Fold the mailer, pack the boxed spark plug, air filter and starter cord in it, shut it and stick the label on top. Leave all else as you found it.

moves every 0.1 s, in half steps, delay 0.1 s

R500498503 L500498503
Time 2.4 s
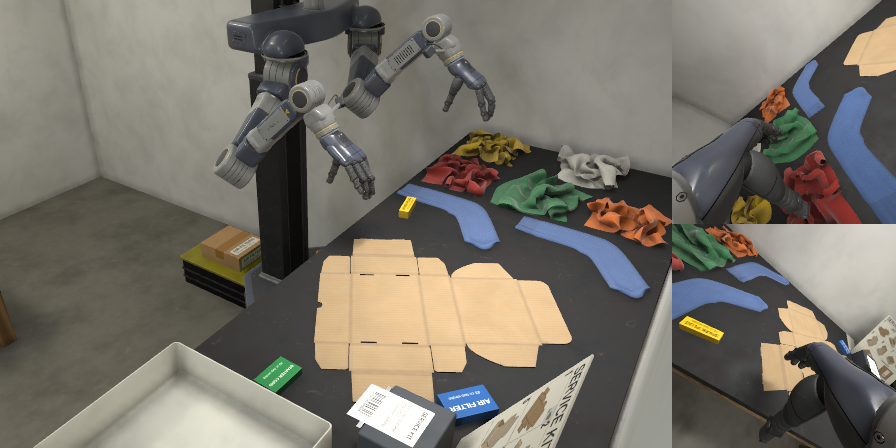C531 R510666579500600500583500445096t515488623i521606624m504606625r487607622l472604602e435668611 L590642642500600500417500555096t515512623i521394624m504394625r487393622l472396602e519644678

R500494503 L500494503
R499480502e500482500 L499482504e500482500
R498464503e500466503 L498466503e499466502
R499452504e500456500 L498452503e500454500
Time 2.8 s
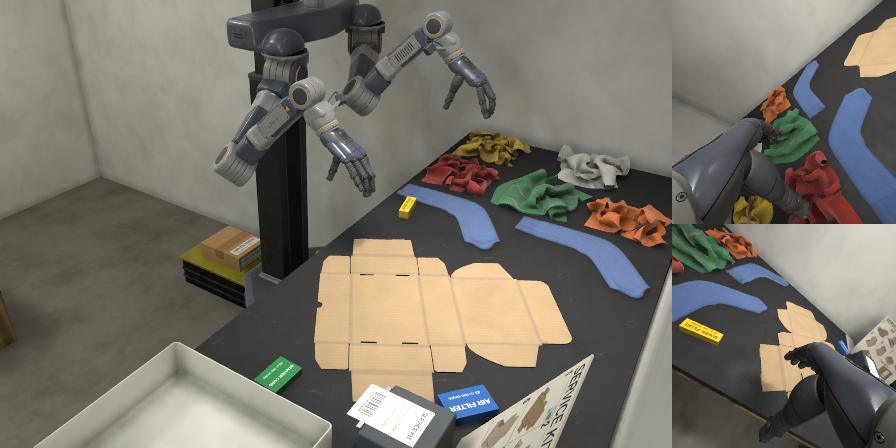C531 R510663579500600500583500445096t515488623i521606624m504606625r487607622l472604602e435666610 L590639642500600501417500555096t515512623i521394624m504394625r487393622l472396602e519642678

R499446504e502452494 L499444504e504450498
R499450502e502454494 L500448503e504452498
R499456502e501458498 L500458503e501458498
R500458503e500460500 L499462502e500462500
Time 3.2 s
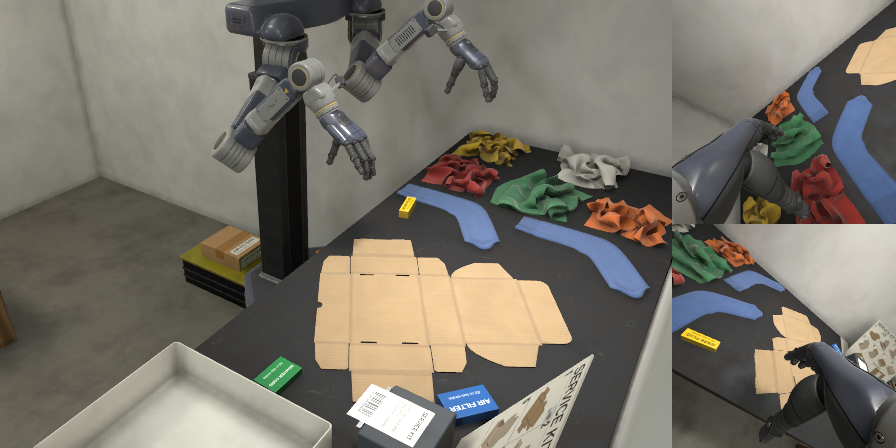C531 R510652579500600500583500445096t515488623i521606624m504606625r487607622l472604602e436656609 L590628642500600500417500555096t515512623i521394624m504394625r487393622l472396602e519632677

R500460503e500460500 L499460502e500462500
R500466503e499466504 L499466504e499466502
R498478503e499476509 L499478504e498476503
hold
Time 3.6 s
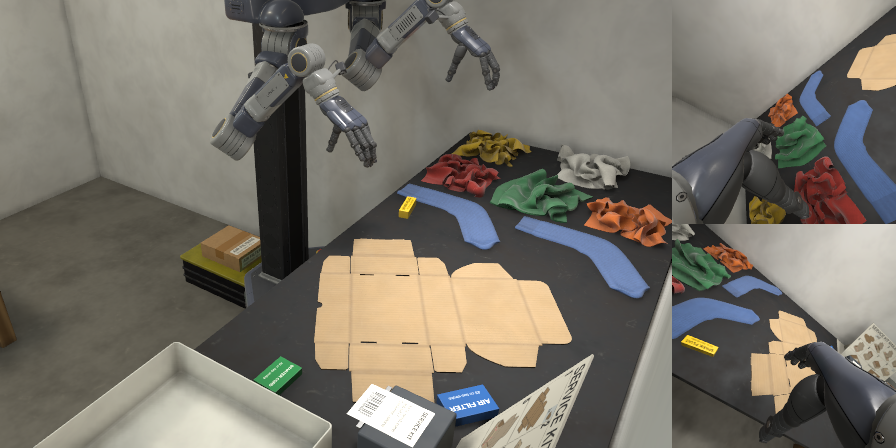C531 R510644579500600500583500445096t515488623i521606624m504606625r487607622l472604602e436647610 L590620642500600500417500555096t515512623i521394624m504394625r487393622l472396602e519623678

R500498503
hold
hold
hold
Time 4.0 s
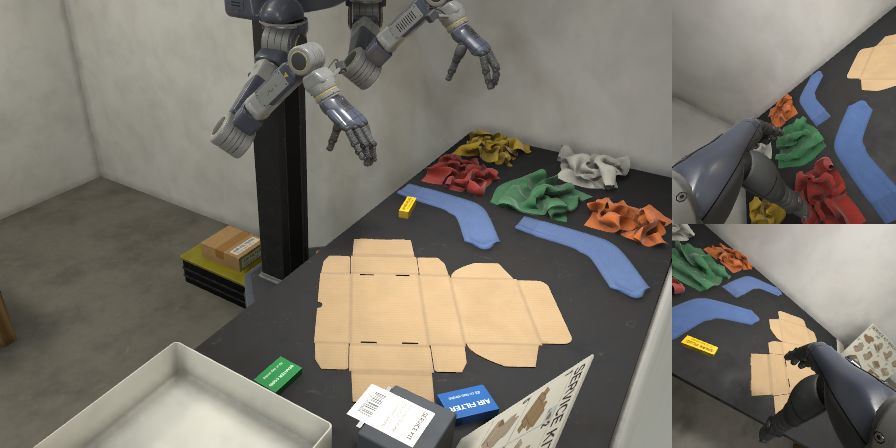C531 R510644579500600500583500445096t515488623i521606624m504606625r487607622l472604602e435646610 L590620642500600500417500555096t515512623i521394624m504394625r487393622l472396602e519622678

hold
Li498500500m500512501r500507501l500501501
Li496500500m500543488r500533498l502518507
Li495500500m501558464r501561474l505549500
Lm502541455r502553453l507561474
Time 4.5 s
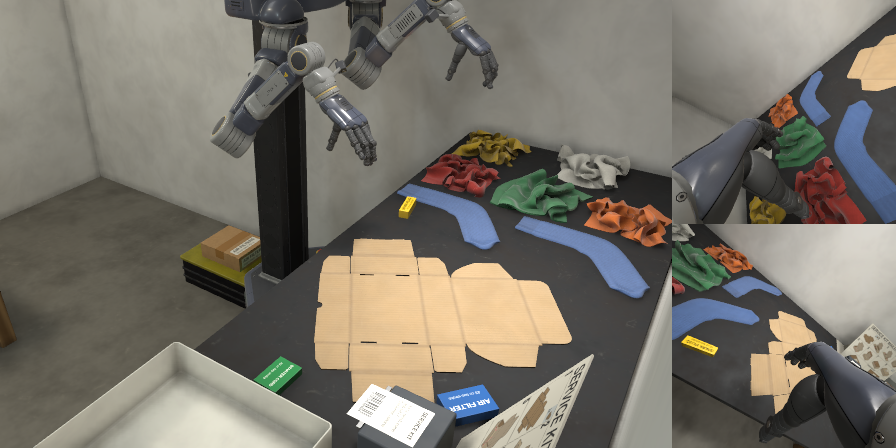C531 R510644579500600500583500445096t515488623i521606624m504606625r487607622l472604602e435646610 L590620642500600500417500555086t515512623i518395624m504427619r488418621l473409608e519622678

Li498500500m502517467r500527452l504541454
Lm501504487r501507474l501514462
Lm500502493r501501493l500500481
Lr501500498
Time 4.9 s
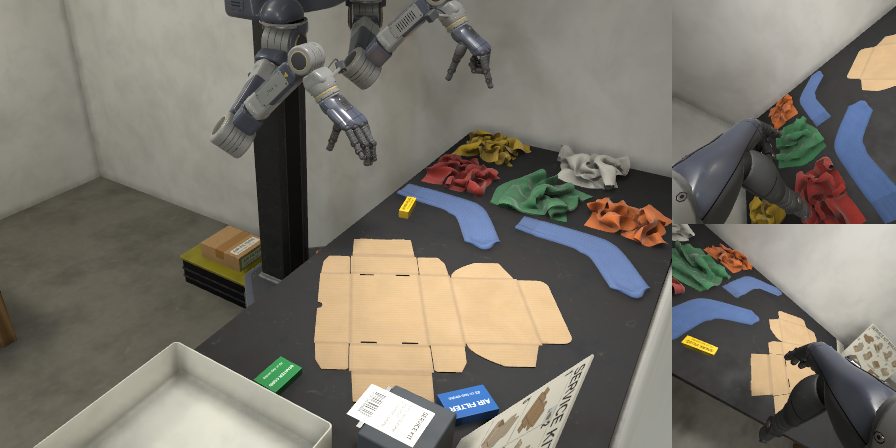C531 R510644579500600500583500445096t515488623i521606624m504606625r487607622l472604602e435646610 L589620642500600500417500555072t515512623i515395624m506456578r490461570l478462564e519622678

Rm500499500 Lm500500497r500500498
Ri498500500m500488501r500494501l500499500 Lr500499497l501500499
Ri496500500m500457488r500467498l502482507 Lr500500498
Ri495500500m502443464r502439474l505451500
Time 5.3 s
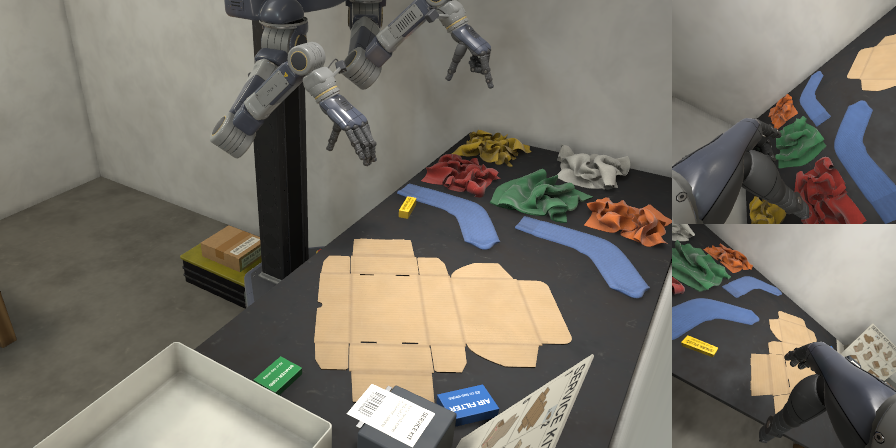C531 R510644579500600500583500445096t515488623i520606624m504597626r487602622l472602603e435646610 L590620642500600500417500555072t515512623i515394624m506456574r490460567l479461560e519622678

Rm502459455r502447453l507439474 Lr500500499
Ri498500500m502482467r504472453l505458452
Rr501494474l503486463
Rm500498493r500499492l500500482
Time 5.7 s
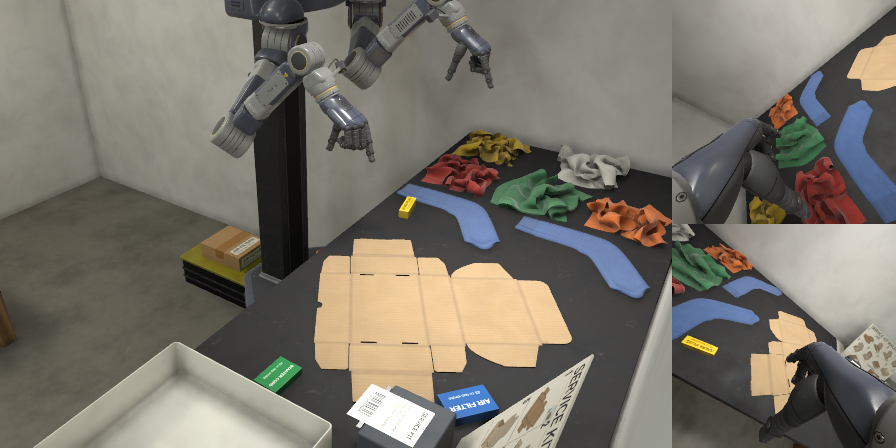C531 R510644579500600500583500445072t515488623i516605624m506544580r490540574l479537570e435646610 L590620642500600500417500555072t515512623i515394624m506456574r490460566l479461560e519622678

Rm500500496r500500498l500501496
Rr500500498l500501497
B500497501
Rr500500498 B500492503
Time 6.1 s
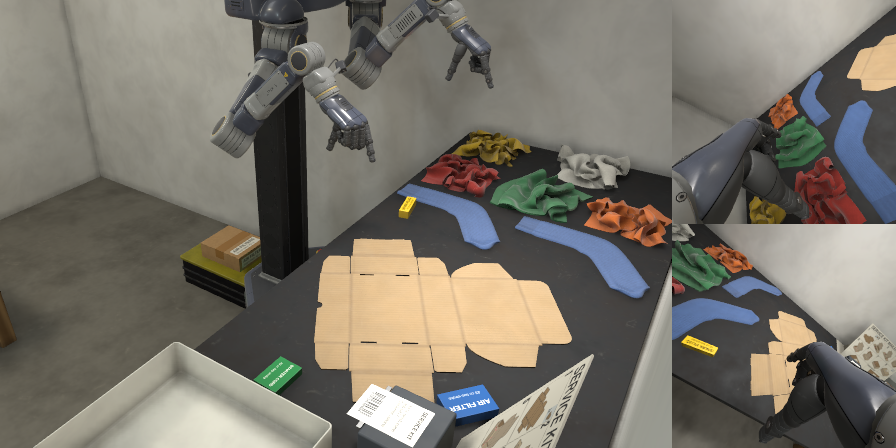C531 R510644579500600500583500445072t515488623i515606624m506544575r490540569l478539560e435646610 L590620642500600500417500555072t515512623i515394624m506456574r490460566l479461560e519622678

Rr500500498l501500500 B500488505
B501484506
Rr500501499 B501480507
B501476508
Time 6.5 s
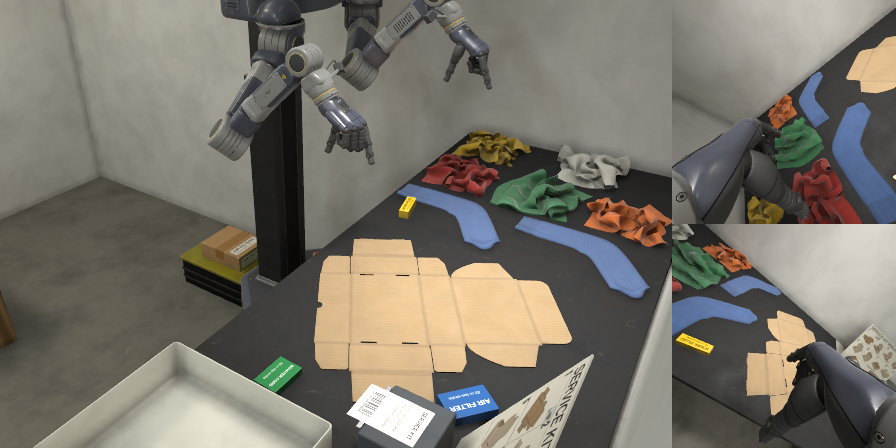C531 R509644575500600500584500446072t515488623i515606624m506544575r490540567l479539560e434646606 L587620639500600500416500554072t515512623i515394624m506456574r490460566l479461560e517622674

B501473510
B501469511
B501465513
B501462514
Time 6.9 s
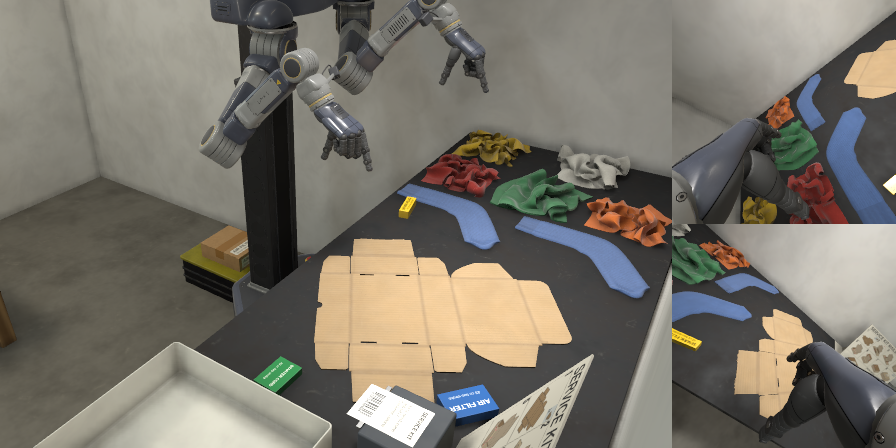C531 R507644565500600500586500449072t515488623i515606624m506544575r490540566l479539560e431646594 L583620631500600500414500551072t515512623i515394624m506456574r490460566l479461560e512622665

B501459515
B501456516
B502453517
B502450518
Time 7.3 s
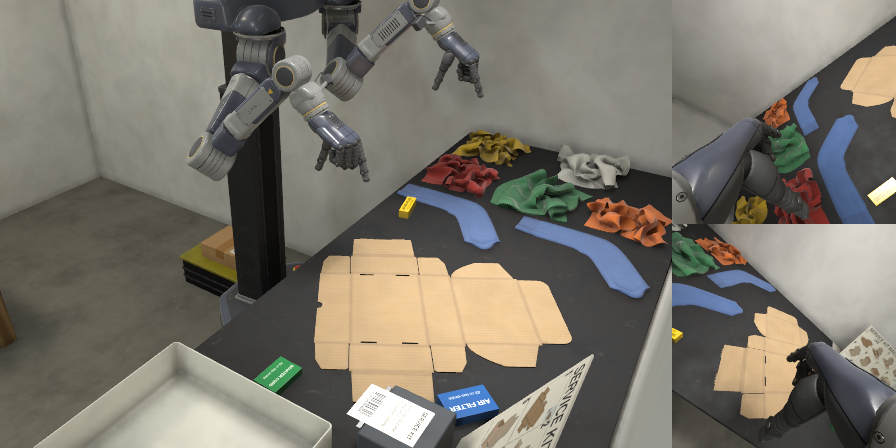C531 R505644550500600500588500453072t515488623i515606624m506544575r490540566l479539560e428646577 L578620620500600500412500547072t515512623i515394624m506456574r490460566l479461560e505622651

B502447519
B502445520
B503443521
B503441521
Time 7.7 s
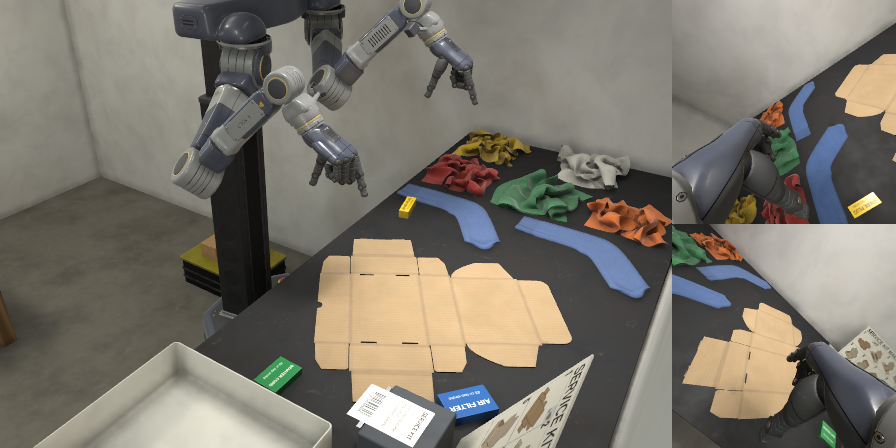C531 R503644532500600500591500458072t515488623i515606624m506544575r490540566l479539560e424646554 L571620606500600500409500542072t515512623i515394624m506456574r490460566l479461560e497622633

B502440522
B502438522
B503437523
B503436523
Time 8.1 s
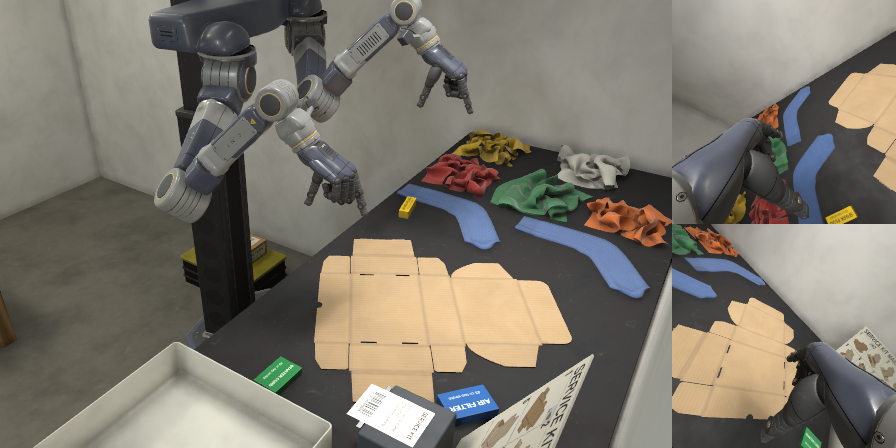C531 R501644510500600500594500465072t515488623i515606624m506544575r490540566l479539560e422646527 L565620589500600500406500535072t515512623i515394624m506456574r490460566l479461560e489622611

B503435524
B503435524
B503435524
B502435523
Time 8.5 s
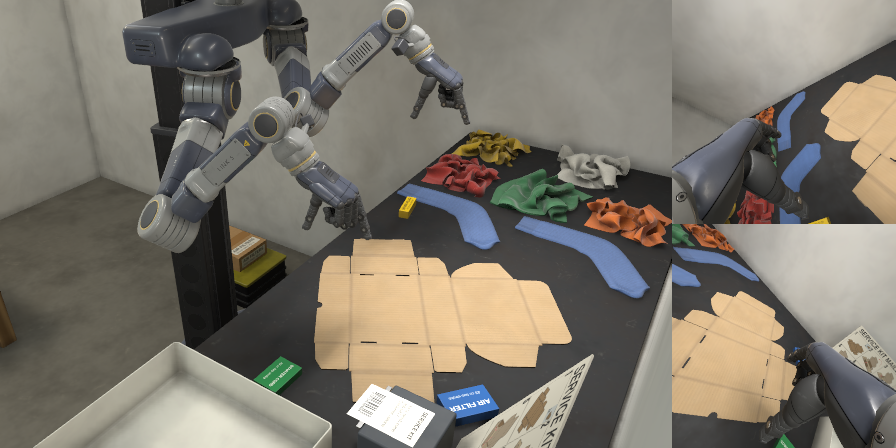C531 R502644487500600500596500472072t515488623i515606624m506544575r490540566l479539560e421646499 L559620571500600500404500528072t515512623i515394624m506456574r490460566l479461560e482622587

B502435523
B503436523
B503437523
B503438523
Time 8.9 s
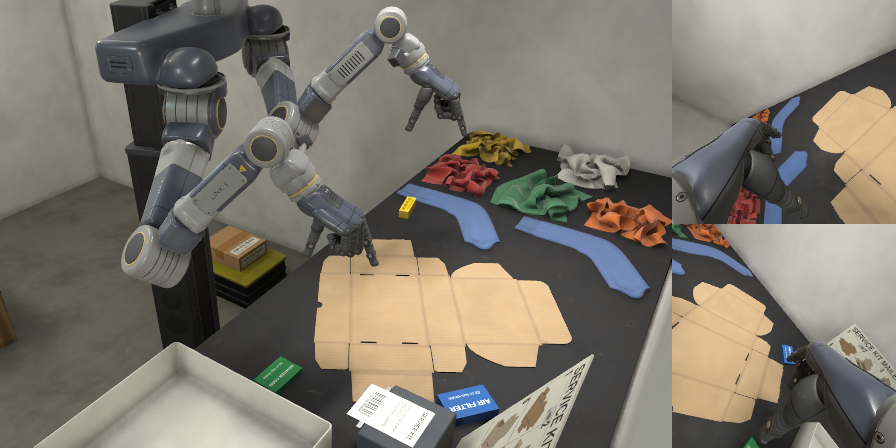C531 R504644465500600500598500479072t515488623i515606624m506544575r490540566l479539560e423646470 L555620552500600500402500521072t515512623i515394624m506456574r490460566l479461560e477622563

B503440523
B503441522
B502443520
B502445520
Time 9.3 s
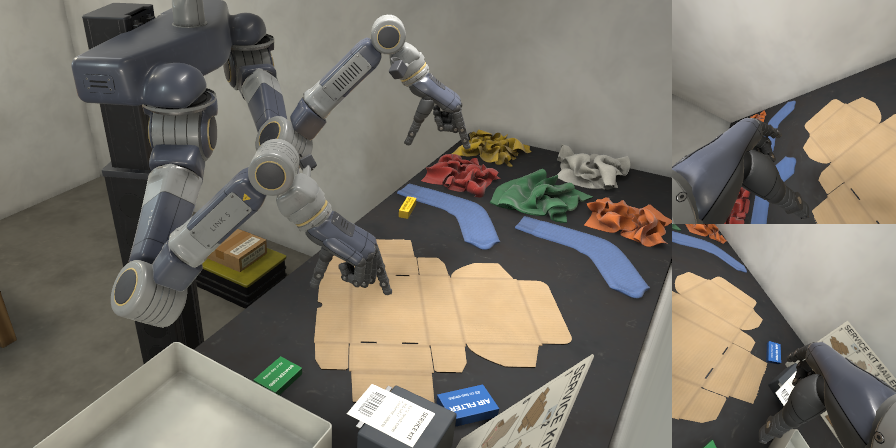C531 R508644444500600500599500486072t515488623i515606624m506544575r490540566l479539560e427646444 L553620535500600500401500515072t515512623i515394624m506456574r490460566l479461560e474622540

B502448519
B502450518
B501452517
B501455517
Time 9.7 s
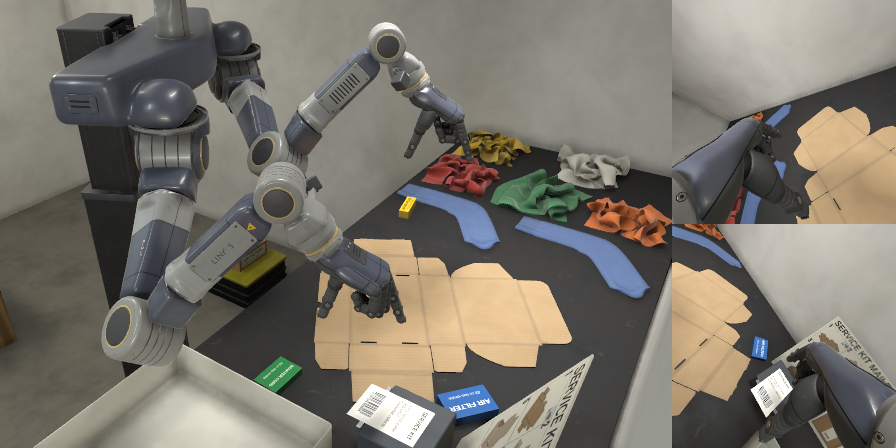C531 R513644424500600500600500492072t515488623i515606624m506544575r490540566l479539560e432646416 L552620518500600500400500508072t515512623i515394624m506456574r490460566l479461560e472622515

B502459515
B502462514
B501465513
B501469511
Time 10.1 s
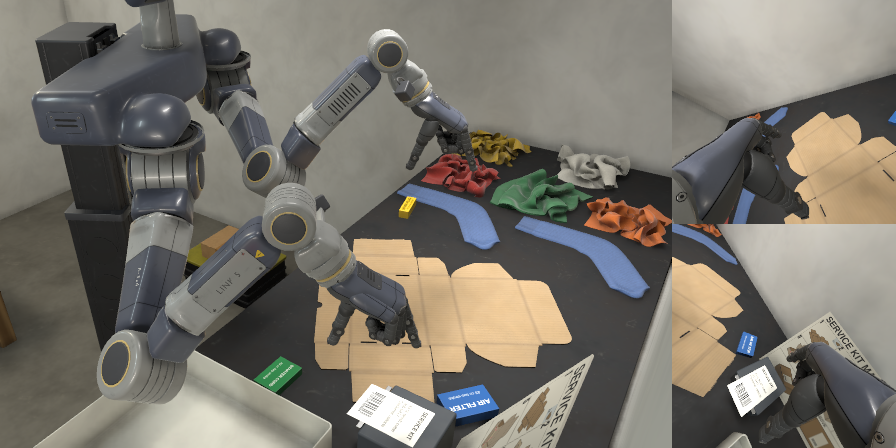C531 R516644413500600500600500496072t515488623i515606624m506544575r490540566l479539560e435646403 L551620508500600500400500504072t515512623i515394624m506456574r490460566l479461560e472622503

B501473509
B501477509
B500480508
B500484506
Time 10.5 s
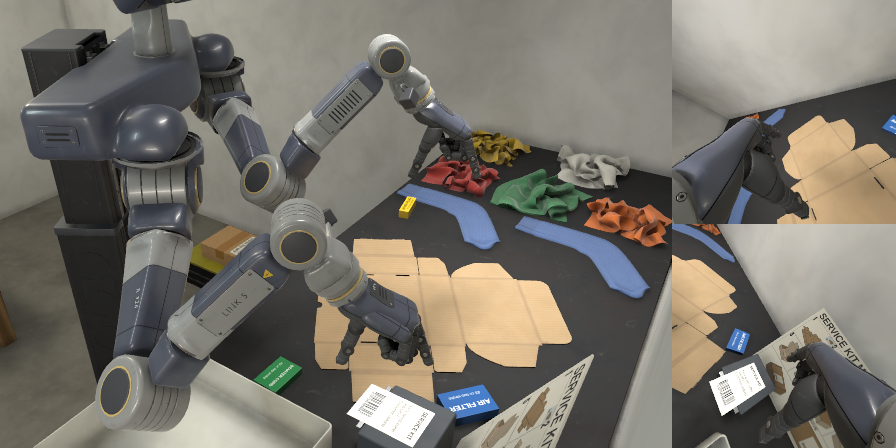C531 R519644404500600500600500499072t515488623i515606624m506544575r490540566l479539560e440646389 L551620499500600500400500501072t515512623i515394624m506456574r490460566l479461560e473622491

B500488504
B500492502
hold
hold
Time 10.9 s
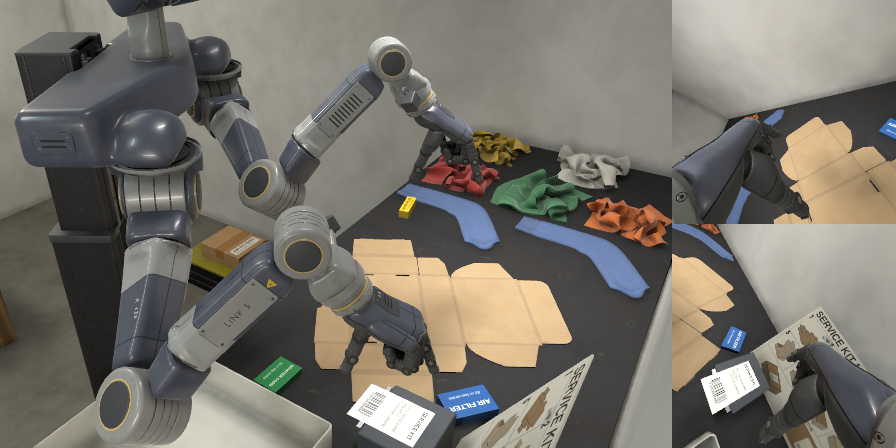C531 R520644400500600500600500500072t515488623i515606624m506544575r490540566l479539560e440646386 L551620497500600500400500500072t515512623i515394624m506456574r490460566l479461560e473622488

hold
hold
hold
hold
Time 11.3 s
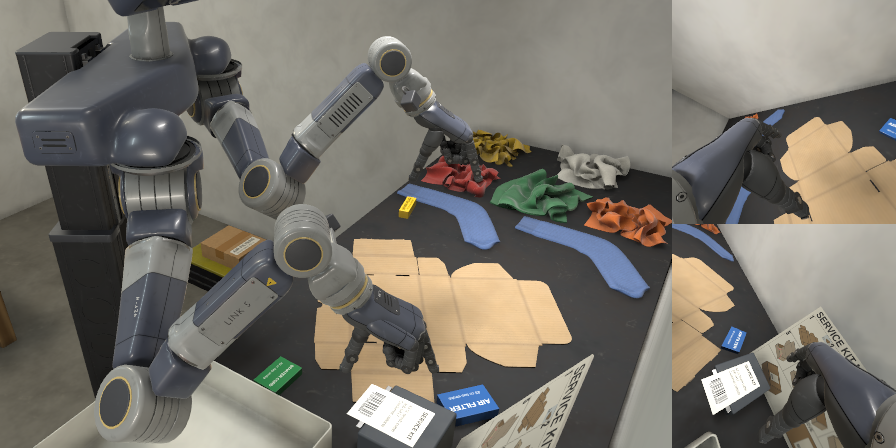C531 R520644401500600500600500500072t515488623i515606624m506544575r490540566l479539560e440646386 L551620497500600500400500500072t515512623i515394624m506456574r490460566l479461560e473622488

hold
hold
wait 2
L500496503
L505488504499502494500
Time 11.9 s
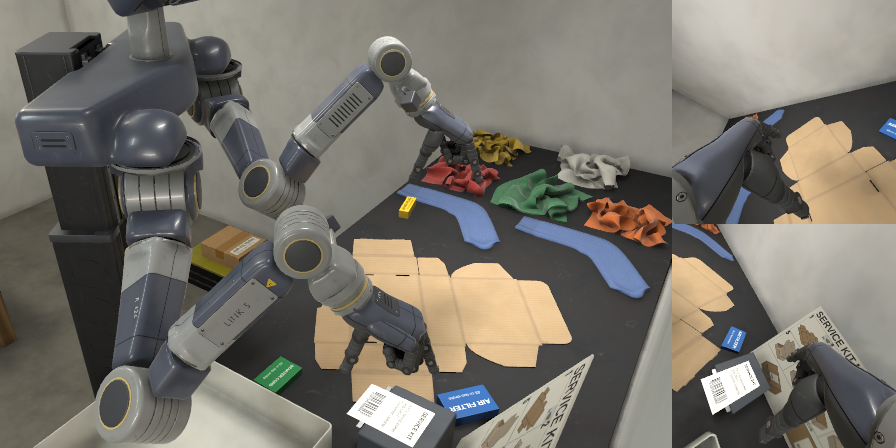C531 R520644401500600500600500500072t515488623i515606624m506544575r490540566l479539560e440646386 L551620497500600500400500500072t515512623i515394624m506456574r490460566l479461560e473622488

L511478505499504492500e516500509
L515470506498506489500e525502516
L521462508499510484500e531506522
L526454509499512482500e536504526
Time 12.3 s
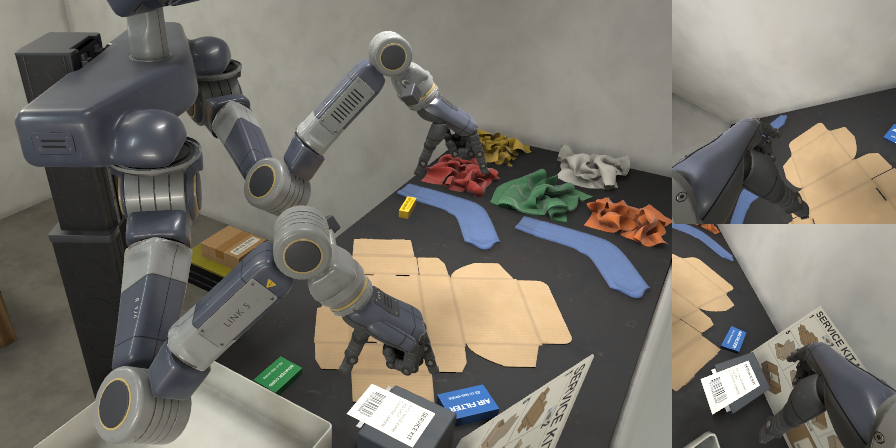C531 R520644401500600500600500500072t515488623i515606624m506544575r490540566l479539560e440646385 L555614497507600499400507504072t515512623i515394624m506456574r490460566l479461560e477623491

L527446510500512480500e541504532
L527440510502516477500e545502537
L526438512504518474500e545504543
L526436512507520473500e550504551
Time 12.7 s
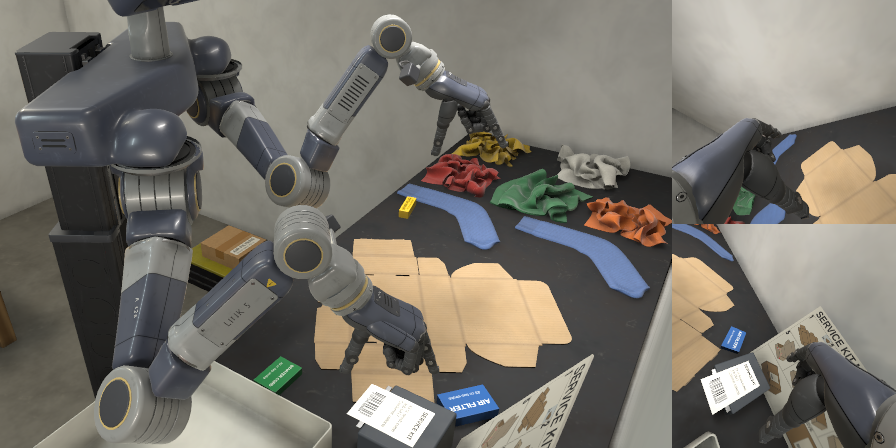C531 R520644401500600500600500500072t515488623i515606624m506544575r490540566l479539560e440646386 L561604499521598499403521513072t515512623i515394624m506456574r490460566l479461560e485623496

L523436509510524473500e552500558
L519440509516526472500e552502568
L514450505519528474500e549504575
L510464503524530478500e547500581
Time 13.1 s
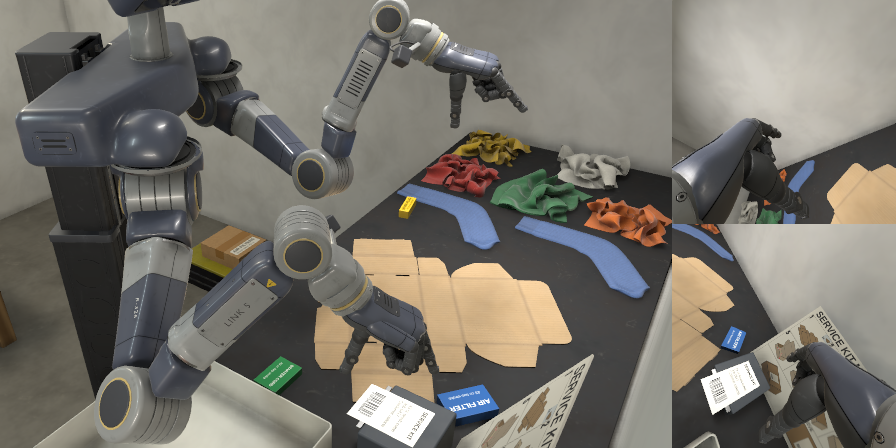C531 R520644401500600500600500500072t515488623i515606624m506544575r490540566l479539560e440646385 L568590500541591502413538532072t515512623i515394624m506456574r490460566l479461560e496623509

L508478503526532482500e543502588
L506494502529532487500e538500597
L502514504533532492500e530500601
L499536509534534497500e522500605
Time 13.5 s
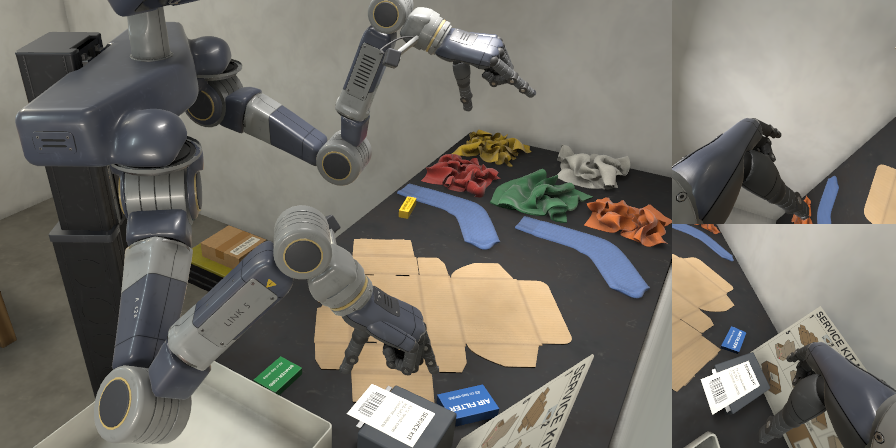C531 R520644401500600500600500500072t515488623i515606624m506544575r490540566l479539560e440646386 L571585501554583510430539559072t515512623i515394624m506456574r490460566l479461560e506623529

L497558515532534506500e514500609
L496578526532532514500e506498611
L493592540530528520500e496498614
L493602554524524522500e485502613
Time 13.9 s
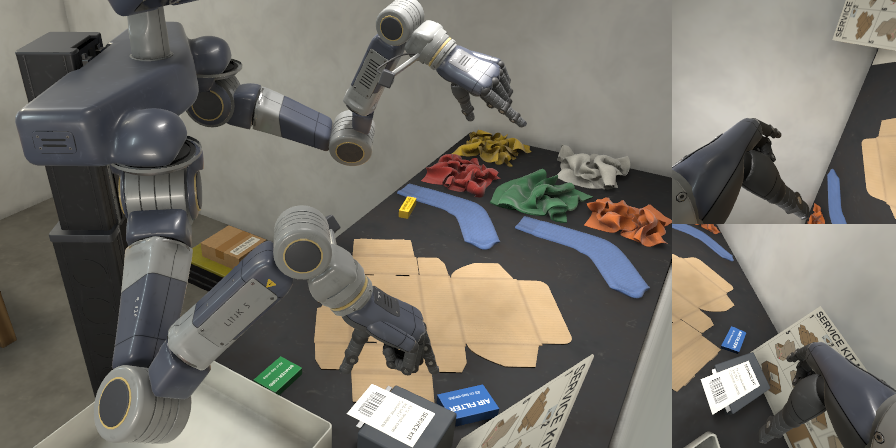C531 R520644401500600500600500500072t515488623i515606624m506544575r490540566l479539560e440646386 L571597504555582518447518583072t515512623i515394624m506456574r490460566l479461560e509623552

L492604569515516523500e473510609
L491600577505508521500e462516603
L487594579498504520500e454518597
L482590576492500521500e448518588
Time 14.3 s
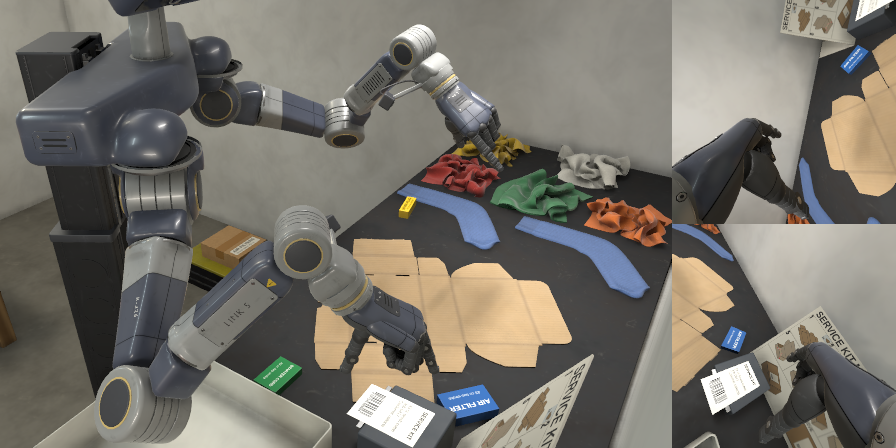C531 R520644401500600500600500500072t515488623i515606624m506544575r490540566l479539560e440646386 L569620518544587523456499590072t515512623i515394624m506456574r490460566l479461560e504625577

L474586570489498522500e445516579
L467580565488496521500e441518571
L464574560486496519500e441516561
L461568551484496518500e441516551
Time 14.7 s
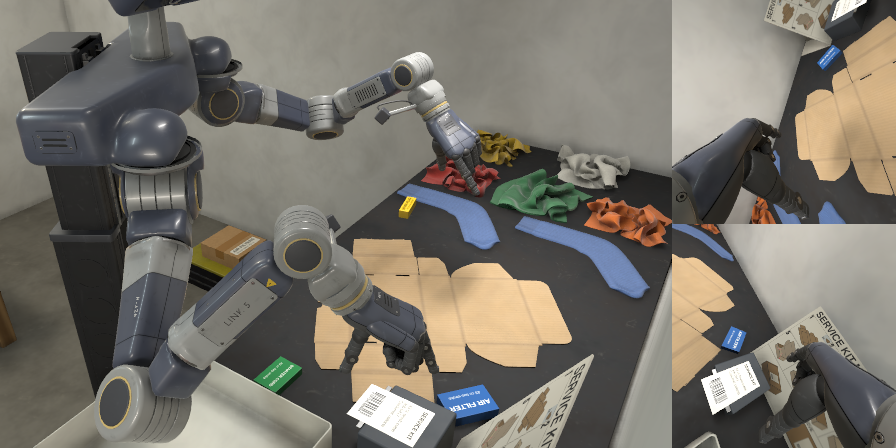C531 R520644401500600500600500500072t515488623i515606624m506544575r490540566l479539560e440646386 L564640534529594517455498589072t515512623i515394624m506456574r490460566l479461560e491629595

L461560543484494518500e444514543
L460552538483492517500e449510537
L462544532484492515500e450510531
L467538525486494512500e458508524
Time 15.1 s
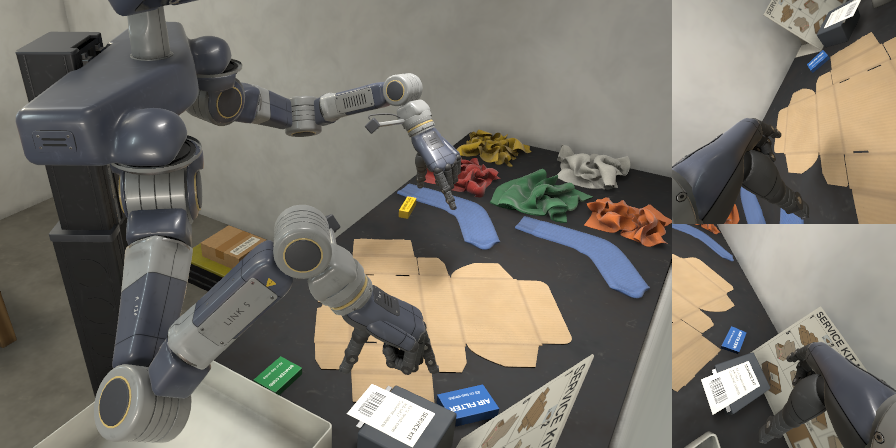C531 R520644401500600500600500500072t515488623i515606624m506544575r490540566l479539560e440646386 L555654543515599506451502587072t515512623i515394624m506456574r490460566l479461560e478632606

L470530520487494511500e463506520
L474522516489494509500e469506515
L480516510490496507500e476506510
L485512507492496504500e484504505
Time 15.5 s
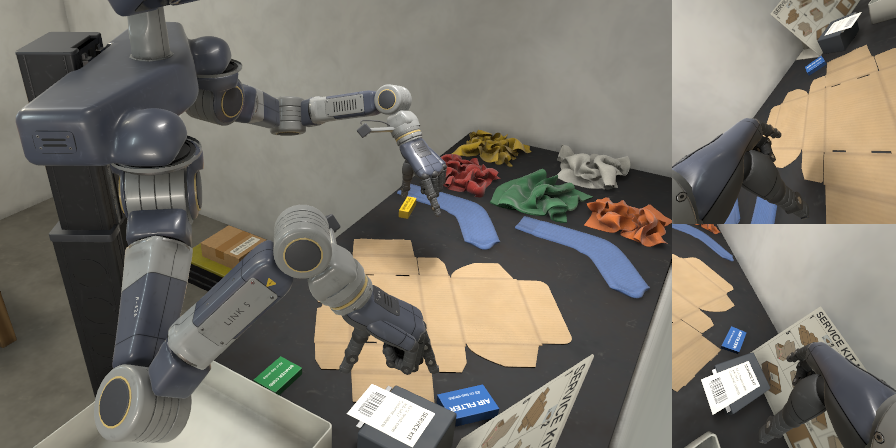C531 R520644401500600500600500500072t515488623i515606624m506544575r490540566l479539560e440646386 L548662548506600495446507584072t515512623i515394624m506456574r490460566l479461560e468634611

L491508506496498502500e490502503
hold
hold
hold
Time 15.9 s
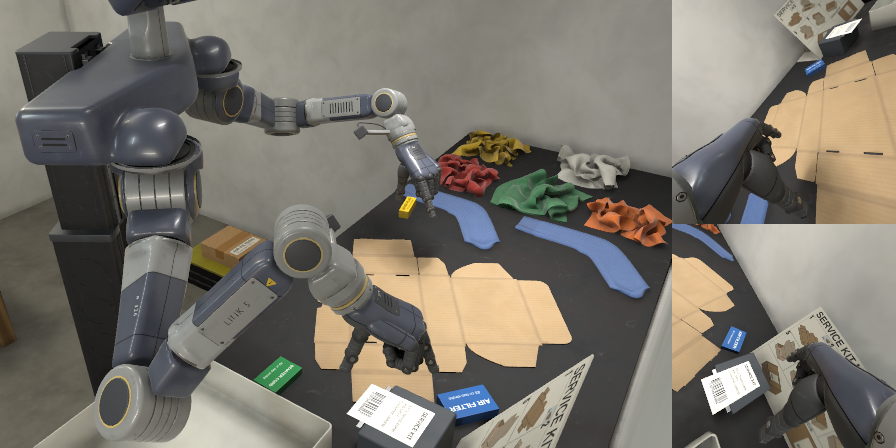C531 R520644401500600500600500500072t515488623i515606624m506544575r490540566l479539560e440646386 L546663548505600493445509583072t515512623i515394624m506456574r490460566l479461560e467634611

L497498500
R499500502t500502501i500498501 Lt500498501i500502501
R512512521501488498500t500510502i500490502 L503506500500502500500t500490502i500510502
R530530547501474498500t500512501i500488501 L510516497500506500500t500488501i500512501
R540538561501466498500t500513501i500490500 L514520498500508500500t500487501i500510500
R540540564501466498500t500508500i500494497 L516520499500506500500t500492500i500506497
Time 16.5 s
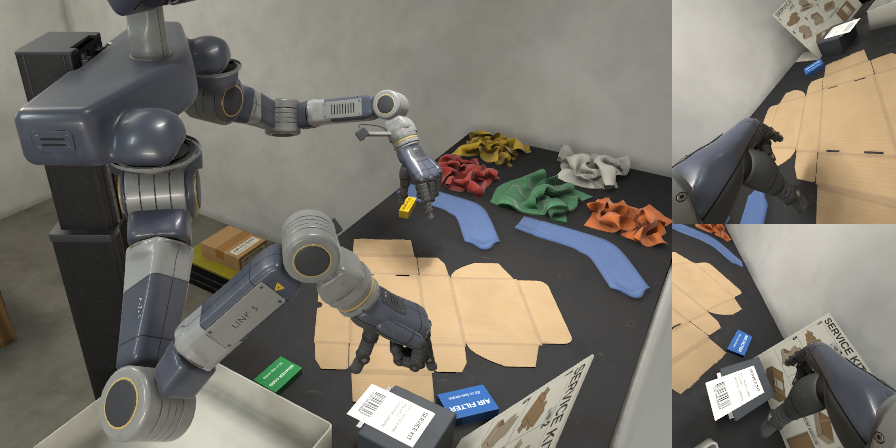C531 R525648408501600501599499513056t515497625i515593627m506544575r490540566l479539560e444649388 L548665548504600493448509585056t515503625i515407627m506456574r490460566l479461560e468635610

R539540563502466497500i500491488 L514520498500506500500i500509488
R537538561502466497500t500501497i501488482 L512520497500508500500t500499497i501512482
R535538560501466496500t500505493i500494489e527506510 L512518497500508500500t500495493i500506489
R538538560501466496500t501511485i500498493 L512518497500508500500t500489485i500502493
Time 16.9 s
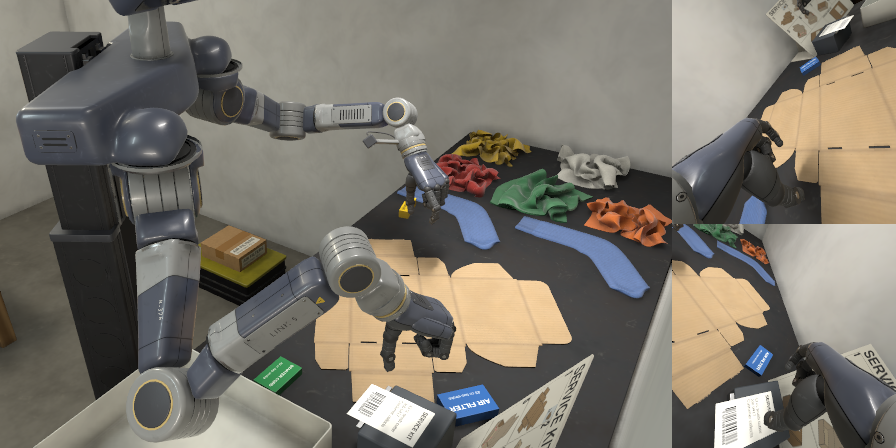C531 R533656420501600502593498535043t515504624i516581614m506544575r490540566l479539560e449651391 L551670547504600492452508587043t515496624i516419614m506456574r490460566l479461560e471636608

R538538560502466497500t501512491i500498500m500500499l500500499 L511520498500508500500t501488491i500502500
R535538560502466497500t499498500i500499498 L512520497501508498500t499502500i500501498
R534538559502466497500t499499497i500500499 L512520497500506497500t500501497i500500499
R535538557502466497500t499501498i500498499r500500499 L512520497498506499500t499499498i500502499m500500499r500500499l500500499
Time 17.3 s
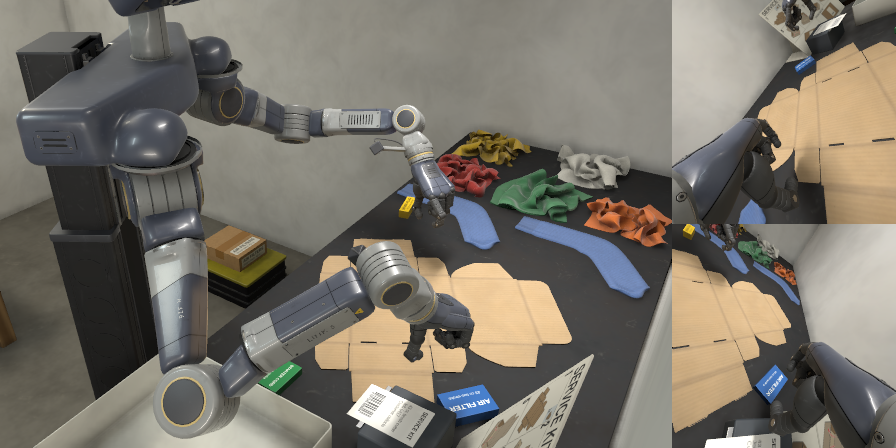C531 R541665433502600504581496559031t516515614i516578609m506544574r490540566l479539559e456652394 L554674547503600492457508590031t516485614i516422609m506456574r490460566l479461560e474637605

R535538557502466497500t500512496i501491498m500500497r500500497l500500498 L513518499500508500500t500488496i501509498m500500497r500500497l500500498
R535538557501466496500t500502495i500501500m500500501r500499500l500500501 L514518498500508500500t500498495i500499500m500501500r500499500l500499500e521494488
R535538557501466496500r500500501l500500501 L514520498500508500500m500500501r500500501l500500501
R535538557502466497500m500500502 L512520497500508500500
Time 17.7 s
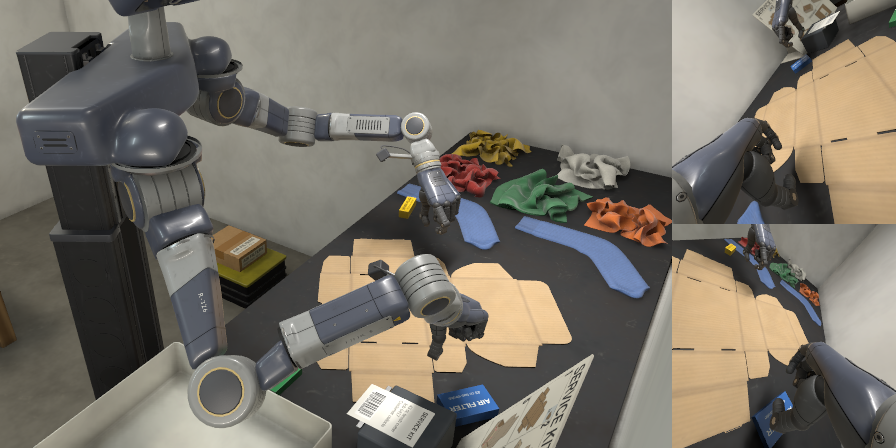C531 R550674446503600506562494578024t516520610i517573607m506544572r490540565l479539558e466651398 L557679546503600492462509592023t516480610i517427607m506457573r490460565l479461559e477637603

R533538556502466497500 L512520497500506500500
R533538554502468497500e553482529 L511518498501506498500
R520524537501478498500 L507512497501506498500
hold
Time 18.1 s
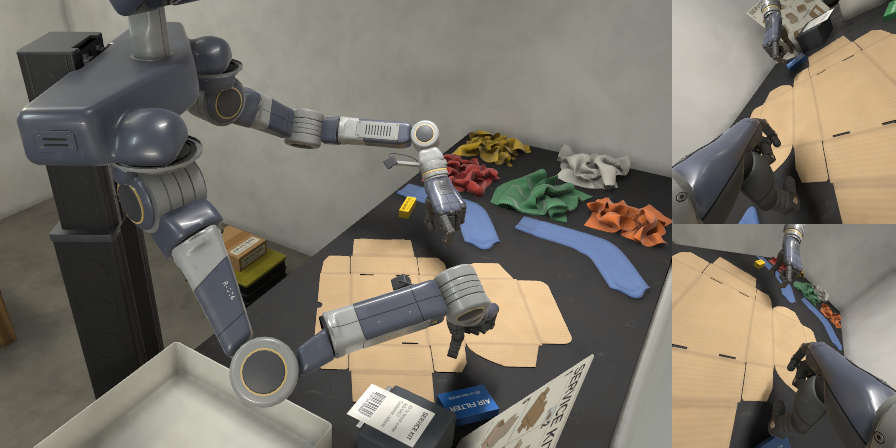C531 R559684460503600508538492592030t515516607i516578608m506544574r490540566l478539559e480647405 L561684545503600492468509594030t516484607i516422608m506456574r490460566l479461560e482638599

R497498500
hold
L497498500
hold
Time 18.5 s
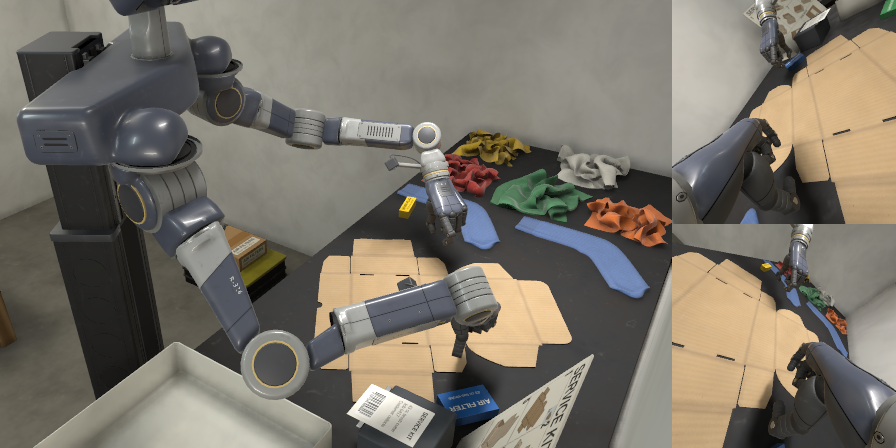C531 R559684461503600508537492593030t515516607i516578608m506544574r490540566l478539559e480648405 L561684545503600492469509595030t516484607i516422608m506456574r490460566l479461560e482638599

hold
L499498502
hold
hold
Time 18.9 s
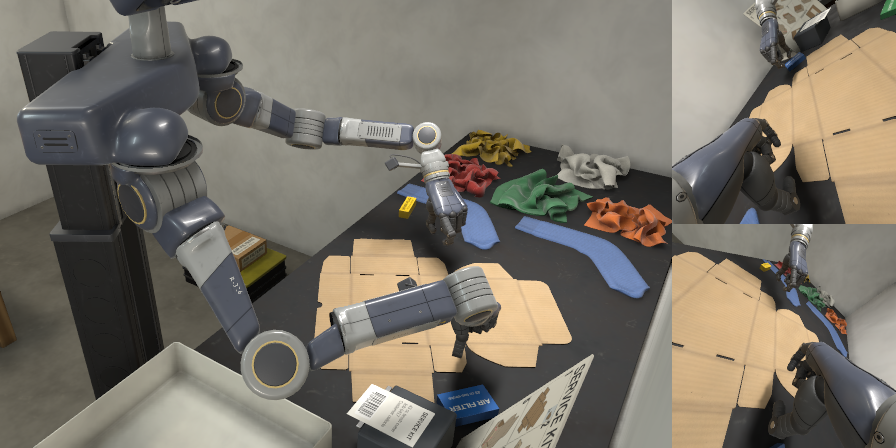C531 R559684461503600508537491593030t515516607i516578608m506544574r490540566l478539559e480648405 L561684546503600492469509595030t516484607i516422608m506456574r490460566l479461560e482638599

hold
R494524498 L494524498
R489550495 L490550497
R491560496 L492560497
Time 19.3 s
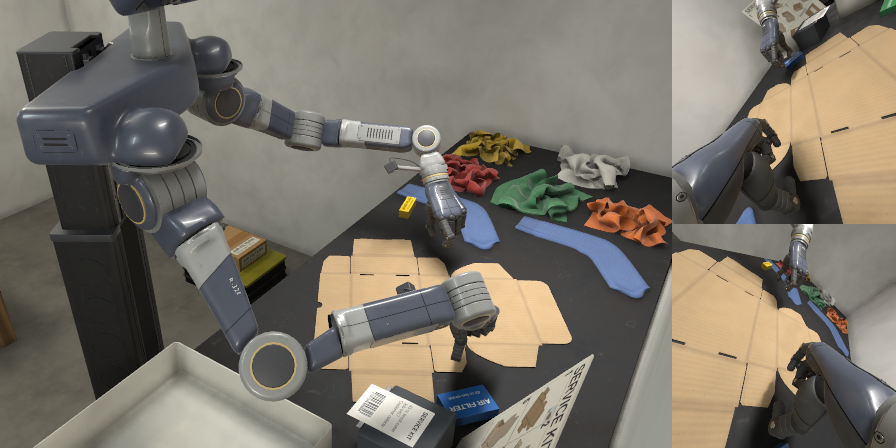C531 R558688460503600508537491593030t515516607i516578608m506544574r490540566l478539559e479649405 L561688546503600492469508595030t516484607i516422608m506456574r490460566l479461560e481639599

R496556499 L497554498e499516487
R497542500 L497540500
R498524499 L497524500
R498516499 L497516500
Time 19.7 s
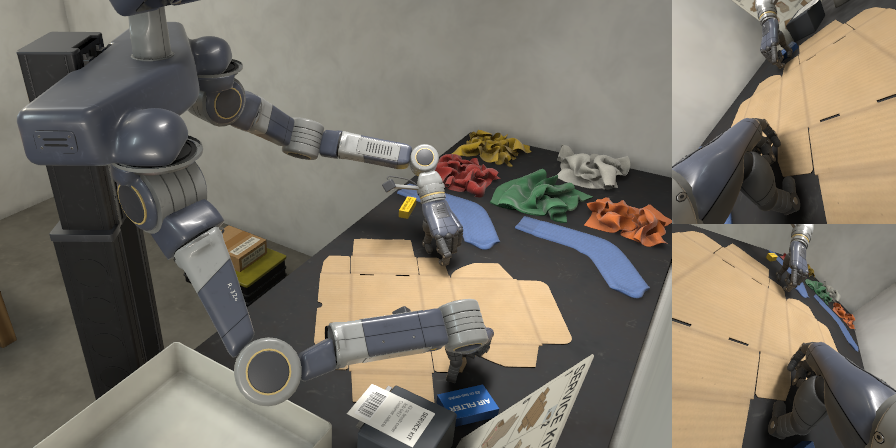C531 R558699460503600508537492593030t515516607i516578608m506544574r490540566l478539559e476653408 L560699545503600492469508595030t516484607i516422608m506456574r490460566l479461560e480643596

R497512500 L497514500
R497508500 L498508499
hold
Rt501499500
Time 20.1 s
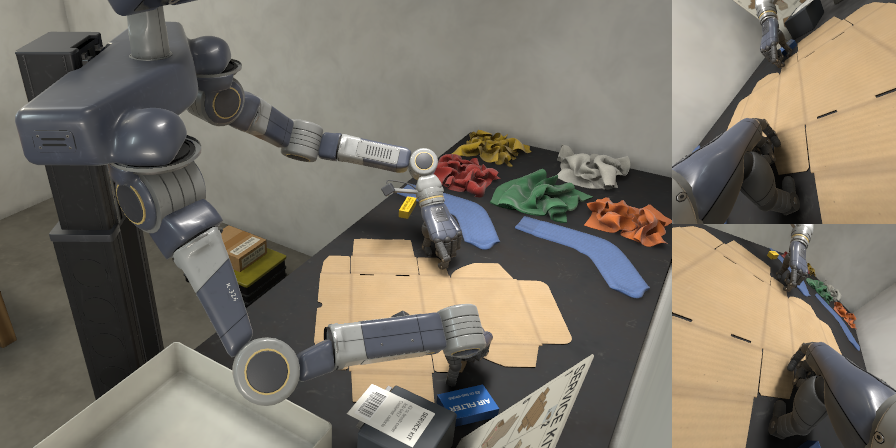C531 R557700460503600508537492593030t515516607i516578608m506544574r490540566l478539559e476654408 L560700545503600492469508595030t515484607i516422608m506456574r490460566l479461560e480644595

Lt501501500
Re501496496
Rt502499500e503488485
Re505480479
Re508474476
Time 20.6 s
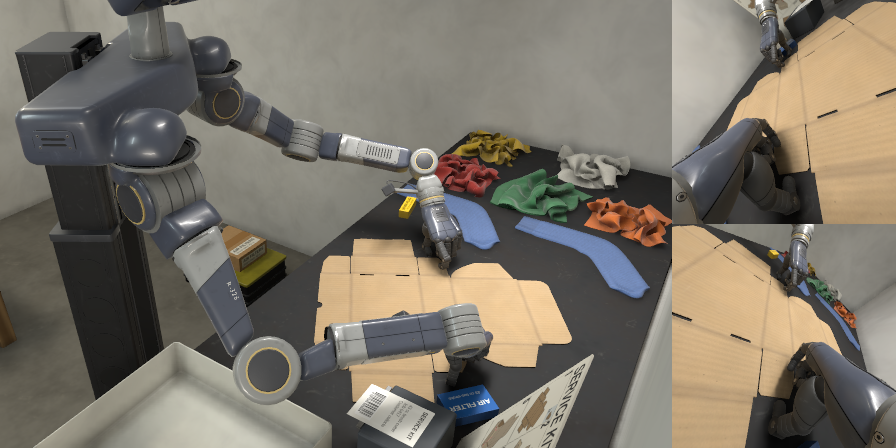C531 R558700460503600508537492593030t515516607i516578608m506544574r490540566l478539559e477652407 L560700545503600492469508595030t516484607i516422608m506456574r490460566l479461560e480644595

Rt501498501e508470476
Re506476482
Lt500501500
hold
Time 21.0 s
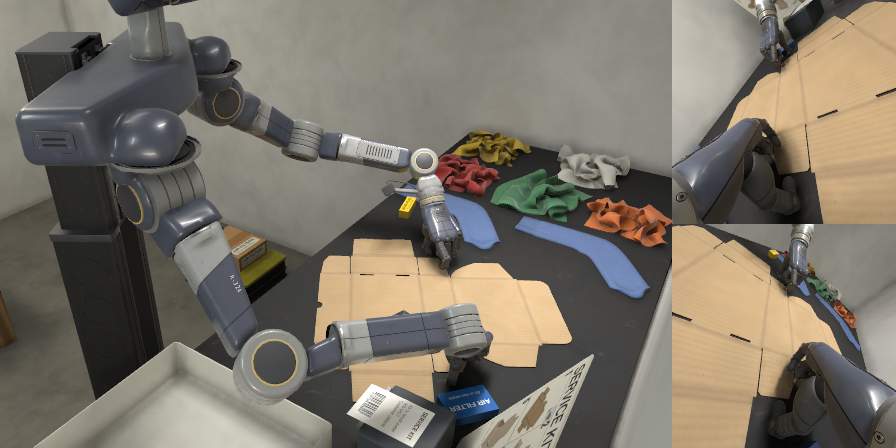C531 R558700460503600508537492593030t516516607i516578608m506544574r490540566l478539559e479646402 L560700545503600492469508595030t516484607i516422608m506456574r490460566l479461560e480644595

Rt502498500
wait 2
R496506505 L497504493497500500500
R496504512503500500500 L498502486
R497504518 L497502483
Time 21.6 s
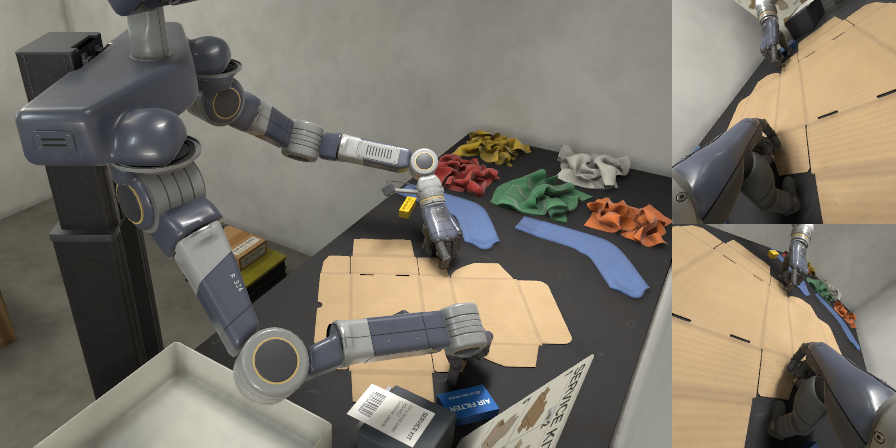C531 R558700460503600508537492593031t516515607i516578608m506544574r490540566l478539559e479645401 L560700545503600492468509594030t516485607i516422608m506456574r490460566l479461560e480644595

R498504516 L496502485
R496496512 L495494489
R496488509t501501500 L497484490t501500500
R497474510t501502499 L497472490t502499500
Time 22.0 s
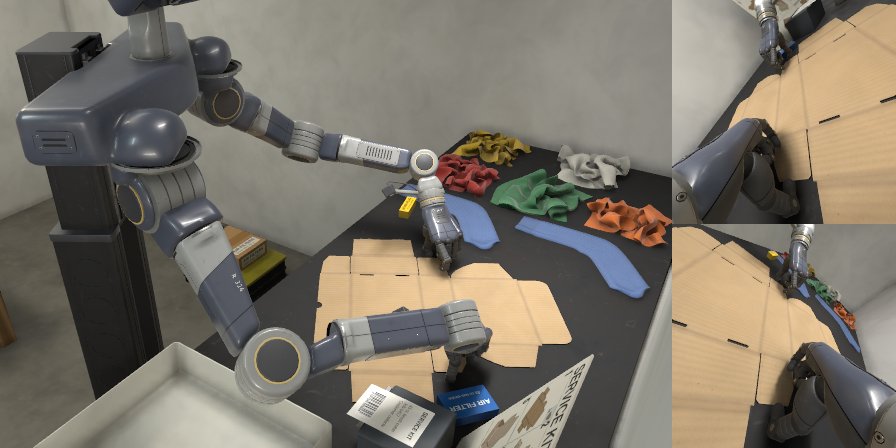C531 R558699462503600508537491593034t516512608i516578608m506544574r490540566l478539559e479646402 L560699543503600492469509595033t515487608i516422608m506456574r490460566l479461560e480644595

R496462512t501503499 L495464486t502498499
R494458518t501504498 L496458482t502497499
R497458525503502500500t502504498e514482495 L496456475497500500500t502496498e511482505
R499458532507508497500t502505498 L498458469491494499500t502496498
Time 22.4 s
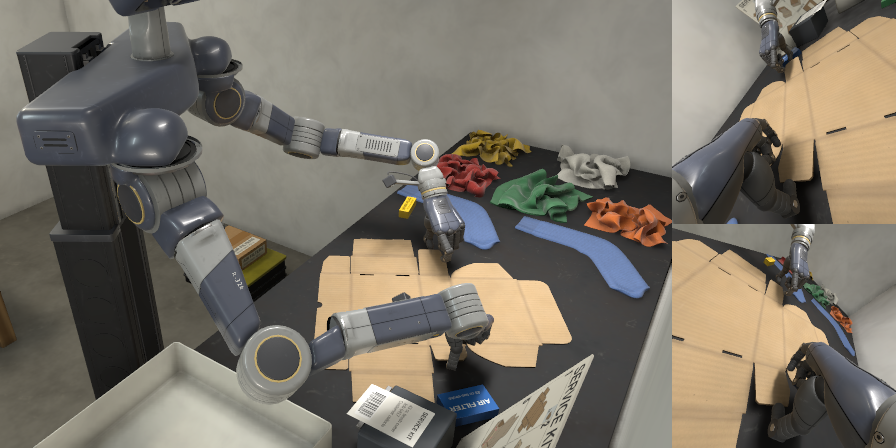C531 R558692464504600508537491592033t515513608i516578608m506544574r490540566l478539559e480644401 L560692541503600491469509595033t515487608i516422608m506456574r490460566l479461560e481642596

R500460537514512495500 L499462464486486495500t502496498
R500468544517516493500 L498468459484484495500t502496499
R500476547517518493500 L499476454482484494500
R501488550516516492500 L499486450483482493500t501499499
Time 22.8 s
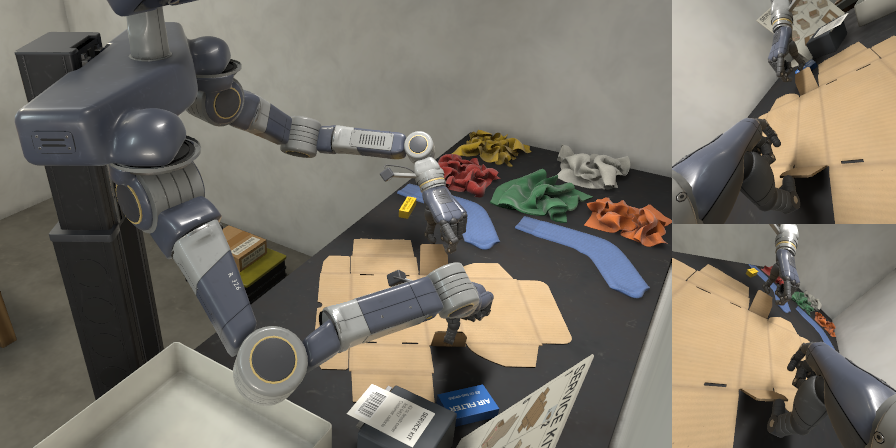C531 R559683471509598517545481587029t517518606i516578608m506544574r490540566l478539559e479643400 L560683534507598483461519590029t516483606i516422608m506456574r490460566l479461560e479642598

R502496551516516492500 L499494450484482491500
R504512550517518490500t499499500e484530518 L501510454484482491500t500501500e479532485
R505530544514520491500t499498501 L506526458486482492500t500502501e480532480
R506540536509520494500t498497501 L506540465492482494500t499503501e482532480
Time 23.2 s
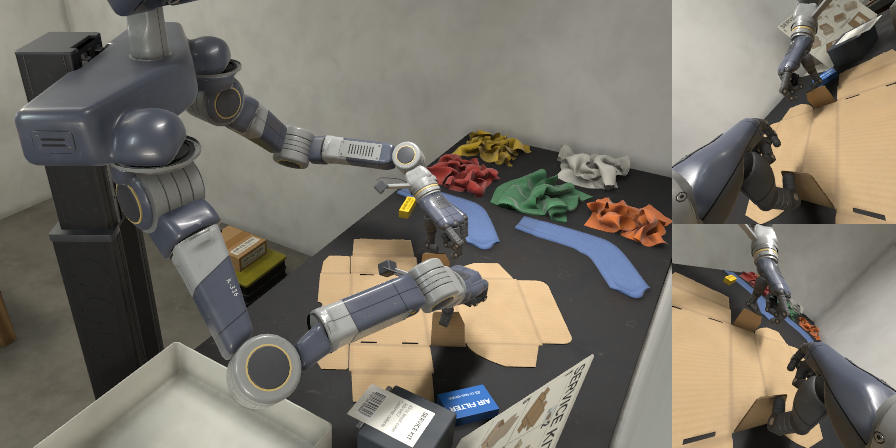C531 R560683482518595526554468578028t517518606i516578608m506544574r490540566l478539559e476649402 L561683523516595473450531581028t517482606i516422608m506456574r490460566l479461560e475648596

R502538528502518497500 L503540472495480496500t499503501e486526482
R499538519501516498500t499498500 L500538483498482499500t499502500
R499536512501514498500 L498536489500486500500
R500536507 L497536493t500501500
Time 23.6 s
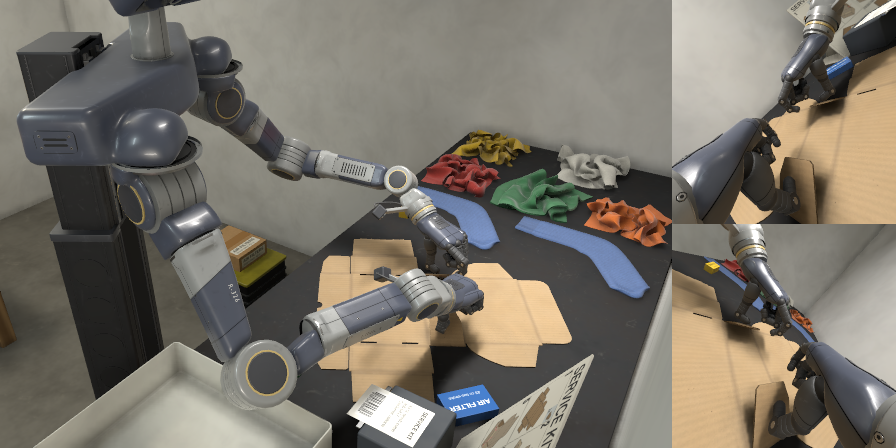C531 R561692487523594526563465569031t515516607i516578608m506544574r490540566l478539559e473655407 L563692518521594473441534573030t516485607i516422608m506456574r490460566l479461560e472654592

R499532504 L498532496
R499518502 L500518497t500501500
Rt501499500
R500510500
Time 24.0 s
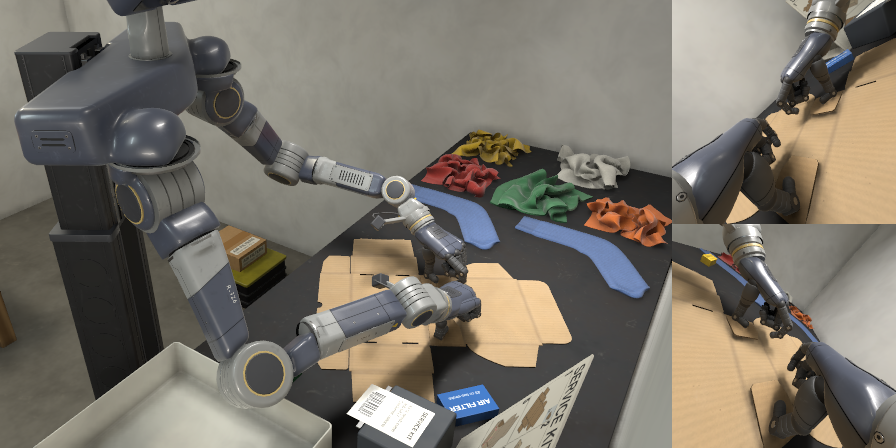C531 R561696488524594525565465568030t515516607i516578608m506544574r490540566l478539559e472657409 L562696517522594473439534572030t515485607i516422608m506456574r490460566l479461560e471656590

hold
R498504496 L498502503
R496478472 L497476525
R494446446t501497501 L494442552
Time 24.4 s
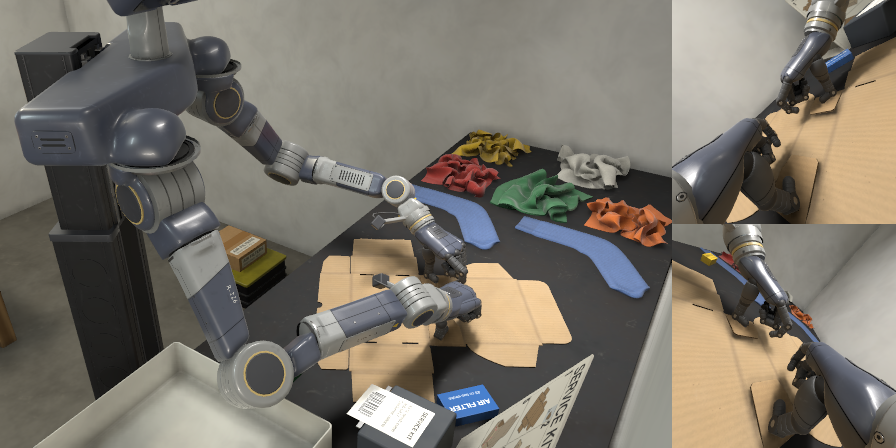C531 R561696487523594525565466568030t516516607i516578608m506544574r490540566l478539559e472657409 L562696518521594474439534572030t516484607i516422608m506456574r490460566l479461560e471656590

R492424433500498500500 L493424567500502497500e487472542
R486426428497496500500t499500500 L490426572503504500500
R480440426495490504500e488464452 L483440574506510505500t500499500
R467454429491484506500e487464453 L468454571508516506500
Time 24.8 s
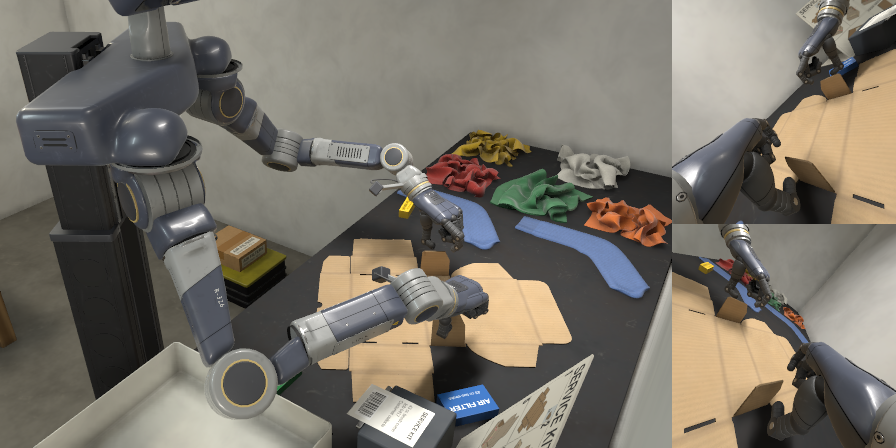C531 R559681472523594524564467570032t516514608i516578608m506544574r490540566l478539559e468653401 L561681533521594475441533574031t516485607i516422608m506456574r490460566l479461560e467651598

R439476451490482507500t500501500e470480463 L441476551510518507500
R413496476490482507500e453496473 L416496528511518505500
R401508490490484507500e445504480 L402508515511516505500
R399512493490484507500e445506484 L399512510510516507500
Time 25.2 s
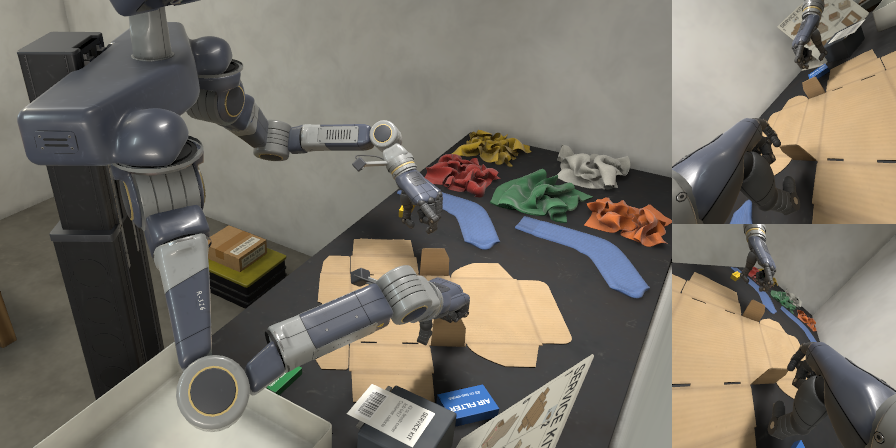C531 R545677463516597520555475580031t516515607i516578608m506544574r490540566l478539559e461648392 L547677543514597480450525583030t516484607i516422608m506456574r490460566l479461560e460648605

R400514494490482507500e443504486 L400512509510518507500
R401514497491482509500e445500487 L403514508510518507500
R401512497491482509500e445496487 L403514508510516507500
R402514495490484507500e442494488 L403516508510516507500
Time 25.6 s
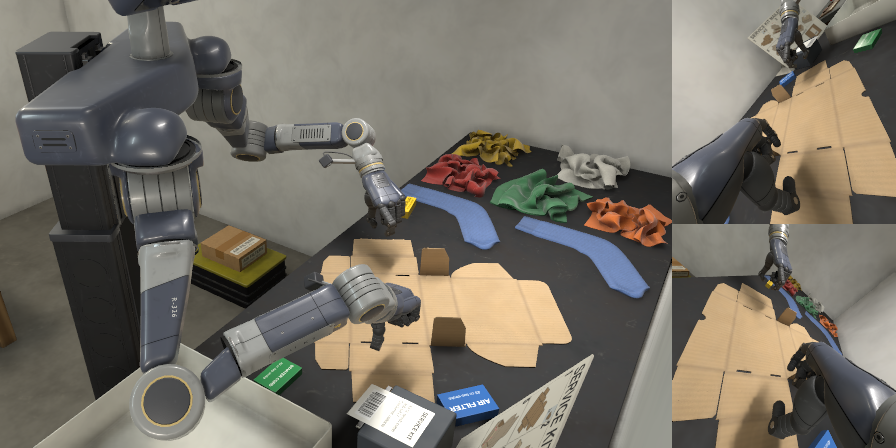C531 R523680461509599514546483587031t516516607i516578608m506544574r490540566l478539559e447649389 L525680546508599485460516590030t516484607i516422608m506456574r490460566l479461560e446649608

R405526495491486506500e438496494 L407526509508516506500
R415542498494488505500e438500500 L418542504506512505500
R448566504 L447566498505506504500
R480582508499498502500 L478582494
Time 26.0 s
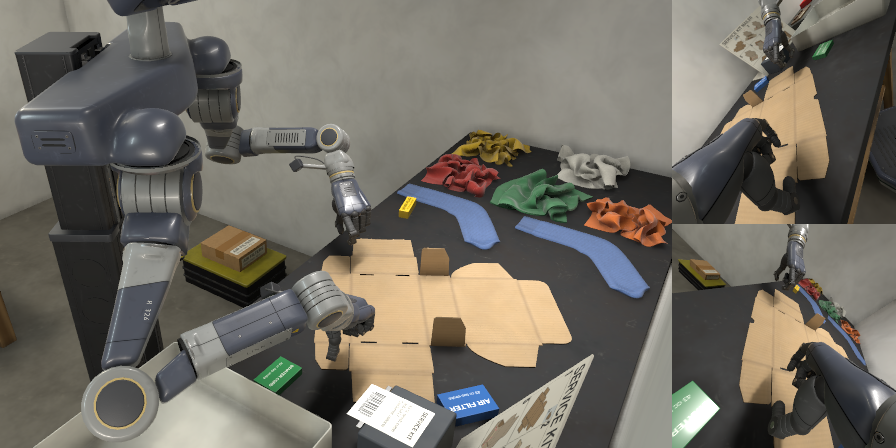C531 R503688461504599509537490592031t516516607i516578608m506544574r490540566l478539559e432649388 L506688548504599491468510594030t516484607i516422608m506456574r490460566l479461560e430651607

R496562505499498502500 L495562494
R499532502 L500532497
R497516500 L500516500
R497512500 L497512500
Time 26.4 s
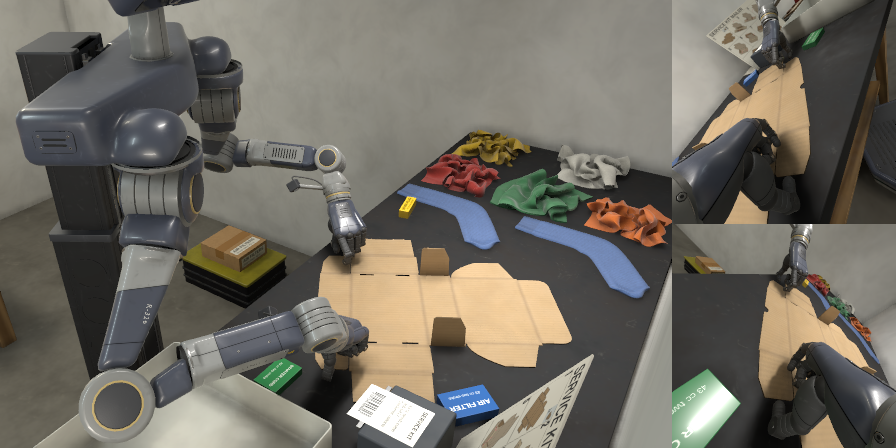C531 R502700462503600509537491593031t516516607i516578608m506544574r490540566l478539559e429652390 L505699547503600491469509595030t516484607i516422608m506456574r490460566l479461560e426654603

R498508499 L497508500
hold
Lt501501500
Rt501499500
R499506502
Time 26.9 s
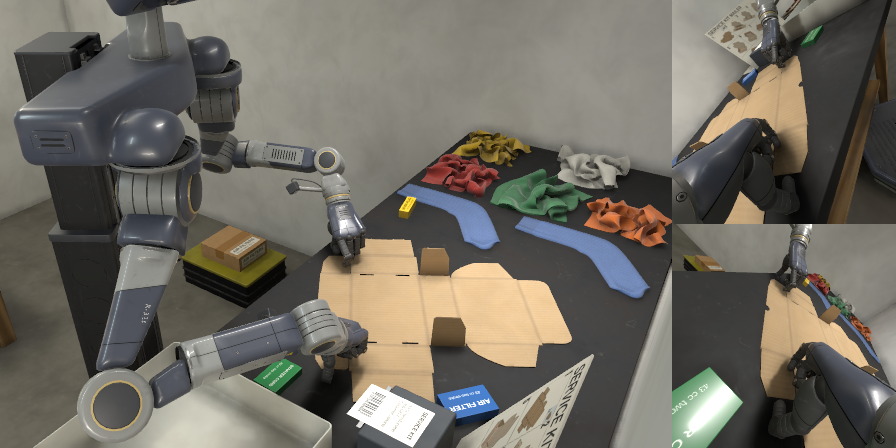C531 R502700461503600508537491593030t516516607i516578608m506544574r490540566l478539559e429652391 L505700547503600491469509594030t516484607i516422608m506456574r490460566l479461560e426655602

R500506507 L500502493
R501504513 L499502487
R501504516t501499500 L499502484t501501500
R499504514 L501502486
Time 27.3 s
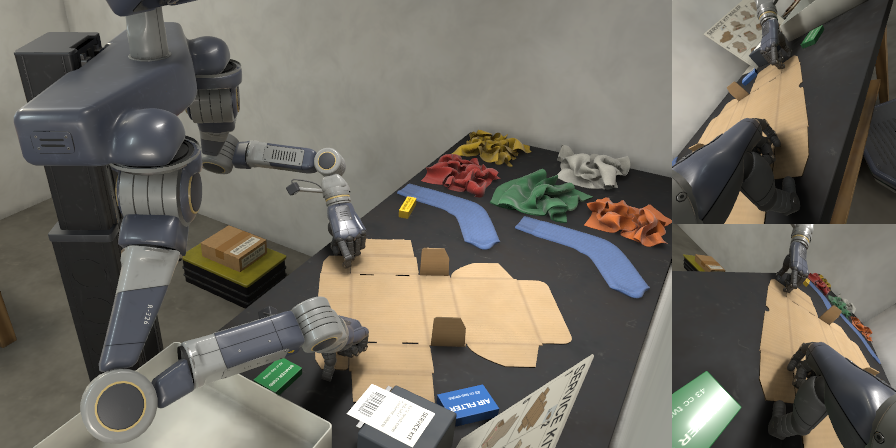C531 R503700463503600508537491593031t516515607i516578608m506544574r490540566l478539559e430652391 L505700545503600492468509595030t516485607i516422608m506456574r490460566l479461560e427655602

R499496512 L499494487
R499486512 L498484489
R499474512 L498472489
R498464513t502503499 L497464488t502497499e510490510
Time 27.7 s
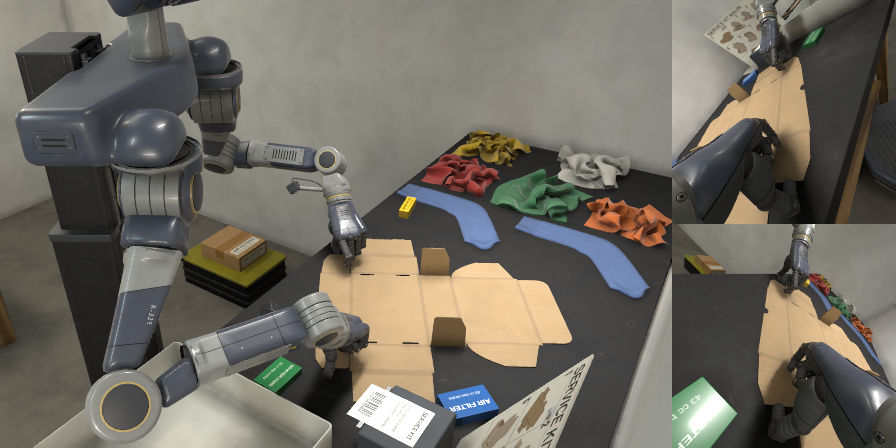C531 R503699464503600508537492593034t515513608i516578608m506544574r490540566l478539559e431653391 L505698545503600492468508595033t515487608i516422608m506456574r490460566l479461560e427655602

R497458518 L497460480
R497456525503502500500t502504498 L496458475497498500500t502496498
R499458532510508497500t503505498 L496458468491492499500t502495498
R500460537516514495500t503505498 L498460462485488494500
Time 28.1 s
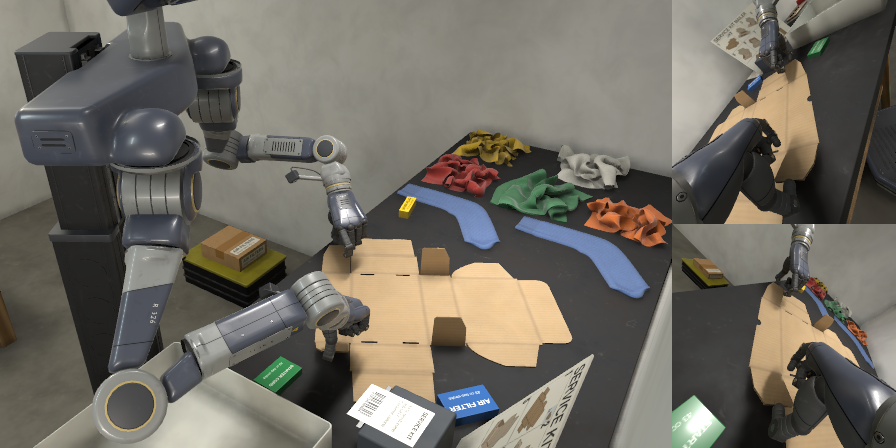C531 R503690467504600509537491592033t515513608i516578608m506544574r490540566l478539559e433652390 L505690542503600491467509594032t515486608i516422608m506456574r490460566l479461560e430653604

R500466544517516493500t503505498 L499466454482484494500t502496498
R502476548516516492500 L500476453482482494500
R502488551516518492500e483516520 L501486451481482491500e474510481
R504496550517518490500t501499500e485508511 L501494451483482490500t501501500e476498495
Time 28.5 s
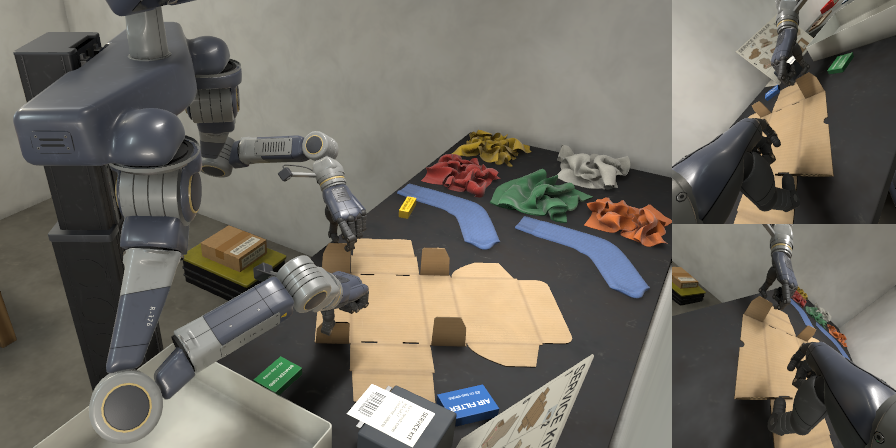C531 R504682477512597520548476584027t517520605i516578608m506544574r490540566l478539559e430656395 L505682531510597479456524587027t517481606i516422608m506456574r490460566l479461560e425656600

R506512546517518490500t500498501e484506508 L506510455484482491500t500502501e478496499
R507528542514520491500t500496501e485508511 L508526459486482492500t500503501e482498497
R506538536509520494500t499496501e485512517 L509538464489482495500t499504501e487498498
R504538528504518498500e488516523 L503538472495482496500e491498499
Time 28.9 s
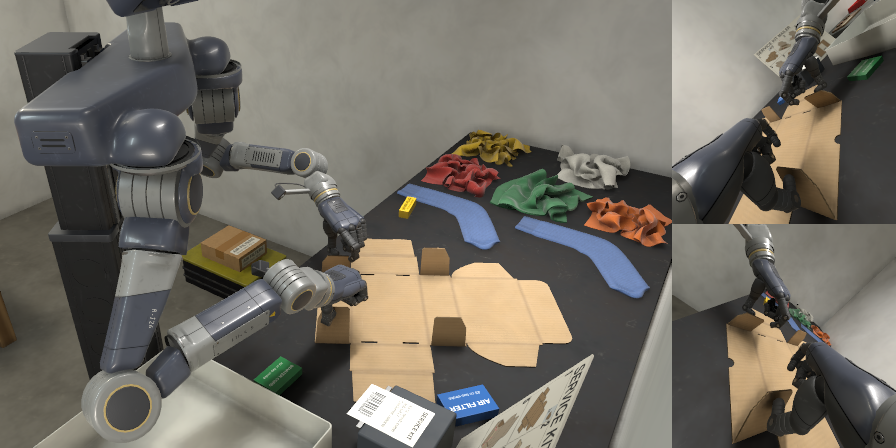C531 R506687486521594527558466574029t517517607i516578608m506544574r490540566l478539559e427659398 L507687522519594472446534577029t517484607i516422608m506456574r490460566l479461560e421656600

R501538518501516498500t499498500e489510519 L500538480500484497500t499502500e496496502
R500538510501514498500t499498500e493504510 L500538490500486500500e499494504
R501536506e503498500 L499536494500492500500e508490513
R499532504t499499500e511496491 L498530496e516488519
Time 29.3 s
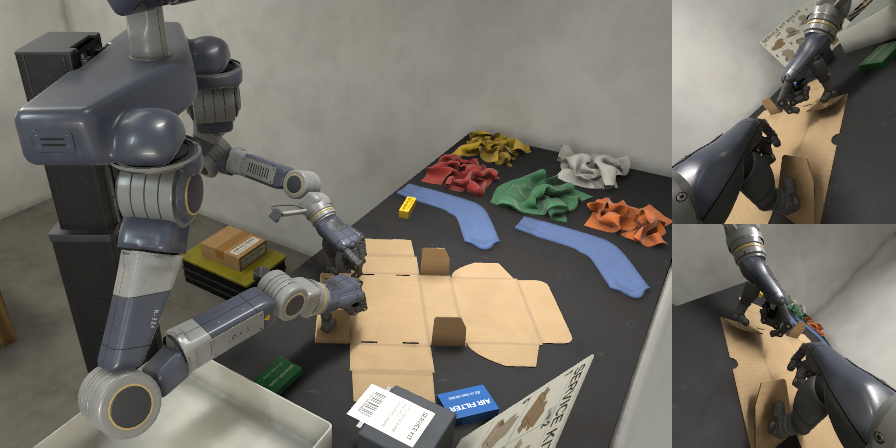C531 R506694489524594525565465568031t516515607i516578608m506544574r490540566l478539559e426660400 L507694519522594473439534572031t516485607i516422608m506456574r490460566l479461560e421655600

R499518502e510496493 L500518497e512492514
R498512499e504498498 Lt500501500
L500508500
hold
R500508497t501494505i499504506 L499502504
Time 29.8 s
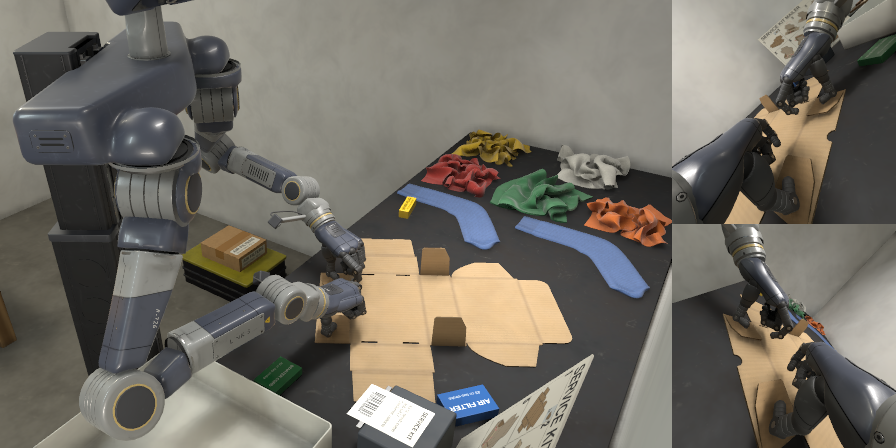C531 R506696490524594525565465568030t515516607i516578608m506544574r490540566l478539559e427659399 L507696519522594474439534572030t515484607i516422608m506456574r490460566l479461560e423654603

R496494485495492504500t500490509i499505508e527476466 L498476526e514454545
R494476471491484506500t500488509e554450440 L497444552e531400587
R497464466489480505500t498489506i500502503 L496430564502506501500e541366594
R504460468489480505500t498494503 L496434564504514501500e533366574
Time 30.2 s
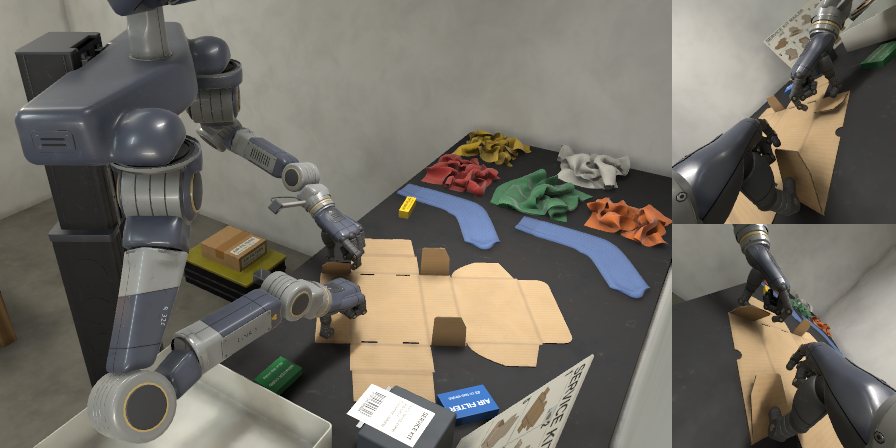C531 R505693485519596522560471574041t515507615i515584616m506544574r490540566l478539559e433654393 L507689527522594474440534572031t516485607i516422608m506456574r490460566l479461560e426643612

R510464473489480505500t500501500 L498448560508520503500t500499500e518398543
R515470479490482503500t501504499 L502460558509524504500
R529480484491482506500t501505498 L514472559509528504500
R544490490490480507500 L531488562509532504500
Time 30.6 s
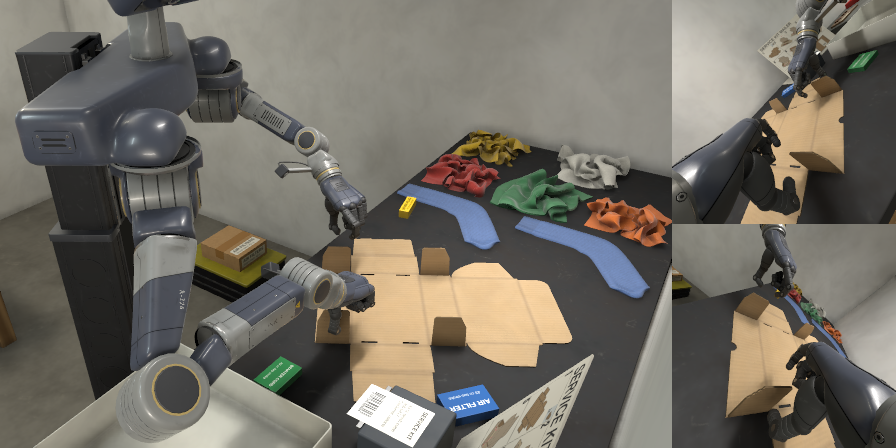C531 R509686479511598516548481586041t515508616i515584616m506544574r490540566l478539559e453637381 L508678542514596478454526585030t516484607i516422608m506456574r490460566l479461560e431620623

R554498497489480505500 L547500561511532505500
R554508500489480505500 L556510558511532505500
R550516499489480505500 L558516557512532504500
R543522499489482505500 L554516554512532504500
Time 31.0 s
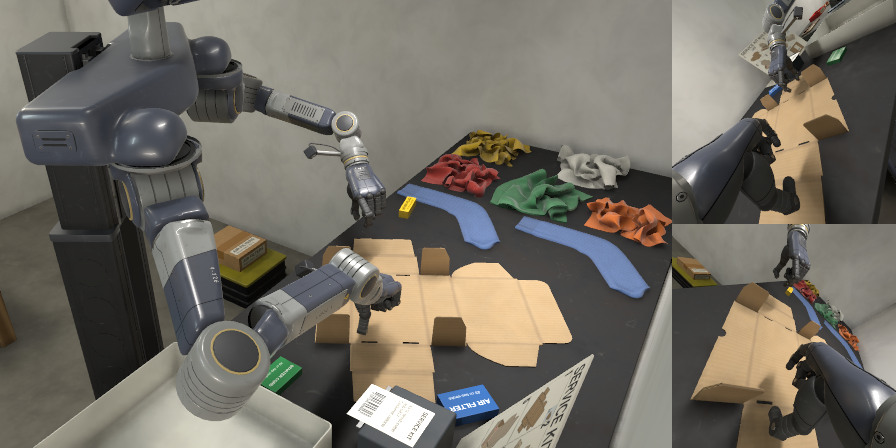C531 R520687479506599510536489593040t515510615i515584616m506544574r490540566l478539559e467629383 L518679554507598482473519594030t516484607i516422608m506456574r490460566l479461560e441622623

R534530500489482505500 L551522552512530504500
R524538500490480507500 L549536548512528504500
R516536499492484504500 L536558531509520504500e566512477
R508528499494492501500 L517582510e539528477
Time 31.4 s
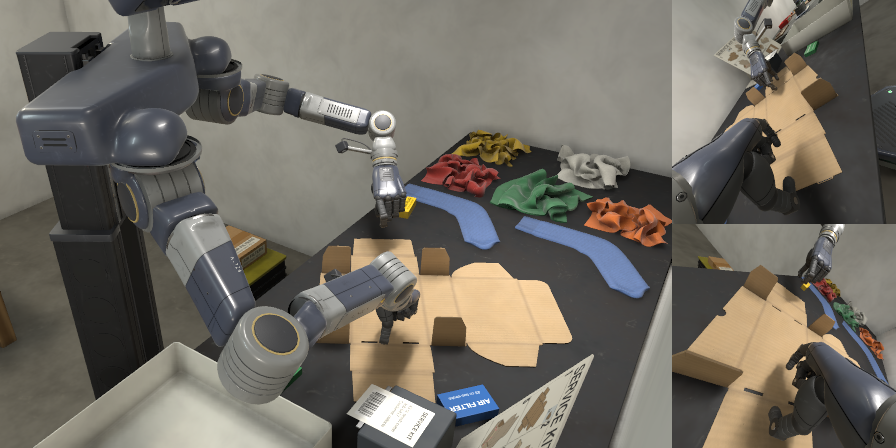C531 R527694479500600502522498597040t515510615i515584616m506544574r490540566l478539559e478629389 L530686566500599489494511599030t516484607i516422608m506456574r490460566l479461560e458623620

R500518500 L503572500503502500500
R496514499500500500500 L498540499
R496512499 L497520500
R498514499e502502501 L498514499
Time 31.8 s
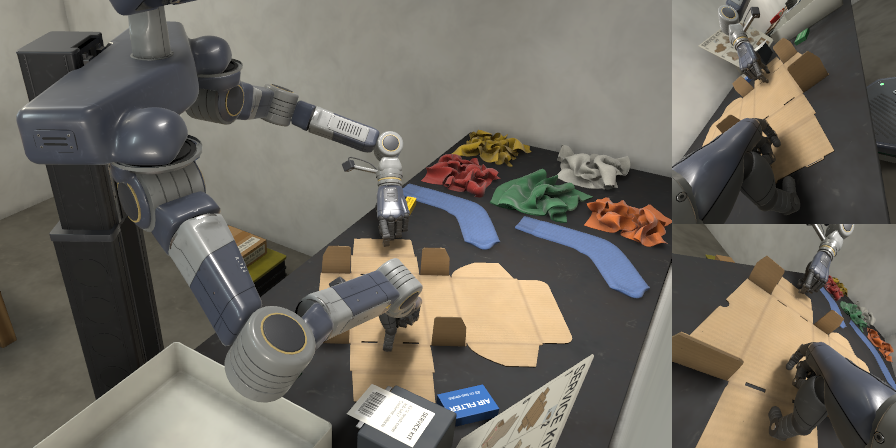C531 R528698479500600501520499598040t515510615i515584616m506544574r490540566l478539559e480630391 L531699566500600491496509599030t516484607i516422608m506456574r490460566l479461560e463628616

R498516499 L500510497
hold
hold
Rt501500502 L500502490
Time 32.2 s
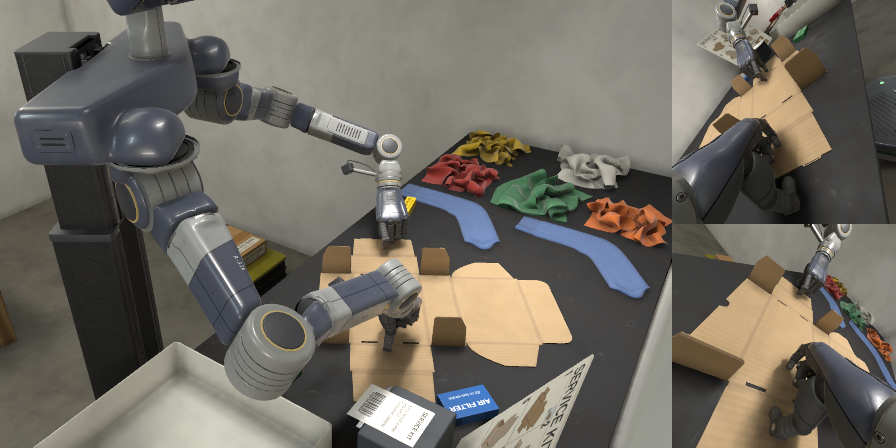C531 R528698479500600501521499598040t515509615i515585616m506544574r490540566l478539559e481630391 L531700566500600491496509600030t516484607i516422608m506456574r490460566l479461560e463629615

L500502480t500501500
L500502480
L499502484
Ri500500501 L498494489
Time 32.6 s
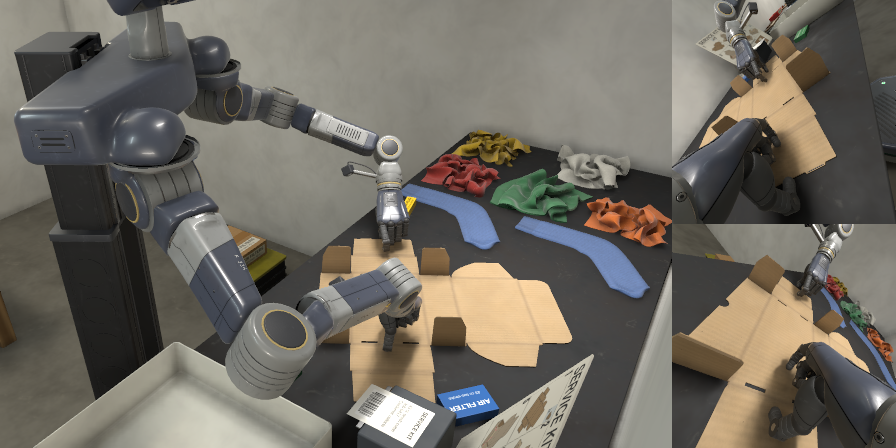C531 R528698479500600500520500598040t515509615i515584616m506544574r490540566l478539559e481629392 L531700563500600492496508600031t516485607i516422608m506456574r490460566l479461560e464630615

L498484489
R498518496 L500474490e501484506
Ri500501501 L498466489t500498499e501480508
L499462482t500497499e500482507
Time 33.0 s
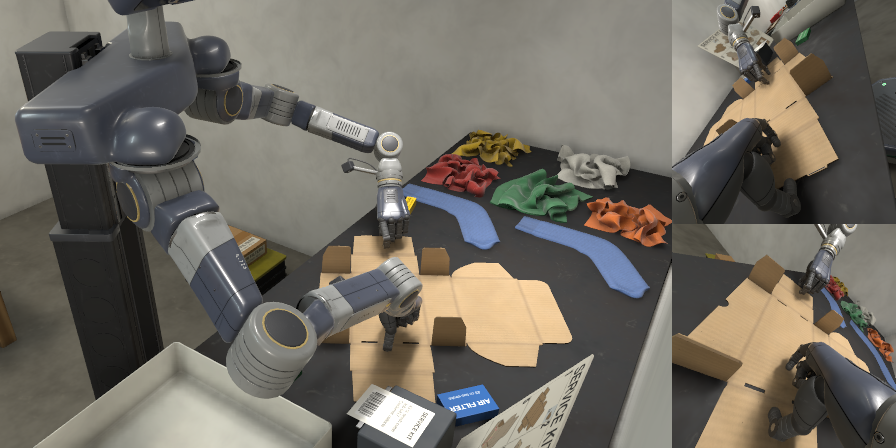C531 R528698479500600500520500598040t515508615i515583616m506544574r490540566l478539559e481629392 L531697563500600491496509600033t516487608i516422608m506456574r490460566l479461560e464628616

L499460474e504482505
Ri500502501 L497460466t500496498e505482504
Rt500502501 L496464458497500500500t500495498e506488502
L497468453487500501500t500495498e504502498
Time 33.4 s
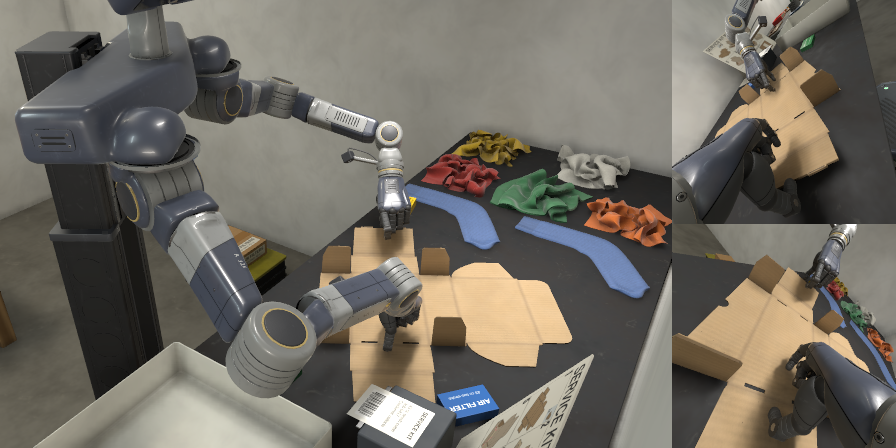C531 R528698479500600500520500598040t515508615i515583616m506544574r490540566l478539559e481629392 L531689559500600492496508600032t516486608i516422608m506456574r490460566l479461560e464624617

L496474448478502499500
L497486446476502500500
L498496449476500500500t500498499
L499504454476500500500
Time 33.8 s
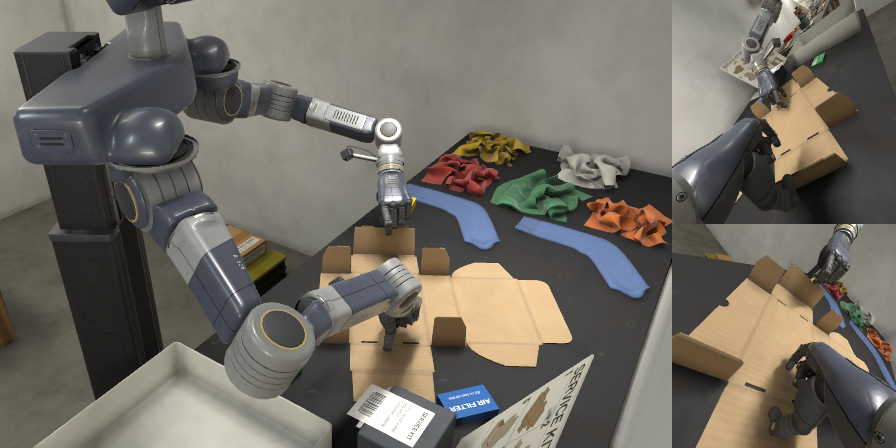C531 R528698479500600500521500598040t515509615i515584616m506544574r490540566l478539559e481629392 L531682549501598478496522597027t516481606i516422608m506456574r490460566l479461560e464626616

L499508464478500499500t500502501
Rt500501502 L499508477486500499500t500504501
L500500490t500505501e501504498
Ri499501501 L499468502t500506501e501482508
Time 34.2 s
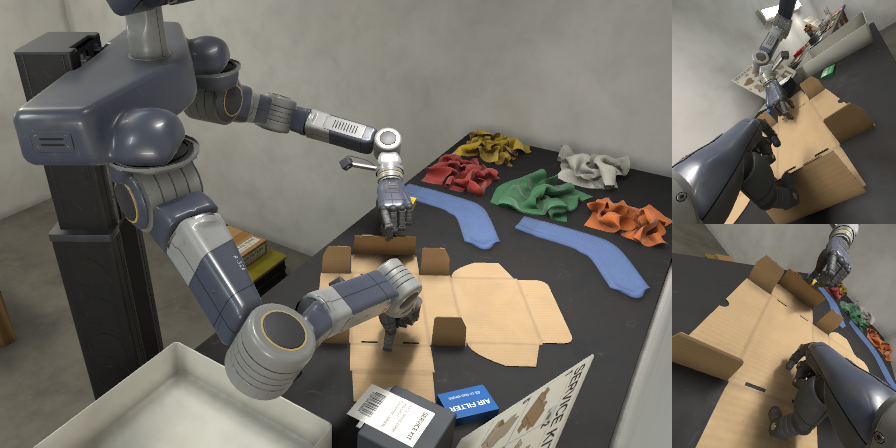C531 R528698479500600500521499598040t515510615i515584616m506544574r490540566l478539559e481630392 L530682542502594466496534594026t516480606i516422608m506456574r490460566l479461560e463633614

L499440509499500502500t499506501e497470515
L500452507
Lt500501500
Lt500499500
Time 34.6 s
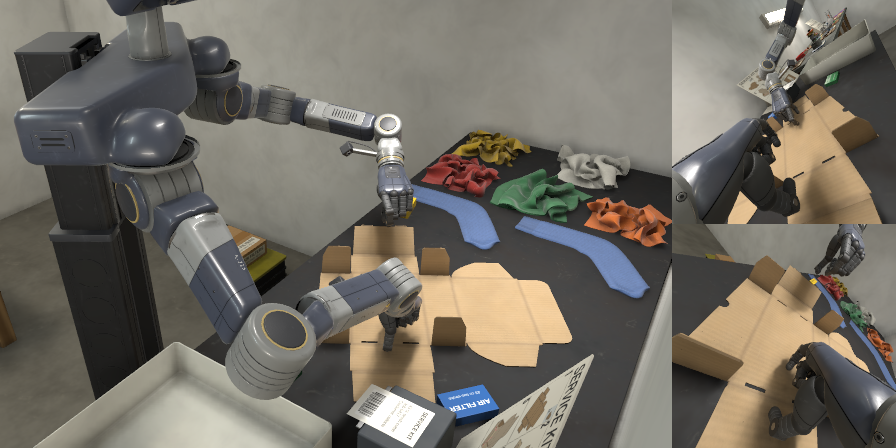C531 R528698479500600500520500598040t515509615i515584617m506544574r490540566l478539559e481629392 L530674544501594466496534594032t515486607i516422608m506456574r490460566l479461560e463628616

hold
Ri500502500
hold
L500500497
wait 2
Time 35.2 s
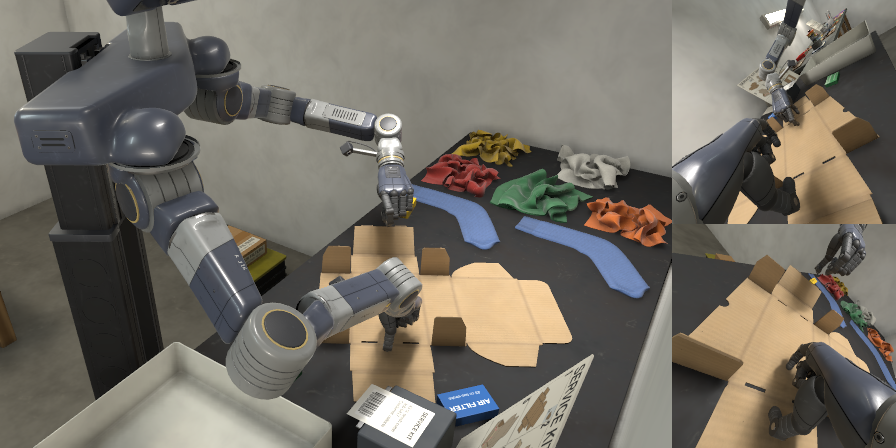C531 R528698479500600500520500598040t515509615i515584616m506544574r490540566l478539559e481629392 L530674543501594466496534594031t515485607i516422608m506456574r490460566l479461560e463628616

hold
R494476498t501506493i501495493 L498504452509498501500t500506508i500496508
R490436497503502500500t501505493 L497506406519494501500e547472490
R480418500504518498500t501503493i501495493 L491504390523494502500i499496506e566456484
R463426503504532498500t500502500i500496500m500500499 L489508393523494502500e577456472
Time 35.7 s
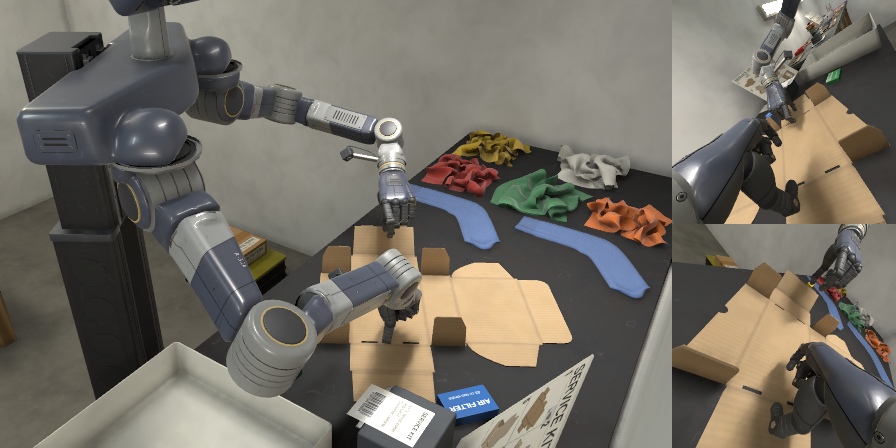C531 R527691479500600500521500598032t516514610i516580610m506544574r490540566l478539559e481626390 L531675534501596472494528596037t515490614i516418615m506456574r490460566l479461560e468626615

R452438505504540498500t500510498i501490497m500500497r500500497l501500498 L490534411523492499500e577464462
R447448508504542498500t500500499i500501499m501500500r500500501l501500500 L495564435522492501500e569478456
R441464516504542498500m500500501r500500501l500500501 L498588459522492501500e559494454
R440480525504542498500l500500501 L499594477520494500500e543510457
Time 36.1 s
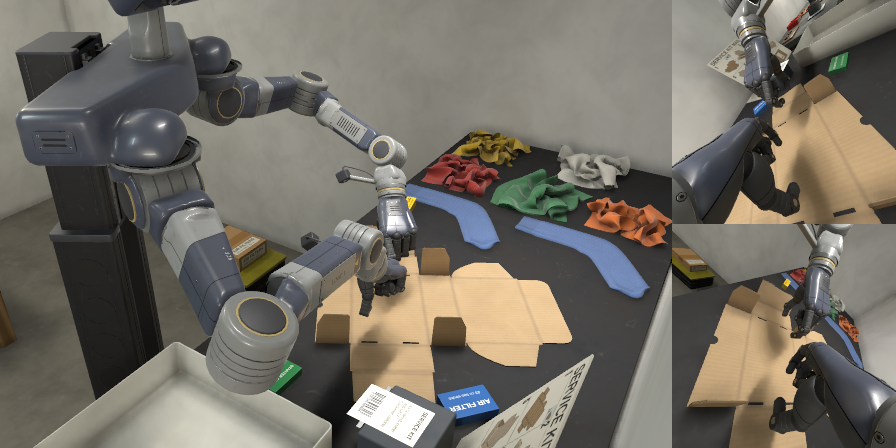C531 R518677480502600502547497588023t516520608i517573607m506544573r490540565l479539558e476618383 L529683515500599490488510599039t516491615i515416616m506456574r490460566l479461560e484618607

R441496534502544497500 L499566492513496499500e523516472
R443508538502544497500 L498534499e509510487
R442516539502544497500 L498520503
R446524537502542497500 L496516502
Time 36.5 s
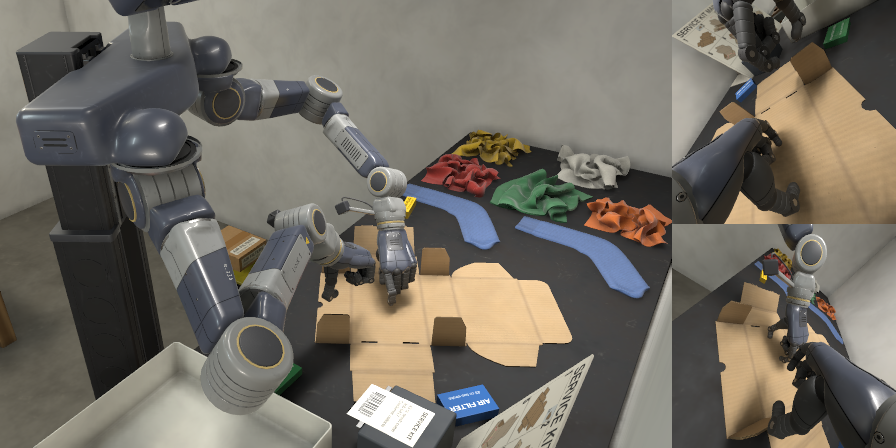C531 R505676486505600504573494568031t516515608i516579608m506544574r490540566l479539560e473633388 L529698512499600500485500599039t516491615i515416616m506456574r490460566l479461560e490620601

R460544528502536497500 L496516502
R475568517502528497500
R488586506501514498500 Lt500500501
R497588500
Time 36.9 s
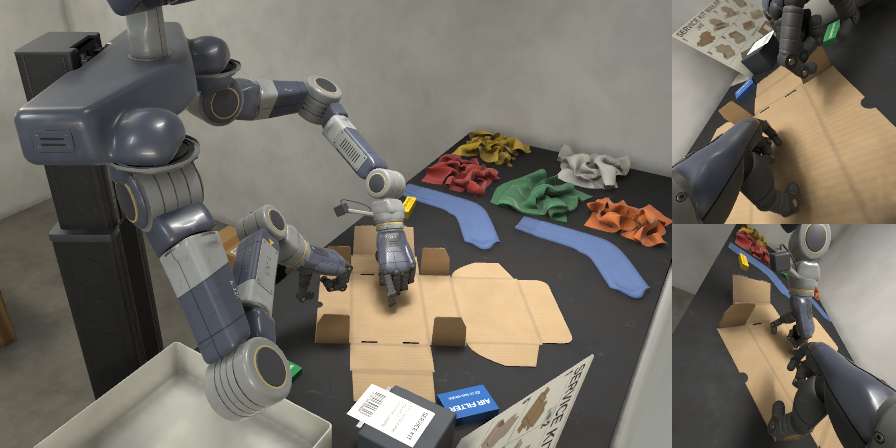C531 R495688493508600504589491545031t516515607i516579608m506544574r490540566l479539560e469652400 L529698512500600500485500599040t515491615i515416616m506456574r490460566l479461560e491620600

R501562498500500500500 Li501500501
R501530498
R500516500 Lt499500502
R498514499
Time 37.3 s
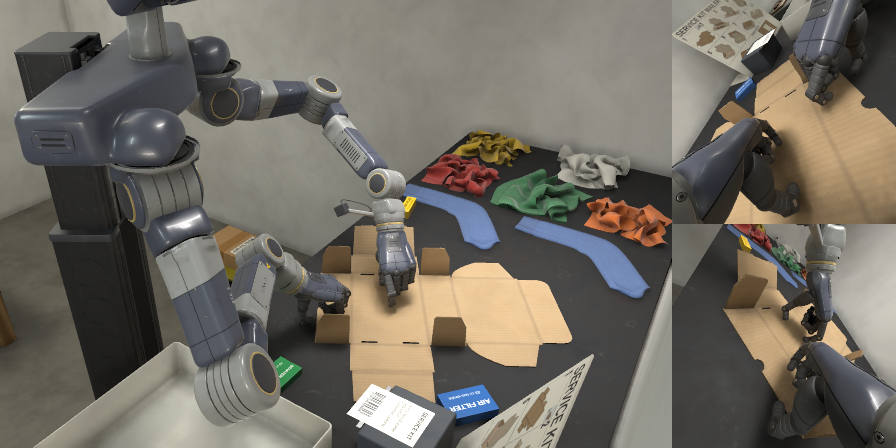C531 R496699493508600504589491544031t516515607i516579608m506544574r490540566l479539560e468652399 L529698512500600500485500599040t516491615i515416616m506456574r490460566l479461560e491620600

R498508499
R501506498
Rt500499500
L498516503
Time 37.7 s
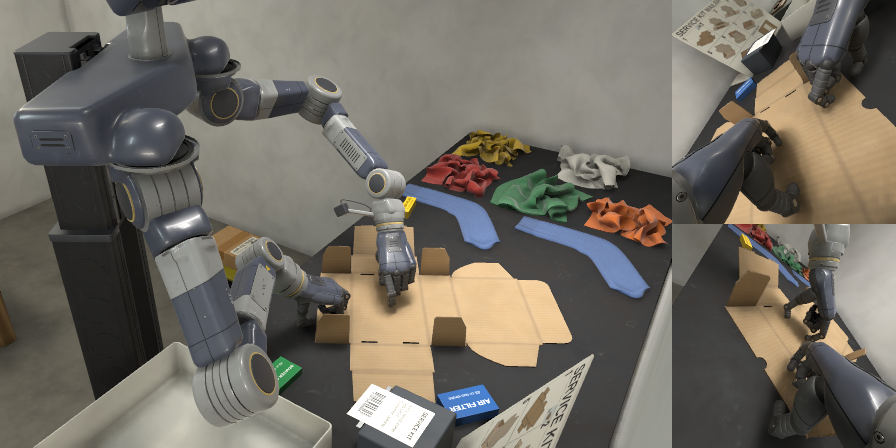C531 R495700493508600504589491544030t516516607i516579608m506544574r490540566l479539560e468652399 L529698512500600500485500599040t515491615i515416616m506456574r490460566l479461560e491620600

hold
R511504498 Li500499501
R518504499
R518504499t500499500 Lt498499502
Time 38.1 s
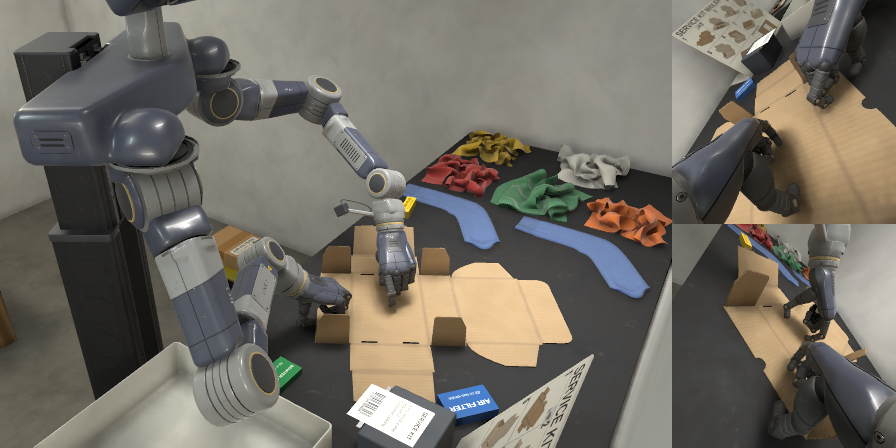C531 R497700493508600504589491544031t516516607i516579608m506544574r490540566l479539560e468652399 L529698512500600500485500599040t515491615i515416616m506456574r490460566l479461560e491620600

R517504497
R514504498
R512502497
R511496498t499502500
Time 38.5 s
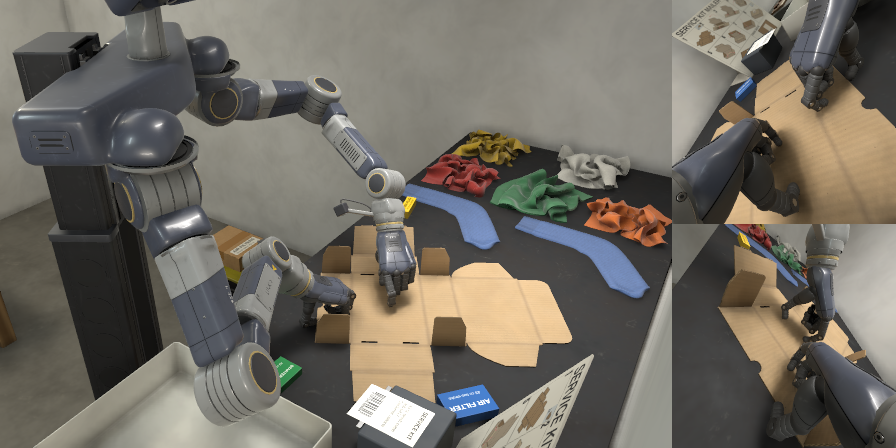C531 R498700493508600504589491545033t517513608i516579608m506544574r490540566l479539560e468652399 L529698512500600500484500599039t515491616i515416617m506456574r490460566l479461560e491620600

R511488498t498502499
R510476500t498503499 Lt499499501i500499500
R511466498t497504498
R514460498e516488499
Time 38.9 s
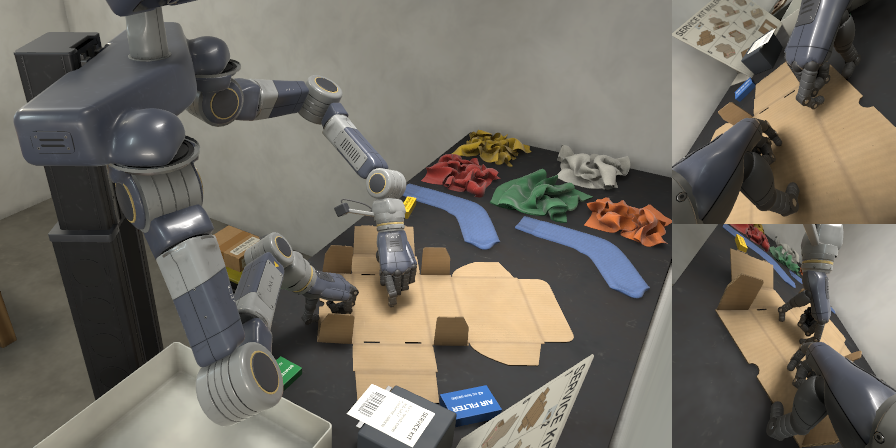C531 R500697493508600504589491544031t516515607i516579608m506544574r490540566l479539560e469651399 L529698512500600500484500599039t514491616i515416616m506456574r490460566l479461560e491619600

R517460500t500500499
R523462502t501499500
R528466498
R536470499 Lt500500501
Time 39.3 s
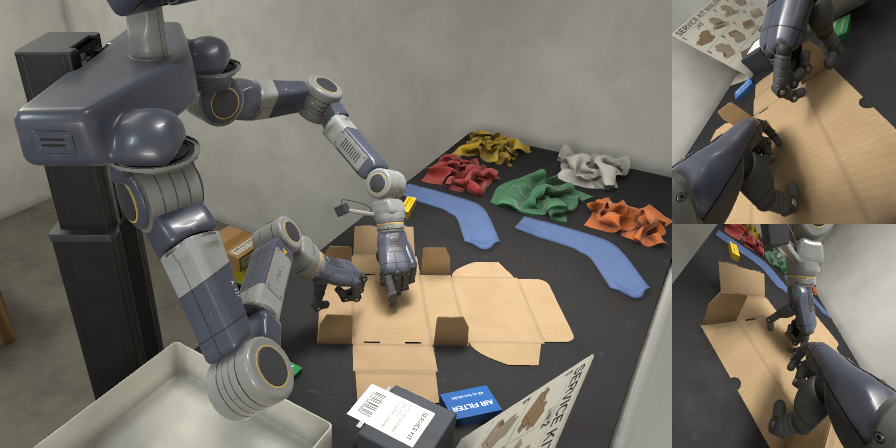C531 R505687492508600504589491544030t516516607i516579608m506544574r490540566l479539560e473649400 L529698512500600500485500599039t514490615i515415616m506456574r490460566l479461560e491619600

R540474499t500499500
R540482499 Li501500501
R534490500
R526498499
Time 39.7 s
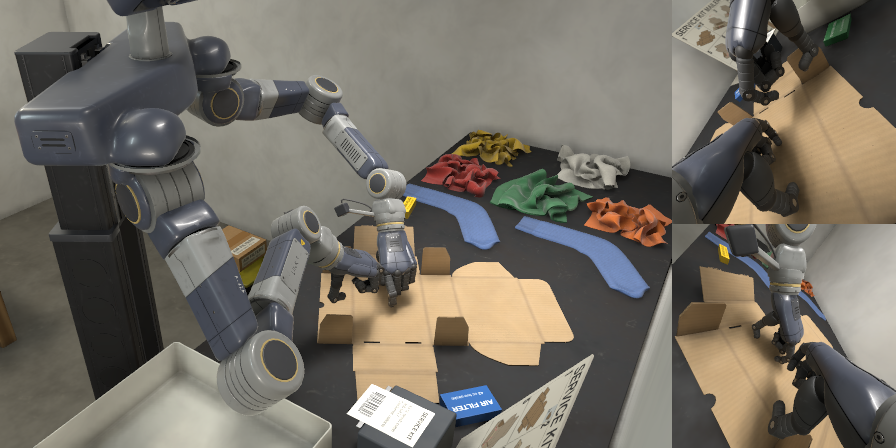C531 R513683492508600504589491544031t516516607i516579608m506544574r490540566l479539560e476647400 L529698512500600500485500599039t515490615i515415616m506456574r490460566l479461560e491619600

R518500499
Lt500500502
R503496500500498500500
R503478502499486502500e517472490
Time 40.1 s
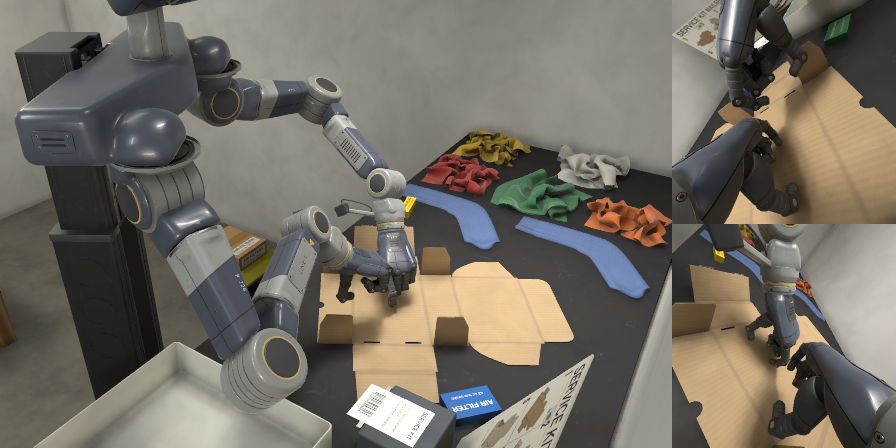C531 R516683492508600504589491545031t516516607i516579608m506544574r490540566l479539560e477646401 L529698512500600500484500599040t515491615i515415617m506456574r490460566l479461560e491620600

R508460503499474502500e527450480
R516458495499468502500 Lt501500501i501500500
R526466484498466503500
R534474477498466503500
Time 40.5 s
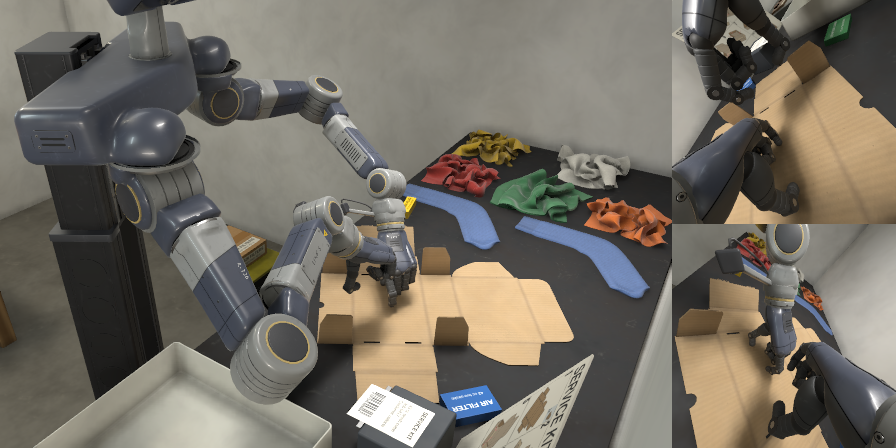C531 R519676491506600504578493562031t516516607i516579608m506544574r490540566l479539560e481637397 L529698512500600500485500599039t515491615i515415616m506456574r490460566l479461560e491619600

R534480477500470503500
R519488487502482501500
R505496496
hold
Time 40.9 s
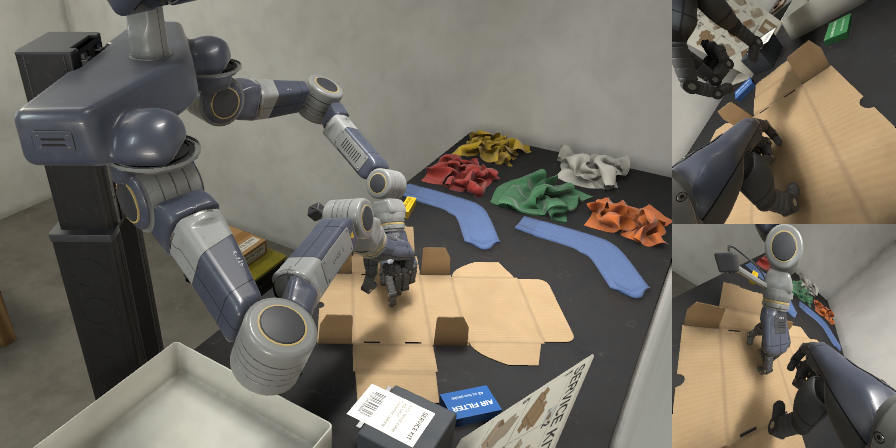C531 R525672488504600505566494575031t516516607i516579608m506544574r490540566l479539560e482626391 L529698512500600500485500599040t515491615i515415616m506456574r490460566l479461560e491619600

Li500501501
hold
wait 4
R454512509500510500500
R411522517500520500500
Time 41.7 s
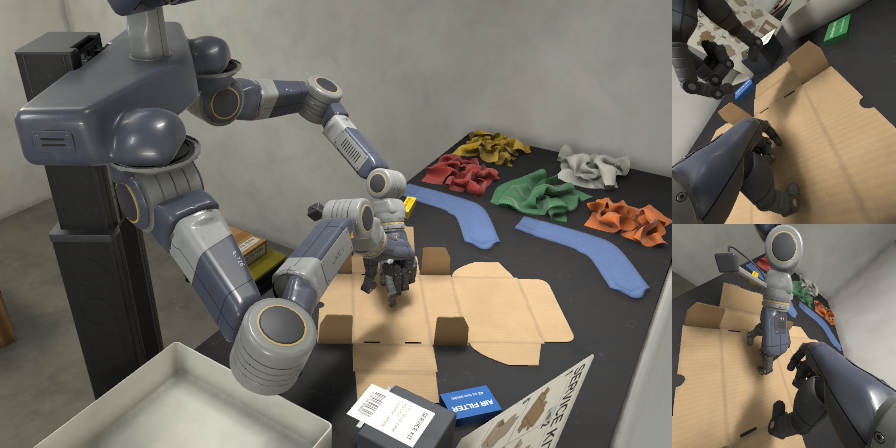C531 R524672488504600504567494574031t516516607i516579608m506544574r490540566l479539560e482626391 L529698512500600500485500599040t515491615i515416617m506456574r490460566l479461560e491620600

R396522521501524498500e478564521
R400524519500524497500e479566529
R421546514500524497500e470568530
R444570509501526498500e462562525
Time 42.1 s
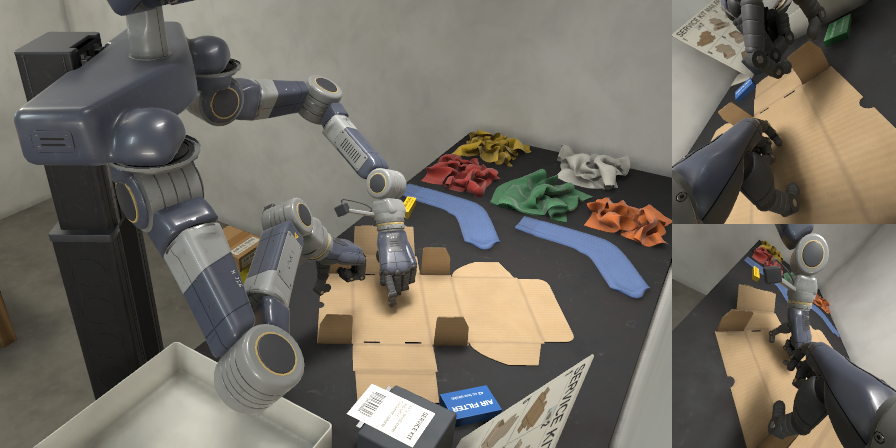C531 R501678492506600505579492561031t516516607i516579608m506544574r490540566l479539560e476640395 L529698512501600500485500599040t515491615i515416617m506456574r490460566l479461560e491620600

R470588503501524498500e461548516
R493592500501520498500e466534510
R501566498501512498500
R501534498
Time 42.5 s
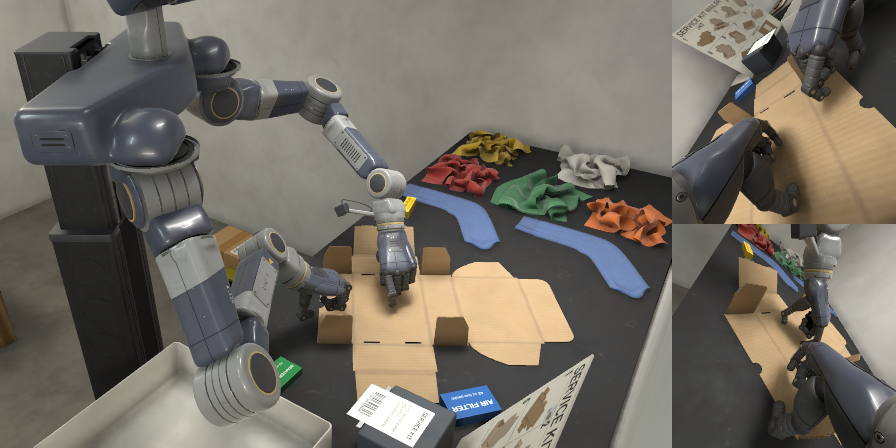C531 R496697493508600504588491546031t516516607i516579608m506544574r490540566l479539560e468651399 L529698512501600500485500599040t515491615i515416617m506456574r490460566l479461560e491620600

R501518498 Li500501500
R500516500
hold
R500508500
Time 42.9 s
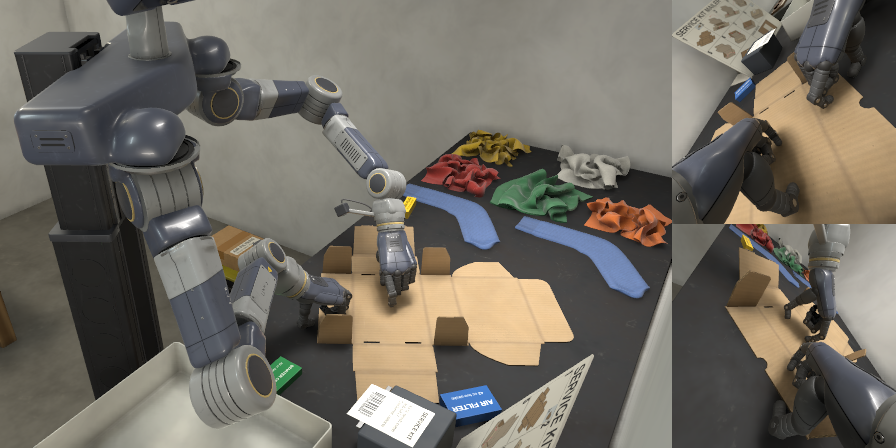C531 R496700493508600505588491546030t515516607i516579608m506544574r490540566l479539560e467652399 L529698512501600500485500599040t515491615i515416616m506456574r490460566l479461560e491620600

hold
Lt502499501
R503506500t502499501
R510506497
R518504496t502498501
R521506498 Li500501500
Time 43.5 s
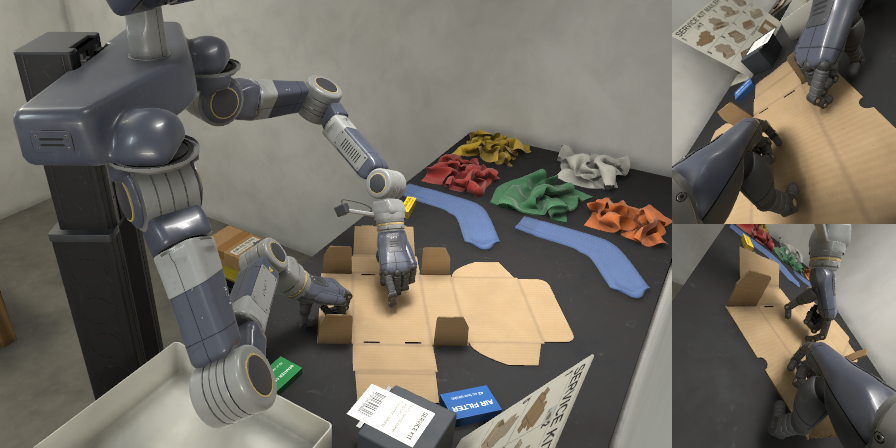C531 R497700493507600505588491546031t516516607i516579608m506544574r490540566l479539560e467652399 L529698512501600500485500599040t515491615i515416616m506456574r490460566l479461560e491620600

R518506499
R512506497t499500500
R510502497
R510496497
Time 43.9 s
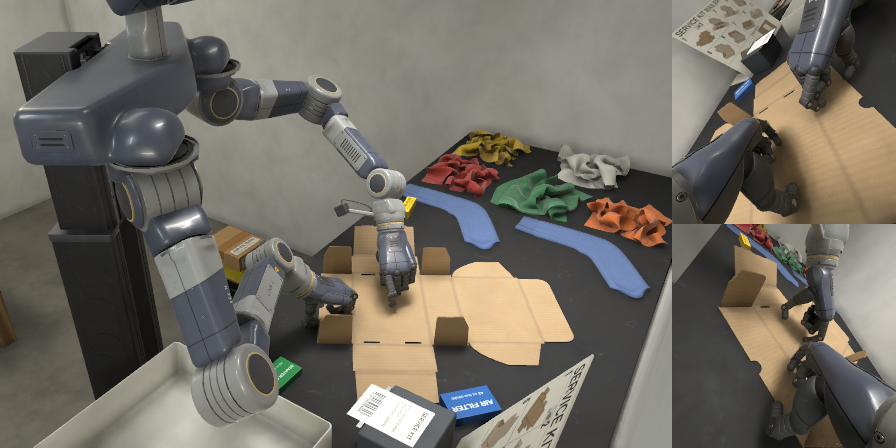C531 R499700493507600505588491546032t518514607i516579608m506544574r490540566l479539560e468651399 L529698512501600500485500599039t514490615i515415616m506456574r490460566l479461560e491620600

R510488497t497502500 Lt503499501
R508476499t496502499 Li501501501
R510466500t496503499
R516460499t496504498
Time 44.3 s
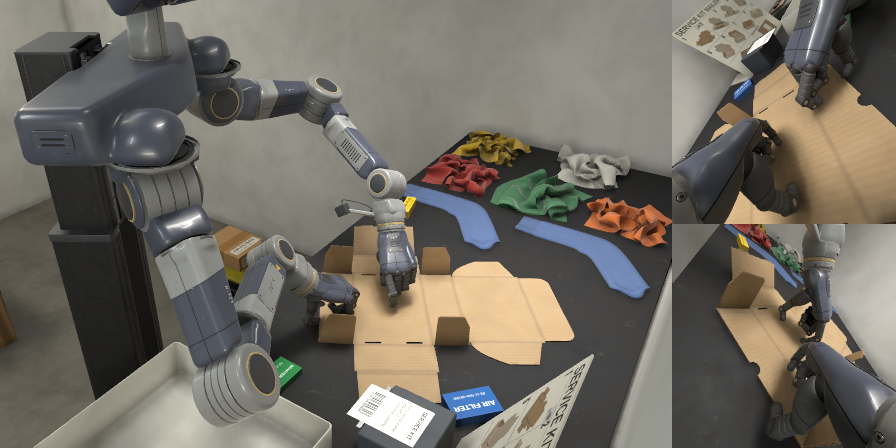C531 R500698492507600505589491546033t518513608i516579608m506544574r490540566l479539560e468651399 L530698512501600500485500599039t515490615i515415616m506456574r490460566l479461560e491620600

R520456500
R527456500t497504497 Li501502501
R534460500t498505497
R542466501t498504497
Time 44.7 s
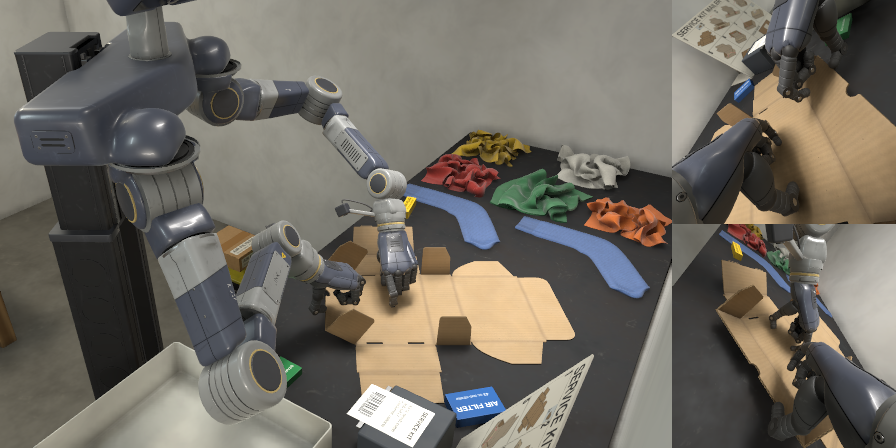C531 R504690492508600505589491546032t516514608i516579608m506544574r490540566l479539560e470650399 L530698512501600500485500599039t515490615i515415616m506456574r490460566l479461560e491620600

R544472500t498504497 Lt502500501
R544482500e525484503 Li502502500
R542488501
R534494500
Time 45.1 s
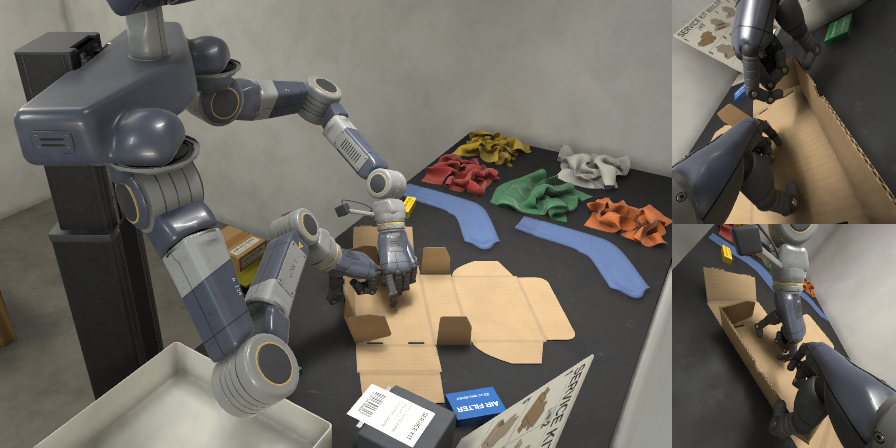C531 R513684492508600504589491546029t514518606i516579608m506544574r490540566l479539560e476647400 L530698512501600499485501599039t515490615i515415616m506456574r490460566l479461560e491620600

R523498499t500500499 Li501502501
R513498499t500499500 Lt502501502
R507496500t500498500
R506476502498486499500
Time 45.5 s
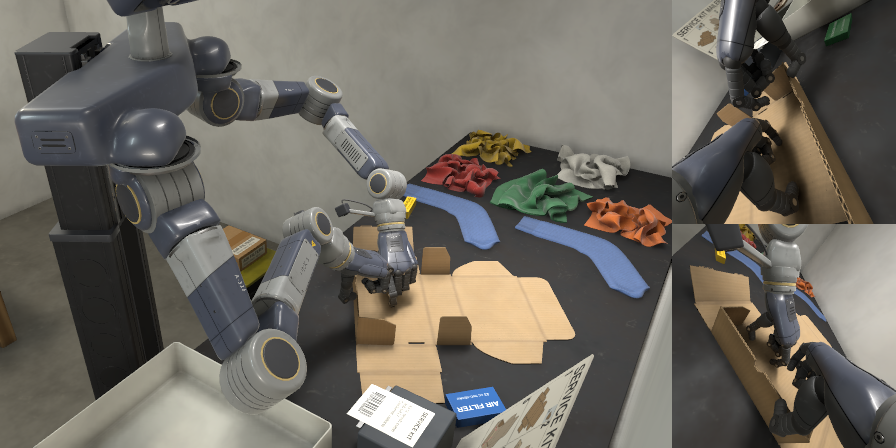C531 R517683492508600505589491546029t515518606i516579608m506544574r490540566l479539560e477646400 L530698512501600500485501599039t515490615i516416616m506456574r490460566l479461560e491620600

R509458501497472500500t500499500
R518456496498466503500t500499500 Lt503501501i500502500
R527464487498466503500t501499500
R532472479499466502500e509432464
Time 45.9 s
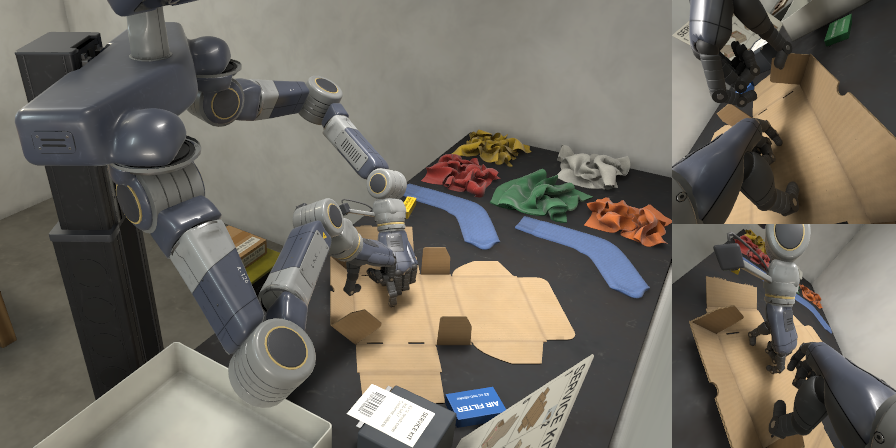C531 R520676491506600504578493563030t515516607i516579608m506544574r490540566l479539560e481635395 L530698512501600500485500599039t515490615i516416616m506456574r490460566l479461560e491620600

R534478477500468503500
R522486486500482503500 Li500501501
R505494496500494500500
R499500502
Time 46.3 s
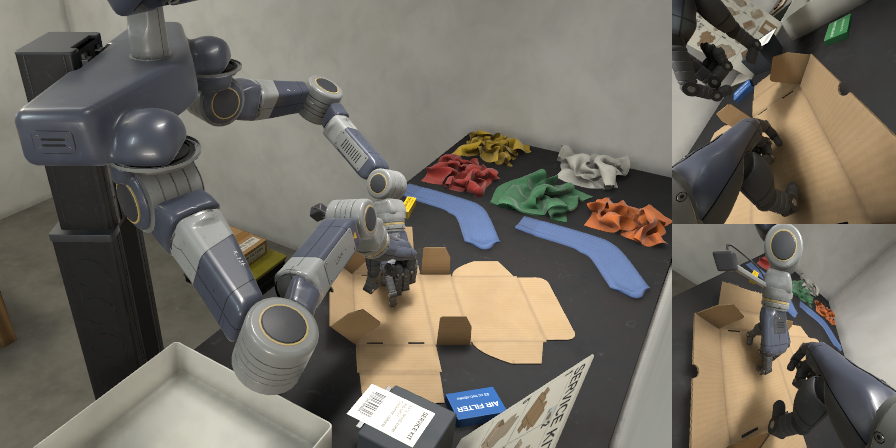C531 R526672488503600504565494576030t516516607i516579608m506544574r490540566l479539560e482626391 L530698512501600500485500599039t515490615i515416616m506456574r490460566l479461560e491620600

hold
hold
Rt501498503i500503505m500500504r500500501
Rt503491512i500511514m499503520r500498512l500499504 Lt502501501
Rt499482516i502522515m498523542r498512540l501501526 Li499500500
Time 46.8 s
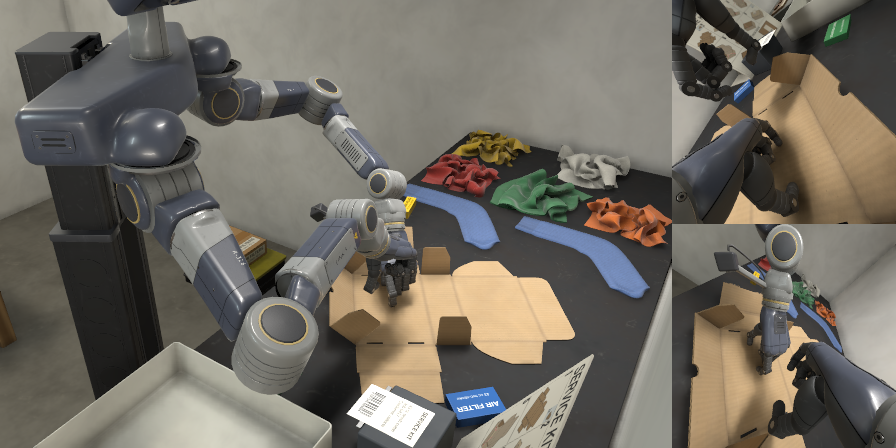C531 R525672488504600504565494576031t516515608i516580609m506543575r490540566l479539560e482626391 L530698512501600499485501599039t515490615i515416616m506456574r490460566l479461560e491620600

Rt498478512i504522509m498555544r497546553l497523546
Rt500482504i505512503m499551527r497563538l491557538
Rt499490499i503503500m500533506r499551512l492557516 Li500500501
Rm500516499r501521499l496536497 Lt503501501
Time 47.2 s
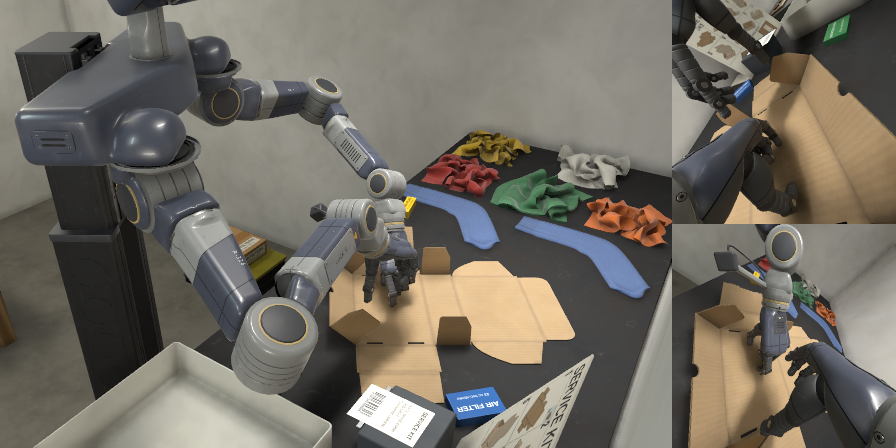C531 R525672488504600504565494576092t516491624i520605624m504590626r487581623l475564608e482626391 L529698512501600500485500599039t514490615i515416616m506456574r490460566l479461560e491620600

Rr501509498l500516494
Rm500505500l501507496
hold
R505500496500494503500t500512501i500490501m500492500r500492500l501492504
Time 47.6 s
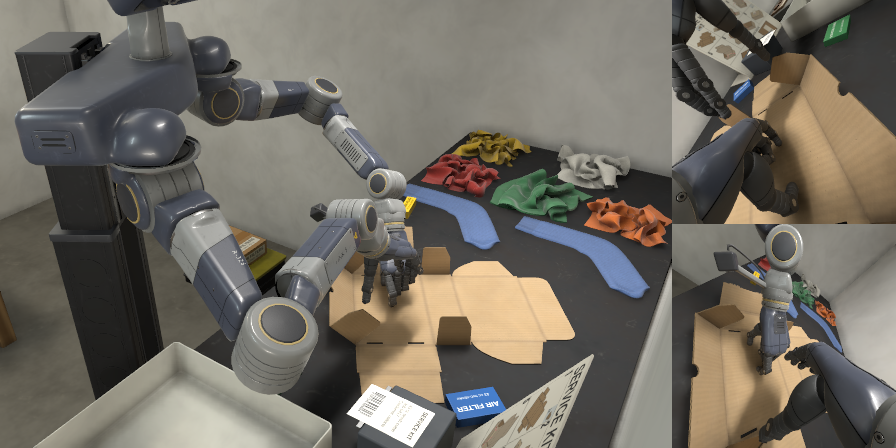C531 R525672488504600504565494576096t515488623i521606624m504606625r488606621l472601604e482626391 L529698512501600499485501599039t514490615i515416616m506456574r490460566l479461560e490620600

R523500489500482507500t500517501i500484501m500487500r500487500l500489505
R537500483500472510500t500516501i500487500m500488500r500488500l500489504 Li501500501
R543498482503468510500t500514500i500489500m500488500r500488500l500488502
R543496482503468510500t500513500i500488500m500488500r500487500l500489500 Li501499501
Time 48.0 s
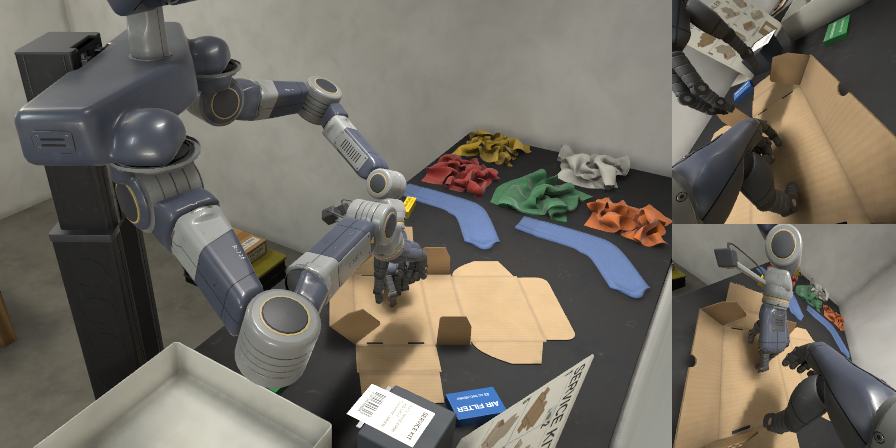C531 R530672486498600504555497583074t515503624i521591625m504594625r488594621l473590609e484622391 L529698512501600499485501599039t514490615i515416616m506456574r490460566l479461560e490620600

R541496485503466510500t500512500i500488500m500488500r500488500l500492499e525496520
R538498485503468510500t500510500i500488500m500488500r500488500l500492499
R538498485501470508500t500509500i500488500m500488500r500488500l500496500
R536498484501470508500t500508500i500495500m500488500r500489500l500495500
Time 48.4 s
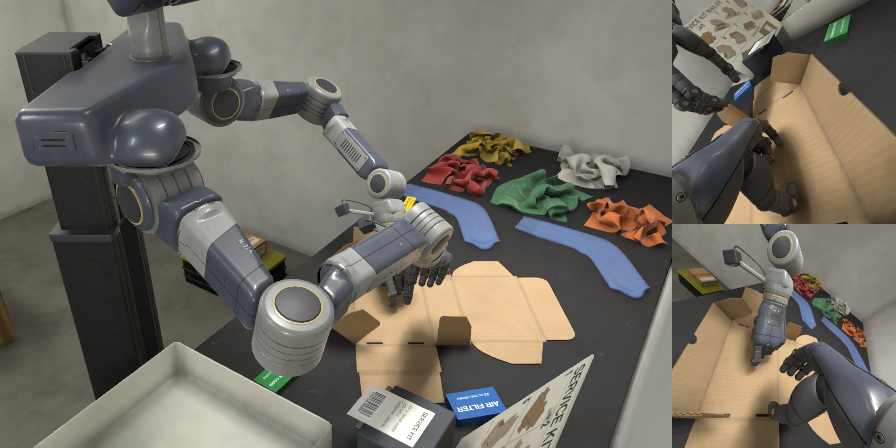C531 R539672482490599505534498594045t515518624i521576625m504579625r488578621l473577609e488622394 L530698512501600499485501599039t515490615i515416616m506456574r490460566l479461560e490620601

R535498486501470508500t500502500i500495500m500495500r500495500l500495500
R535498486501470508500t500502500m500496500r500497500 Li499499500
R535498486501472508500t500503500m500499500
R535500486501474508500t500501500m500499500
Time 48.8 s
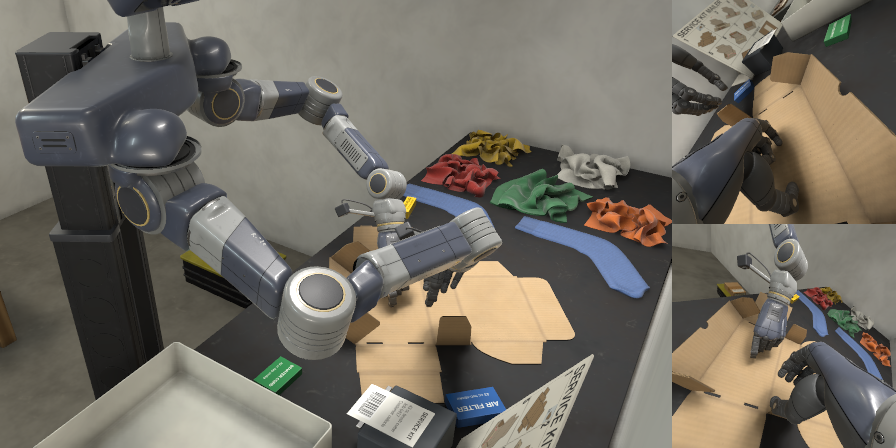C531 R547671478482598503511499599030t515524624i521568625m504569625r488569621l473570609e496622403 L530698512501600499485501599039t515490615i515416616m506456574r490460566l479461560e490620601

R534502487500476507500t500503499i500498499m500499499 Li500499501
R531508488501480506500t500501500i501500500m500499500
R527522487500490503500i500501500
R521534488t500499501e512500531
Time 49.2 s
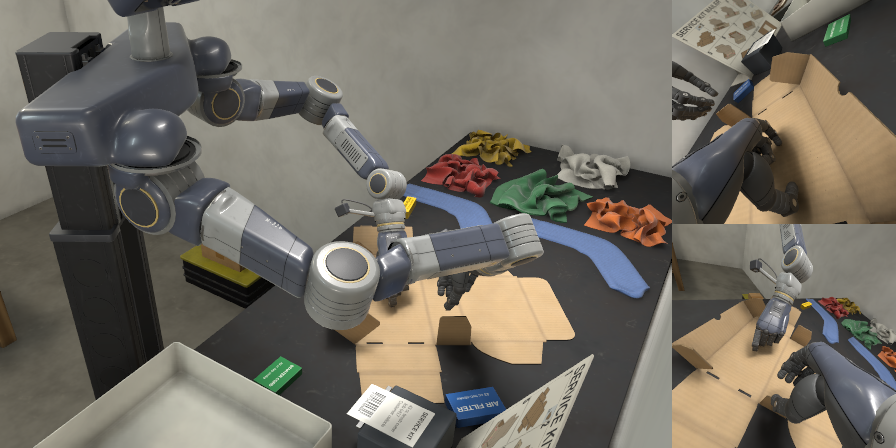C531 R554672475476597501493497600025t515527624i521566625m504567625r488568621l473570609e503620415 L529698512501600500485501599039t514490615i515416616m506456574r490460566l479461560e490620600

R510544493
R501546498
R497546500
R497540500
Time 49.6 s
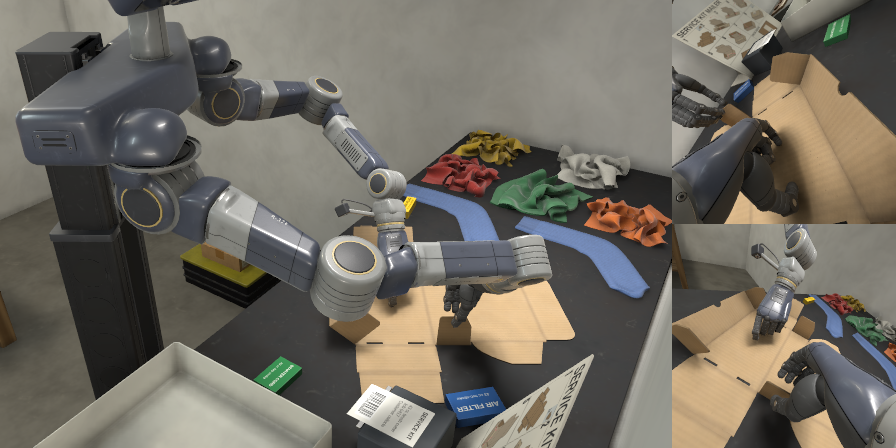C531 R557681474475597501492497600026t515526625i521567625m504567625r488568621l473570609e505622420 L529698512501600499485501599039t514490615i515416616m506456574r490460566l479461560e490620600

R494536501
R494526501
R497514500
hold
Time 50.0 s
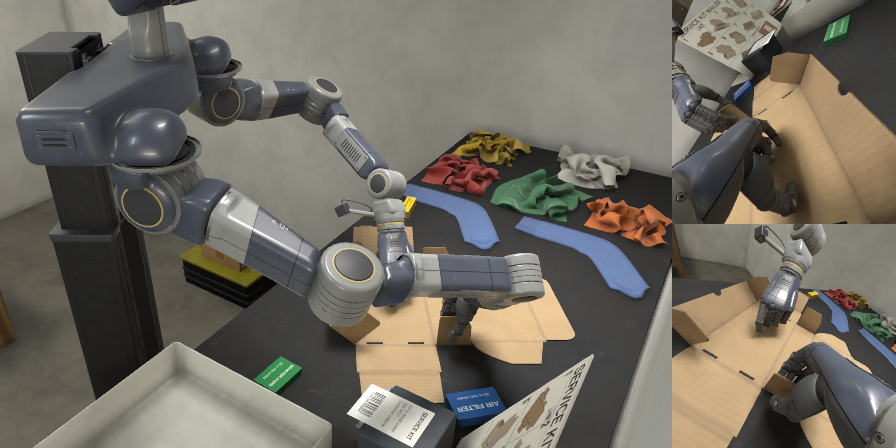C531 R556689474475597500492498600026t515526625i521567625m504567625r488568621l473570609e504626422 L529698512501600499485501599039t514490615i515416616m506456574r490460566l479461560e490620600

hold
Li500499502
hold
hold
R498498499
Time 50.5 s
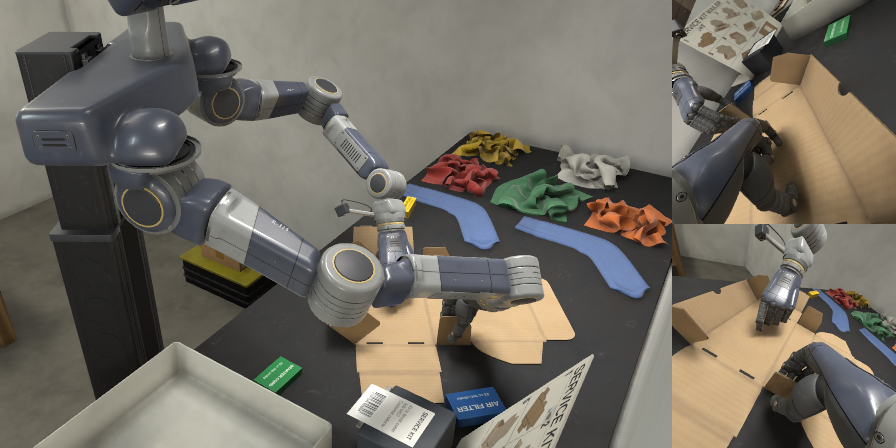C531 R556689474476597500492498600026t515526625i521567625m504567625r488568621l473570609e504626422 L529698512501600499485501599039t514490615i515416617m506456574r490460566l479461560e490620601

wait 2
Rt500505500i500496500m500496500
Rt502520497i501488497m500488495 Li500498500
Rt503524494i501488496m500488495
Rt504524492i500488495m501489494
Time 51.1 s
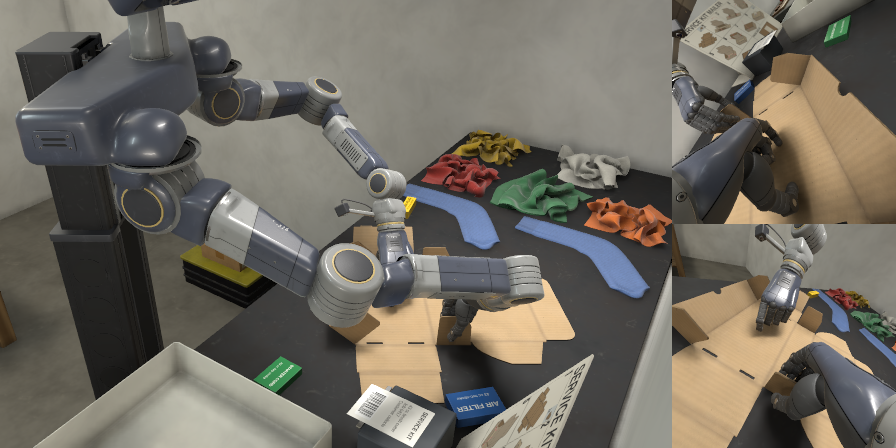C531 R556689474476597500492498600014t516533624i521562625m504562624r488568621l473570609e504626422 L529698512501600499485501599039t514490615i515416617m506456574r490460566l479461560e490620601

Rt504523489i499488494m501489493
Rt504526486
hold
hold
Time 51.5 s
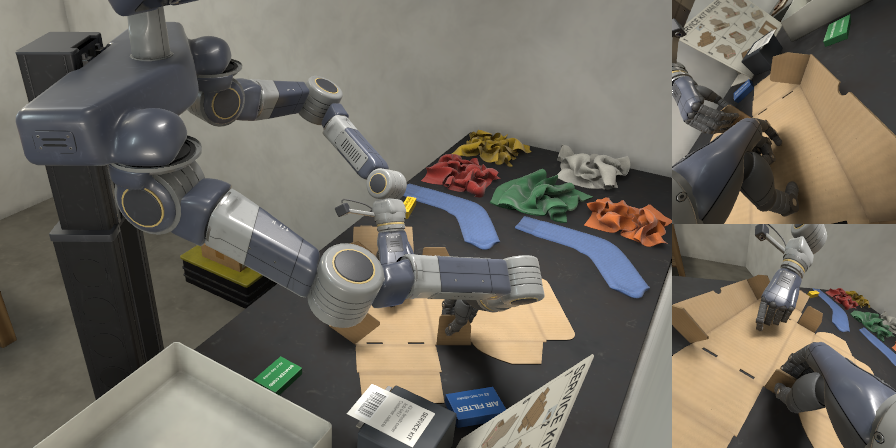C531 R556689474476597500492498600000t517544622i522557622m505556620r488568621l473570609e504626422 L529698512501600499485501599038t515490615i515415616m506456574r490460566l479461560e490620601

Rt504525486
hold
Rm500489493
Li499499501
hold
R500500500
R500504500 L493508503
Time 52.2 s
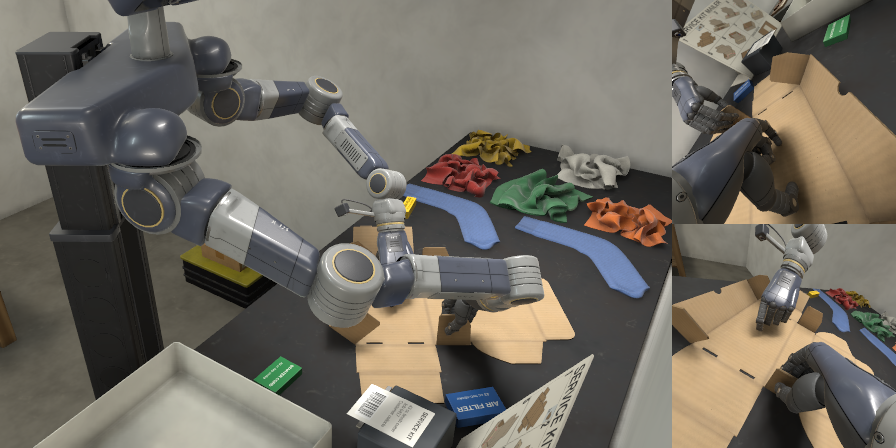C531 R556689474476597500492498600000t517545622i522557622m504556620r488568621l473570609e504626422 L529698512501600499485501599039t514490615i515416616m506456574r490460566l479461560e490620600

L492476504
L491440506499498502500t502502501e497462515
L487426508497488500500t499500500i501501500
L477436511496476499500
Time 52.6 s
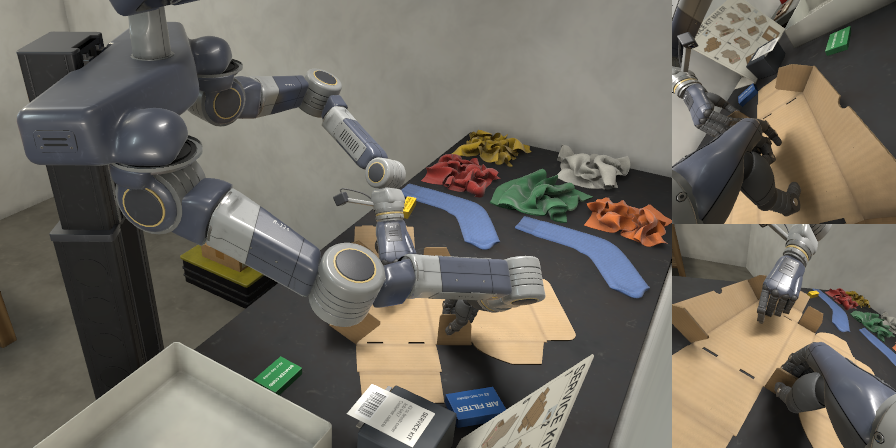C531 R557689474475597501492497600000t518545622i522557622m504556620r488568621l473570609e504626423 L528688513500600499481501598040t516491616i514415617m506456574r490460566l479461560e489613604

R496504499 L472446514495470496500
L470450518495470496500
L467452518496470499500e471436526
L464454519493468500500
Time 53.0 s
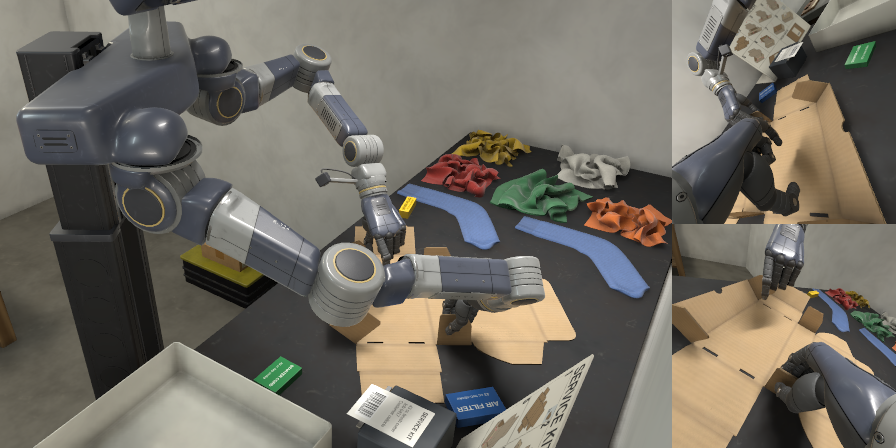C531 R556689474476597501492497600000t518545622i522557622m504556620r488568621l473570609e504626423 L522678517503600496462505593040t515491616i515415617m506456574r490460566l479461560e484603610

L465456517494468498500
L467460515496470499500
L480474510497482500500e472502514
Le493498503
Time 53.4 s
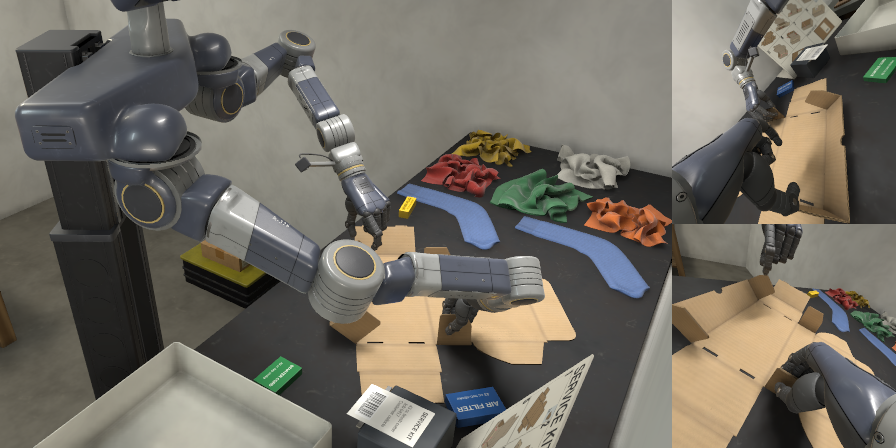C531 R556689474476597501492497600000t518545622i522557622m504556620r488568621l473570609e504626423 L515668521505600492442509581040t515491616i515415617m506456574r490460566l479461560e473597617

L500498497500498500500
hold
hold
hold
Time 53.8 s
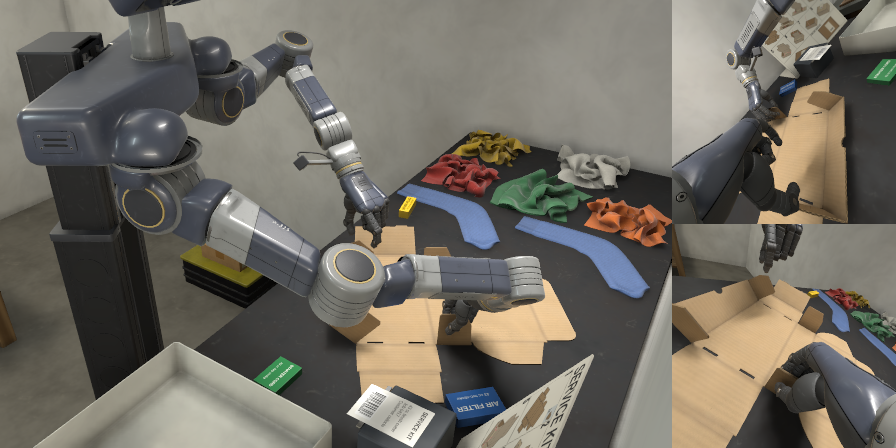C531 R556689474476597501492497600000t518545622i522557622m504556620r488568621l473570609e504626423 L516668520505600492442509581040t515491616i515415617m506456574r490460566l479461560e473597617

hold
L497500500
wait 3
Li500499501m500500501
Lt500505504i501494505m500499512r500501505l500500501
Lt502512508i503487508m499490532r499499524l501502514
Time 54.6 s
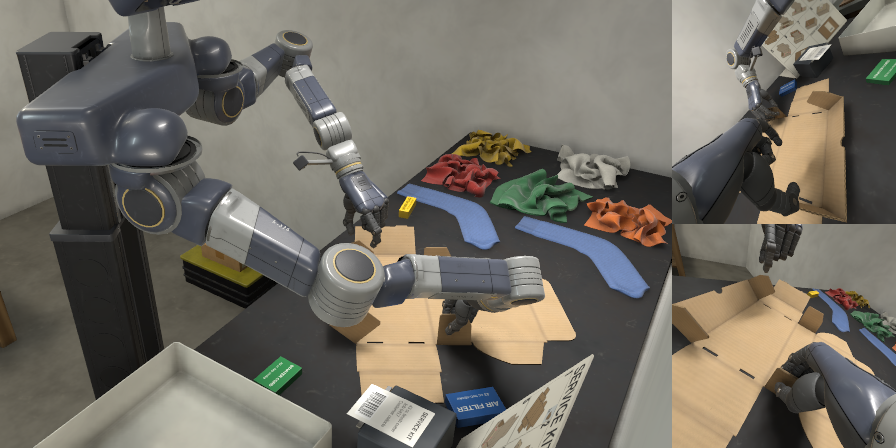C531 R556689474476597501492497600000t518545622i522557622m504556620r488568621l473570609e504626423 L515668521505600492442509581040t515491616i515415617m506456574r490460566l479461560e473597617

Lt500517507i505484506m498461546r496473549l499490538
Lt499515503i505488502m498441535r497442548l494458545
Lt502509500m499450515r499443527l492436525
Lt500504499i501498499m500475501r501461504l492449503
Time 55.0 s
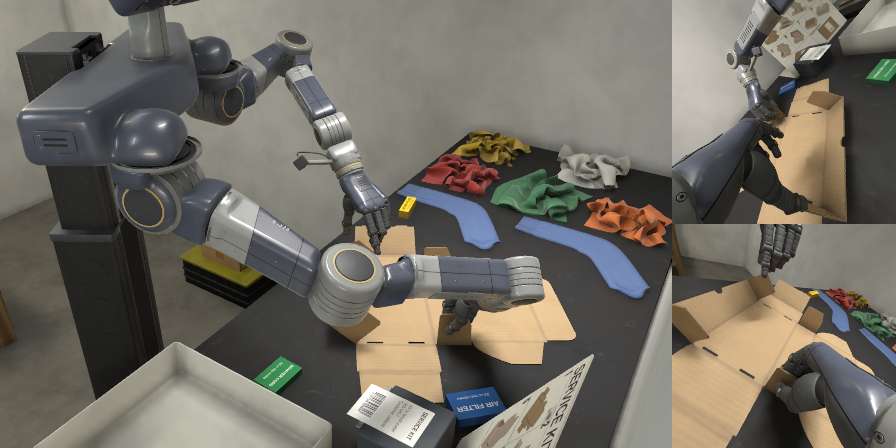C531 R556689474476597501492497600000t518545622i522557622m504556620r488568621l473570609e504626423 L515668521505600492442509581085t515508624i520396625m504420624r487434618l477449601e473597617

Lm500492499r501483498l499477495
Ll501494497
Ll502497498
hold
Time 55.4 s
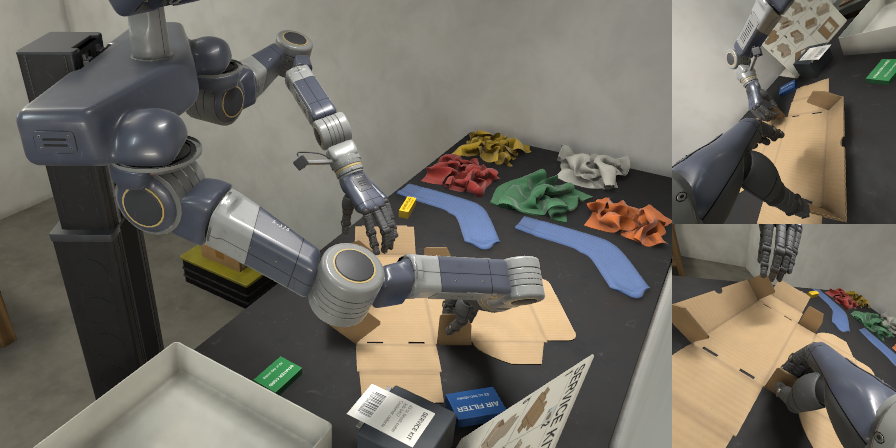C531 R556689474476597501492497600000t518545622i522557622m504556620r488568621l473570609e504626423 L515668521505600492442509581096t516512623i521398625m504394625r488394622l472399604e473597617

hold
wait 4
L497500500501504498500t500498501i500498500m500502501l499500500
L499502512506516492500t499485502i500507500m500510501r500509500l500508504
L501506523509530484500t500483501i500510500m500513500r500511500l500511505e497450493
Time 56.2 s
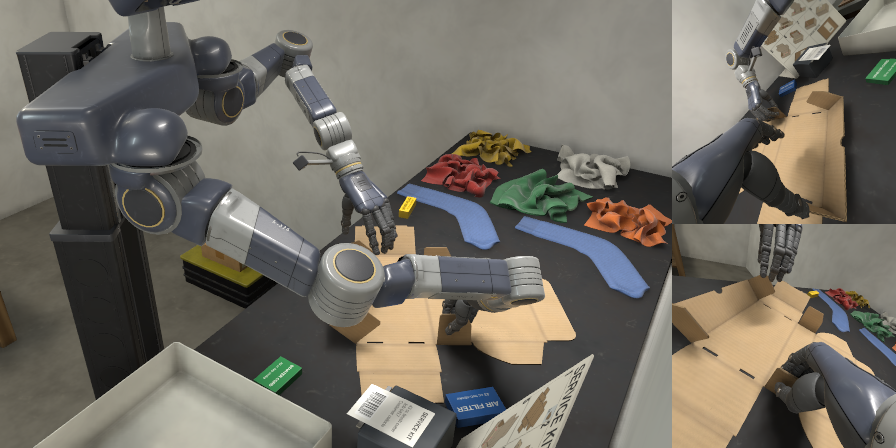C531 R556689474476597501492497600000t518545622i522557622m504556620r488568621l473570609e504626423 L515668521505600493443509582096t515512623i521398625m504394625r488394622l473399604e473596617

L500506527511536481500t500487500i500511500m500511500r500511500l500511504
L500504527511534481500t500491500i500510500m500512500r500511500l500511502e486478502
L501506526510534483500t500486500i500511500m500512500r500511500l500512500e477516515
L500508524510534483500t500486500i500511500m500512500r499511500l500511500e475530517
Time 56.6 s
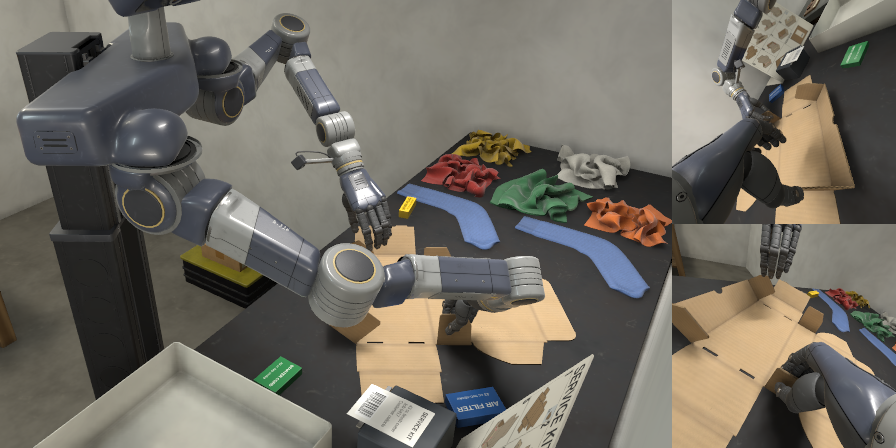C531 R556689474476597501492497600000t518545622i522557622m504556620r488568621l473570609e504626422 L516670527518598498468508595065t515492625i521413626m504412626r488410622l473416610e469589618

L499512522510532483500t500489500i500511500m500512500r499511500l500511500e481530513
L497514518512530484500t500491500i500512500m500512500r500512500l500505500
L497520515509528487500t500501500i500502500m500502500l500501500
L497526510508522489500t500492498i500505499m500502499r500509500l500502500
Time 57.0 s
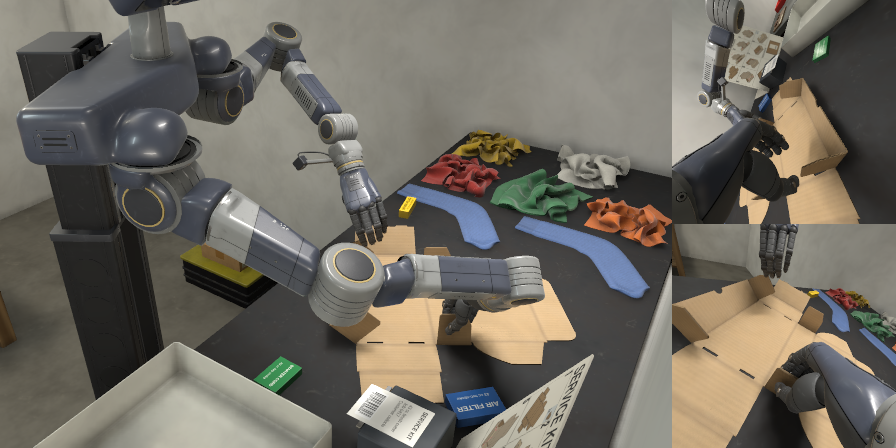C531 R556689474476597501492497600000t518545622i522557622m504556620r488568621l473570609e504626423 L517672532529596500490504599038t515479625i521426626m504426626r487423622l473427609e466593620

L496534505505512494500t500498500i500505500m500504500r500504500l500503500
L497540500t500497500r500504500
L497538498t500499501m500505500e512520497
L495530496t501491498i500505499m500502499e512510497
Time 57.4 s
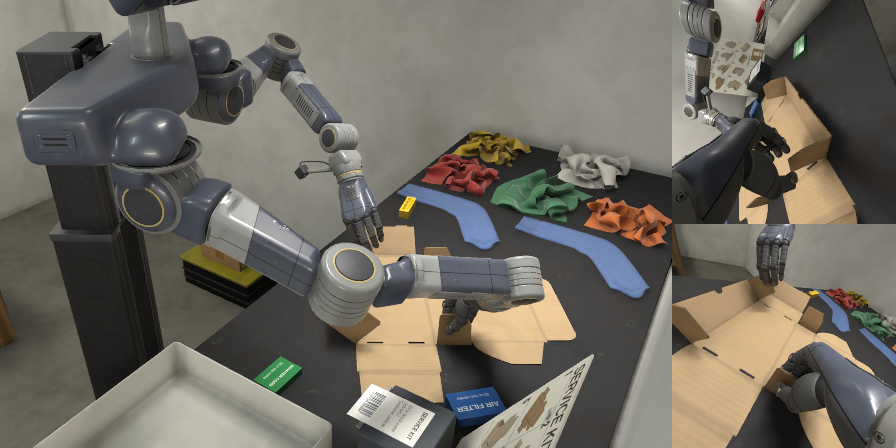C531 R556689474476597501492497600000t518545622i522557622m504556620r488568621l473570609e504626423 L517679533534594499500501600029t515475624i521432626m504430625r487431622l473429609e465600620

L494516498t500499500i501500500m500501500e508506499
L496504499e501506498
Li500498500
hold
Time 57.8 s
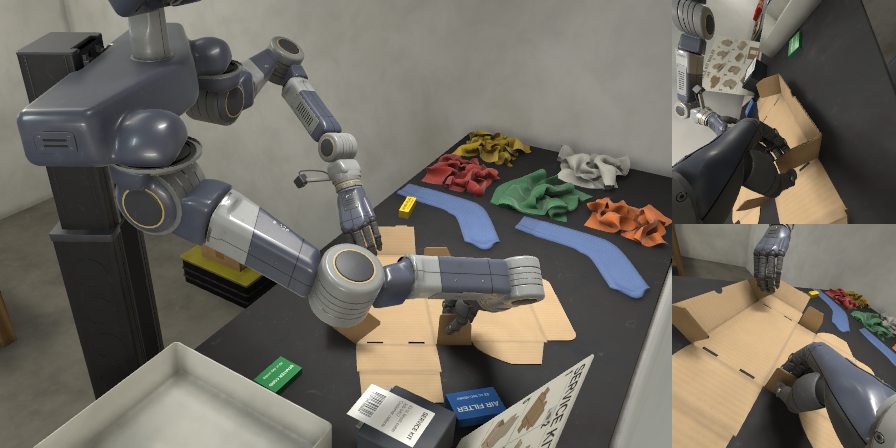C531 R556689474476597501492497600000t518545622i522557622m504556620r488568621l473570609e504626422 L516684533534594499500501600025t515473624i521433626m504432625r488432622l473430609e466602620

hold
hold
hold
L500498497
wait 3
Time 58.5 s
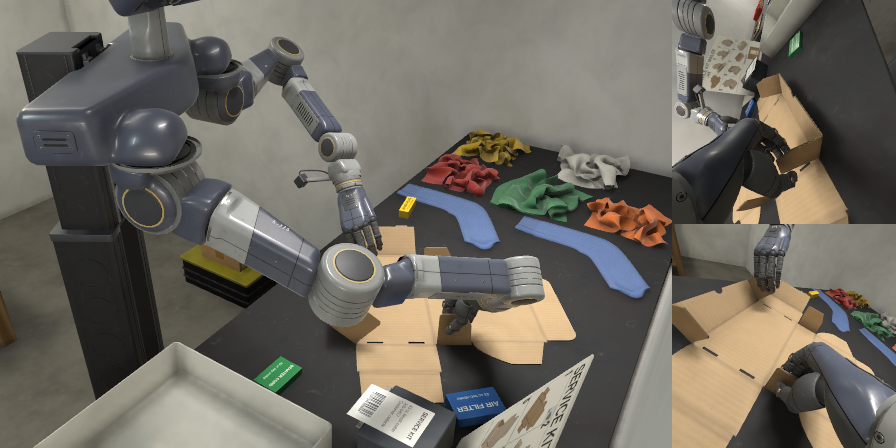C531 R556689474476597501492497600000t518545622i522557622m504556620r488568621l473570609e504626423 L516683533534594500500500600026t515474624i521433625m504432625r488432622l473430609e467602620

Lt500495500i500504500m500505500r500506500l500505500
hold
L498498496t500495500i500505500m500505500r500506500l500505500
L499498494t500496500i500505500m500505500r500506500l500506500
L499500494t500496500i500505500m500505500r500506500l500506500
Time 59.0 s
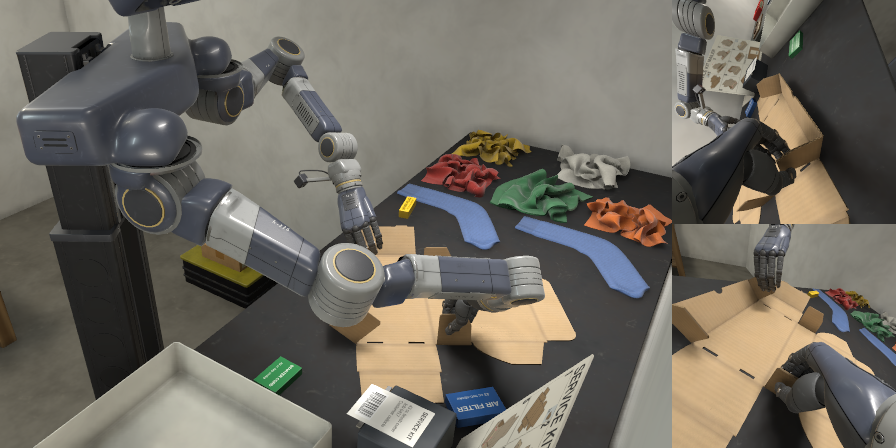C531 R556689474476597501492497600000t518545622i522557622m504556620r488568621l473570609e504626423 L516683533534594500500500600015t515468624i521438625m504438625r488439622l472435609e467602620

L498500496t500496500i500505500m500505500r500506499l500506500
L498500496t500496500i500505500m500506500r500506499l500506500
L498498496t500495500i500505500m500506500r500505500l500506500
Lt500495500i500505500m500506500
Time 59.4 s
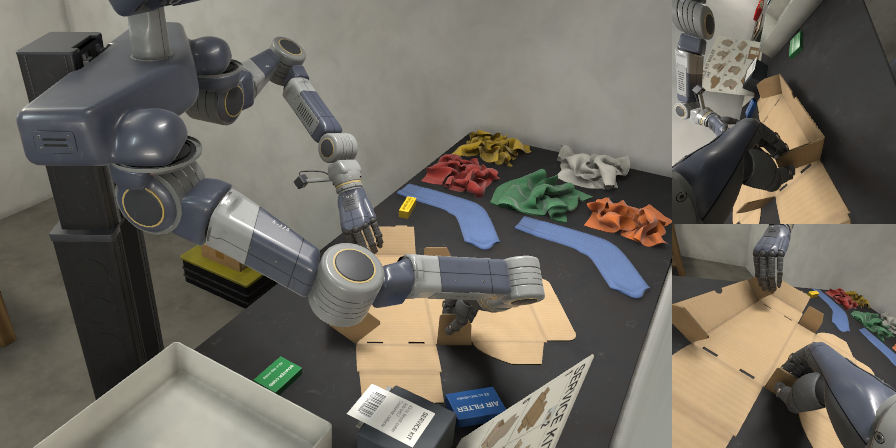C531 R556689474476597501492497600000t518545622i522557622m504556620r488568621l473570609e504626423 L516683532533594500500500600003t515463625i521445626m504446626r487448622l472445610e468602619

L501500498500500503500t500498500m500502500r500502500l501503500
L510504500501500516500t501489496i500505498m500503498r500503500l500504500
L520508500500500530500t502477490i499510495m501506496
L524510498499500536500t504470485i499514493m501508495
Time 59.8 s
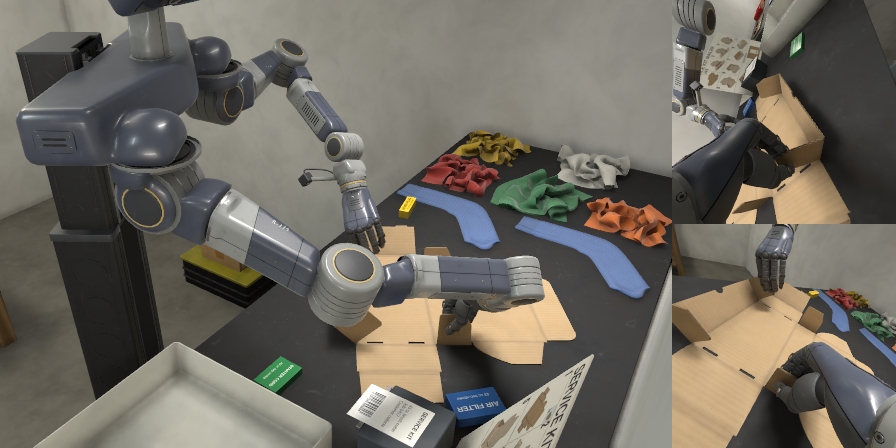C531 R556689474476597501492497600000t518545622i522557622m504556620r488568621l473570609e504626423 L518684532522598500500500600000t515460624i521448625m504447626r487451622l472449610e471604618

L522512496499500536500t504472486i499514493m501509495
L521512498501500533500i498516493m500511495r500501500l501501500e542522473
L522516501500500530500m500512494e544516470
L520524500500500517500e533520475
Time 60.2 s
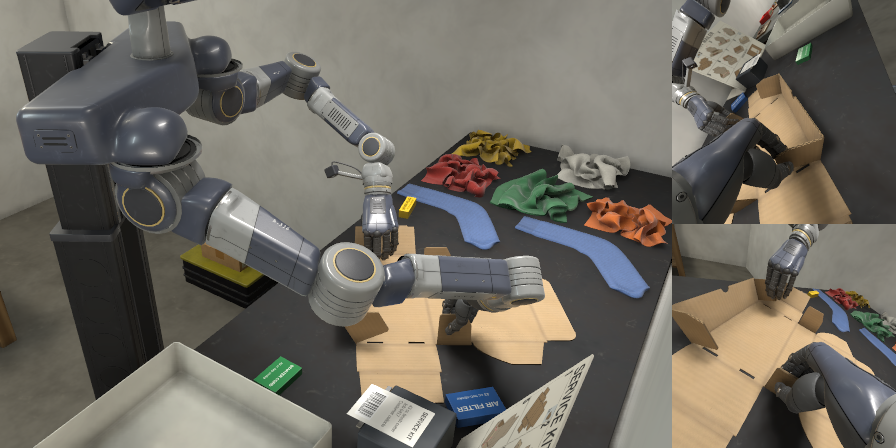C531 R556689474476597501492497600000t518545622i522557622m504556620r488568621l473570609e504626423 L522687532499600500500500600000t514459623i518447625m504446626r487452622l472450610e477609614

L518528499
L517532500
L514534501
L507524500
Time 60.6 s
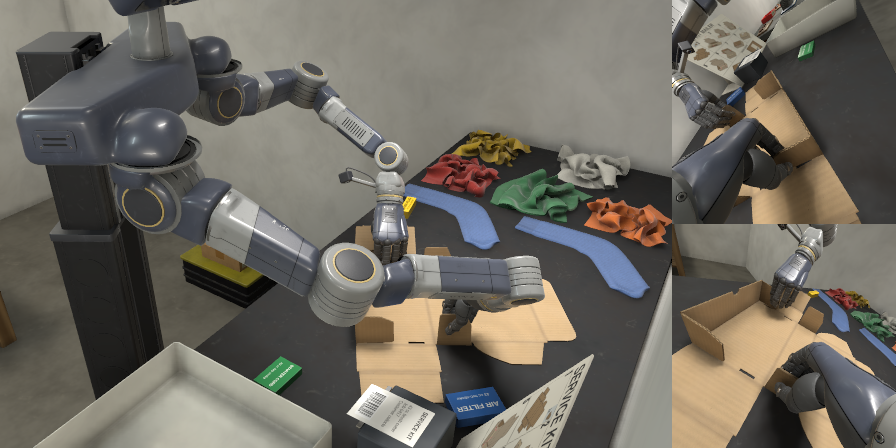C531 R556689474476597501492497600000t518545622i522557622m504556620r488568621l473570609e504626423 L526692532493600499500501600000t514459623i517448625m504446626r487452622l473451610e482613610

hold
L502512501t505472486i503515493m500510495
hold
R496504499500500497500
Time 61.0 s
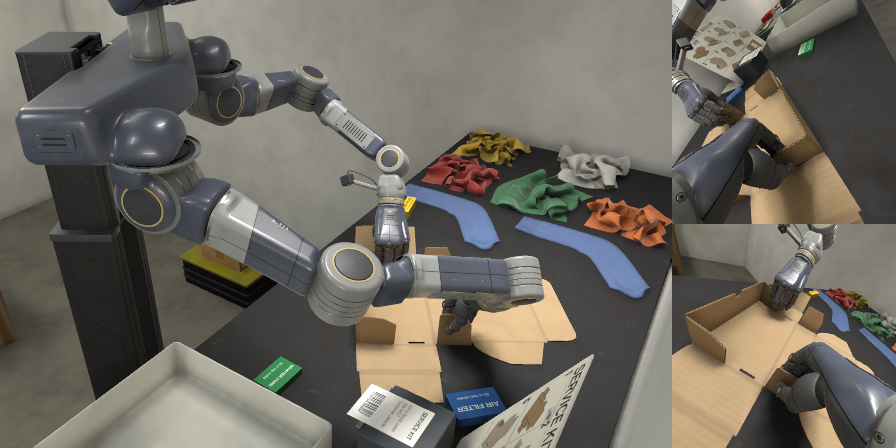C531 R556689474476597501492497600000t518545622i522557622m504556620r488568621l473570609e504626423 L526693531494600499500501600000t515459623i522448625m503446626r487452622l473451610e483615609

R491502499499502484500 L499506502
R482498497498504472500e465508425 L497502500i494516492m502511494
R477496498500502466500e458508422 L497500500
R474498498500500466500e457510434 L497496500
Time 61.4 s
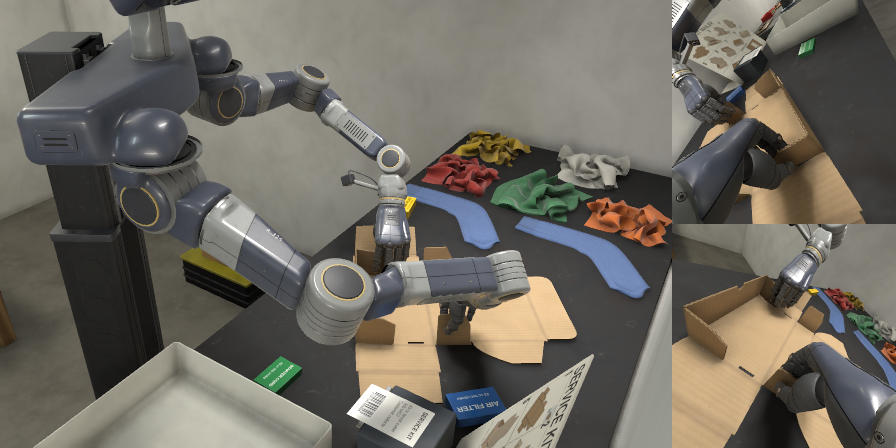C531 R555689474490600500494500600000t518545622i522557622m504556620r488568621l473570609e500627414 L527693531494600499500501600000t516459623i523448625m504445626r487452622l473451610e483615609

R476498500502500467500e458512445
R477498501502500467500
R477500501501500468500
R478502504501500468500
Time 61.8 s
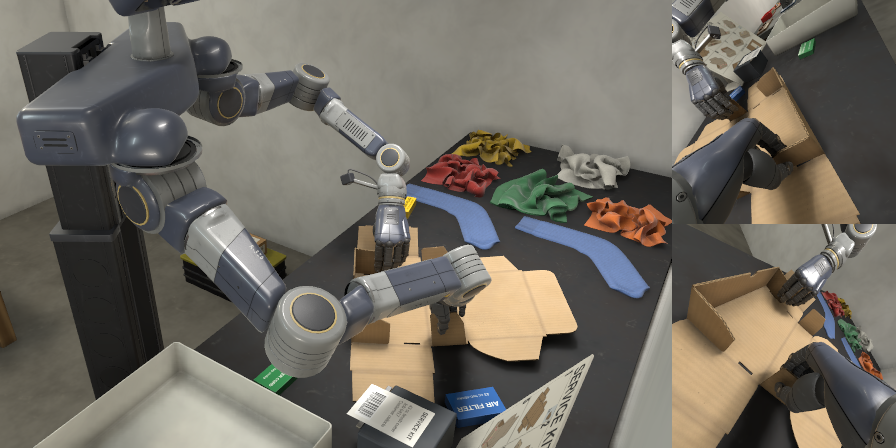C531 R552688473515599500494501600000t518545622i522558622m504556620r488568621l473570609e491629401 L526692532494600499501501600000t515459623i521448625m504445626r487452622l473451610e482614609

R478502504501500468500
R477502501501498468500
R479504502500498470500e462512475
R479506502500500470500e464512479
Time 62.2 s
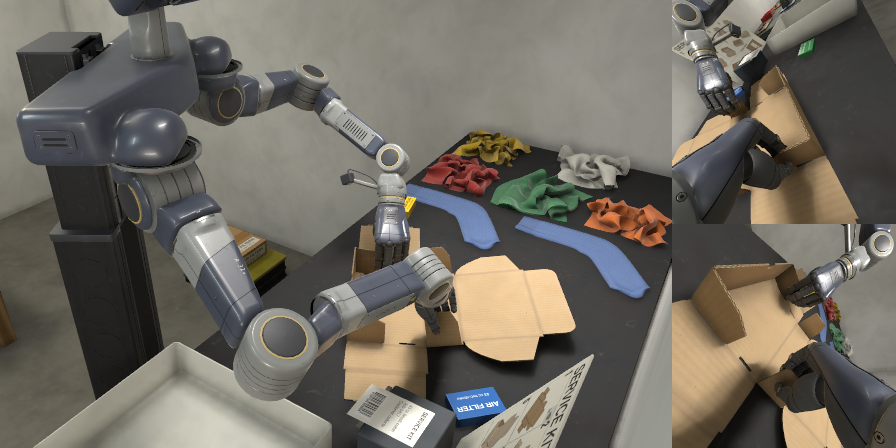C531 R549688473538593500494502600000t518545622i522558622m504556621r488568621l473570609e481633394 L526692532494600499501501600000t515459623i521448625m504444626r487452622l473451610e482614609

R478506504501500471500
R479508505500500473500 Lt505473487i499516492m501514493
R482510504500502473500
R479512505500502476500
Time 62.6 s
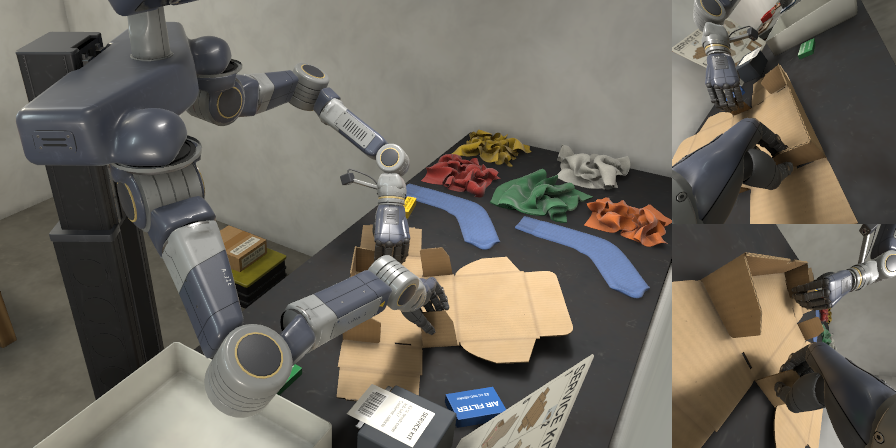C531 R547688473559581499496504600000t518545621i522558622m504557621r488568621l473570609e471637389 L526692532494600499501501600000t515459623i522448625m506444627r487452622l473451610e482614609

R476514505499504477500
R476518505499506477500
R475522504500506480500
R478522504499506482500m501485490 Lt506472486i497516492m498514493
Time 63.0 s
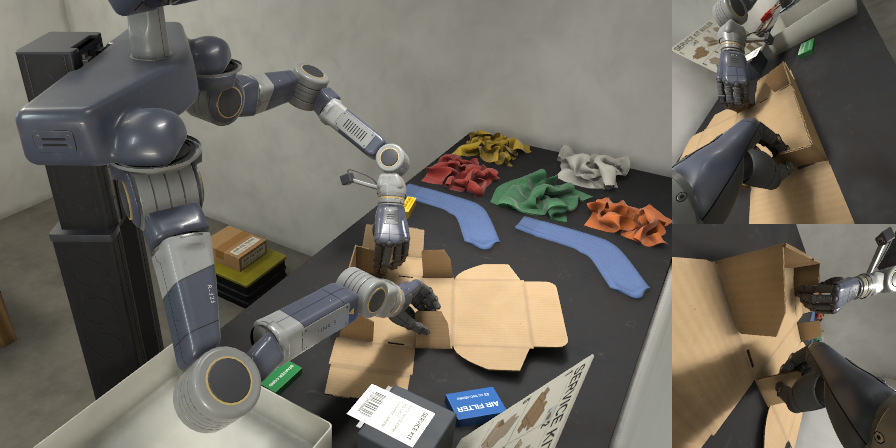C531 R544690474570571496501504600000t516546621i522558622m504560623r488568621l473570609e463644390 L526692532494600499501501600000t515459623i522449624m507444627r487452622l473451610e482614609

R478526504497506483500t505520490
R480528503499506484500t507519490m502483489
R480530503499502484500i499488495m502486492
R482528501498500486500t511519491i499490496m500486493r500497499 Lt508472486m501516492
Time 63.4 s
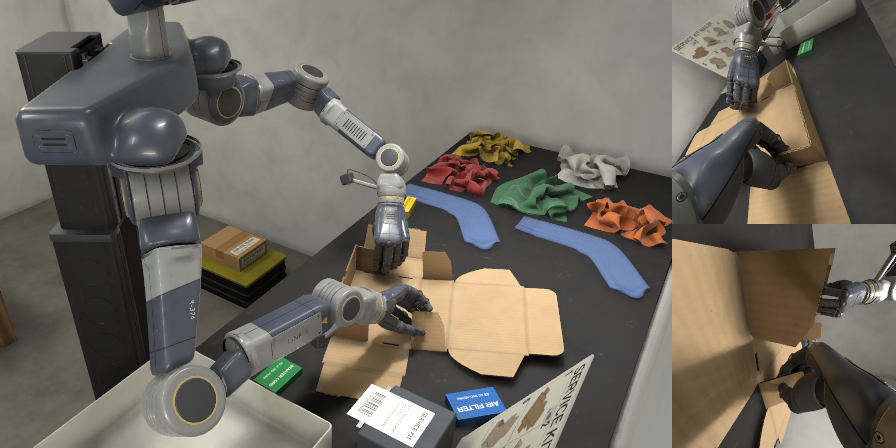C531 R541692474579561492507505600000t511546620i521556622m506562623r488571623l473570609e450655395 L526692532494600499501501600000t514460623i522450624m504444627r487452622l473451610e482614609

R486522502
hold
R493514500499498502500
R493514500
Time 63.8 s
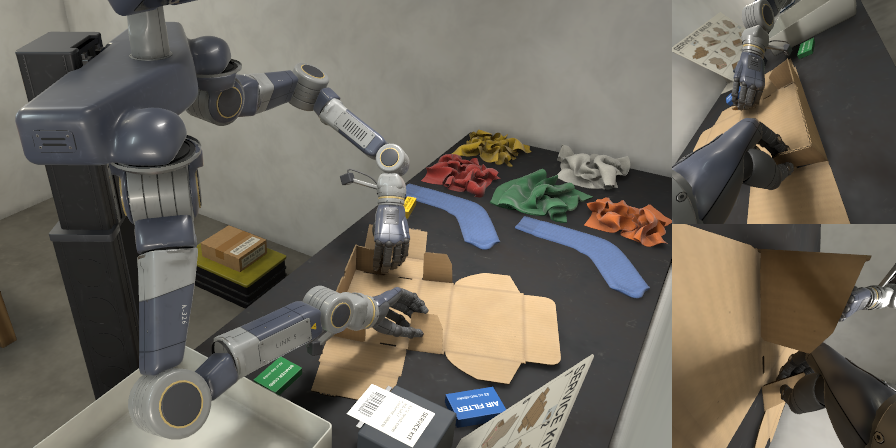C531 R540693474582556491507506600000t508546620i521555621m504562624r488573623l473570609e444659398 L526693532494600499501501600000t515460623i522449624m505444627r487452622l473451610e483614609

R494512501500498503500t511515494i500494498m501489495r500496499
R497504500503500510500t504505498i500498499m500496498r500499500
R501496498504500518500t500499500i500501500m500501500r500501500l500501500
R504490495506500526500t500498500i500502500m500502500r500502500l500503500
R503488492506502532500t500497500i500503500m500503500r500504500l500504500
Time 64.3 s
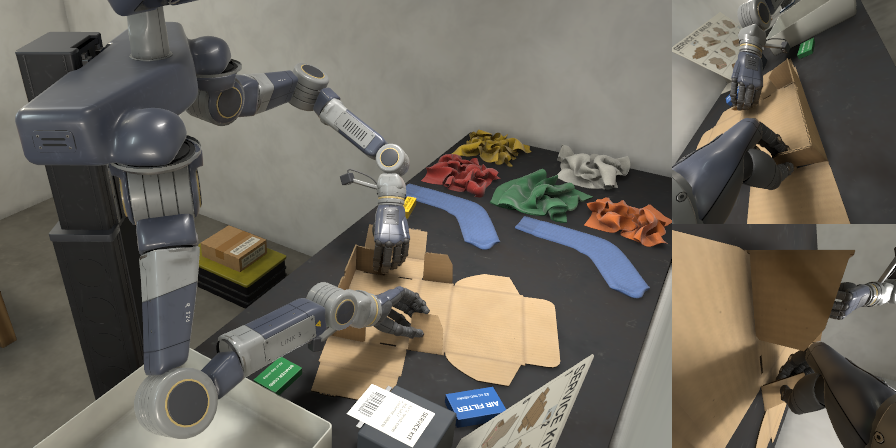C531 R540693474578562491507505600000t508545621i521555622m504563624r488573623l473570609e448657396 L526693532494600499501501600000t515460623i522449624m505444627r487452622l473451610e483614609

R501486491506504536500t501497500i500504500m500504500r500505500l500505500 Lt509472486
R501486491506504536500t504487502i500509502r500501499l500502500
R503488490506504536500t506486503i500508503m500501501r500496499l500498500
R503488490506504536500r500493499l500495500
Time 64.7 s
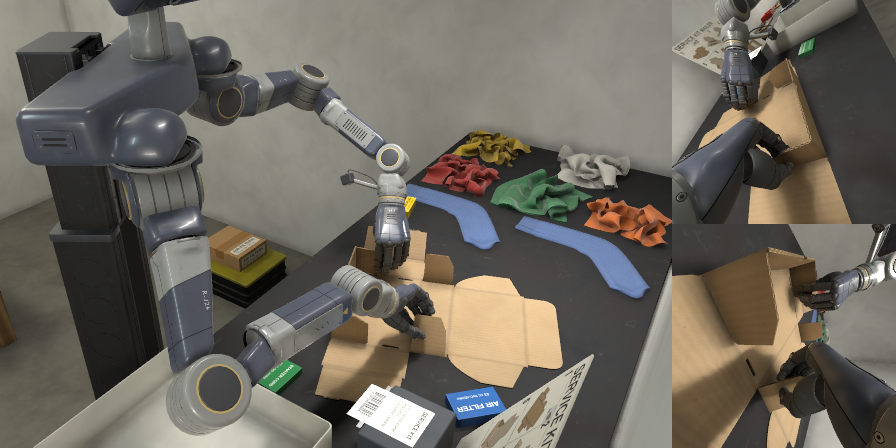C531 R541691473559581493509502600011t509538622i521561622m504567624r487577623l473575609e461647391 L527692532494600499501501600000t516460623i522449625m505445626r487452622l473451610e483614609

R504490488507504535500t503495501r500492500
R504492488507504535500t502498501r500495500
R504492488507504537500
R503494490507504537500
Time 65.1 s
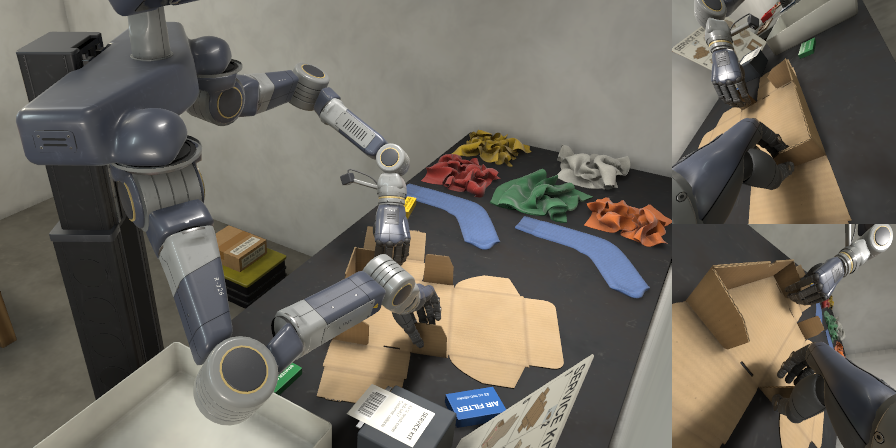C531 R541689470531595497511500599025t514527624i521567625m504567625r488568622l472570609e472639391 L527692532494600499500501600000t516460624i522449625m505445626r487452622l473451610e482614609

R503496492506504536500i500501501
R505498496506504536500
R506498499506504536500t500499500
R506498499507504535500
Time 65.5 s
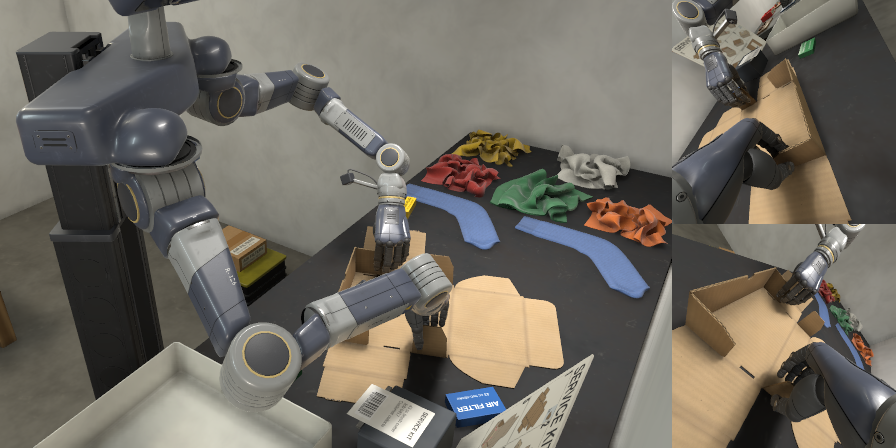C531 R541689469503600501515498599026t515527625i522568626m504567625r488568622l472570609e480637395 L527692532494600499500501600000t516460624i522449625m505445626r487452622l473451610e482614609

R507500497507504535500
R507500497505504534500e539488528
R503500500503502520500
R500500500501500506500
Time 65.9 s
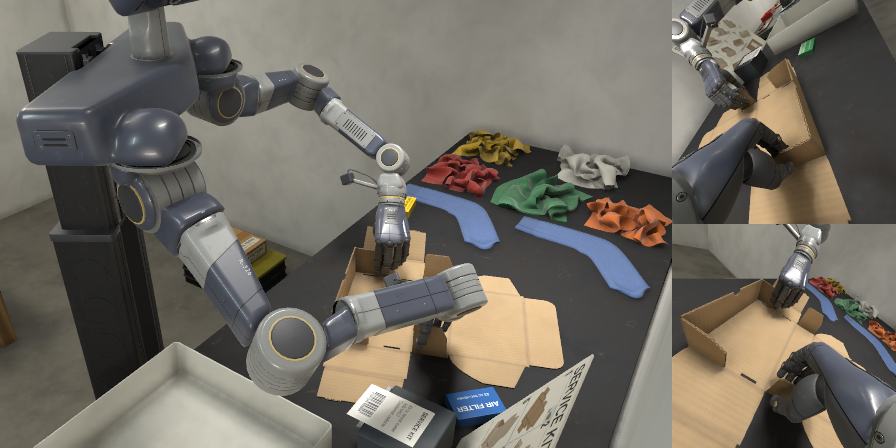C531 R542689469478597506518498598027t515526625i522568626m504567625r488568622l472570609e486635400 L527692532494600499500501600000t516460624i522449625m505445626r487452622l473451610e482614609

hold
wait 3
R498500499
hold
R497500498
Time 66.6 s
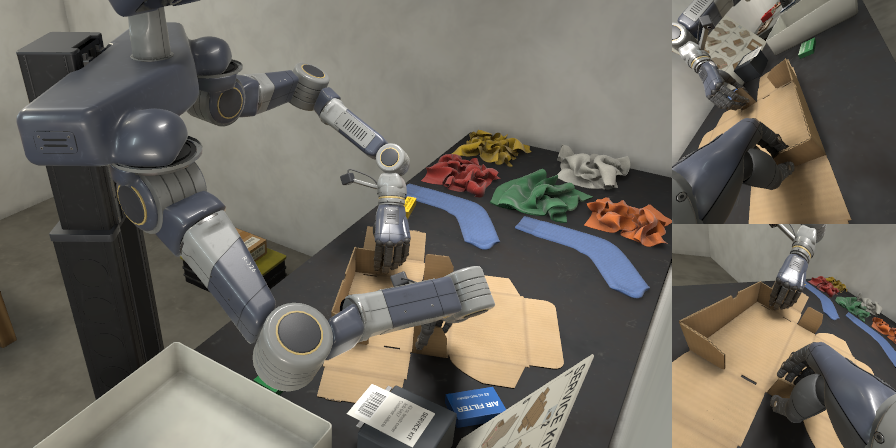C531 R542689469477597506518498598027t515526625i522568626m504567625r488568622l472570609e486635400 L527692532494600499500501600000t516460624i522449625m505445626r487452622l473451610e482614609

Lt509471486m500513493
hold
Rt500505500i499494500m500496500r500495500l500496500
R500500500t500506500m500495500r500494500l500495500 Li497517491m501514492
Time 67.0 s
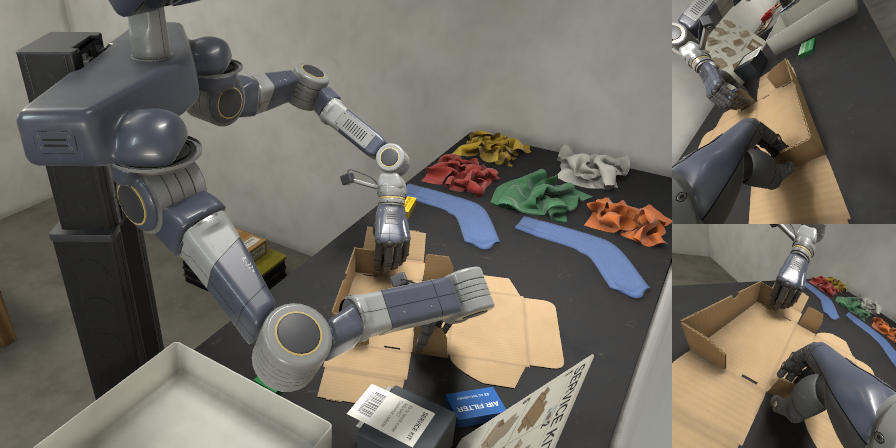C531 R541689469477597506518498598027t515526625i522568626m504567625r488568622l472570609e486635400 L527692532494600499500501600000t517459624i523448625m504445626r487452622l473451610e482614609

R502500497i500493500m500495500r500494500l500495500
R502498497500498500500t500505500i500493500m500495500r500494500l500495500
R502498497t500505500i500493500m500495500r500494500l500495500 Li498516492m499512494
R504500495500498500500t500505500i500493499m500495500r500494500l500495500
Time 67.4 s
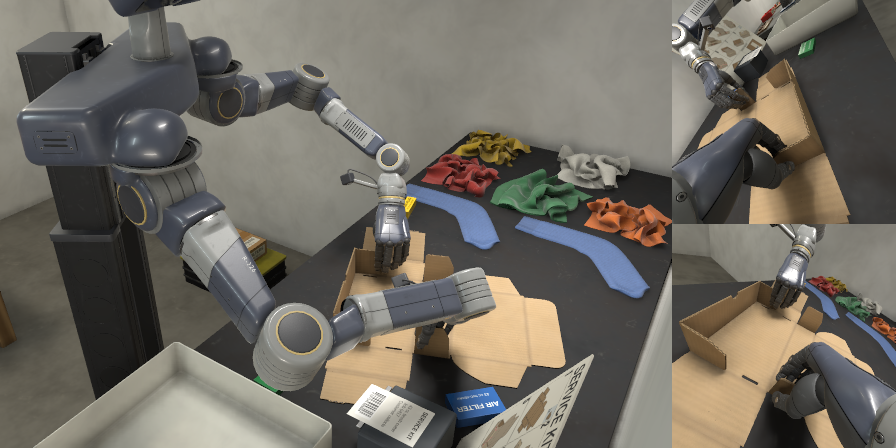C531 R542689468477597506517498599013t515532625i521559626m504561625r487561622l472564609e487635400 L527692532494600499500501600000t517459624i521448625m506446626r487452622l473451610e482614609

Rt500505500i500493499m500495500r500494499l500495500 Li496519491
R501498496500498500500t500505500m500495500r500494499l500495500 Li492521489m501513493
R501498496500498500500t500501500i500499500m500495500l500495500
Rt501507497i500496498m500499499r500495500l500493500 Li497518491m502514492
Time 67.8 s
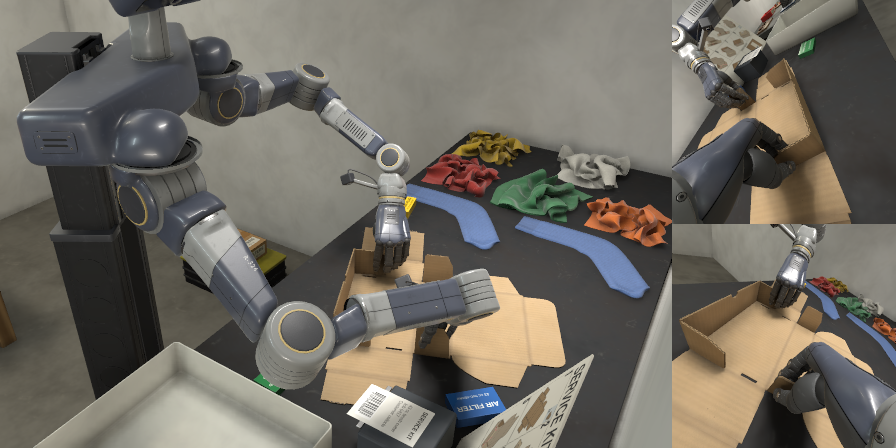C531 R543689467477597506515498599001t515537625i521553626m504554625r487552621l472556609e487635401 L527692532494600499500501600000t518459624i521448625m503446626r487452622l473451610e482614609

R500500500500498500500t502519493i499490496m501497498 Lt507471485i499516492
R508500503500496500500t504529486i498485493m501495496r501497499
R517498507500492500500t504531485i498483492m501494496r501495498 L498500499500502500500i498517492m501512494
R523498512500490500500i500482492m500494497r501494497l501498499
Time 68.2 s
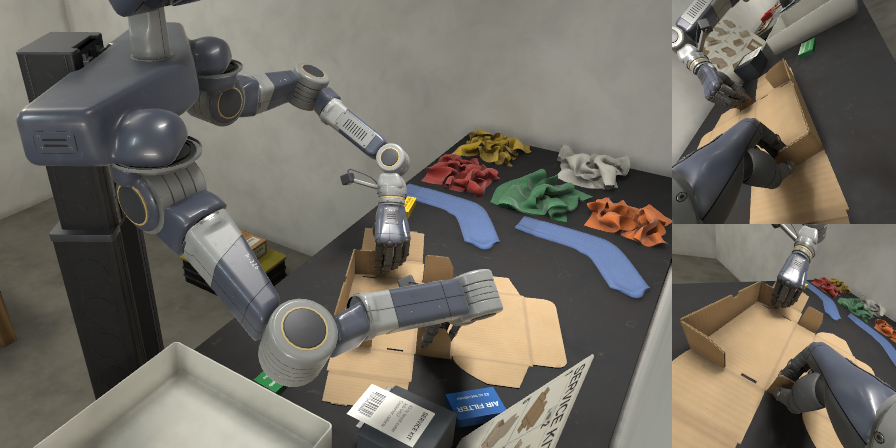C531 R544689467476597505513498599000t515540624i517552625m504552624r487551622l471551610e490634403 L527692532494600499501501600000t518459623i521447625m504447625r487452622l473451610e483614609

R527498514500488500500t504529486 L497502500500502500500t505472486m501511494
R527498514500488500500 L497502500501504498500i498519491
R525498516500488500500 Lm500510495
R521498512500490500500 L497502500500502500500m499508496
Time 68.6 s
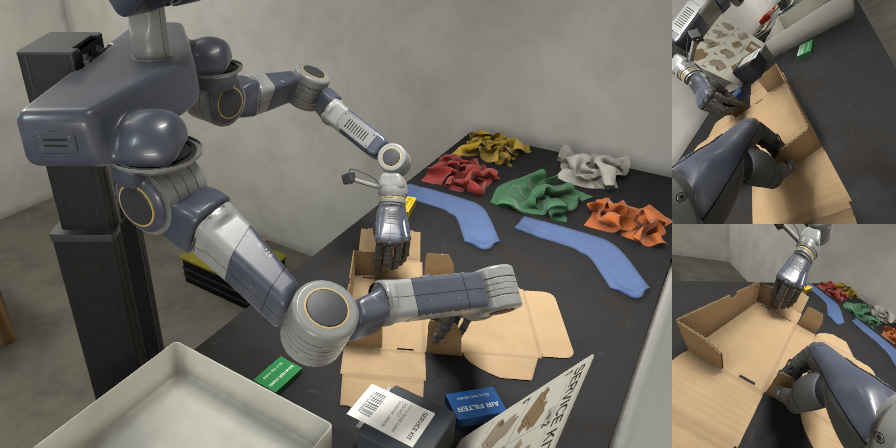C531 R551689470475597503503498600000t516539624i523551626m504551624r487550622l472550609e498631412 L527692531494600499503501600000t519459623i521447625m505448625r487452622l473451610e483614609

R515498511501494498500 L497504500500502500500
R508502506501496498500 L497508500t504473486i499519491m501510494
R503506502 L497512500
L496512502
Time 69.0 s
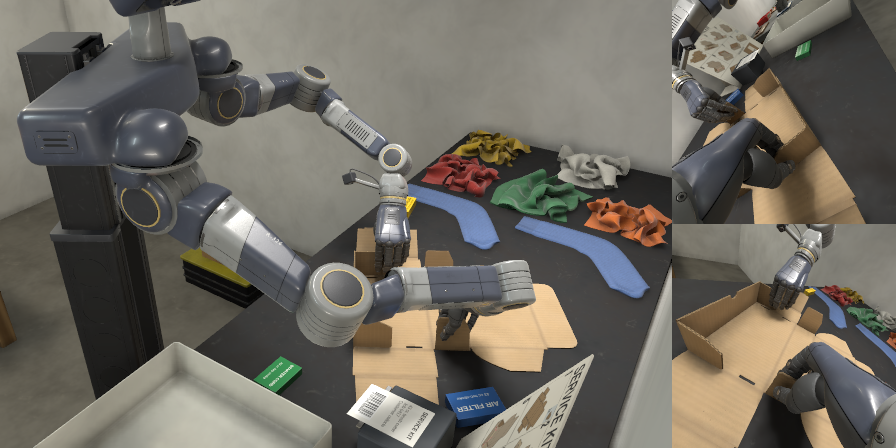C531 R554689472475597502498497600000t516539624i523551626m504551624r487550622l472550609e500630416 L527692531494600499504501600000t519459623i520447625m504448625r487452622l473451610e483615609

R500504500 L494508501t504473487m500508496
Rt501529486m501496498
hold
hold
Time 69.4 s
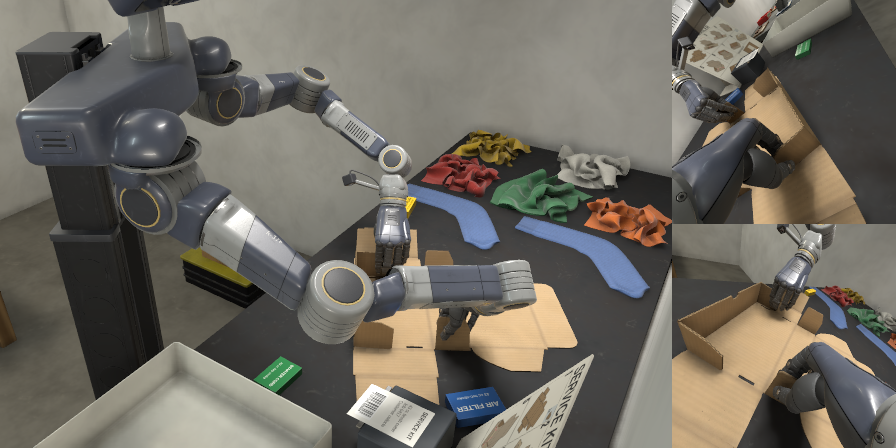C531 R554690473476597502498497600000t517539624i523551626m505551624r487550622l473550609e501630417 L527693531495600499504501600000t518459623i520447625m505448625r487452622l473451610e483616609

R499504494498500499500 L494508495
R500504490 L494510491
R501504486500500500500 L495510486502498501500
R499504484500498497500t500529486r502494497 L495510486t503473487e511498491
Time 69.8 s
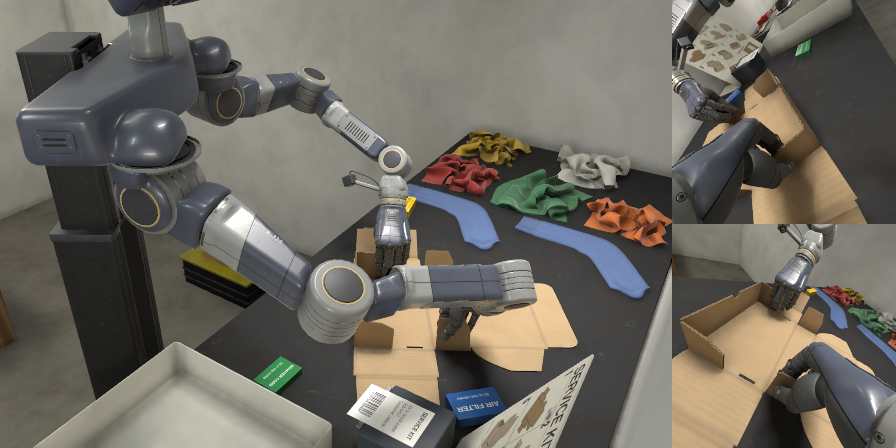C531 R554690472476597502497498600000t517539624i523552626m505551624r487550622l473550609e501630417 L527693530494600499504501600000t518459624i520447625m505447626r487452622l473451610e484616608

R493502490499500484500e483502465 L494510491
R485500494498500472500
R476498495497500466500
R475500497499502464500
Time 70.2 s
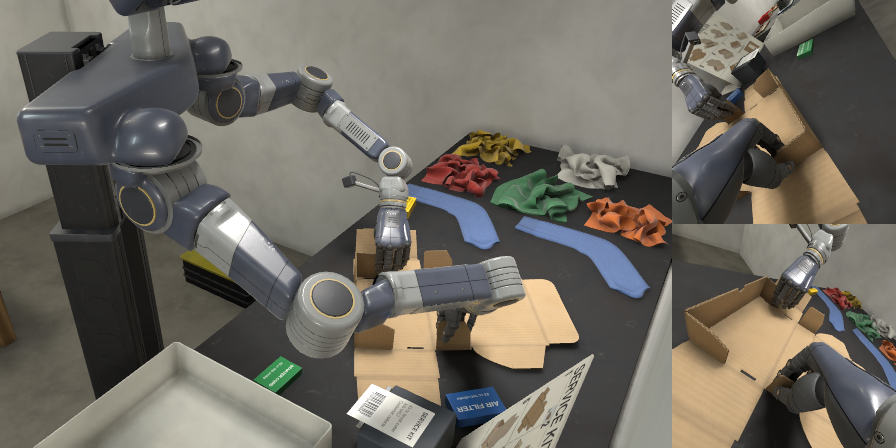C531 R553689471490599501495499600000t516539624i523551626m505552624r488550622l472549609e497630410 L527693529494600499503501600000t518459624i520447625m505447626r487452622l473451610e485615608

R477500498500500463500
R476502500500500463500e449518455
R476504500500500463500e448518460
R474504501499500464500e449520465
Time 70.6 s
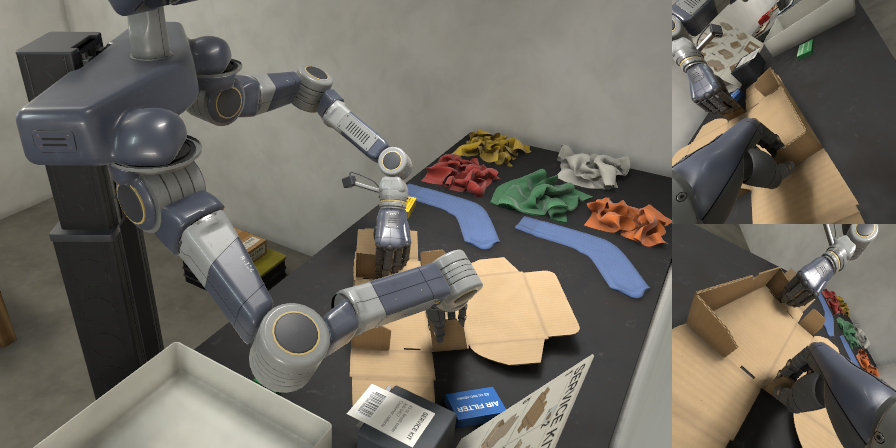C531 R550688470521598500496501600000t516539624i523551626m505551624r488550622l472549609e483635397 L527693529494600499503501600000t517459624i520447625m505447626r487452622l473451610e485615607

R474506501499500464500e447524471
R474508501500498463500e443528476
R474510501499498464500i496482491m500497498l502499500
R473512503499500464500
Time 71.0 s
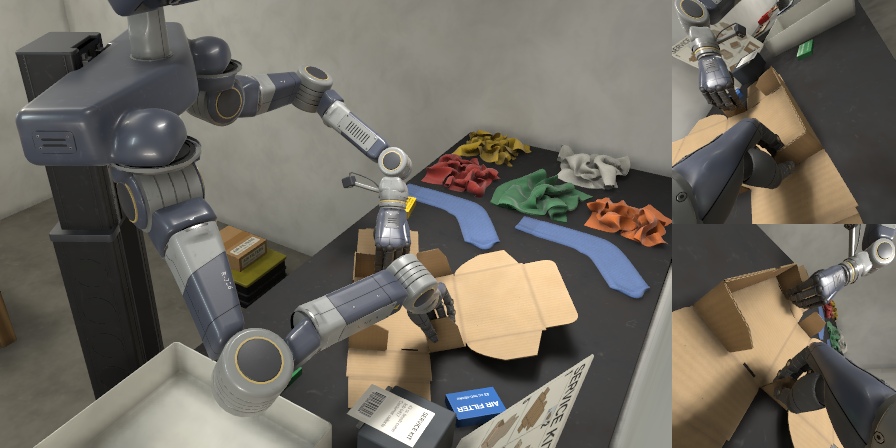C531 R547688470544590499497503600000t515539624i523551626m505551624r488550622l472550609e474639392 L527693529494600499503501600000t517459624i520447625m505447626r487452622l473451610e485615607

R473516503499504464500
R475516504499504467500 Lt502473487
R482514504500502480500
hold
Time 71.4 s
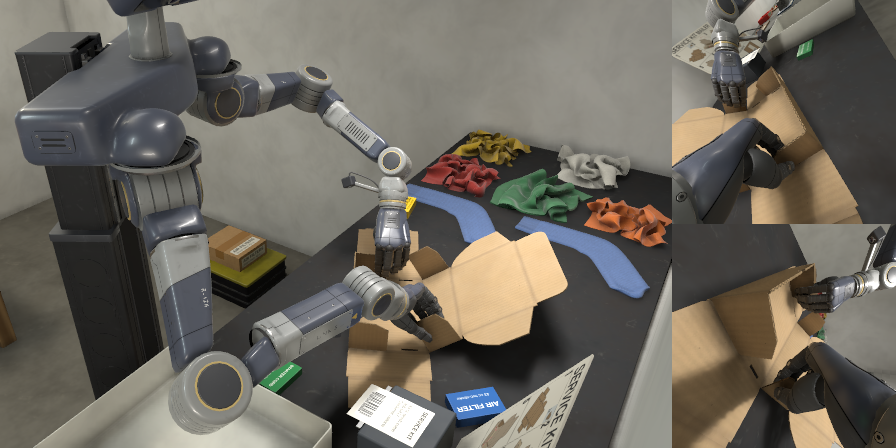C531 R544689470566575497501504600000t515539624i522551625m505551624r488550622l473550609e459647390 L527693529494600499503501600000t517459624i520447625m505447626r487452622l473451610e485615607

hold
hold
R496510492 L497510498
R496512482500500497500 L498510496501504498500
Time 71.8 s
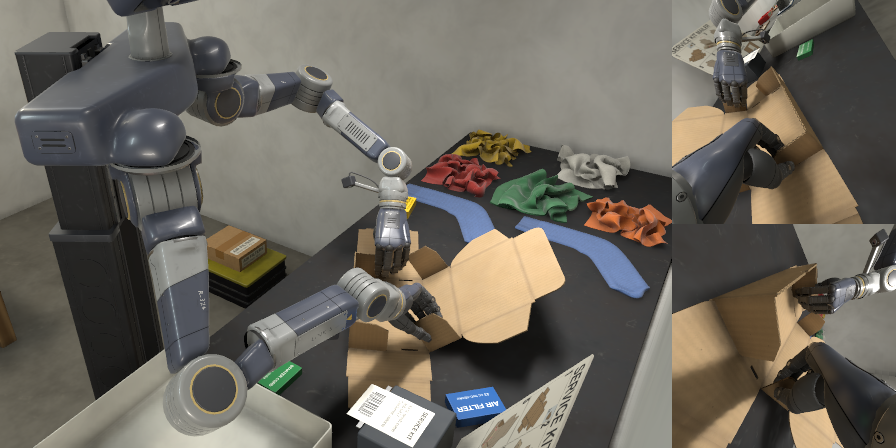C531 R544689470566575497500504600000t515539624i522551625m505551624r488550622l473550609e459648391 L527693529494600499503501600000t517459624i520447625m505447626r487452622l473451610e485615607

R492514484499502487500 L497510493
R488518493498502479500t503530486m499498499l499500500 L497510490500504500500
R485520497498500476500
R484520498498502476500
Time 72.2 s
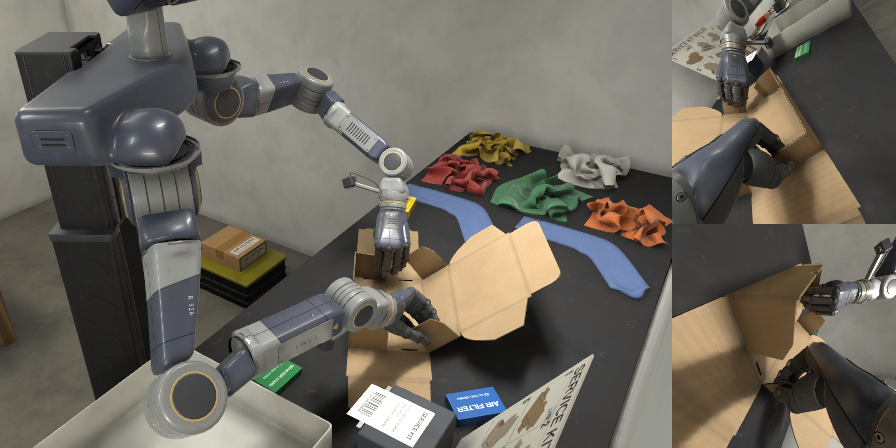C531 R542689468575566496502504600000t514539624i522551625m504551624r488549621l473549609e452650390 L526693528494600499506501600000t517459624i520448625m505446626r487452622l473451610e486615607

R486522499496504478500
R487520501496504478500
R491516499
R497514498500502497500
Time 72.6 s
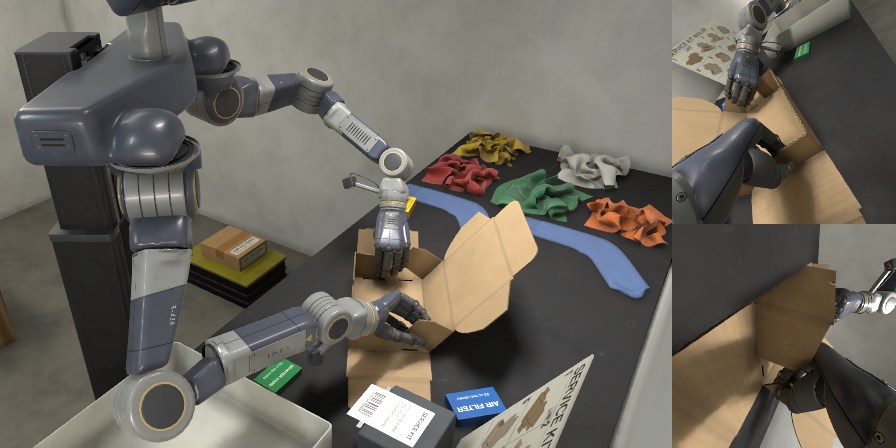C531 R540690469585552493505505600000t514538624i522551625m504551624r488549621l473549609e440657395 L526693528494600499506501600000t517459624i520448625m505446626r487452622l473451610e486615606

hold
Rt505531486m501499500r500496497l500499500
hold
Rt502518493i499503501m501490494r500507501l499505500
Rt503522491i499503500m501489493r501507501
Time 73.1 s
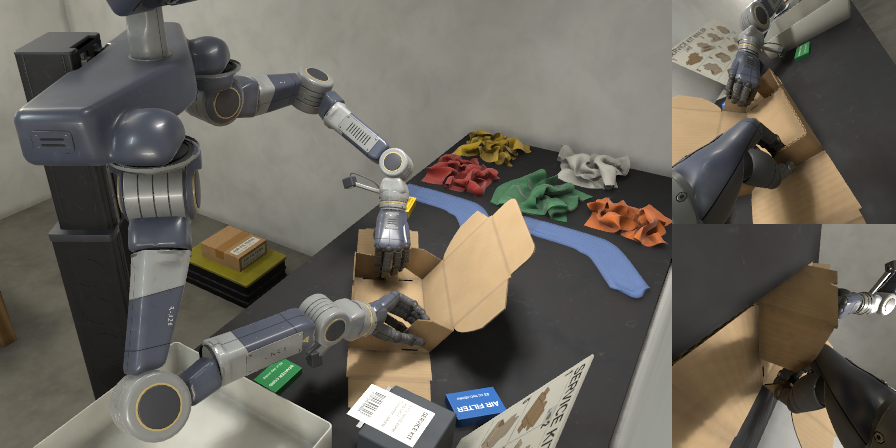C531 R540690469586551493505505600000t514538624i522551625m504551624r488549620l472548609e438658396 L526693528494600499506501600000t517459624i520448625m505446626r487452622l473451610e486615606

Ri499501500m500489493r501507501l499505500
R498510499499500502500t504520492i500497499r501509502l500505500
R497510498i500497499m497488492r500510502l500506500
Rt505520492i500498499r499506501l500507500
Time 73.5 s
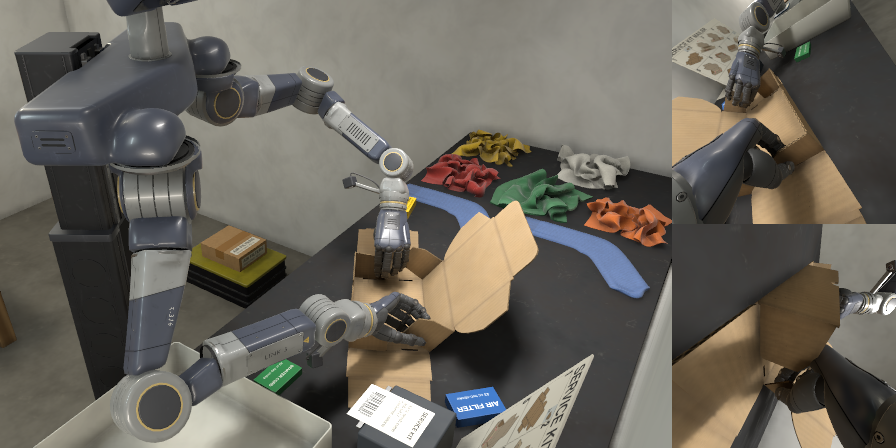C531 R540691469586551493505505600000t513540624i521554626m506552623r489558622l471555609e438658396 L526693528494600499506501600000t517459624i520448625m505446626r487452622l473451610e486615606

Rm499488493l500508500
hold
hold
Ri500499500l501506500
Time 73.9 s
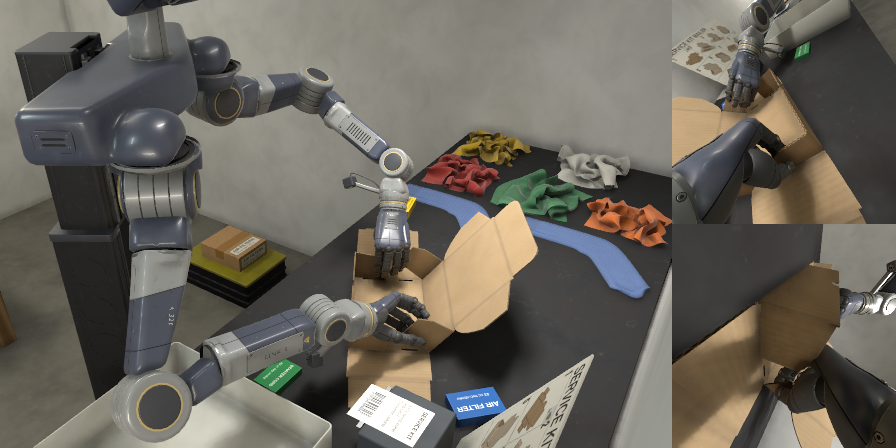C531 R540691469586551493505505600000t514540624i522554626m509552623r488564623l471564609e438658396 L526693528494600499506501600000t517459624i520448625m505446626r487452622l473451610e486615606

Ri499501500
hold
Ri499501500
R496510499499502504500i500502500
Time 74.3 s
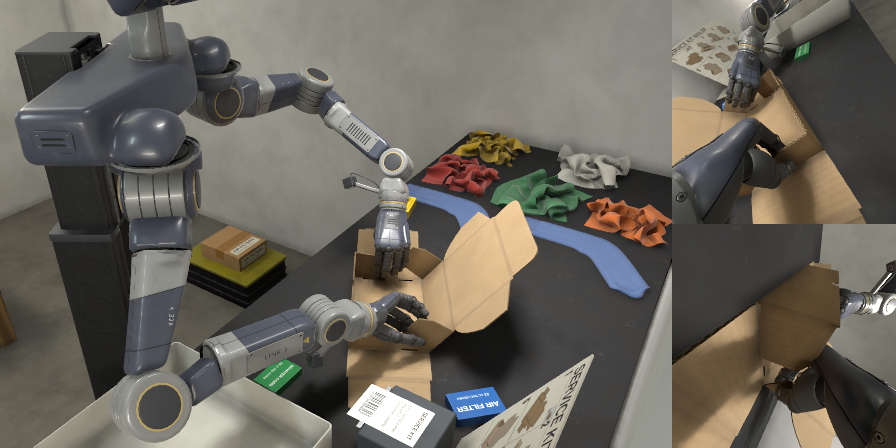C531 R540691469586551493505505600000t514540624i521555626m508552623r488564623l472570609e438658396 L526693528494600499506501600000t517459624i520448625m505446626r487452622l473451610e486615606

R493512500500504510500
R490514500501504513500
R490516500501504513500
R491518499501506513500
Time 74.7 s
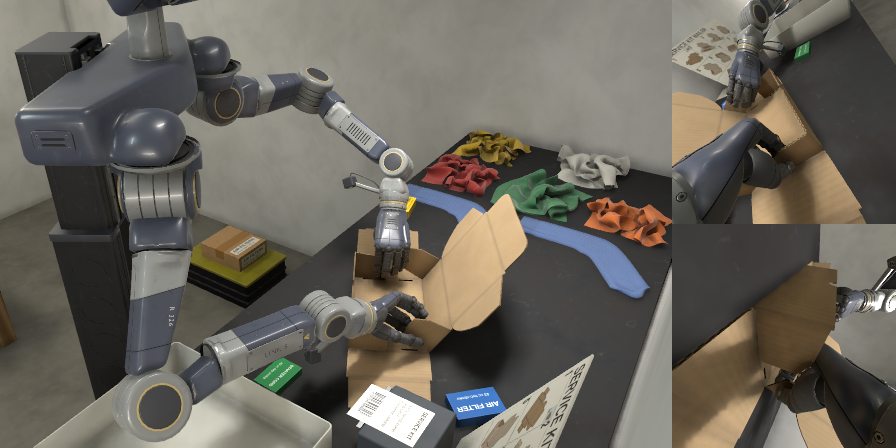C531 R539691469583555491507505600000t513540624i521555625m508552623r488564623l472570609e438659397 L526693528494600499506501600000t517459624i520448625m505446626r487452622l473451610e486615606

R491518499501506513500 Lt502472486i499517492
R491518499501506513500 L498508499
R491518499502506514500 L497504498
R492518497501504513500 L497500498i497519490
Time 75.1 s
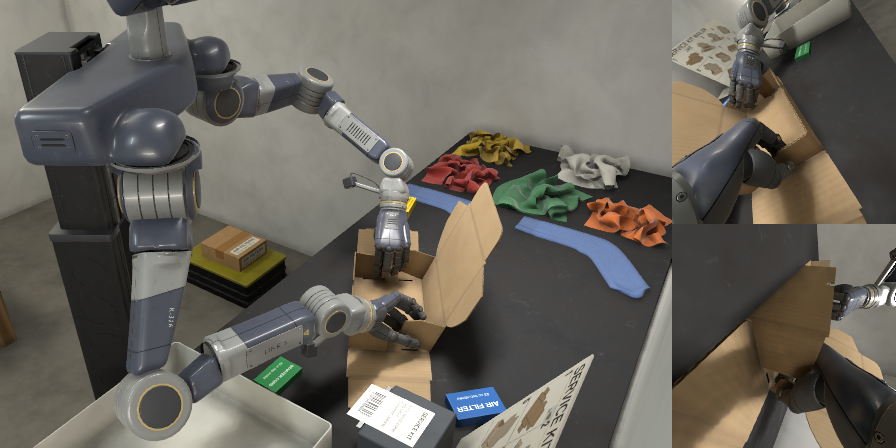C531 R538693469579561489510505599000t511540624i521555625m508552623r488564623l472570609e437661400 L527693528494600499506501600000t517459624i523448625m505446626r487452622l473451610e486615606

R495516496500502507500 L497498498
R497514498 L498496499
R495514496 Li499517491
R495516496499502504500
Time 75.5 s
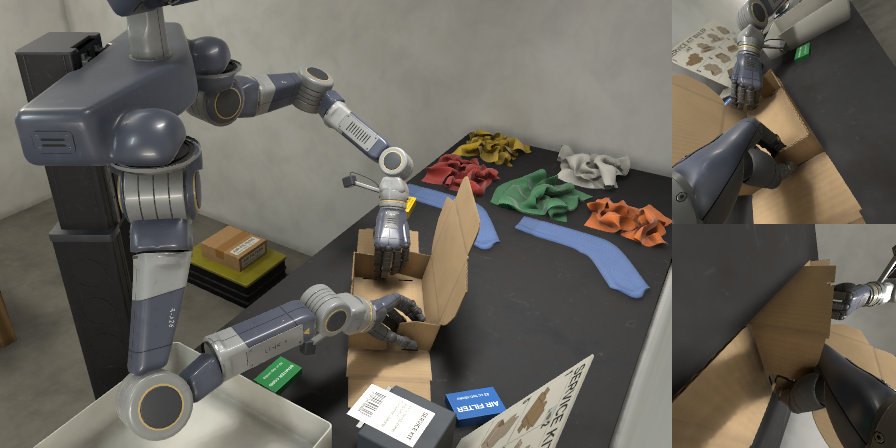C531 R537694469577563489511505599000t512540624i521555625m508553623r488564623l472570609e437662401 L526692527494600499507501600000t516459624i520448625m505446626r487452622l473451610e486615606

R495518496 Li500517492
R495518496 Li501516493
R495518496 Li502515494
R495518496
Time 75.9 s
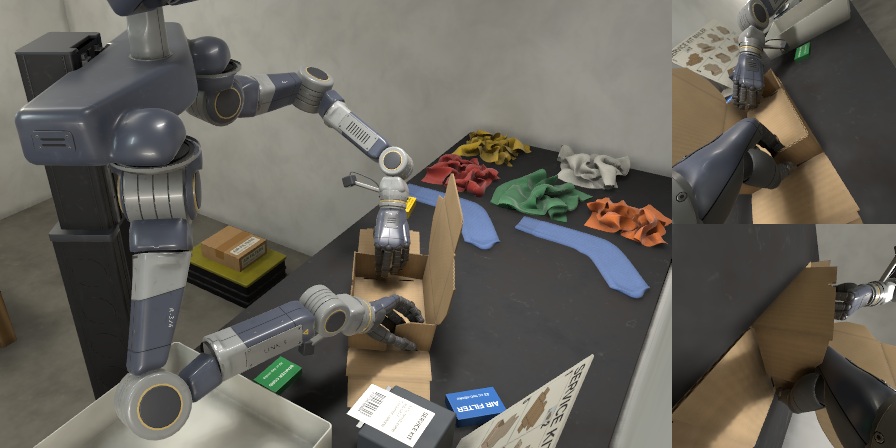C531 R537695469576564488512505599000t512540624i521555625m508552623r488564623l472570609e437662401 L526692528494600499506501600000t515459623i519447625m505446626r487452622l473451610e486615607

L498500499i498519491
Li495521489
hold
Rt506520492i499503500 Li498519490
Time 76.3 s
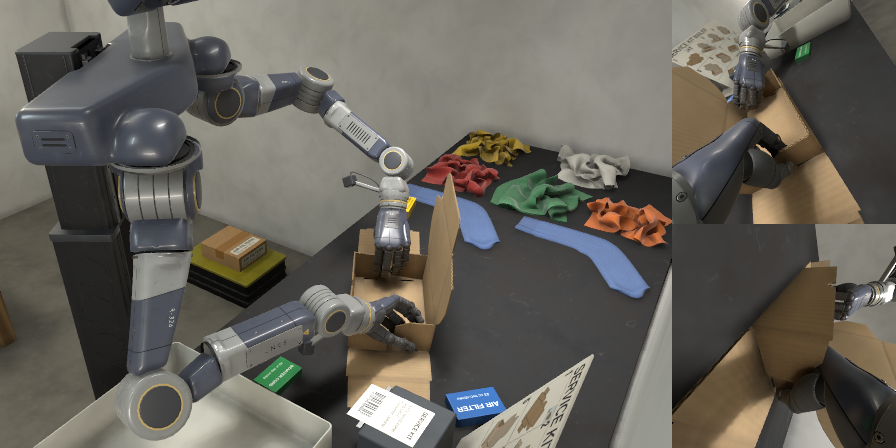C531 R537695469576564488512504599000t512540624i521555625m508552623r488564623l472570609e437662401 L526692527494600499506501600000t516459623i521448625m505446626r487452622l473451610e486615607

R497514498t503511496i500501500m498493496 L498502499i498518491
R498506499t500501500i500500501m500499500 L498504499
R501496498499500504500t500499500i500502500m501501500r500502500l500502500 L498508499
R505488496502500514500t501498500i500503500m501503500r500503500l500503500 L498510499t504473486i497519490
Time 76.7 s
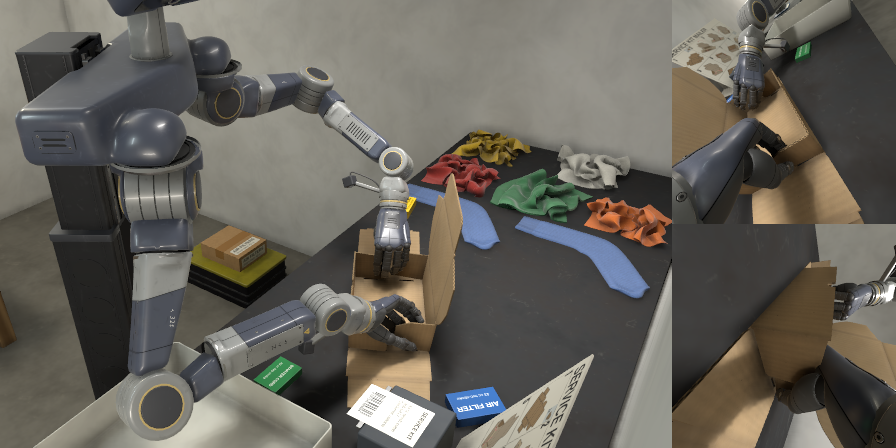C531 R537695469575565488512505599000t511538624i521555625m508553623r488564623l472570609e437662401 L527692527494600499506501600000t516459623i523448625m505446626r487452622l473451610e486615607

R510482497504498518500t501497500i500505500m501503500r500504500l500504500e539492494 L497510500
R511480498504496518500t501492500i500509501m501507501r500506499l500507500e544486490
R511480498501494518500t502490500i500510500m499508501r500505499l500507500 Li498518491
R512482497501494518500t503492500i500508500m498508501r500501499l500503500
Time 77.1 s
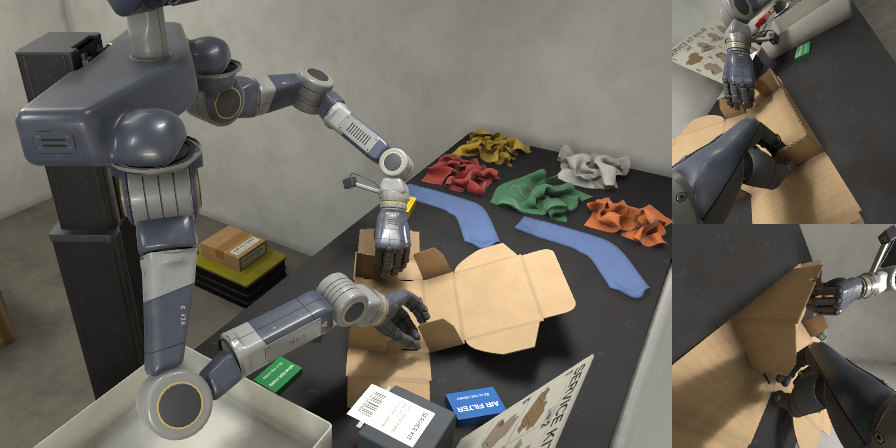C531 R538692469565575491509504600012t512533624i521560625m509560624r488570622l472576609e445660399 L527693527494600499506501600000t516459623i521448625m505446626r487452622l473451610e486616606

R515484496501494518500m497505501r500497500l500498500
R517484497501494518500r500497500l500495500 Li499517492
R518486499501494518500m497502500l500494500
R520488497503496520500m498501500l500494500
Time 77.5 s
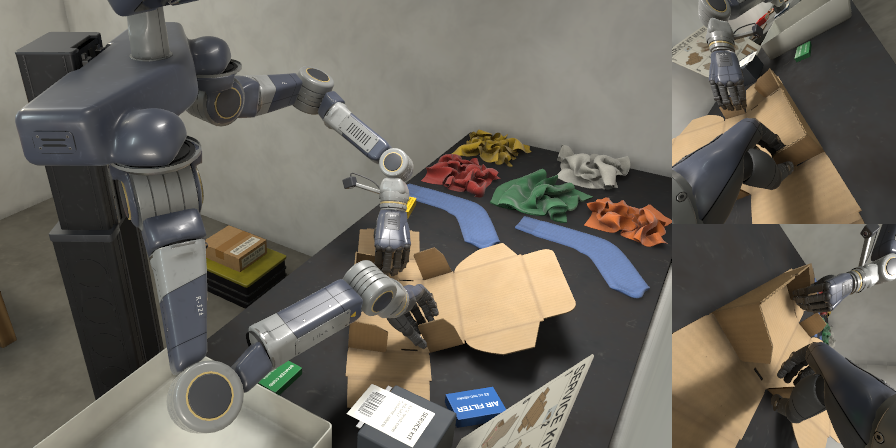C531 R542688468554584495503504600024t515527624i521567625m506566625r488569622l472575609e457654395 L526693527494600499506501600000t516459623i520448625m505446626r487452622l473451610e486616606

R517490497502498514500
R507496500501498506500
R500498500
hold
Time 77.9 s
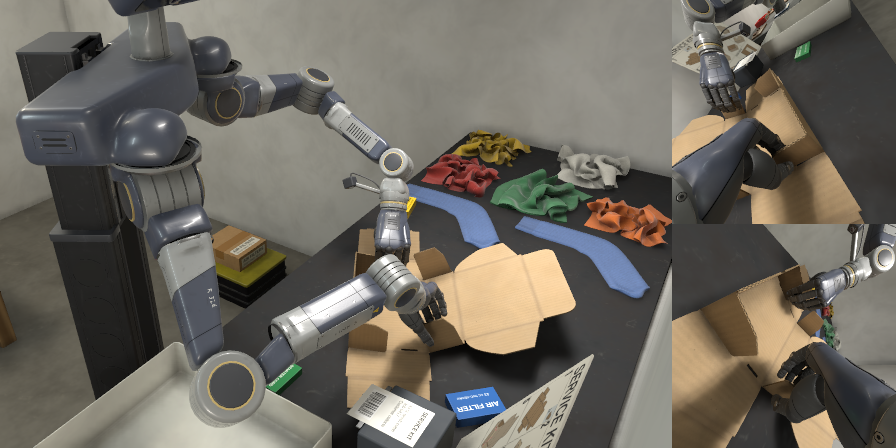C531 R544687468547588497501503600025t515527624i521567625m504567625r488568622l472570609e465649395 L526693527494600499506501600000t516459623i520448625m505446626r487452622l473451610e486616606

hold
R506500499502500511500
R511500498501500523500
R516498499501500526500
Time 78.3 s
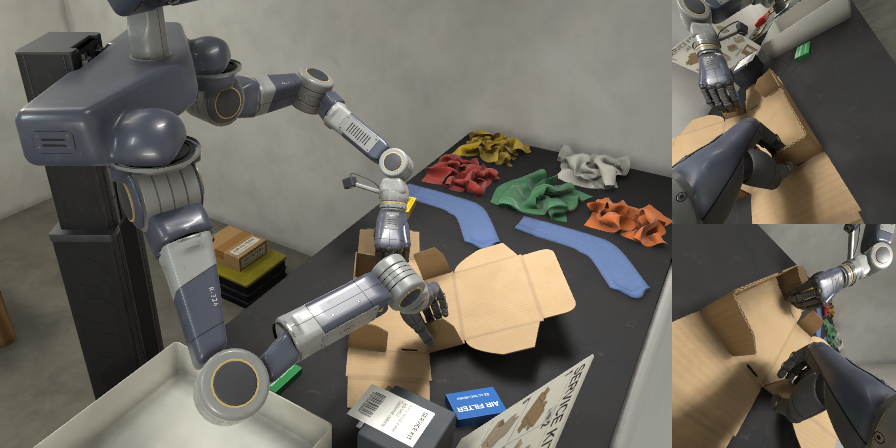C531 R545687468542591498500502600025t515527624i521567625m504567625r488568622l472570609e466649395 L526693527494600499506501600000t516459623i520448625m505446626r487452622l473451610e486616606

R516498499502502524500
R516498499502502524500
R514498498501500523500
R508498499499500514500
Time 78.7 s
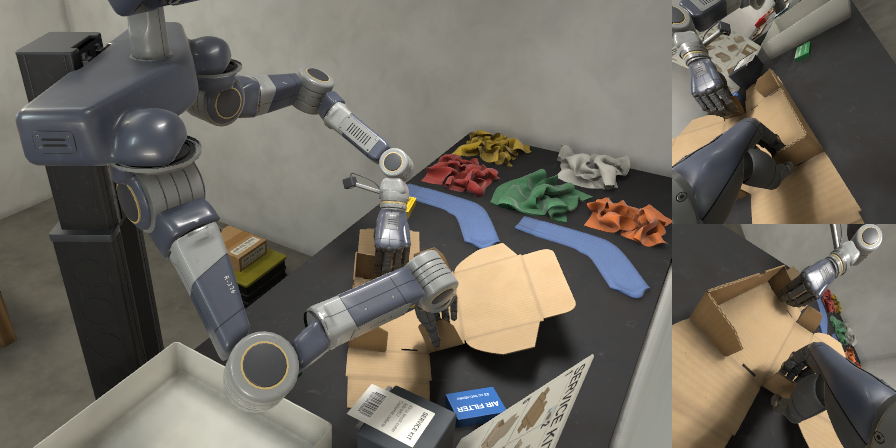C531 R548687468523597499501501600025t515527624i521567625m504567625r488568622l472570609e476644397 L526693527494600499506501600000t516459623i520448625m505446626r487452622l473451610e486616606

hold
hold
Rt501506500i500494500m500493500 Lt505473487m500511495
Rt503518497i500488496m500488495
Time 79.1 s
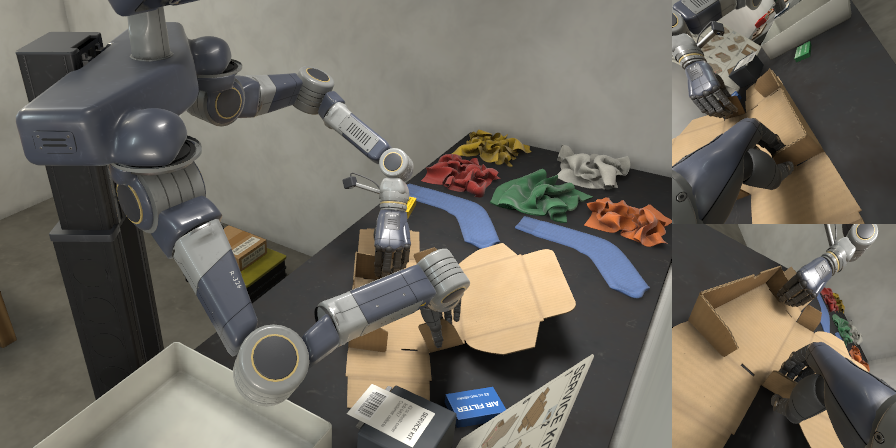C531 R548687468519598499501501600025t515527624i521566625m504567625r488568622l472570609e479642399 L526693527494600499506501600000t516459623i520448625m505446626r487452622l473451610e486616606

Rt503521495i500488496m500488495
Rt503521494i500488495m501489494
Rt503520492i499488494m501489493
Rt503523490
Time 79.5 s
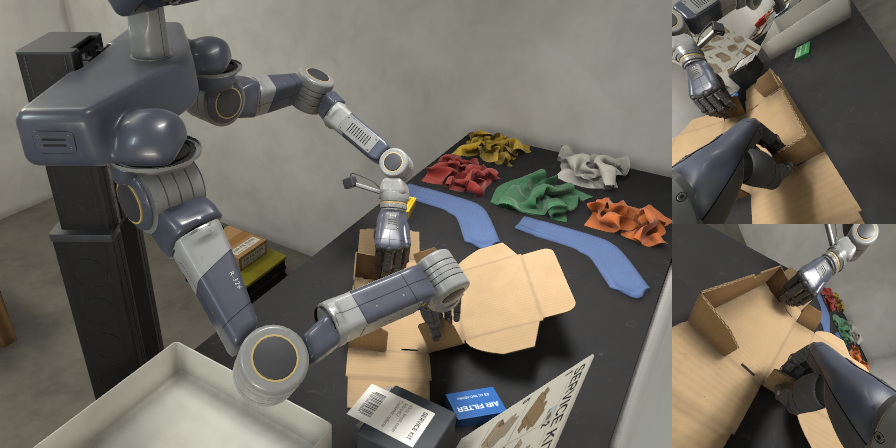C531 R548687468519598499501501600000t517543622i522556622m505555621r488568622l472570609e479642399 L527693527494600499506501600000t516459623i520448625m506446626r487452622l473451610e486616606

Rt503523488m500489493
hold
hold
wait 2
R499498502
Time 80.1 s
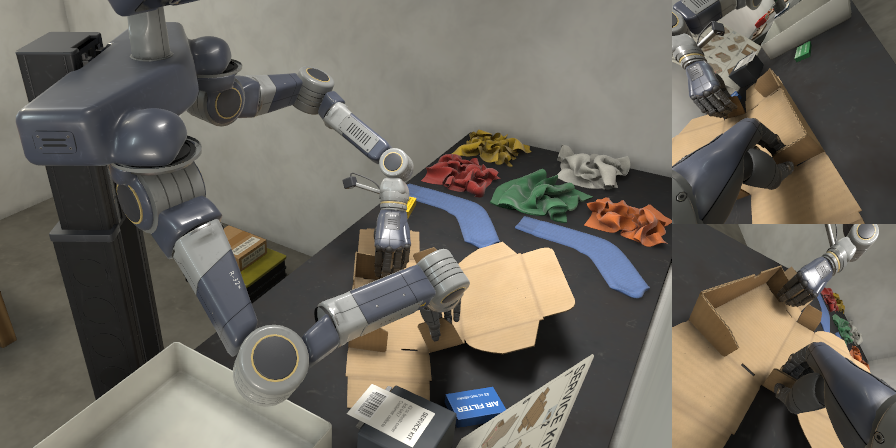C531 R548687468519598499501501600000t517543622i521556622m505555620r488568622l472570609e479642399 L527693527494600499506501600000t516459623i520448625m506446626r487452622l473451610e486616606

hold
hold
Re504492498
Re508476489
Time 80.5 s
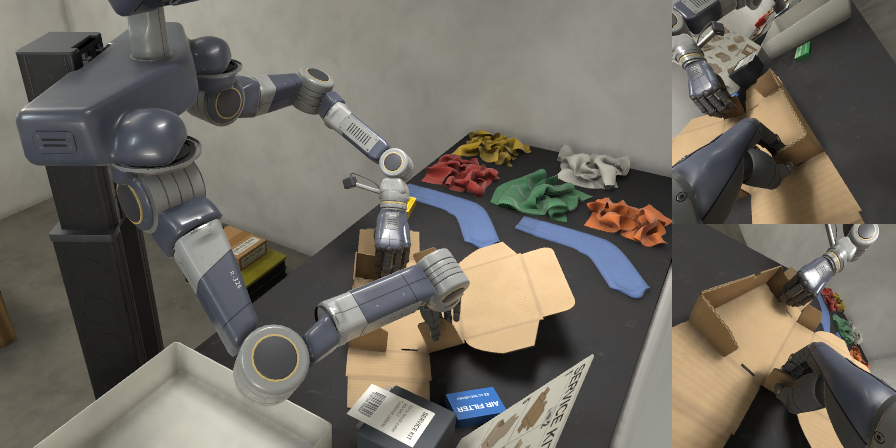C531 R548687468519598499501501600000t518543622i521556622m505555620r488568622l472570609e479642399 L527693527494600499506501600000t516459623i520448625m506446626r487452622l473451610e486616606

Re514460481
Re515454479
Re516452482
hold
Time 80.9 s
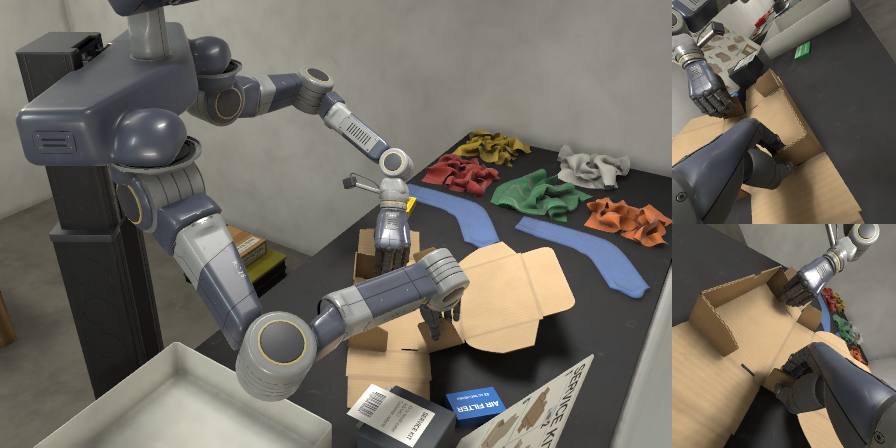C531 R548687468519598498501502600000t518543622i521556622m505555620r488568622l472570609e481635395 L527693527494600499506501600000t516459623i520448625m506446626r487452622l473451610e486616606

Re504488498
Lt506473487
hold
hold
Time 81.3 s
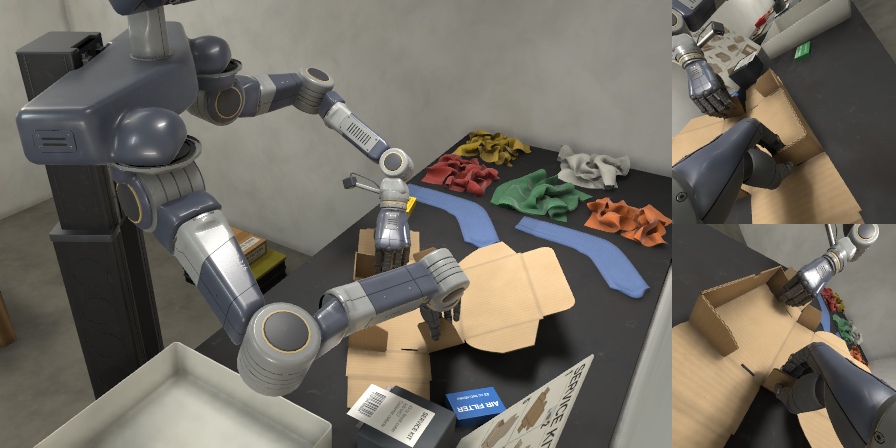C531 R548687468519598499501501600000t518543622i521556622m505555620r488568622l472570609e483630394 L527693527494600499506501600000t516459623i520448625m506446626r487452622l473451610e486615606

R499502502498498499500
R497504500496498495500
R488504499495500484500
R481504499496500472500
R477506501499500467500e457512474
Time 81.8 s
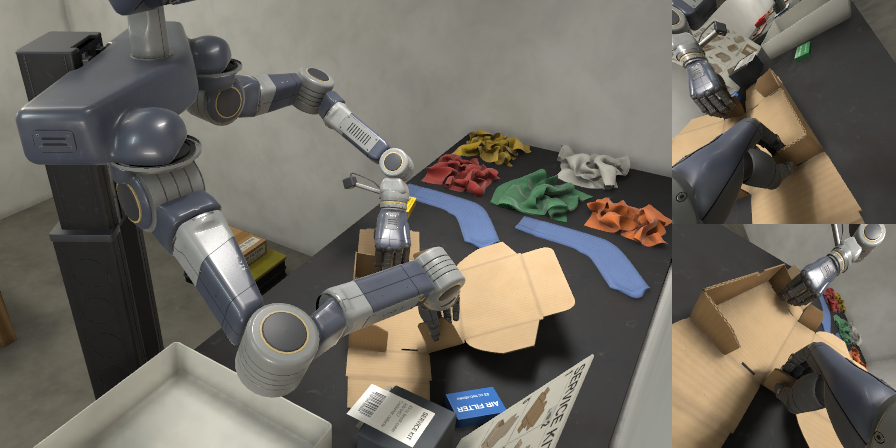C531 R548687468525597496500504600000t517544622i521556622m505555620r488568622l472570609e481630392 L527693527494600499506501600000t516459623i520448625m506446626r487452622l473451610e486615606

R477508501497500466500
R477510501497500466500
R476512502497500466500
R476514502496502468500
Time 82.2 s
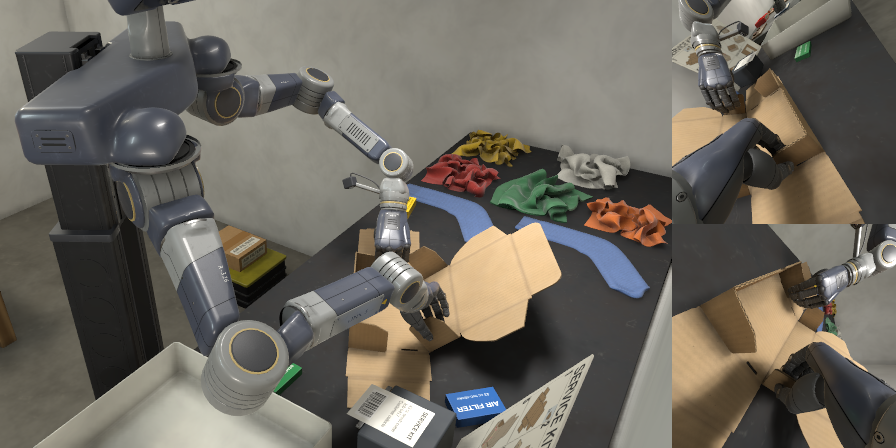C531 R545687468549587495501505600000t517543622i521556621m505555620r488568622l472570609e471633387 L527693527494600499506501600000t516459623i520448625m506446626r487452622l473451610e486615606

R478514504496504468500
R480516503496506468500
R480518503496506468500
R480518503496506468500
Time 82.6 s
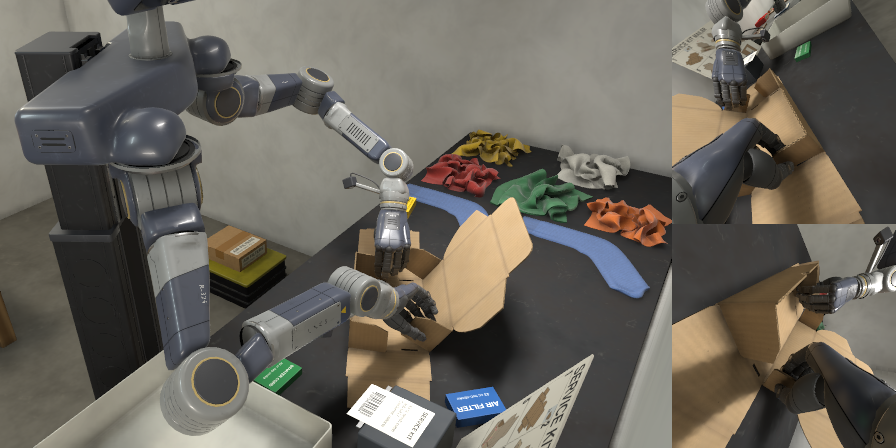C531 R541688469572569491506507600000t517543622i521556621m505555620r488568622l472570609e453648389 L527693527494600499506501600000t516459623i520448625m506446626r487452622l473451610e486616606

R483518503495506469500
R490512503497504480500
hold
hold
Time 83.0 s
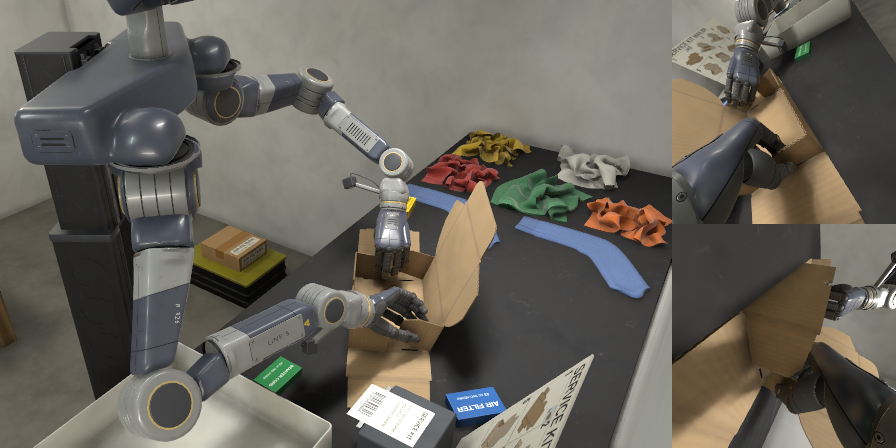C531 R539689469583555487511508599000t517543622i521556621m505555620r488568622l472570609e441656395 L527693527494600499506501600000t516459623i520448625m506446626r487452622l473451610e486616606

hold
R496510499499502502500
R492514501500504500500
R492514501500504500500 L497504500
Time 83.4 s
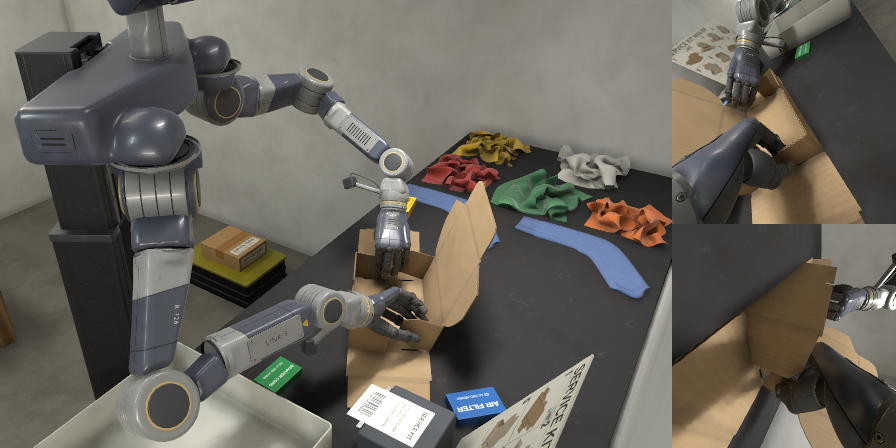C531 R539690469583554486511508599000t517543622i521556621m505555620r488568622l472570609e441657396 L527693527494600499506501600000t516459623i520448625m506446626r487452622l473451610e486616606

R494514501498504499500 L497500500
R493514500 L497498500
R493516500500502500500 L497496498
R493516500
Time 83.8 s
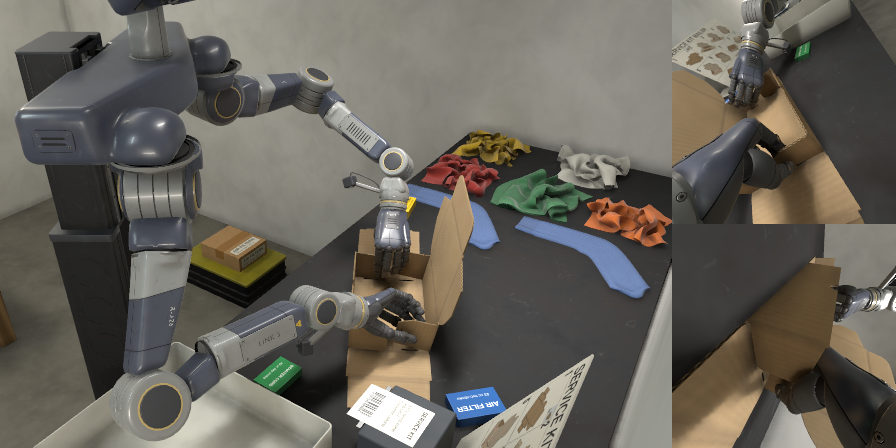C531 R537691470584553484514508599000t516543622i521556621m505554619r488568622l472570609e437660399 L526693528494600499506501600000t516459623i520448625m506446626r487452622l473451610e486615606

R492516497 L498500499
R494518498499500502500
R494516498
hold
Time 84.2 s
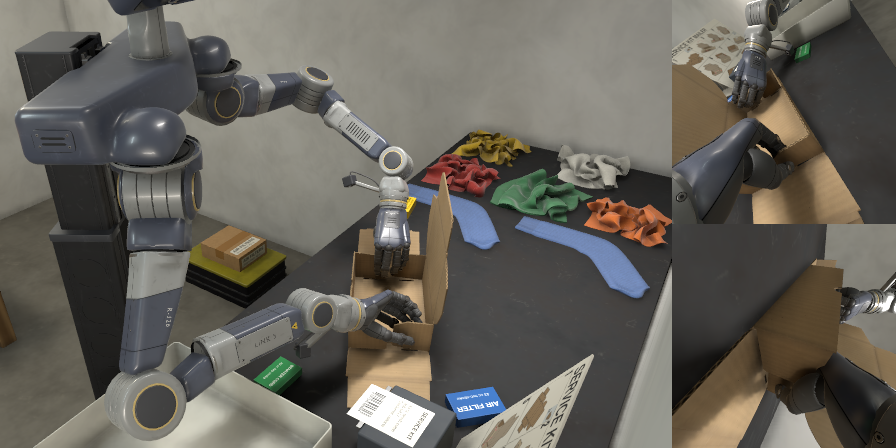C531 R536692470584552484514508599000t516543622i521556621m505554619r488568622l472570609e435660400 L526692528494600499506501600000t516459623i520448625m506446626r487452622l473451610e486615607

hold
R497514498
hold
Lt505479491i499513494m499508496
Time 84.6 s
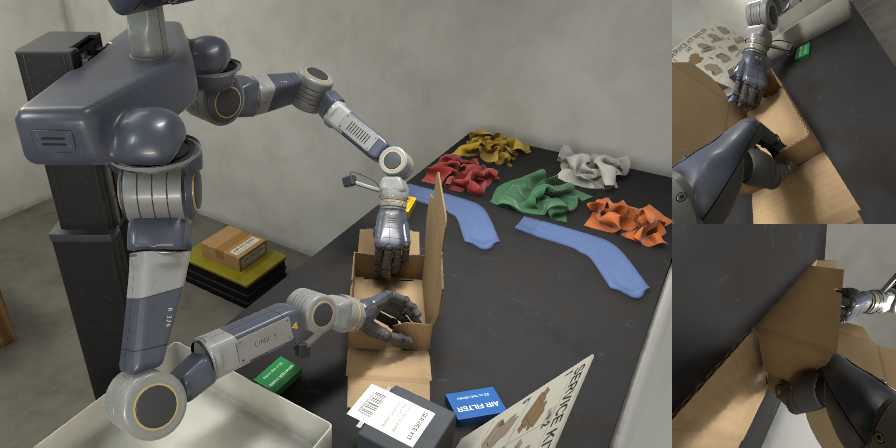C531 R536692470584552484514508599000t516543622i521556621m505554619r488568622l472570609e435660399 L526692528494600499506501600000t516459623i520448625m506446626r487452622l473451610e486615607

L498500499t502493498i500504499m500503499
L500498497t500501500i500499500m500499500r500499500l500499500
L499498494t500502500i501498500m501498500r500497500l500497500
L498498489t500502500i500497500m501497500r500496500l500496500
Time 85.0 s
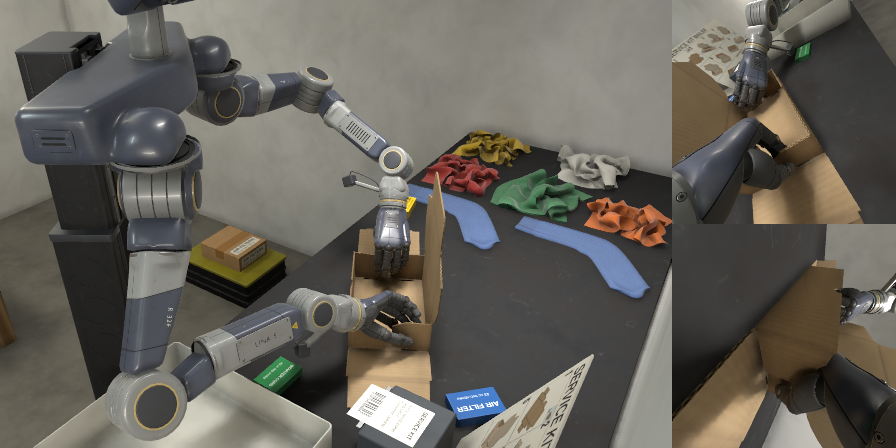C531 R536692470583553484514508599000t516543622i521556621m505554619r488568622l472570609e435660399 L526692527494600499506501600001t516462624i520446625m505445627r487452622l473450610e486615607

L498498486t500503500i500496500m501496500r500495500l500495500
L499490487t500512500i500488500m500489499r500486500l500485500e508490496
L500454493t499513500i500487500m499489499r500481501l499483500e505466504
L499416504501500498500i501490500m498491499r500486500l500487500e495446514
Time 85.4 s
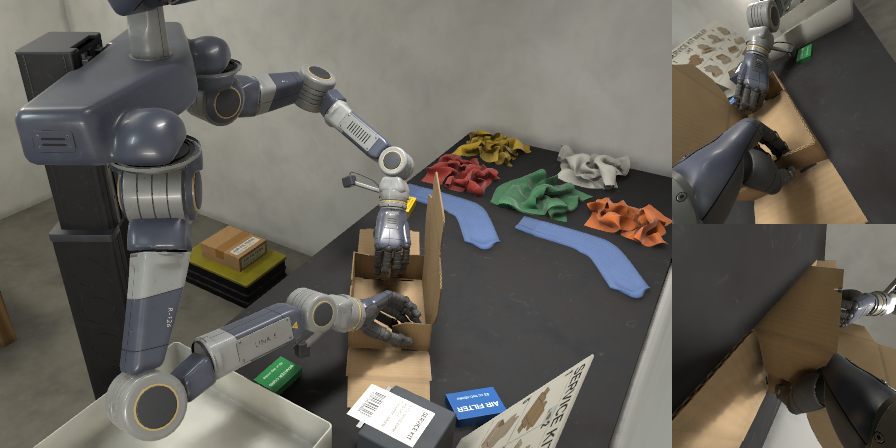C531 R536692470583553484514508599000t516543622i521556621m505554619r488568622l472570609e435660399 L526690525494600500506501600017t516470624i520438625m506437626r487441622l473439610e487614606

L497412528t499504500l500493500e476450527
L496428554501498498500e460462535
L498460580500498497500e446478540
L499488596e443496538
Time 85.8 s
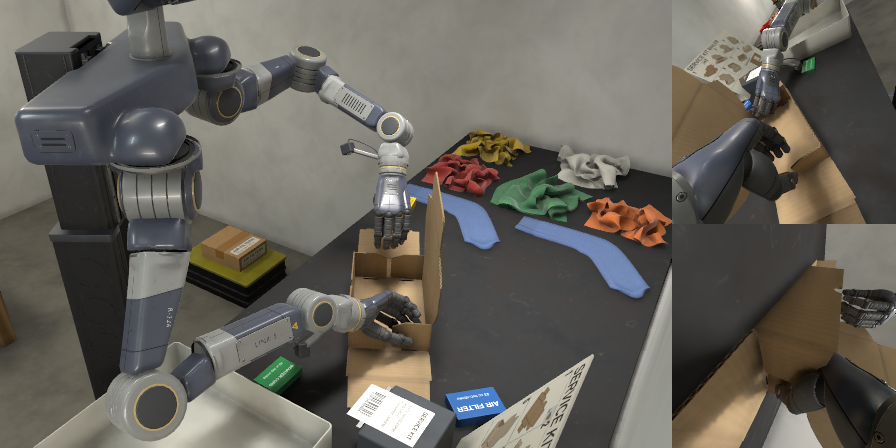C531 R536692470583553484514508599000t516543622i521556621m505554619r488568622l472570609e435660399 L526673533496600500505500600030t515476624i521431625m504430625r487430622l472429610e482604611

L498502602501500498500e445506532
L498504602501498498500e444506529
R498512496500500497500 L499506600501498498500e448504524
L499510600501500498500e454508519
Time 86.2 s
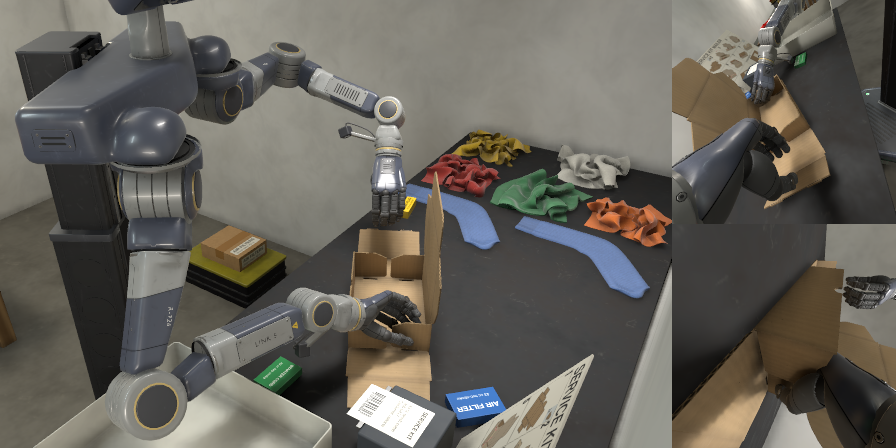C531 R536692470583553484514508599000t516543622i521556621m505554619r488568622l472570609e435660399 L526673556498600500504500600030t515476624i521431625m504430625r487430622l472428610e469604619

L500520599501500498500e463512513
L499534593501498498500e471520509
L502550583e486528502
L502560568501500498500e497534498
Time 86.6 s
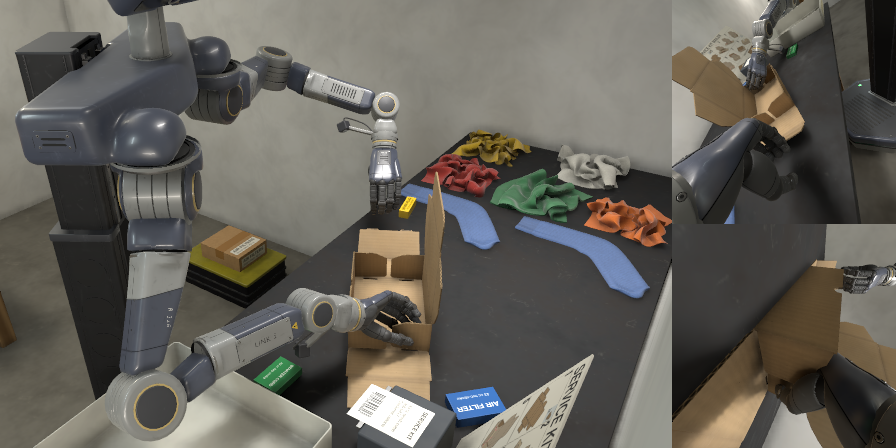C531 R536692470583553484514508599000t516543622i521556621m505554619r488568622l472570609e435660399 L526681580500600500503500600030t515476624i521431625m504430625r487430622l472428610e460609622

L502542538
L499514512
hold
hold
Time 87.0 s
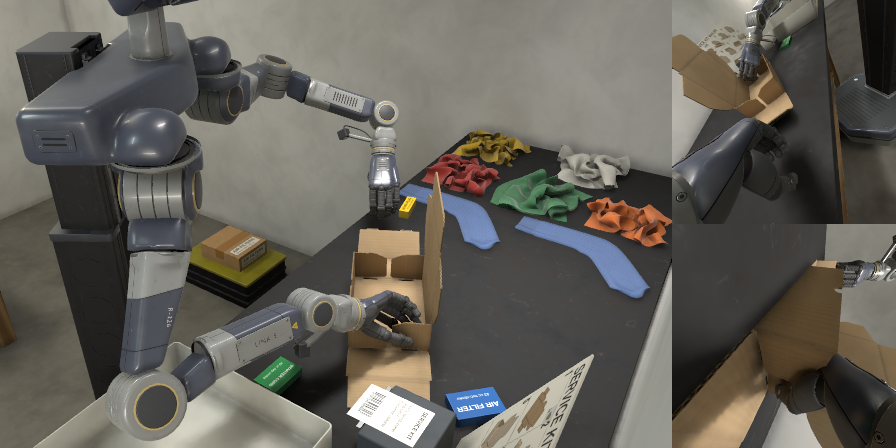C531 R536692470583553484514508599000t516543622i521556621m505554619r488568622l472570609e435660399 L527686585500600500504500600031t515476624i521431625m504430625r487430622l472428610e460612622

hold
Lt501492500i500492500m500492500r500491500l500491500
Lt502483498i499487501m500489501r501487502l503492500
Lt504472490i499487501m500487502r501487501l502488498
Lt505472487i500487500m500487501r500487500l500488498
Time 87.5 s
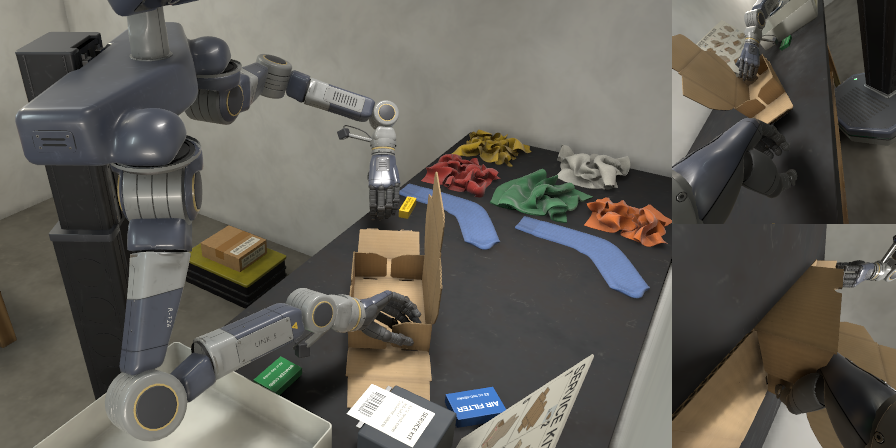C531 R536692470583553484514508599000t516543622i521556621m505554619r488568622l472570609e435660399 L527686585500600500504500600030t516468624i521423626m504423625r488422623l473421610e460612622

Lt505475487i501487499m500487501r499487500l498489498
Lt504482489i501487498m500487500r499487499l498489497
Lt503485491i501487498m500487499r499487498l498489496
Li501487497m500486498r499487497l498490496
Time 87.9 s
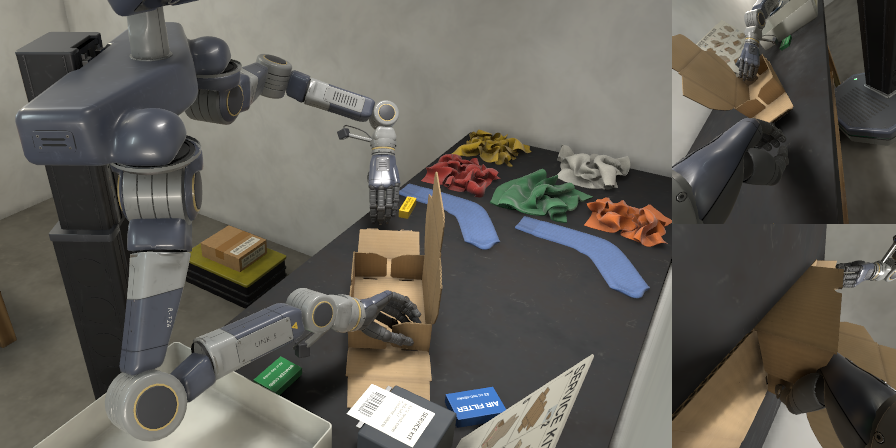C531 R536692470583553484514508599000t516543622i521556621m505554619r488568622l472570609e435660399 L527686585500600500504500600014t522433607i521404625m504404627r487403623l472405606e460612622

Li501487496m500486498r499487497l498490495
Lt500499499i501487496m500487497r499487496l497491494
Lt496500499i501488495m500487496r499487495l498492495
Lt494501501i501489495m500487496r499489495l497492494
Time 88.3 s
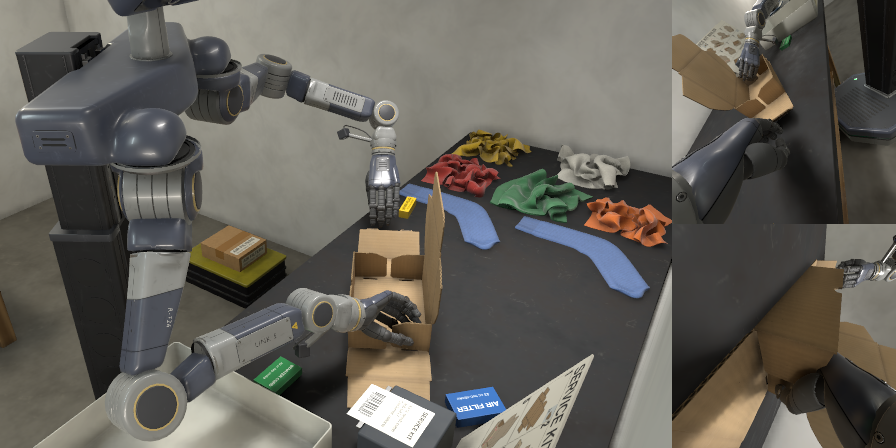C531 R536692470583553484514508599000t516543622i521556621m505554619r488568622l472570609e435660399 L527686585500600500504500600025t523427603i523386620m504387624r486386618l469392600e460612622

L500502497i501490495m500490497r499492497
L499520492t497502502m500493498r500495498
L499538484t497503503i500496497m500494498r500496498l500498499
L498542476t498504504m500495499r500497498
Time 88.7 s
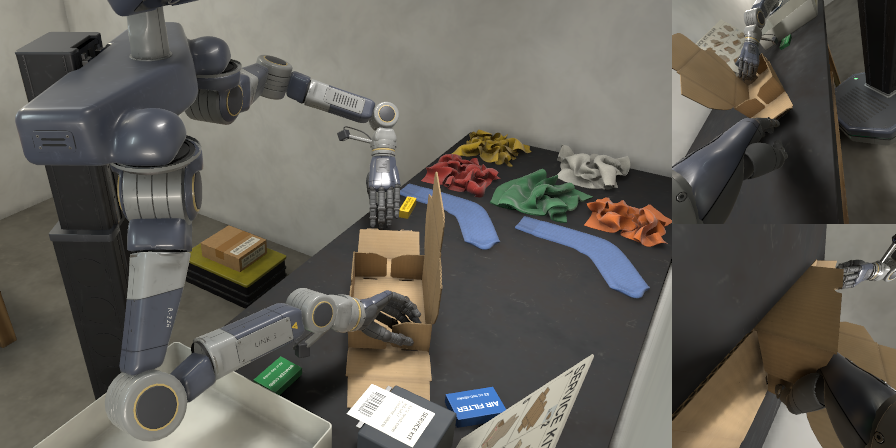C531 R536692470583553484514508599000t516543622i521556621m505554619r488568622l472570609e435660399 L527688584500600500504500600038t518428605i524375614m504374620r485376614l467386595e460613621

L495538469t498505504i500499499m500496499e507520493
L494528461t498505504m500498499e509510494
L496518458t498504503m501498498
L496510465t499503503m501497498
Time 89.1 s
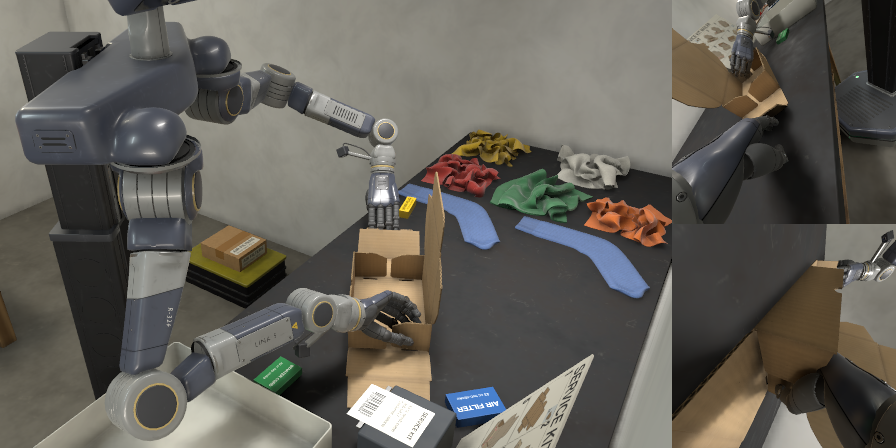C531 R536692470583553484514508599000t516543622i521556621m505554619r488568622l472570609e435660399 L526696578500600500504500600047t515434610i523374613m504369619r485373612l467385594e462617620

L498502476t499502502
L498490486498500499500t498502502
L500482490496500499500t499501502m499499499
L500476490494500501500t500501502m499499500
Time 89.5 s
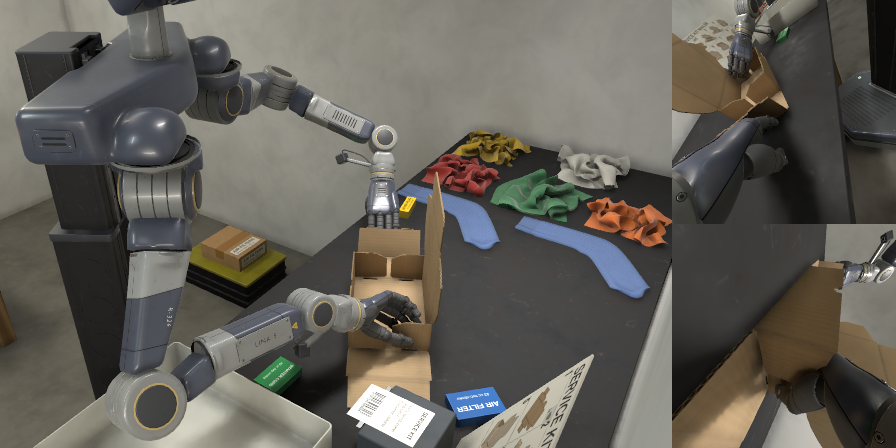C531 R536692470583553484514508599000t516543622i521556621m505554619r488568622l472570609e435660399 L526697573500600499504501600051t513437613i524374613m505368618r485373612l467385594e462618620

L499474487492500501500t501501502m498499500
L497472483490500500500t500501501e496496502
L498472479486500499500m498496497e496498502
L497476473483500500500t500500499m498492494
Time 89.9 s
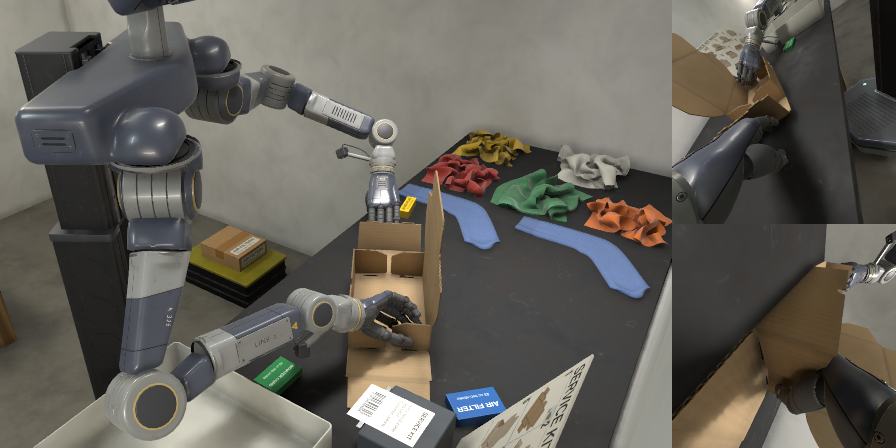C531 R536692470583553484514508599000t516543622i521556621m505554619r488568622l472570609e435660399 L526692571500600494504506600050t513438615i524374613m504372621r485373612l467385594e461618620

L497480470484500501500t501499499m498490494
L499486477490500500500t501498498m498488492
Lt501497498m499489493
Lt501497498m499491494
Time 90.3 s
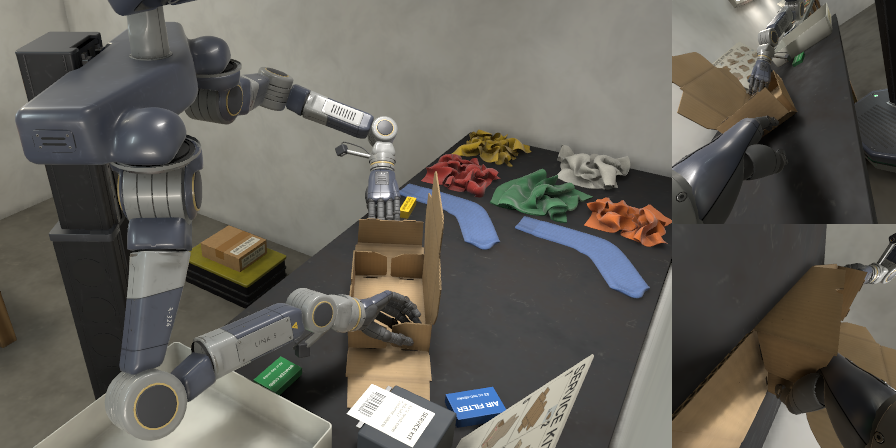C531 R536692470583553484514508599000t516543622i521556621m505554619r488568622l472570609e435660399 L525688566500599483504517599052t514438614i523374613m504367617r485373612l467385594e460619620

Lm500496499
Lm500503503
Lt500500501m500509507
Lt500501501m500509505
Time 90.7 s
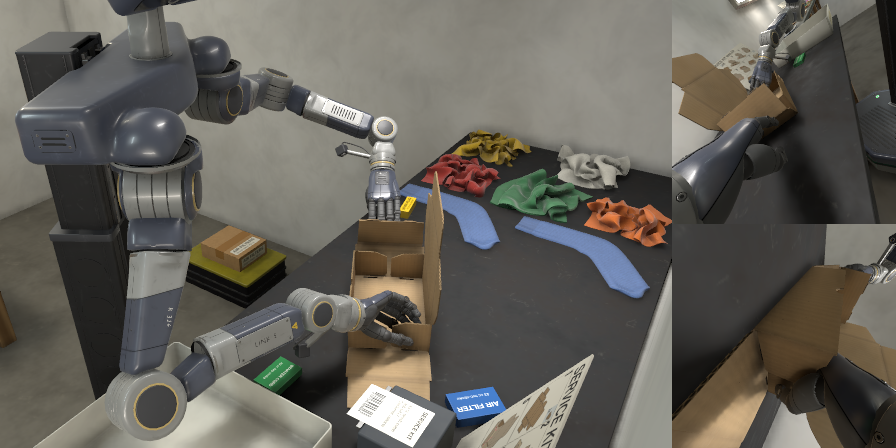C531 R536692470583553484514508599000t516543622i521556621m505554619r488568622l472570609e435660399 L526688565500599483504517598051t514435612i523374613m504364616r485373612l467385594e460619620

Lt500502501m500506503
Lt499502501
hold
L497496490494500501500t499500500
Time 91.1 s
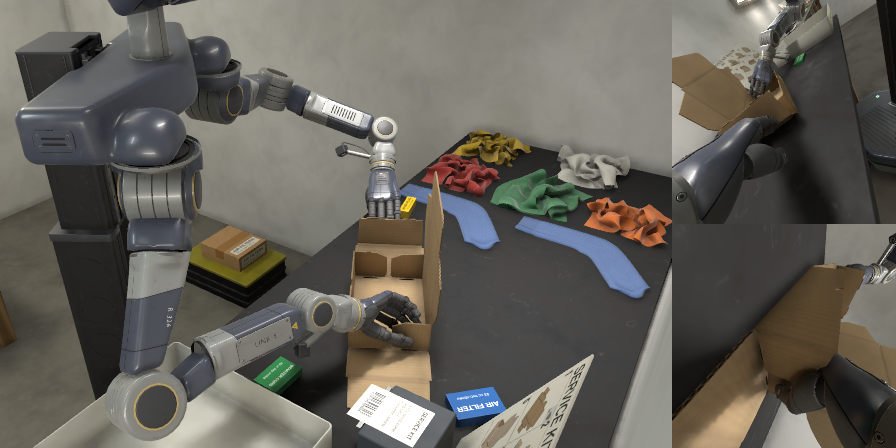C531 R536692470583553484514508599000t516543622i521556621m505554619r488568622l472570609e435660399 L526688565500599483504517599047t514437613i523374613m504374622r485373612l467385594e460619620

L497488473482500501500t501499500
L496482458470500500500t501500500i500498499
L496482448466500500500t502502500i500497498m500498499e497540488
L497482443464500501500t501504501e501538486
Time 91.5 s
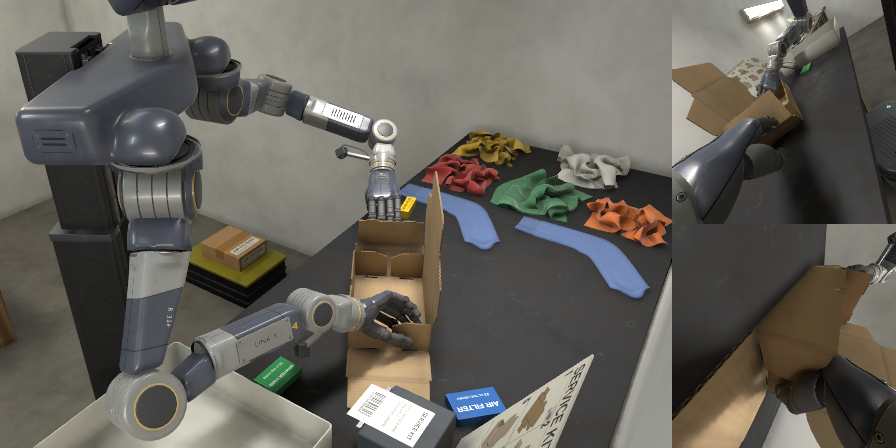C531 R536692470583553484514508599000t516543622i521556621m505554619r488568622l472570609e435660399 L525685560499596470503530595046t514436614i524373613m504377623r485373612l467385594e459624619

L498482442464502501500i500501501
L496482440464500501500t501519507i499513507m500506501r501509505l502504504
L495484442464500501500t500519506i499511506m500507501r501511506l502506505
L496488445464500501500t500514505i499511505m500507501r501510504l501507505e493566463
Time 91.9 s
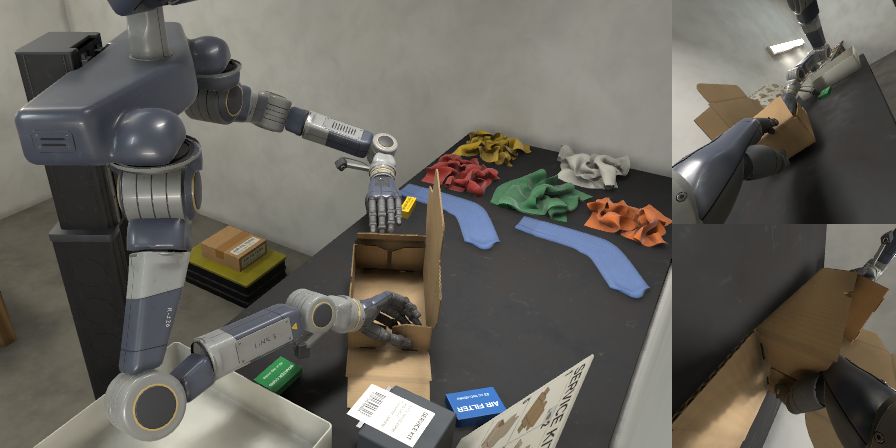C531 R536693470583553484514508599000t518543622i521556621m505553619r488568622l472570609e435660399 L524681547498584446503554584051t515444616i523376615m504379624r485375613l468386595e459634615

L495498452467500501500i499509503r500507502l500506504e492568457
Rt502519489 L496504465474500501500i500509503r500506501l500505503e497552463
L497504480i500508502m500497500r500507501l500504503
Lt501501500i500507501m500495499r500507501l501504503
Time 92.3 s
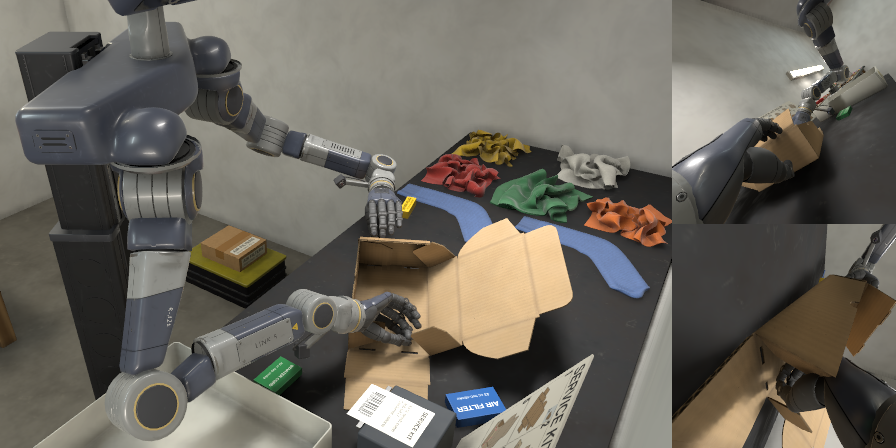C531 R536693470583554484514508599000t518548620i521556621m505545615r488568622l472570609e435660399 L524679537498568426502574568052t516457621i522391621m504389625r486387618l468395601e457647607

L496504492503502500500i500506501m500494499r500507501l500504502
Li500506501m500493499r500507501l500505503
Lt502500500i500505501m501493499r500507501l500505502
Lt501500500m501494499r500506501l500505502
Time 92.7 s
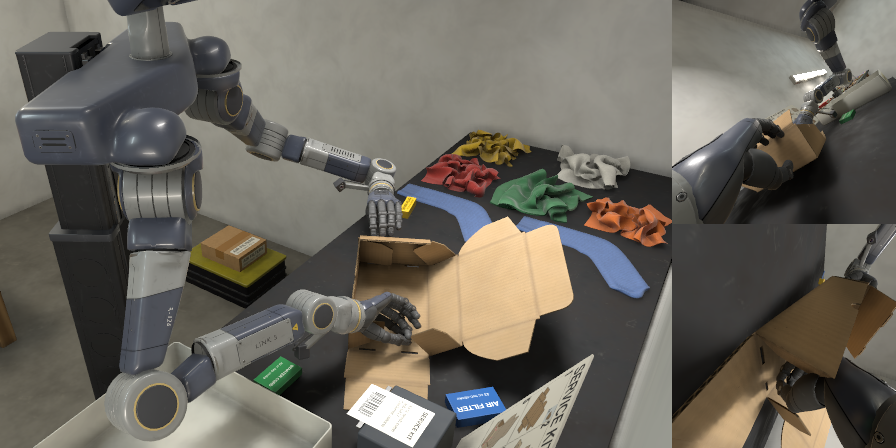C531 R536693470583554485513508599000t518548620i521557621m505545615r488568622l472570609e436659398 L524679536498566425502575566050t517458621i522401623m503385625r486398620l468401605e457648606

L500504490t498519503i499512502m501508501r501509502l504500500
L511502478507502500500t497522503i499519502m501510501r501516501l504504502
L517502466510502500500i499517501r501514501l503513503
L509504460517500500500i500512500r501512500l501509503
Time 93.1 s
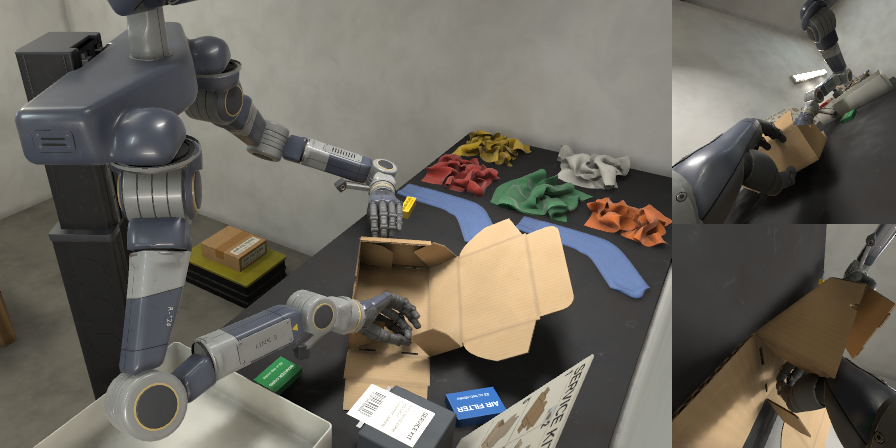C531 R536693470583554485513508599000t518548620i521557621m505545615r488568622l472570609e436659398 L525679535498566425502575566054t516472624i521413625m505393625r487409621l472403606e459648606

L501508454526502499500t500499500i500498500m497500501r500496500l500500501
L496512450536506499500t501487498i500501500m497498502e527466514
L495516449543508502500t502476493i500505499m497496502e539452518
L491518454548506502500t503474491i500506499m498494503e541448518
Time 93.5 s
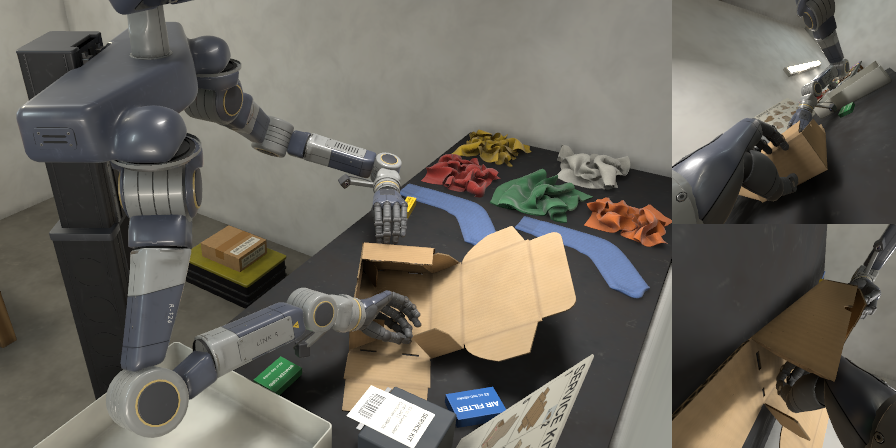C531 R536693471583554485513508599000t518548620i521557621m505545615r488568622l472570609e436659398 L527678531498574433504567574040t515475624i521427625m506411623r487413622l472410609e462644607

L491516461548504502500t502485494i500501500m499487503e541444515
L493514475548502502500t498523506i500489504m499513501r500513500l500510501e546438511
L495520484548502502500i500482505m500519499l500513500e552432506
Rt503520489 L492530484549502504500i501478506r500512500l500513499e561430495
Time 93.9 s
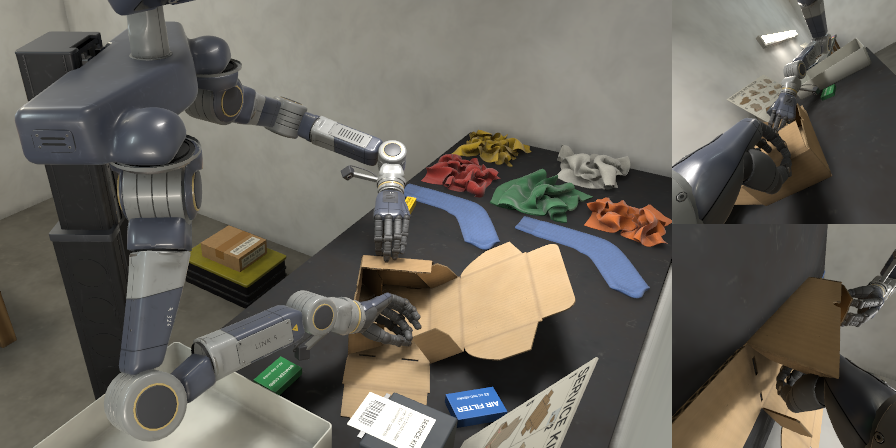C531 R536693470583553484514508599000t518548620i521557621m505545615r488568622l472570609e435660398 L526680526495592460505540591017t516459619i520444620m504409627r487415622l473414610e470632610

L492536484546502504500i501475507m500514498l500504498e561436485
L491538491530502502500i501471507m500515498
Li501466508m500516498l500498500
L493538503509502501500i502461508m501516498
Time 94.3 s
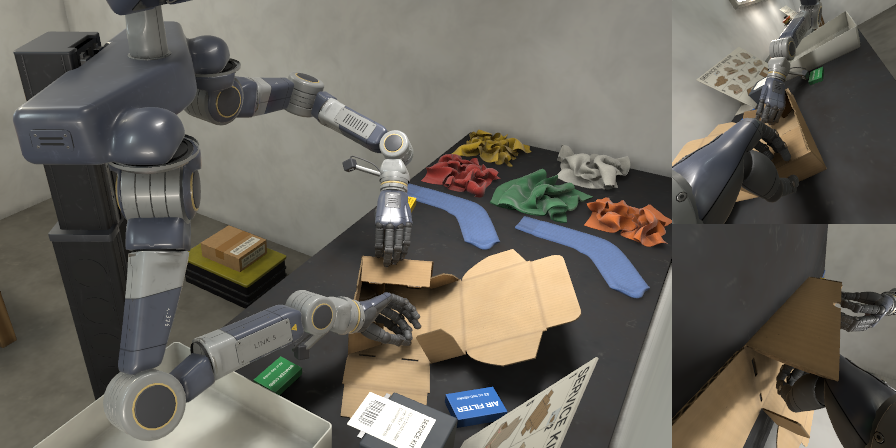C531 R536693470583553484514508599000t518549620i521557622m505545615r488568622l472570609e435660399 L526680524493599485506516599031t514480624i520447618m504420625r487427621l473425610e481619609

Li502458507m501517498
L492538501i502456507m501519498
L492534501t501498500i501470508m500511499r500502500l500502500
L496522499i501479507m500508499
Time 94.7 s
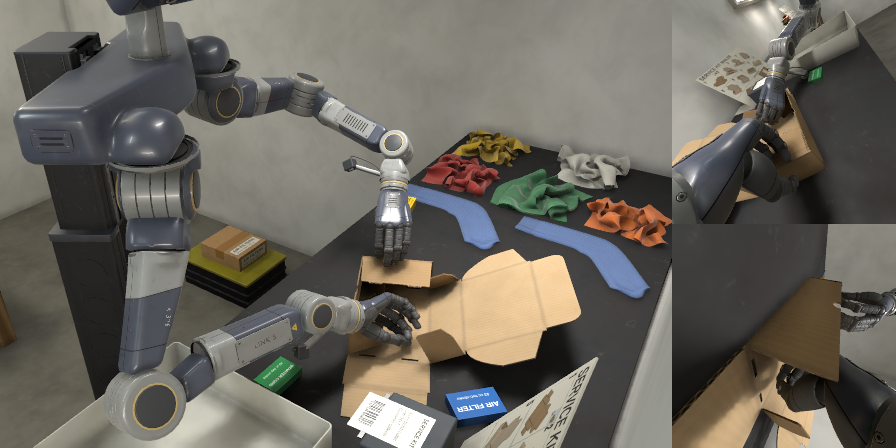C531 R536693470583553484514508599000t518549620i521557622m505545615r488568622l472570609e435660399 L526680524494599485506516599032t514480624i521446618m504419626r487426622l473424610e481619609

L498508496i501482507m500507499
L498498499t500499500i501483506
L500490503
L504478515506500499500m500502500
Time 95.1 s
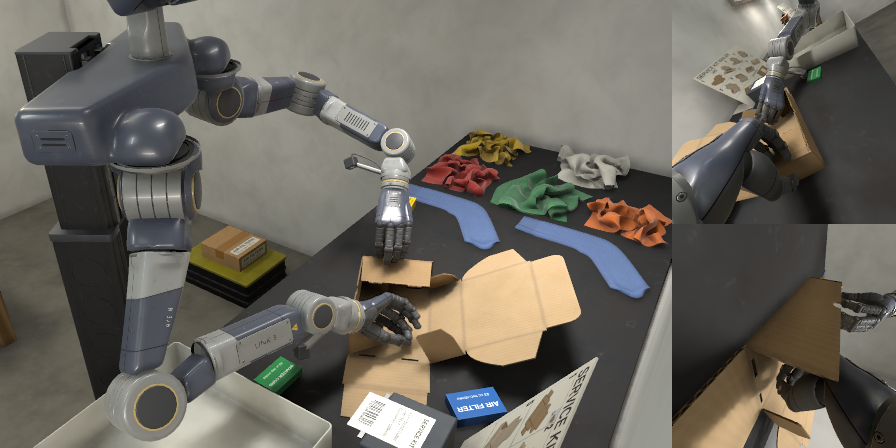C531 R536693470583553484514508599000t518549620i521557622m505545615r488568622l472570609e435660399 L526679525493599487507514599029t515478624i521444621m504424625r487428622l473426610e481618609

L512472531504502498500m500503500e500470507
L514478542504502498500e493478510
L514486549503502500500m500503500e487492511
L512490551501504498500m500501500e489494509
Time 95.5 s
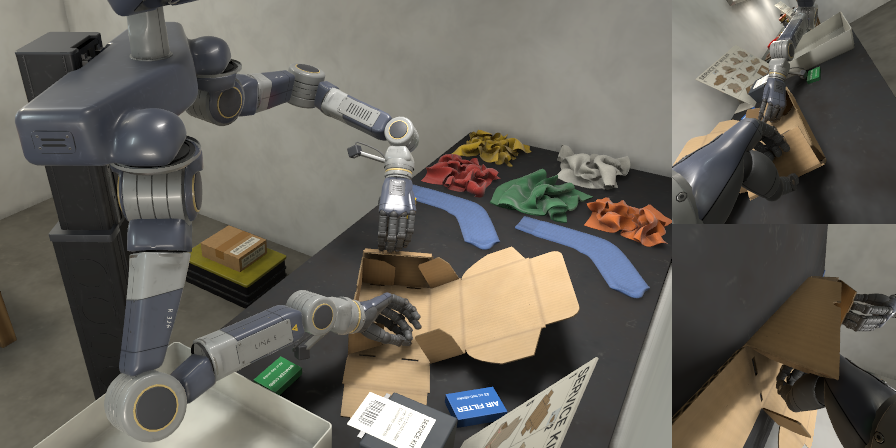C531 R536693470583553484514508599000t518549620i521557622m505545615r488568622l472570609e435660399 L529674530493599490508511599034t515478624i521429625m504428625r487428622l473426610e481614611

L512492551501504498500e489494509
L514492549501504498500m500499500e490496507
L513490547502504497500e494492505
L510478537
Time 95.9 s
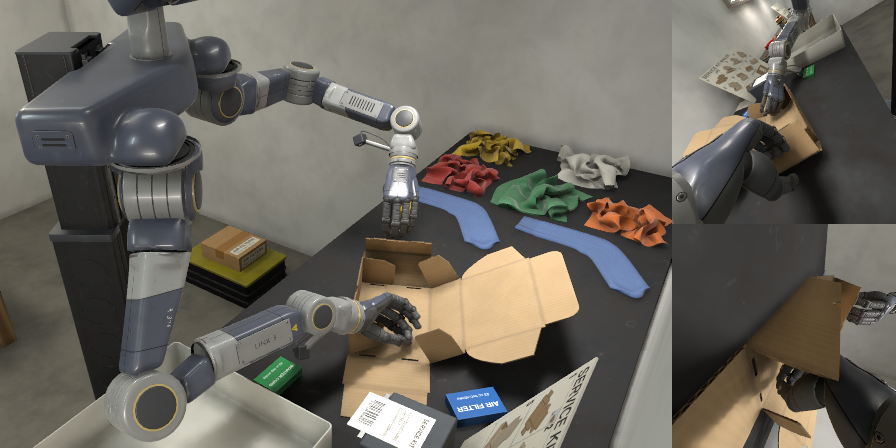C531 R536693470583553484514508599000t518549620i521557622m505545615r488568622l472570609e435660399 L532672543494599490511510599034t515478624i521429625m504429625r487428622l473426610e477612613

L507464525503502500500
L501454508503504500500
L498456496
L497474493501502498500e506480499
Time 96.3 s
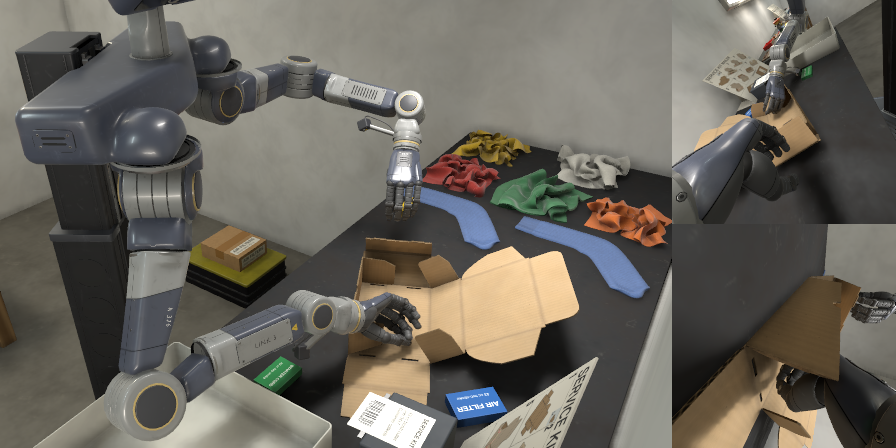C531 R536693470583553484514508599000t518549620i521557622m505545615r488568622l472570609e435660399 L534664547495600492514509599034t515478624i521429625m504429625r487428622l473426610e477608614

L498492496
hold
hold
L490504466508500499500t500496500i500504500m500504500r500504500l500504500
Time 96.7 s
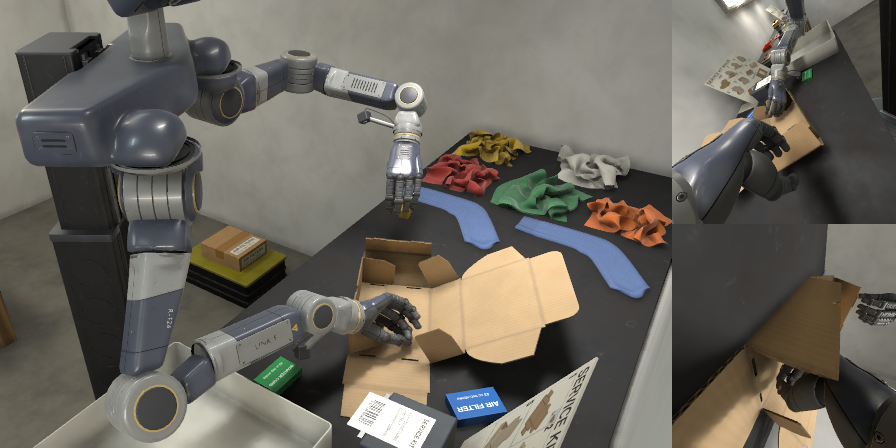C531 R536693470583553484514508599000t518549620i521557622m505545615r488568622l472570609e435660399 L533662547496600493514508599034t515478624i521429625m504429625r487428622l473426610e477606614

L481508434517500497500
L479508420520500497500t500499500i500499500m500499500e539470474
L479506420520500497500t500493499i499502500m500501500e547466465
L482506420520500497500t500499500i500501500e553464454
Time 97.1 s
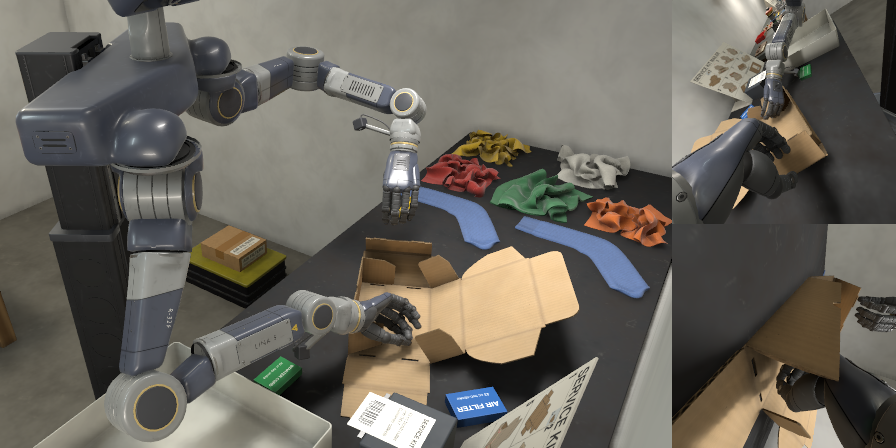C531 R536693470583553484514508599000t518549620i521557622m505545615r488568622l472570609e435660399 L531663536497600503514498599028t515475624i521431625m504431625r487432622l473430610e483602611

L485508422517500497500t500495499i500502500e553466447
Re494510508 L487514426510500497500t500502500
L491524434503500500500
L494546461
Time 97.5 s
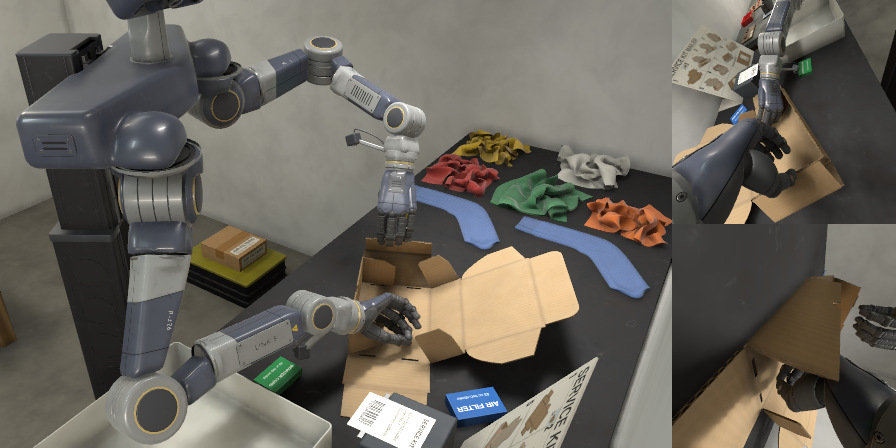C531 R536693470583553484514508599000t518549620i521557622m505545615r488568622l472570609e435661399 L527665519499599515514485598023t515471624i521433625m504432625r487432622l473430610e494595600

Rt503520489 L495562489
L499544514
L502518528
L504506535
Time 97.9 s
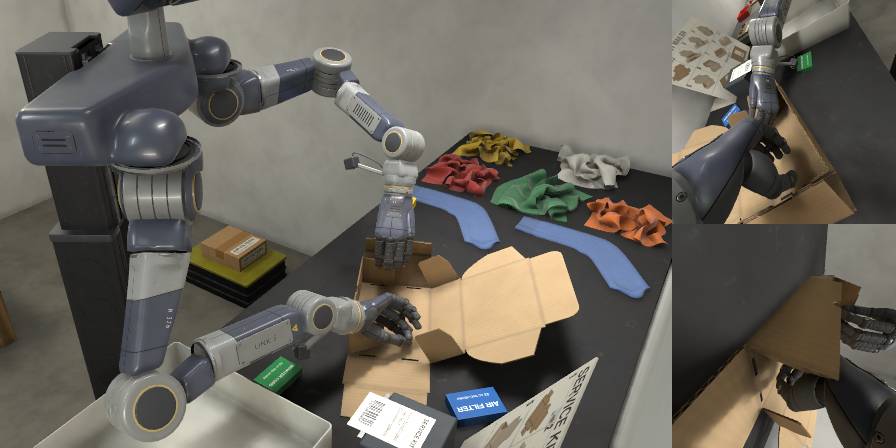C531 R536693470583553484514508599000t518549620i521557622m505545615r488568622l472570609e435660399 L527676515498599515514485598025t515473624i521433625m504433625r487432622l473430610e497602597

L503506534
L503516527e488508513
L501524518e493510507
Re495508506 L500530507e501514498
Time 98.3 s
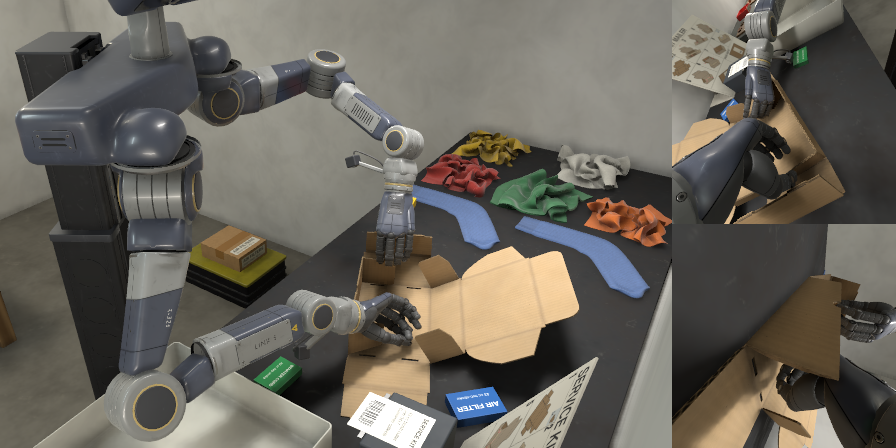C531 R536693470583553484514508599000t518549620i521558622m505545615r488568622l472570609e435660399 L528678522499599515514486598025t515473624i521433625m504433625r487432622l473430610e493604601

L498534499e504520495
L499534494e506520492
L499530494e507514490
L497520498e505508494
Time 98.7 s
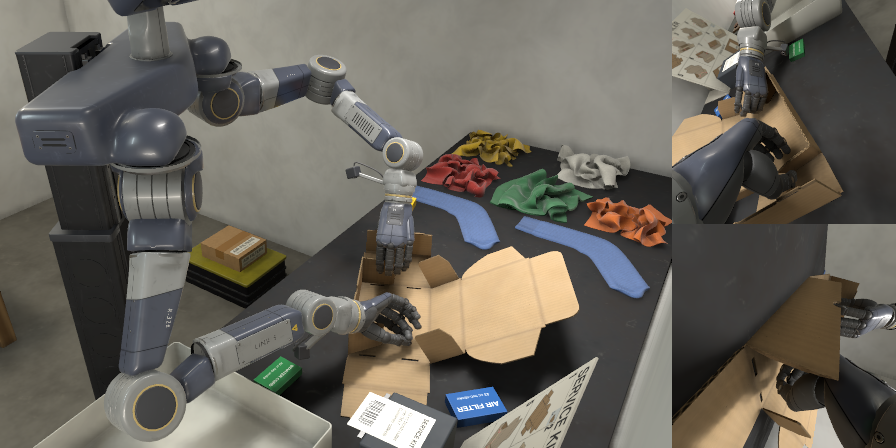C531 R536693470583553484514508599000t518549620i521558622m505545615r488568622l472570609e435660399 L528686522498599515514486598025t515473624i521433625m504433625r487432622l473430610e494608599

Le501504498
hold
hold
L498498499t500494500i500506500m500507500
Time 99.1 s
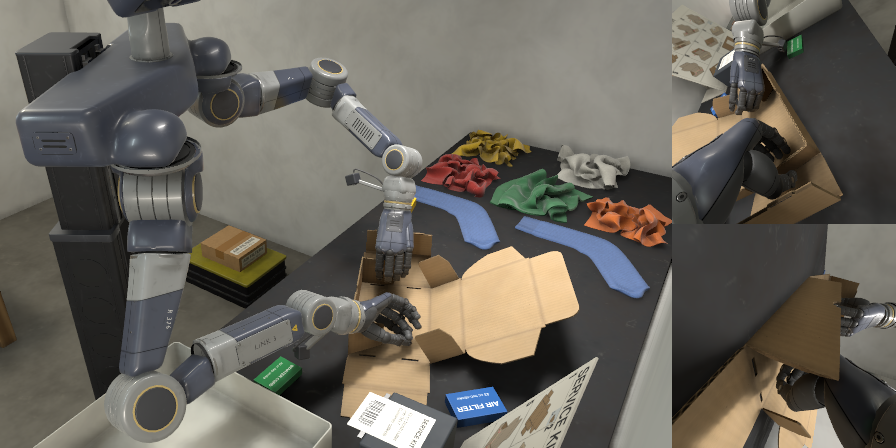C531 R536693470583553484514508599000t518549620i521558622m505545615r488568622l472570609e435661399 L528688522499599515514486598025t515473624i521433625m504433625r487432622l473430610e494609599

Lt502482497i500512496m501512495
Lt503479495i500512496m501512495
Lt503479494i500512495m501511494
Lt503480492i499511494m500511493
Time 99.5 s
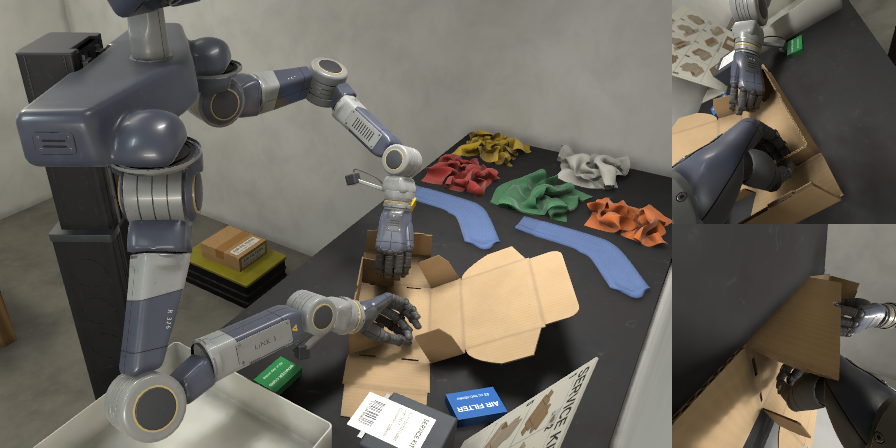C531 R536693470583553484514508599000t518549620i521558622m505545615r488568622l472570609e435661399 L528688522499599515514486598000t517459622i521444622m505443621r487432622l473430610e494608599

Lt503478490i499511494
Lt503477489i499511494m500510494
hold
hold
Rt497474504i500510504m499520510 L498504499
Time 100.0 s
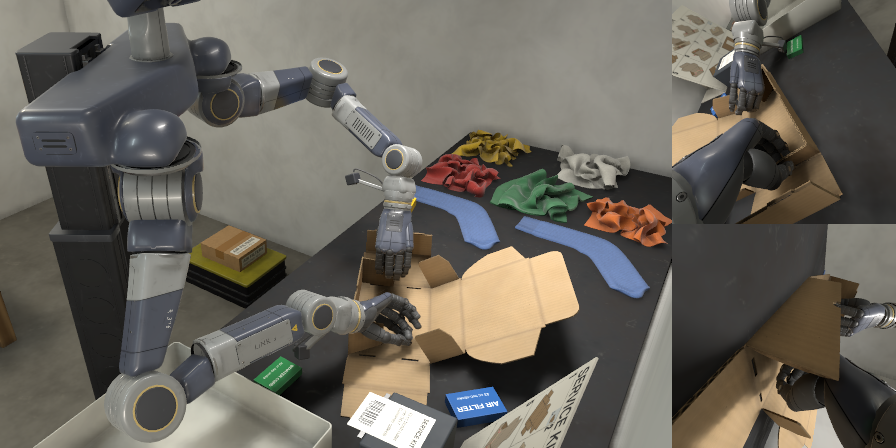C531 R536693470583553484514508599000t518549620i521558622m505545615r488568622l472570609e435661399 L528688522498599515514486598000t516458622i521446621m504444621r487432622l473430610e494609599

R501502498500502500500t496467504i500511504 L498508499
R504484498502502511500t496466503i500510503
R507464497502502524500t498479500m500507502
R508456496504500535500t500497500m500503501
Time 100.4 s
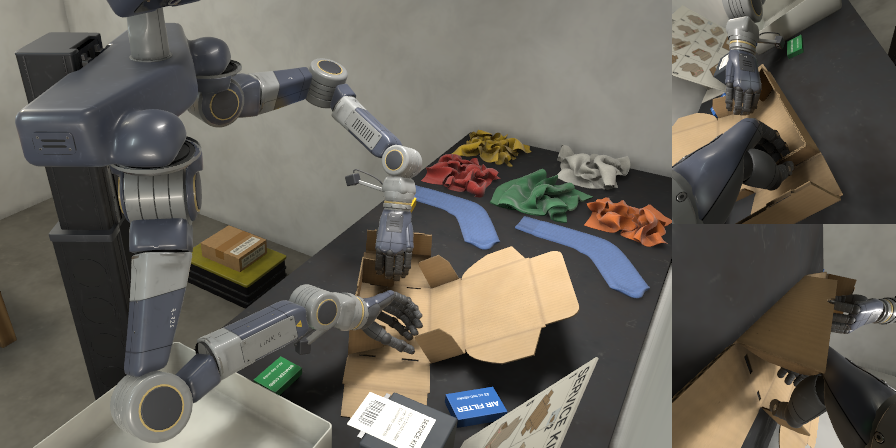C531 R536690469577562484514508599038t514514624i521568625m504566625r488568622l472570609e441658396 L528688522499599514514486598000t516458622i521446620m504444620r487432622l473430610e494609599

R508456496508498540500t501510501i500499500e593440461
R509458494507498542500t501512501e591434467
R509462491507500542500t501510500e581438477
R509464491508500540500t500506500
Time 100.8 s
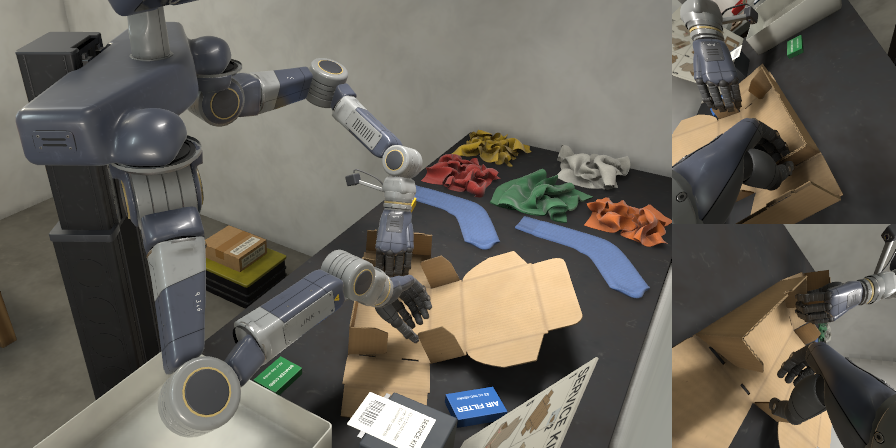C531 R538683468557581488510507599029t515523625i521567625m504567625r488568622l472570609e456648390 L528688522499599515514486598000t516458622i521446620m504444620r487432622l473430610e494609599

R509464491508500540500t500503500
R509466491506498539500t499500500
R510468490506498539500t500499500
R512470487506500539500
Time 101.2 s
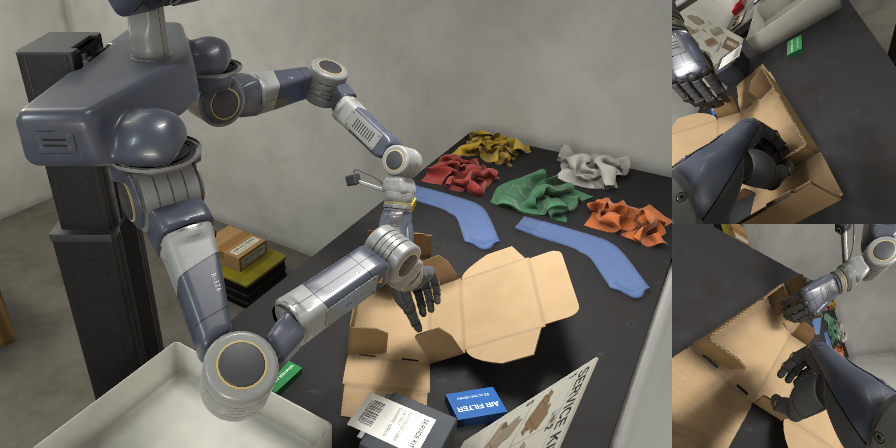C531 R539676466530595493508505600026t515527625i521567625m504567625r488568622l472570609e470637388 L528688522499599515514486598000t516458622i521446620m504444620r487432622l473430610e494609599

R516476485506500539500
R520484482506500536500
R525492483505500534500
R525504483505498531500
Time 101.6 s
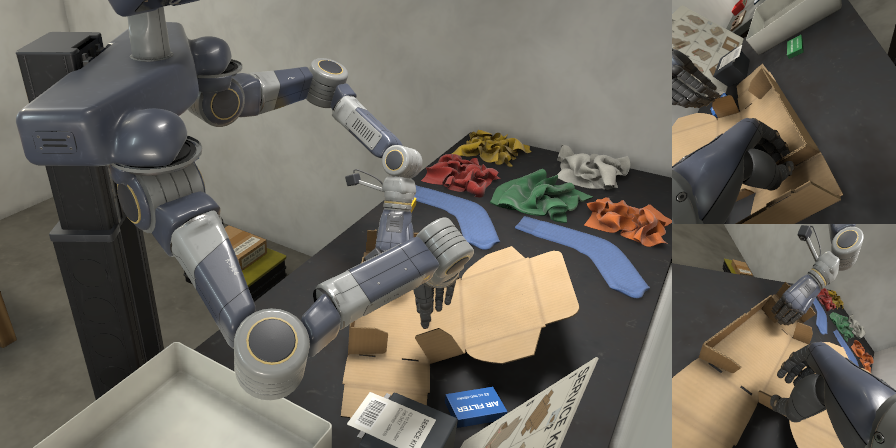C531 R542672463502600498506502600026t515526625i521567625m504567625r488568622l472570609e480631392 L528688522499599514514486598000t516458622i521446620m504444620r487432622l473430610e494609599

R521516485504498528500e536486529
R511532491503500517500
R504544495
R498550499
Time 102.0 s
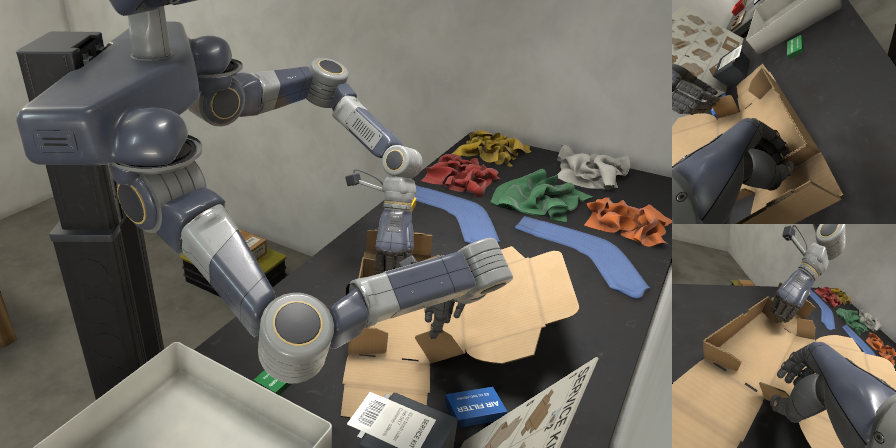C531 R545678461485599501505500600026t515526625i521567625m504567625r488568622l472570609e487630398 L528688522499599514514486598000t516458622i521446620m504444620r487432622l473430610e494609599

R497548500
R496540499
R494532501
R497518500
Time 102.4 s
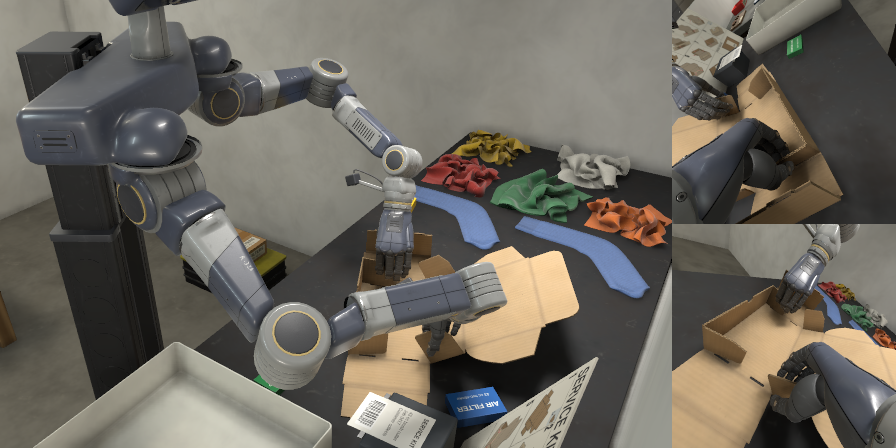C531 R545686461485599501505500600026t515526625i521567625m504567625r488568622l472570609e486634399 L528688522499599514514486598000t516458622i521446620m504444620r487432622l473430610e494609599

hold
hold
R497498500
hold
Rt500505500i500495500m500496500r500495500l500496500
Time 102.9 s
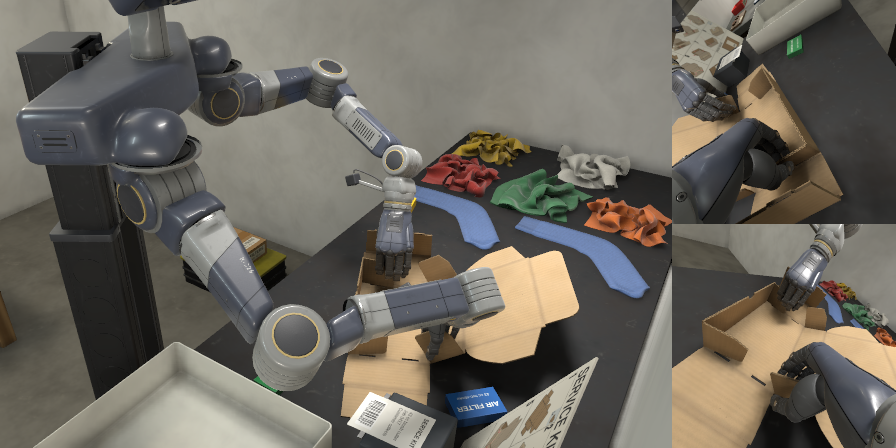C531 R545688461485599501505500600026t515526625i521567625m504567625r488568622l472570609e486635400 L528688522499599514514486598000t516458622i521446620m504444620r487432622l473430610e494609599

Rt500506500m500495500r500494500l500495500
R498498499t500506500i500494500m500495500r500494500l500495500
Rt500505500i500494500m500495500r500494500l500495500
R497500500t500505500i500494500m500495500r500494500l500495500
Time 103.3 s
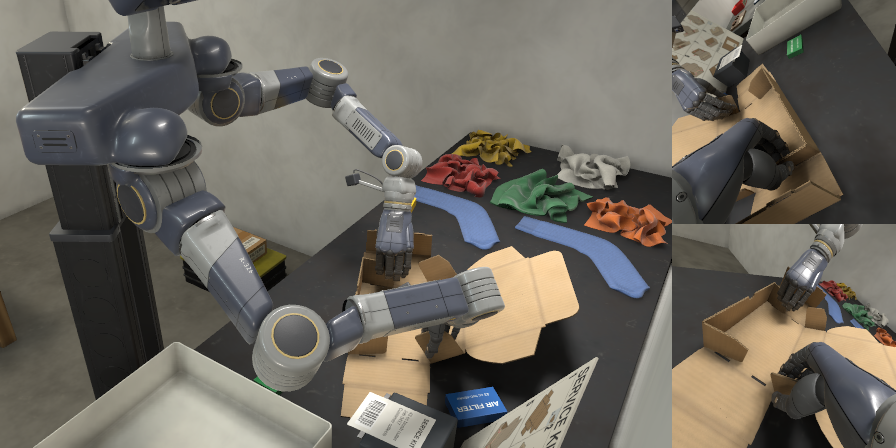C531 R545688461485599501505500600014t515532625i521561626m504562625r488562622l472564609e486635400 L528688522499599514514486598000t516458622i521446620m504444620r487432622l473430610e494609599

Rt500505500i500494500m500495500r500494499l501495500
Rt500505500i500494500m500495500r500494499l501495500
Rt500505500i500494500m500495500r500494500l500495500
Rt499506500m500495500l500495500
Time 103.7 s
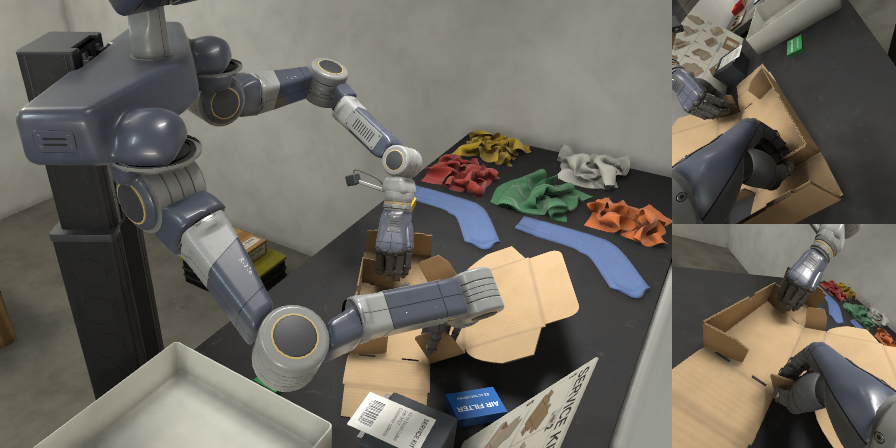C531 R544688461485599501505500600003t516538625i521555626m504556625r488555621l473559609e486635400 L528688522499599514514486598000t516458622i521446620m504444620r487432622l473430610e494609599

Rt500507497i499495498m500499499r500494500l500493500 L498504499
R500500503t502519492i499489495m500497497r500497499 L499502502
R504500515498498499500t503529485i498484492m500494496r501495498e512492507 L498502513500498500500
R506500529498496499500t504531484i498482492r501494497e520492517 L498502526500496500500
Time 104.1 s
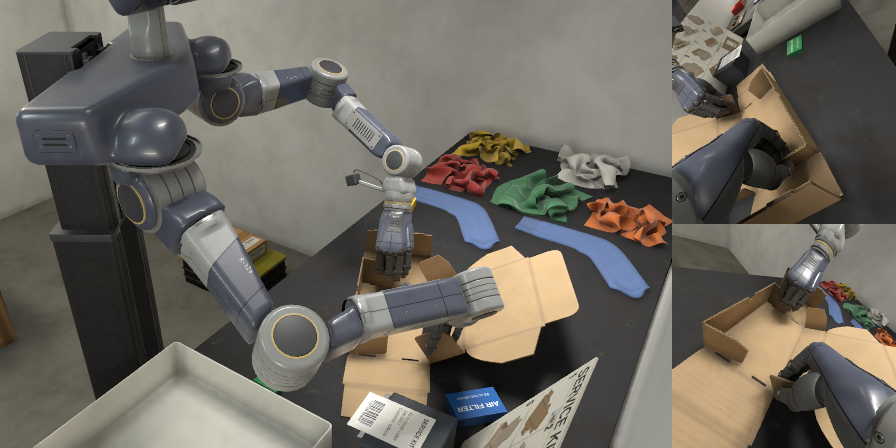C531 R545688462485599500505500600000t516540624i521553626m504553624r487551622l472551609e487635400 L528688522498599515514486598000t516458622i521446620m504444620r487432622l473430610e493609600

R507498535501496498500t503529485i499480491m501494497r501495498e522494521 L498502530500494500500
R506498532501496498500t503527486 L496504532
R505498531500496500500i498478490r500497499 L496504532501496498500
R504498528500496500500 L499504529501496498500
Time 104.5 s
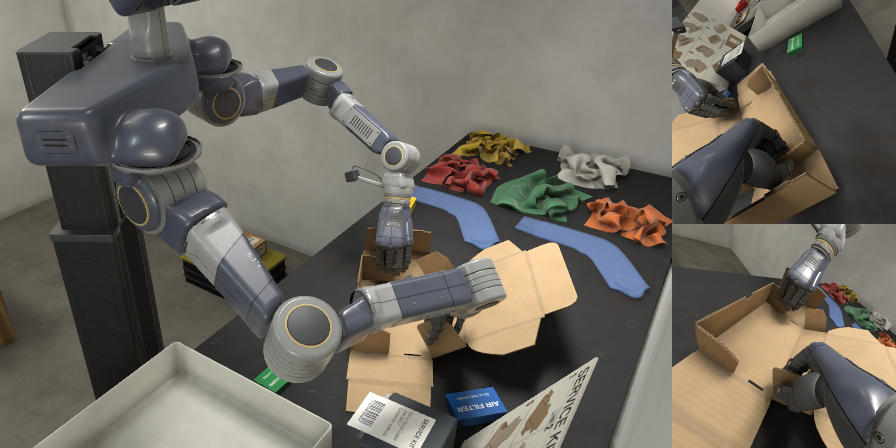C531 R546688467486599500502500600000t517542624i523555627m505552624r488549621l472550609e490634403 L528688527498599514512486598000t517457622i521445621m504445620r487432622l473430610e491609603

R504500525500496500500 L498504526502496501500
R505500524 L497504525502496501500i499512494
R505498521500498500500 L498504523
R503498517 L498504520501498498500
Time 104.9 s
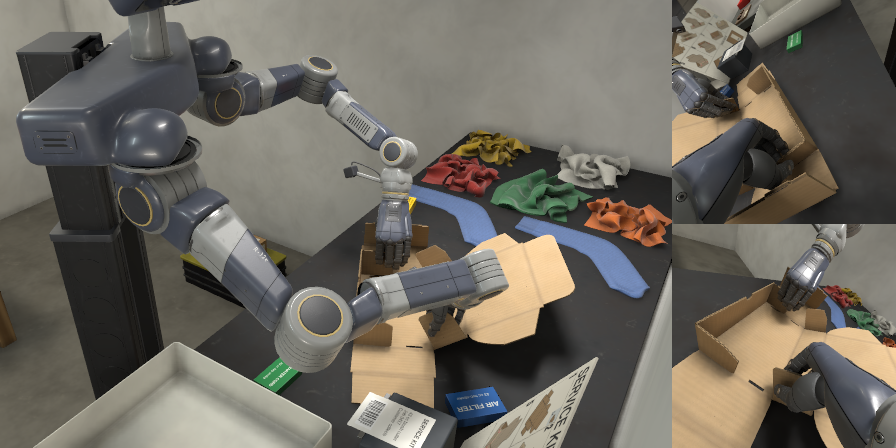C531 R548688473486599500500500600000t517542623i520555626m505552624r487549622l472550609e493634408 L528688532498599514509486599000t517457622i521445621m504445620r487432622l473430610e487609606

R500502510500498500500t501527487m500495498r501496498 L498508513
R500504503 L498512506
L498514503
hold
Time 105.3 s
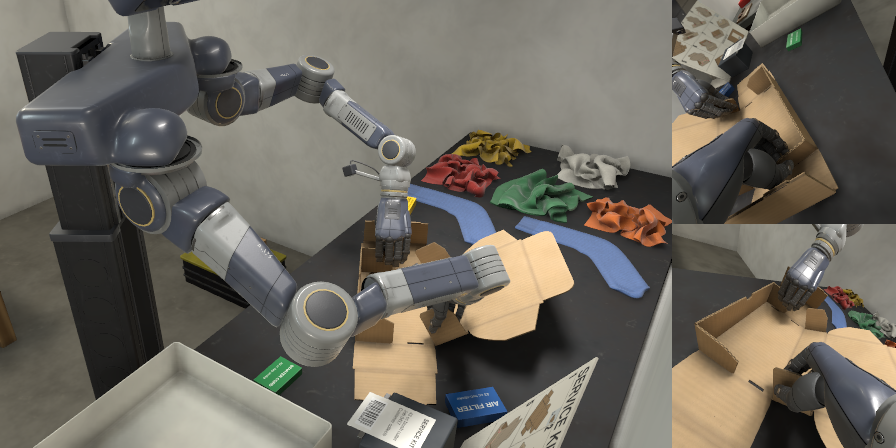C531 R548688476486599499498500600000t516542624i520555626m505552624r487548621l472550609e495633410 L528688534498599514508486599000t517457622i521445620m504445620r487432622l473430610e486609607

L498512506
hold
hold
R498502499t500527487i499477489
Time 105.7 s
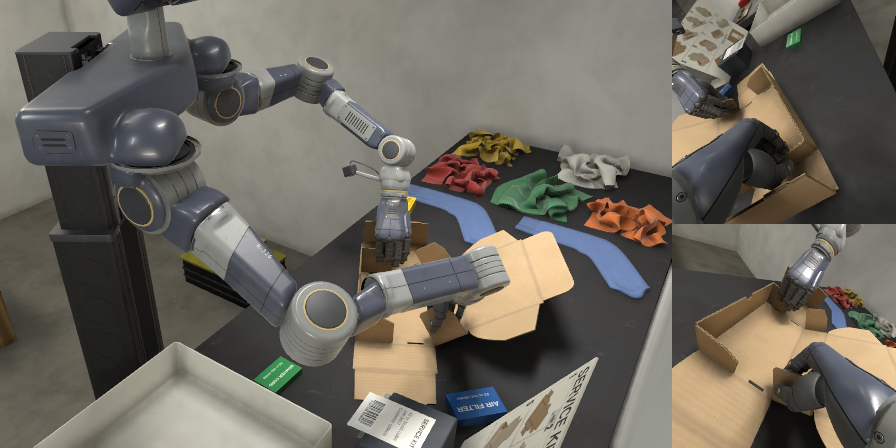C531 R548688476486599499498500600000t516542624i520555626m505552624r487548621l472550609e495633410 L528688534498599514508486599000t517457622i521445620m504445620r487432622l473430610e486609607

R499502494
R497502490
R496502485500502497500
R496502485499502494500
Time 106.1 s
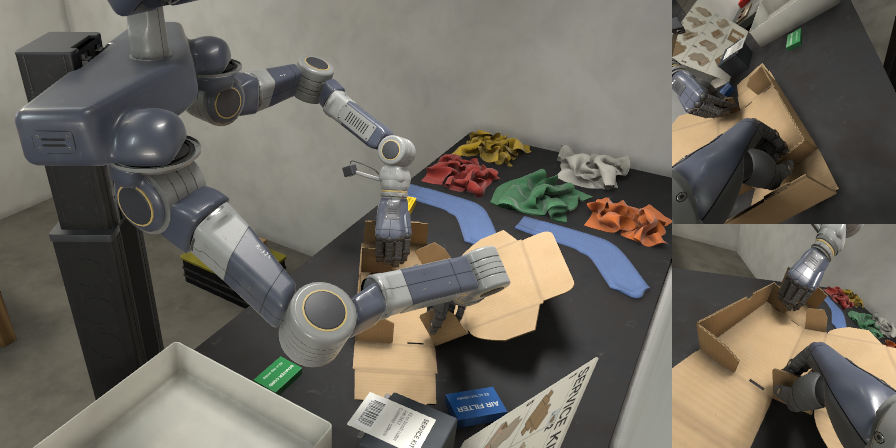C531 R548688475486599500498500600000t516541624i521554626m505552624r487549622l472550609e494634409 L528688534498599514508486599000t517457622i521445620m504445620r487432622l473430610e486609607

R490504490498500486500i498480490m500496498r502494497 L497512500
R484506495497500473500e465512463 L497512498
R480508498497502466500e456514458 L497510493
R480510498497502466500t501529486i497482492r501494497 L497510490
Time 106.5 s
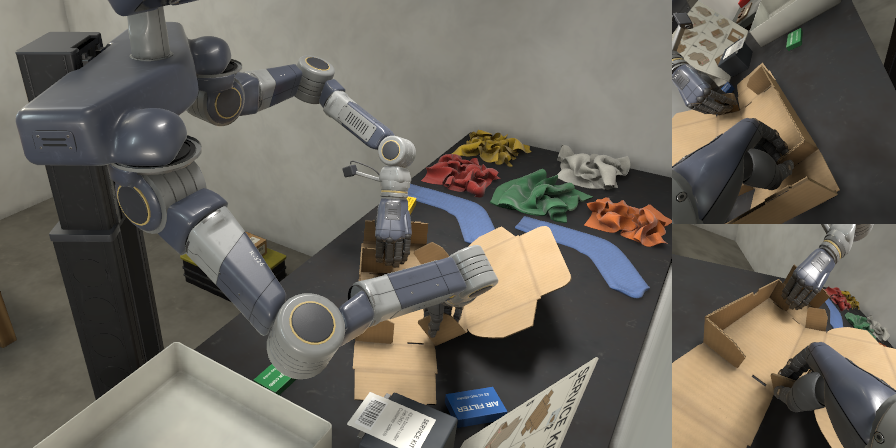C531 R547688473498600499499501600000t516540624i522552626m504552624r488551622l472550609e489635404 L528688534498599514507486599000t517457622i521445620m504445620r487432622l473430610e486609607

R480512498496504468500 L496508492
R481514499496504468500
R481516499496506468500m500496499l501499499
R481518499496506468500
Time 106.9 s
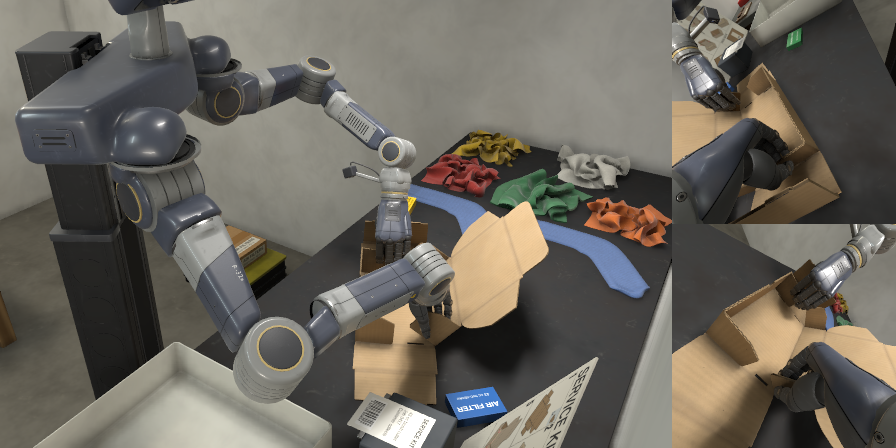C531 R544689474527596496502504600000t516540624i522552626m504552624r488551622l472550609e476641395 L528689533498599515508486599000t517458622i521446620m504445620r487432622l473430610e487609606

R484520498496506468500
R486518499497506470500e454528491
R491514499499504482500e472516494
hold
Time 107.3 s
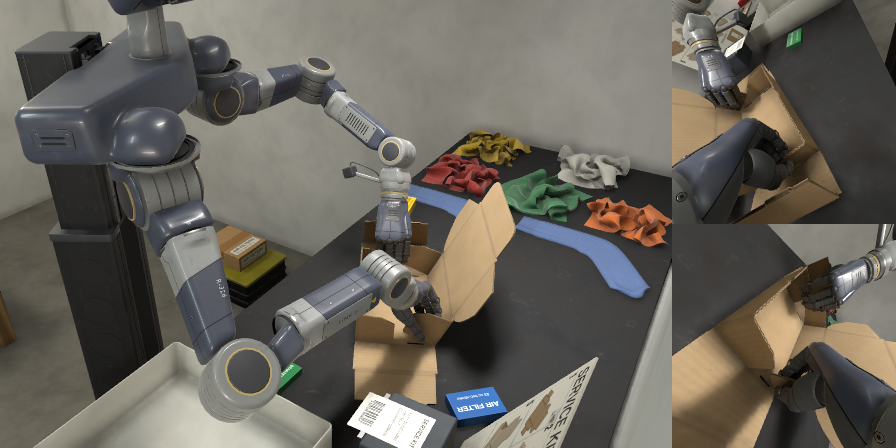C531 R542691474547588492506505600000t515540624i522552626m504553625r488551622l473550609e469645394 L528689533498599514508486599000t517458622i521446620m504445620r487432622l473430610e487609606

R499508494500502500500
hold
hold
R496512495499504492500
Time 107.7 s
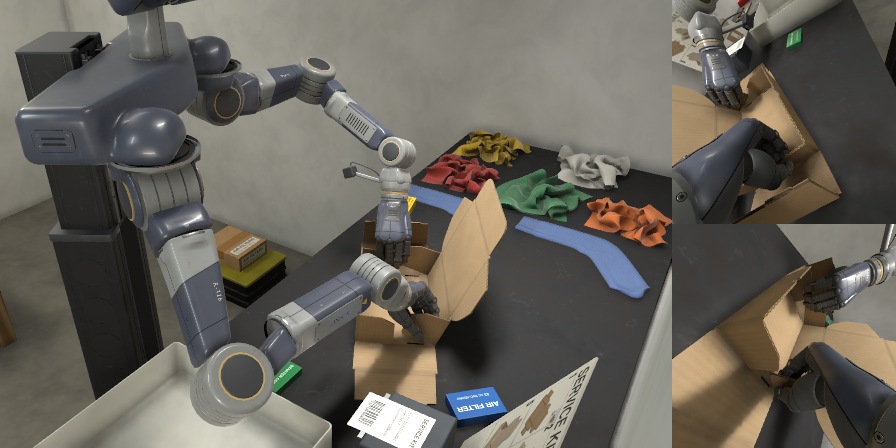C531 R541691474550586492507505600000t515540624i522552626m504552625r488551622l473550609e467646393 L528689533498599515508486599000t517458622i521446620m504445620r487432622l473430610e487609606

R491516496496506482500m500497498r501493496
R490518497495506479500l500499500 L497506498
R492518497497504480500 L497504498
R492516497497504480500 L497500498
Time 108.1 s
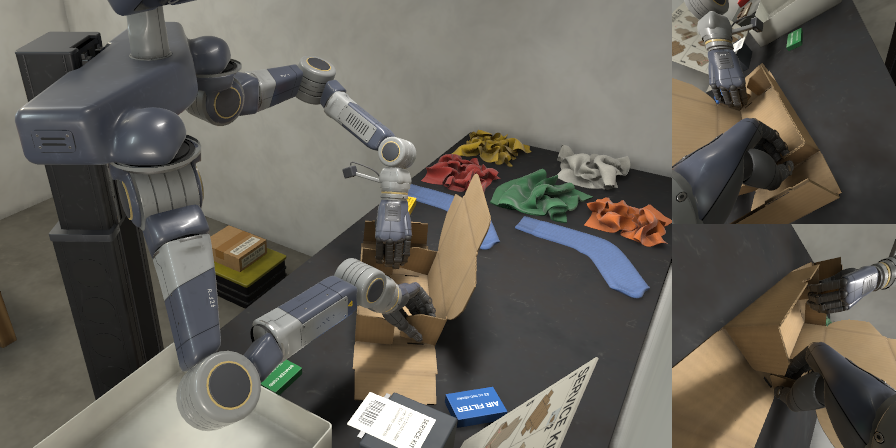C531 R540692474559580489510506599000t515540624i522552626m504553624r487551621l473550609e461651394 L528688533498599515508486599000t517458622i521446620m504445620r487432622l473430610e487609606

R494516495499504482500 L497498498
R494516495497502483500
R492516497496502485500
R494516498498502486500
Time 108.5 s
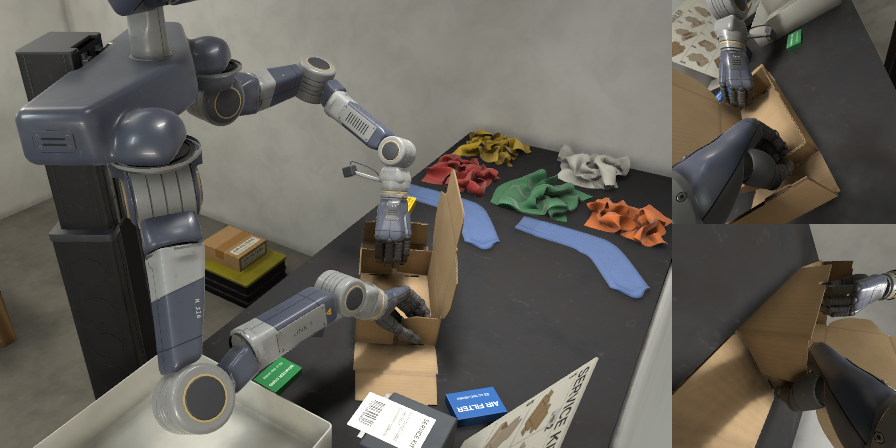C531 R539694474571569486513507599000t515540624i522552626m504553624r487551621l472550609e450658398 L528688533498599515508486599000t517458622i521446620m504445620r487432622l473430610e487609606

R495514496498500489500
R497512498497500493500
hold
hold
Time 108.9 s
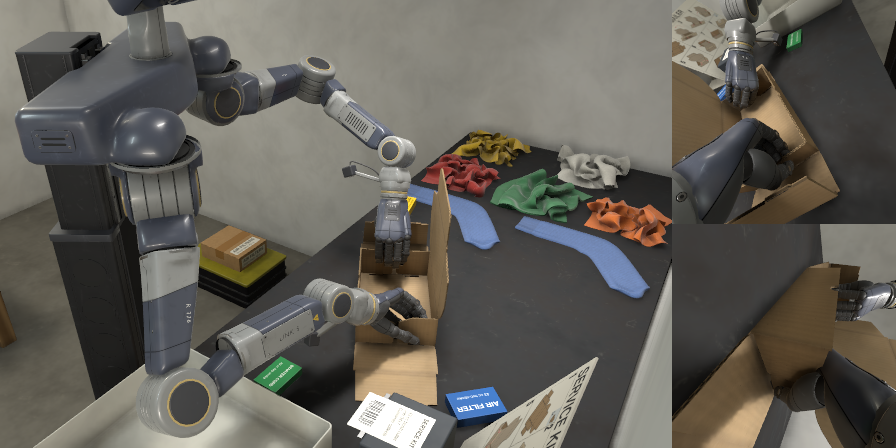C531 R539695474577563485513507599000t515540624i521552626m504553624r487551621l472550609e446660399 L528688533498599515508485599000t517458622i521446620m504445620r487432622l473430610e487609606

L500504497e505494496
L498506496e506496495
R497514498t502529486i498481491m500498500l500499500
R498518499
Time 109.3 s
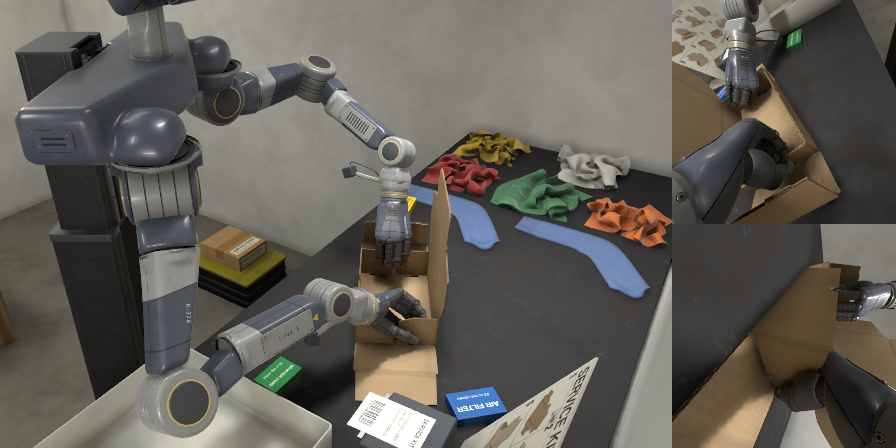C531 R539695474577563485513507599000t515540624i521552626m504553624r487551621l472550609e446660399 L528688533498599515508485599000t517458622i521446620m504445620r487432622l473430610e488608606

R498518499
Rt504530485i499483492m501494496r501497499l501499500
hold
hold
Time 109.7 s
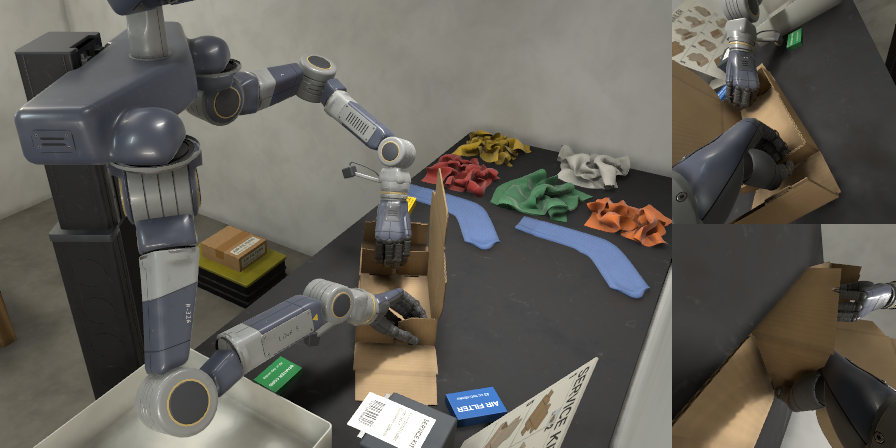C531 R539695475577562485513507599000t515540624i521552626m504552625r487551621l472550609e446660400 L528688533498599515508486599000t517458622i521446620m504445620r487432622l473430610e488608606

hold
hold
R495520494499500509500
R495516494498500513500
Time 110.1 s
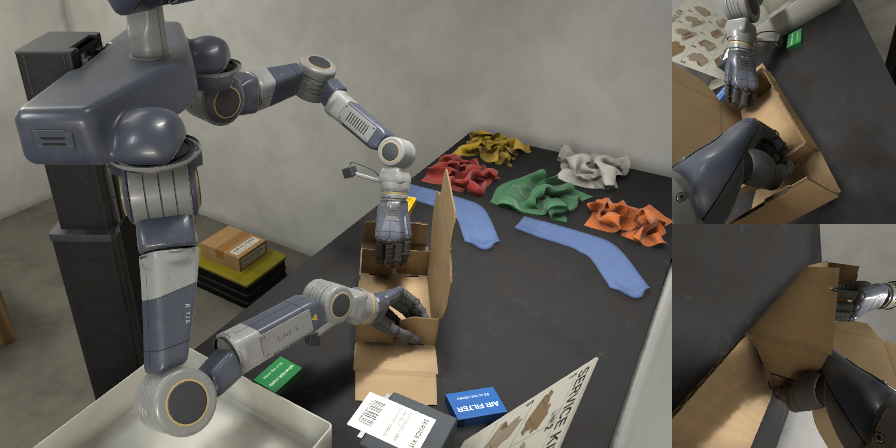C531 R540694475578561486514506599000t517539625i525551625m505551623r488550621l473549609e445660400 L528688533498599515508486599000t517458622i521446620m504445620r487432622l473430610e488608606

hold
L497506498
hold
hold
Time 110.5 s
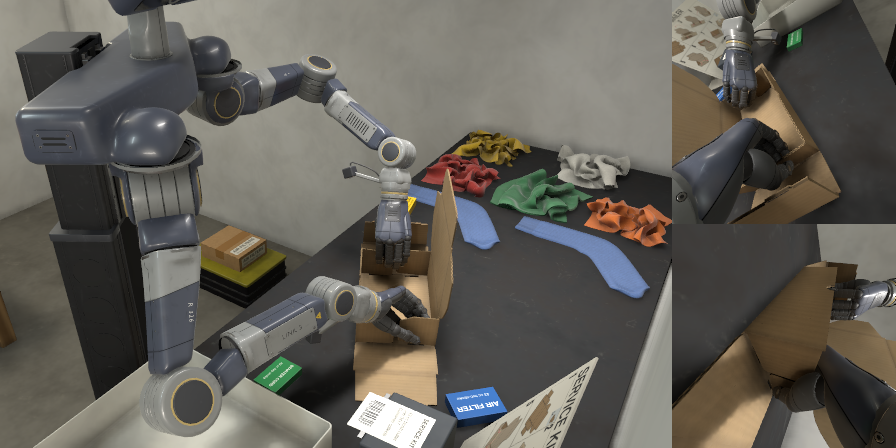C531 R540694475576564486513506599000t517539625i525551625m505551623r488550621l473549609e447659399 L528688533498599515508486599000t517458622i521446620m504445620r487432622l473430610e488608606

R494520495497500500500
R494522495497500498500
R494522495
hold
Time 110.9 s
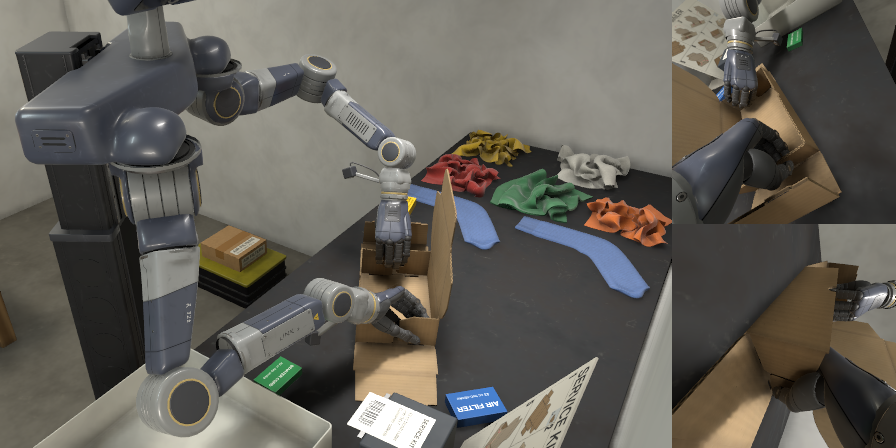C531 R540694475577562486513506599000t517539625i525550625m505551623r488550621l473549609e446660400 L528688533498599515508486599000t517458622i521446620m504445620r487432622l473430610e488608606

R494522495498500503500
hold
hold
L497504498
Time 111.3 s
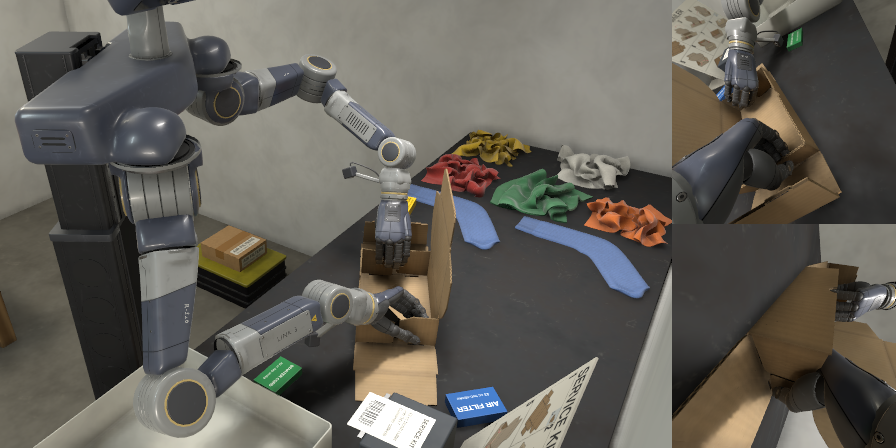C531 R540694475578561486513505599000t517538625i525550625m505551623r488550621l473549609e445660400 L528688532498599515508486599000t517458622i521446620m504445620r487432622l473430610e488608606

L497502498
L498500499
L498498499
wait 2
L498500499
hold
Lt502483492i500508496m501507496
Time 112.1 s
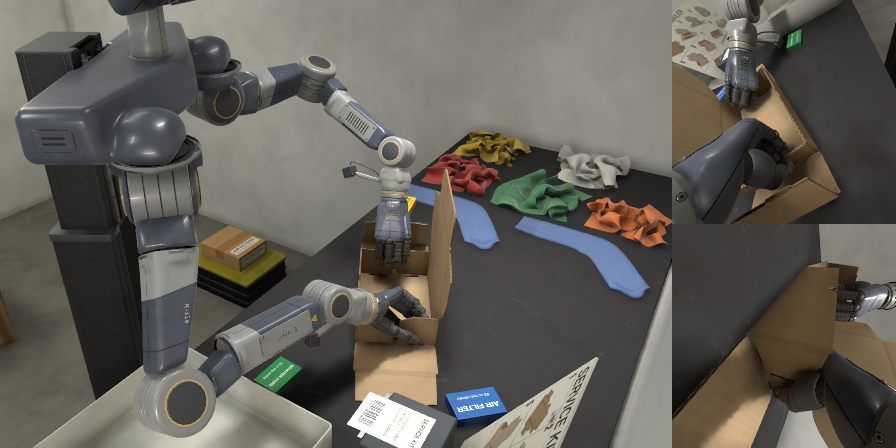C531 R540694475578561486513505599000t517538625i525550625m505551623r488550621l473549609e445660400 L528688533498599515508486599000t517458622i521446620m504445620r487432622l473430610e488608606

L499500494t501494498i500503499m500502499
L499498492t500501500i500499500m500499500r500499500l500499500
L498498489t500502500i500498500m500498500r500497500l500497500
L500498490t500503500i500497500m500497500r500496500l500496500
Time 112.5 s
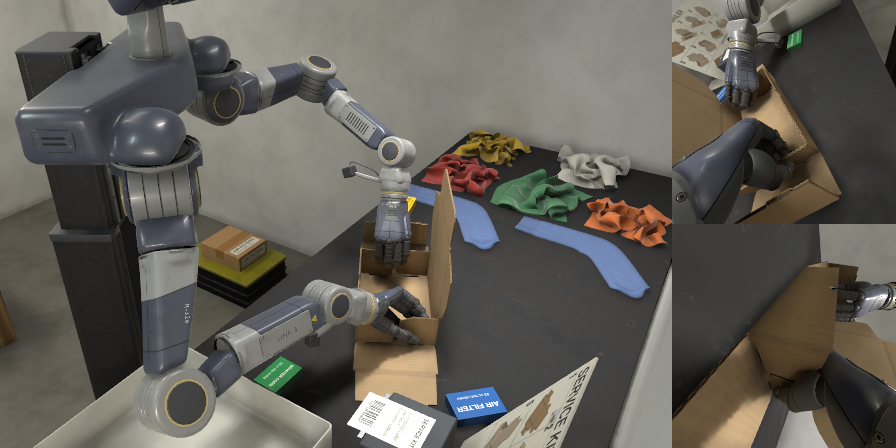C531 R540694475578561486513505599000t517538625i525550625m505551623r488550621l473549609e445660400 L527688532498599515508485599000t517459623i521445621m504444620r487432622l473430610e488608606

L500498490t500503500i500496501m500496500r500495500l500495500
L499494492t499513501i500491503m500491503r500497500
L500474490i500491504m500492504r500501500l500501500
L499454487t499509501m500494503r500504500l500504500
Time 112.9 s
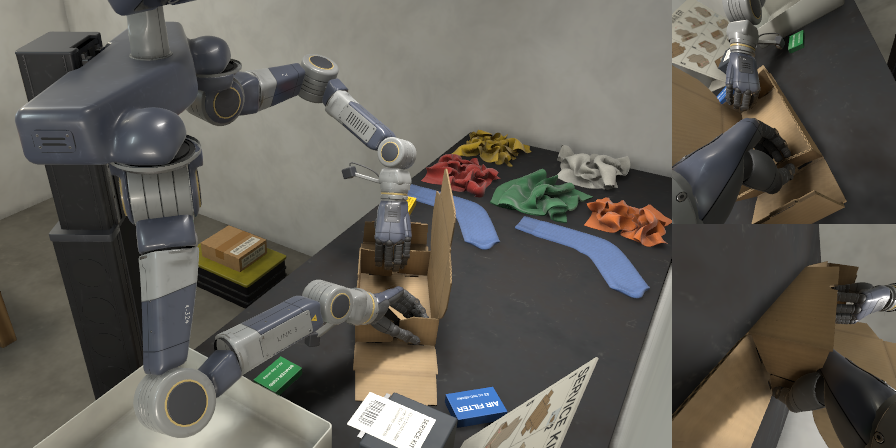C531 R540694475578561486513505599000t517538625i525550625m505551623r488550621l473549609e445660400 L527687530498599515508485599012t516466623i521439622m504438621r487427622l473425610e489608605

L498450476i500497502m500497502r500503500e510468493
L498452469t500502501i500498501e515466489
L499450474t500501500e509474491
L497446483i500499500m500499500e501470498
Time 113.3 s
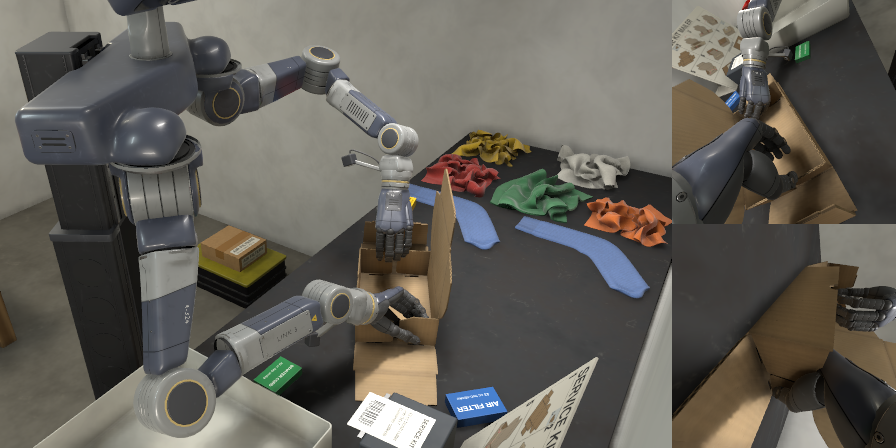C531 R540694475578561486513505599000t517538625i525550625m505551623r488550621l473549609e445660400 L527676525498599515508485599028t515475625i521432625m504431625r487430622l472428610e491600603

L497444493i500499500
L498446499
L500468500
L498490499
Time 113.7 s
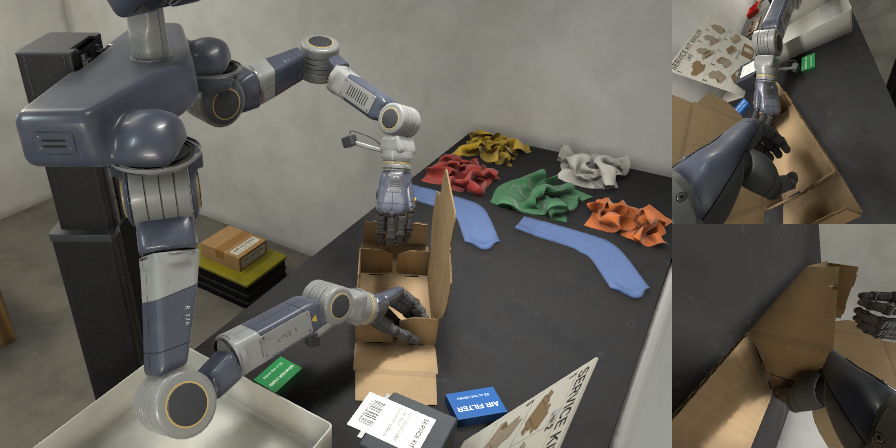C531 R540694475578561486513505599000t517538625i525550625m505551623r488550621l473549609e445661400 L527664524498599515508485599029t515475624i521431625m504431625r487430622l472428610e490595604

hold
hold
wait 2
L505494521487498501500t500509500i500491500m500491500r500492500l500491500
L507490542477498501500t500517500i500483500m501485500r500484500l500483500e455538544
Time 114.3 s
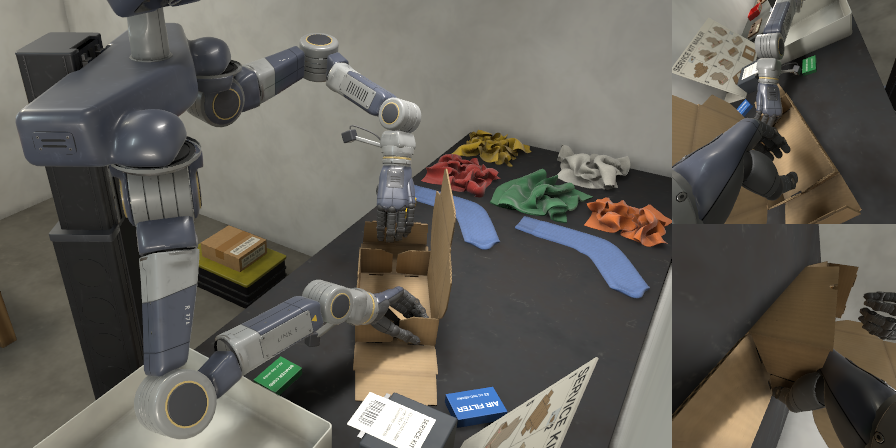C531 R540694475578561486513505599000t517538625i525550625m505551623r488550621l473549609e445661400 L527664524498599515508485599029t515475624i521431625m504431625r487430622l472428610e490595603

Re499500504 L506490549470498500500t500524500i500477500m501481501r500477500l500479497e447546546
L507492545466498500500t500525500i500475500m500476501r500475500l500482494e445554539
L506496539466498500500t500520499i500483499m500478500l501489495
L507500535467498501500t500512498i500492499r501491499
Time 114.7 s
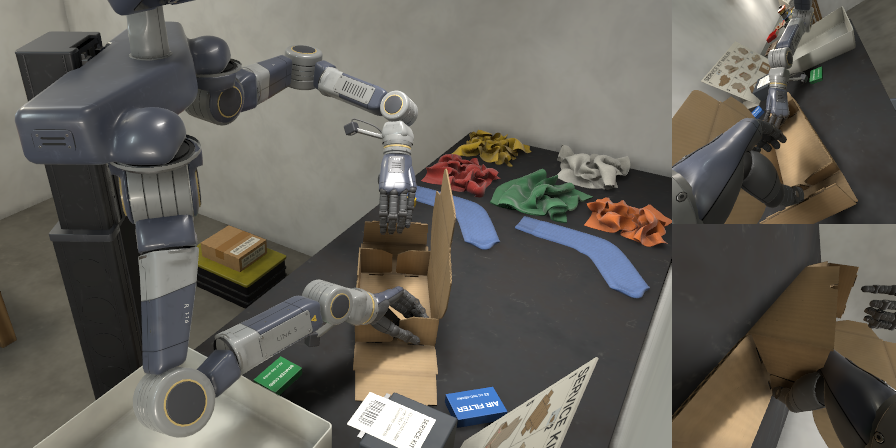C531 R540694475578561486514506599000t517538625i525550625m505551623r488550621l473549609e445660400 L529662532498600493506507600079t515501625i521404626m504408626r487405622l473407608e479605613

L503510530467500501500i500496499r500494500l499494497
L503514527467500501500r500496500l499494497
L502516524470498500500l499494497e471556499
L501518523470498500500e476550495
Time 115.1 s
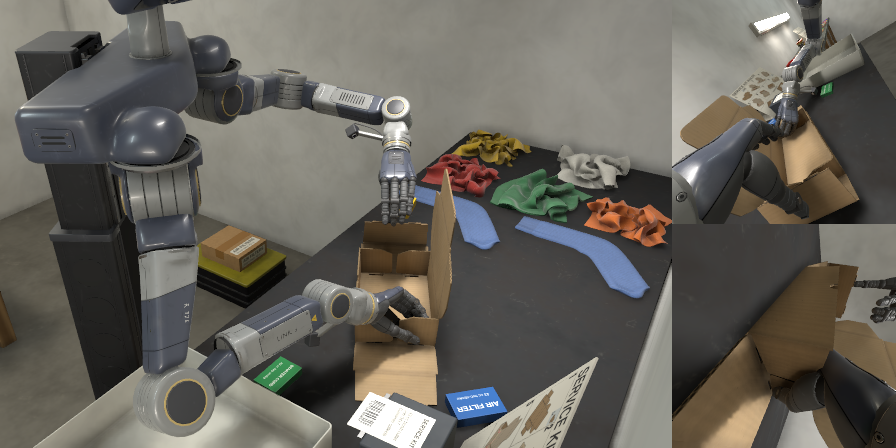C531 R540694475578561486513506599000t517538625i525550625m505551623r488550621l473549609e445660400 L530663539497594467505533594096t515512623i521395625m504394626r487393622l473400605e469620616

L500518520470498500500e480550490
L503520517472498502500e485548487
L501522516472500502500e490546483
L501522513473500500500
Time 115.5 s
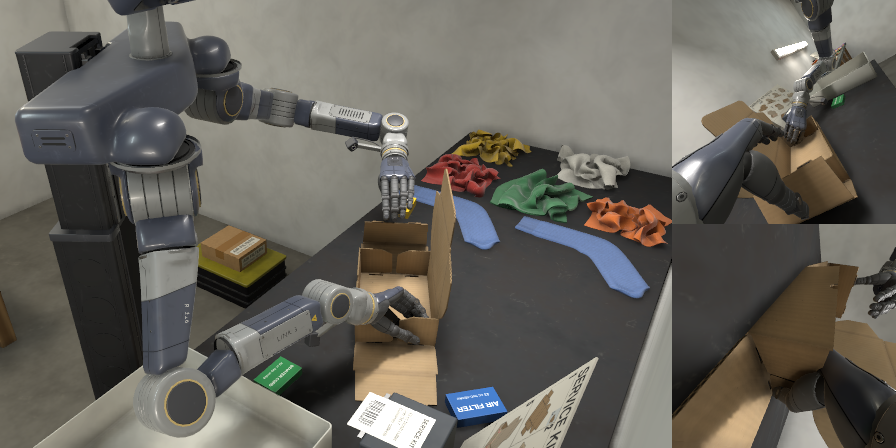C531 R540694475578561486514506599000t517538625i525550625m505551623r488550621l473549609e445660400 L531667543498583444503556583096t515512623i521396625m504394626r487393622l472396602e464634613

L500524510476498500500e493548475
L499528504480498500500e495550469
L499538494489500502500
L497544483
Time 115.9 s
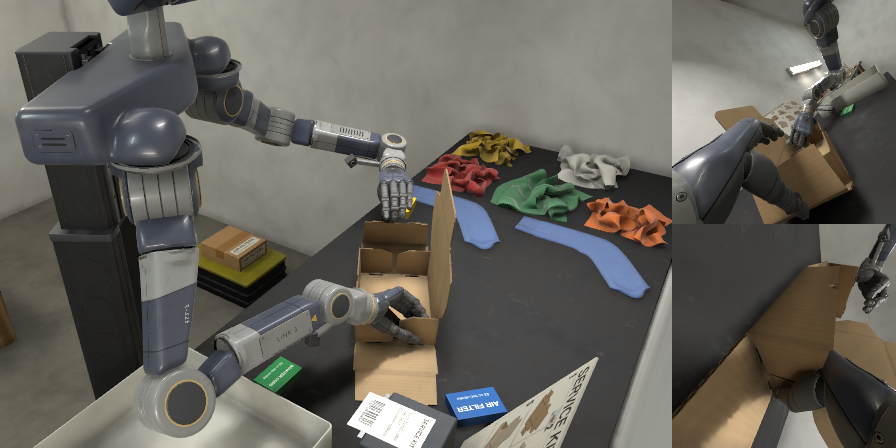C531 R540694475578561486514506599000t517538625i525550625m505551623r488550621l473549609e445660400 L531672545498572431503569572096t515512623i521396625m504394626r487393622l472396602e462642609

L497544473
L499534467
L498508469
L497484473
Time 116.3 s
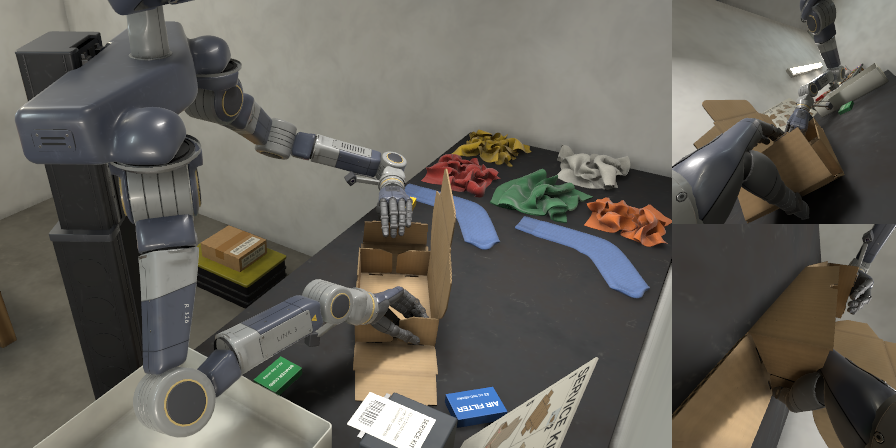C531 R540694475578561486514506599000t517538625i525550625m505551623r488550621l473549609e445660400 L530681540497571429502571571096t515512623i521396625m504394626r487393622l472396602e463647604

L496476478501500498500
L498480479504500498500e500490510
L498484476507500500500
L497486473507500500500t500499500
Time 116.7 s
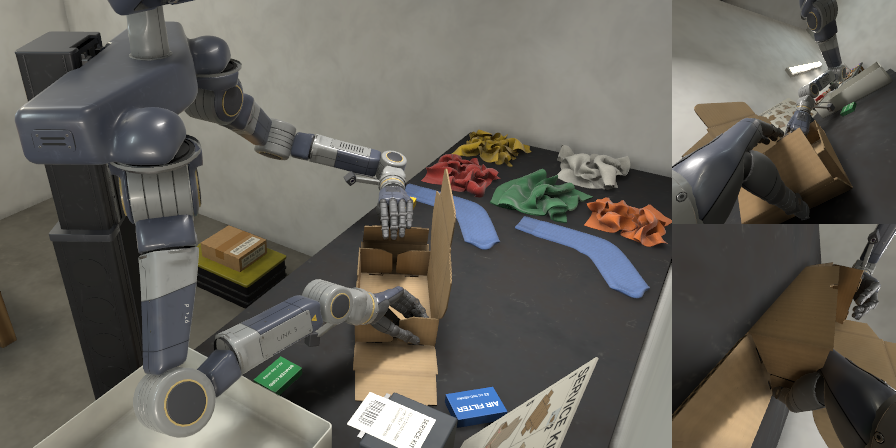C531 R540694475578561486514506599000t517538625i525550625m505551623r488550621l473549609e445660400 L530677535498572431503569572096t515513623i521396625m504394626r487393622l472396602e463646605

L497488470508500499500
L497492470510500500500
L498494472510500500500
L499496474508500499500t500498501
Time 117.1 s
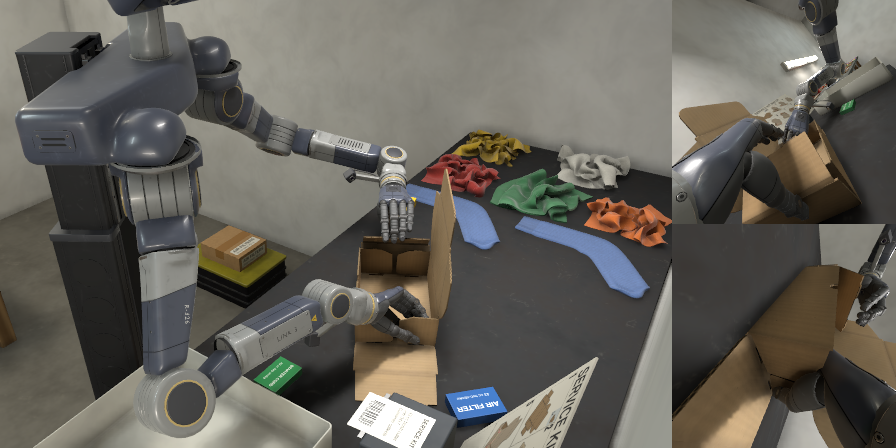C531 R540694475578561486514506599000t517538625i525550625m505551623r488550621l473549609e445660400 L530675529498577436503564577096t515513622i521396625m504394626r487393622l472396602e464645606

L498498479508500499500e509488504
L497500483507500500500t500497501e508486506
L497500490504500501500
Lt500497501
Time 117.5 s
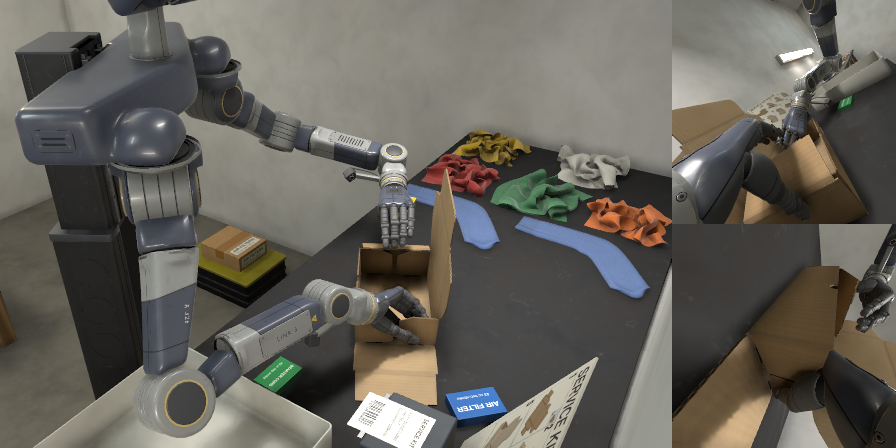C531 R540694475578561486514506599000t517538625i525550625m505551623r488550621l473549609e445660400 L529675525498581441503559581096t515514623i521396625m504394626r487393622l472396602e466642607

L500500497t500497501
hold
L500500500498500499500t500498501i500504501m500504500r500504500l500503502
L501502513488500499500t500499501i500512501m500512500r500512500l500509505
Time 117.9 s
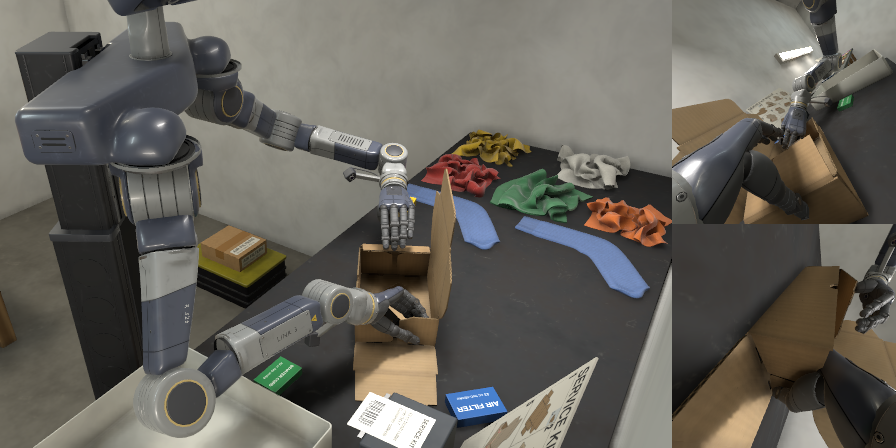C531 R540694475578561486514506599000t517538625i525550625m505551623r488550621l473549609e445660400 L529675525498581442503559581096t515513623i521396625m504394626r487393622l472396602e466642607

L500504524477500501500t500499500r500511500
L500506524474500501500i500508499m500511500r500511500l500509504
L501508518479500502500i500508499m500511500r500511500l500509503
L501508513487500501500i500510500m500512500r500511500l500510502
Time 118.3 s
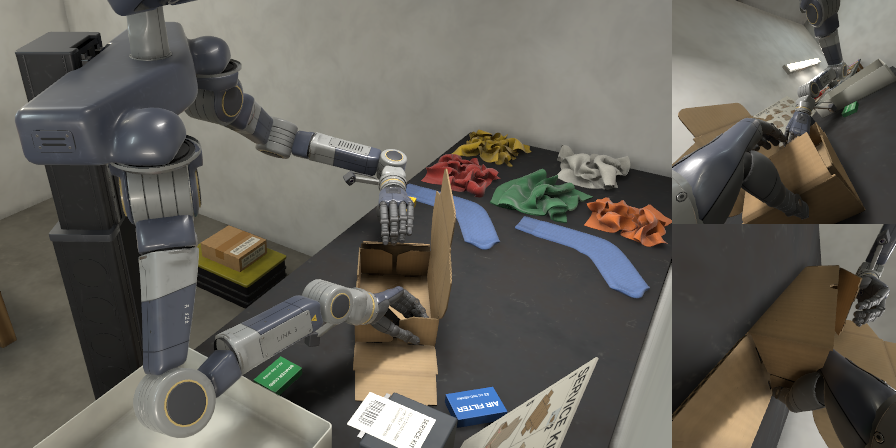C531 R540694475578561486514506599000t517538625i525550625m505551623r488550621l473549609e445660400 L529675529498572431503569572090t515512623i521409626m504407626r487406622l472406607e463647605

L500508507i500511500m500512500r500511500l500512501
L500510507i500511500m500512500r500512500l500511500
L498510506t500487503i500500499m500499499r500504500l500502500
L498510506503500500500t500473504i500503499m500499499
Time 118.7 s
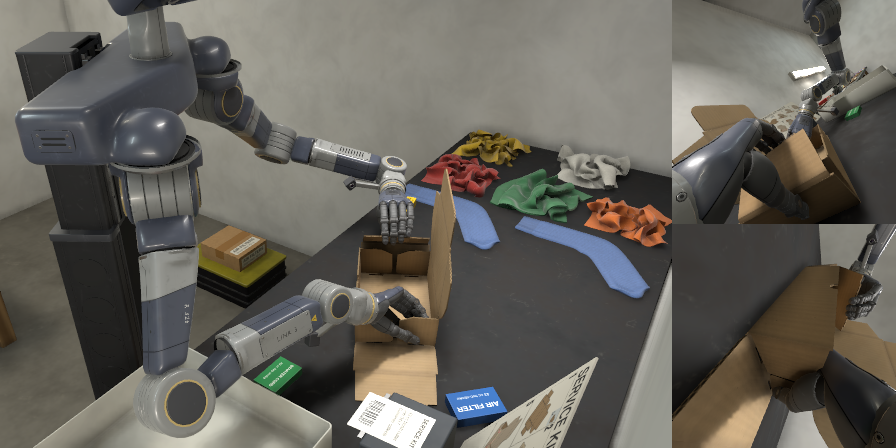C531 R540694475578561486514506599000t517538625i525550625m505551623r488550621l473549609e445660400 L530677532498568427503573568075t515513622i521422626m504424626r487423622l472422609e463649603

L499510504504500501500t501461503i500508499m500501499
L500506500509500501500t502464502i500514499m500505499r500506499l501502500e504488508
L499502492513502499500t501465500i500517498m500506499
L496500482521504498500r500508499l499504500
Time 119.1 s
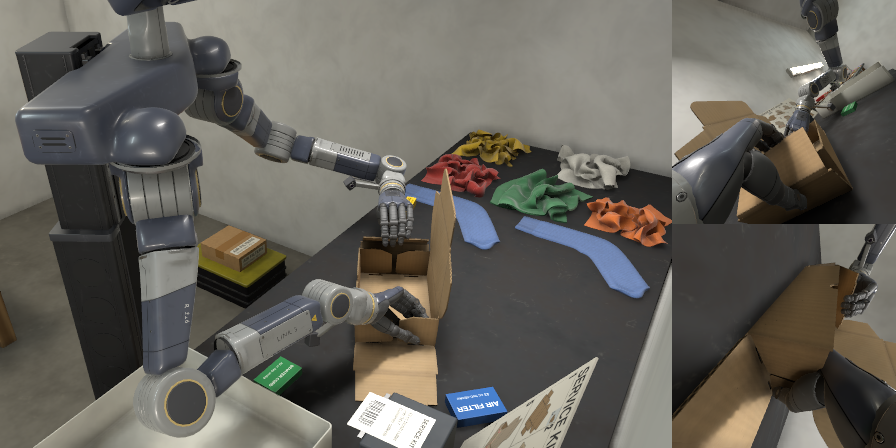C531 R540694475578561486514506599000t517538625i525550625m505551623r488550621l473549609e445660400 L530679534498572430502570572066t516504625i521421625m504423625r487419622l473418609e463647604

L496500475530508500500t500467499r500508499l499504500
L498502476534506500500t499467499l499504500e530456517
L498504479536502501500t498468499r500507499l499505500e529452518
L497506480539502504500t497469499e535450513
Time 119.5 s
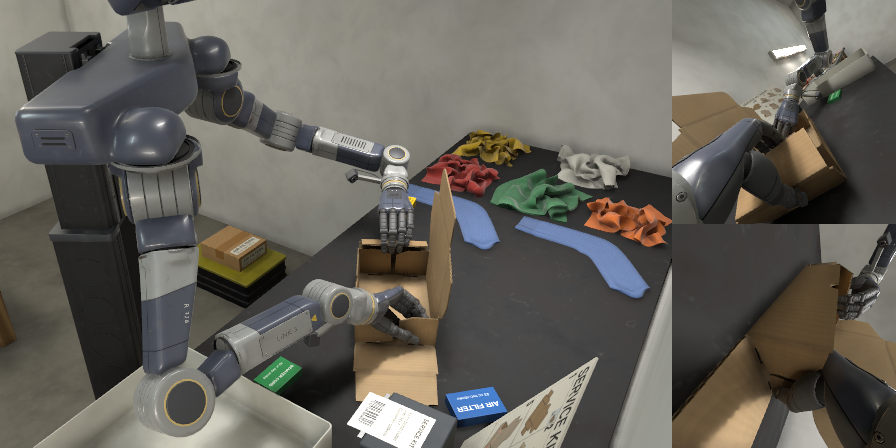C531 R540694475578561486514506599000t517538625i525550625m505551623r488550621l473549609e445660400 L529681531496585448506552585061t518501625i520424625m504426624r487423622l473420609e467640607

L496508482542502503500e541444508
L495510484542502503500e549438501
L495510486541502505500
L497506490525502503500t496473499r501507499l498504501
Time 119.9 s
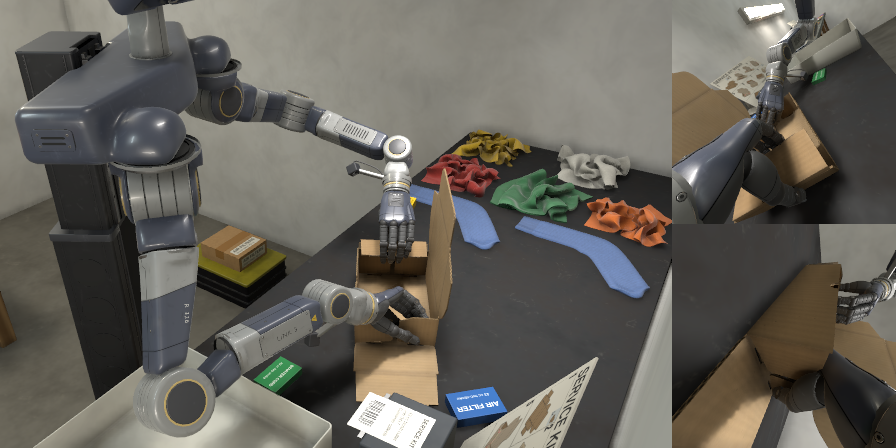C531 R539694475578561486513506599000t517538625i525550625m505551623r488550621l473549609e445660400 L529684529494598481506519598057t517497625i520424625m504426624r487424622l473421609e478625609

L498500496509502501500
Lr500505499l498505501
hold
L498498499497500500500t496481500i501510499m500501500r500503500l499504500
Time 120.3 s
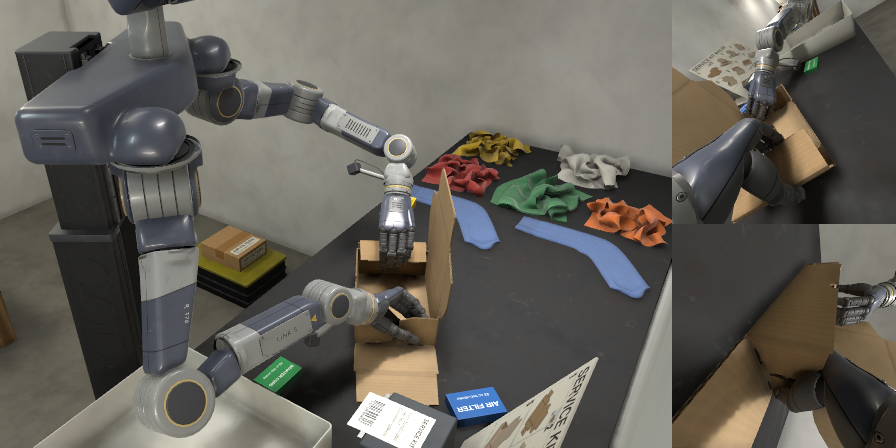C531 R539694475578561486513506599000t517538625i525550625m505551623r488550621l473549609e445660400 L529685529493599489506511599055t517495625i520423625m504426624r487424622l473420609e480623609

L499494502487498501500t499494500i500504500r501501500l500501500
L498488506477498501500t500501500i500499500m500499500r501500500l500499500
L499486509473498500500t500501500i500499500m500498500r500499500l500498500
L499488509471496499500t500501501i500497500m500496500r500497500l500498500
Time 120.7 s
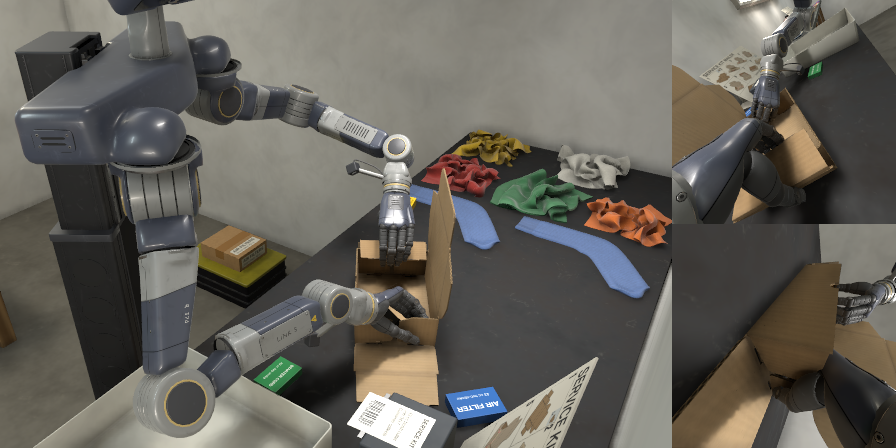C531 R539694475578561486513506599000t517538625i525550625m505551623r488550621l473549609e445660400 L529684529494598479505521598060t517498625i519422626m504425624r488423622l474419609e476628610

L500488507472496497500t500501501i500497500m500496500r500497500e469534502
L500488507474496498500t500510499i501484500m500481501r500480499l498485497
L500488507474496498500t499512497i501473498m500478501r500470499l498478493
L498488506472496497500i501480498m500479500r500477499
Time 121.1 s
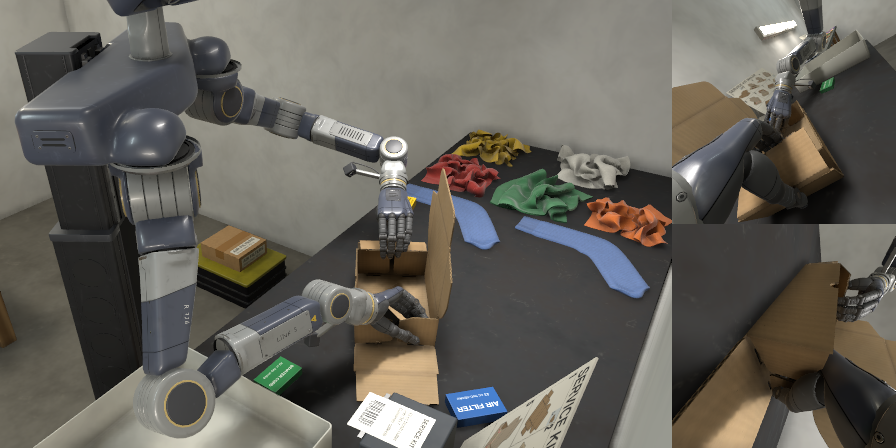C531 R539694475578561486513506599000t517538625i525550625m505551623r488550621l473549609e445660400 L529681530496591459503541591074t516505625i519414626m504417625r488414622l473412608e468636610

L498490506472496497500t499503499m500487500r500492499
L498490506474498498500i501500500l500499499
L499486502473498500500t500498501e488524486
L500484497473500500500e493520485
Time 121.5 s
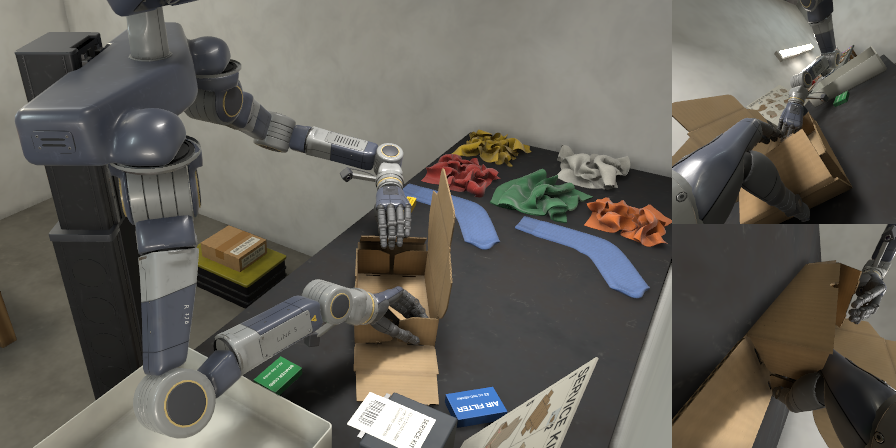C531 R539694475578561486513506599000t517538625i525550625m505551623r488550621l473549609e445660400 L528678531499580440502560580096t515514622i521396625m504394626r488393621l472395602e462644608

L499484494476500500500e496520485
L499486492477500501500m500500499
L498488489482500501500
L499490487487500501500t500497501
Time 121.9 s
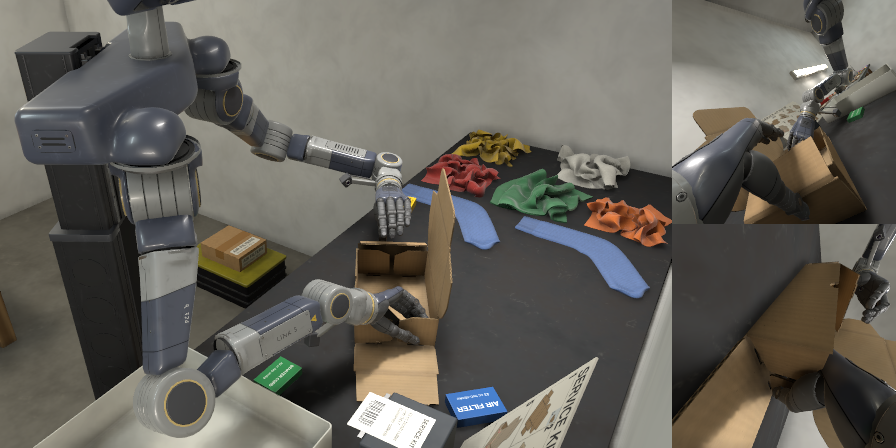C531 R539694475578561486513506599000t517538625i525550625m505551623r488550621l473549609e445660400 L528674530499567426501574567096t515513623i521396625m504394626r488393621l472396602e460649604

L499494487490500500500
L498496489
L499498492497500500500
Lt500496501
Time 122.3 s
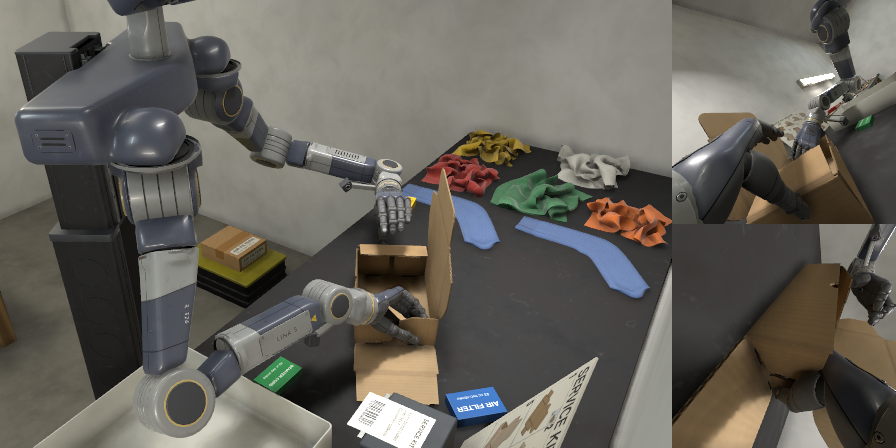C531 R539694475578561486513506599000t517538625i525550625m505551623r488550621l473549609e445660400 L528672528499561421501579561096t515513623i521396625m504394625r488393621l472396602e460651602

hold
hold
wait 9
Lt500497500
Lt500496500
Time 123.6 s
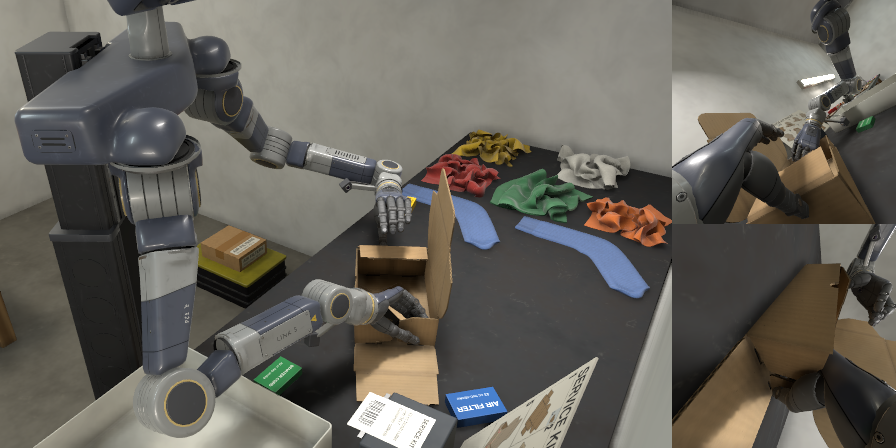C531 R539694475578561486513506599000t517538625i525550625m505551623r488550621l473549609e445660400 L528672527499560420501580560096t515512623i521396625m504394625r488393621l472396602e460651602

hold
Lt500495501
hold
Lt500497501
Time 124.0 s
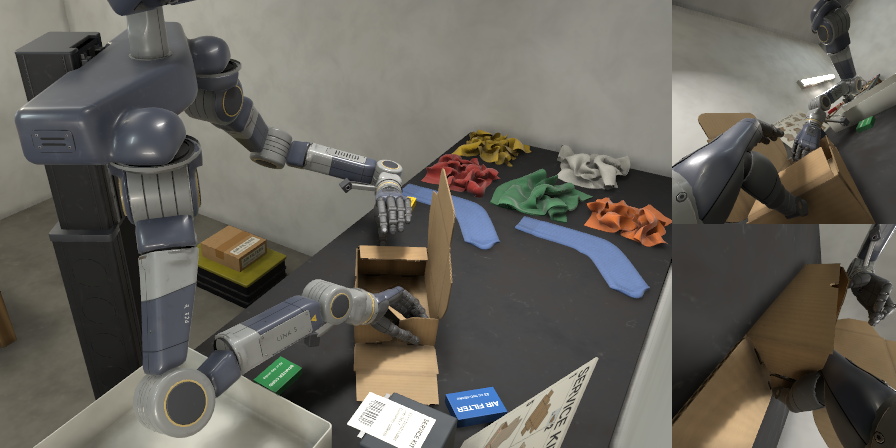C531 R539694475578561486513506599000t517538625i525550625m505551623r488550621l473549609e445660400 L528672527499560420501580560096t515510623i521396625m504394625r488393621l472396602e460651602

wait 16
Lt501498500
hold
Lt501498501
hold
hold
hold
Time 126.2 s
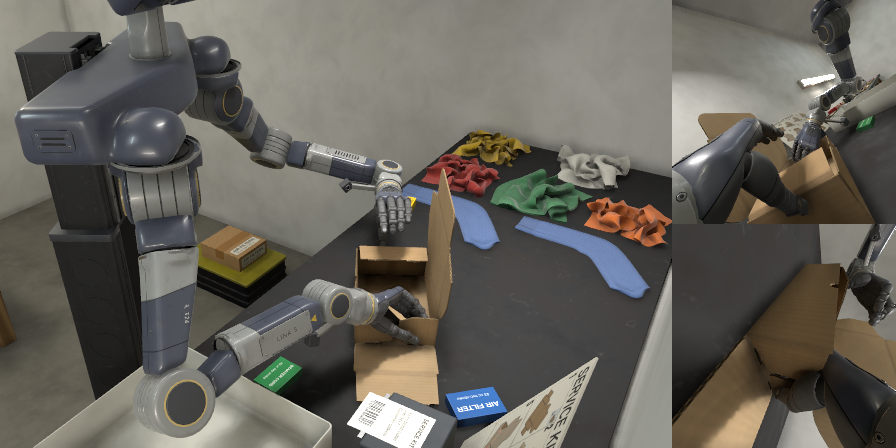C531 R539694475578561486513506599000t517538625i525550625m505551623r488550621l473549609e445660400 L528672527499560420501580560096t516509623i521396625m504394625r488393621l472396602e460651602

Lt500498500
hold
Lt500499500
hold
Lt500498500
Lt500497501i500501500m500502500r500502500l500500501
L499504502t500494502i500509500m500510500r500510500l500506504
L499510509i500511500m500513500r500513500l500509505
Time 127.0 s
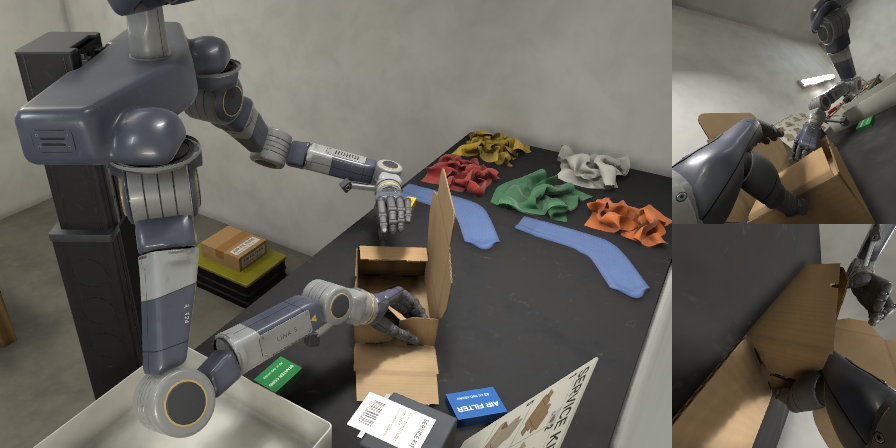C531 R539694475578561486513506599000t517538625i525550625m505551623r488550621l473549609e445660400 L528672527499561420501580561096t515509623i521397625m504394625r488394621l472395602e460651602

L497512510t500497501i500510499m500513500r500513500l500510505
L499510509503500500500i500510500m500513500r500513500l500510504
L499510504i500513500m500512500r500513500l500511503
L499510504i500512500m500512500r500512500l500511501
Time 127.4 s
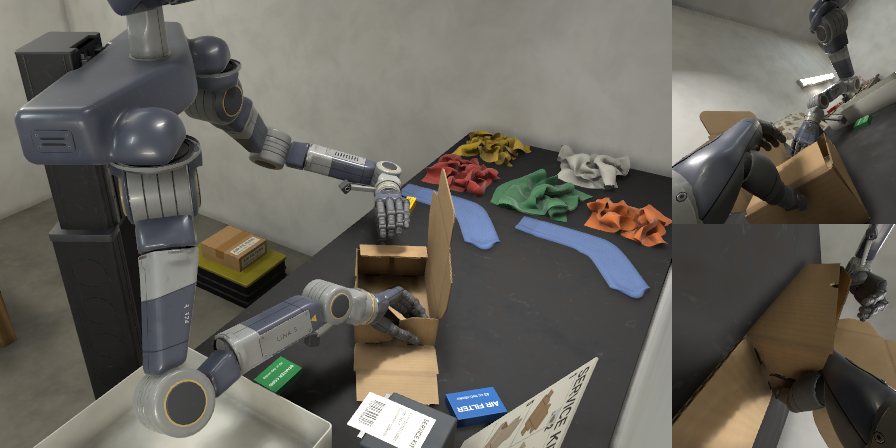C531 R539694475578561486513506599000t517538625i525550625m505551623r488550621l473549609e445660400 L528674530499561421501579561079t515505625i521411625m504411625r488411621l472407608e460652602

L499510504502500501500i500511500m500511500r500511500l500511500
L499508504503500500500t500492501i500499500m500499500r500502500l500503499
L499510504m500495500
L499510504503500500500t500489501i500500499m500499500r500501500l500502500
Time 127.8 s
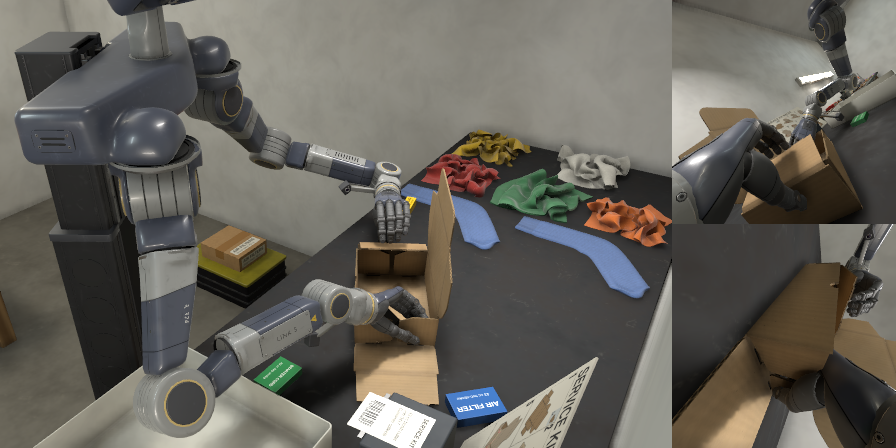C531 R539694475578561486513506599000t517538625i525550625m505551623r488550621l473549609e445660400 L528677531499562422501578562065t515504625i521424626m504423625r488424621l473421609e460652602

L500508503t500492500i500503500m500502500e506494505
L500506503i500503500
L499504502t500496500m500501500r500502500l500502500
Lt500496500i500503500m500503500r500503500l500503500
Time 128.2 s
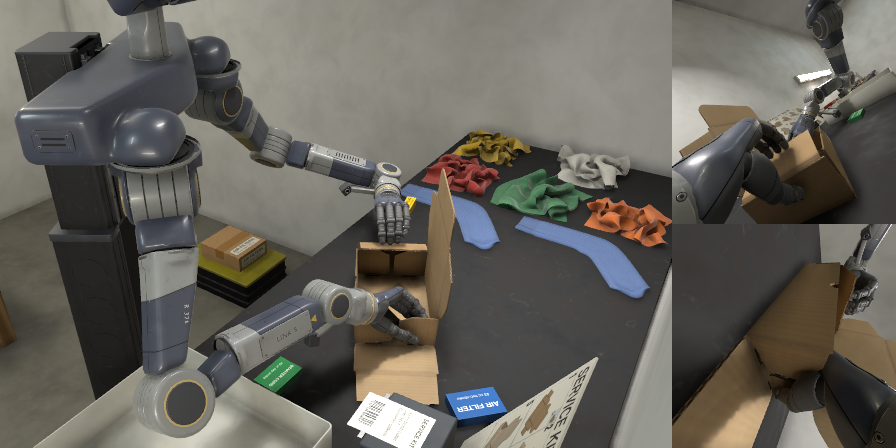C531 R539694475578561486513506599000t517538625i525550625m505551623r488550621l473549609e445660400 L528679533499563423501577563057t515494625i521424625m504421625r488424621l473422609e460651602

Lt500496500m500503500r500503500l500503500
Lt500496500i500503500m500503500r500503500l500503500
Lt500495500i500503500m500503500r500503500l500503500
Lr500503500l500503500
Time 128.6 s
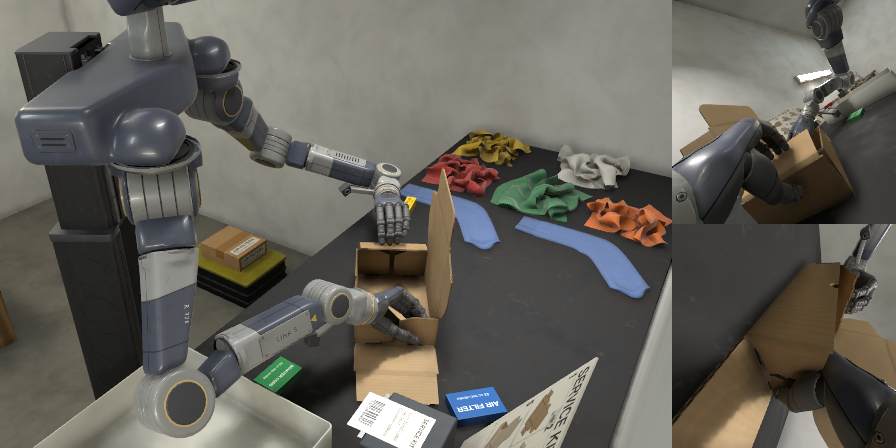C531 R539694475578561486513506599000t517538625i525550625m505551623r488550621l473549609e445660400 L528679533499563423501577563052t515493625i521427625m504425625r488428621l473426609e460651602

Lt500494500i500503500m500503500r500503500l500503500
Lt500494500i500503500m500503500r500503500l500503500
Lt500494499i500503499m500503499r500503500l500503500
Lt500492499i500504500m500504500r500504500l500504500
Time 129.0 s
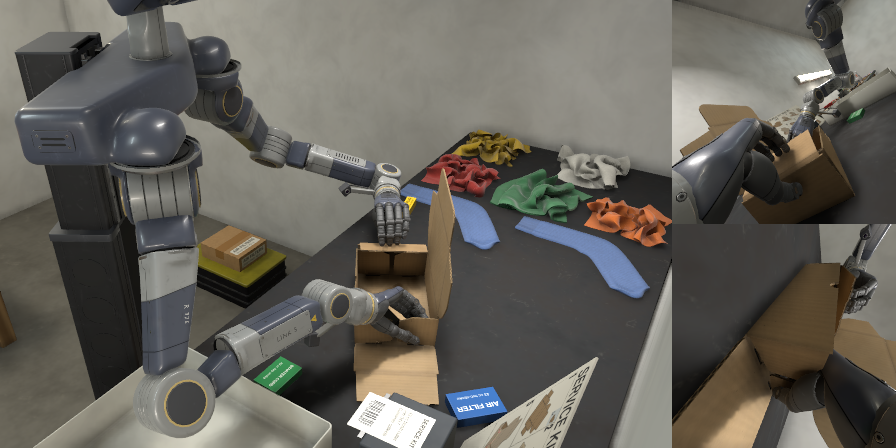C531 R539694475578561486513506599000t517538625i525550625m505551623r488550621l473549609e445660400 L528679533499563423501577563044t515489625i521431625m504429625r488432621l473430609e460651602

Lt500492499i500504500m500505500r500505500l500505500
Lt500493499i500504500l500505500
Lt500493500i500493500m500495500r500491500l500491500
Lt500494500
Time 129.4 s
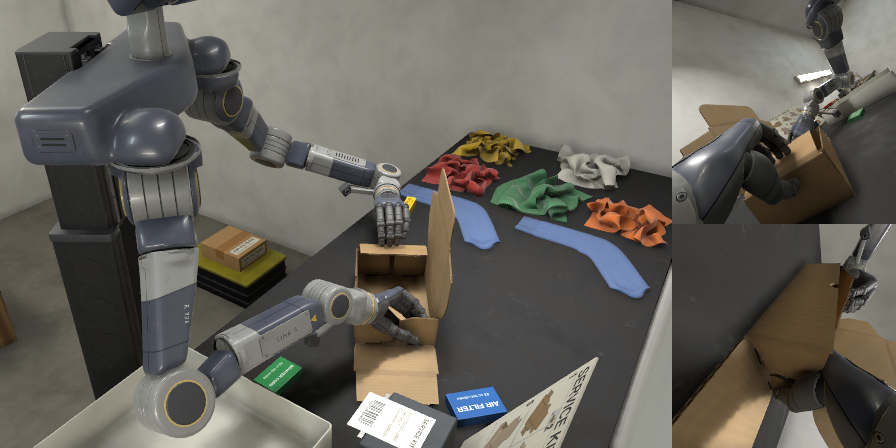C531 R539694475578561486513506599000t517538625i525550625m505551623r488550621l473549609e445660400 L528679533499563423501577563035t515484624i521435625m504433625r488437621l473435609e460651602

Lt500494500
Lt500495500
Lt500495500
hold
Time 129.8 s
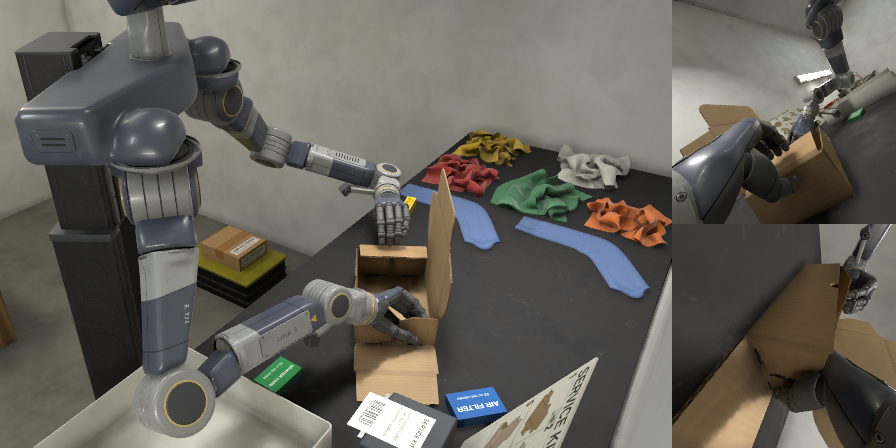C531 R539694475578561486513506599000t517538625i525550625m505551623r488550621l473549609e445660400 L528679533499563423501577563038t515480625i521427625m504427625r488427621l473425609e460651602

hold
hold
L499494492507500500500t500497499
L499488484517500500500
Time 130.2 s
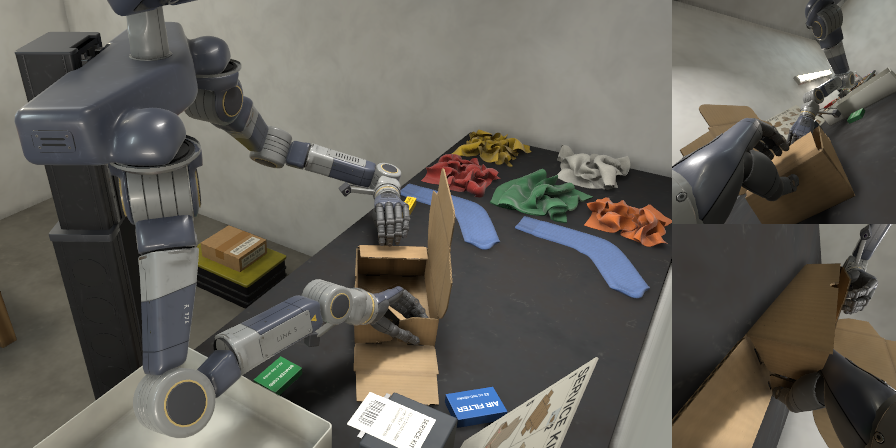C531 R539694475578561486513506599000t517538625i525550625m505551623r488550621l473549609e445660400 L528679533499563423501577563037t515479625i521427625m504427625r488427621l473425609e460651602

L500490480523500499500
L498494479526500499500
L497498480527500500500
L499502482527500500500e516466519
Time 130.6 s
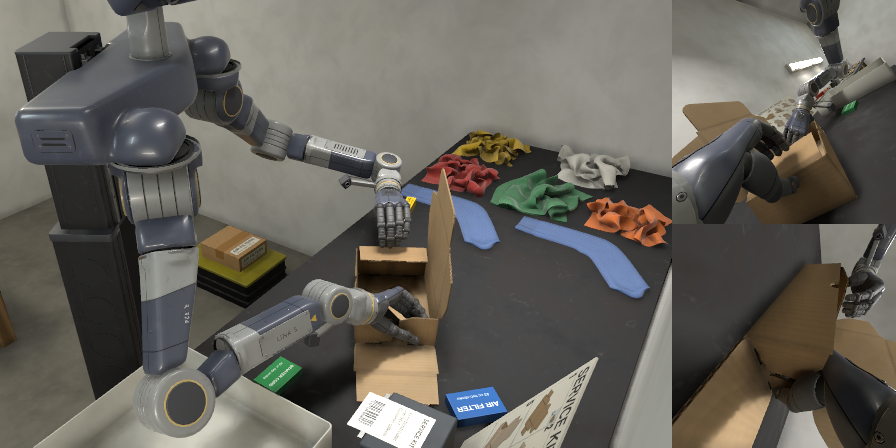C531 R539694475578561486513506599000t517538625i525550625m505551623r488550621l473549609e445660400 L528678530500575434501566575039t515481624i521427625m504427625r488427621l473425609e461647606

L499502484517500500500
Lt500493499
L499502492500500500500t500492499
Lt500491499
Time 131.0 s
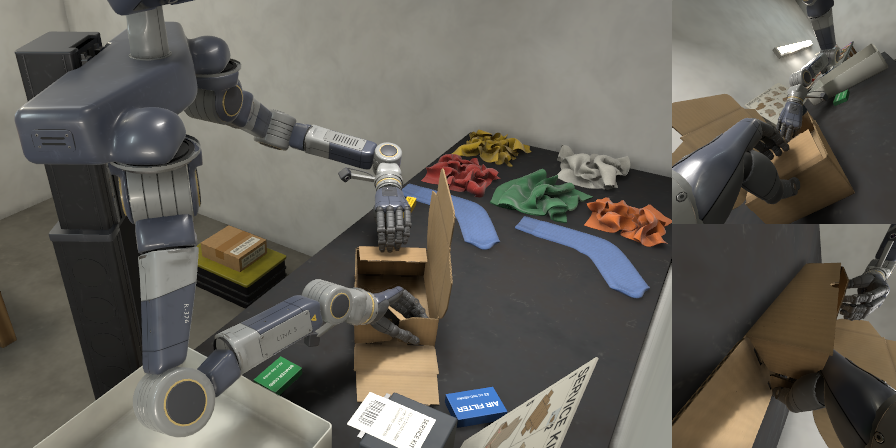C531 R539694475578561486513506599000t517538625i525550625m505550623r488550621l473549609e445660400 L528678529500583444501556583041t515483624i521427625m504427625r488427621l473425609e463642609

L499502494500502500500t500490499
L500510497507504500500t500490499
L497516500516506502500t500490499
L496516495522504504500t500492499
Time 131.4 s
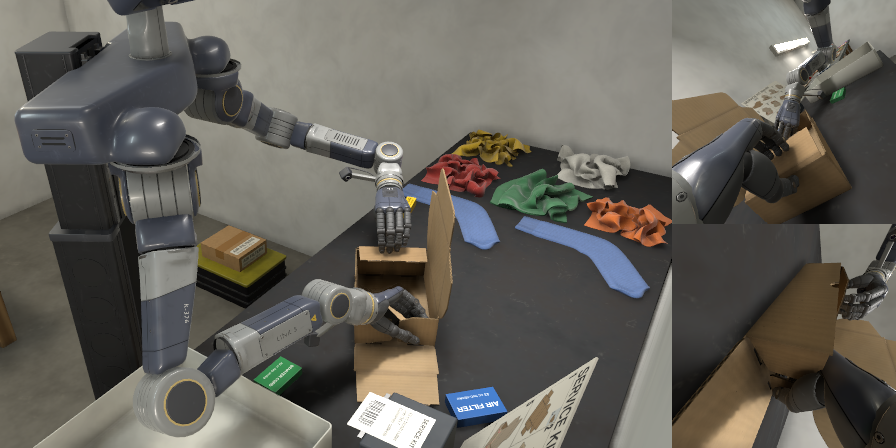C531 R539694475578561486513506599000t517538625i525550625m505551623r488550621l473549609e445660400 L528679530499586448502552586037t515479624i521427625m504427625r488427621l473425609e463641609

L495514489529502504500t500495500
L495514486534502505500e536452509
L496516485535502503500t501497500e544448505
L496518485536502504500t502497500m500500501e548448498
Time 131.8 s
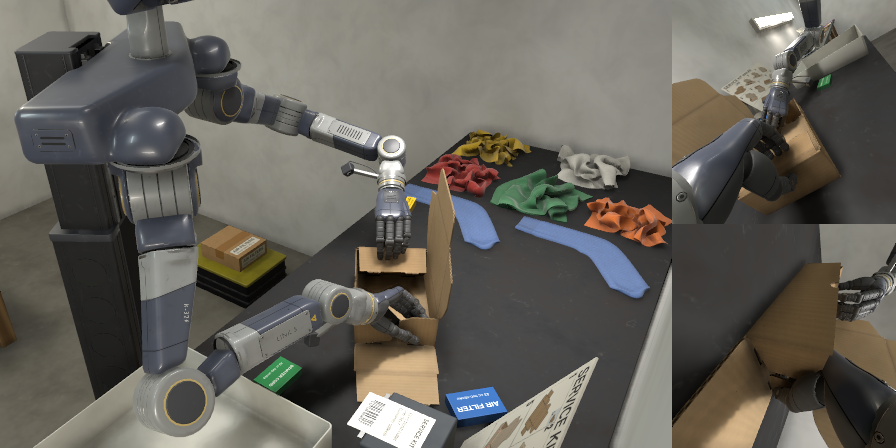C531 R539694475578561486513506599000t517538625i525550625m505551623r488550621l473549609e445660400 L527682529495595469503531595035t514477624i521427625m504427625r488427621l473425609e469633611

L497516488534502505500t502498500e549452491
L497510490520502502500
hold
L497504498502500501500t501497500m499500500
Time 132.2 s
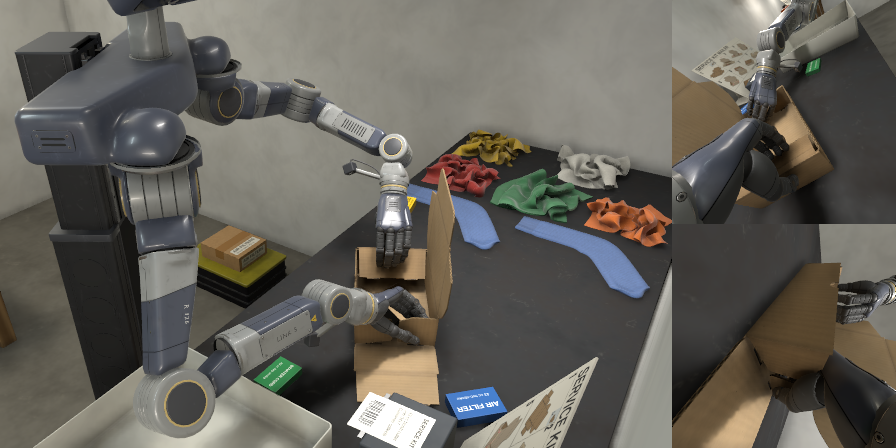C531 R539694475578561486513506599000t517538625i525550625m505551623r488550621l473549609e445660400 L527684528494599488504512599037t515479624i521427625m504426626r488427621l473425609e478623610

hold
Lt502497500m500501500
L500504497502500501500t501497500i500503501r500504500l500504500
L498508496512500504500t501499500i500504501l500505500
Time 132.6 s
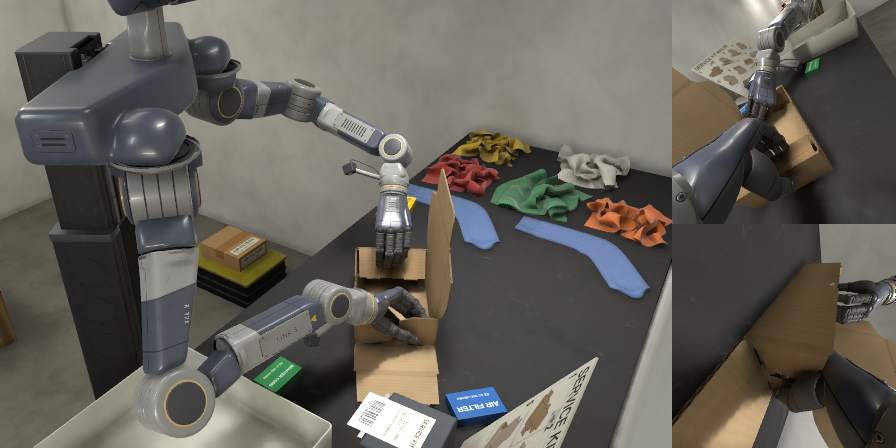C531 R539694475578561486513506599000t517538625i525550625m505551623r488550621l473549609e445660400 L527684528493599489504512599037t515479625i521427625m504426626r488427621l473425609e478623610

L495514496521502508500i500505500r500505500l500505500
L494518498522502511500t500497499i500502499r500505500l500505500
L496516502516502512500t501485497i500506498m500504499r500502500
L495514504505500514500t502475493i500511497m500507498r500503499
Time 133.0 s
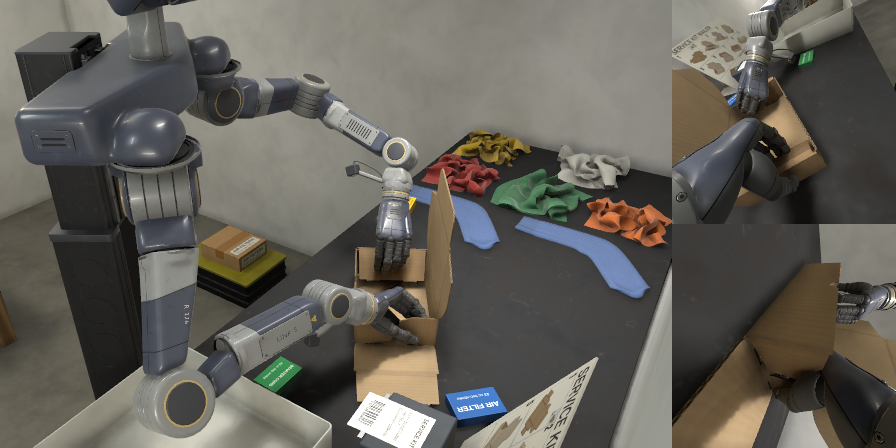C531 R539694475578561486513506599000t517538625i525550625m505551623r488550621l473549609e445660400 L526687529487599502505498600033t515478624i521432625m504427626r488433621l473432609e484619607

L494512505494498515500t503469490i500515496m500508497r500504499
L492512504487498515500t503474491
L494512501483498513500t503476492i499512496m500505499l500502500
L498512499482496511500t502481493i499511496r500502500l500503500e490528497
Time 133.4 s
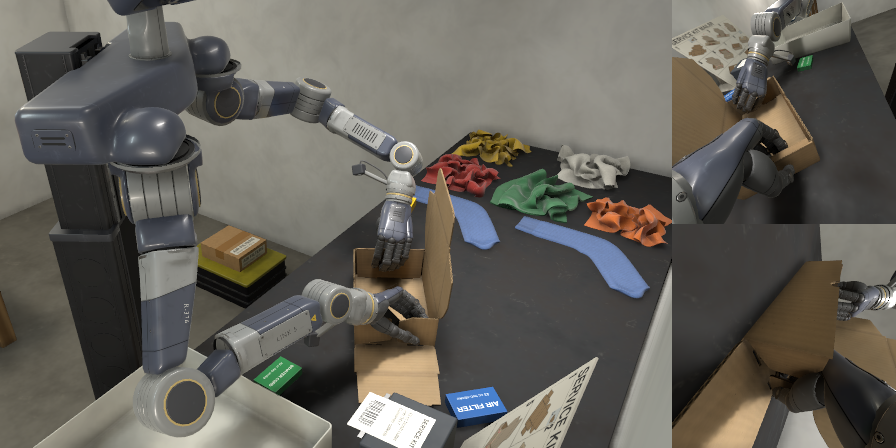C531 R539694475578561486513506599000t517538625i525549625m505550623r488550621l473549609e445660400 L525689531477597498503503600010t516463621i521441623m504436623r488436621l473433609e484621606

L500512497482494511500m500504500l500504500
L500514497482496511500i500510497
L498516499486496509500t501485495r500501500
L498520499499500509500t502483494i500509497r500501500
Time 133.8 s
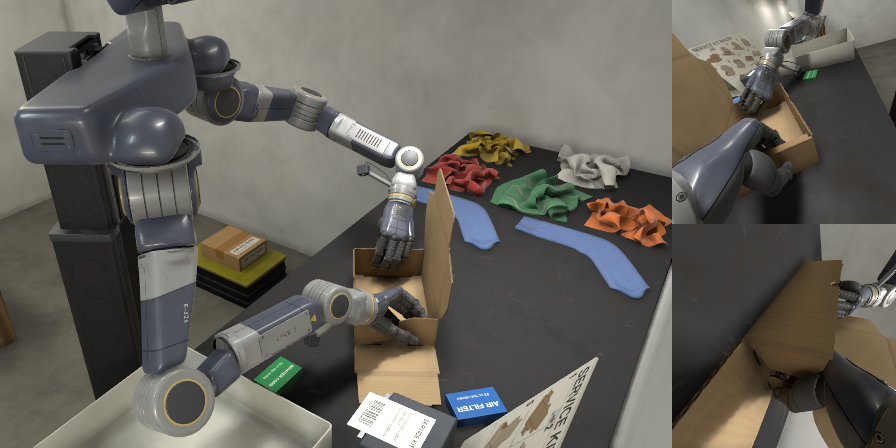C531 R539694475578561486513506599000t517538625i525549625m505550623r488550621l473549609e445660400 L525690532469594485499516599004t517460620i521442623m504440623r488438621l473437609e482627605

L496526499507504510500r500501500
L496526499507502510500i499511496r500501500
L497522498503502512500r500502500
L497520498503502512500l500501500
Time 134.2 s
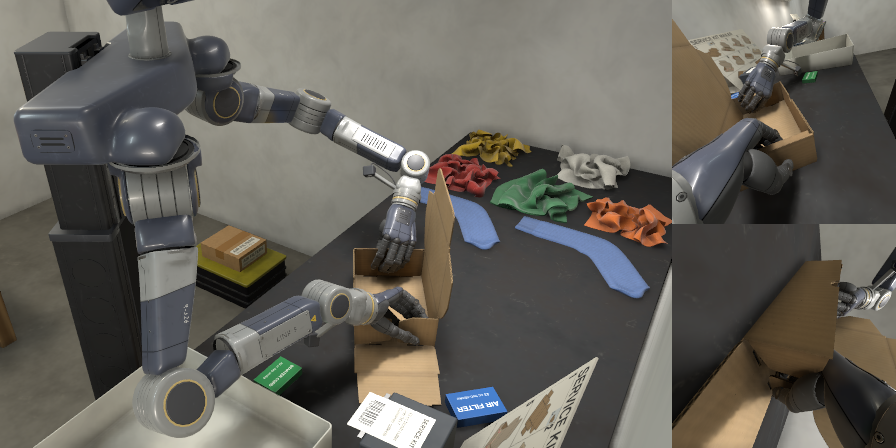C531 R539694475578561486513506599000t517538625i525549625m505550623r488550621l473549609e445660400 L525691533462592487499513599003t518457620i521440624m504438623r488438621l473437609e484628603

L497522498502500511500
L497524498501498508500
L494524498
L494524498502500504500
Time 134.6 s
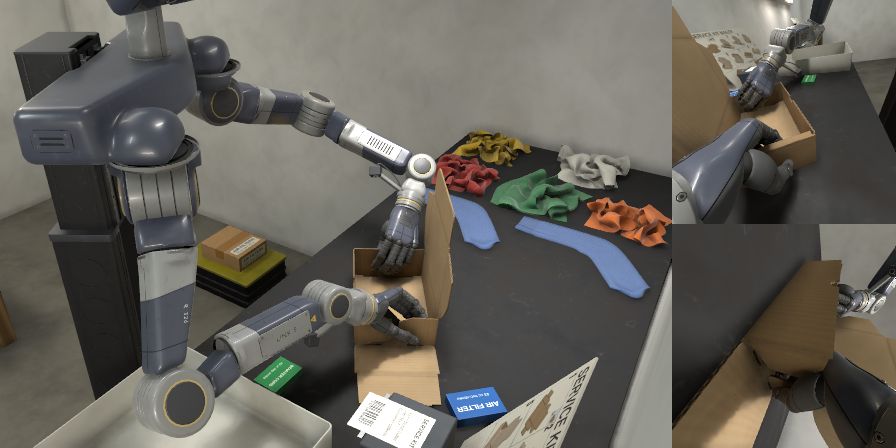C531 R539694475578561486513506599000t517538625i525549625m505550623r488550621l473549609e445660400 L525692533456589488499513599003t518458620i521440624m504439623r488439621l473437609e487628600

Lr500502499l499501500
hold
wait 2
L496524499501496506500
hold
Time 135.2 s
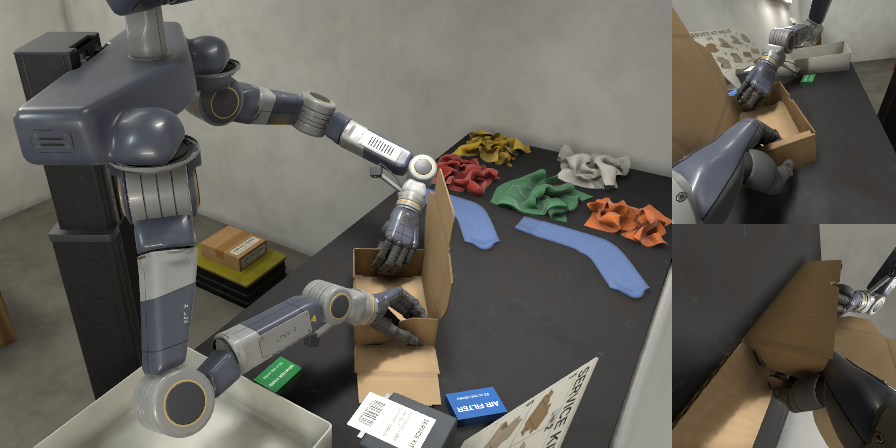C531 R539694475578561486513506599000t517538625i525549625m505550623r488550621l473549609e445660400 L525692533456589489500513599003t518458620i521440624m504439623r488439621l473438609e488628600

hold
L496524499502498504500
L496526499
L496526499501496506500
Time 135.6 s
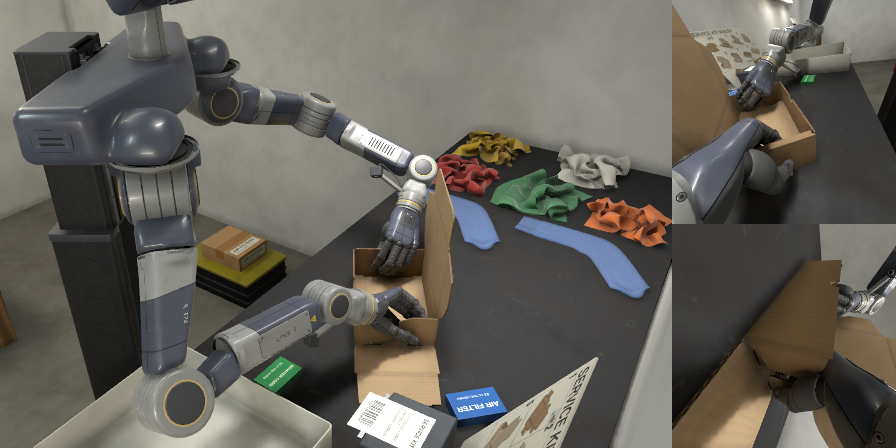C531 R539694475578561486513506599000t517538625i525549625m505550623r488550621l473549609e445660400 L525692533455589489500512599003t519458620i521440624m504439623r488439620l473438609e488628599

hold
hold
hold
hold
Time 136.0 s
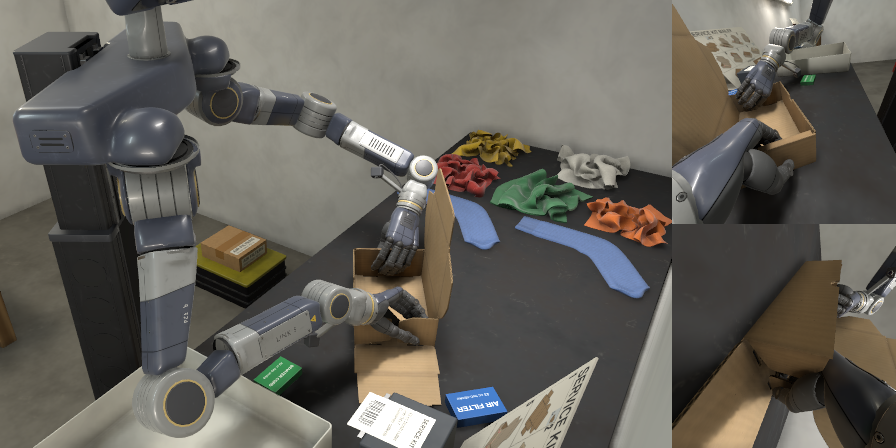C531 R539694475578561486513506599000t517538625i525549625m505550623r488550621l473549609e445660400 L525692533455588489499513599004t519458620i521440624m504439623r488439620l473438609e488629599

hold
L496526499
hold
hold
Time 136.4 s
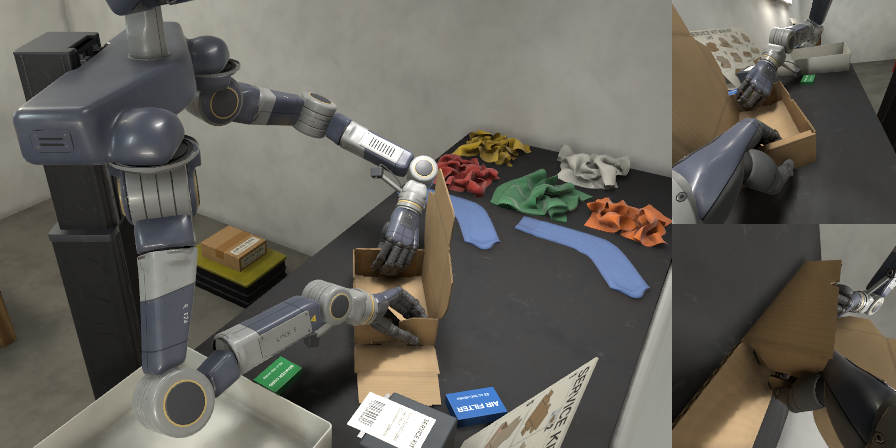C531 R539694475578561486513506599000t517538625i525549625m505550623r488550621l473549609e445660400 L525692533455589489500513599004t519458620i521440624m504439623r488439620l473438609e488629599

L496526499
hold
hold
hold
hold
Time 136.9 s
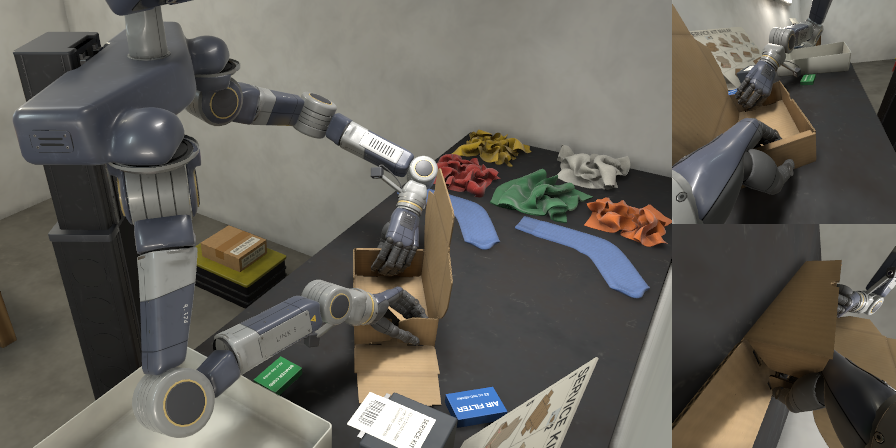C531 R539694475578561486513506599000t517538625i525549625m505550623r488550621l473549609e445660400 L525693533455589489500513599004t519458620i521440624m504439623r488439620l473438609e488629599

L496526499
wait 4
L496528499503496507500t498490496i499509497m501500500r500501500
L496528499501496508500t498494498i499507498m500499500
L496530499500496510500t498496499i500505498r500500501
L496532499502496511500t497497500i500504499m500498501
L496534502503496512500t498498500i500503499l500499500e509510484
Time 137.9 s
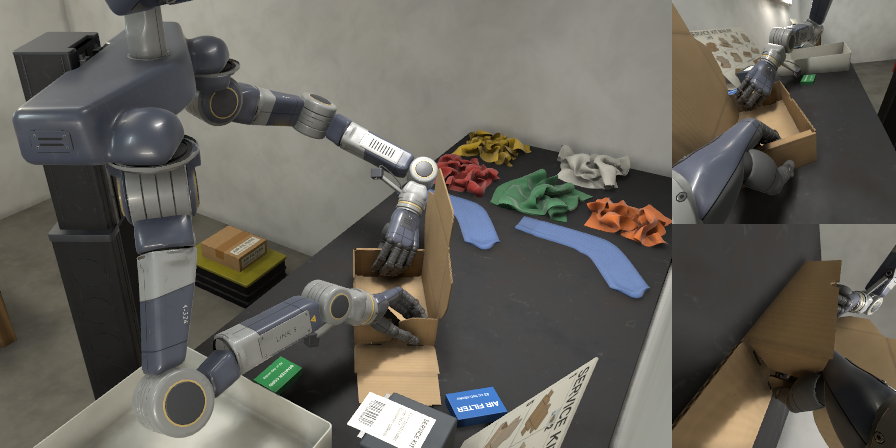C531 R539694475578561486513506599000t517538625i525549625m505550623r488550621l473549609e445660400 L525693532455588488499513599006t519460621i521440624m504438623r488440621l472438609e488629599

L496534502504498515500t498495499i500505499m500501500r500501500l501501500e511510481
L495532504503498517500t498495499m500502500l501501500e511514481
Li500504500m500501500
L495532504r500501500
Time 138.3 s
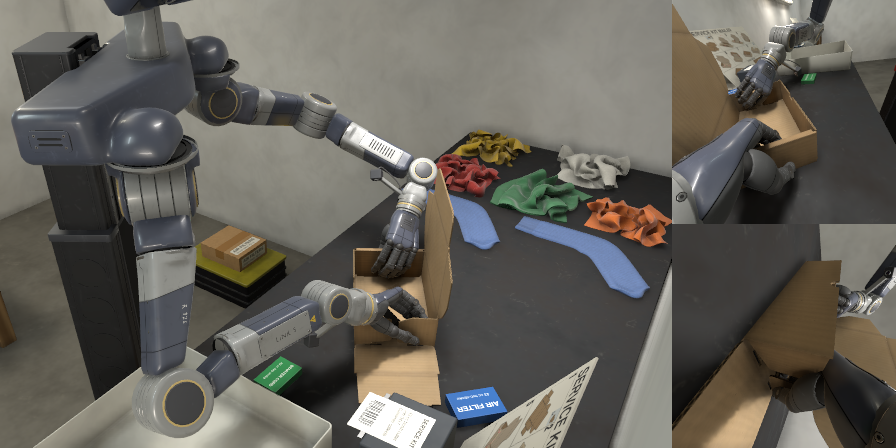C531 R539694475578561486513506599000t517538625i525550625m505550623r488550621l473549609e445660400 L525694532456589488499513599007t518462622i521441624m504438624r488440621l472439609e488629599

Lm500501500
hold
Lr500501500
Li499504499
Re518484486
Re536468471
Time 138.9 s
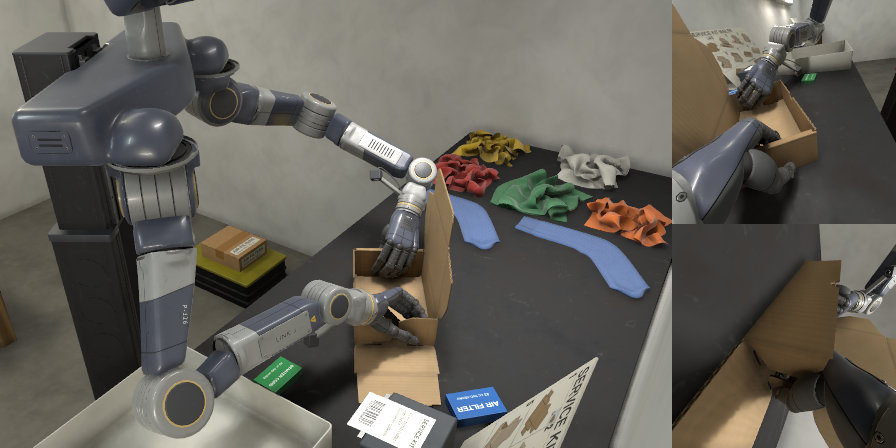C531 R539694475578561486513506599000t517538625i525550625m505550623r488550621l473549609e445660400 L525694532456589488499513599006t518462622i521442625m504439624r488441621l472439609e488629599

Re541462468 Lr500501500
Re543460472
Re543460475
Re544460480 Lr500502499
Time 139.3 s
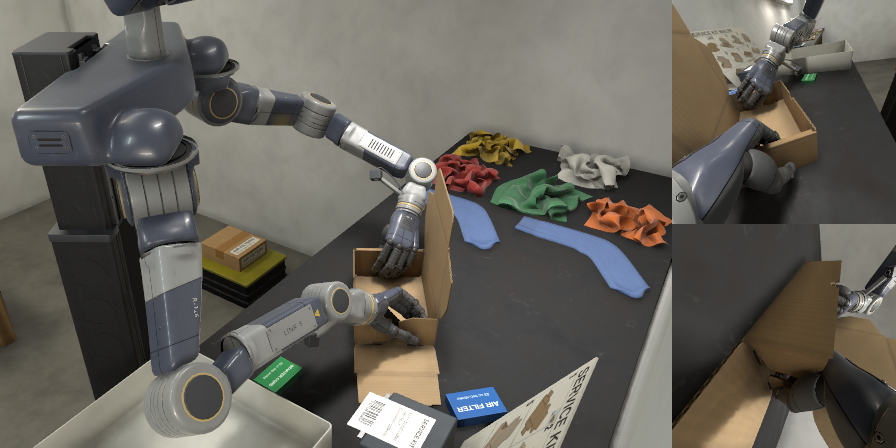C531 R539694475578561486513506599000t517538625i525549625m505550623r488550621l473549609e454652393 L525694532456589488499513599006t518462622i520442625m504439624r488441622l472439609e488629599

Re543460485
R498520496e538464488
Re522480496 Lr500501500
hold
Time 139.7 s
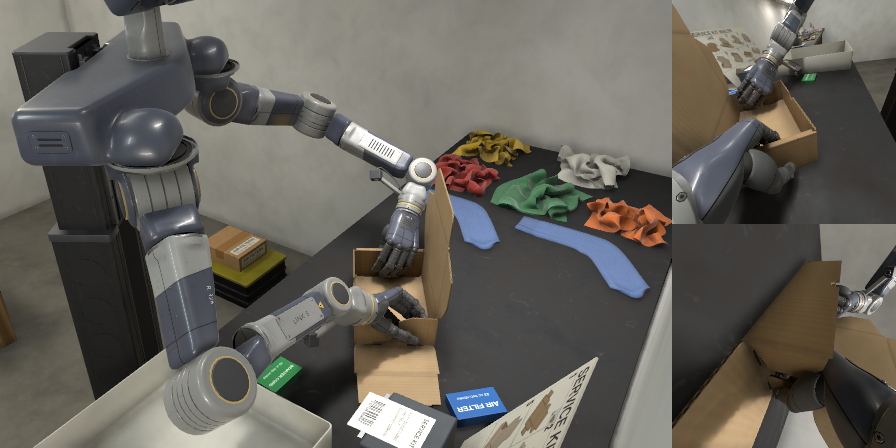C531 R539694475578561486513506599000t517538625i525550625m505550623r488550621l473549609e463643389 L525694532456589488499513599006t518462622i520442625m504439624r488442621l472439609e488629599

hold
hold
R498510496498504506500 L495516504508500516500
R497500500498506506500 L495502506511502515500
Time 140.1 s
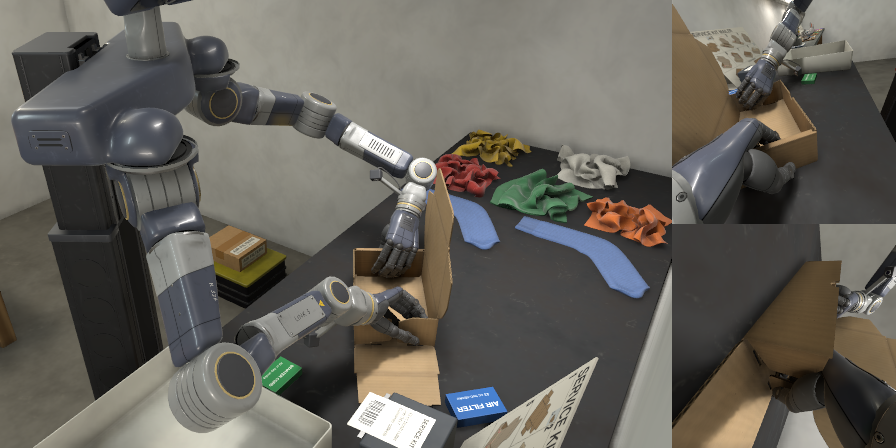C531 R539694475578561486513506599000t517538625i525550625m505550623r488550621l473549609e464642389 L525694532456589488499513599006t518462622i520442625m504439624r487442622l472439609e488629599

R498498520 L495500524i500505498m500501500r500502499
R498500540 L494502545503500512500i500507498r500503499
R497500552 L493504554e495494506
R500500552 L494506555l500501500
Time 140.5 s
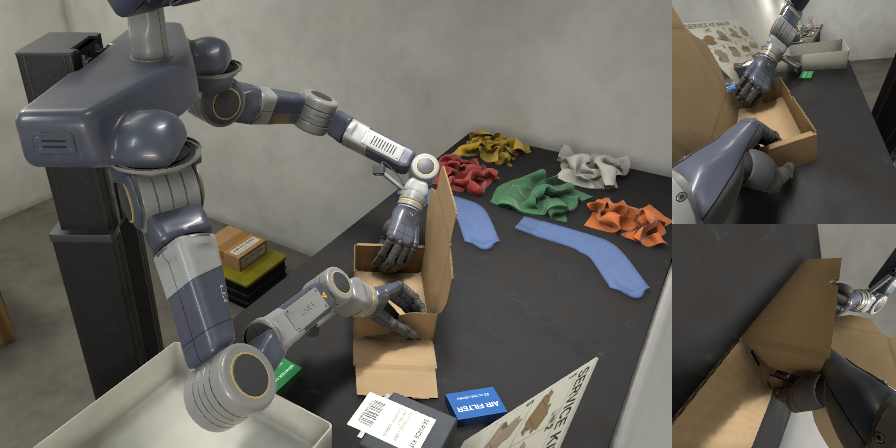C531 R539694480576563484516507599000t517538625i526550625m505551623r488550621l473549609e467644391 L525693538453588492500509600006t516461622i520441625m504439624r487440622l472439609e488627600

R500502547 L497506552
R501502543 L496508546t501495499r501504499
R501502540 L495508544
R499502539 L494508542l501501500
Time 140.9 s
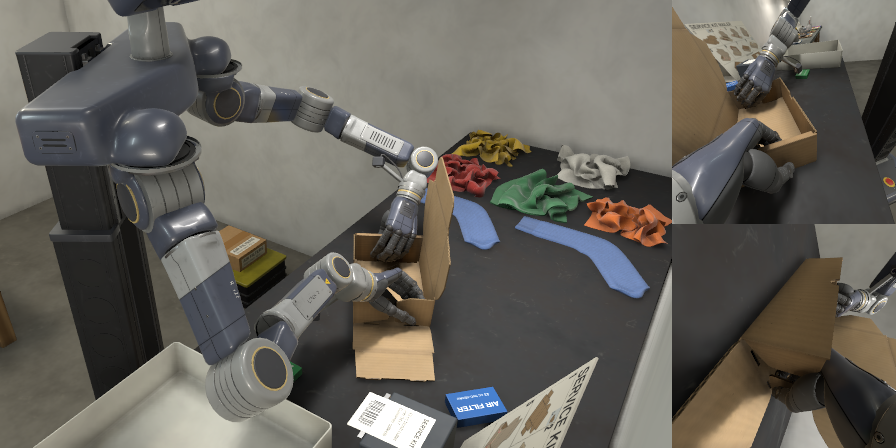C531 R539694491576563483516507599000t518538625i526550625m505551623r488550621l473549609e473650401 L525692549453588492499509600006t517461623i520441625m504439624r487441622l472439609e485626603

R499502536 L493508540t501494498m500502500e503496500
R501502533 L495508538i500507498
R500502530 L495508534
R498502526 L496506529
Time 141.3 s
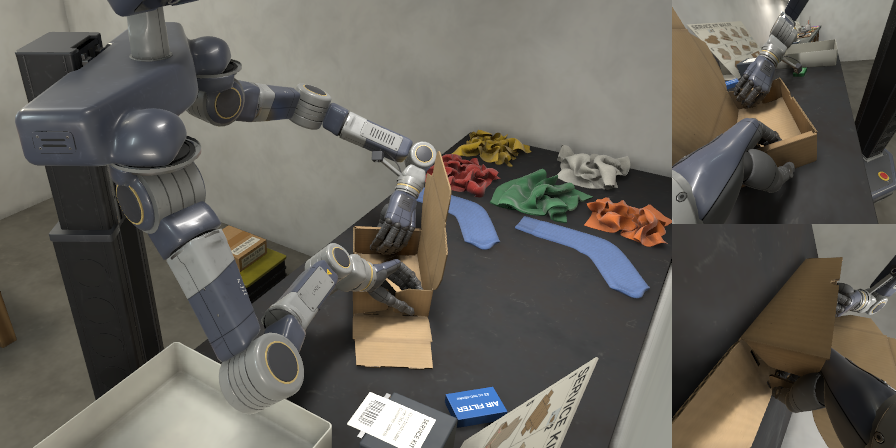C531 R539694498576563483516507599000t518538625i526550625m505551623r488550621l473549609e476653407 L525693556453588492499509600006t517461623i521441626m504440625r487441622l472440610e484625605

R498502516 L495506521i500508497l500501500
hold
hold
R501502498 Li500507498l500502499
Rt500525490i494488495m500497499 L493506503502500504500t501495499i500505499r500503499l500501500
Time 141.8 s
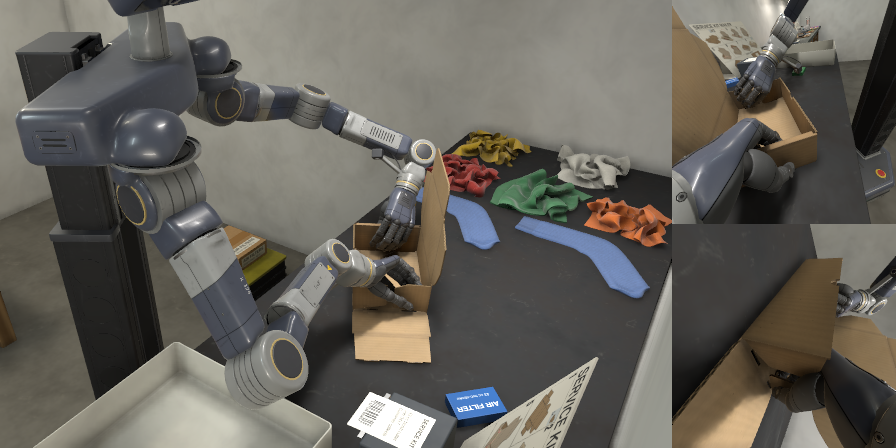C531 R539694501576563483516507599000t518538625i526550625m505551623r488550621l473549609e476654409 L525692558453588492499509600005t517461623i521441625m504440625r487441622l472440609e483625605

R501500498t500509497i497496498m500499499r500499500 L494504501507502493500t500498500i500502500m500501500r500501500
Rt500499500i501500500m500501500r500501500l500501500 L493500500513504482500t500501500i500499500m500499500r500499500l500499500
R502496501501498506500t500498500i502501500m500502500r500502500l499502500 L494494498512504477500t500502500i500498500m500498500r500498500l500497500e480476525
R499496504503498510500t500497500i502503500m500503500r500504500l500503500 L494492495512504474500t500503500i500497500m500496500r500496500l500495500
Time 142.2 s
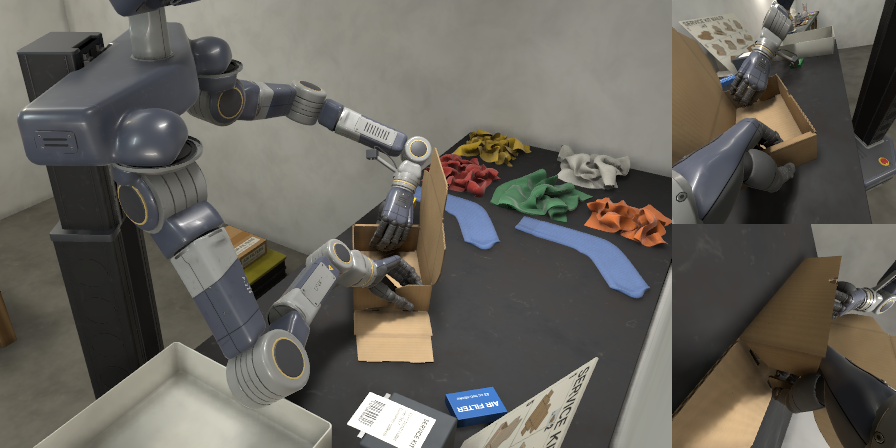C531 R540694501575564484515507599001t517536625i526551625m504552623r488551622l473550609e477654409 L525693559462592498502503600008t517463623i521440626m504439625r487440623l472440610e481624608

R500496507502496511500t500497500i502504500m500504500r500504500l500505500 L495500494513504475500t500504500i500496500m500495500r500495500l500495500
R500496507502496511500t499489499i500514500m500512501r500515500l500515500 L496506492514504478500t499513500i500489499m500490500r501492499l500491500
R500496507502496511500t498486498i497514500m500513501r500512500l500519500 L496510492512504479500t499515500r501492499l501491500
R496492505502496511500t498491499i496511500m500511501 L493512493514502481500t499510501r500493499l501492500
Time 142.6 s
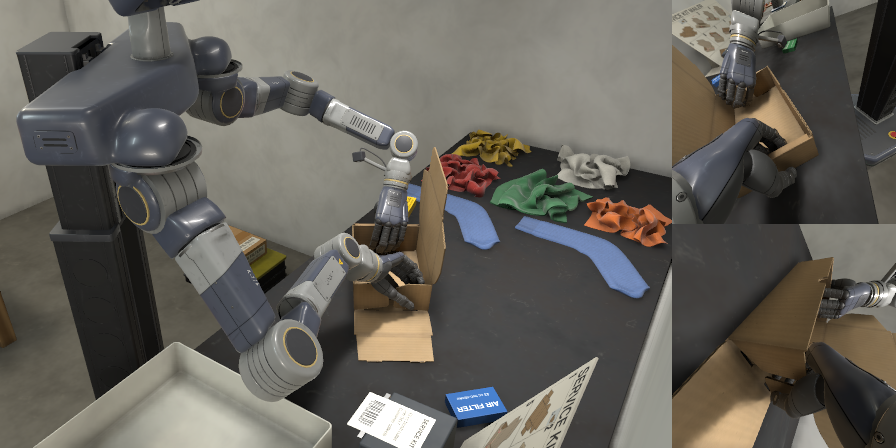C531 R540693502570570487512507599018t517529625i527561626m504561624r488562622l473561609e482649409 L525693558479597508505492600026t516472624i521432625m504431625r488433622l472431610e476619613

R480460503504498515500t499498500i496505500m500505501r500505500l500507500e530460492 L493512493514502481500i500498500
R466428500506500522500i497502500r500504500 L492510494513504482500
R460416493509502531500 L495508496508502489500m500498502
R466420483511502540500m500501500 L497508500
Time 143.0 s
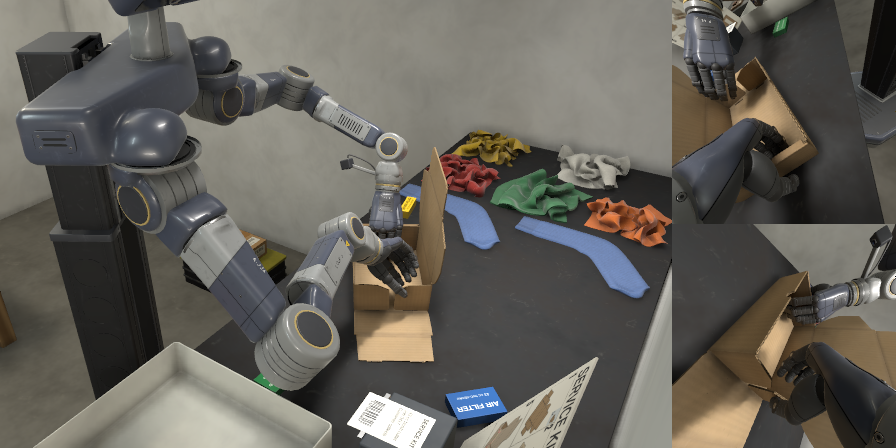C531 R534683503559580490510505599031t516523624i522569625m504569625r488569622l473572609e488641407 L524695557493598518505482598034t515479624i521429625m504430624r487428621l473425610e473617615

R477438456511500543500i499500500 Li500498501m500496502
R487458429511500543500 Li500497501
R496476413511500543500 Lm499495502
R505490408510500544500 Li500496501
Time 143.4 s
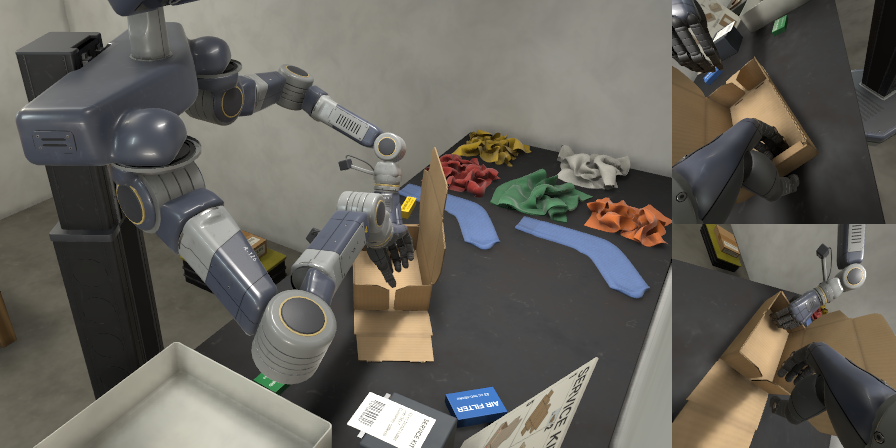C531 R529671492532595498509500600031t516524624i521569625m504570625r488570622l473572609e487628396 L525695556494598518505482598034t515479625i521430625m504430624r487427621l473425610e473616615

R509496405511502543500 Lm499494503
R509498413511502540500
R504498446508500526500 Li500495502m499493503
hold
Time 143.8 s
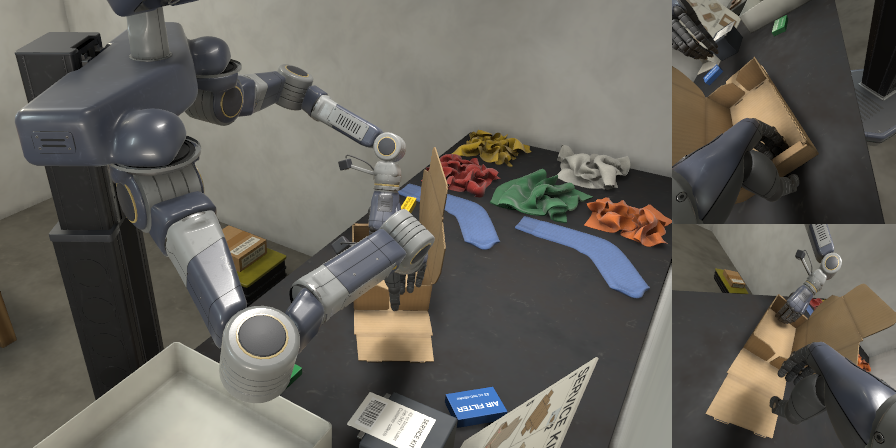C531 R529670473501600506510493599031t516524624i521569625m504570625r488570622l473572609e477628388 L524695556494598518505482598034t515479625i521430625m504430625r487427621l473425610e473616615

R498500499 Li501494501m499492503
Lm500492502
Rt499500500i500501500 Lm500492502
Rt499497501i499506501m500496498r500499500 Li501494500m500492502
Rt499486502i498517502m500484487r500487493l501494498
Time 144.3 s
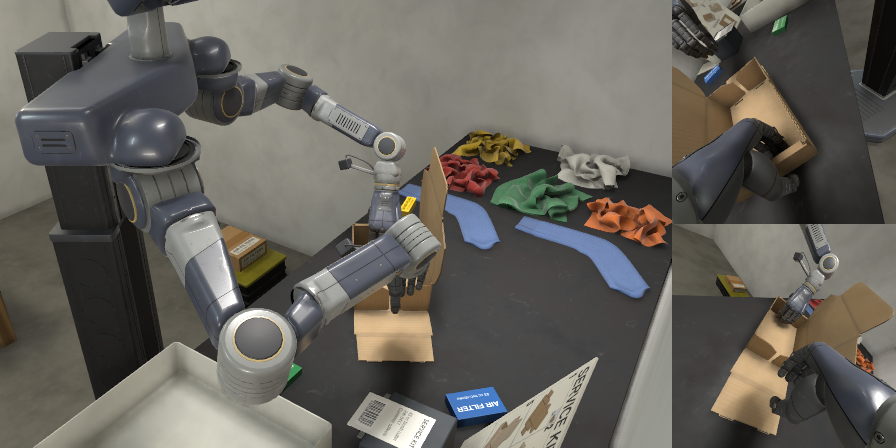C531 R529670473501600506510494599031t515524624i521569625m504570625r488570622l473572609e477628388 L525695557494598518505483598035t515479625i521429626m504429625r487427621l473425610e473616615

Rt500475501i496527500m501474467r501474476l505477488 Li500494501m499491503
Rt501471498i496525498m502482462r502473456l507468469 L497510500i500494501m499491503
Rt501478496i497519496m501493471r501485459l503478460
Rt500488497m501501485r500499475l501493468
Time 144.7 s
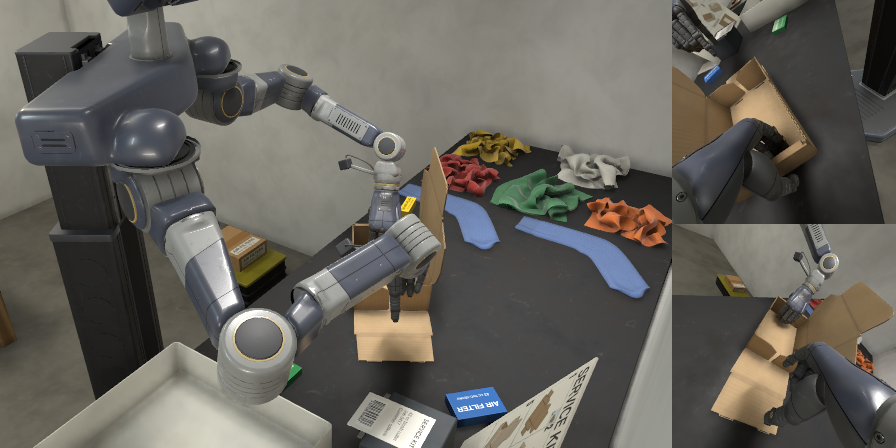C531 R529670473501600506510494599061t515496625i517599626m506544587r489540585l479541586e477628387 L525695557494598518505482598035t515479625i521428625m504429625r487427621l473425610e473616615

Ri499504499m500498493r500501489l500499485 Lm499491503
Rm500499495r501500495l501500496
Rr501500498l501500498 Lm499490503
Rr500500498l501500498
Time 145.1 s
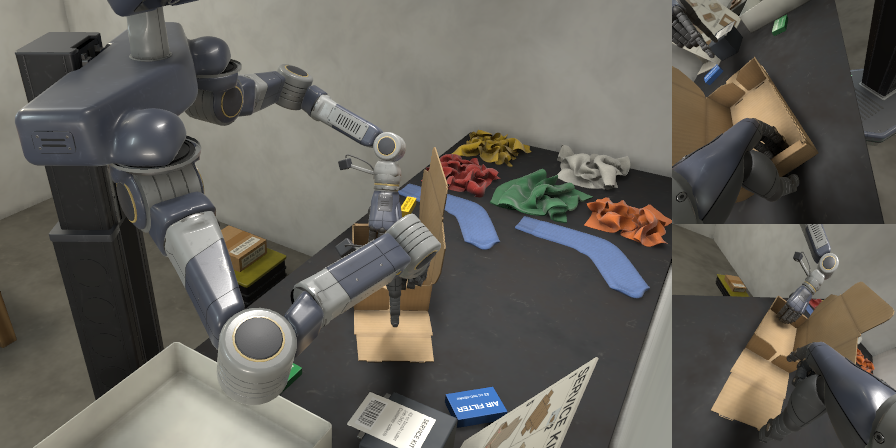C531 R529670473501600506510494599072t515488623i515606624m506543576r490540568l479538563e477628387 L524695557494598518505482598035t515479625i521428625m504429625r487427621l473425610e473616615

Rr500500499l500500498 Li501494501m500490503
Rl500500498
Lm500489503
Li500493501
hold
hold
hold
Lm499489504
Li500494501
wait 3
Lm499488503
hold
hold
Li501495500
hold
Li501496500
hold
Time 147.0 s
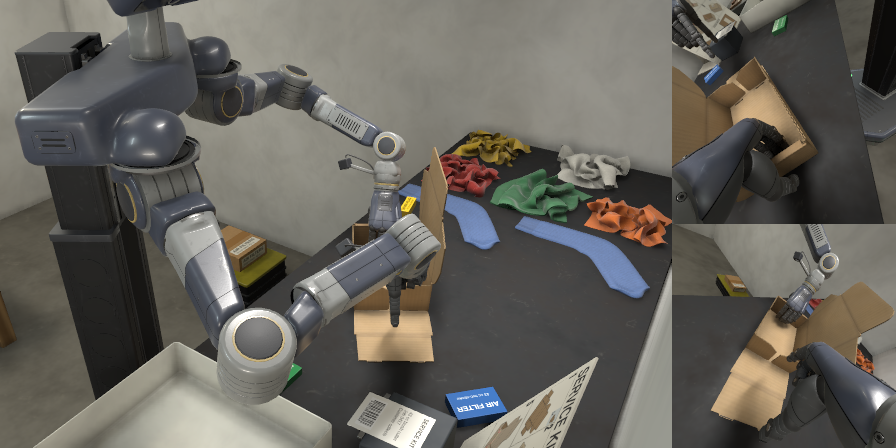C531 R529670473501600506510494599072t515488623i515606624m506544575r490540566l479539560e477628388 L524695557494598518505482598037t515479625i521426625m504428625r487427621l473425610e473616615

Li500497501m500487503
Li500498501
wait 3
Li499498500
Li499499500
hold
Lm499487503
hold
Li500500501
hold
R500506497t500512502i500495502
R503524490t501516501i500489502 Lm500487503
R504538481t500516496i500488501e488514499 L499514502i500500499
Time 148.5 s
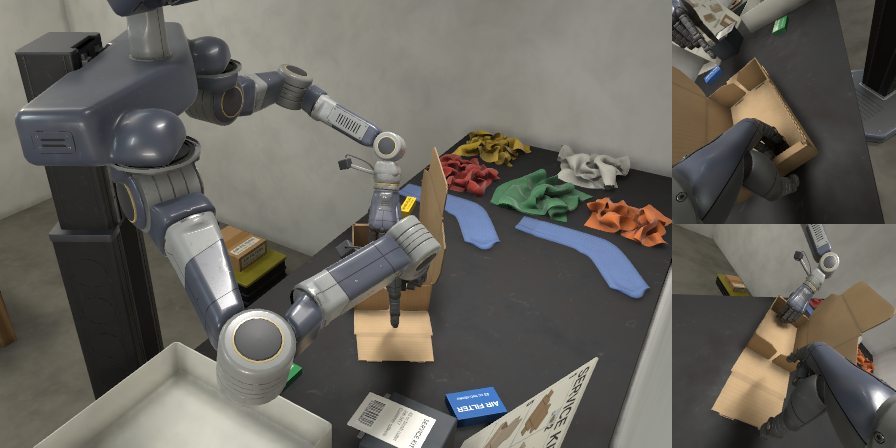C531 R529671472501600506510494599064t515494624i515603625m506544575r490540566l479539560e477628387 L525695557494598518504483598037t515479625i521427626m504427625r487427621l473425610e473616615

R502544480500498500500t500512490i500488496e487516501 L499516502
R503546482t501512484i500489491e488520503
R503548485t500505491i501488483e489522505 L498516503m500487504
R501550488t500504493i500496492e491522506 L498516503
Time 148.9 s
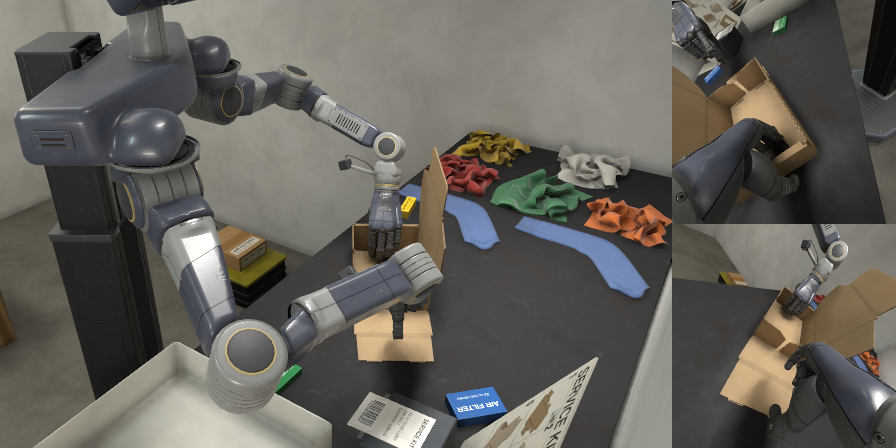C531 R530681468501600506509494599036t516513612i515584619m506544575r490540566l479539560e473632388 L525695556494598517504483598036t515479625i521428625m504428625r487427621l473425610e473617615

R501548496i500497493
R501548498500498500500t500503498i499499501m500500499l500500499 Li500499501
R500550500t500500499i500500499
R499546502t500502500i500499500 Lm499486505
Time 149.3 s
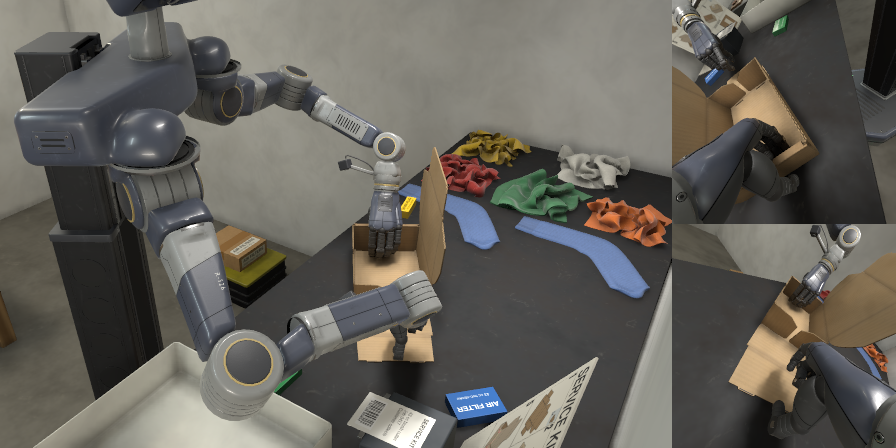C531 R530692467501600506509493599031t516516608i515579611m506544574r490540566l479539560e471637389 L525695556495598517504483598036t515479625i521428625m504428625r487427621l473425610e473617615

R499532502t500504500i501495498m500500498r500501498l500501498
R500518500t500499500i500500499m500500499r500500499l501500499
R500514500t500499500i500501500m500500501l500500501 Li500498500m499485504
R499514502t500497500i500502498r500500501
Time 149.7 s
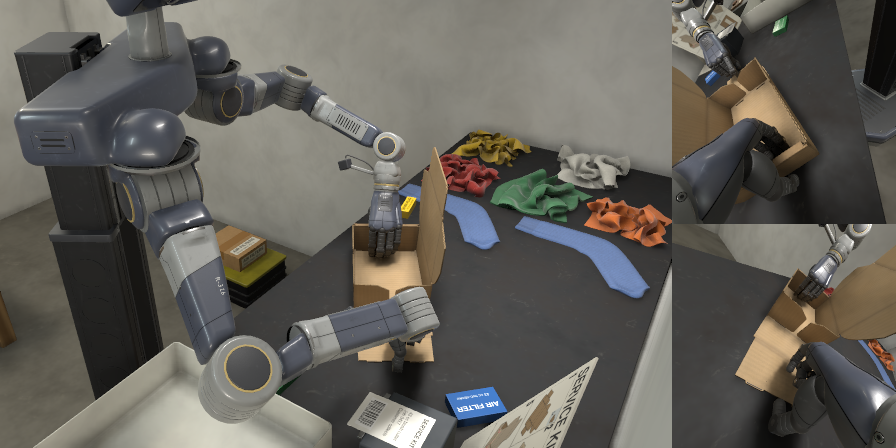C531 R530700467501600506508494599029t516517607i516578610m506544573r490540565l479539559e470641391 L525695556495598517504483598035t515479625i521428625m504428625r487427621l473425610e473617615

Rl500500501
hold
hold
R500502510e509492501 Lm499484505
R500500520t500499500e514494505
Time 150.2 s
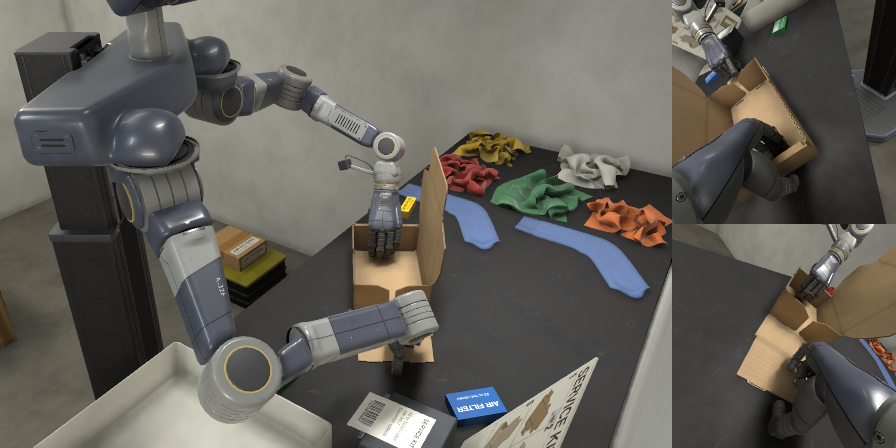C531 R530700467501600506508494599030t516516607i516578608m506544574r490540566l479539560e470642392 L525695556495598517504483598036t515479625i521428625m504428625r487427621l473425610e473617615

R500502520
R499500514
R499492512
R499484509t500502499
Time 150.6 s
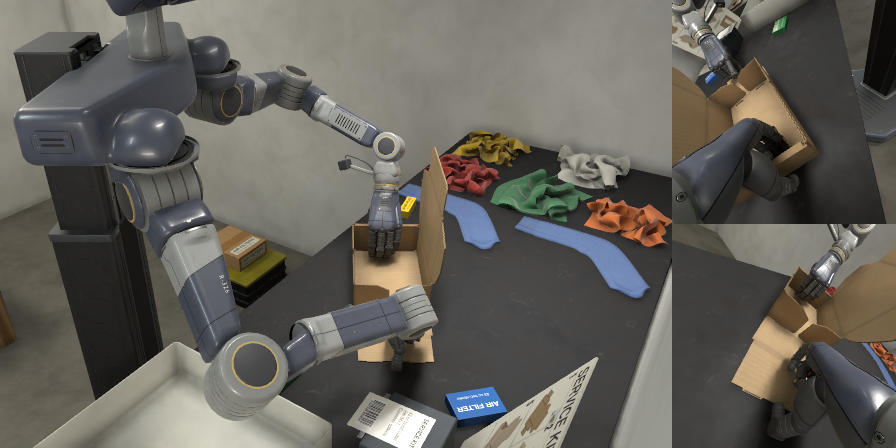C531 R530700470501600506509494599032t516514608i516578608m506544574r490540566l479539560e472641392 L525695556495598517505483598036t515479625i521428625m504428625r487427621l473425610e473617615

R499474509 Li500498501
R499466512t500503498 Lm499482504
R499462519t500504498
R498460526
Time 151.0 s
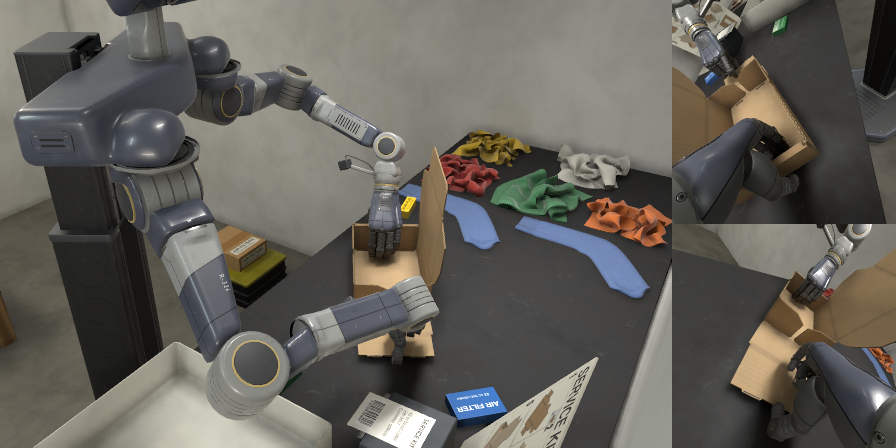C531 R530695470501600506509494599033t516513608i516578608m506544574r490540566l479539560e473639392 L525695556495598517505483598036t515479625i521428626m504429625r487427621l473425610e473617615

R498462533e525480503 Li500498500
R498466540t499504498
R499470546510500500500t499504498 Lm500482504
R498474550521500498500t499504498 Lm500481504
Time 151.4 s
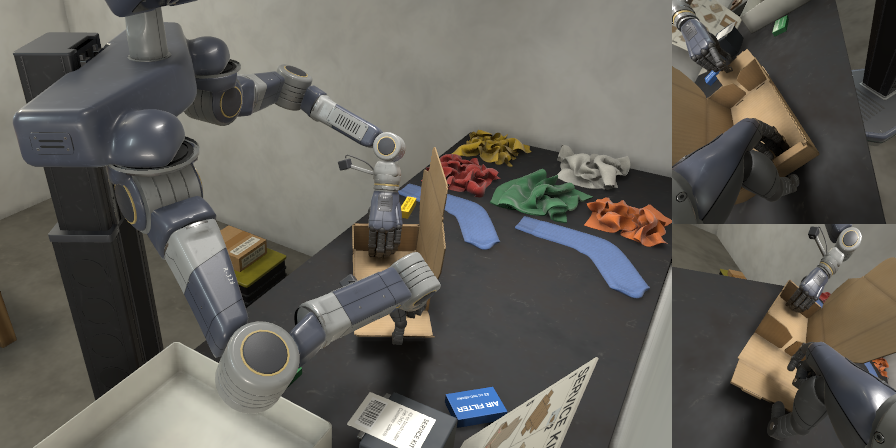C531 R531687475501600506509494599032t516514607i516578608m506544574r490540566l479539560e477635392 L525695556494598517504483598036t515479625i521428625m504429625r487427621l473425610e473617615

R500486552526498499500
R499496549526498499500
R501502543523500499500
R501506536520500500500t500498501
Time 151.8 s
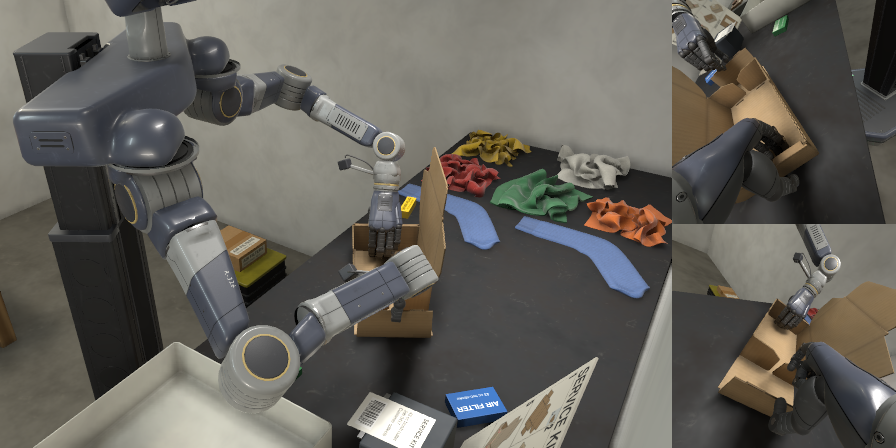C531 R530682485502598521508478597027t516520605i516578608m506544574r490540566l479539560e476640395 L525695557495598517504483598037t515479625i521427625m504428625r487427621l473425610e473617615

R501508523513500499500t500497501
R500500510507500497500t500496501e496504502 Li499500500m499482504
R500468497t500494501e503484490 Li500501500
R500438490e506474485
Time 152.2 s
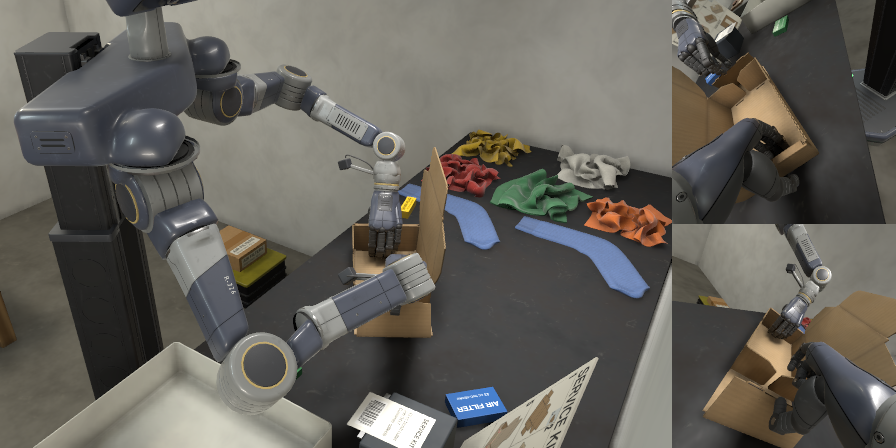C531 R531682491503595531508469595027t516519606i516578608m506544574r490540566l479539560e475644397 L525695557495598517504483598037t515479625i521427626m504427625r487427621l473425610e473617615

R500452493502500501500e505482489
R498482489499500502500t501500500e500490493
R493494455489498502500t500501500e492478477
R487492419476498502500e485460462
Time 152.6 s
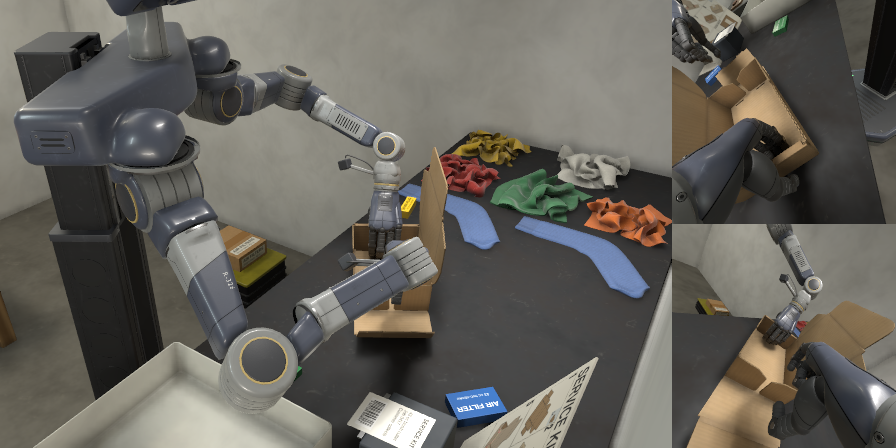C531 R530673489503595531508469595031t516515607i516578608m506544574r490540566l479539560e476640395 L525695556495598517504483598036t515479625i521427625m504428625r487427621l473425610e473617615

R483490401470498503500e480450456
R481490397469496502500e476450458
R482490398469496502500e475450462
R484490407472496502500e479450468
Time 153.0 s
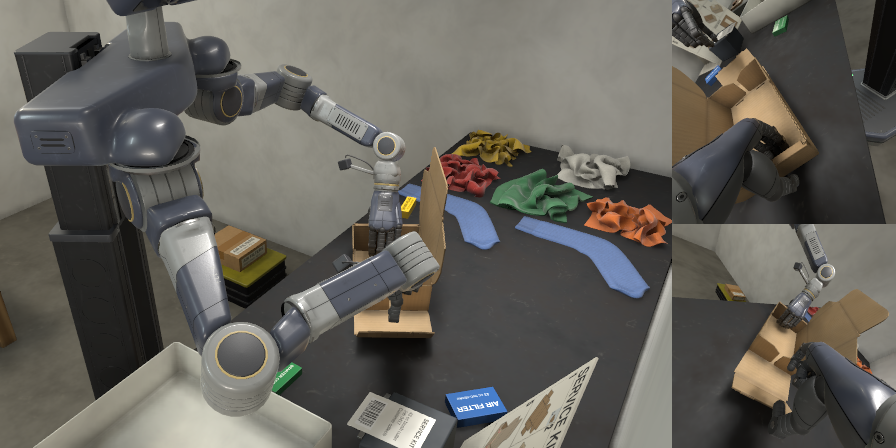C531 R527671468501599511506489599030t516516607i516578608m506544574r490540566l479539560e471631385 L525695556495598517504483598036t515479625i521427625m504428625r487427621l473425610e473617615

R490494443482498501500e489470482
hold
R502500501
hold
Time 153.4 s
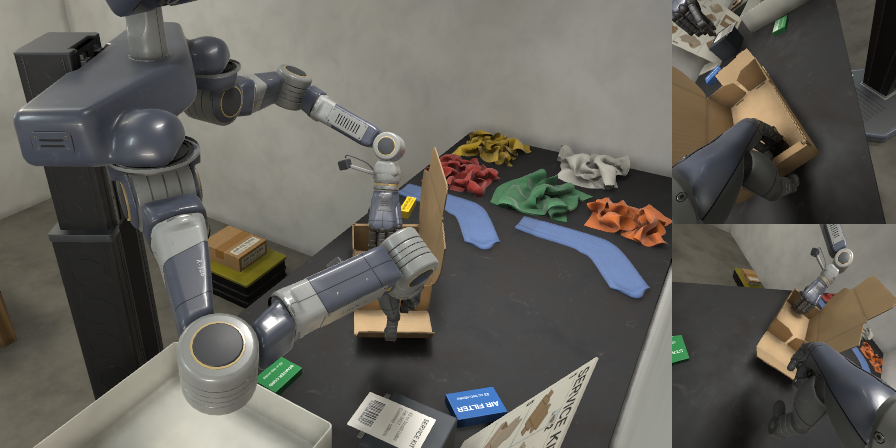C531 R524670454500600497505503600030t516516607i516578608m506544574r490540566l479539560e467624381 L525695556495598517504483598036t515479625i521428625m504428625r487427621l473425610e473617615

hold
Li500501500
hold
R500502503
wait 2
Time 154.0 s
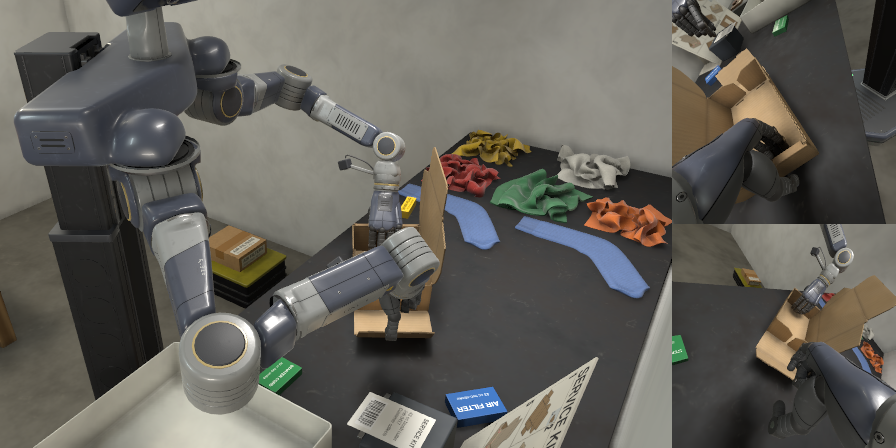C531 R525670454500600497505503600030t516516607i516578608m506544574r490540566l479539560e468624381 L525695556495598517504483598036t515479625i521428625m504428625r487427621l473425610e473617615

Lm498481504
hold
Rt500499501i500501502m500500501 Li500499500
Rt502495508i500507510m500501512r500500503l501500501
Rt504486515i502517516m499511532r499501525l501498514
Rt500479514i504522513m498539546r496526550l499510538 Lm499481505
Rt497479507i505514506m498558535r496552550l494542546
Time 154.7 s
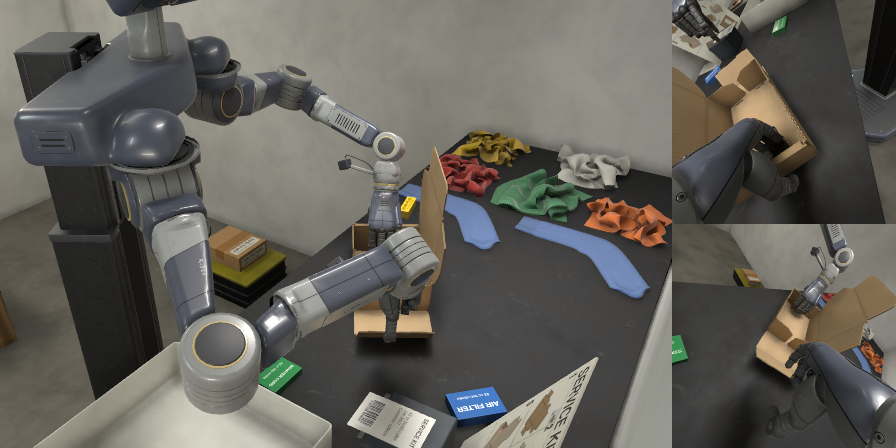C531 R525670454500600497505503600051t519506620i517593622m505549600r490539584l480536570e468624381 L525695556495598517504483598036t515479625i521428625m504428625r487427621l473425610e473617615

Rt500486501m499549515r498562526l492562526
Rt499495499i502503499m500525501l494551502
Rt499498499m500509499r501518498l500521495
Rm500503500r501506499l501507497 Lm500481505
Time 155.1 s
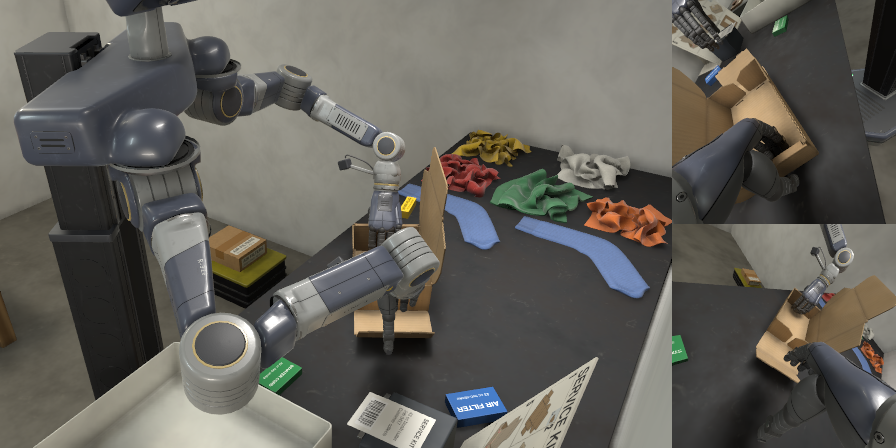C531 R525670454500600497505503600096t516488623i521604625m504604625r487603622l472598605e468624381 L525695556495598517504483598036t515479625i521428625m504428625r487427621l473425610e473617615

Rt501510501i501512495m500512497r499513495l500504498
Rt503521503i502511495m500513496r498513495l496508495
Rt503528503i501510495m500513496r498513495l496507496
Rt503529501i501509495m500509498r499511495l496508495
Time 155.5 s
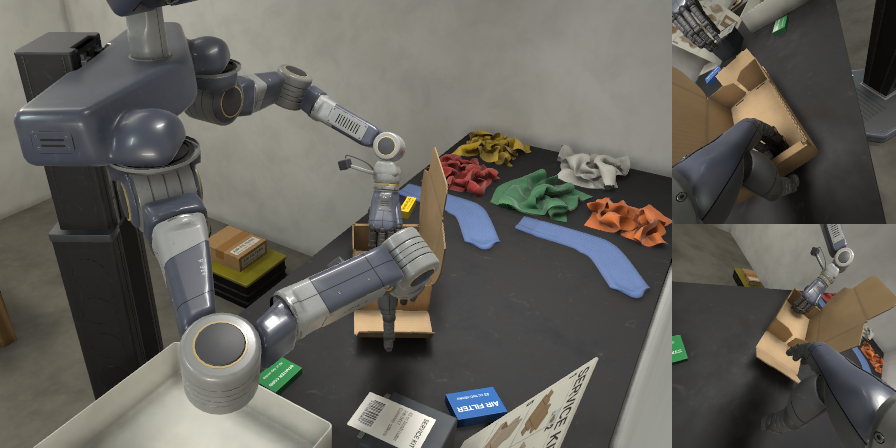C531 R525670454500600497505503600096t517503625i523615620m504617622r486617618l470606601e468624381 L525695556495598517504483598036t515479625i521428625m504428625r487427621l473425610e473617615

Rt504532495i501510494m500506499r500508495l497508494 Lm499481504
Rt504531492m500505499r500505497l499505496
Rt504528490m500505499
Rt503525488m500505498l500501499
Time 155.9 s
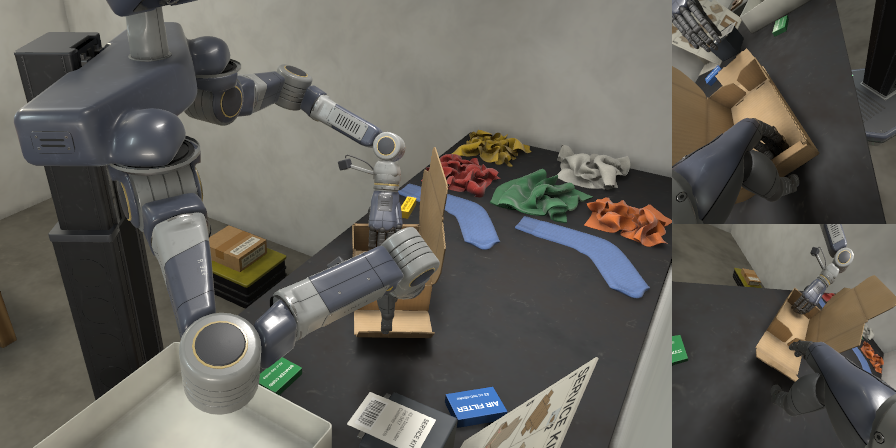C531 R525670454500600497505503600065t523546619i524626613m504627620r485628612l467614595e468624381 L525695556495598517504483598036t515479625i521428625m504428625r487427621l473425610e473617615

Rt503523487m500504499
Rt503518488
hold
Rt500505496 Lm498481505
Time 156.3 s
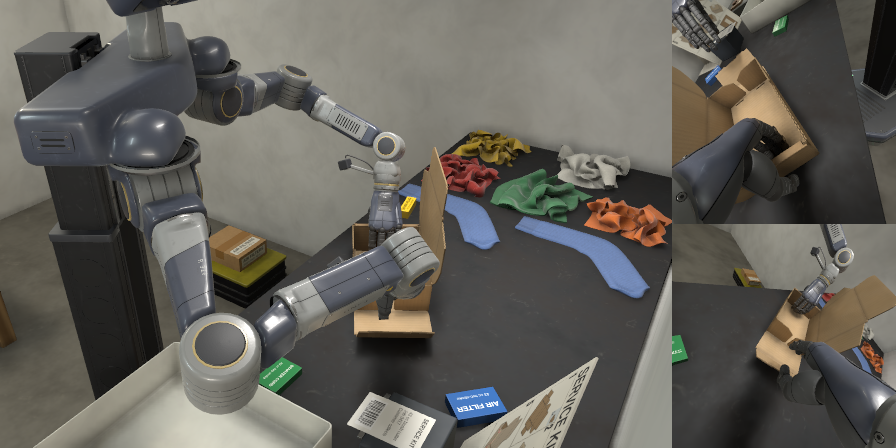C531 R525670454500600497505503600043t527571605i524626613m504631619r485628612l468615595e468624381 L525695556495598517504483598036t515479625i521428625m504428625r487427621l473425610e473617615

Rt496502499
R497510490t494501499
R492532474t495500500 Lm499480504
R487548463t497499501
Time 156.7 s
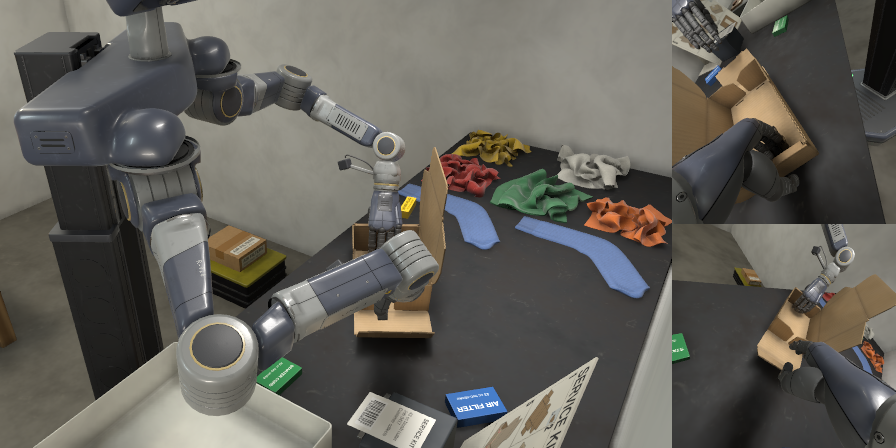C531 R524674452500600497505503600041t521573603i524626613m504631619r485628612l467615594e465626381 L525695556495598517504483598036t515479625i521428625m504428625r487427621l473425610e473617615

R487552461
R488552469t499498502e472516497
R493556485t499497503
R496558502t499496504
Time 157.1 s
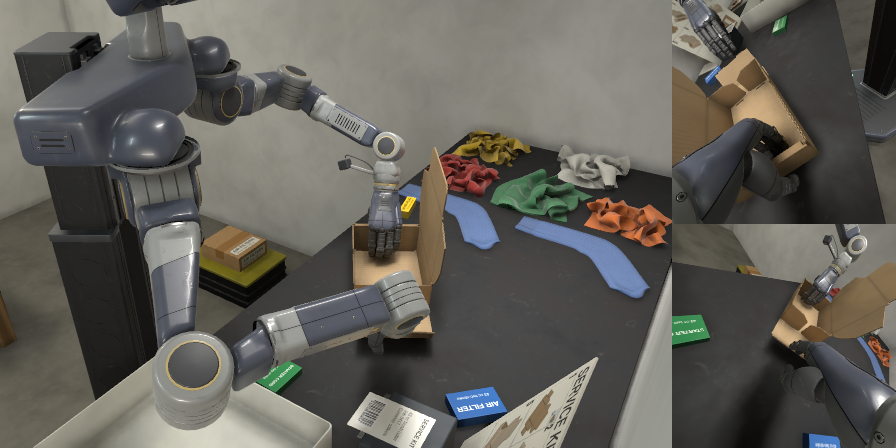C531 R521684445500600497505503600043t520571605i524626613m504631619r485628613l467615594e459630380 L525695556495598517504483598036t515479625i521428625m504428625r487427621l473425610e473617615

R498558516t499495504
R501550533t498495504
R500538547t498496504
R500522547m501501499e522510514
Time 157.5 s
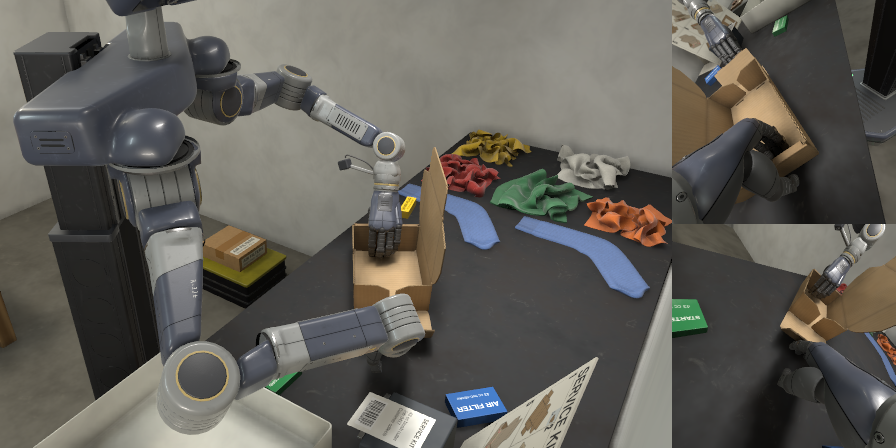C531 R521696450500600497505503600049t518565610i524626613m504631619r485628613l467615594e459636383 L525695556495598517504483598036t515479625i521428625m504428625r487427621l473425610e473617615

R500508534t500498503m501501498
R500496517t500498503m501502498
R499488509503500500500t499498502m501502498
R499480509506500499500t498498502m501504498
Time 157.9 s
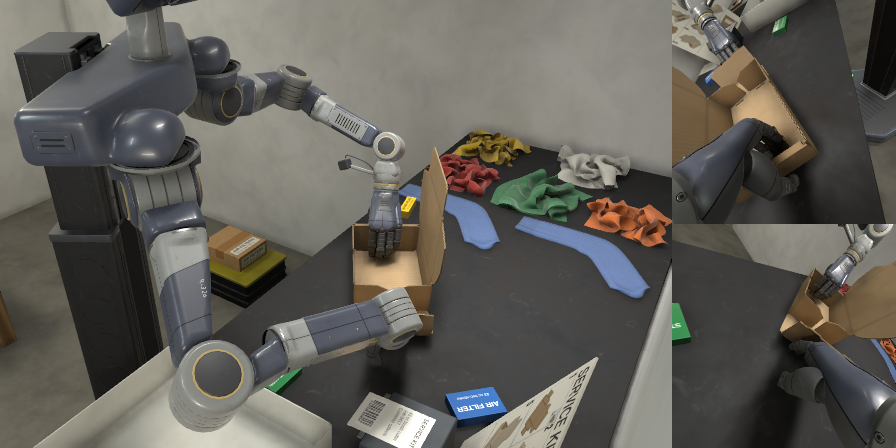C531 R521697456500600497505503600052t517562614i524626613m504630618r485628613l467615594e463638385 L525695556495598517504483598036t515479625i521428625m504428625r487427621l473425610e473617615

R499476512507500500500t500499501m501505498
R499474514510498500500m500503499
R500472517513498499500t500501500m500503499
R501474523516500499500t500501499m499505498
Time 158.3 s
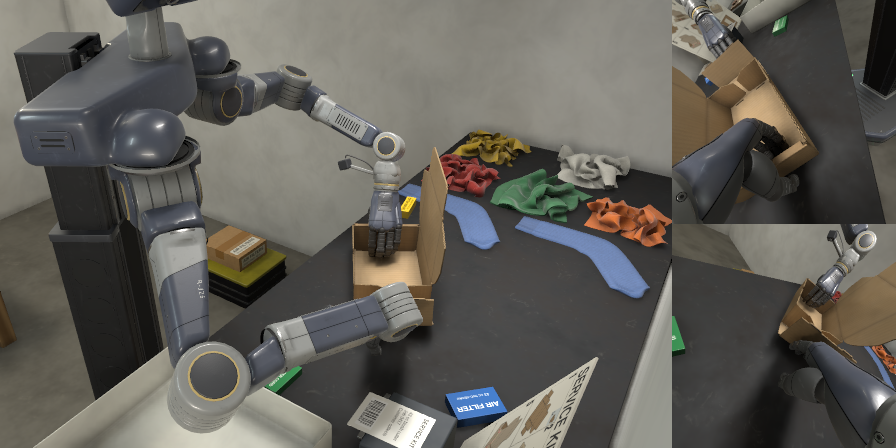C531 R521692459500600504505496600053t517561616i524626613m504630619r485628613l467615594e462638385 L525695556495598517504483598036t515479625i521428625m504428625r487427621l473425610e473617615

R500478527517500500500t500502499m499506497
R500484524514500501500t501502498m499508495
Rt501502498m499507494
R501500506m499505495
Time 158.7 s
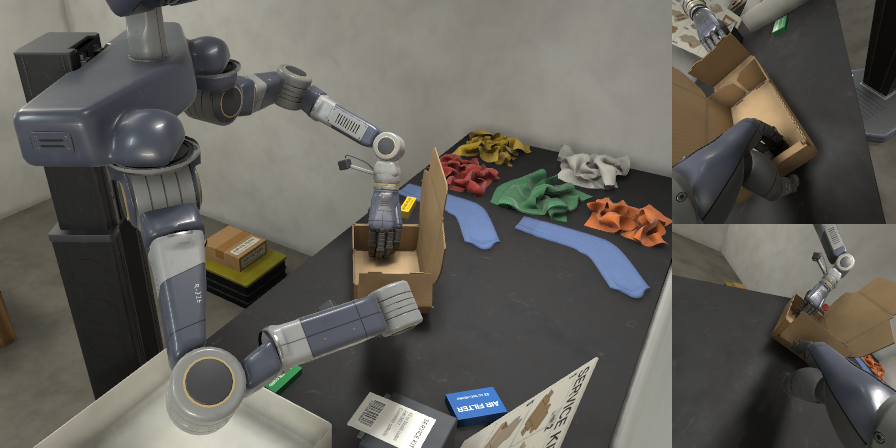C531 R521688464501599515505485599052t517564614i524626613m504634617r485628613l467615594e461641386 L525695556495598517504483598036t515479625i521428625m504428625r487427621l473425610e473617615

Rt501502498m499503496
Rm499500499
Rt500501500m500498502e504490495 Lm500480505
Rt499500501m500496504e511468485
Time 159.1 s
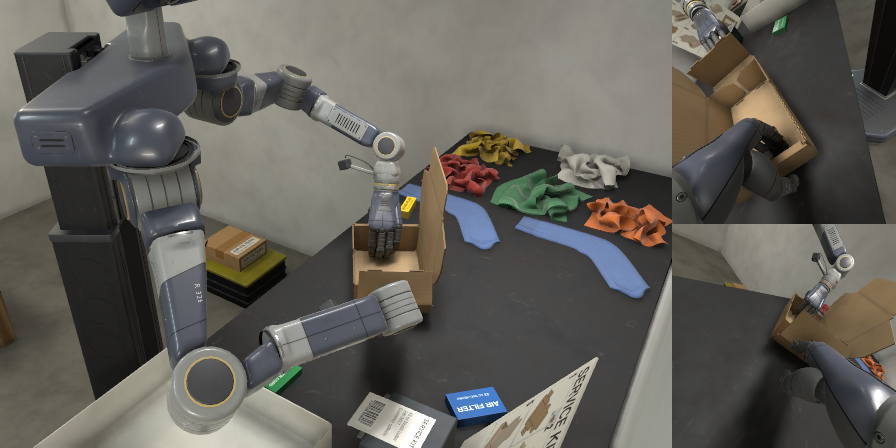C531 R521688464501599515505485599049t518565612i524626613m504633616r485628613l467615594e461641386 L525695556495598517504483598036t515479625i521428625m504428625r487427621l473425610e473617615

Rt499498501m500495504e519446477
Rt498497502m500496504e525436476
Rt499498502m501500501e529434481
Rt500499501i500501499m501506497e528434486 Lm499480504
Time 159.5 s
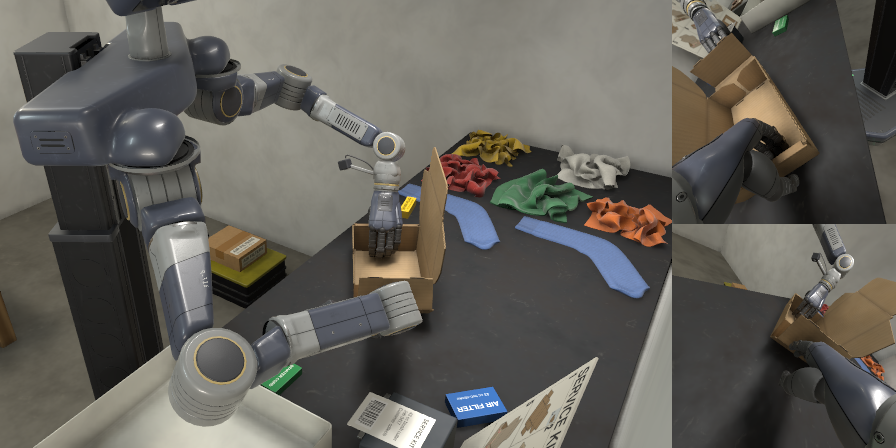C531 R521688464501599515505485599048t516563614i524626614m504626622r485628613l467615594e464631382 L525695556495598517504483598036t515479625i521428625m504428625r487427621l473425610e473617615

Rt501499501m501511494e529434491
Rt500499500i499500500m501510494e525442496
Rt500500499i500500501m500508495
Rt501501499m500504495
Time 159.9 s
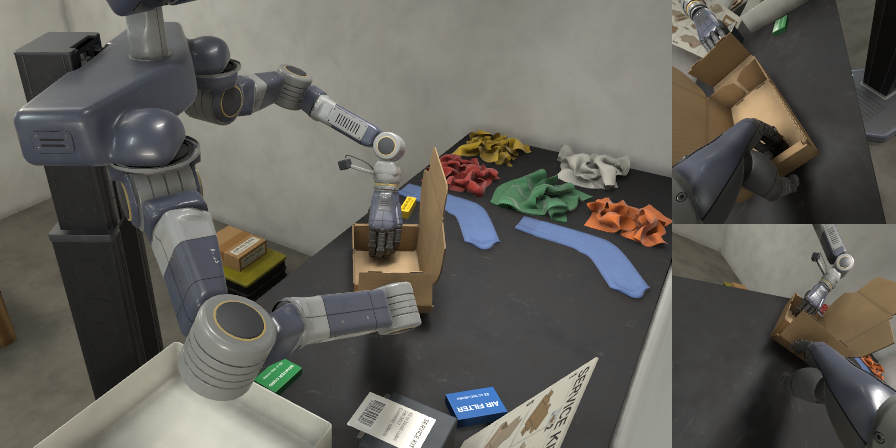C531 R521688464501599515505485599053t517562614i523627613m505633618r485628613l467615594e471616380 L525695556495598517504483598036t515479625i521428625m504428625r487427621l473425610e473617615

Rt501502499m499504495 Lm498480504
Ri500501499m499503496
Rm499501499
Rt500497501i500498501m499493505r500495503l501496503
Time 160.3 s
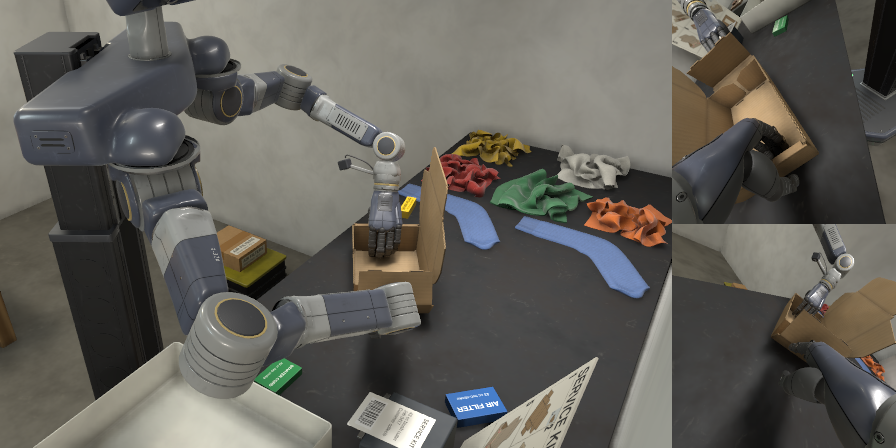C531 R521688464501599515505485599050t518564614i523625615m504633616r485628613l467615594e471616380 L525695556495598517504483598036t515479625i521428625m504428625r487427621l473425610e473617615

R502494511511500498500t499461511i498461511m500446509r502458509l504475514e493514500
R501488526527500497500t498454511m500443506r502462509
R502484538536500499500t499463507m501456498r501471503
R502484548536500499500t501480501i499490499m501479494r500489500l502492503 Lm499480504
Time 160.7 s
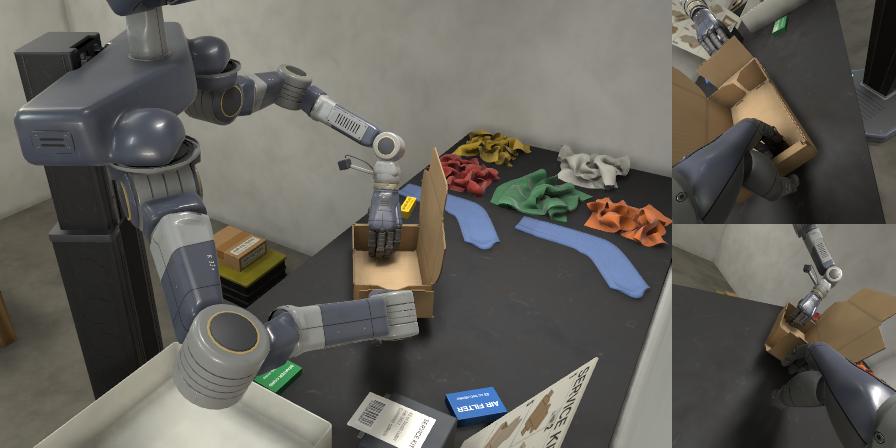C531 R522686468502596528505472596043t516527624i521588626m504580625r487590622l471592607e468621380 L525695556495598517504483598036t515479625i521428625m504428625r487427621l473425610e473617615

R502484556536500499500t498489500m500494498l502495501e486566522
R502484558536500499500t496494499i500498500m500509503r500498499l502496501e487564528
R502484558536500499500t498497499m500514504e488566533
R501486560536500499500e489566539
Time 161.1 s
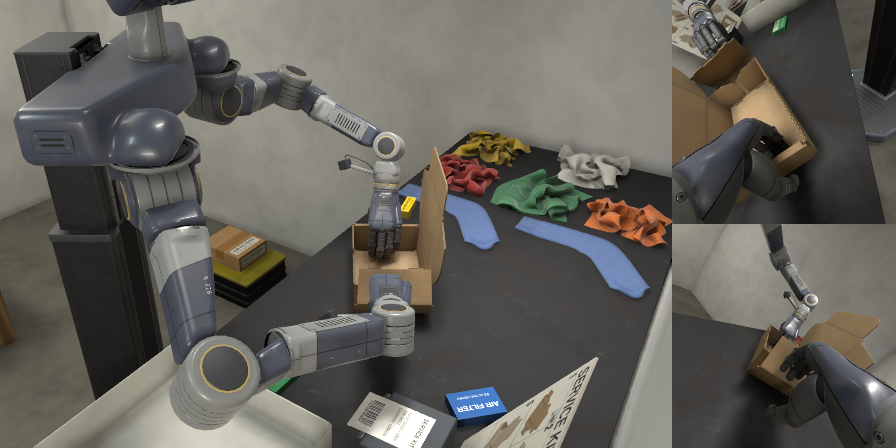C531 R522681481503585553504447585050t514513625i521580625m504575624r487582621l472586609e464636385 L525695557495598517504483598036t515479625i521428625m504427625r487427621l473425610e473617615

R502492556536500499500t501499500m500505501r500501500e488566543 Lm500480505
R500502547533500499500i500503500e486562547
R499506532523502499500e487544535
Ri500501500
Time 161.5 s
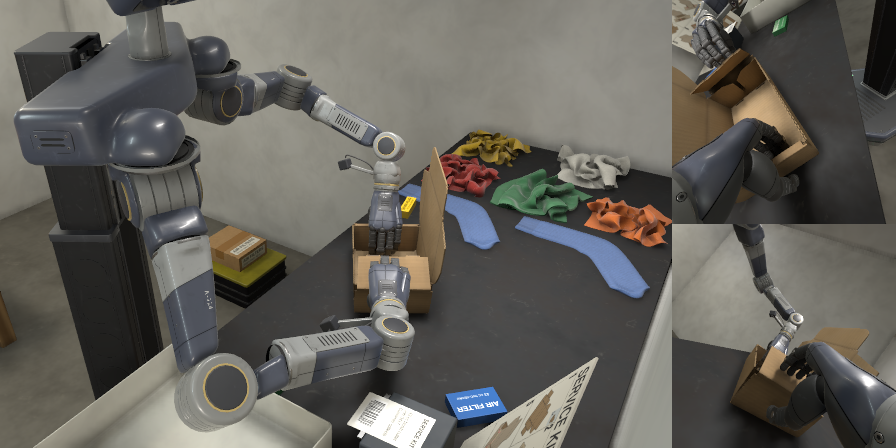C531 R522680492503568573504427568056t515511624i521583625m504582625r487583621l472585610e461650394 L525695557495598517504483598036t515479625i521428625m504427625r487427621l473425610e473617615

R499502502501500498500i500499500 Lm499481504
hold
Rt500501500m500499500r500499500l500501500
R507500510t500505500i500495500m500495500r500495500l500492500
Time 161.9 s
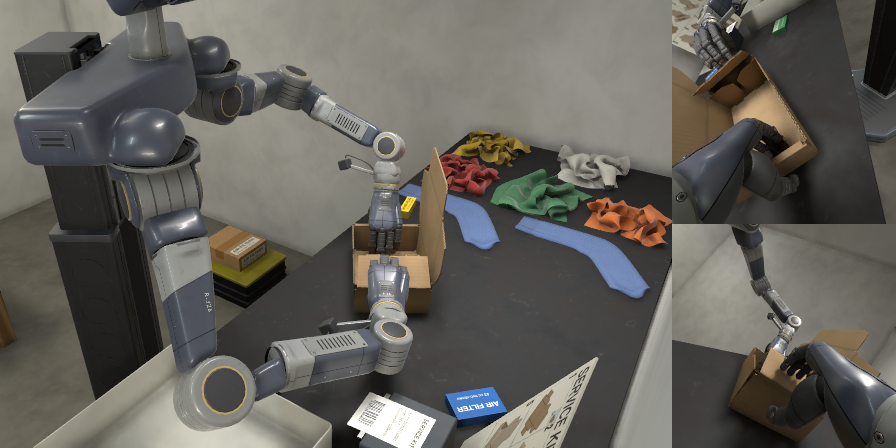C531 R522680493504567574503425567056t515511624i521582625m504582625r487583621l472585610e460653396 L525695557495598517504483598036t515479625i521428625m504427625r487427621l473425610e473617615

R521496522497500500500l500490500
R522496528492500501500t500505500i500495500m500495500r500495500l500496499
R510500530484500501500t500504500i500495500m500495500r500495500l500498499
R502500531477498501500t500504500l500499500e547460490 Lm499481505
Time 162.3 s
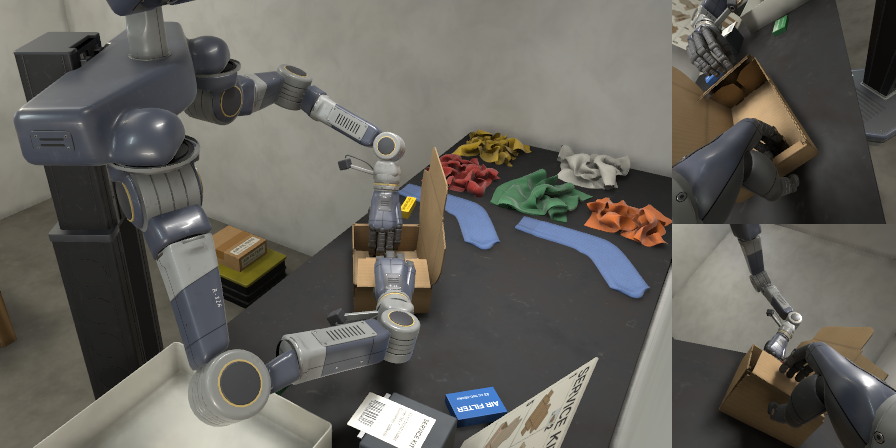C531 R526679498504570571503429570045t515517624i521577625m504576625r487577621l472578609e465651398 L525695556495598517504483598036t515479625i521428625m504427625r487427621l473425610e473617615

R500500527470494500500i500498500m500499500
R499504522464494501500t500507499i500498500m500499500r500496500l500496500
R498508516460496503500
R498510513459498505500e574406507
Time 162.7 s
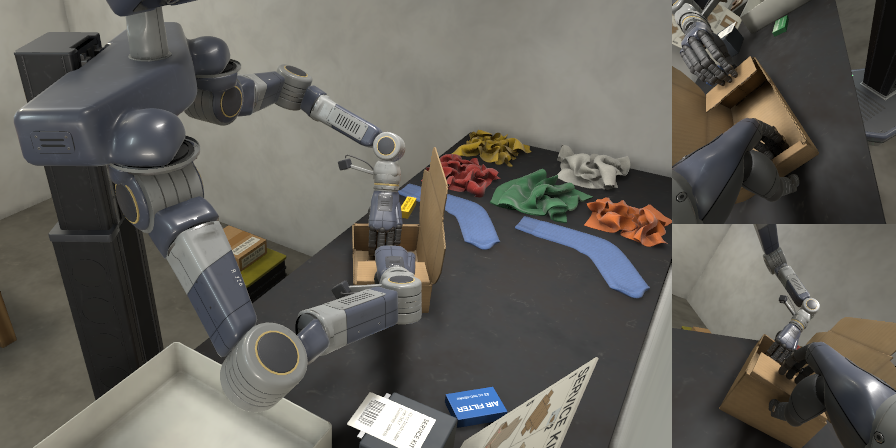C531 R526681502500587549501451587038t515521624i521573625m504574625r487572621l472573609e482635396 L525695556495598517504483598036t515479625i521428625m504428625r487427621l473425610e473617615

R496512512458500507500t501506499i500496499m500496499r500496500l500496500e576398521
R496516512458500507500m500497500e577398541 Lm498481504
R495518514457498508500e574398559
R497514510468498506500t501504500e553426556
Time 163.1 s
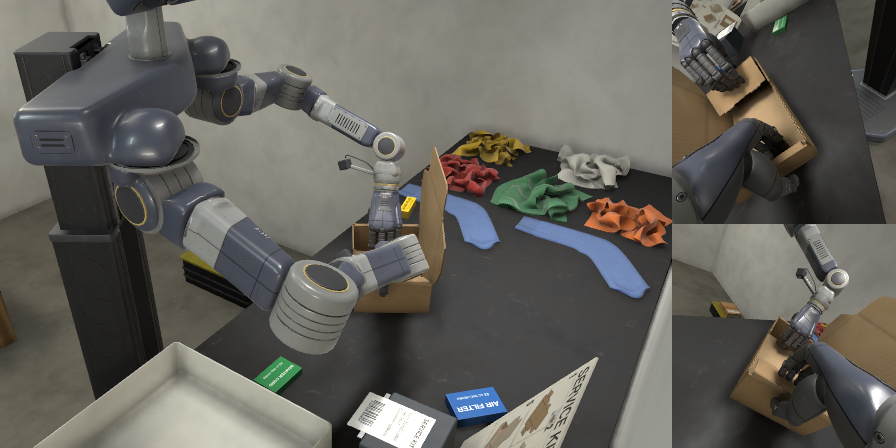C531 R525683503496597523503477597033t515523624i521570624m504572625r487568621l472570609e494618400 L525695556495598517504483598036t515479625i521428625m504428625r487427621l473425610e473617615

R498508506486498502500t501502500i500501500e522472528
R498504503497500500500t501502500i500502501m500501500r500501500
R497504500t501501500
Rt501501500 Lm499481505
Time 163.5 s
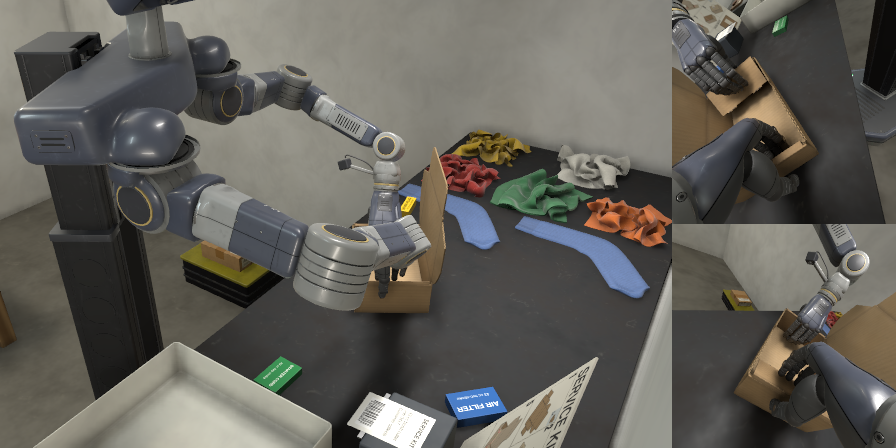C531 R525684504494599512502488599036t515521624i521571625m504572625r487569621l472570609e501607407 L525695556495598517504483598036t515479625i521428625m504428625r487427621l473425610e473617615

R499504502499500502500t501504500i500499500
R496510502488498506500t502512498i500495499m500497500
R496516502479498509500
R494518501479498512500t502513498i500495499m500496500r500499500l500498500 Lm500481504
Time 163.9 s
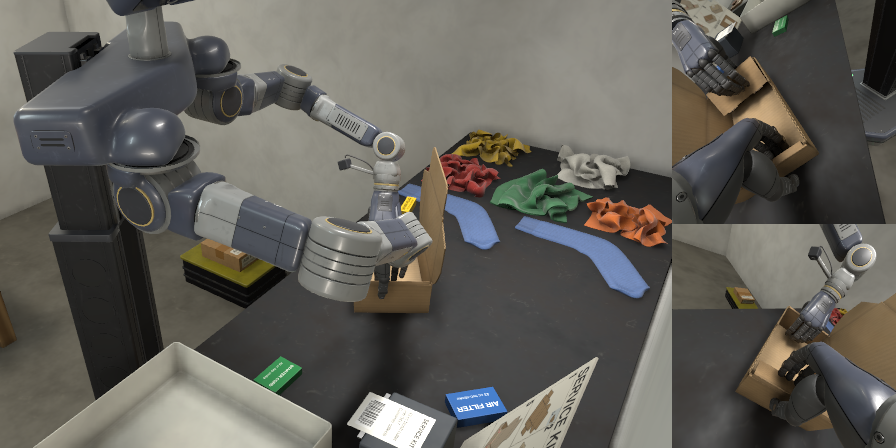C531 R525686503491600504502496600031t515524624i521568625m504571625r487569621l472570609e504604411 L525695556495598517504483598036t515479625i521428625m504428625r487427621l473425610e473617615

R493516500487498515500t502513497i500496499m500496499
R491516499497500515500t502513497i500496499m500496499l500498500
R490516497507502515500t502513497i500495499m500496499r500499500l501498500 Lm499480504
R489516495514502515500t502513497r501498500
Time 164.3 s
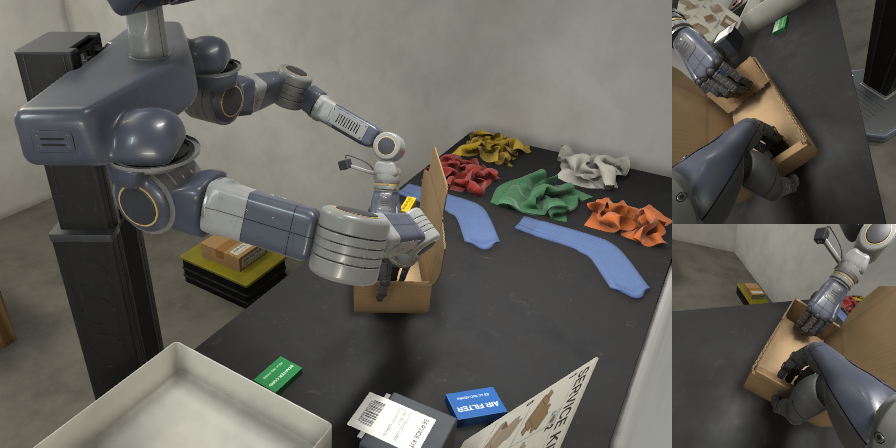C531 R524688503483598498502502600024t515528623i521565624m504567624r487568621l472567609e505604414 L525695556495598517504483598036t515479625i521428625m504428625r487427621l473425610e473617615

R492514494517502515500t502514497i500496500m500497500l500498500
R492514494518504513500t502514496i500495499m500496499r500498500e481550479
R492516494518504513500t502514496i500493498m500495499l500498500e480548480
R493518493518504513500t502515496i499492498m500495499r500497499e479546482
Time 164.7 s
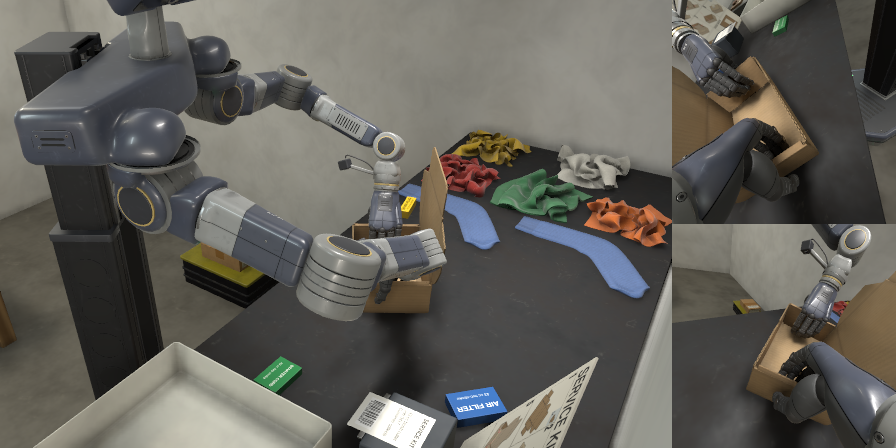C531 R523689501474596511505490599018t515532622i521564624m504566624r488567621l472565609e502613410 L525695556495598517504483598036t515479625i521428625m504428625r487427621l473425610e472617615

R493518493513502512500t502515496i499491498m500495499e483542490
R490524493502500511500m500494499r500497499l500498500
R490528493493498512500t502514496i500490497m501494498
R491524496495496514500t502515495i500489496m501493498r500497500l500497499
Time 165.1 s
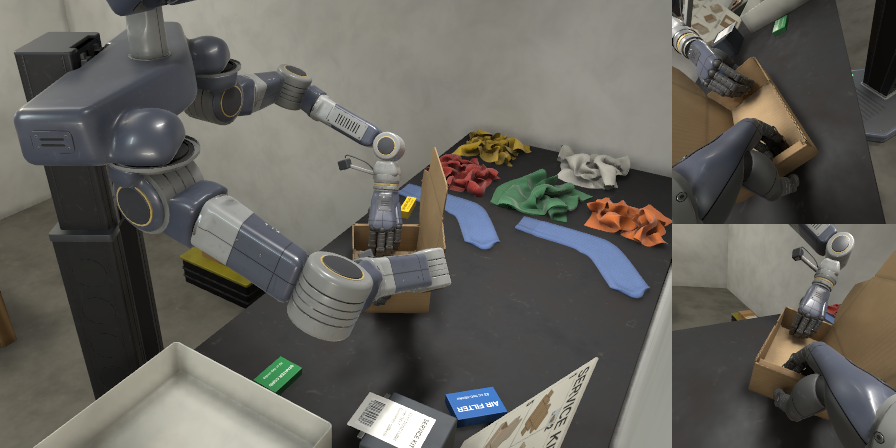C531 R523691500468593517507485599011t516536621i520562624m504563624r487565621l473565609e499620408 L525695557495598517504483598036t515479625i521428625m504427625r487427621l473425610e472617615

R492520497497498515500i500489496l500497499
R491518499499498514500t501514496i500489497r500497500 Lm499481505
R493518500499498512500t501514496i500489497m500495499r500498500
R493520500499500509500t501516494i500488496m500494498r500498500
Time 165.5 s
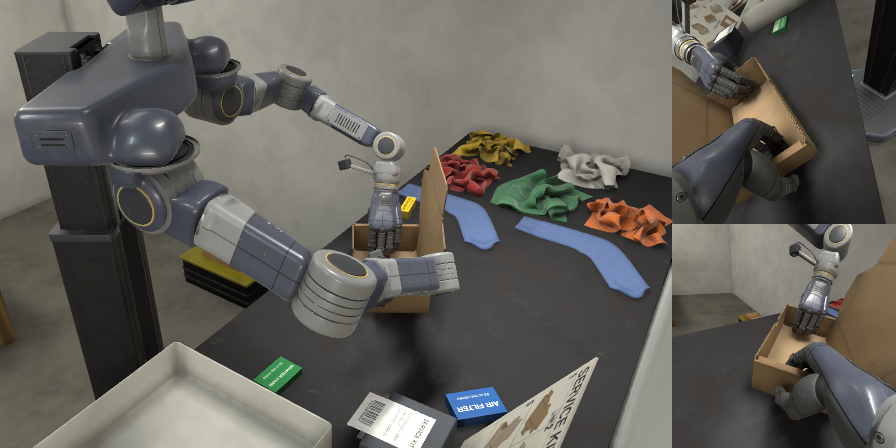C531 R523692500459590515507487599007t516539621i521560624m504561623r487562621l473563608e501621411 L525695557495598517504483598036t515479625i521428625m504427625r487427621l473425610e473617615

R491522499500500507500t502519492m500495499r500498500
hold
Lm499481504
Rr500498499l500500501
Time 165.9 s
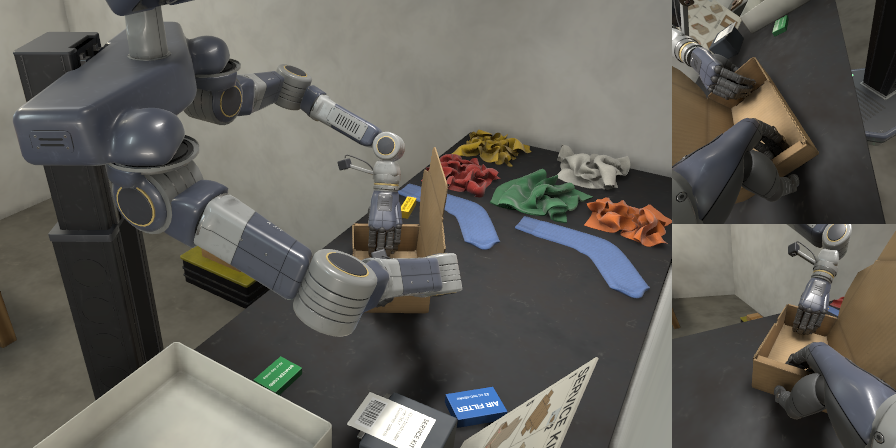C531 R523692500457589514507488599005t517540621i521559624m504560623r487561621l473562608e501622412 L525695556495598517504483598036t515479625i521428625m504427625r487427621l473425610e473617615

hold
Rt501516494i499491497m500497499r500498500
R490524500501502508500t500511496i499493498m500498499r500499500l500499500
R492528501500502510500t500508498i499495499m500499500
R492532501500502510500t500506498i500496499
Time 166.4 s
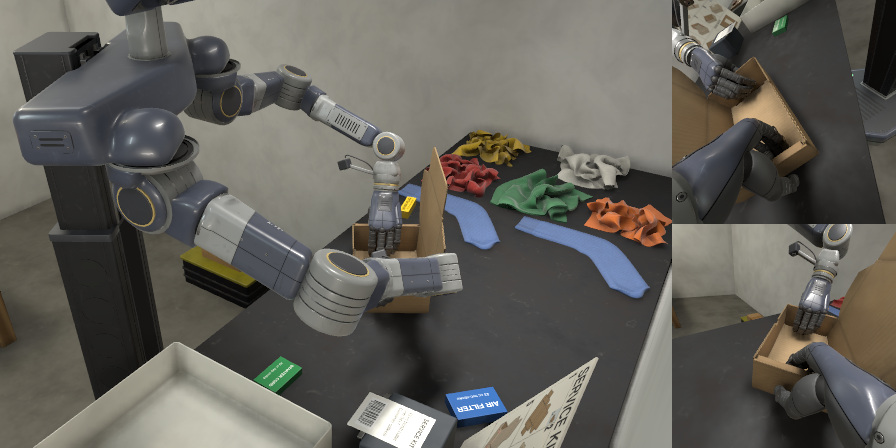C531 R523692500457589514507488599005t517540621i521559624m504559623r487560621l473563609e501622412 L525695557495598517504483598036t515479625i521428625m504427625r487427621l473425610e473617615

R491534499501502513500t500505498i500498499m500500501
R492534497501502516500t499505499l500499500e493538512
R493536500500502517500t499504499i500499500m500501500r500500501e491538513
R492536497e494534515
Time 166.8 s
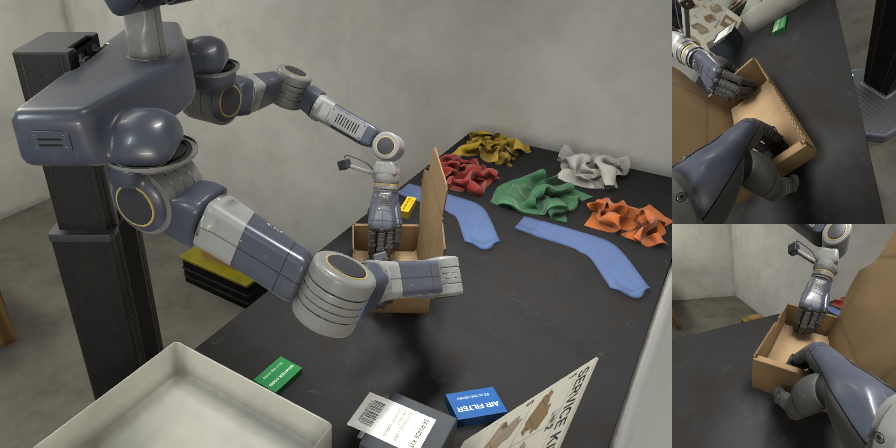C531 R523693500456589515507487599007t517537622i521558623m504559624r487559621l472562609e501624413 L524695557495598517504483598036t515479625i521428625m504427625r487427621l473425610e473617615

Rt499505499 Lm500482504
Rr500499500
Rt499506499i500499500m500499500
hold
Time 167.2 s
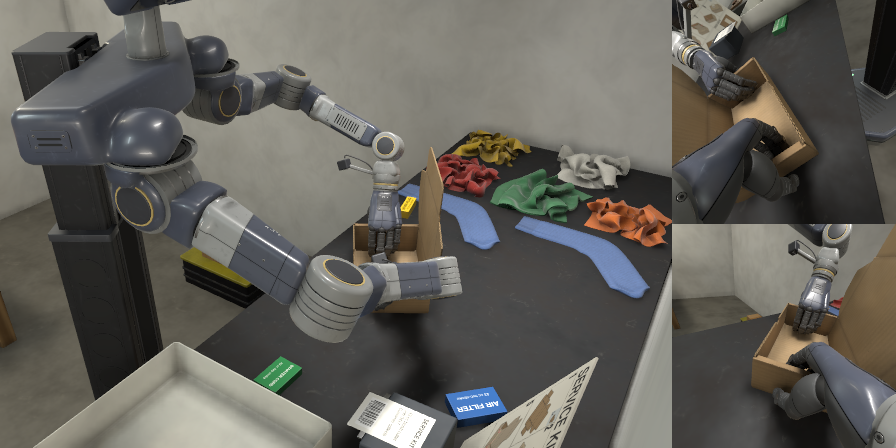C531 R523694500457589515507487599008t517536623i521558624m504560624r487559621l472561609e500625413 L524695557495598517504483598037t515479625i521428625m504427625r487427621l473425610e473617615

Ri500498500r500499500 Lm501482504
R492530497497502518500t499505499i500499500 Lt500504500i500496500m501477503r500496500l500496500
R490522497494500508500t500502500 Lt500509500i500491500m501471502r500491500l500492500
R488512499491498496500t500499500i500501500m500501500r500501500l500501500 Lm501470502l500492499
R487500501488496489500t500497500i500502500m500503500r500503500l500503500 Li500491500m500469501
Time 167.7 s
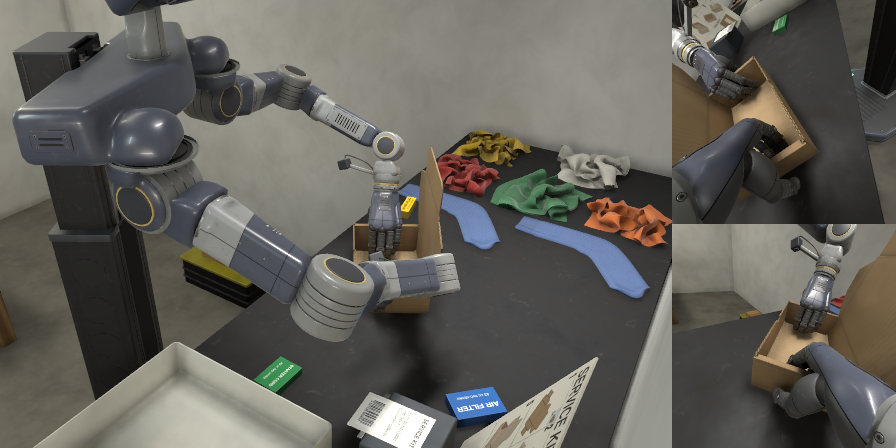C531 R523694500462592511505491599008t517536623i521558624m504559624r487558621l472561609e501623412 L525695557495598517504483598047t515486625i521424625m505424625r487420621l473418610e472617615

R487490501489496485500t500496500i500504500m500504500r500505500l500504500 L495516496i500492500m500469501
R490480500488498479500t500496500i500505500m500505500r500505500l500505500 L497510498497500508500i500493500m499469501
R494472501489498477500t500486500i500514501m500513501r500515500l500512500e509442494 L496502502491498513500
R496446499495498486500t499480500i500516501m500515501l500513500e506436492 L498496506489498515500i500501500m499481501
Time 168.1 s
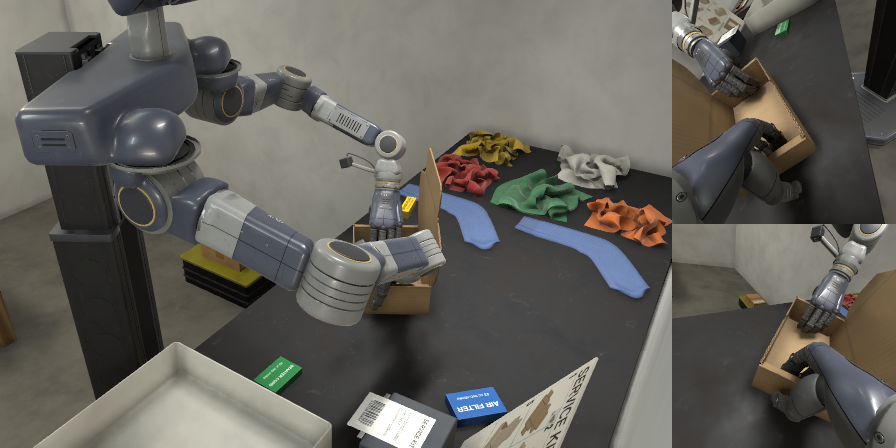C531 R522691500478597501502500600024t516528624i521566625m504567624r487567621l472569609e502612410 L525694557491599512504488599063t515488625i521416625m504404626r487419621l473416609e472618615

R492418497499502494500t499485501i500513501m500512501r500511500l501512500e497436483 L498490506489498515500i500503500m499491500
R491406486501508496500t499494500r500507500l501508500e485432469 L499482504488496513500m500506501e505502496
R487412471502512494500t499500500r500504500l501504500e473432458 L498476503487496511500m500518501e504502498
R486436445502516494500i500501500 L492452504493492507500m500520500e491484509
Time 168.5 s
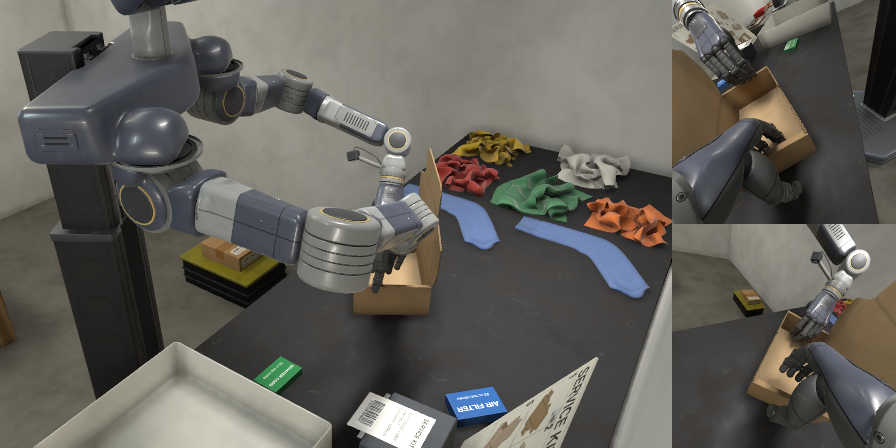C531 R521674498482598501506500600050t515514624i521578626m504579625r487579621l472581610e501601406 L525691558482598504502497600064t515488625i521418625m504399627r487419621l473416609e472619615

R486460421502518494500 L489428505497484500500m500515498e472466522
R488480407502516494500 L488430503501472496500e454462529
R487490402500516493500 L490444503501460491500m500503499e442468529
R489494403500516493500 L495452511501454491500e437472526
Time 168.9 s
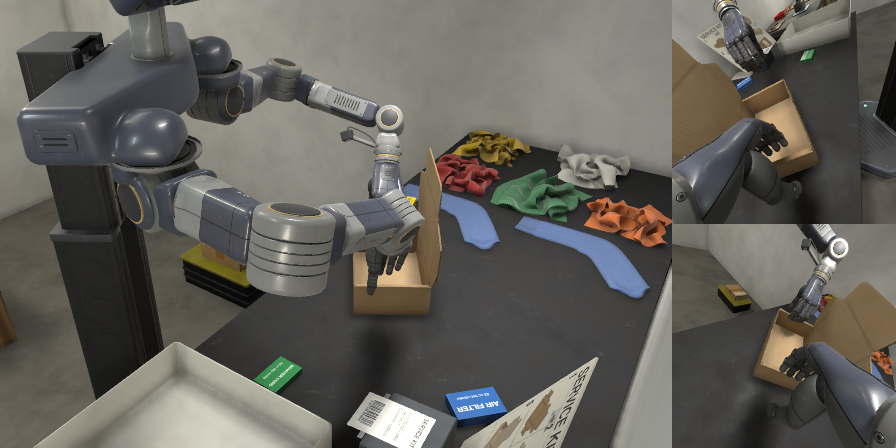C531 R518666478489599505521498598050t515514624i521579626m504579625r487580621l473582609e483590387 L523676559484599498481499598055t515488625i521418625m504418625r487419621l473416609e462611621

R488494405499516494500 L496456519501452491500e438468521
R488494405499516494500 L500460527503452492500
R488494405500516493500 L503466534506452492500
R489494403500516493500e404508465 L507474537506454492500
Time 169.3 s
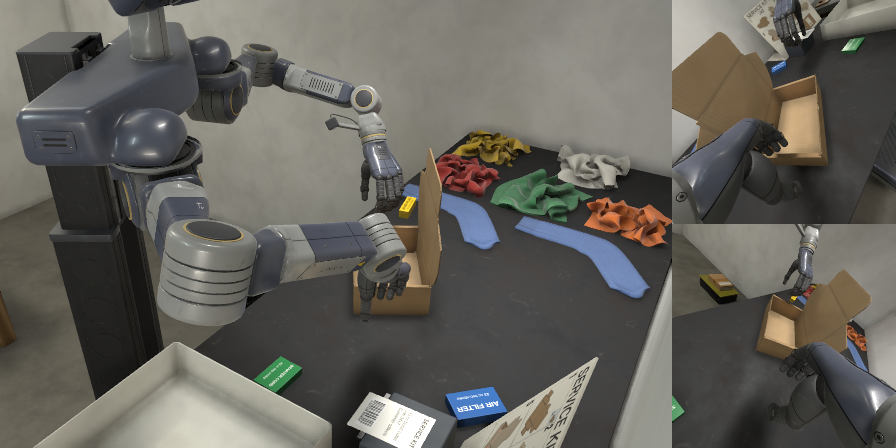C531 R517664459494600506531496595050t515514624i521579626m504579625r487580621l473582609e467589378 L523668564490599496451498587054t515488625i521418625m504418625r487419621l473416609e452605624

R488494405502516494500e409504476 L508480540506454492500
R489494406502516494500e405508481 L510484544505452494500
R488492405500516493500e411512490 L510486547506454495500
R488492405499516494500e413512494 L513486554506462495500
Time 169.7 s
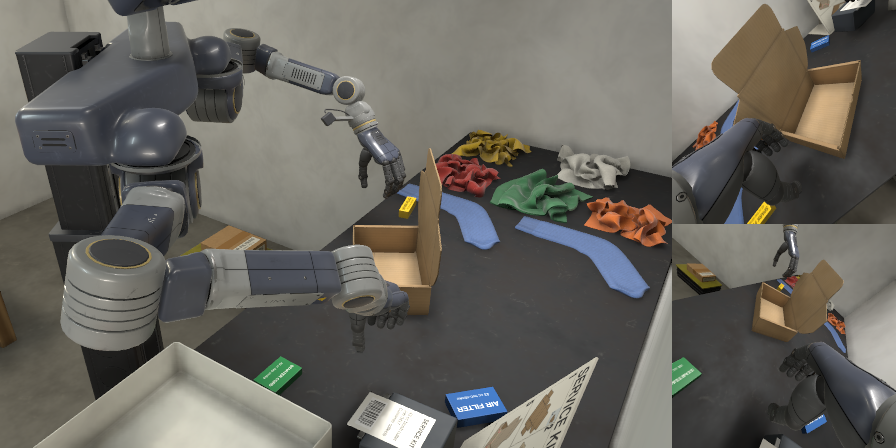C531 R514663438500600508543493590050t515514624i521579626m504579625r487580621l473582609e445591372 L526664573497600498423499564054t515488625i521418625m504418625r487419621l473416609e441597626

R490494411499514494500e427512499 L515486558505470496500
R493498445501508496500e457508501 L510492537
R497498483e492500501 L503498512501496498500
Re503498500
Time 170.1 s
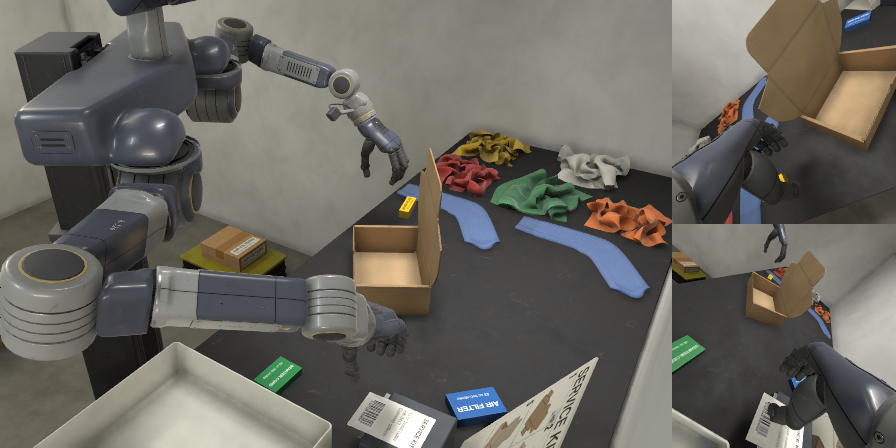C531 R513662423505600508550490586050t515514624i521579626m504579625r487580621l473582609e429594371 L529661583499600501413499549054t515488625i521418625m504418625r487419621l473416609e438591625

hold
hold
L496498499
R496500499 L494498501
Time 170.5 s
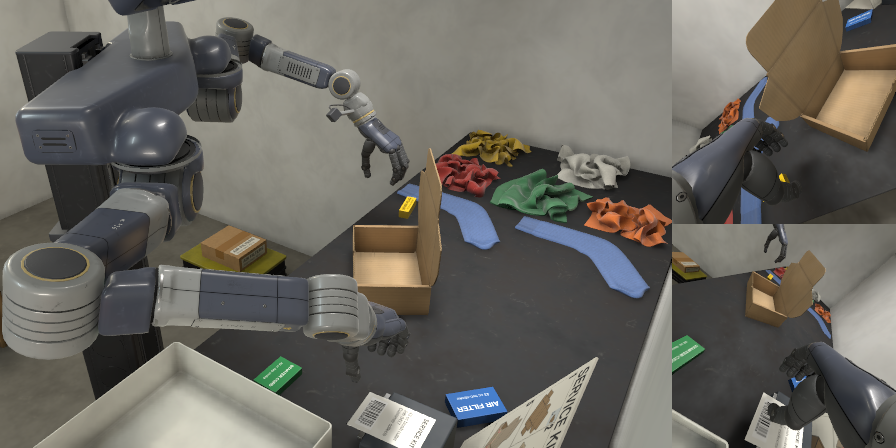C531 R513662423505600508550491586050t515514624i521579626m504579625r487580621l473582609e430594371 L529662583499600501413499549054t515488625i521418625m504418625r487419621l473416609e438591625

hold
hold
R497498500
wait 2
B500504500
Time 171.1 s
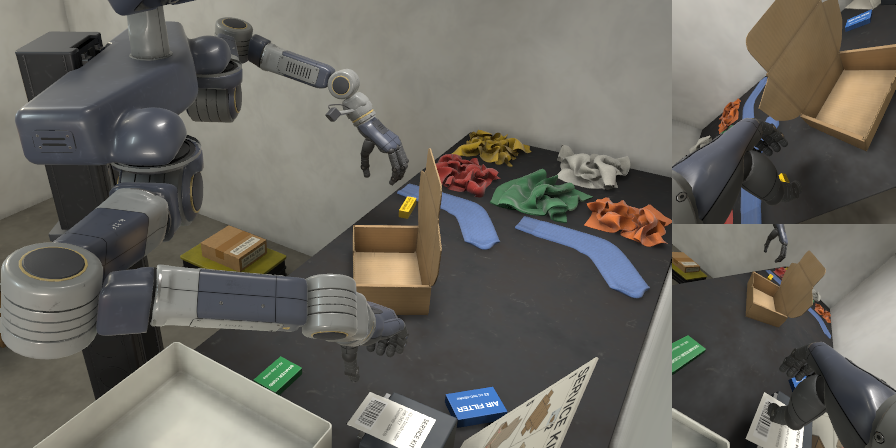C531 R513661423505600508550491586050t515514624i521579626m504579625r487580621l473582609e429594371 L528661583499600501413499549054t515488625i521418625m504418625r487419621l473416609e437591625

B499515499
B497530498
B496543497
R497494515497500500500 L495504514 B496551497
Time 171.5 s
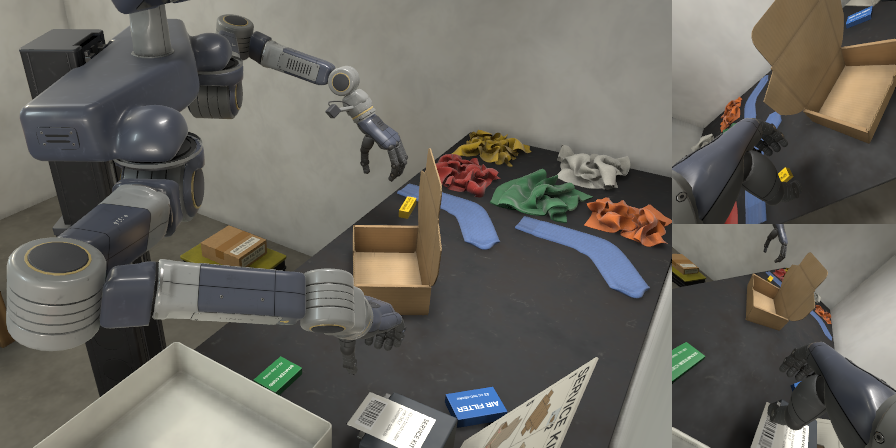C531 R512662430505600509550490586050t515514624i521579626m504579625r487580621l473582609e428594378 L528661590499600502413498550054t515488625i521418625m504418625r487419621l473416609e437591632

B496554497
B496552498
B496544498
R499502492 B497532498
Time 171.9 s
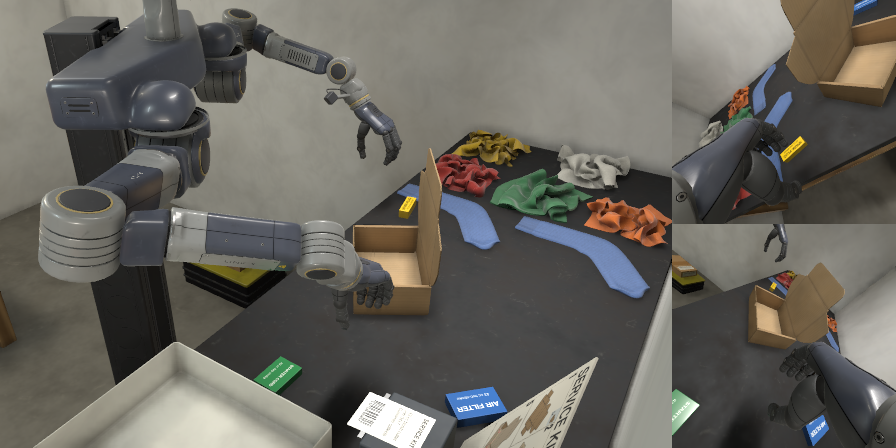C531 R509661455504600507551492586050t515514624i521579626m504579625r487580621l473582609e426593401 L527662615499600501414499550054t515488625i521418625m504418625r487419621l473416609e436591655

B499517498
hold
hold
hold
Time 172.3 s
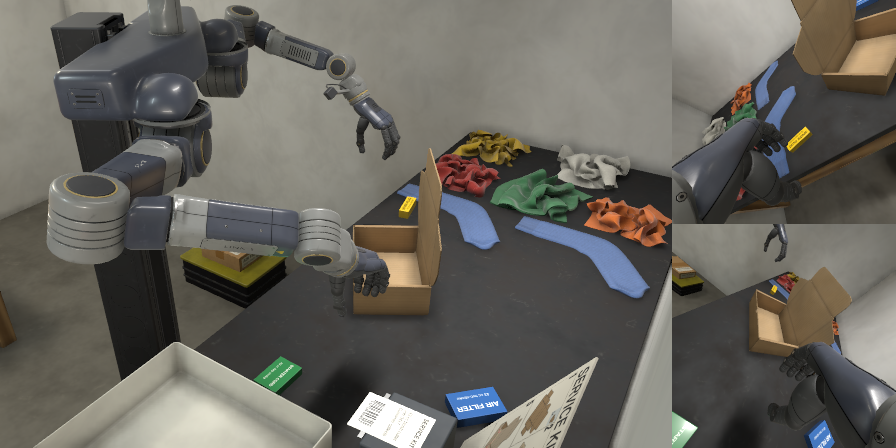C531 R509661460504600507551492585050t515514624i521579626m504579625r487580621l473582609e425594410 L527662620500600501414499551054t515488625i521418625m504418625r487419621l473416609e437590664

hold
hold
hold
hold
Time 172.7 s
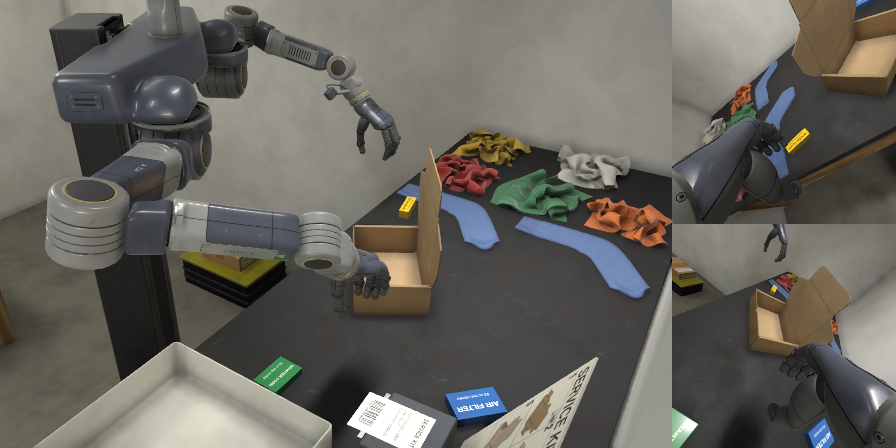C531 R509661460504600507551491585050t515514624i521579626m504579625r487580621l473582609e425593410 L527662620499600501414499551054t515488625i521418625m504418625r487419621l473416609e436591663

hold
hold
L526518482500496500500
L553536464500492500500
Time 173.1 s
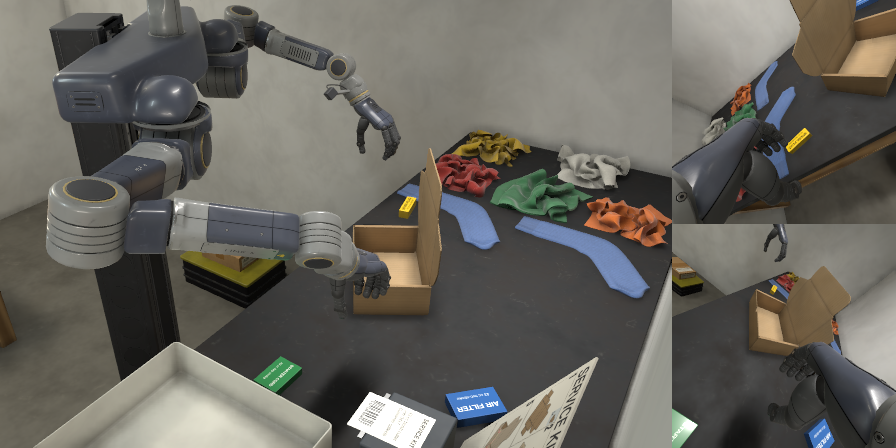C531 R509662460504600507551491585050t515514624i521579626m504579625r487580621l473582609e425593410 L528662619499600501413499550054t515488625i521418625m504418625r487419621l473416609e436591663

L565544458498490499500
L562544459498490499500e586504484
L554546460500490497500e582504478
L546550467500490497500
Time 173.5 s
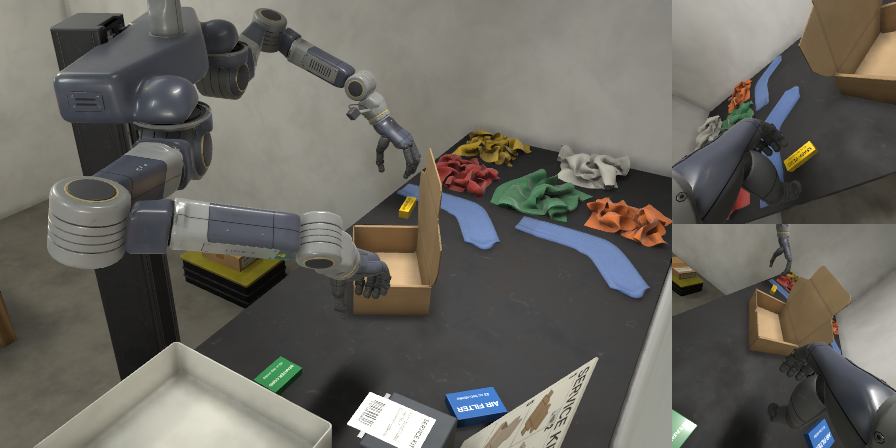C531 R509662460504600507551492585050t515514624i521579626m504579625r487580621l473582609e425594410 L542672610499600500410499544054t515488625i521418625m504418625r487419621l473416609e455593661

L530560480498492499500
L516564492501494498500
L507542497
hold
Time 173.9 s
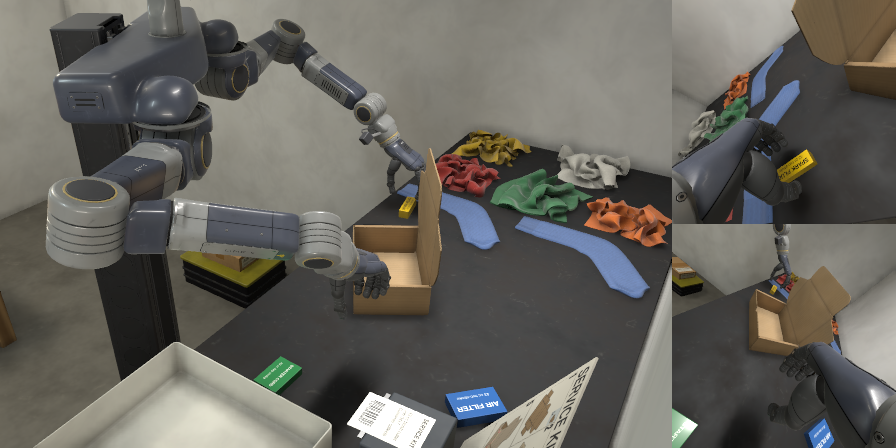C531 R509662460504600507551491585050t515514624i521579626m504579625r487580621l473582609e425594410 L548685606500600500408499539054t515488625i521418625m504418625r487419621l473416609e466599657

hold
hold
hold
hold
L500500503
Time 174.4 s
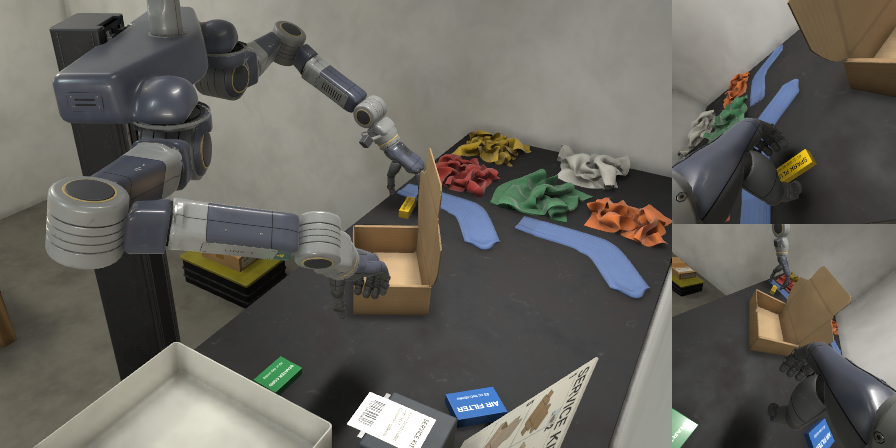C531 R509662460504600507551491585050t515514624i521579626m504579625r487580621l473582609e425594410 L548686606500600500408500539054t515488625i521418625m504418625r487419621l473416609e467600657

hold
L500498500
L498498499
hold
L497502500t500496500i500504500m500504500r500504500l500506500
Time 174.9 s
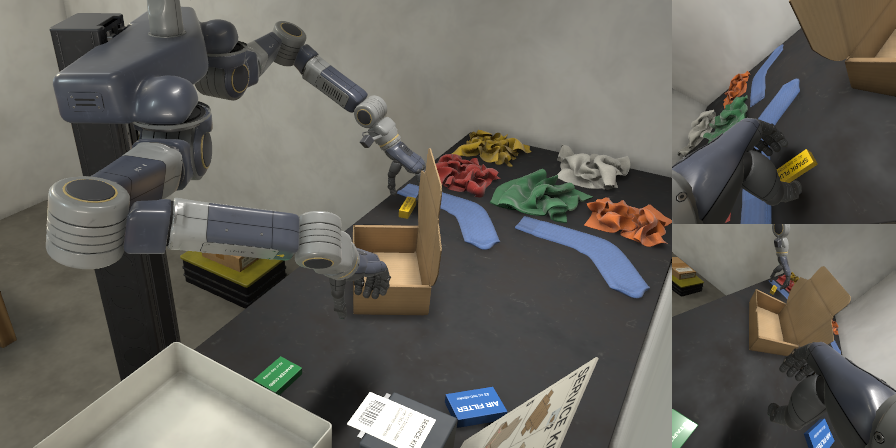C531 R509662460504600507551491585050t515514624i521579626m504579625r487580621l473582609e425594410 L548686606500600500408500539054t515488625i521418625m504418625r487419621l473416609e467600657

L500516500500496500500t500495500i500505500m500505500r500505500
L504532498500494500500i500505500m500505500r500505500l500506500e516520492
L503538500t500496500i500505500m500505500r500505500l500506500e516520492
L502534501500498500500t500496500i500504500m500505500r500505500l500506500
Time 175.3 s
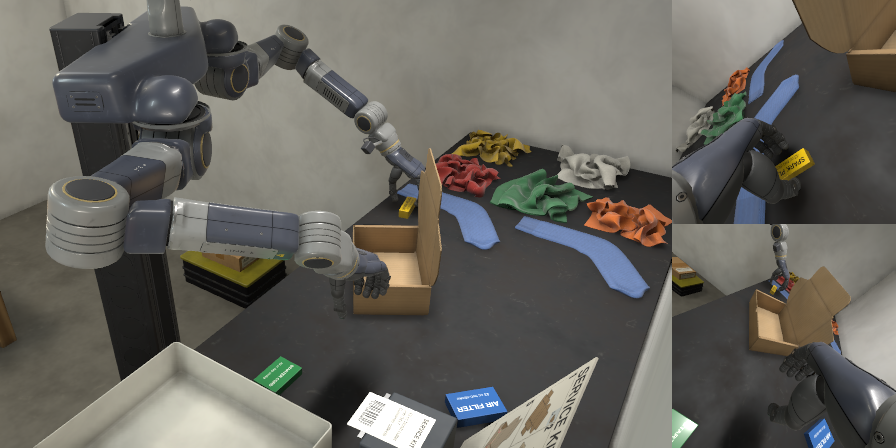C531 R509662460504600507551491585050t515514624i521579626m504579625r487580621l473582609e425593410 L549691606500600500407500537045t515483625i521424625m504424625r487424621l473423609e468602657

L497526500t500496500i500504500m500505500r500505500l500506500
L497514500t499496500i500504500m500505500r500504500l500505500
L497506500t499495500i500504500m500505500r500504500l500505500
Lt500495500i500504500m500505500r500504500l500505500
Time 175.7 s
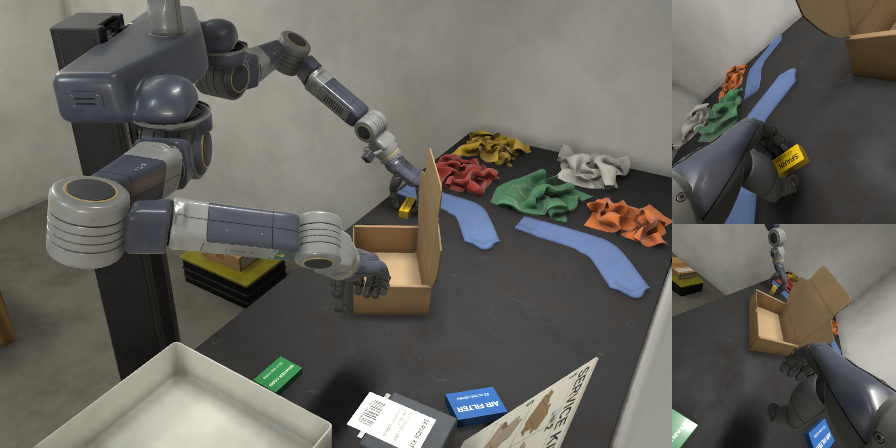C531 R509662460504600507551491585050t515514624i521579626m504579625r487580621l473582609e425593410 L549696606500600500407500536032t515478625i521430625m504431625r487430621l473431609e469606656

Lt500495500i500504500m500505500r500504500l500504500
Lt500495500i500504500m500505500r500504500l500504500
Lt500495500i500504500m500505500r500504500l500504500
Lt500499500i500504500m500499500r500504500l500504500
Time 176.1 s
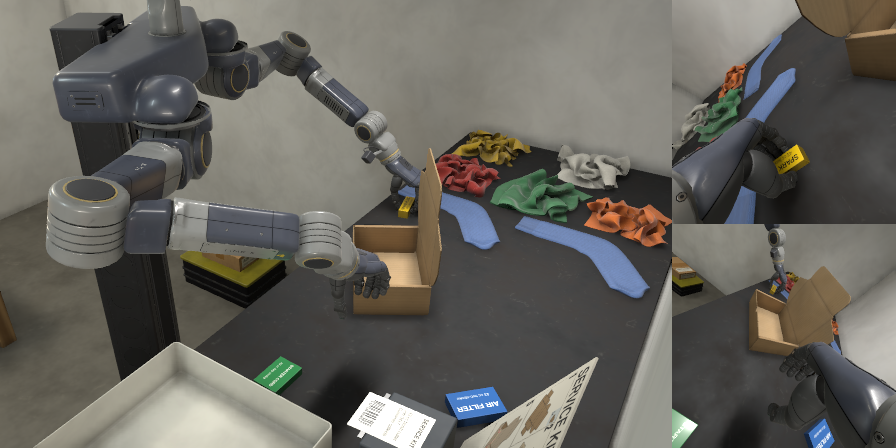C531 R509662460504600507551491585050t515514624i521579626m504579625r487580621l473582609e425593410 L549696606500600500407500536024t515474625i521434625m504435626r487435621l473436609e469607656

Lt500498499i500499500m500501499r500505500
Lt500493498i500501499m500502499
Lt500488497i500503499m500504499r500501500
Lt500486497i500506499r500501500
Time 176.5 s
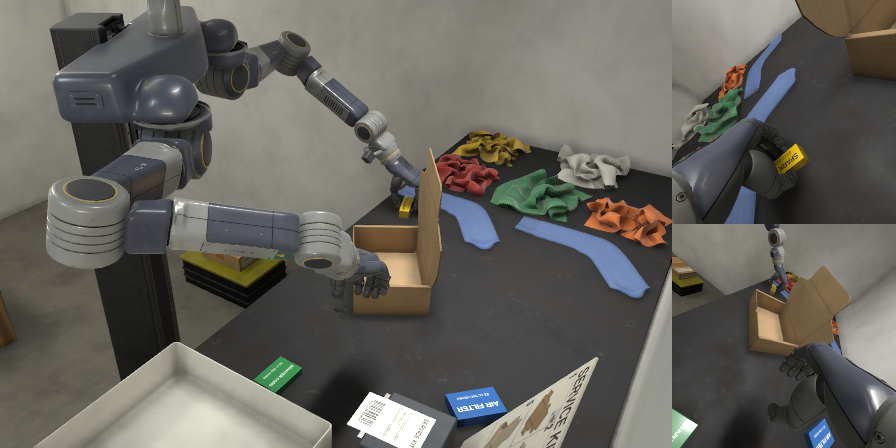C531 R509662460504600507551491585050t515514624i521579626m504579625r487580621l473582609e425593410 L549696606500600500407500536023t516473624i521434625m504436625r487438622l473439609e469606656

L498492499m501504499
L495456496500504500500
L487420491500510500500i499507498r501503499
L470418473500524500500t499489497
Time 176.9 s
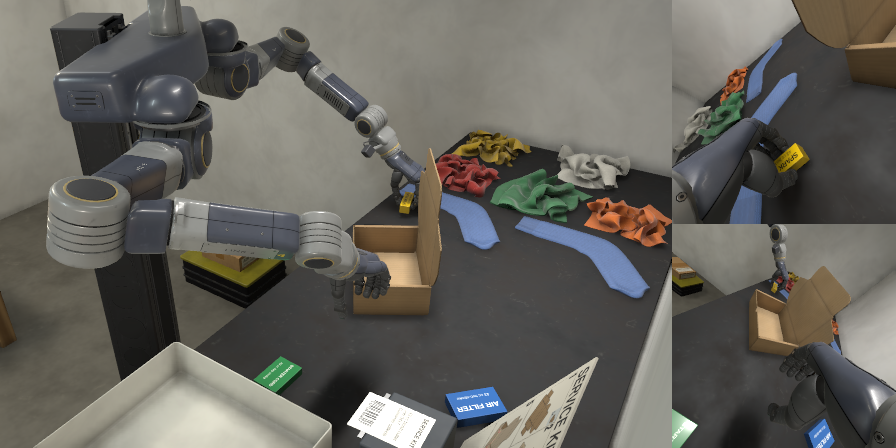C531 R509662460504600507551491585050t515514624i521579626m504579625r487580621l473582609e425593410 L549689605500600501407500538021t516471625i521434625m504436626r487438622l473439609e469604656

L453434456500540500500
L446448446498548499500
L441456442499550502500e479504509
L439460441499550502500e490504503
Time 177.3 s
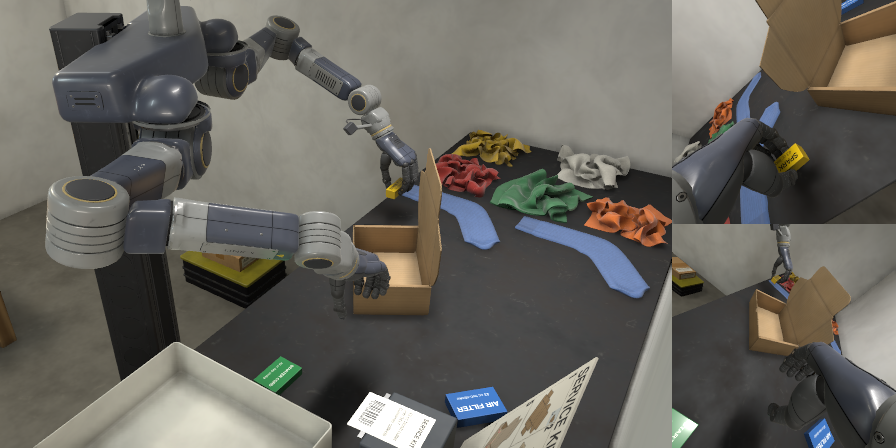C531 R509662460504600507551491585050t515514624i521579626m504579625r487580621l473582609e425594410 L537674594500600500426500567021t516472625i521435625m504436626r488438622l473439609e462597659

L441460438500550500500e496506502
L449464431500550500500e517508493
L460470422499550502500e537508487
L480480416499548502500e562514473
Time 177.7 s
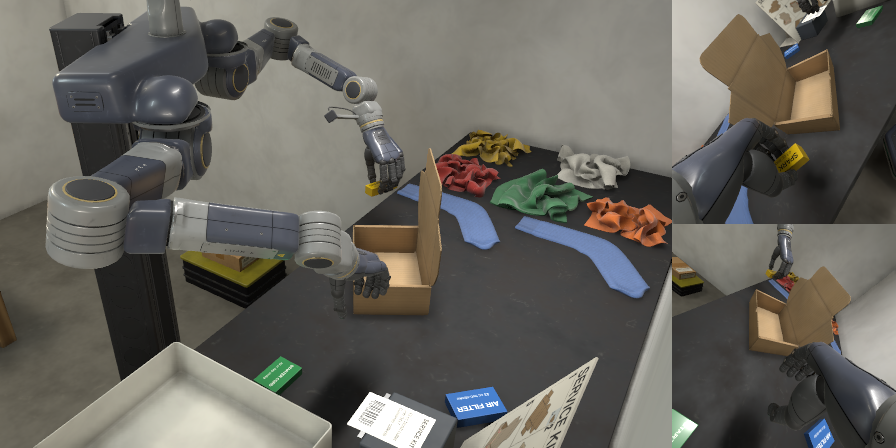C531 R509661460504600507551491585050t515514624i521579626m504579625r487580621l473582609e425594410 L527667581500600501453500588021t516472625i521435625m504436626r488438622l473439609e463597659

L496488410500548500500e578524460
L507494409500548500500e588526447
L513498408499546502500e587526437
L515500407498534499500e583516430
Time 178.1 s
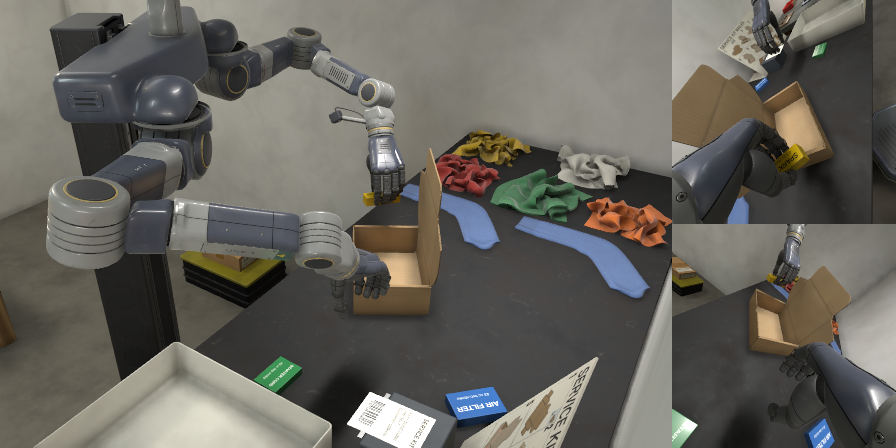C531 R509662460504600507551491585050t515514624i521579626m504579625r487580621l473582609e425593410 L526665561500600500488500599021t516472625i521435625m504436626r488438622l473439609e479601650

L513506408498520499500e572512429
L510526421e554518440
L510544443498502499500
L504536471
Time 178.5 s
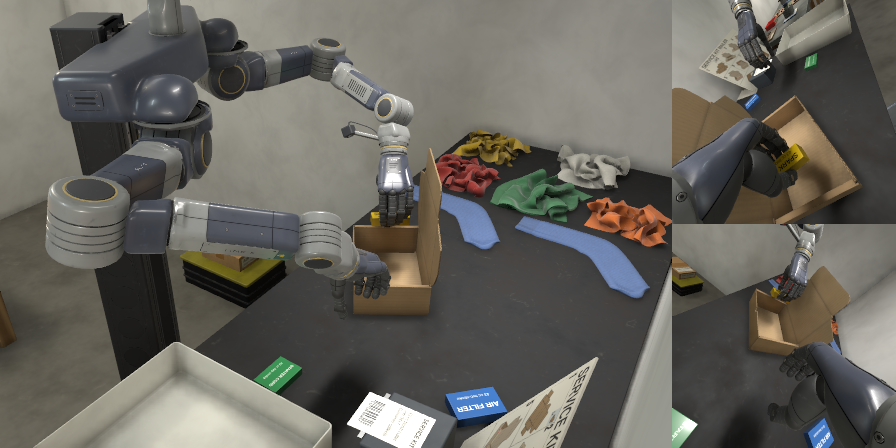C531 R509662460504600507551491585050t515514624i521579626m504579625r487580621l473582609e425593410 L529669542500600500502500600021t516472625i521435625m504436626r488438622l473439609e494605636

hold
L498500503
hold
hold
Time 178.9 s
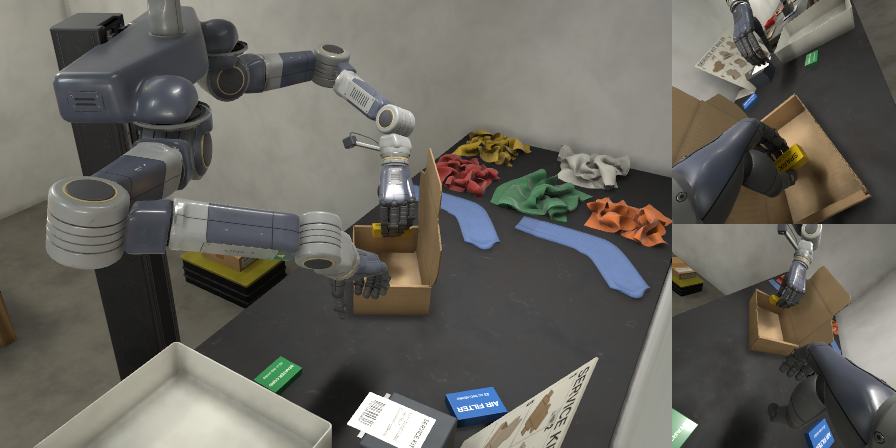C531 R509662460504600507551491585050t515514624i521579626m504579625r487580621l473582609e425593410 L530672539500600500502500600021t516472625i521435625m504436626r488438622l473439609e496608632

hold
L498524499t498489497i501505499m500504498
L498548499
L498556499e503528490
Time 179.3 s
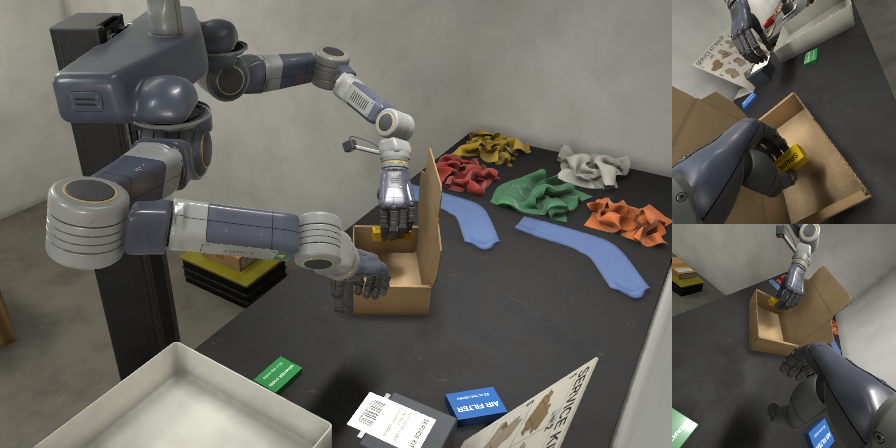C531 R509662460504600507551491585050t515514624i521579626m504579625r487580621l473582609e425593410 L530676539500600500502500600021t516472625i521435625m504436625r488438622l473439609e496609632

L499550502
L499544502
L498540503501500498500
L498534503
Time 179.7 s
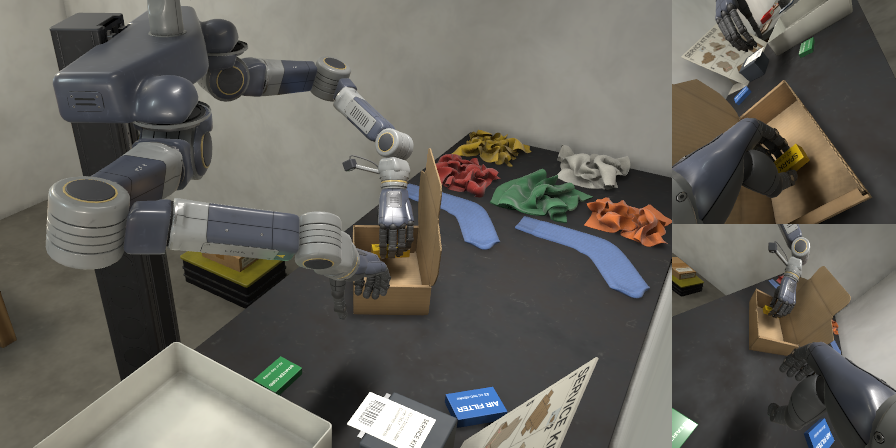C531 R509662460504600507551491585050t515514624i521579626m504579625r487580621l473582609e425593410 L530687539500600500502500600021t516472625i522435625m504436625r488438622l473439609e496616630

L499530502
L497524500
L497520500
hold
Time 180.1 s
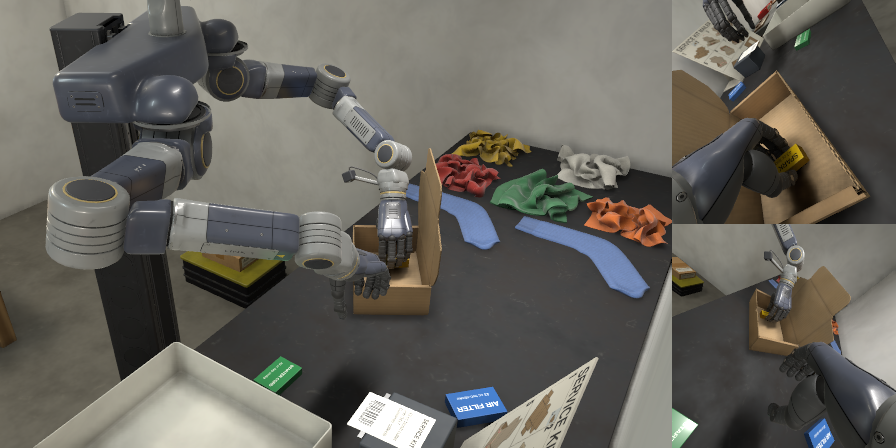C531 R509662460504600507551491585050t515514624i521579626m504579625r487580621l473582609e425593410 L530694539500600500502500600021t516472625i522435625m504436625r488438622l473439609e496620629

hold
L499498502
hold
hold
Re498534499
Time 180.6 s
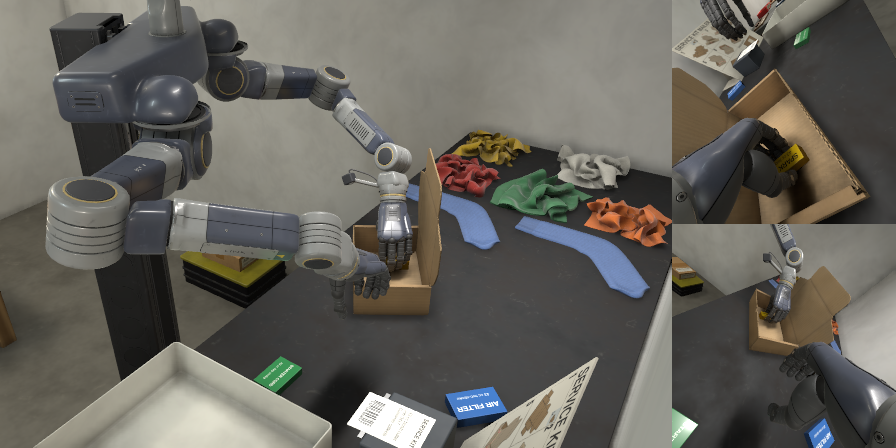C531 R509662460504600507551491585050t515514624i521579626m504579625r487580621l473582609e425593410 L530695539500600500502500600021t516472625i522435625m504436625r488438622l473439609e496621629

R498498503e490568497 Le504494498
Re489580502
Re495580506
Re499586512
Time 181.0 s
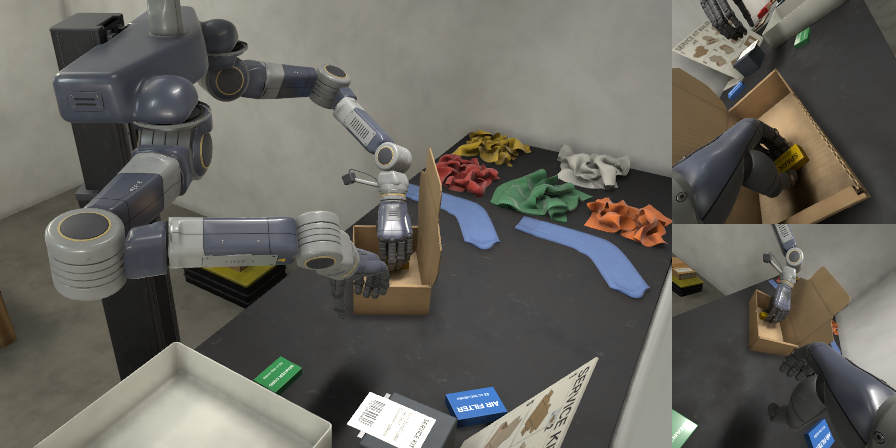C531 R509661460504600508551491585050t515514624i521579626m504579625r487580621l473582609e422605410 L530695539500600500502500600021t516472625i522435625m504436625r488438622l473439609e496620629

Re503588517
Re508582520
Re511580525 Lm500504499r500503498
Re515580531
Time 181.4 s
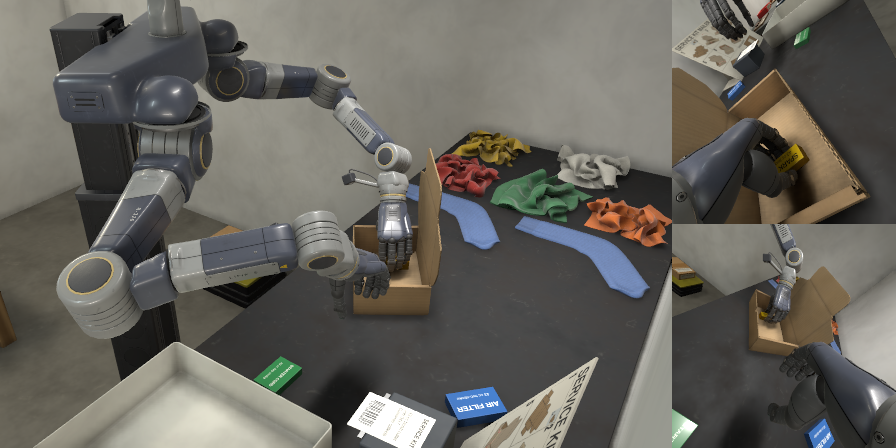C531 R509662460504600508551491585050t515514624i521579626m504579625r487580621l473582609e422624413 L530695539500600500502500600021t516472625i522435625m504436625r488438622l473439609e496620629

Re521578535
Re525574538
R499498502e529568541 Lr500501499
Re533564544
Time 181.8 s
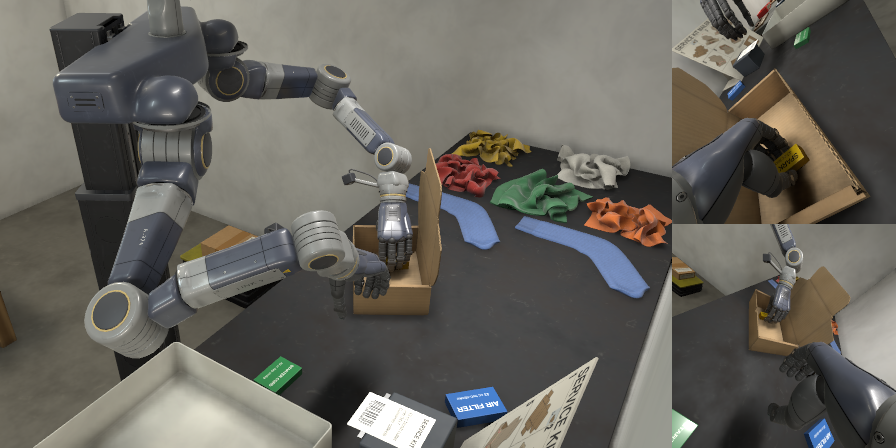C531 R509662460504600508551491585050t515514624i521579626m504579625r487580621l473582609e426641421 L530695539500600500502500600021t515472625i522435625m504437625r488438621l473439609e496620629

Rt500499501i500502500m500502500r500501500l500501500e533558546 Lt499490498
R511502495500514500500t500490501i500510500m500510500r500510500l500507500e523540536 Lt500495499i500502499m500502499r500501500
R528506488497536500500t500482500i500518500m500518500r500518500l500513497 Lt500501500i500499500m500499500r500501500
R538508485497548500500r500514500 Lt500501500i500498500m500498500r500499500l500498500
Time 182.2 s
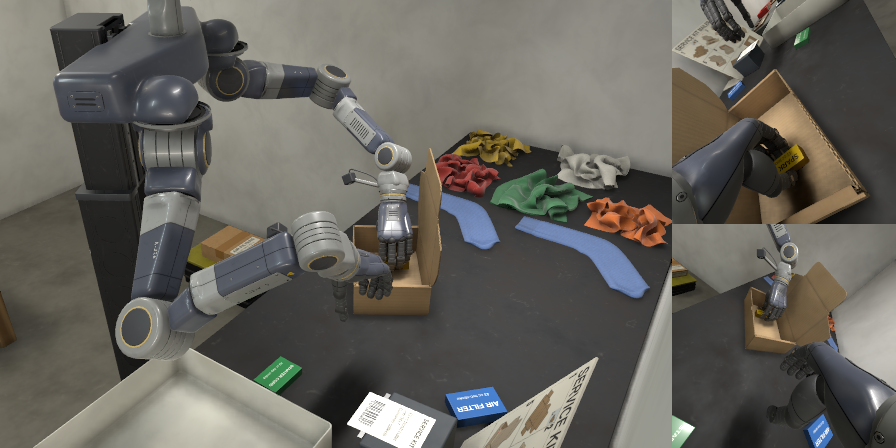C531 R511662459505600507558491581063t515508625i521586626m504586625r487586622l472588610e431654431 L530695539500600500502500600022t515473625i522435625m504436625r487437621l473439609e496620629

R539508484497550500500r500508500l500508497 Lt500503500i500497500m500497500r500497500l500496500
R539508484499550502500 L497468500t500503500i500496500m500496500r500496500l500495500
R539508484499550502500 L499426502t500507500i500492500m500491500r500490500l500489501
R537508483497550500500 L499404504i500494500r500491500l500489500e503442517
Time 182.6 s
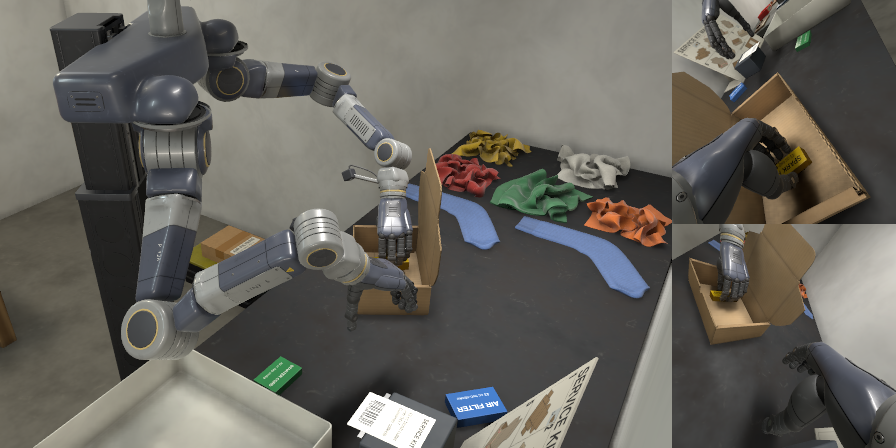C531 R520664455505600504585494553086t515496624i521597626m504597625r487598622l473596606e432656433 L530690539500600500502500600030t515476625i522431625m504432625r487434621l473434609e496619629

R536508484498550499500 L495402506i499497500l500491500e501438516
R536508484498548499500 L491410523499498502500t500501500
R538508485499548502500 L485422548499494502500l499498500
R538508485499548502500 L479448574499488502500e448474561
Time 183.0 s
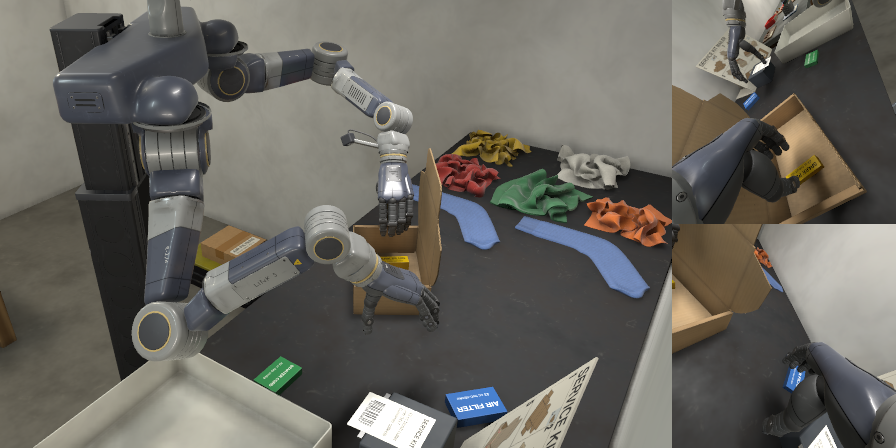C531 R529667450505600501598495518086t515496624i521597626m504597625r487598622l473597606e435658435 L529669543500600500501500600040t515481625i521426625m504425625r487426621l473423609e495607634

R536508484500548500500 L474474590497482500500e428486571
R536508484500548500500e536496499 L472490596496480499500e415494572
R536508484499546502500e544494495 L472494596496480499500r500499501e410498566
R537508483499546502500e547492500 L472494596497480500500e404500557
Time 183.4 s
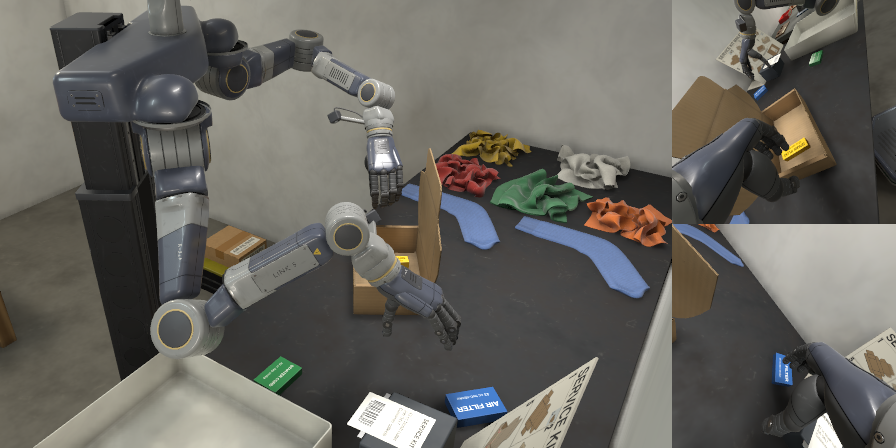C531 R538669446504600500597496477086t515496624i521597626m504597625r487598622l473597606e445658436 L523664565501600497485503599040t515481625i521426625m504425625r487425621l472423609e475603653

R537508483500548500500e548490505 L472494596497478500500e401502547
R535508483500546500500 L471496595497478500500e397506539
R535506483500546500500 L471496595497480500500e396506531
R535506483500546500500 L472494596498480499500e399506520
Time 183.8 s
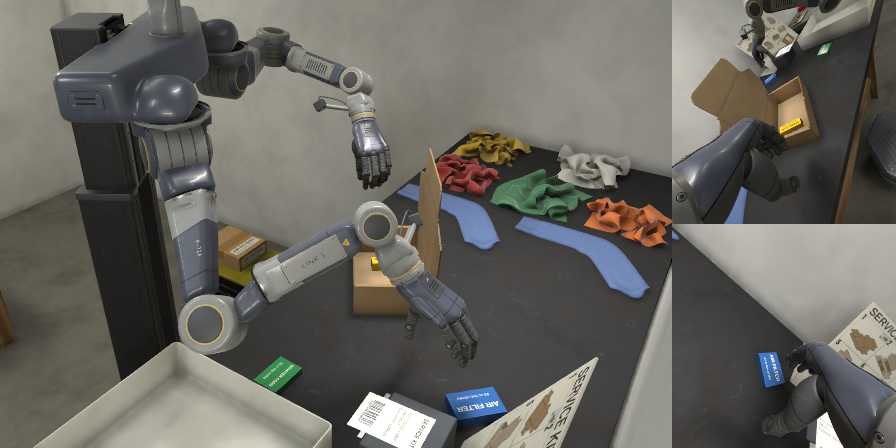C531 R546671443502600499585497448086t515496624i521597626m504597625r487598622l473597606e453656436 L518663584502600495471506596040t515481625i521426625m504425625r487425622l472423609e457603661

R535508483500544500500 L472494596498478499500e400506511
R535508483500544500500 L473494594497478500500e405504505
R535510483502544501500 L472496593497480500500e412504498
R535510483502544501500 L480496565498486499500
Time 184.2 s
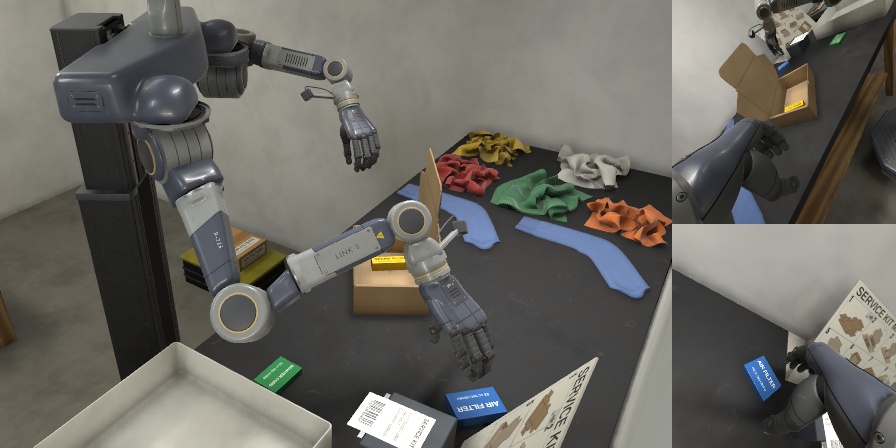C531 R554673439501600499563498422086t515496624i521597626m504597625r487598622l473597606e465652439 L512662605504600493456508589040t515481625i521426625m504425625r487425622l472423609e434605664

R532512484500544500500 L491498526
R530516482500544500500
R529522484500542500500
R522538486500532500500
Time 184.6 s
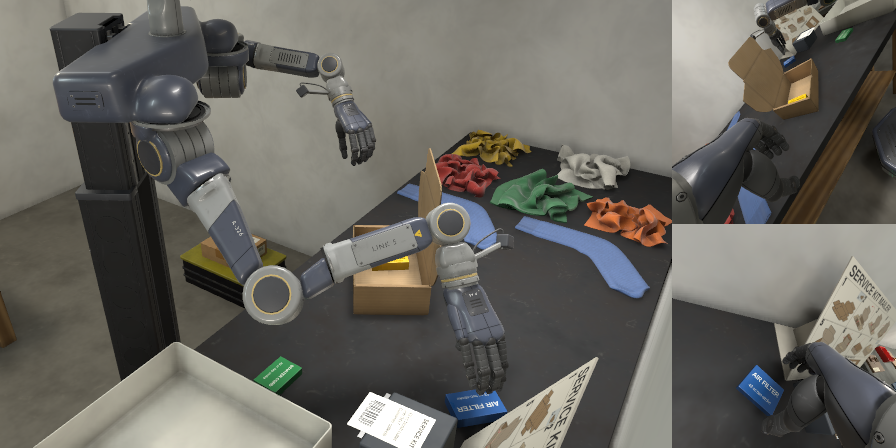C531 R562677435500600500529500404086t515496624i521597626m504597625r487598622l473597606e479646445 L511662611504600492452509587040t515481625i521426625m504425625r487425622l472423609e426605663

R511554488501520498500
R503546492501510498500
hold
hold
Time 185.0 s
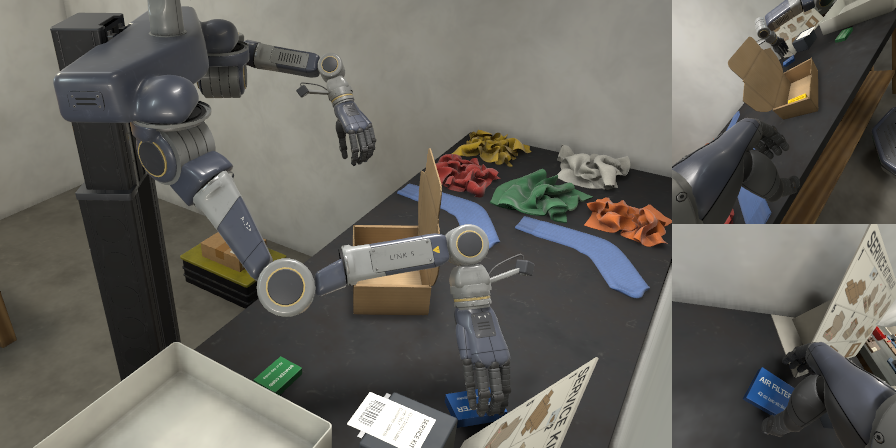C531 R564686434500600500520500402086t515496624i521597626m504597625r487598622l473597606e481647448 L511661611504600493452509587040t515481625i521426625m504425625r487425622l472423609e426605663

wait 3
L498500499
hold
hold
R498518499500498500500t500503500i500499500m500498500r500499500l500498501
R500534500t500506500i500496500m500495500r500496500l500495502e497504500
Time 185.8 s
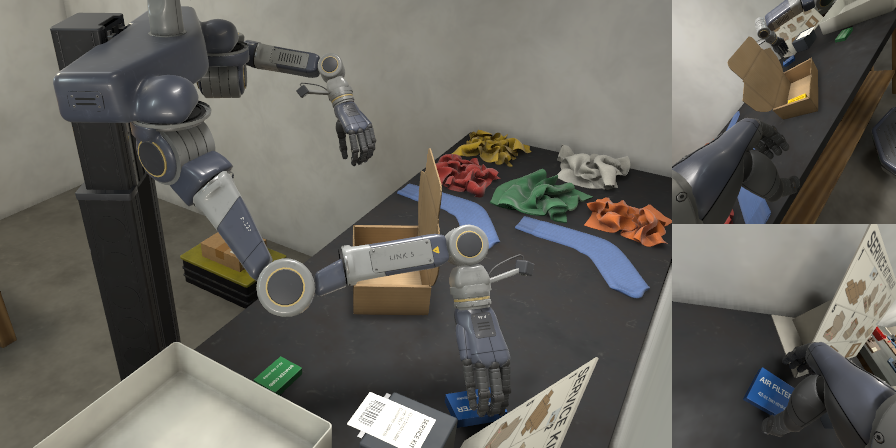C531 R564686434500600500520500402086t515496624i521597626m504597625r487598622l473597606e481647448 L511662611504600493452509587040t515481625i521426625m504425625r487425622l472423609e426605663

R500538500t500506500m500495500r500496500
R498534499t500506500i500496500m500495500r500496500l500497501
R497526500t500506500i500496500m500495500r500496500l500493501
R498514499t500506500i500496500m500495500r500495500l500492501
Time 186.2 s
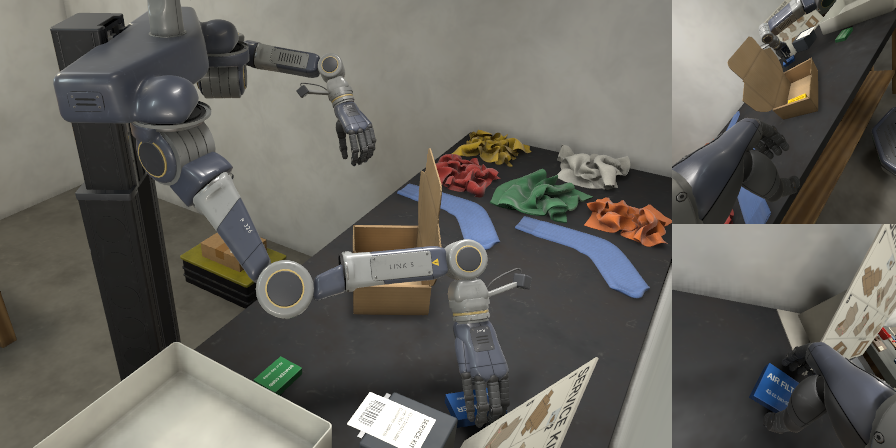C531 R564694434500600500521500402075t515503624i521593626m504592625r487594622l473592608e480648449 L511662611504600493452509587040t515481625i521426625m504425625r487425622l472423609e426605663

R498506499t500505500i500496500m500495500r500495500l500493501
Rt500505500i500496500m500495500r500495500l500494500
Rt500505500i500496500m500495500r500495500l500495500
Rt500505500i500496500m500495500r500495500l500496500
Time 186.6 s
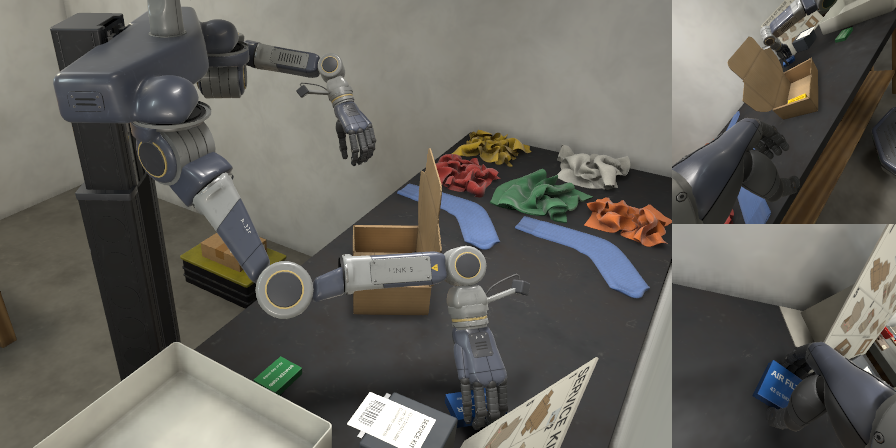C531 R564696434500600500521500402062t515510624i521587626m504585625r487587622l473582609e480649449 L511662611504600493452509587040t515481625i521426625m504425625r487425622l472423609e426605663

Rt500504500i500496500m500495500r500495500l500495500
Rt500499500i500496500m500501500r500495500l500495500
Ri500495500m500501500r500495500l500495500
Rr500500499l500495500
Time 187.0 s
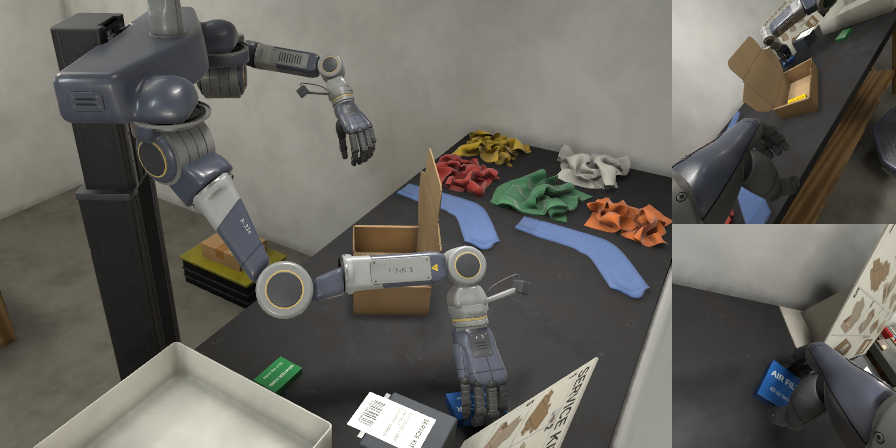C531 R564696434500600500521500402056t515511624i521583626m504582625r487582622l473576609e480649449 L511662611504600493452509587040t515481625i521426625m504425625r487425622l472423609e426605663

Rt500503500i500500499m500499500r500499500l500505500
Rt500509500i500500499m500498500
R497492500t501513499i500497499m500497499
R492456504t500513499i500494500m500497499r500498500
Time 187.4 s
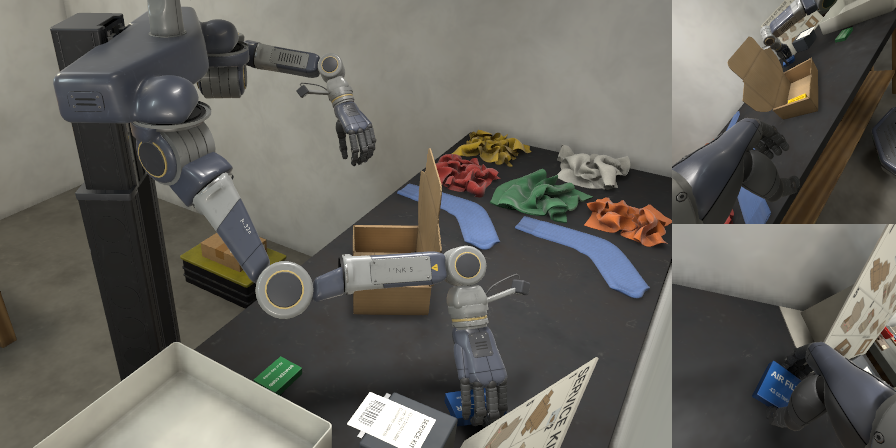C531 R564696434500600500521500402056t515511624i521582625m504582625r487581622l472578609e480649449 L511662611504600493452509587040t515481625i521426625m504425625r487425622l472423609e426605663

R486422509500496500500i500492500m500496499l500499500
R478428521500478500500
R470456528500460500500m500496500r501497499e462514475
R465474531500452500500e450520474
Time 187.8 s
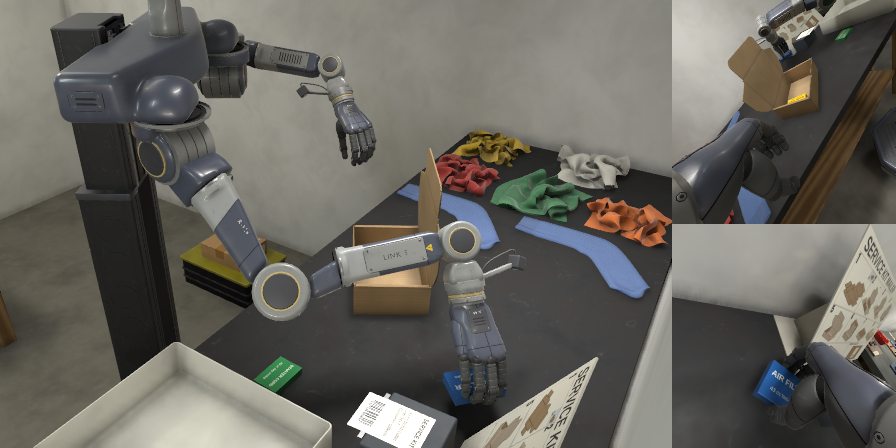C531 R561682437500600500532500405053t515513624i521581625m504581625r487581622l472578609e475650445 L511662611504600493452509587040t515481625i521426625m504425625r487425622l472423609e426605663

R462482532502450501500
R464484533502450501500
R464484533500450500500
R464486533500448500500
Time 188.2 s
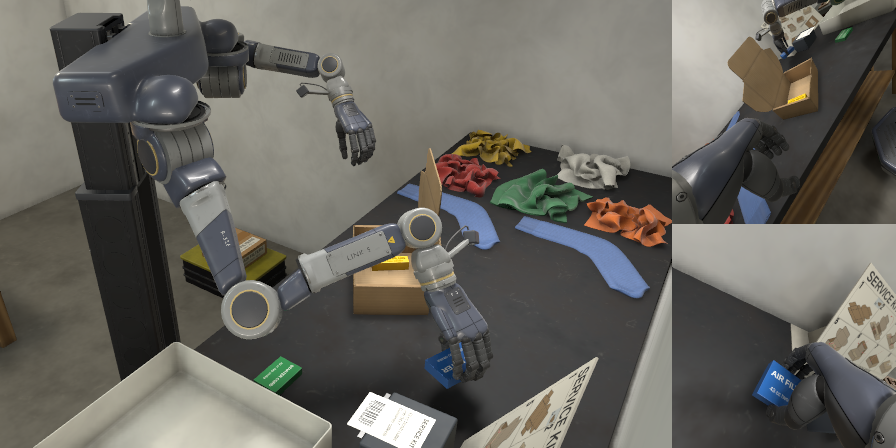C531 R553678444500600500565500424053t515513624i521581625m504581625r488580621l472578609e463655441 L511662611504600493452509587040t515481625i521426625m504425625r487425622l472423609e426605663

R464486533502448501500e455512487 L498498499
R463486535502450501500e458508487
R462484532500450500500
R462486532500450500500
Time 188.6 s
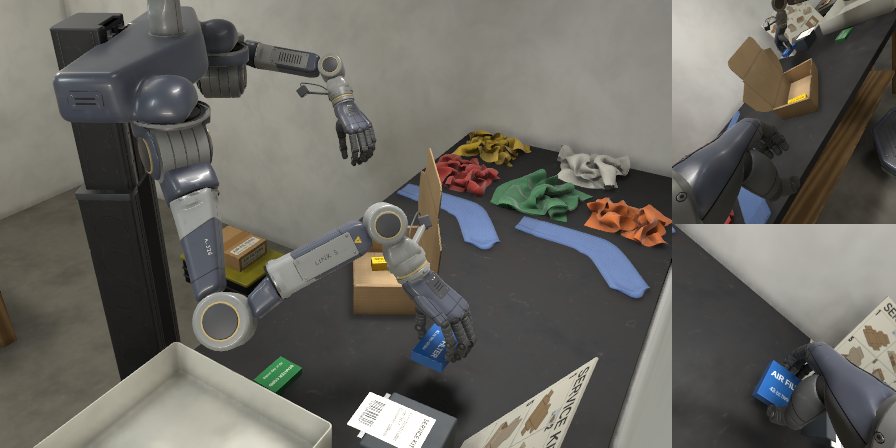C531 R546675451500600500587500451053t515513624i521581625m504581625r488580621l472578609e456657439 L511662611504600493452509587040t515481625i521426625m504425625r487425622l472423609e426605663

R464486533502450501500
R464484533502450501500
R461486533500450500500e473496486
R461486533500450500500e476494485
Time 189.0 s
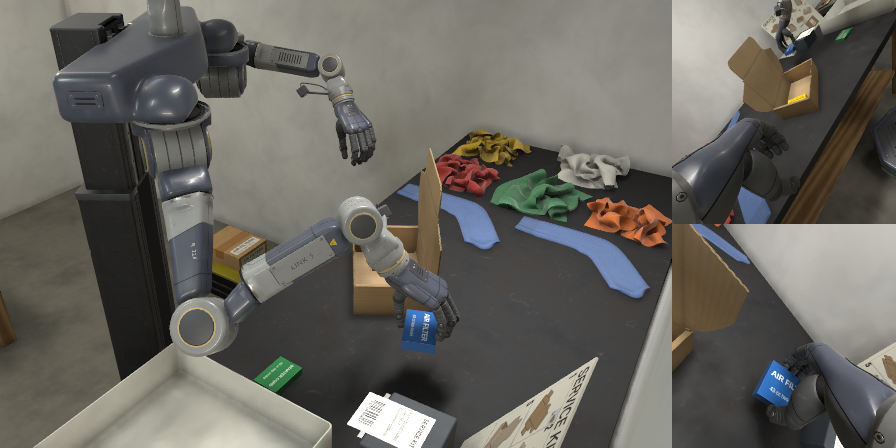C531 R538672459500600500599500487053t515513624i521581625m504581625r488580621l472578609e448659438 L511662611504600493452509587040t515481625i521426625m504425625r487425622l472423609e426605663

R462484532500450500500
R464484533502448501500
R465486534500448503500
R469486536500450500500
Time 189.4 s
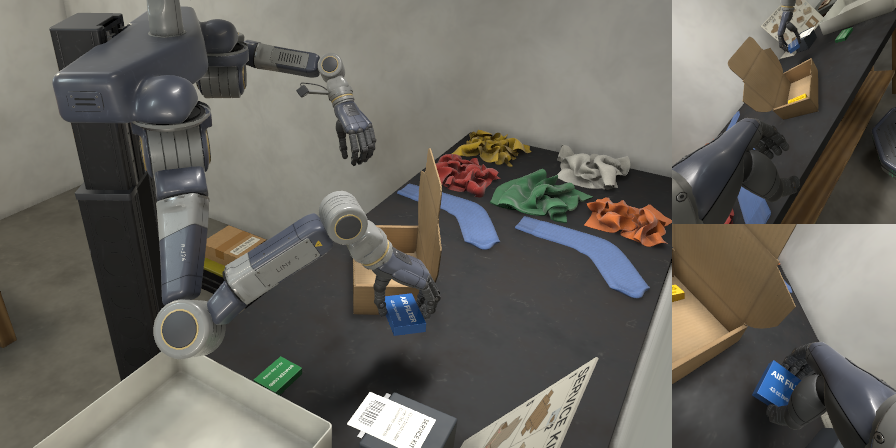C531 R530669466500600500597500526053t515513624i521581625m504581625r488580621l472578609e443658436 L511661611504600493452509587040t515481625i521426625m504425625r487425622l472423609e426605663

R472488539500450500500
R475490541500450500500
R481490546502450501500e523480485
R489492549502450501500e535476486
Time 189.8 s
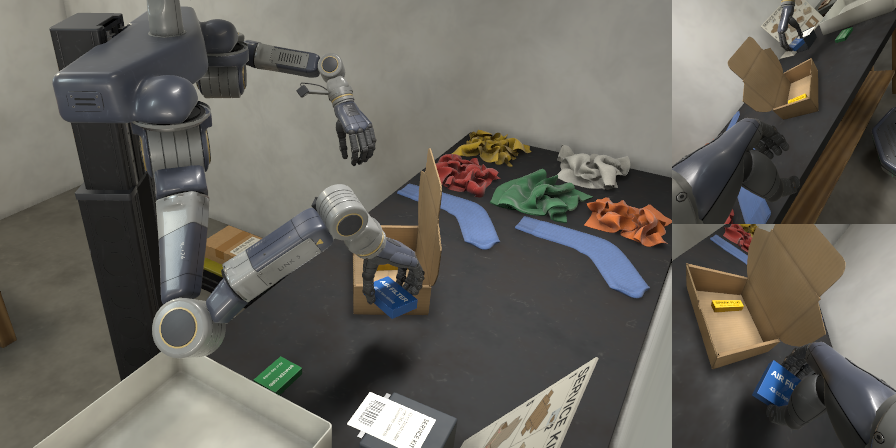C531 R524666475500600500579500561053t515513624i521581625m504581625r488580621l472578609e444656433 L511662611504600493452509587040t515481625i521426625m504425625r487425622l472423609e426605663

R495494548500450500500e543478492
R501498550500450500500e550480496
R505498551500450500500e556478501
R506498549500450500500e559476504
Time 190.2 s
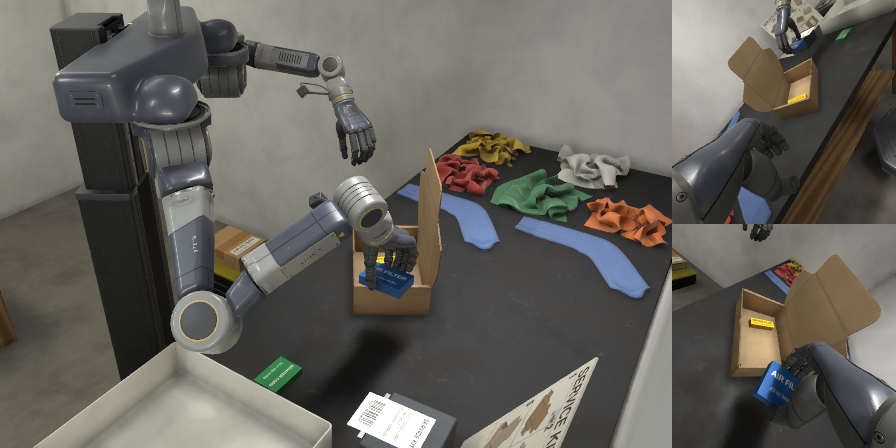C531 R523665486500600500550500587053t515513624i521581625m504581625r488580621l472578609e453651431 L511662611504600493452508587040t515481625i521426625m504425625r487425622l472423609e426605663

R506498549502450501500e560476509
R508500550502452501500e563476516
R509500556501456498500
R513500574501474498500
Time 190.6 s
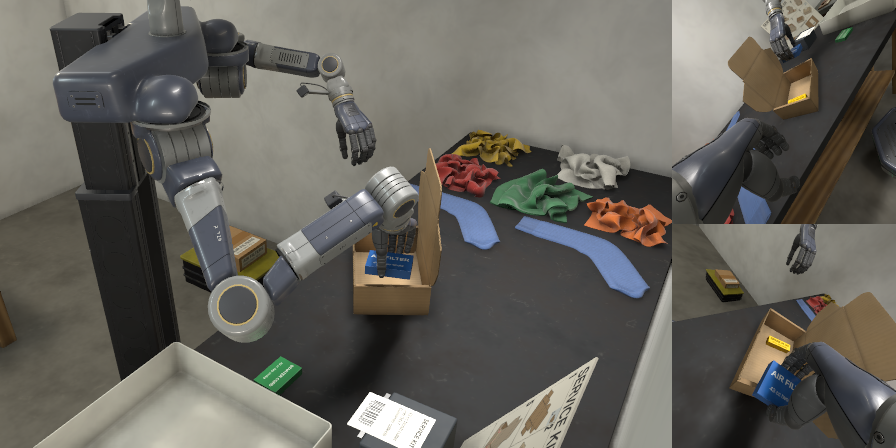C531 R525665498499600500514500599053t515513624i521581625m504581625r488580621l472578609e467645433 L511662611504600493452508587040t515481625i521426625m504425625r487425622l472423609e426605663

R516504591
R513526584
R509546563e521510532
R504534532
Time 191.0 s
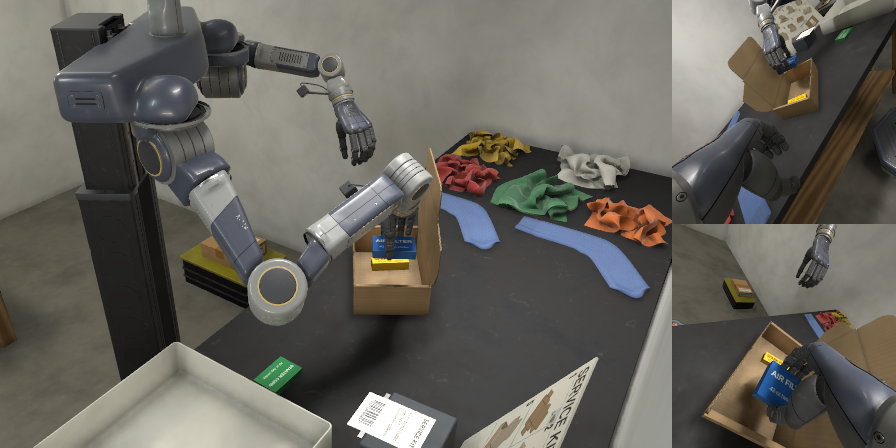C531 R529668516500600500502500600053t515513624i521581625m504581625r488580621l472578609e478644442 L511662611504600493452509587040t515481625i521426625m504425625r487425622l472423609e426605663

R500512507
hold
hold
hold
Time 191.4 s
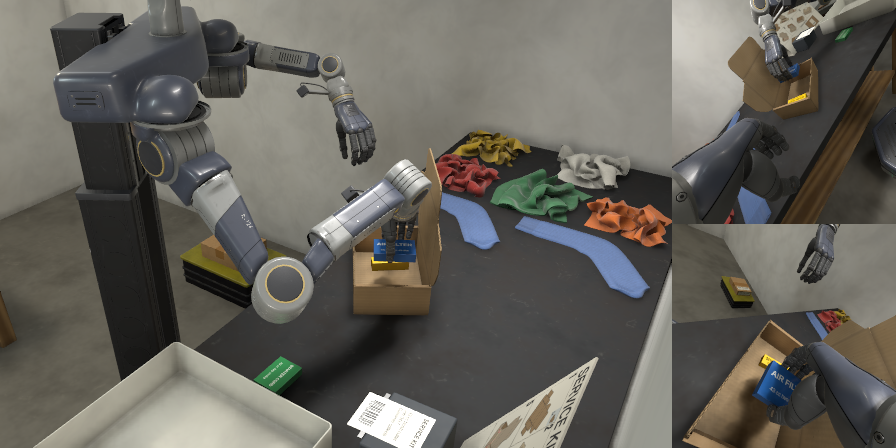C531 R530673520500600500502500600053t515513624i521581625m504581625r488580621l472578609e479645444 L511662611504600493452509587040t515481625i521426625m504425625r487425622l472423609e426605663

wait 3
R500498497
hold
R498498499
hold
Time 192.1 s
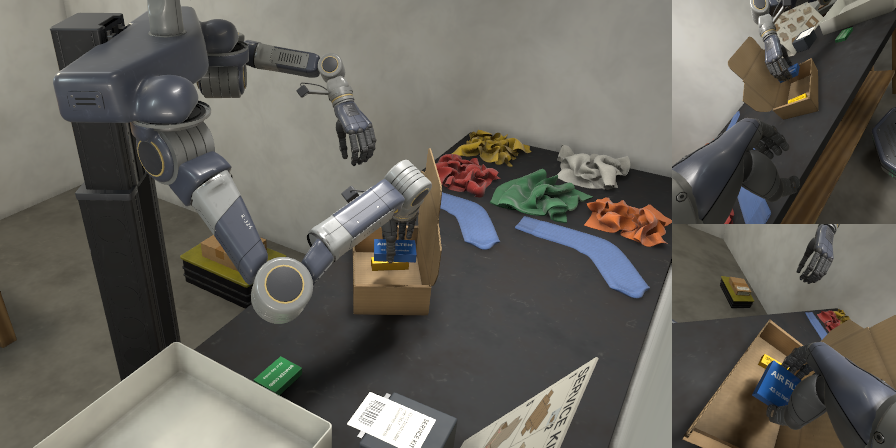C531 R530673520500600501502500600053t515513624i521581625m504581625r488580621l472578609e479645443 L511662611504600493452509587040t515481625i521426625m504425625r487425622l472423609e426605663

R497512498t499512499i500494500r499498500
R497536498
R497552498
R497554498
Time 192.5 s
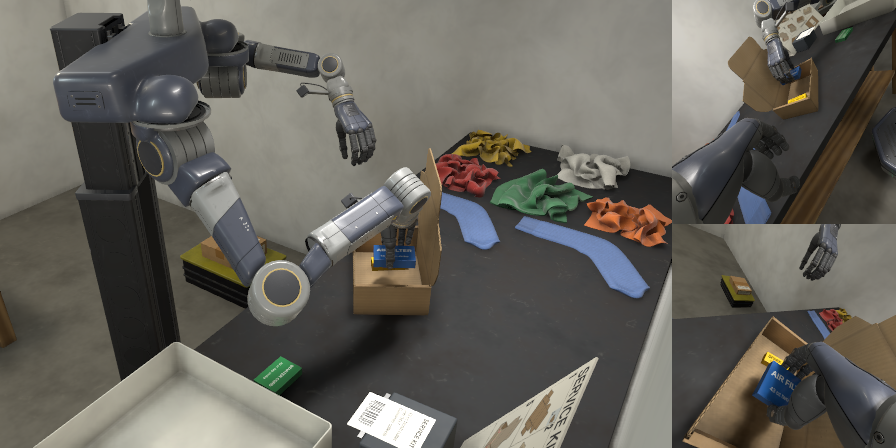C531 R530678520500600500502500600053t515513624i521581626m504581625r487580621l472578609e478647444 L511662611504600493452509587040t515481625i521426625m504425625r487425622l472423609e426605663

R498548499
R498542499498498499500
R498536499
R498532499500500500500e494506501
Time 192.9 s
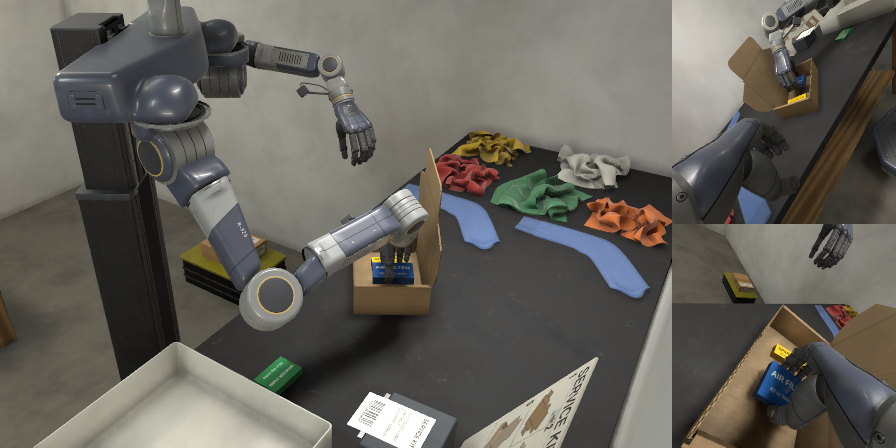C531 R530688520500600500502500600053t515513624i521581626m504581625r487580621l472578609e474651446 L511662611504600493452509587040t515481625i521426625m504425625r487425622l472423609e426605663

R497528498
R500522497
R498514499
R497506500
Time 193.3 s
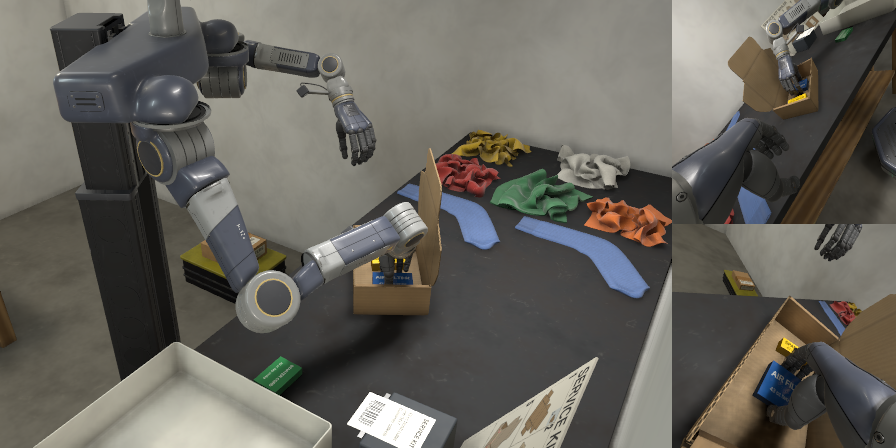C531 R530694519500600500502500600053t515513624i521581626m504581625r487580621l472578609e473653446 L511662611504600493452509587040t515481625i521426625m504425625r487425622l472423609e426605663

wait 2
Rt500509499i500495500m500498500r500498500
R498498499t500503500i500498500m500499500r500499500
Rt500499500i500501500m500501500r500501500l500501500
Rt500498500i500502500m500502500r500502500l500503500
R498498499t500497500i500504500m500504500r500504500l500504500
Rt500496500i500504500m500505500r500505500l500505500
Rt500489500i500511500m500511500r500512500l500513498
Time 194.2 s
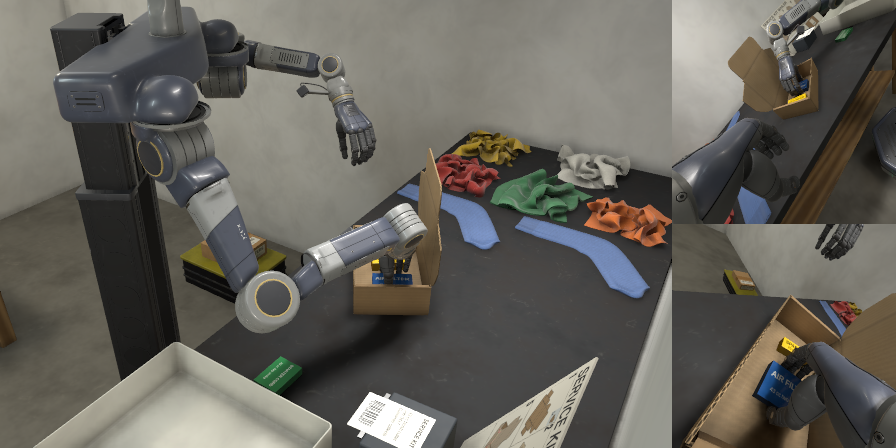C531 R530695520500600500502500600059t515510624i521583626m504583625r487583622l472581609e473653447 L511662611504600493452509587040t515481625i521426625m504425625r487425622l472423609e426605663

Rl500513498
Rr501507500
Rr501502500
Rl500501500
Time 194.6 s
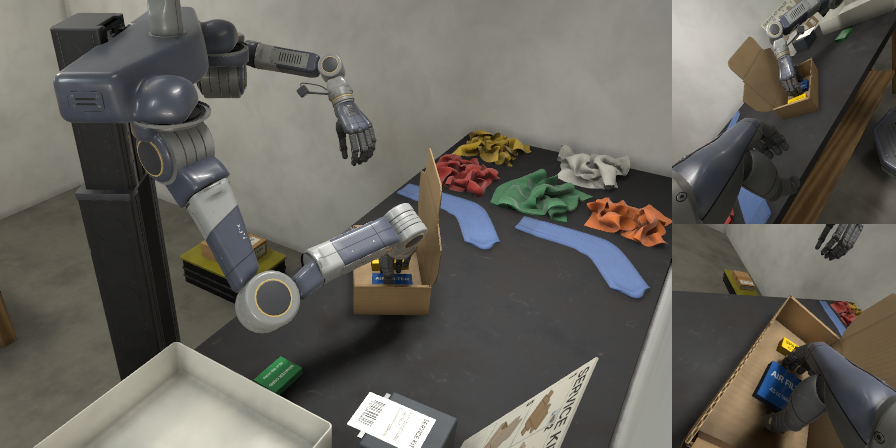C531 R530695520500600500502500600080t515499625i521594626m504594626r487595622l472594607e473653447 L511662611504600493452509587040t515481625i521426625m504425625r487425622l472423609e426605663

hold
R498492499
R498456499
R498416499500504500500
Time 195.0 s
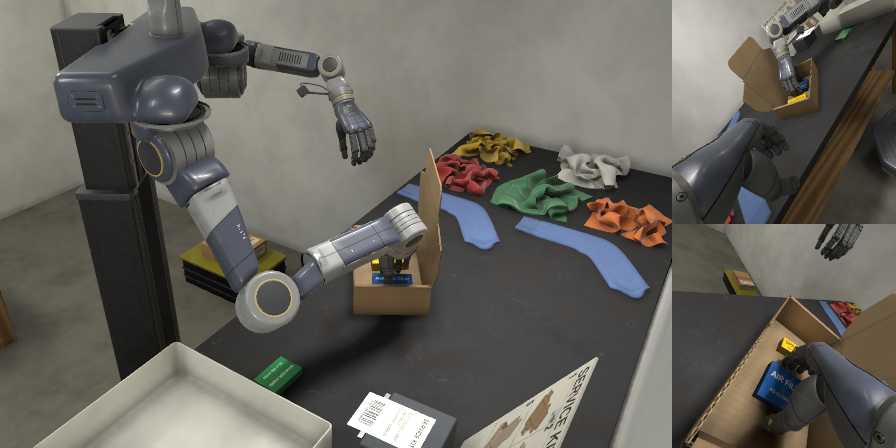C531 R530694520500600500502500600081t515499624i521594626m504594625r488595622l472595607e473653446 L511662611504600493452509587040t515481625i521426625m504425625r487425622l472423609e426605663

R497408498500518500500
R496420495500534500500e502480480
R495432486500544500500
R493440475500550500500
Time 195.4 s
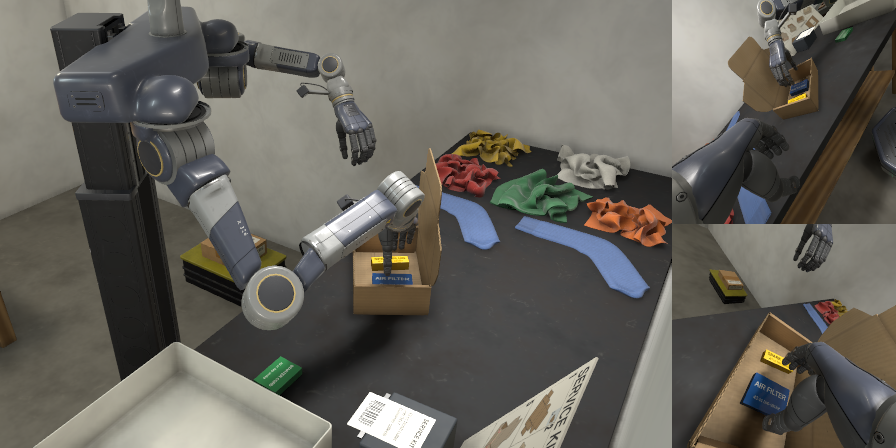C531 R530676519500600500515500599081t515499624i521594626m504594625r488595622l472595607e475648443 L511662611504600492452509587040t515481625i521426625m504425625r487425622l472423609e426605663

R490452463500550500500
R486464451500550500500
R484478441500550500500
R484490437500550500500
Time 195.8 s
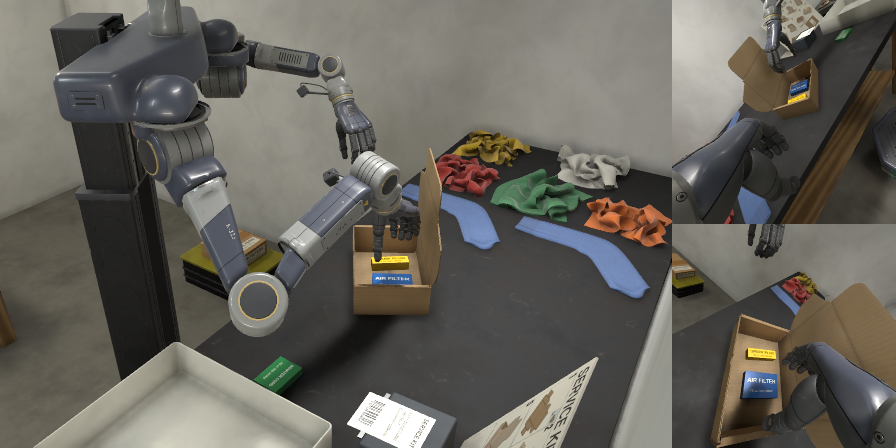C531 R528665512500600500551500586081t515499624i521594626m504594625r488595622l472595607e469649438 L511662611504600492452509587040t515481625i521426625m504425625r487425622l472423609e426605663

R484494437500550500500e447516484
R483494435500550500500
R483496435500550500500
R484496437499550502500
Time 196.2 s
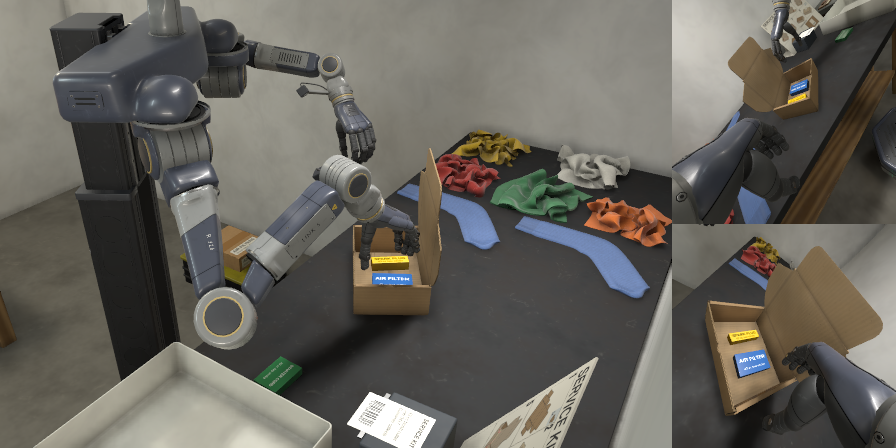C531 R524664498501600500580499560081t515499624i521594626m504594625r488595622l472595607e457653435 L511662611504600493452509587040t515481625i521426625m504425625r487425622l472423609e426605663

R484494437499550502500
R484494437500550500500
R483496435500548500500e467510501
R483496435499546502500e471506499
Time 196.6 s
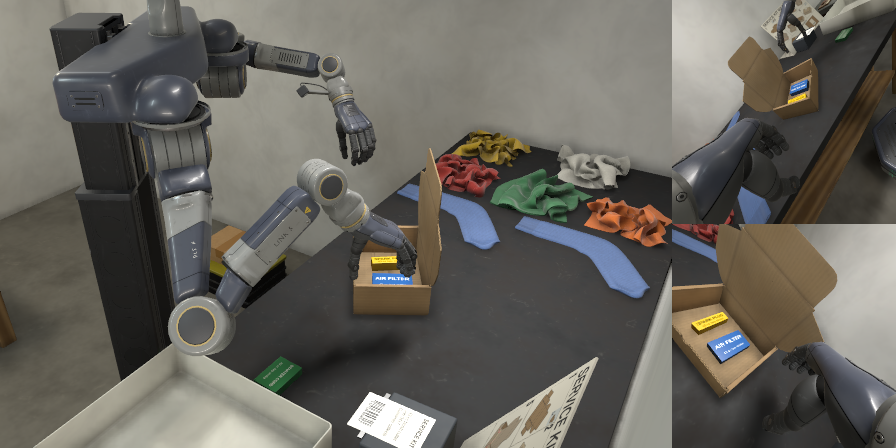C531 R521663483500600501597500525081t515499624i521594626m504594625r488595622l472595607e447657436 L511662611504600493452509587040t515481625i521426625m504425625r487425622l472423609e426605663

R481494424497534500500e464504499
R480494421498520499500e455504497
R486496448500510500500
hold
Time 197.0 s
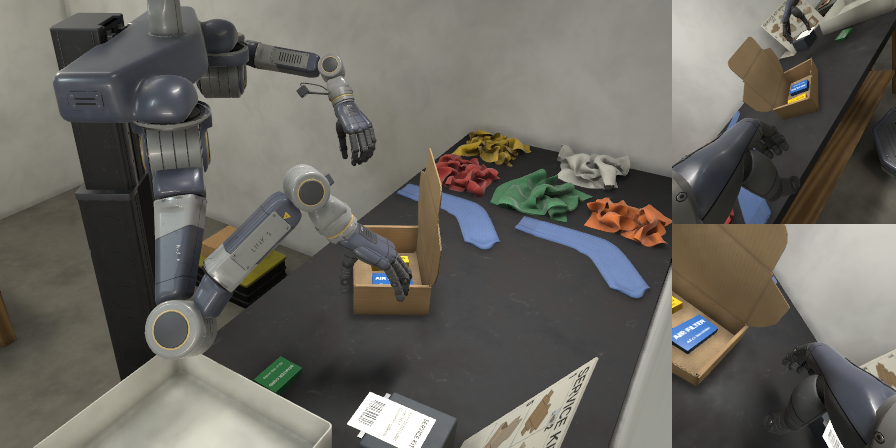C531 R517662467500600500600500498081t515499624i521594626m504594625r488595622l472595607e438659436 L511662611504600493452509587040t515481625i521426625m504425625r487425622l472423609e426605663

hold
hold
hold
B499500500
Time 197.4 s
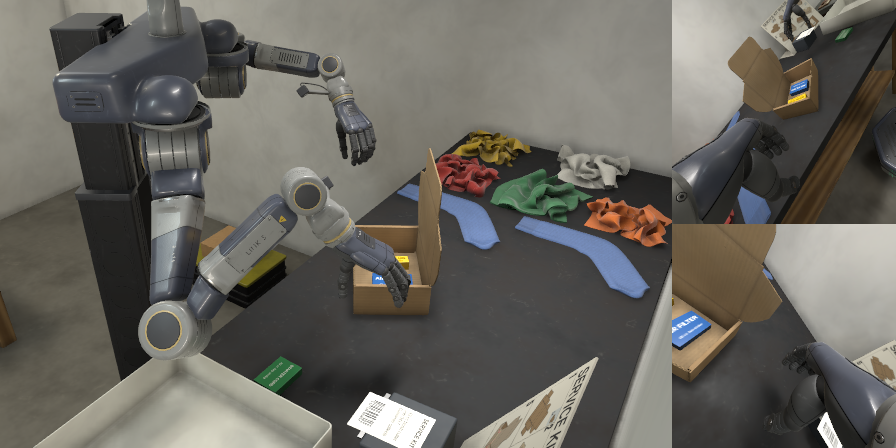C531 R517661465500600500600500497081t515499624i521594626m504594625r488595622l472595607e437659436 L511662611504600493452509587040t515481625i521426625m504425625r487425622l472423609e426605663

B491497495
B477492486
B463488477
R486496492 B454485471
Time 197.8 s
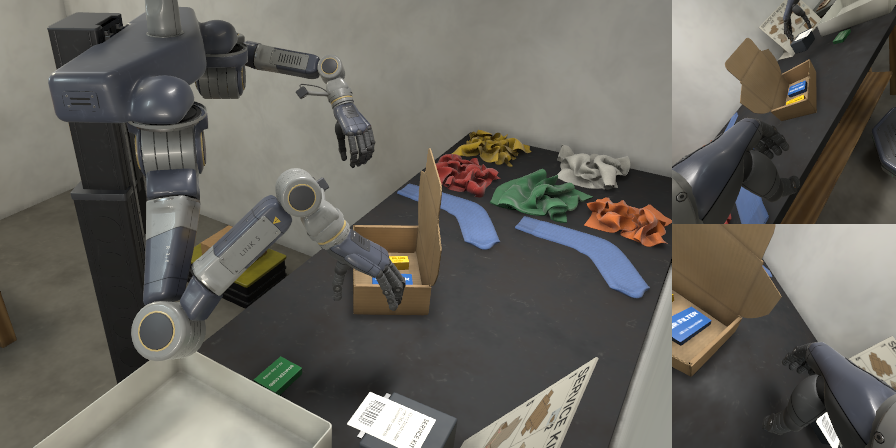C531 R512662463499600500600501495081t515499624i521594626m504594625r488595622l472595607e431659434 L509662608503600492454509588040t515481625i521426625m504425625r487425622l472423609e424605662

B451484470
B455485472
B466489478
B481494487
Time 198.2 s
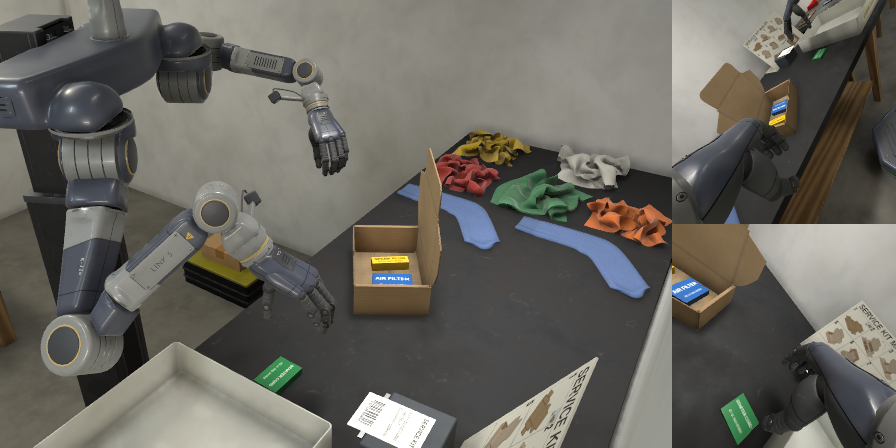C531 R482661447501600500599500486081t515499624i521594626m504594625r488595622l472595607e401659427 L491661592504600492462509592040t515481625i521426625m504425625r487425622l472423609e414605654

hold
hold
hold
hold
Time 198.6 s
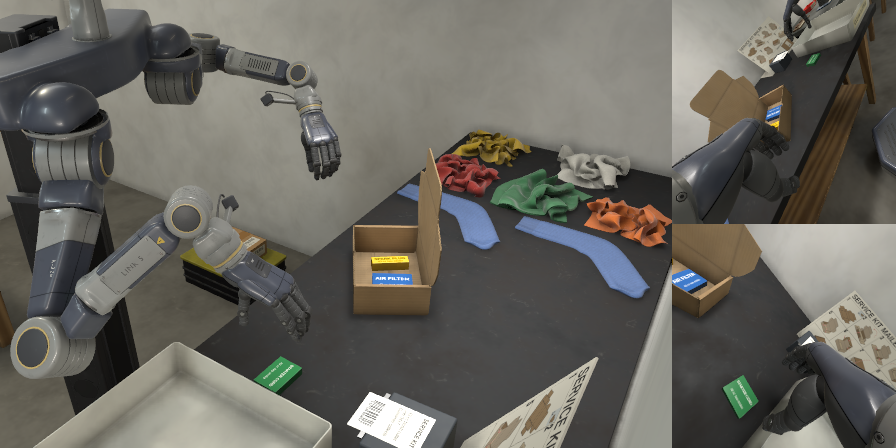C531 R477662445500600500599500484081t515499624i521594626m504594625r488595622l472595607e394659426 L490662590503600492464508593040t515481625i521426625m504425625r487425622l472423609e413605653

hold
hold
hold
hold
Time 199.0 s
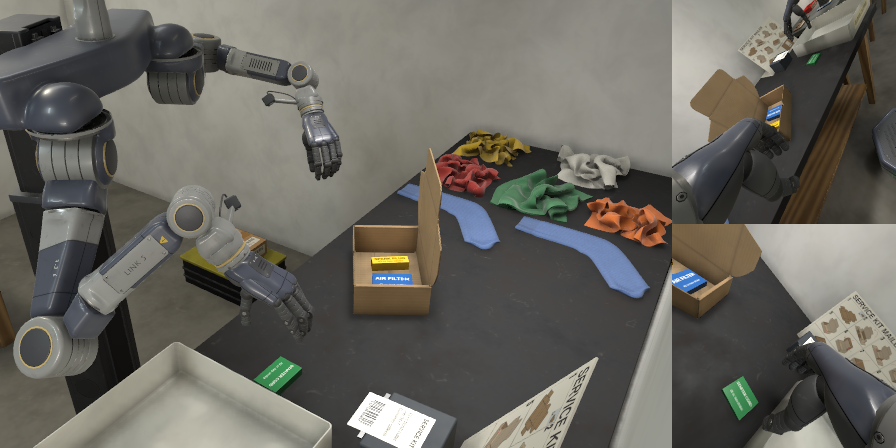C531 R476661445500600500599500484081t515499624i521594626m504594625r488595622l472595607e394659426 L489661590503600492464509593040t515481625i521426625m504425625r487425622l472423609e412605653

hold
hold
R497530518500520500500
R497560535500540500500
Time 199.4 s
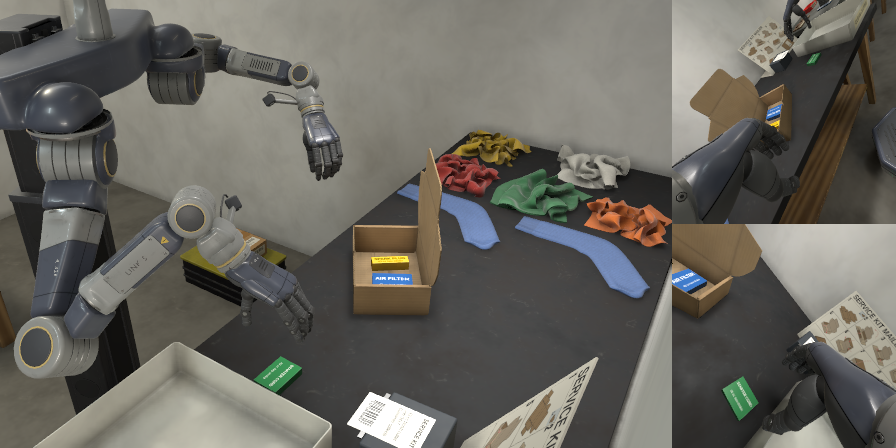C531 R477662445500600500599500484081t515499624i521594626m504594625r488595622l472595607e394659426 L489662590503600492464508593040t515481625i521426625m504425625r487425622l472423609e413605653

R497570538500546500500
R498570530498544499500e486538567
R500572517498538499500e479528556
R502568504498530499500e479518542
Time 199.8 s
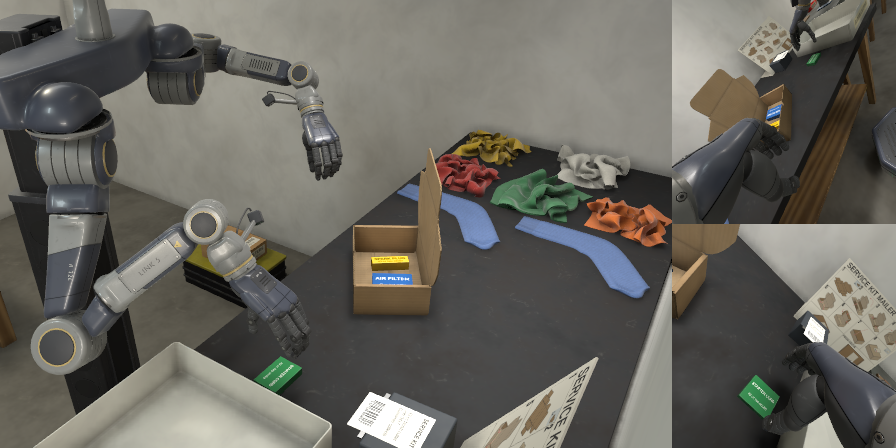C531 R476676452500600500589500454081t515499624i521594626m504594625r488595622l472595607e392668440 L489662590503600492464509593040t515481625i521426625m504425625r487425622l472423609e413605653

R501542498500518500500e488508523
hold
R498500499
hold
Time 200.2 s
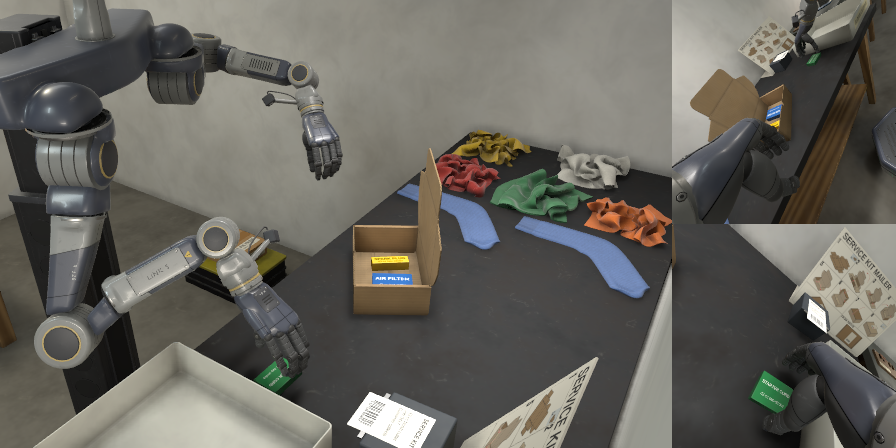C531 R477686453500600500581500441081t515499624i521594626m504594625r488595622l472595607e389670446 L489662590503600492464509593040t515481625i521426625m504425625r487425622l472423609e413605653

R498502499t500504500i500497500m500496500r500496500l500499501
R500518500t500505500i500496500m500495500r500495500l500498501
R502532501m500495500r500495500l501496501
R500538500t500504500i500496500m500495500r500495500l500495502
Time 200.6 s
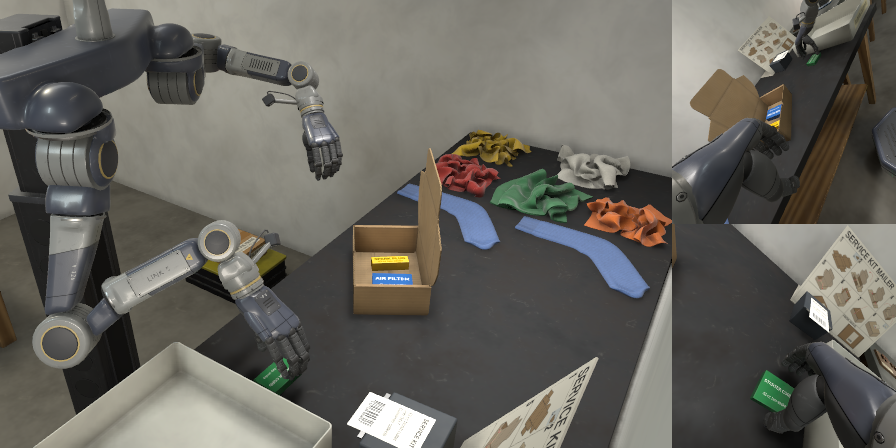C531 R478689453500600500581500441072t515503624i521591626m504590625r488590622l472593608e387670446 L489662590503600492464509593040t515481625i521426625m504425625r487425622l472423609e413605653

R498536499t500504500i500496500m500495500r500495500l500495501
R498526499t500504500i500496500m500495500r500495500l500493501e491492486
R498514499t500504500i500496500m500495500r500495500e499492482
R498506499t500504500i500496500m500495500r500495500l500496500e499496487
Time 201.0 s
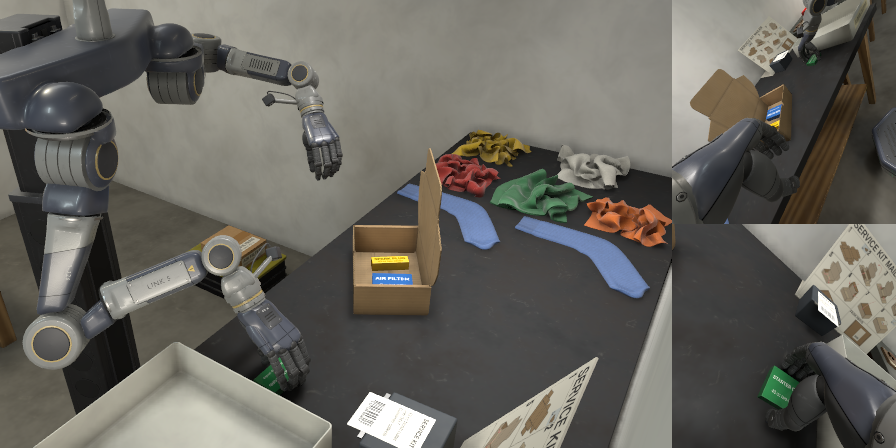C531 R478695453500600500581500441063t515507624i521586626m504584626r488585622l472585609e385669444 L489662590503600492464509593040t515481625i521426625m504425625r487425622l472423609e413605653

Rt500504500i500496500m500495500r500495500l500496500
Rt500504500i500496500m500495500r500495500l500496500
Rt500504500i500495500m500495500r500495500l500496500
Rt500504500i500495500m500495500r500495500l500496500
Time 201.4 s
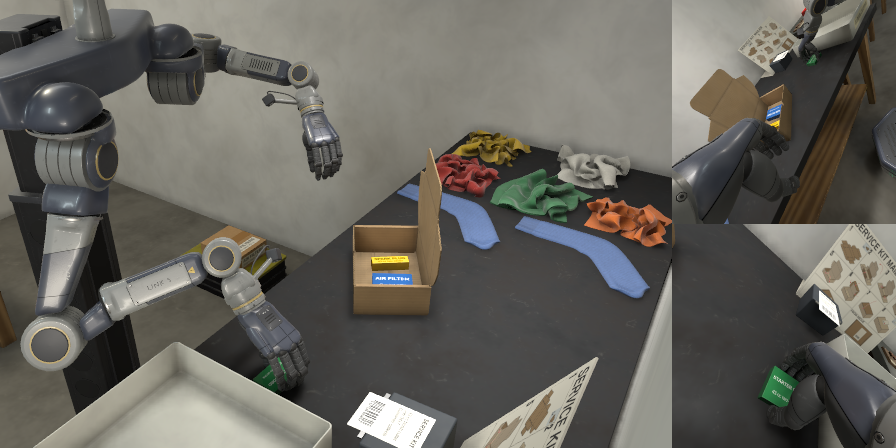C531 R478696453500600500581500441053t515512624i521581626m504578626r488578622l472580609e385668442 L489662590503600492464509593040t515481625i521426625m504425625r487425622l472423609e413605653

Rt500499500i500495500m500499500r500495500l500496500
Ri500494500r499500500l500496500
Ri500494500r500501500l500496500
Rt500503500i500499500m500499500r500499500l500496500
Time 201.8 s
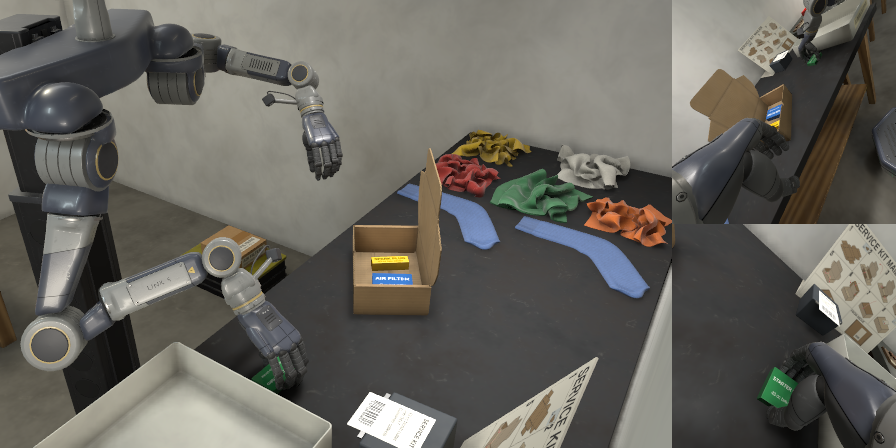C531 R478696453500600500581500441051t515510624i521575626m504576626r487575622l472575609e385668442 L489662590503600492464509593040t515481625i521426625m504425625r487425622l472423609e413605653

Rt500509499i500498499m500497499r500499500
R498494499t501513499i500496499m500496499r500498500
R502460501500498500500t501513499i500494499r500498499
R505428504500492500500i500493499r500497499
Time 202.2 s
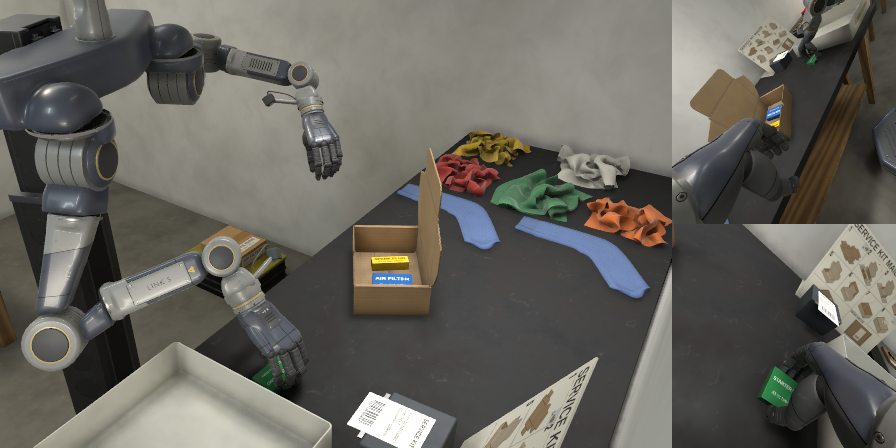C531 R478694453500600500581500441048t515513624i521575625m504575625r487575622l472572609e385669442 L489662590503600492464509593040t515481625i521426625m504425625r487425622l472423609e413605653

R510434507500476500500t500513499i500492499m500495499l500499500
R513456509500460500500r500498500
R517468510500452500500
R518472513501452498500e516472450
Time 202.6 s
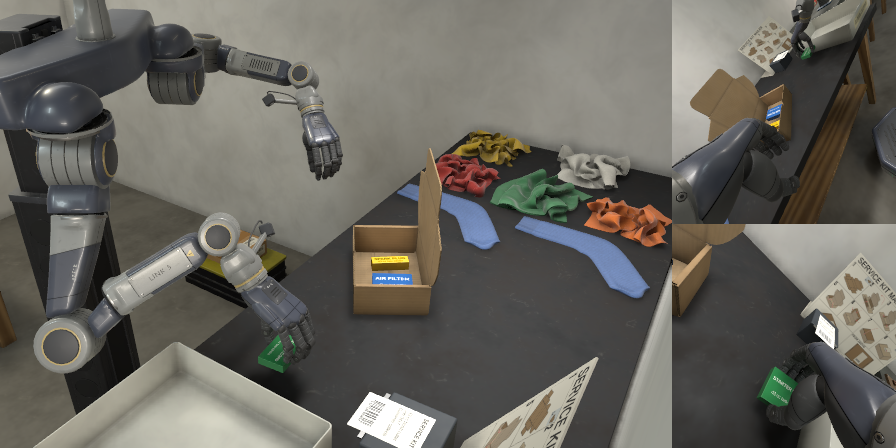C531 R481682455500600500592500461047t516513624i521575626m504574625r487574622l472571609e392668441 L489662590503600492464509593040t515481625i521426625m504425625r487425622l472423609e413605653

R521474515501452498500
R524474515500452500500
R524476515500452500500
R524478515501452498500
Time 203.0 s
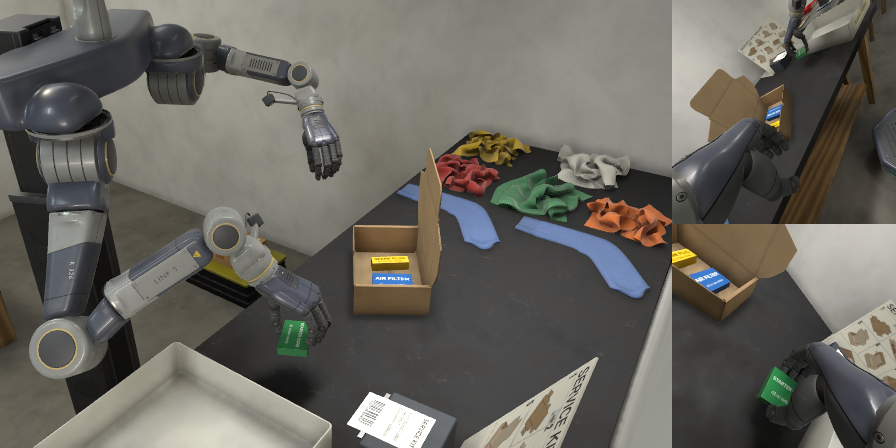C531 R486676458500600499600500497047t516513624i521574626m504574625r487574622l472571609e397662430 L489662590503600492464509593040t515481625i521426625m504425625r487425622l472423609e412606653

R523478516501452498500
R523478516500452500500
R524478518500452500500
R524476518502452501500e543460472
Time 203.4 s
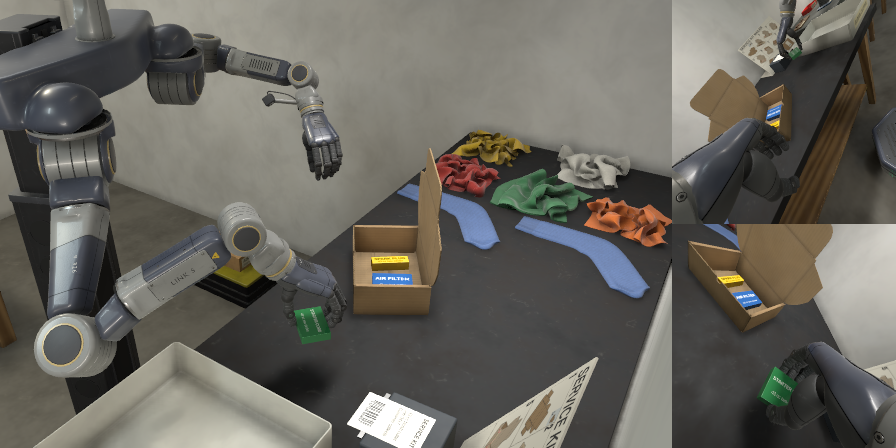C531 R492671462500600499594500534047t516513624i521574626m504574625r487574622l472571609e404655422 L489662590503600492464509593040t515481625i521426625m504425625r487425622l472423609e412605653

R524476518503452500500e545460476
R525478516501452498500
R524478515500452500500
R523476516500452500500
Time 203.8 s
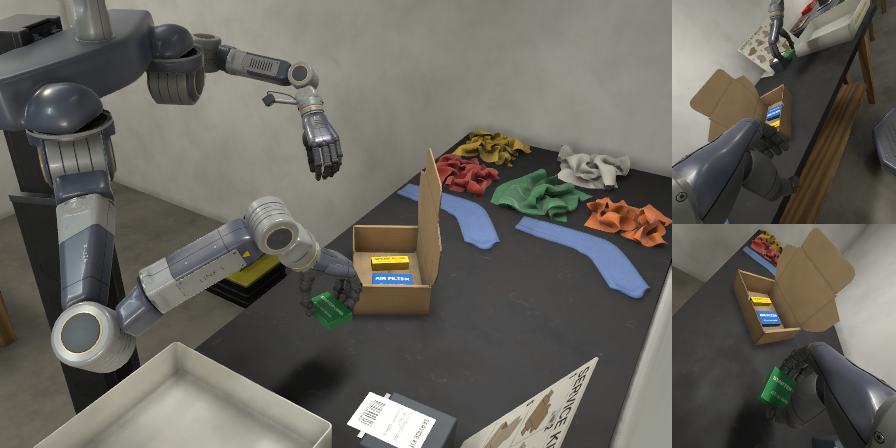C531 R498666466500600500575500566047t516513624i521574626m504574625r487574622l472571609e414646416 L489662590503600492464509593040t515481625i521426625m504425625r487425622l472423609e412606653

R524478518501452498500
R521480515501456498500
R513486509500474500500
R503494502500492500500
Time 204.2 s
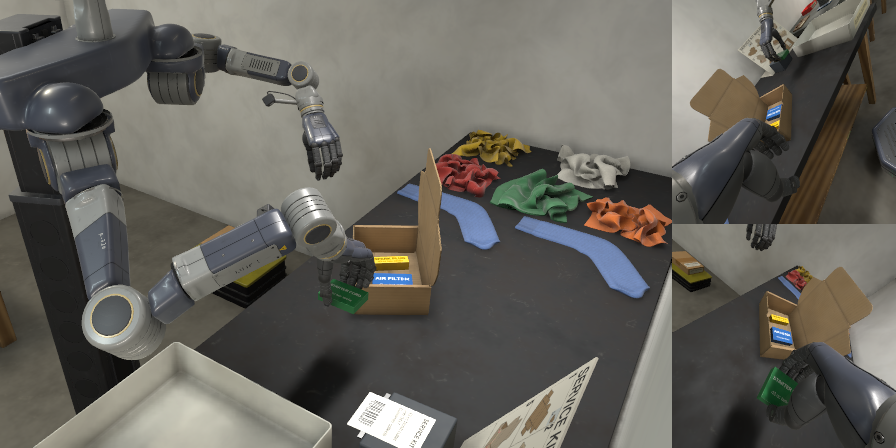C531 R503662469500600500549500587047t516513624i521574626m504574625r487574622l472571609e426639417 L489662590503600492464508593040t515481625i521426625m504425625r487425622l472423609e412605653

hold
Rt499513499r501498500
R497500500500500500500
R497500500
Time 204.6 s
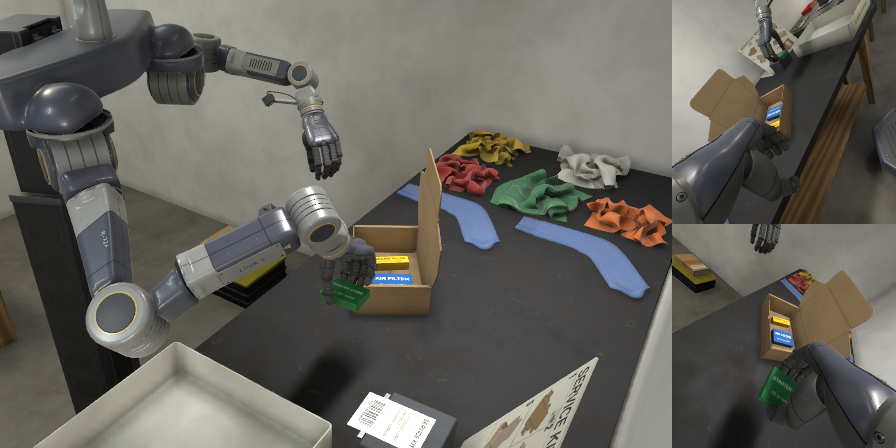C531 R503661470500600500548500588047t515512625i521574626m504574625r488574622l472571609e428638417 L489661590503600492464509593040t515481625i521426625m504425625r487425622l472423609e412605653

hold
R497500500
hold
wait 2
B504498505
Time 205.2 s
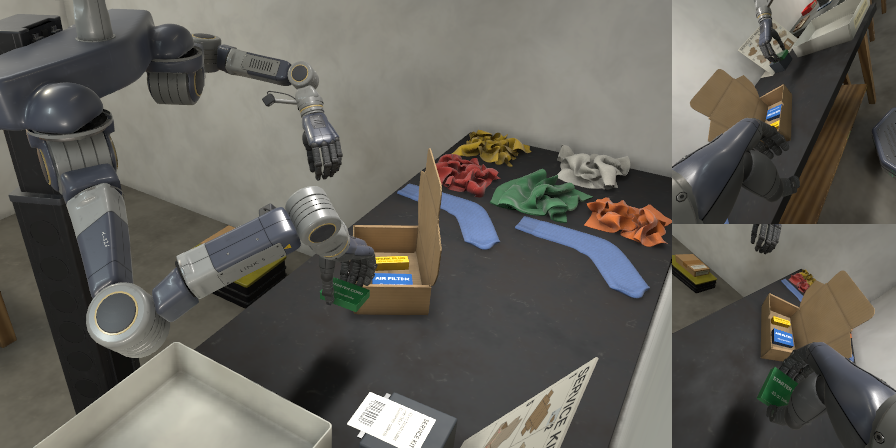C531 R503662470500600500548500588047t515512625i521574626m504574625r488574622l472571609e428638417 L489662590503600492464509593040t515481625i521426625m504425625r487425622l472423609e412605653

B514493519
B526488535
B532486542
B529487537
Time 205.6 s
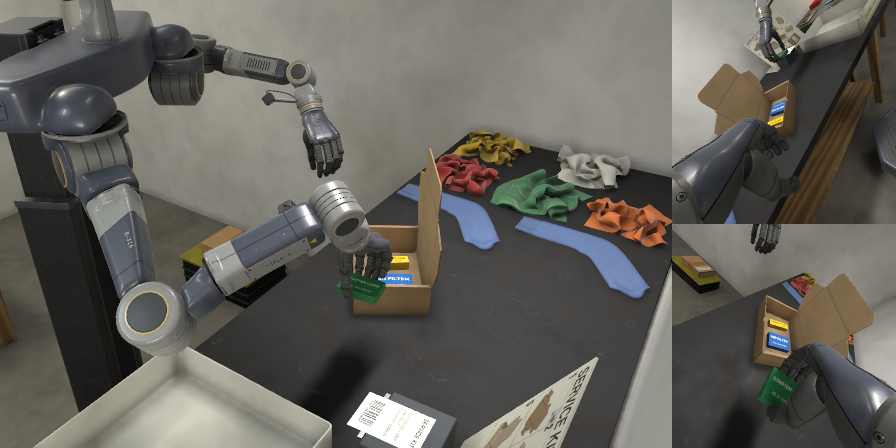C531 R513661475500600500541500591047t515512625i521574626m504574625r488574622l472571609e439638416 L491661593504600492457509590040t515481625i521426625m504425625r487425622l472423609e411605651

B517492522
R489494502
hold
hold
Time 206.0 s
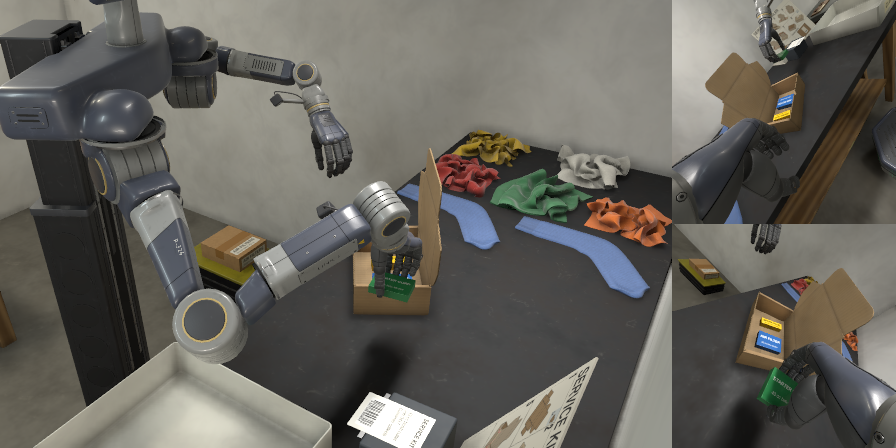C531 R524662477499600500536500593047t515512625i521574626m504574625r488574622l472571609e455638415 L494662594504600493452508587040t515481625i521426625m504425625r487425622l472423609e409605647

hold
hold
hold
hold
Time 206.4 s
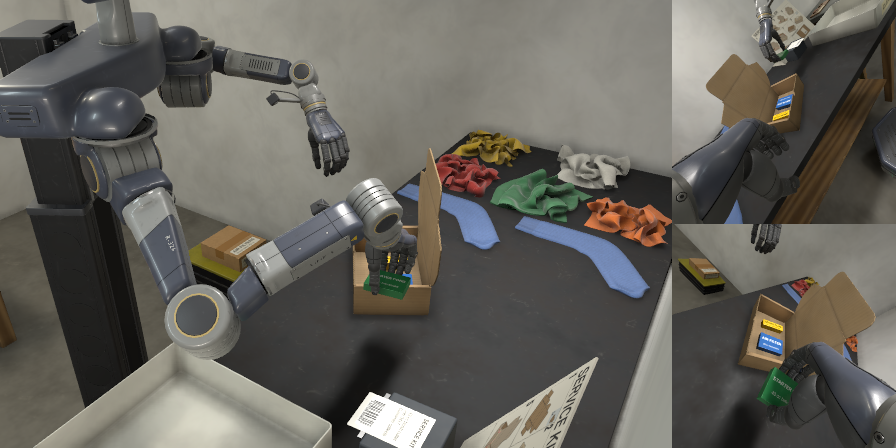C531 R523662478500600500536500593047t515512625i521574626m504574625r488574622l472571609e455638416 L494662595504600493452508587040t515481625i521426625m504425625r487425622l472423609e409606648

hold
hold
R498500506
R506504536500494500500
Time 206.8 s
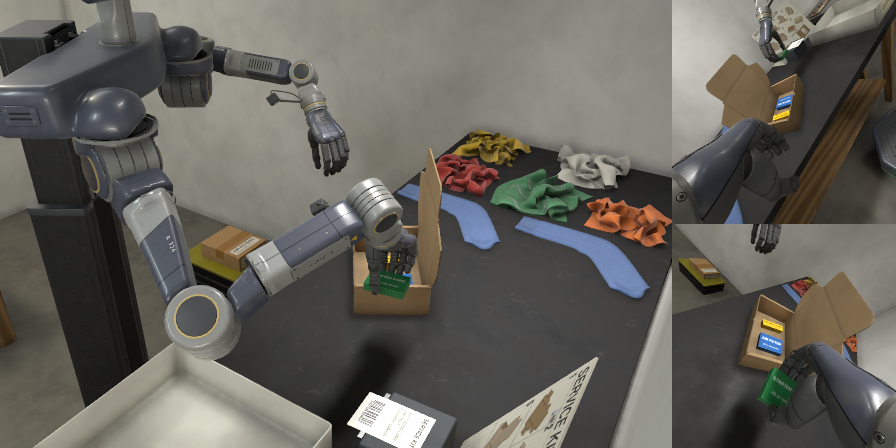C531 R522662478500600500536500593047t515512625i521574626m504574625r488574622l472571609e455638416 L493661595504600493452509587040t515481625i521426625m504425625r487425622l472423609e409605648

R512506568500488500500
R513506584500482500500t501514499i499493499m500497500r500498499
R511504587500476500500e555484543
R510504584501474498500e555482547
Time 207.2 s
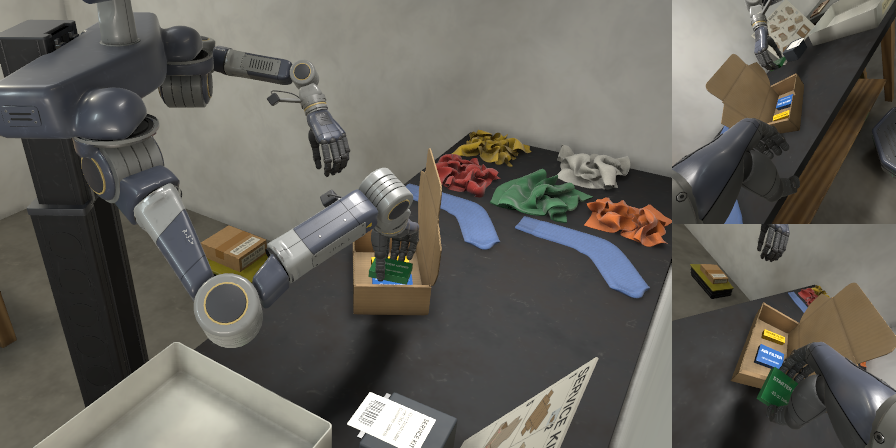C531 R526663495499600500523500597047t516513625i521575626m504575626r488574621l472571609e466636424 L494662595504600493452508587040t515481625i521426625m504425625r487425622l472423609e409606648

R512506583500474497500e552484555
R512508583501474498500e550484561
R511514580501476498500
R509534563500486500500
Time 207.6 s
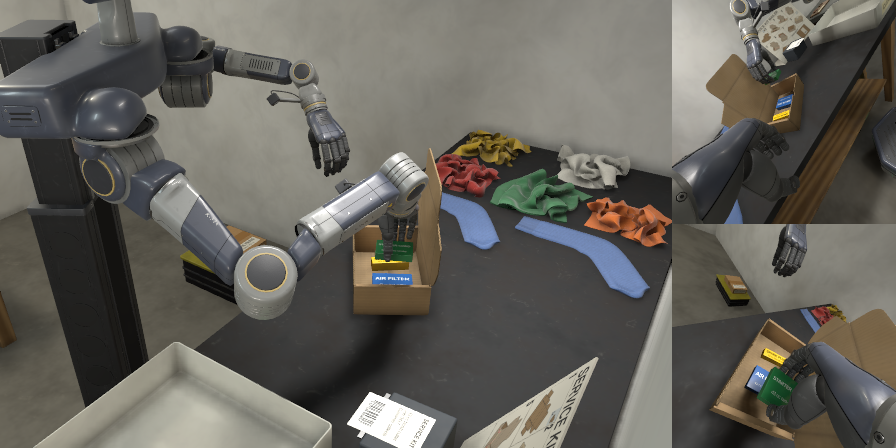C531 R528665512500600500506500600047t516513625i521575626m504575626r488574621l472571609e474634433 L494662595504600493452508587040t515481625i521426625m504425625r487425622l472423609e409605648

R503548544500496500500
R500534520
hold
R497500498
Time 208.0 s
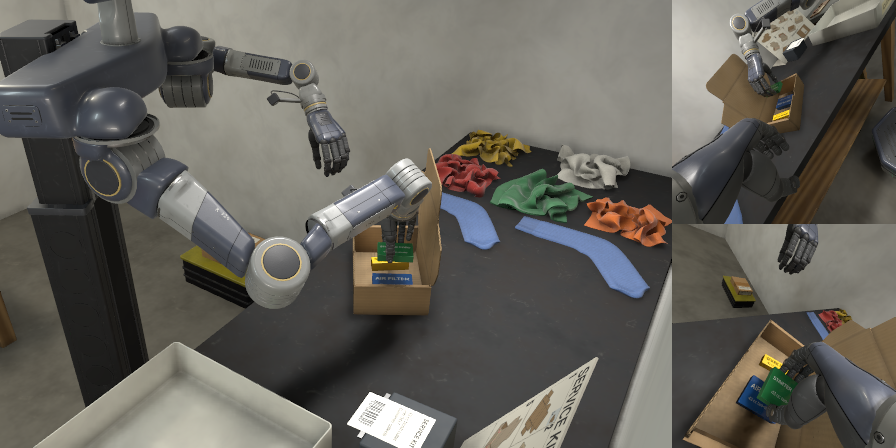C531 R530673520500600499502501600047t516513625i521575626m504575626r488574621l472571609e478635442 L494662595504600492452509587040t515481625i521426625m504425625r487425622l472423609e409605648

hold
R498502499t499513498m501496499r500499500
R499522502
R498544503
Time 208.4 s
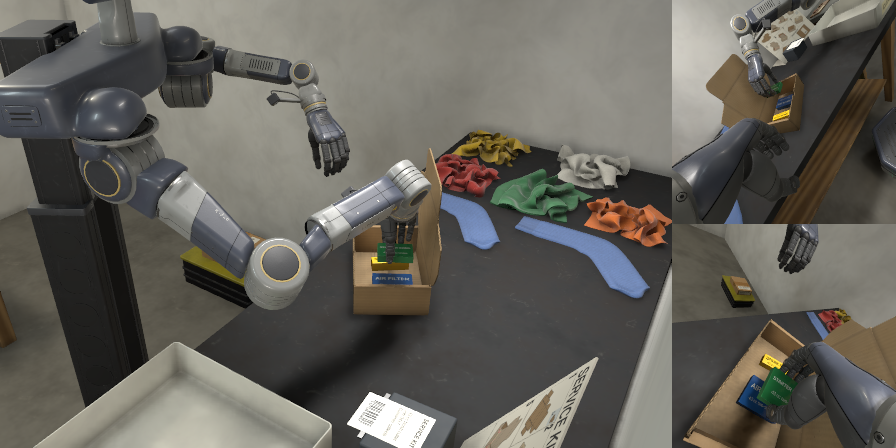C531 R530674520500600500502500600047t515513625i521575626m504575626r488574621l472571609e478636442 L494662595504600493452509587040t515481625i521426625m504425625r487425622l472423609e409605648

R497550500
R497544498e493514503
R498538496e494510501
R500532497e494510505
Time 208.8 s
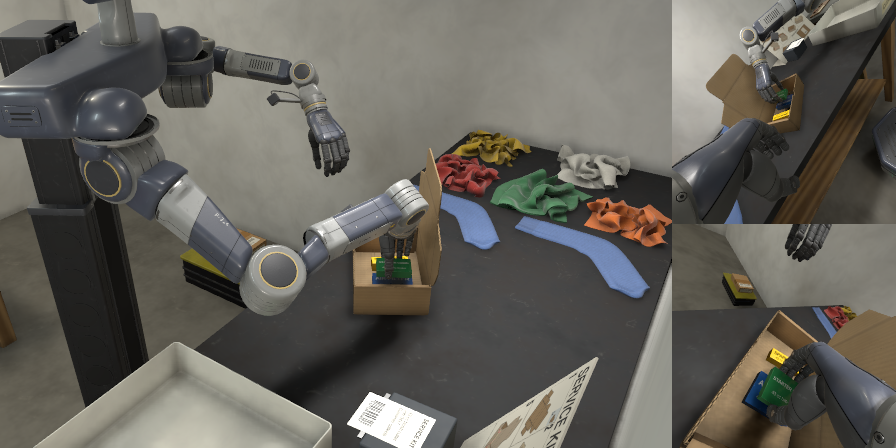C531 R529684521500600500502500600047t515513624i521575626m505575626r488575622l472571609e476640443 L494662595504600492452509587040t515481625i521426625m504425625r487425622l472423609e409606648

R498526499e495510506
R498520499e496508505
R497512498
hold
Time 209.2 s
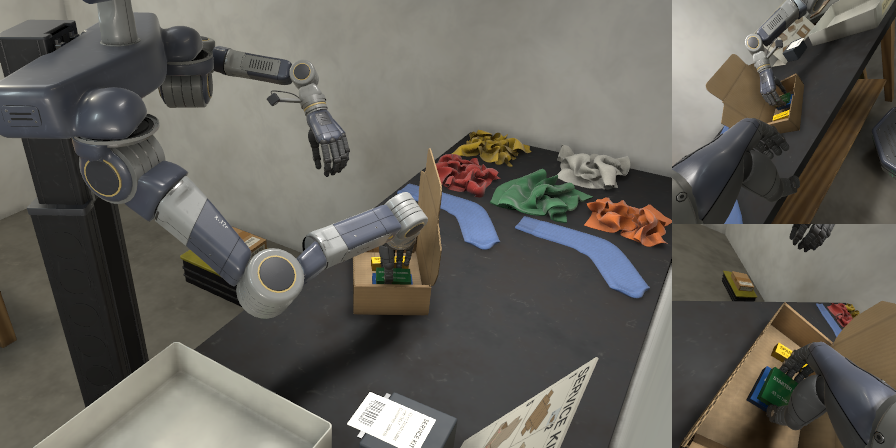C531 R529690521500600500502500600047t515513624i521575626m505575626r488575622l472571609e475642444 L494662595504600492452509587040t515481625i521426625m504425625r487425622l472423609e409606648

hold
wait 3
R500498497
hold
R500498497
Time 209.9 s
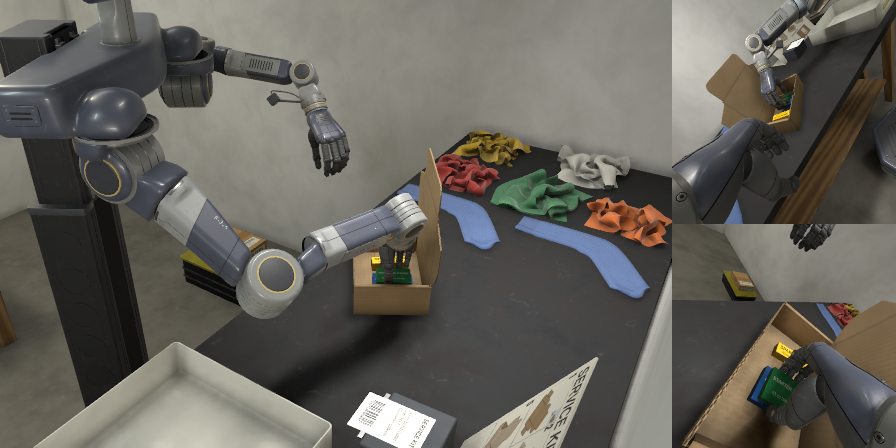C531 R530690520500600500502500600047t515513624i521575626m505575626r488575622l472571609e474642444 L494662595504600492452509587040t515481625i521426625m504425625r487425622l472423609e409605648

hold
Rt501513499i500493499m500496499
Rt501510499i500495499m500497499
Rt500503500i500498500m500499500r500499500
Rt500499500i500501500m500501500r500501500l500501500
Rt499498500i500502500m500502500r500503500l500503500
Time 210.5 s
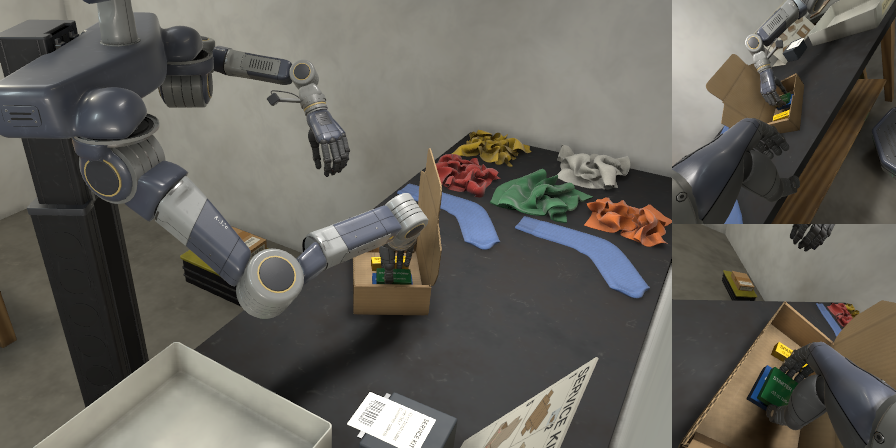C531 R530690520500600500502500600048t516512624i521575626m505575626r488575622l472571609e474642444 L494662595504600492452509587040t515481625i521426625m504425625r487425622l472423609e409605648

Rt500497500i500503500m500504500r500504500l500504500
Rt500496500i500504500m500504500r500505500l500505500
Rt500493500i500511500m500511500r500511500l500517499
Rt500497500i500509500m500509500r500509500
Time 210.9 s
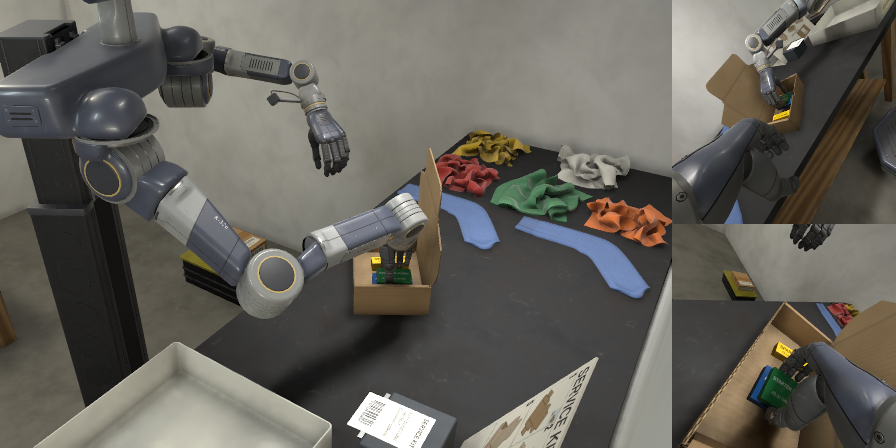C531 R530690520500600500502500600055t515509624i521578626m505579626r488579622l472575609e474642444 L494662595504600493452509587040t515481625i521426625m504425625r487425622l472423609e409605648

hold
Rt500501500l501502500
hold
hold
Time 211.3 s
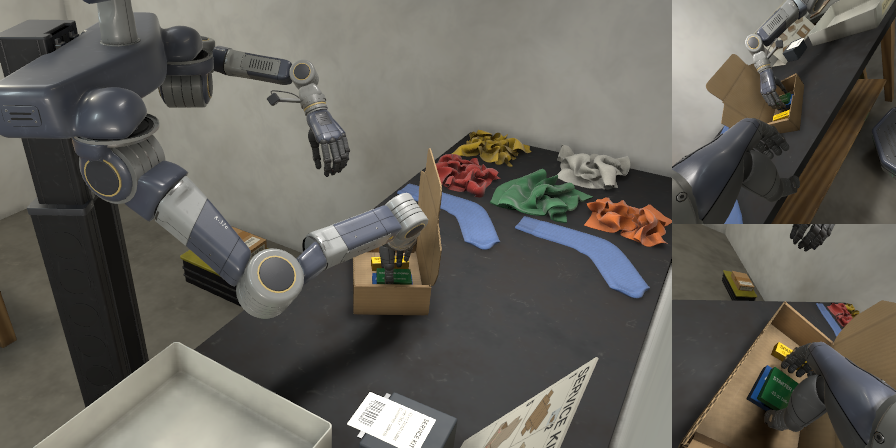C531 R530690520500600500502500600067t515505624i521587626m505587626r488588622l472591609e474642444 L494662595504600492452509587040t515481625i521426625m504425625r487425622l472423609e409605648

R497494498l500499500
R498464499497500498500
R500432497492500497500
R497422488491500499500
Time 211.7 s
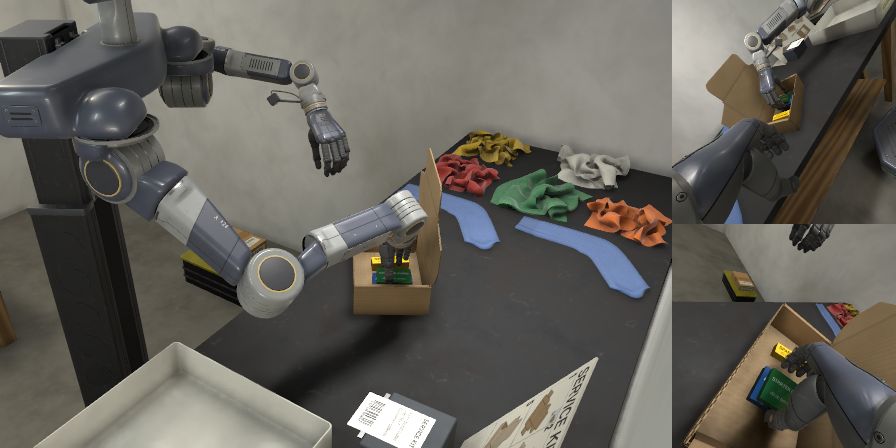C531 R530687520501600499502501600067t515506624i521587626m505588626r488588622l473589609e475641443 L494662595504600492452509587040t515481625i521426625m504425625r487425622l472423609e409605648

R496432472491500499500e514460481
R499462447491500499500
R500492426491500499500
R500508418491500499500
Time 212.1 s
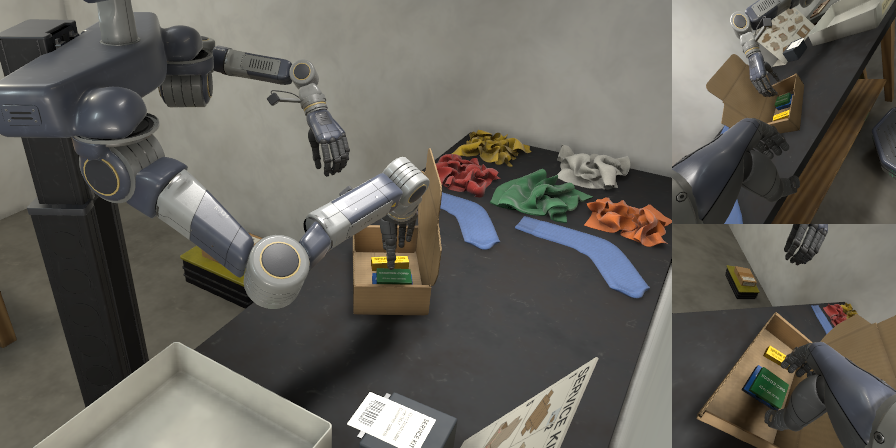C531 R530673512502600491502509600067t515506625i521587626m505588626r488588622l473590609e476634437 L494662595504600492452509587040t515481625i521426625m504425625r487425622l472423609e409605648

R499510423491500499500
R498506452
hold
hold
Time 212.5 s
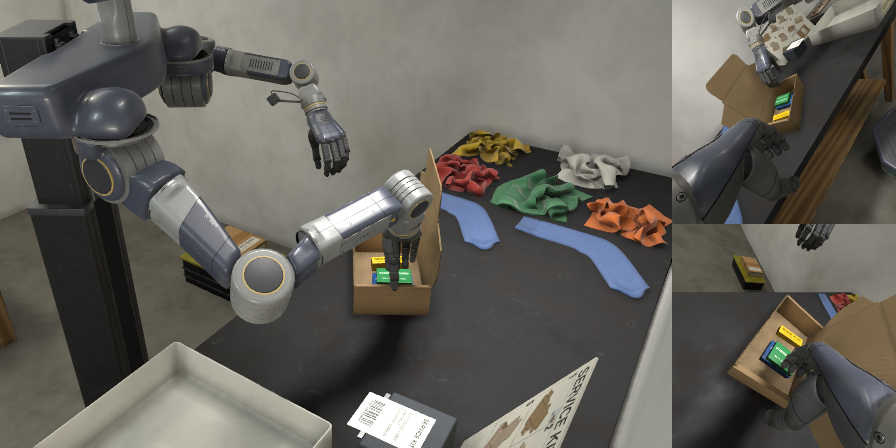C531 R530675499503599486502514599067t515506625i521587626m505588626r488588622l473590609e473634432 L494662595504600493452509587040t515481625i521426625m504425625r487425622l472423609e409605648

hold
hold
hold
R498508499t500508500i500493500m499492500r500492500l500490500 L534496495488486513500t500507500i500492500m500492500r500493500l501495500
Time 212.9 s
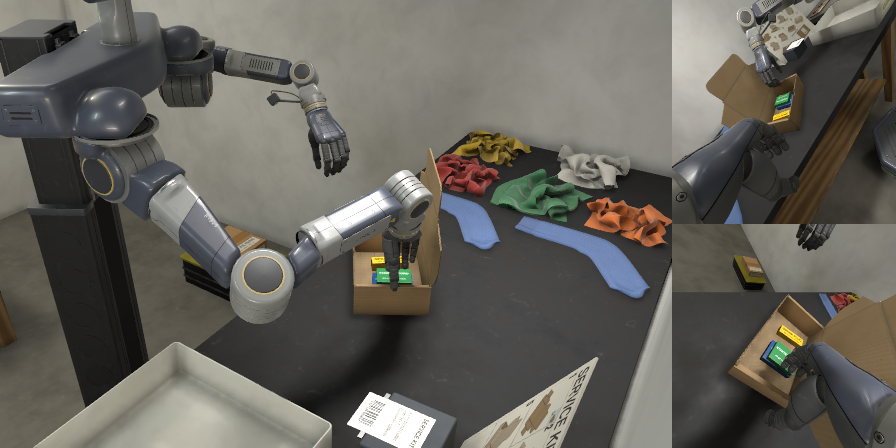C531 R530675499503599486502514599067t515506625i521587626m505588626r488588622l473590609e473634432 L494662595504600492452509587040t515481625i521426625m504425625r487425622l472423609e409605648

R498518499t500512500i500490500m499488500r500488500l500486500e498502499 L567496492473472527500t500511500i500489500m500489500r500489500l500489500
R498524499t500511500i500490500m500488500r500488500l500488500 L579498490469470532500
R500522497t500510500i500488500m500488500r500488500 L577496492470470530500e581512494
R497522498t500509500i500494500m500494500r500495500l500495500 L573496491472470529500e573508491
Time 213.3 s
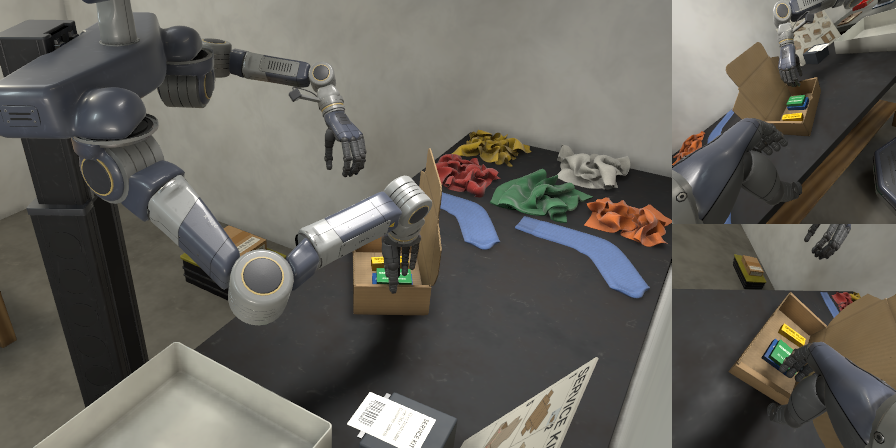C531 R530678499503599486502514599046t515516625i521578626m504577626r488576622l473576609e472635432 L505661593490597476437512577059t515490625i521416625m504416625r487415622l472413609e422608648

R497520498t500503500i500494500m500495500r500496500l500496500 L569496491473470527500
R497522498t500504500 L567496489473470527500
R498522499t500504499i500495499m500497499 L567498492473472527500
R498522499t500502500i500499500m500500499 L565500493476472527500e560514479
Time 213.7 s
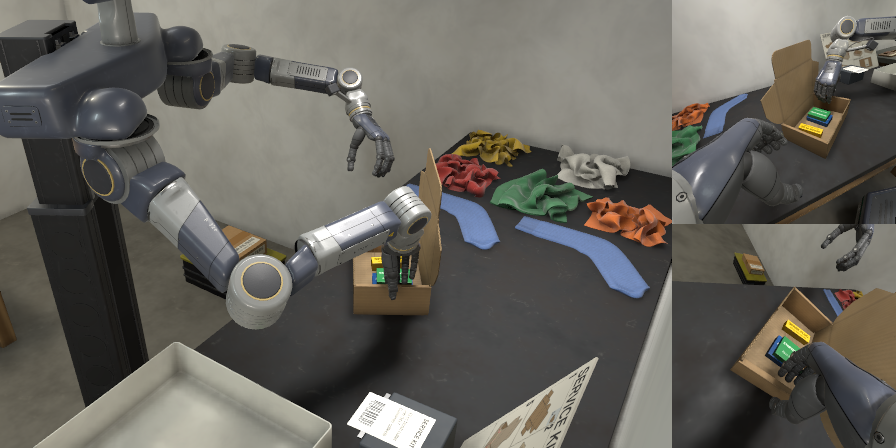C531 R530683499503599486502514599031t515523625i521569626m504569626r488570622l472571609e471637432 L521660590477585452419510558062t515492625i521415625m504415625r487414622l472412609e437611645

R498520499 L563498491477472525500e554520477
R498520499i500501500m500501500 L560498492477474525500e547534472
R498522499 L557500492475474524500e547538470
R497522498 L556500491476474522500e544532470
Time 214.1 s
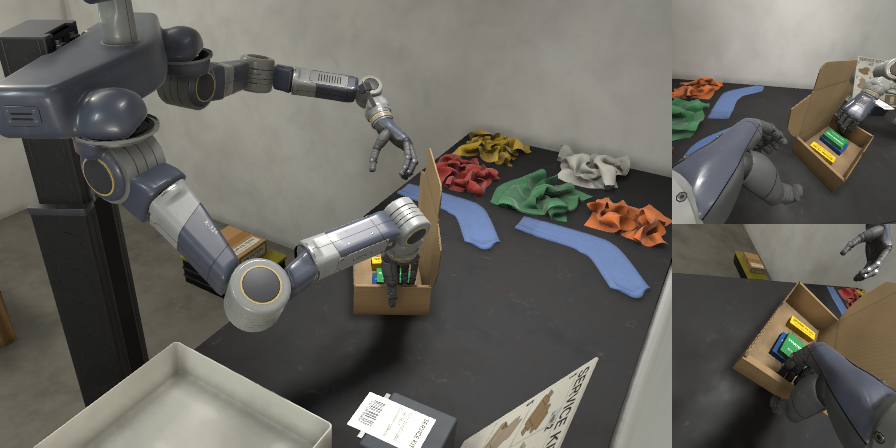C531 R530689499503599486502514599029t515525625i521568626m504569625r488569622l472571609e470639433 L535659588473568432408501538062t515492625i521415625m504415625r487414622l472412609e449617640

R496520499 L556498491479476522500e545524469
R498518499 L555498488484482518500e547522462
R498518499 L556496484488486513500e555516458
R498518499 L556498474493492507500e557504455
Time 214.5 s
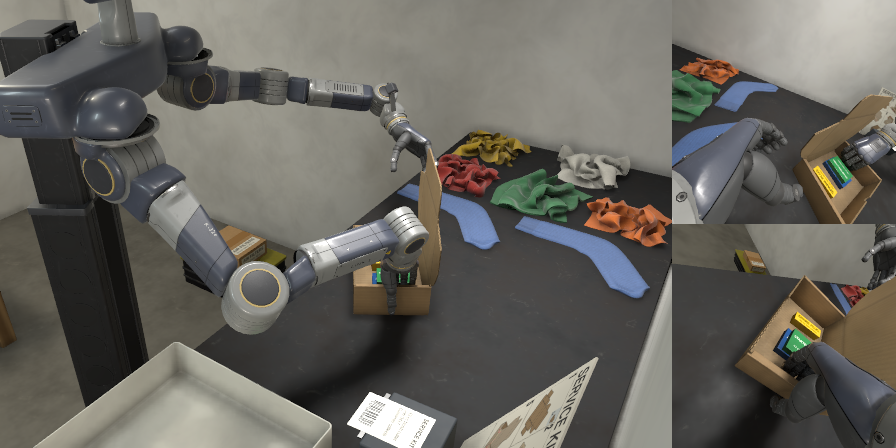C531 R530693499503599486502514599029t515525625i521568625m504569625r488569622l472571609e470641434 L549659586475552418403490523062t515492625i521415625m504415625r487414622l472412609e459622633

R498514499 L551496463
R498512496 L538496451
L523498445
Ri500503501 L510500463
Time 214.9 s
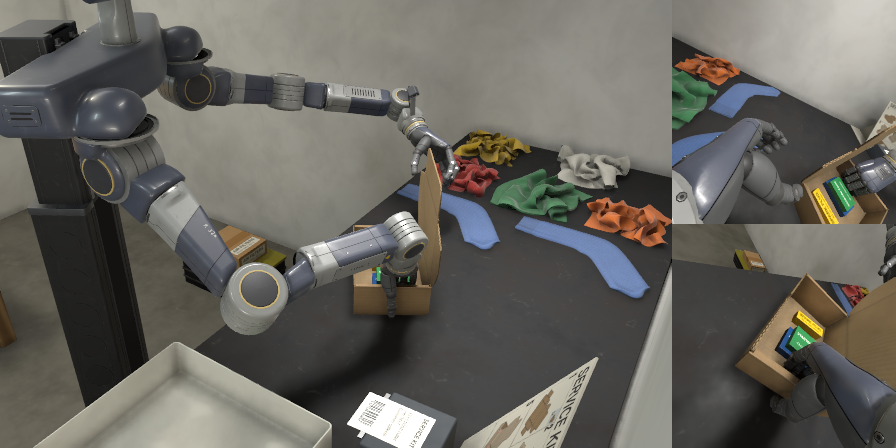C531 R530695499503599487502513599028t515525625i521566624m504568625r488569622l472571609e469642434 L560658578476548416403488520062t515492625i521415625m504415625r487414622l472412609e469623624

Ri500504502
L500498497
Ri501505502 L498498499
hold
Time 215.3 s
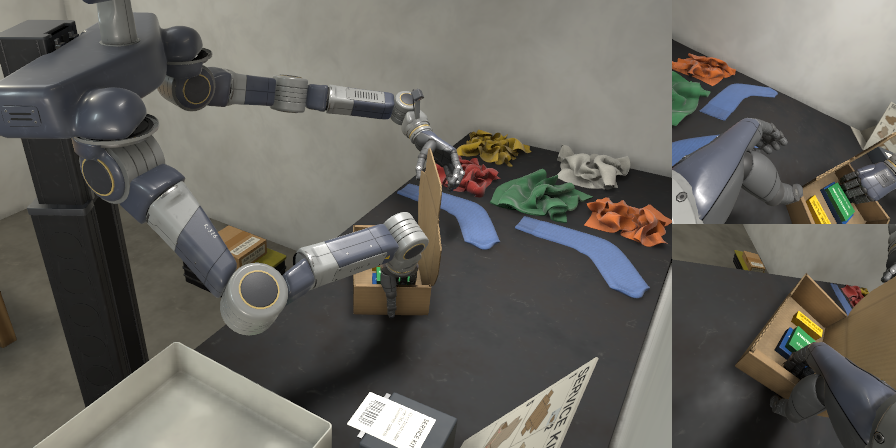C531 R530695499503599487502513599027t515525625i521565625m504568625r488569622l472571609e469642434 L561658574477548416403488520062t515492625i521415625m504415625r487414622l472412609e471623623

Ri501506501
Ri500507501
L498498496
Ri500507501
hold
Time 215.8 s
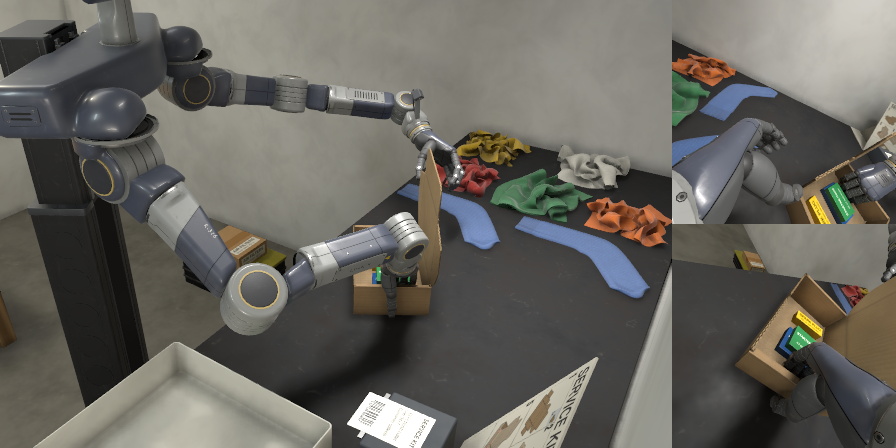C531 R530695499503599487502513599028t515525625i521567625m504568625r488569622l472571609e469642434 L561658573477548416403488520062t515492625i521415625m504415625r487414622l472412609e470623623

Ri500507502
Ri500507502
Ri500508502 L499498492
L500498480
L500500480
L498500489
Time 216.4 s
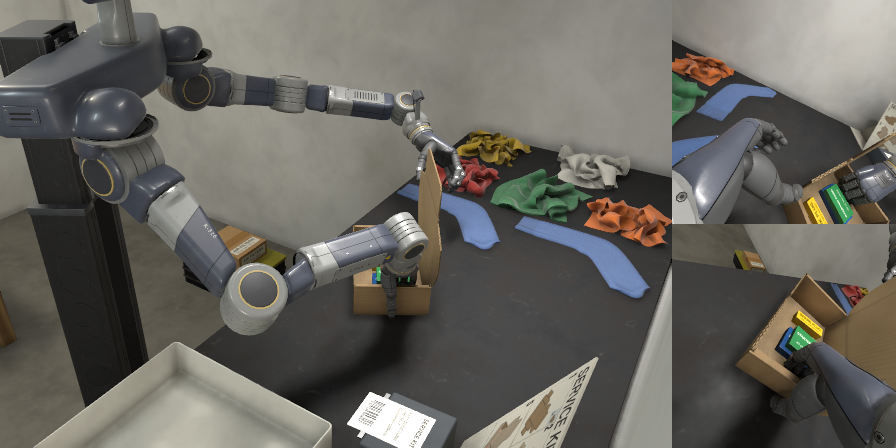C531 R530695499503599487502513599028t515525625i521567625m504568625r488569622l472571609e469642434 L561658571477548416403488520062t515492625i521415625m504415625r487414622l472412609e470623622

Ri501509502 L496498495
L492498494
L486500492t501499499
Ri500510502 L480500493
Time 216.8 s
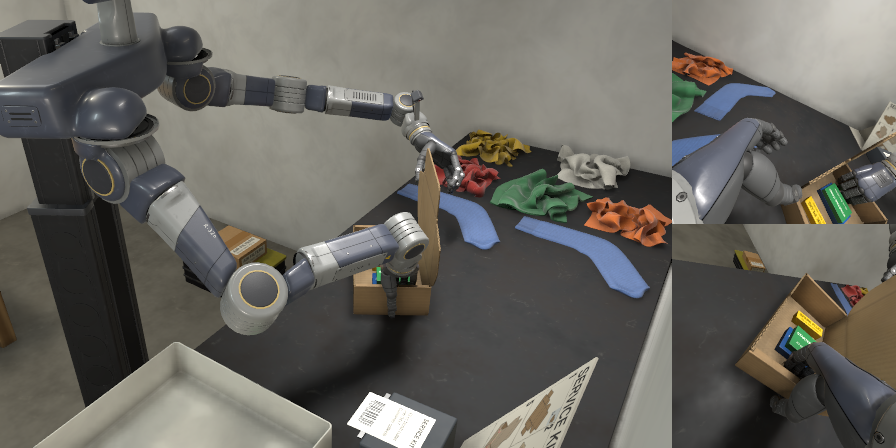C531 R530695499503599487502513599028t515525625i521567625m504568625r488569622l472571609e469642434 L560658570477548416403488520063t514493625i521415625m504415625r487414622l472412609e470624623

L475498490e484496518
L472498487t502499500e480496520
Ri500511502 L470500483
L471500479
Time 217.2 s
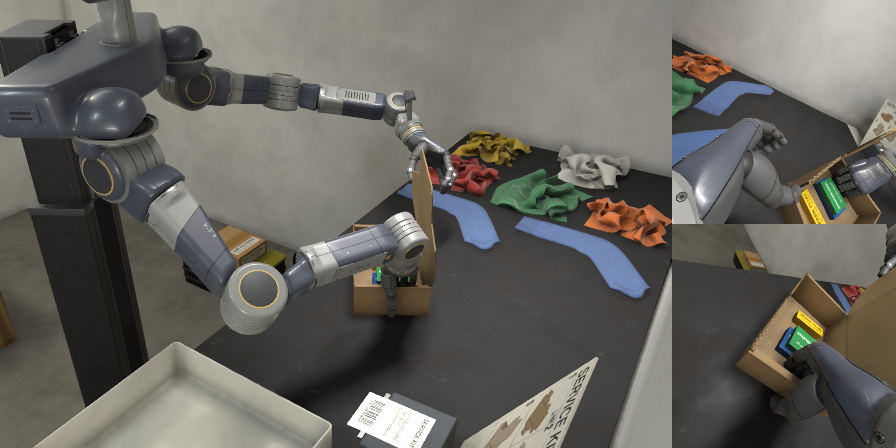C531 R530695499503599487502513599028t515525625i521567625m504568625r488569622l472571609e469642434 L554658569477548416403488520062t514492624i521415625m504415625r487414622l472412609e464624628

L471500472t503499501
L475500467
Ri501512502 L478500462
L485500467t500500501
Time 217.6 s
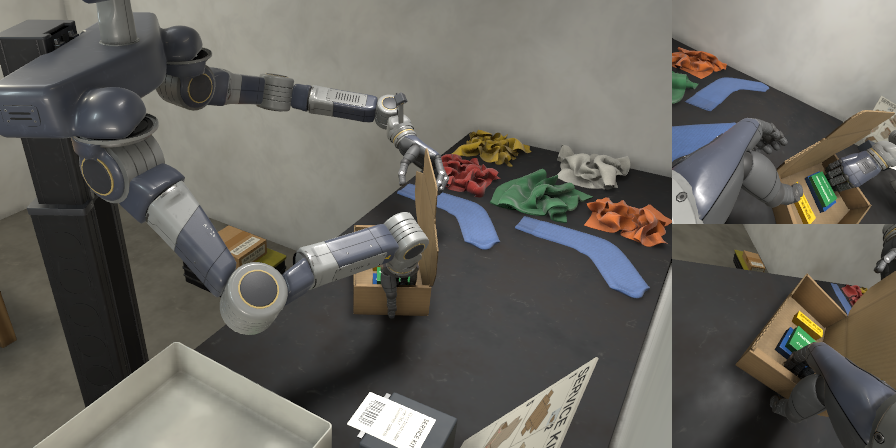C531 R530695499503599487502513599028t515525625i521567625m504568625r488569622l472571609e469642434 L550658564476548416403488520061t516491624i521415625m504415625r487414622l472412609e461625630

Ri501512502 L489500465t499501500
L494498461
Ri500512502 L498498469
L499500484
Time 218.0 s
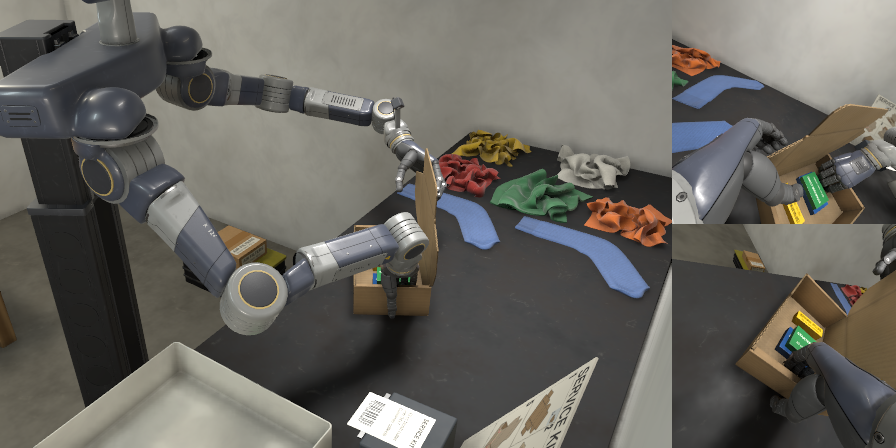C531 R530695499503599487502513599028t515525625i521568625m504568625r488569622l472571609e469642434 L548658556477548416403488520062t516492625i521415625m504415625r487414622l472412609e460626630

hold
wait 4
L500500500
hold
L500500500
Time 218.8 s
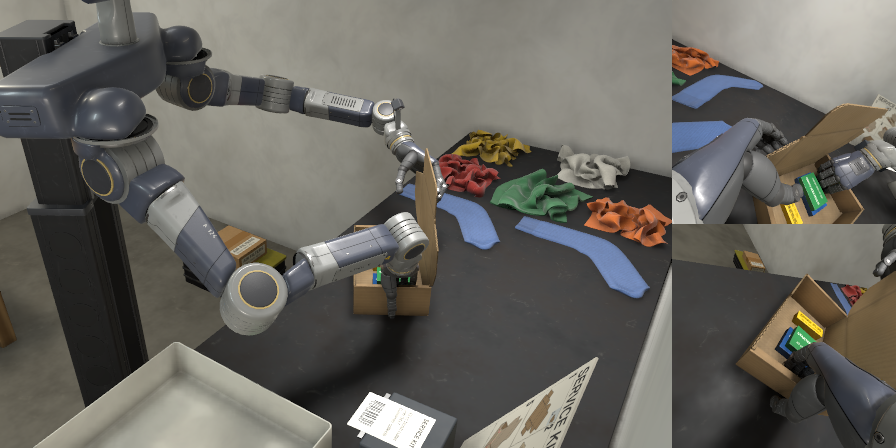C531 R530695499503599487502513599028t515525625i521568625m504568625r488569622l472571609e469642434 L548658555477548416403488520062t516492624i521415625m504415625r487414622l472412609e461626630

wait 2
Ri501513502 L504498528501500496500e498496503
L510498554500502493500e495500504
L516500566e501502498
L523502561500500497500e510500493
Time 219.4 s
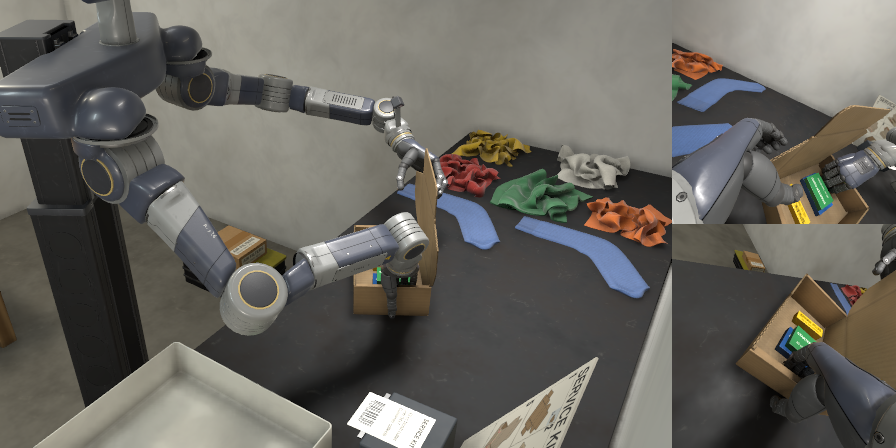C531 R530695499503599487502513599029t515525625i521568625m504568625r488569622l472571609e469642434 L549658563478549416403491521062t516492624i521415625m504415625r487414622l472412609e460626631

Ri500513502 L529500548
L533498536
L536498519
L536500504
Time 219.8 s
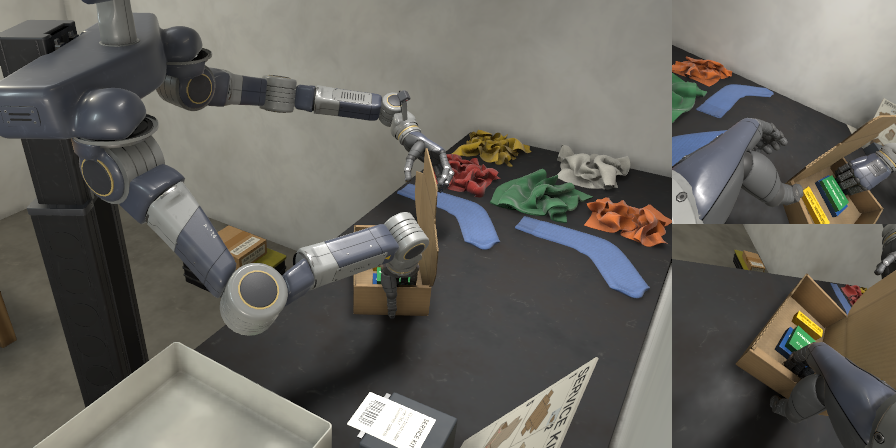C531 R530695499503599487502513599028t515525625i521568626m504568625r488569622l472571609e469642434 L556658573478549416402492520062t516492624i521415625m504415625r487414622l472412609e466625626

L525500489
L510498480
L491498479
L477500484
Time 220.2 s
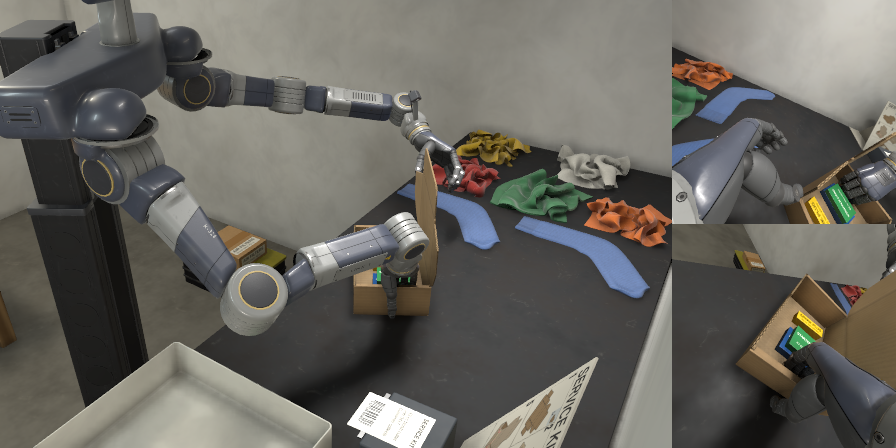C531 R530695499503599487502513599028t515525625i521568626m504568625r488569622l472571609e469642434 L561658571478549416402492521062t516492624i521415625m504415625r487414622l472412609e469624623

L473502490e481500519
L475502490
L477500488
L476500485t500501500
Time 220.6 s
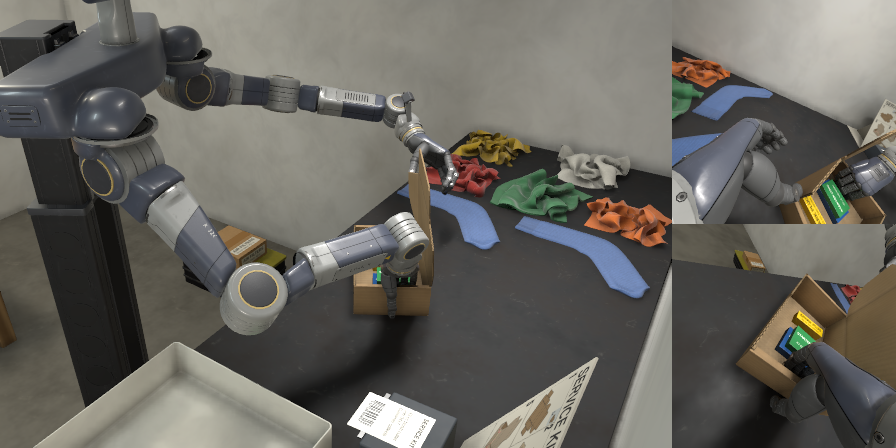C531 R530695499503599487502513599028t515525625i521568626m504568625r488569622l472571609e469642434 L556658568478549416402492520061t515491624i521415625m504415625r487414622l472412609e465625627

Ri500514501 L477500484
L477500481
L478500476
L480500473
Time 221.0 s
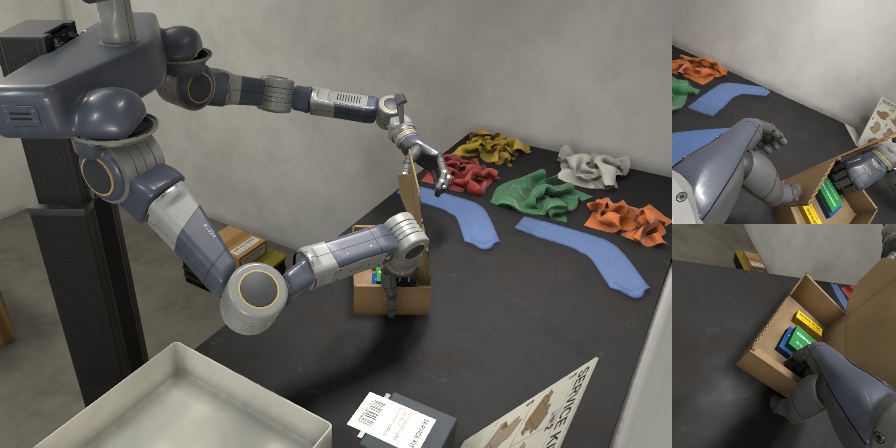C531 R530695499503599487502513599029t515525625i521569625m504568625r488569622l472571609e469642434 L551658565478549416402492520060t514490624i521415625m504415625r487414622l472412609e461626630

L484500468t502503500
Ri500511502 L486500468
Ri500510502 L490500466
Ri500509502 L495502466e508496496
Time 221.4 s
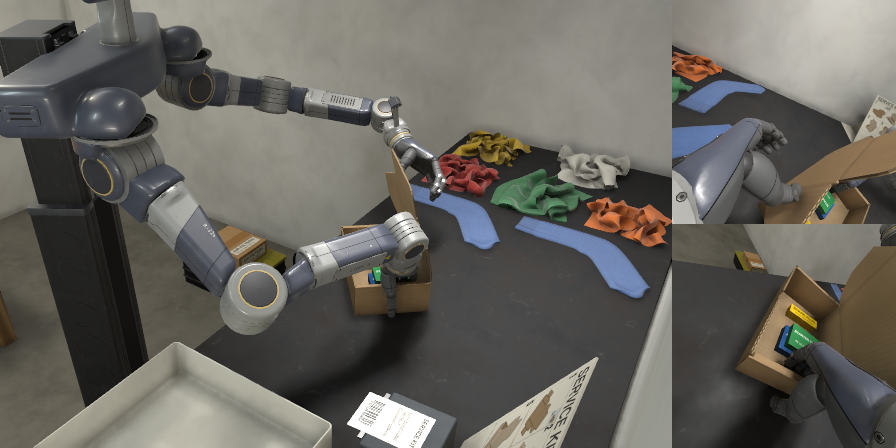C531 R530695499503599487502513599030t515525625i521571625m504568625r488569622l472571609e469642434 L548658560478549416402492520060t514490624i521415625m504415625r487414622l472412609e459627631

L496502475t502503500
Ri500509501 L497502483
Lt503497501
Ri500509501 Lt503496501
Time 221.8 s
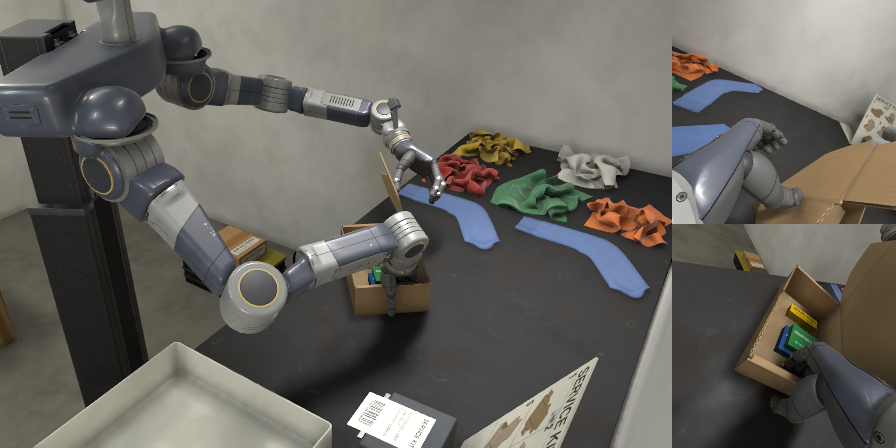C531 R530695499503599487502513599029t515525625i521569626m504568625r488569622l472571609e469642434 L547658557478549416403492521066t514496624i521415625m504415625r487414622l472412609e460626631

L500502490t503495501
L510500503501496498500t504494501
L523498519501490496500t504493500
R498514496i500508502 L527496534500488493500
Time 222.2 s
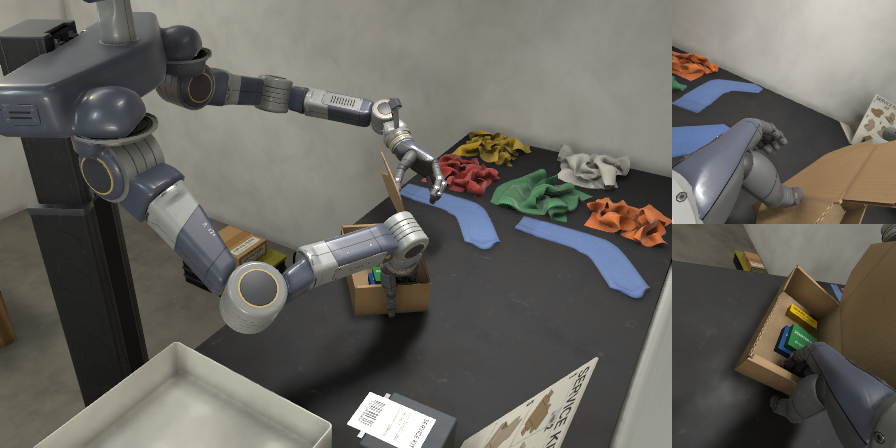C531 R530695499503599487502513599030t515525625i521570625m504568625r488569622l472571609e469642434 L549658558479550416402492520063t514493625i521415625m504415625r487414622l472412609e460626630

L525496550500490493500t503497500
Ri500506501 L516498566499490494500t499501500e489500509
Ri500506501 L505498571499490494500t498502500
Ri500506501 L493498561502490494500
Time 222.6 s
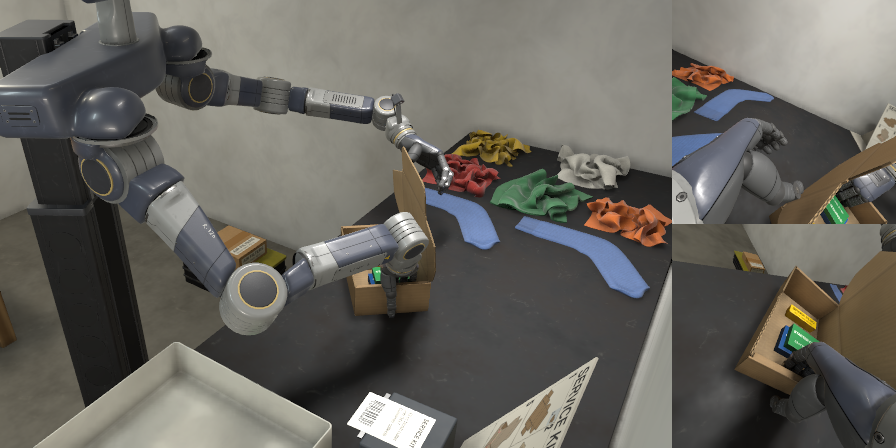C531 R530695499503599488502512599030t515525625i521570626m504568625r488569622l472571609e469642434 L554657570488550414401497512060t517490625i521415625m504415625r487414622l472412609e457627632

Ri500506501 L480498545502490494500
L473498520t499501500
Ri500506501 L473500503
L484500498
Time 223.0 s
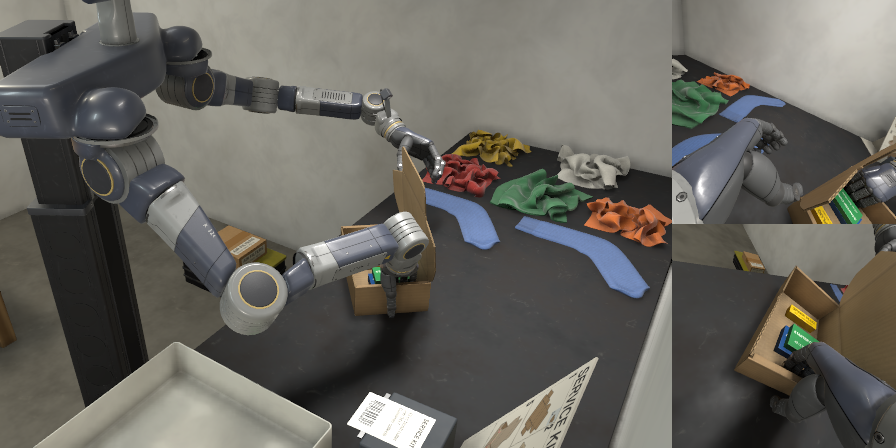C531 R530695499503599488502512599029t515525625i521569626m504568625r488569622l472571609e469642434 L550657578494551414400500507061t516491624i521415625m504415625r487414622l472412609e450629635

hold
Ri500505501
L500500497
hold
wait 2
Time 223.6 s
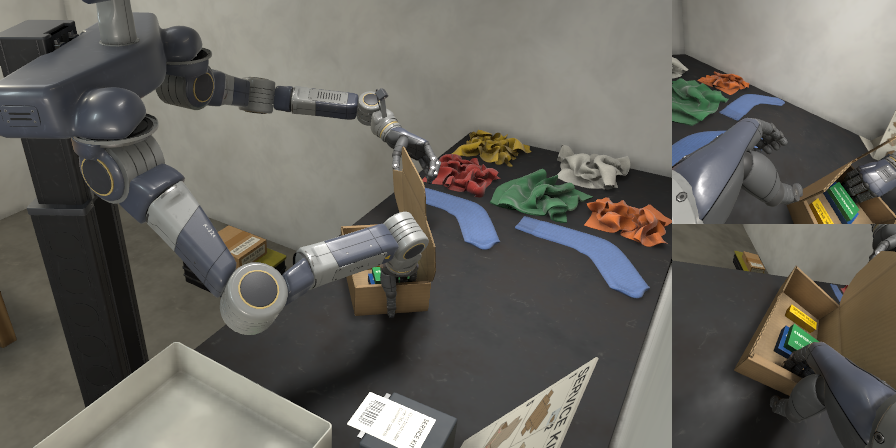C531 R530695499503599488502512599029t515525625i521569625m504568625r488569622l472571609e469642434 L548657578494551414400500507061t515491624i521415625m504415625r487414622l472412609e449629636

Ri500505501 L498498496
hold
L500500497
Ri500504501
hold
L494500495
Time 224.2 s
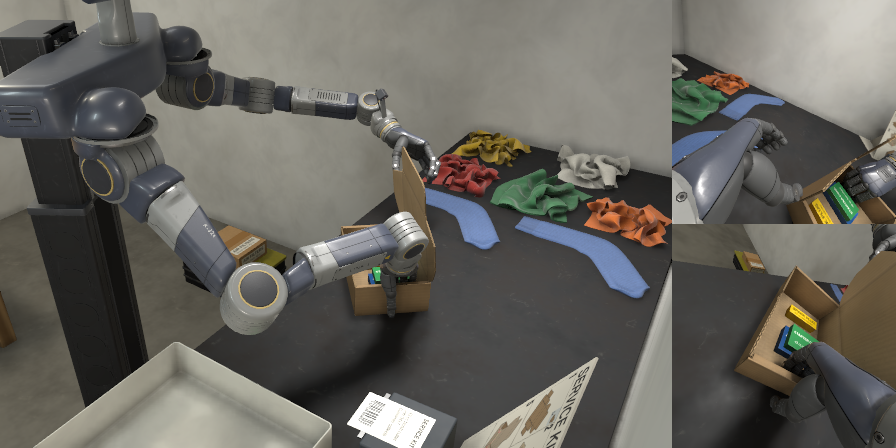C531 R530695499503599488502512599029t515525625i521569625m504568625r488569622l472571609e469642434 L548657578494551414400500507061t515491624i521415625m504415625r487414622l472412609e449629636

L482500487500500497500
L480500483
L489500485501498498500
L498500486e502494501
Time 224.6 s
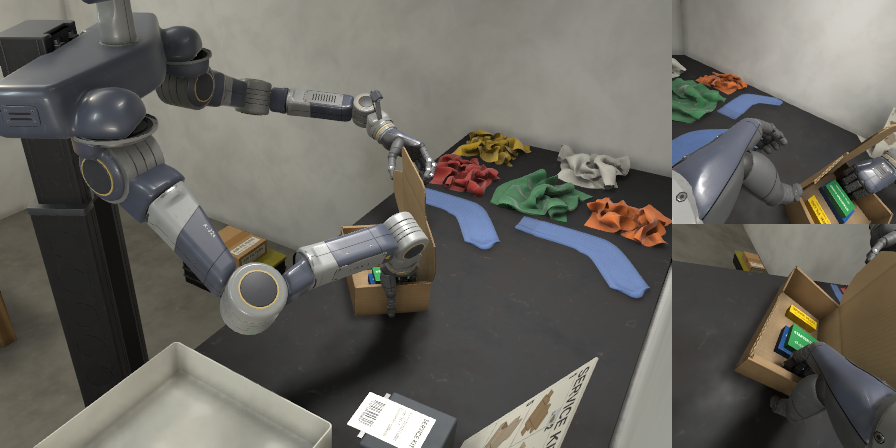C531 R530695499503599488502512599029t515525625i521569625m504568625r488569622l472571609e469642434 L545657576495551414400501506061t515491624i521415625m504415625r487414622l472412609e446630637

L501500488e506496499
L498500489e503498500
Ri501504501 L492502487e499500502
L486502485
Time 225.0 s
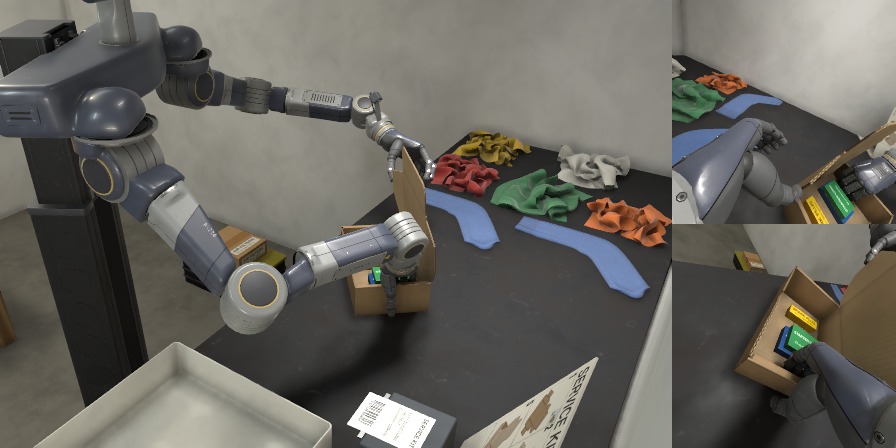C531 R530695499503599487502512599029t515525625i521568625m504568625r488569622l472571609e469642435 L545658574496551414400501506062t514492624i521415625m504415625r487414622l472412609e446629637

L483502483
L481504481t502499500
L480504480
Ri500504502 L486504482t502498500
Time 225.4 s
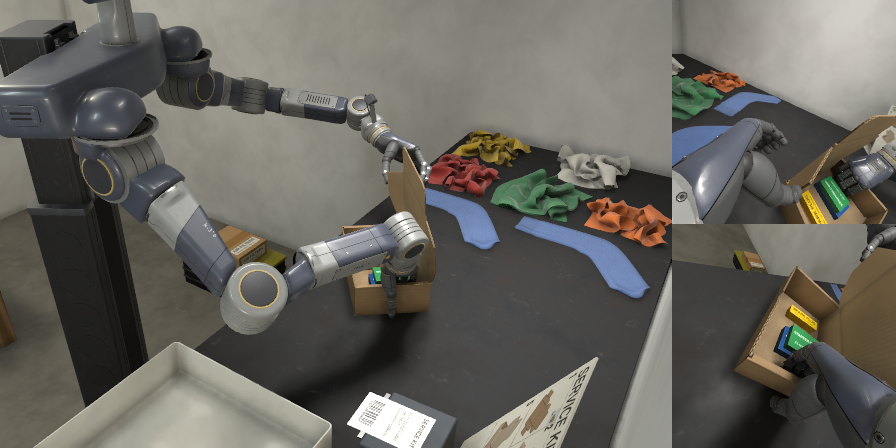C531 R530695499503599487502513599029t515525625i521568625m504568625r488569622l472571609e469642434 L542658572495551414400501506063t514493624i521415625m504415625r487414622l472412609e443630638

L492502487t503498500
hold
Ri500505501
Lt503498501
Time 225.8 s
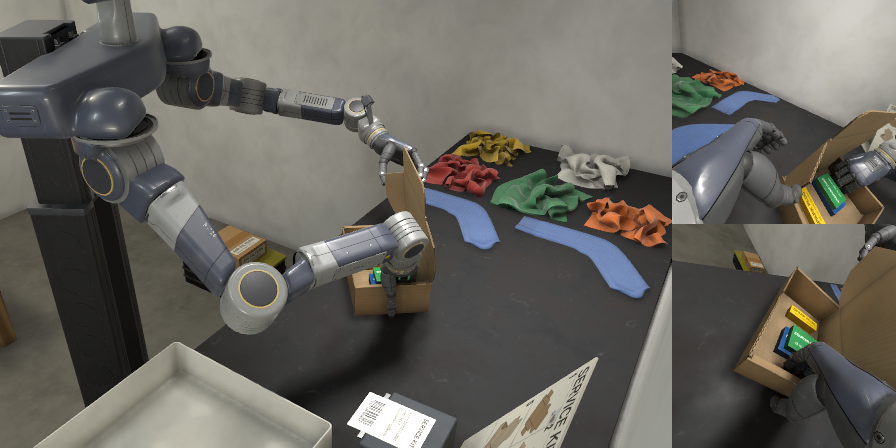C531 R530695499503599488502512599028t515525625i521567626m504568625r488569622l472571609e469642434 L540658570495551414400501506062t514492624i521415625m504415625r487414622l472412609e442630638

Ri500506501 L497502490500502500500
L492502480
Ri500506501 L491502471500502500500
L488502469
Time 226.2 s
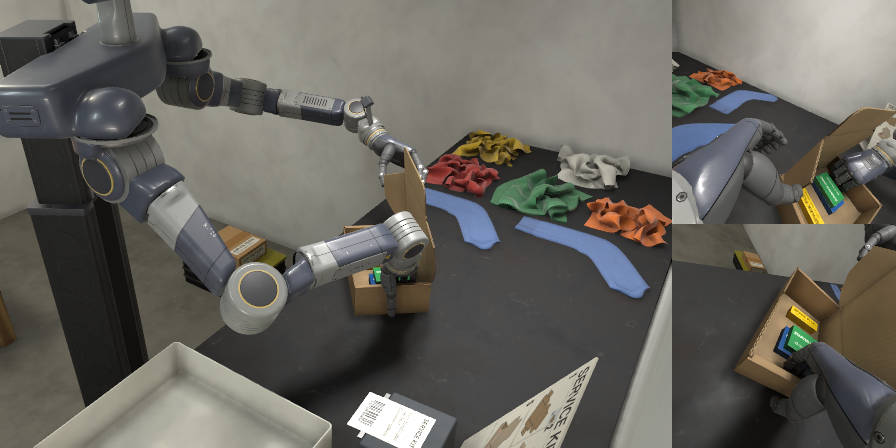C531 R530695499503599487502512599028t515525625i521567626m504568625r488569622l472571609e469642434 L539659568494551414400501507062t515492625i521415625m504415625r487414622l472412609e442630638

L487500466
Ri500506501 L491500464t501497500e507492500
L497502460e513490499
L501502458
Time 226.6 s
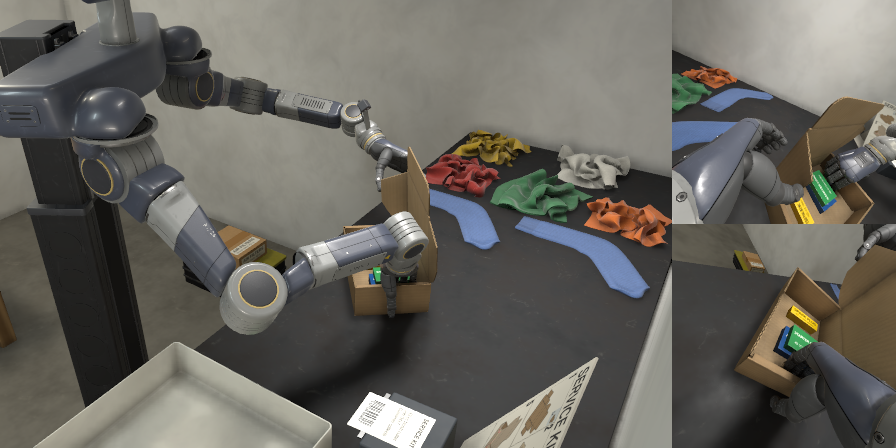C531 R530695499503599487502513599029t515525625i521568625m504568625r488569622l472571609e469642434 L537659562494551414400501508062t516492625i521415625m504415625r487414622l472412609e443630638

Ri501506501 L502500467t500497500
hold
L499500494
Lt500498500
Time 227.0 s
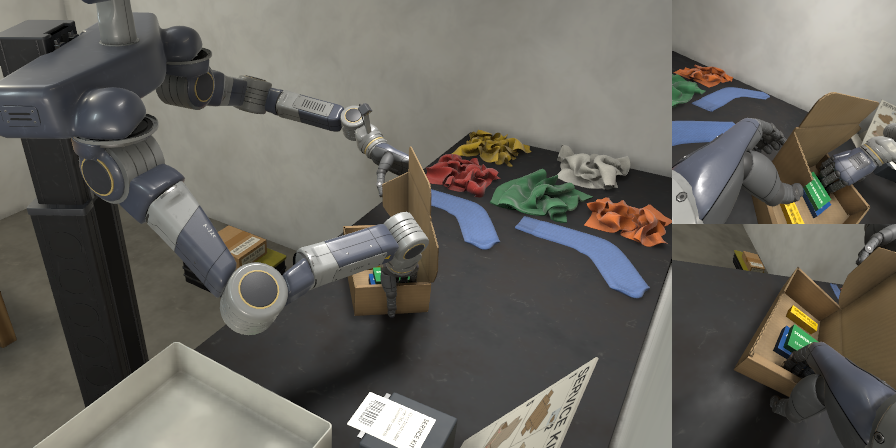C531 R530695499503599487502512599029t515525625i521568625m504568625r488569622l472571609e469642434 L538659556494551414400501508061t516491625i521415625m504415625r487414622l472412609e445629638

hold
Lt499497500i500503500m500503500r500502500l500503500
L507498493499500504500t499495500i500505500m500505500r500505500l500505500
L514496488500502510500i500505500m500505500l500505500
L513496482500502507500i500505500m500505500r500505500l500505500
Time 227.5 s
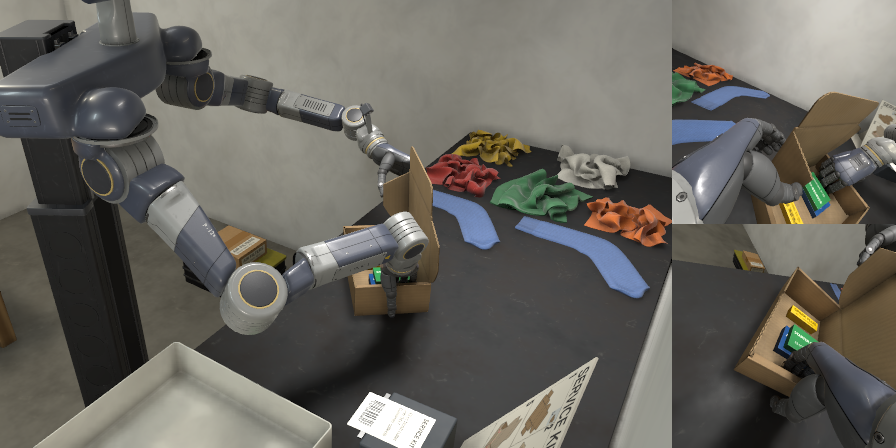C531 R530695499503599487502513599029t515525625i521568625m504568625r488569622l472571609e469642434 L538659556492551414400499508056t515490625i521419625m504418625r487417622l472416609e446628637

Ri500506501 L510500480t500496500i500505500m500505500r500505500l500505500
L505502479t500496500i500505500m500505500r500505500l500505500
L505502479i500505500m500505500r500506500l500505500
L506502478t500501500i500499500m500505500r500506500l500505500
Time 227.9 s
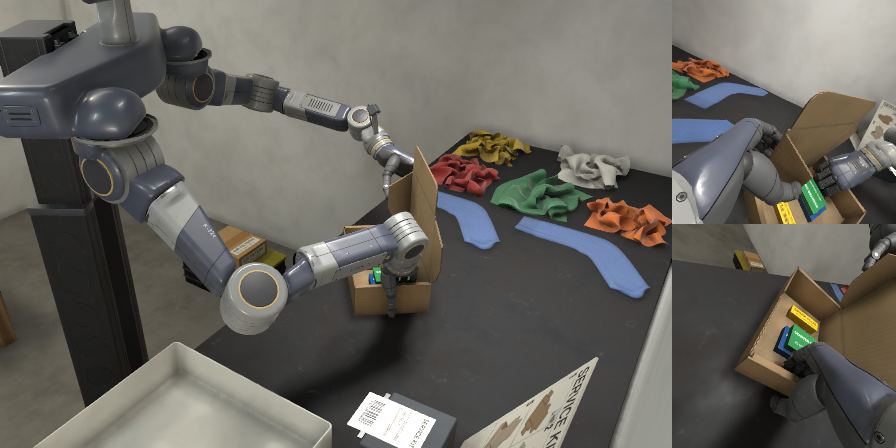C531 R530695499503599487502513599029t515525625i521568625m504568625r488569622l472571609e469642434 L541659552491550414400497509048t515488625i521425625m504425625r487424622l473423609e451627636

L508502479t500501500m500505500r500506500l500505500
L509502481i500498500m500505500r500506500l500505500
L510500483m500505500r500506500l500505500
L507500488m500505500r500506500l500505500
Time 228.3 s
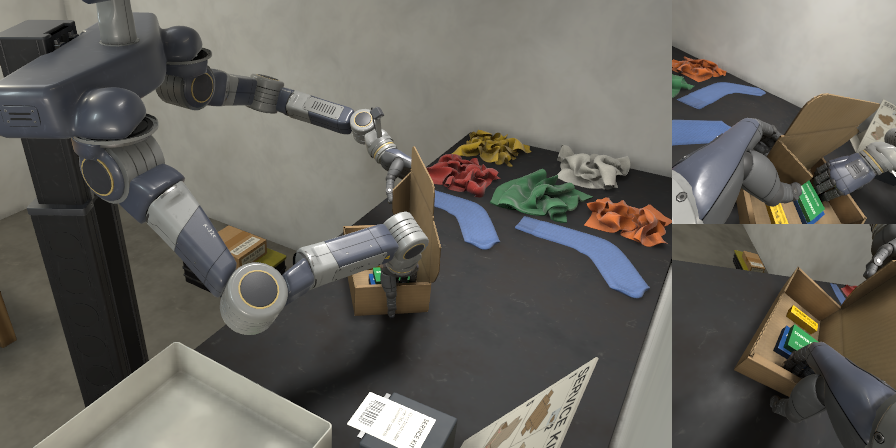C531 R530695499503599487502513599029t515525625i521568625m504568625r488569622l472571609e469642434 L543659548490550414400497509047t514490625i521423625m504432625r487432622l473430609e454627634

Ri501506502 Lm500505500r500506500l500505500
Lm500505500r500506500l500505500
L500500497m500506500r500506499l500505500
Lm500506500r500502499l500505500
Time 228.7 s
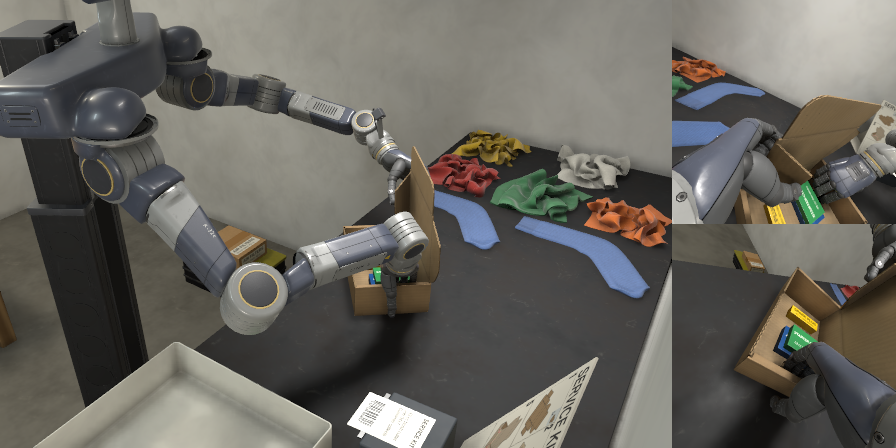C531 R530695499503599487502512599029t515525625i521568625m504568625r488569622l472571609e469642434 L543659547491550414400497509045t514491625i521423625m504437626r487438622l473435609e455627634

Lt501486499i500505500m500502499r500496500l500497500
Lt502473496i500511498m500503497l500496500
Lt503464492i500516497m500506496r500497500
Lt502476494m501509496
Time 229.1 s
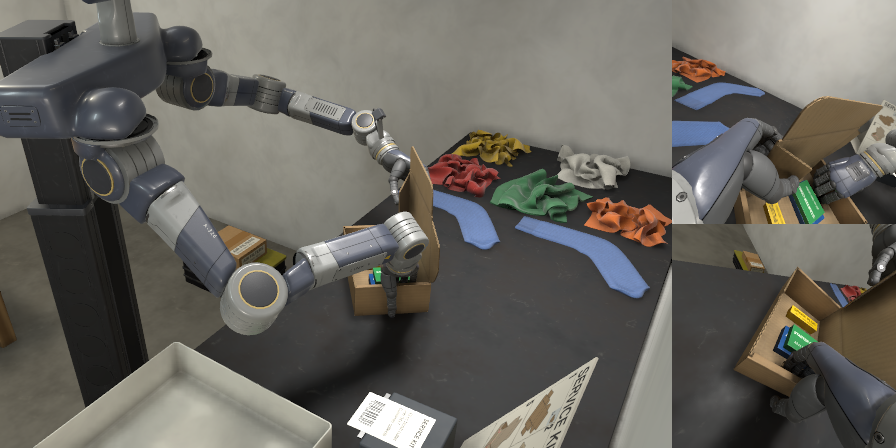C531 R530695499503599488502512599029t515525625i521568626m504568625r488569622l472571609e469642434 L543659547491550414400497509025t515475623i521432624m504439625r487436622l473434609e455627634

Lt501484495i500512497m501517494r501505498l500504500
Ri500506501 Lt499497500i500506499m501516495r501504499l500508500
Lt499495499m501517494l500508500
L498500499t500490497i500504499m501516493r500501500
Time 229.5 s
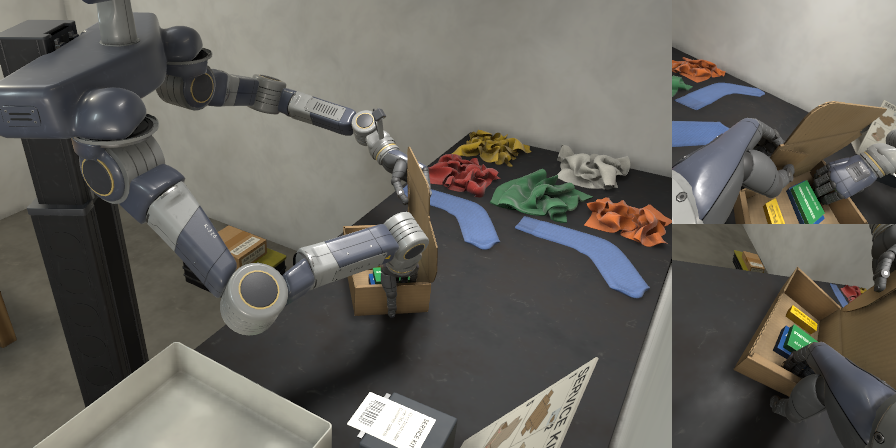C531 R530695499503599488502512599029t515525625i521568625m504568625r488569622l472571609e469642434 L543659547491550414400497509006t516465622i521444622m506445625r488440621l473441609e455627634

Lt500487495i500505498m499514493r500502500
Lt500485494m497514493
Lt500484495i499505499m498517493l500504500
Lt502482494i499506499m502518492r500502500
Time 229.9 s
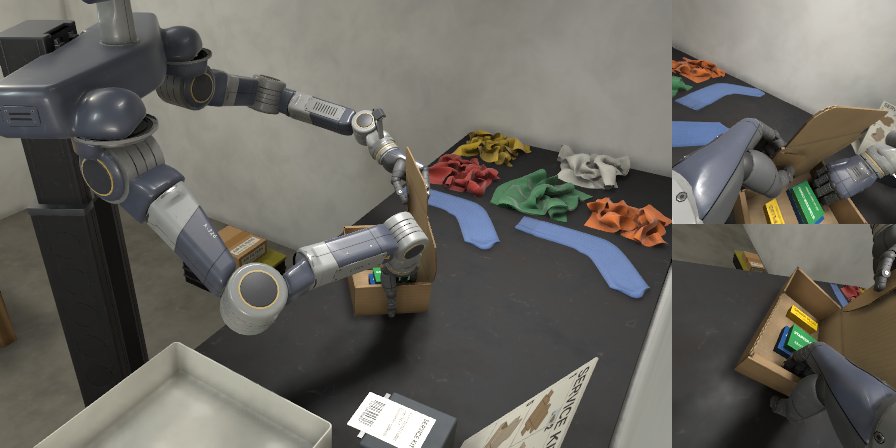C531 R530695499503599487502512599029t515525625i521568625m504568625r488569622l472571609e469642434 L543659547491550414400497509004t515466622i521446621m503446625r488441621l473443609e455627633

L498502499500500503500
Lt502478492i500508498m501520490l500504500
Lr500502500
Rt500498499i500509501m500502500r500502500l500502500
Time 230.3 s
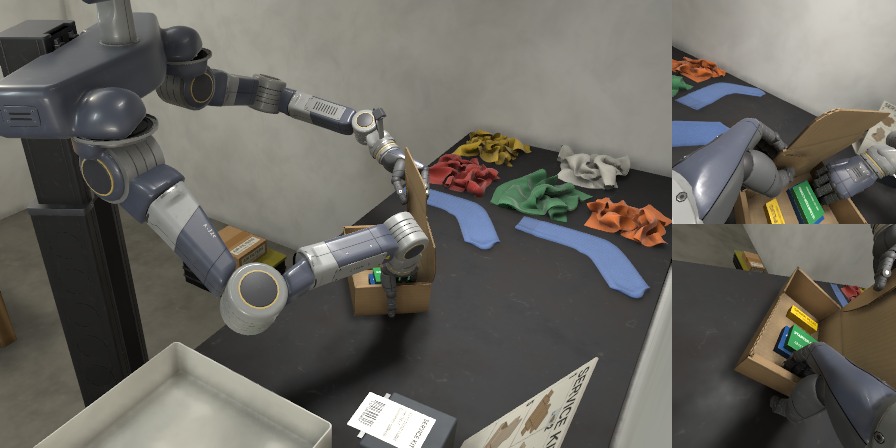C531 R530695499503599487502512599029t515525625i521568625m504568625r488569622l472571609e469642434 L543659547491550414400497509004t515467623i521449622m504448627r488443621l472448610e455627634

R498496496t500489500i500519501m500511501r500511500l500511500 L497506498t502475491
R496474495t500484500i500528499m500515500r500515500l500517500 Lr500502499e503498500
R484442498i500525498m500513500r500512500l500513500 L497508498
R468418496i500503499r500507500e498474472 L497510498
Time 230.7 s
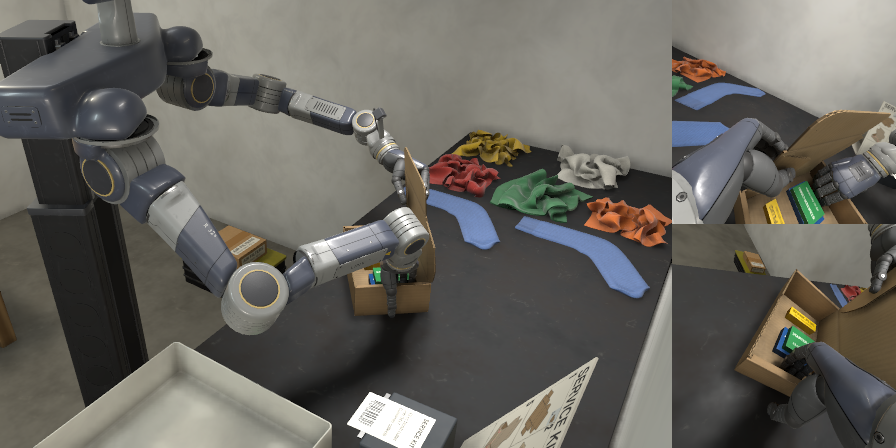C531 R529691499503599486502514599058t515513625i521591625m504581625r488582622l472586609e470641434 L544659547491550414400497509004t515468623i521449622m503449627r488445620l473450609e455627634

R462418487503506502500i500492501
R469428478509512509500t500499500i500490501 L495510496
R484444468514522518500
R497462460521532522500
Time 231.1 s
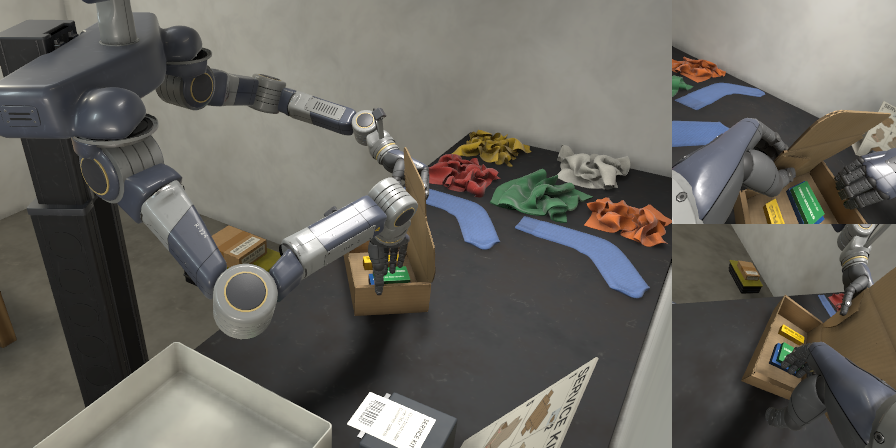C531 R522674496498600491508509599062t515508624i521586626m504585625r488586622l472588609e467638427 L543659547491550414400497509004t515468624i521449622m503449627r488446620l473450609e455627634

R505478452524536525500
R508486449524534525500
R509490447522534524500e474510481
R510492448522534524500e476508482 Lt501475491m503519489
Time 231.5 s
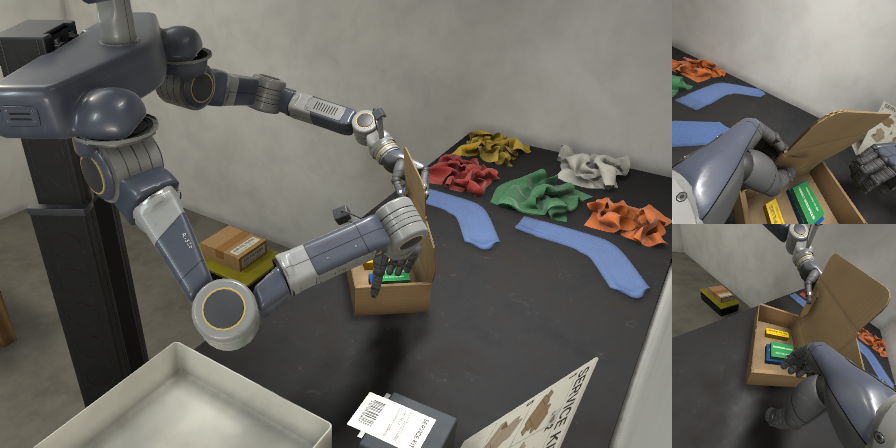C531 R523669484478597514537495593062t515508624i521585626m504585625r488586622l472588609e460641422 L543659547491550414400497509004t515468624i521449622m503449627r488446620l473450609e455627634

R514492451522532524500
R515494452521532522500
R522492456519532521500
R529488464520532520500
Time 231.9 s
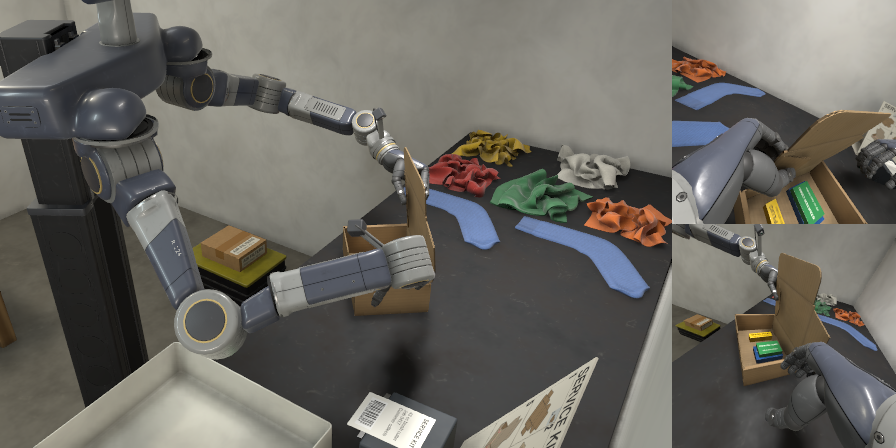C531 R526667476469589534558489581062t515508624i521585626m504585625r488586622l472588609e456643420 L543659547491550414400497509004t515468624i521450622m503449627r488446620l473450609e455627634

R533488475520530520500
R536490484519530521500
R540490492519530521500 Lt500476490m503520488
R540490497519530519500
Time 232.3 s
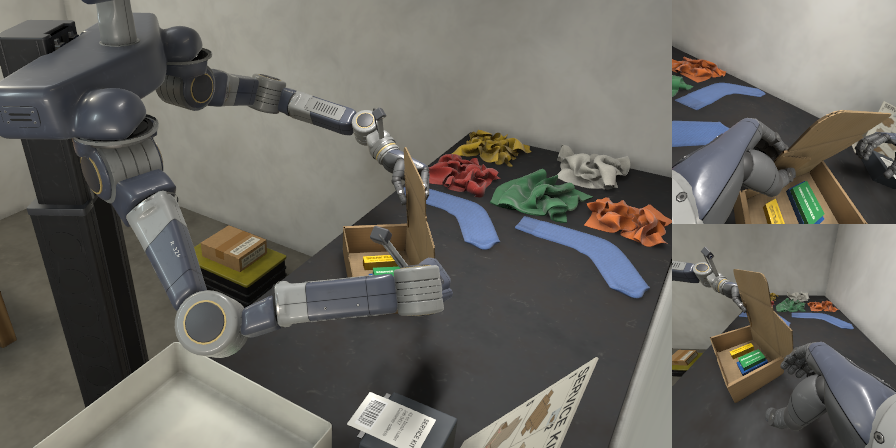C531 R535664471466575557579489561062t515508624i521585626m504585625r488586622l472588609e457643421 L543659547491550414400497509004t515468624i521450622m503449627r488446620l473450609e455627634

R537490500519528519500e508496506
R536490501519528519500
R534490500517528517500
R534492500517528517500
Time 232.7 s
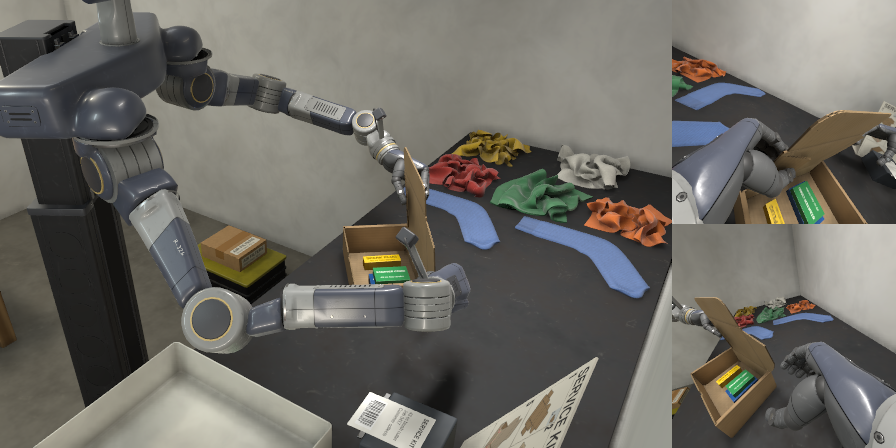C531 R543661472470563572590493543062t515508624i521585626m504585625r488586622l472588609e459643422 L543659547491550414400497508004t515468623i521450622m503449627r488446620l473450609e455627634

R538490503515524516500
R541488508513518512500 L497510498
R544486517508512506500
R544486532
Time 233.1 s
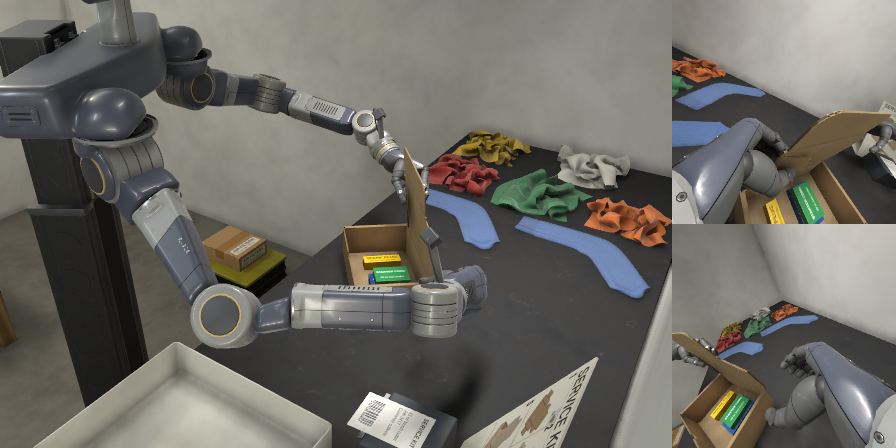C531 R552659473476551583596500528062t515508624i521585626m504585625r488586622l472588609e461643425 L543659547491550414400497508004t515468623i521450622m503449626r488446620l473450609e455627634

R533490546
R520496554
R507500537 Lt499476491m503520487
R501500516
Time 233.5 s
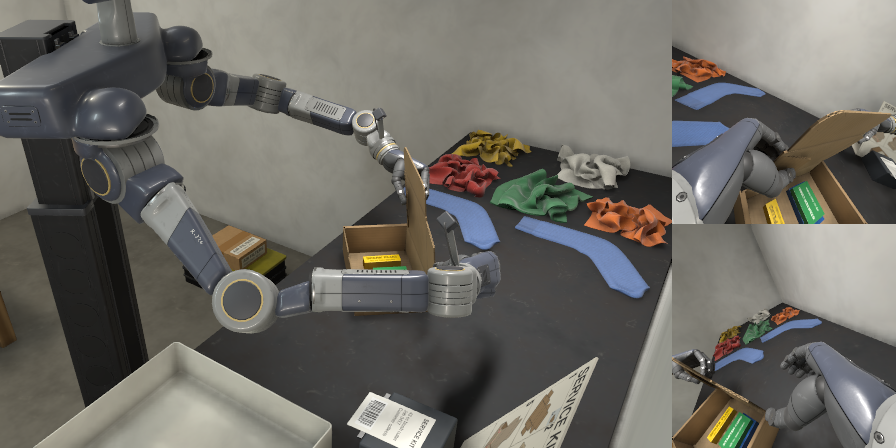C531 R558657484477551583596500527062t515508624i521585626m504585625r488586622l472588609e468640431 L543659547491550414400497509004t515468623i521450622m503449626r488446620l473450609e455627634

hold
hold
R495498506e499496494
R493496512500500497500
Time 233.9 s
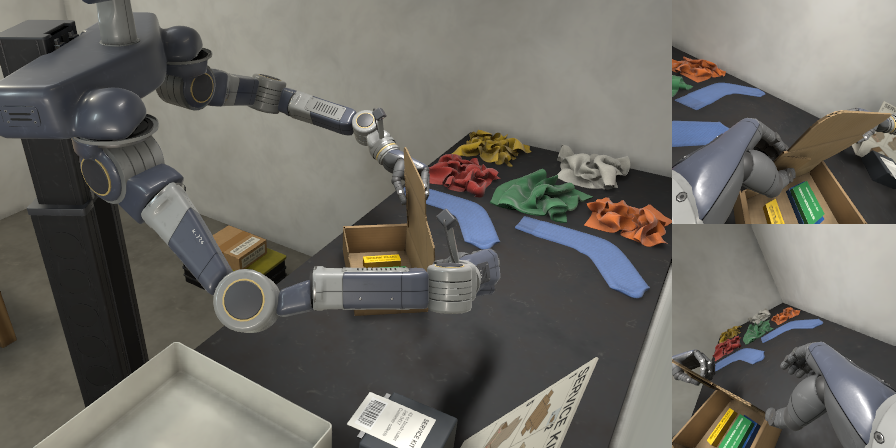C531 R558657484477551583596500527062t515508624i521585626m504585625r488586622l472588609e468640431 L543659547491550414400497509004t514468623i521450622m503449626r488446620l473450609e455627634

R496498512
R495500511
R493500510
R490500507
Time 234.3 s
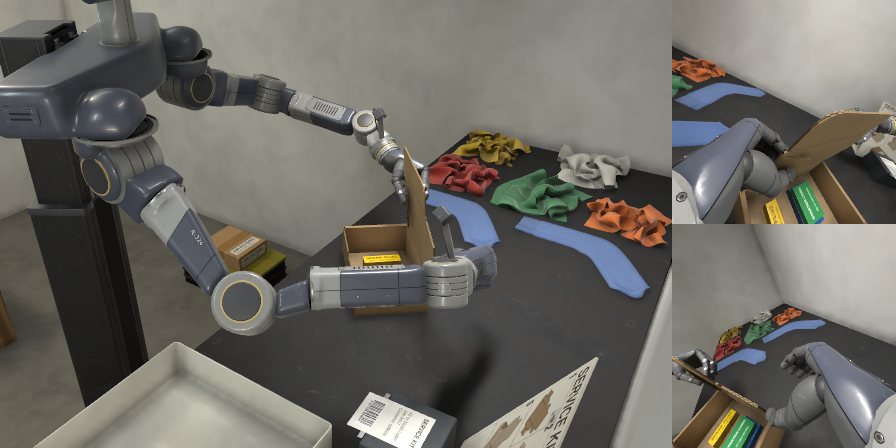C531 R557657487478551583596499527062t514508624i521585626m504585625r488586622l472588609e467641430 L543659547491550414400497509004t514468623i521450622m503449626r488446620l473450609e455627634

R484502508
R481504509t502500500 Lm503521486
R477506511
R473506513t503501500
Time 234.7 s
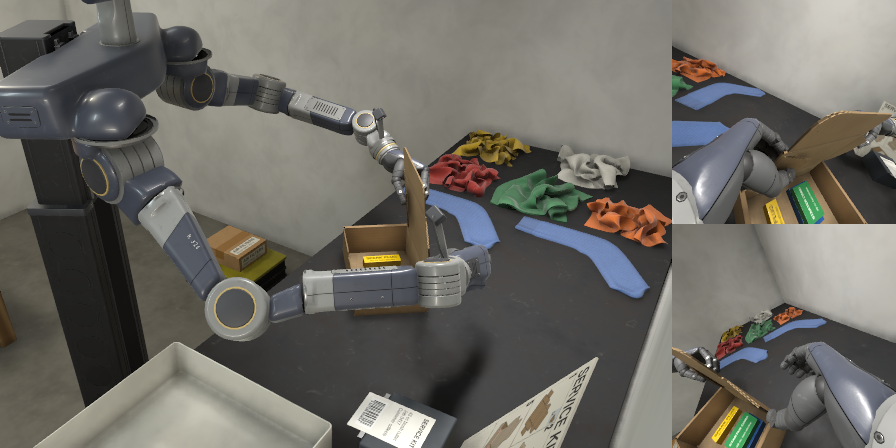C531 R554657487478551583596498527063t513507624i521585626m504585625r488586622l472588609e464644429 L543659547491550414400497509004t514469623i521450622m504449626r488446620l473450609e455627634

R474506516t504501501
R473506517t504502501
R473504520t505503501
R476504522
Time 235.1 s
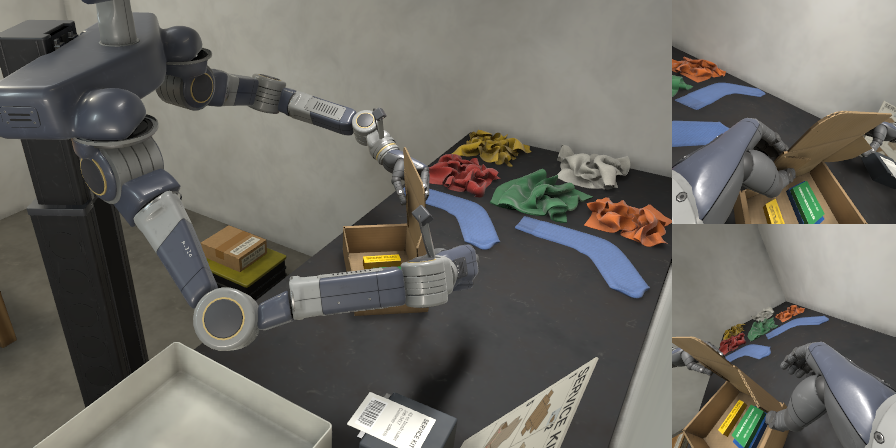C531 R549658490477551583596499527066t513505624i521585626m504585625r488586622l472588609e460647428 L543659547491550414400497508004t514468623i521450622m504449626r488446620l473450609e455627634

R478502526t505506500 Lt499477492
R479502529
R483502530t505507500
R488500533t504507500
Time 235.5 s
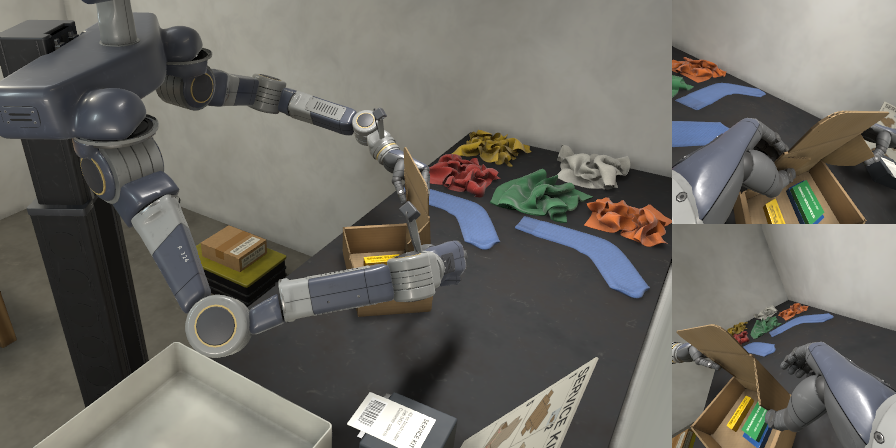C531 R545659494477551583596499527064t515506624i521585626m504585625r488586622l472588609e457650428 L544659547491550414400497508004t514469624i521450622m504450626r488446620l473450609e455627634

R491500540e501504506
R492500539e504500505
R495498524t499499500
Rt497497500
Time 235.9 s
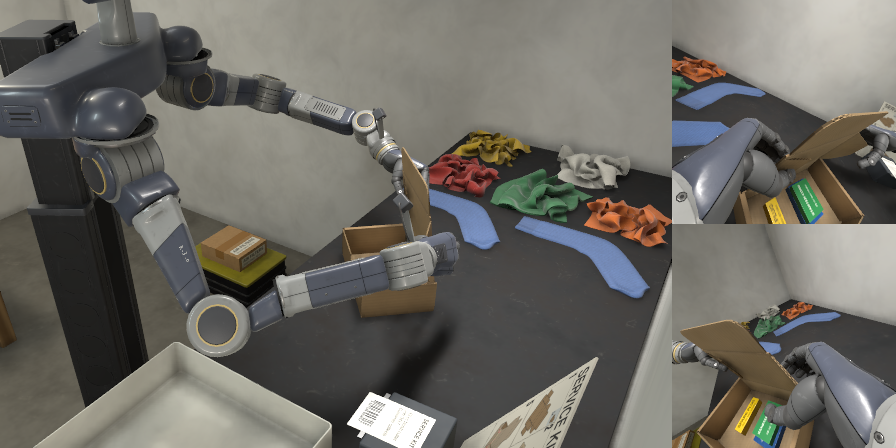C531 R543659502477551583596499527058t518512624i521585626m504585625r488586622l472588609e457651429 L543659547491550414400497508004t514469624i521451622m504450626r488446620l473450609e455627634

Rt497496500
hold
R496500495
R488504479501496498500
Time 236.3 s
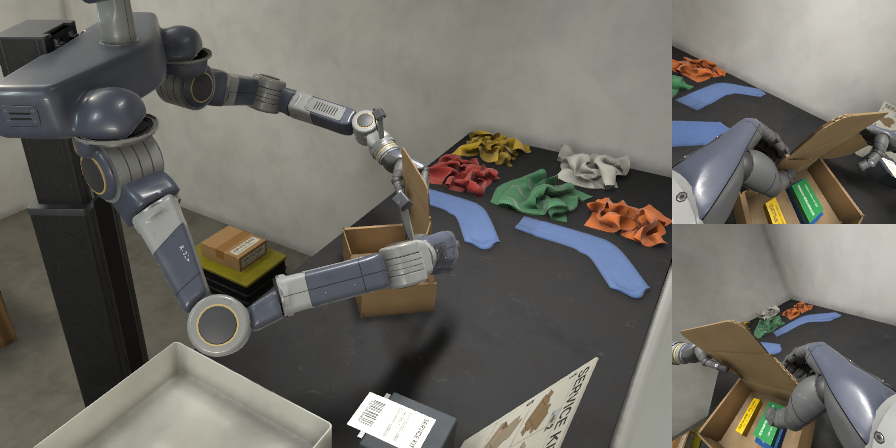C531 R543659502478551583596499527062t515509624i521585626m504585625r488586622l472588609e457651429 L543659547491550414400497508004t514469624i521451622m504450626r488446620l473450609e455627634

R483506463501494498500
R500502453501494498500
R522498452500494497500 Lt498475491
R538494458
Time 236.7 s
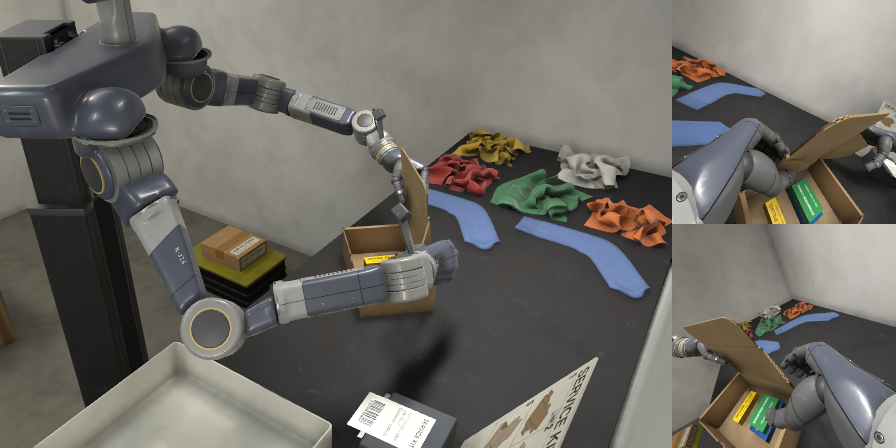C531 R543660494475551582595497531062t515508624i521586625m504585625r488586622l472588609e455651428 L543659547491550414400497508004t514470624i521451622m504450626r488446620l473450609e455627634

R542494466500496500500
R525496479
R507498493
hold
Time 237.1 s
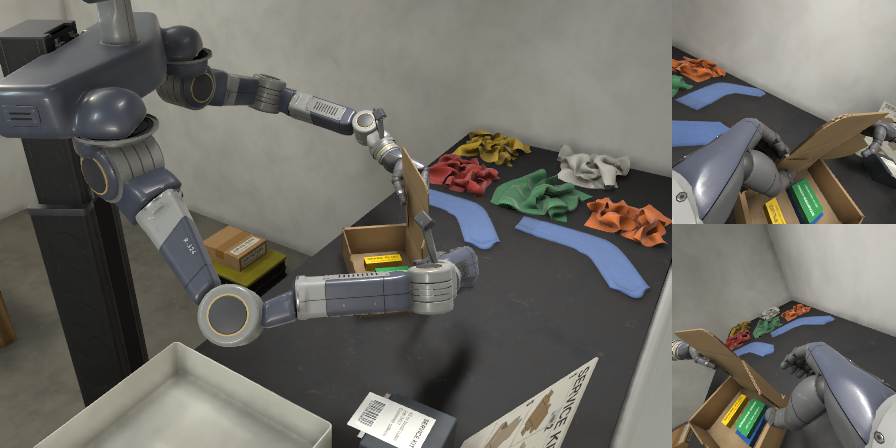C531 R549659488473551582594497533062t515508624i521585626m504585625r488586622l472588609e462645429 L544659547491550414400497508004t514470624i521451622m504450626r488446620l473450609e455627634

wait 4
R499500502
hold
hold
hold
R514496495
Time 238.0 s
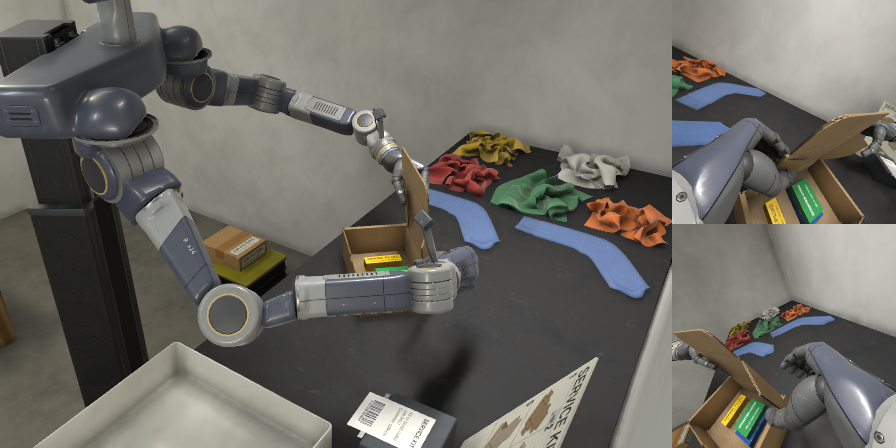C531 R549659488473551582594497533062t515508624i521585626m504585625r488586622l472588609e462645429 L543659547491550414400497508004t514470624i521451622m504450626r488446620l473450609e455627634

R525492493500502500500
R522492504 Lm502522486
R511498515
R497500515
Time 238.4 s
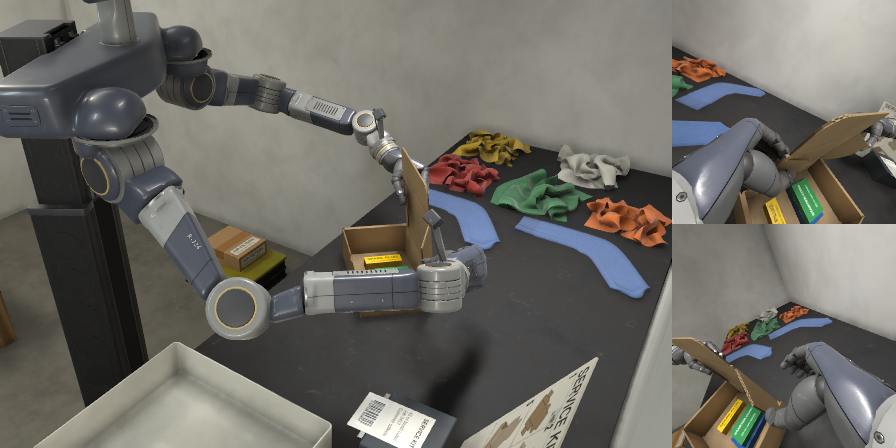C531 R553658488474551582595497532062t515508624i521585626m504585625r488586622l472588609e466643430 L543659547491550414400497508004t514470624i521451622m504450626r488446620l473450609e455627634

R483502513e490506493
R477504515
R476504520t501503500
R476504522
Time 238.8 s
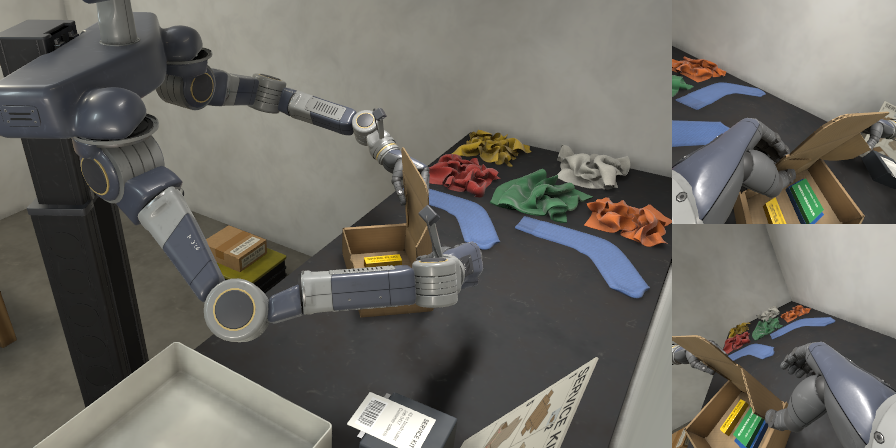C531 R550658491474551582595497532064t514506624i521585626m504585625r488586622l472588609e463645429 L543659547491550414400497508004t514470624i521451622m504450626r488446620l473450609e455627634

R480502525
R483502527t501504501
R486500529
R491500533t501505501
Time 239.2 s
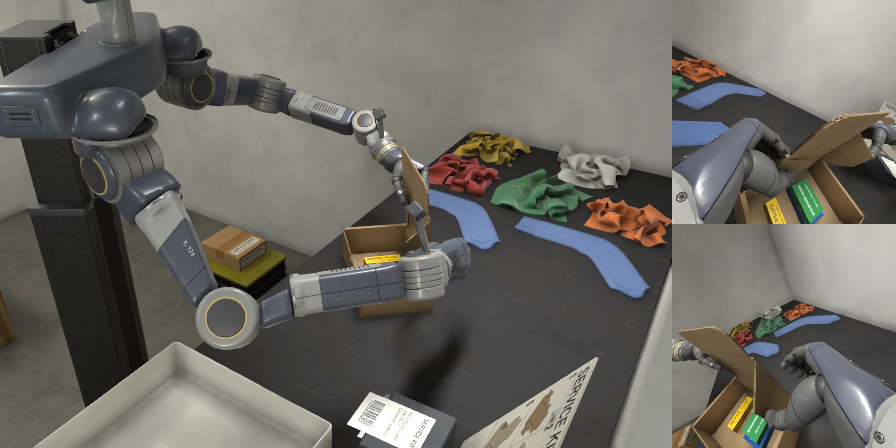C531 R546659497474551582595497532065t514506624i521585626m504585625r488586622l472588609e460648430 L543659547491550414400497508004t514470624i521451622m504450626r488446620l473450609e455627634

R493500534
R496500522t502506500
Rt502507500
hold
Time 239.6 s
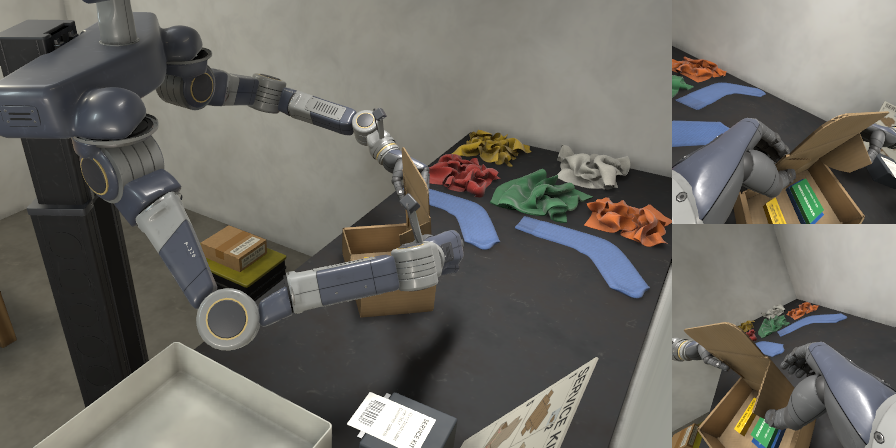C531 R545659502474551582595497532064t515507625i521585626m504585625r488586622l472588609e460649431 L544659547491550414400497508004t514469624i521451622m504450626r488446620l473450609e455627634

hold
R500498507500500500500t500501500i500496500m500496500r500496500l500496500
R499498514499500502500t500499500i500495500m500495500r500495500
R500498517i500495500m500495500r500495500l500496500
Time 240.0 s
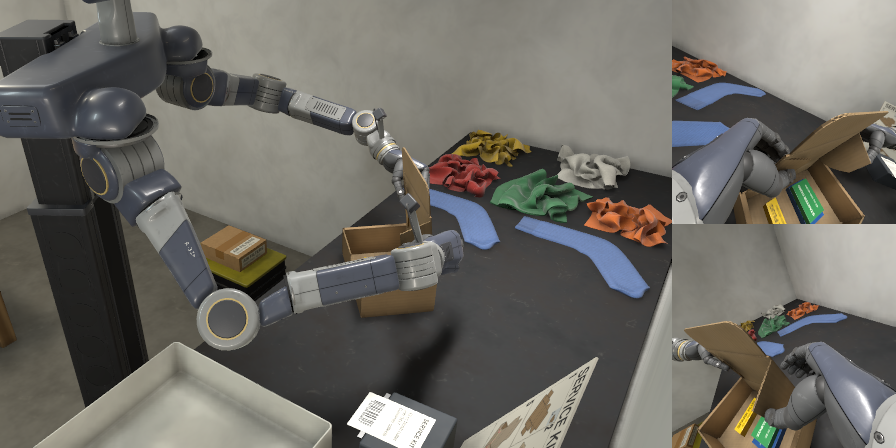C531 R545659503473551582595497532062t515507625i521584626m504584625r488585622l472587610e460649431 L544659547491550414400497508004t514469624i521451622m504450626r488446620l473450609e455627634

R499500519500500500500t500499500i500495500m500495500r500495500l500496500
R499502519t501499500i500495500m500495500r500495500l500496500
R500502520i500495500m500495500r500495500l500496500
R500502520i500495500m500495500r500495500l500496500e509496504
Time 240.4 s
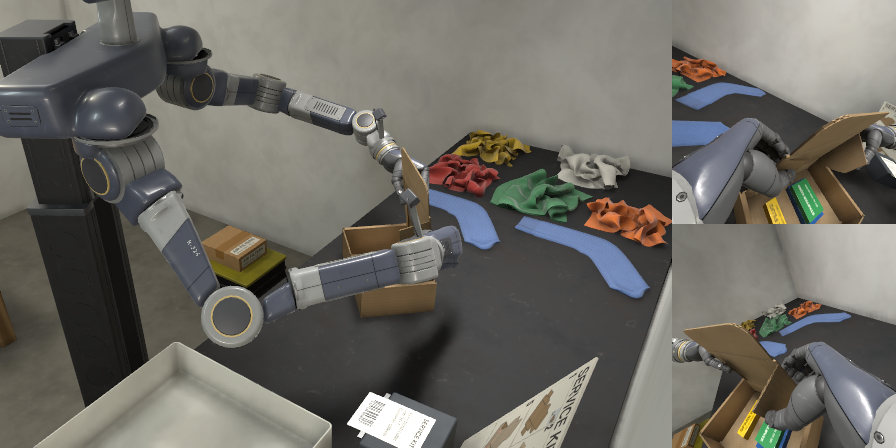C531 R545659507473551581594498533058t514505625i521577626m504577625r488578622l472581609e462649433 L543659547491550414400497508004t514470624i521451622m504450626r488446620l473450609e455627634

R502500521i500494500m500495500r500494500l500496500e509494504
R503500520i500494500m500495500r500494500l500496500e510496507
R504502518i500494500m500495500r500494500l500496500
R505500511i500494500m500495500r500494500l500496500
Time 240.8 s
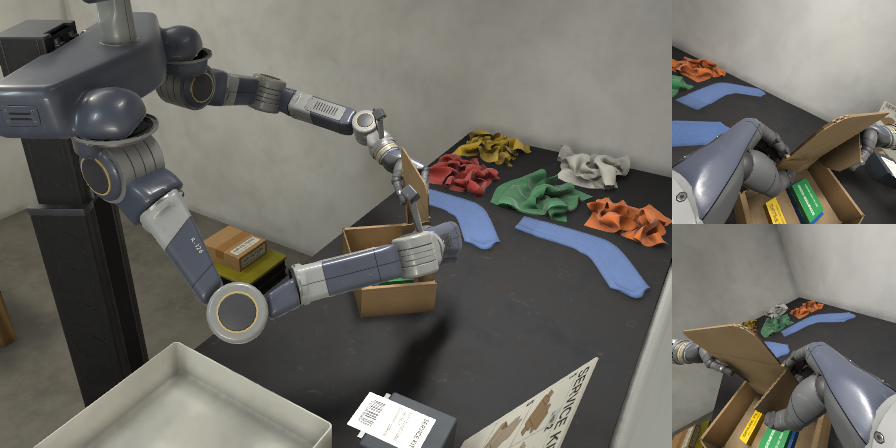C531 R546659511473551581594498533051t514504624i521569626m504570625r488570622l472575609e464648434 L543659547491550414400497508004t514470624i521451622m504450626r488446620l473450609e455627634

Ri500494500m500495500r500494500l500495500
Ri500494500m500495500r500494500l500495500
R498500499i500494500m500495500r500494500l500495500
Ri500494500m500494500r500494500l500495500
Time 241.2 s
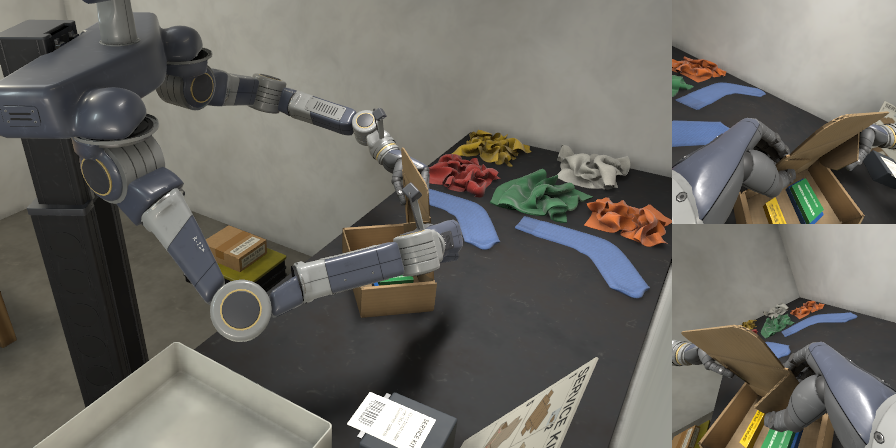C531 R547659512473551581594498533046t514503624i521563626m504565626r488563622l472570609e464648434 L544659547491550414400497508004t514470624i521451622m504450626r488446620l473450609e455627634

Ri500494500m500494500r500494500l500494500
Ri500498500m500494500r500494500l501494500
Ri500499499m500494500r500499499l501494500 Lt499475491m502522485
Rt501509500i500494498m500498499r500497499l500491500
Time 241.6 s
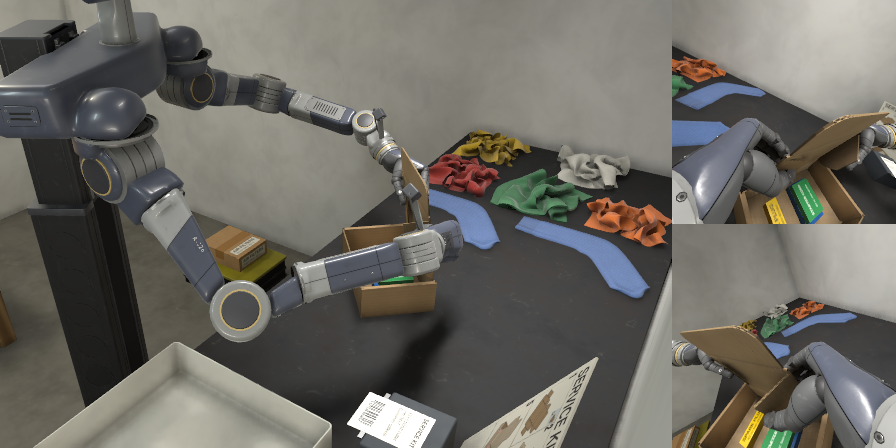C531 R547659512473551582595498533041t514502624i521558626m504558626r487557623l472562610e464648434 L543659547491550414400497508004t514470624i521451622m504450626r488446620l473450609e455627634

Rt501523499i499488496m500497497r500496498
Rt502533496i499483493m501493495
Rt502529495i499483492m501491495r501494498
Rt501524494i498479492m501487497r501497499l500497500
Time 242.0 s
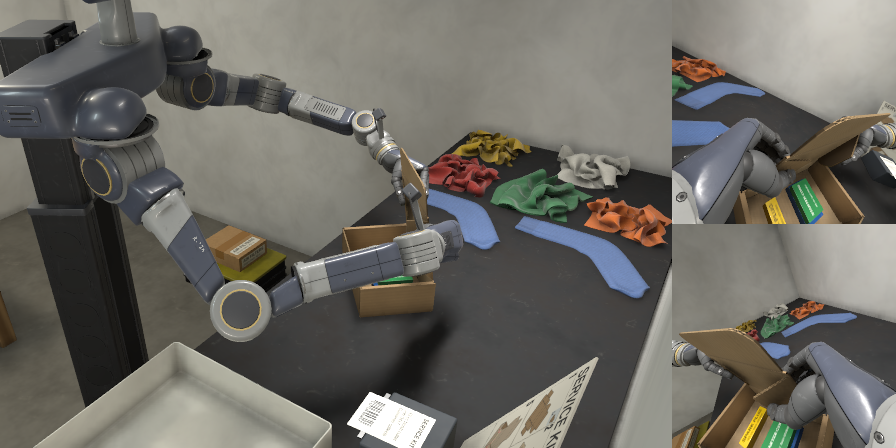C531 R547660513473551581595498533012t516525623i521551624m504553623r487553621l472554610e464648434 L543659547491550414400497509004t514470624i521451622m504450626r488446620l473450609e455627634

R498500496t500514496i497479492m500489499l500495500
Rt500516495i496478490m500489498r500499500
Rt500519493
Rt501522493i497483491
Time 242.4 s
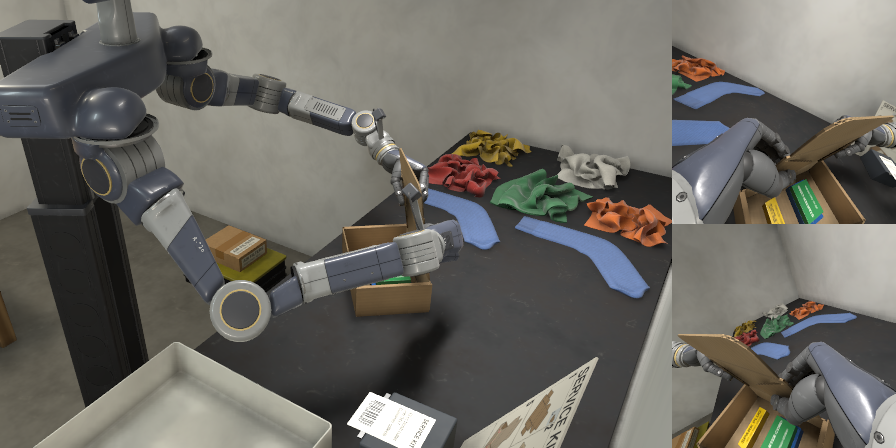C531 R547659513474551582595497532004t516526623i521545624m503546624r488551620l472549610e464648434 L543659547490550414400496509004t514470624i521452621m504451626r488446620l473450609e455627634

hold
Rt501523493m502492496r500499500
hold
hold
Re506482485
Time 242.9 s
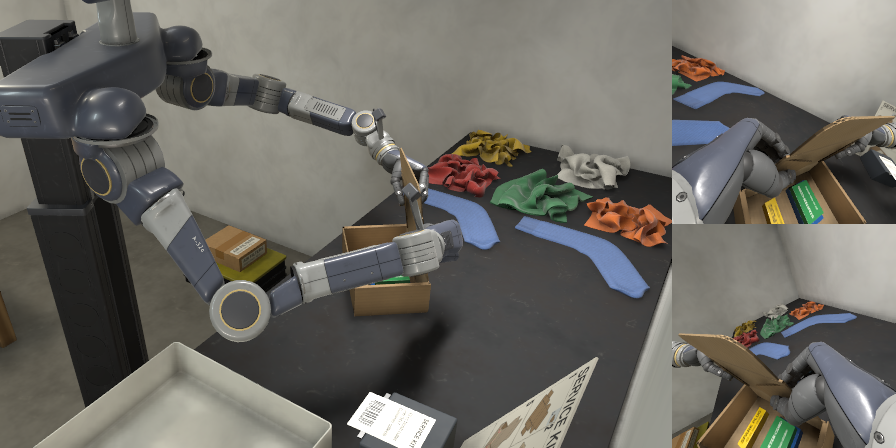C531 R547659512474551582595497532004t516526623i521545624m505545624r488549620l472549610e464648434 L543659547490550414400496509004t514470624i521452621m504451626r488446620l473450609e455627634

Rt499523493i497485492m500491495e510466470
Re512458467
Re512456469
Rm501490494e513454472
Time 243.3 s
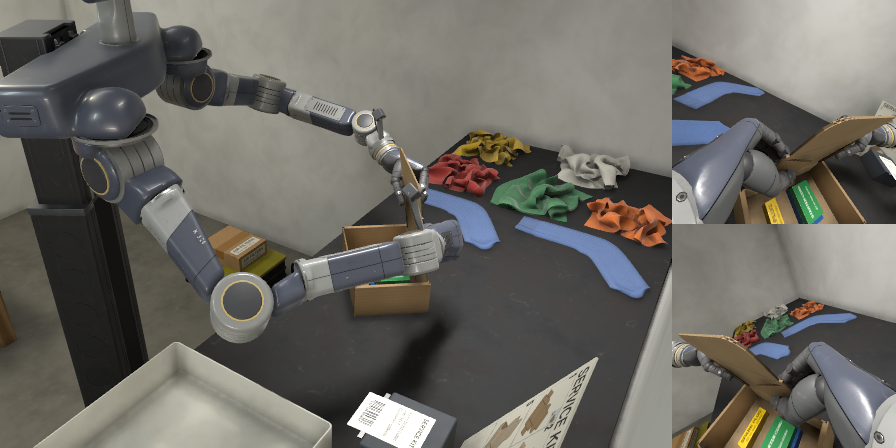C531 R547659513473551582595497532004t516526624i521545624m504545624r488549620l472549610e465642429 L543659547490550414400496509004t514470624i521452621m504451626r488446620l473450609e455627634

Re513452475
Re515452479
Re515452483
Ri497486493m501489493e514454488
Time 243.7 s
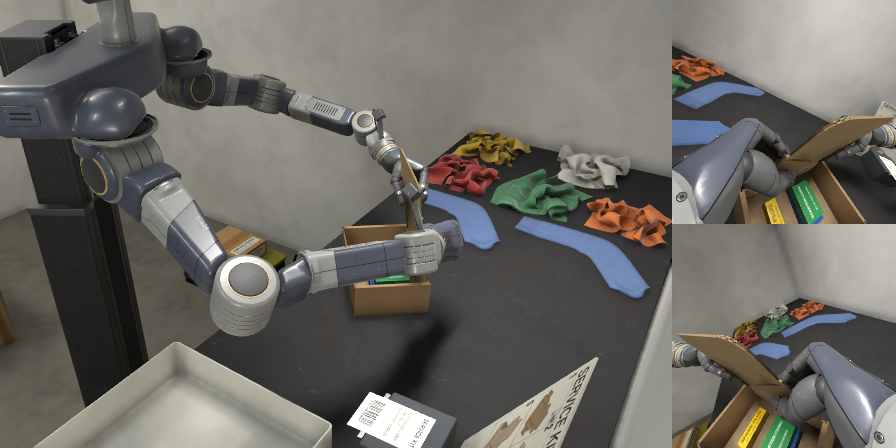C531 R547659513473551582595497532004t516526624i521545624m505545624r488549620l472549610e468632423 L543659547490550414400496509004t514470624i521452621m504451626r488446620l473450609e455627634

Re512464494
hold
hold
R491502499501500491500i497487493m501488492 L490506497504500488500t499477493i500502499m502515491
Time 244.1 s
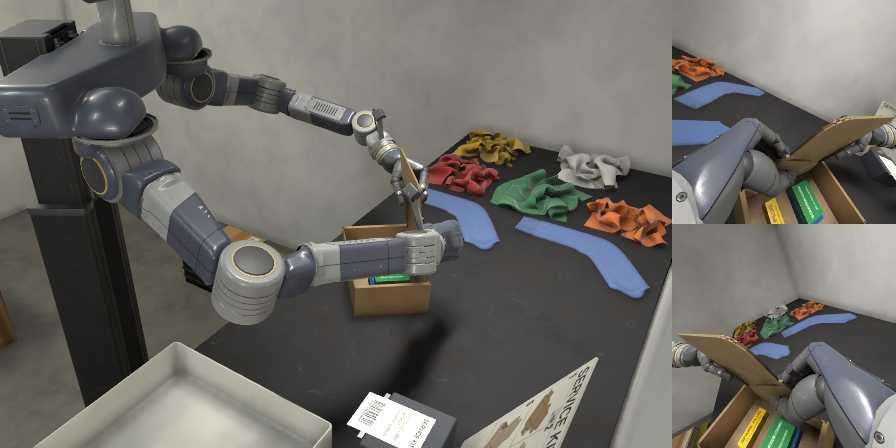C531 R547659513474551582595497532004t516526624i522545624m504545624r488549620l472549610e470625422 L543659547490550414400496509004t514470624i521452621m504451626r488446620l473450609e455627634

R485502497502500484500e476538492 L479502495506498478500t500489497i500501499m501510494
R482502497503500482500e470544493 L474504496504498474500t500501500i500500499m501500500
R482502497503500482500t499523492i498488494e475534494 L474508496504500474500t500503500i500499500m500499500r500498500l500498500
R482504497501500481500e476528495 L475508494504500474500t500504500i500498500m500498499r500496500l500496500
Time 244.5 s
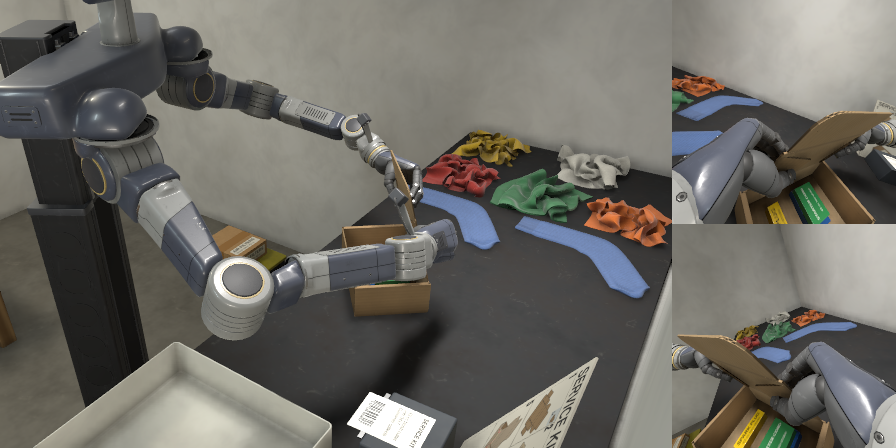C531 R544660512479552583594487532004t516525624i521544623m505544623r488549620l472549610e466631420 L540660546499553415401512508006t514471624i521450622m504449626r488446620l473450609e450631635

R484504498501500481500e477530498 L475508494503500472500t500504500i500497500m500497499r500495500l500495500
R485506497503500482500t498523492m501488491e476530500 L474510496503500472500t500507500i500488502m500489499r500490501l500486500
R485506497503500482500 L476510502503502475500t501515500i500475503m500478499r500482502l498478500
R484506498501500481500 L478506541502500484500t502524499i500466501m501466497r500477502l500477501
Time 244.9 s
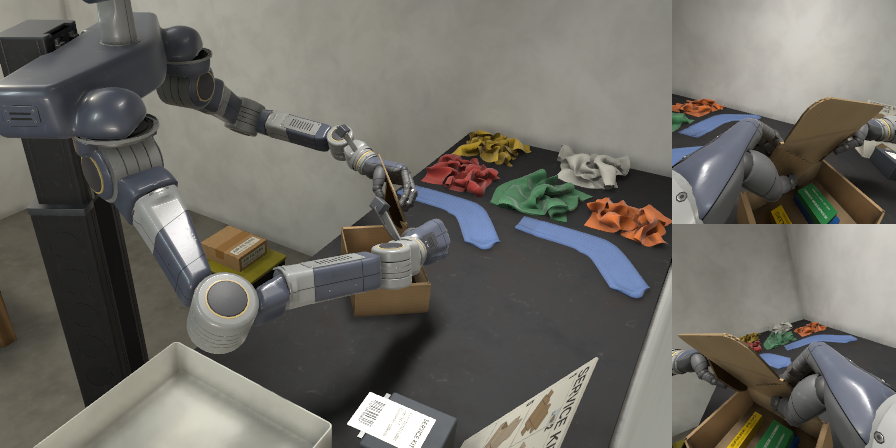C531 R542660512487553584591473531004t515526623i520545624m505544623r488549620l472549610e460636419 L535661546510554416406532509024t514479624i521439623m504440626r488437620l472438610e440642632

R481508499500500483500 L479500584t502527498i500472500m501477499r500482501l499478500e440524498
R481510499502500484500 L477494600t500512499i500488500m500486500r500487500l501486499e447504508
R481510499501500481500t498522493m502486490 L473486594503500500500t500498500i500499501m500497501r500492499e455492514
R477514498500500483500 L465458569513498499500t500492501l501496499e460458535
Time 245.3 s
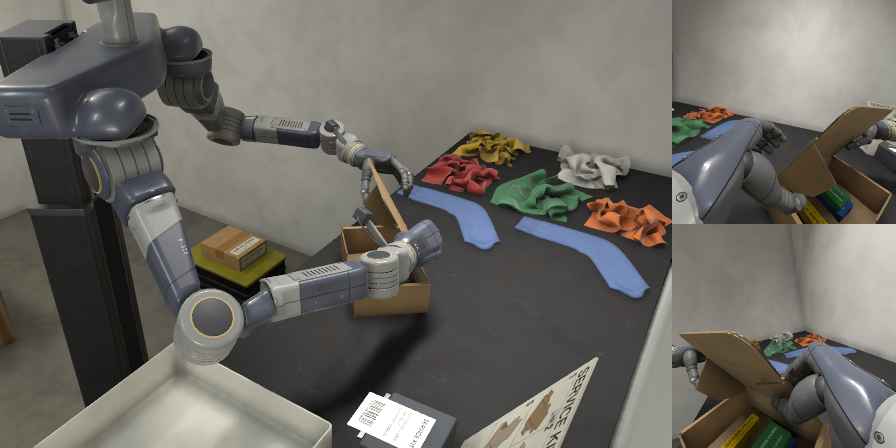C531 R539661512495554584587461530004t515526623i520545624m504544623r488549620l472549610e455643419 L530661563513554417407536509078t515503623i521409625m504411625r488414622l472412610e427648631

R471520499501498486500 L459428539526496499500e468414558
R464532496501498488500 L457414508534494497500t500497500e479372569
R461538496501498491500i500490495 L459418482537492497500e491352563
R474528498i500493496m502484489 L470440463531492498500e515364541
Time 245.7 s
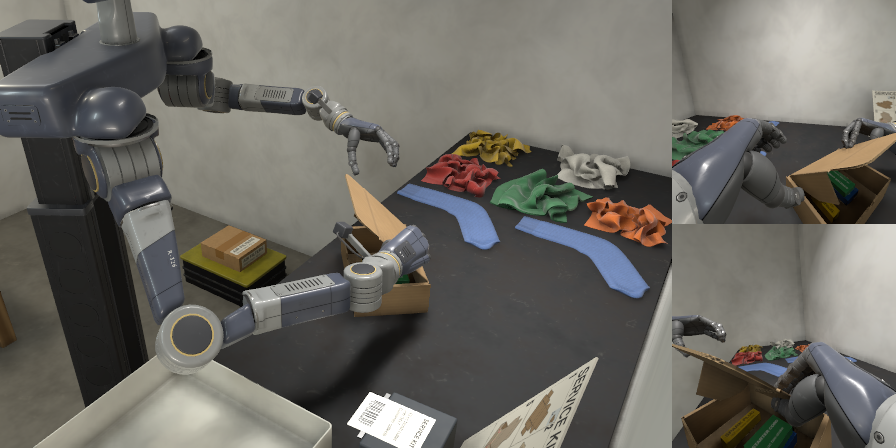C531 R532665511502553585581450530006t512524624i519542622m504546623r488549620l472549610e444653422 L521645570518572433407536513070t516496624i521411626m504411625r488411621l472409608e419622645

R489518502t501525492i500495498 L481462451524494498500e537374520
Rt502525492r500499500l501499499 L487474446521496498500e543408509
L489484437521496498500e556486494
L495492432524494498500e576546484
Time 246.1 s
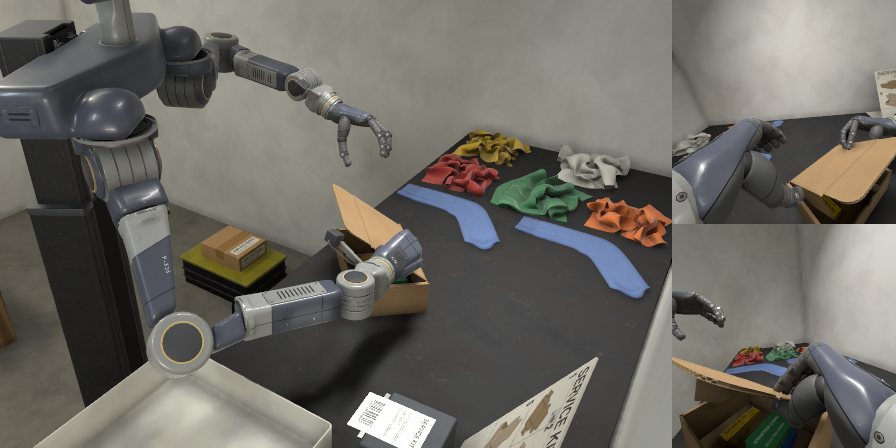C531 R531666511502552585581449529006t512524623i519542622m504547623r488549620l472548609e442655422 L517639561521582446408535516070t516496624i521411626m504411625r488411621l472408608e425604648

Rt503525492r500498499l499500500 L501494431525492496500
L500496421528492496500
L499498410532492496500e648484439
L500500408535490496500e658464412
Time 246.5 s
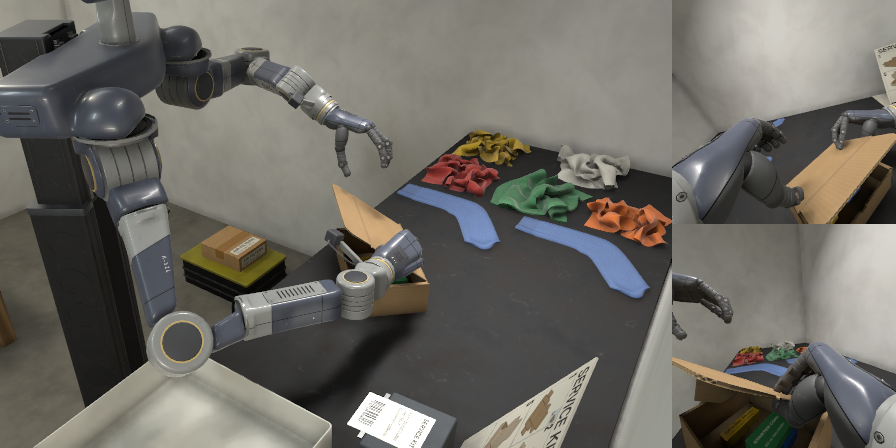C531 R531666511502552585581449529006t512523623i519542622m504546623r488549620l472549609e442655422 L517639545526590465407533518070t516496624i521411626m504411625r488411621l472408608e446611642

L500500408532490496500e647456389
L499504410530492497500e625456379
Rt504526492l498500500 L501510414527494497500e599464374
L506520420517498497500e568486389
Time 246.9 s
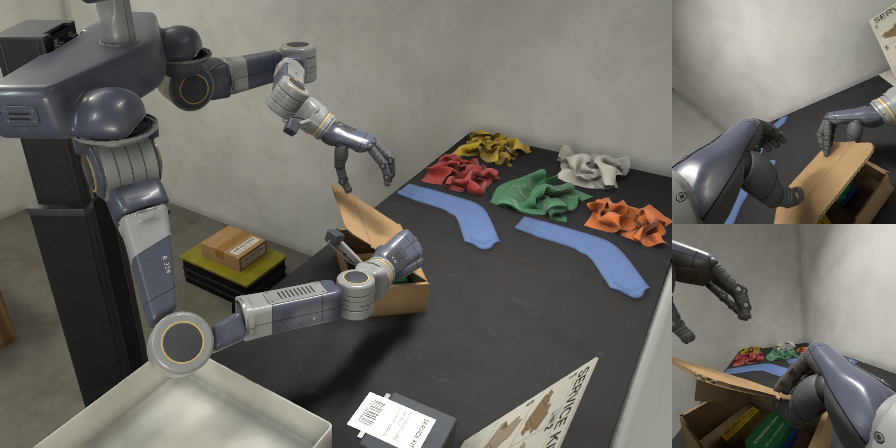C531 R531666511502552585581448529006t512523623i519542622m504547623r488549620l472549609e442655422 L518639526530595489407532520070t516496624i521411626m504411625r488411621l472408608e477602619

L509528430e543506417
L507518460
L500506490500500500500
hold
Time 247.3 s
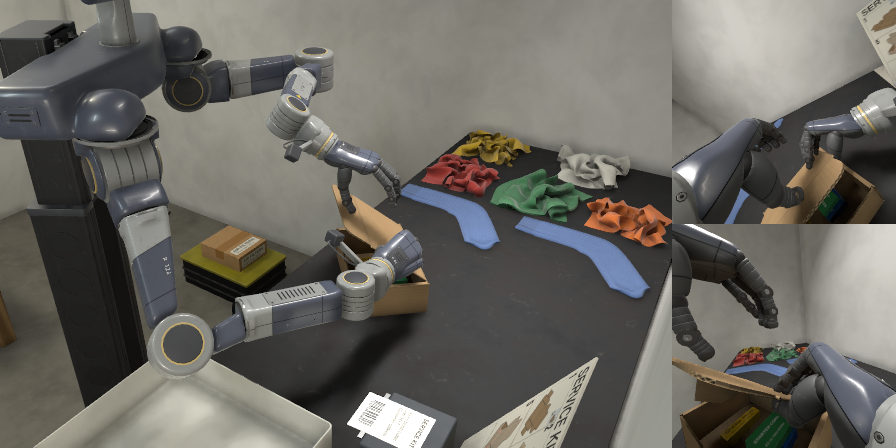C531 R531666511502552586580448529006t512523623i519542622m504547623r488549620l471549609e442655422 L519643514531595494407531520070t516496624i521411626m504411625r488411621l472408608e488601601

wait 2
Rt505526492r501497499
hold
L500498503
hold
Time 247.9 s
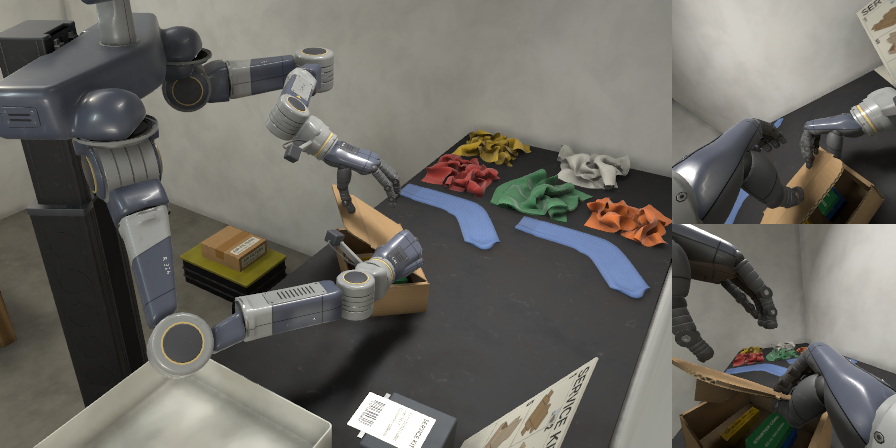C531 R531666511502552585580448529006t513523623i519542622m504547623r488549620l471549609e442655422 L519644514531595494407531521070t516496624i521411626m504411625r488411621l472408608e488601601

hold
L499500502
hold
L490502497500496500500
L474502491500490497500
Rt506526492r500497498 L467510488499490492500
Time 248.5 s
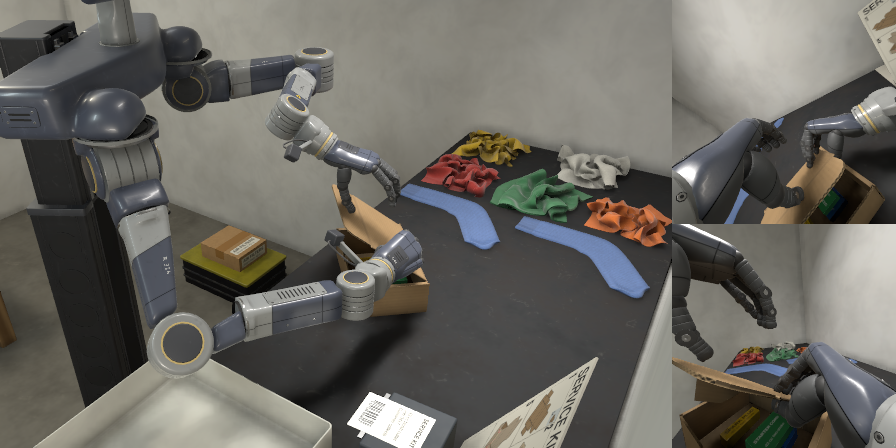C531 R531666511502552585580448529006t513523623i519542622m504546623r488549620l471549609e442655422 L518644514531595494407531519070t516496624i521411626m504411625r488411621l472408608e488602601

L466524493498494486500
L470532498497498483500
R499510502496500505500 L476534500497500480500t501503501e506516482
L484538501496500478500t502505501
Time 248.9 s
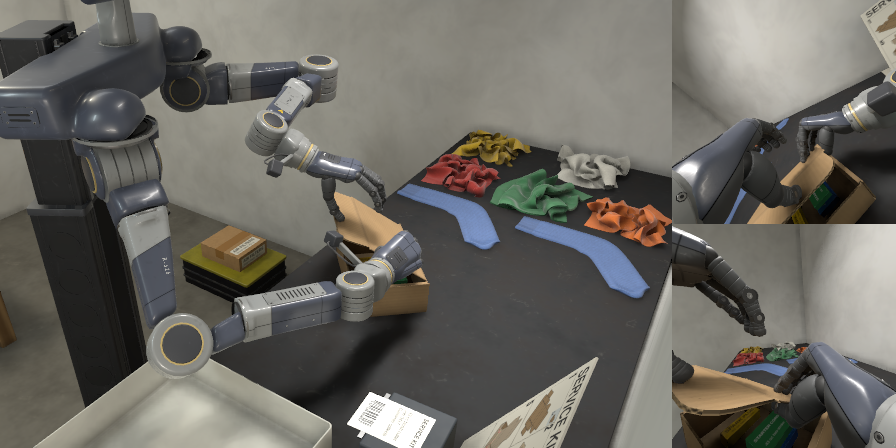C531 R531667511502552585580448529007t512522623i519541622m504546623r488549620l471549609e442655423 L512647512540592495410540514066t514492624i521411626m504411625r488411621l472408608e490605594

L492542501496500475500
Rt508528492i501497499l498499500 L496534502497500480500t502505500
R500506503 L499518502500500490500t502505500
hold
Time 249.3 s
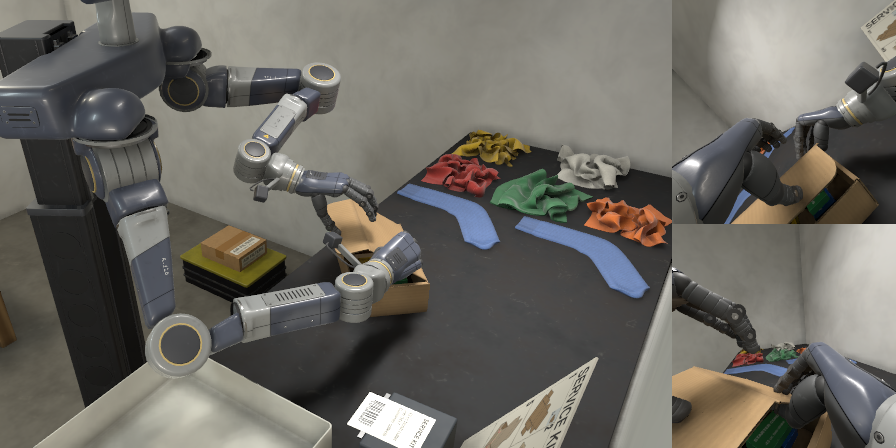C531 R531667511503552586580447529007t512522623i520541622m504546623r488549620l471549609e441656423 L510654512555583492418555513068t514494625i521411626m504411625r488411621l472408608e491610590

Ri500499500m502484490 Lt502506499
hold
L502512504499500494500t502506499
L505526504498500486500
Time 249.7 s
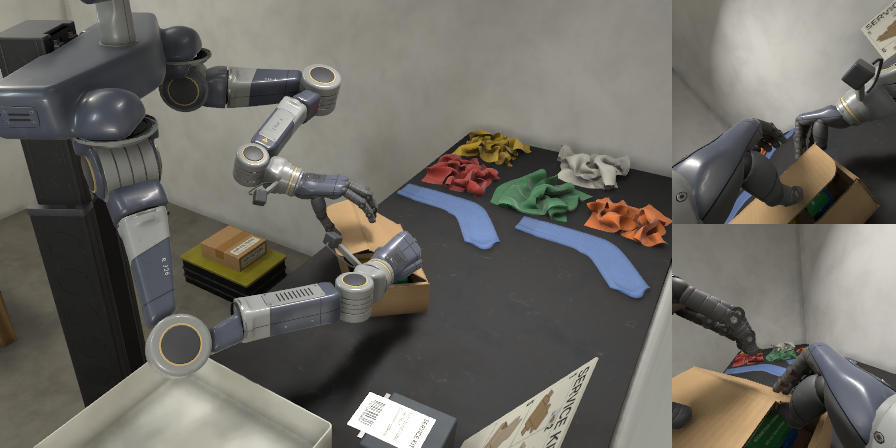C531 R531667511503552586580447529007t512522623i521541622m504546623r488549620l471549609e441656423 L510654512555583492418556513069t515495624i521411626m504411625r488411621l472408608e491610589

Rt509528492 L509534504497500480500
L518532506499500482500e500514490
L529526508499500487500e500502500
L536522509e499498509
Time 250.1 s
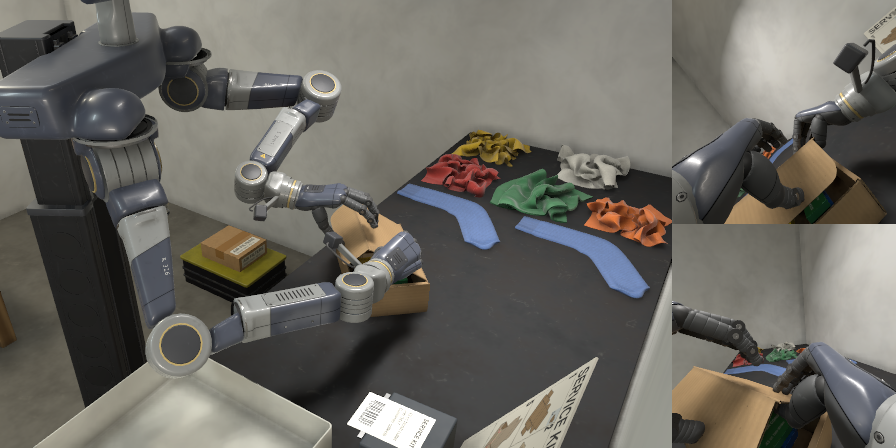C531 R531667511503551586580447529007t512522623i521541622m504546623r488549620l471549609e442656423 L512659513564576491425565512071t516497624i521411626m504411625r488411621l472408608e491613588

Rt510528492l499498499 L531518508
L518510506t500499500
hold
Lt499498501
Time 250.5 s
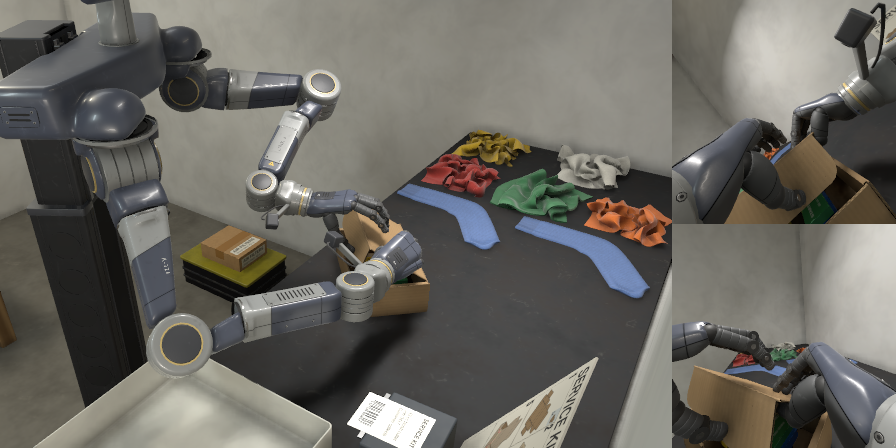C531 R531666511503552586580448529007t512523623i521541622m504546623r488549620l471549609e442656423 L518662514566575490426567512074t517500624i521411626m504411625r488411621l472408608e491613589

Lt499497501
Re512482487 Lt498497501
Re519466477 Lt498497500
Rt511527492r501496498e524458470 Lt498497500
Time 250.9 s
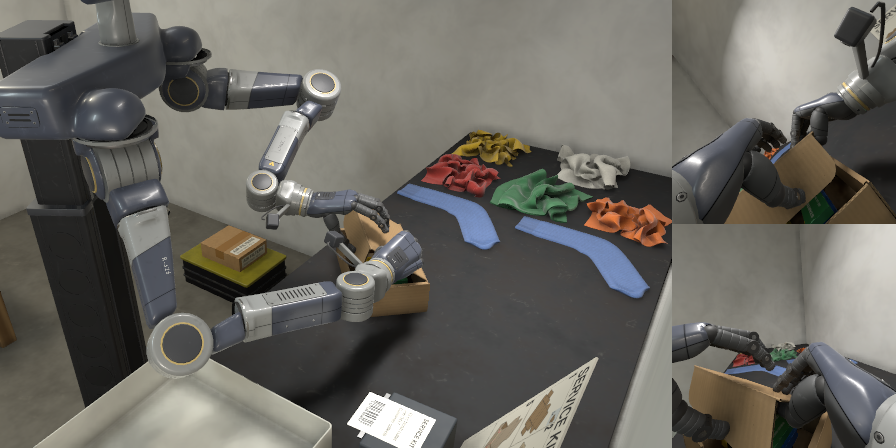C531 R531666511502552586580448529006t513523623i521541622m504547623r488549620l471549609e442655422 L518663514566575490426567512072t516498625i521411626m504411625r488411621l472408608e491613589

Re527456470 Lt498497500
Re526454472 Lt499497500
Re526454477
Re525456479 Lt499497500
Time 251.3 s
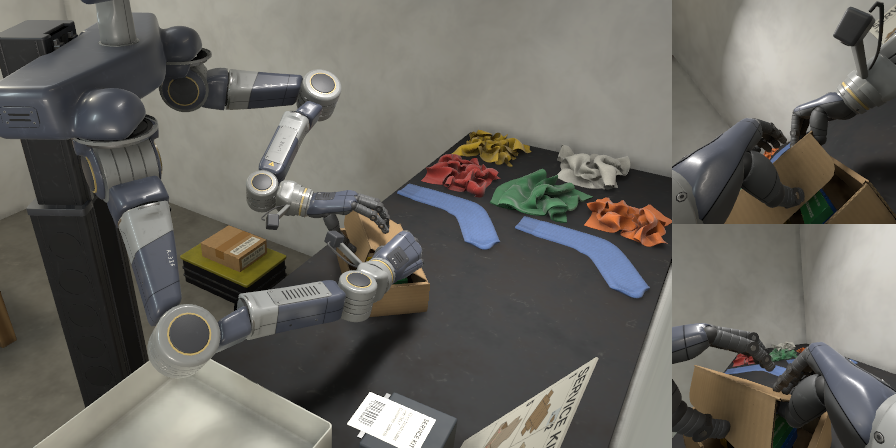C531 R531666511502552586580448529007t513523623i521542622m504547623r488549620l471549609e446647417 L518663514566575490426567512071t515497624i521411626m504411625r488411621l472408608e491613589

hold
Re513478492 Lt498497500
hold
hold
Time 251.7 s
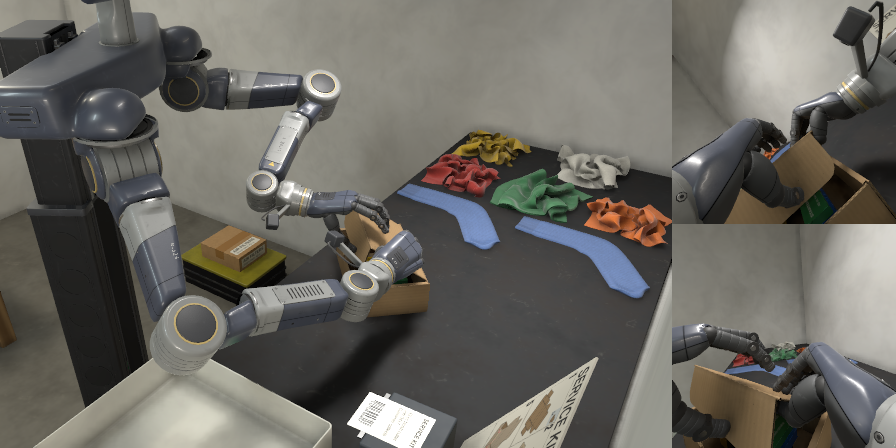C531 R531666511502552586580448530006t513523623i521542622m504547623r488549620l471549609e449642415 L518663514566575490426567512070t515496624i521411626m504411625r488411621l472408608e491613589

hold
R493510500497498500500 L505506504498500499500
R488512499497496493500 L505514504
R486516499499498487500e474538516 L502520504t499497500
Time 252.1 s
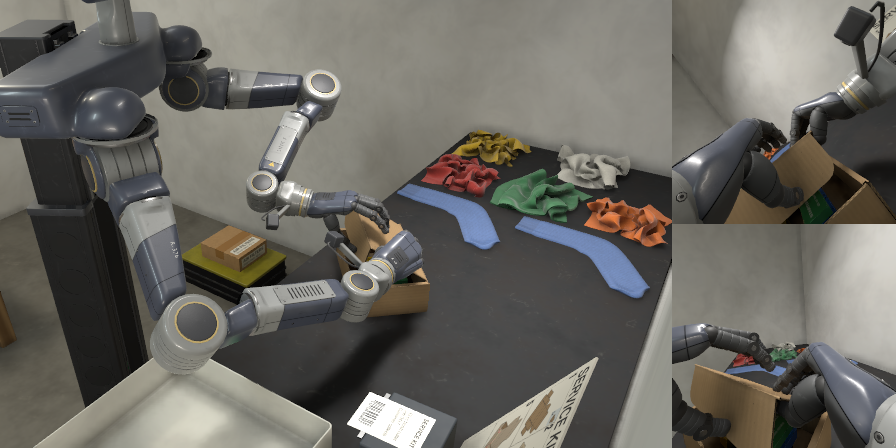C531 R531667511503552586578445530006t514523623i521542623m504547623r488549620l471549609e447644415 L518664514566575489426567511070t515496624i521411626m504411625r488411621l472408608e490614589

R484520498500500483500t511527492i499496498r501496497l500499500e463556527 L499522502
R481524499501500478500t511526492r501495497l502499500e459560537 L496522502
R481524499501500478500e461554541 L494522505
R487520501498500489500e478530526 L481510519503500510500
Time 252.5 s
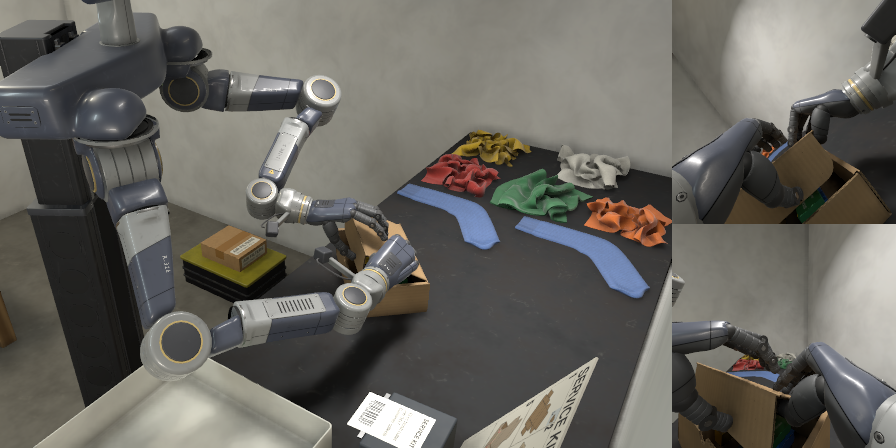C531 R529669510511549587569434529006t514524624i521543623m504547624r488548619l472548609e440655421 L517668513566575489426567511070t515496624i521411626m504411625r488411621l472408608e490616588

L468498534505500521500
L463492540505500524500
L465494539505500524500e492476541
L469500532504500522500
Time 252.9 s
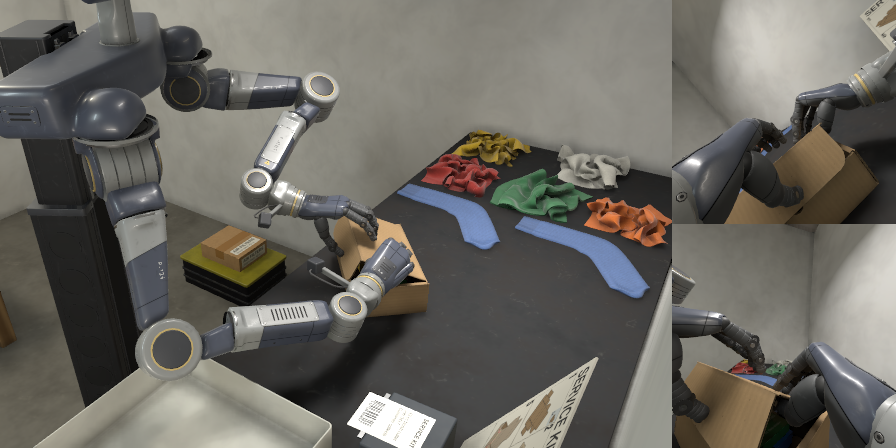C531 R528670510514547587564429529006t515524624i521543623m504547624r488548619l473548609e437659425 L511669519556582491419557513068t515494624i521411626m504411625r488411621l472408608e489615594

Rt509525492i499495498r500497498 L475504524503500520500t499500501
L485512514504500515500
L494516505502500511500t500501500
L498512503501500508500t500502500
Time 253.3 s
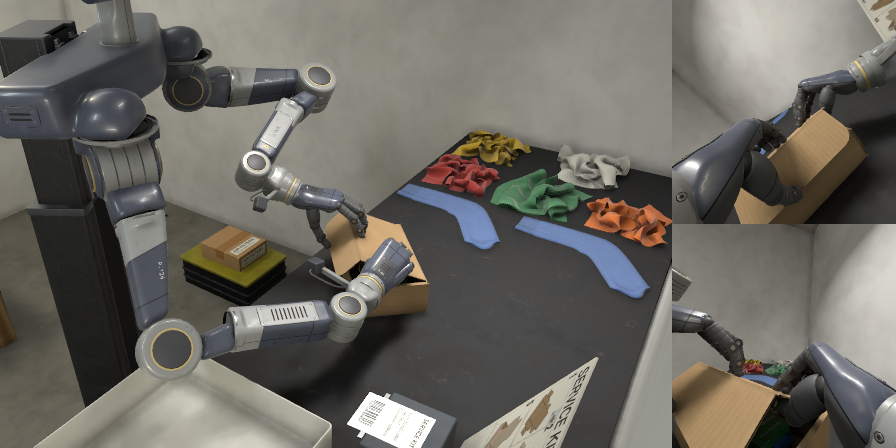C531 R528670510514548587564429529006t514524624i521542623m504547624r488548619l473548609e437659425 L505670524544590493412544514068t514494625i521410625m504411625r488411621l472408608e487612600

Lt501500500m500501500r500505500l500505501
L499506502t501495500i500505500m500503500
Lt501495500
L500502500500498500500
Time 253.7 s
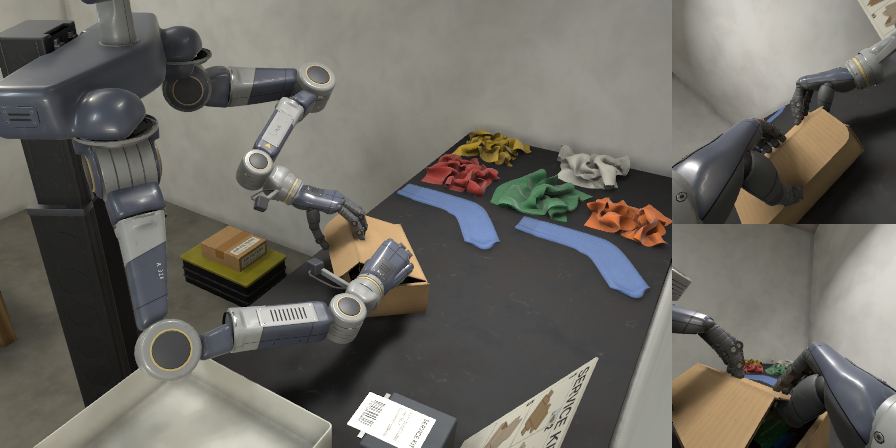C531 R528671510514547587564428528006t514523624i521542623m504547624r488549619l473548609e437659425 L505671524541591493410542515069t514493625i521409625m505410625r488414621l473413609e487612601

R500502500496500509500 L500480493498500489500e506496482
R502502501496498512500e510490493 L502458484496500478500t500499500e511492471
R502502501495498514500 L509456477496500472500t500498499i500504500m499503500r500503500l500503500
R500504503495500514500e510490493 L519466474496500472500t501502499i500498500m499498500r500495500l500497500
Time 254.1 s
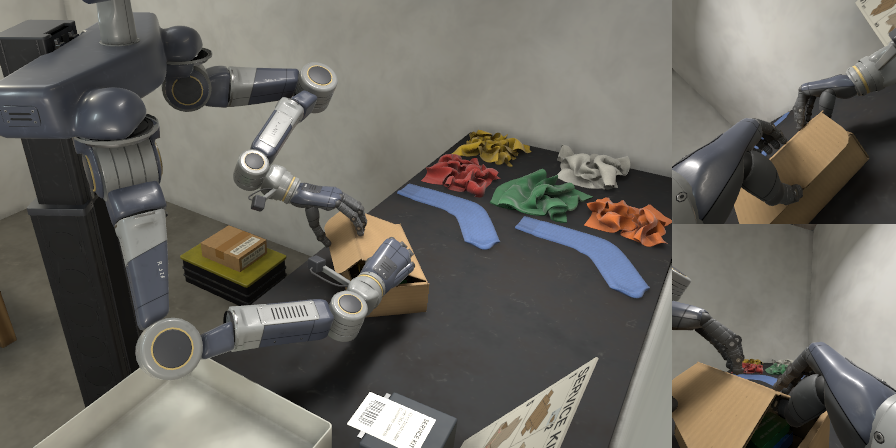C531 R528670510513548587565430529006t515524624i521543623m504547624r488548619l473548609e437659425 L505666523548587492414549514066t514494625i521413625m505413625r488415621l473414609e488612598

R500506503495500514500 L523482475496500472500t501499500
R499508502497500515500i499493497m502482488e506492495 L524496478496500475500m500497500
Re504498498 L526506484497500483500t502493500l500498499
L530512492t503490500
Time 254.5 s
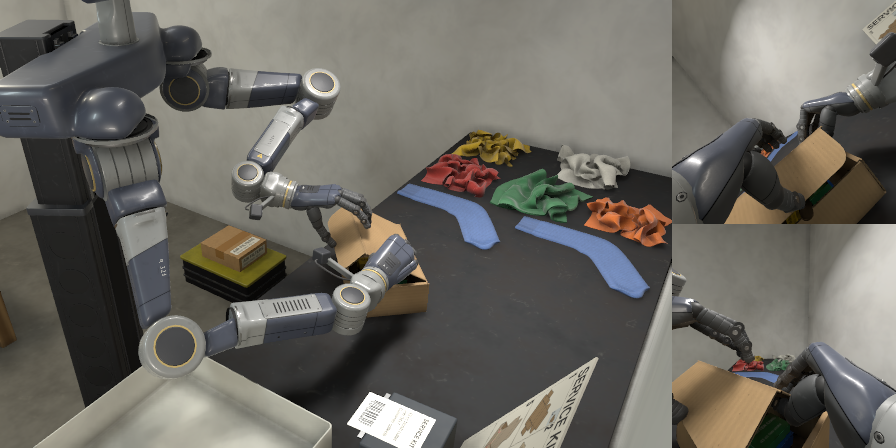C531 R529668510509549586570435529005t515525624i522543623m504547624r488549619l473548609e439657423 L510663517565576490425565513077t513503624i521411625m504411625r488411621l472411609e490614590

L533510499498500496500t503488501
L530506502t503487500
R491518506498498496500 L520508500t503486500e501494498
R489520505501500488500e480528527 L507516500t502488500e502502494
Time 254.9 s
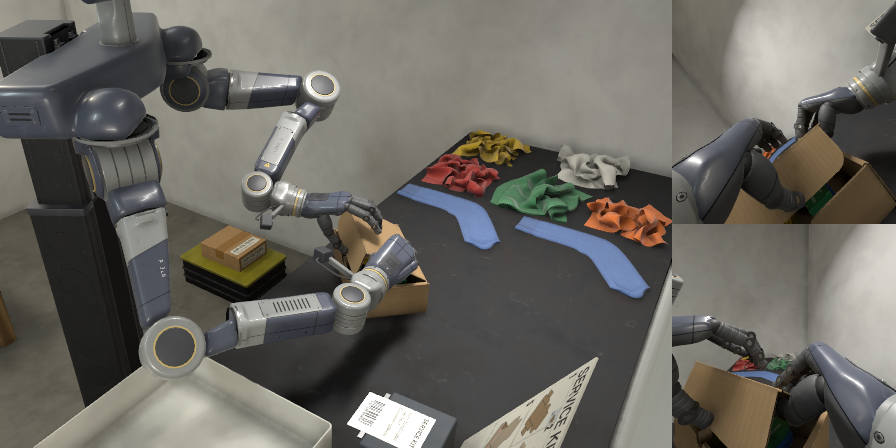C531 R529668510509550586571436530006t515524624i523542623m504547624r488549619l473548609e439657423 L515665517566574489427567512073t515499624i521411625m504411625r488411621l473412610e490614591

R488522503501500488500e478530531 L500516500
R488522503498500489500 L499514502t501491501
R490522503500500490500 L499514502t500492501
R492520504500500493500 L497510500t499492501
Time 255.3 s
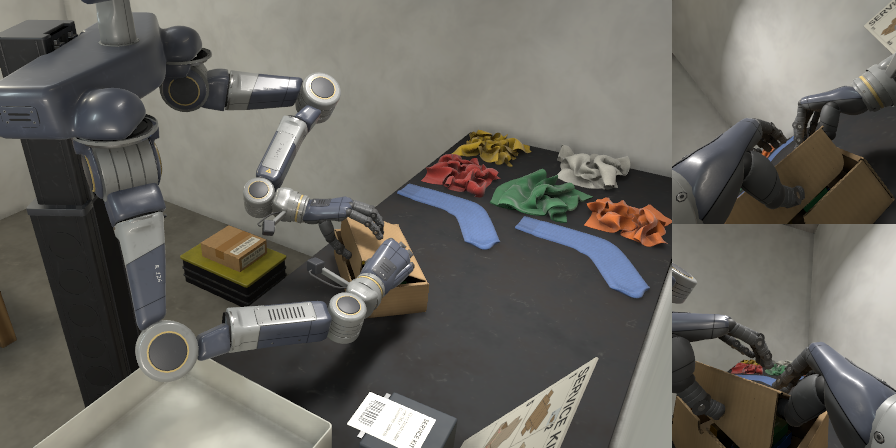C531 R528670509515547587563427528005t515524624i523542623m504547624r488549619l473548609e434663429 L515669517566574489427567512069t517495624i521411625m504411625r488411621l473412610e490615590

L500504500
R496514505 Lt498493500
R496512505498498503500
Lt498493500
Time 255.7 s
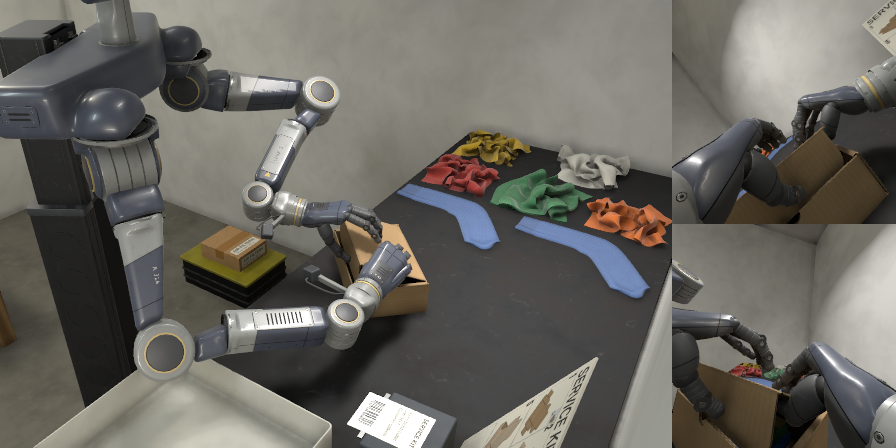C531 R527671509518545587559424528005t515524624i523542623m504547624r488549619l473548609e433664431 L515670517566574489427567512068t517495625i521411625m504411625r488411621l473412610e490617590

hold
Rt507524492r501498499 Li500507500m500508500r500507500l497496499
Li500510501m500508501r498510501l495502501
Li502506502m499506503r496506503l498512503
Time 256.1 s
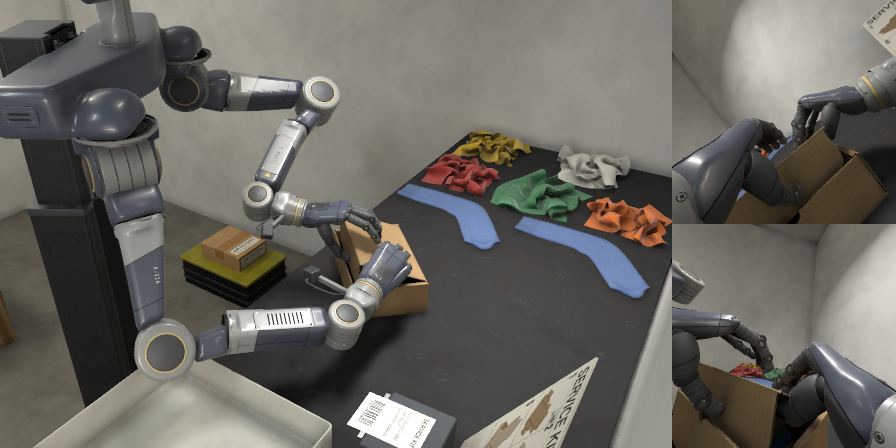C531 R527671509517545588558424528005t515524624i523542623m504547624r488548619l473548609e433664431 L515670516566574489427567512064t516495625i521415625m504415625r488415621l472411609e490617590

Li501506501m499506502r497506502l498512503
Li501506501m499506502r499507501l499512502
Li500507501m500508501r501509500l498507501
Li500507500m500508500r501508500l498506500
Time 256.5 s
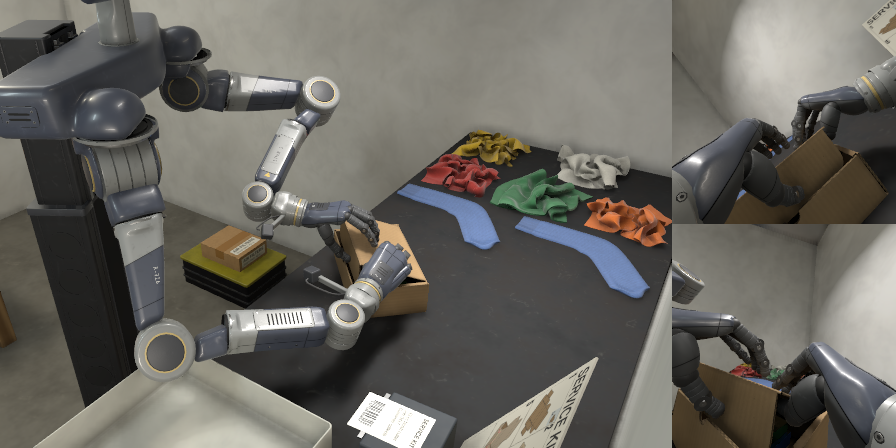C531 R527671509517545588558424528005t515524624i523542623m504547624r488548619l473548609e433664431 L515670516566574489427567512055t516495625i523425627m503424628r485425624l468426613e490617590

Li499509500m501509499r501508500
Li499509499m501510499r501508500l500503500
Li499509499m501509499r501509499l502506500
Lt498494500i499510498m500509498r501509499
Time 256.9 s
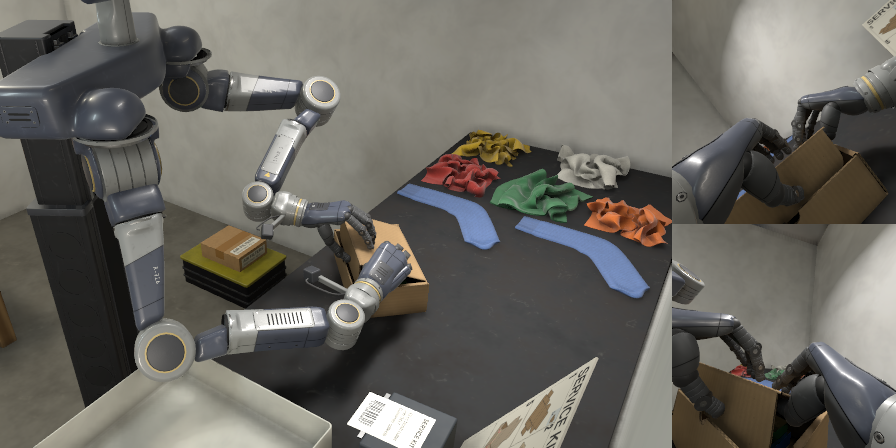C531 R527671509517545588559424528005t515524624i523542623m504547624r488548619l473548609e433664431 L515670516566574489427567512045t516495625i522435627m504435627r486435624l467431613e490617590

Rt506524492i497493496l501499500 Lm500508498r501509498l501503500
Lt498493500i499509498
Li499509498m501506498
Rt507526492i501495498r500499499 L500500503i500510497m501507497
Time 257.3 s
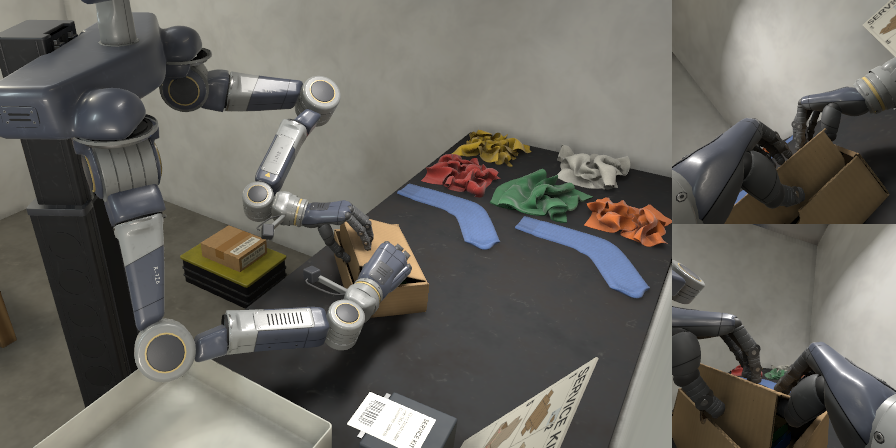C531 R527671509517545588559424528006t515523624i519542622m504546623r488548619l474547609e433664431 L515670516566574489427567512039t516496625i521442626m504443626r487444622l469435613e490617590

Rt506523494i501496499m501486491 Li500510496m501507497
R498506503t503510498i500499499m500494496 L498500503501500508500
R499502502t500499500i498500500m500501500r500500501l500501500 L496500502504498518500i499507497m499504498
R500496500t501499500i499502501m500502500r500502500l499502500 L496498502504498525500
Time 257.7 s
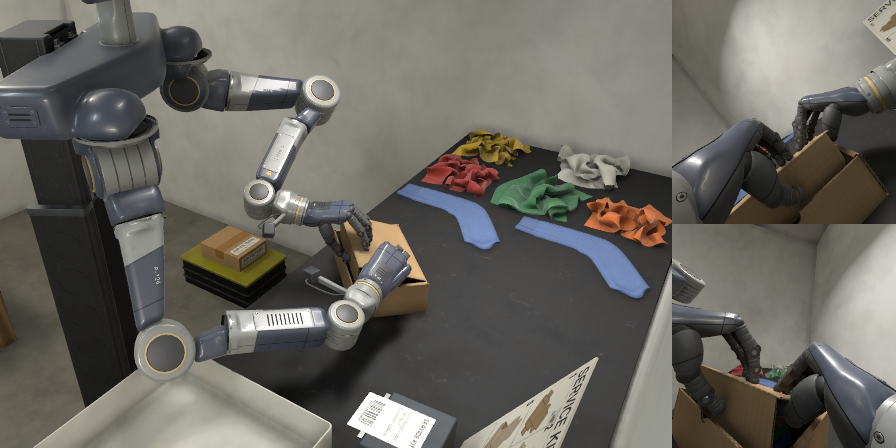C531 R527672509517545588559424528007t514522624i519541622m503547623r488548618l474547609e433665431 L515670517563577490424564512035t516496624i521446624m505446625r487445622l469435613e490616590

R500492497t501498500i499505502m501503501r500504500l500503500 L499498502504498528500e501474516
R501488481t501498499i499505501m500505500r500505500l500504500 L499498502504500528500
R504488461t501494500i498518502m500513501r500511501l499516501 L499498502504500528500
R505488449t501488500i499526502m500525502r500522503l499523501e500484476 L497500500503500520500i500496501m501498501
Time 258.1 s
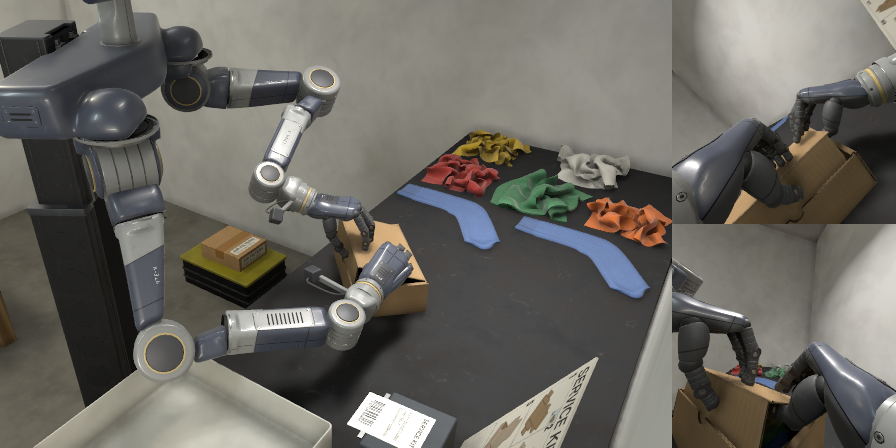C531 R527671507516546587560425528018t514516624i518546624m504551624r488553619l474552609e433664430 L515670517546588493413547513032t515494625i521446624m503446625r487445622l469435613e490612594

R504490446t501487500i501526501m500520501l499522501e500482476 L497500500i501493502m502496502
R505492449i502519500l499516500e501486481 Li501491503m502495502
R504492451t500500501i503511500m500508500r499509500l500510499e502488484 L500502500500500500500i501496502
R501486454t499507501e501486481 L500502500500500503500i500502499m500499500
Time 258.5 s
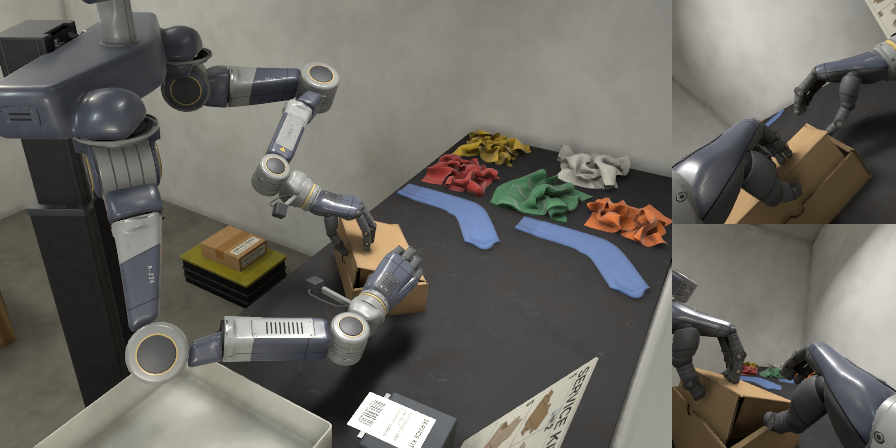C531 R529669495516546587560425529058t516502624i518576626m504574625r488574621l472578610e433661426 L514670517541591494410541513035t514490625i522438627m505442626r487445622l469435613e489610595

R502476457t500510501i502502500e501490486 L497502500501500508500i499505498m499503499
R501482471t500509500e501496496
L497502500500500503500i500503499m499505498
R499498502 Li500504499m499508497
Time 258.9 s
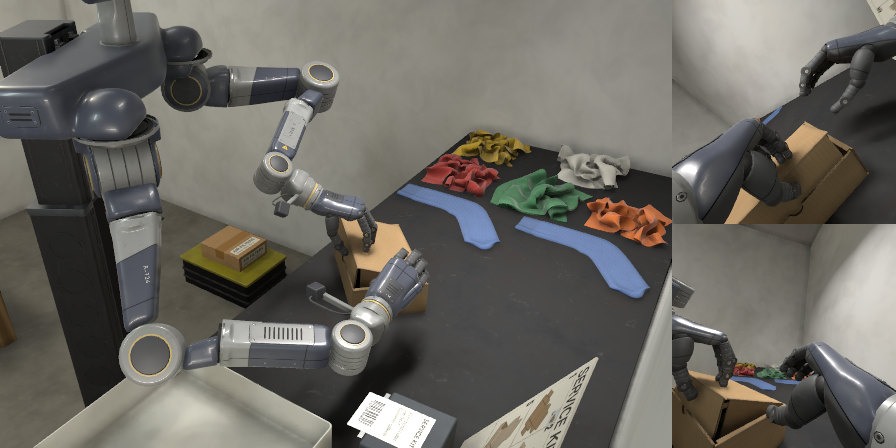C531 R529665487516546587560425529051t515513625i521579626m504579625r487579621l473582609e432659423 L514670516537593495408538513033t514489625i521442625m504441626r487445622l469435613e489610595

Li500505500m500510496
Lm501510496
Lm501508496
Li500500499m501504498
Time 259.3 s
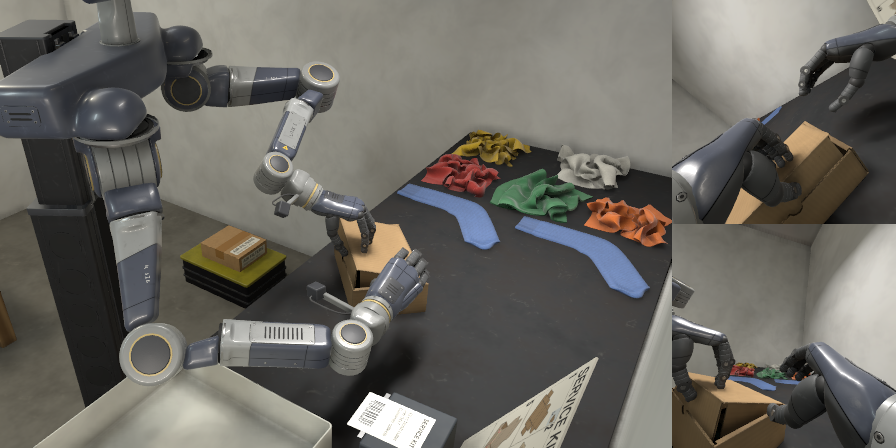C531 R530665487516546587560425529050t515514625i521579626m504579625r487579621l473582609e432659423 L514670516537593495408537513027t514490625i521446626m504449623r487445622l469435613e489610595

R498498503 Li500494501m501499501
hold
hold
Li500502499m499494502
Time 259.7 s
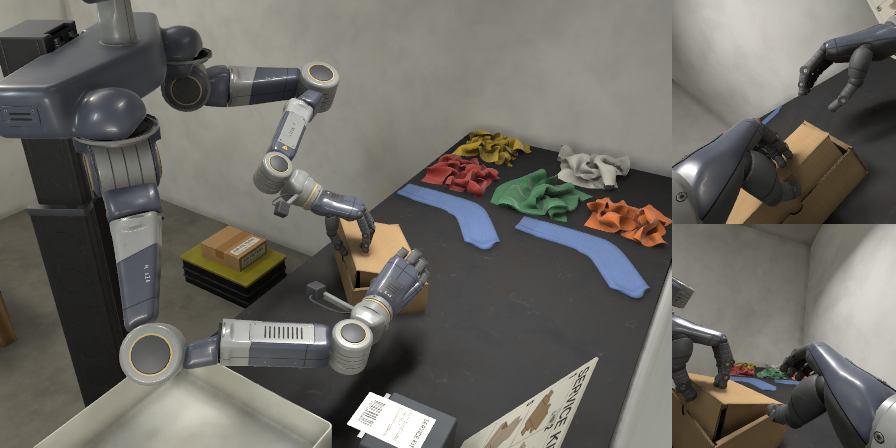C531 R529665487516546587560425529050t515514625i521579626m504579625r487579621l473582609e432659423 L514670517537593495408537513029t514489625i521441626m505448624r487445622l469435613e489610595

Lm497491503
Li500502499m497490503
Re499516519 Lm500499500
R496496502e497528535 Lm501504499
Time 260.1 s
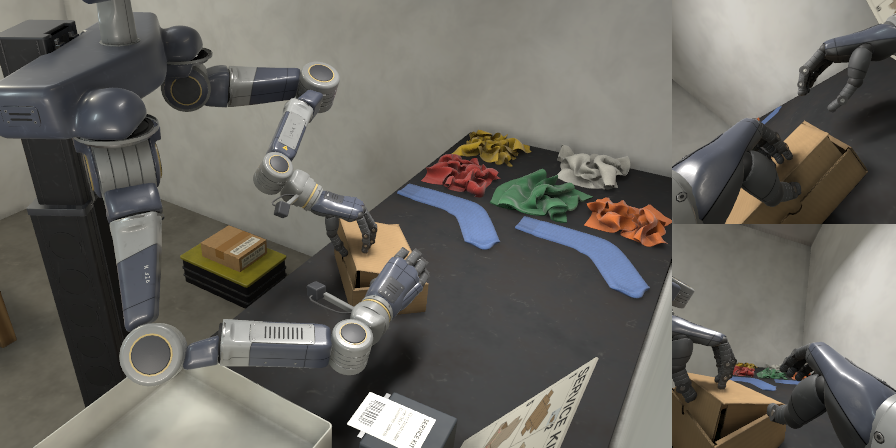C531 R530665487516546587560425529050t515514625i521579626m504579625r487579621l473582609e432659423 L514671516537593495408537513032t514489625i521443625m502439627r487445622l469435613e489610595

Re496526539
Re500522537 Lm501503499
R499500502e502522538
Re503520537
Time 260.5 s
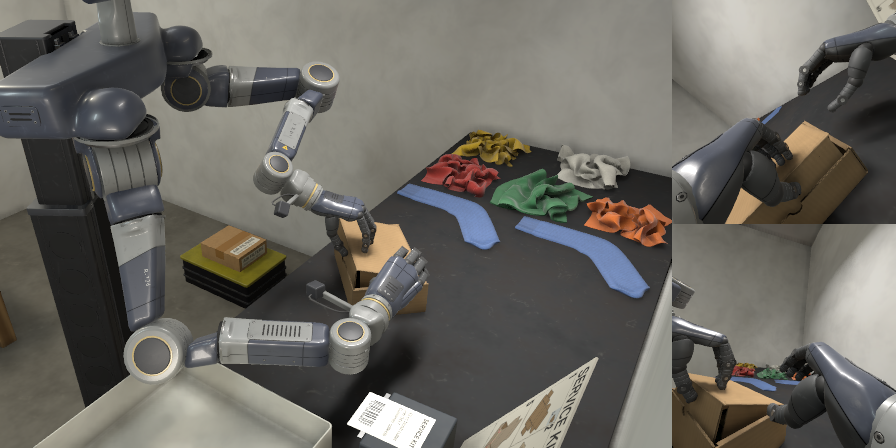C531 R529665487516546587560425529050t515514625i521579626m504579625r487579621l473582609e431665431 L514671516537593495408537513030t514489625i521443625m504444625r487445622l469435613e489610595

Re503516537
R498490496497506500500e496516536 L499502502501500506500
R497474483488520503500e477516525 L499506502501500518500
R498466472481530506500 L499510502504500528500
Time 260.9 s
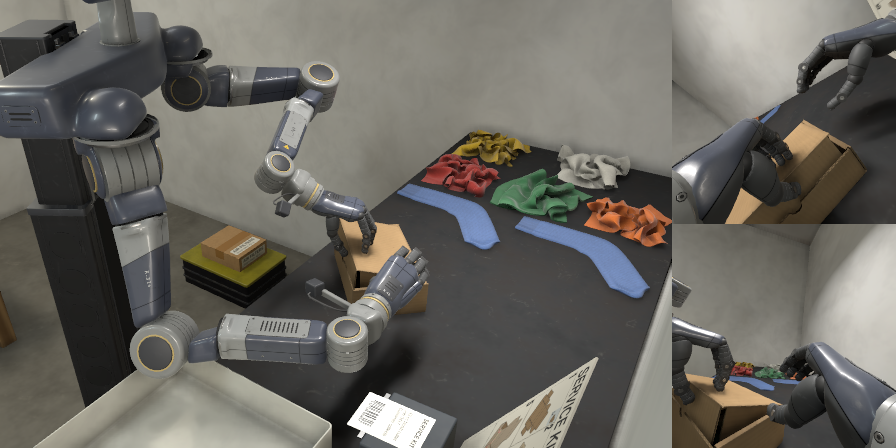C531 R530664486519548585562426528050t515514625i521579626m504579625r487579621l473582609e431669440 L514671516533594495407534514030t514489625i521443625m504444625r487445622l469435613e489610595

R501468464481532506500 L497516500505502534500
R505474456482532504500 L497518498505502534500m499501500
R507484453482534504500 L498518496505500531500e500496500
R509490450483534507500 L497518493504500525500m499501501e501498498
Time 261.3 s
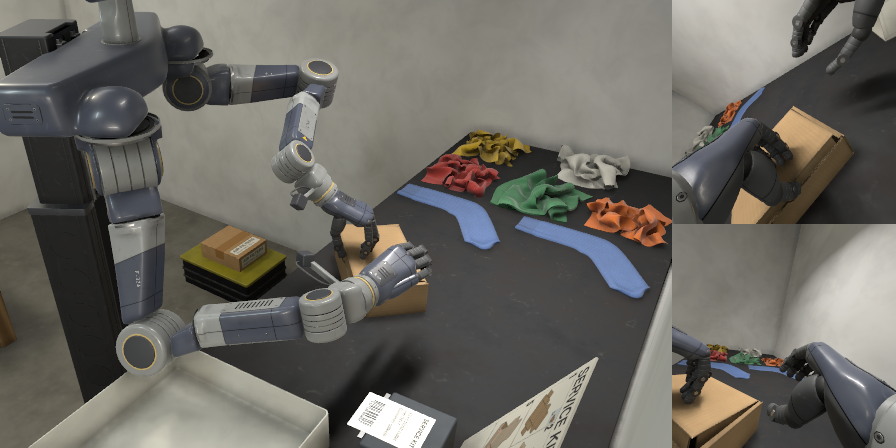C531 R532658478536562570571433523050t515514625i521579626m504579625r487579621l473582609e425671441 L513675517509600499402510515030t514488625i521443625m504444625r487445622l469435613e489608598

R509494450483534507500 L500516493503500520500m500501501e501500498
R510496448481534506500 L500512493504500515500m501500500
R494502505507490497500 L496494492499500494500m502499500
Lm502498500
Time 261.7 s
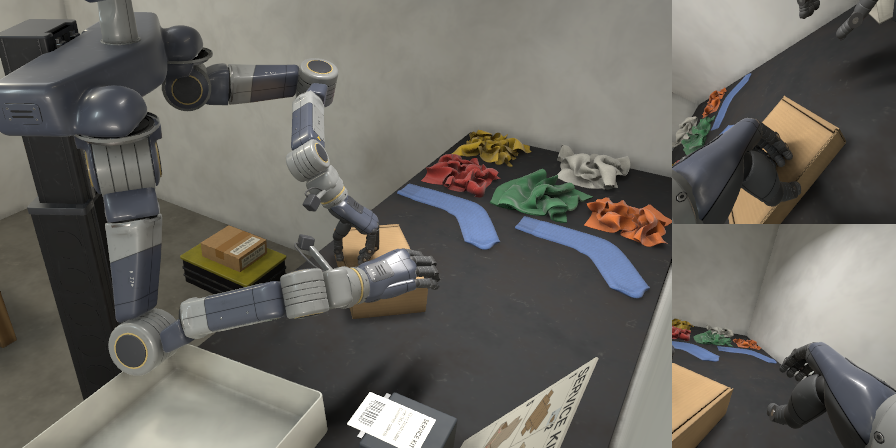C531 R533658472543569558576437517050t515514625i521579626m504579625r487579621l473582609e422671442 L512678517499600500401499515029t514488625i521443625m504445626r487445622l469435613e489608597

L499494494501500496500m500499500
hold
R497498493
R497494493
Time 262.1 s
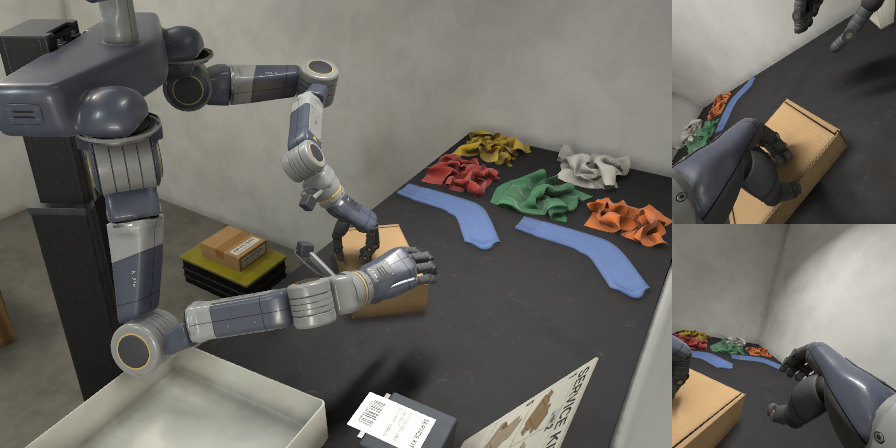C531 R533658473542567561575436519050t515514625i521579626m504579625r487579621l473582609e422671441 L513677517501600500401501515030t514488625i521443625m504444626r487445622l469435613e489608597

R499488492
R501484491
R500486493
R499502494
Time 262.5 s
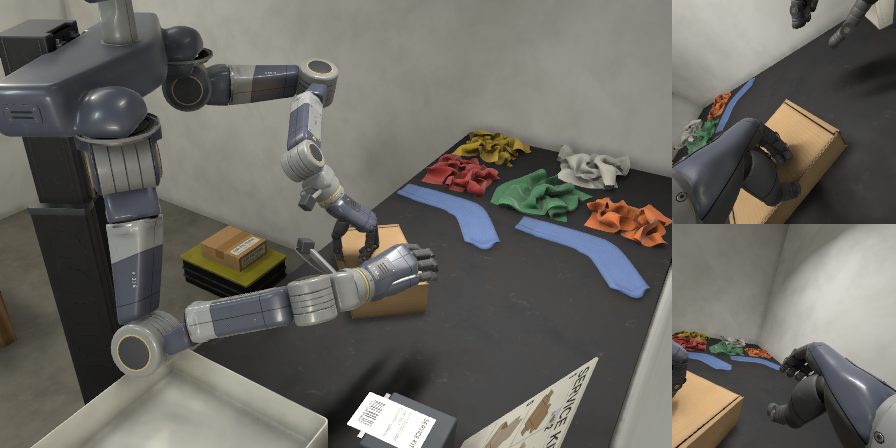C531 R533655473542567562575436518050t515514625i521579626m504579625r487579621l473582609e423671440 L512677517501600500401501515030t514488625i521443625m504444626r487445622l469435613e489608597

hold
R498502496 L501496496
R496484499e500484500 L498484499e499486502
R497468498e500468500 L498468496e500468500
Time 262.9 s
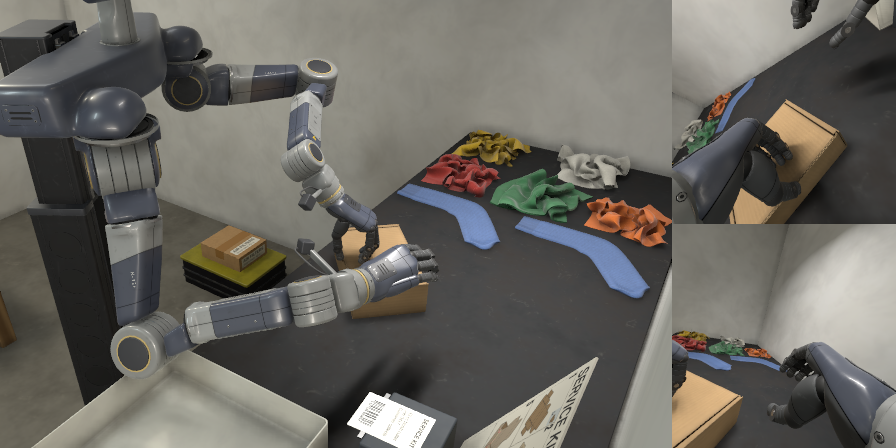C531 R533656472542567562575436519050t515514625i521579626m504579625r487579621l473582609e423670440 L513676517501600500401501515030t514488625i521443625m504444626r487445622l469435613e489608597

R497456498e501458498 L496454495e500458500
R497444500e505454494 L496446499e500454500
R498450503e505454496 L498452503e500456500
R498458503e503456500 L498460503e500460500
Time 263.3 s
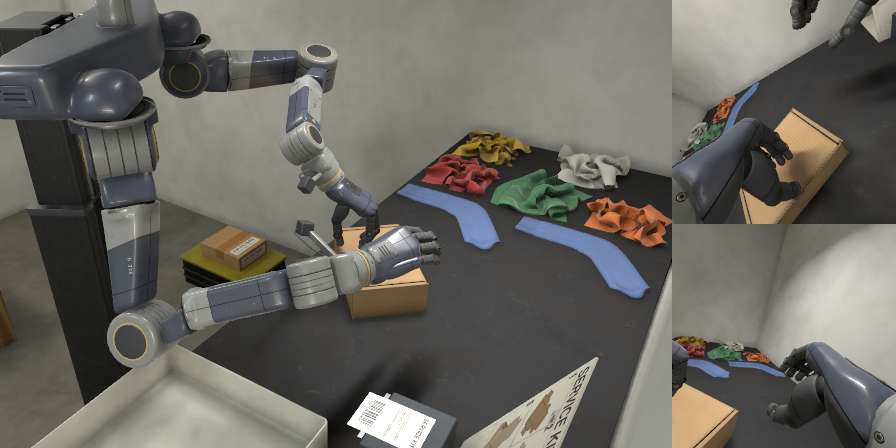C531 R533645472542566562575436518050t515514625i521579626m504579625r487579621l473582609e424662439 L513666516501600500401501515030t514488625i521443625m504444626r487445622l469435613e489599598

R499462502e500458500 L499462502e500462500
R497462500e500458500 L500462500e500462500
R497460500e502458501 L497460500e500460500
R497460500e502460501 L497462500e501460498
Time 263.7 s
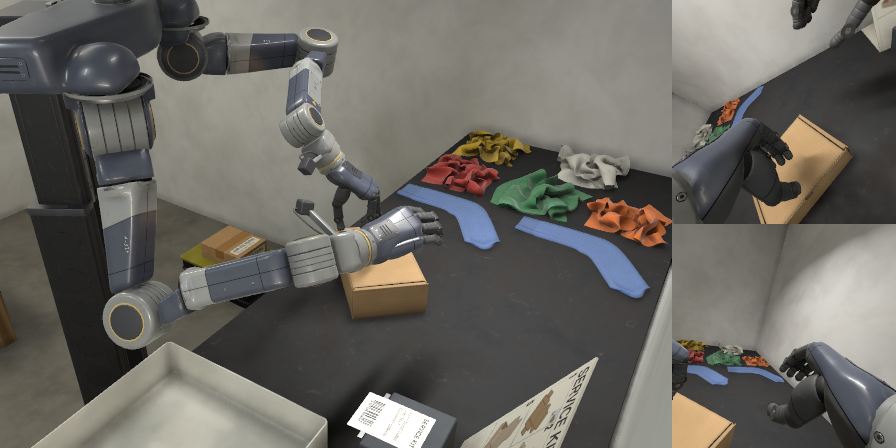C531 R533636472542567562575436518050t515514625i521579626m504579625r487579621l473582609e424653439 L513657516501600500401501515030t514488625i521443625m504444626r487445622l469435613e489590598

R498470503e499462504 L499472502e501466498
R499486502e498476506 L499486502e500480497
R499498502e499492502
hold
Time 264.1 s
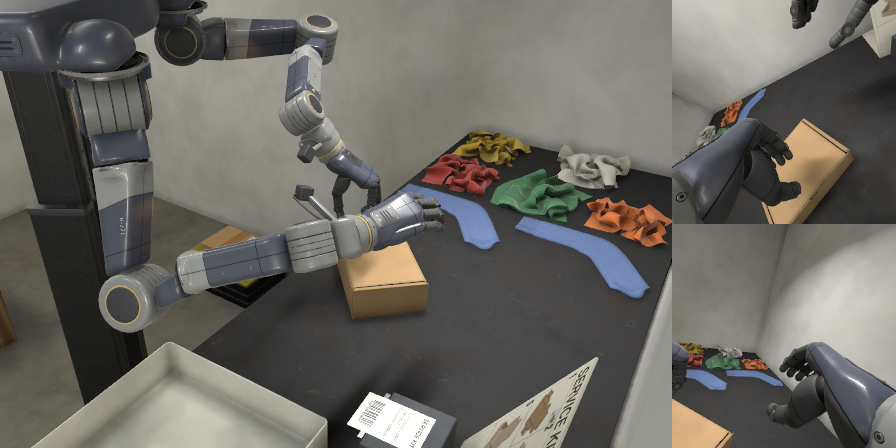C531 R533631472542567562575436518050t515514625i521579626m504579625r487579621l473582609e423645440 L513652516501600500401501515030t514488625i521443625m504444626r487445622l469435613e489583597

R497498500
hold
hold
B494504501
B482511503
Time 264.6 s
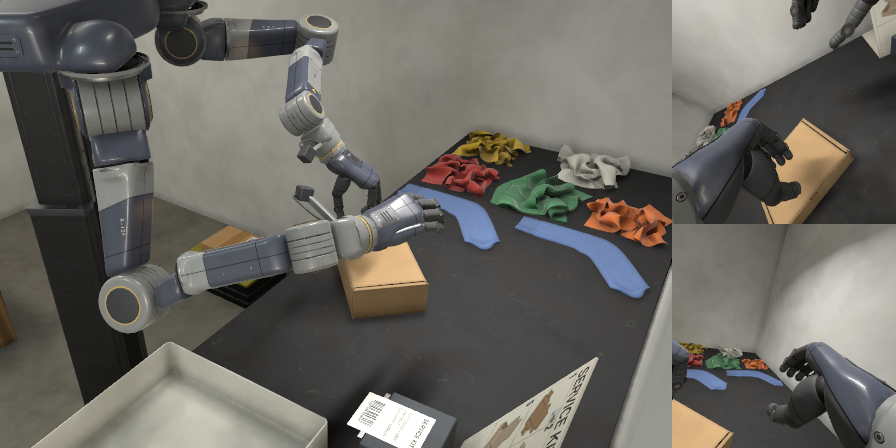C531 R533631472542567562575436518050t515514625i521579626m504579625r487579621l473582609e423646440 L513652516501600500401501515030t514488625i521443625m504444626r487445622l469435613e489583597

B470518505
B466521506
B471519506
B483511504
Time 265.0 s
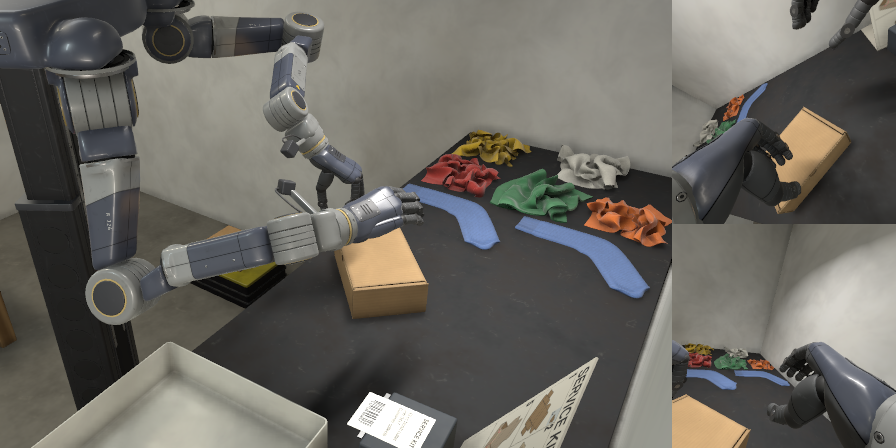C531 R521631483541566562574436520050t515514625i521579626m504579625r487579621l473582609e410646450 L499651526501600500401501514030t514488625i521443625m504444626r487445622l469435613e474583608

hold
hold
hold
hold
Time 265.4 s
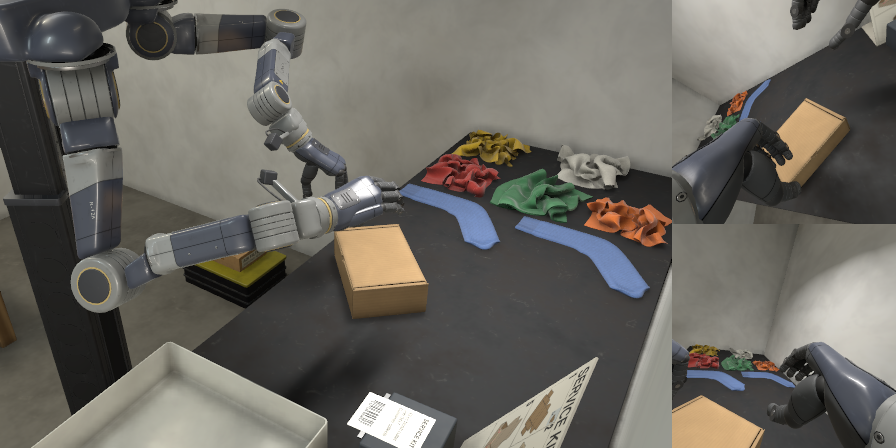C531 R519631485541567563574436520050t515514625i521579626m504579625r487579621l473582609e410645450 L498652529501600500401501513030t514488625i521443625m504444626r487445622l469435613e472583609

L487494508
hold
hold
hold
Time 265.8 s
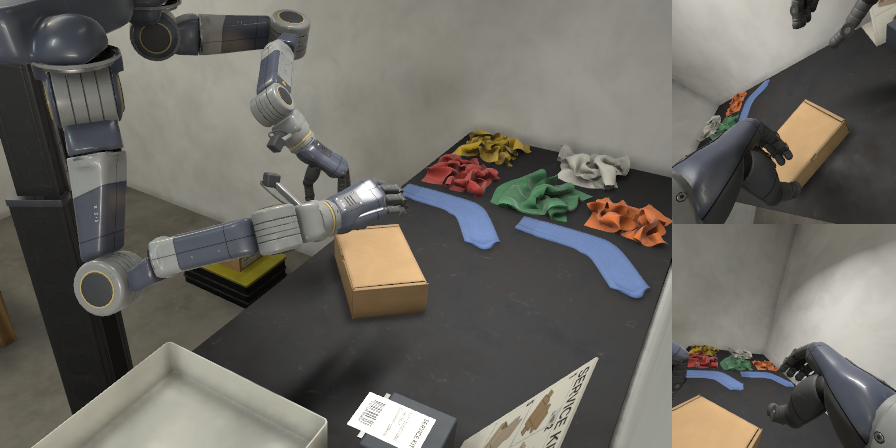C531 R519631485541566563574436520050t515514625i521579626m504579625r487579621l473582609e410646450 L497652529501600500401501513030t514488625i521443625m504444626r487445622l469435613e472583609

hold
hold
Re498494486
Re493484463
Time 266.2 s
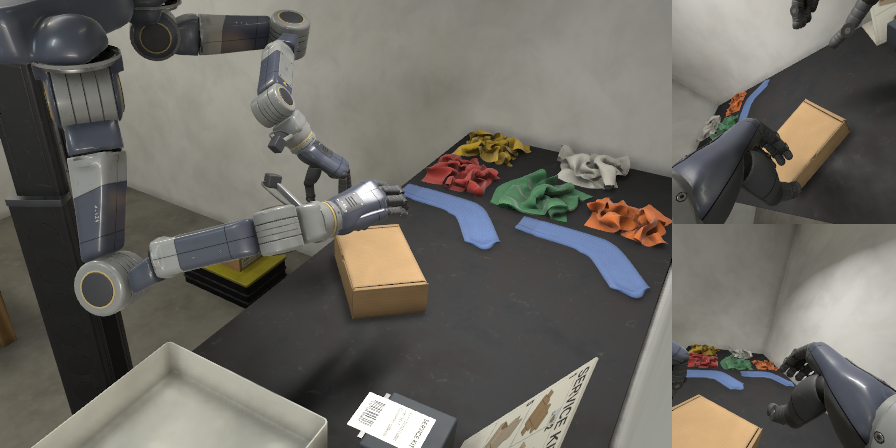C531 R520632484540567563574436520050t515514625i521579626m504579625r487579621l473582609e410646450 L498652528501600500401501513030t514488625i521443625m504444626r487445622l469435613e472583609

Re492476447
Re492470440
Re493464438
Re495458439
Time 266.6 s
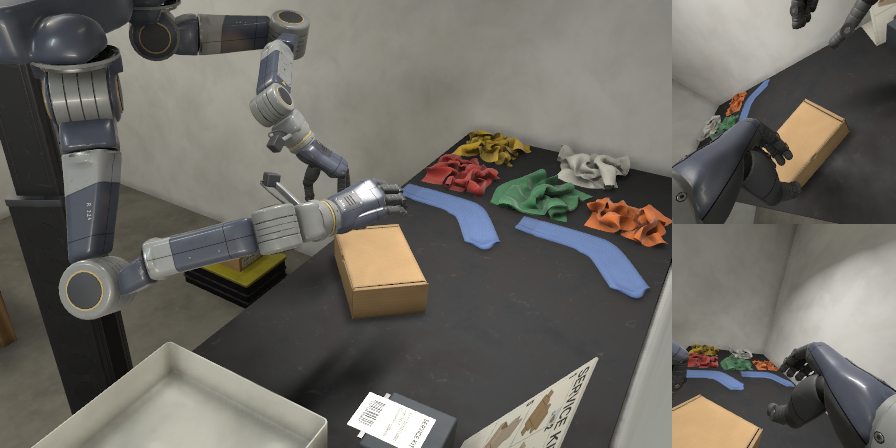C531 R519631484541567563574436520050t515514625i521579626m504579625r487579621l473582609e407639437 L498652528501600500401501513030t514488625i521443625m504444626r487445622l469435613e472583609

Re498454442
Re501452444
Re504450446
Re507454456
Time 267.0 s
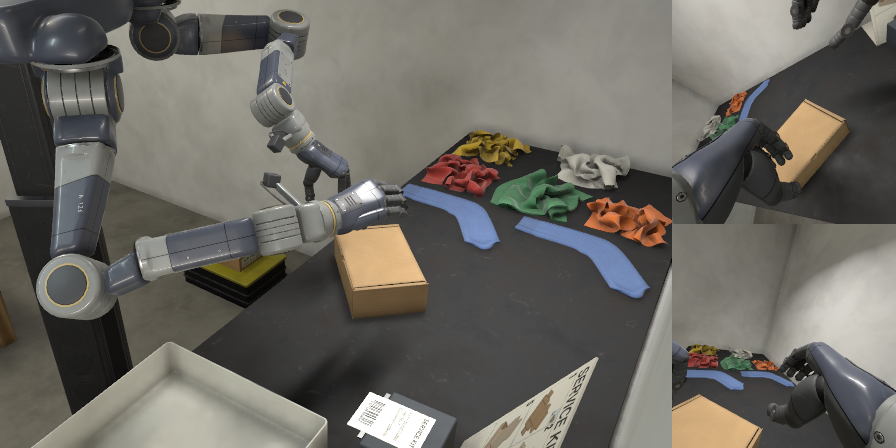C531 R519631484541567563574436520050t515514625i521579626m504579625r487579621l473582609e407631427 L498652528501600500401501513030t514488625i521443625m504444626r487445622l469435613e472583609

hold
Re503490492
R496498502
hold
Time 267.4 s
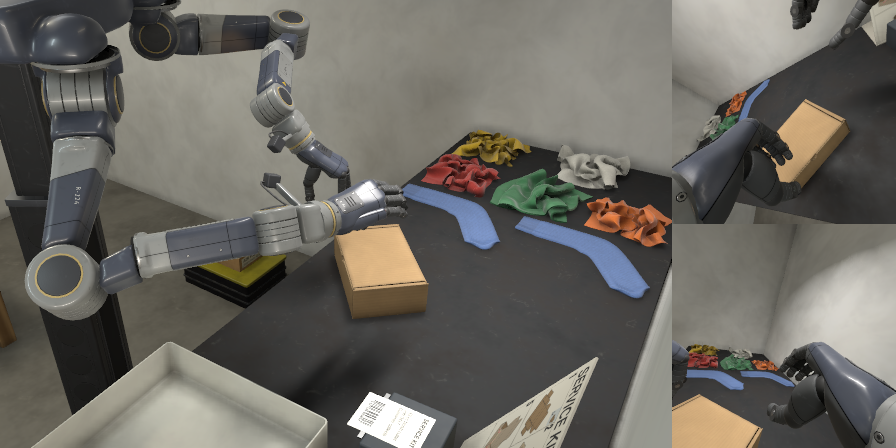C531 R519631484541566563574436520050t515514625i521579626m504579625r487579621l473582609e407625421 L498652528501600500401501513030t514488625i521443625m504444626r487445622l469435613e472583609

hold
R486520465492520501500 L511500523500514500500t501489500i500486500m500486500r501488500l503494497
R475540432484540501500e440460466 L521500542500528500500t501492500i500485500m500486499r500482500l503490498
R475532440486536499500e456438455 L518500543498526499500i500486500m500488499l502492498
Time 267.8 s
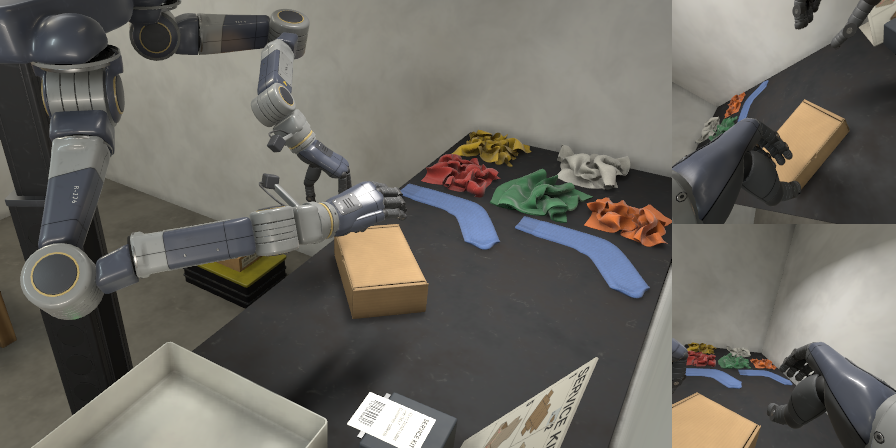C531 R519634481544568558576437517050t515514625i521579626m504579625r487579621l473582609e404623420 L499652530501600500402501517030t514486625i521440625m504441626r487442622l470434612e471583612

R479522460490524500500e500392438 L512500531498520499500m500492500r500491500l501494498
R485520467493520500500e537356433 L514500525500516500500l501496499
R489520465493520500500e541378453 L515502523500514500500
R487524453490526500500e528422478 L517502527500520500500l500499500
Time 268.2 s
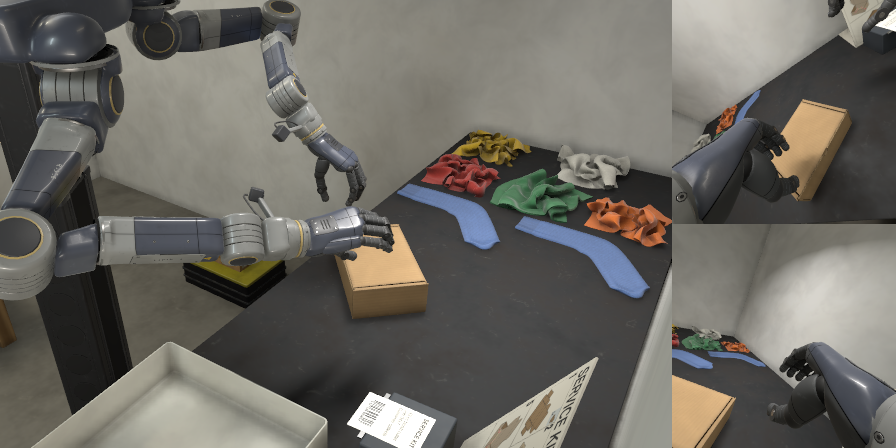C531 R514640469555572542578438505050t515514625i521579626m504579625r487579621l473582609e401601408 L503652537501600500406501534039t515480625i521426625m504426625r488426622l473424609e467579622

R479534438486536499500e513452489 L521502540500528500500
R473540428483542500500 L524500549500532500500
R471542427483542500500 L524502552499534502500
R475540430484540501500 L527502552499534502500
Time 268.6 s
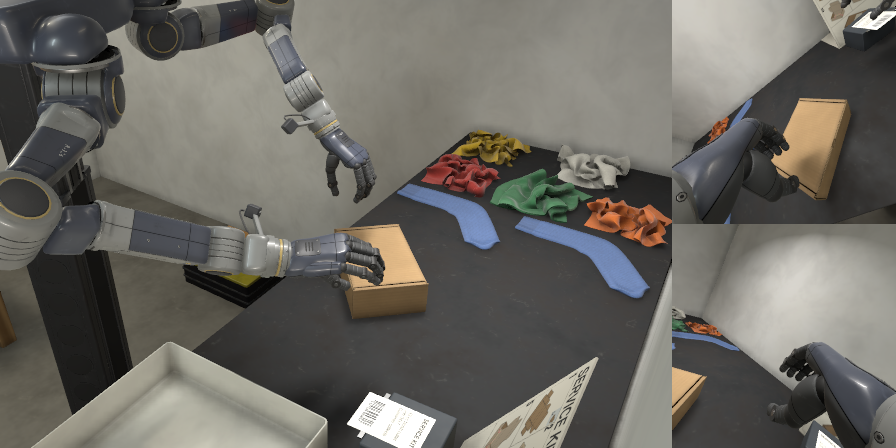C531 R510649453564576516577438488050t515514625i521579626m504579625r487579621l473582609e403591404 L509653546500600500416500554039t515480625i521426625m504426625r488425622l473423609e460572631

R479540433484540501500 L529502548500534500500
R481540437484538501500 L528500547501534498500
R479538440487536501500 L528502547501532498500
R481536441486536499500 L525502548500534500500
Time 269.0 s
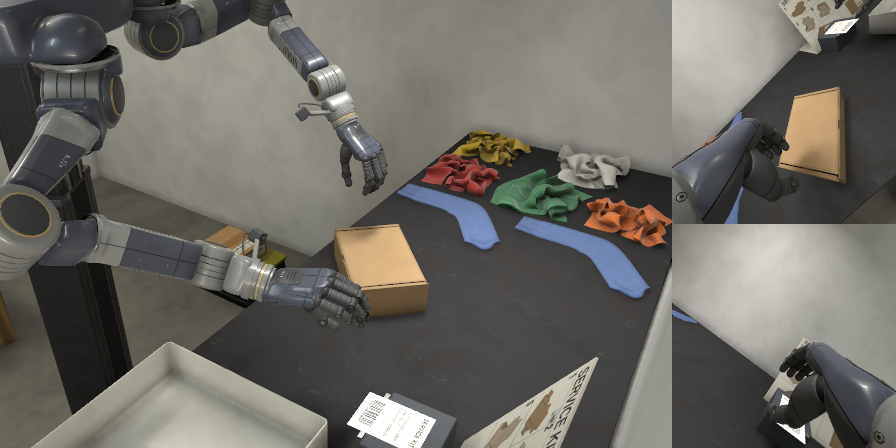C531 R506657439564576491573436475050t515514625i521579626m504579625r487579621l473582609e402596406 L515654556500600500430500572039t515480625i521426625m504426625r488425622l473423609e457569634

R484538444484536501500 L524502549500536500500
R492544450489530502500e514544518 L519502541500530500500
R507554460494516501500e521536515 L510500520500518500500
R513550472e521526512
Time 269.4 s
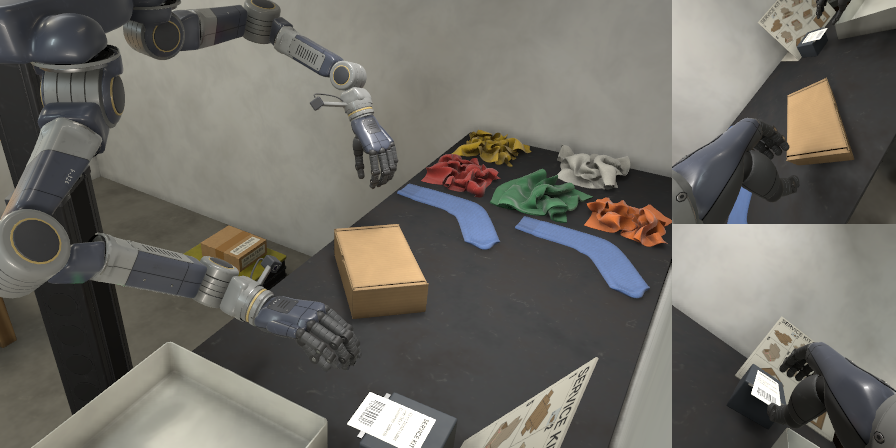C531 R503667424558575467565434463050t515514625i521579626m504579625r487579621l473582609e403608410 L521654566500600499450500587039t515480625i521426625m504426625r488425622l473423609e453583638

R507526488 L498498499
hold
hold
hold
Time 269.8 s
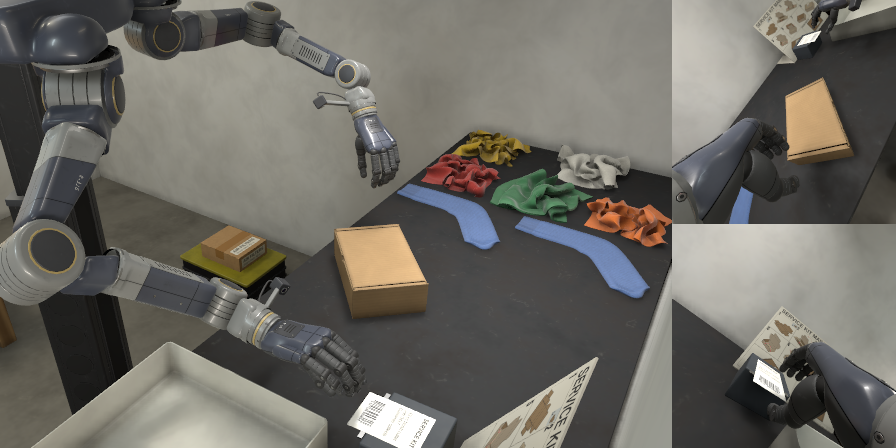C531 R505673422557575466565433462050t515514625i521579626m504579625r487579621l473582609e404609411 L521654566500600500452500588039t515480625i521426625m504426625r488425622l473423609e453583638

hold
R508514496t500502500i500497500m500497500r500498500l500498500e500520510
R516528492t500505500i500495500m500495500r500495500l500496500e496538519
R517528490i500494500m500495500l500496500
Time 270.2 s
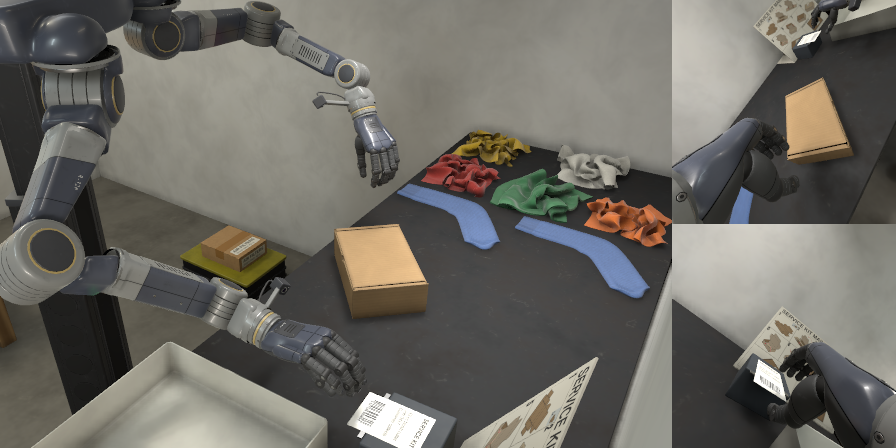C531 R506675421557575466565434463047t515515625i521577626m504577625r487578621l473581609e404613413 L521654566500600500452500588039t515480625i521426625m504426625r488425622l473423609e453583638

R518522489t500505500i500494500m500495500r500495500l500496500
R521516488t500504500i500494500m500495500r500495500l500496500
R522510486t500504500i500494500m500495500r500495500l500495500e511518513
R521504488t500505500i500494500m500495500r500495500l500495500e503518512
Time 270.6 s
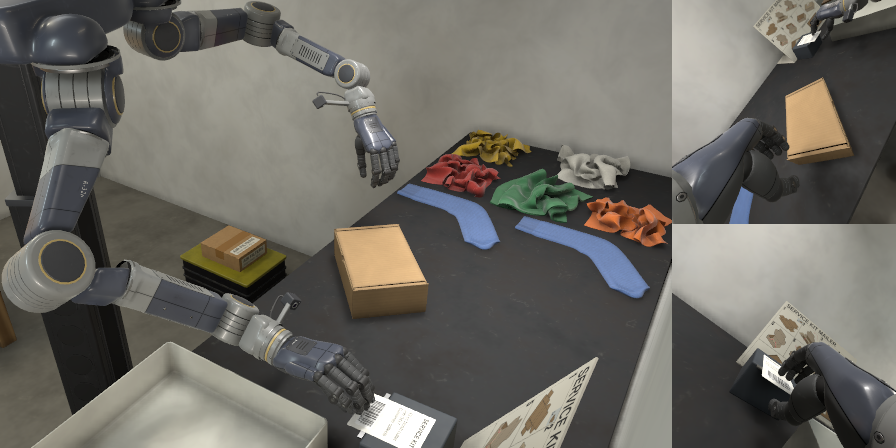C531 R511680418557575466565434463034t515521625i521570626m504570625r487571621l473575609e406617415 L521654566500600500452500588039t515480625i521426625m504426625r488425622l473423609e453583638

R517500490t500505500i500494500m500495500r500496500l500495500e505514511
R509498494t500505500i500494500m500495500r500496500l500495500e504508505
R501498498t500505500i500494500m500495500r500496500l500495500
Rt500505500i500494500m500495500r500496500l500495500
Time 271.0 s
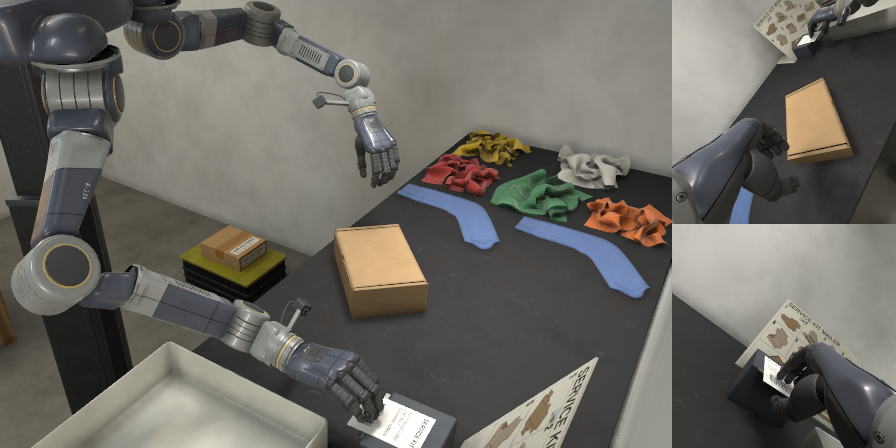C531 R514681416557575466565434463022t515527625i521562626m504564625r487566621l473568609e407618416 L521654566500600500452500588039t515480625i521426625m504426625r488425622l473423609e453583638

R497496500t500505500i500498500m500495500r500496500l500495500
Rt499505500i500500499m500495500r500496500l500495500
R499498502t499505500m500495500r500496500l500495500
Rt500506499m500499499r500495500l500495500
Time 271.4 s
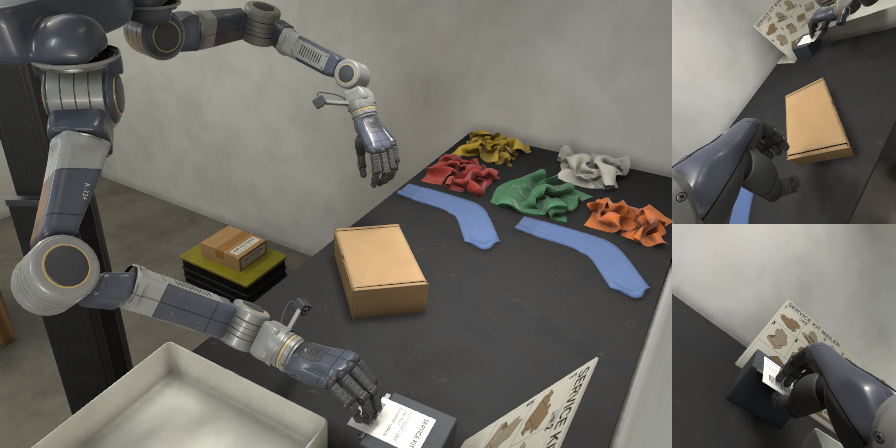C531 R514680416557575466565433463014t515531625i521559626m504560626r487561621l473563609e406618416 L521654566500600500452500588039t515480625i521426625m504426625r488425622l473423609e453583638

Rt500505499i500498500m500497499r500493500l500494500
Rt501509497i500495499m500496498
hold
hold
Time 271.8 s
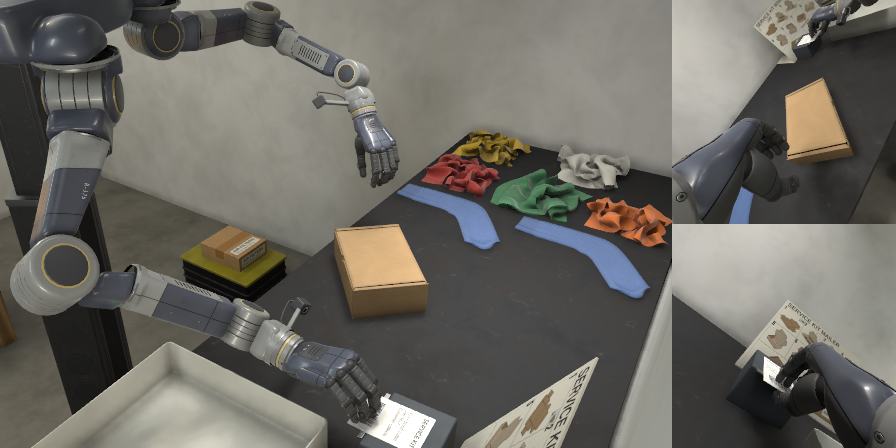C531 R514680417557575466565433463010t515534624i521558625m504560626r487555622l472556609e406618416 L521654566500600500452500588039t515480625i521426625m504426625r488425622l473423609e453583638

R500500497
hold
R498502499
Rt501505499i500497499
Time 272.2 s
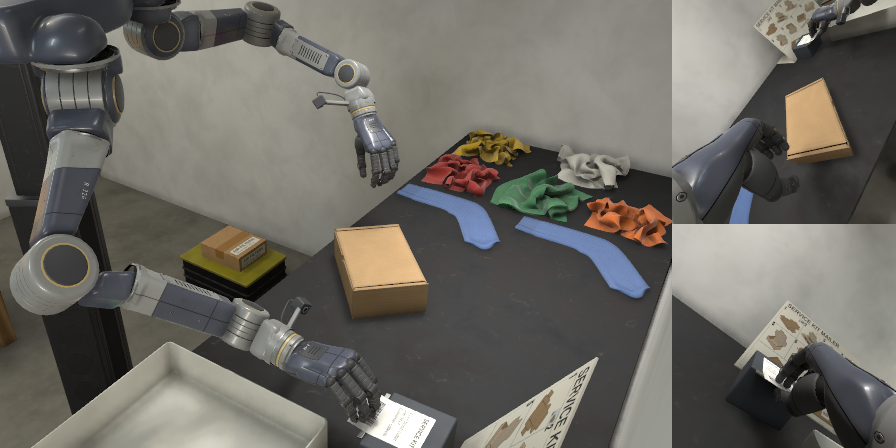C531 R514679416558574466565433463005t515538623i521557625m504558625r487554622l473555609e406618416 L521654566500600500452500588039t515480625i521426625m504426625r488425622l473423609e453583638

Rt501507498i500496499m500497499
Rt501508498m500496499r501498499
R493498503t501508497i499495498m501495498l500499500
R488494506t501509497i499494498
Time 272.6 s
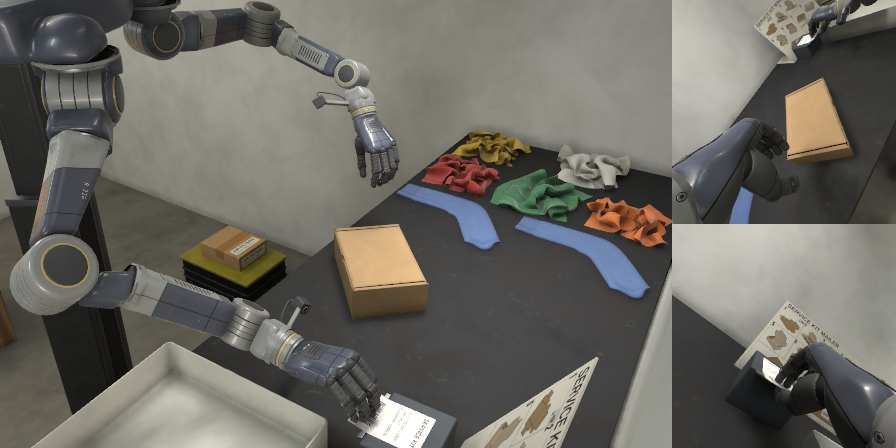C531 R514679416558574466564433463003t515539623i521557625m504558626r487555622l473555609e406618416 L521654566500600500452500588039t515480625i521426625m504426625r488425622l473423609e453583638

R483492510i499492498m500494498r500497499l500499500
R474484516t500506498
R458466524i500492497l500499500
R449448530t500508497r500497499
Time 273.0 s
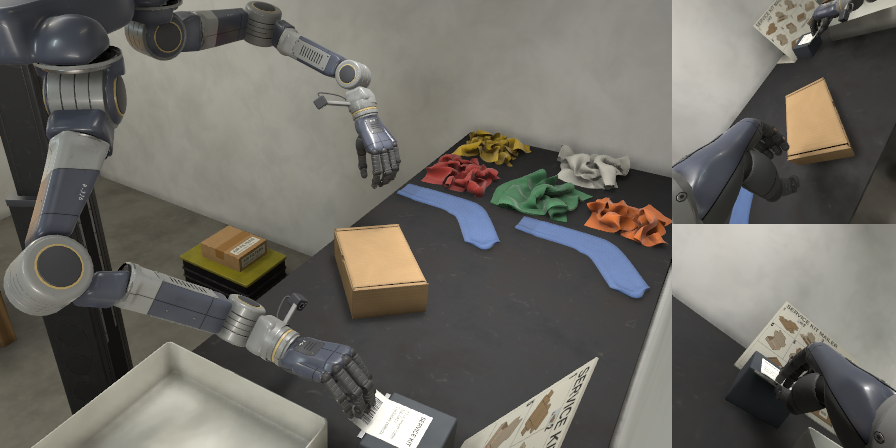C531 R511677418557575466565433463000t516541622i521555625m504556625r488554621l473554609e403617415 L521654566500600500452500588039t515480625i521426625m504426625r488425622l473423609e453583638

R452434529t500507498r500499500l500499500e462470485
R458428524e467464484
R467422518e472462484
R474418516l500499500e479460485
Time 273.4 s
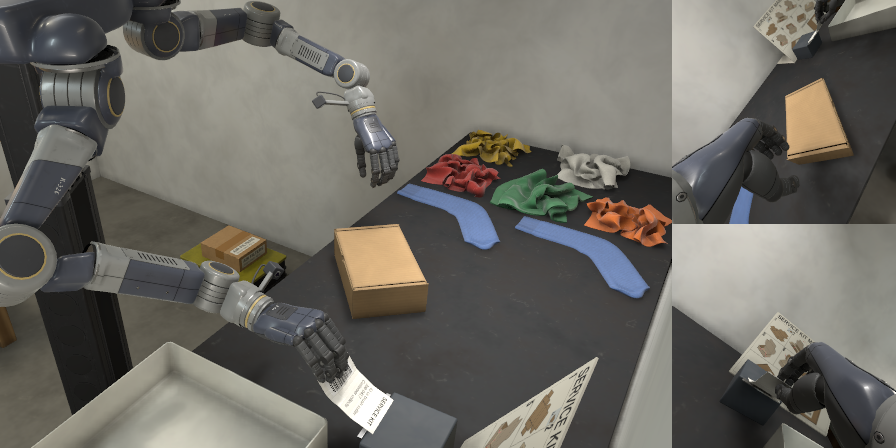C531 R500662424557575466565433462000t515542623i521554624m504554625r488552621l472553609e392609411 L521654566500600500452500588039t515480625i521426625m504426625r488425622l473423609e453583638

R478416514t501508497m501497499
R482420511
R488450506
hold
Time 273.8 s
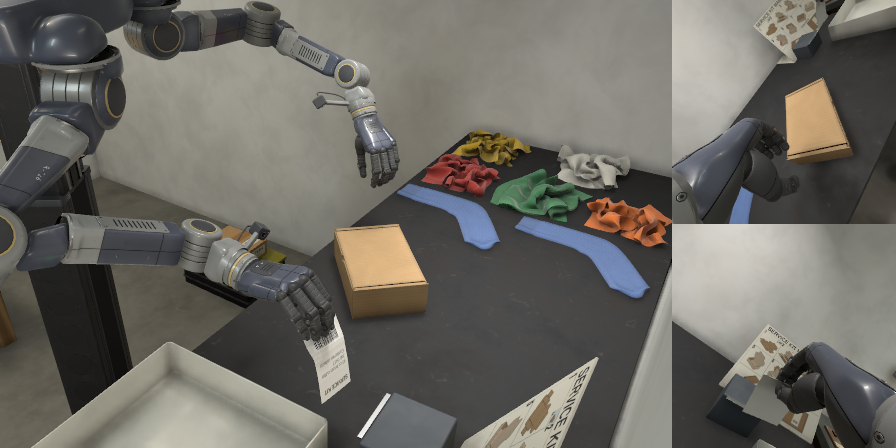C531 R496646427557575466565434462000t515542623i521554624m504554625r488552621l472552609e389602409 L521654566500600500452500588039t515480625i521426625m504426625r488425622l473423609e453583638

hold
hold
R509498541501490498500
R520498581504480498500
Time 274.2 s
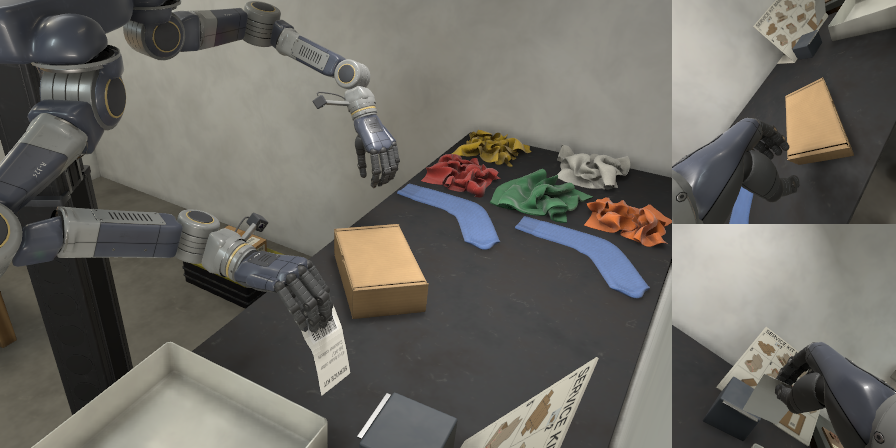C531 R496644427557575466565434463000t515542623i521554624m505554625r488552621l472552609e388601409 L521654566500600500452500588039t515480625i521426625m504426625r488425622l473423609e453583638

R525498595506476499500
R526498593506476499500
R526498590506476499500
R524500586504476498500
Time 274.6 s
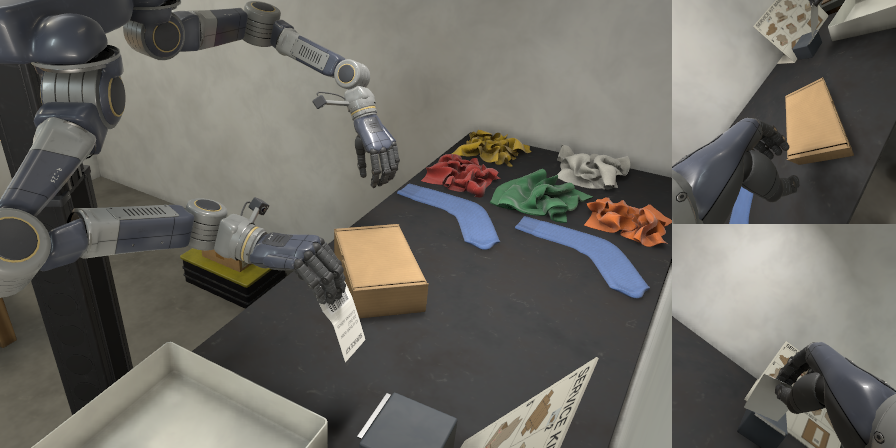C531 R502644446563575479570434471000t515542623i521554624m505554625r488552621l472552609e397605409 L521654566500600500452500588039t515480625i521426625m504426625r488425622l473423609e453583638

R522500585504476498500
R523498584506478499500
R522498582506478499500
R523500581504478498500 L498500499
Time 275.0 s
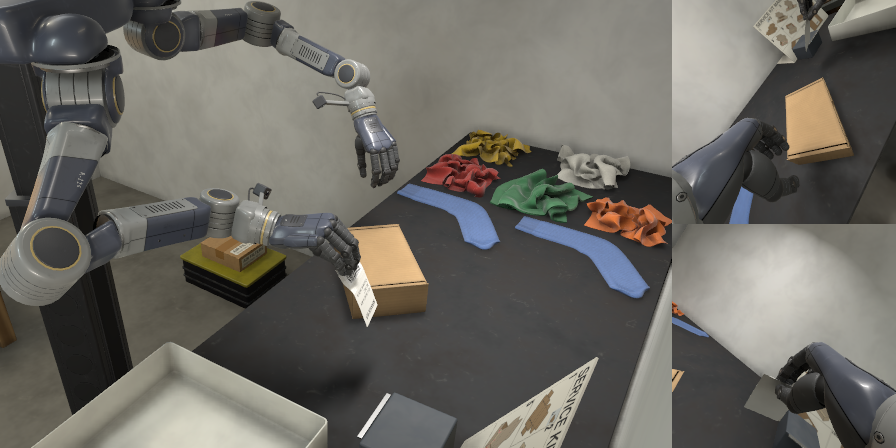C531 R508644468566575495574435483000t515542623i521554624m505554625r488552621l472552609e411611412 L521654566500600500452500588039t515480625i521426625m504426625r488425622l473423609e453583638

R522498578504478498500e557508517 L504502491500504500500
R521498577506478499500 L510504483500506500500
R522498575506480499500 L512504477498508499500
R520500574503480500500 L512504477500508497500
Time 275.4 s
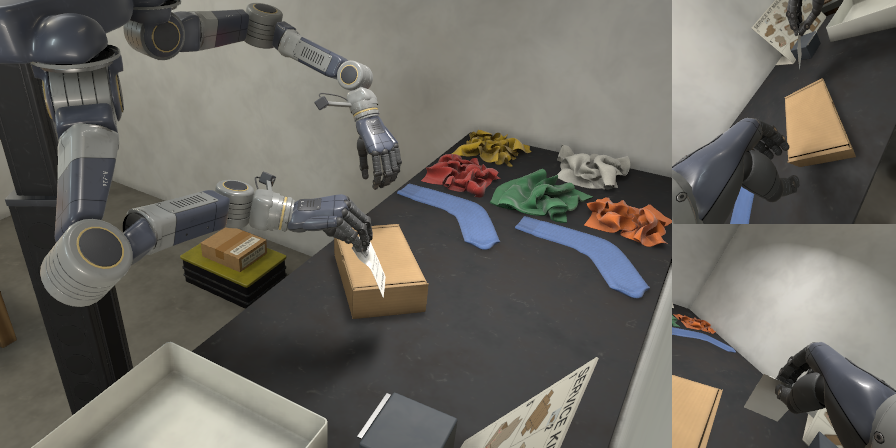C531 R513644484566575507575434492000t515542623i521554624m505554625r488552621l472552609e420612415 L522655564500600500454500589039t515480625i521426625m504426625r488425622l473423609e455584636

R519498573503480500500 L514504478501508498500
R520498571506482499500 L514502478501510498500e520506475
R519498569506482499500 L514502478498510499500e522506474
R518498567504482498500 L512504479498508499500e518510476
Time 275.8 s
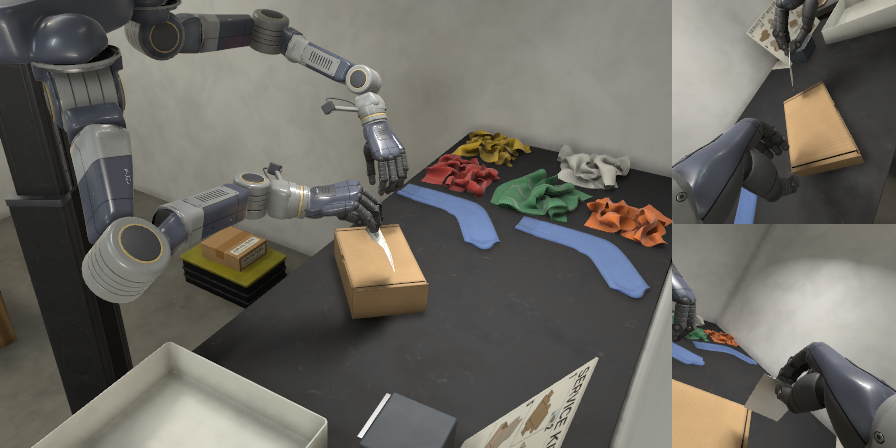C531 R518644501564574518576434501000t515542623i521554624m505554625r488552621l472552609e431615420 L526656559501600500460500592039t515480625i521426625m504426625r488425622l473423609e459587632

R518500567 L512504479501508498500
R516504566501496498500 L514504478501508498500
R515514561 L514504478498508499500
R514526552500500500500 L512504479498508499500
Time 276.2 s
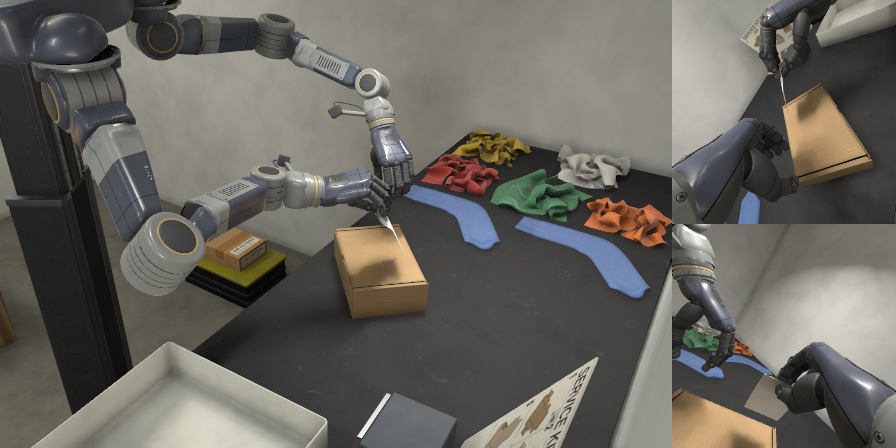C531 R523645516563574525575434506000t515542623i521554624m505554625r488552621l472552609e441617429 L529657554502600500466501594039t515480625i521426625m504426625r488425622l473423609e463589626

R506542532 L511504478500508497500
R499550512 L511502478500508497500
R497534500 L505500486
L499498494500502500500
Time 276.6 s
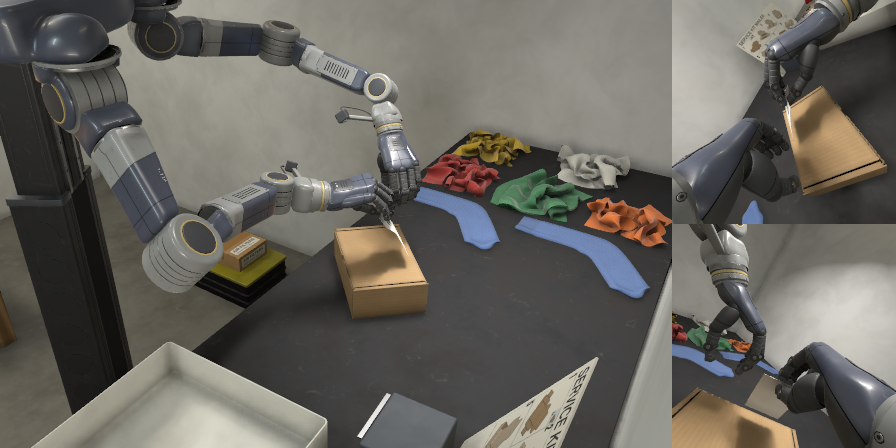C531 R525653524563574525575434506000t515542623i521554624m505554625r488552621l472552609e444623436 L533658550503600499472502596039t515480625i521426625m504426625r488425622l473423609e466591621

L498498499
R497498500
R499500502
R507504500503498500500
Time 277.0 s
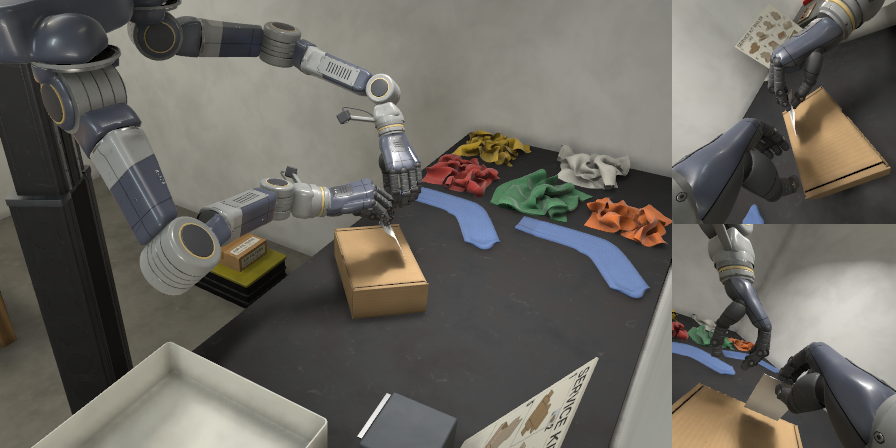C531 R525655524563574525575434506000t515542623i521554624m505554625r488552621l473552609e443624437 L533658549503600499473502596039t515480625i521426625m504426625r488425622l473423609e466591620

R511508498
R494518495502498501500
R471526496
R465526494e479514495
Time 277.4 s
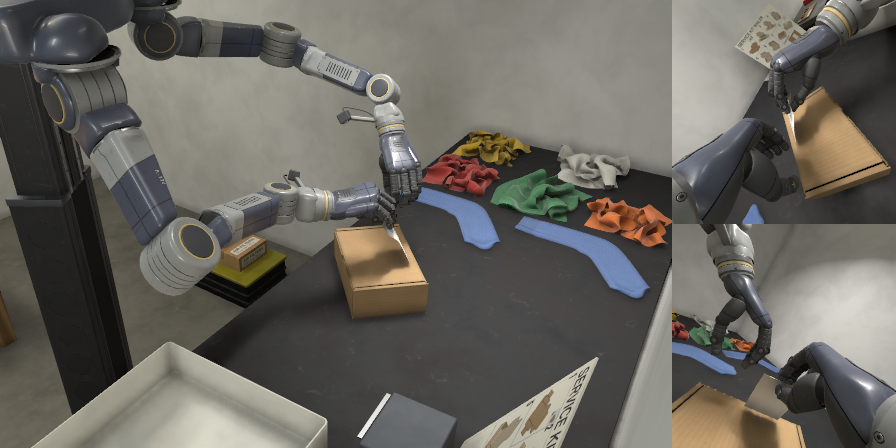C531 R526658524562574527575434507000t515542623i521554624m505554625r488552621l472552609e442624437 L533658549503600499473502596039t515480625i521426625m504426625r488425622l473423609e466591620

R465526494e481512496
R468530496e481512499
R471534496e482512501 L499500494
R476536495 L503514462501504498500
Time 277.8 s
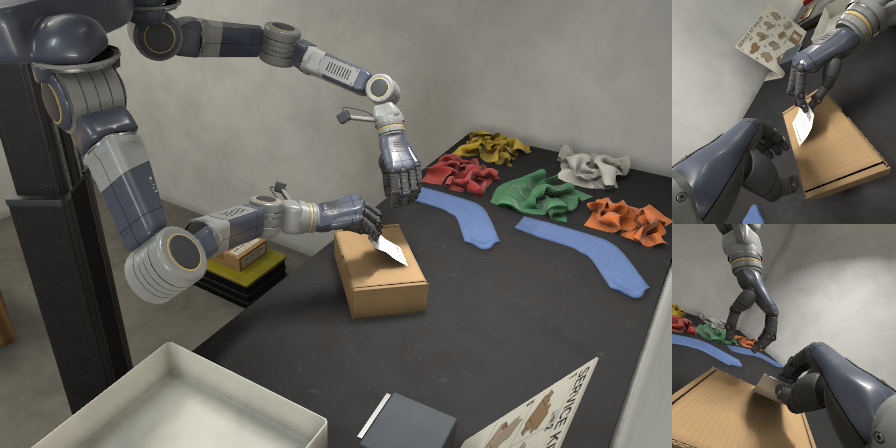C531 R519664523562573528575434506000t515542623i521554624m505554625r488552621l473552609e437627436 L533658549503600499473502596039t515480625i521426625m504426625r488425622l473423609e466591620

R481536496 L506528428501508498500e530512435
R486540495 L505540412500510500500
R488538496 L501546417500510497500
R491522499 L495560429500506497500
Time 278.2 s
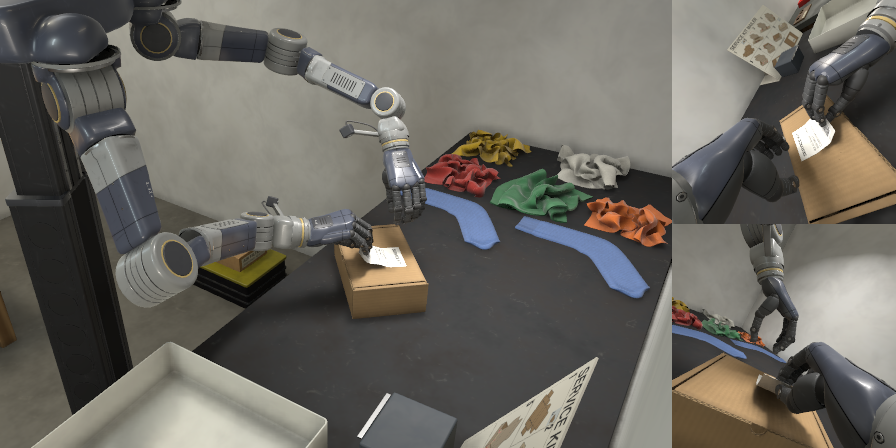C531 R514674522562573527575434506000t515542623i521554624m505554625r488552621l473552609e433631437 L534665533503600499479502598039t515480625i521426625m504426625r488425622l473423609e472596604

L490566446
L491548469
L497524490
L499514502
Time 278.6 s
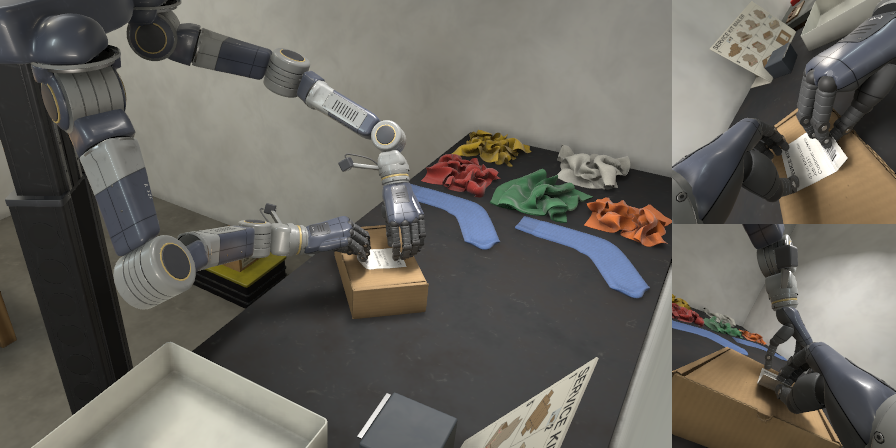C531 R514675522562573527575434506000t515543622i521554624m505555625r488552621l473552609e433631437 L533677523503600499481502598039t515480625i521426625m504426625r488425622l473423609e471603595

L496512502e501504491
L496510502
R500500500
Rr500498499
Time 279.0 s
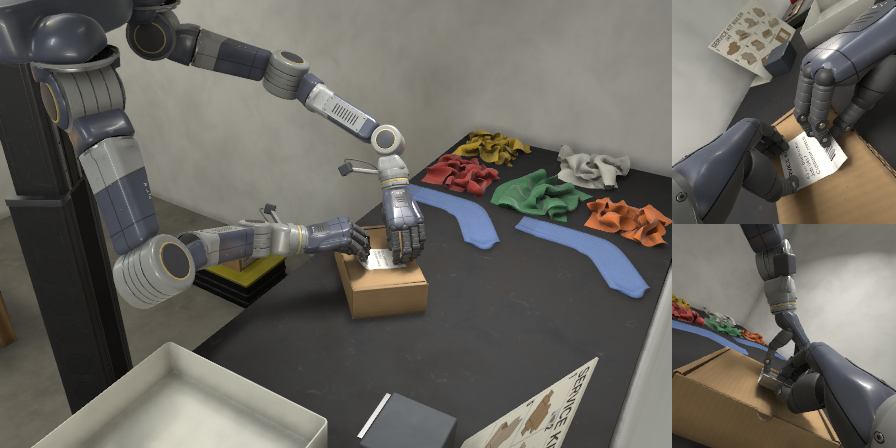C531 R514675522562573527575434507000t515542623i521554624m505555625r488552621l473552609e433631437 L533678523504600499480502598039t515480624i521426625m504426625r488425622l473423609e472603595

hold
Lt501500500
hold
R500498500t500504499i500498499m500498499r500499500
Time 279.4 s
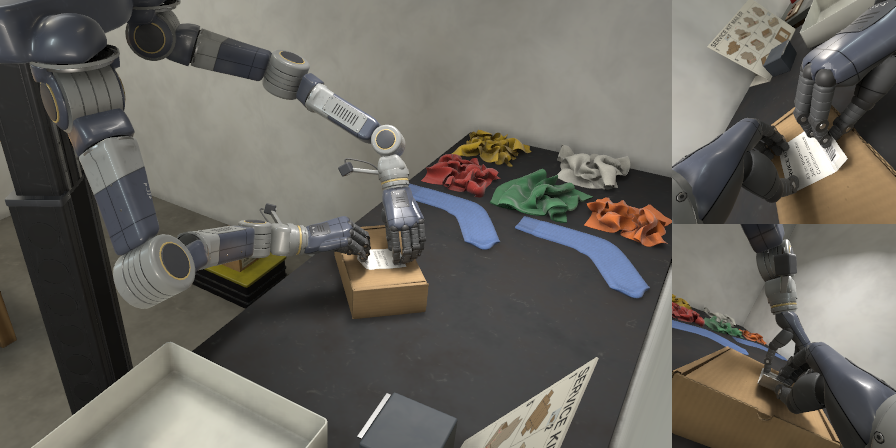C531 R514675522562573527575434507000t515542623i521554624m505554625r487552621l473552609e433631437 L533678523504600499480502598040t515481624i521426625m504426625r488425622l473423609e472602594

R502492501t499500500i500499500m500499500r501500500
R500490500499500502500t500499500i500502500m500502500r500502500l500502500
R496492499496500505500t500497500i500503500m500503500r500504500l500503500
R488494499494502508500t500496500i500504500m500505500r499505500l500505500
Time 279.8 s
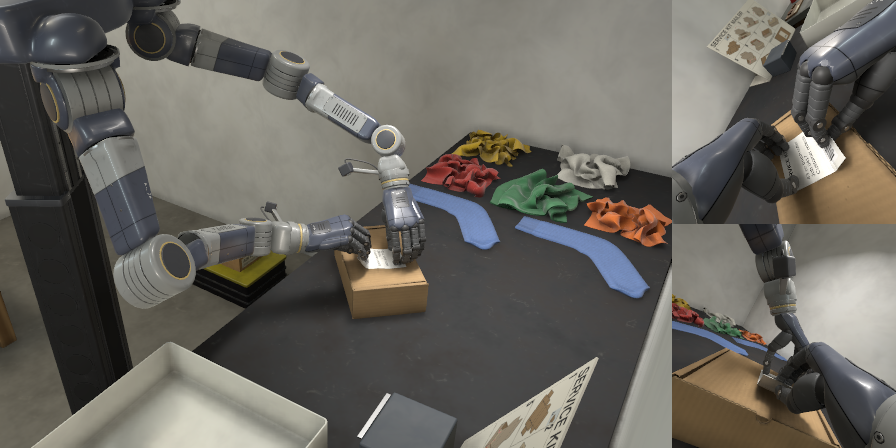C531 R514674522562574527575435507000t515541623i521554624m504555625r488552621l473553609e433631437 L533678523504600499480501598040t515481624i521426625m504426625r488425622l473423609e472602594

R483494500489502512500t500490501i500509501m500509500r500508500l500510500
R478496499487502515500t500484501i500511501m500511500r500512500l500512500
R472494497486500519500t500484501i500509501m500509500r500512501
R477482481489496519500t500492500i500505500l500508500 Lt499501501
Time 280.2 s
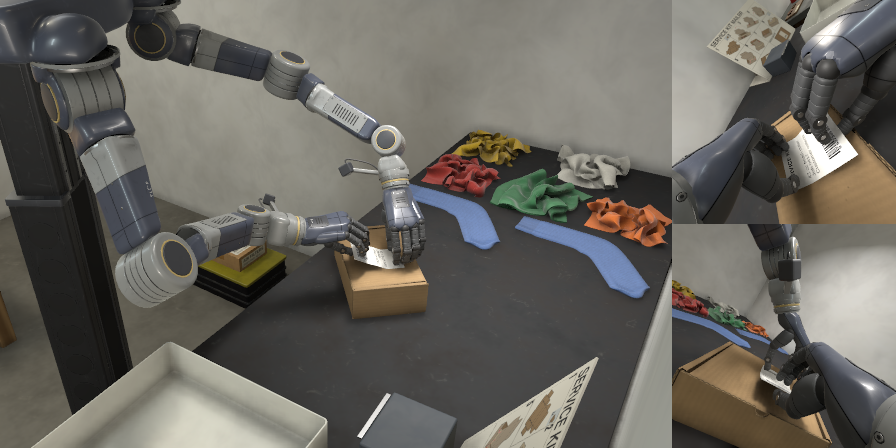C531 R511673521555581521581442510018t515531624i521564625m504564625r487562621l473563609e434629436 L533678523504600499480501598039t516480624i521426625m504426625r488425622l473423609e472602594

R490462453489490515500t500499500l500506500
R505456429490484510500i500501500 L496498502t499502501
R522464419493482510500 L493482503t498502500
R532472419493482510500e522374442 L483474500t499502500
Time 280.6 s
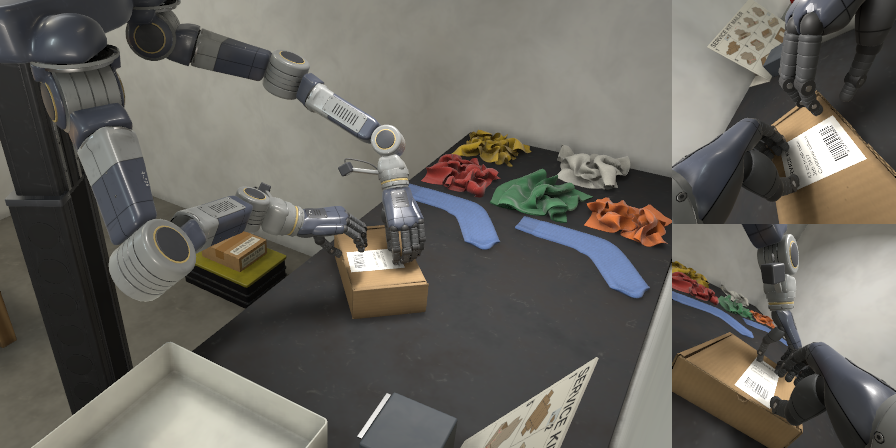C531 R508667512545588517586453521030t515524624i521568625m504569625r487569622l473572609e436617425 L533678523504600499481501598039t515480625i521426625m504426625r488425622l473423609e472602595

R531472424493484510500e540350462 L459482495
R532472425493484510500e532356479 L449498495t501499500
R535472421491482509500e514378488 L467510498
R534474419491482509500e502404494 L486518499
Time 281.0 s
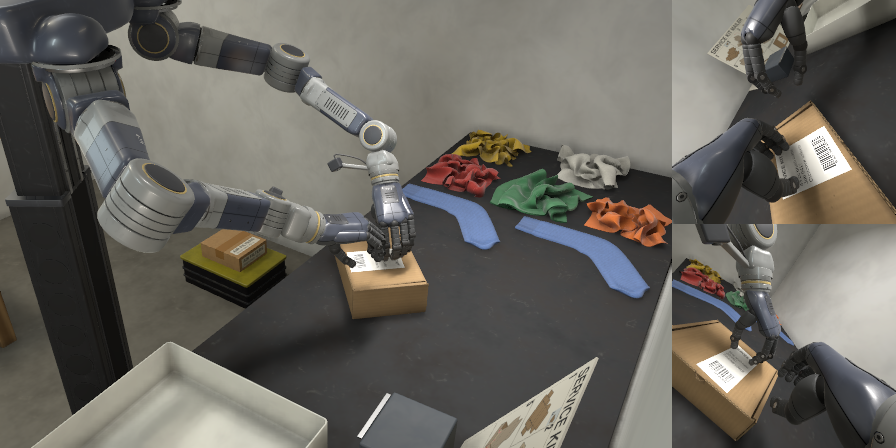C531 R515662494535592518585461534030t515524624i521569625m504569625r487570622l473572609e441587415 L526675522504600499480502598040t515481625i521426625m504426625r488425622l473423609e471600602

R536474417491484509500e492426494 L494520501
R536474417492482511500 L497514500
R536474420492482511500 L497508500
R529478432494486508500e479520488
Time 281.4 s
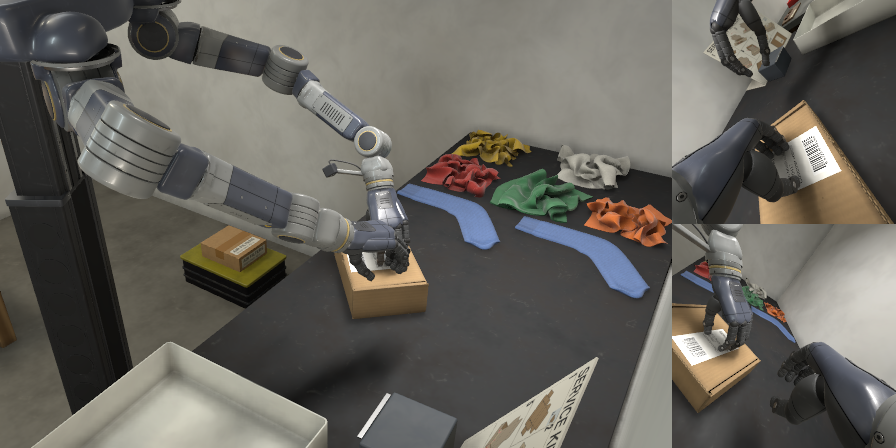C531 R524655473525596516582471550030t515524624i521569625m504569625r487570622l473572609e438570412 L525678522504600499480502598041t515482625i521426625m504426625r488425622l473423609e470602601

R513490465496492505500e484520491
R501500491e498512499 L498498503t500499499
R499498504 L495474504
L483458500t500499500
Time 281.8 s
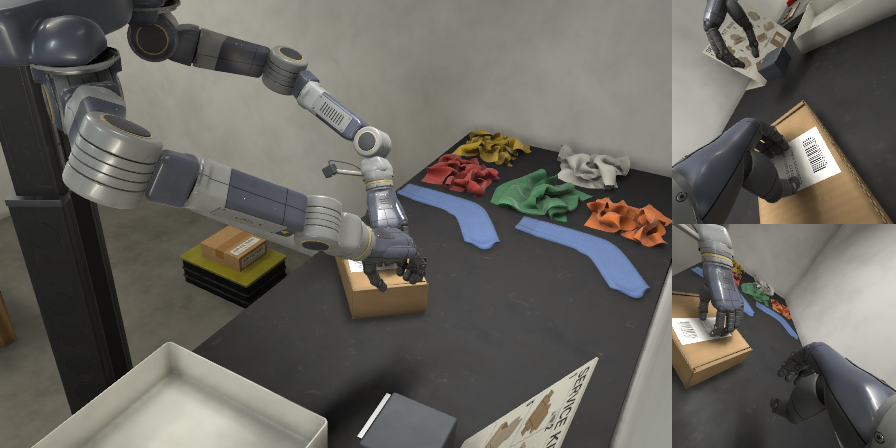C531 R526654466521597515580474554030t515524624i521569625m504569625r487570622l473572609e436573411 L525678522504600499480501598040t515481624i521426625m504426625r488425622l473423609e471602602

L453472493e501472526
L441496492e499480522
L461520496
L486530499
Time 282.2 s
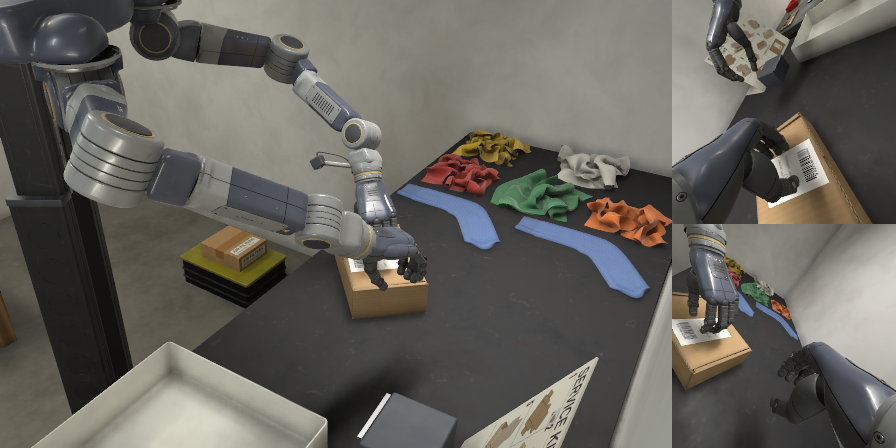C531 R526653466521597515580474554030t515524624i521569625m504569625r487570622l473572609e436573411 L517673521504600499480502598039t515480624i521426625m504426625r488425622l473423609e471596607

L496528502
L499518502
hold
Lt499500500
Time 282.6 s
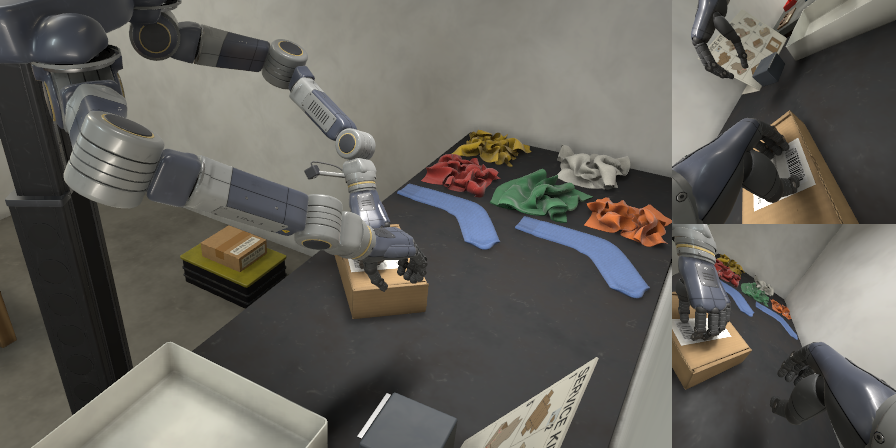C531 R527654466521597515580474554030t515524624i521569625m504569625r487570622l473572609e436573411 L516679520504600499480502598040t516481624i521426625m504426625r488425622l473423609e470600606

hold
L498488503
L498448506
L498416520498494499500e503440537
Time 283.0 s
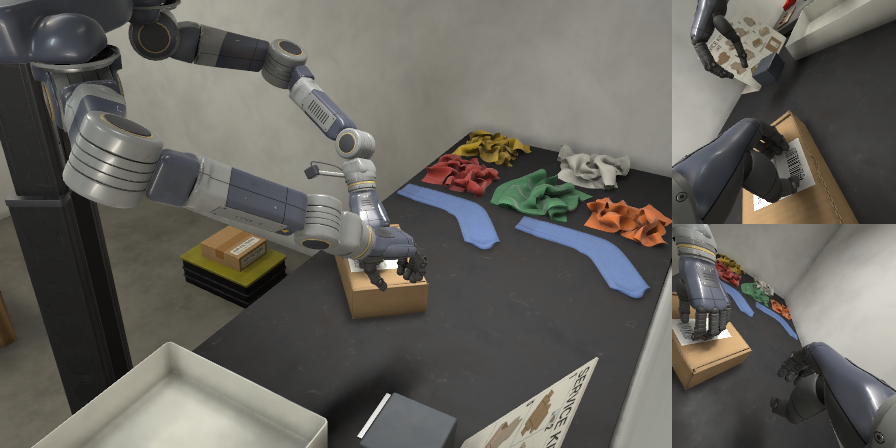C531 R526654466521597515580474554030t515524624i521569625m504569625r487570622l473572609e436573411 L515678521504600499480502598040t515481624i521426625m504426625r488425622l473423609e470599607

L490420552496482499500e487436565
L486442581491474499500e468448585
L484460597491470499500e453464589
L485472603491470499500e443474585
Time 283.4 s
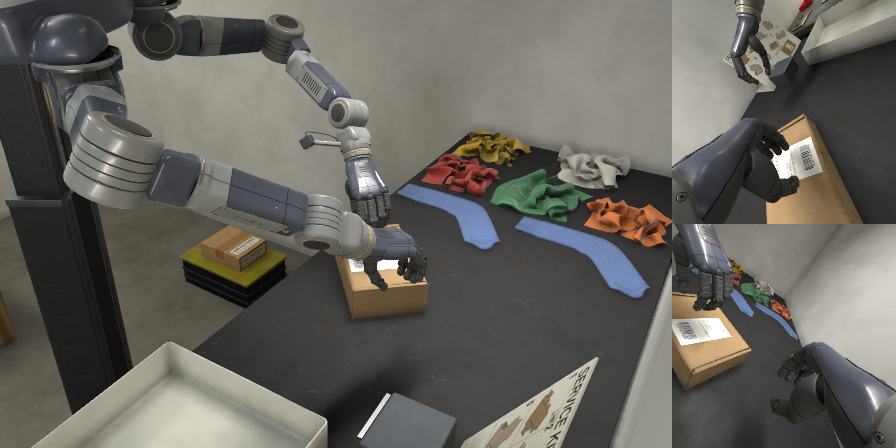C531 R526654466521597515580474554030t515524624i521569625m504569625r487570622l473572609e436573411 L514662530505600496469506595040t515481624i521426625m504426625r488425622l473423609e467586620

L486476601491472499500e438474579
L485478598494472498500e437472570
L485476598494472498500e431474564
L484474600491472499500e424480561
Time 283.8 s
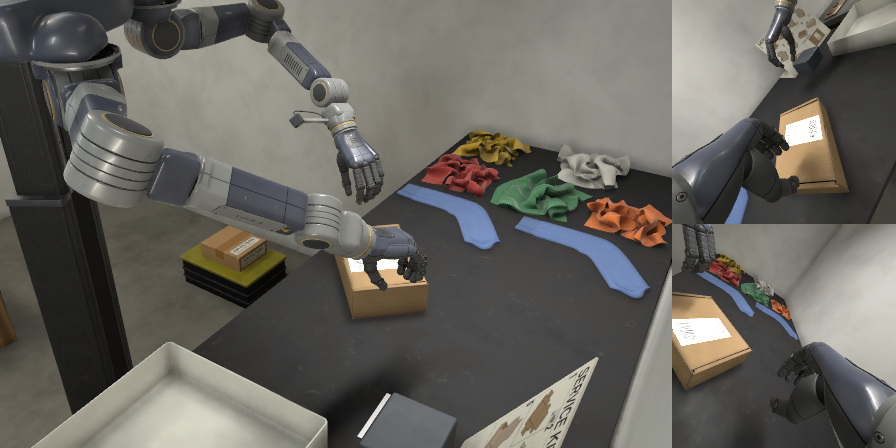C531 R526654466521597515580474554030t515524624i521569625m504569625r487570622l473572609e436573411 L512657553508599491449512585040t515481624i521426625m504426625r488425622l473423609e453579638

L486474601491472499500e418488554
L486482584494476498500
L493488544498486499500
hold
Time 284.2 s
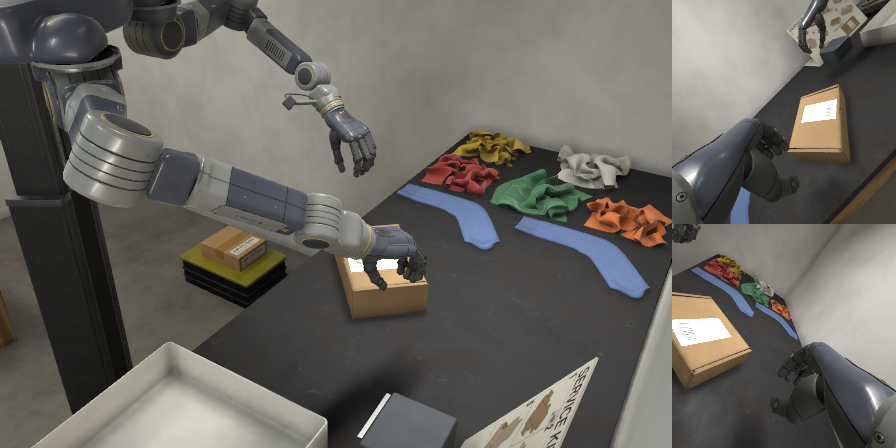C531 R526653466521597515580474554030t515524624i521569625m504569625r487570622l473572609e436573411 L509651575512598487432518571040t515481624i521426625m504426625r488425622l473423609e435575651

L501500498
hold
hold
hold
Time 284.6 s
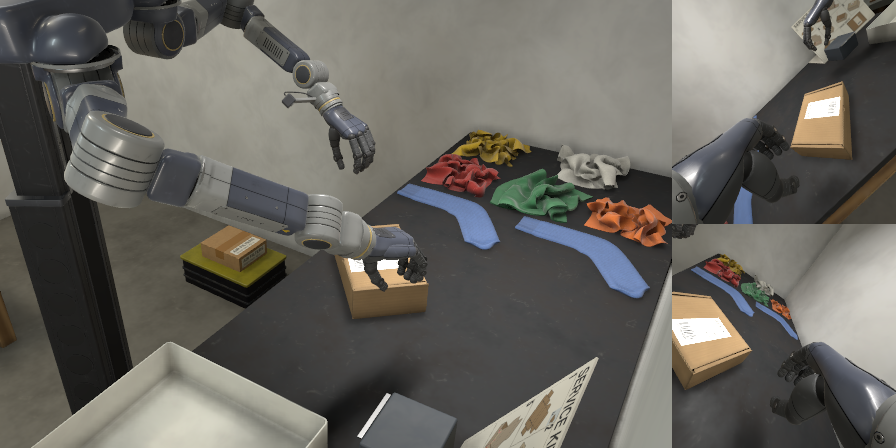C531 R527654466521597515580474554030t515524624i521569625m504569625r487570622l473572609e436573411 L509651575512599488431517570040t515481624i521426625m504426625r488425622l473423609e435575651

hold
hold
hold
hold
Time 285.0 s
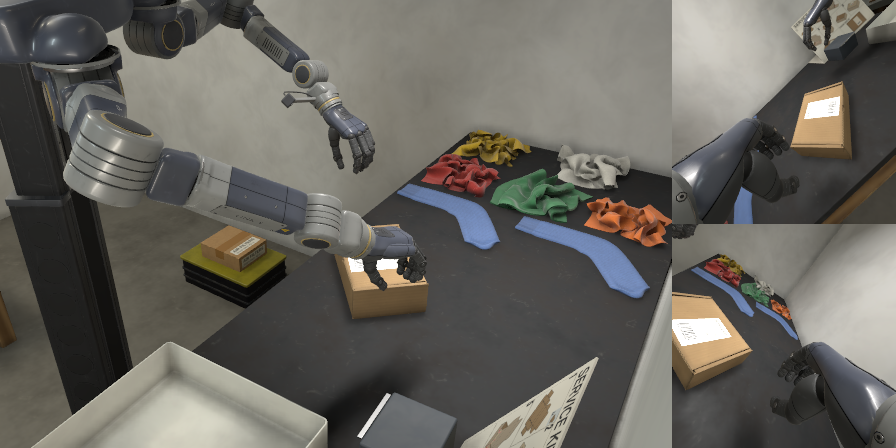C531 R526653466521597515580474554030t515524624i521569625m504569625r487570622l473572609e436573411 L509651575512598488431517570040t515481624i521426625m504426625r488425622l473423609e435575651

hold
hold
hold
hold
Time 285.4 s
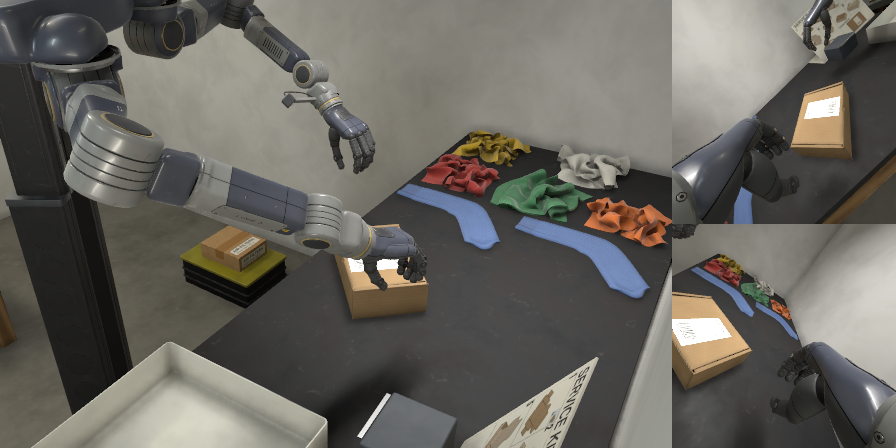C531 R526654466521597515580474554030t515524624i521569625m504569625r487570622l473572609e436573411 L509651575512598488431517571040t515481624i521426625m504426625r488425622l473423609e435575651

hold
hold
hold
hold
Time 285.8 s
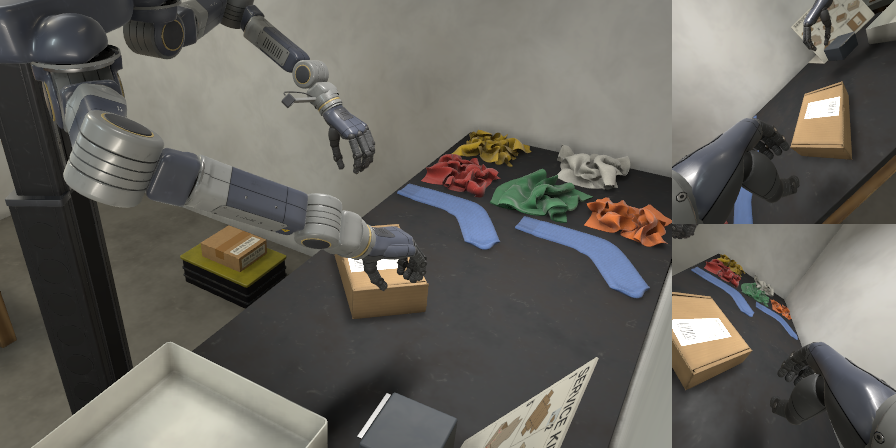C531 R526654466521597515580474554030t515524624i521569625m504569625r487570622l473572609e436573411 L509651575512598488431517571040t515481624i521426625m504426625r488425622l473423609e435575651

done
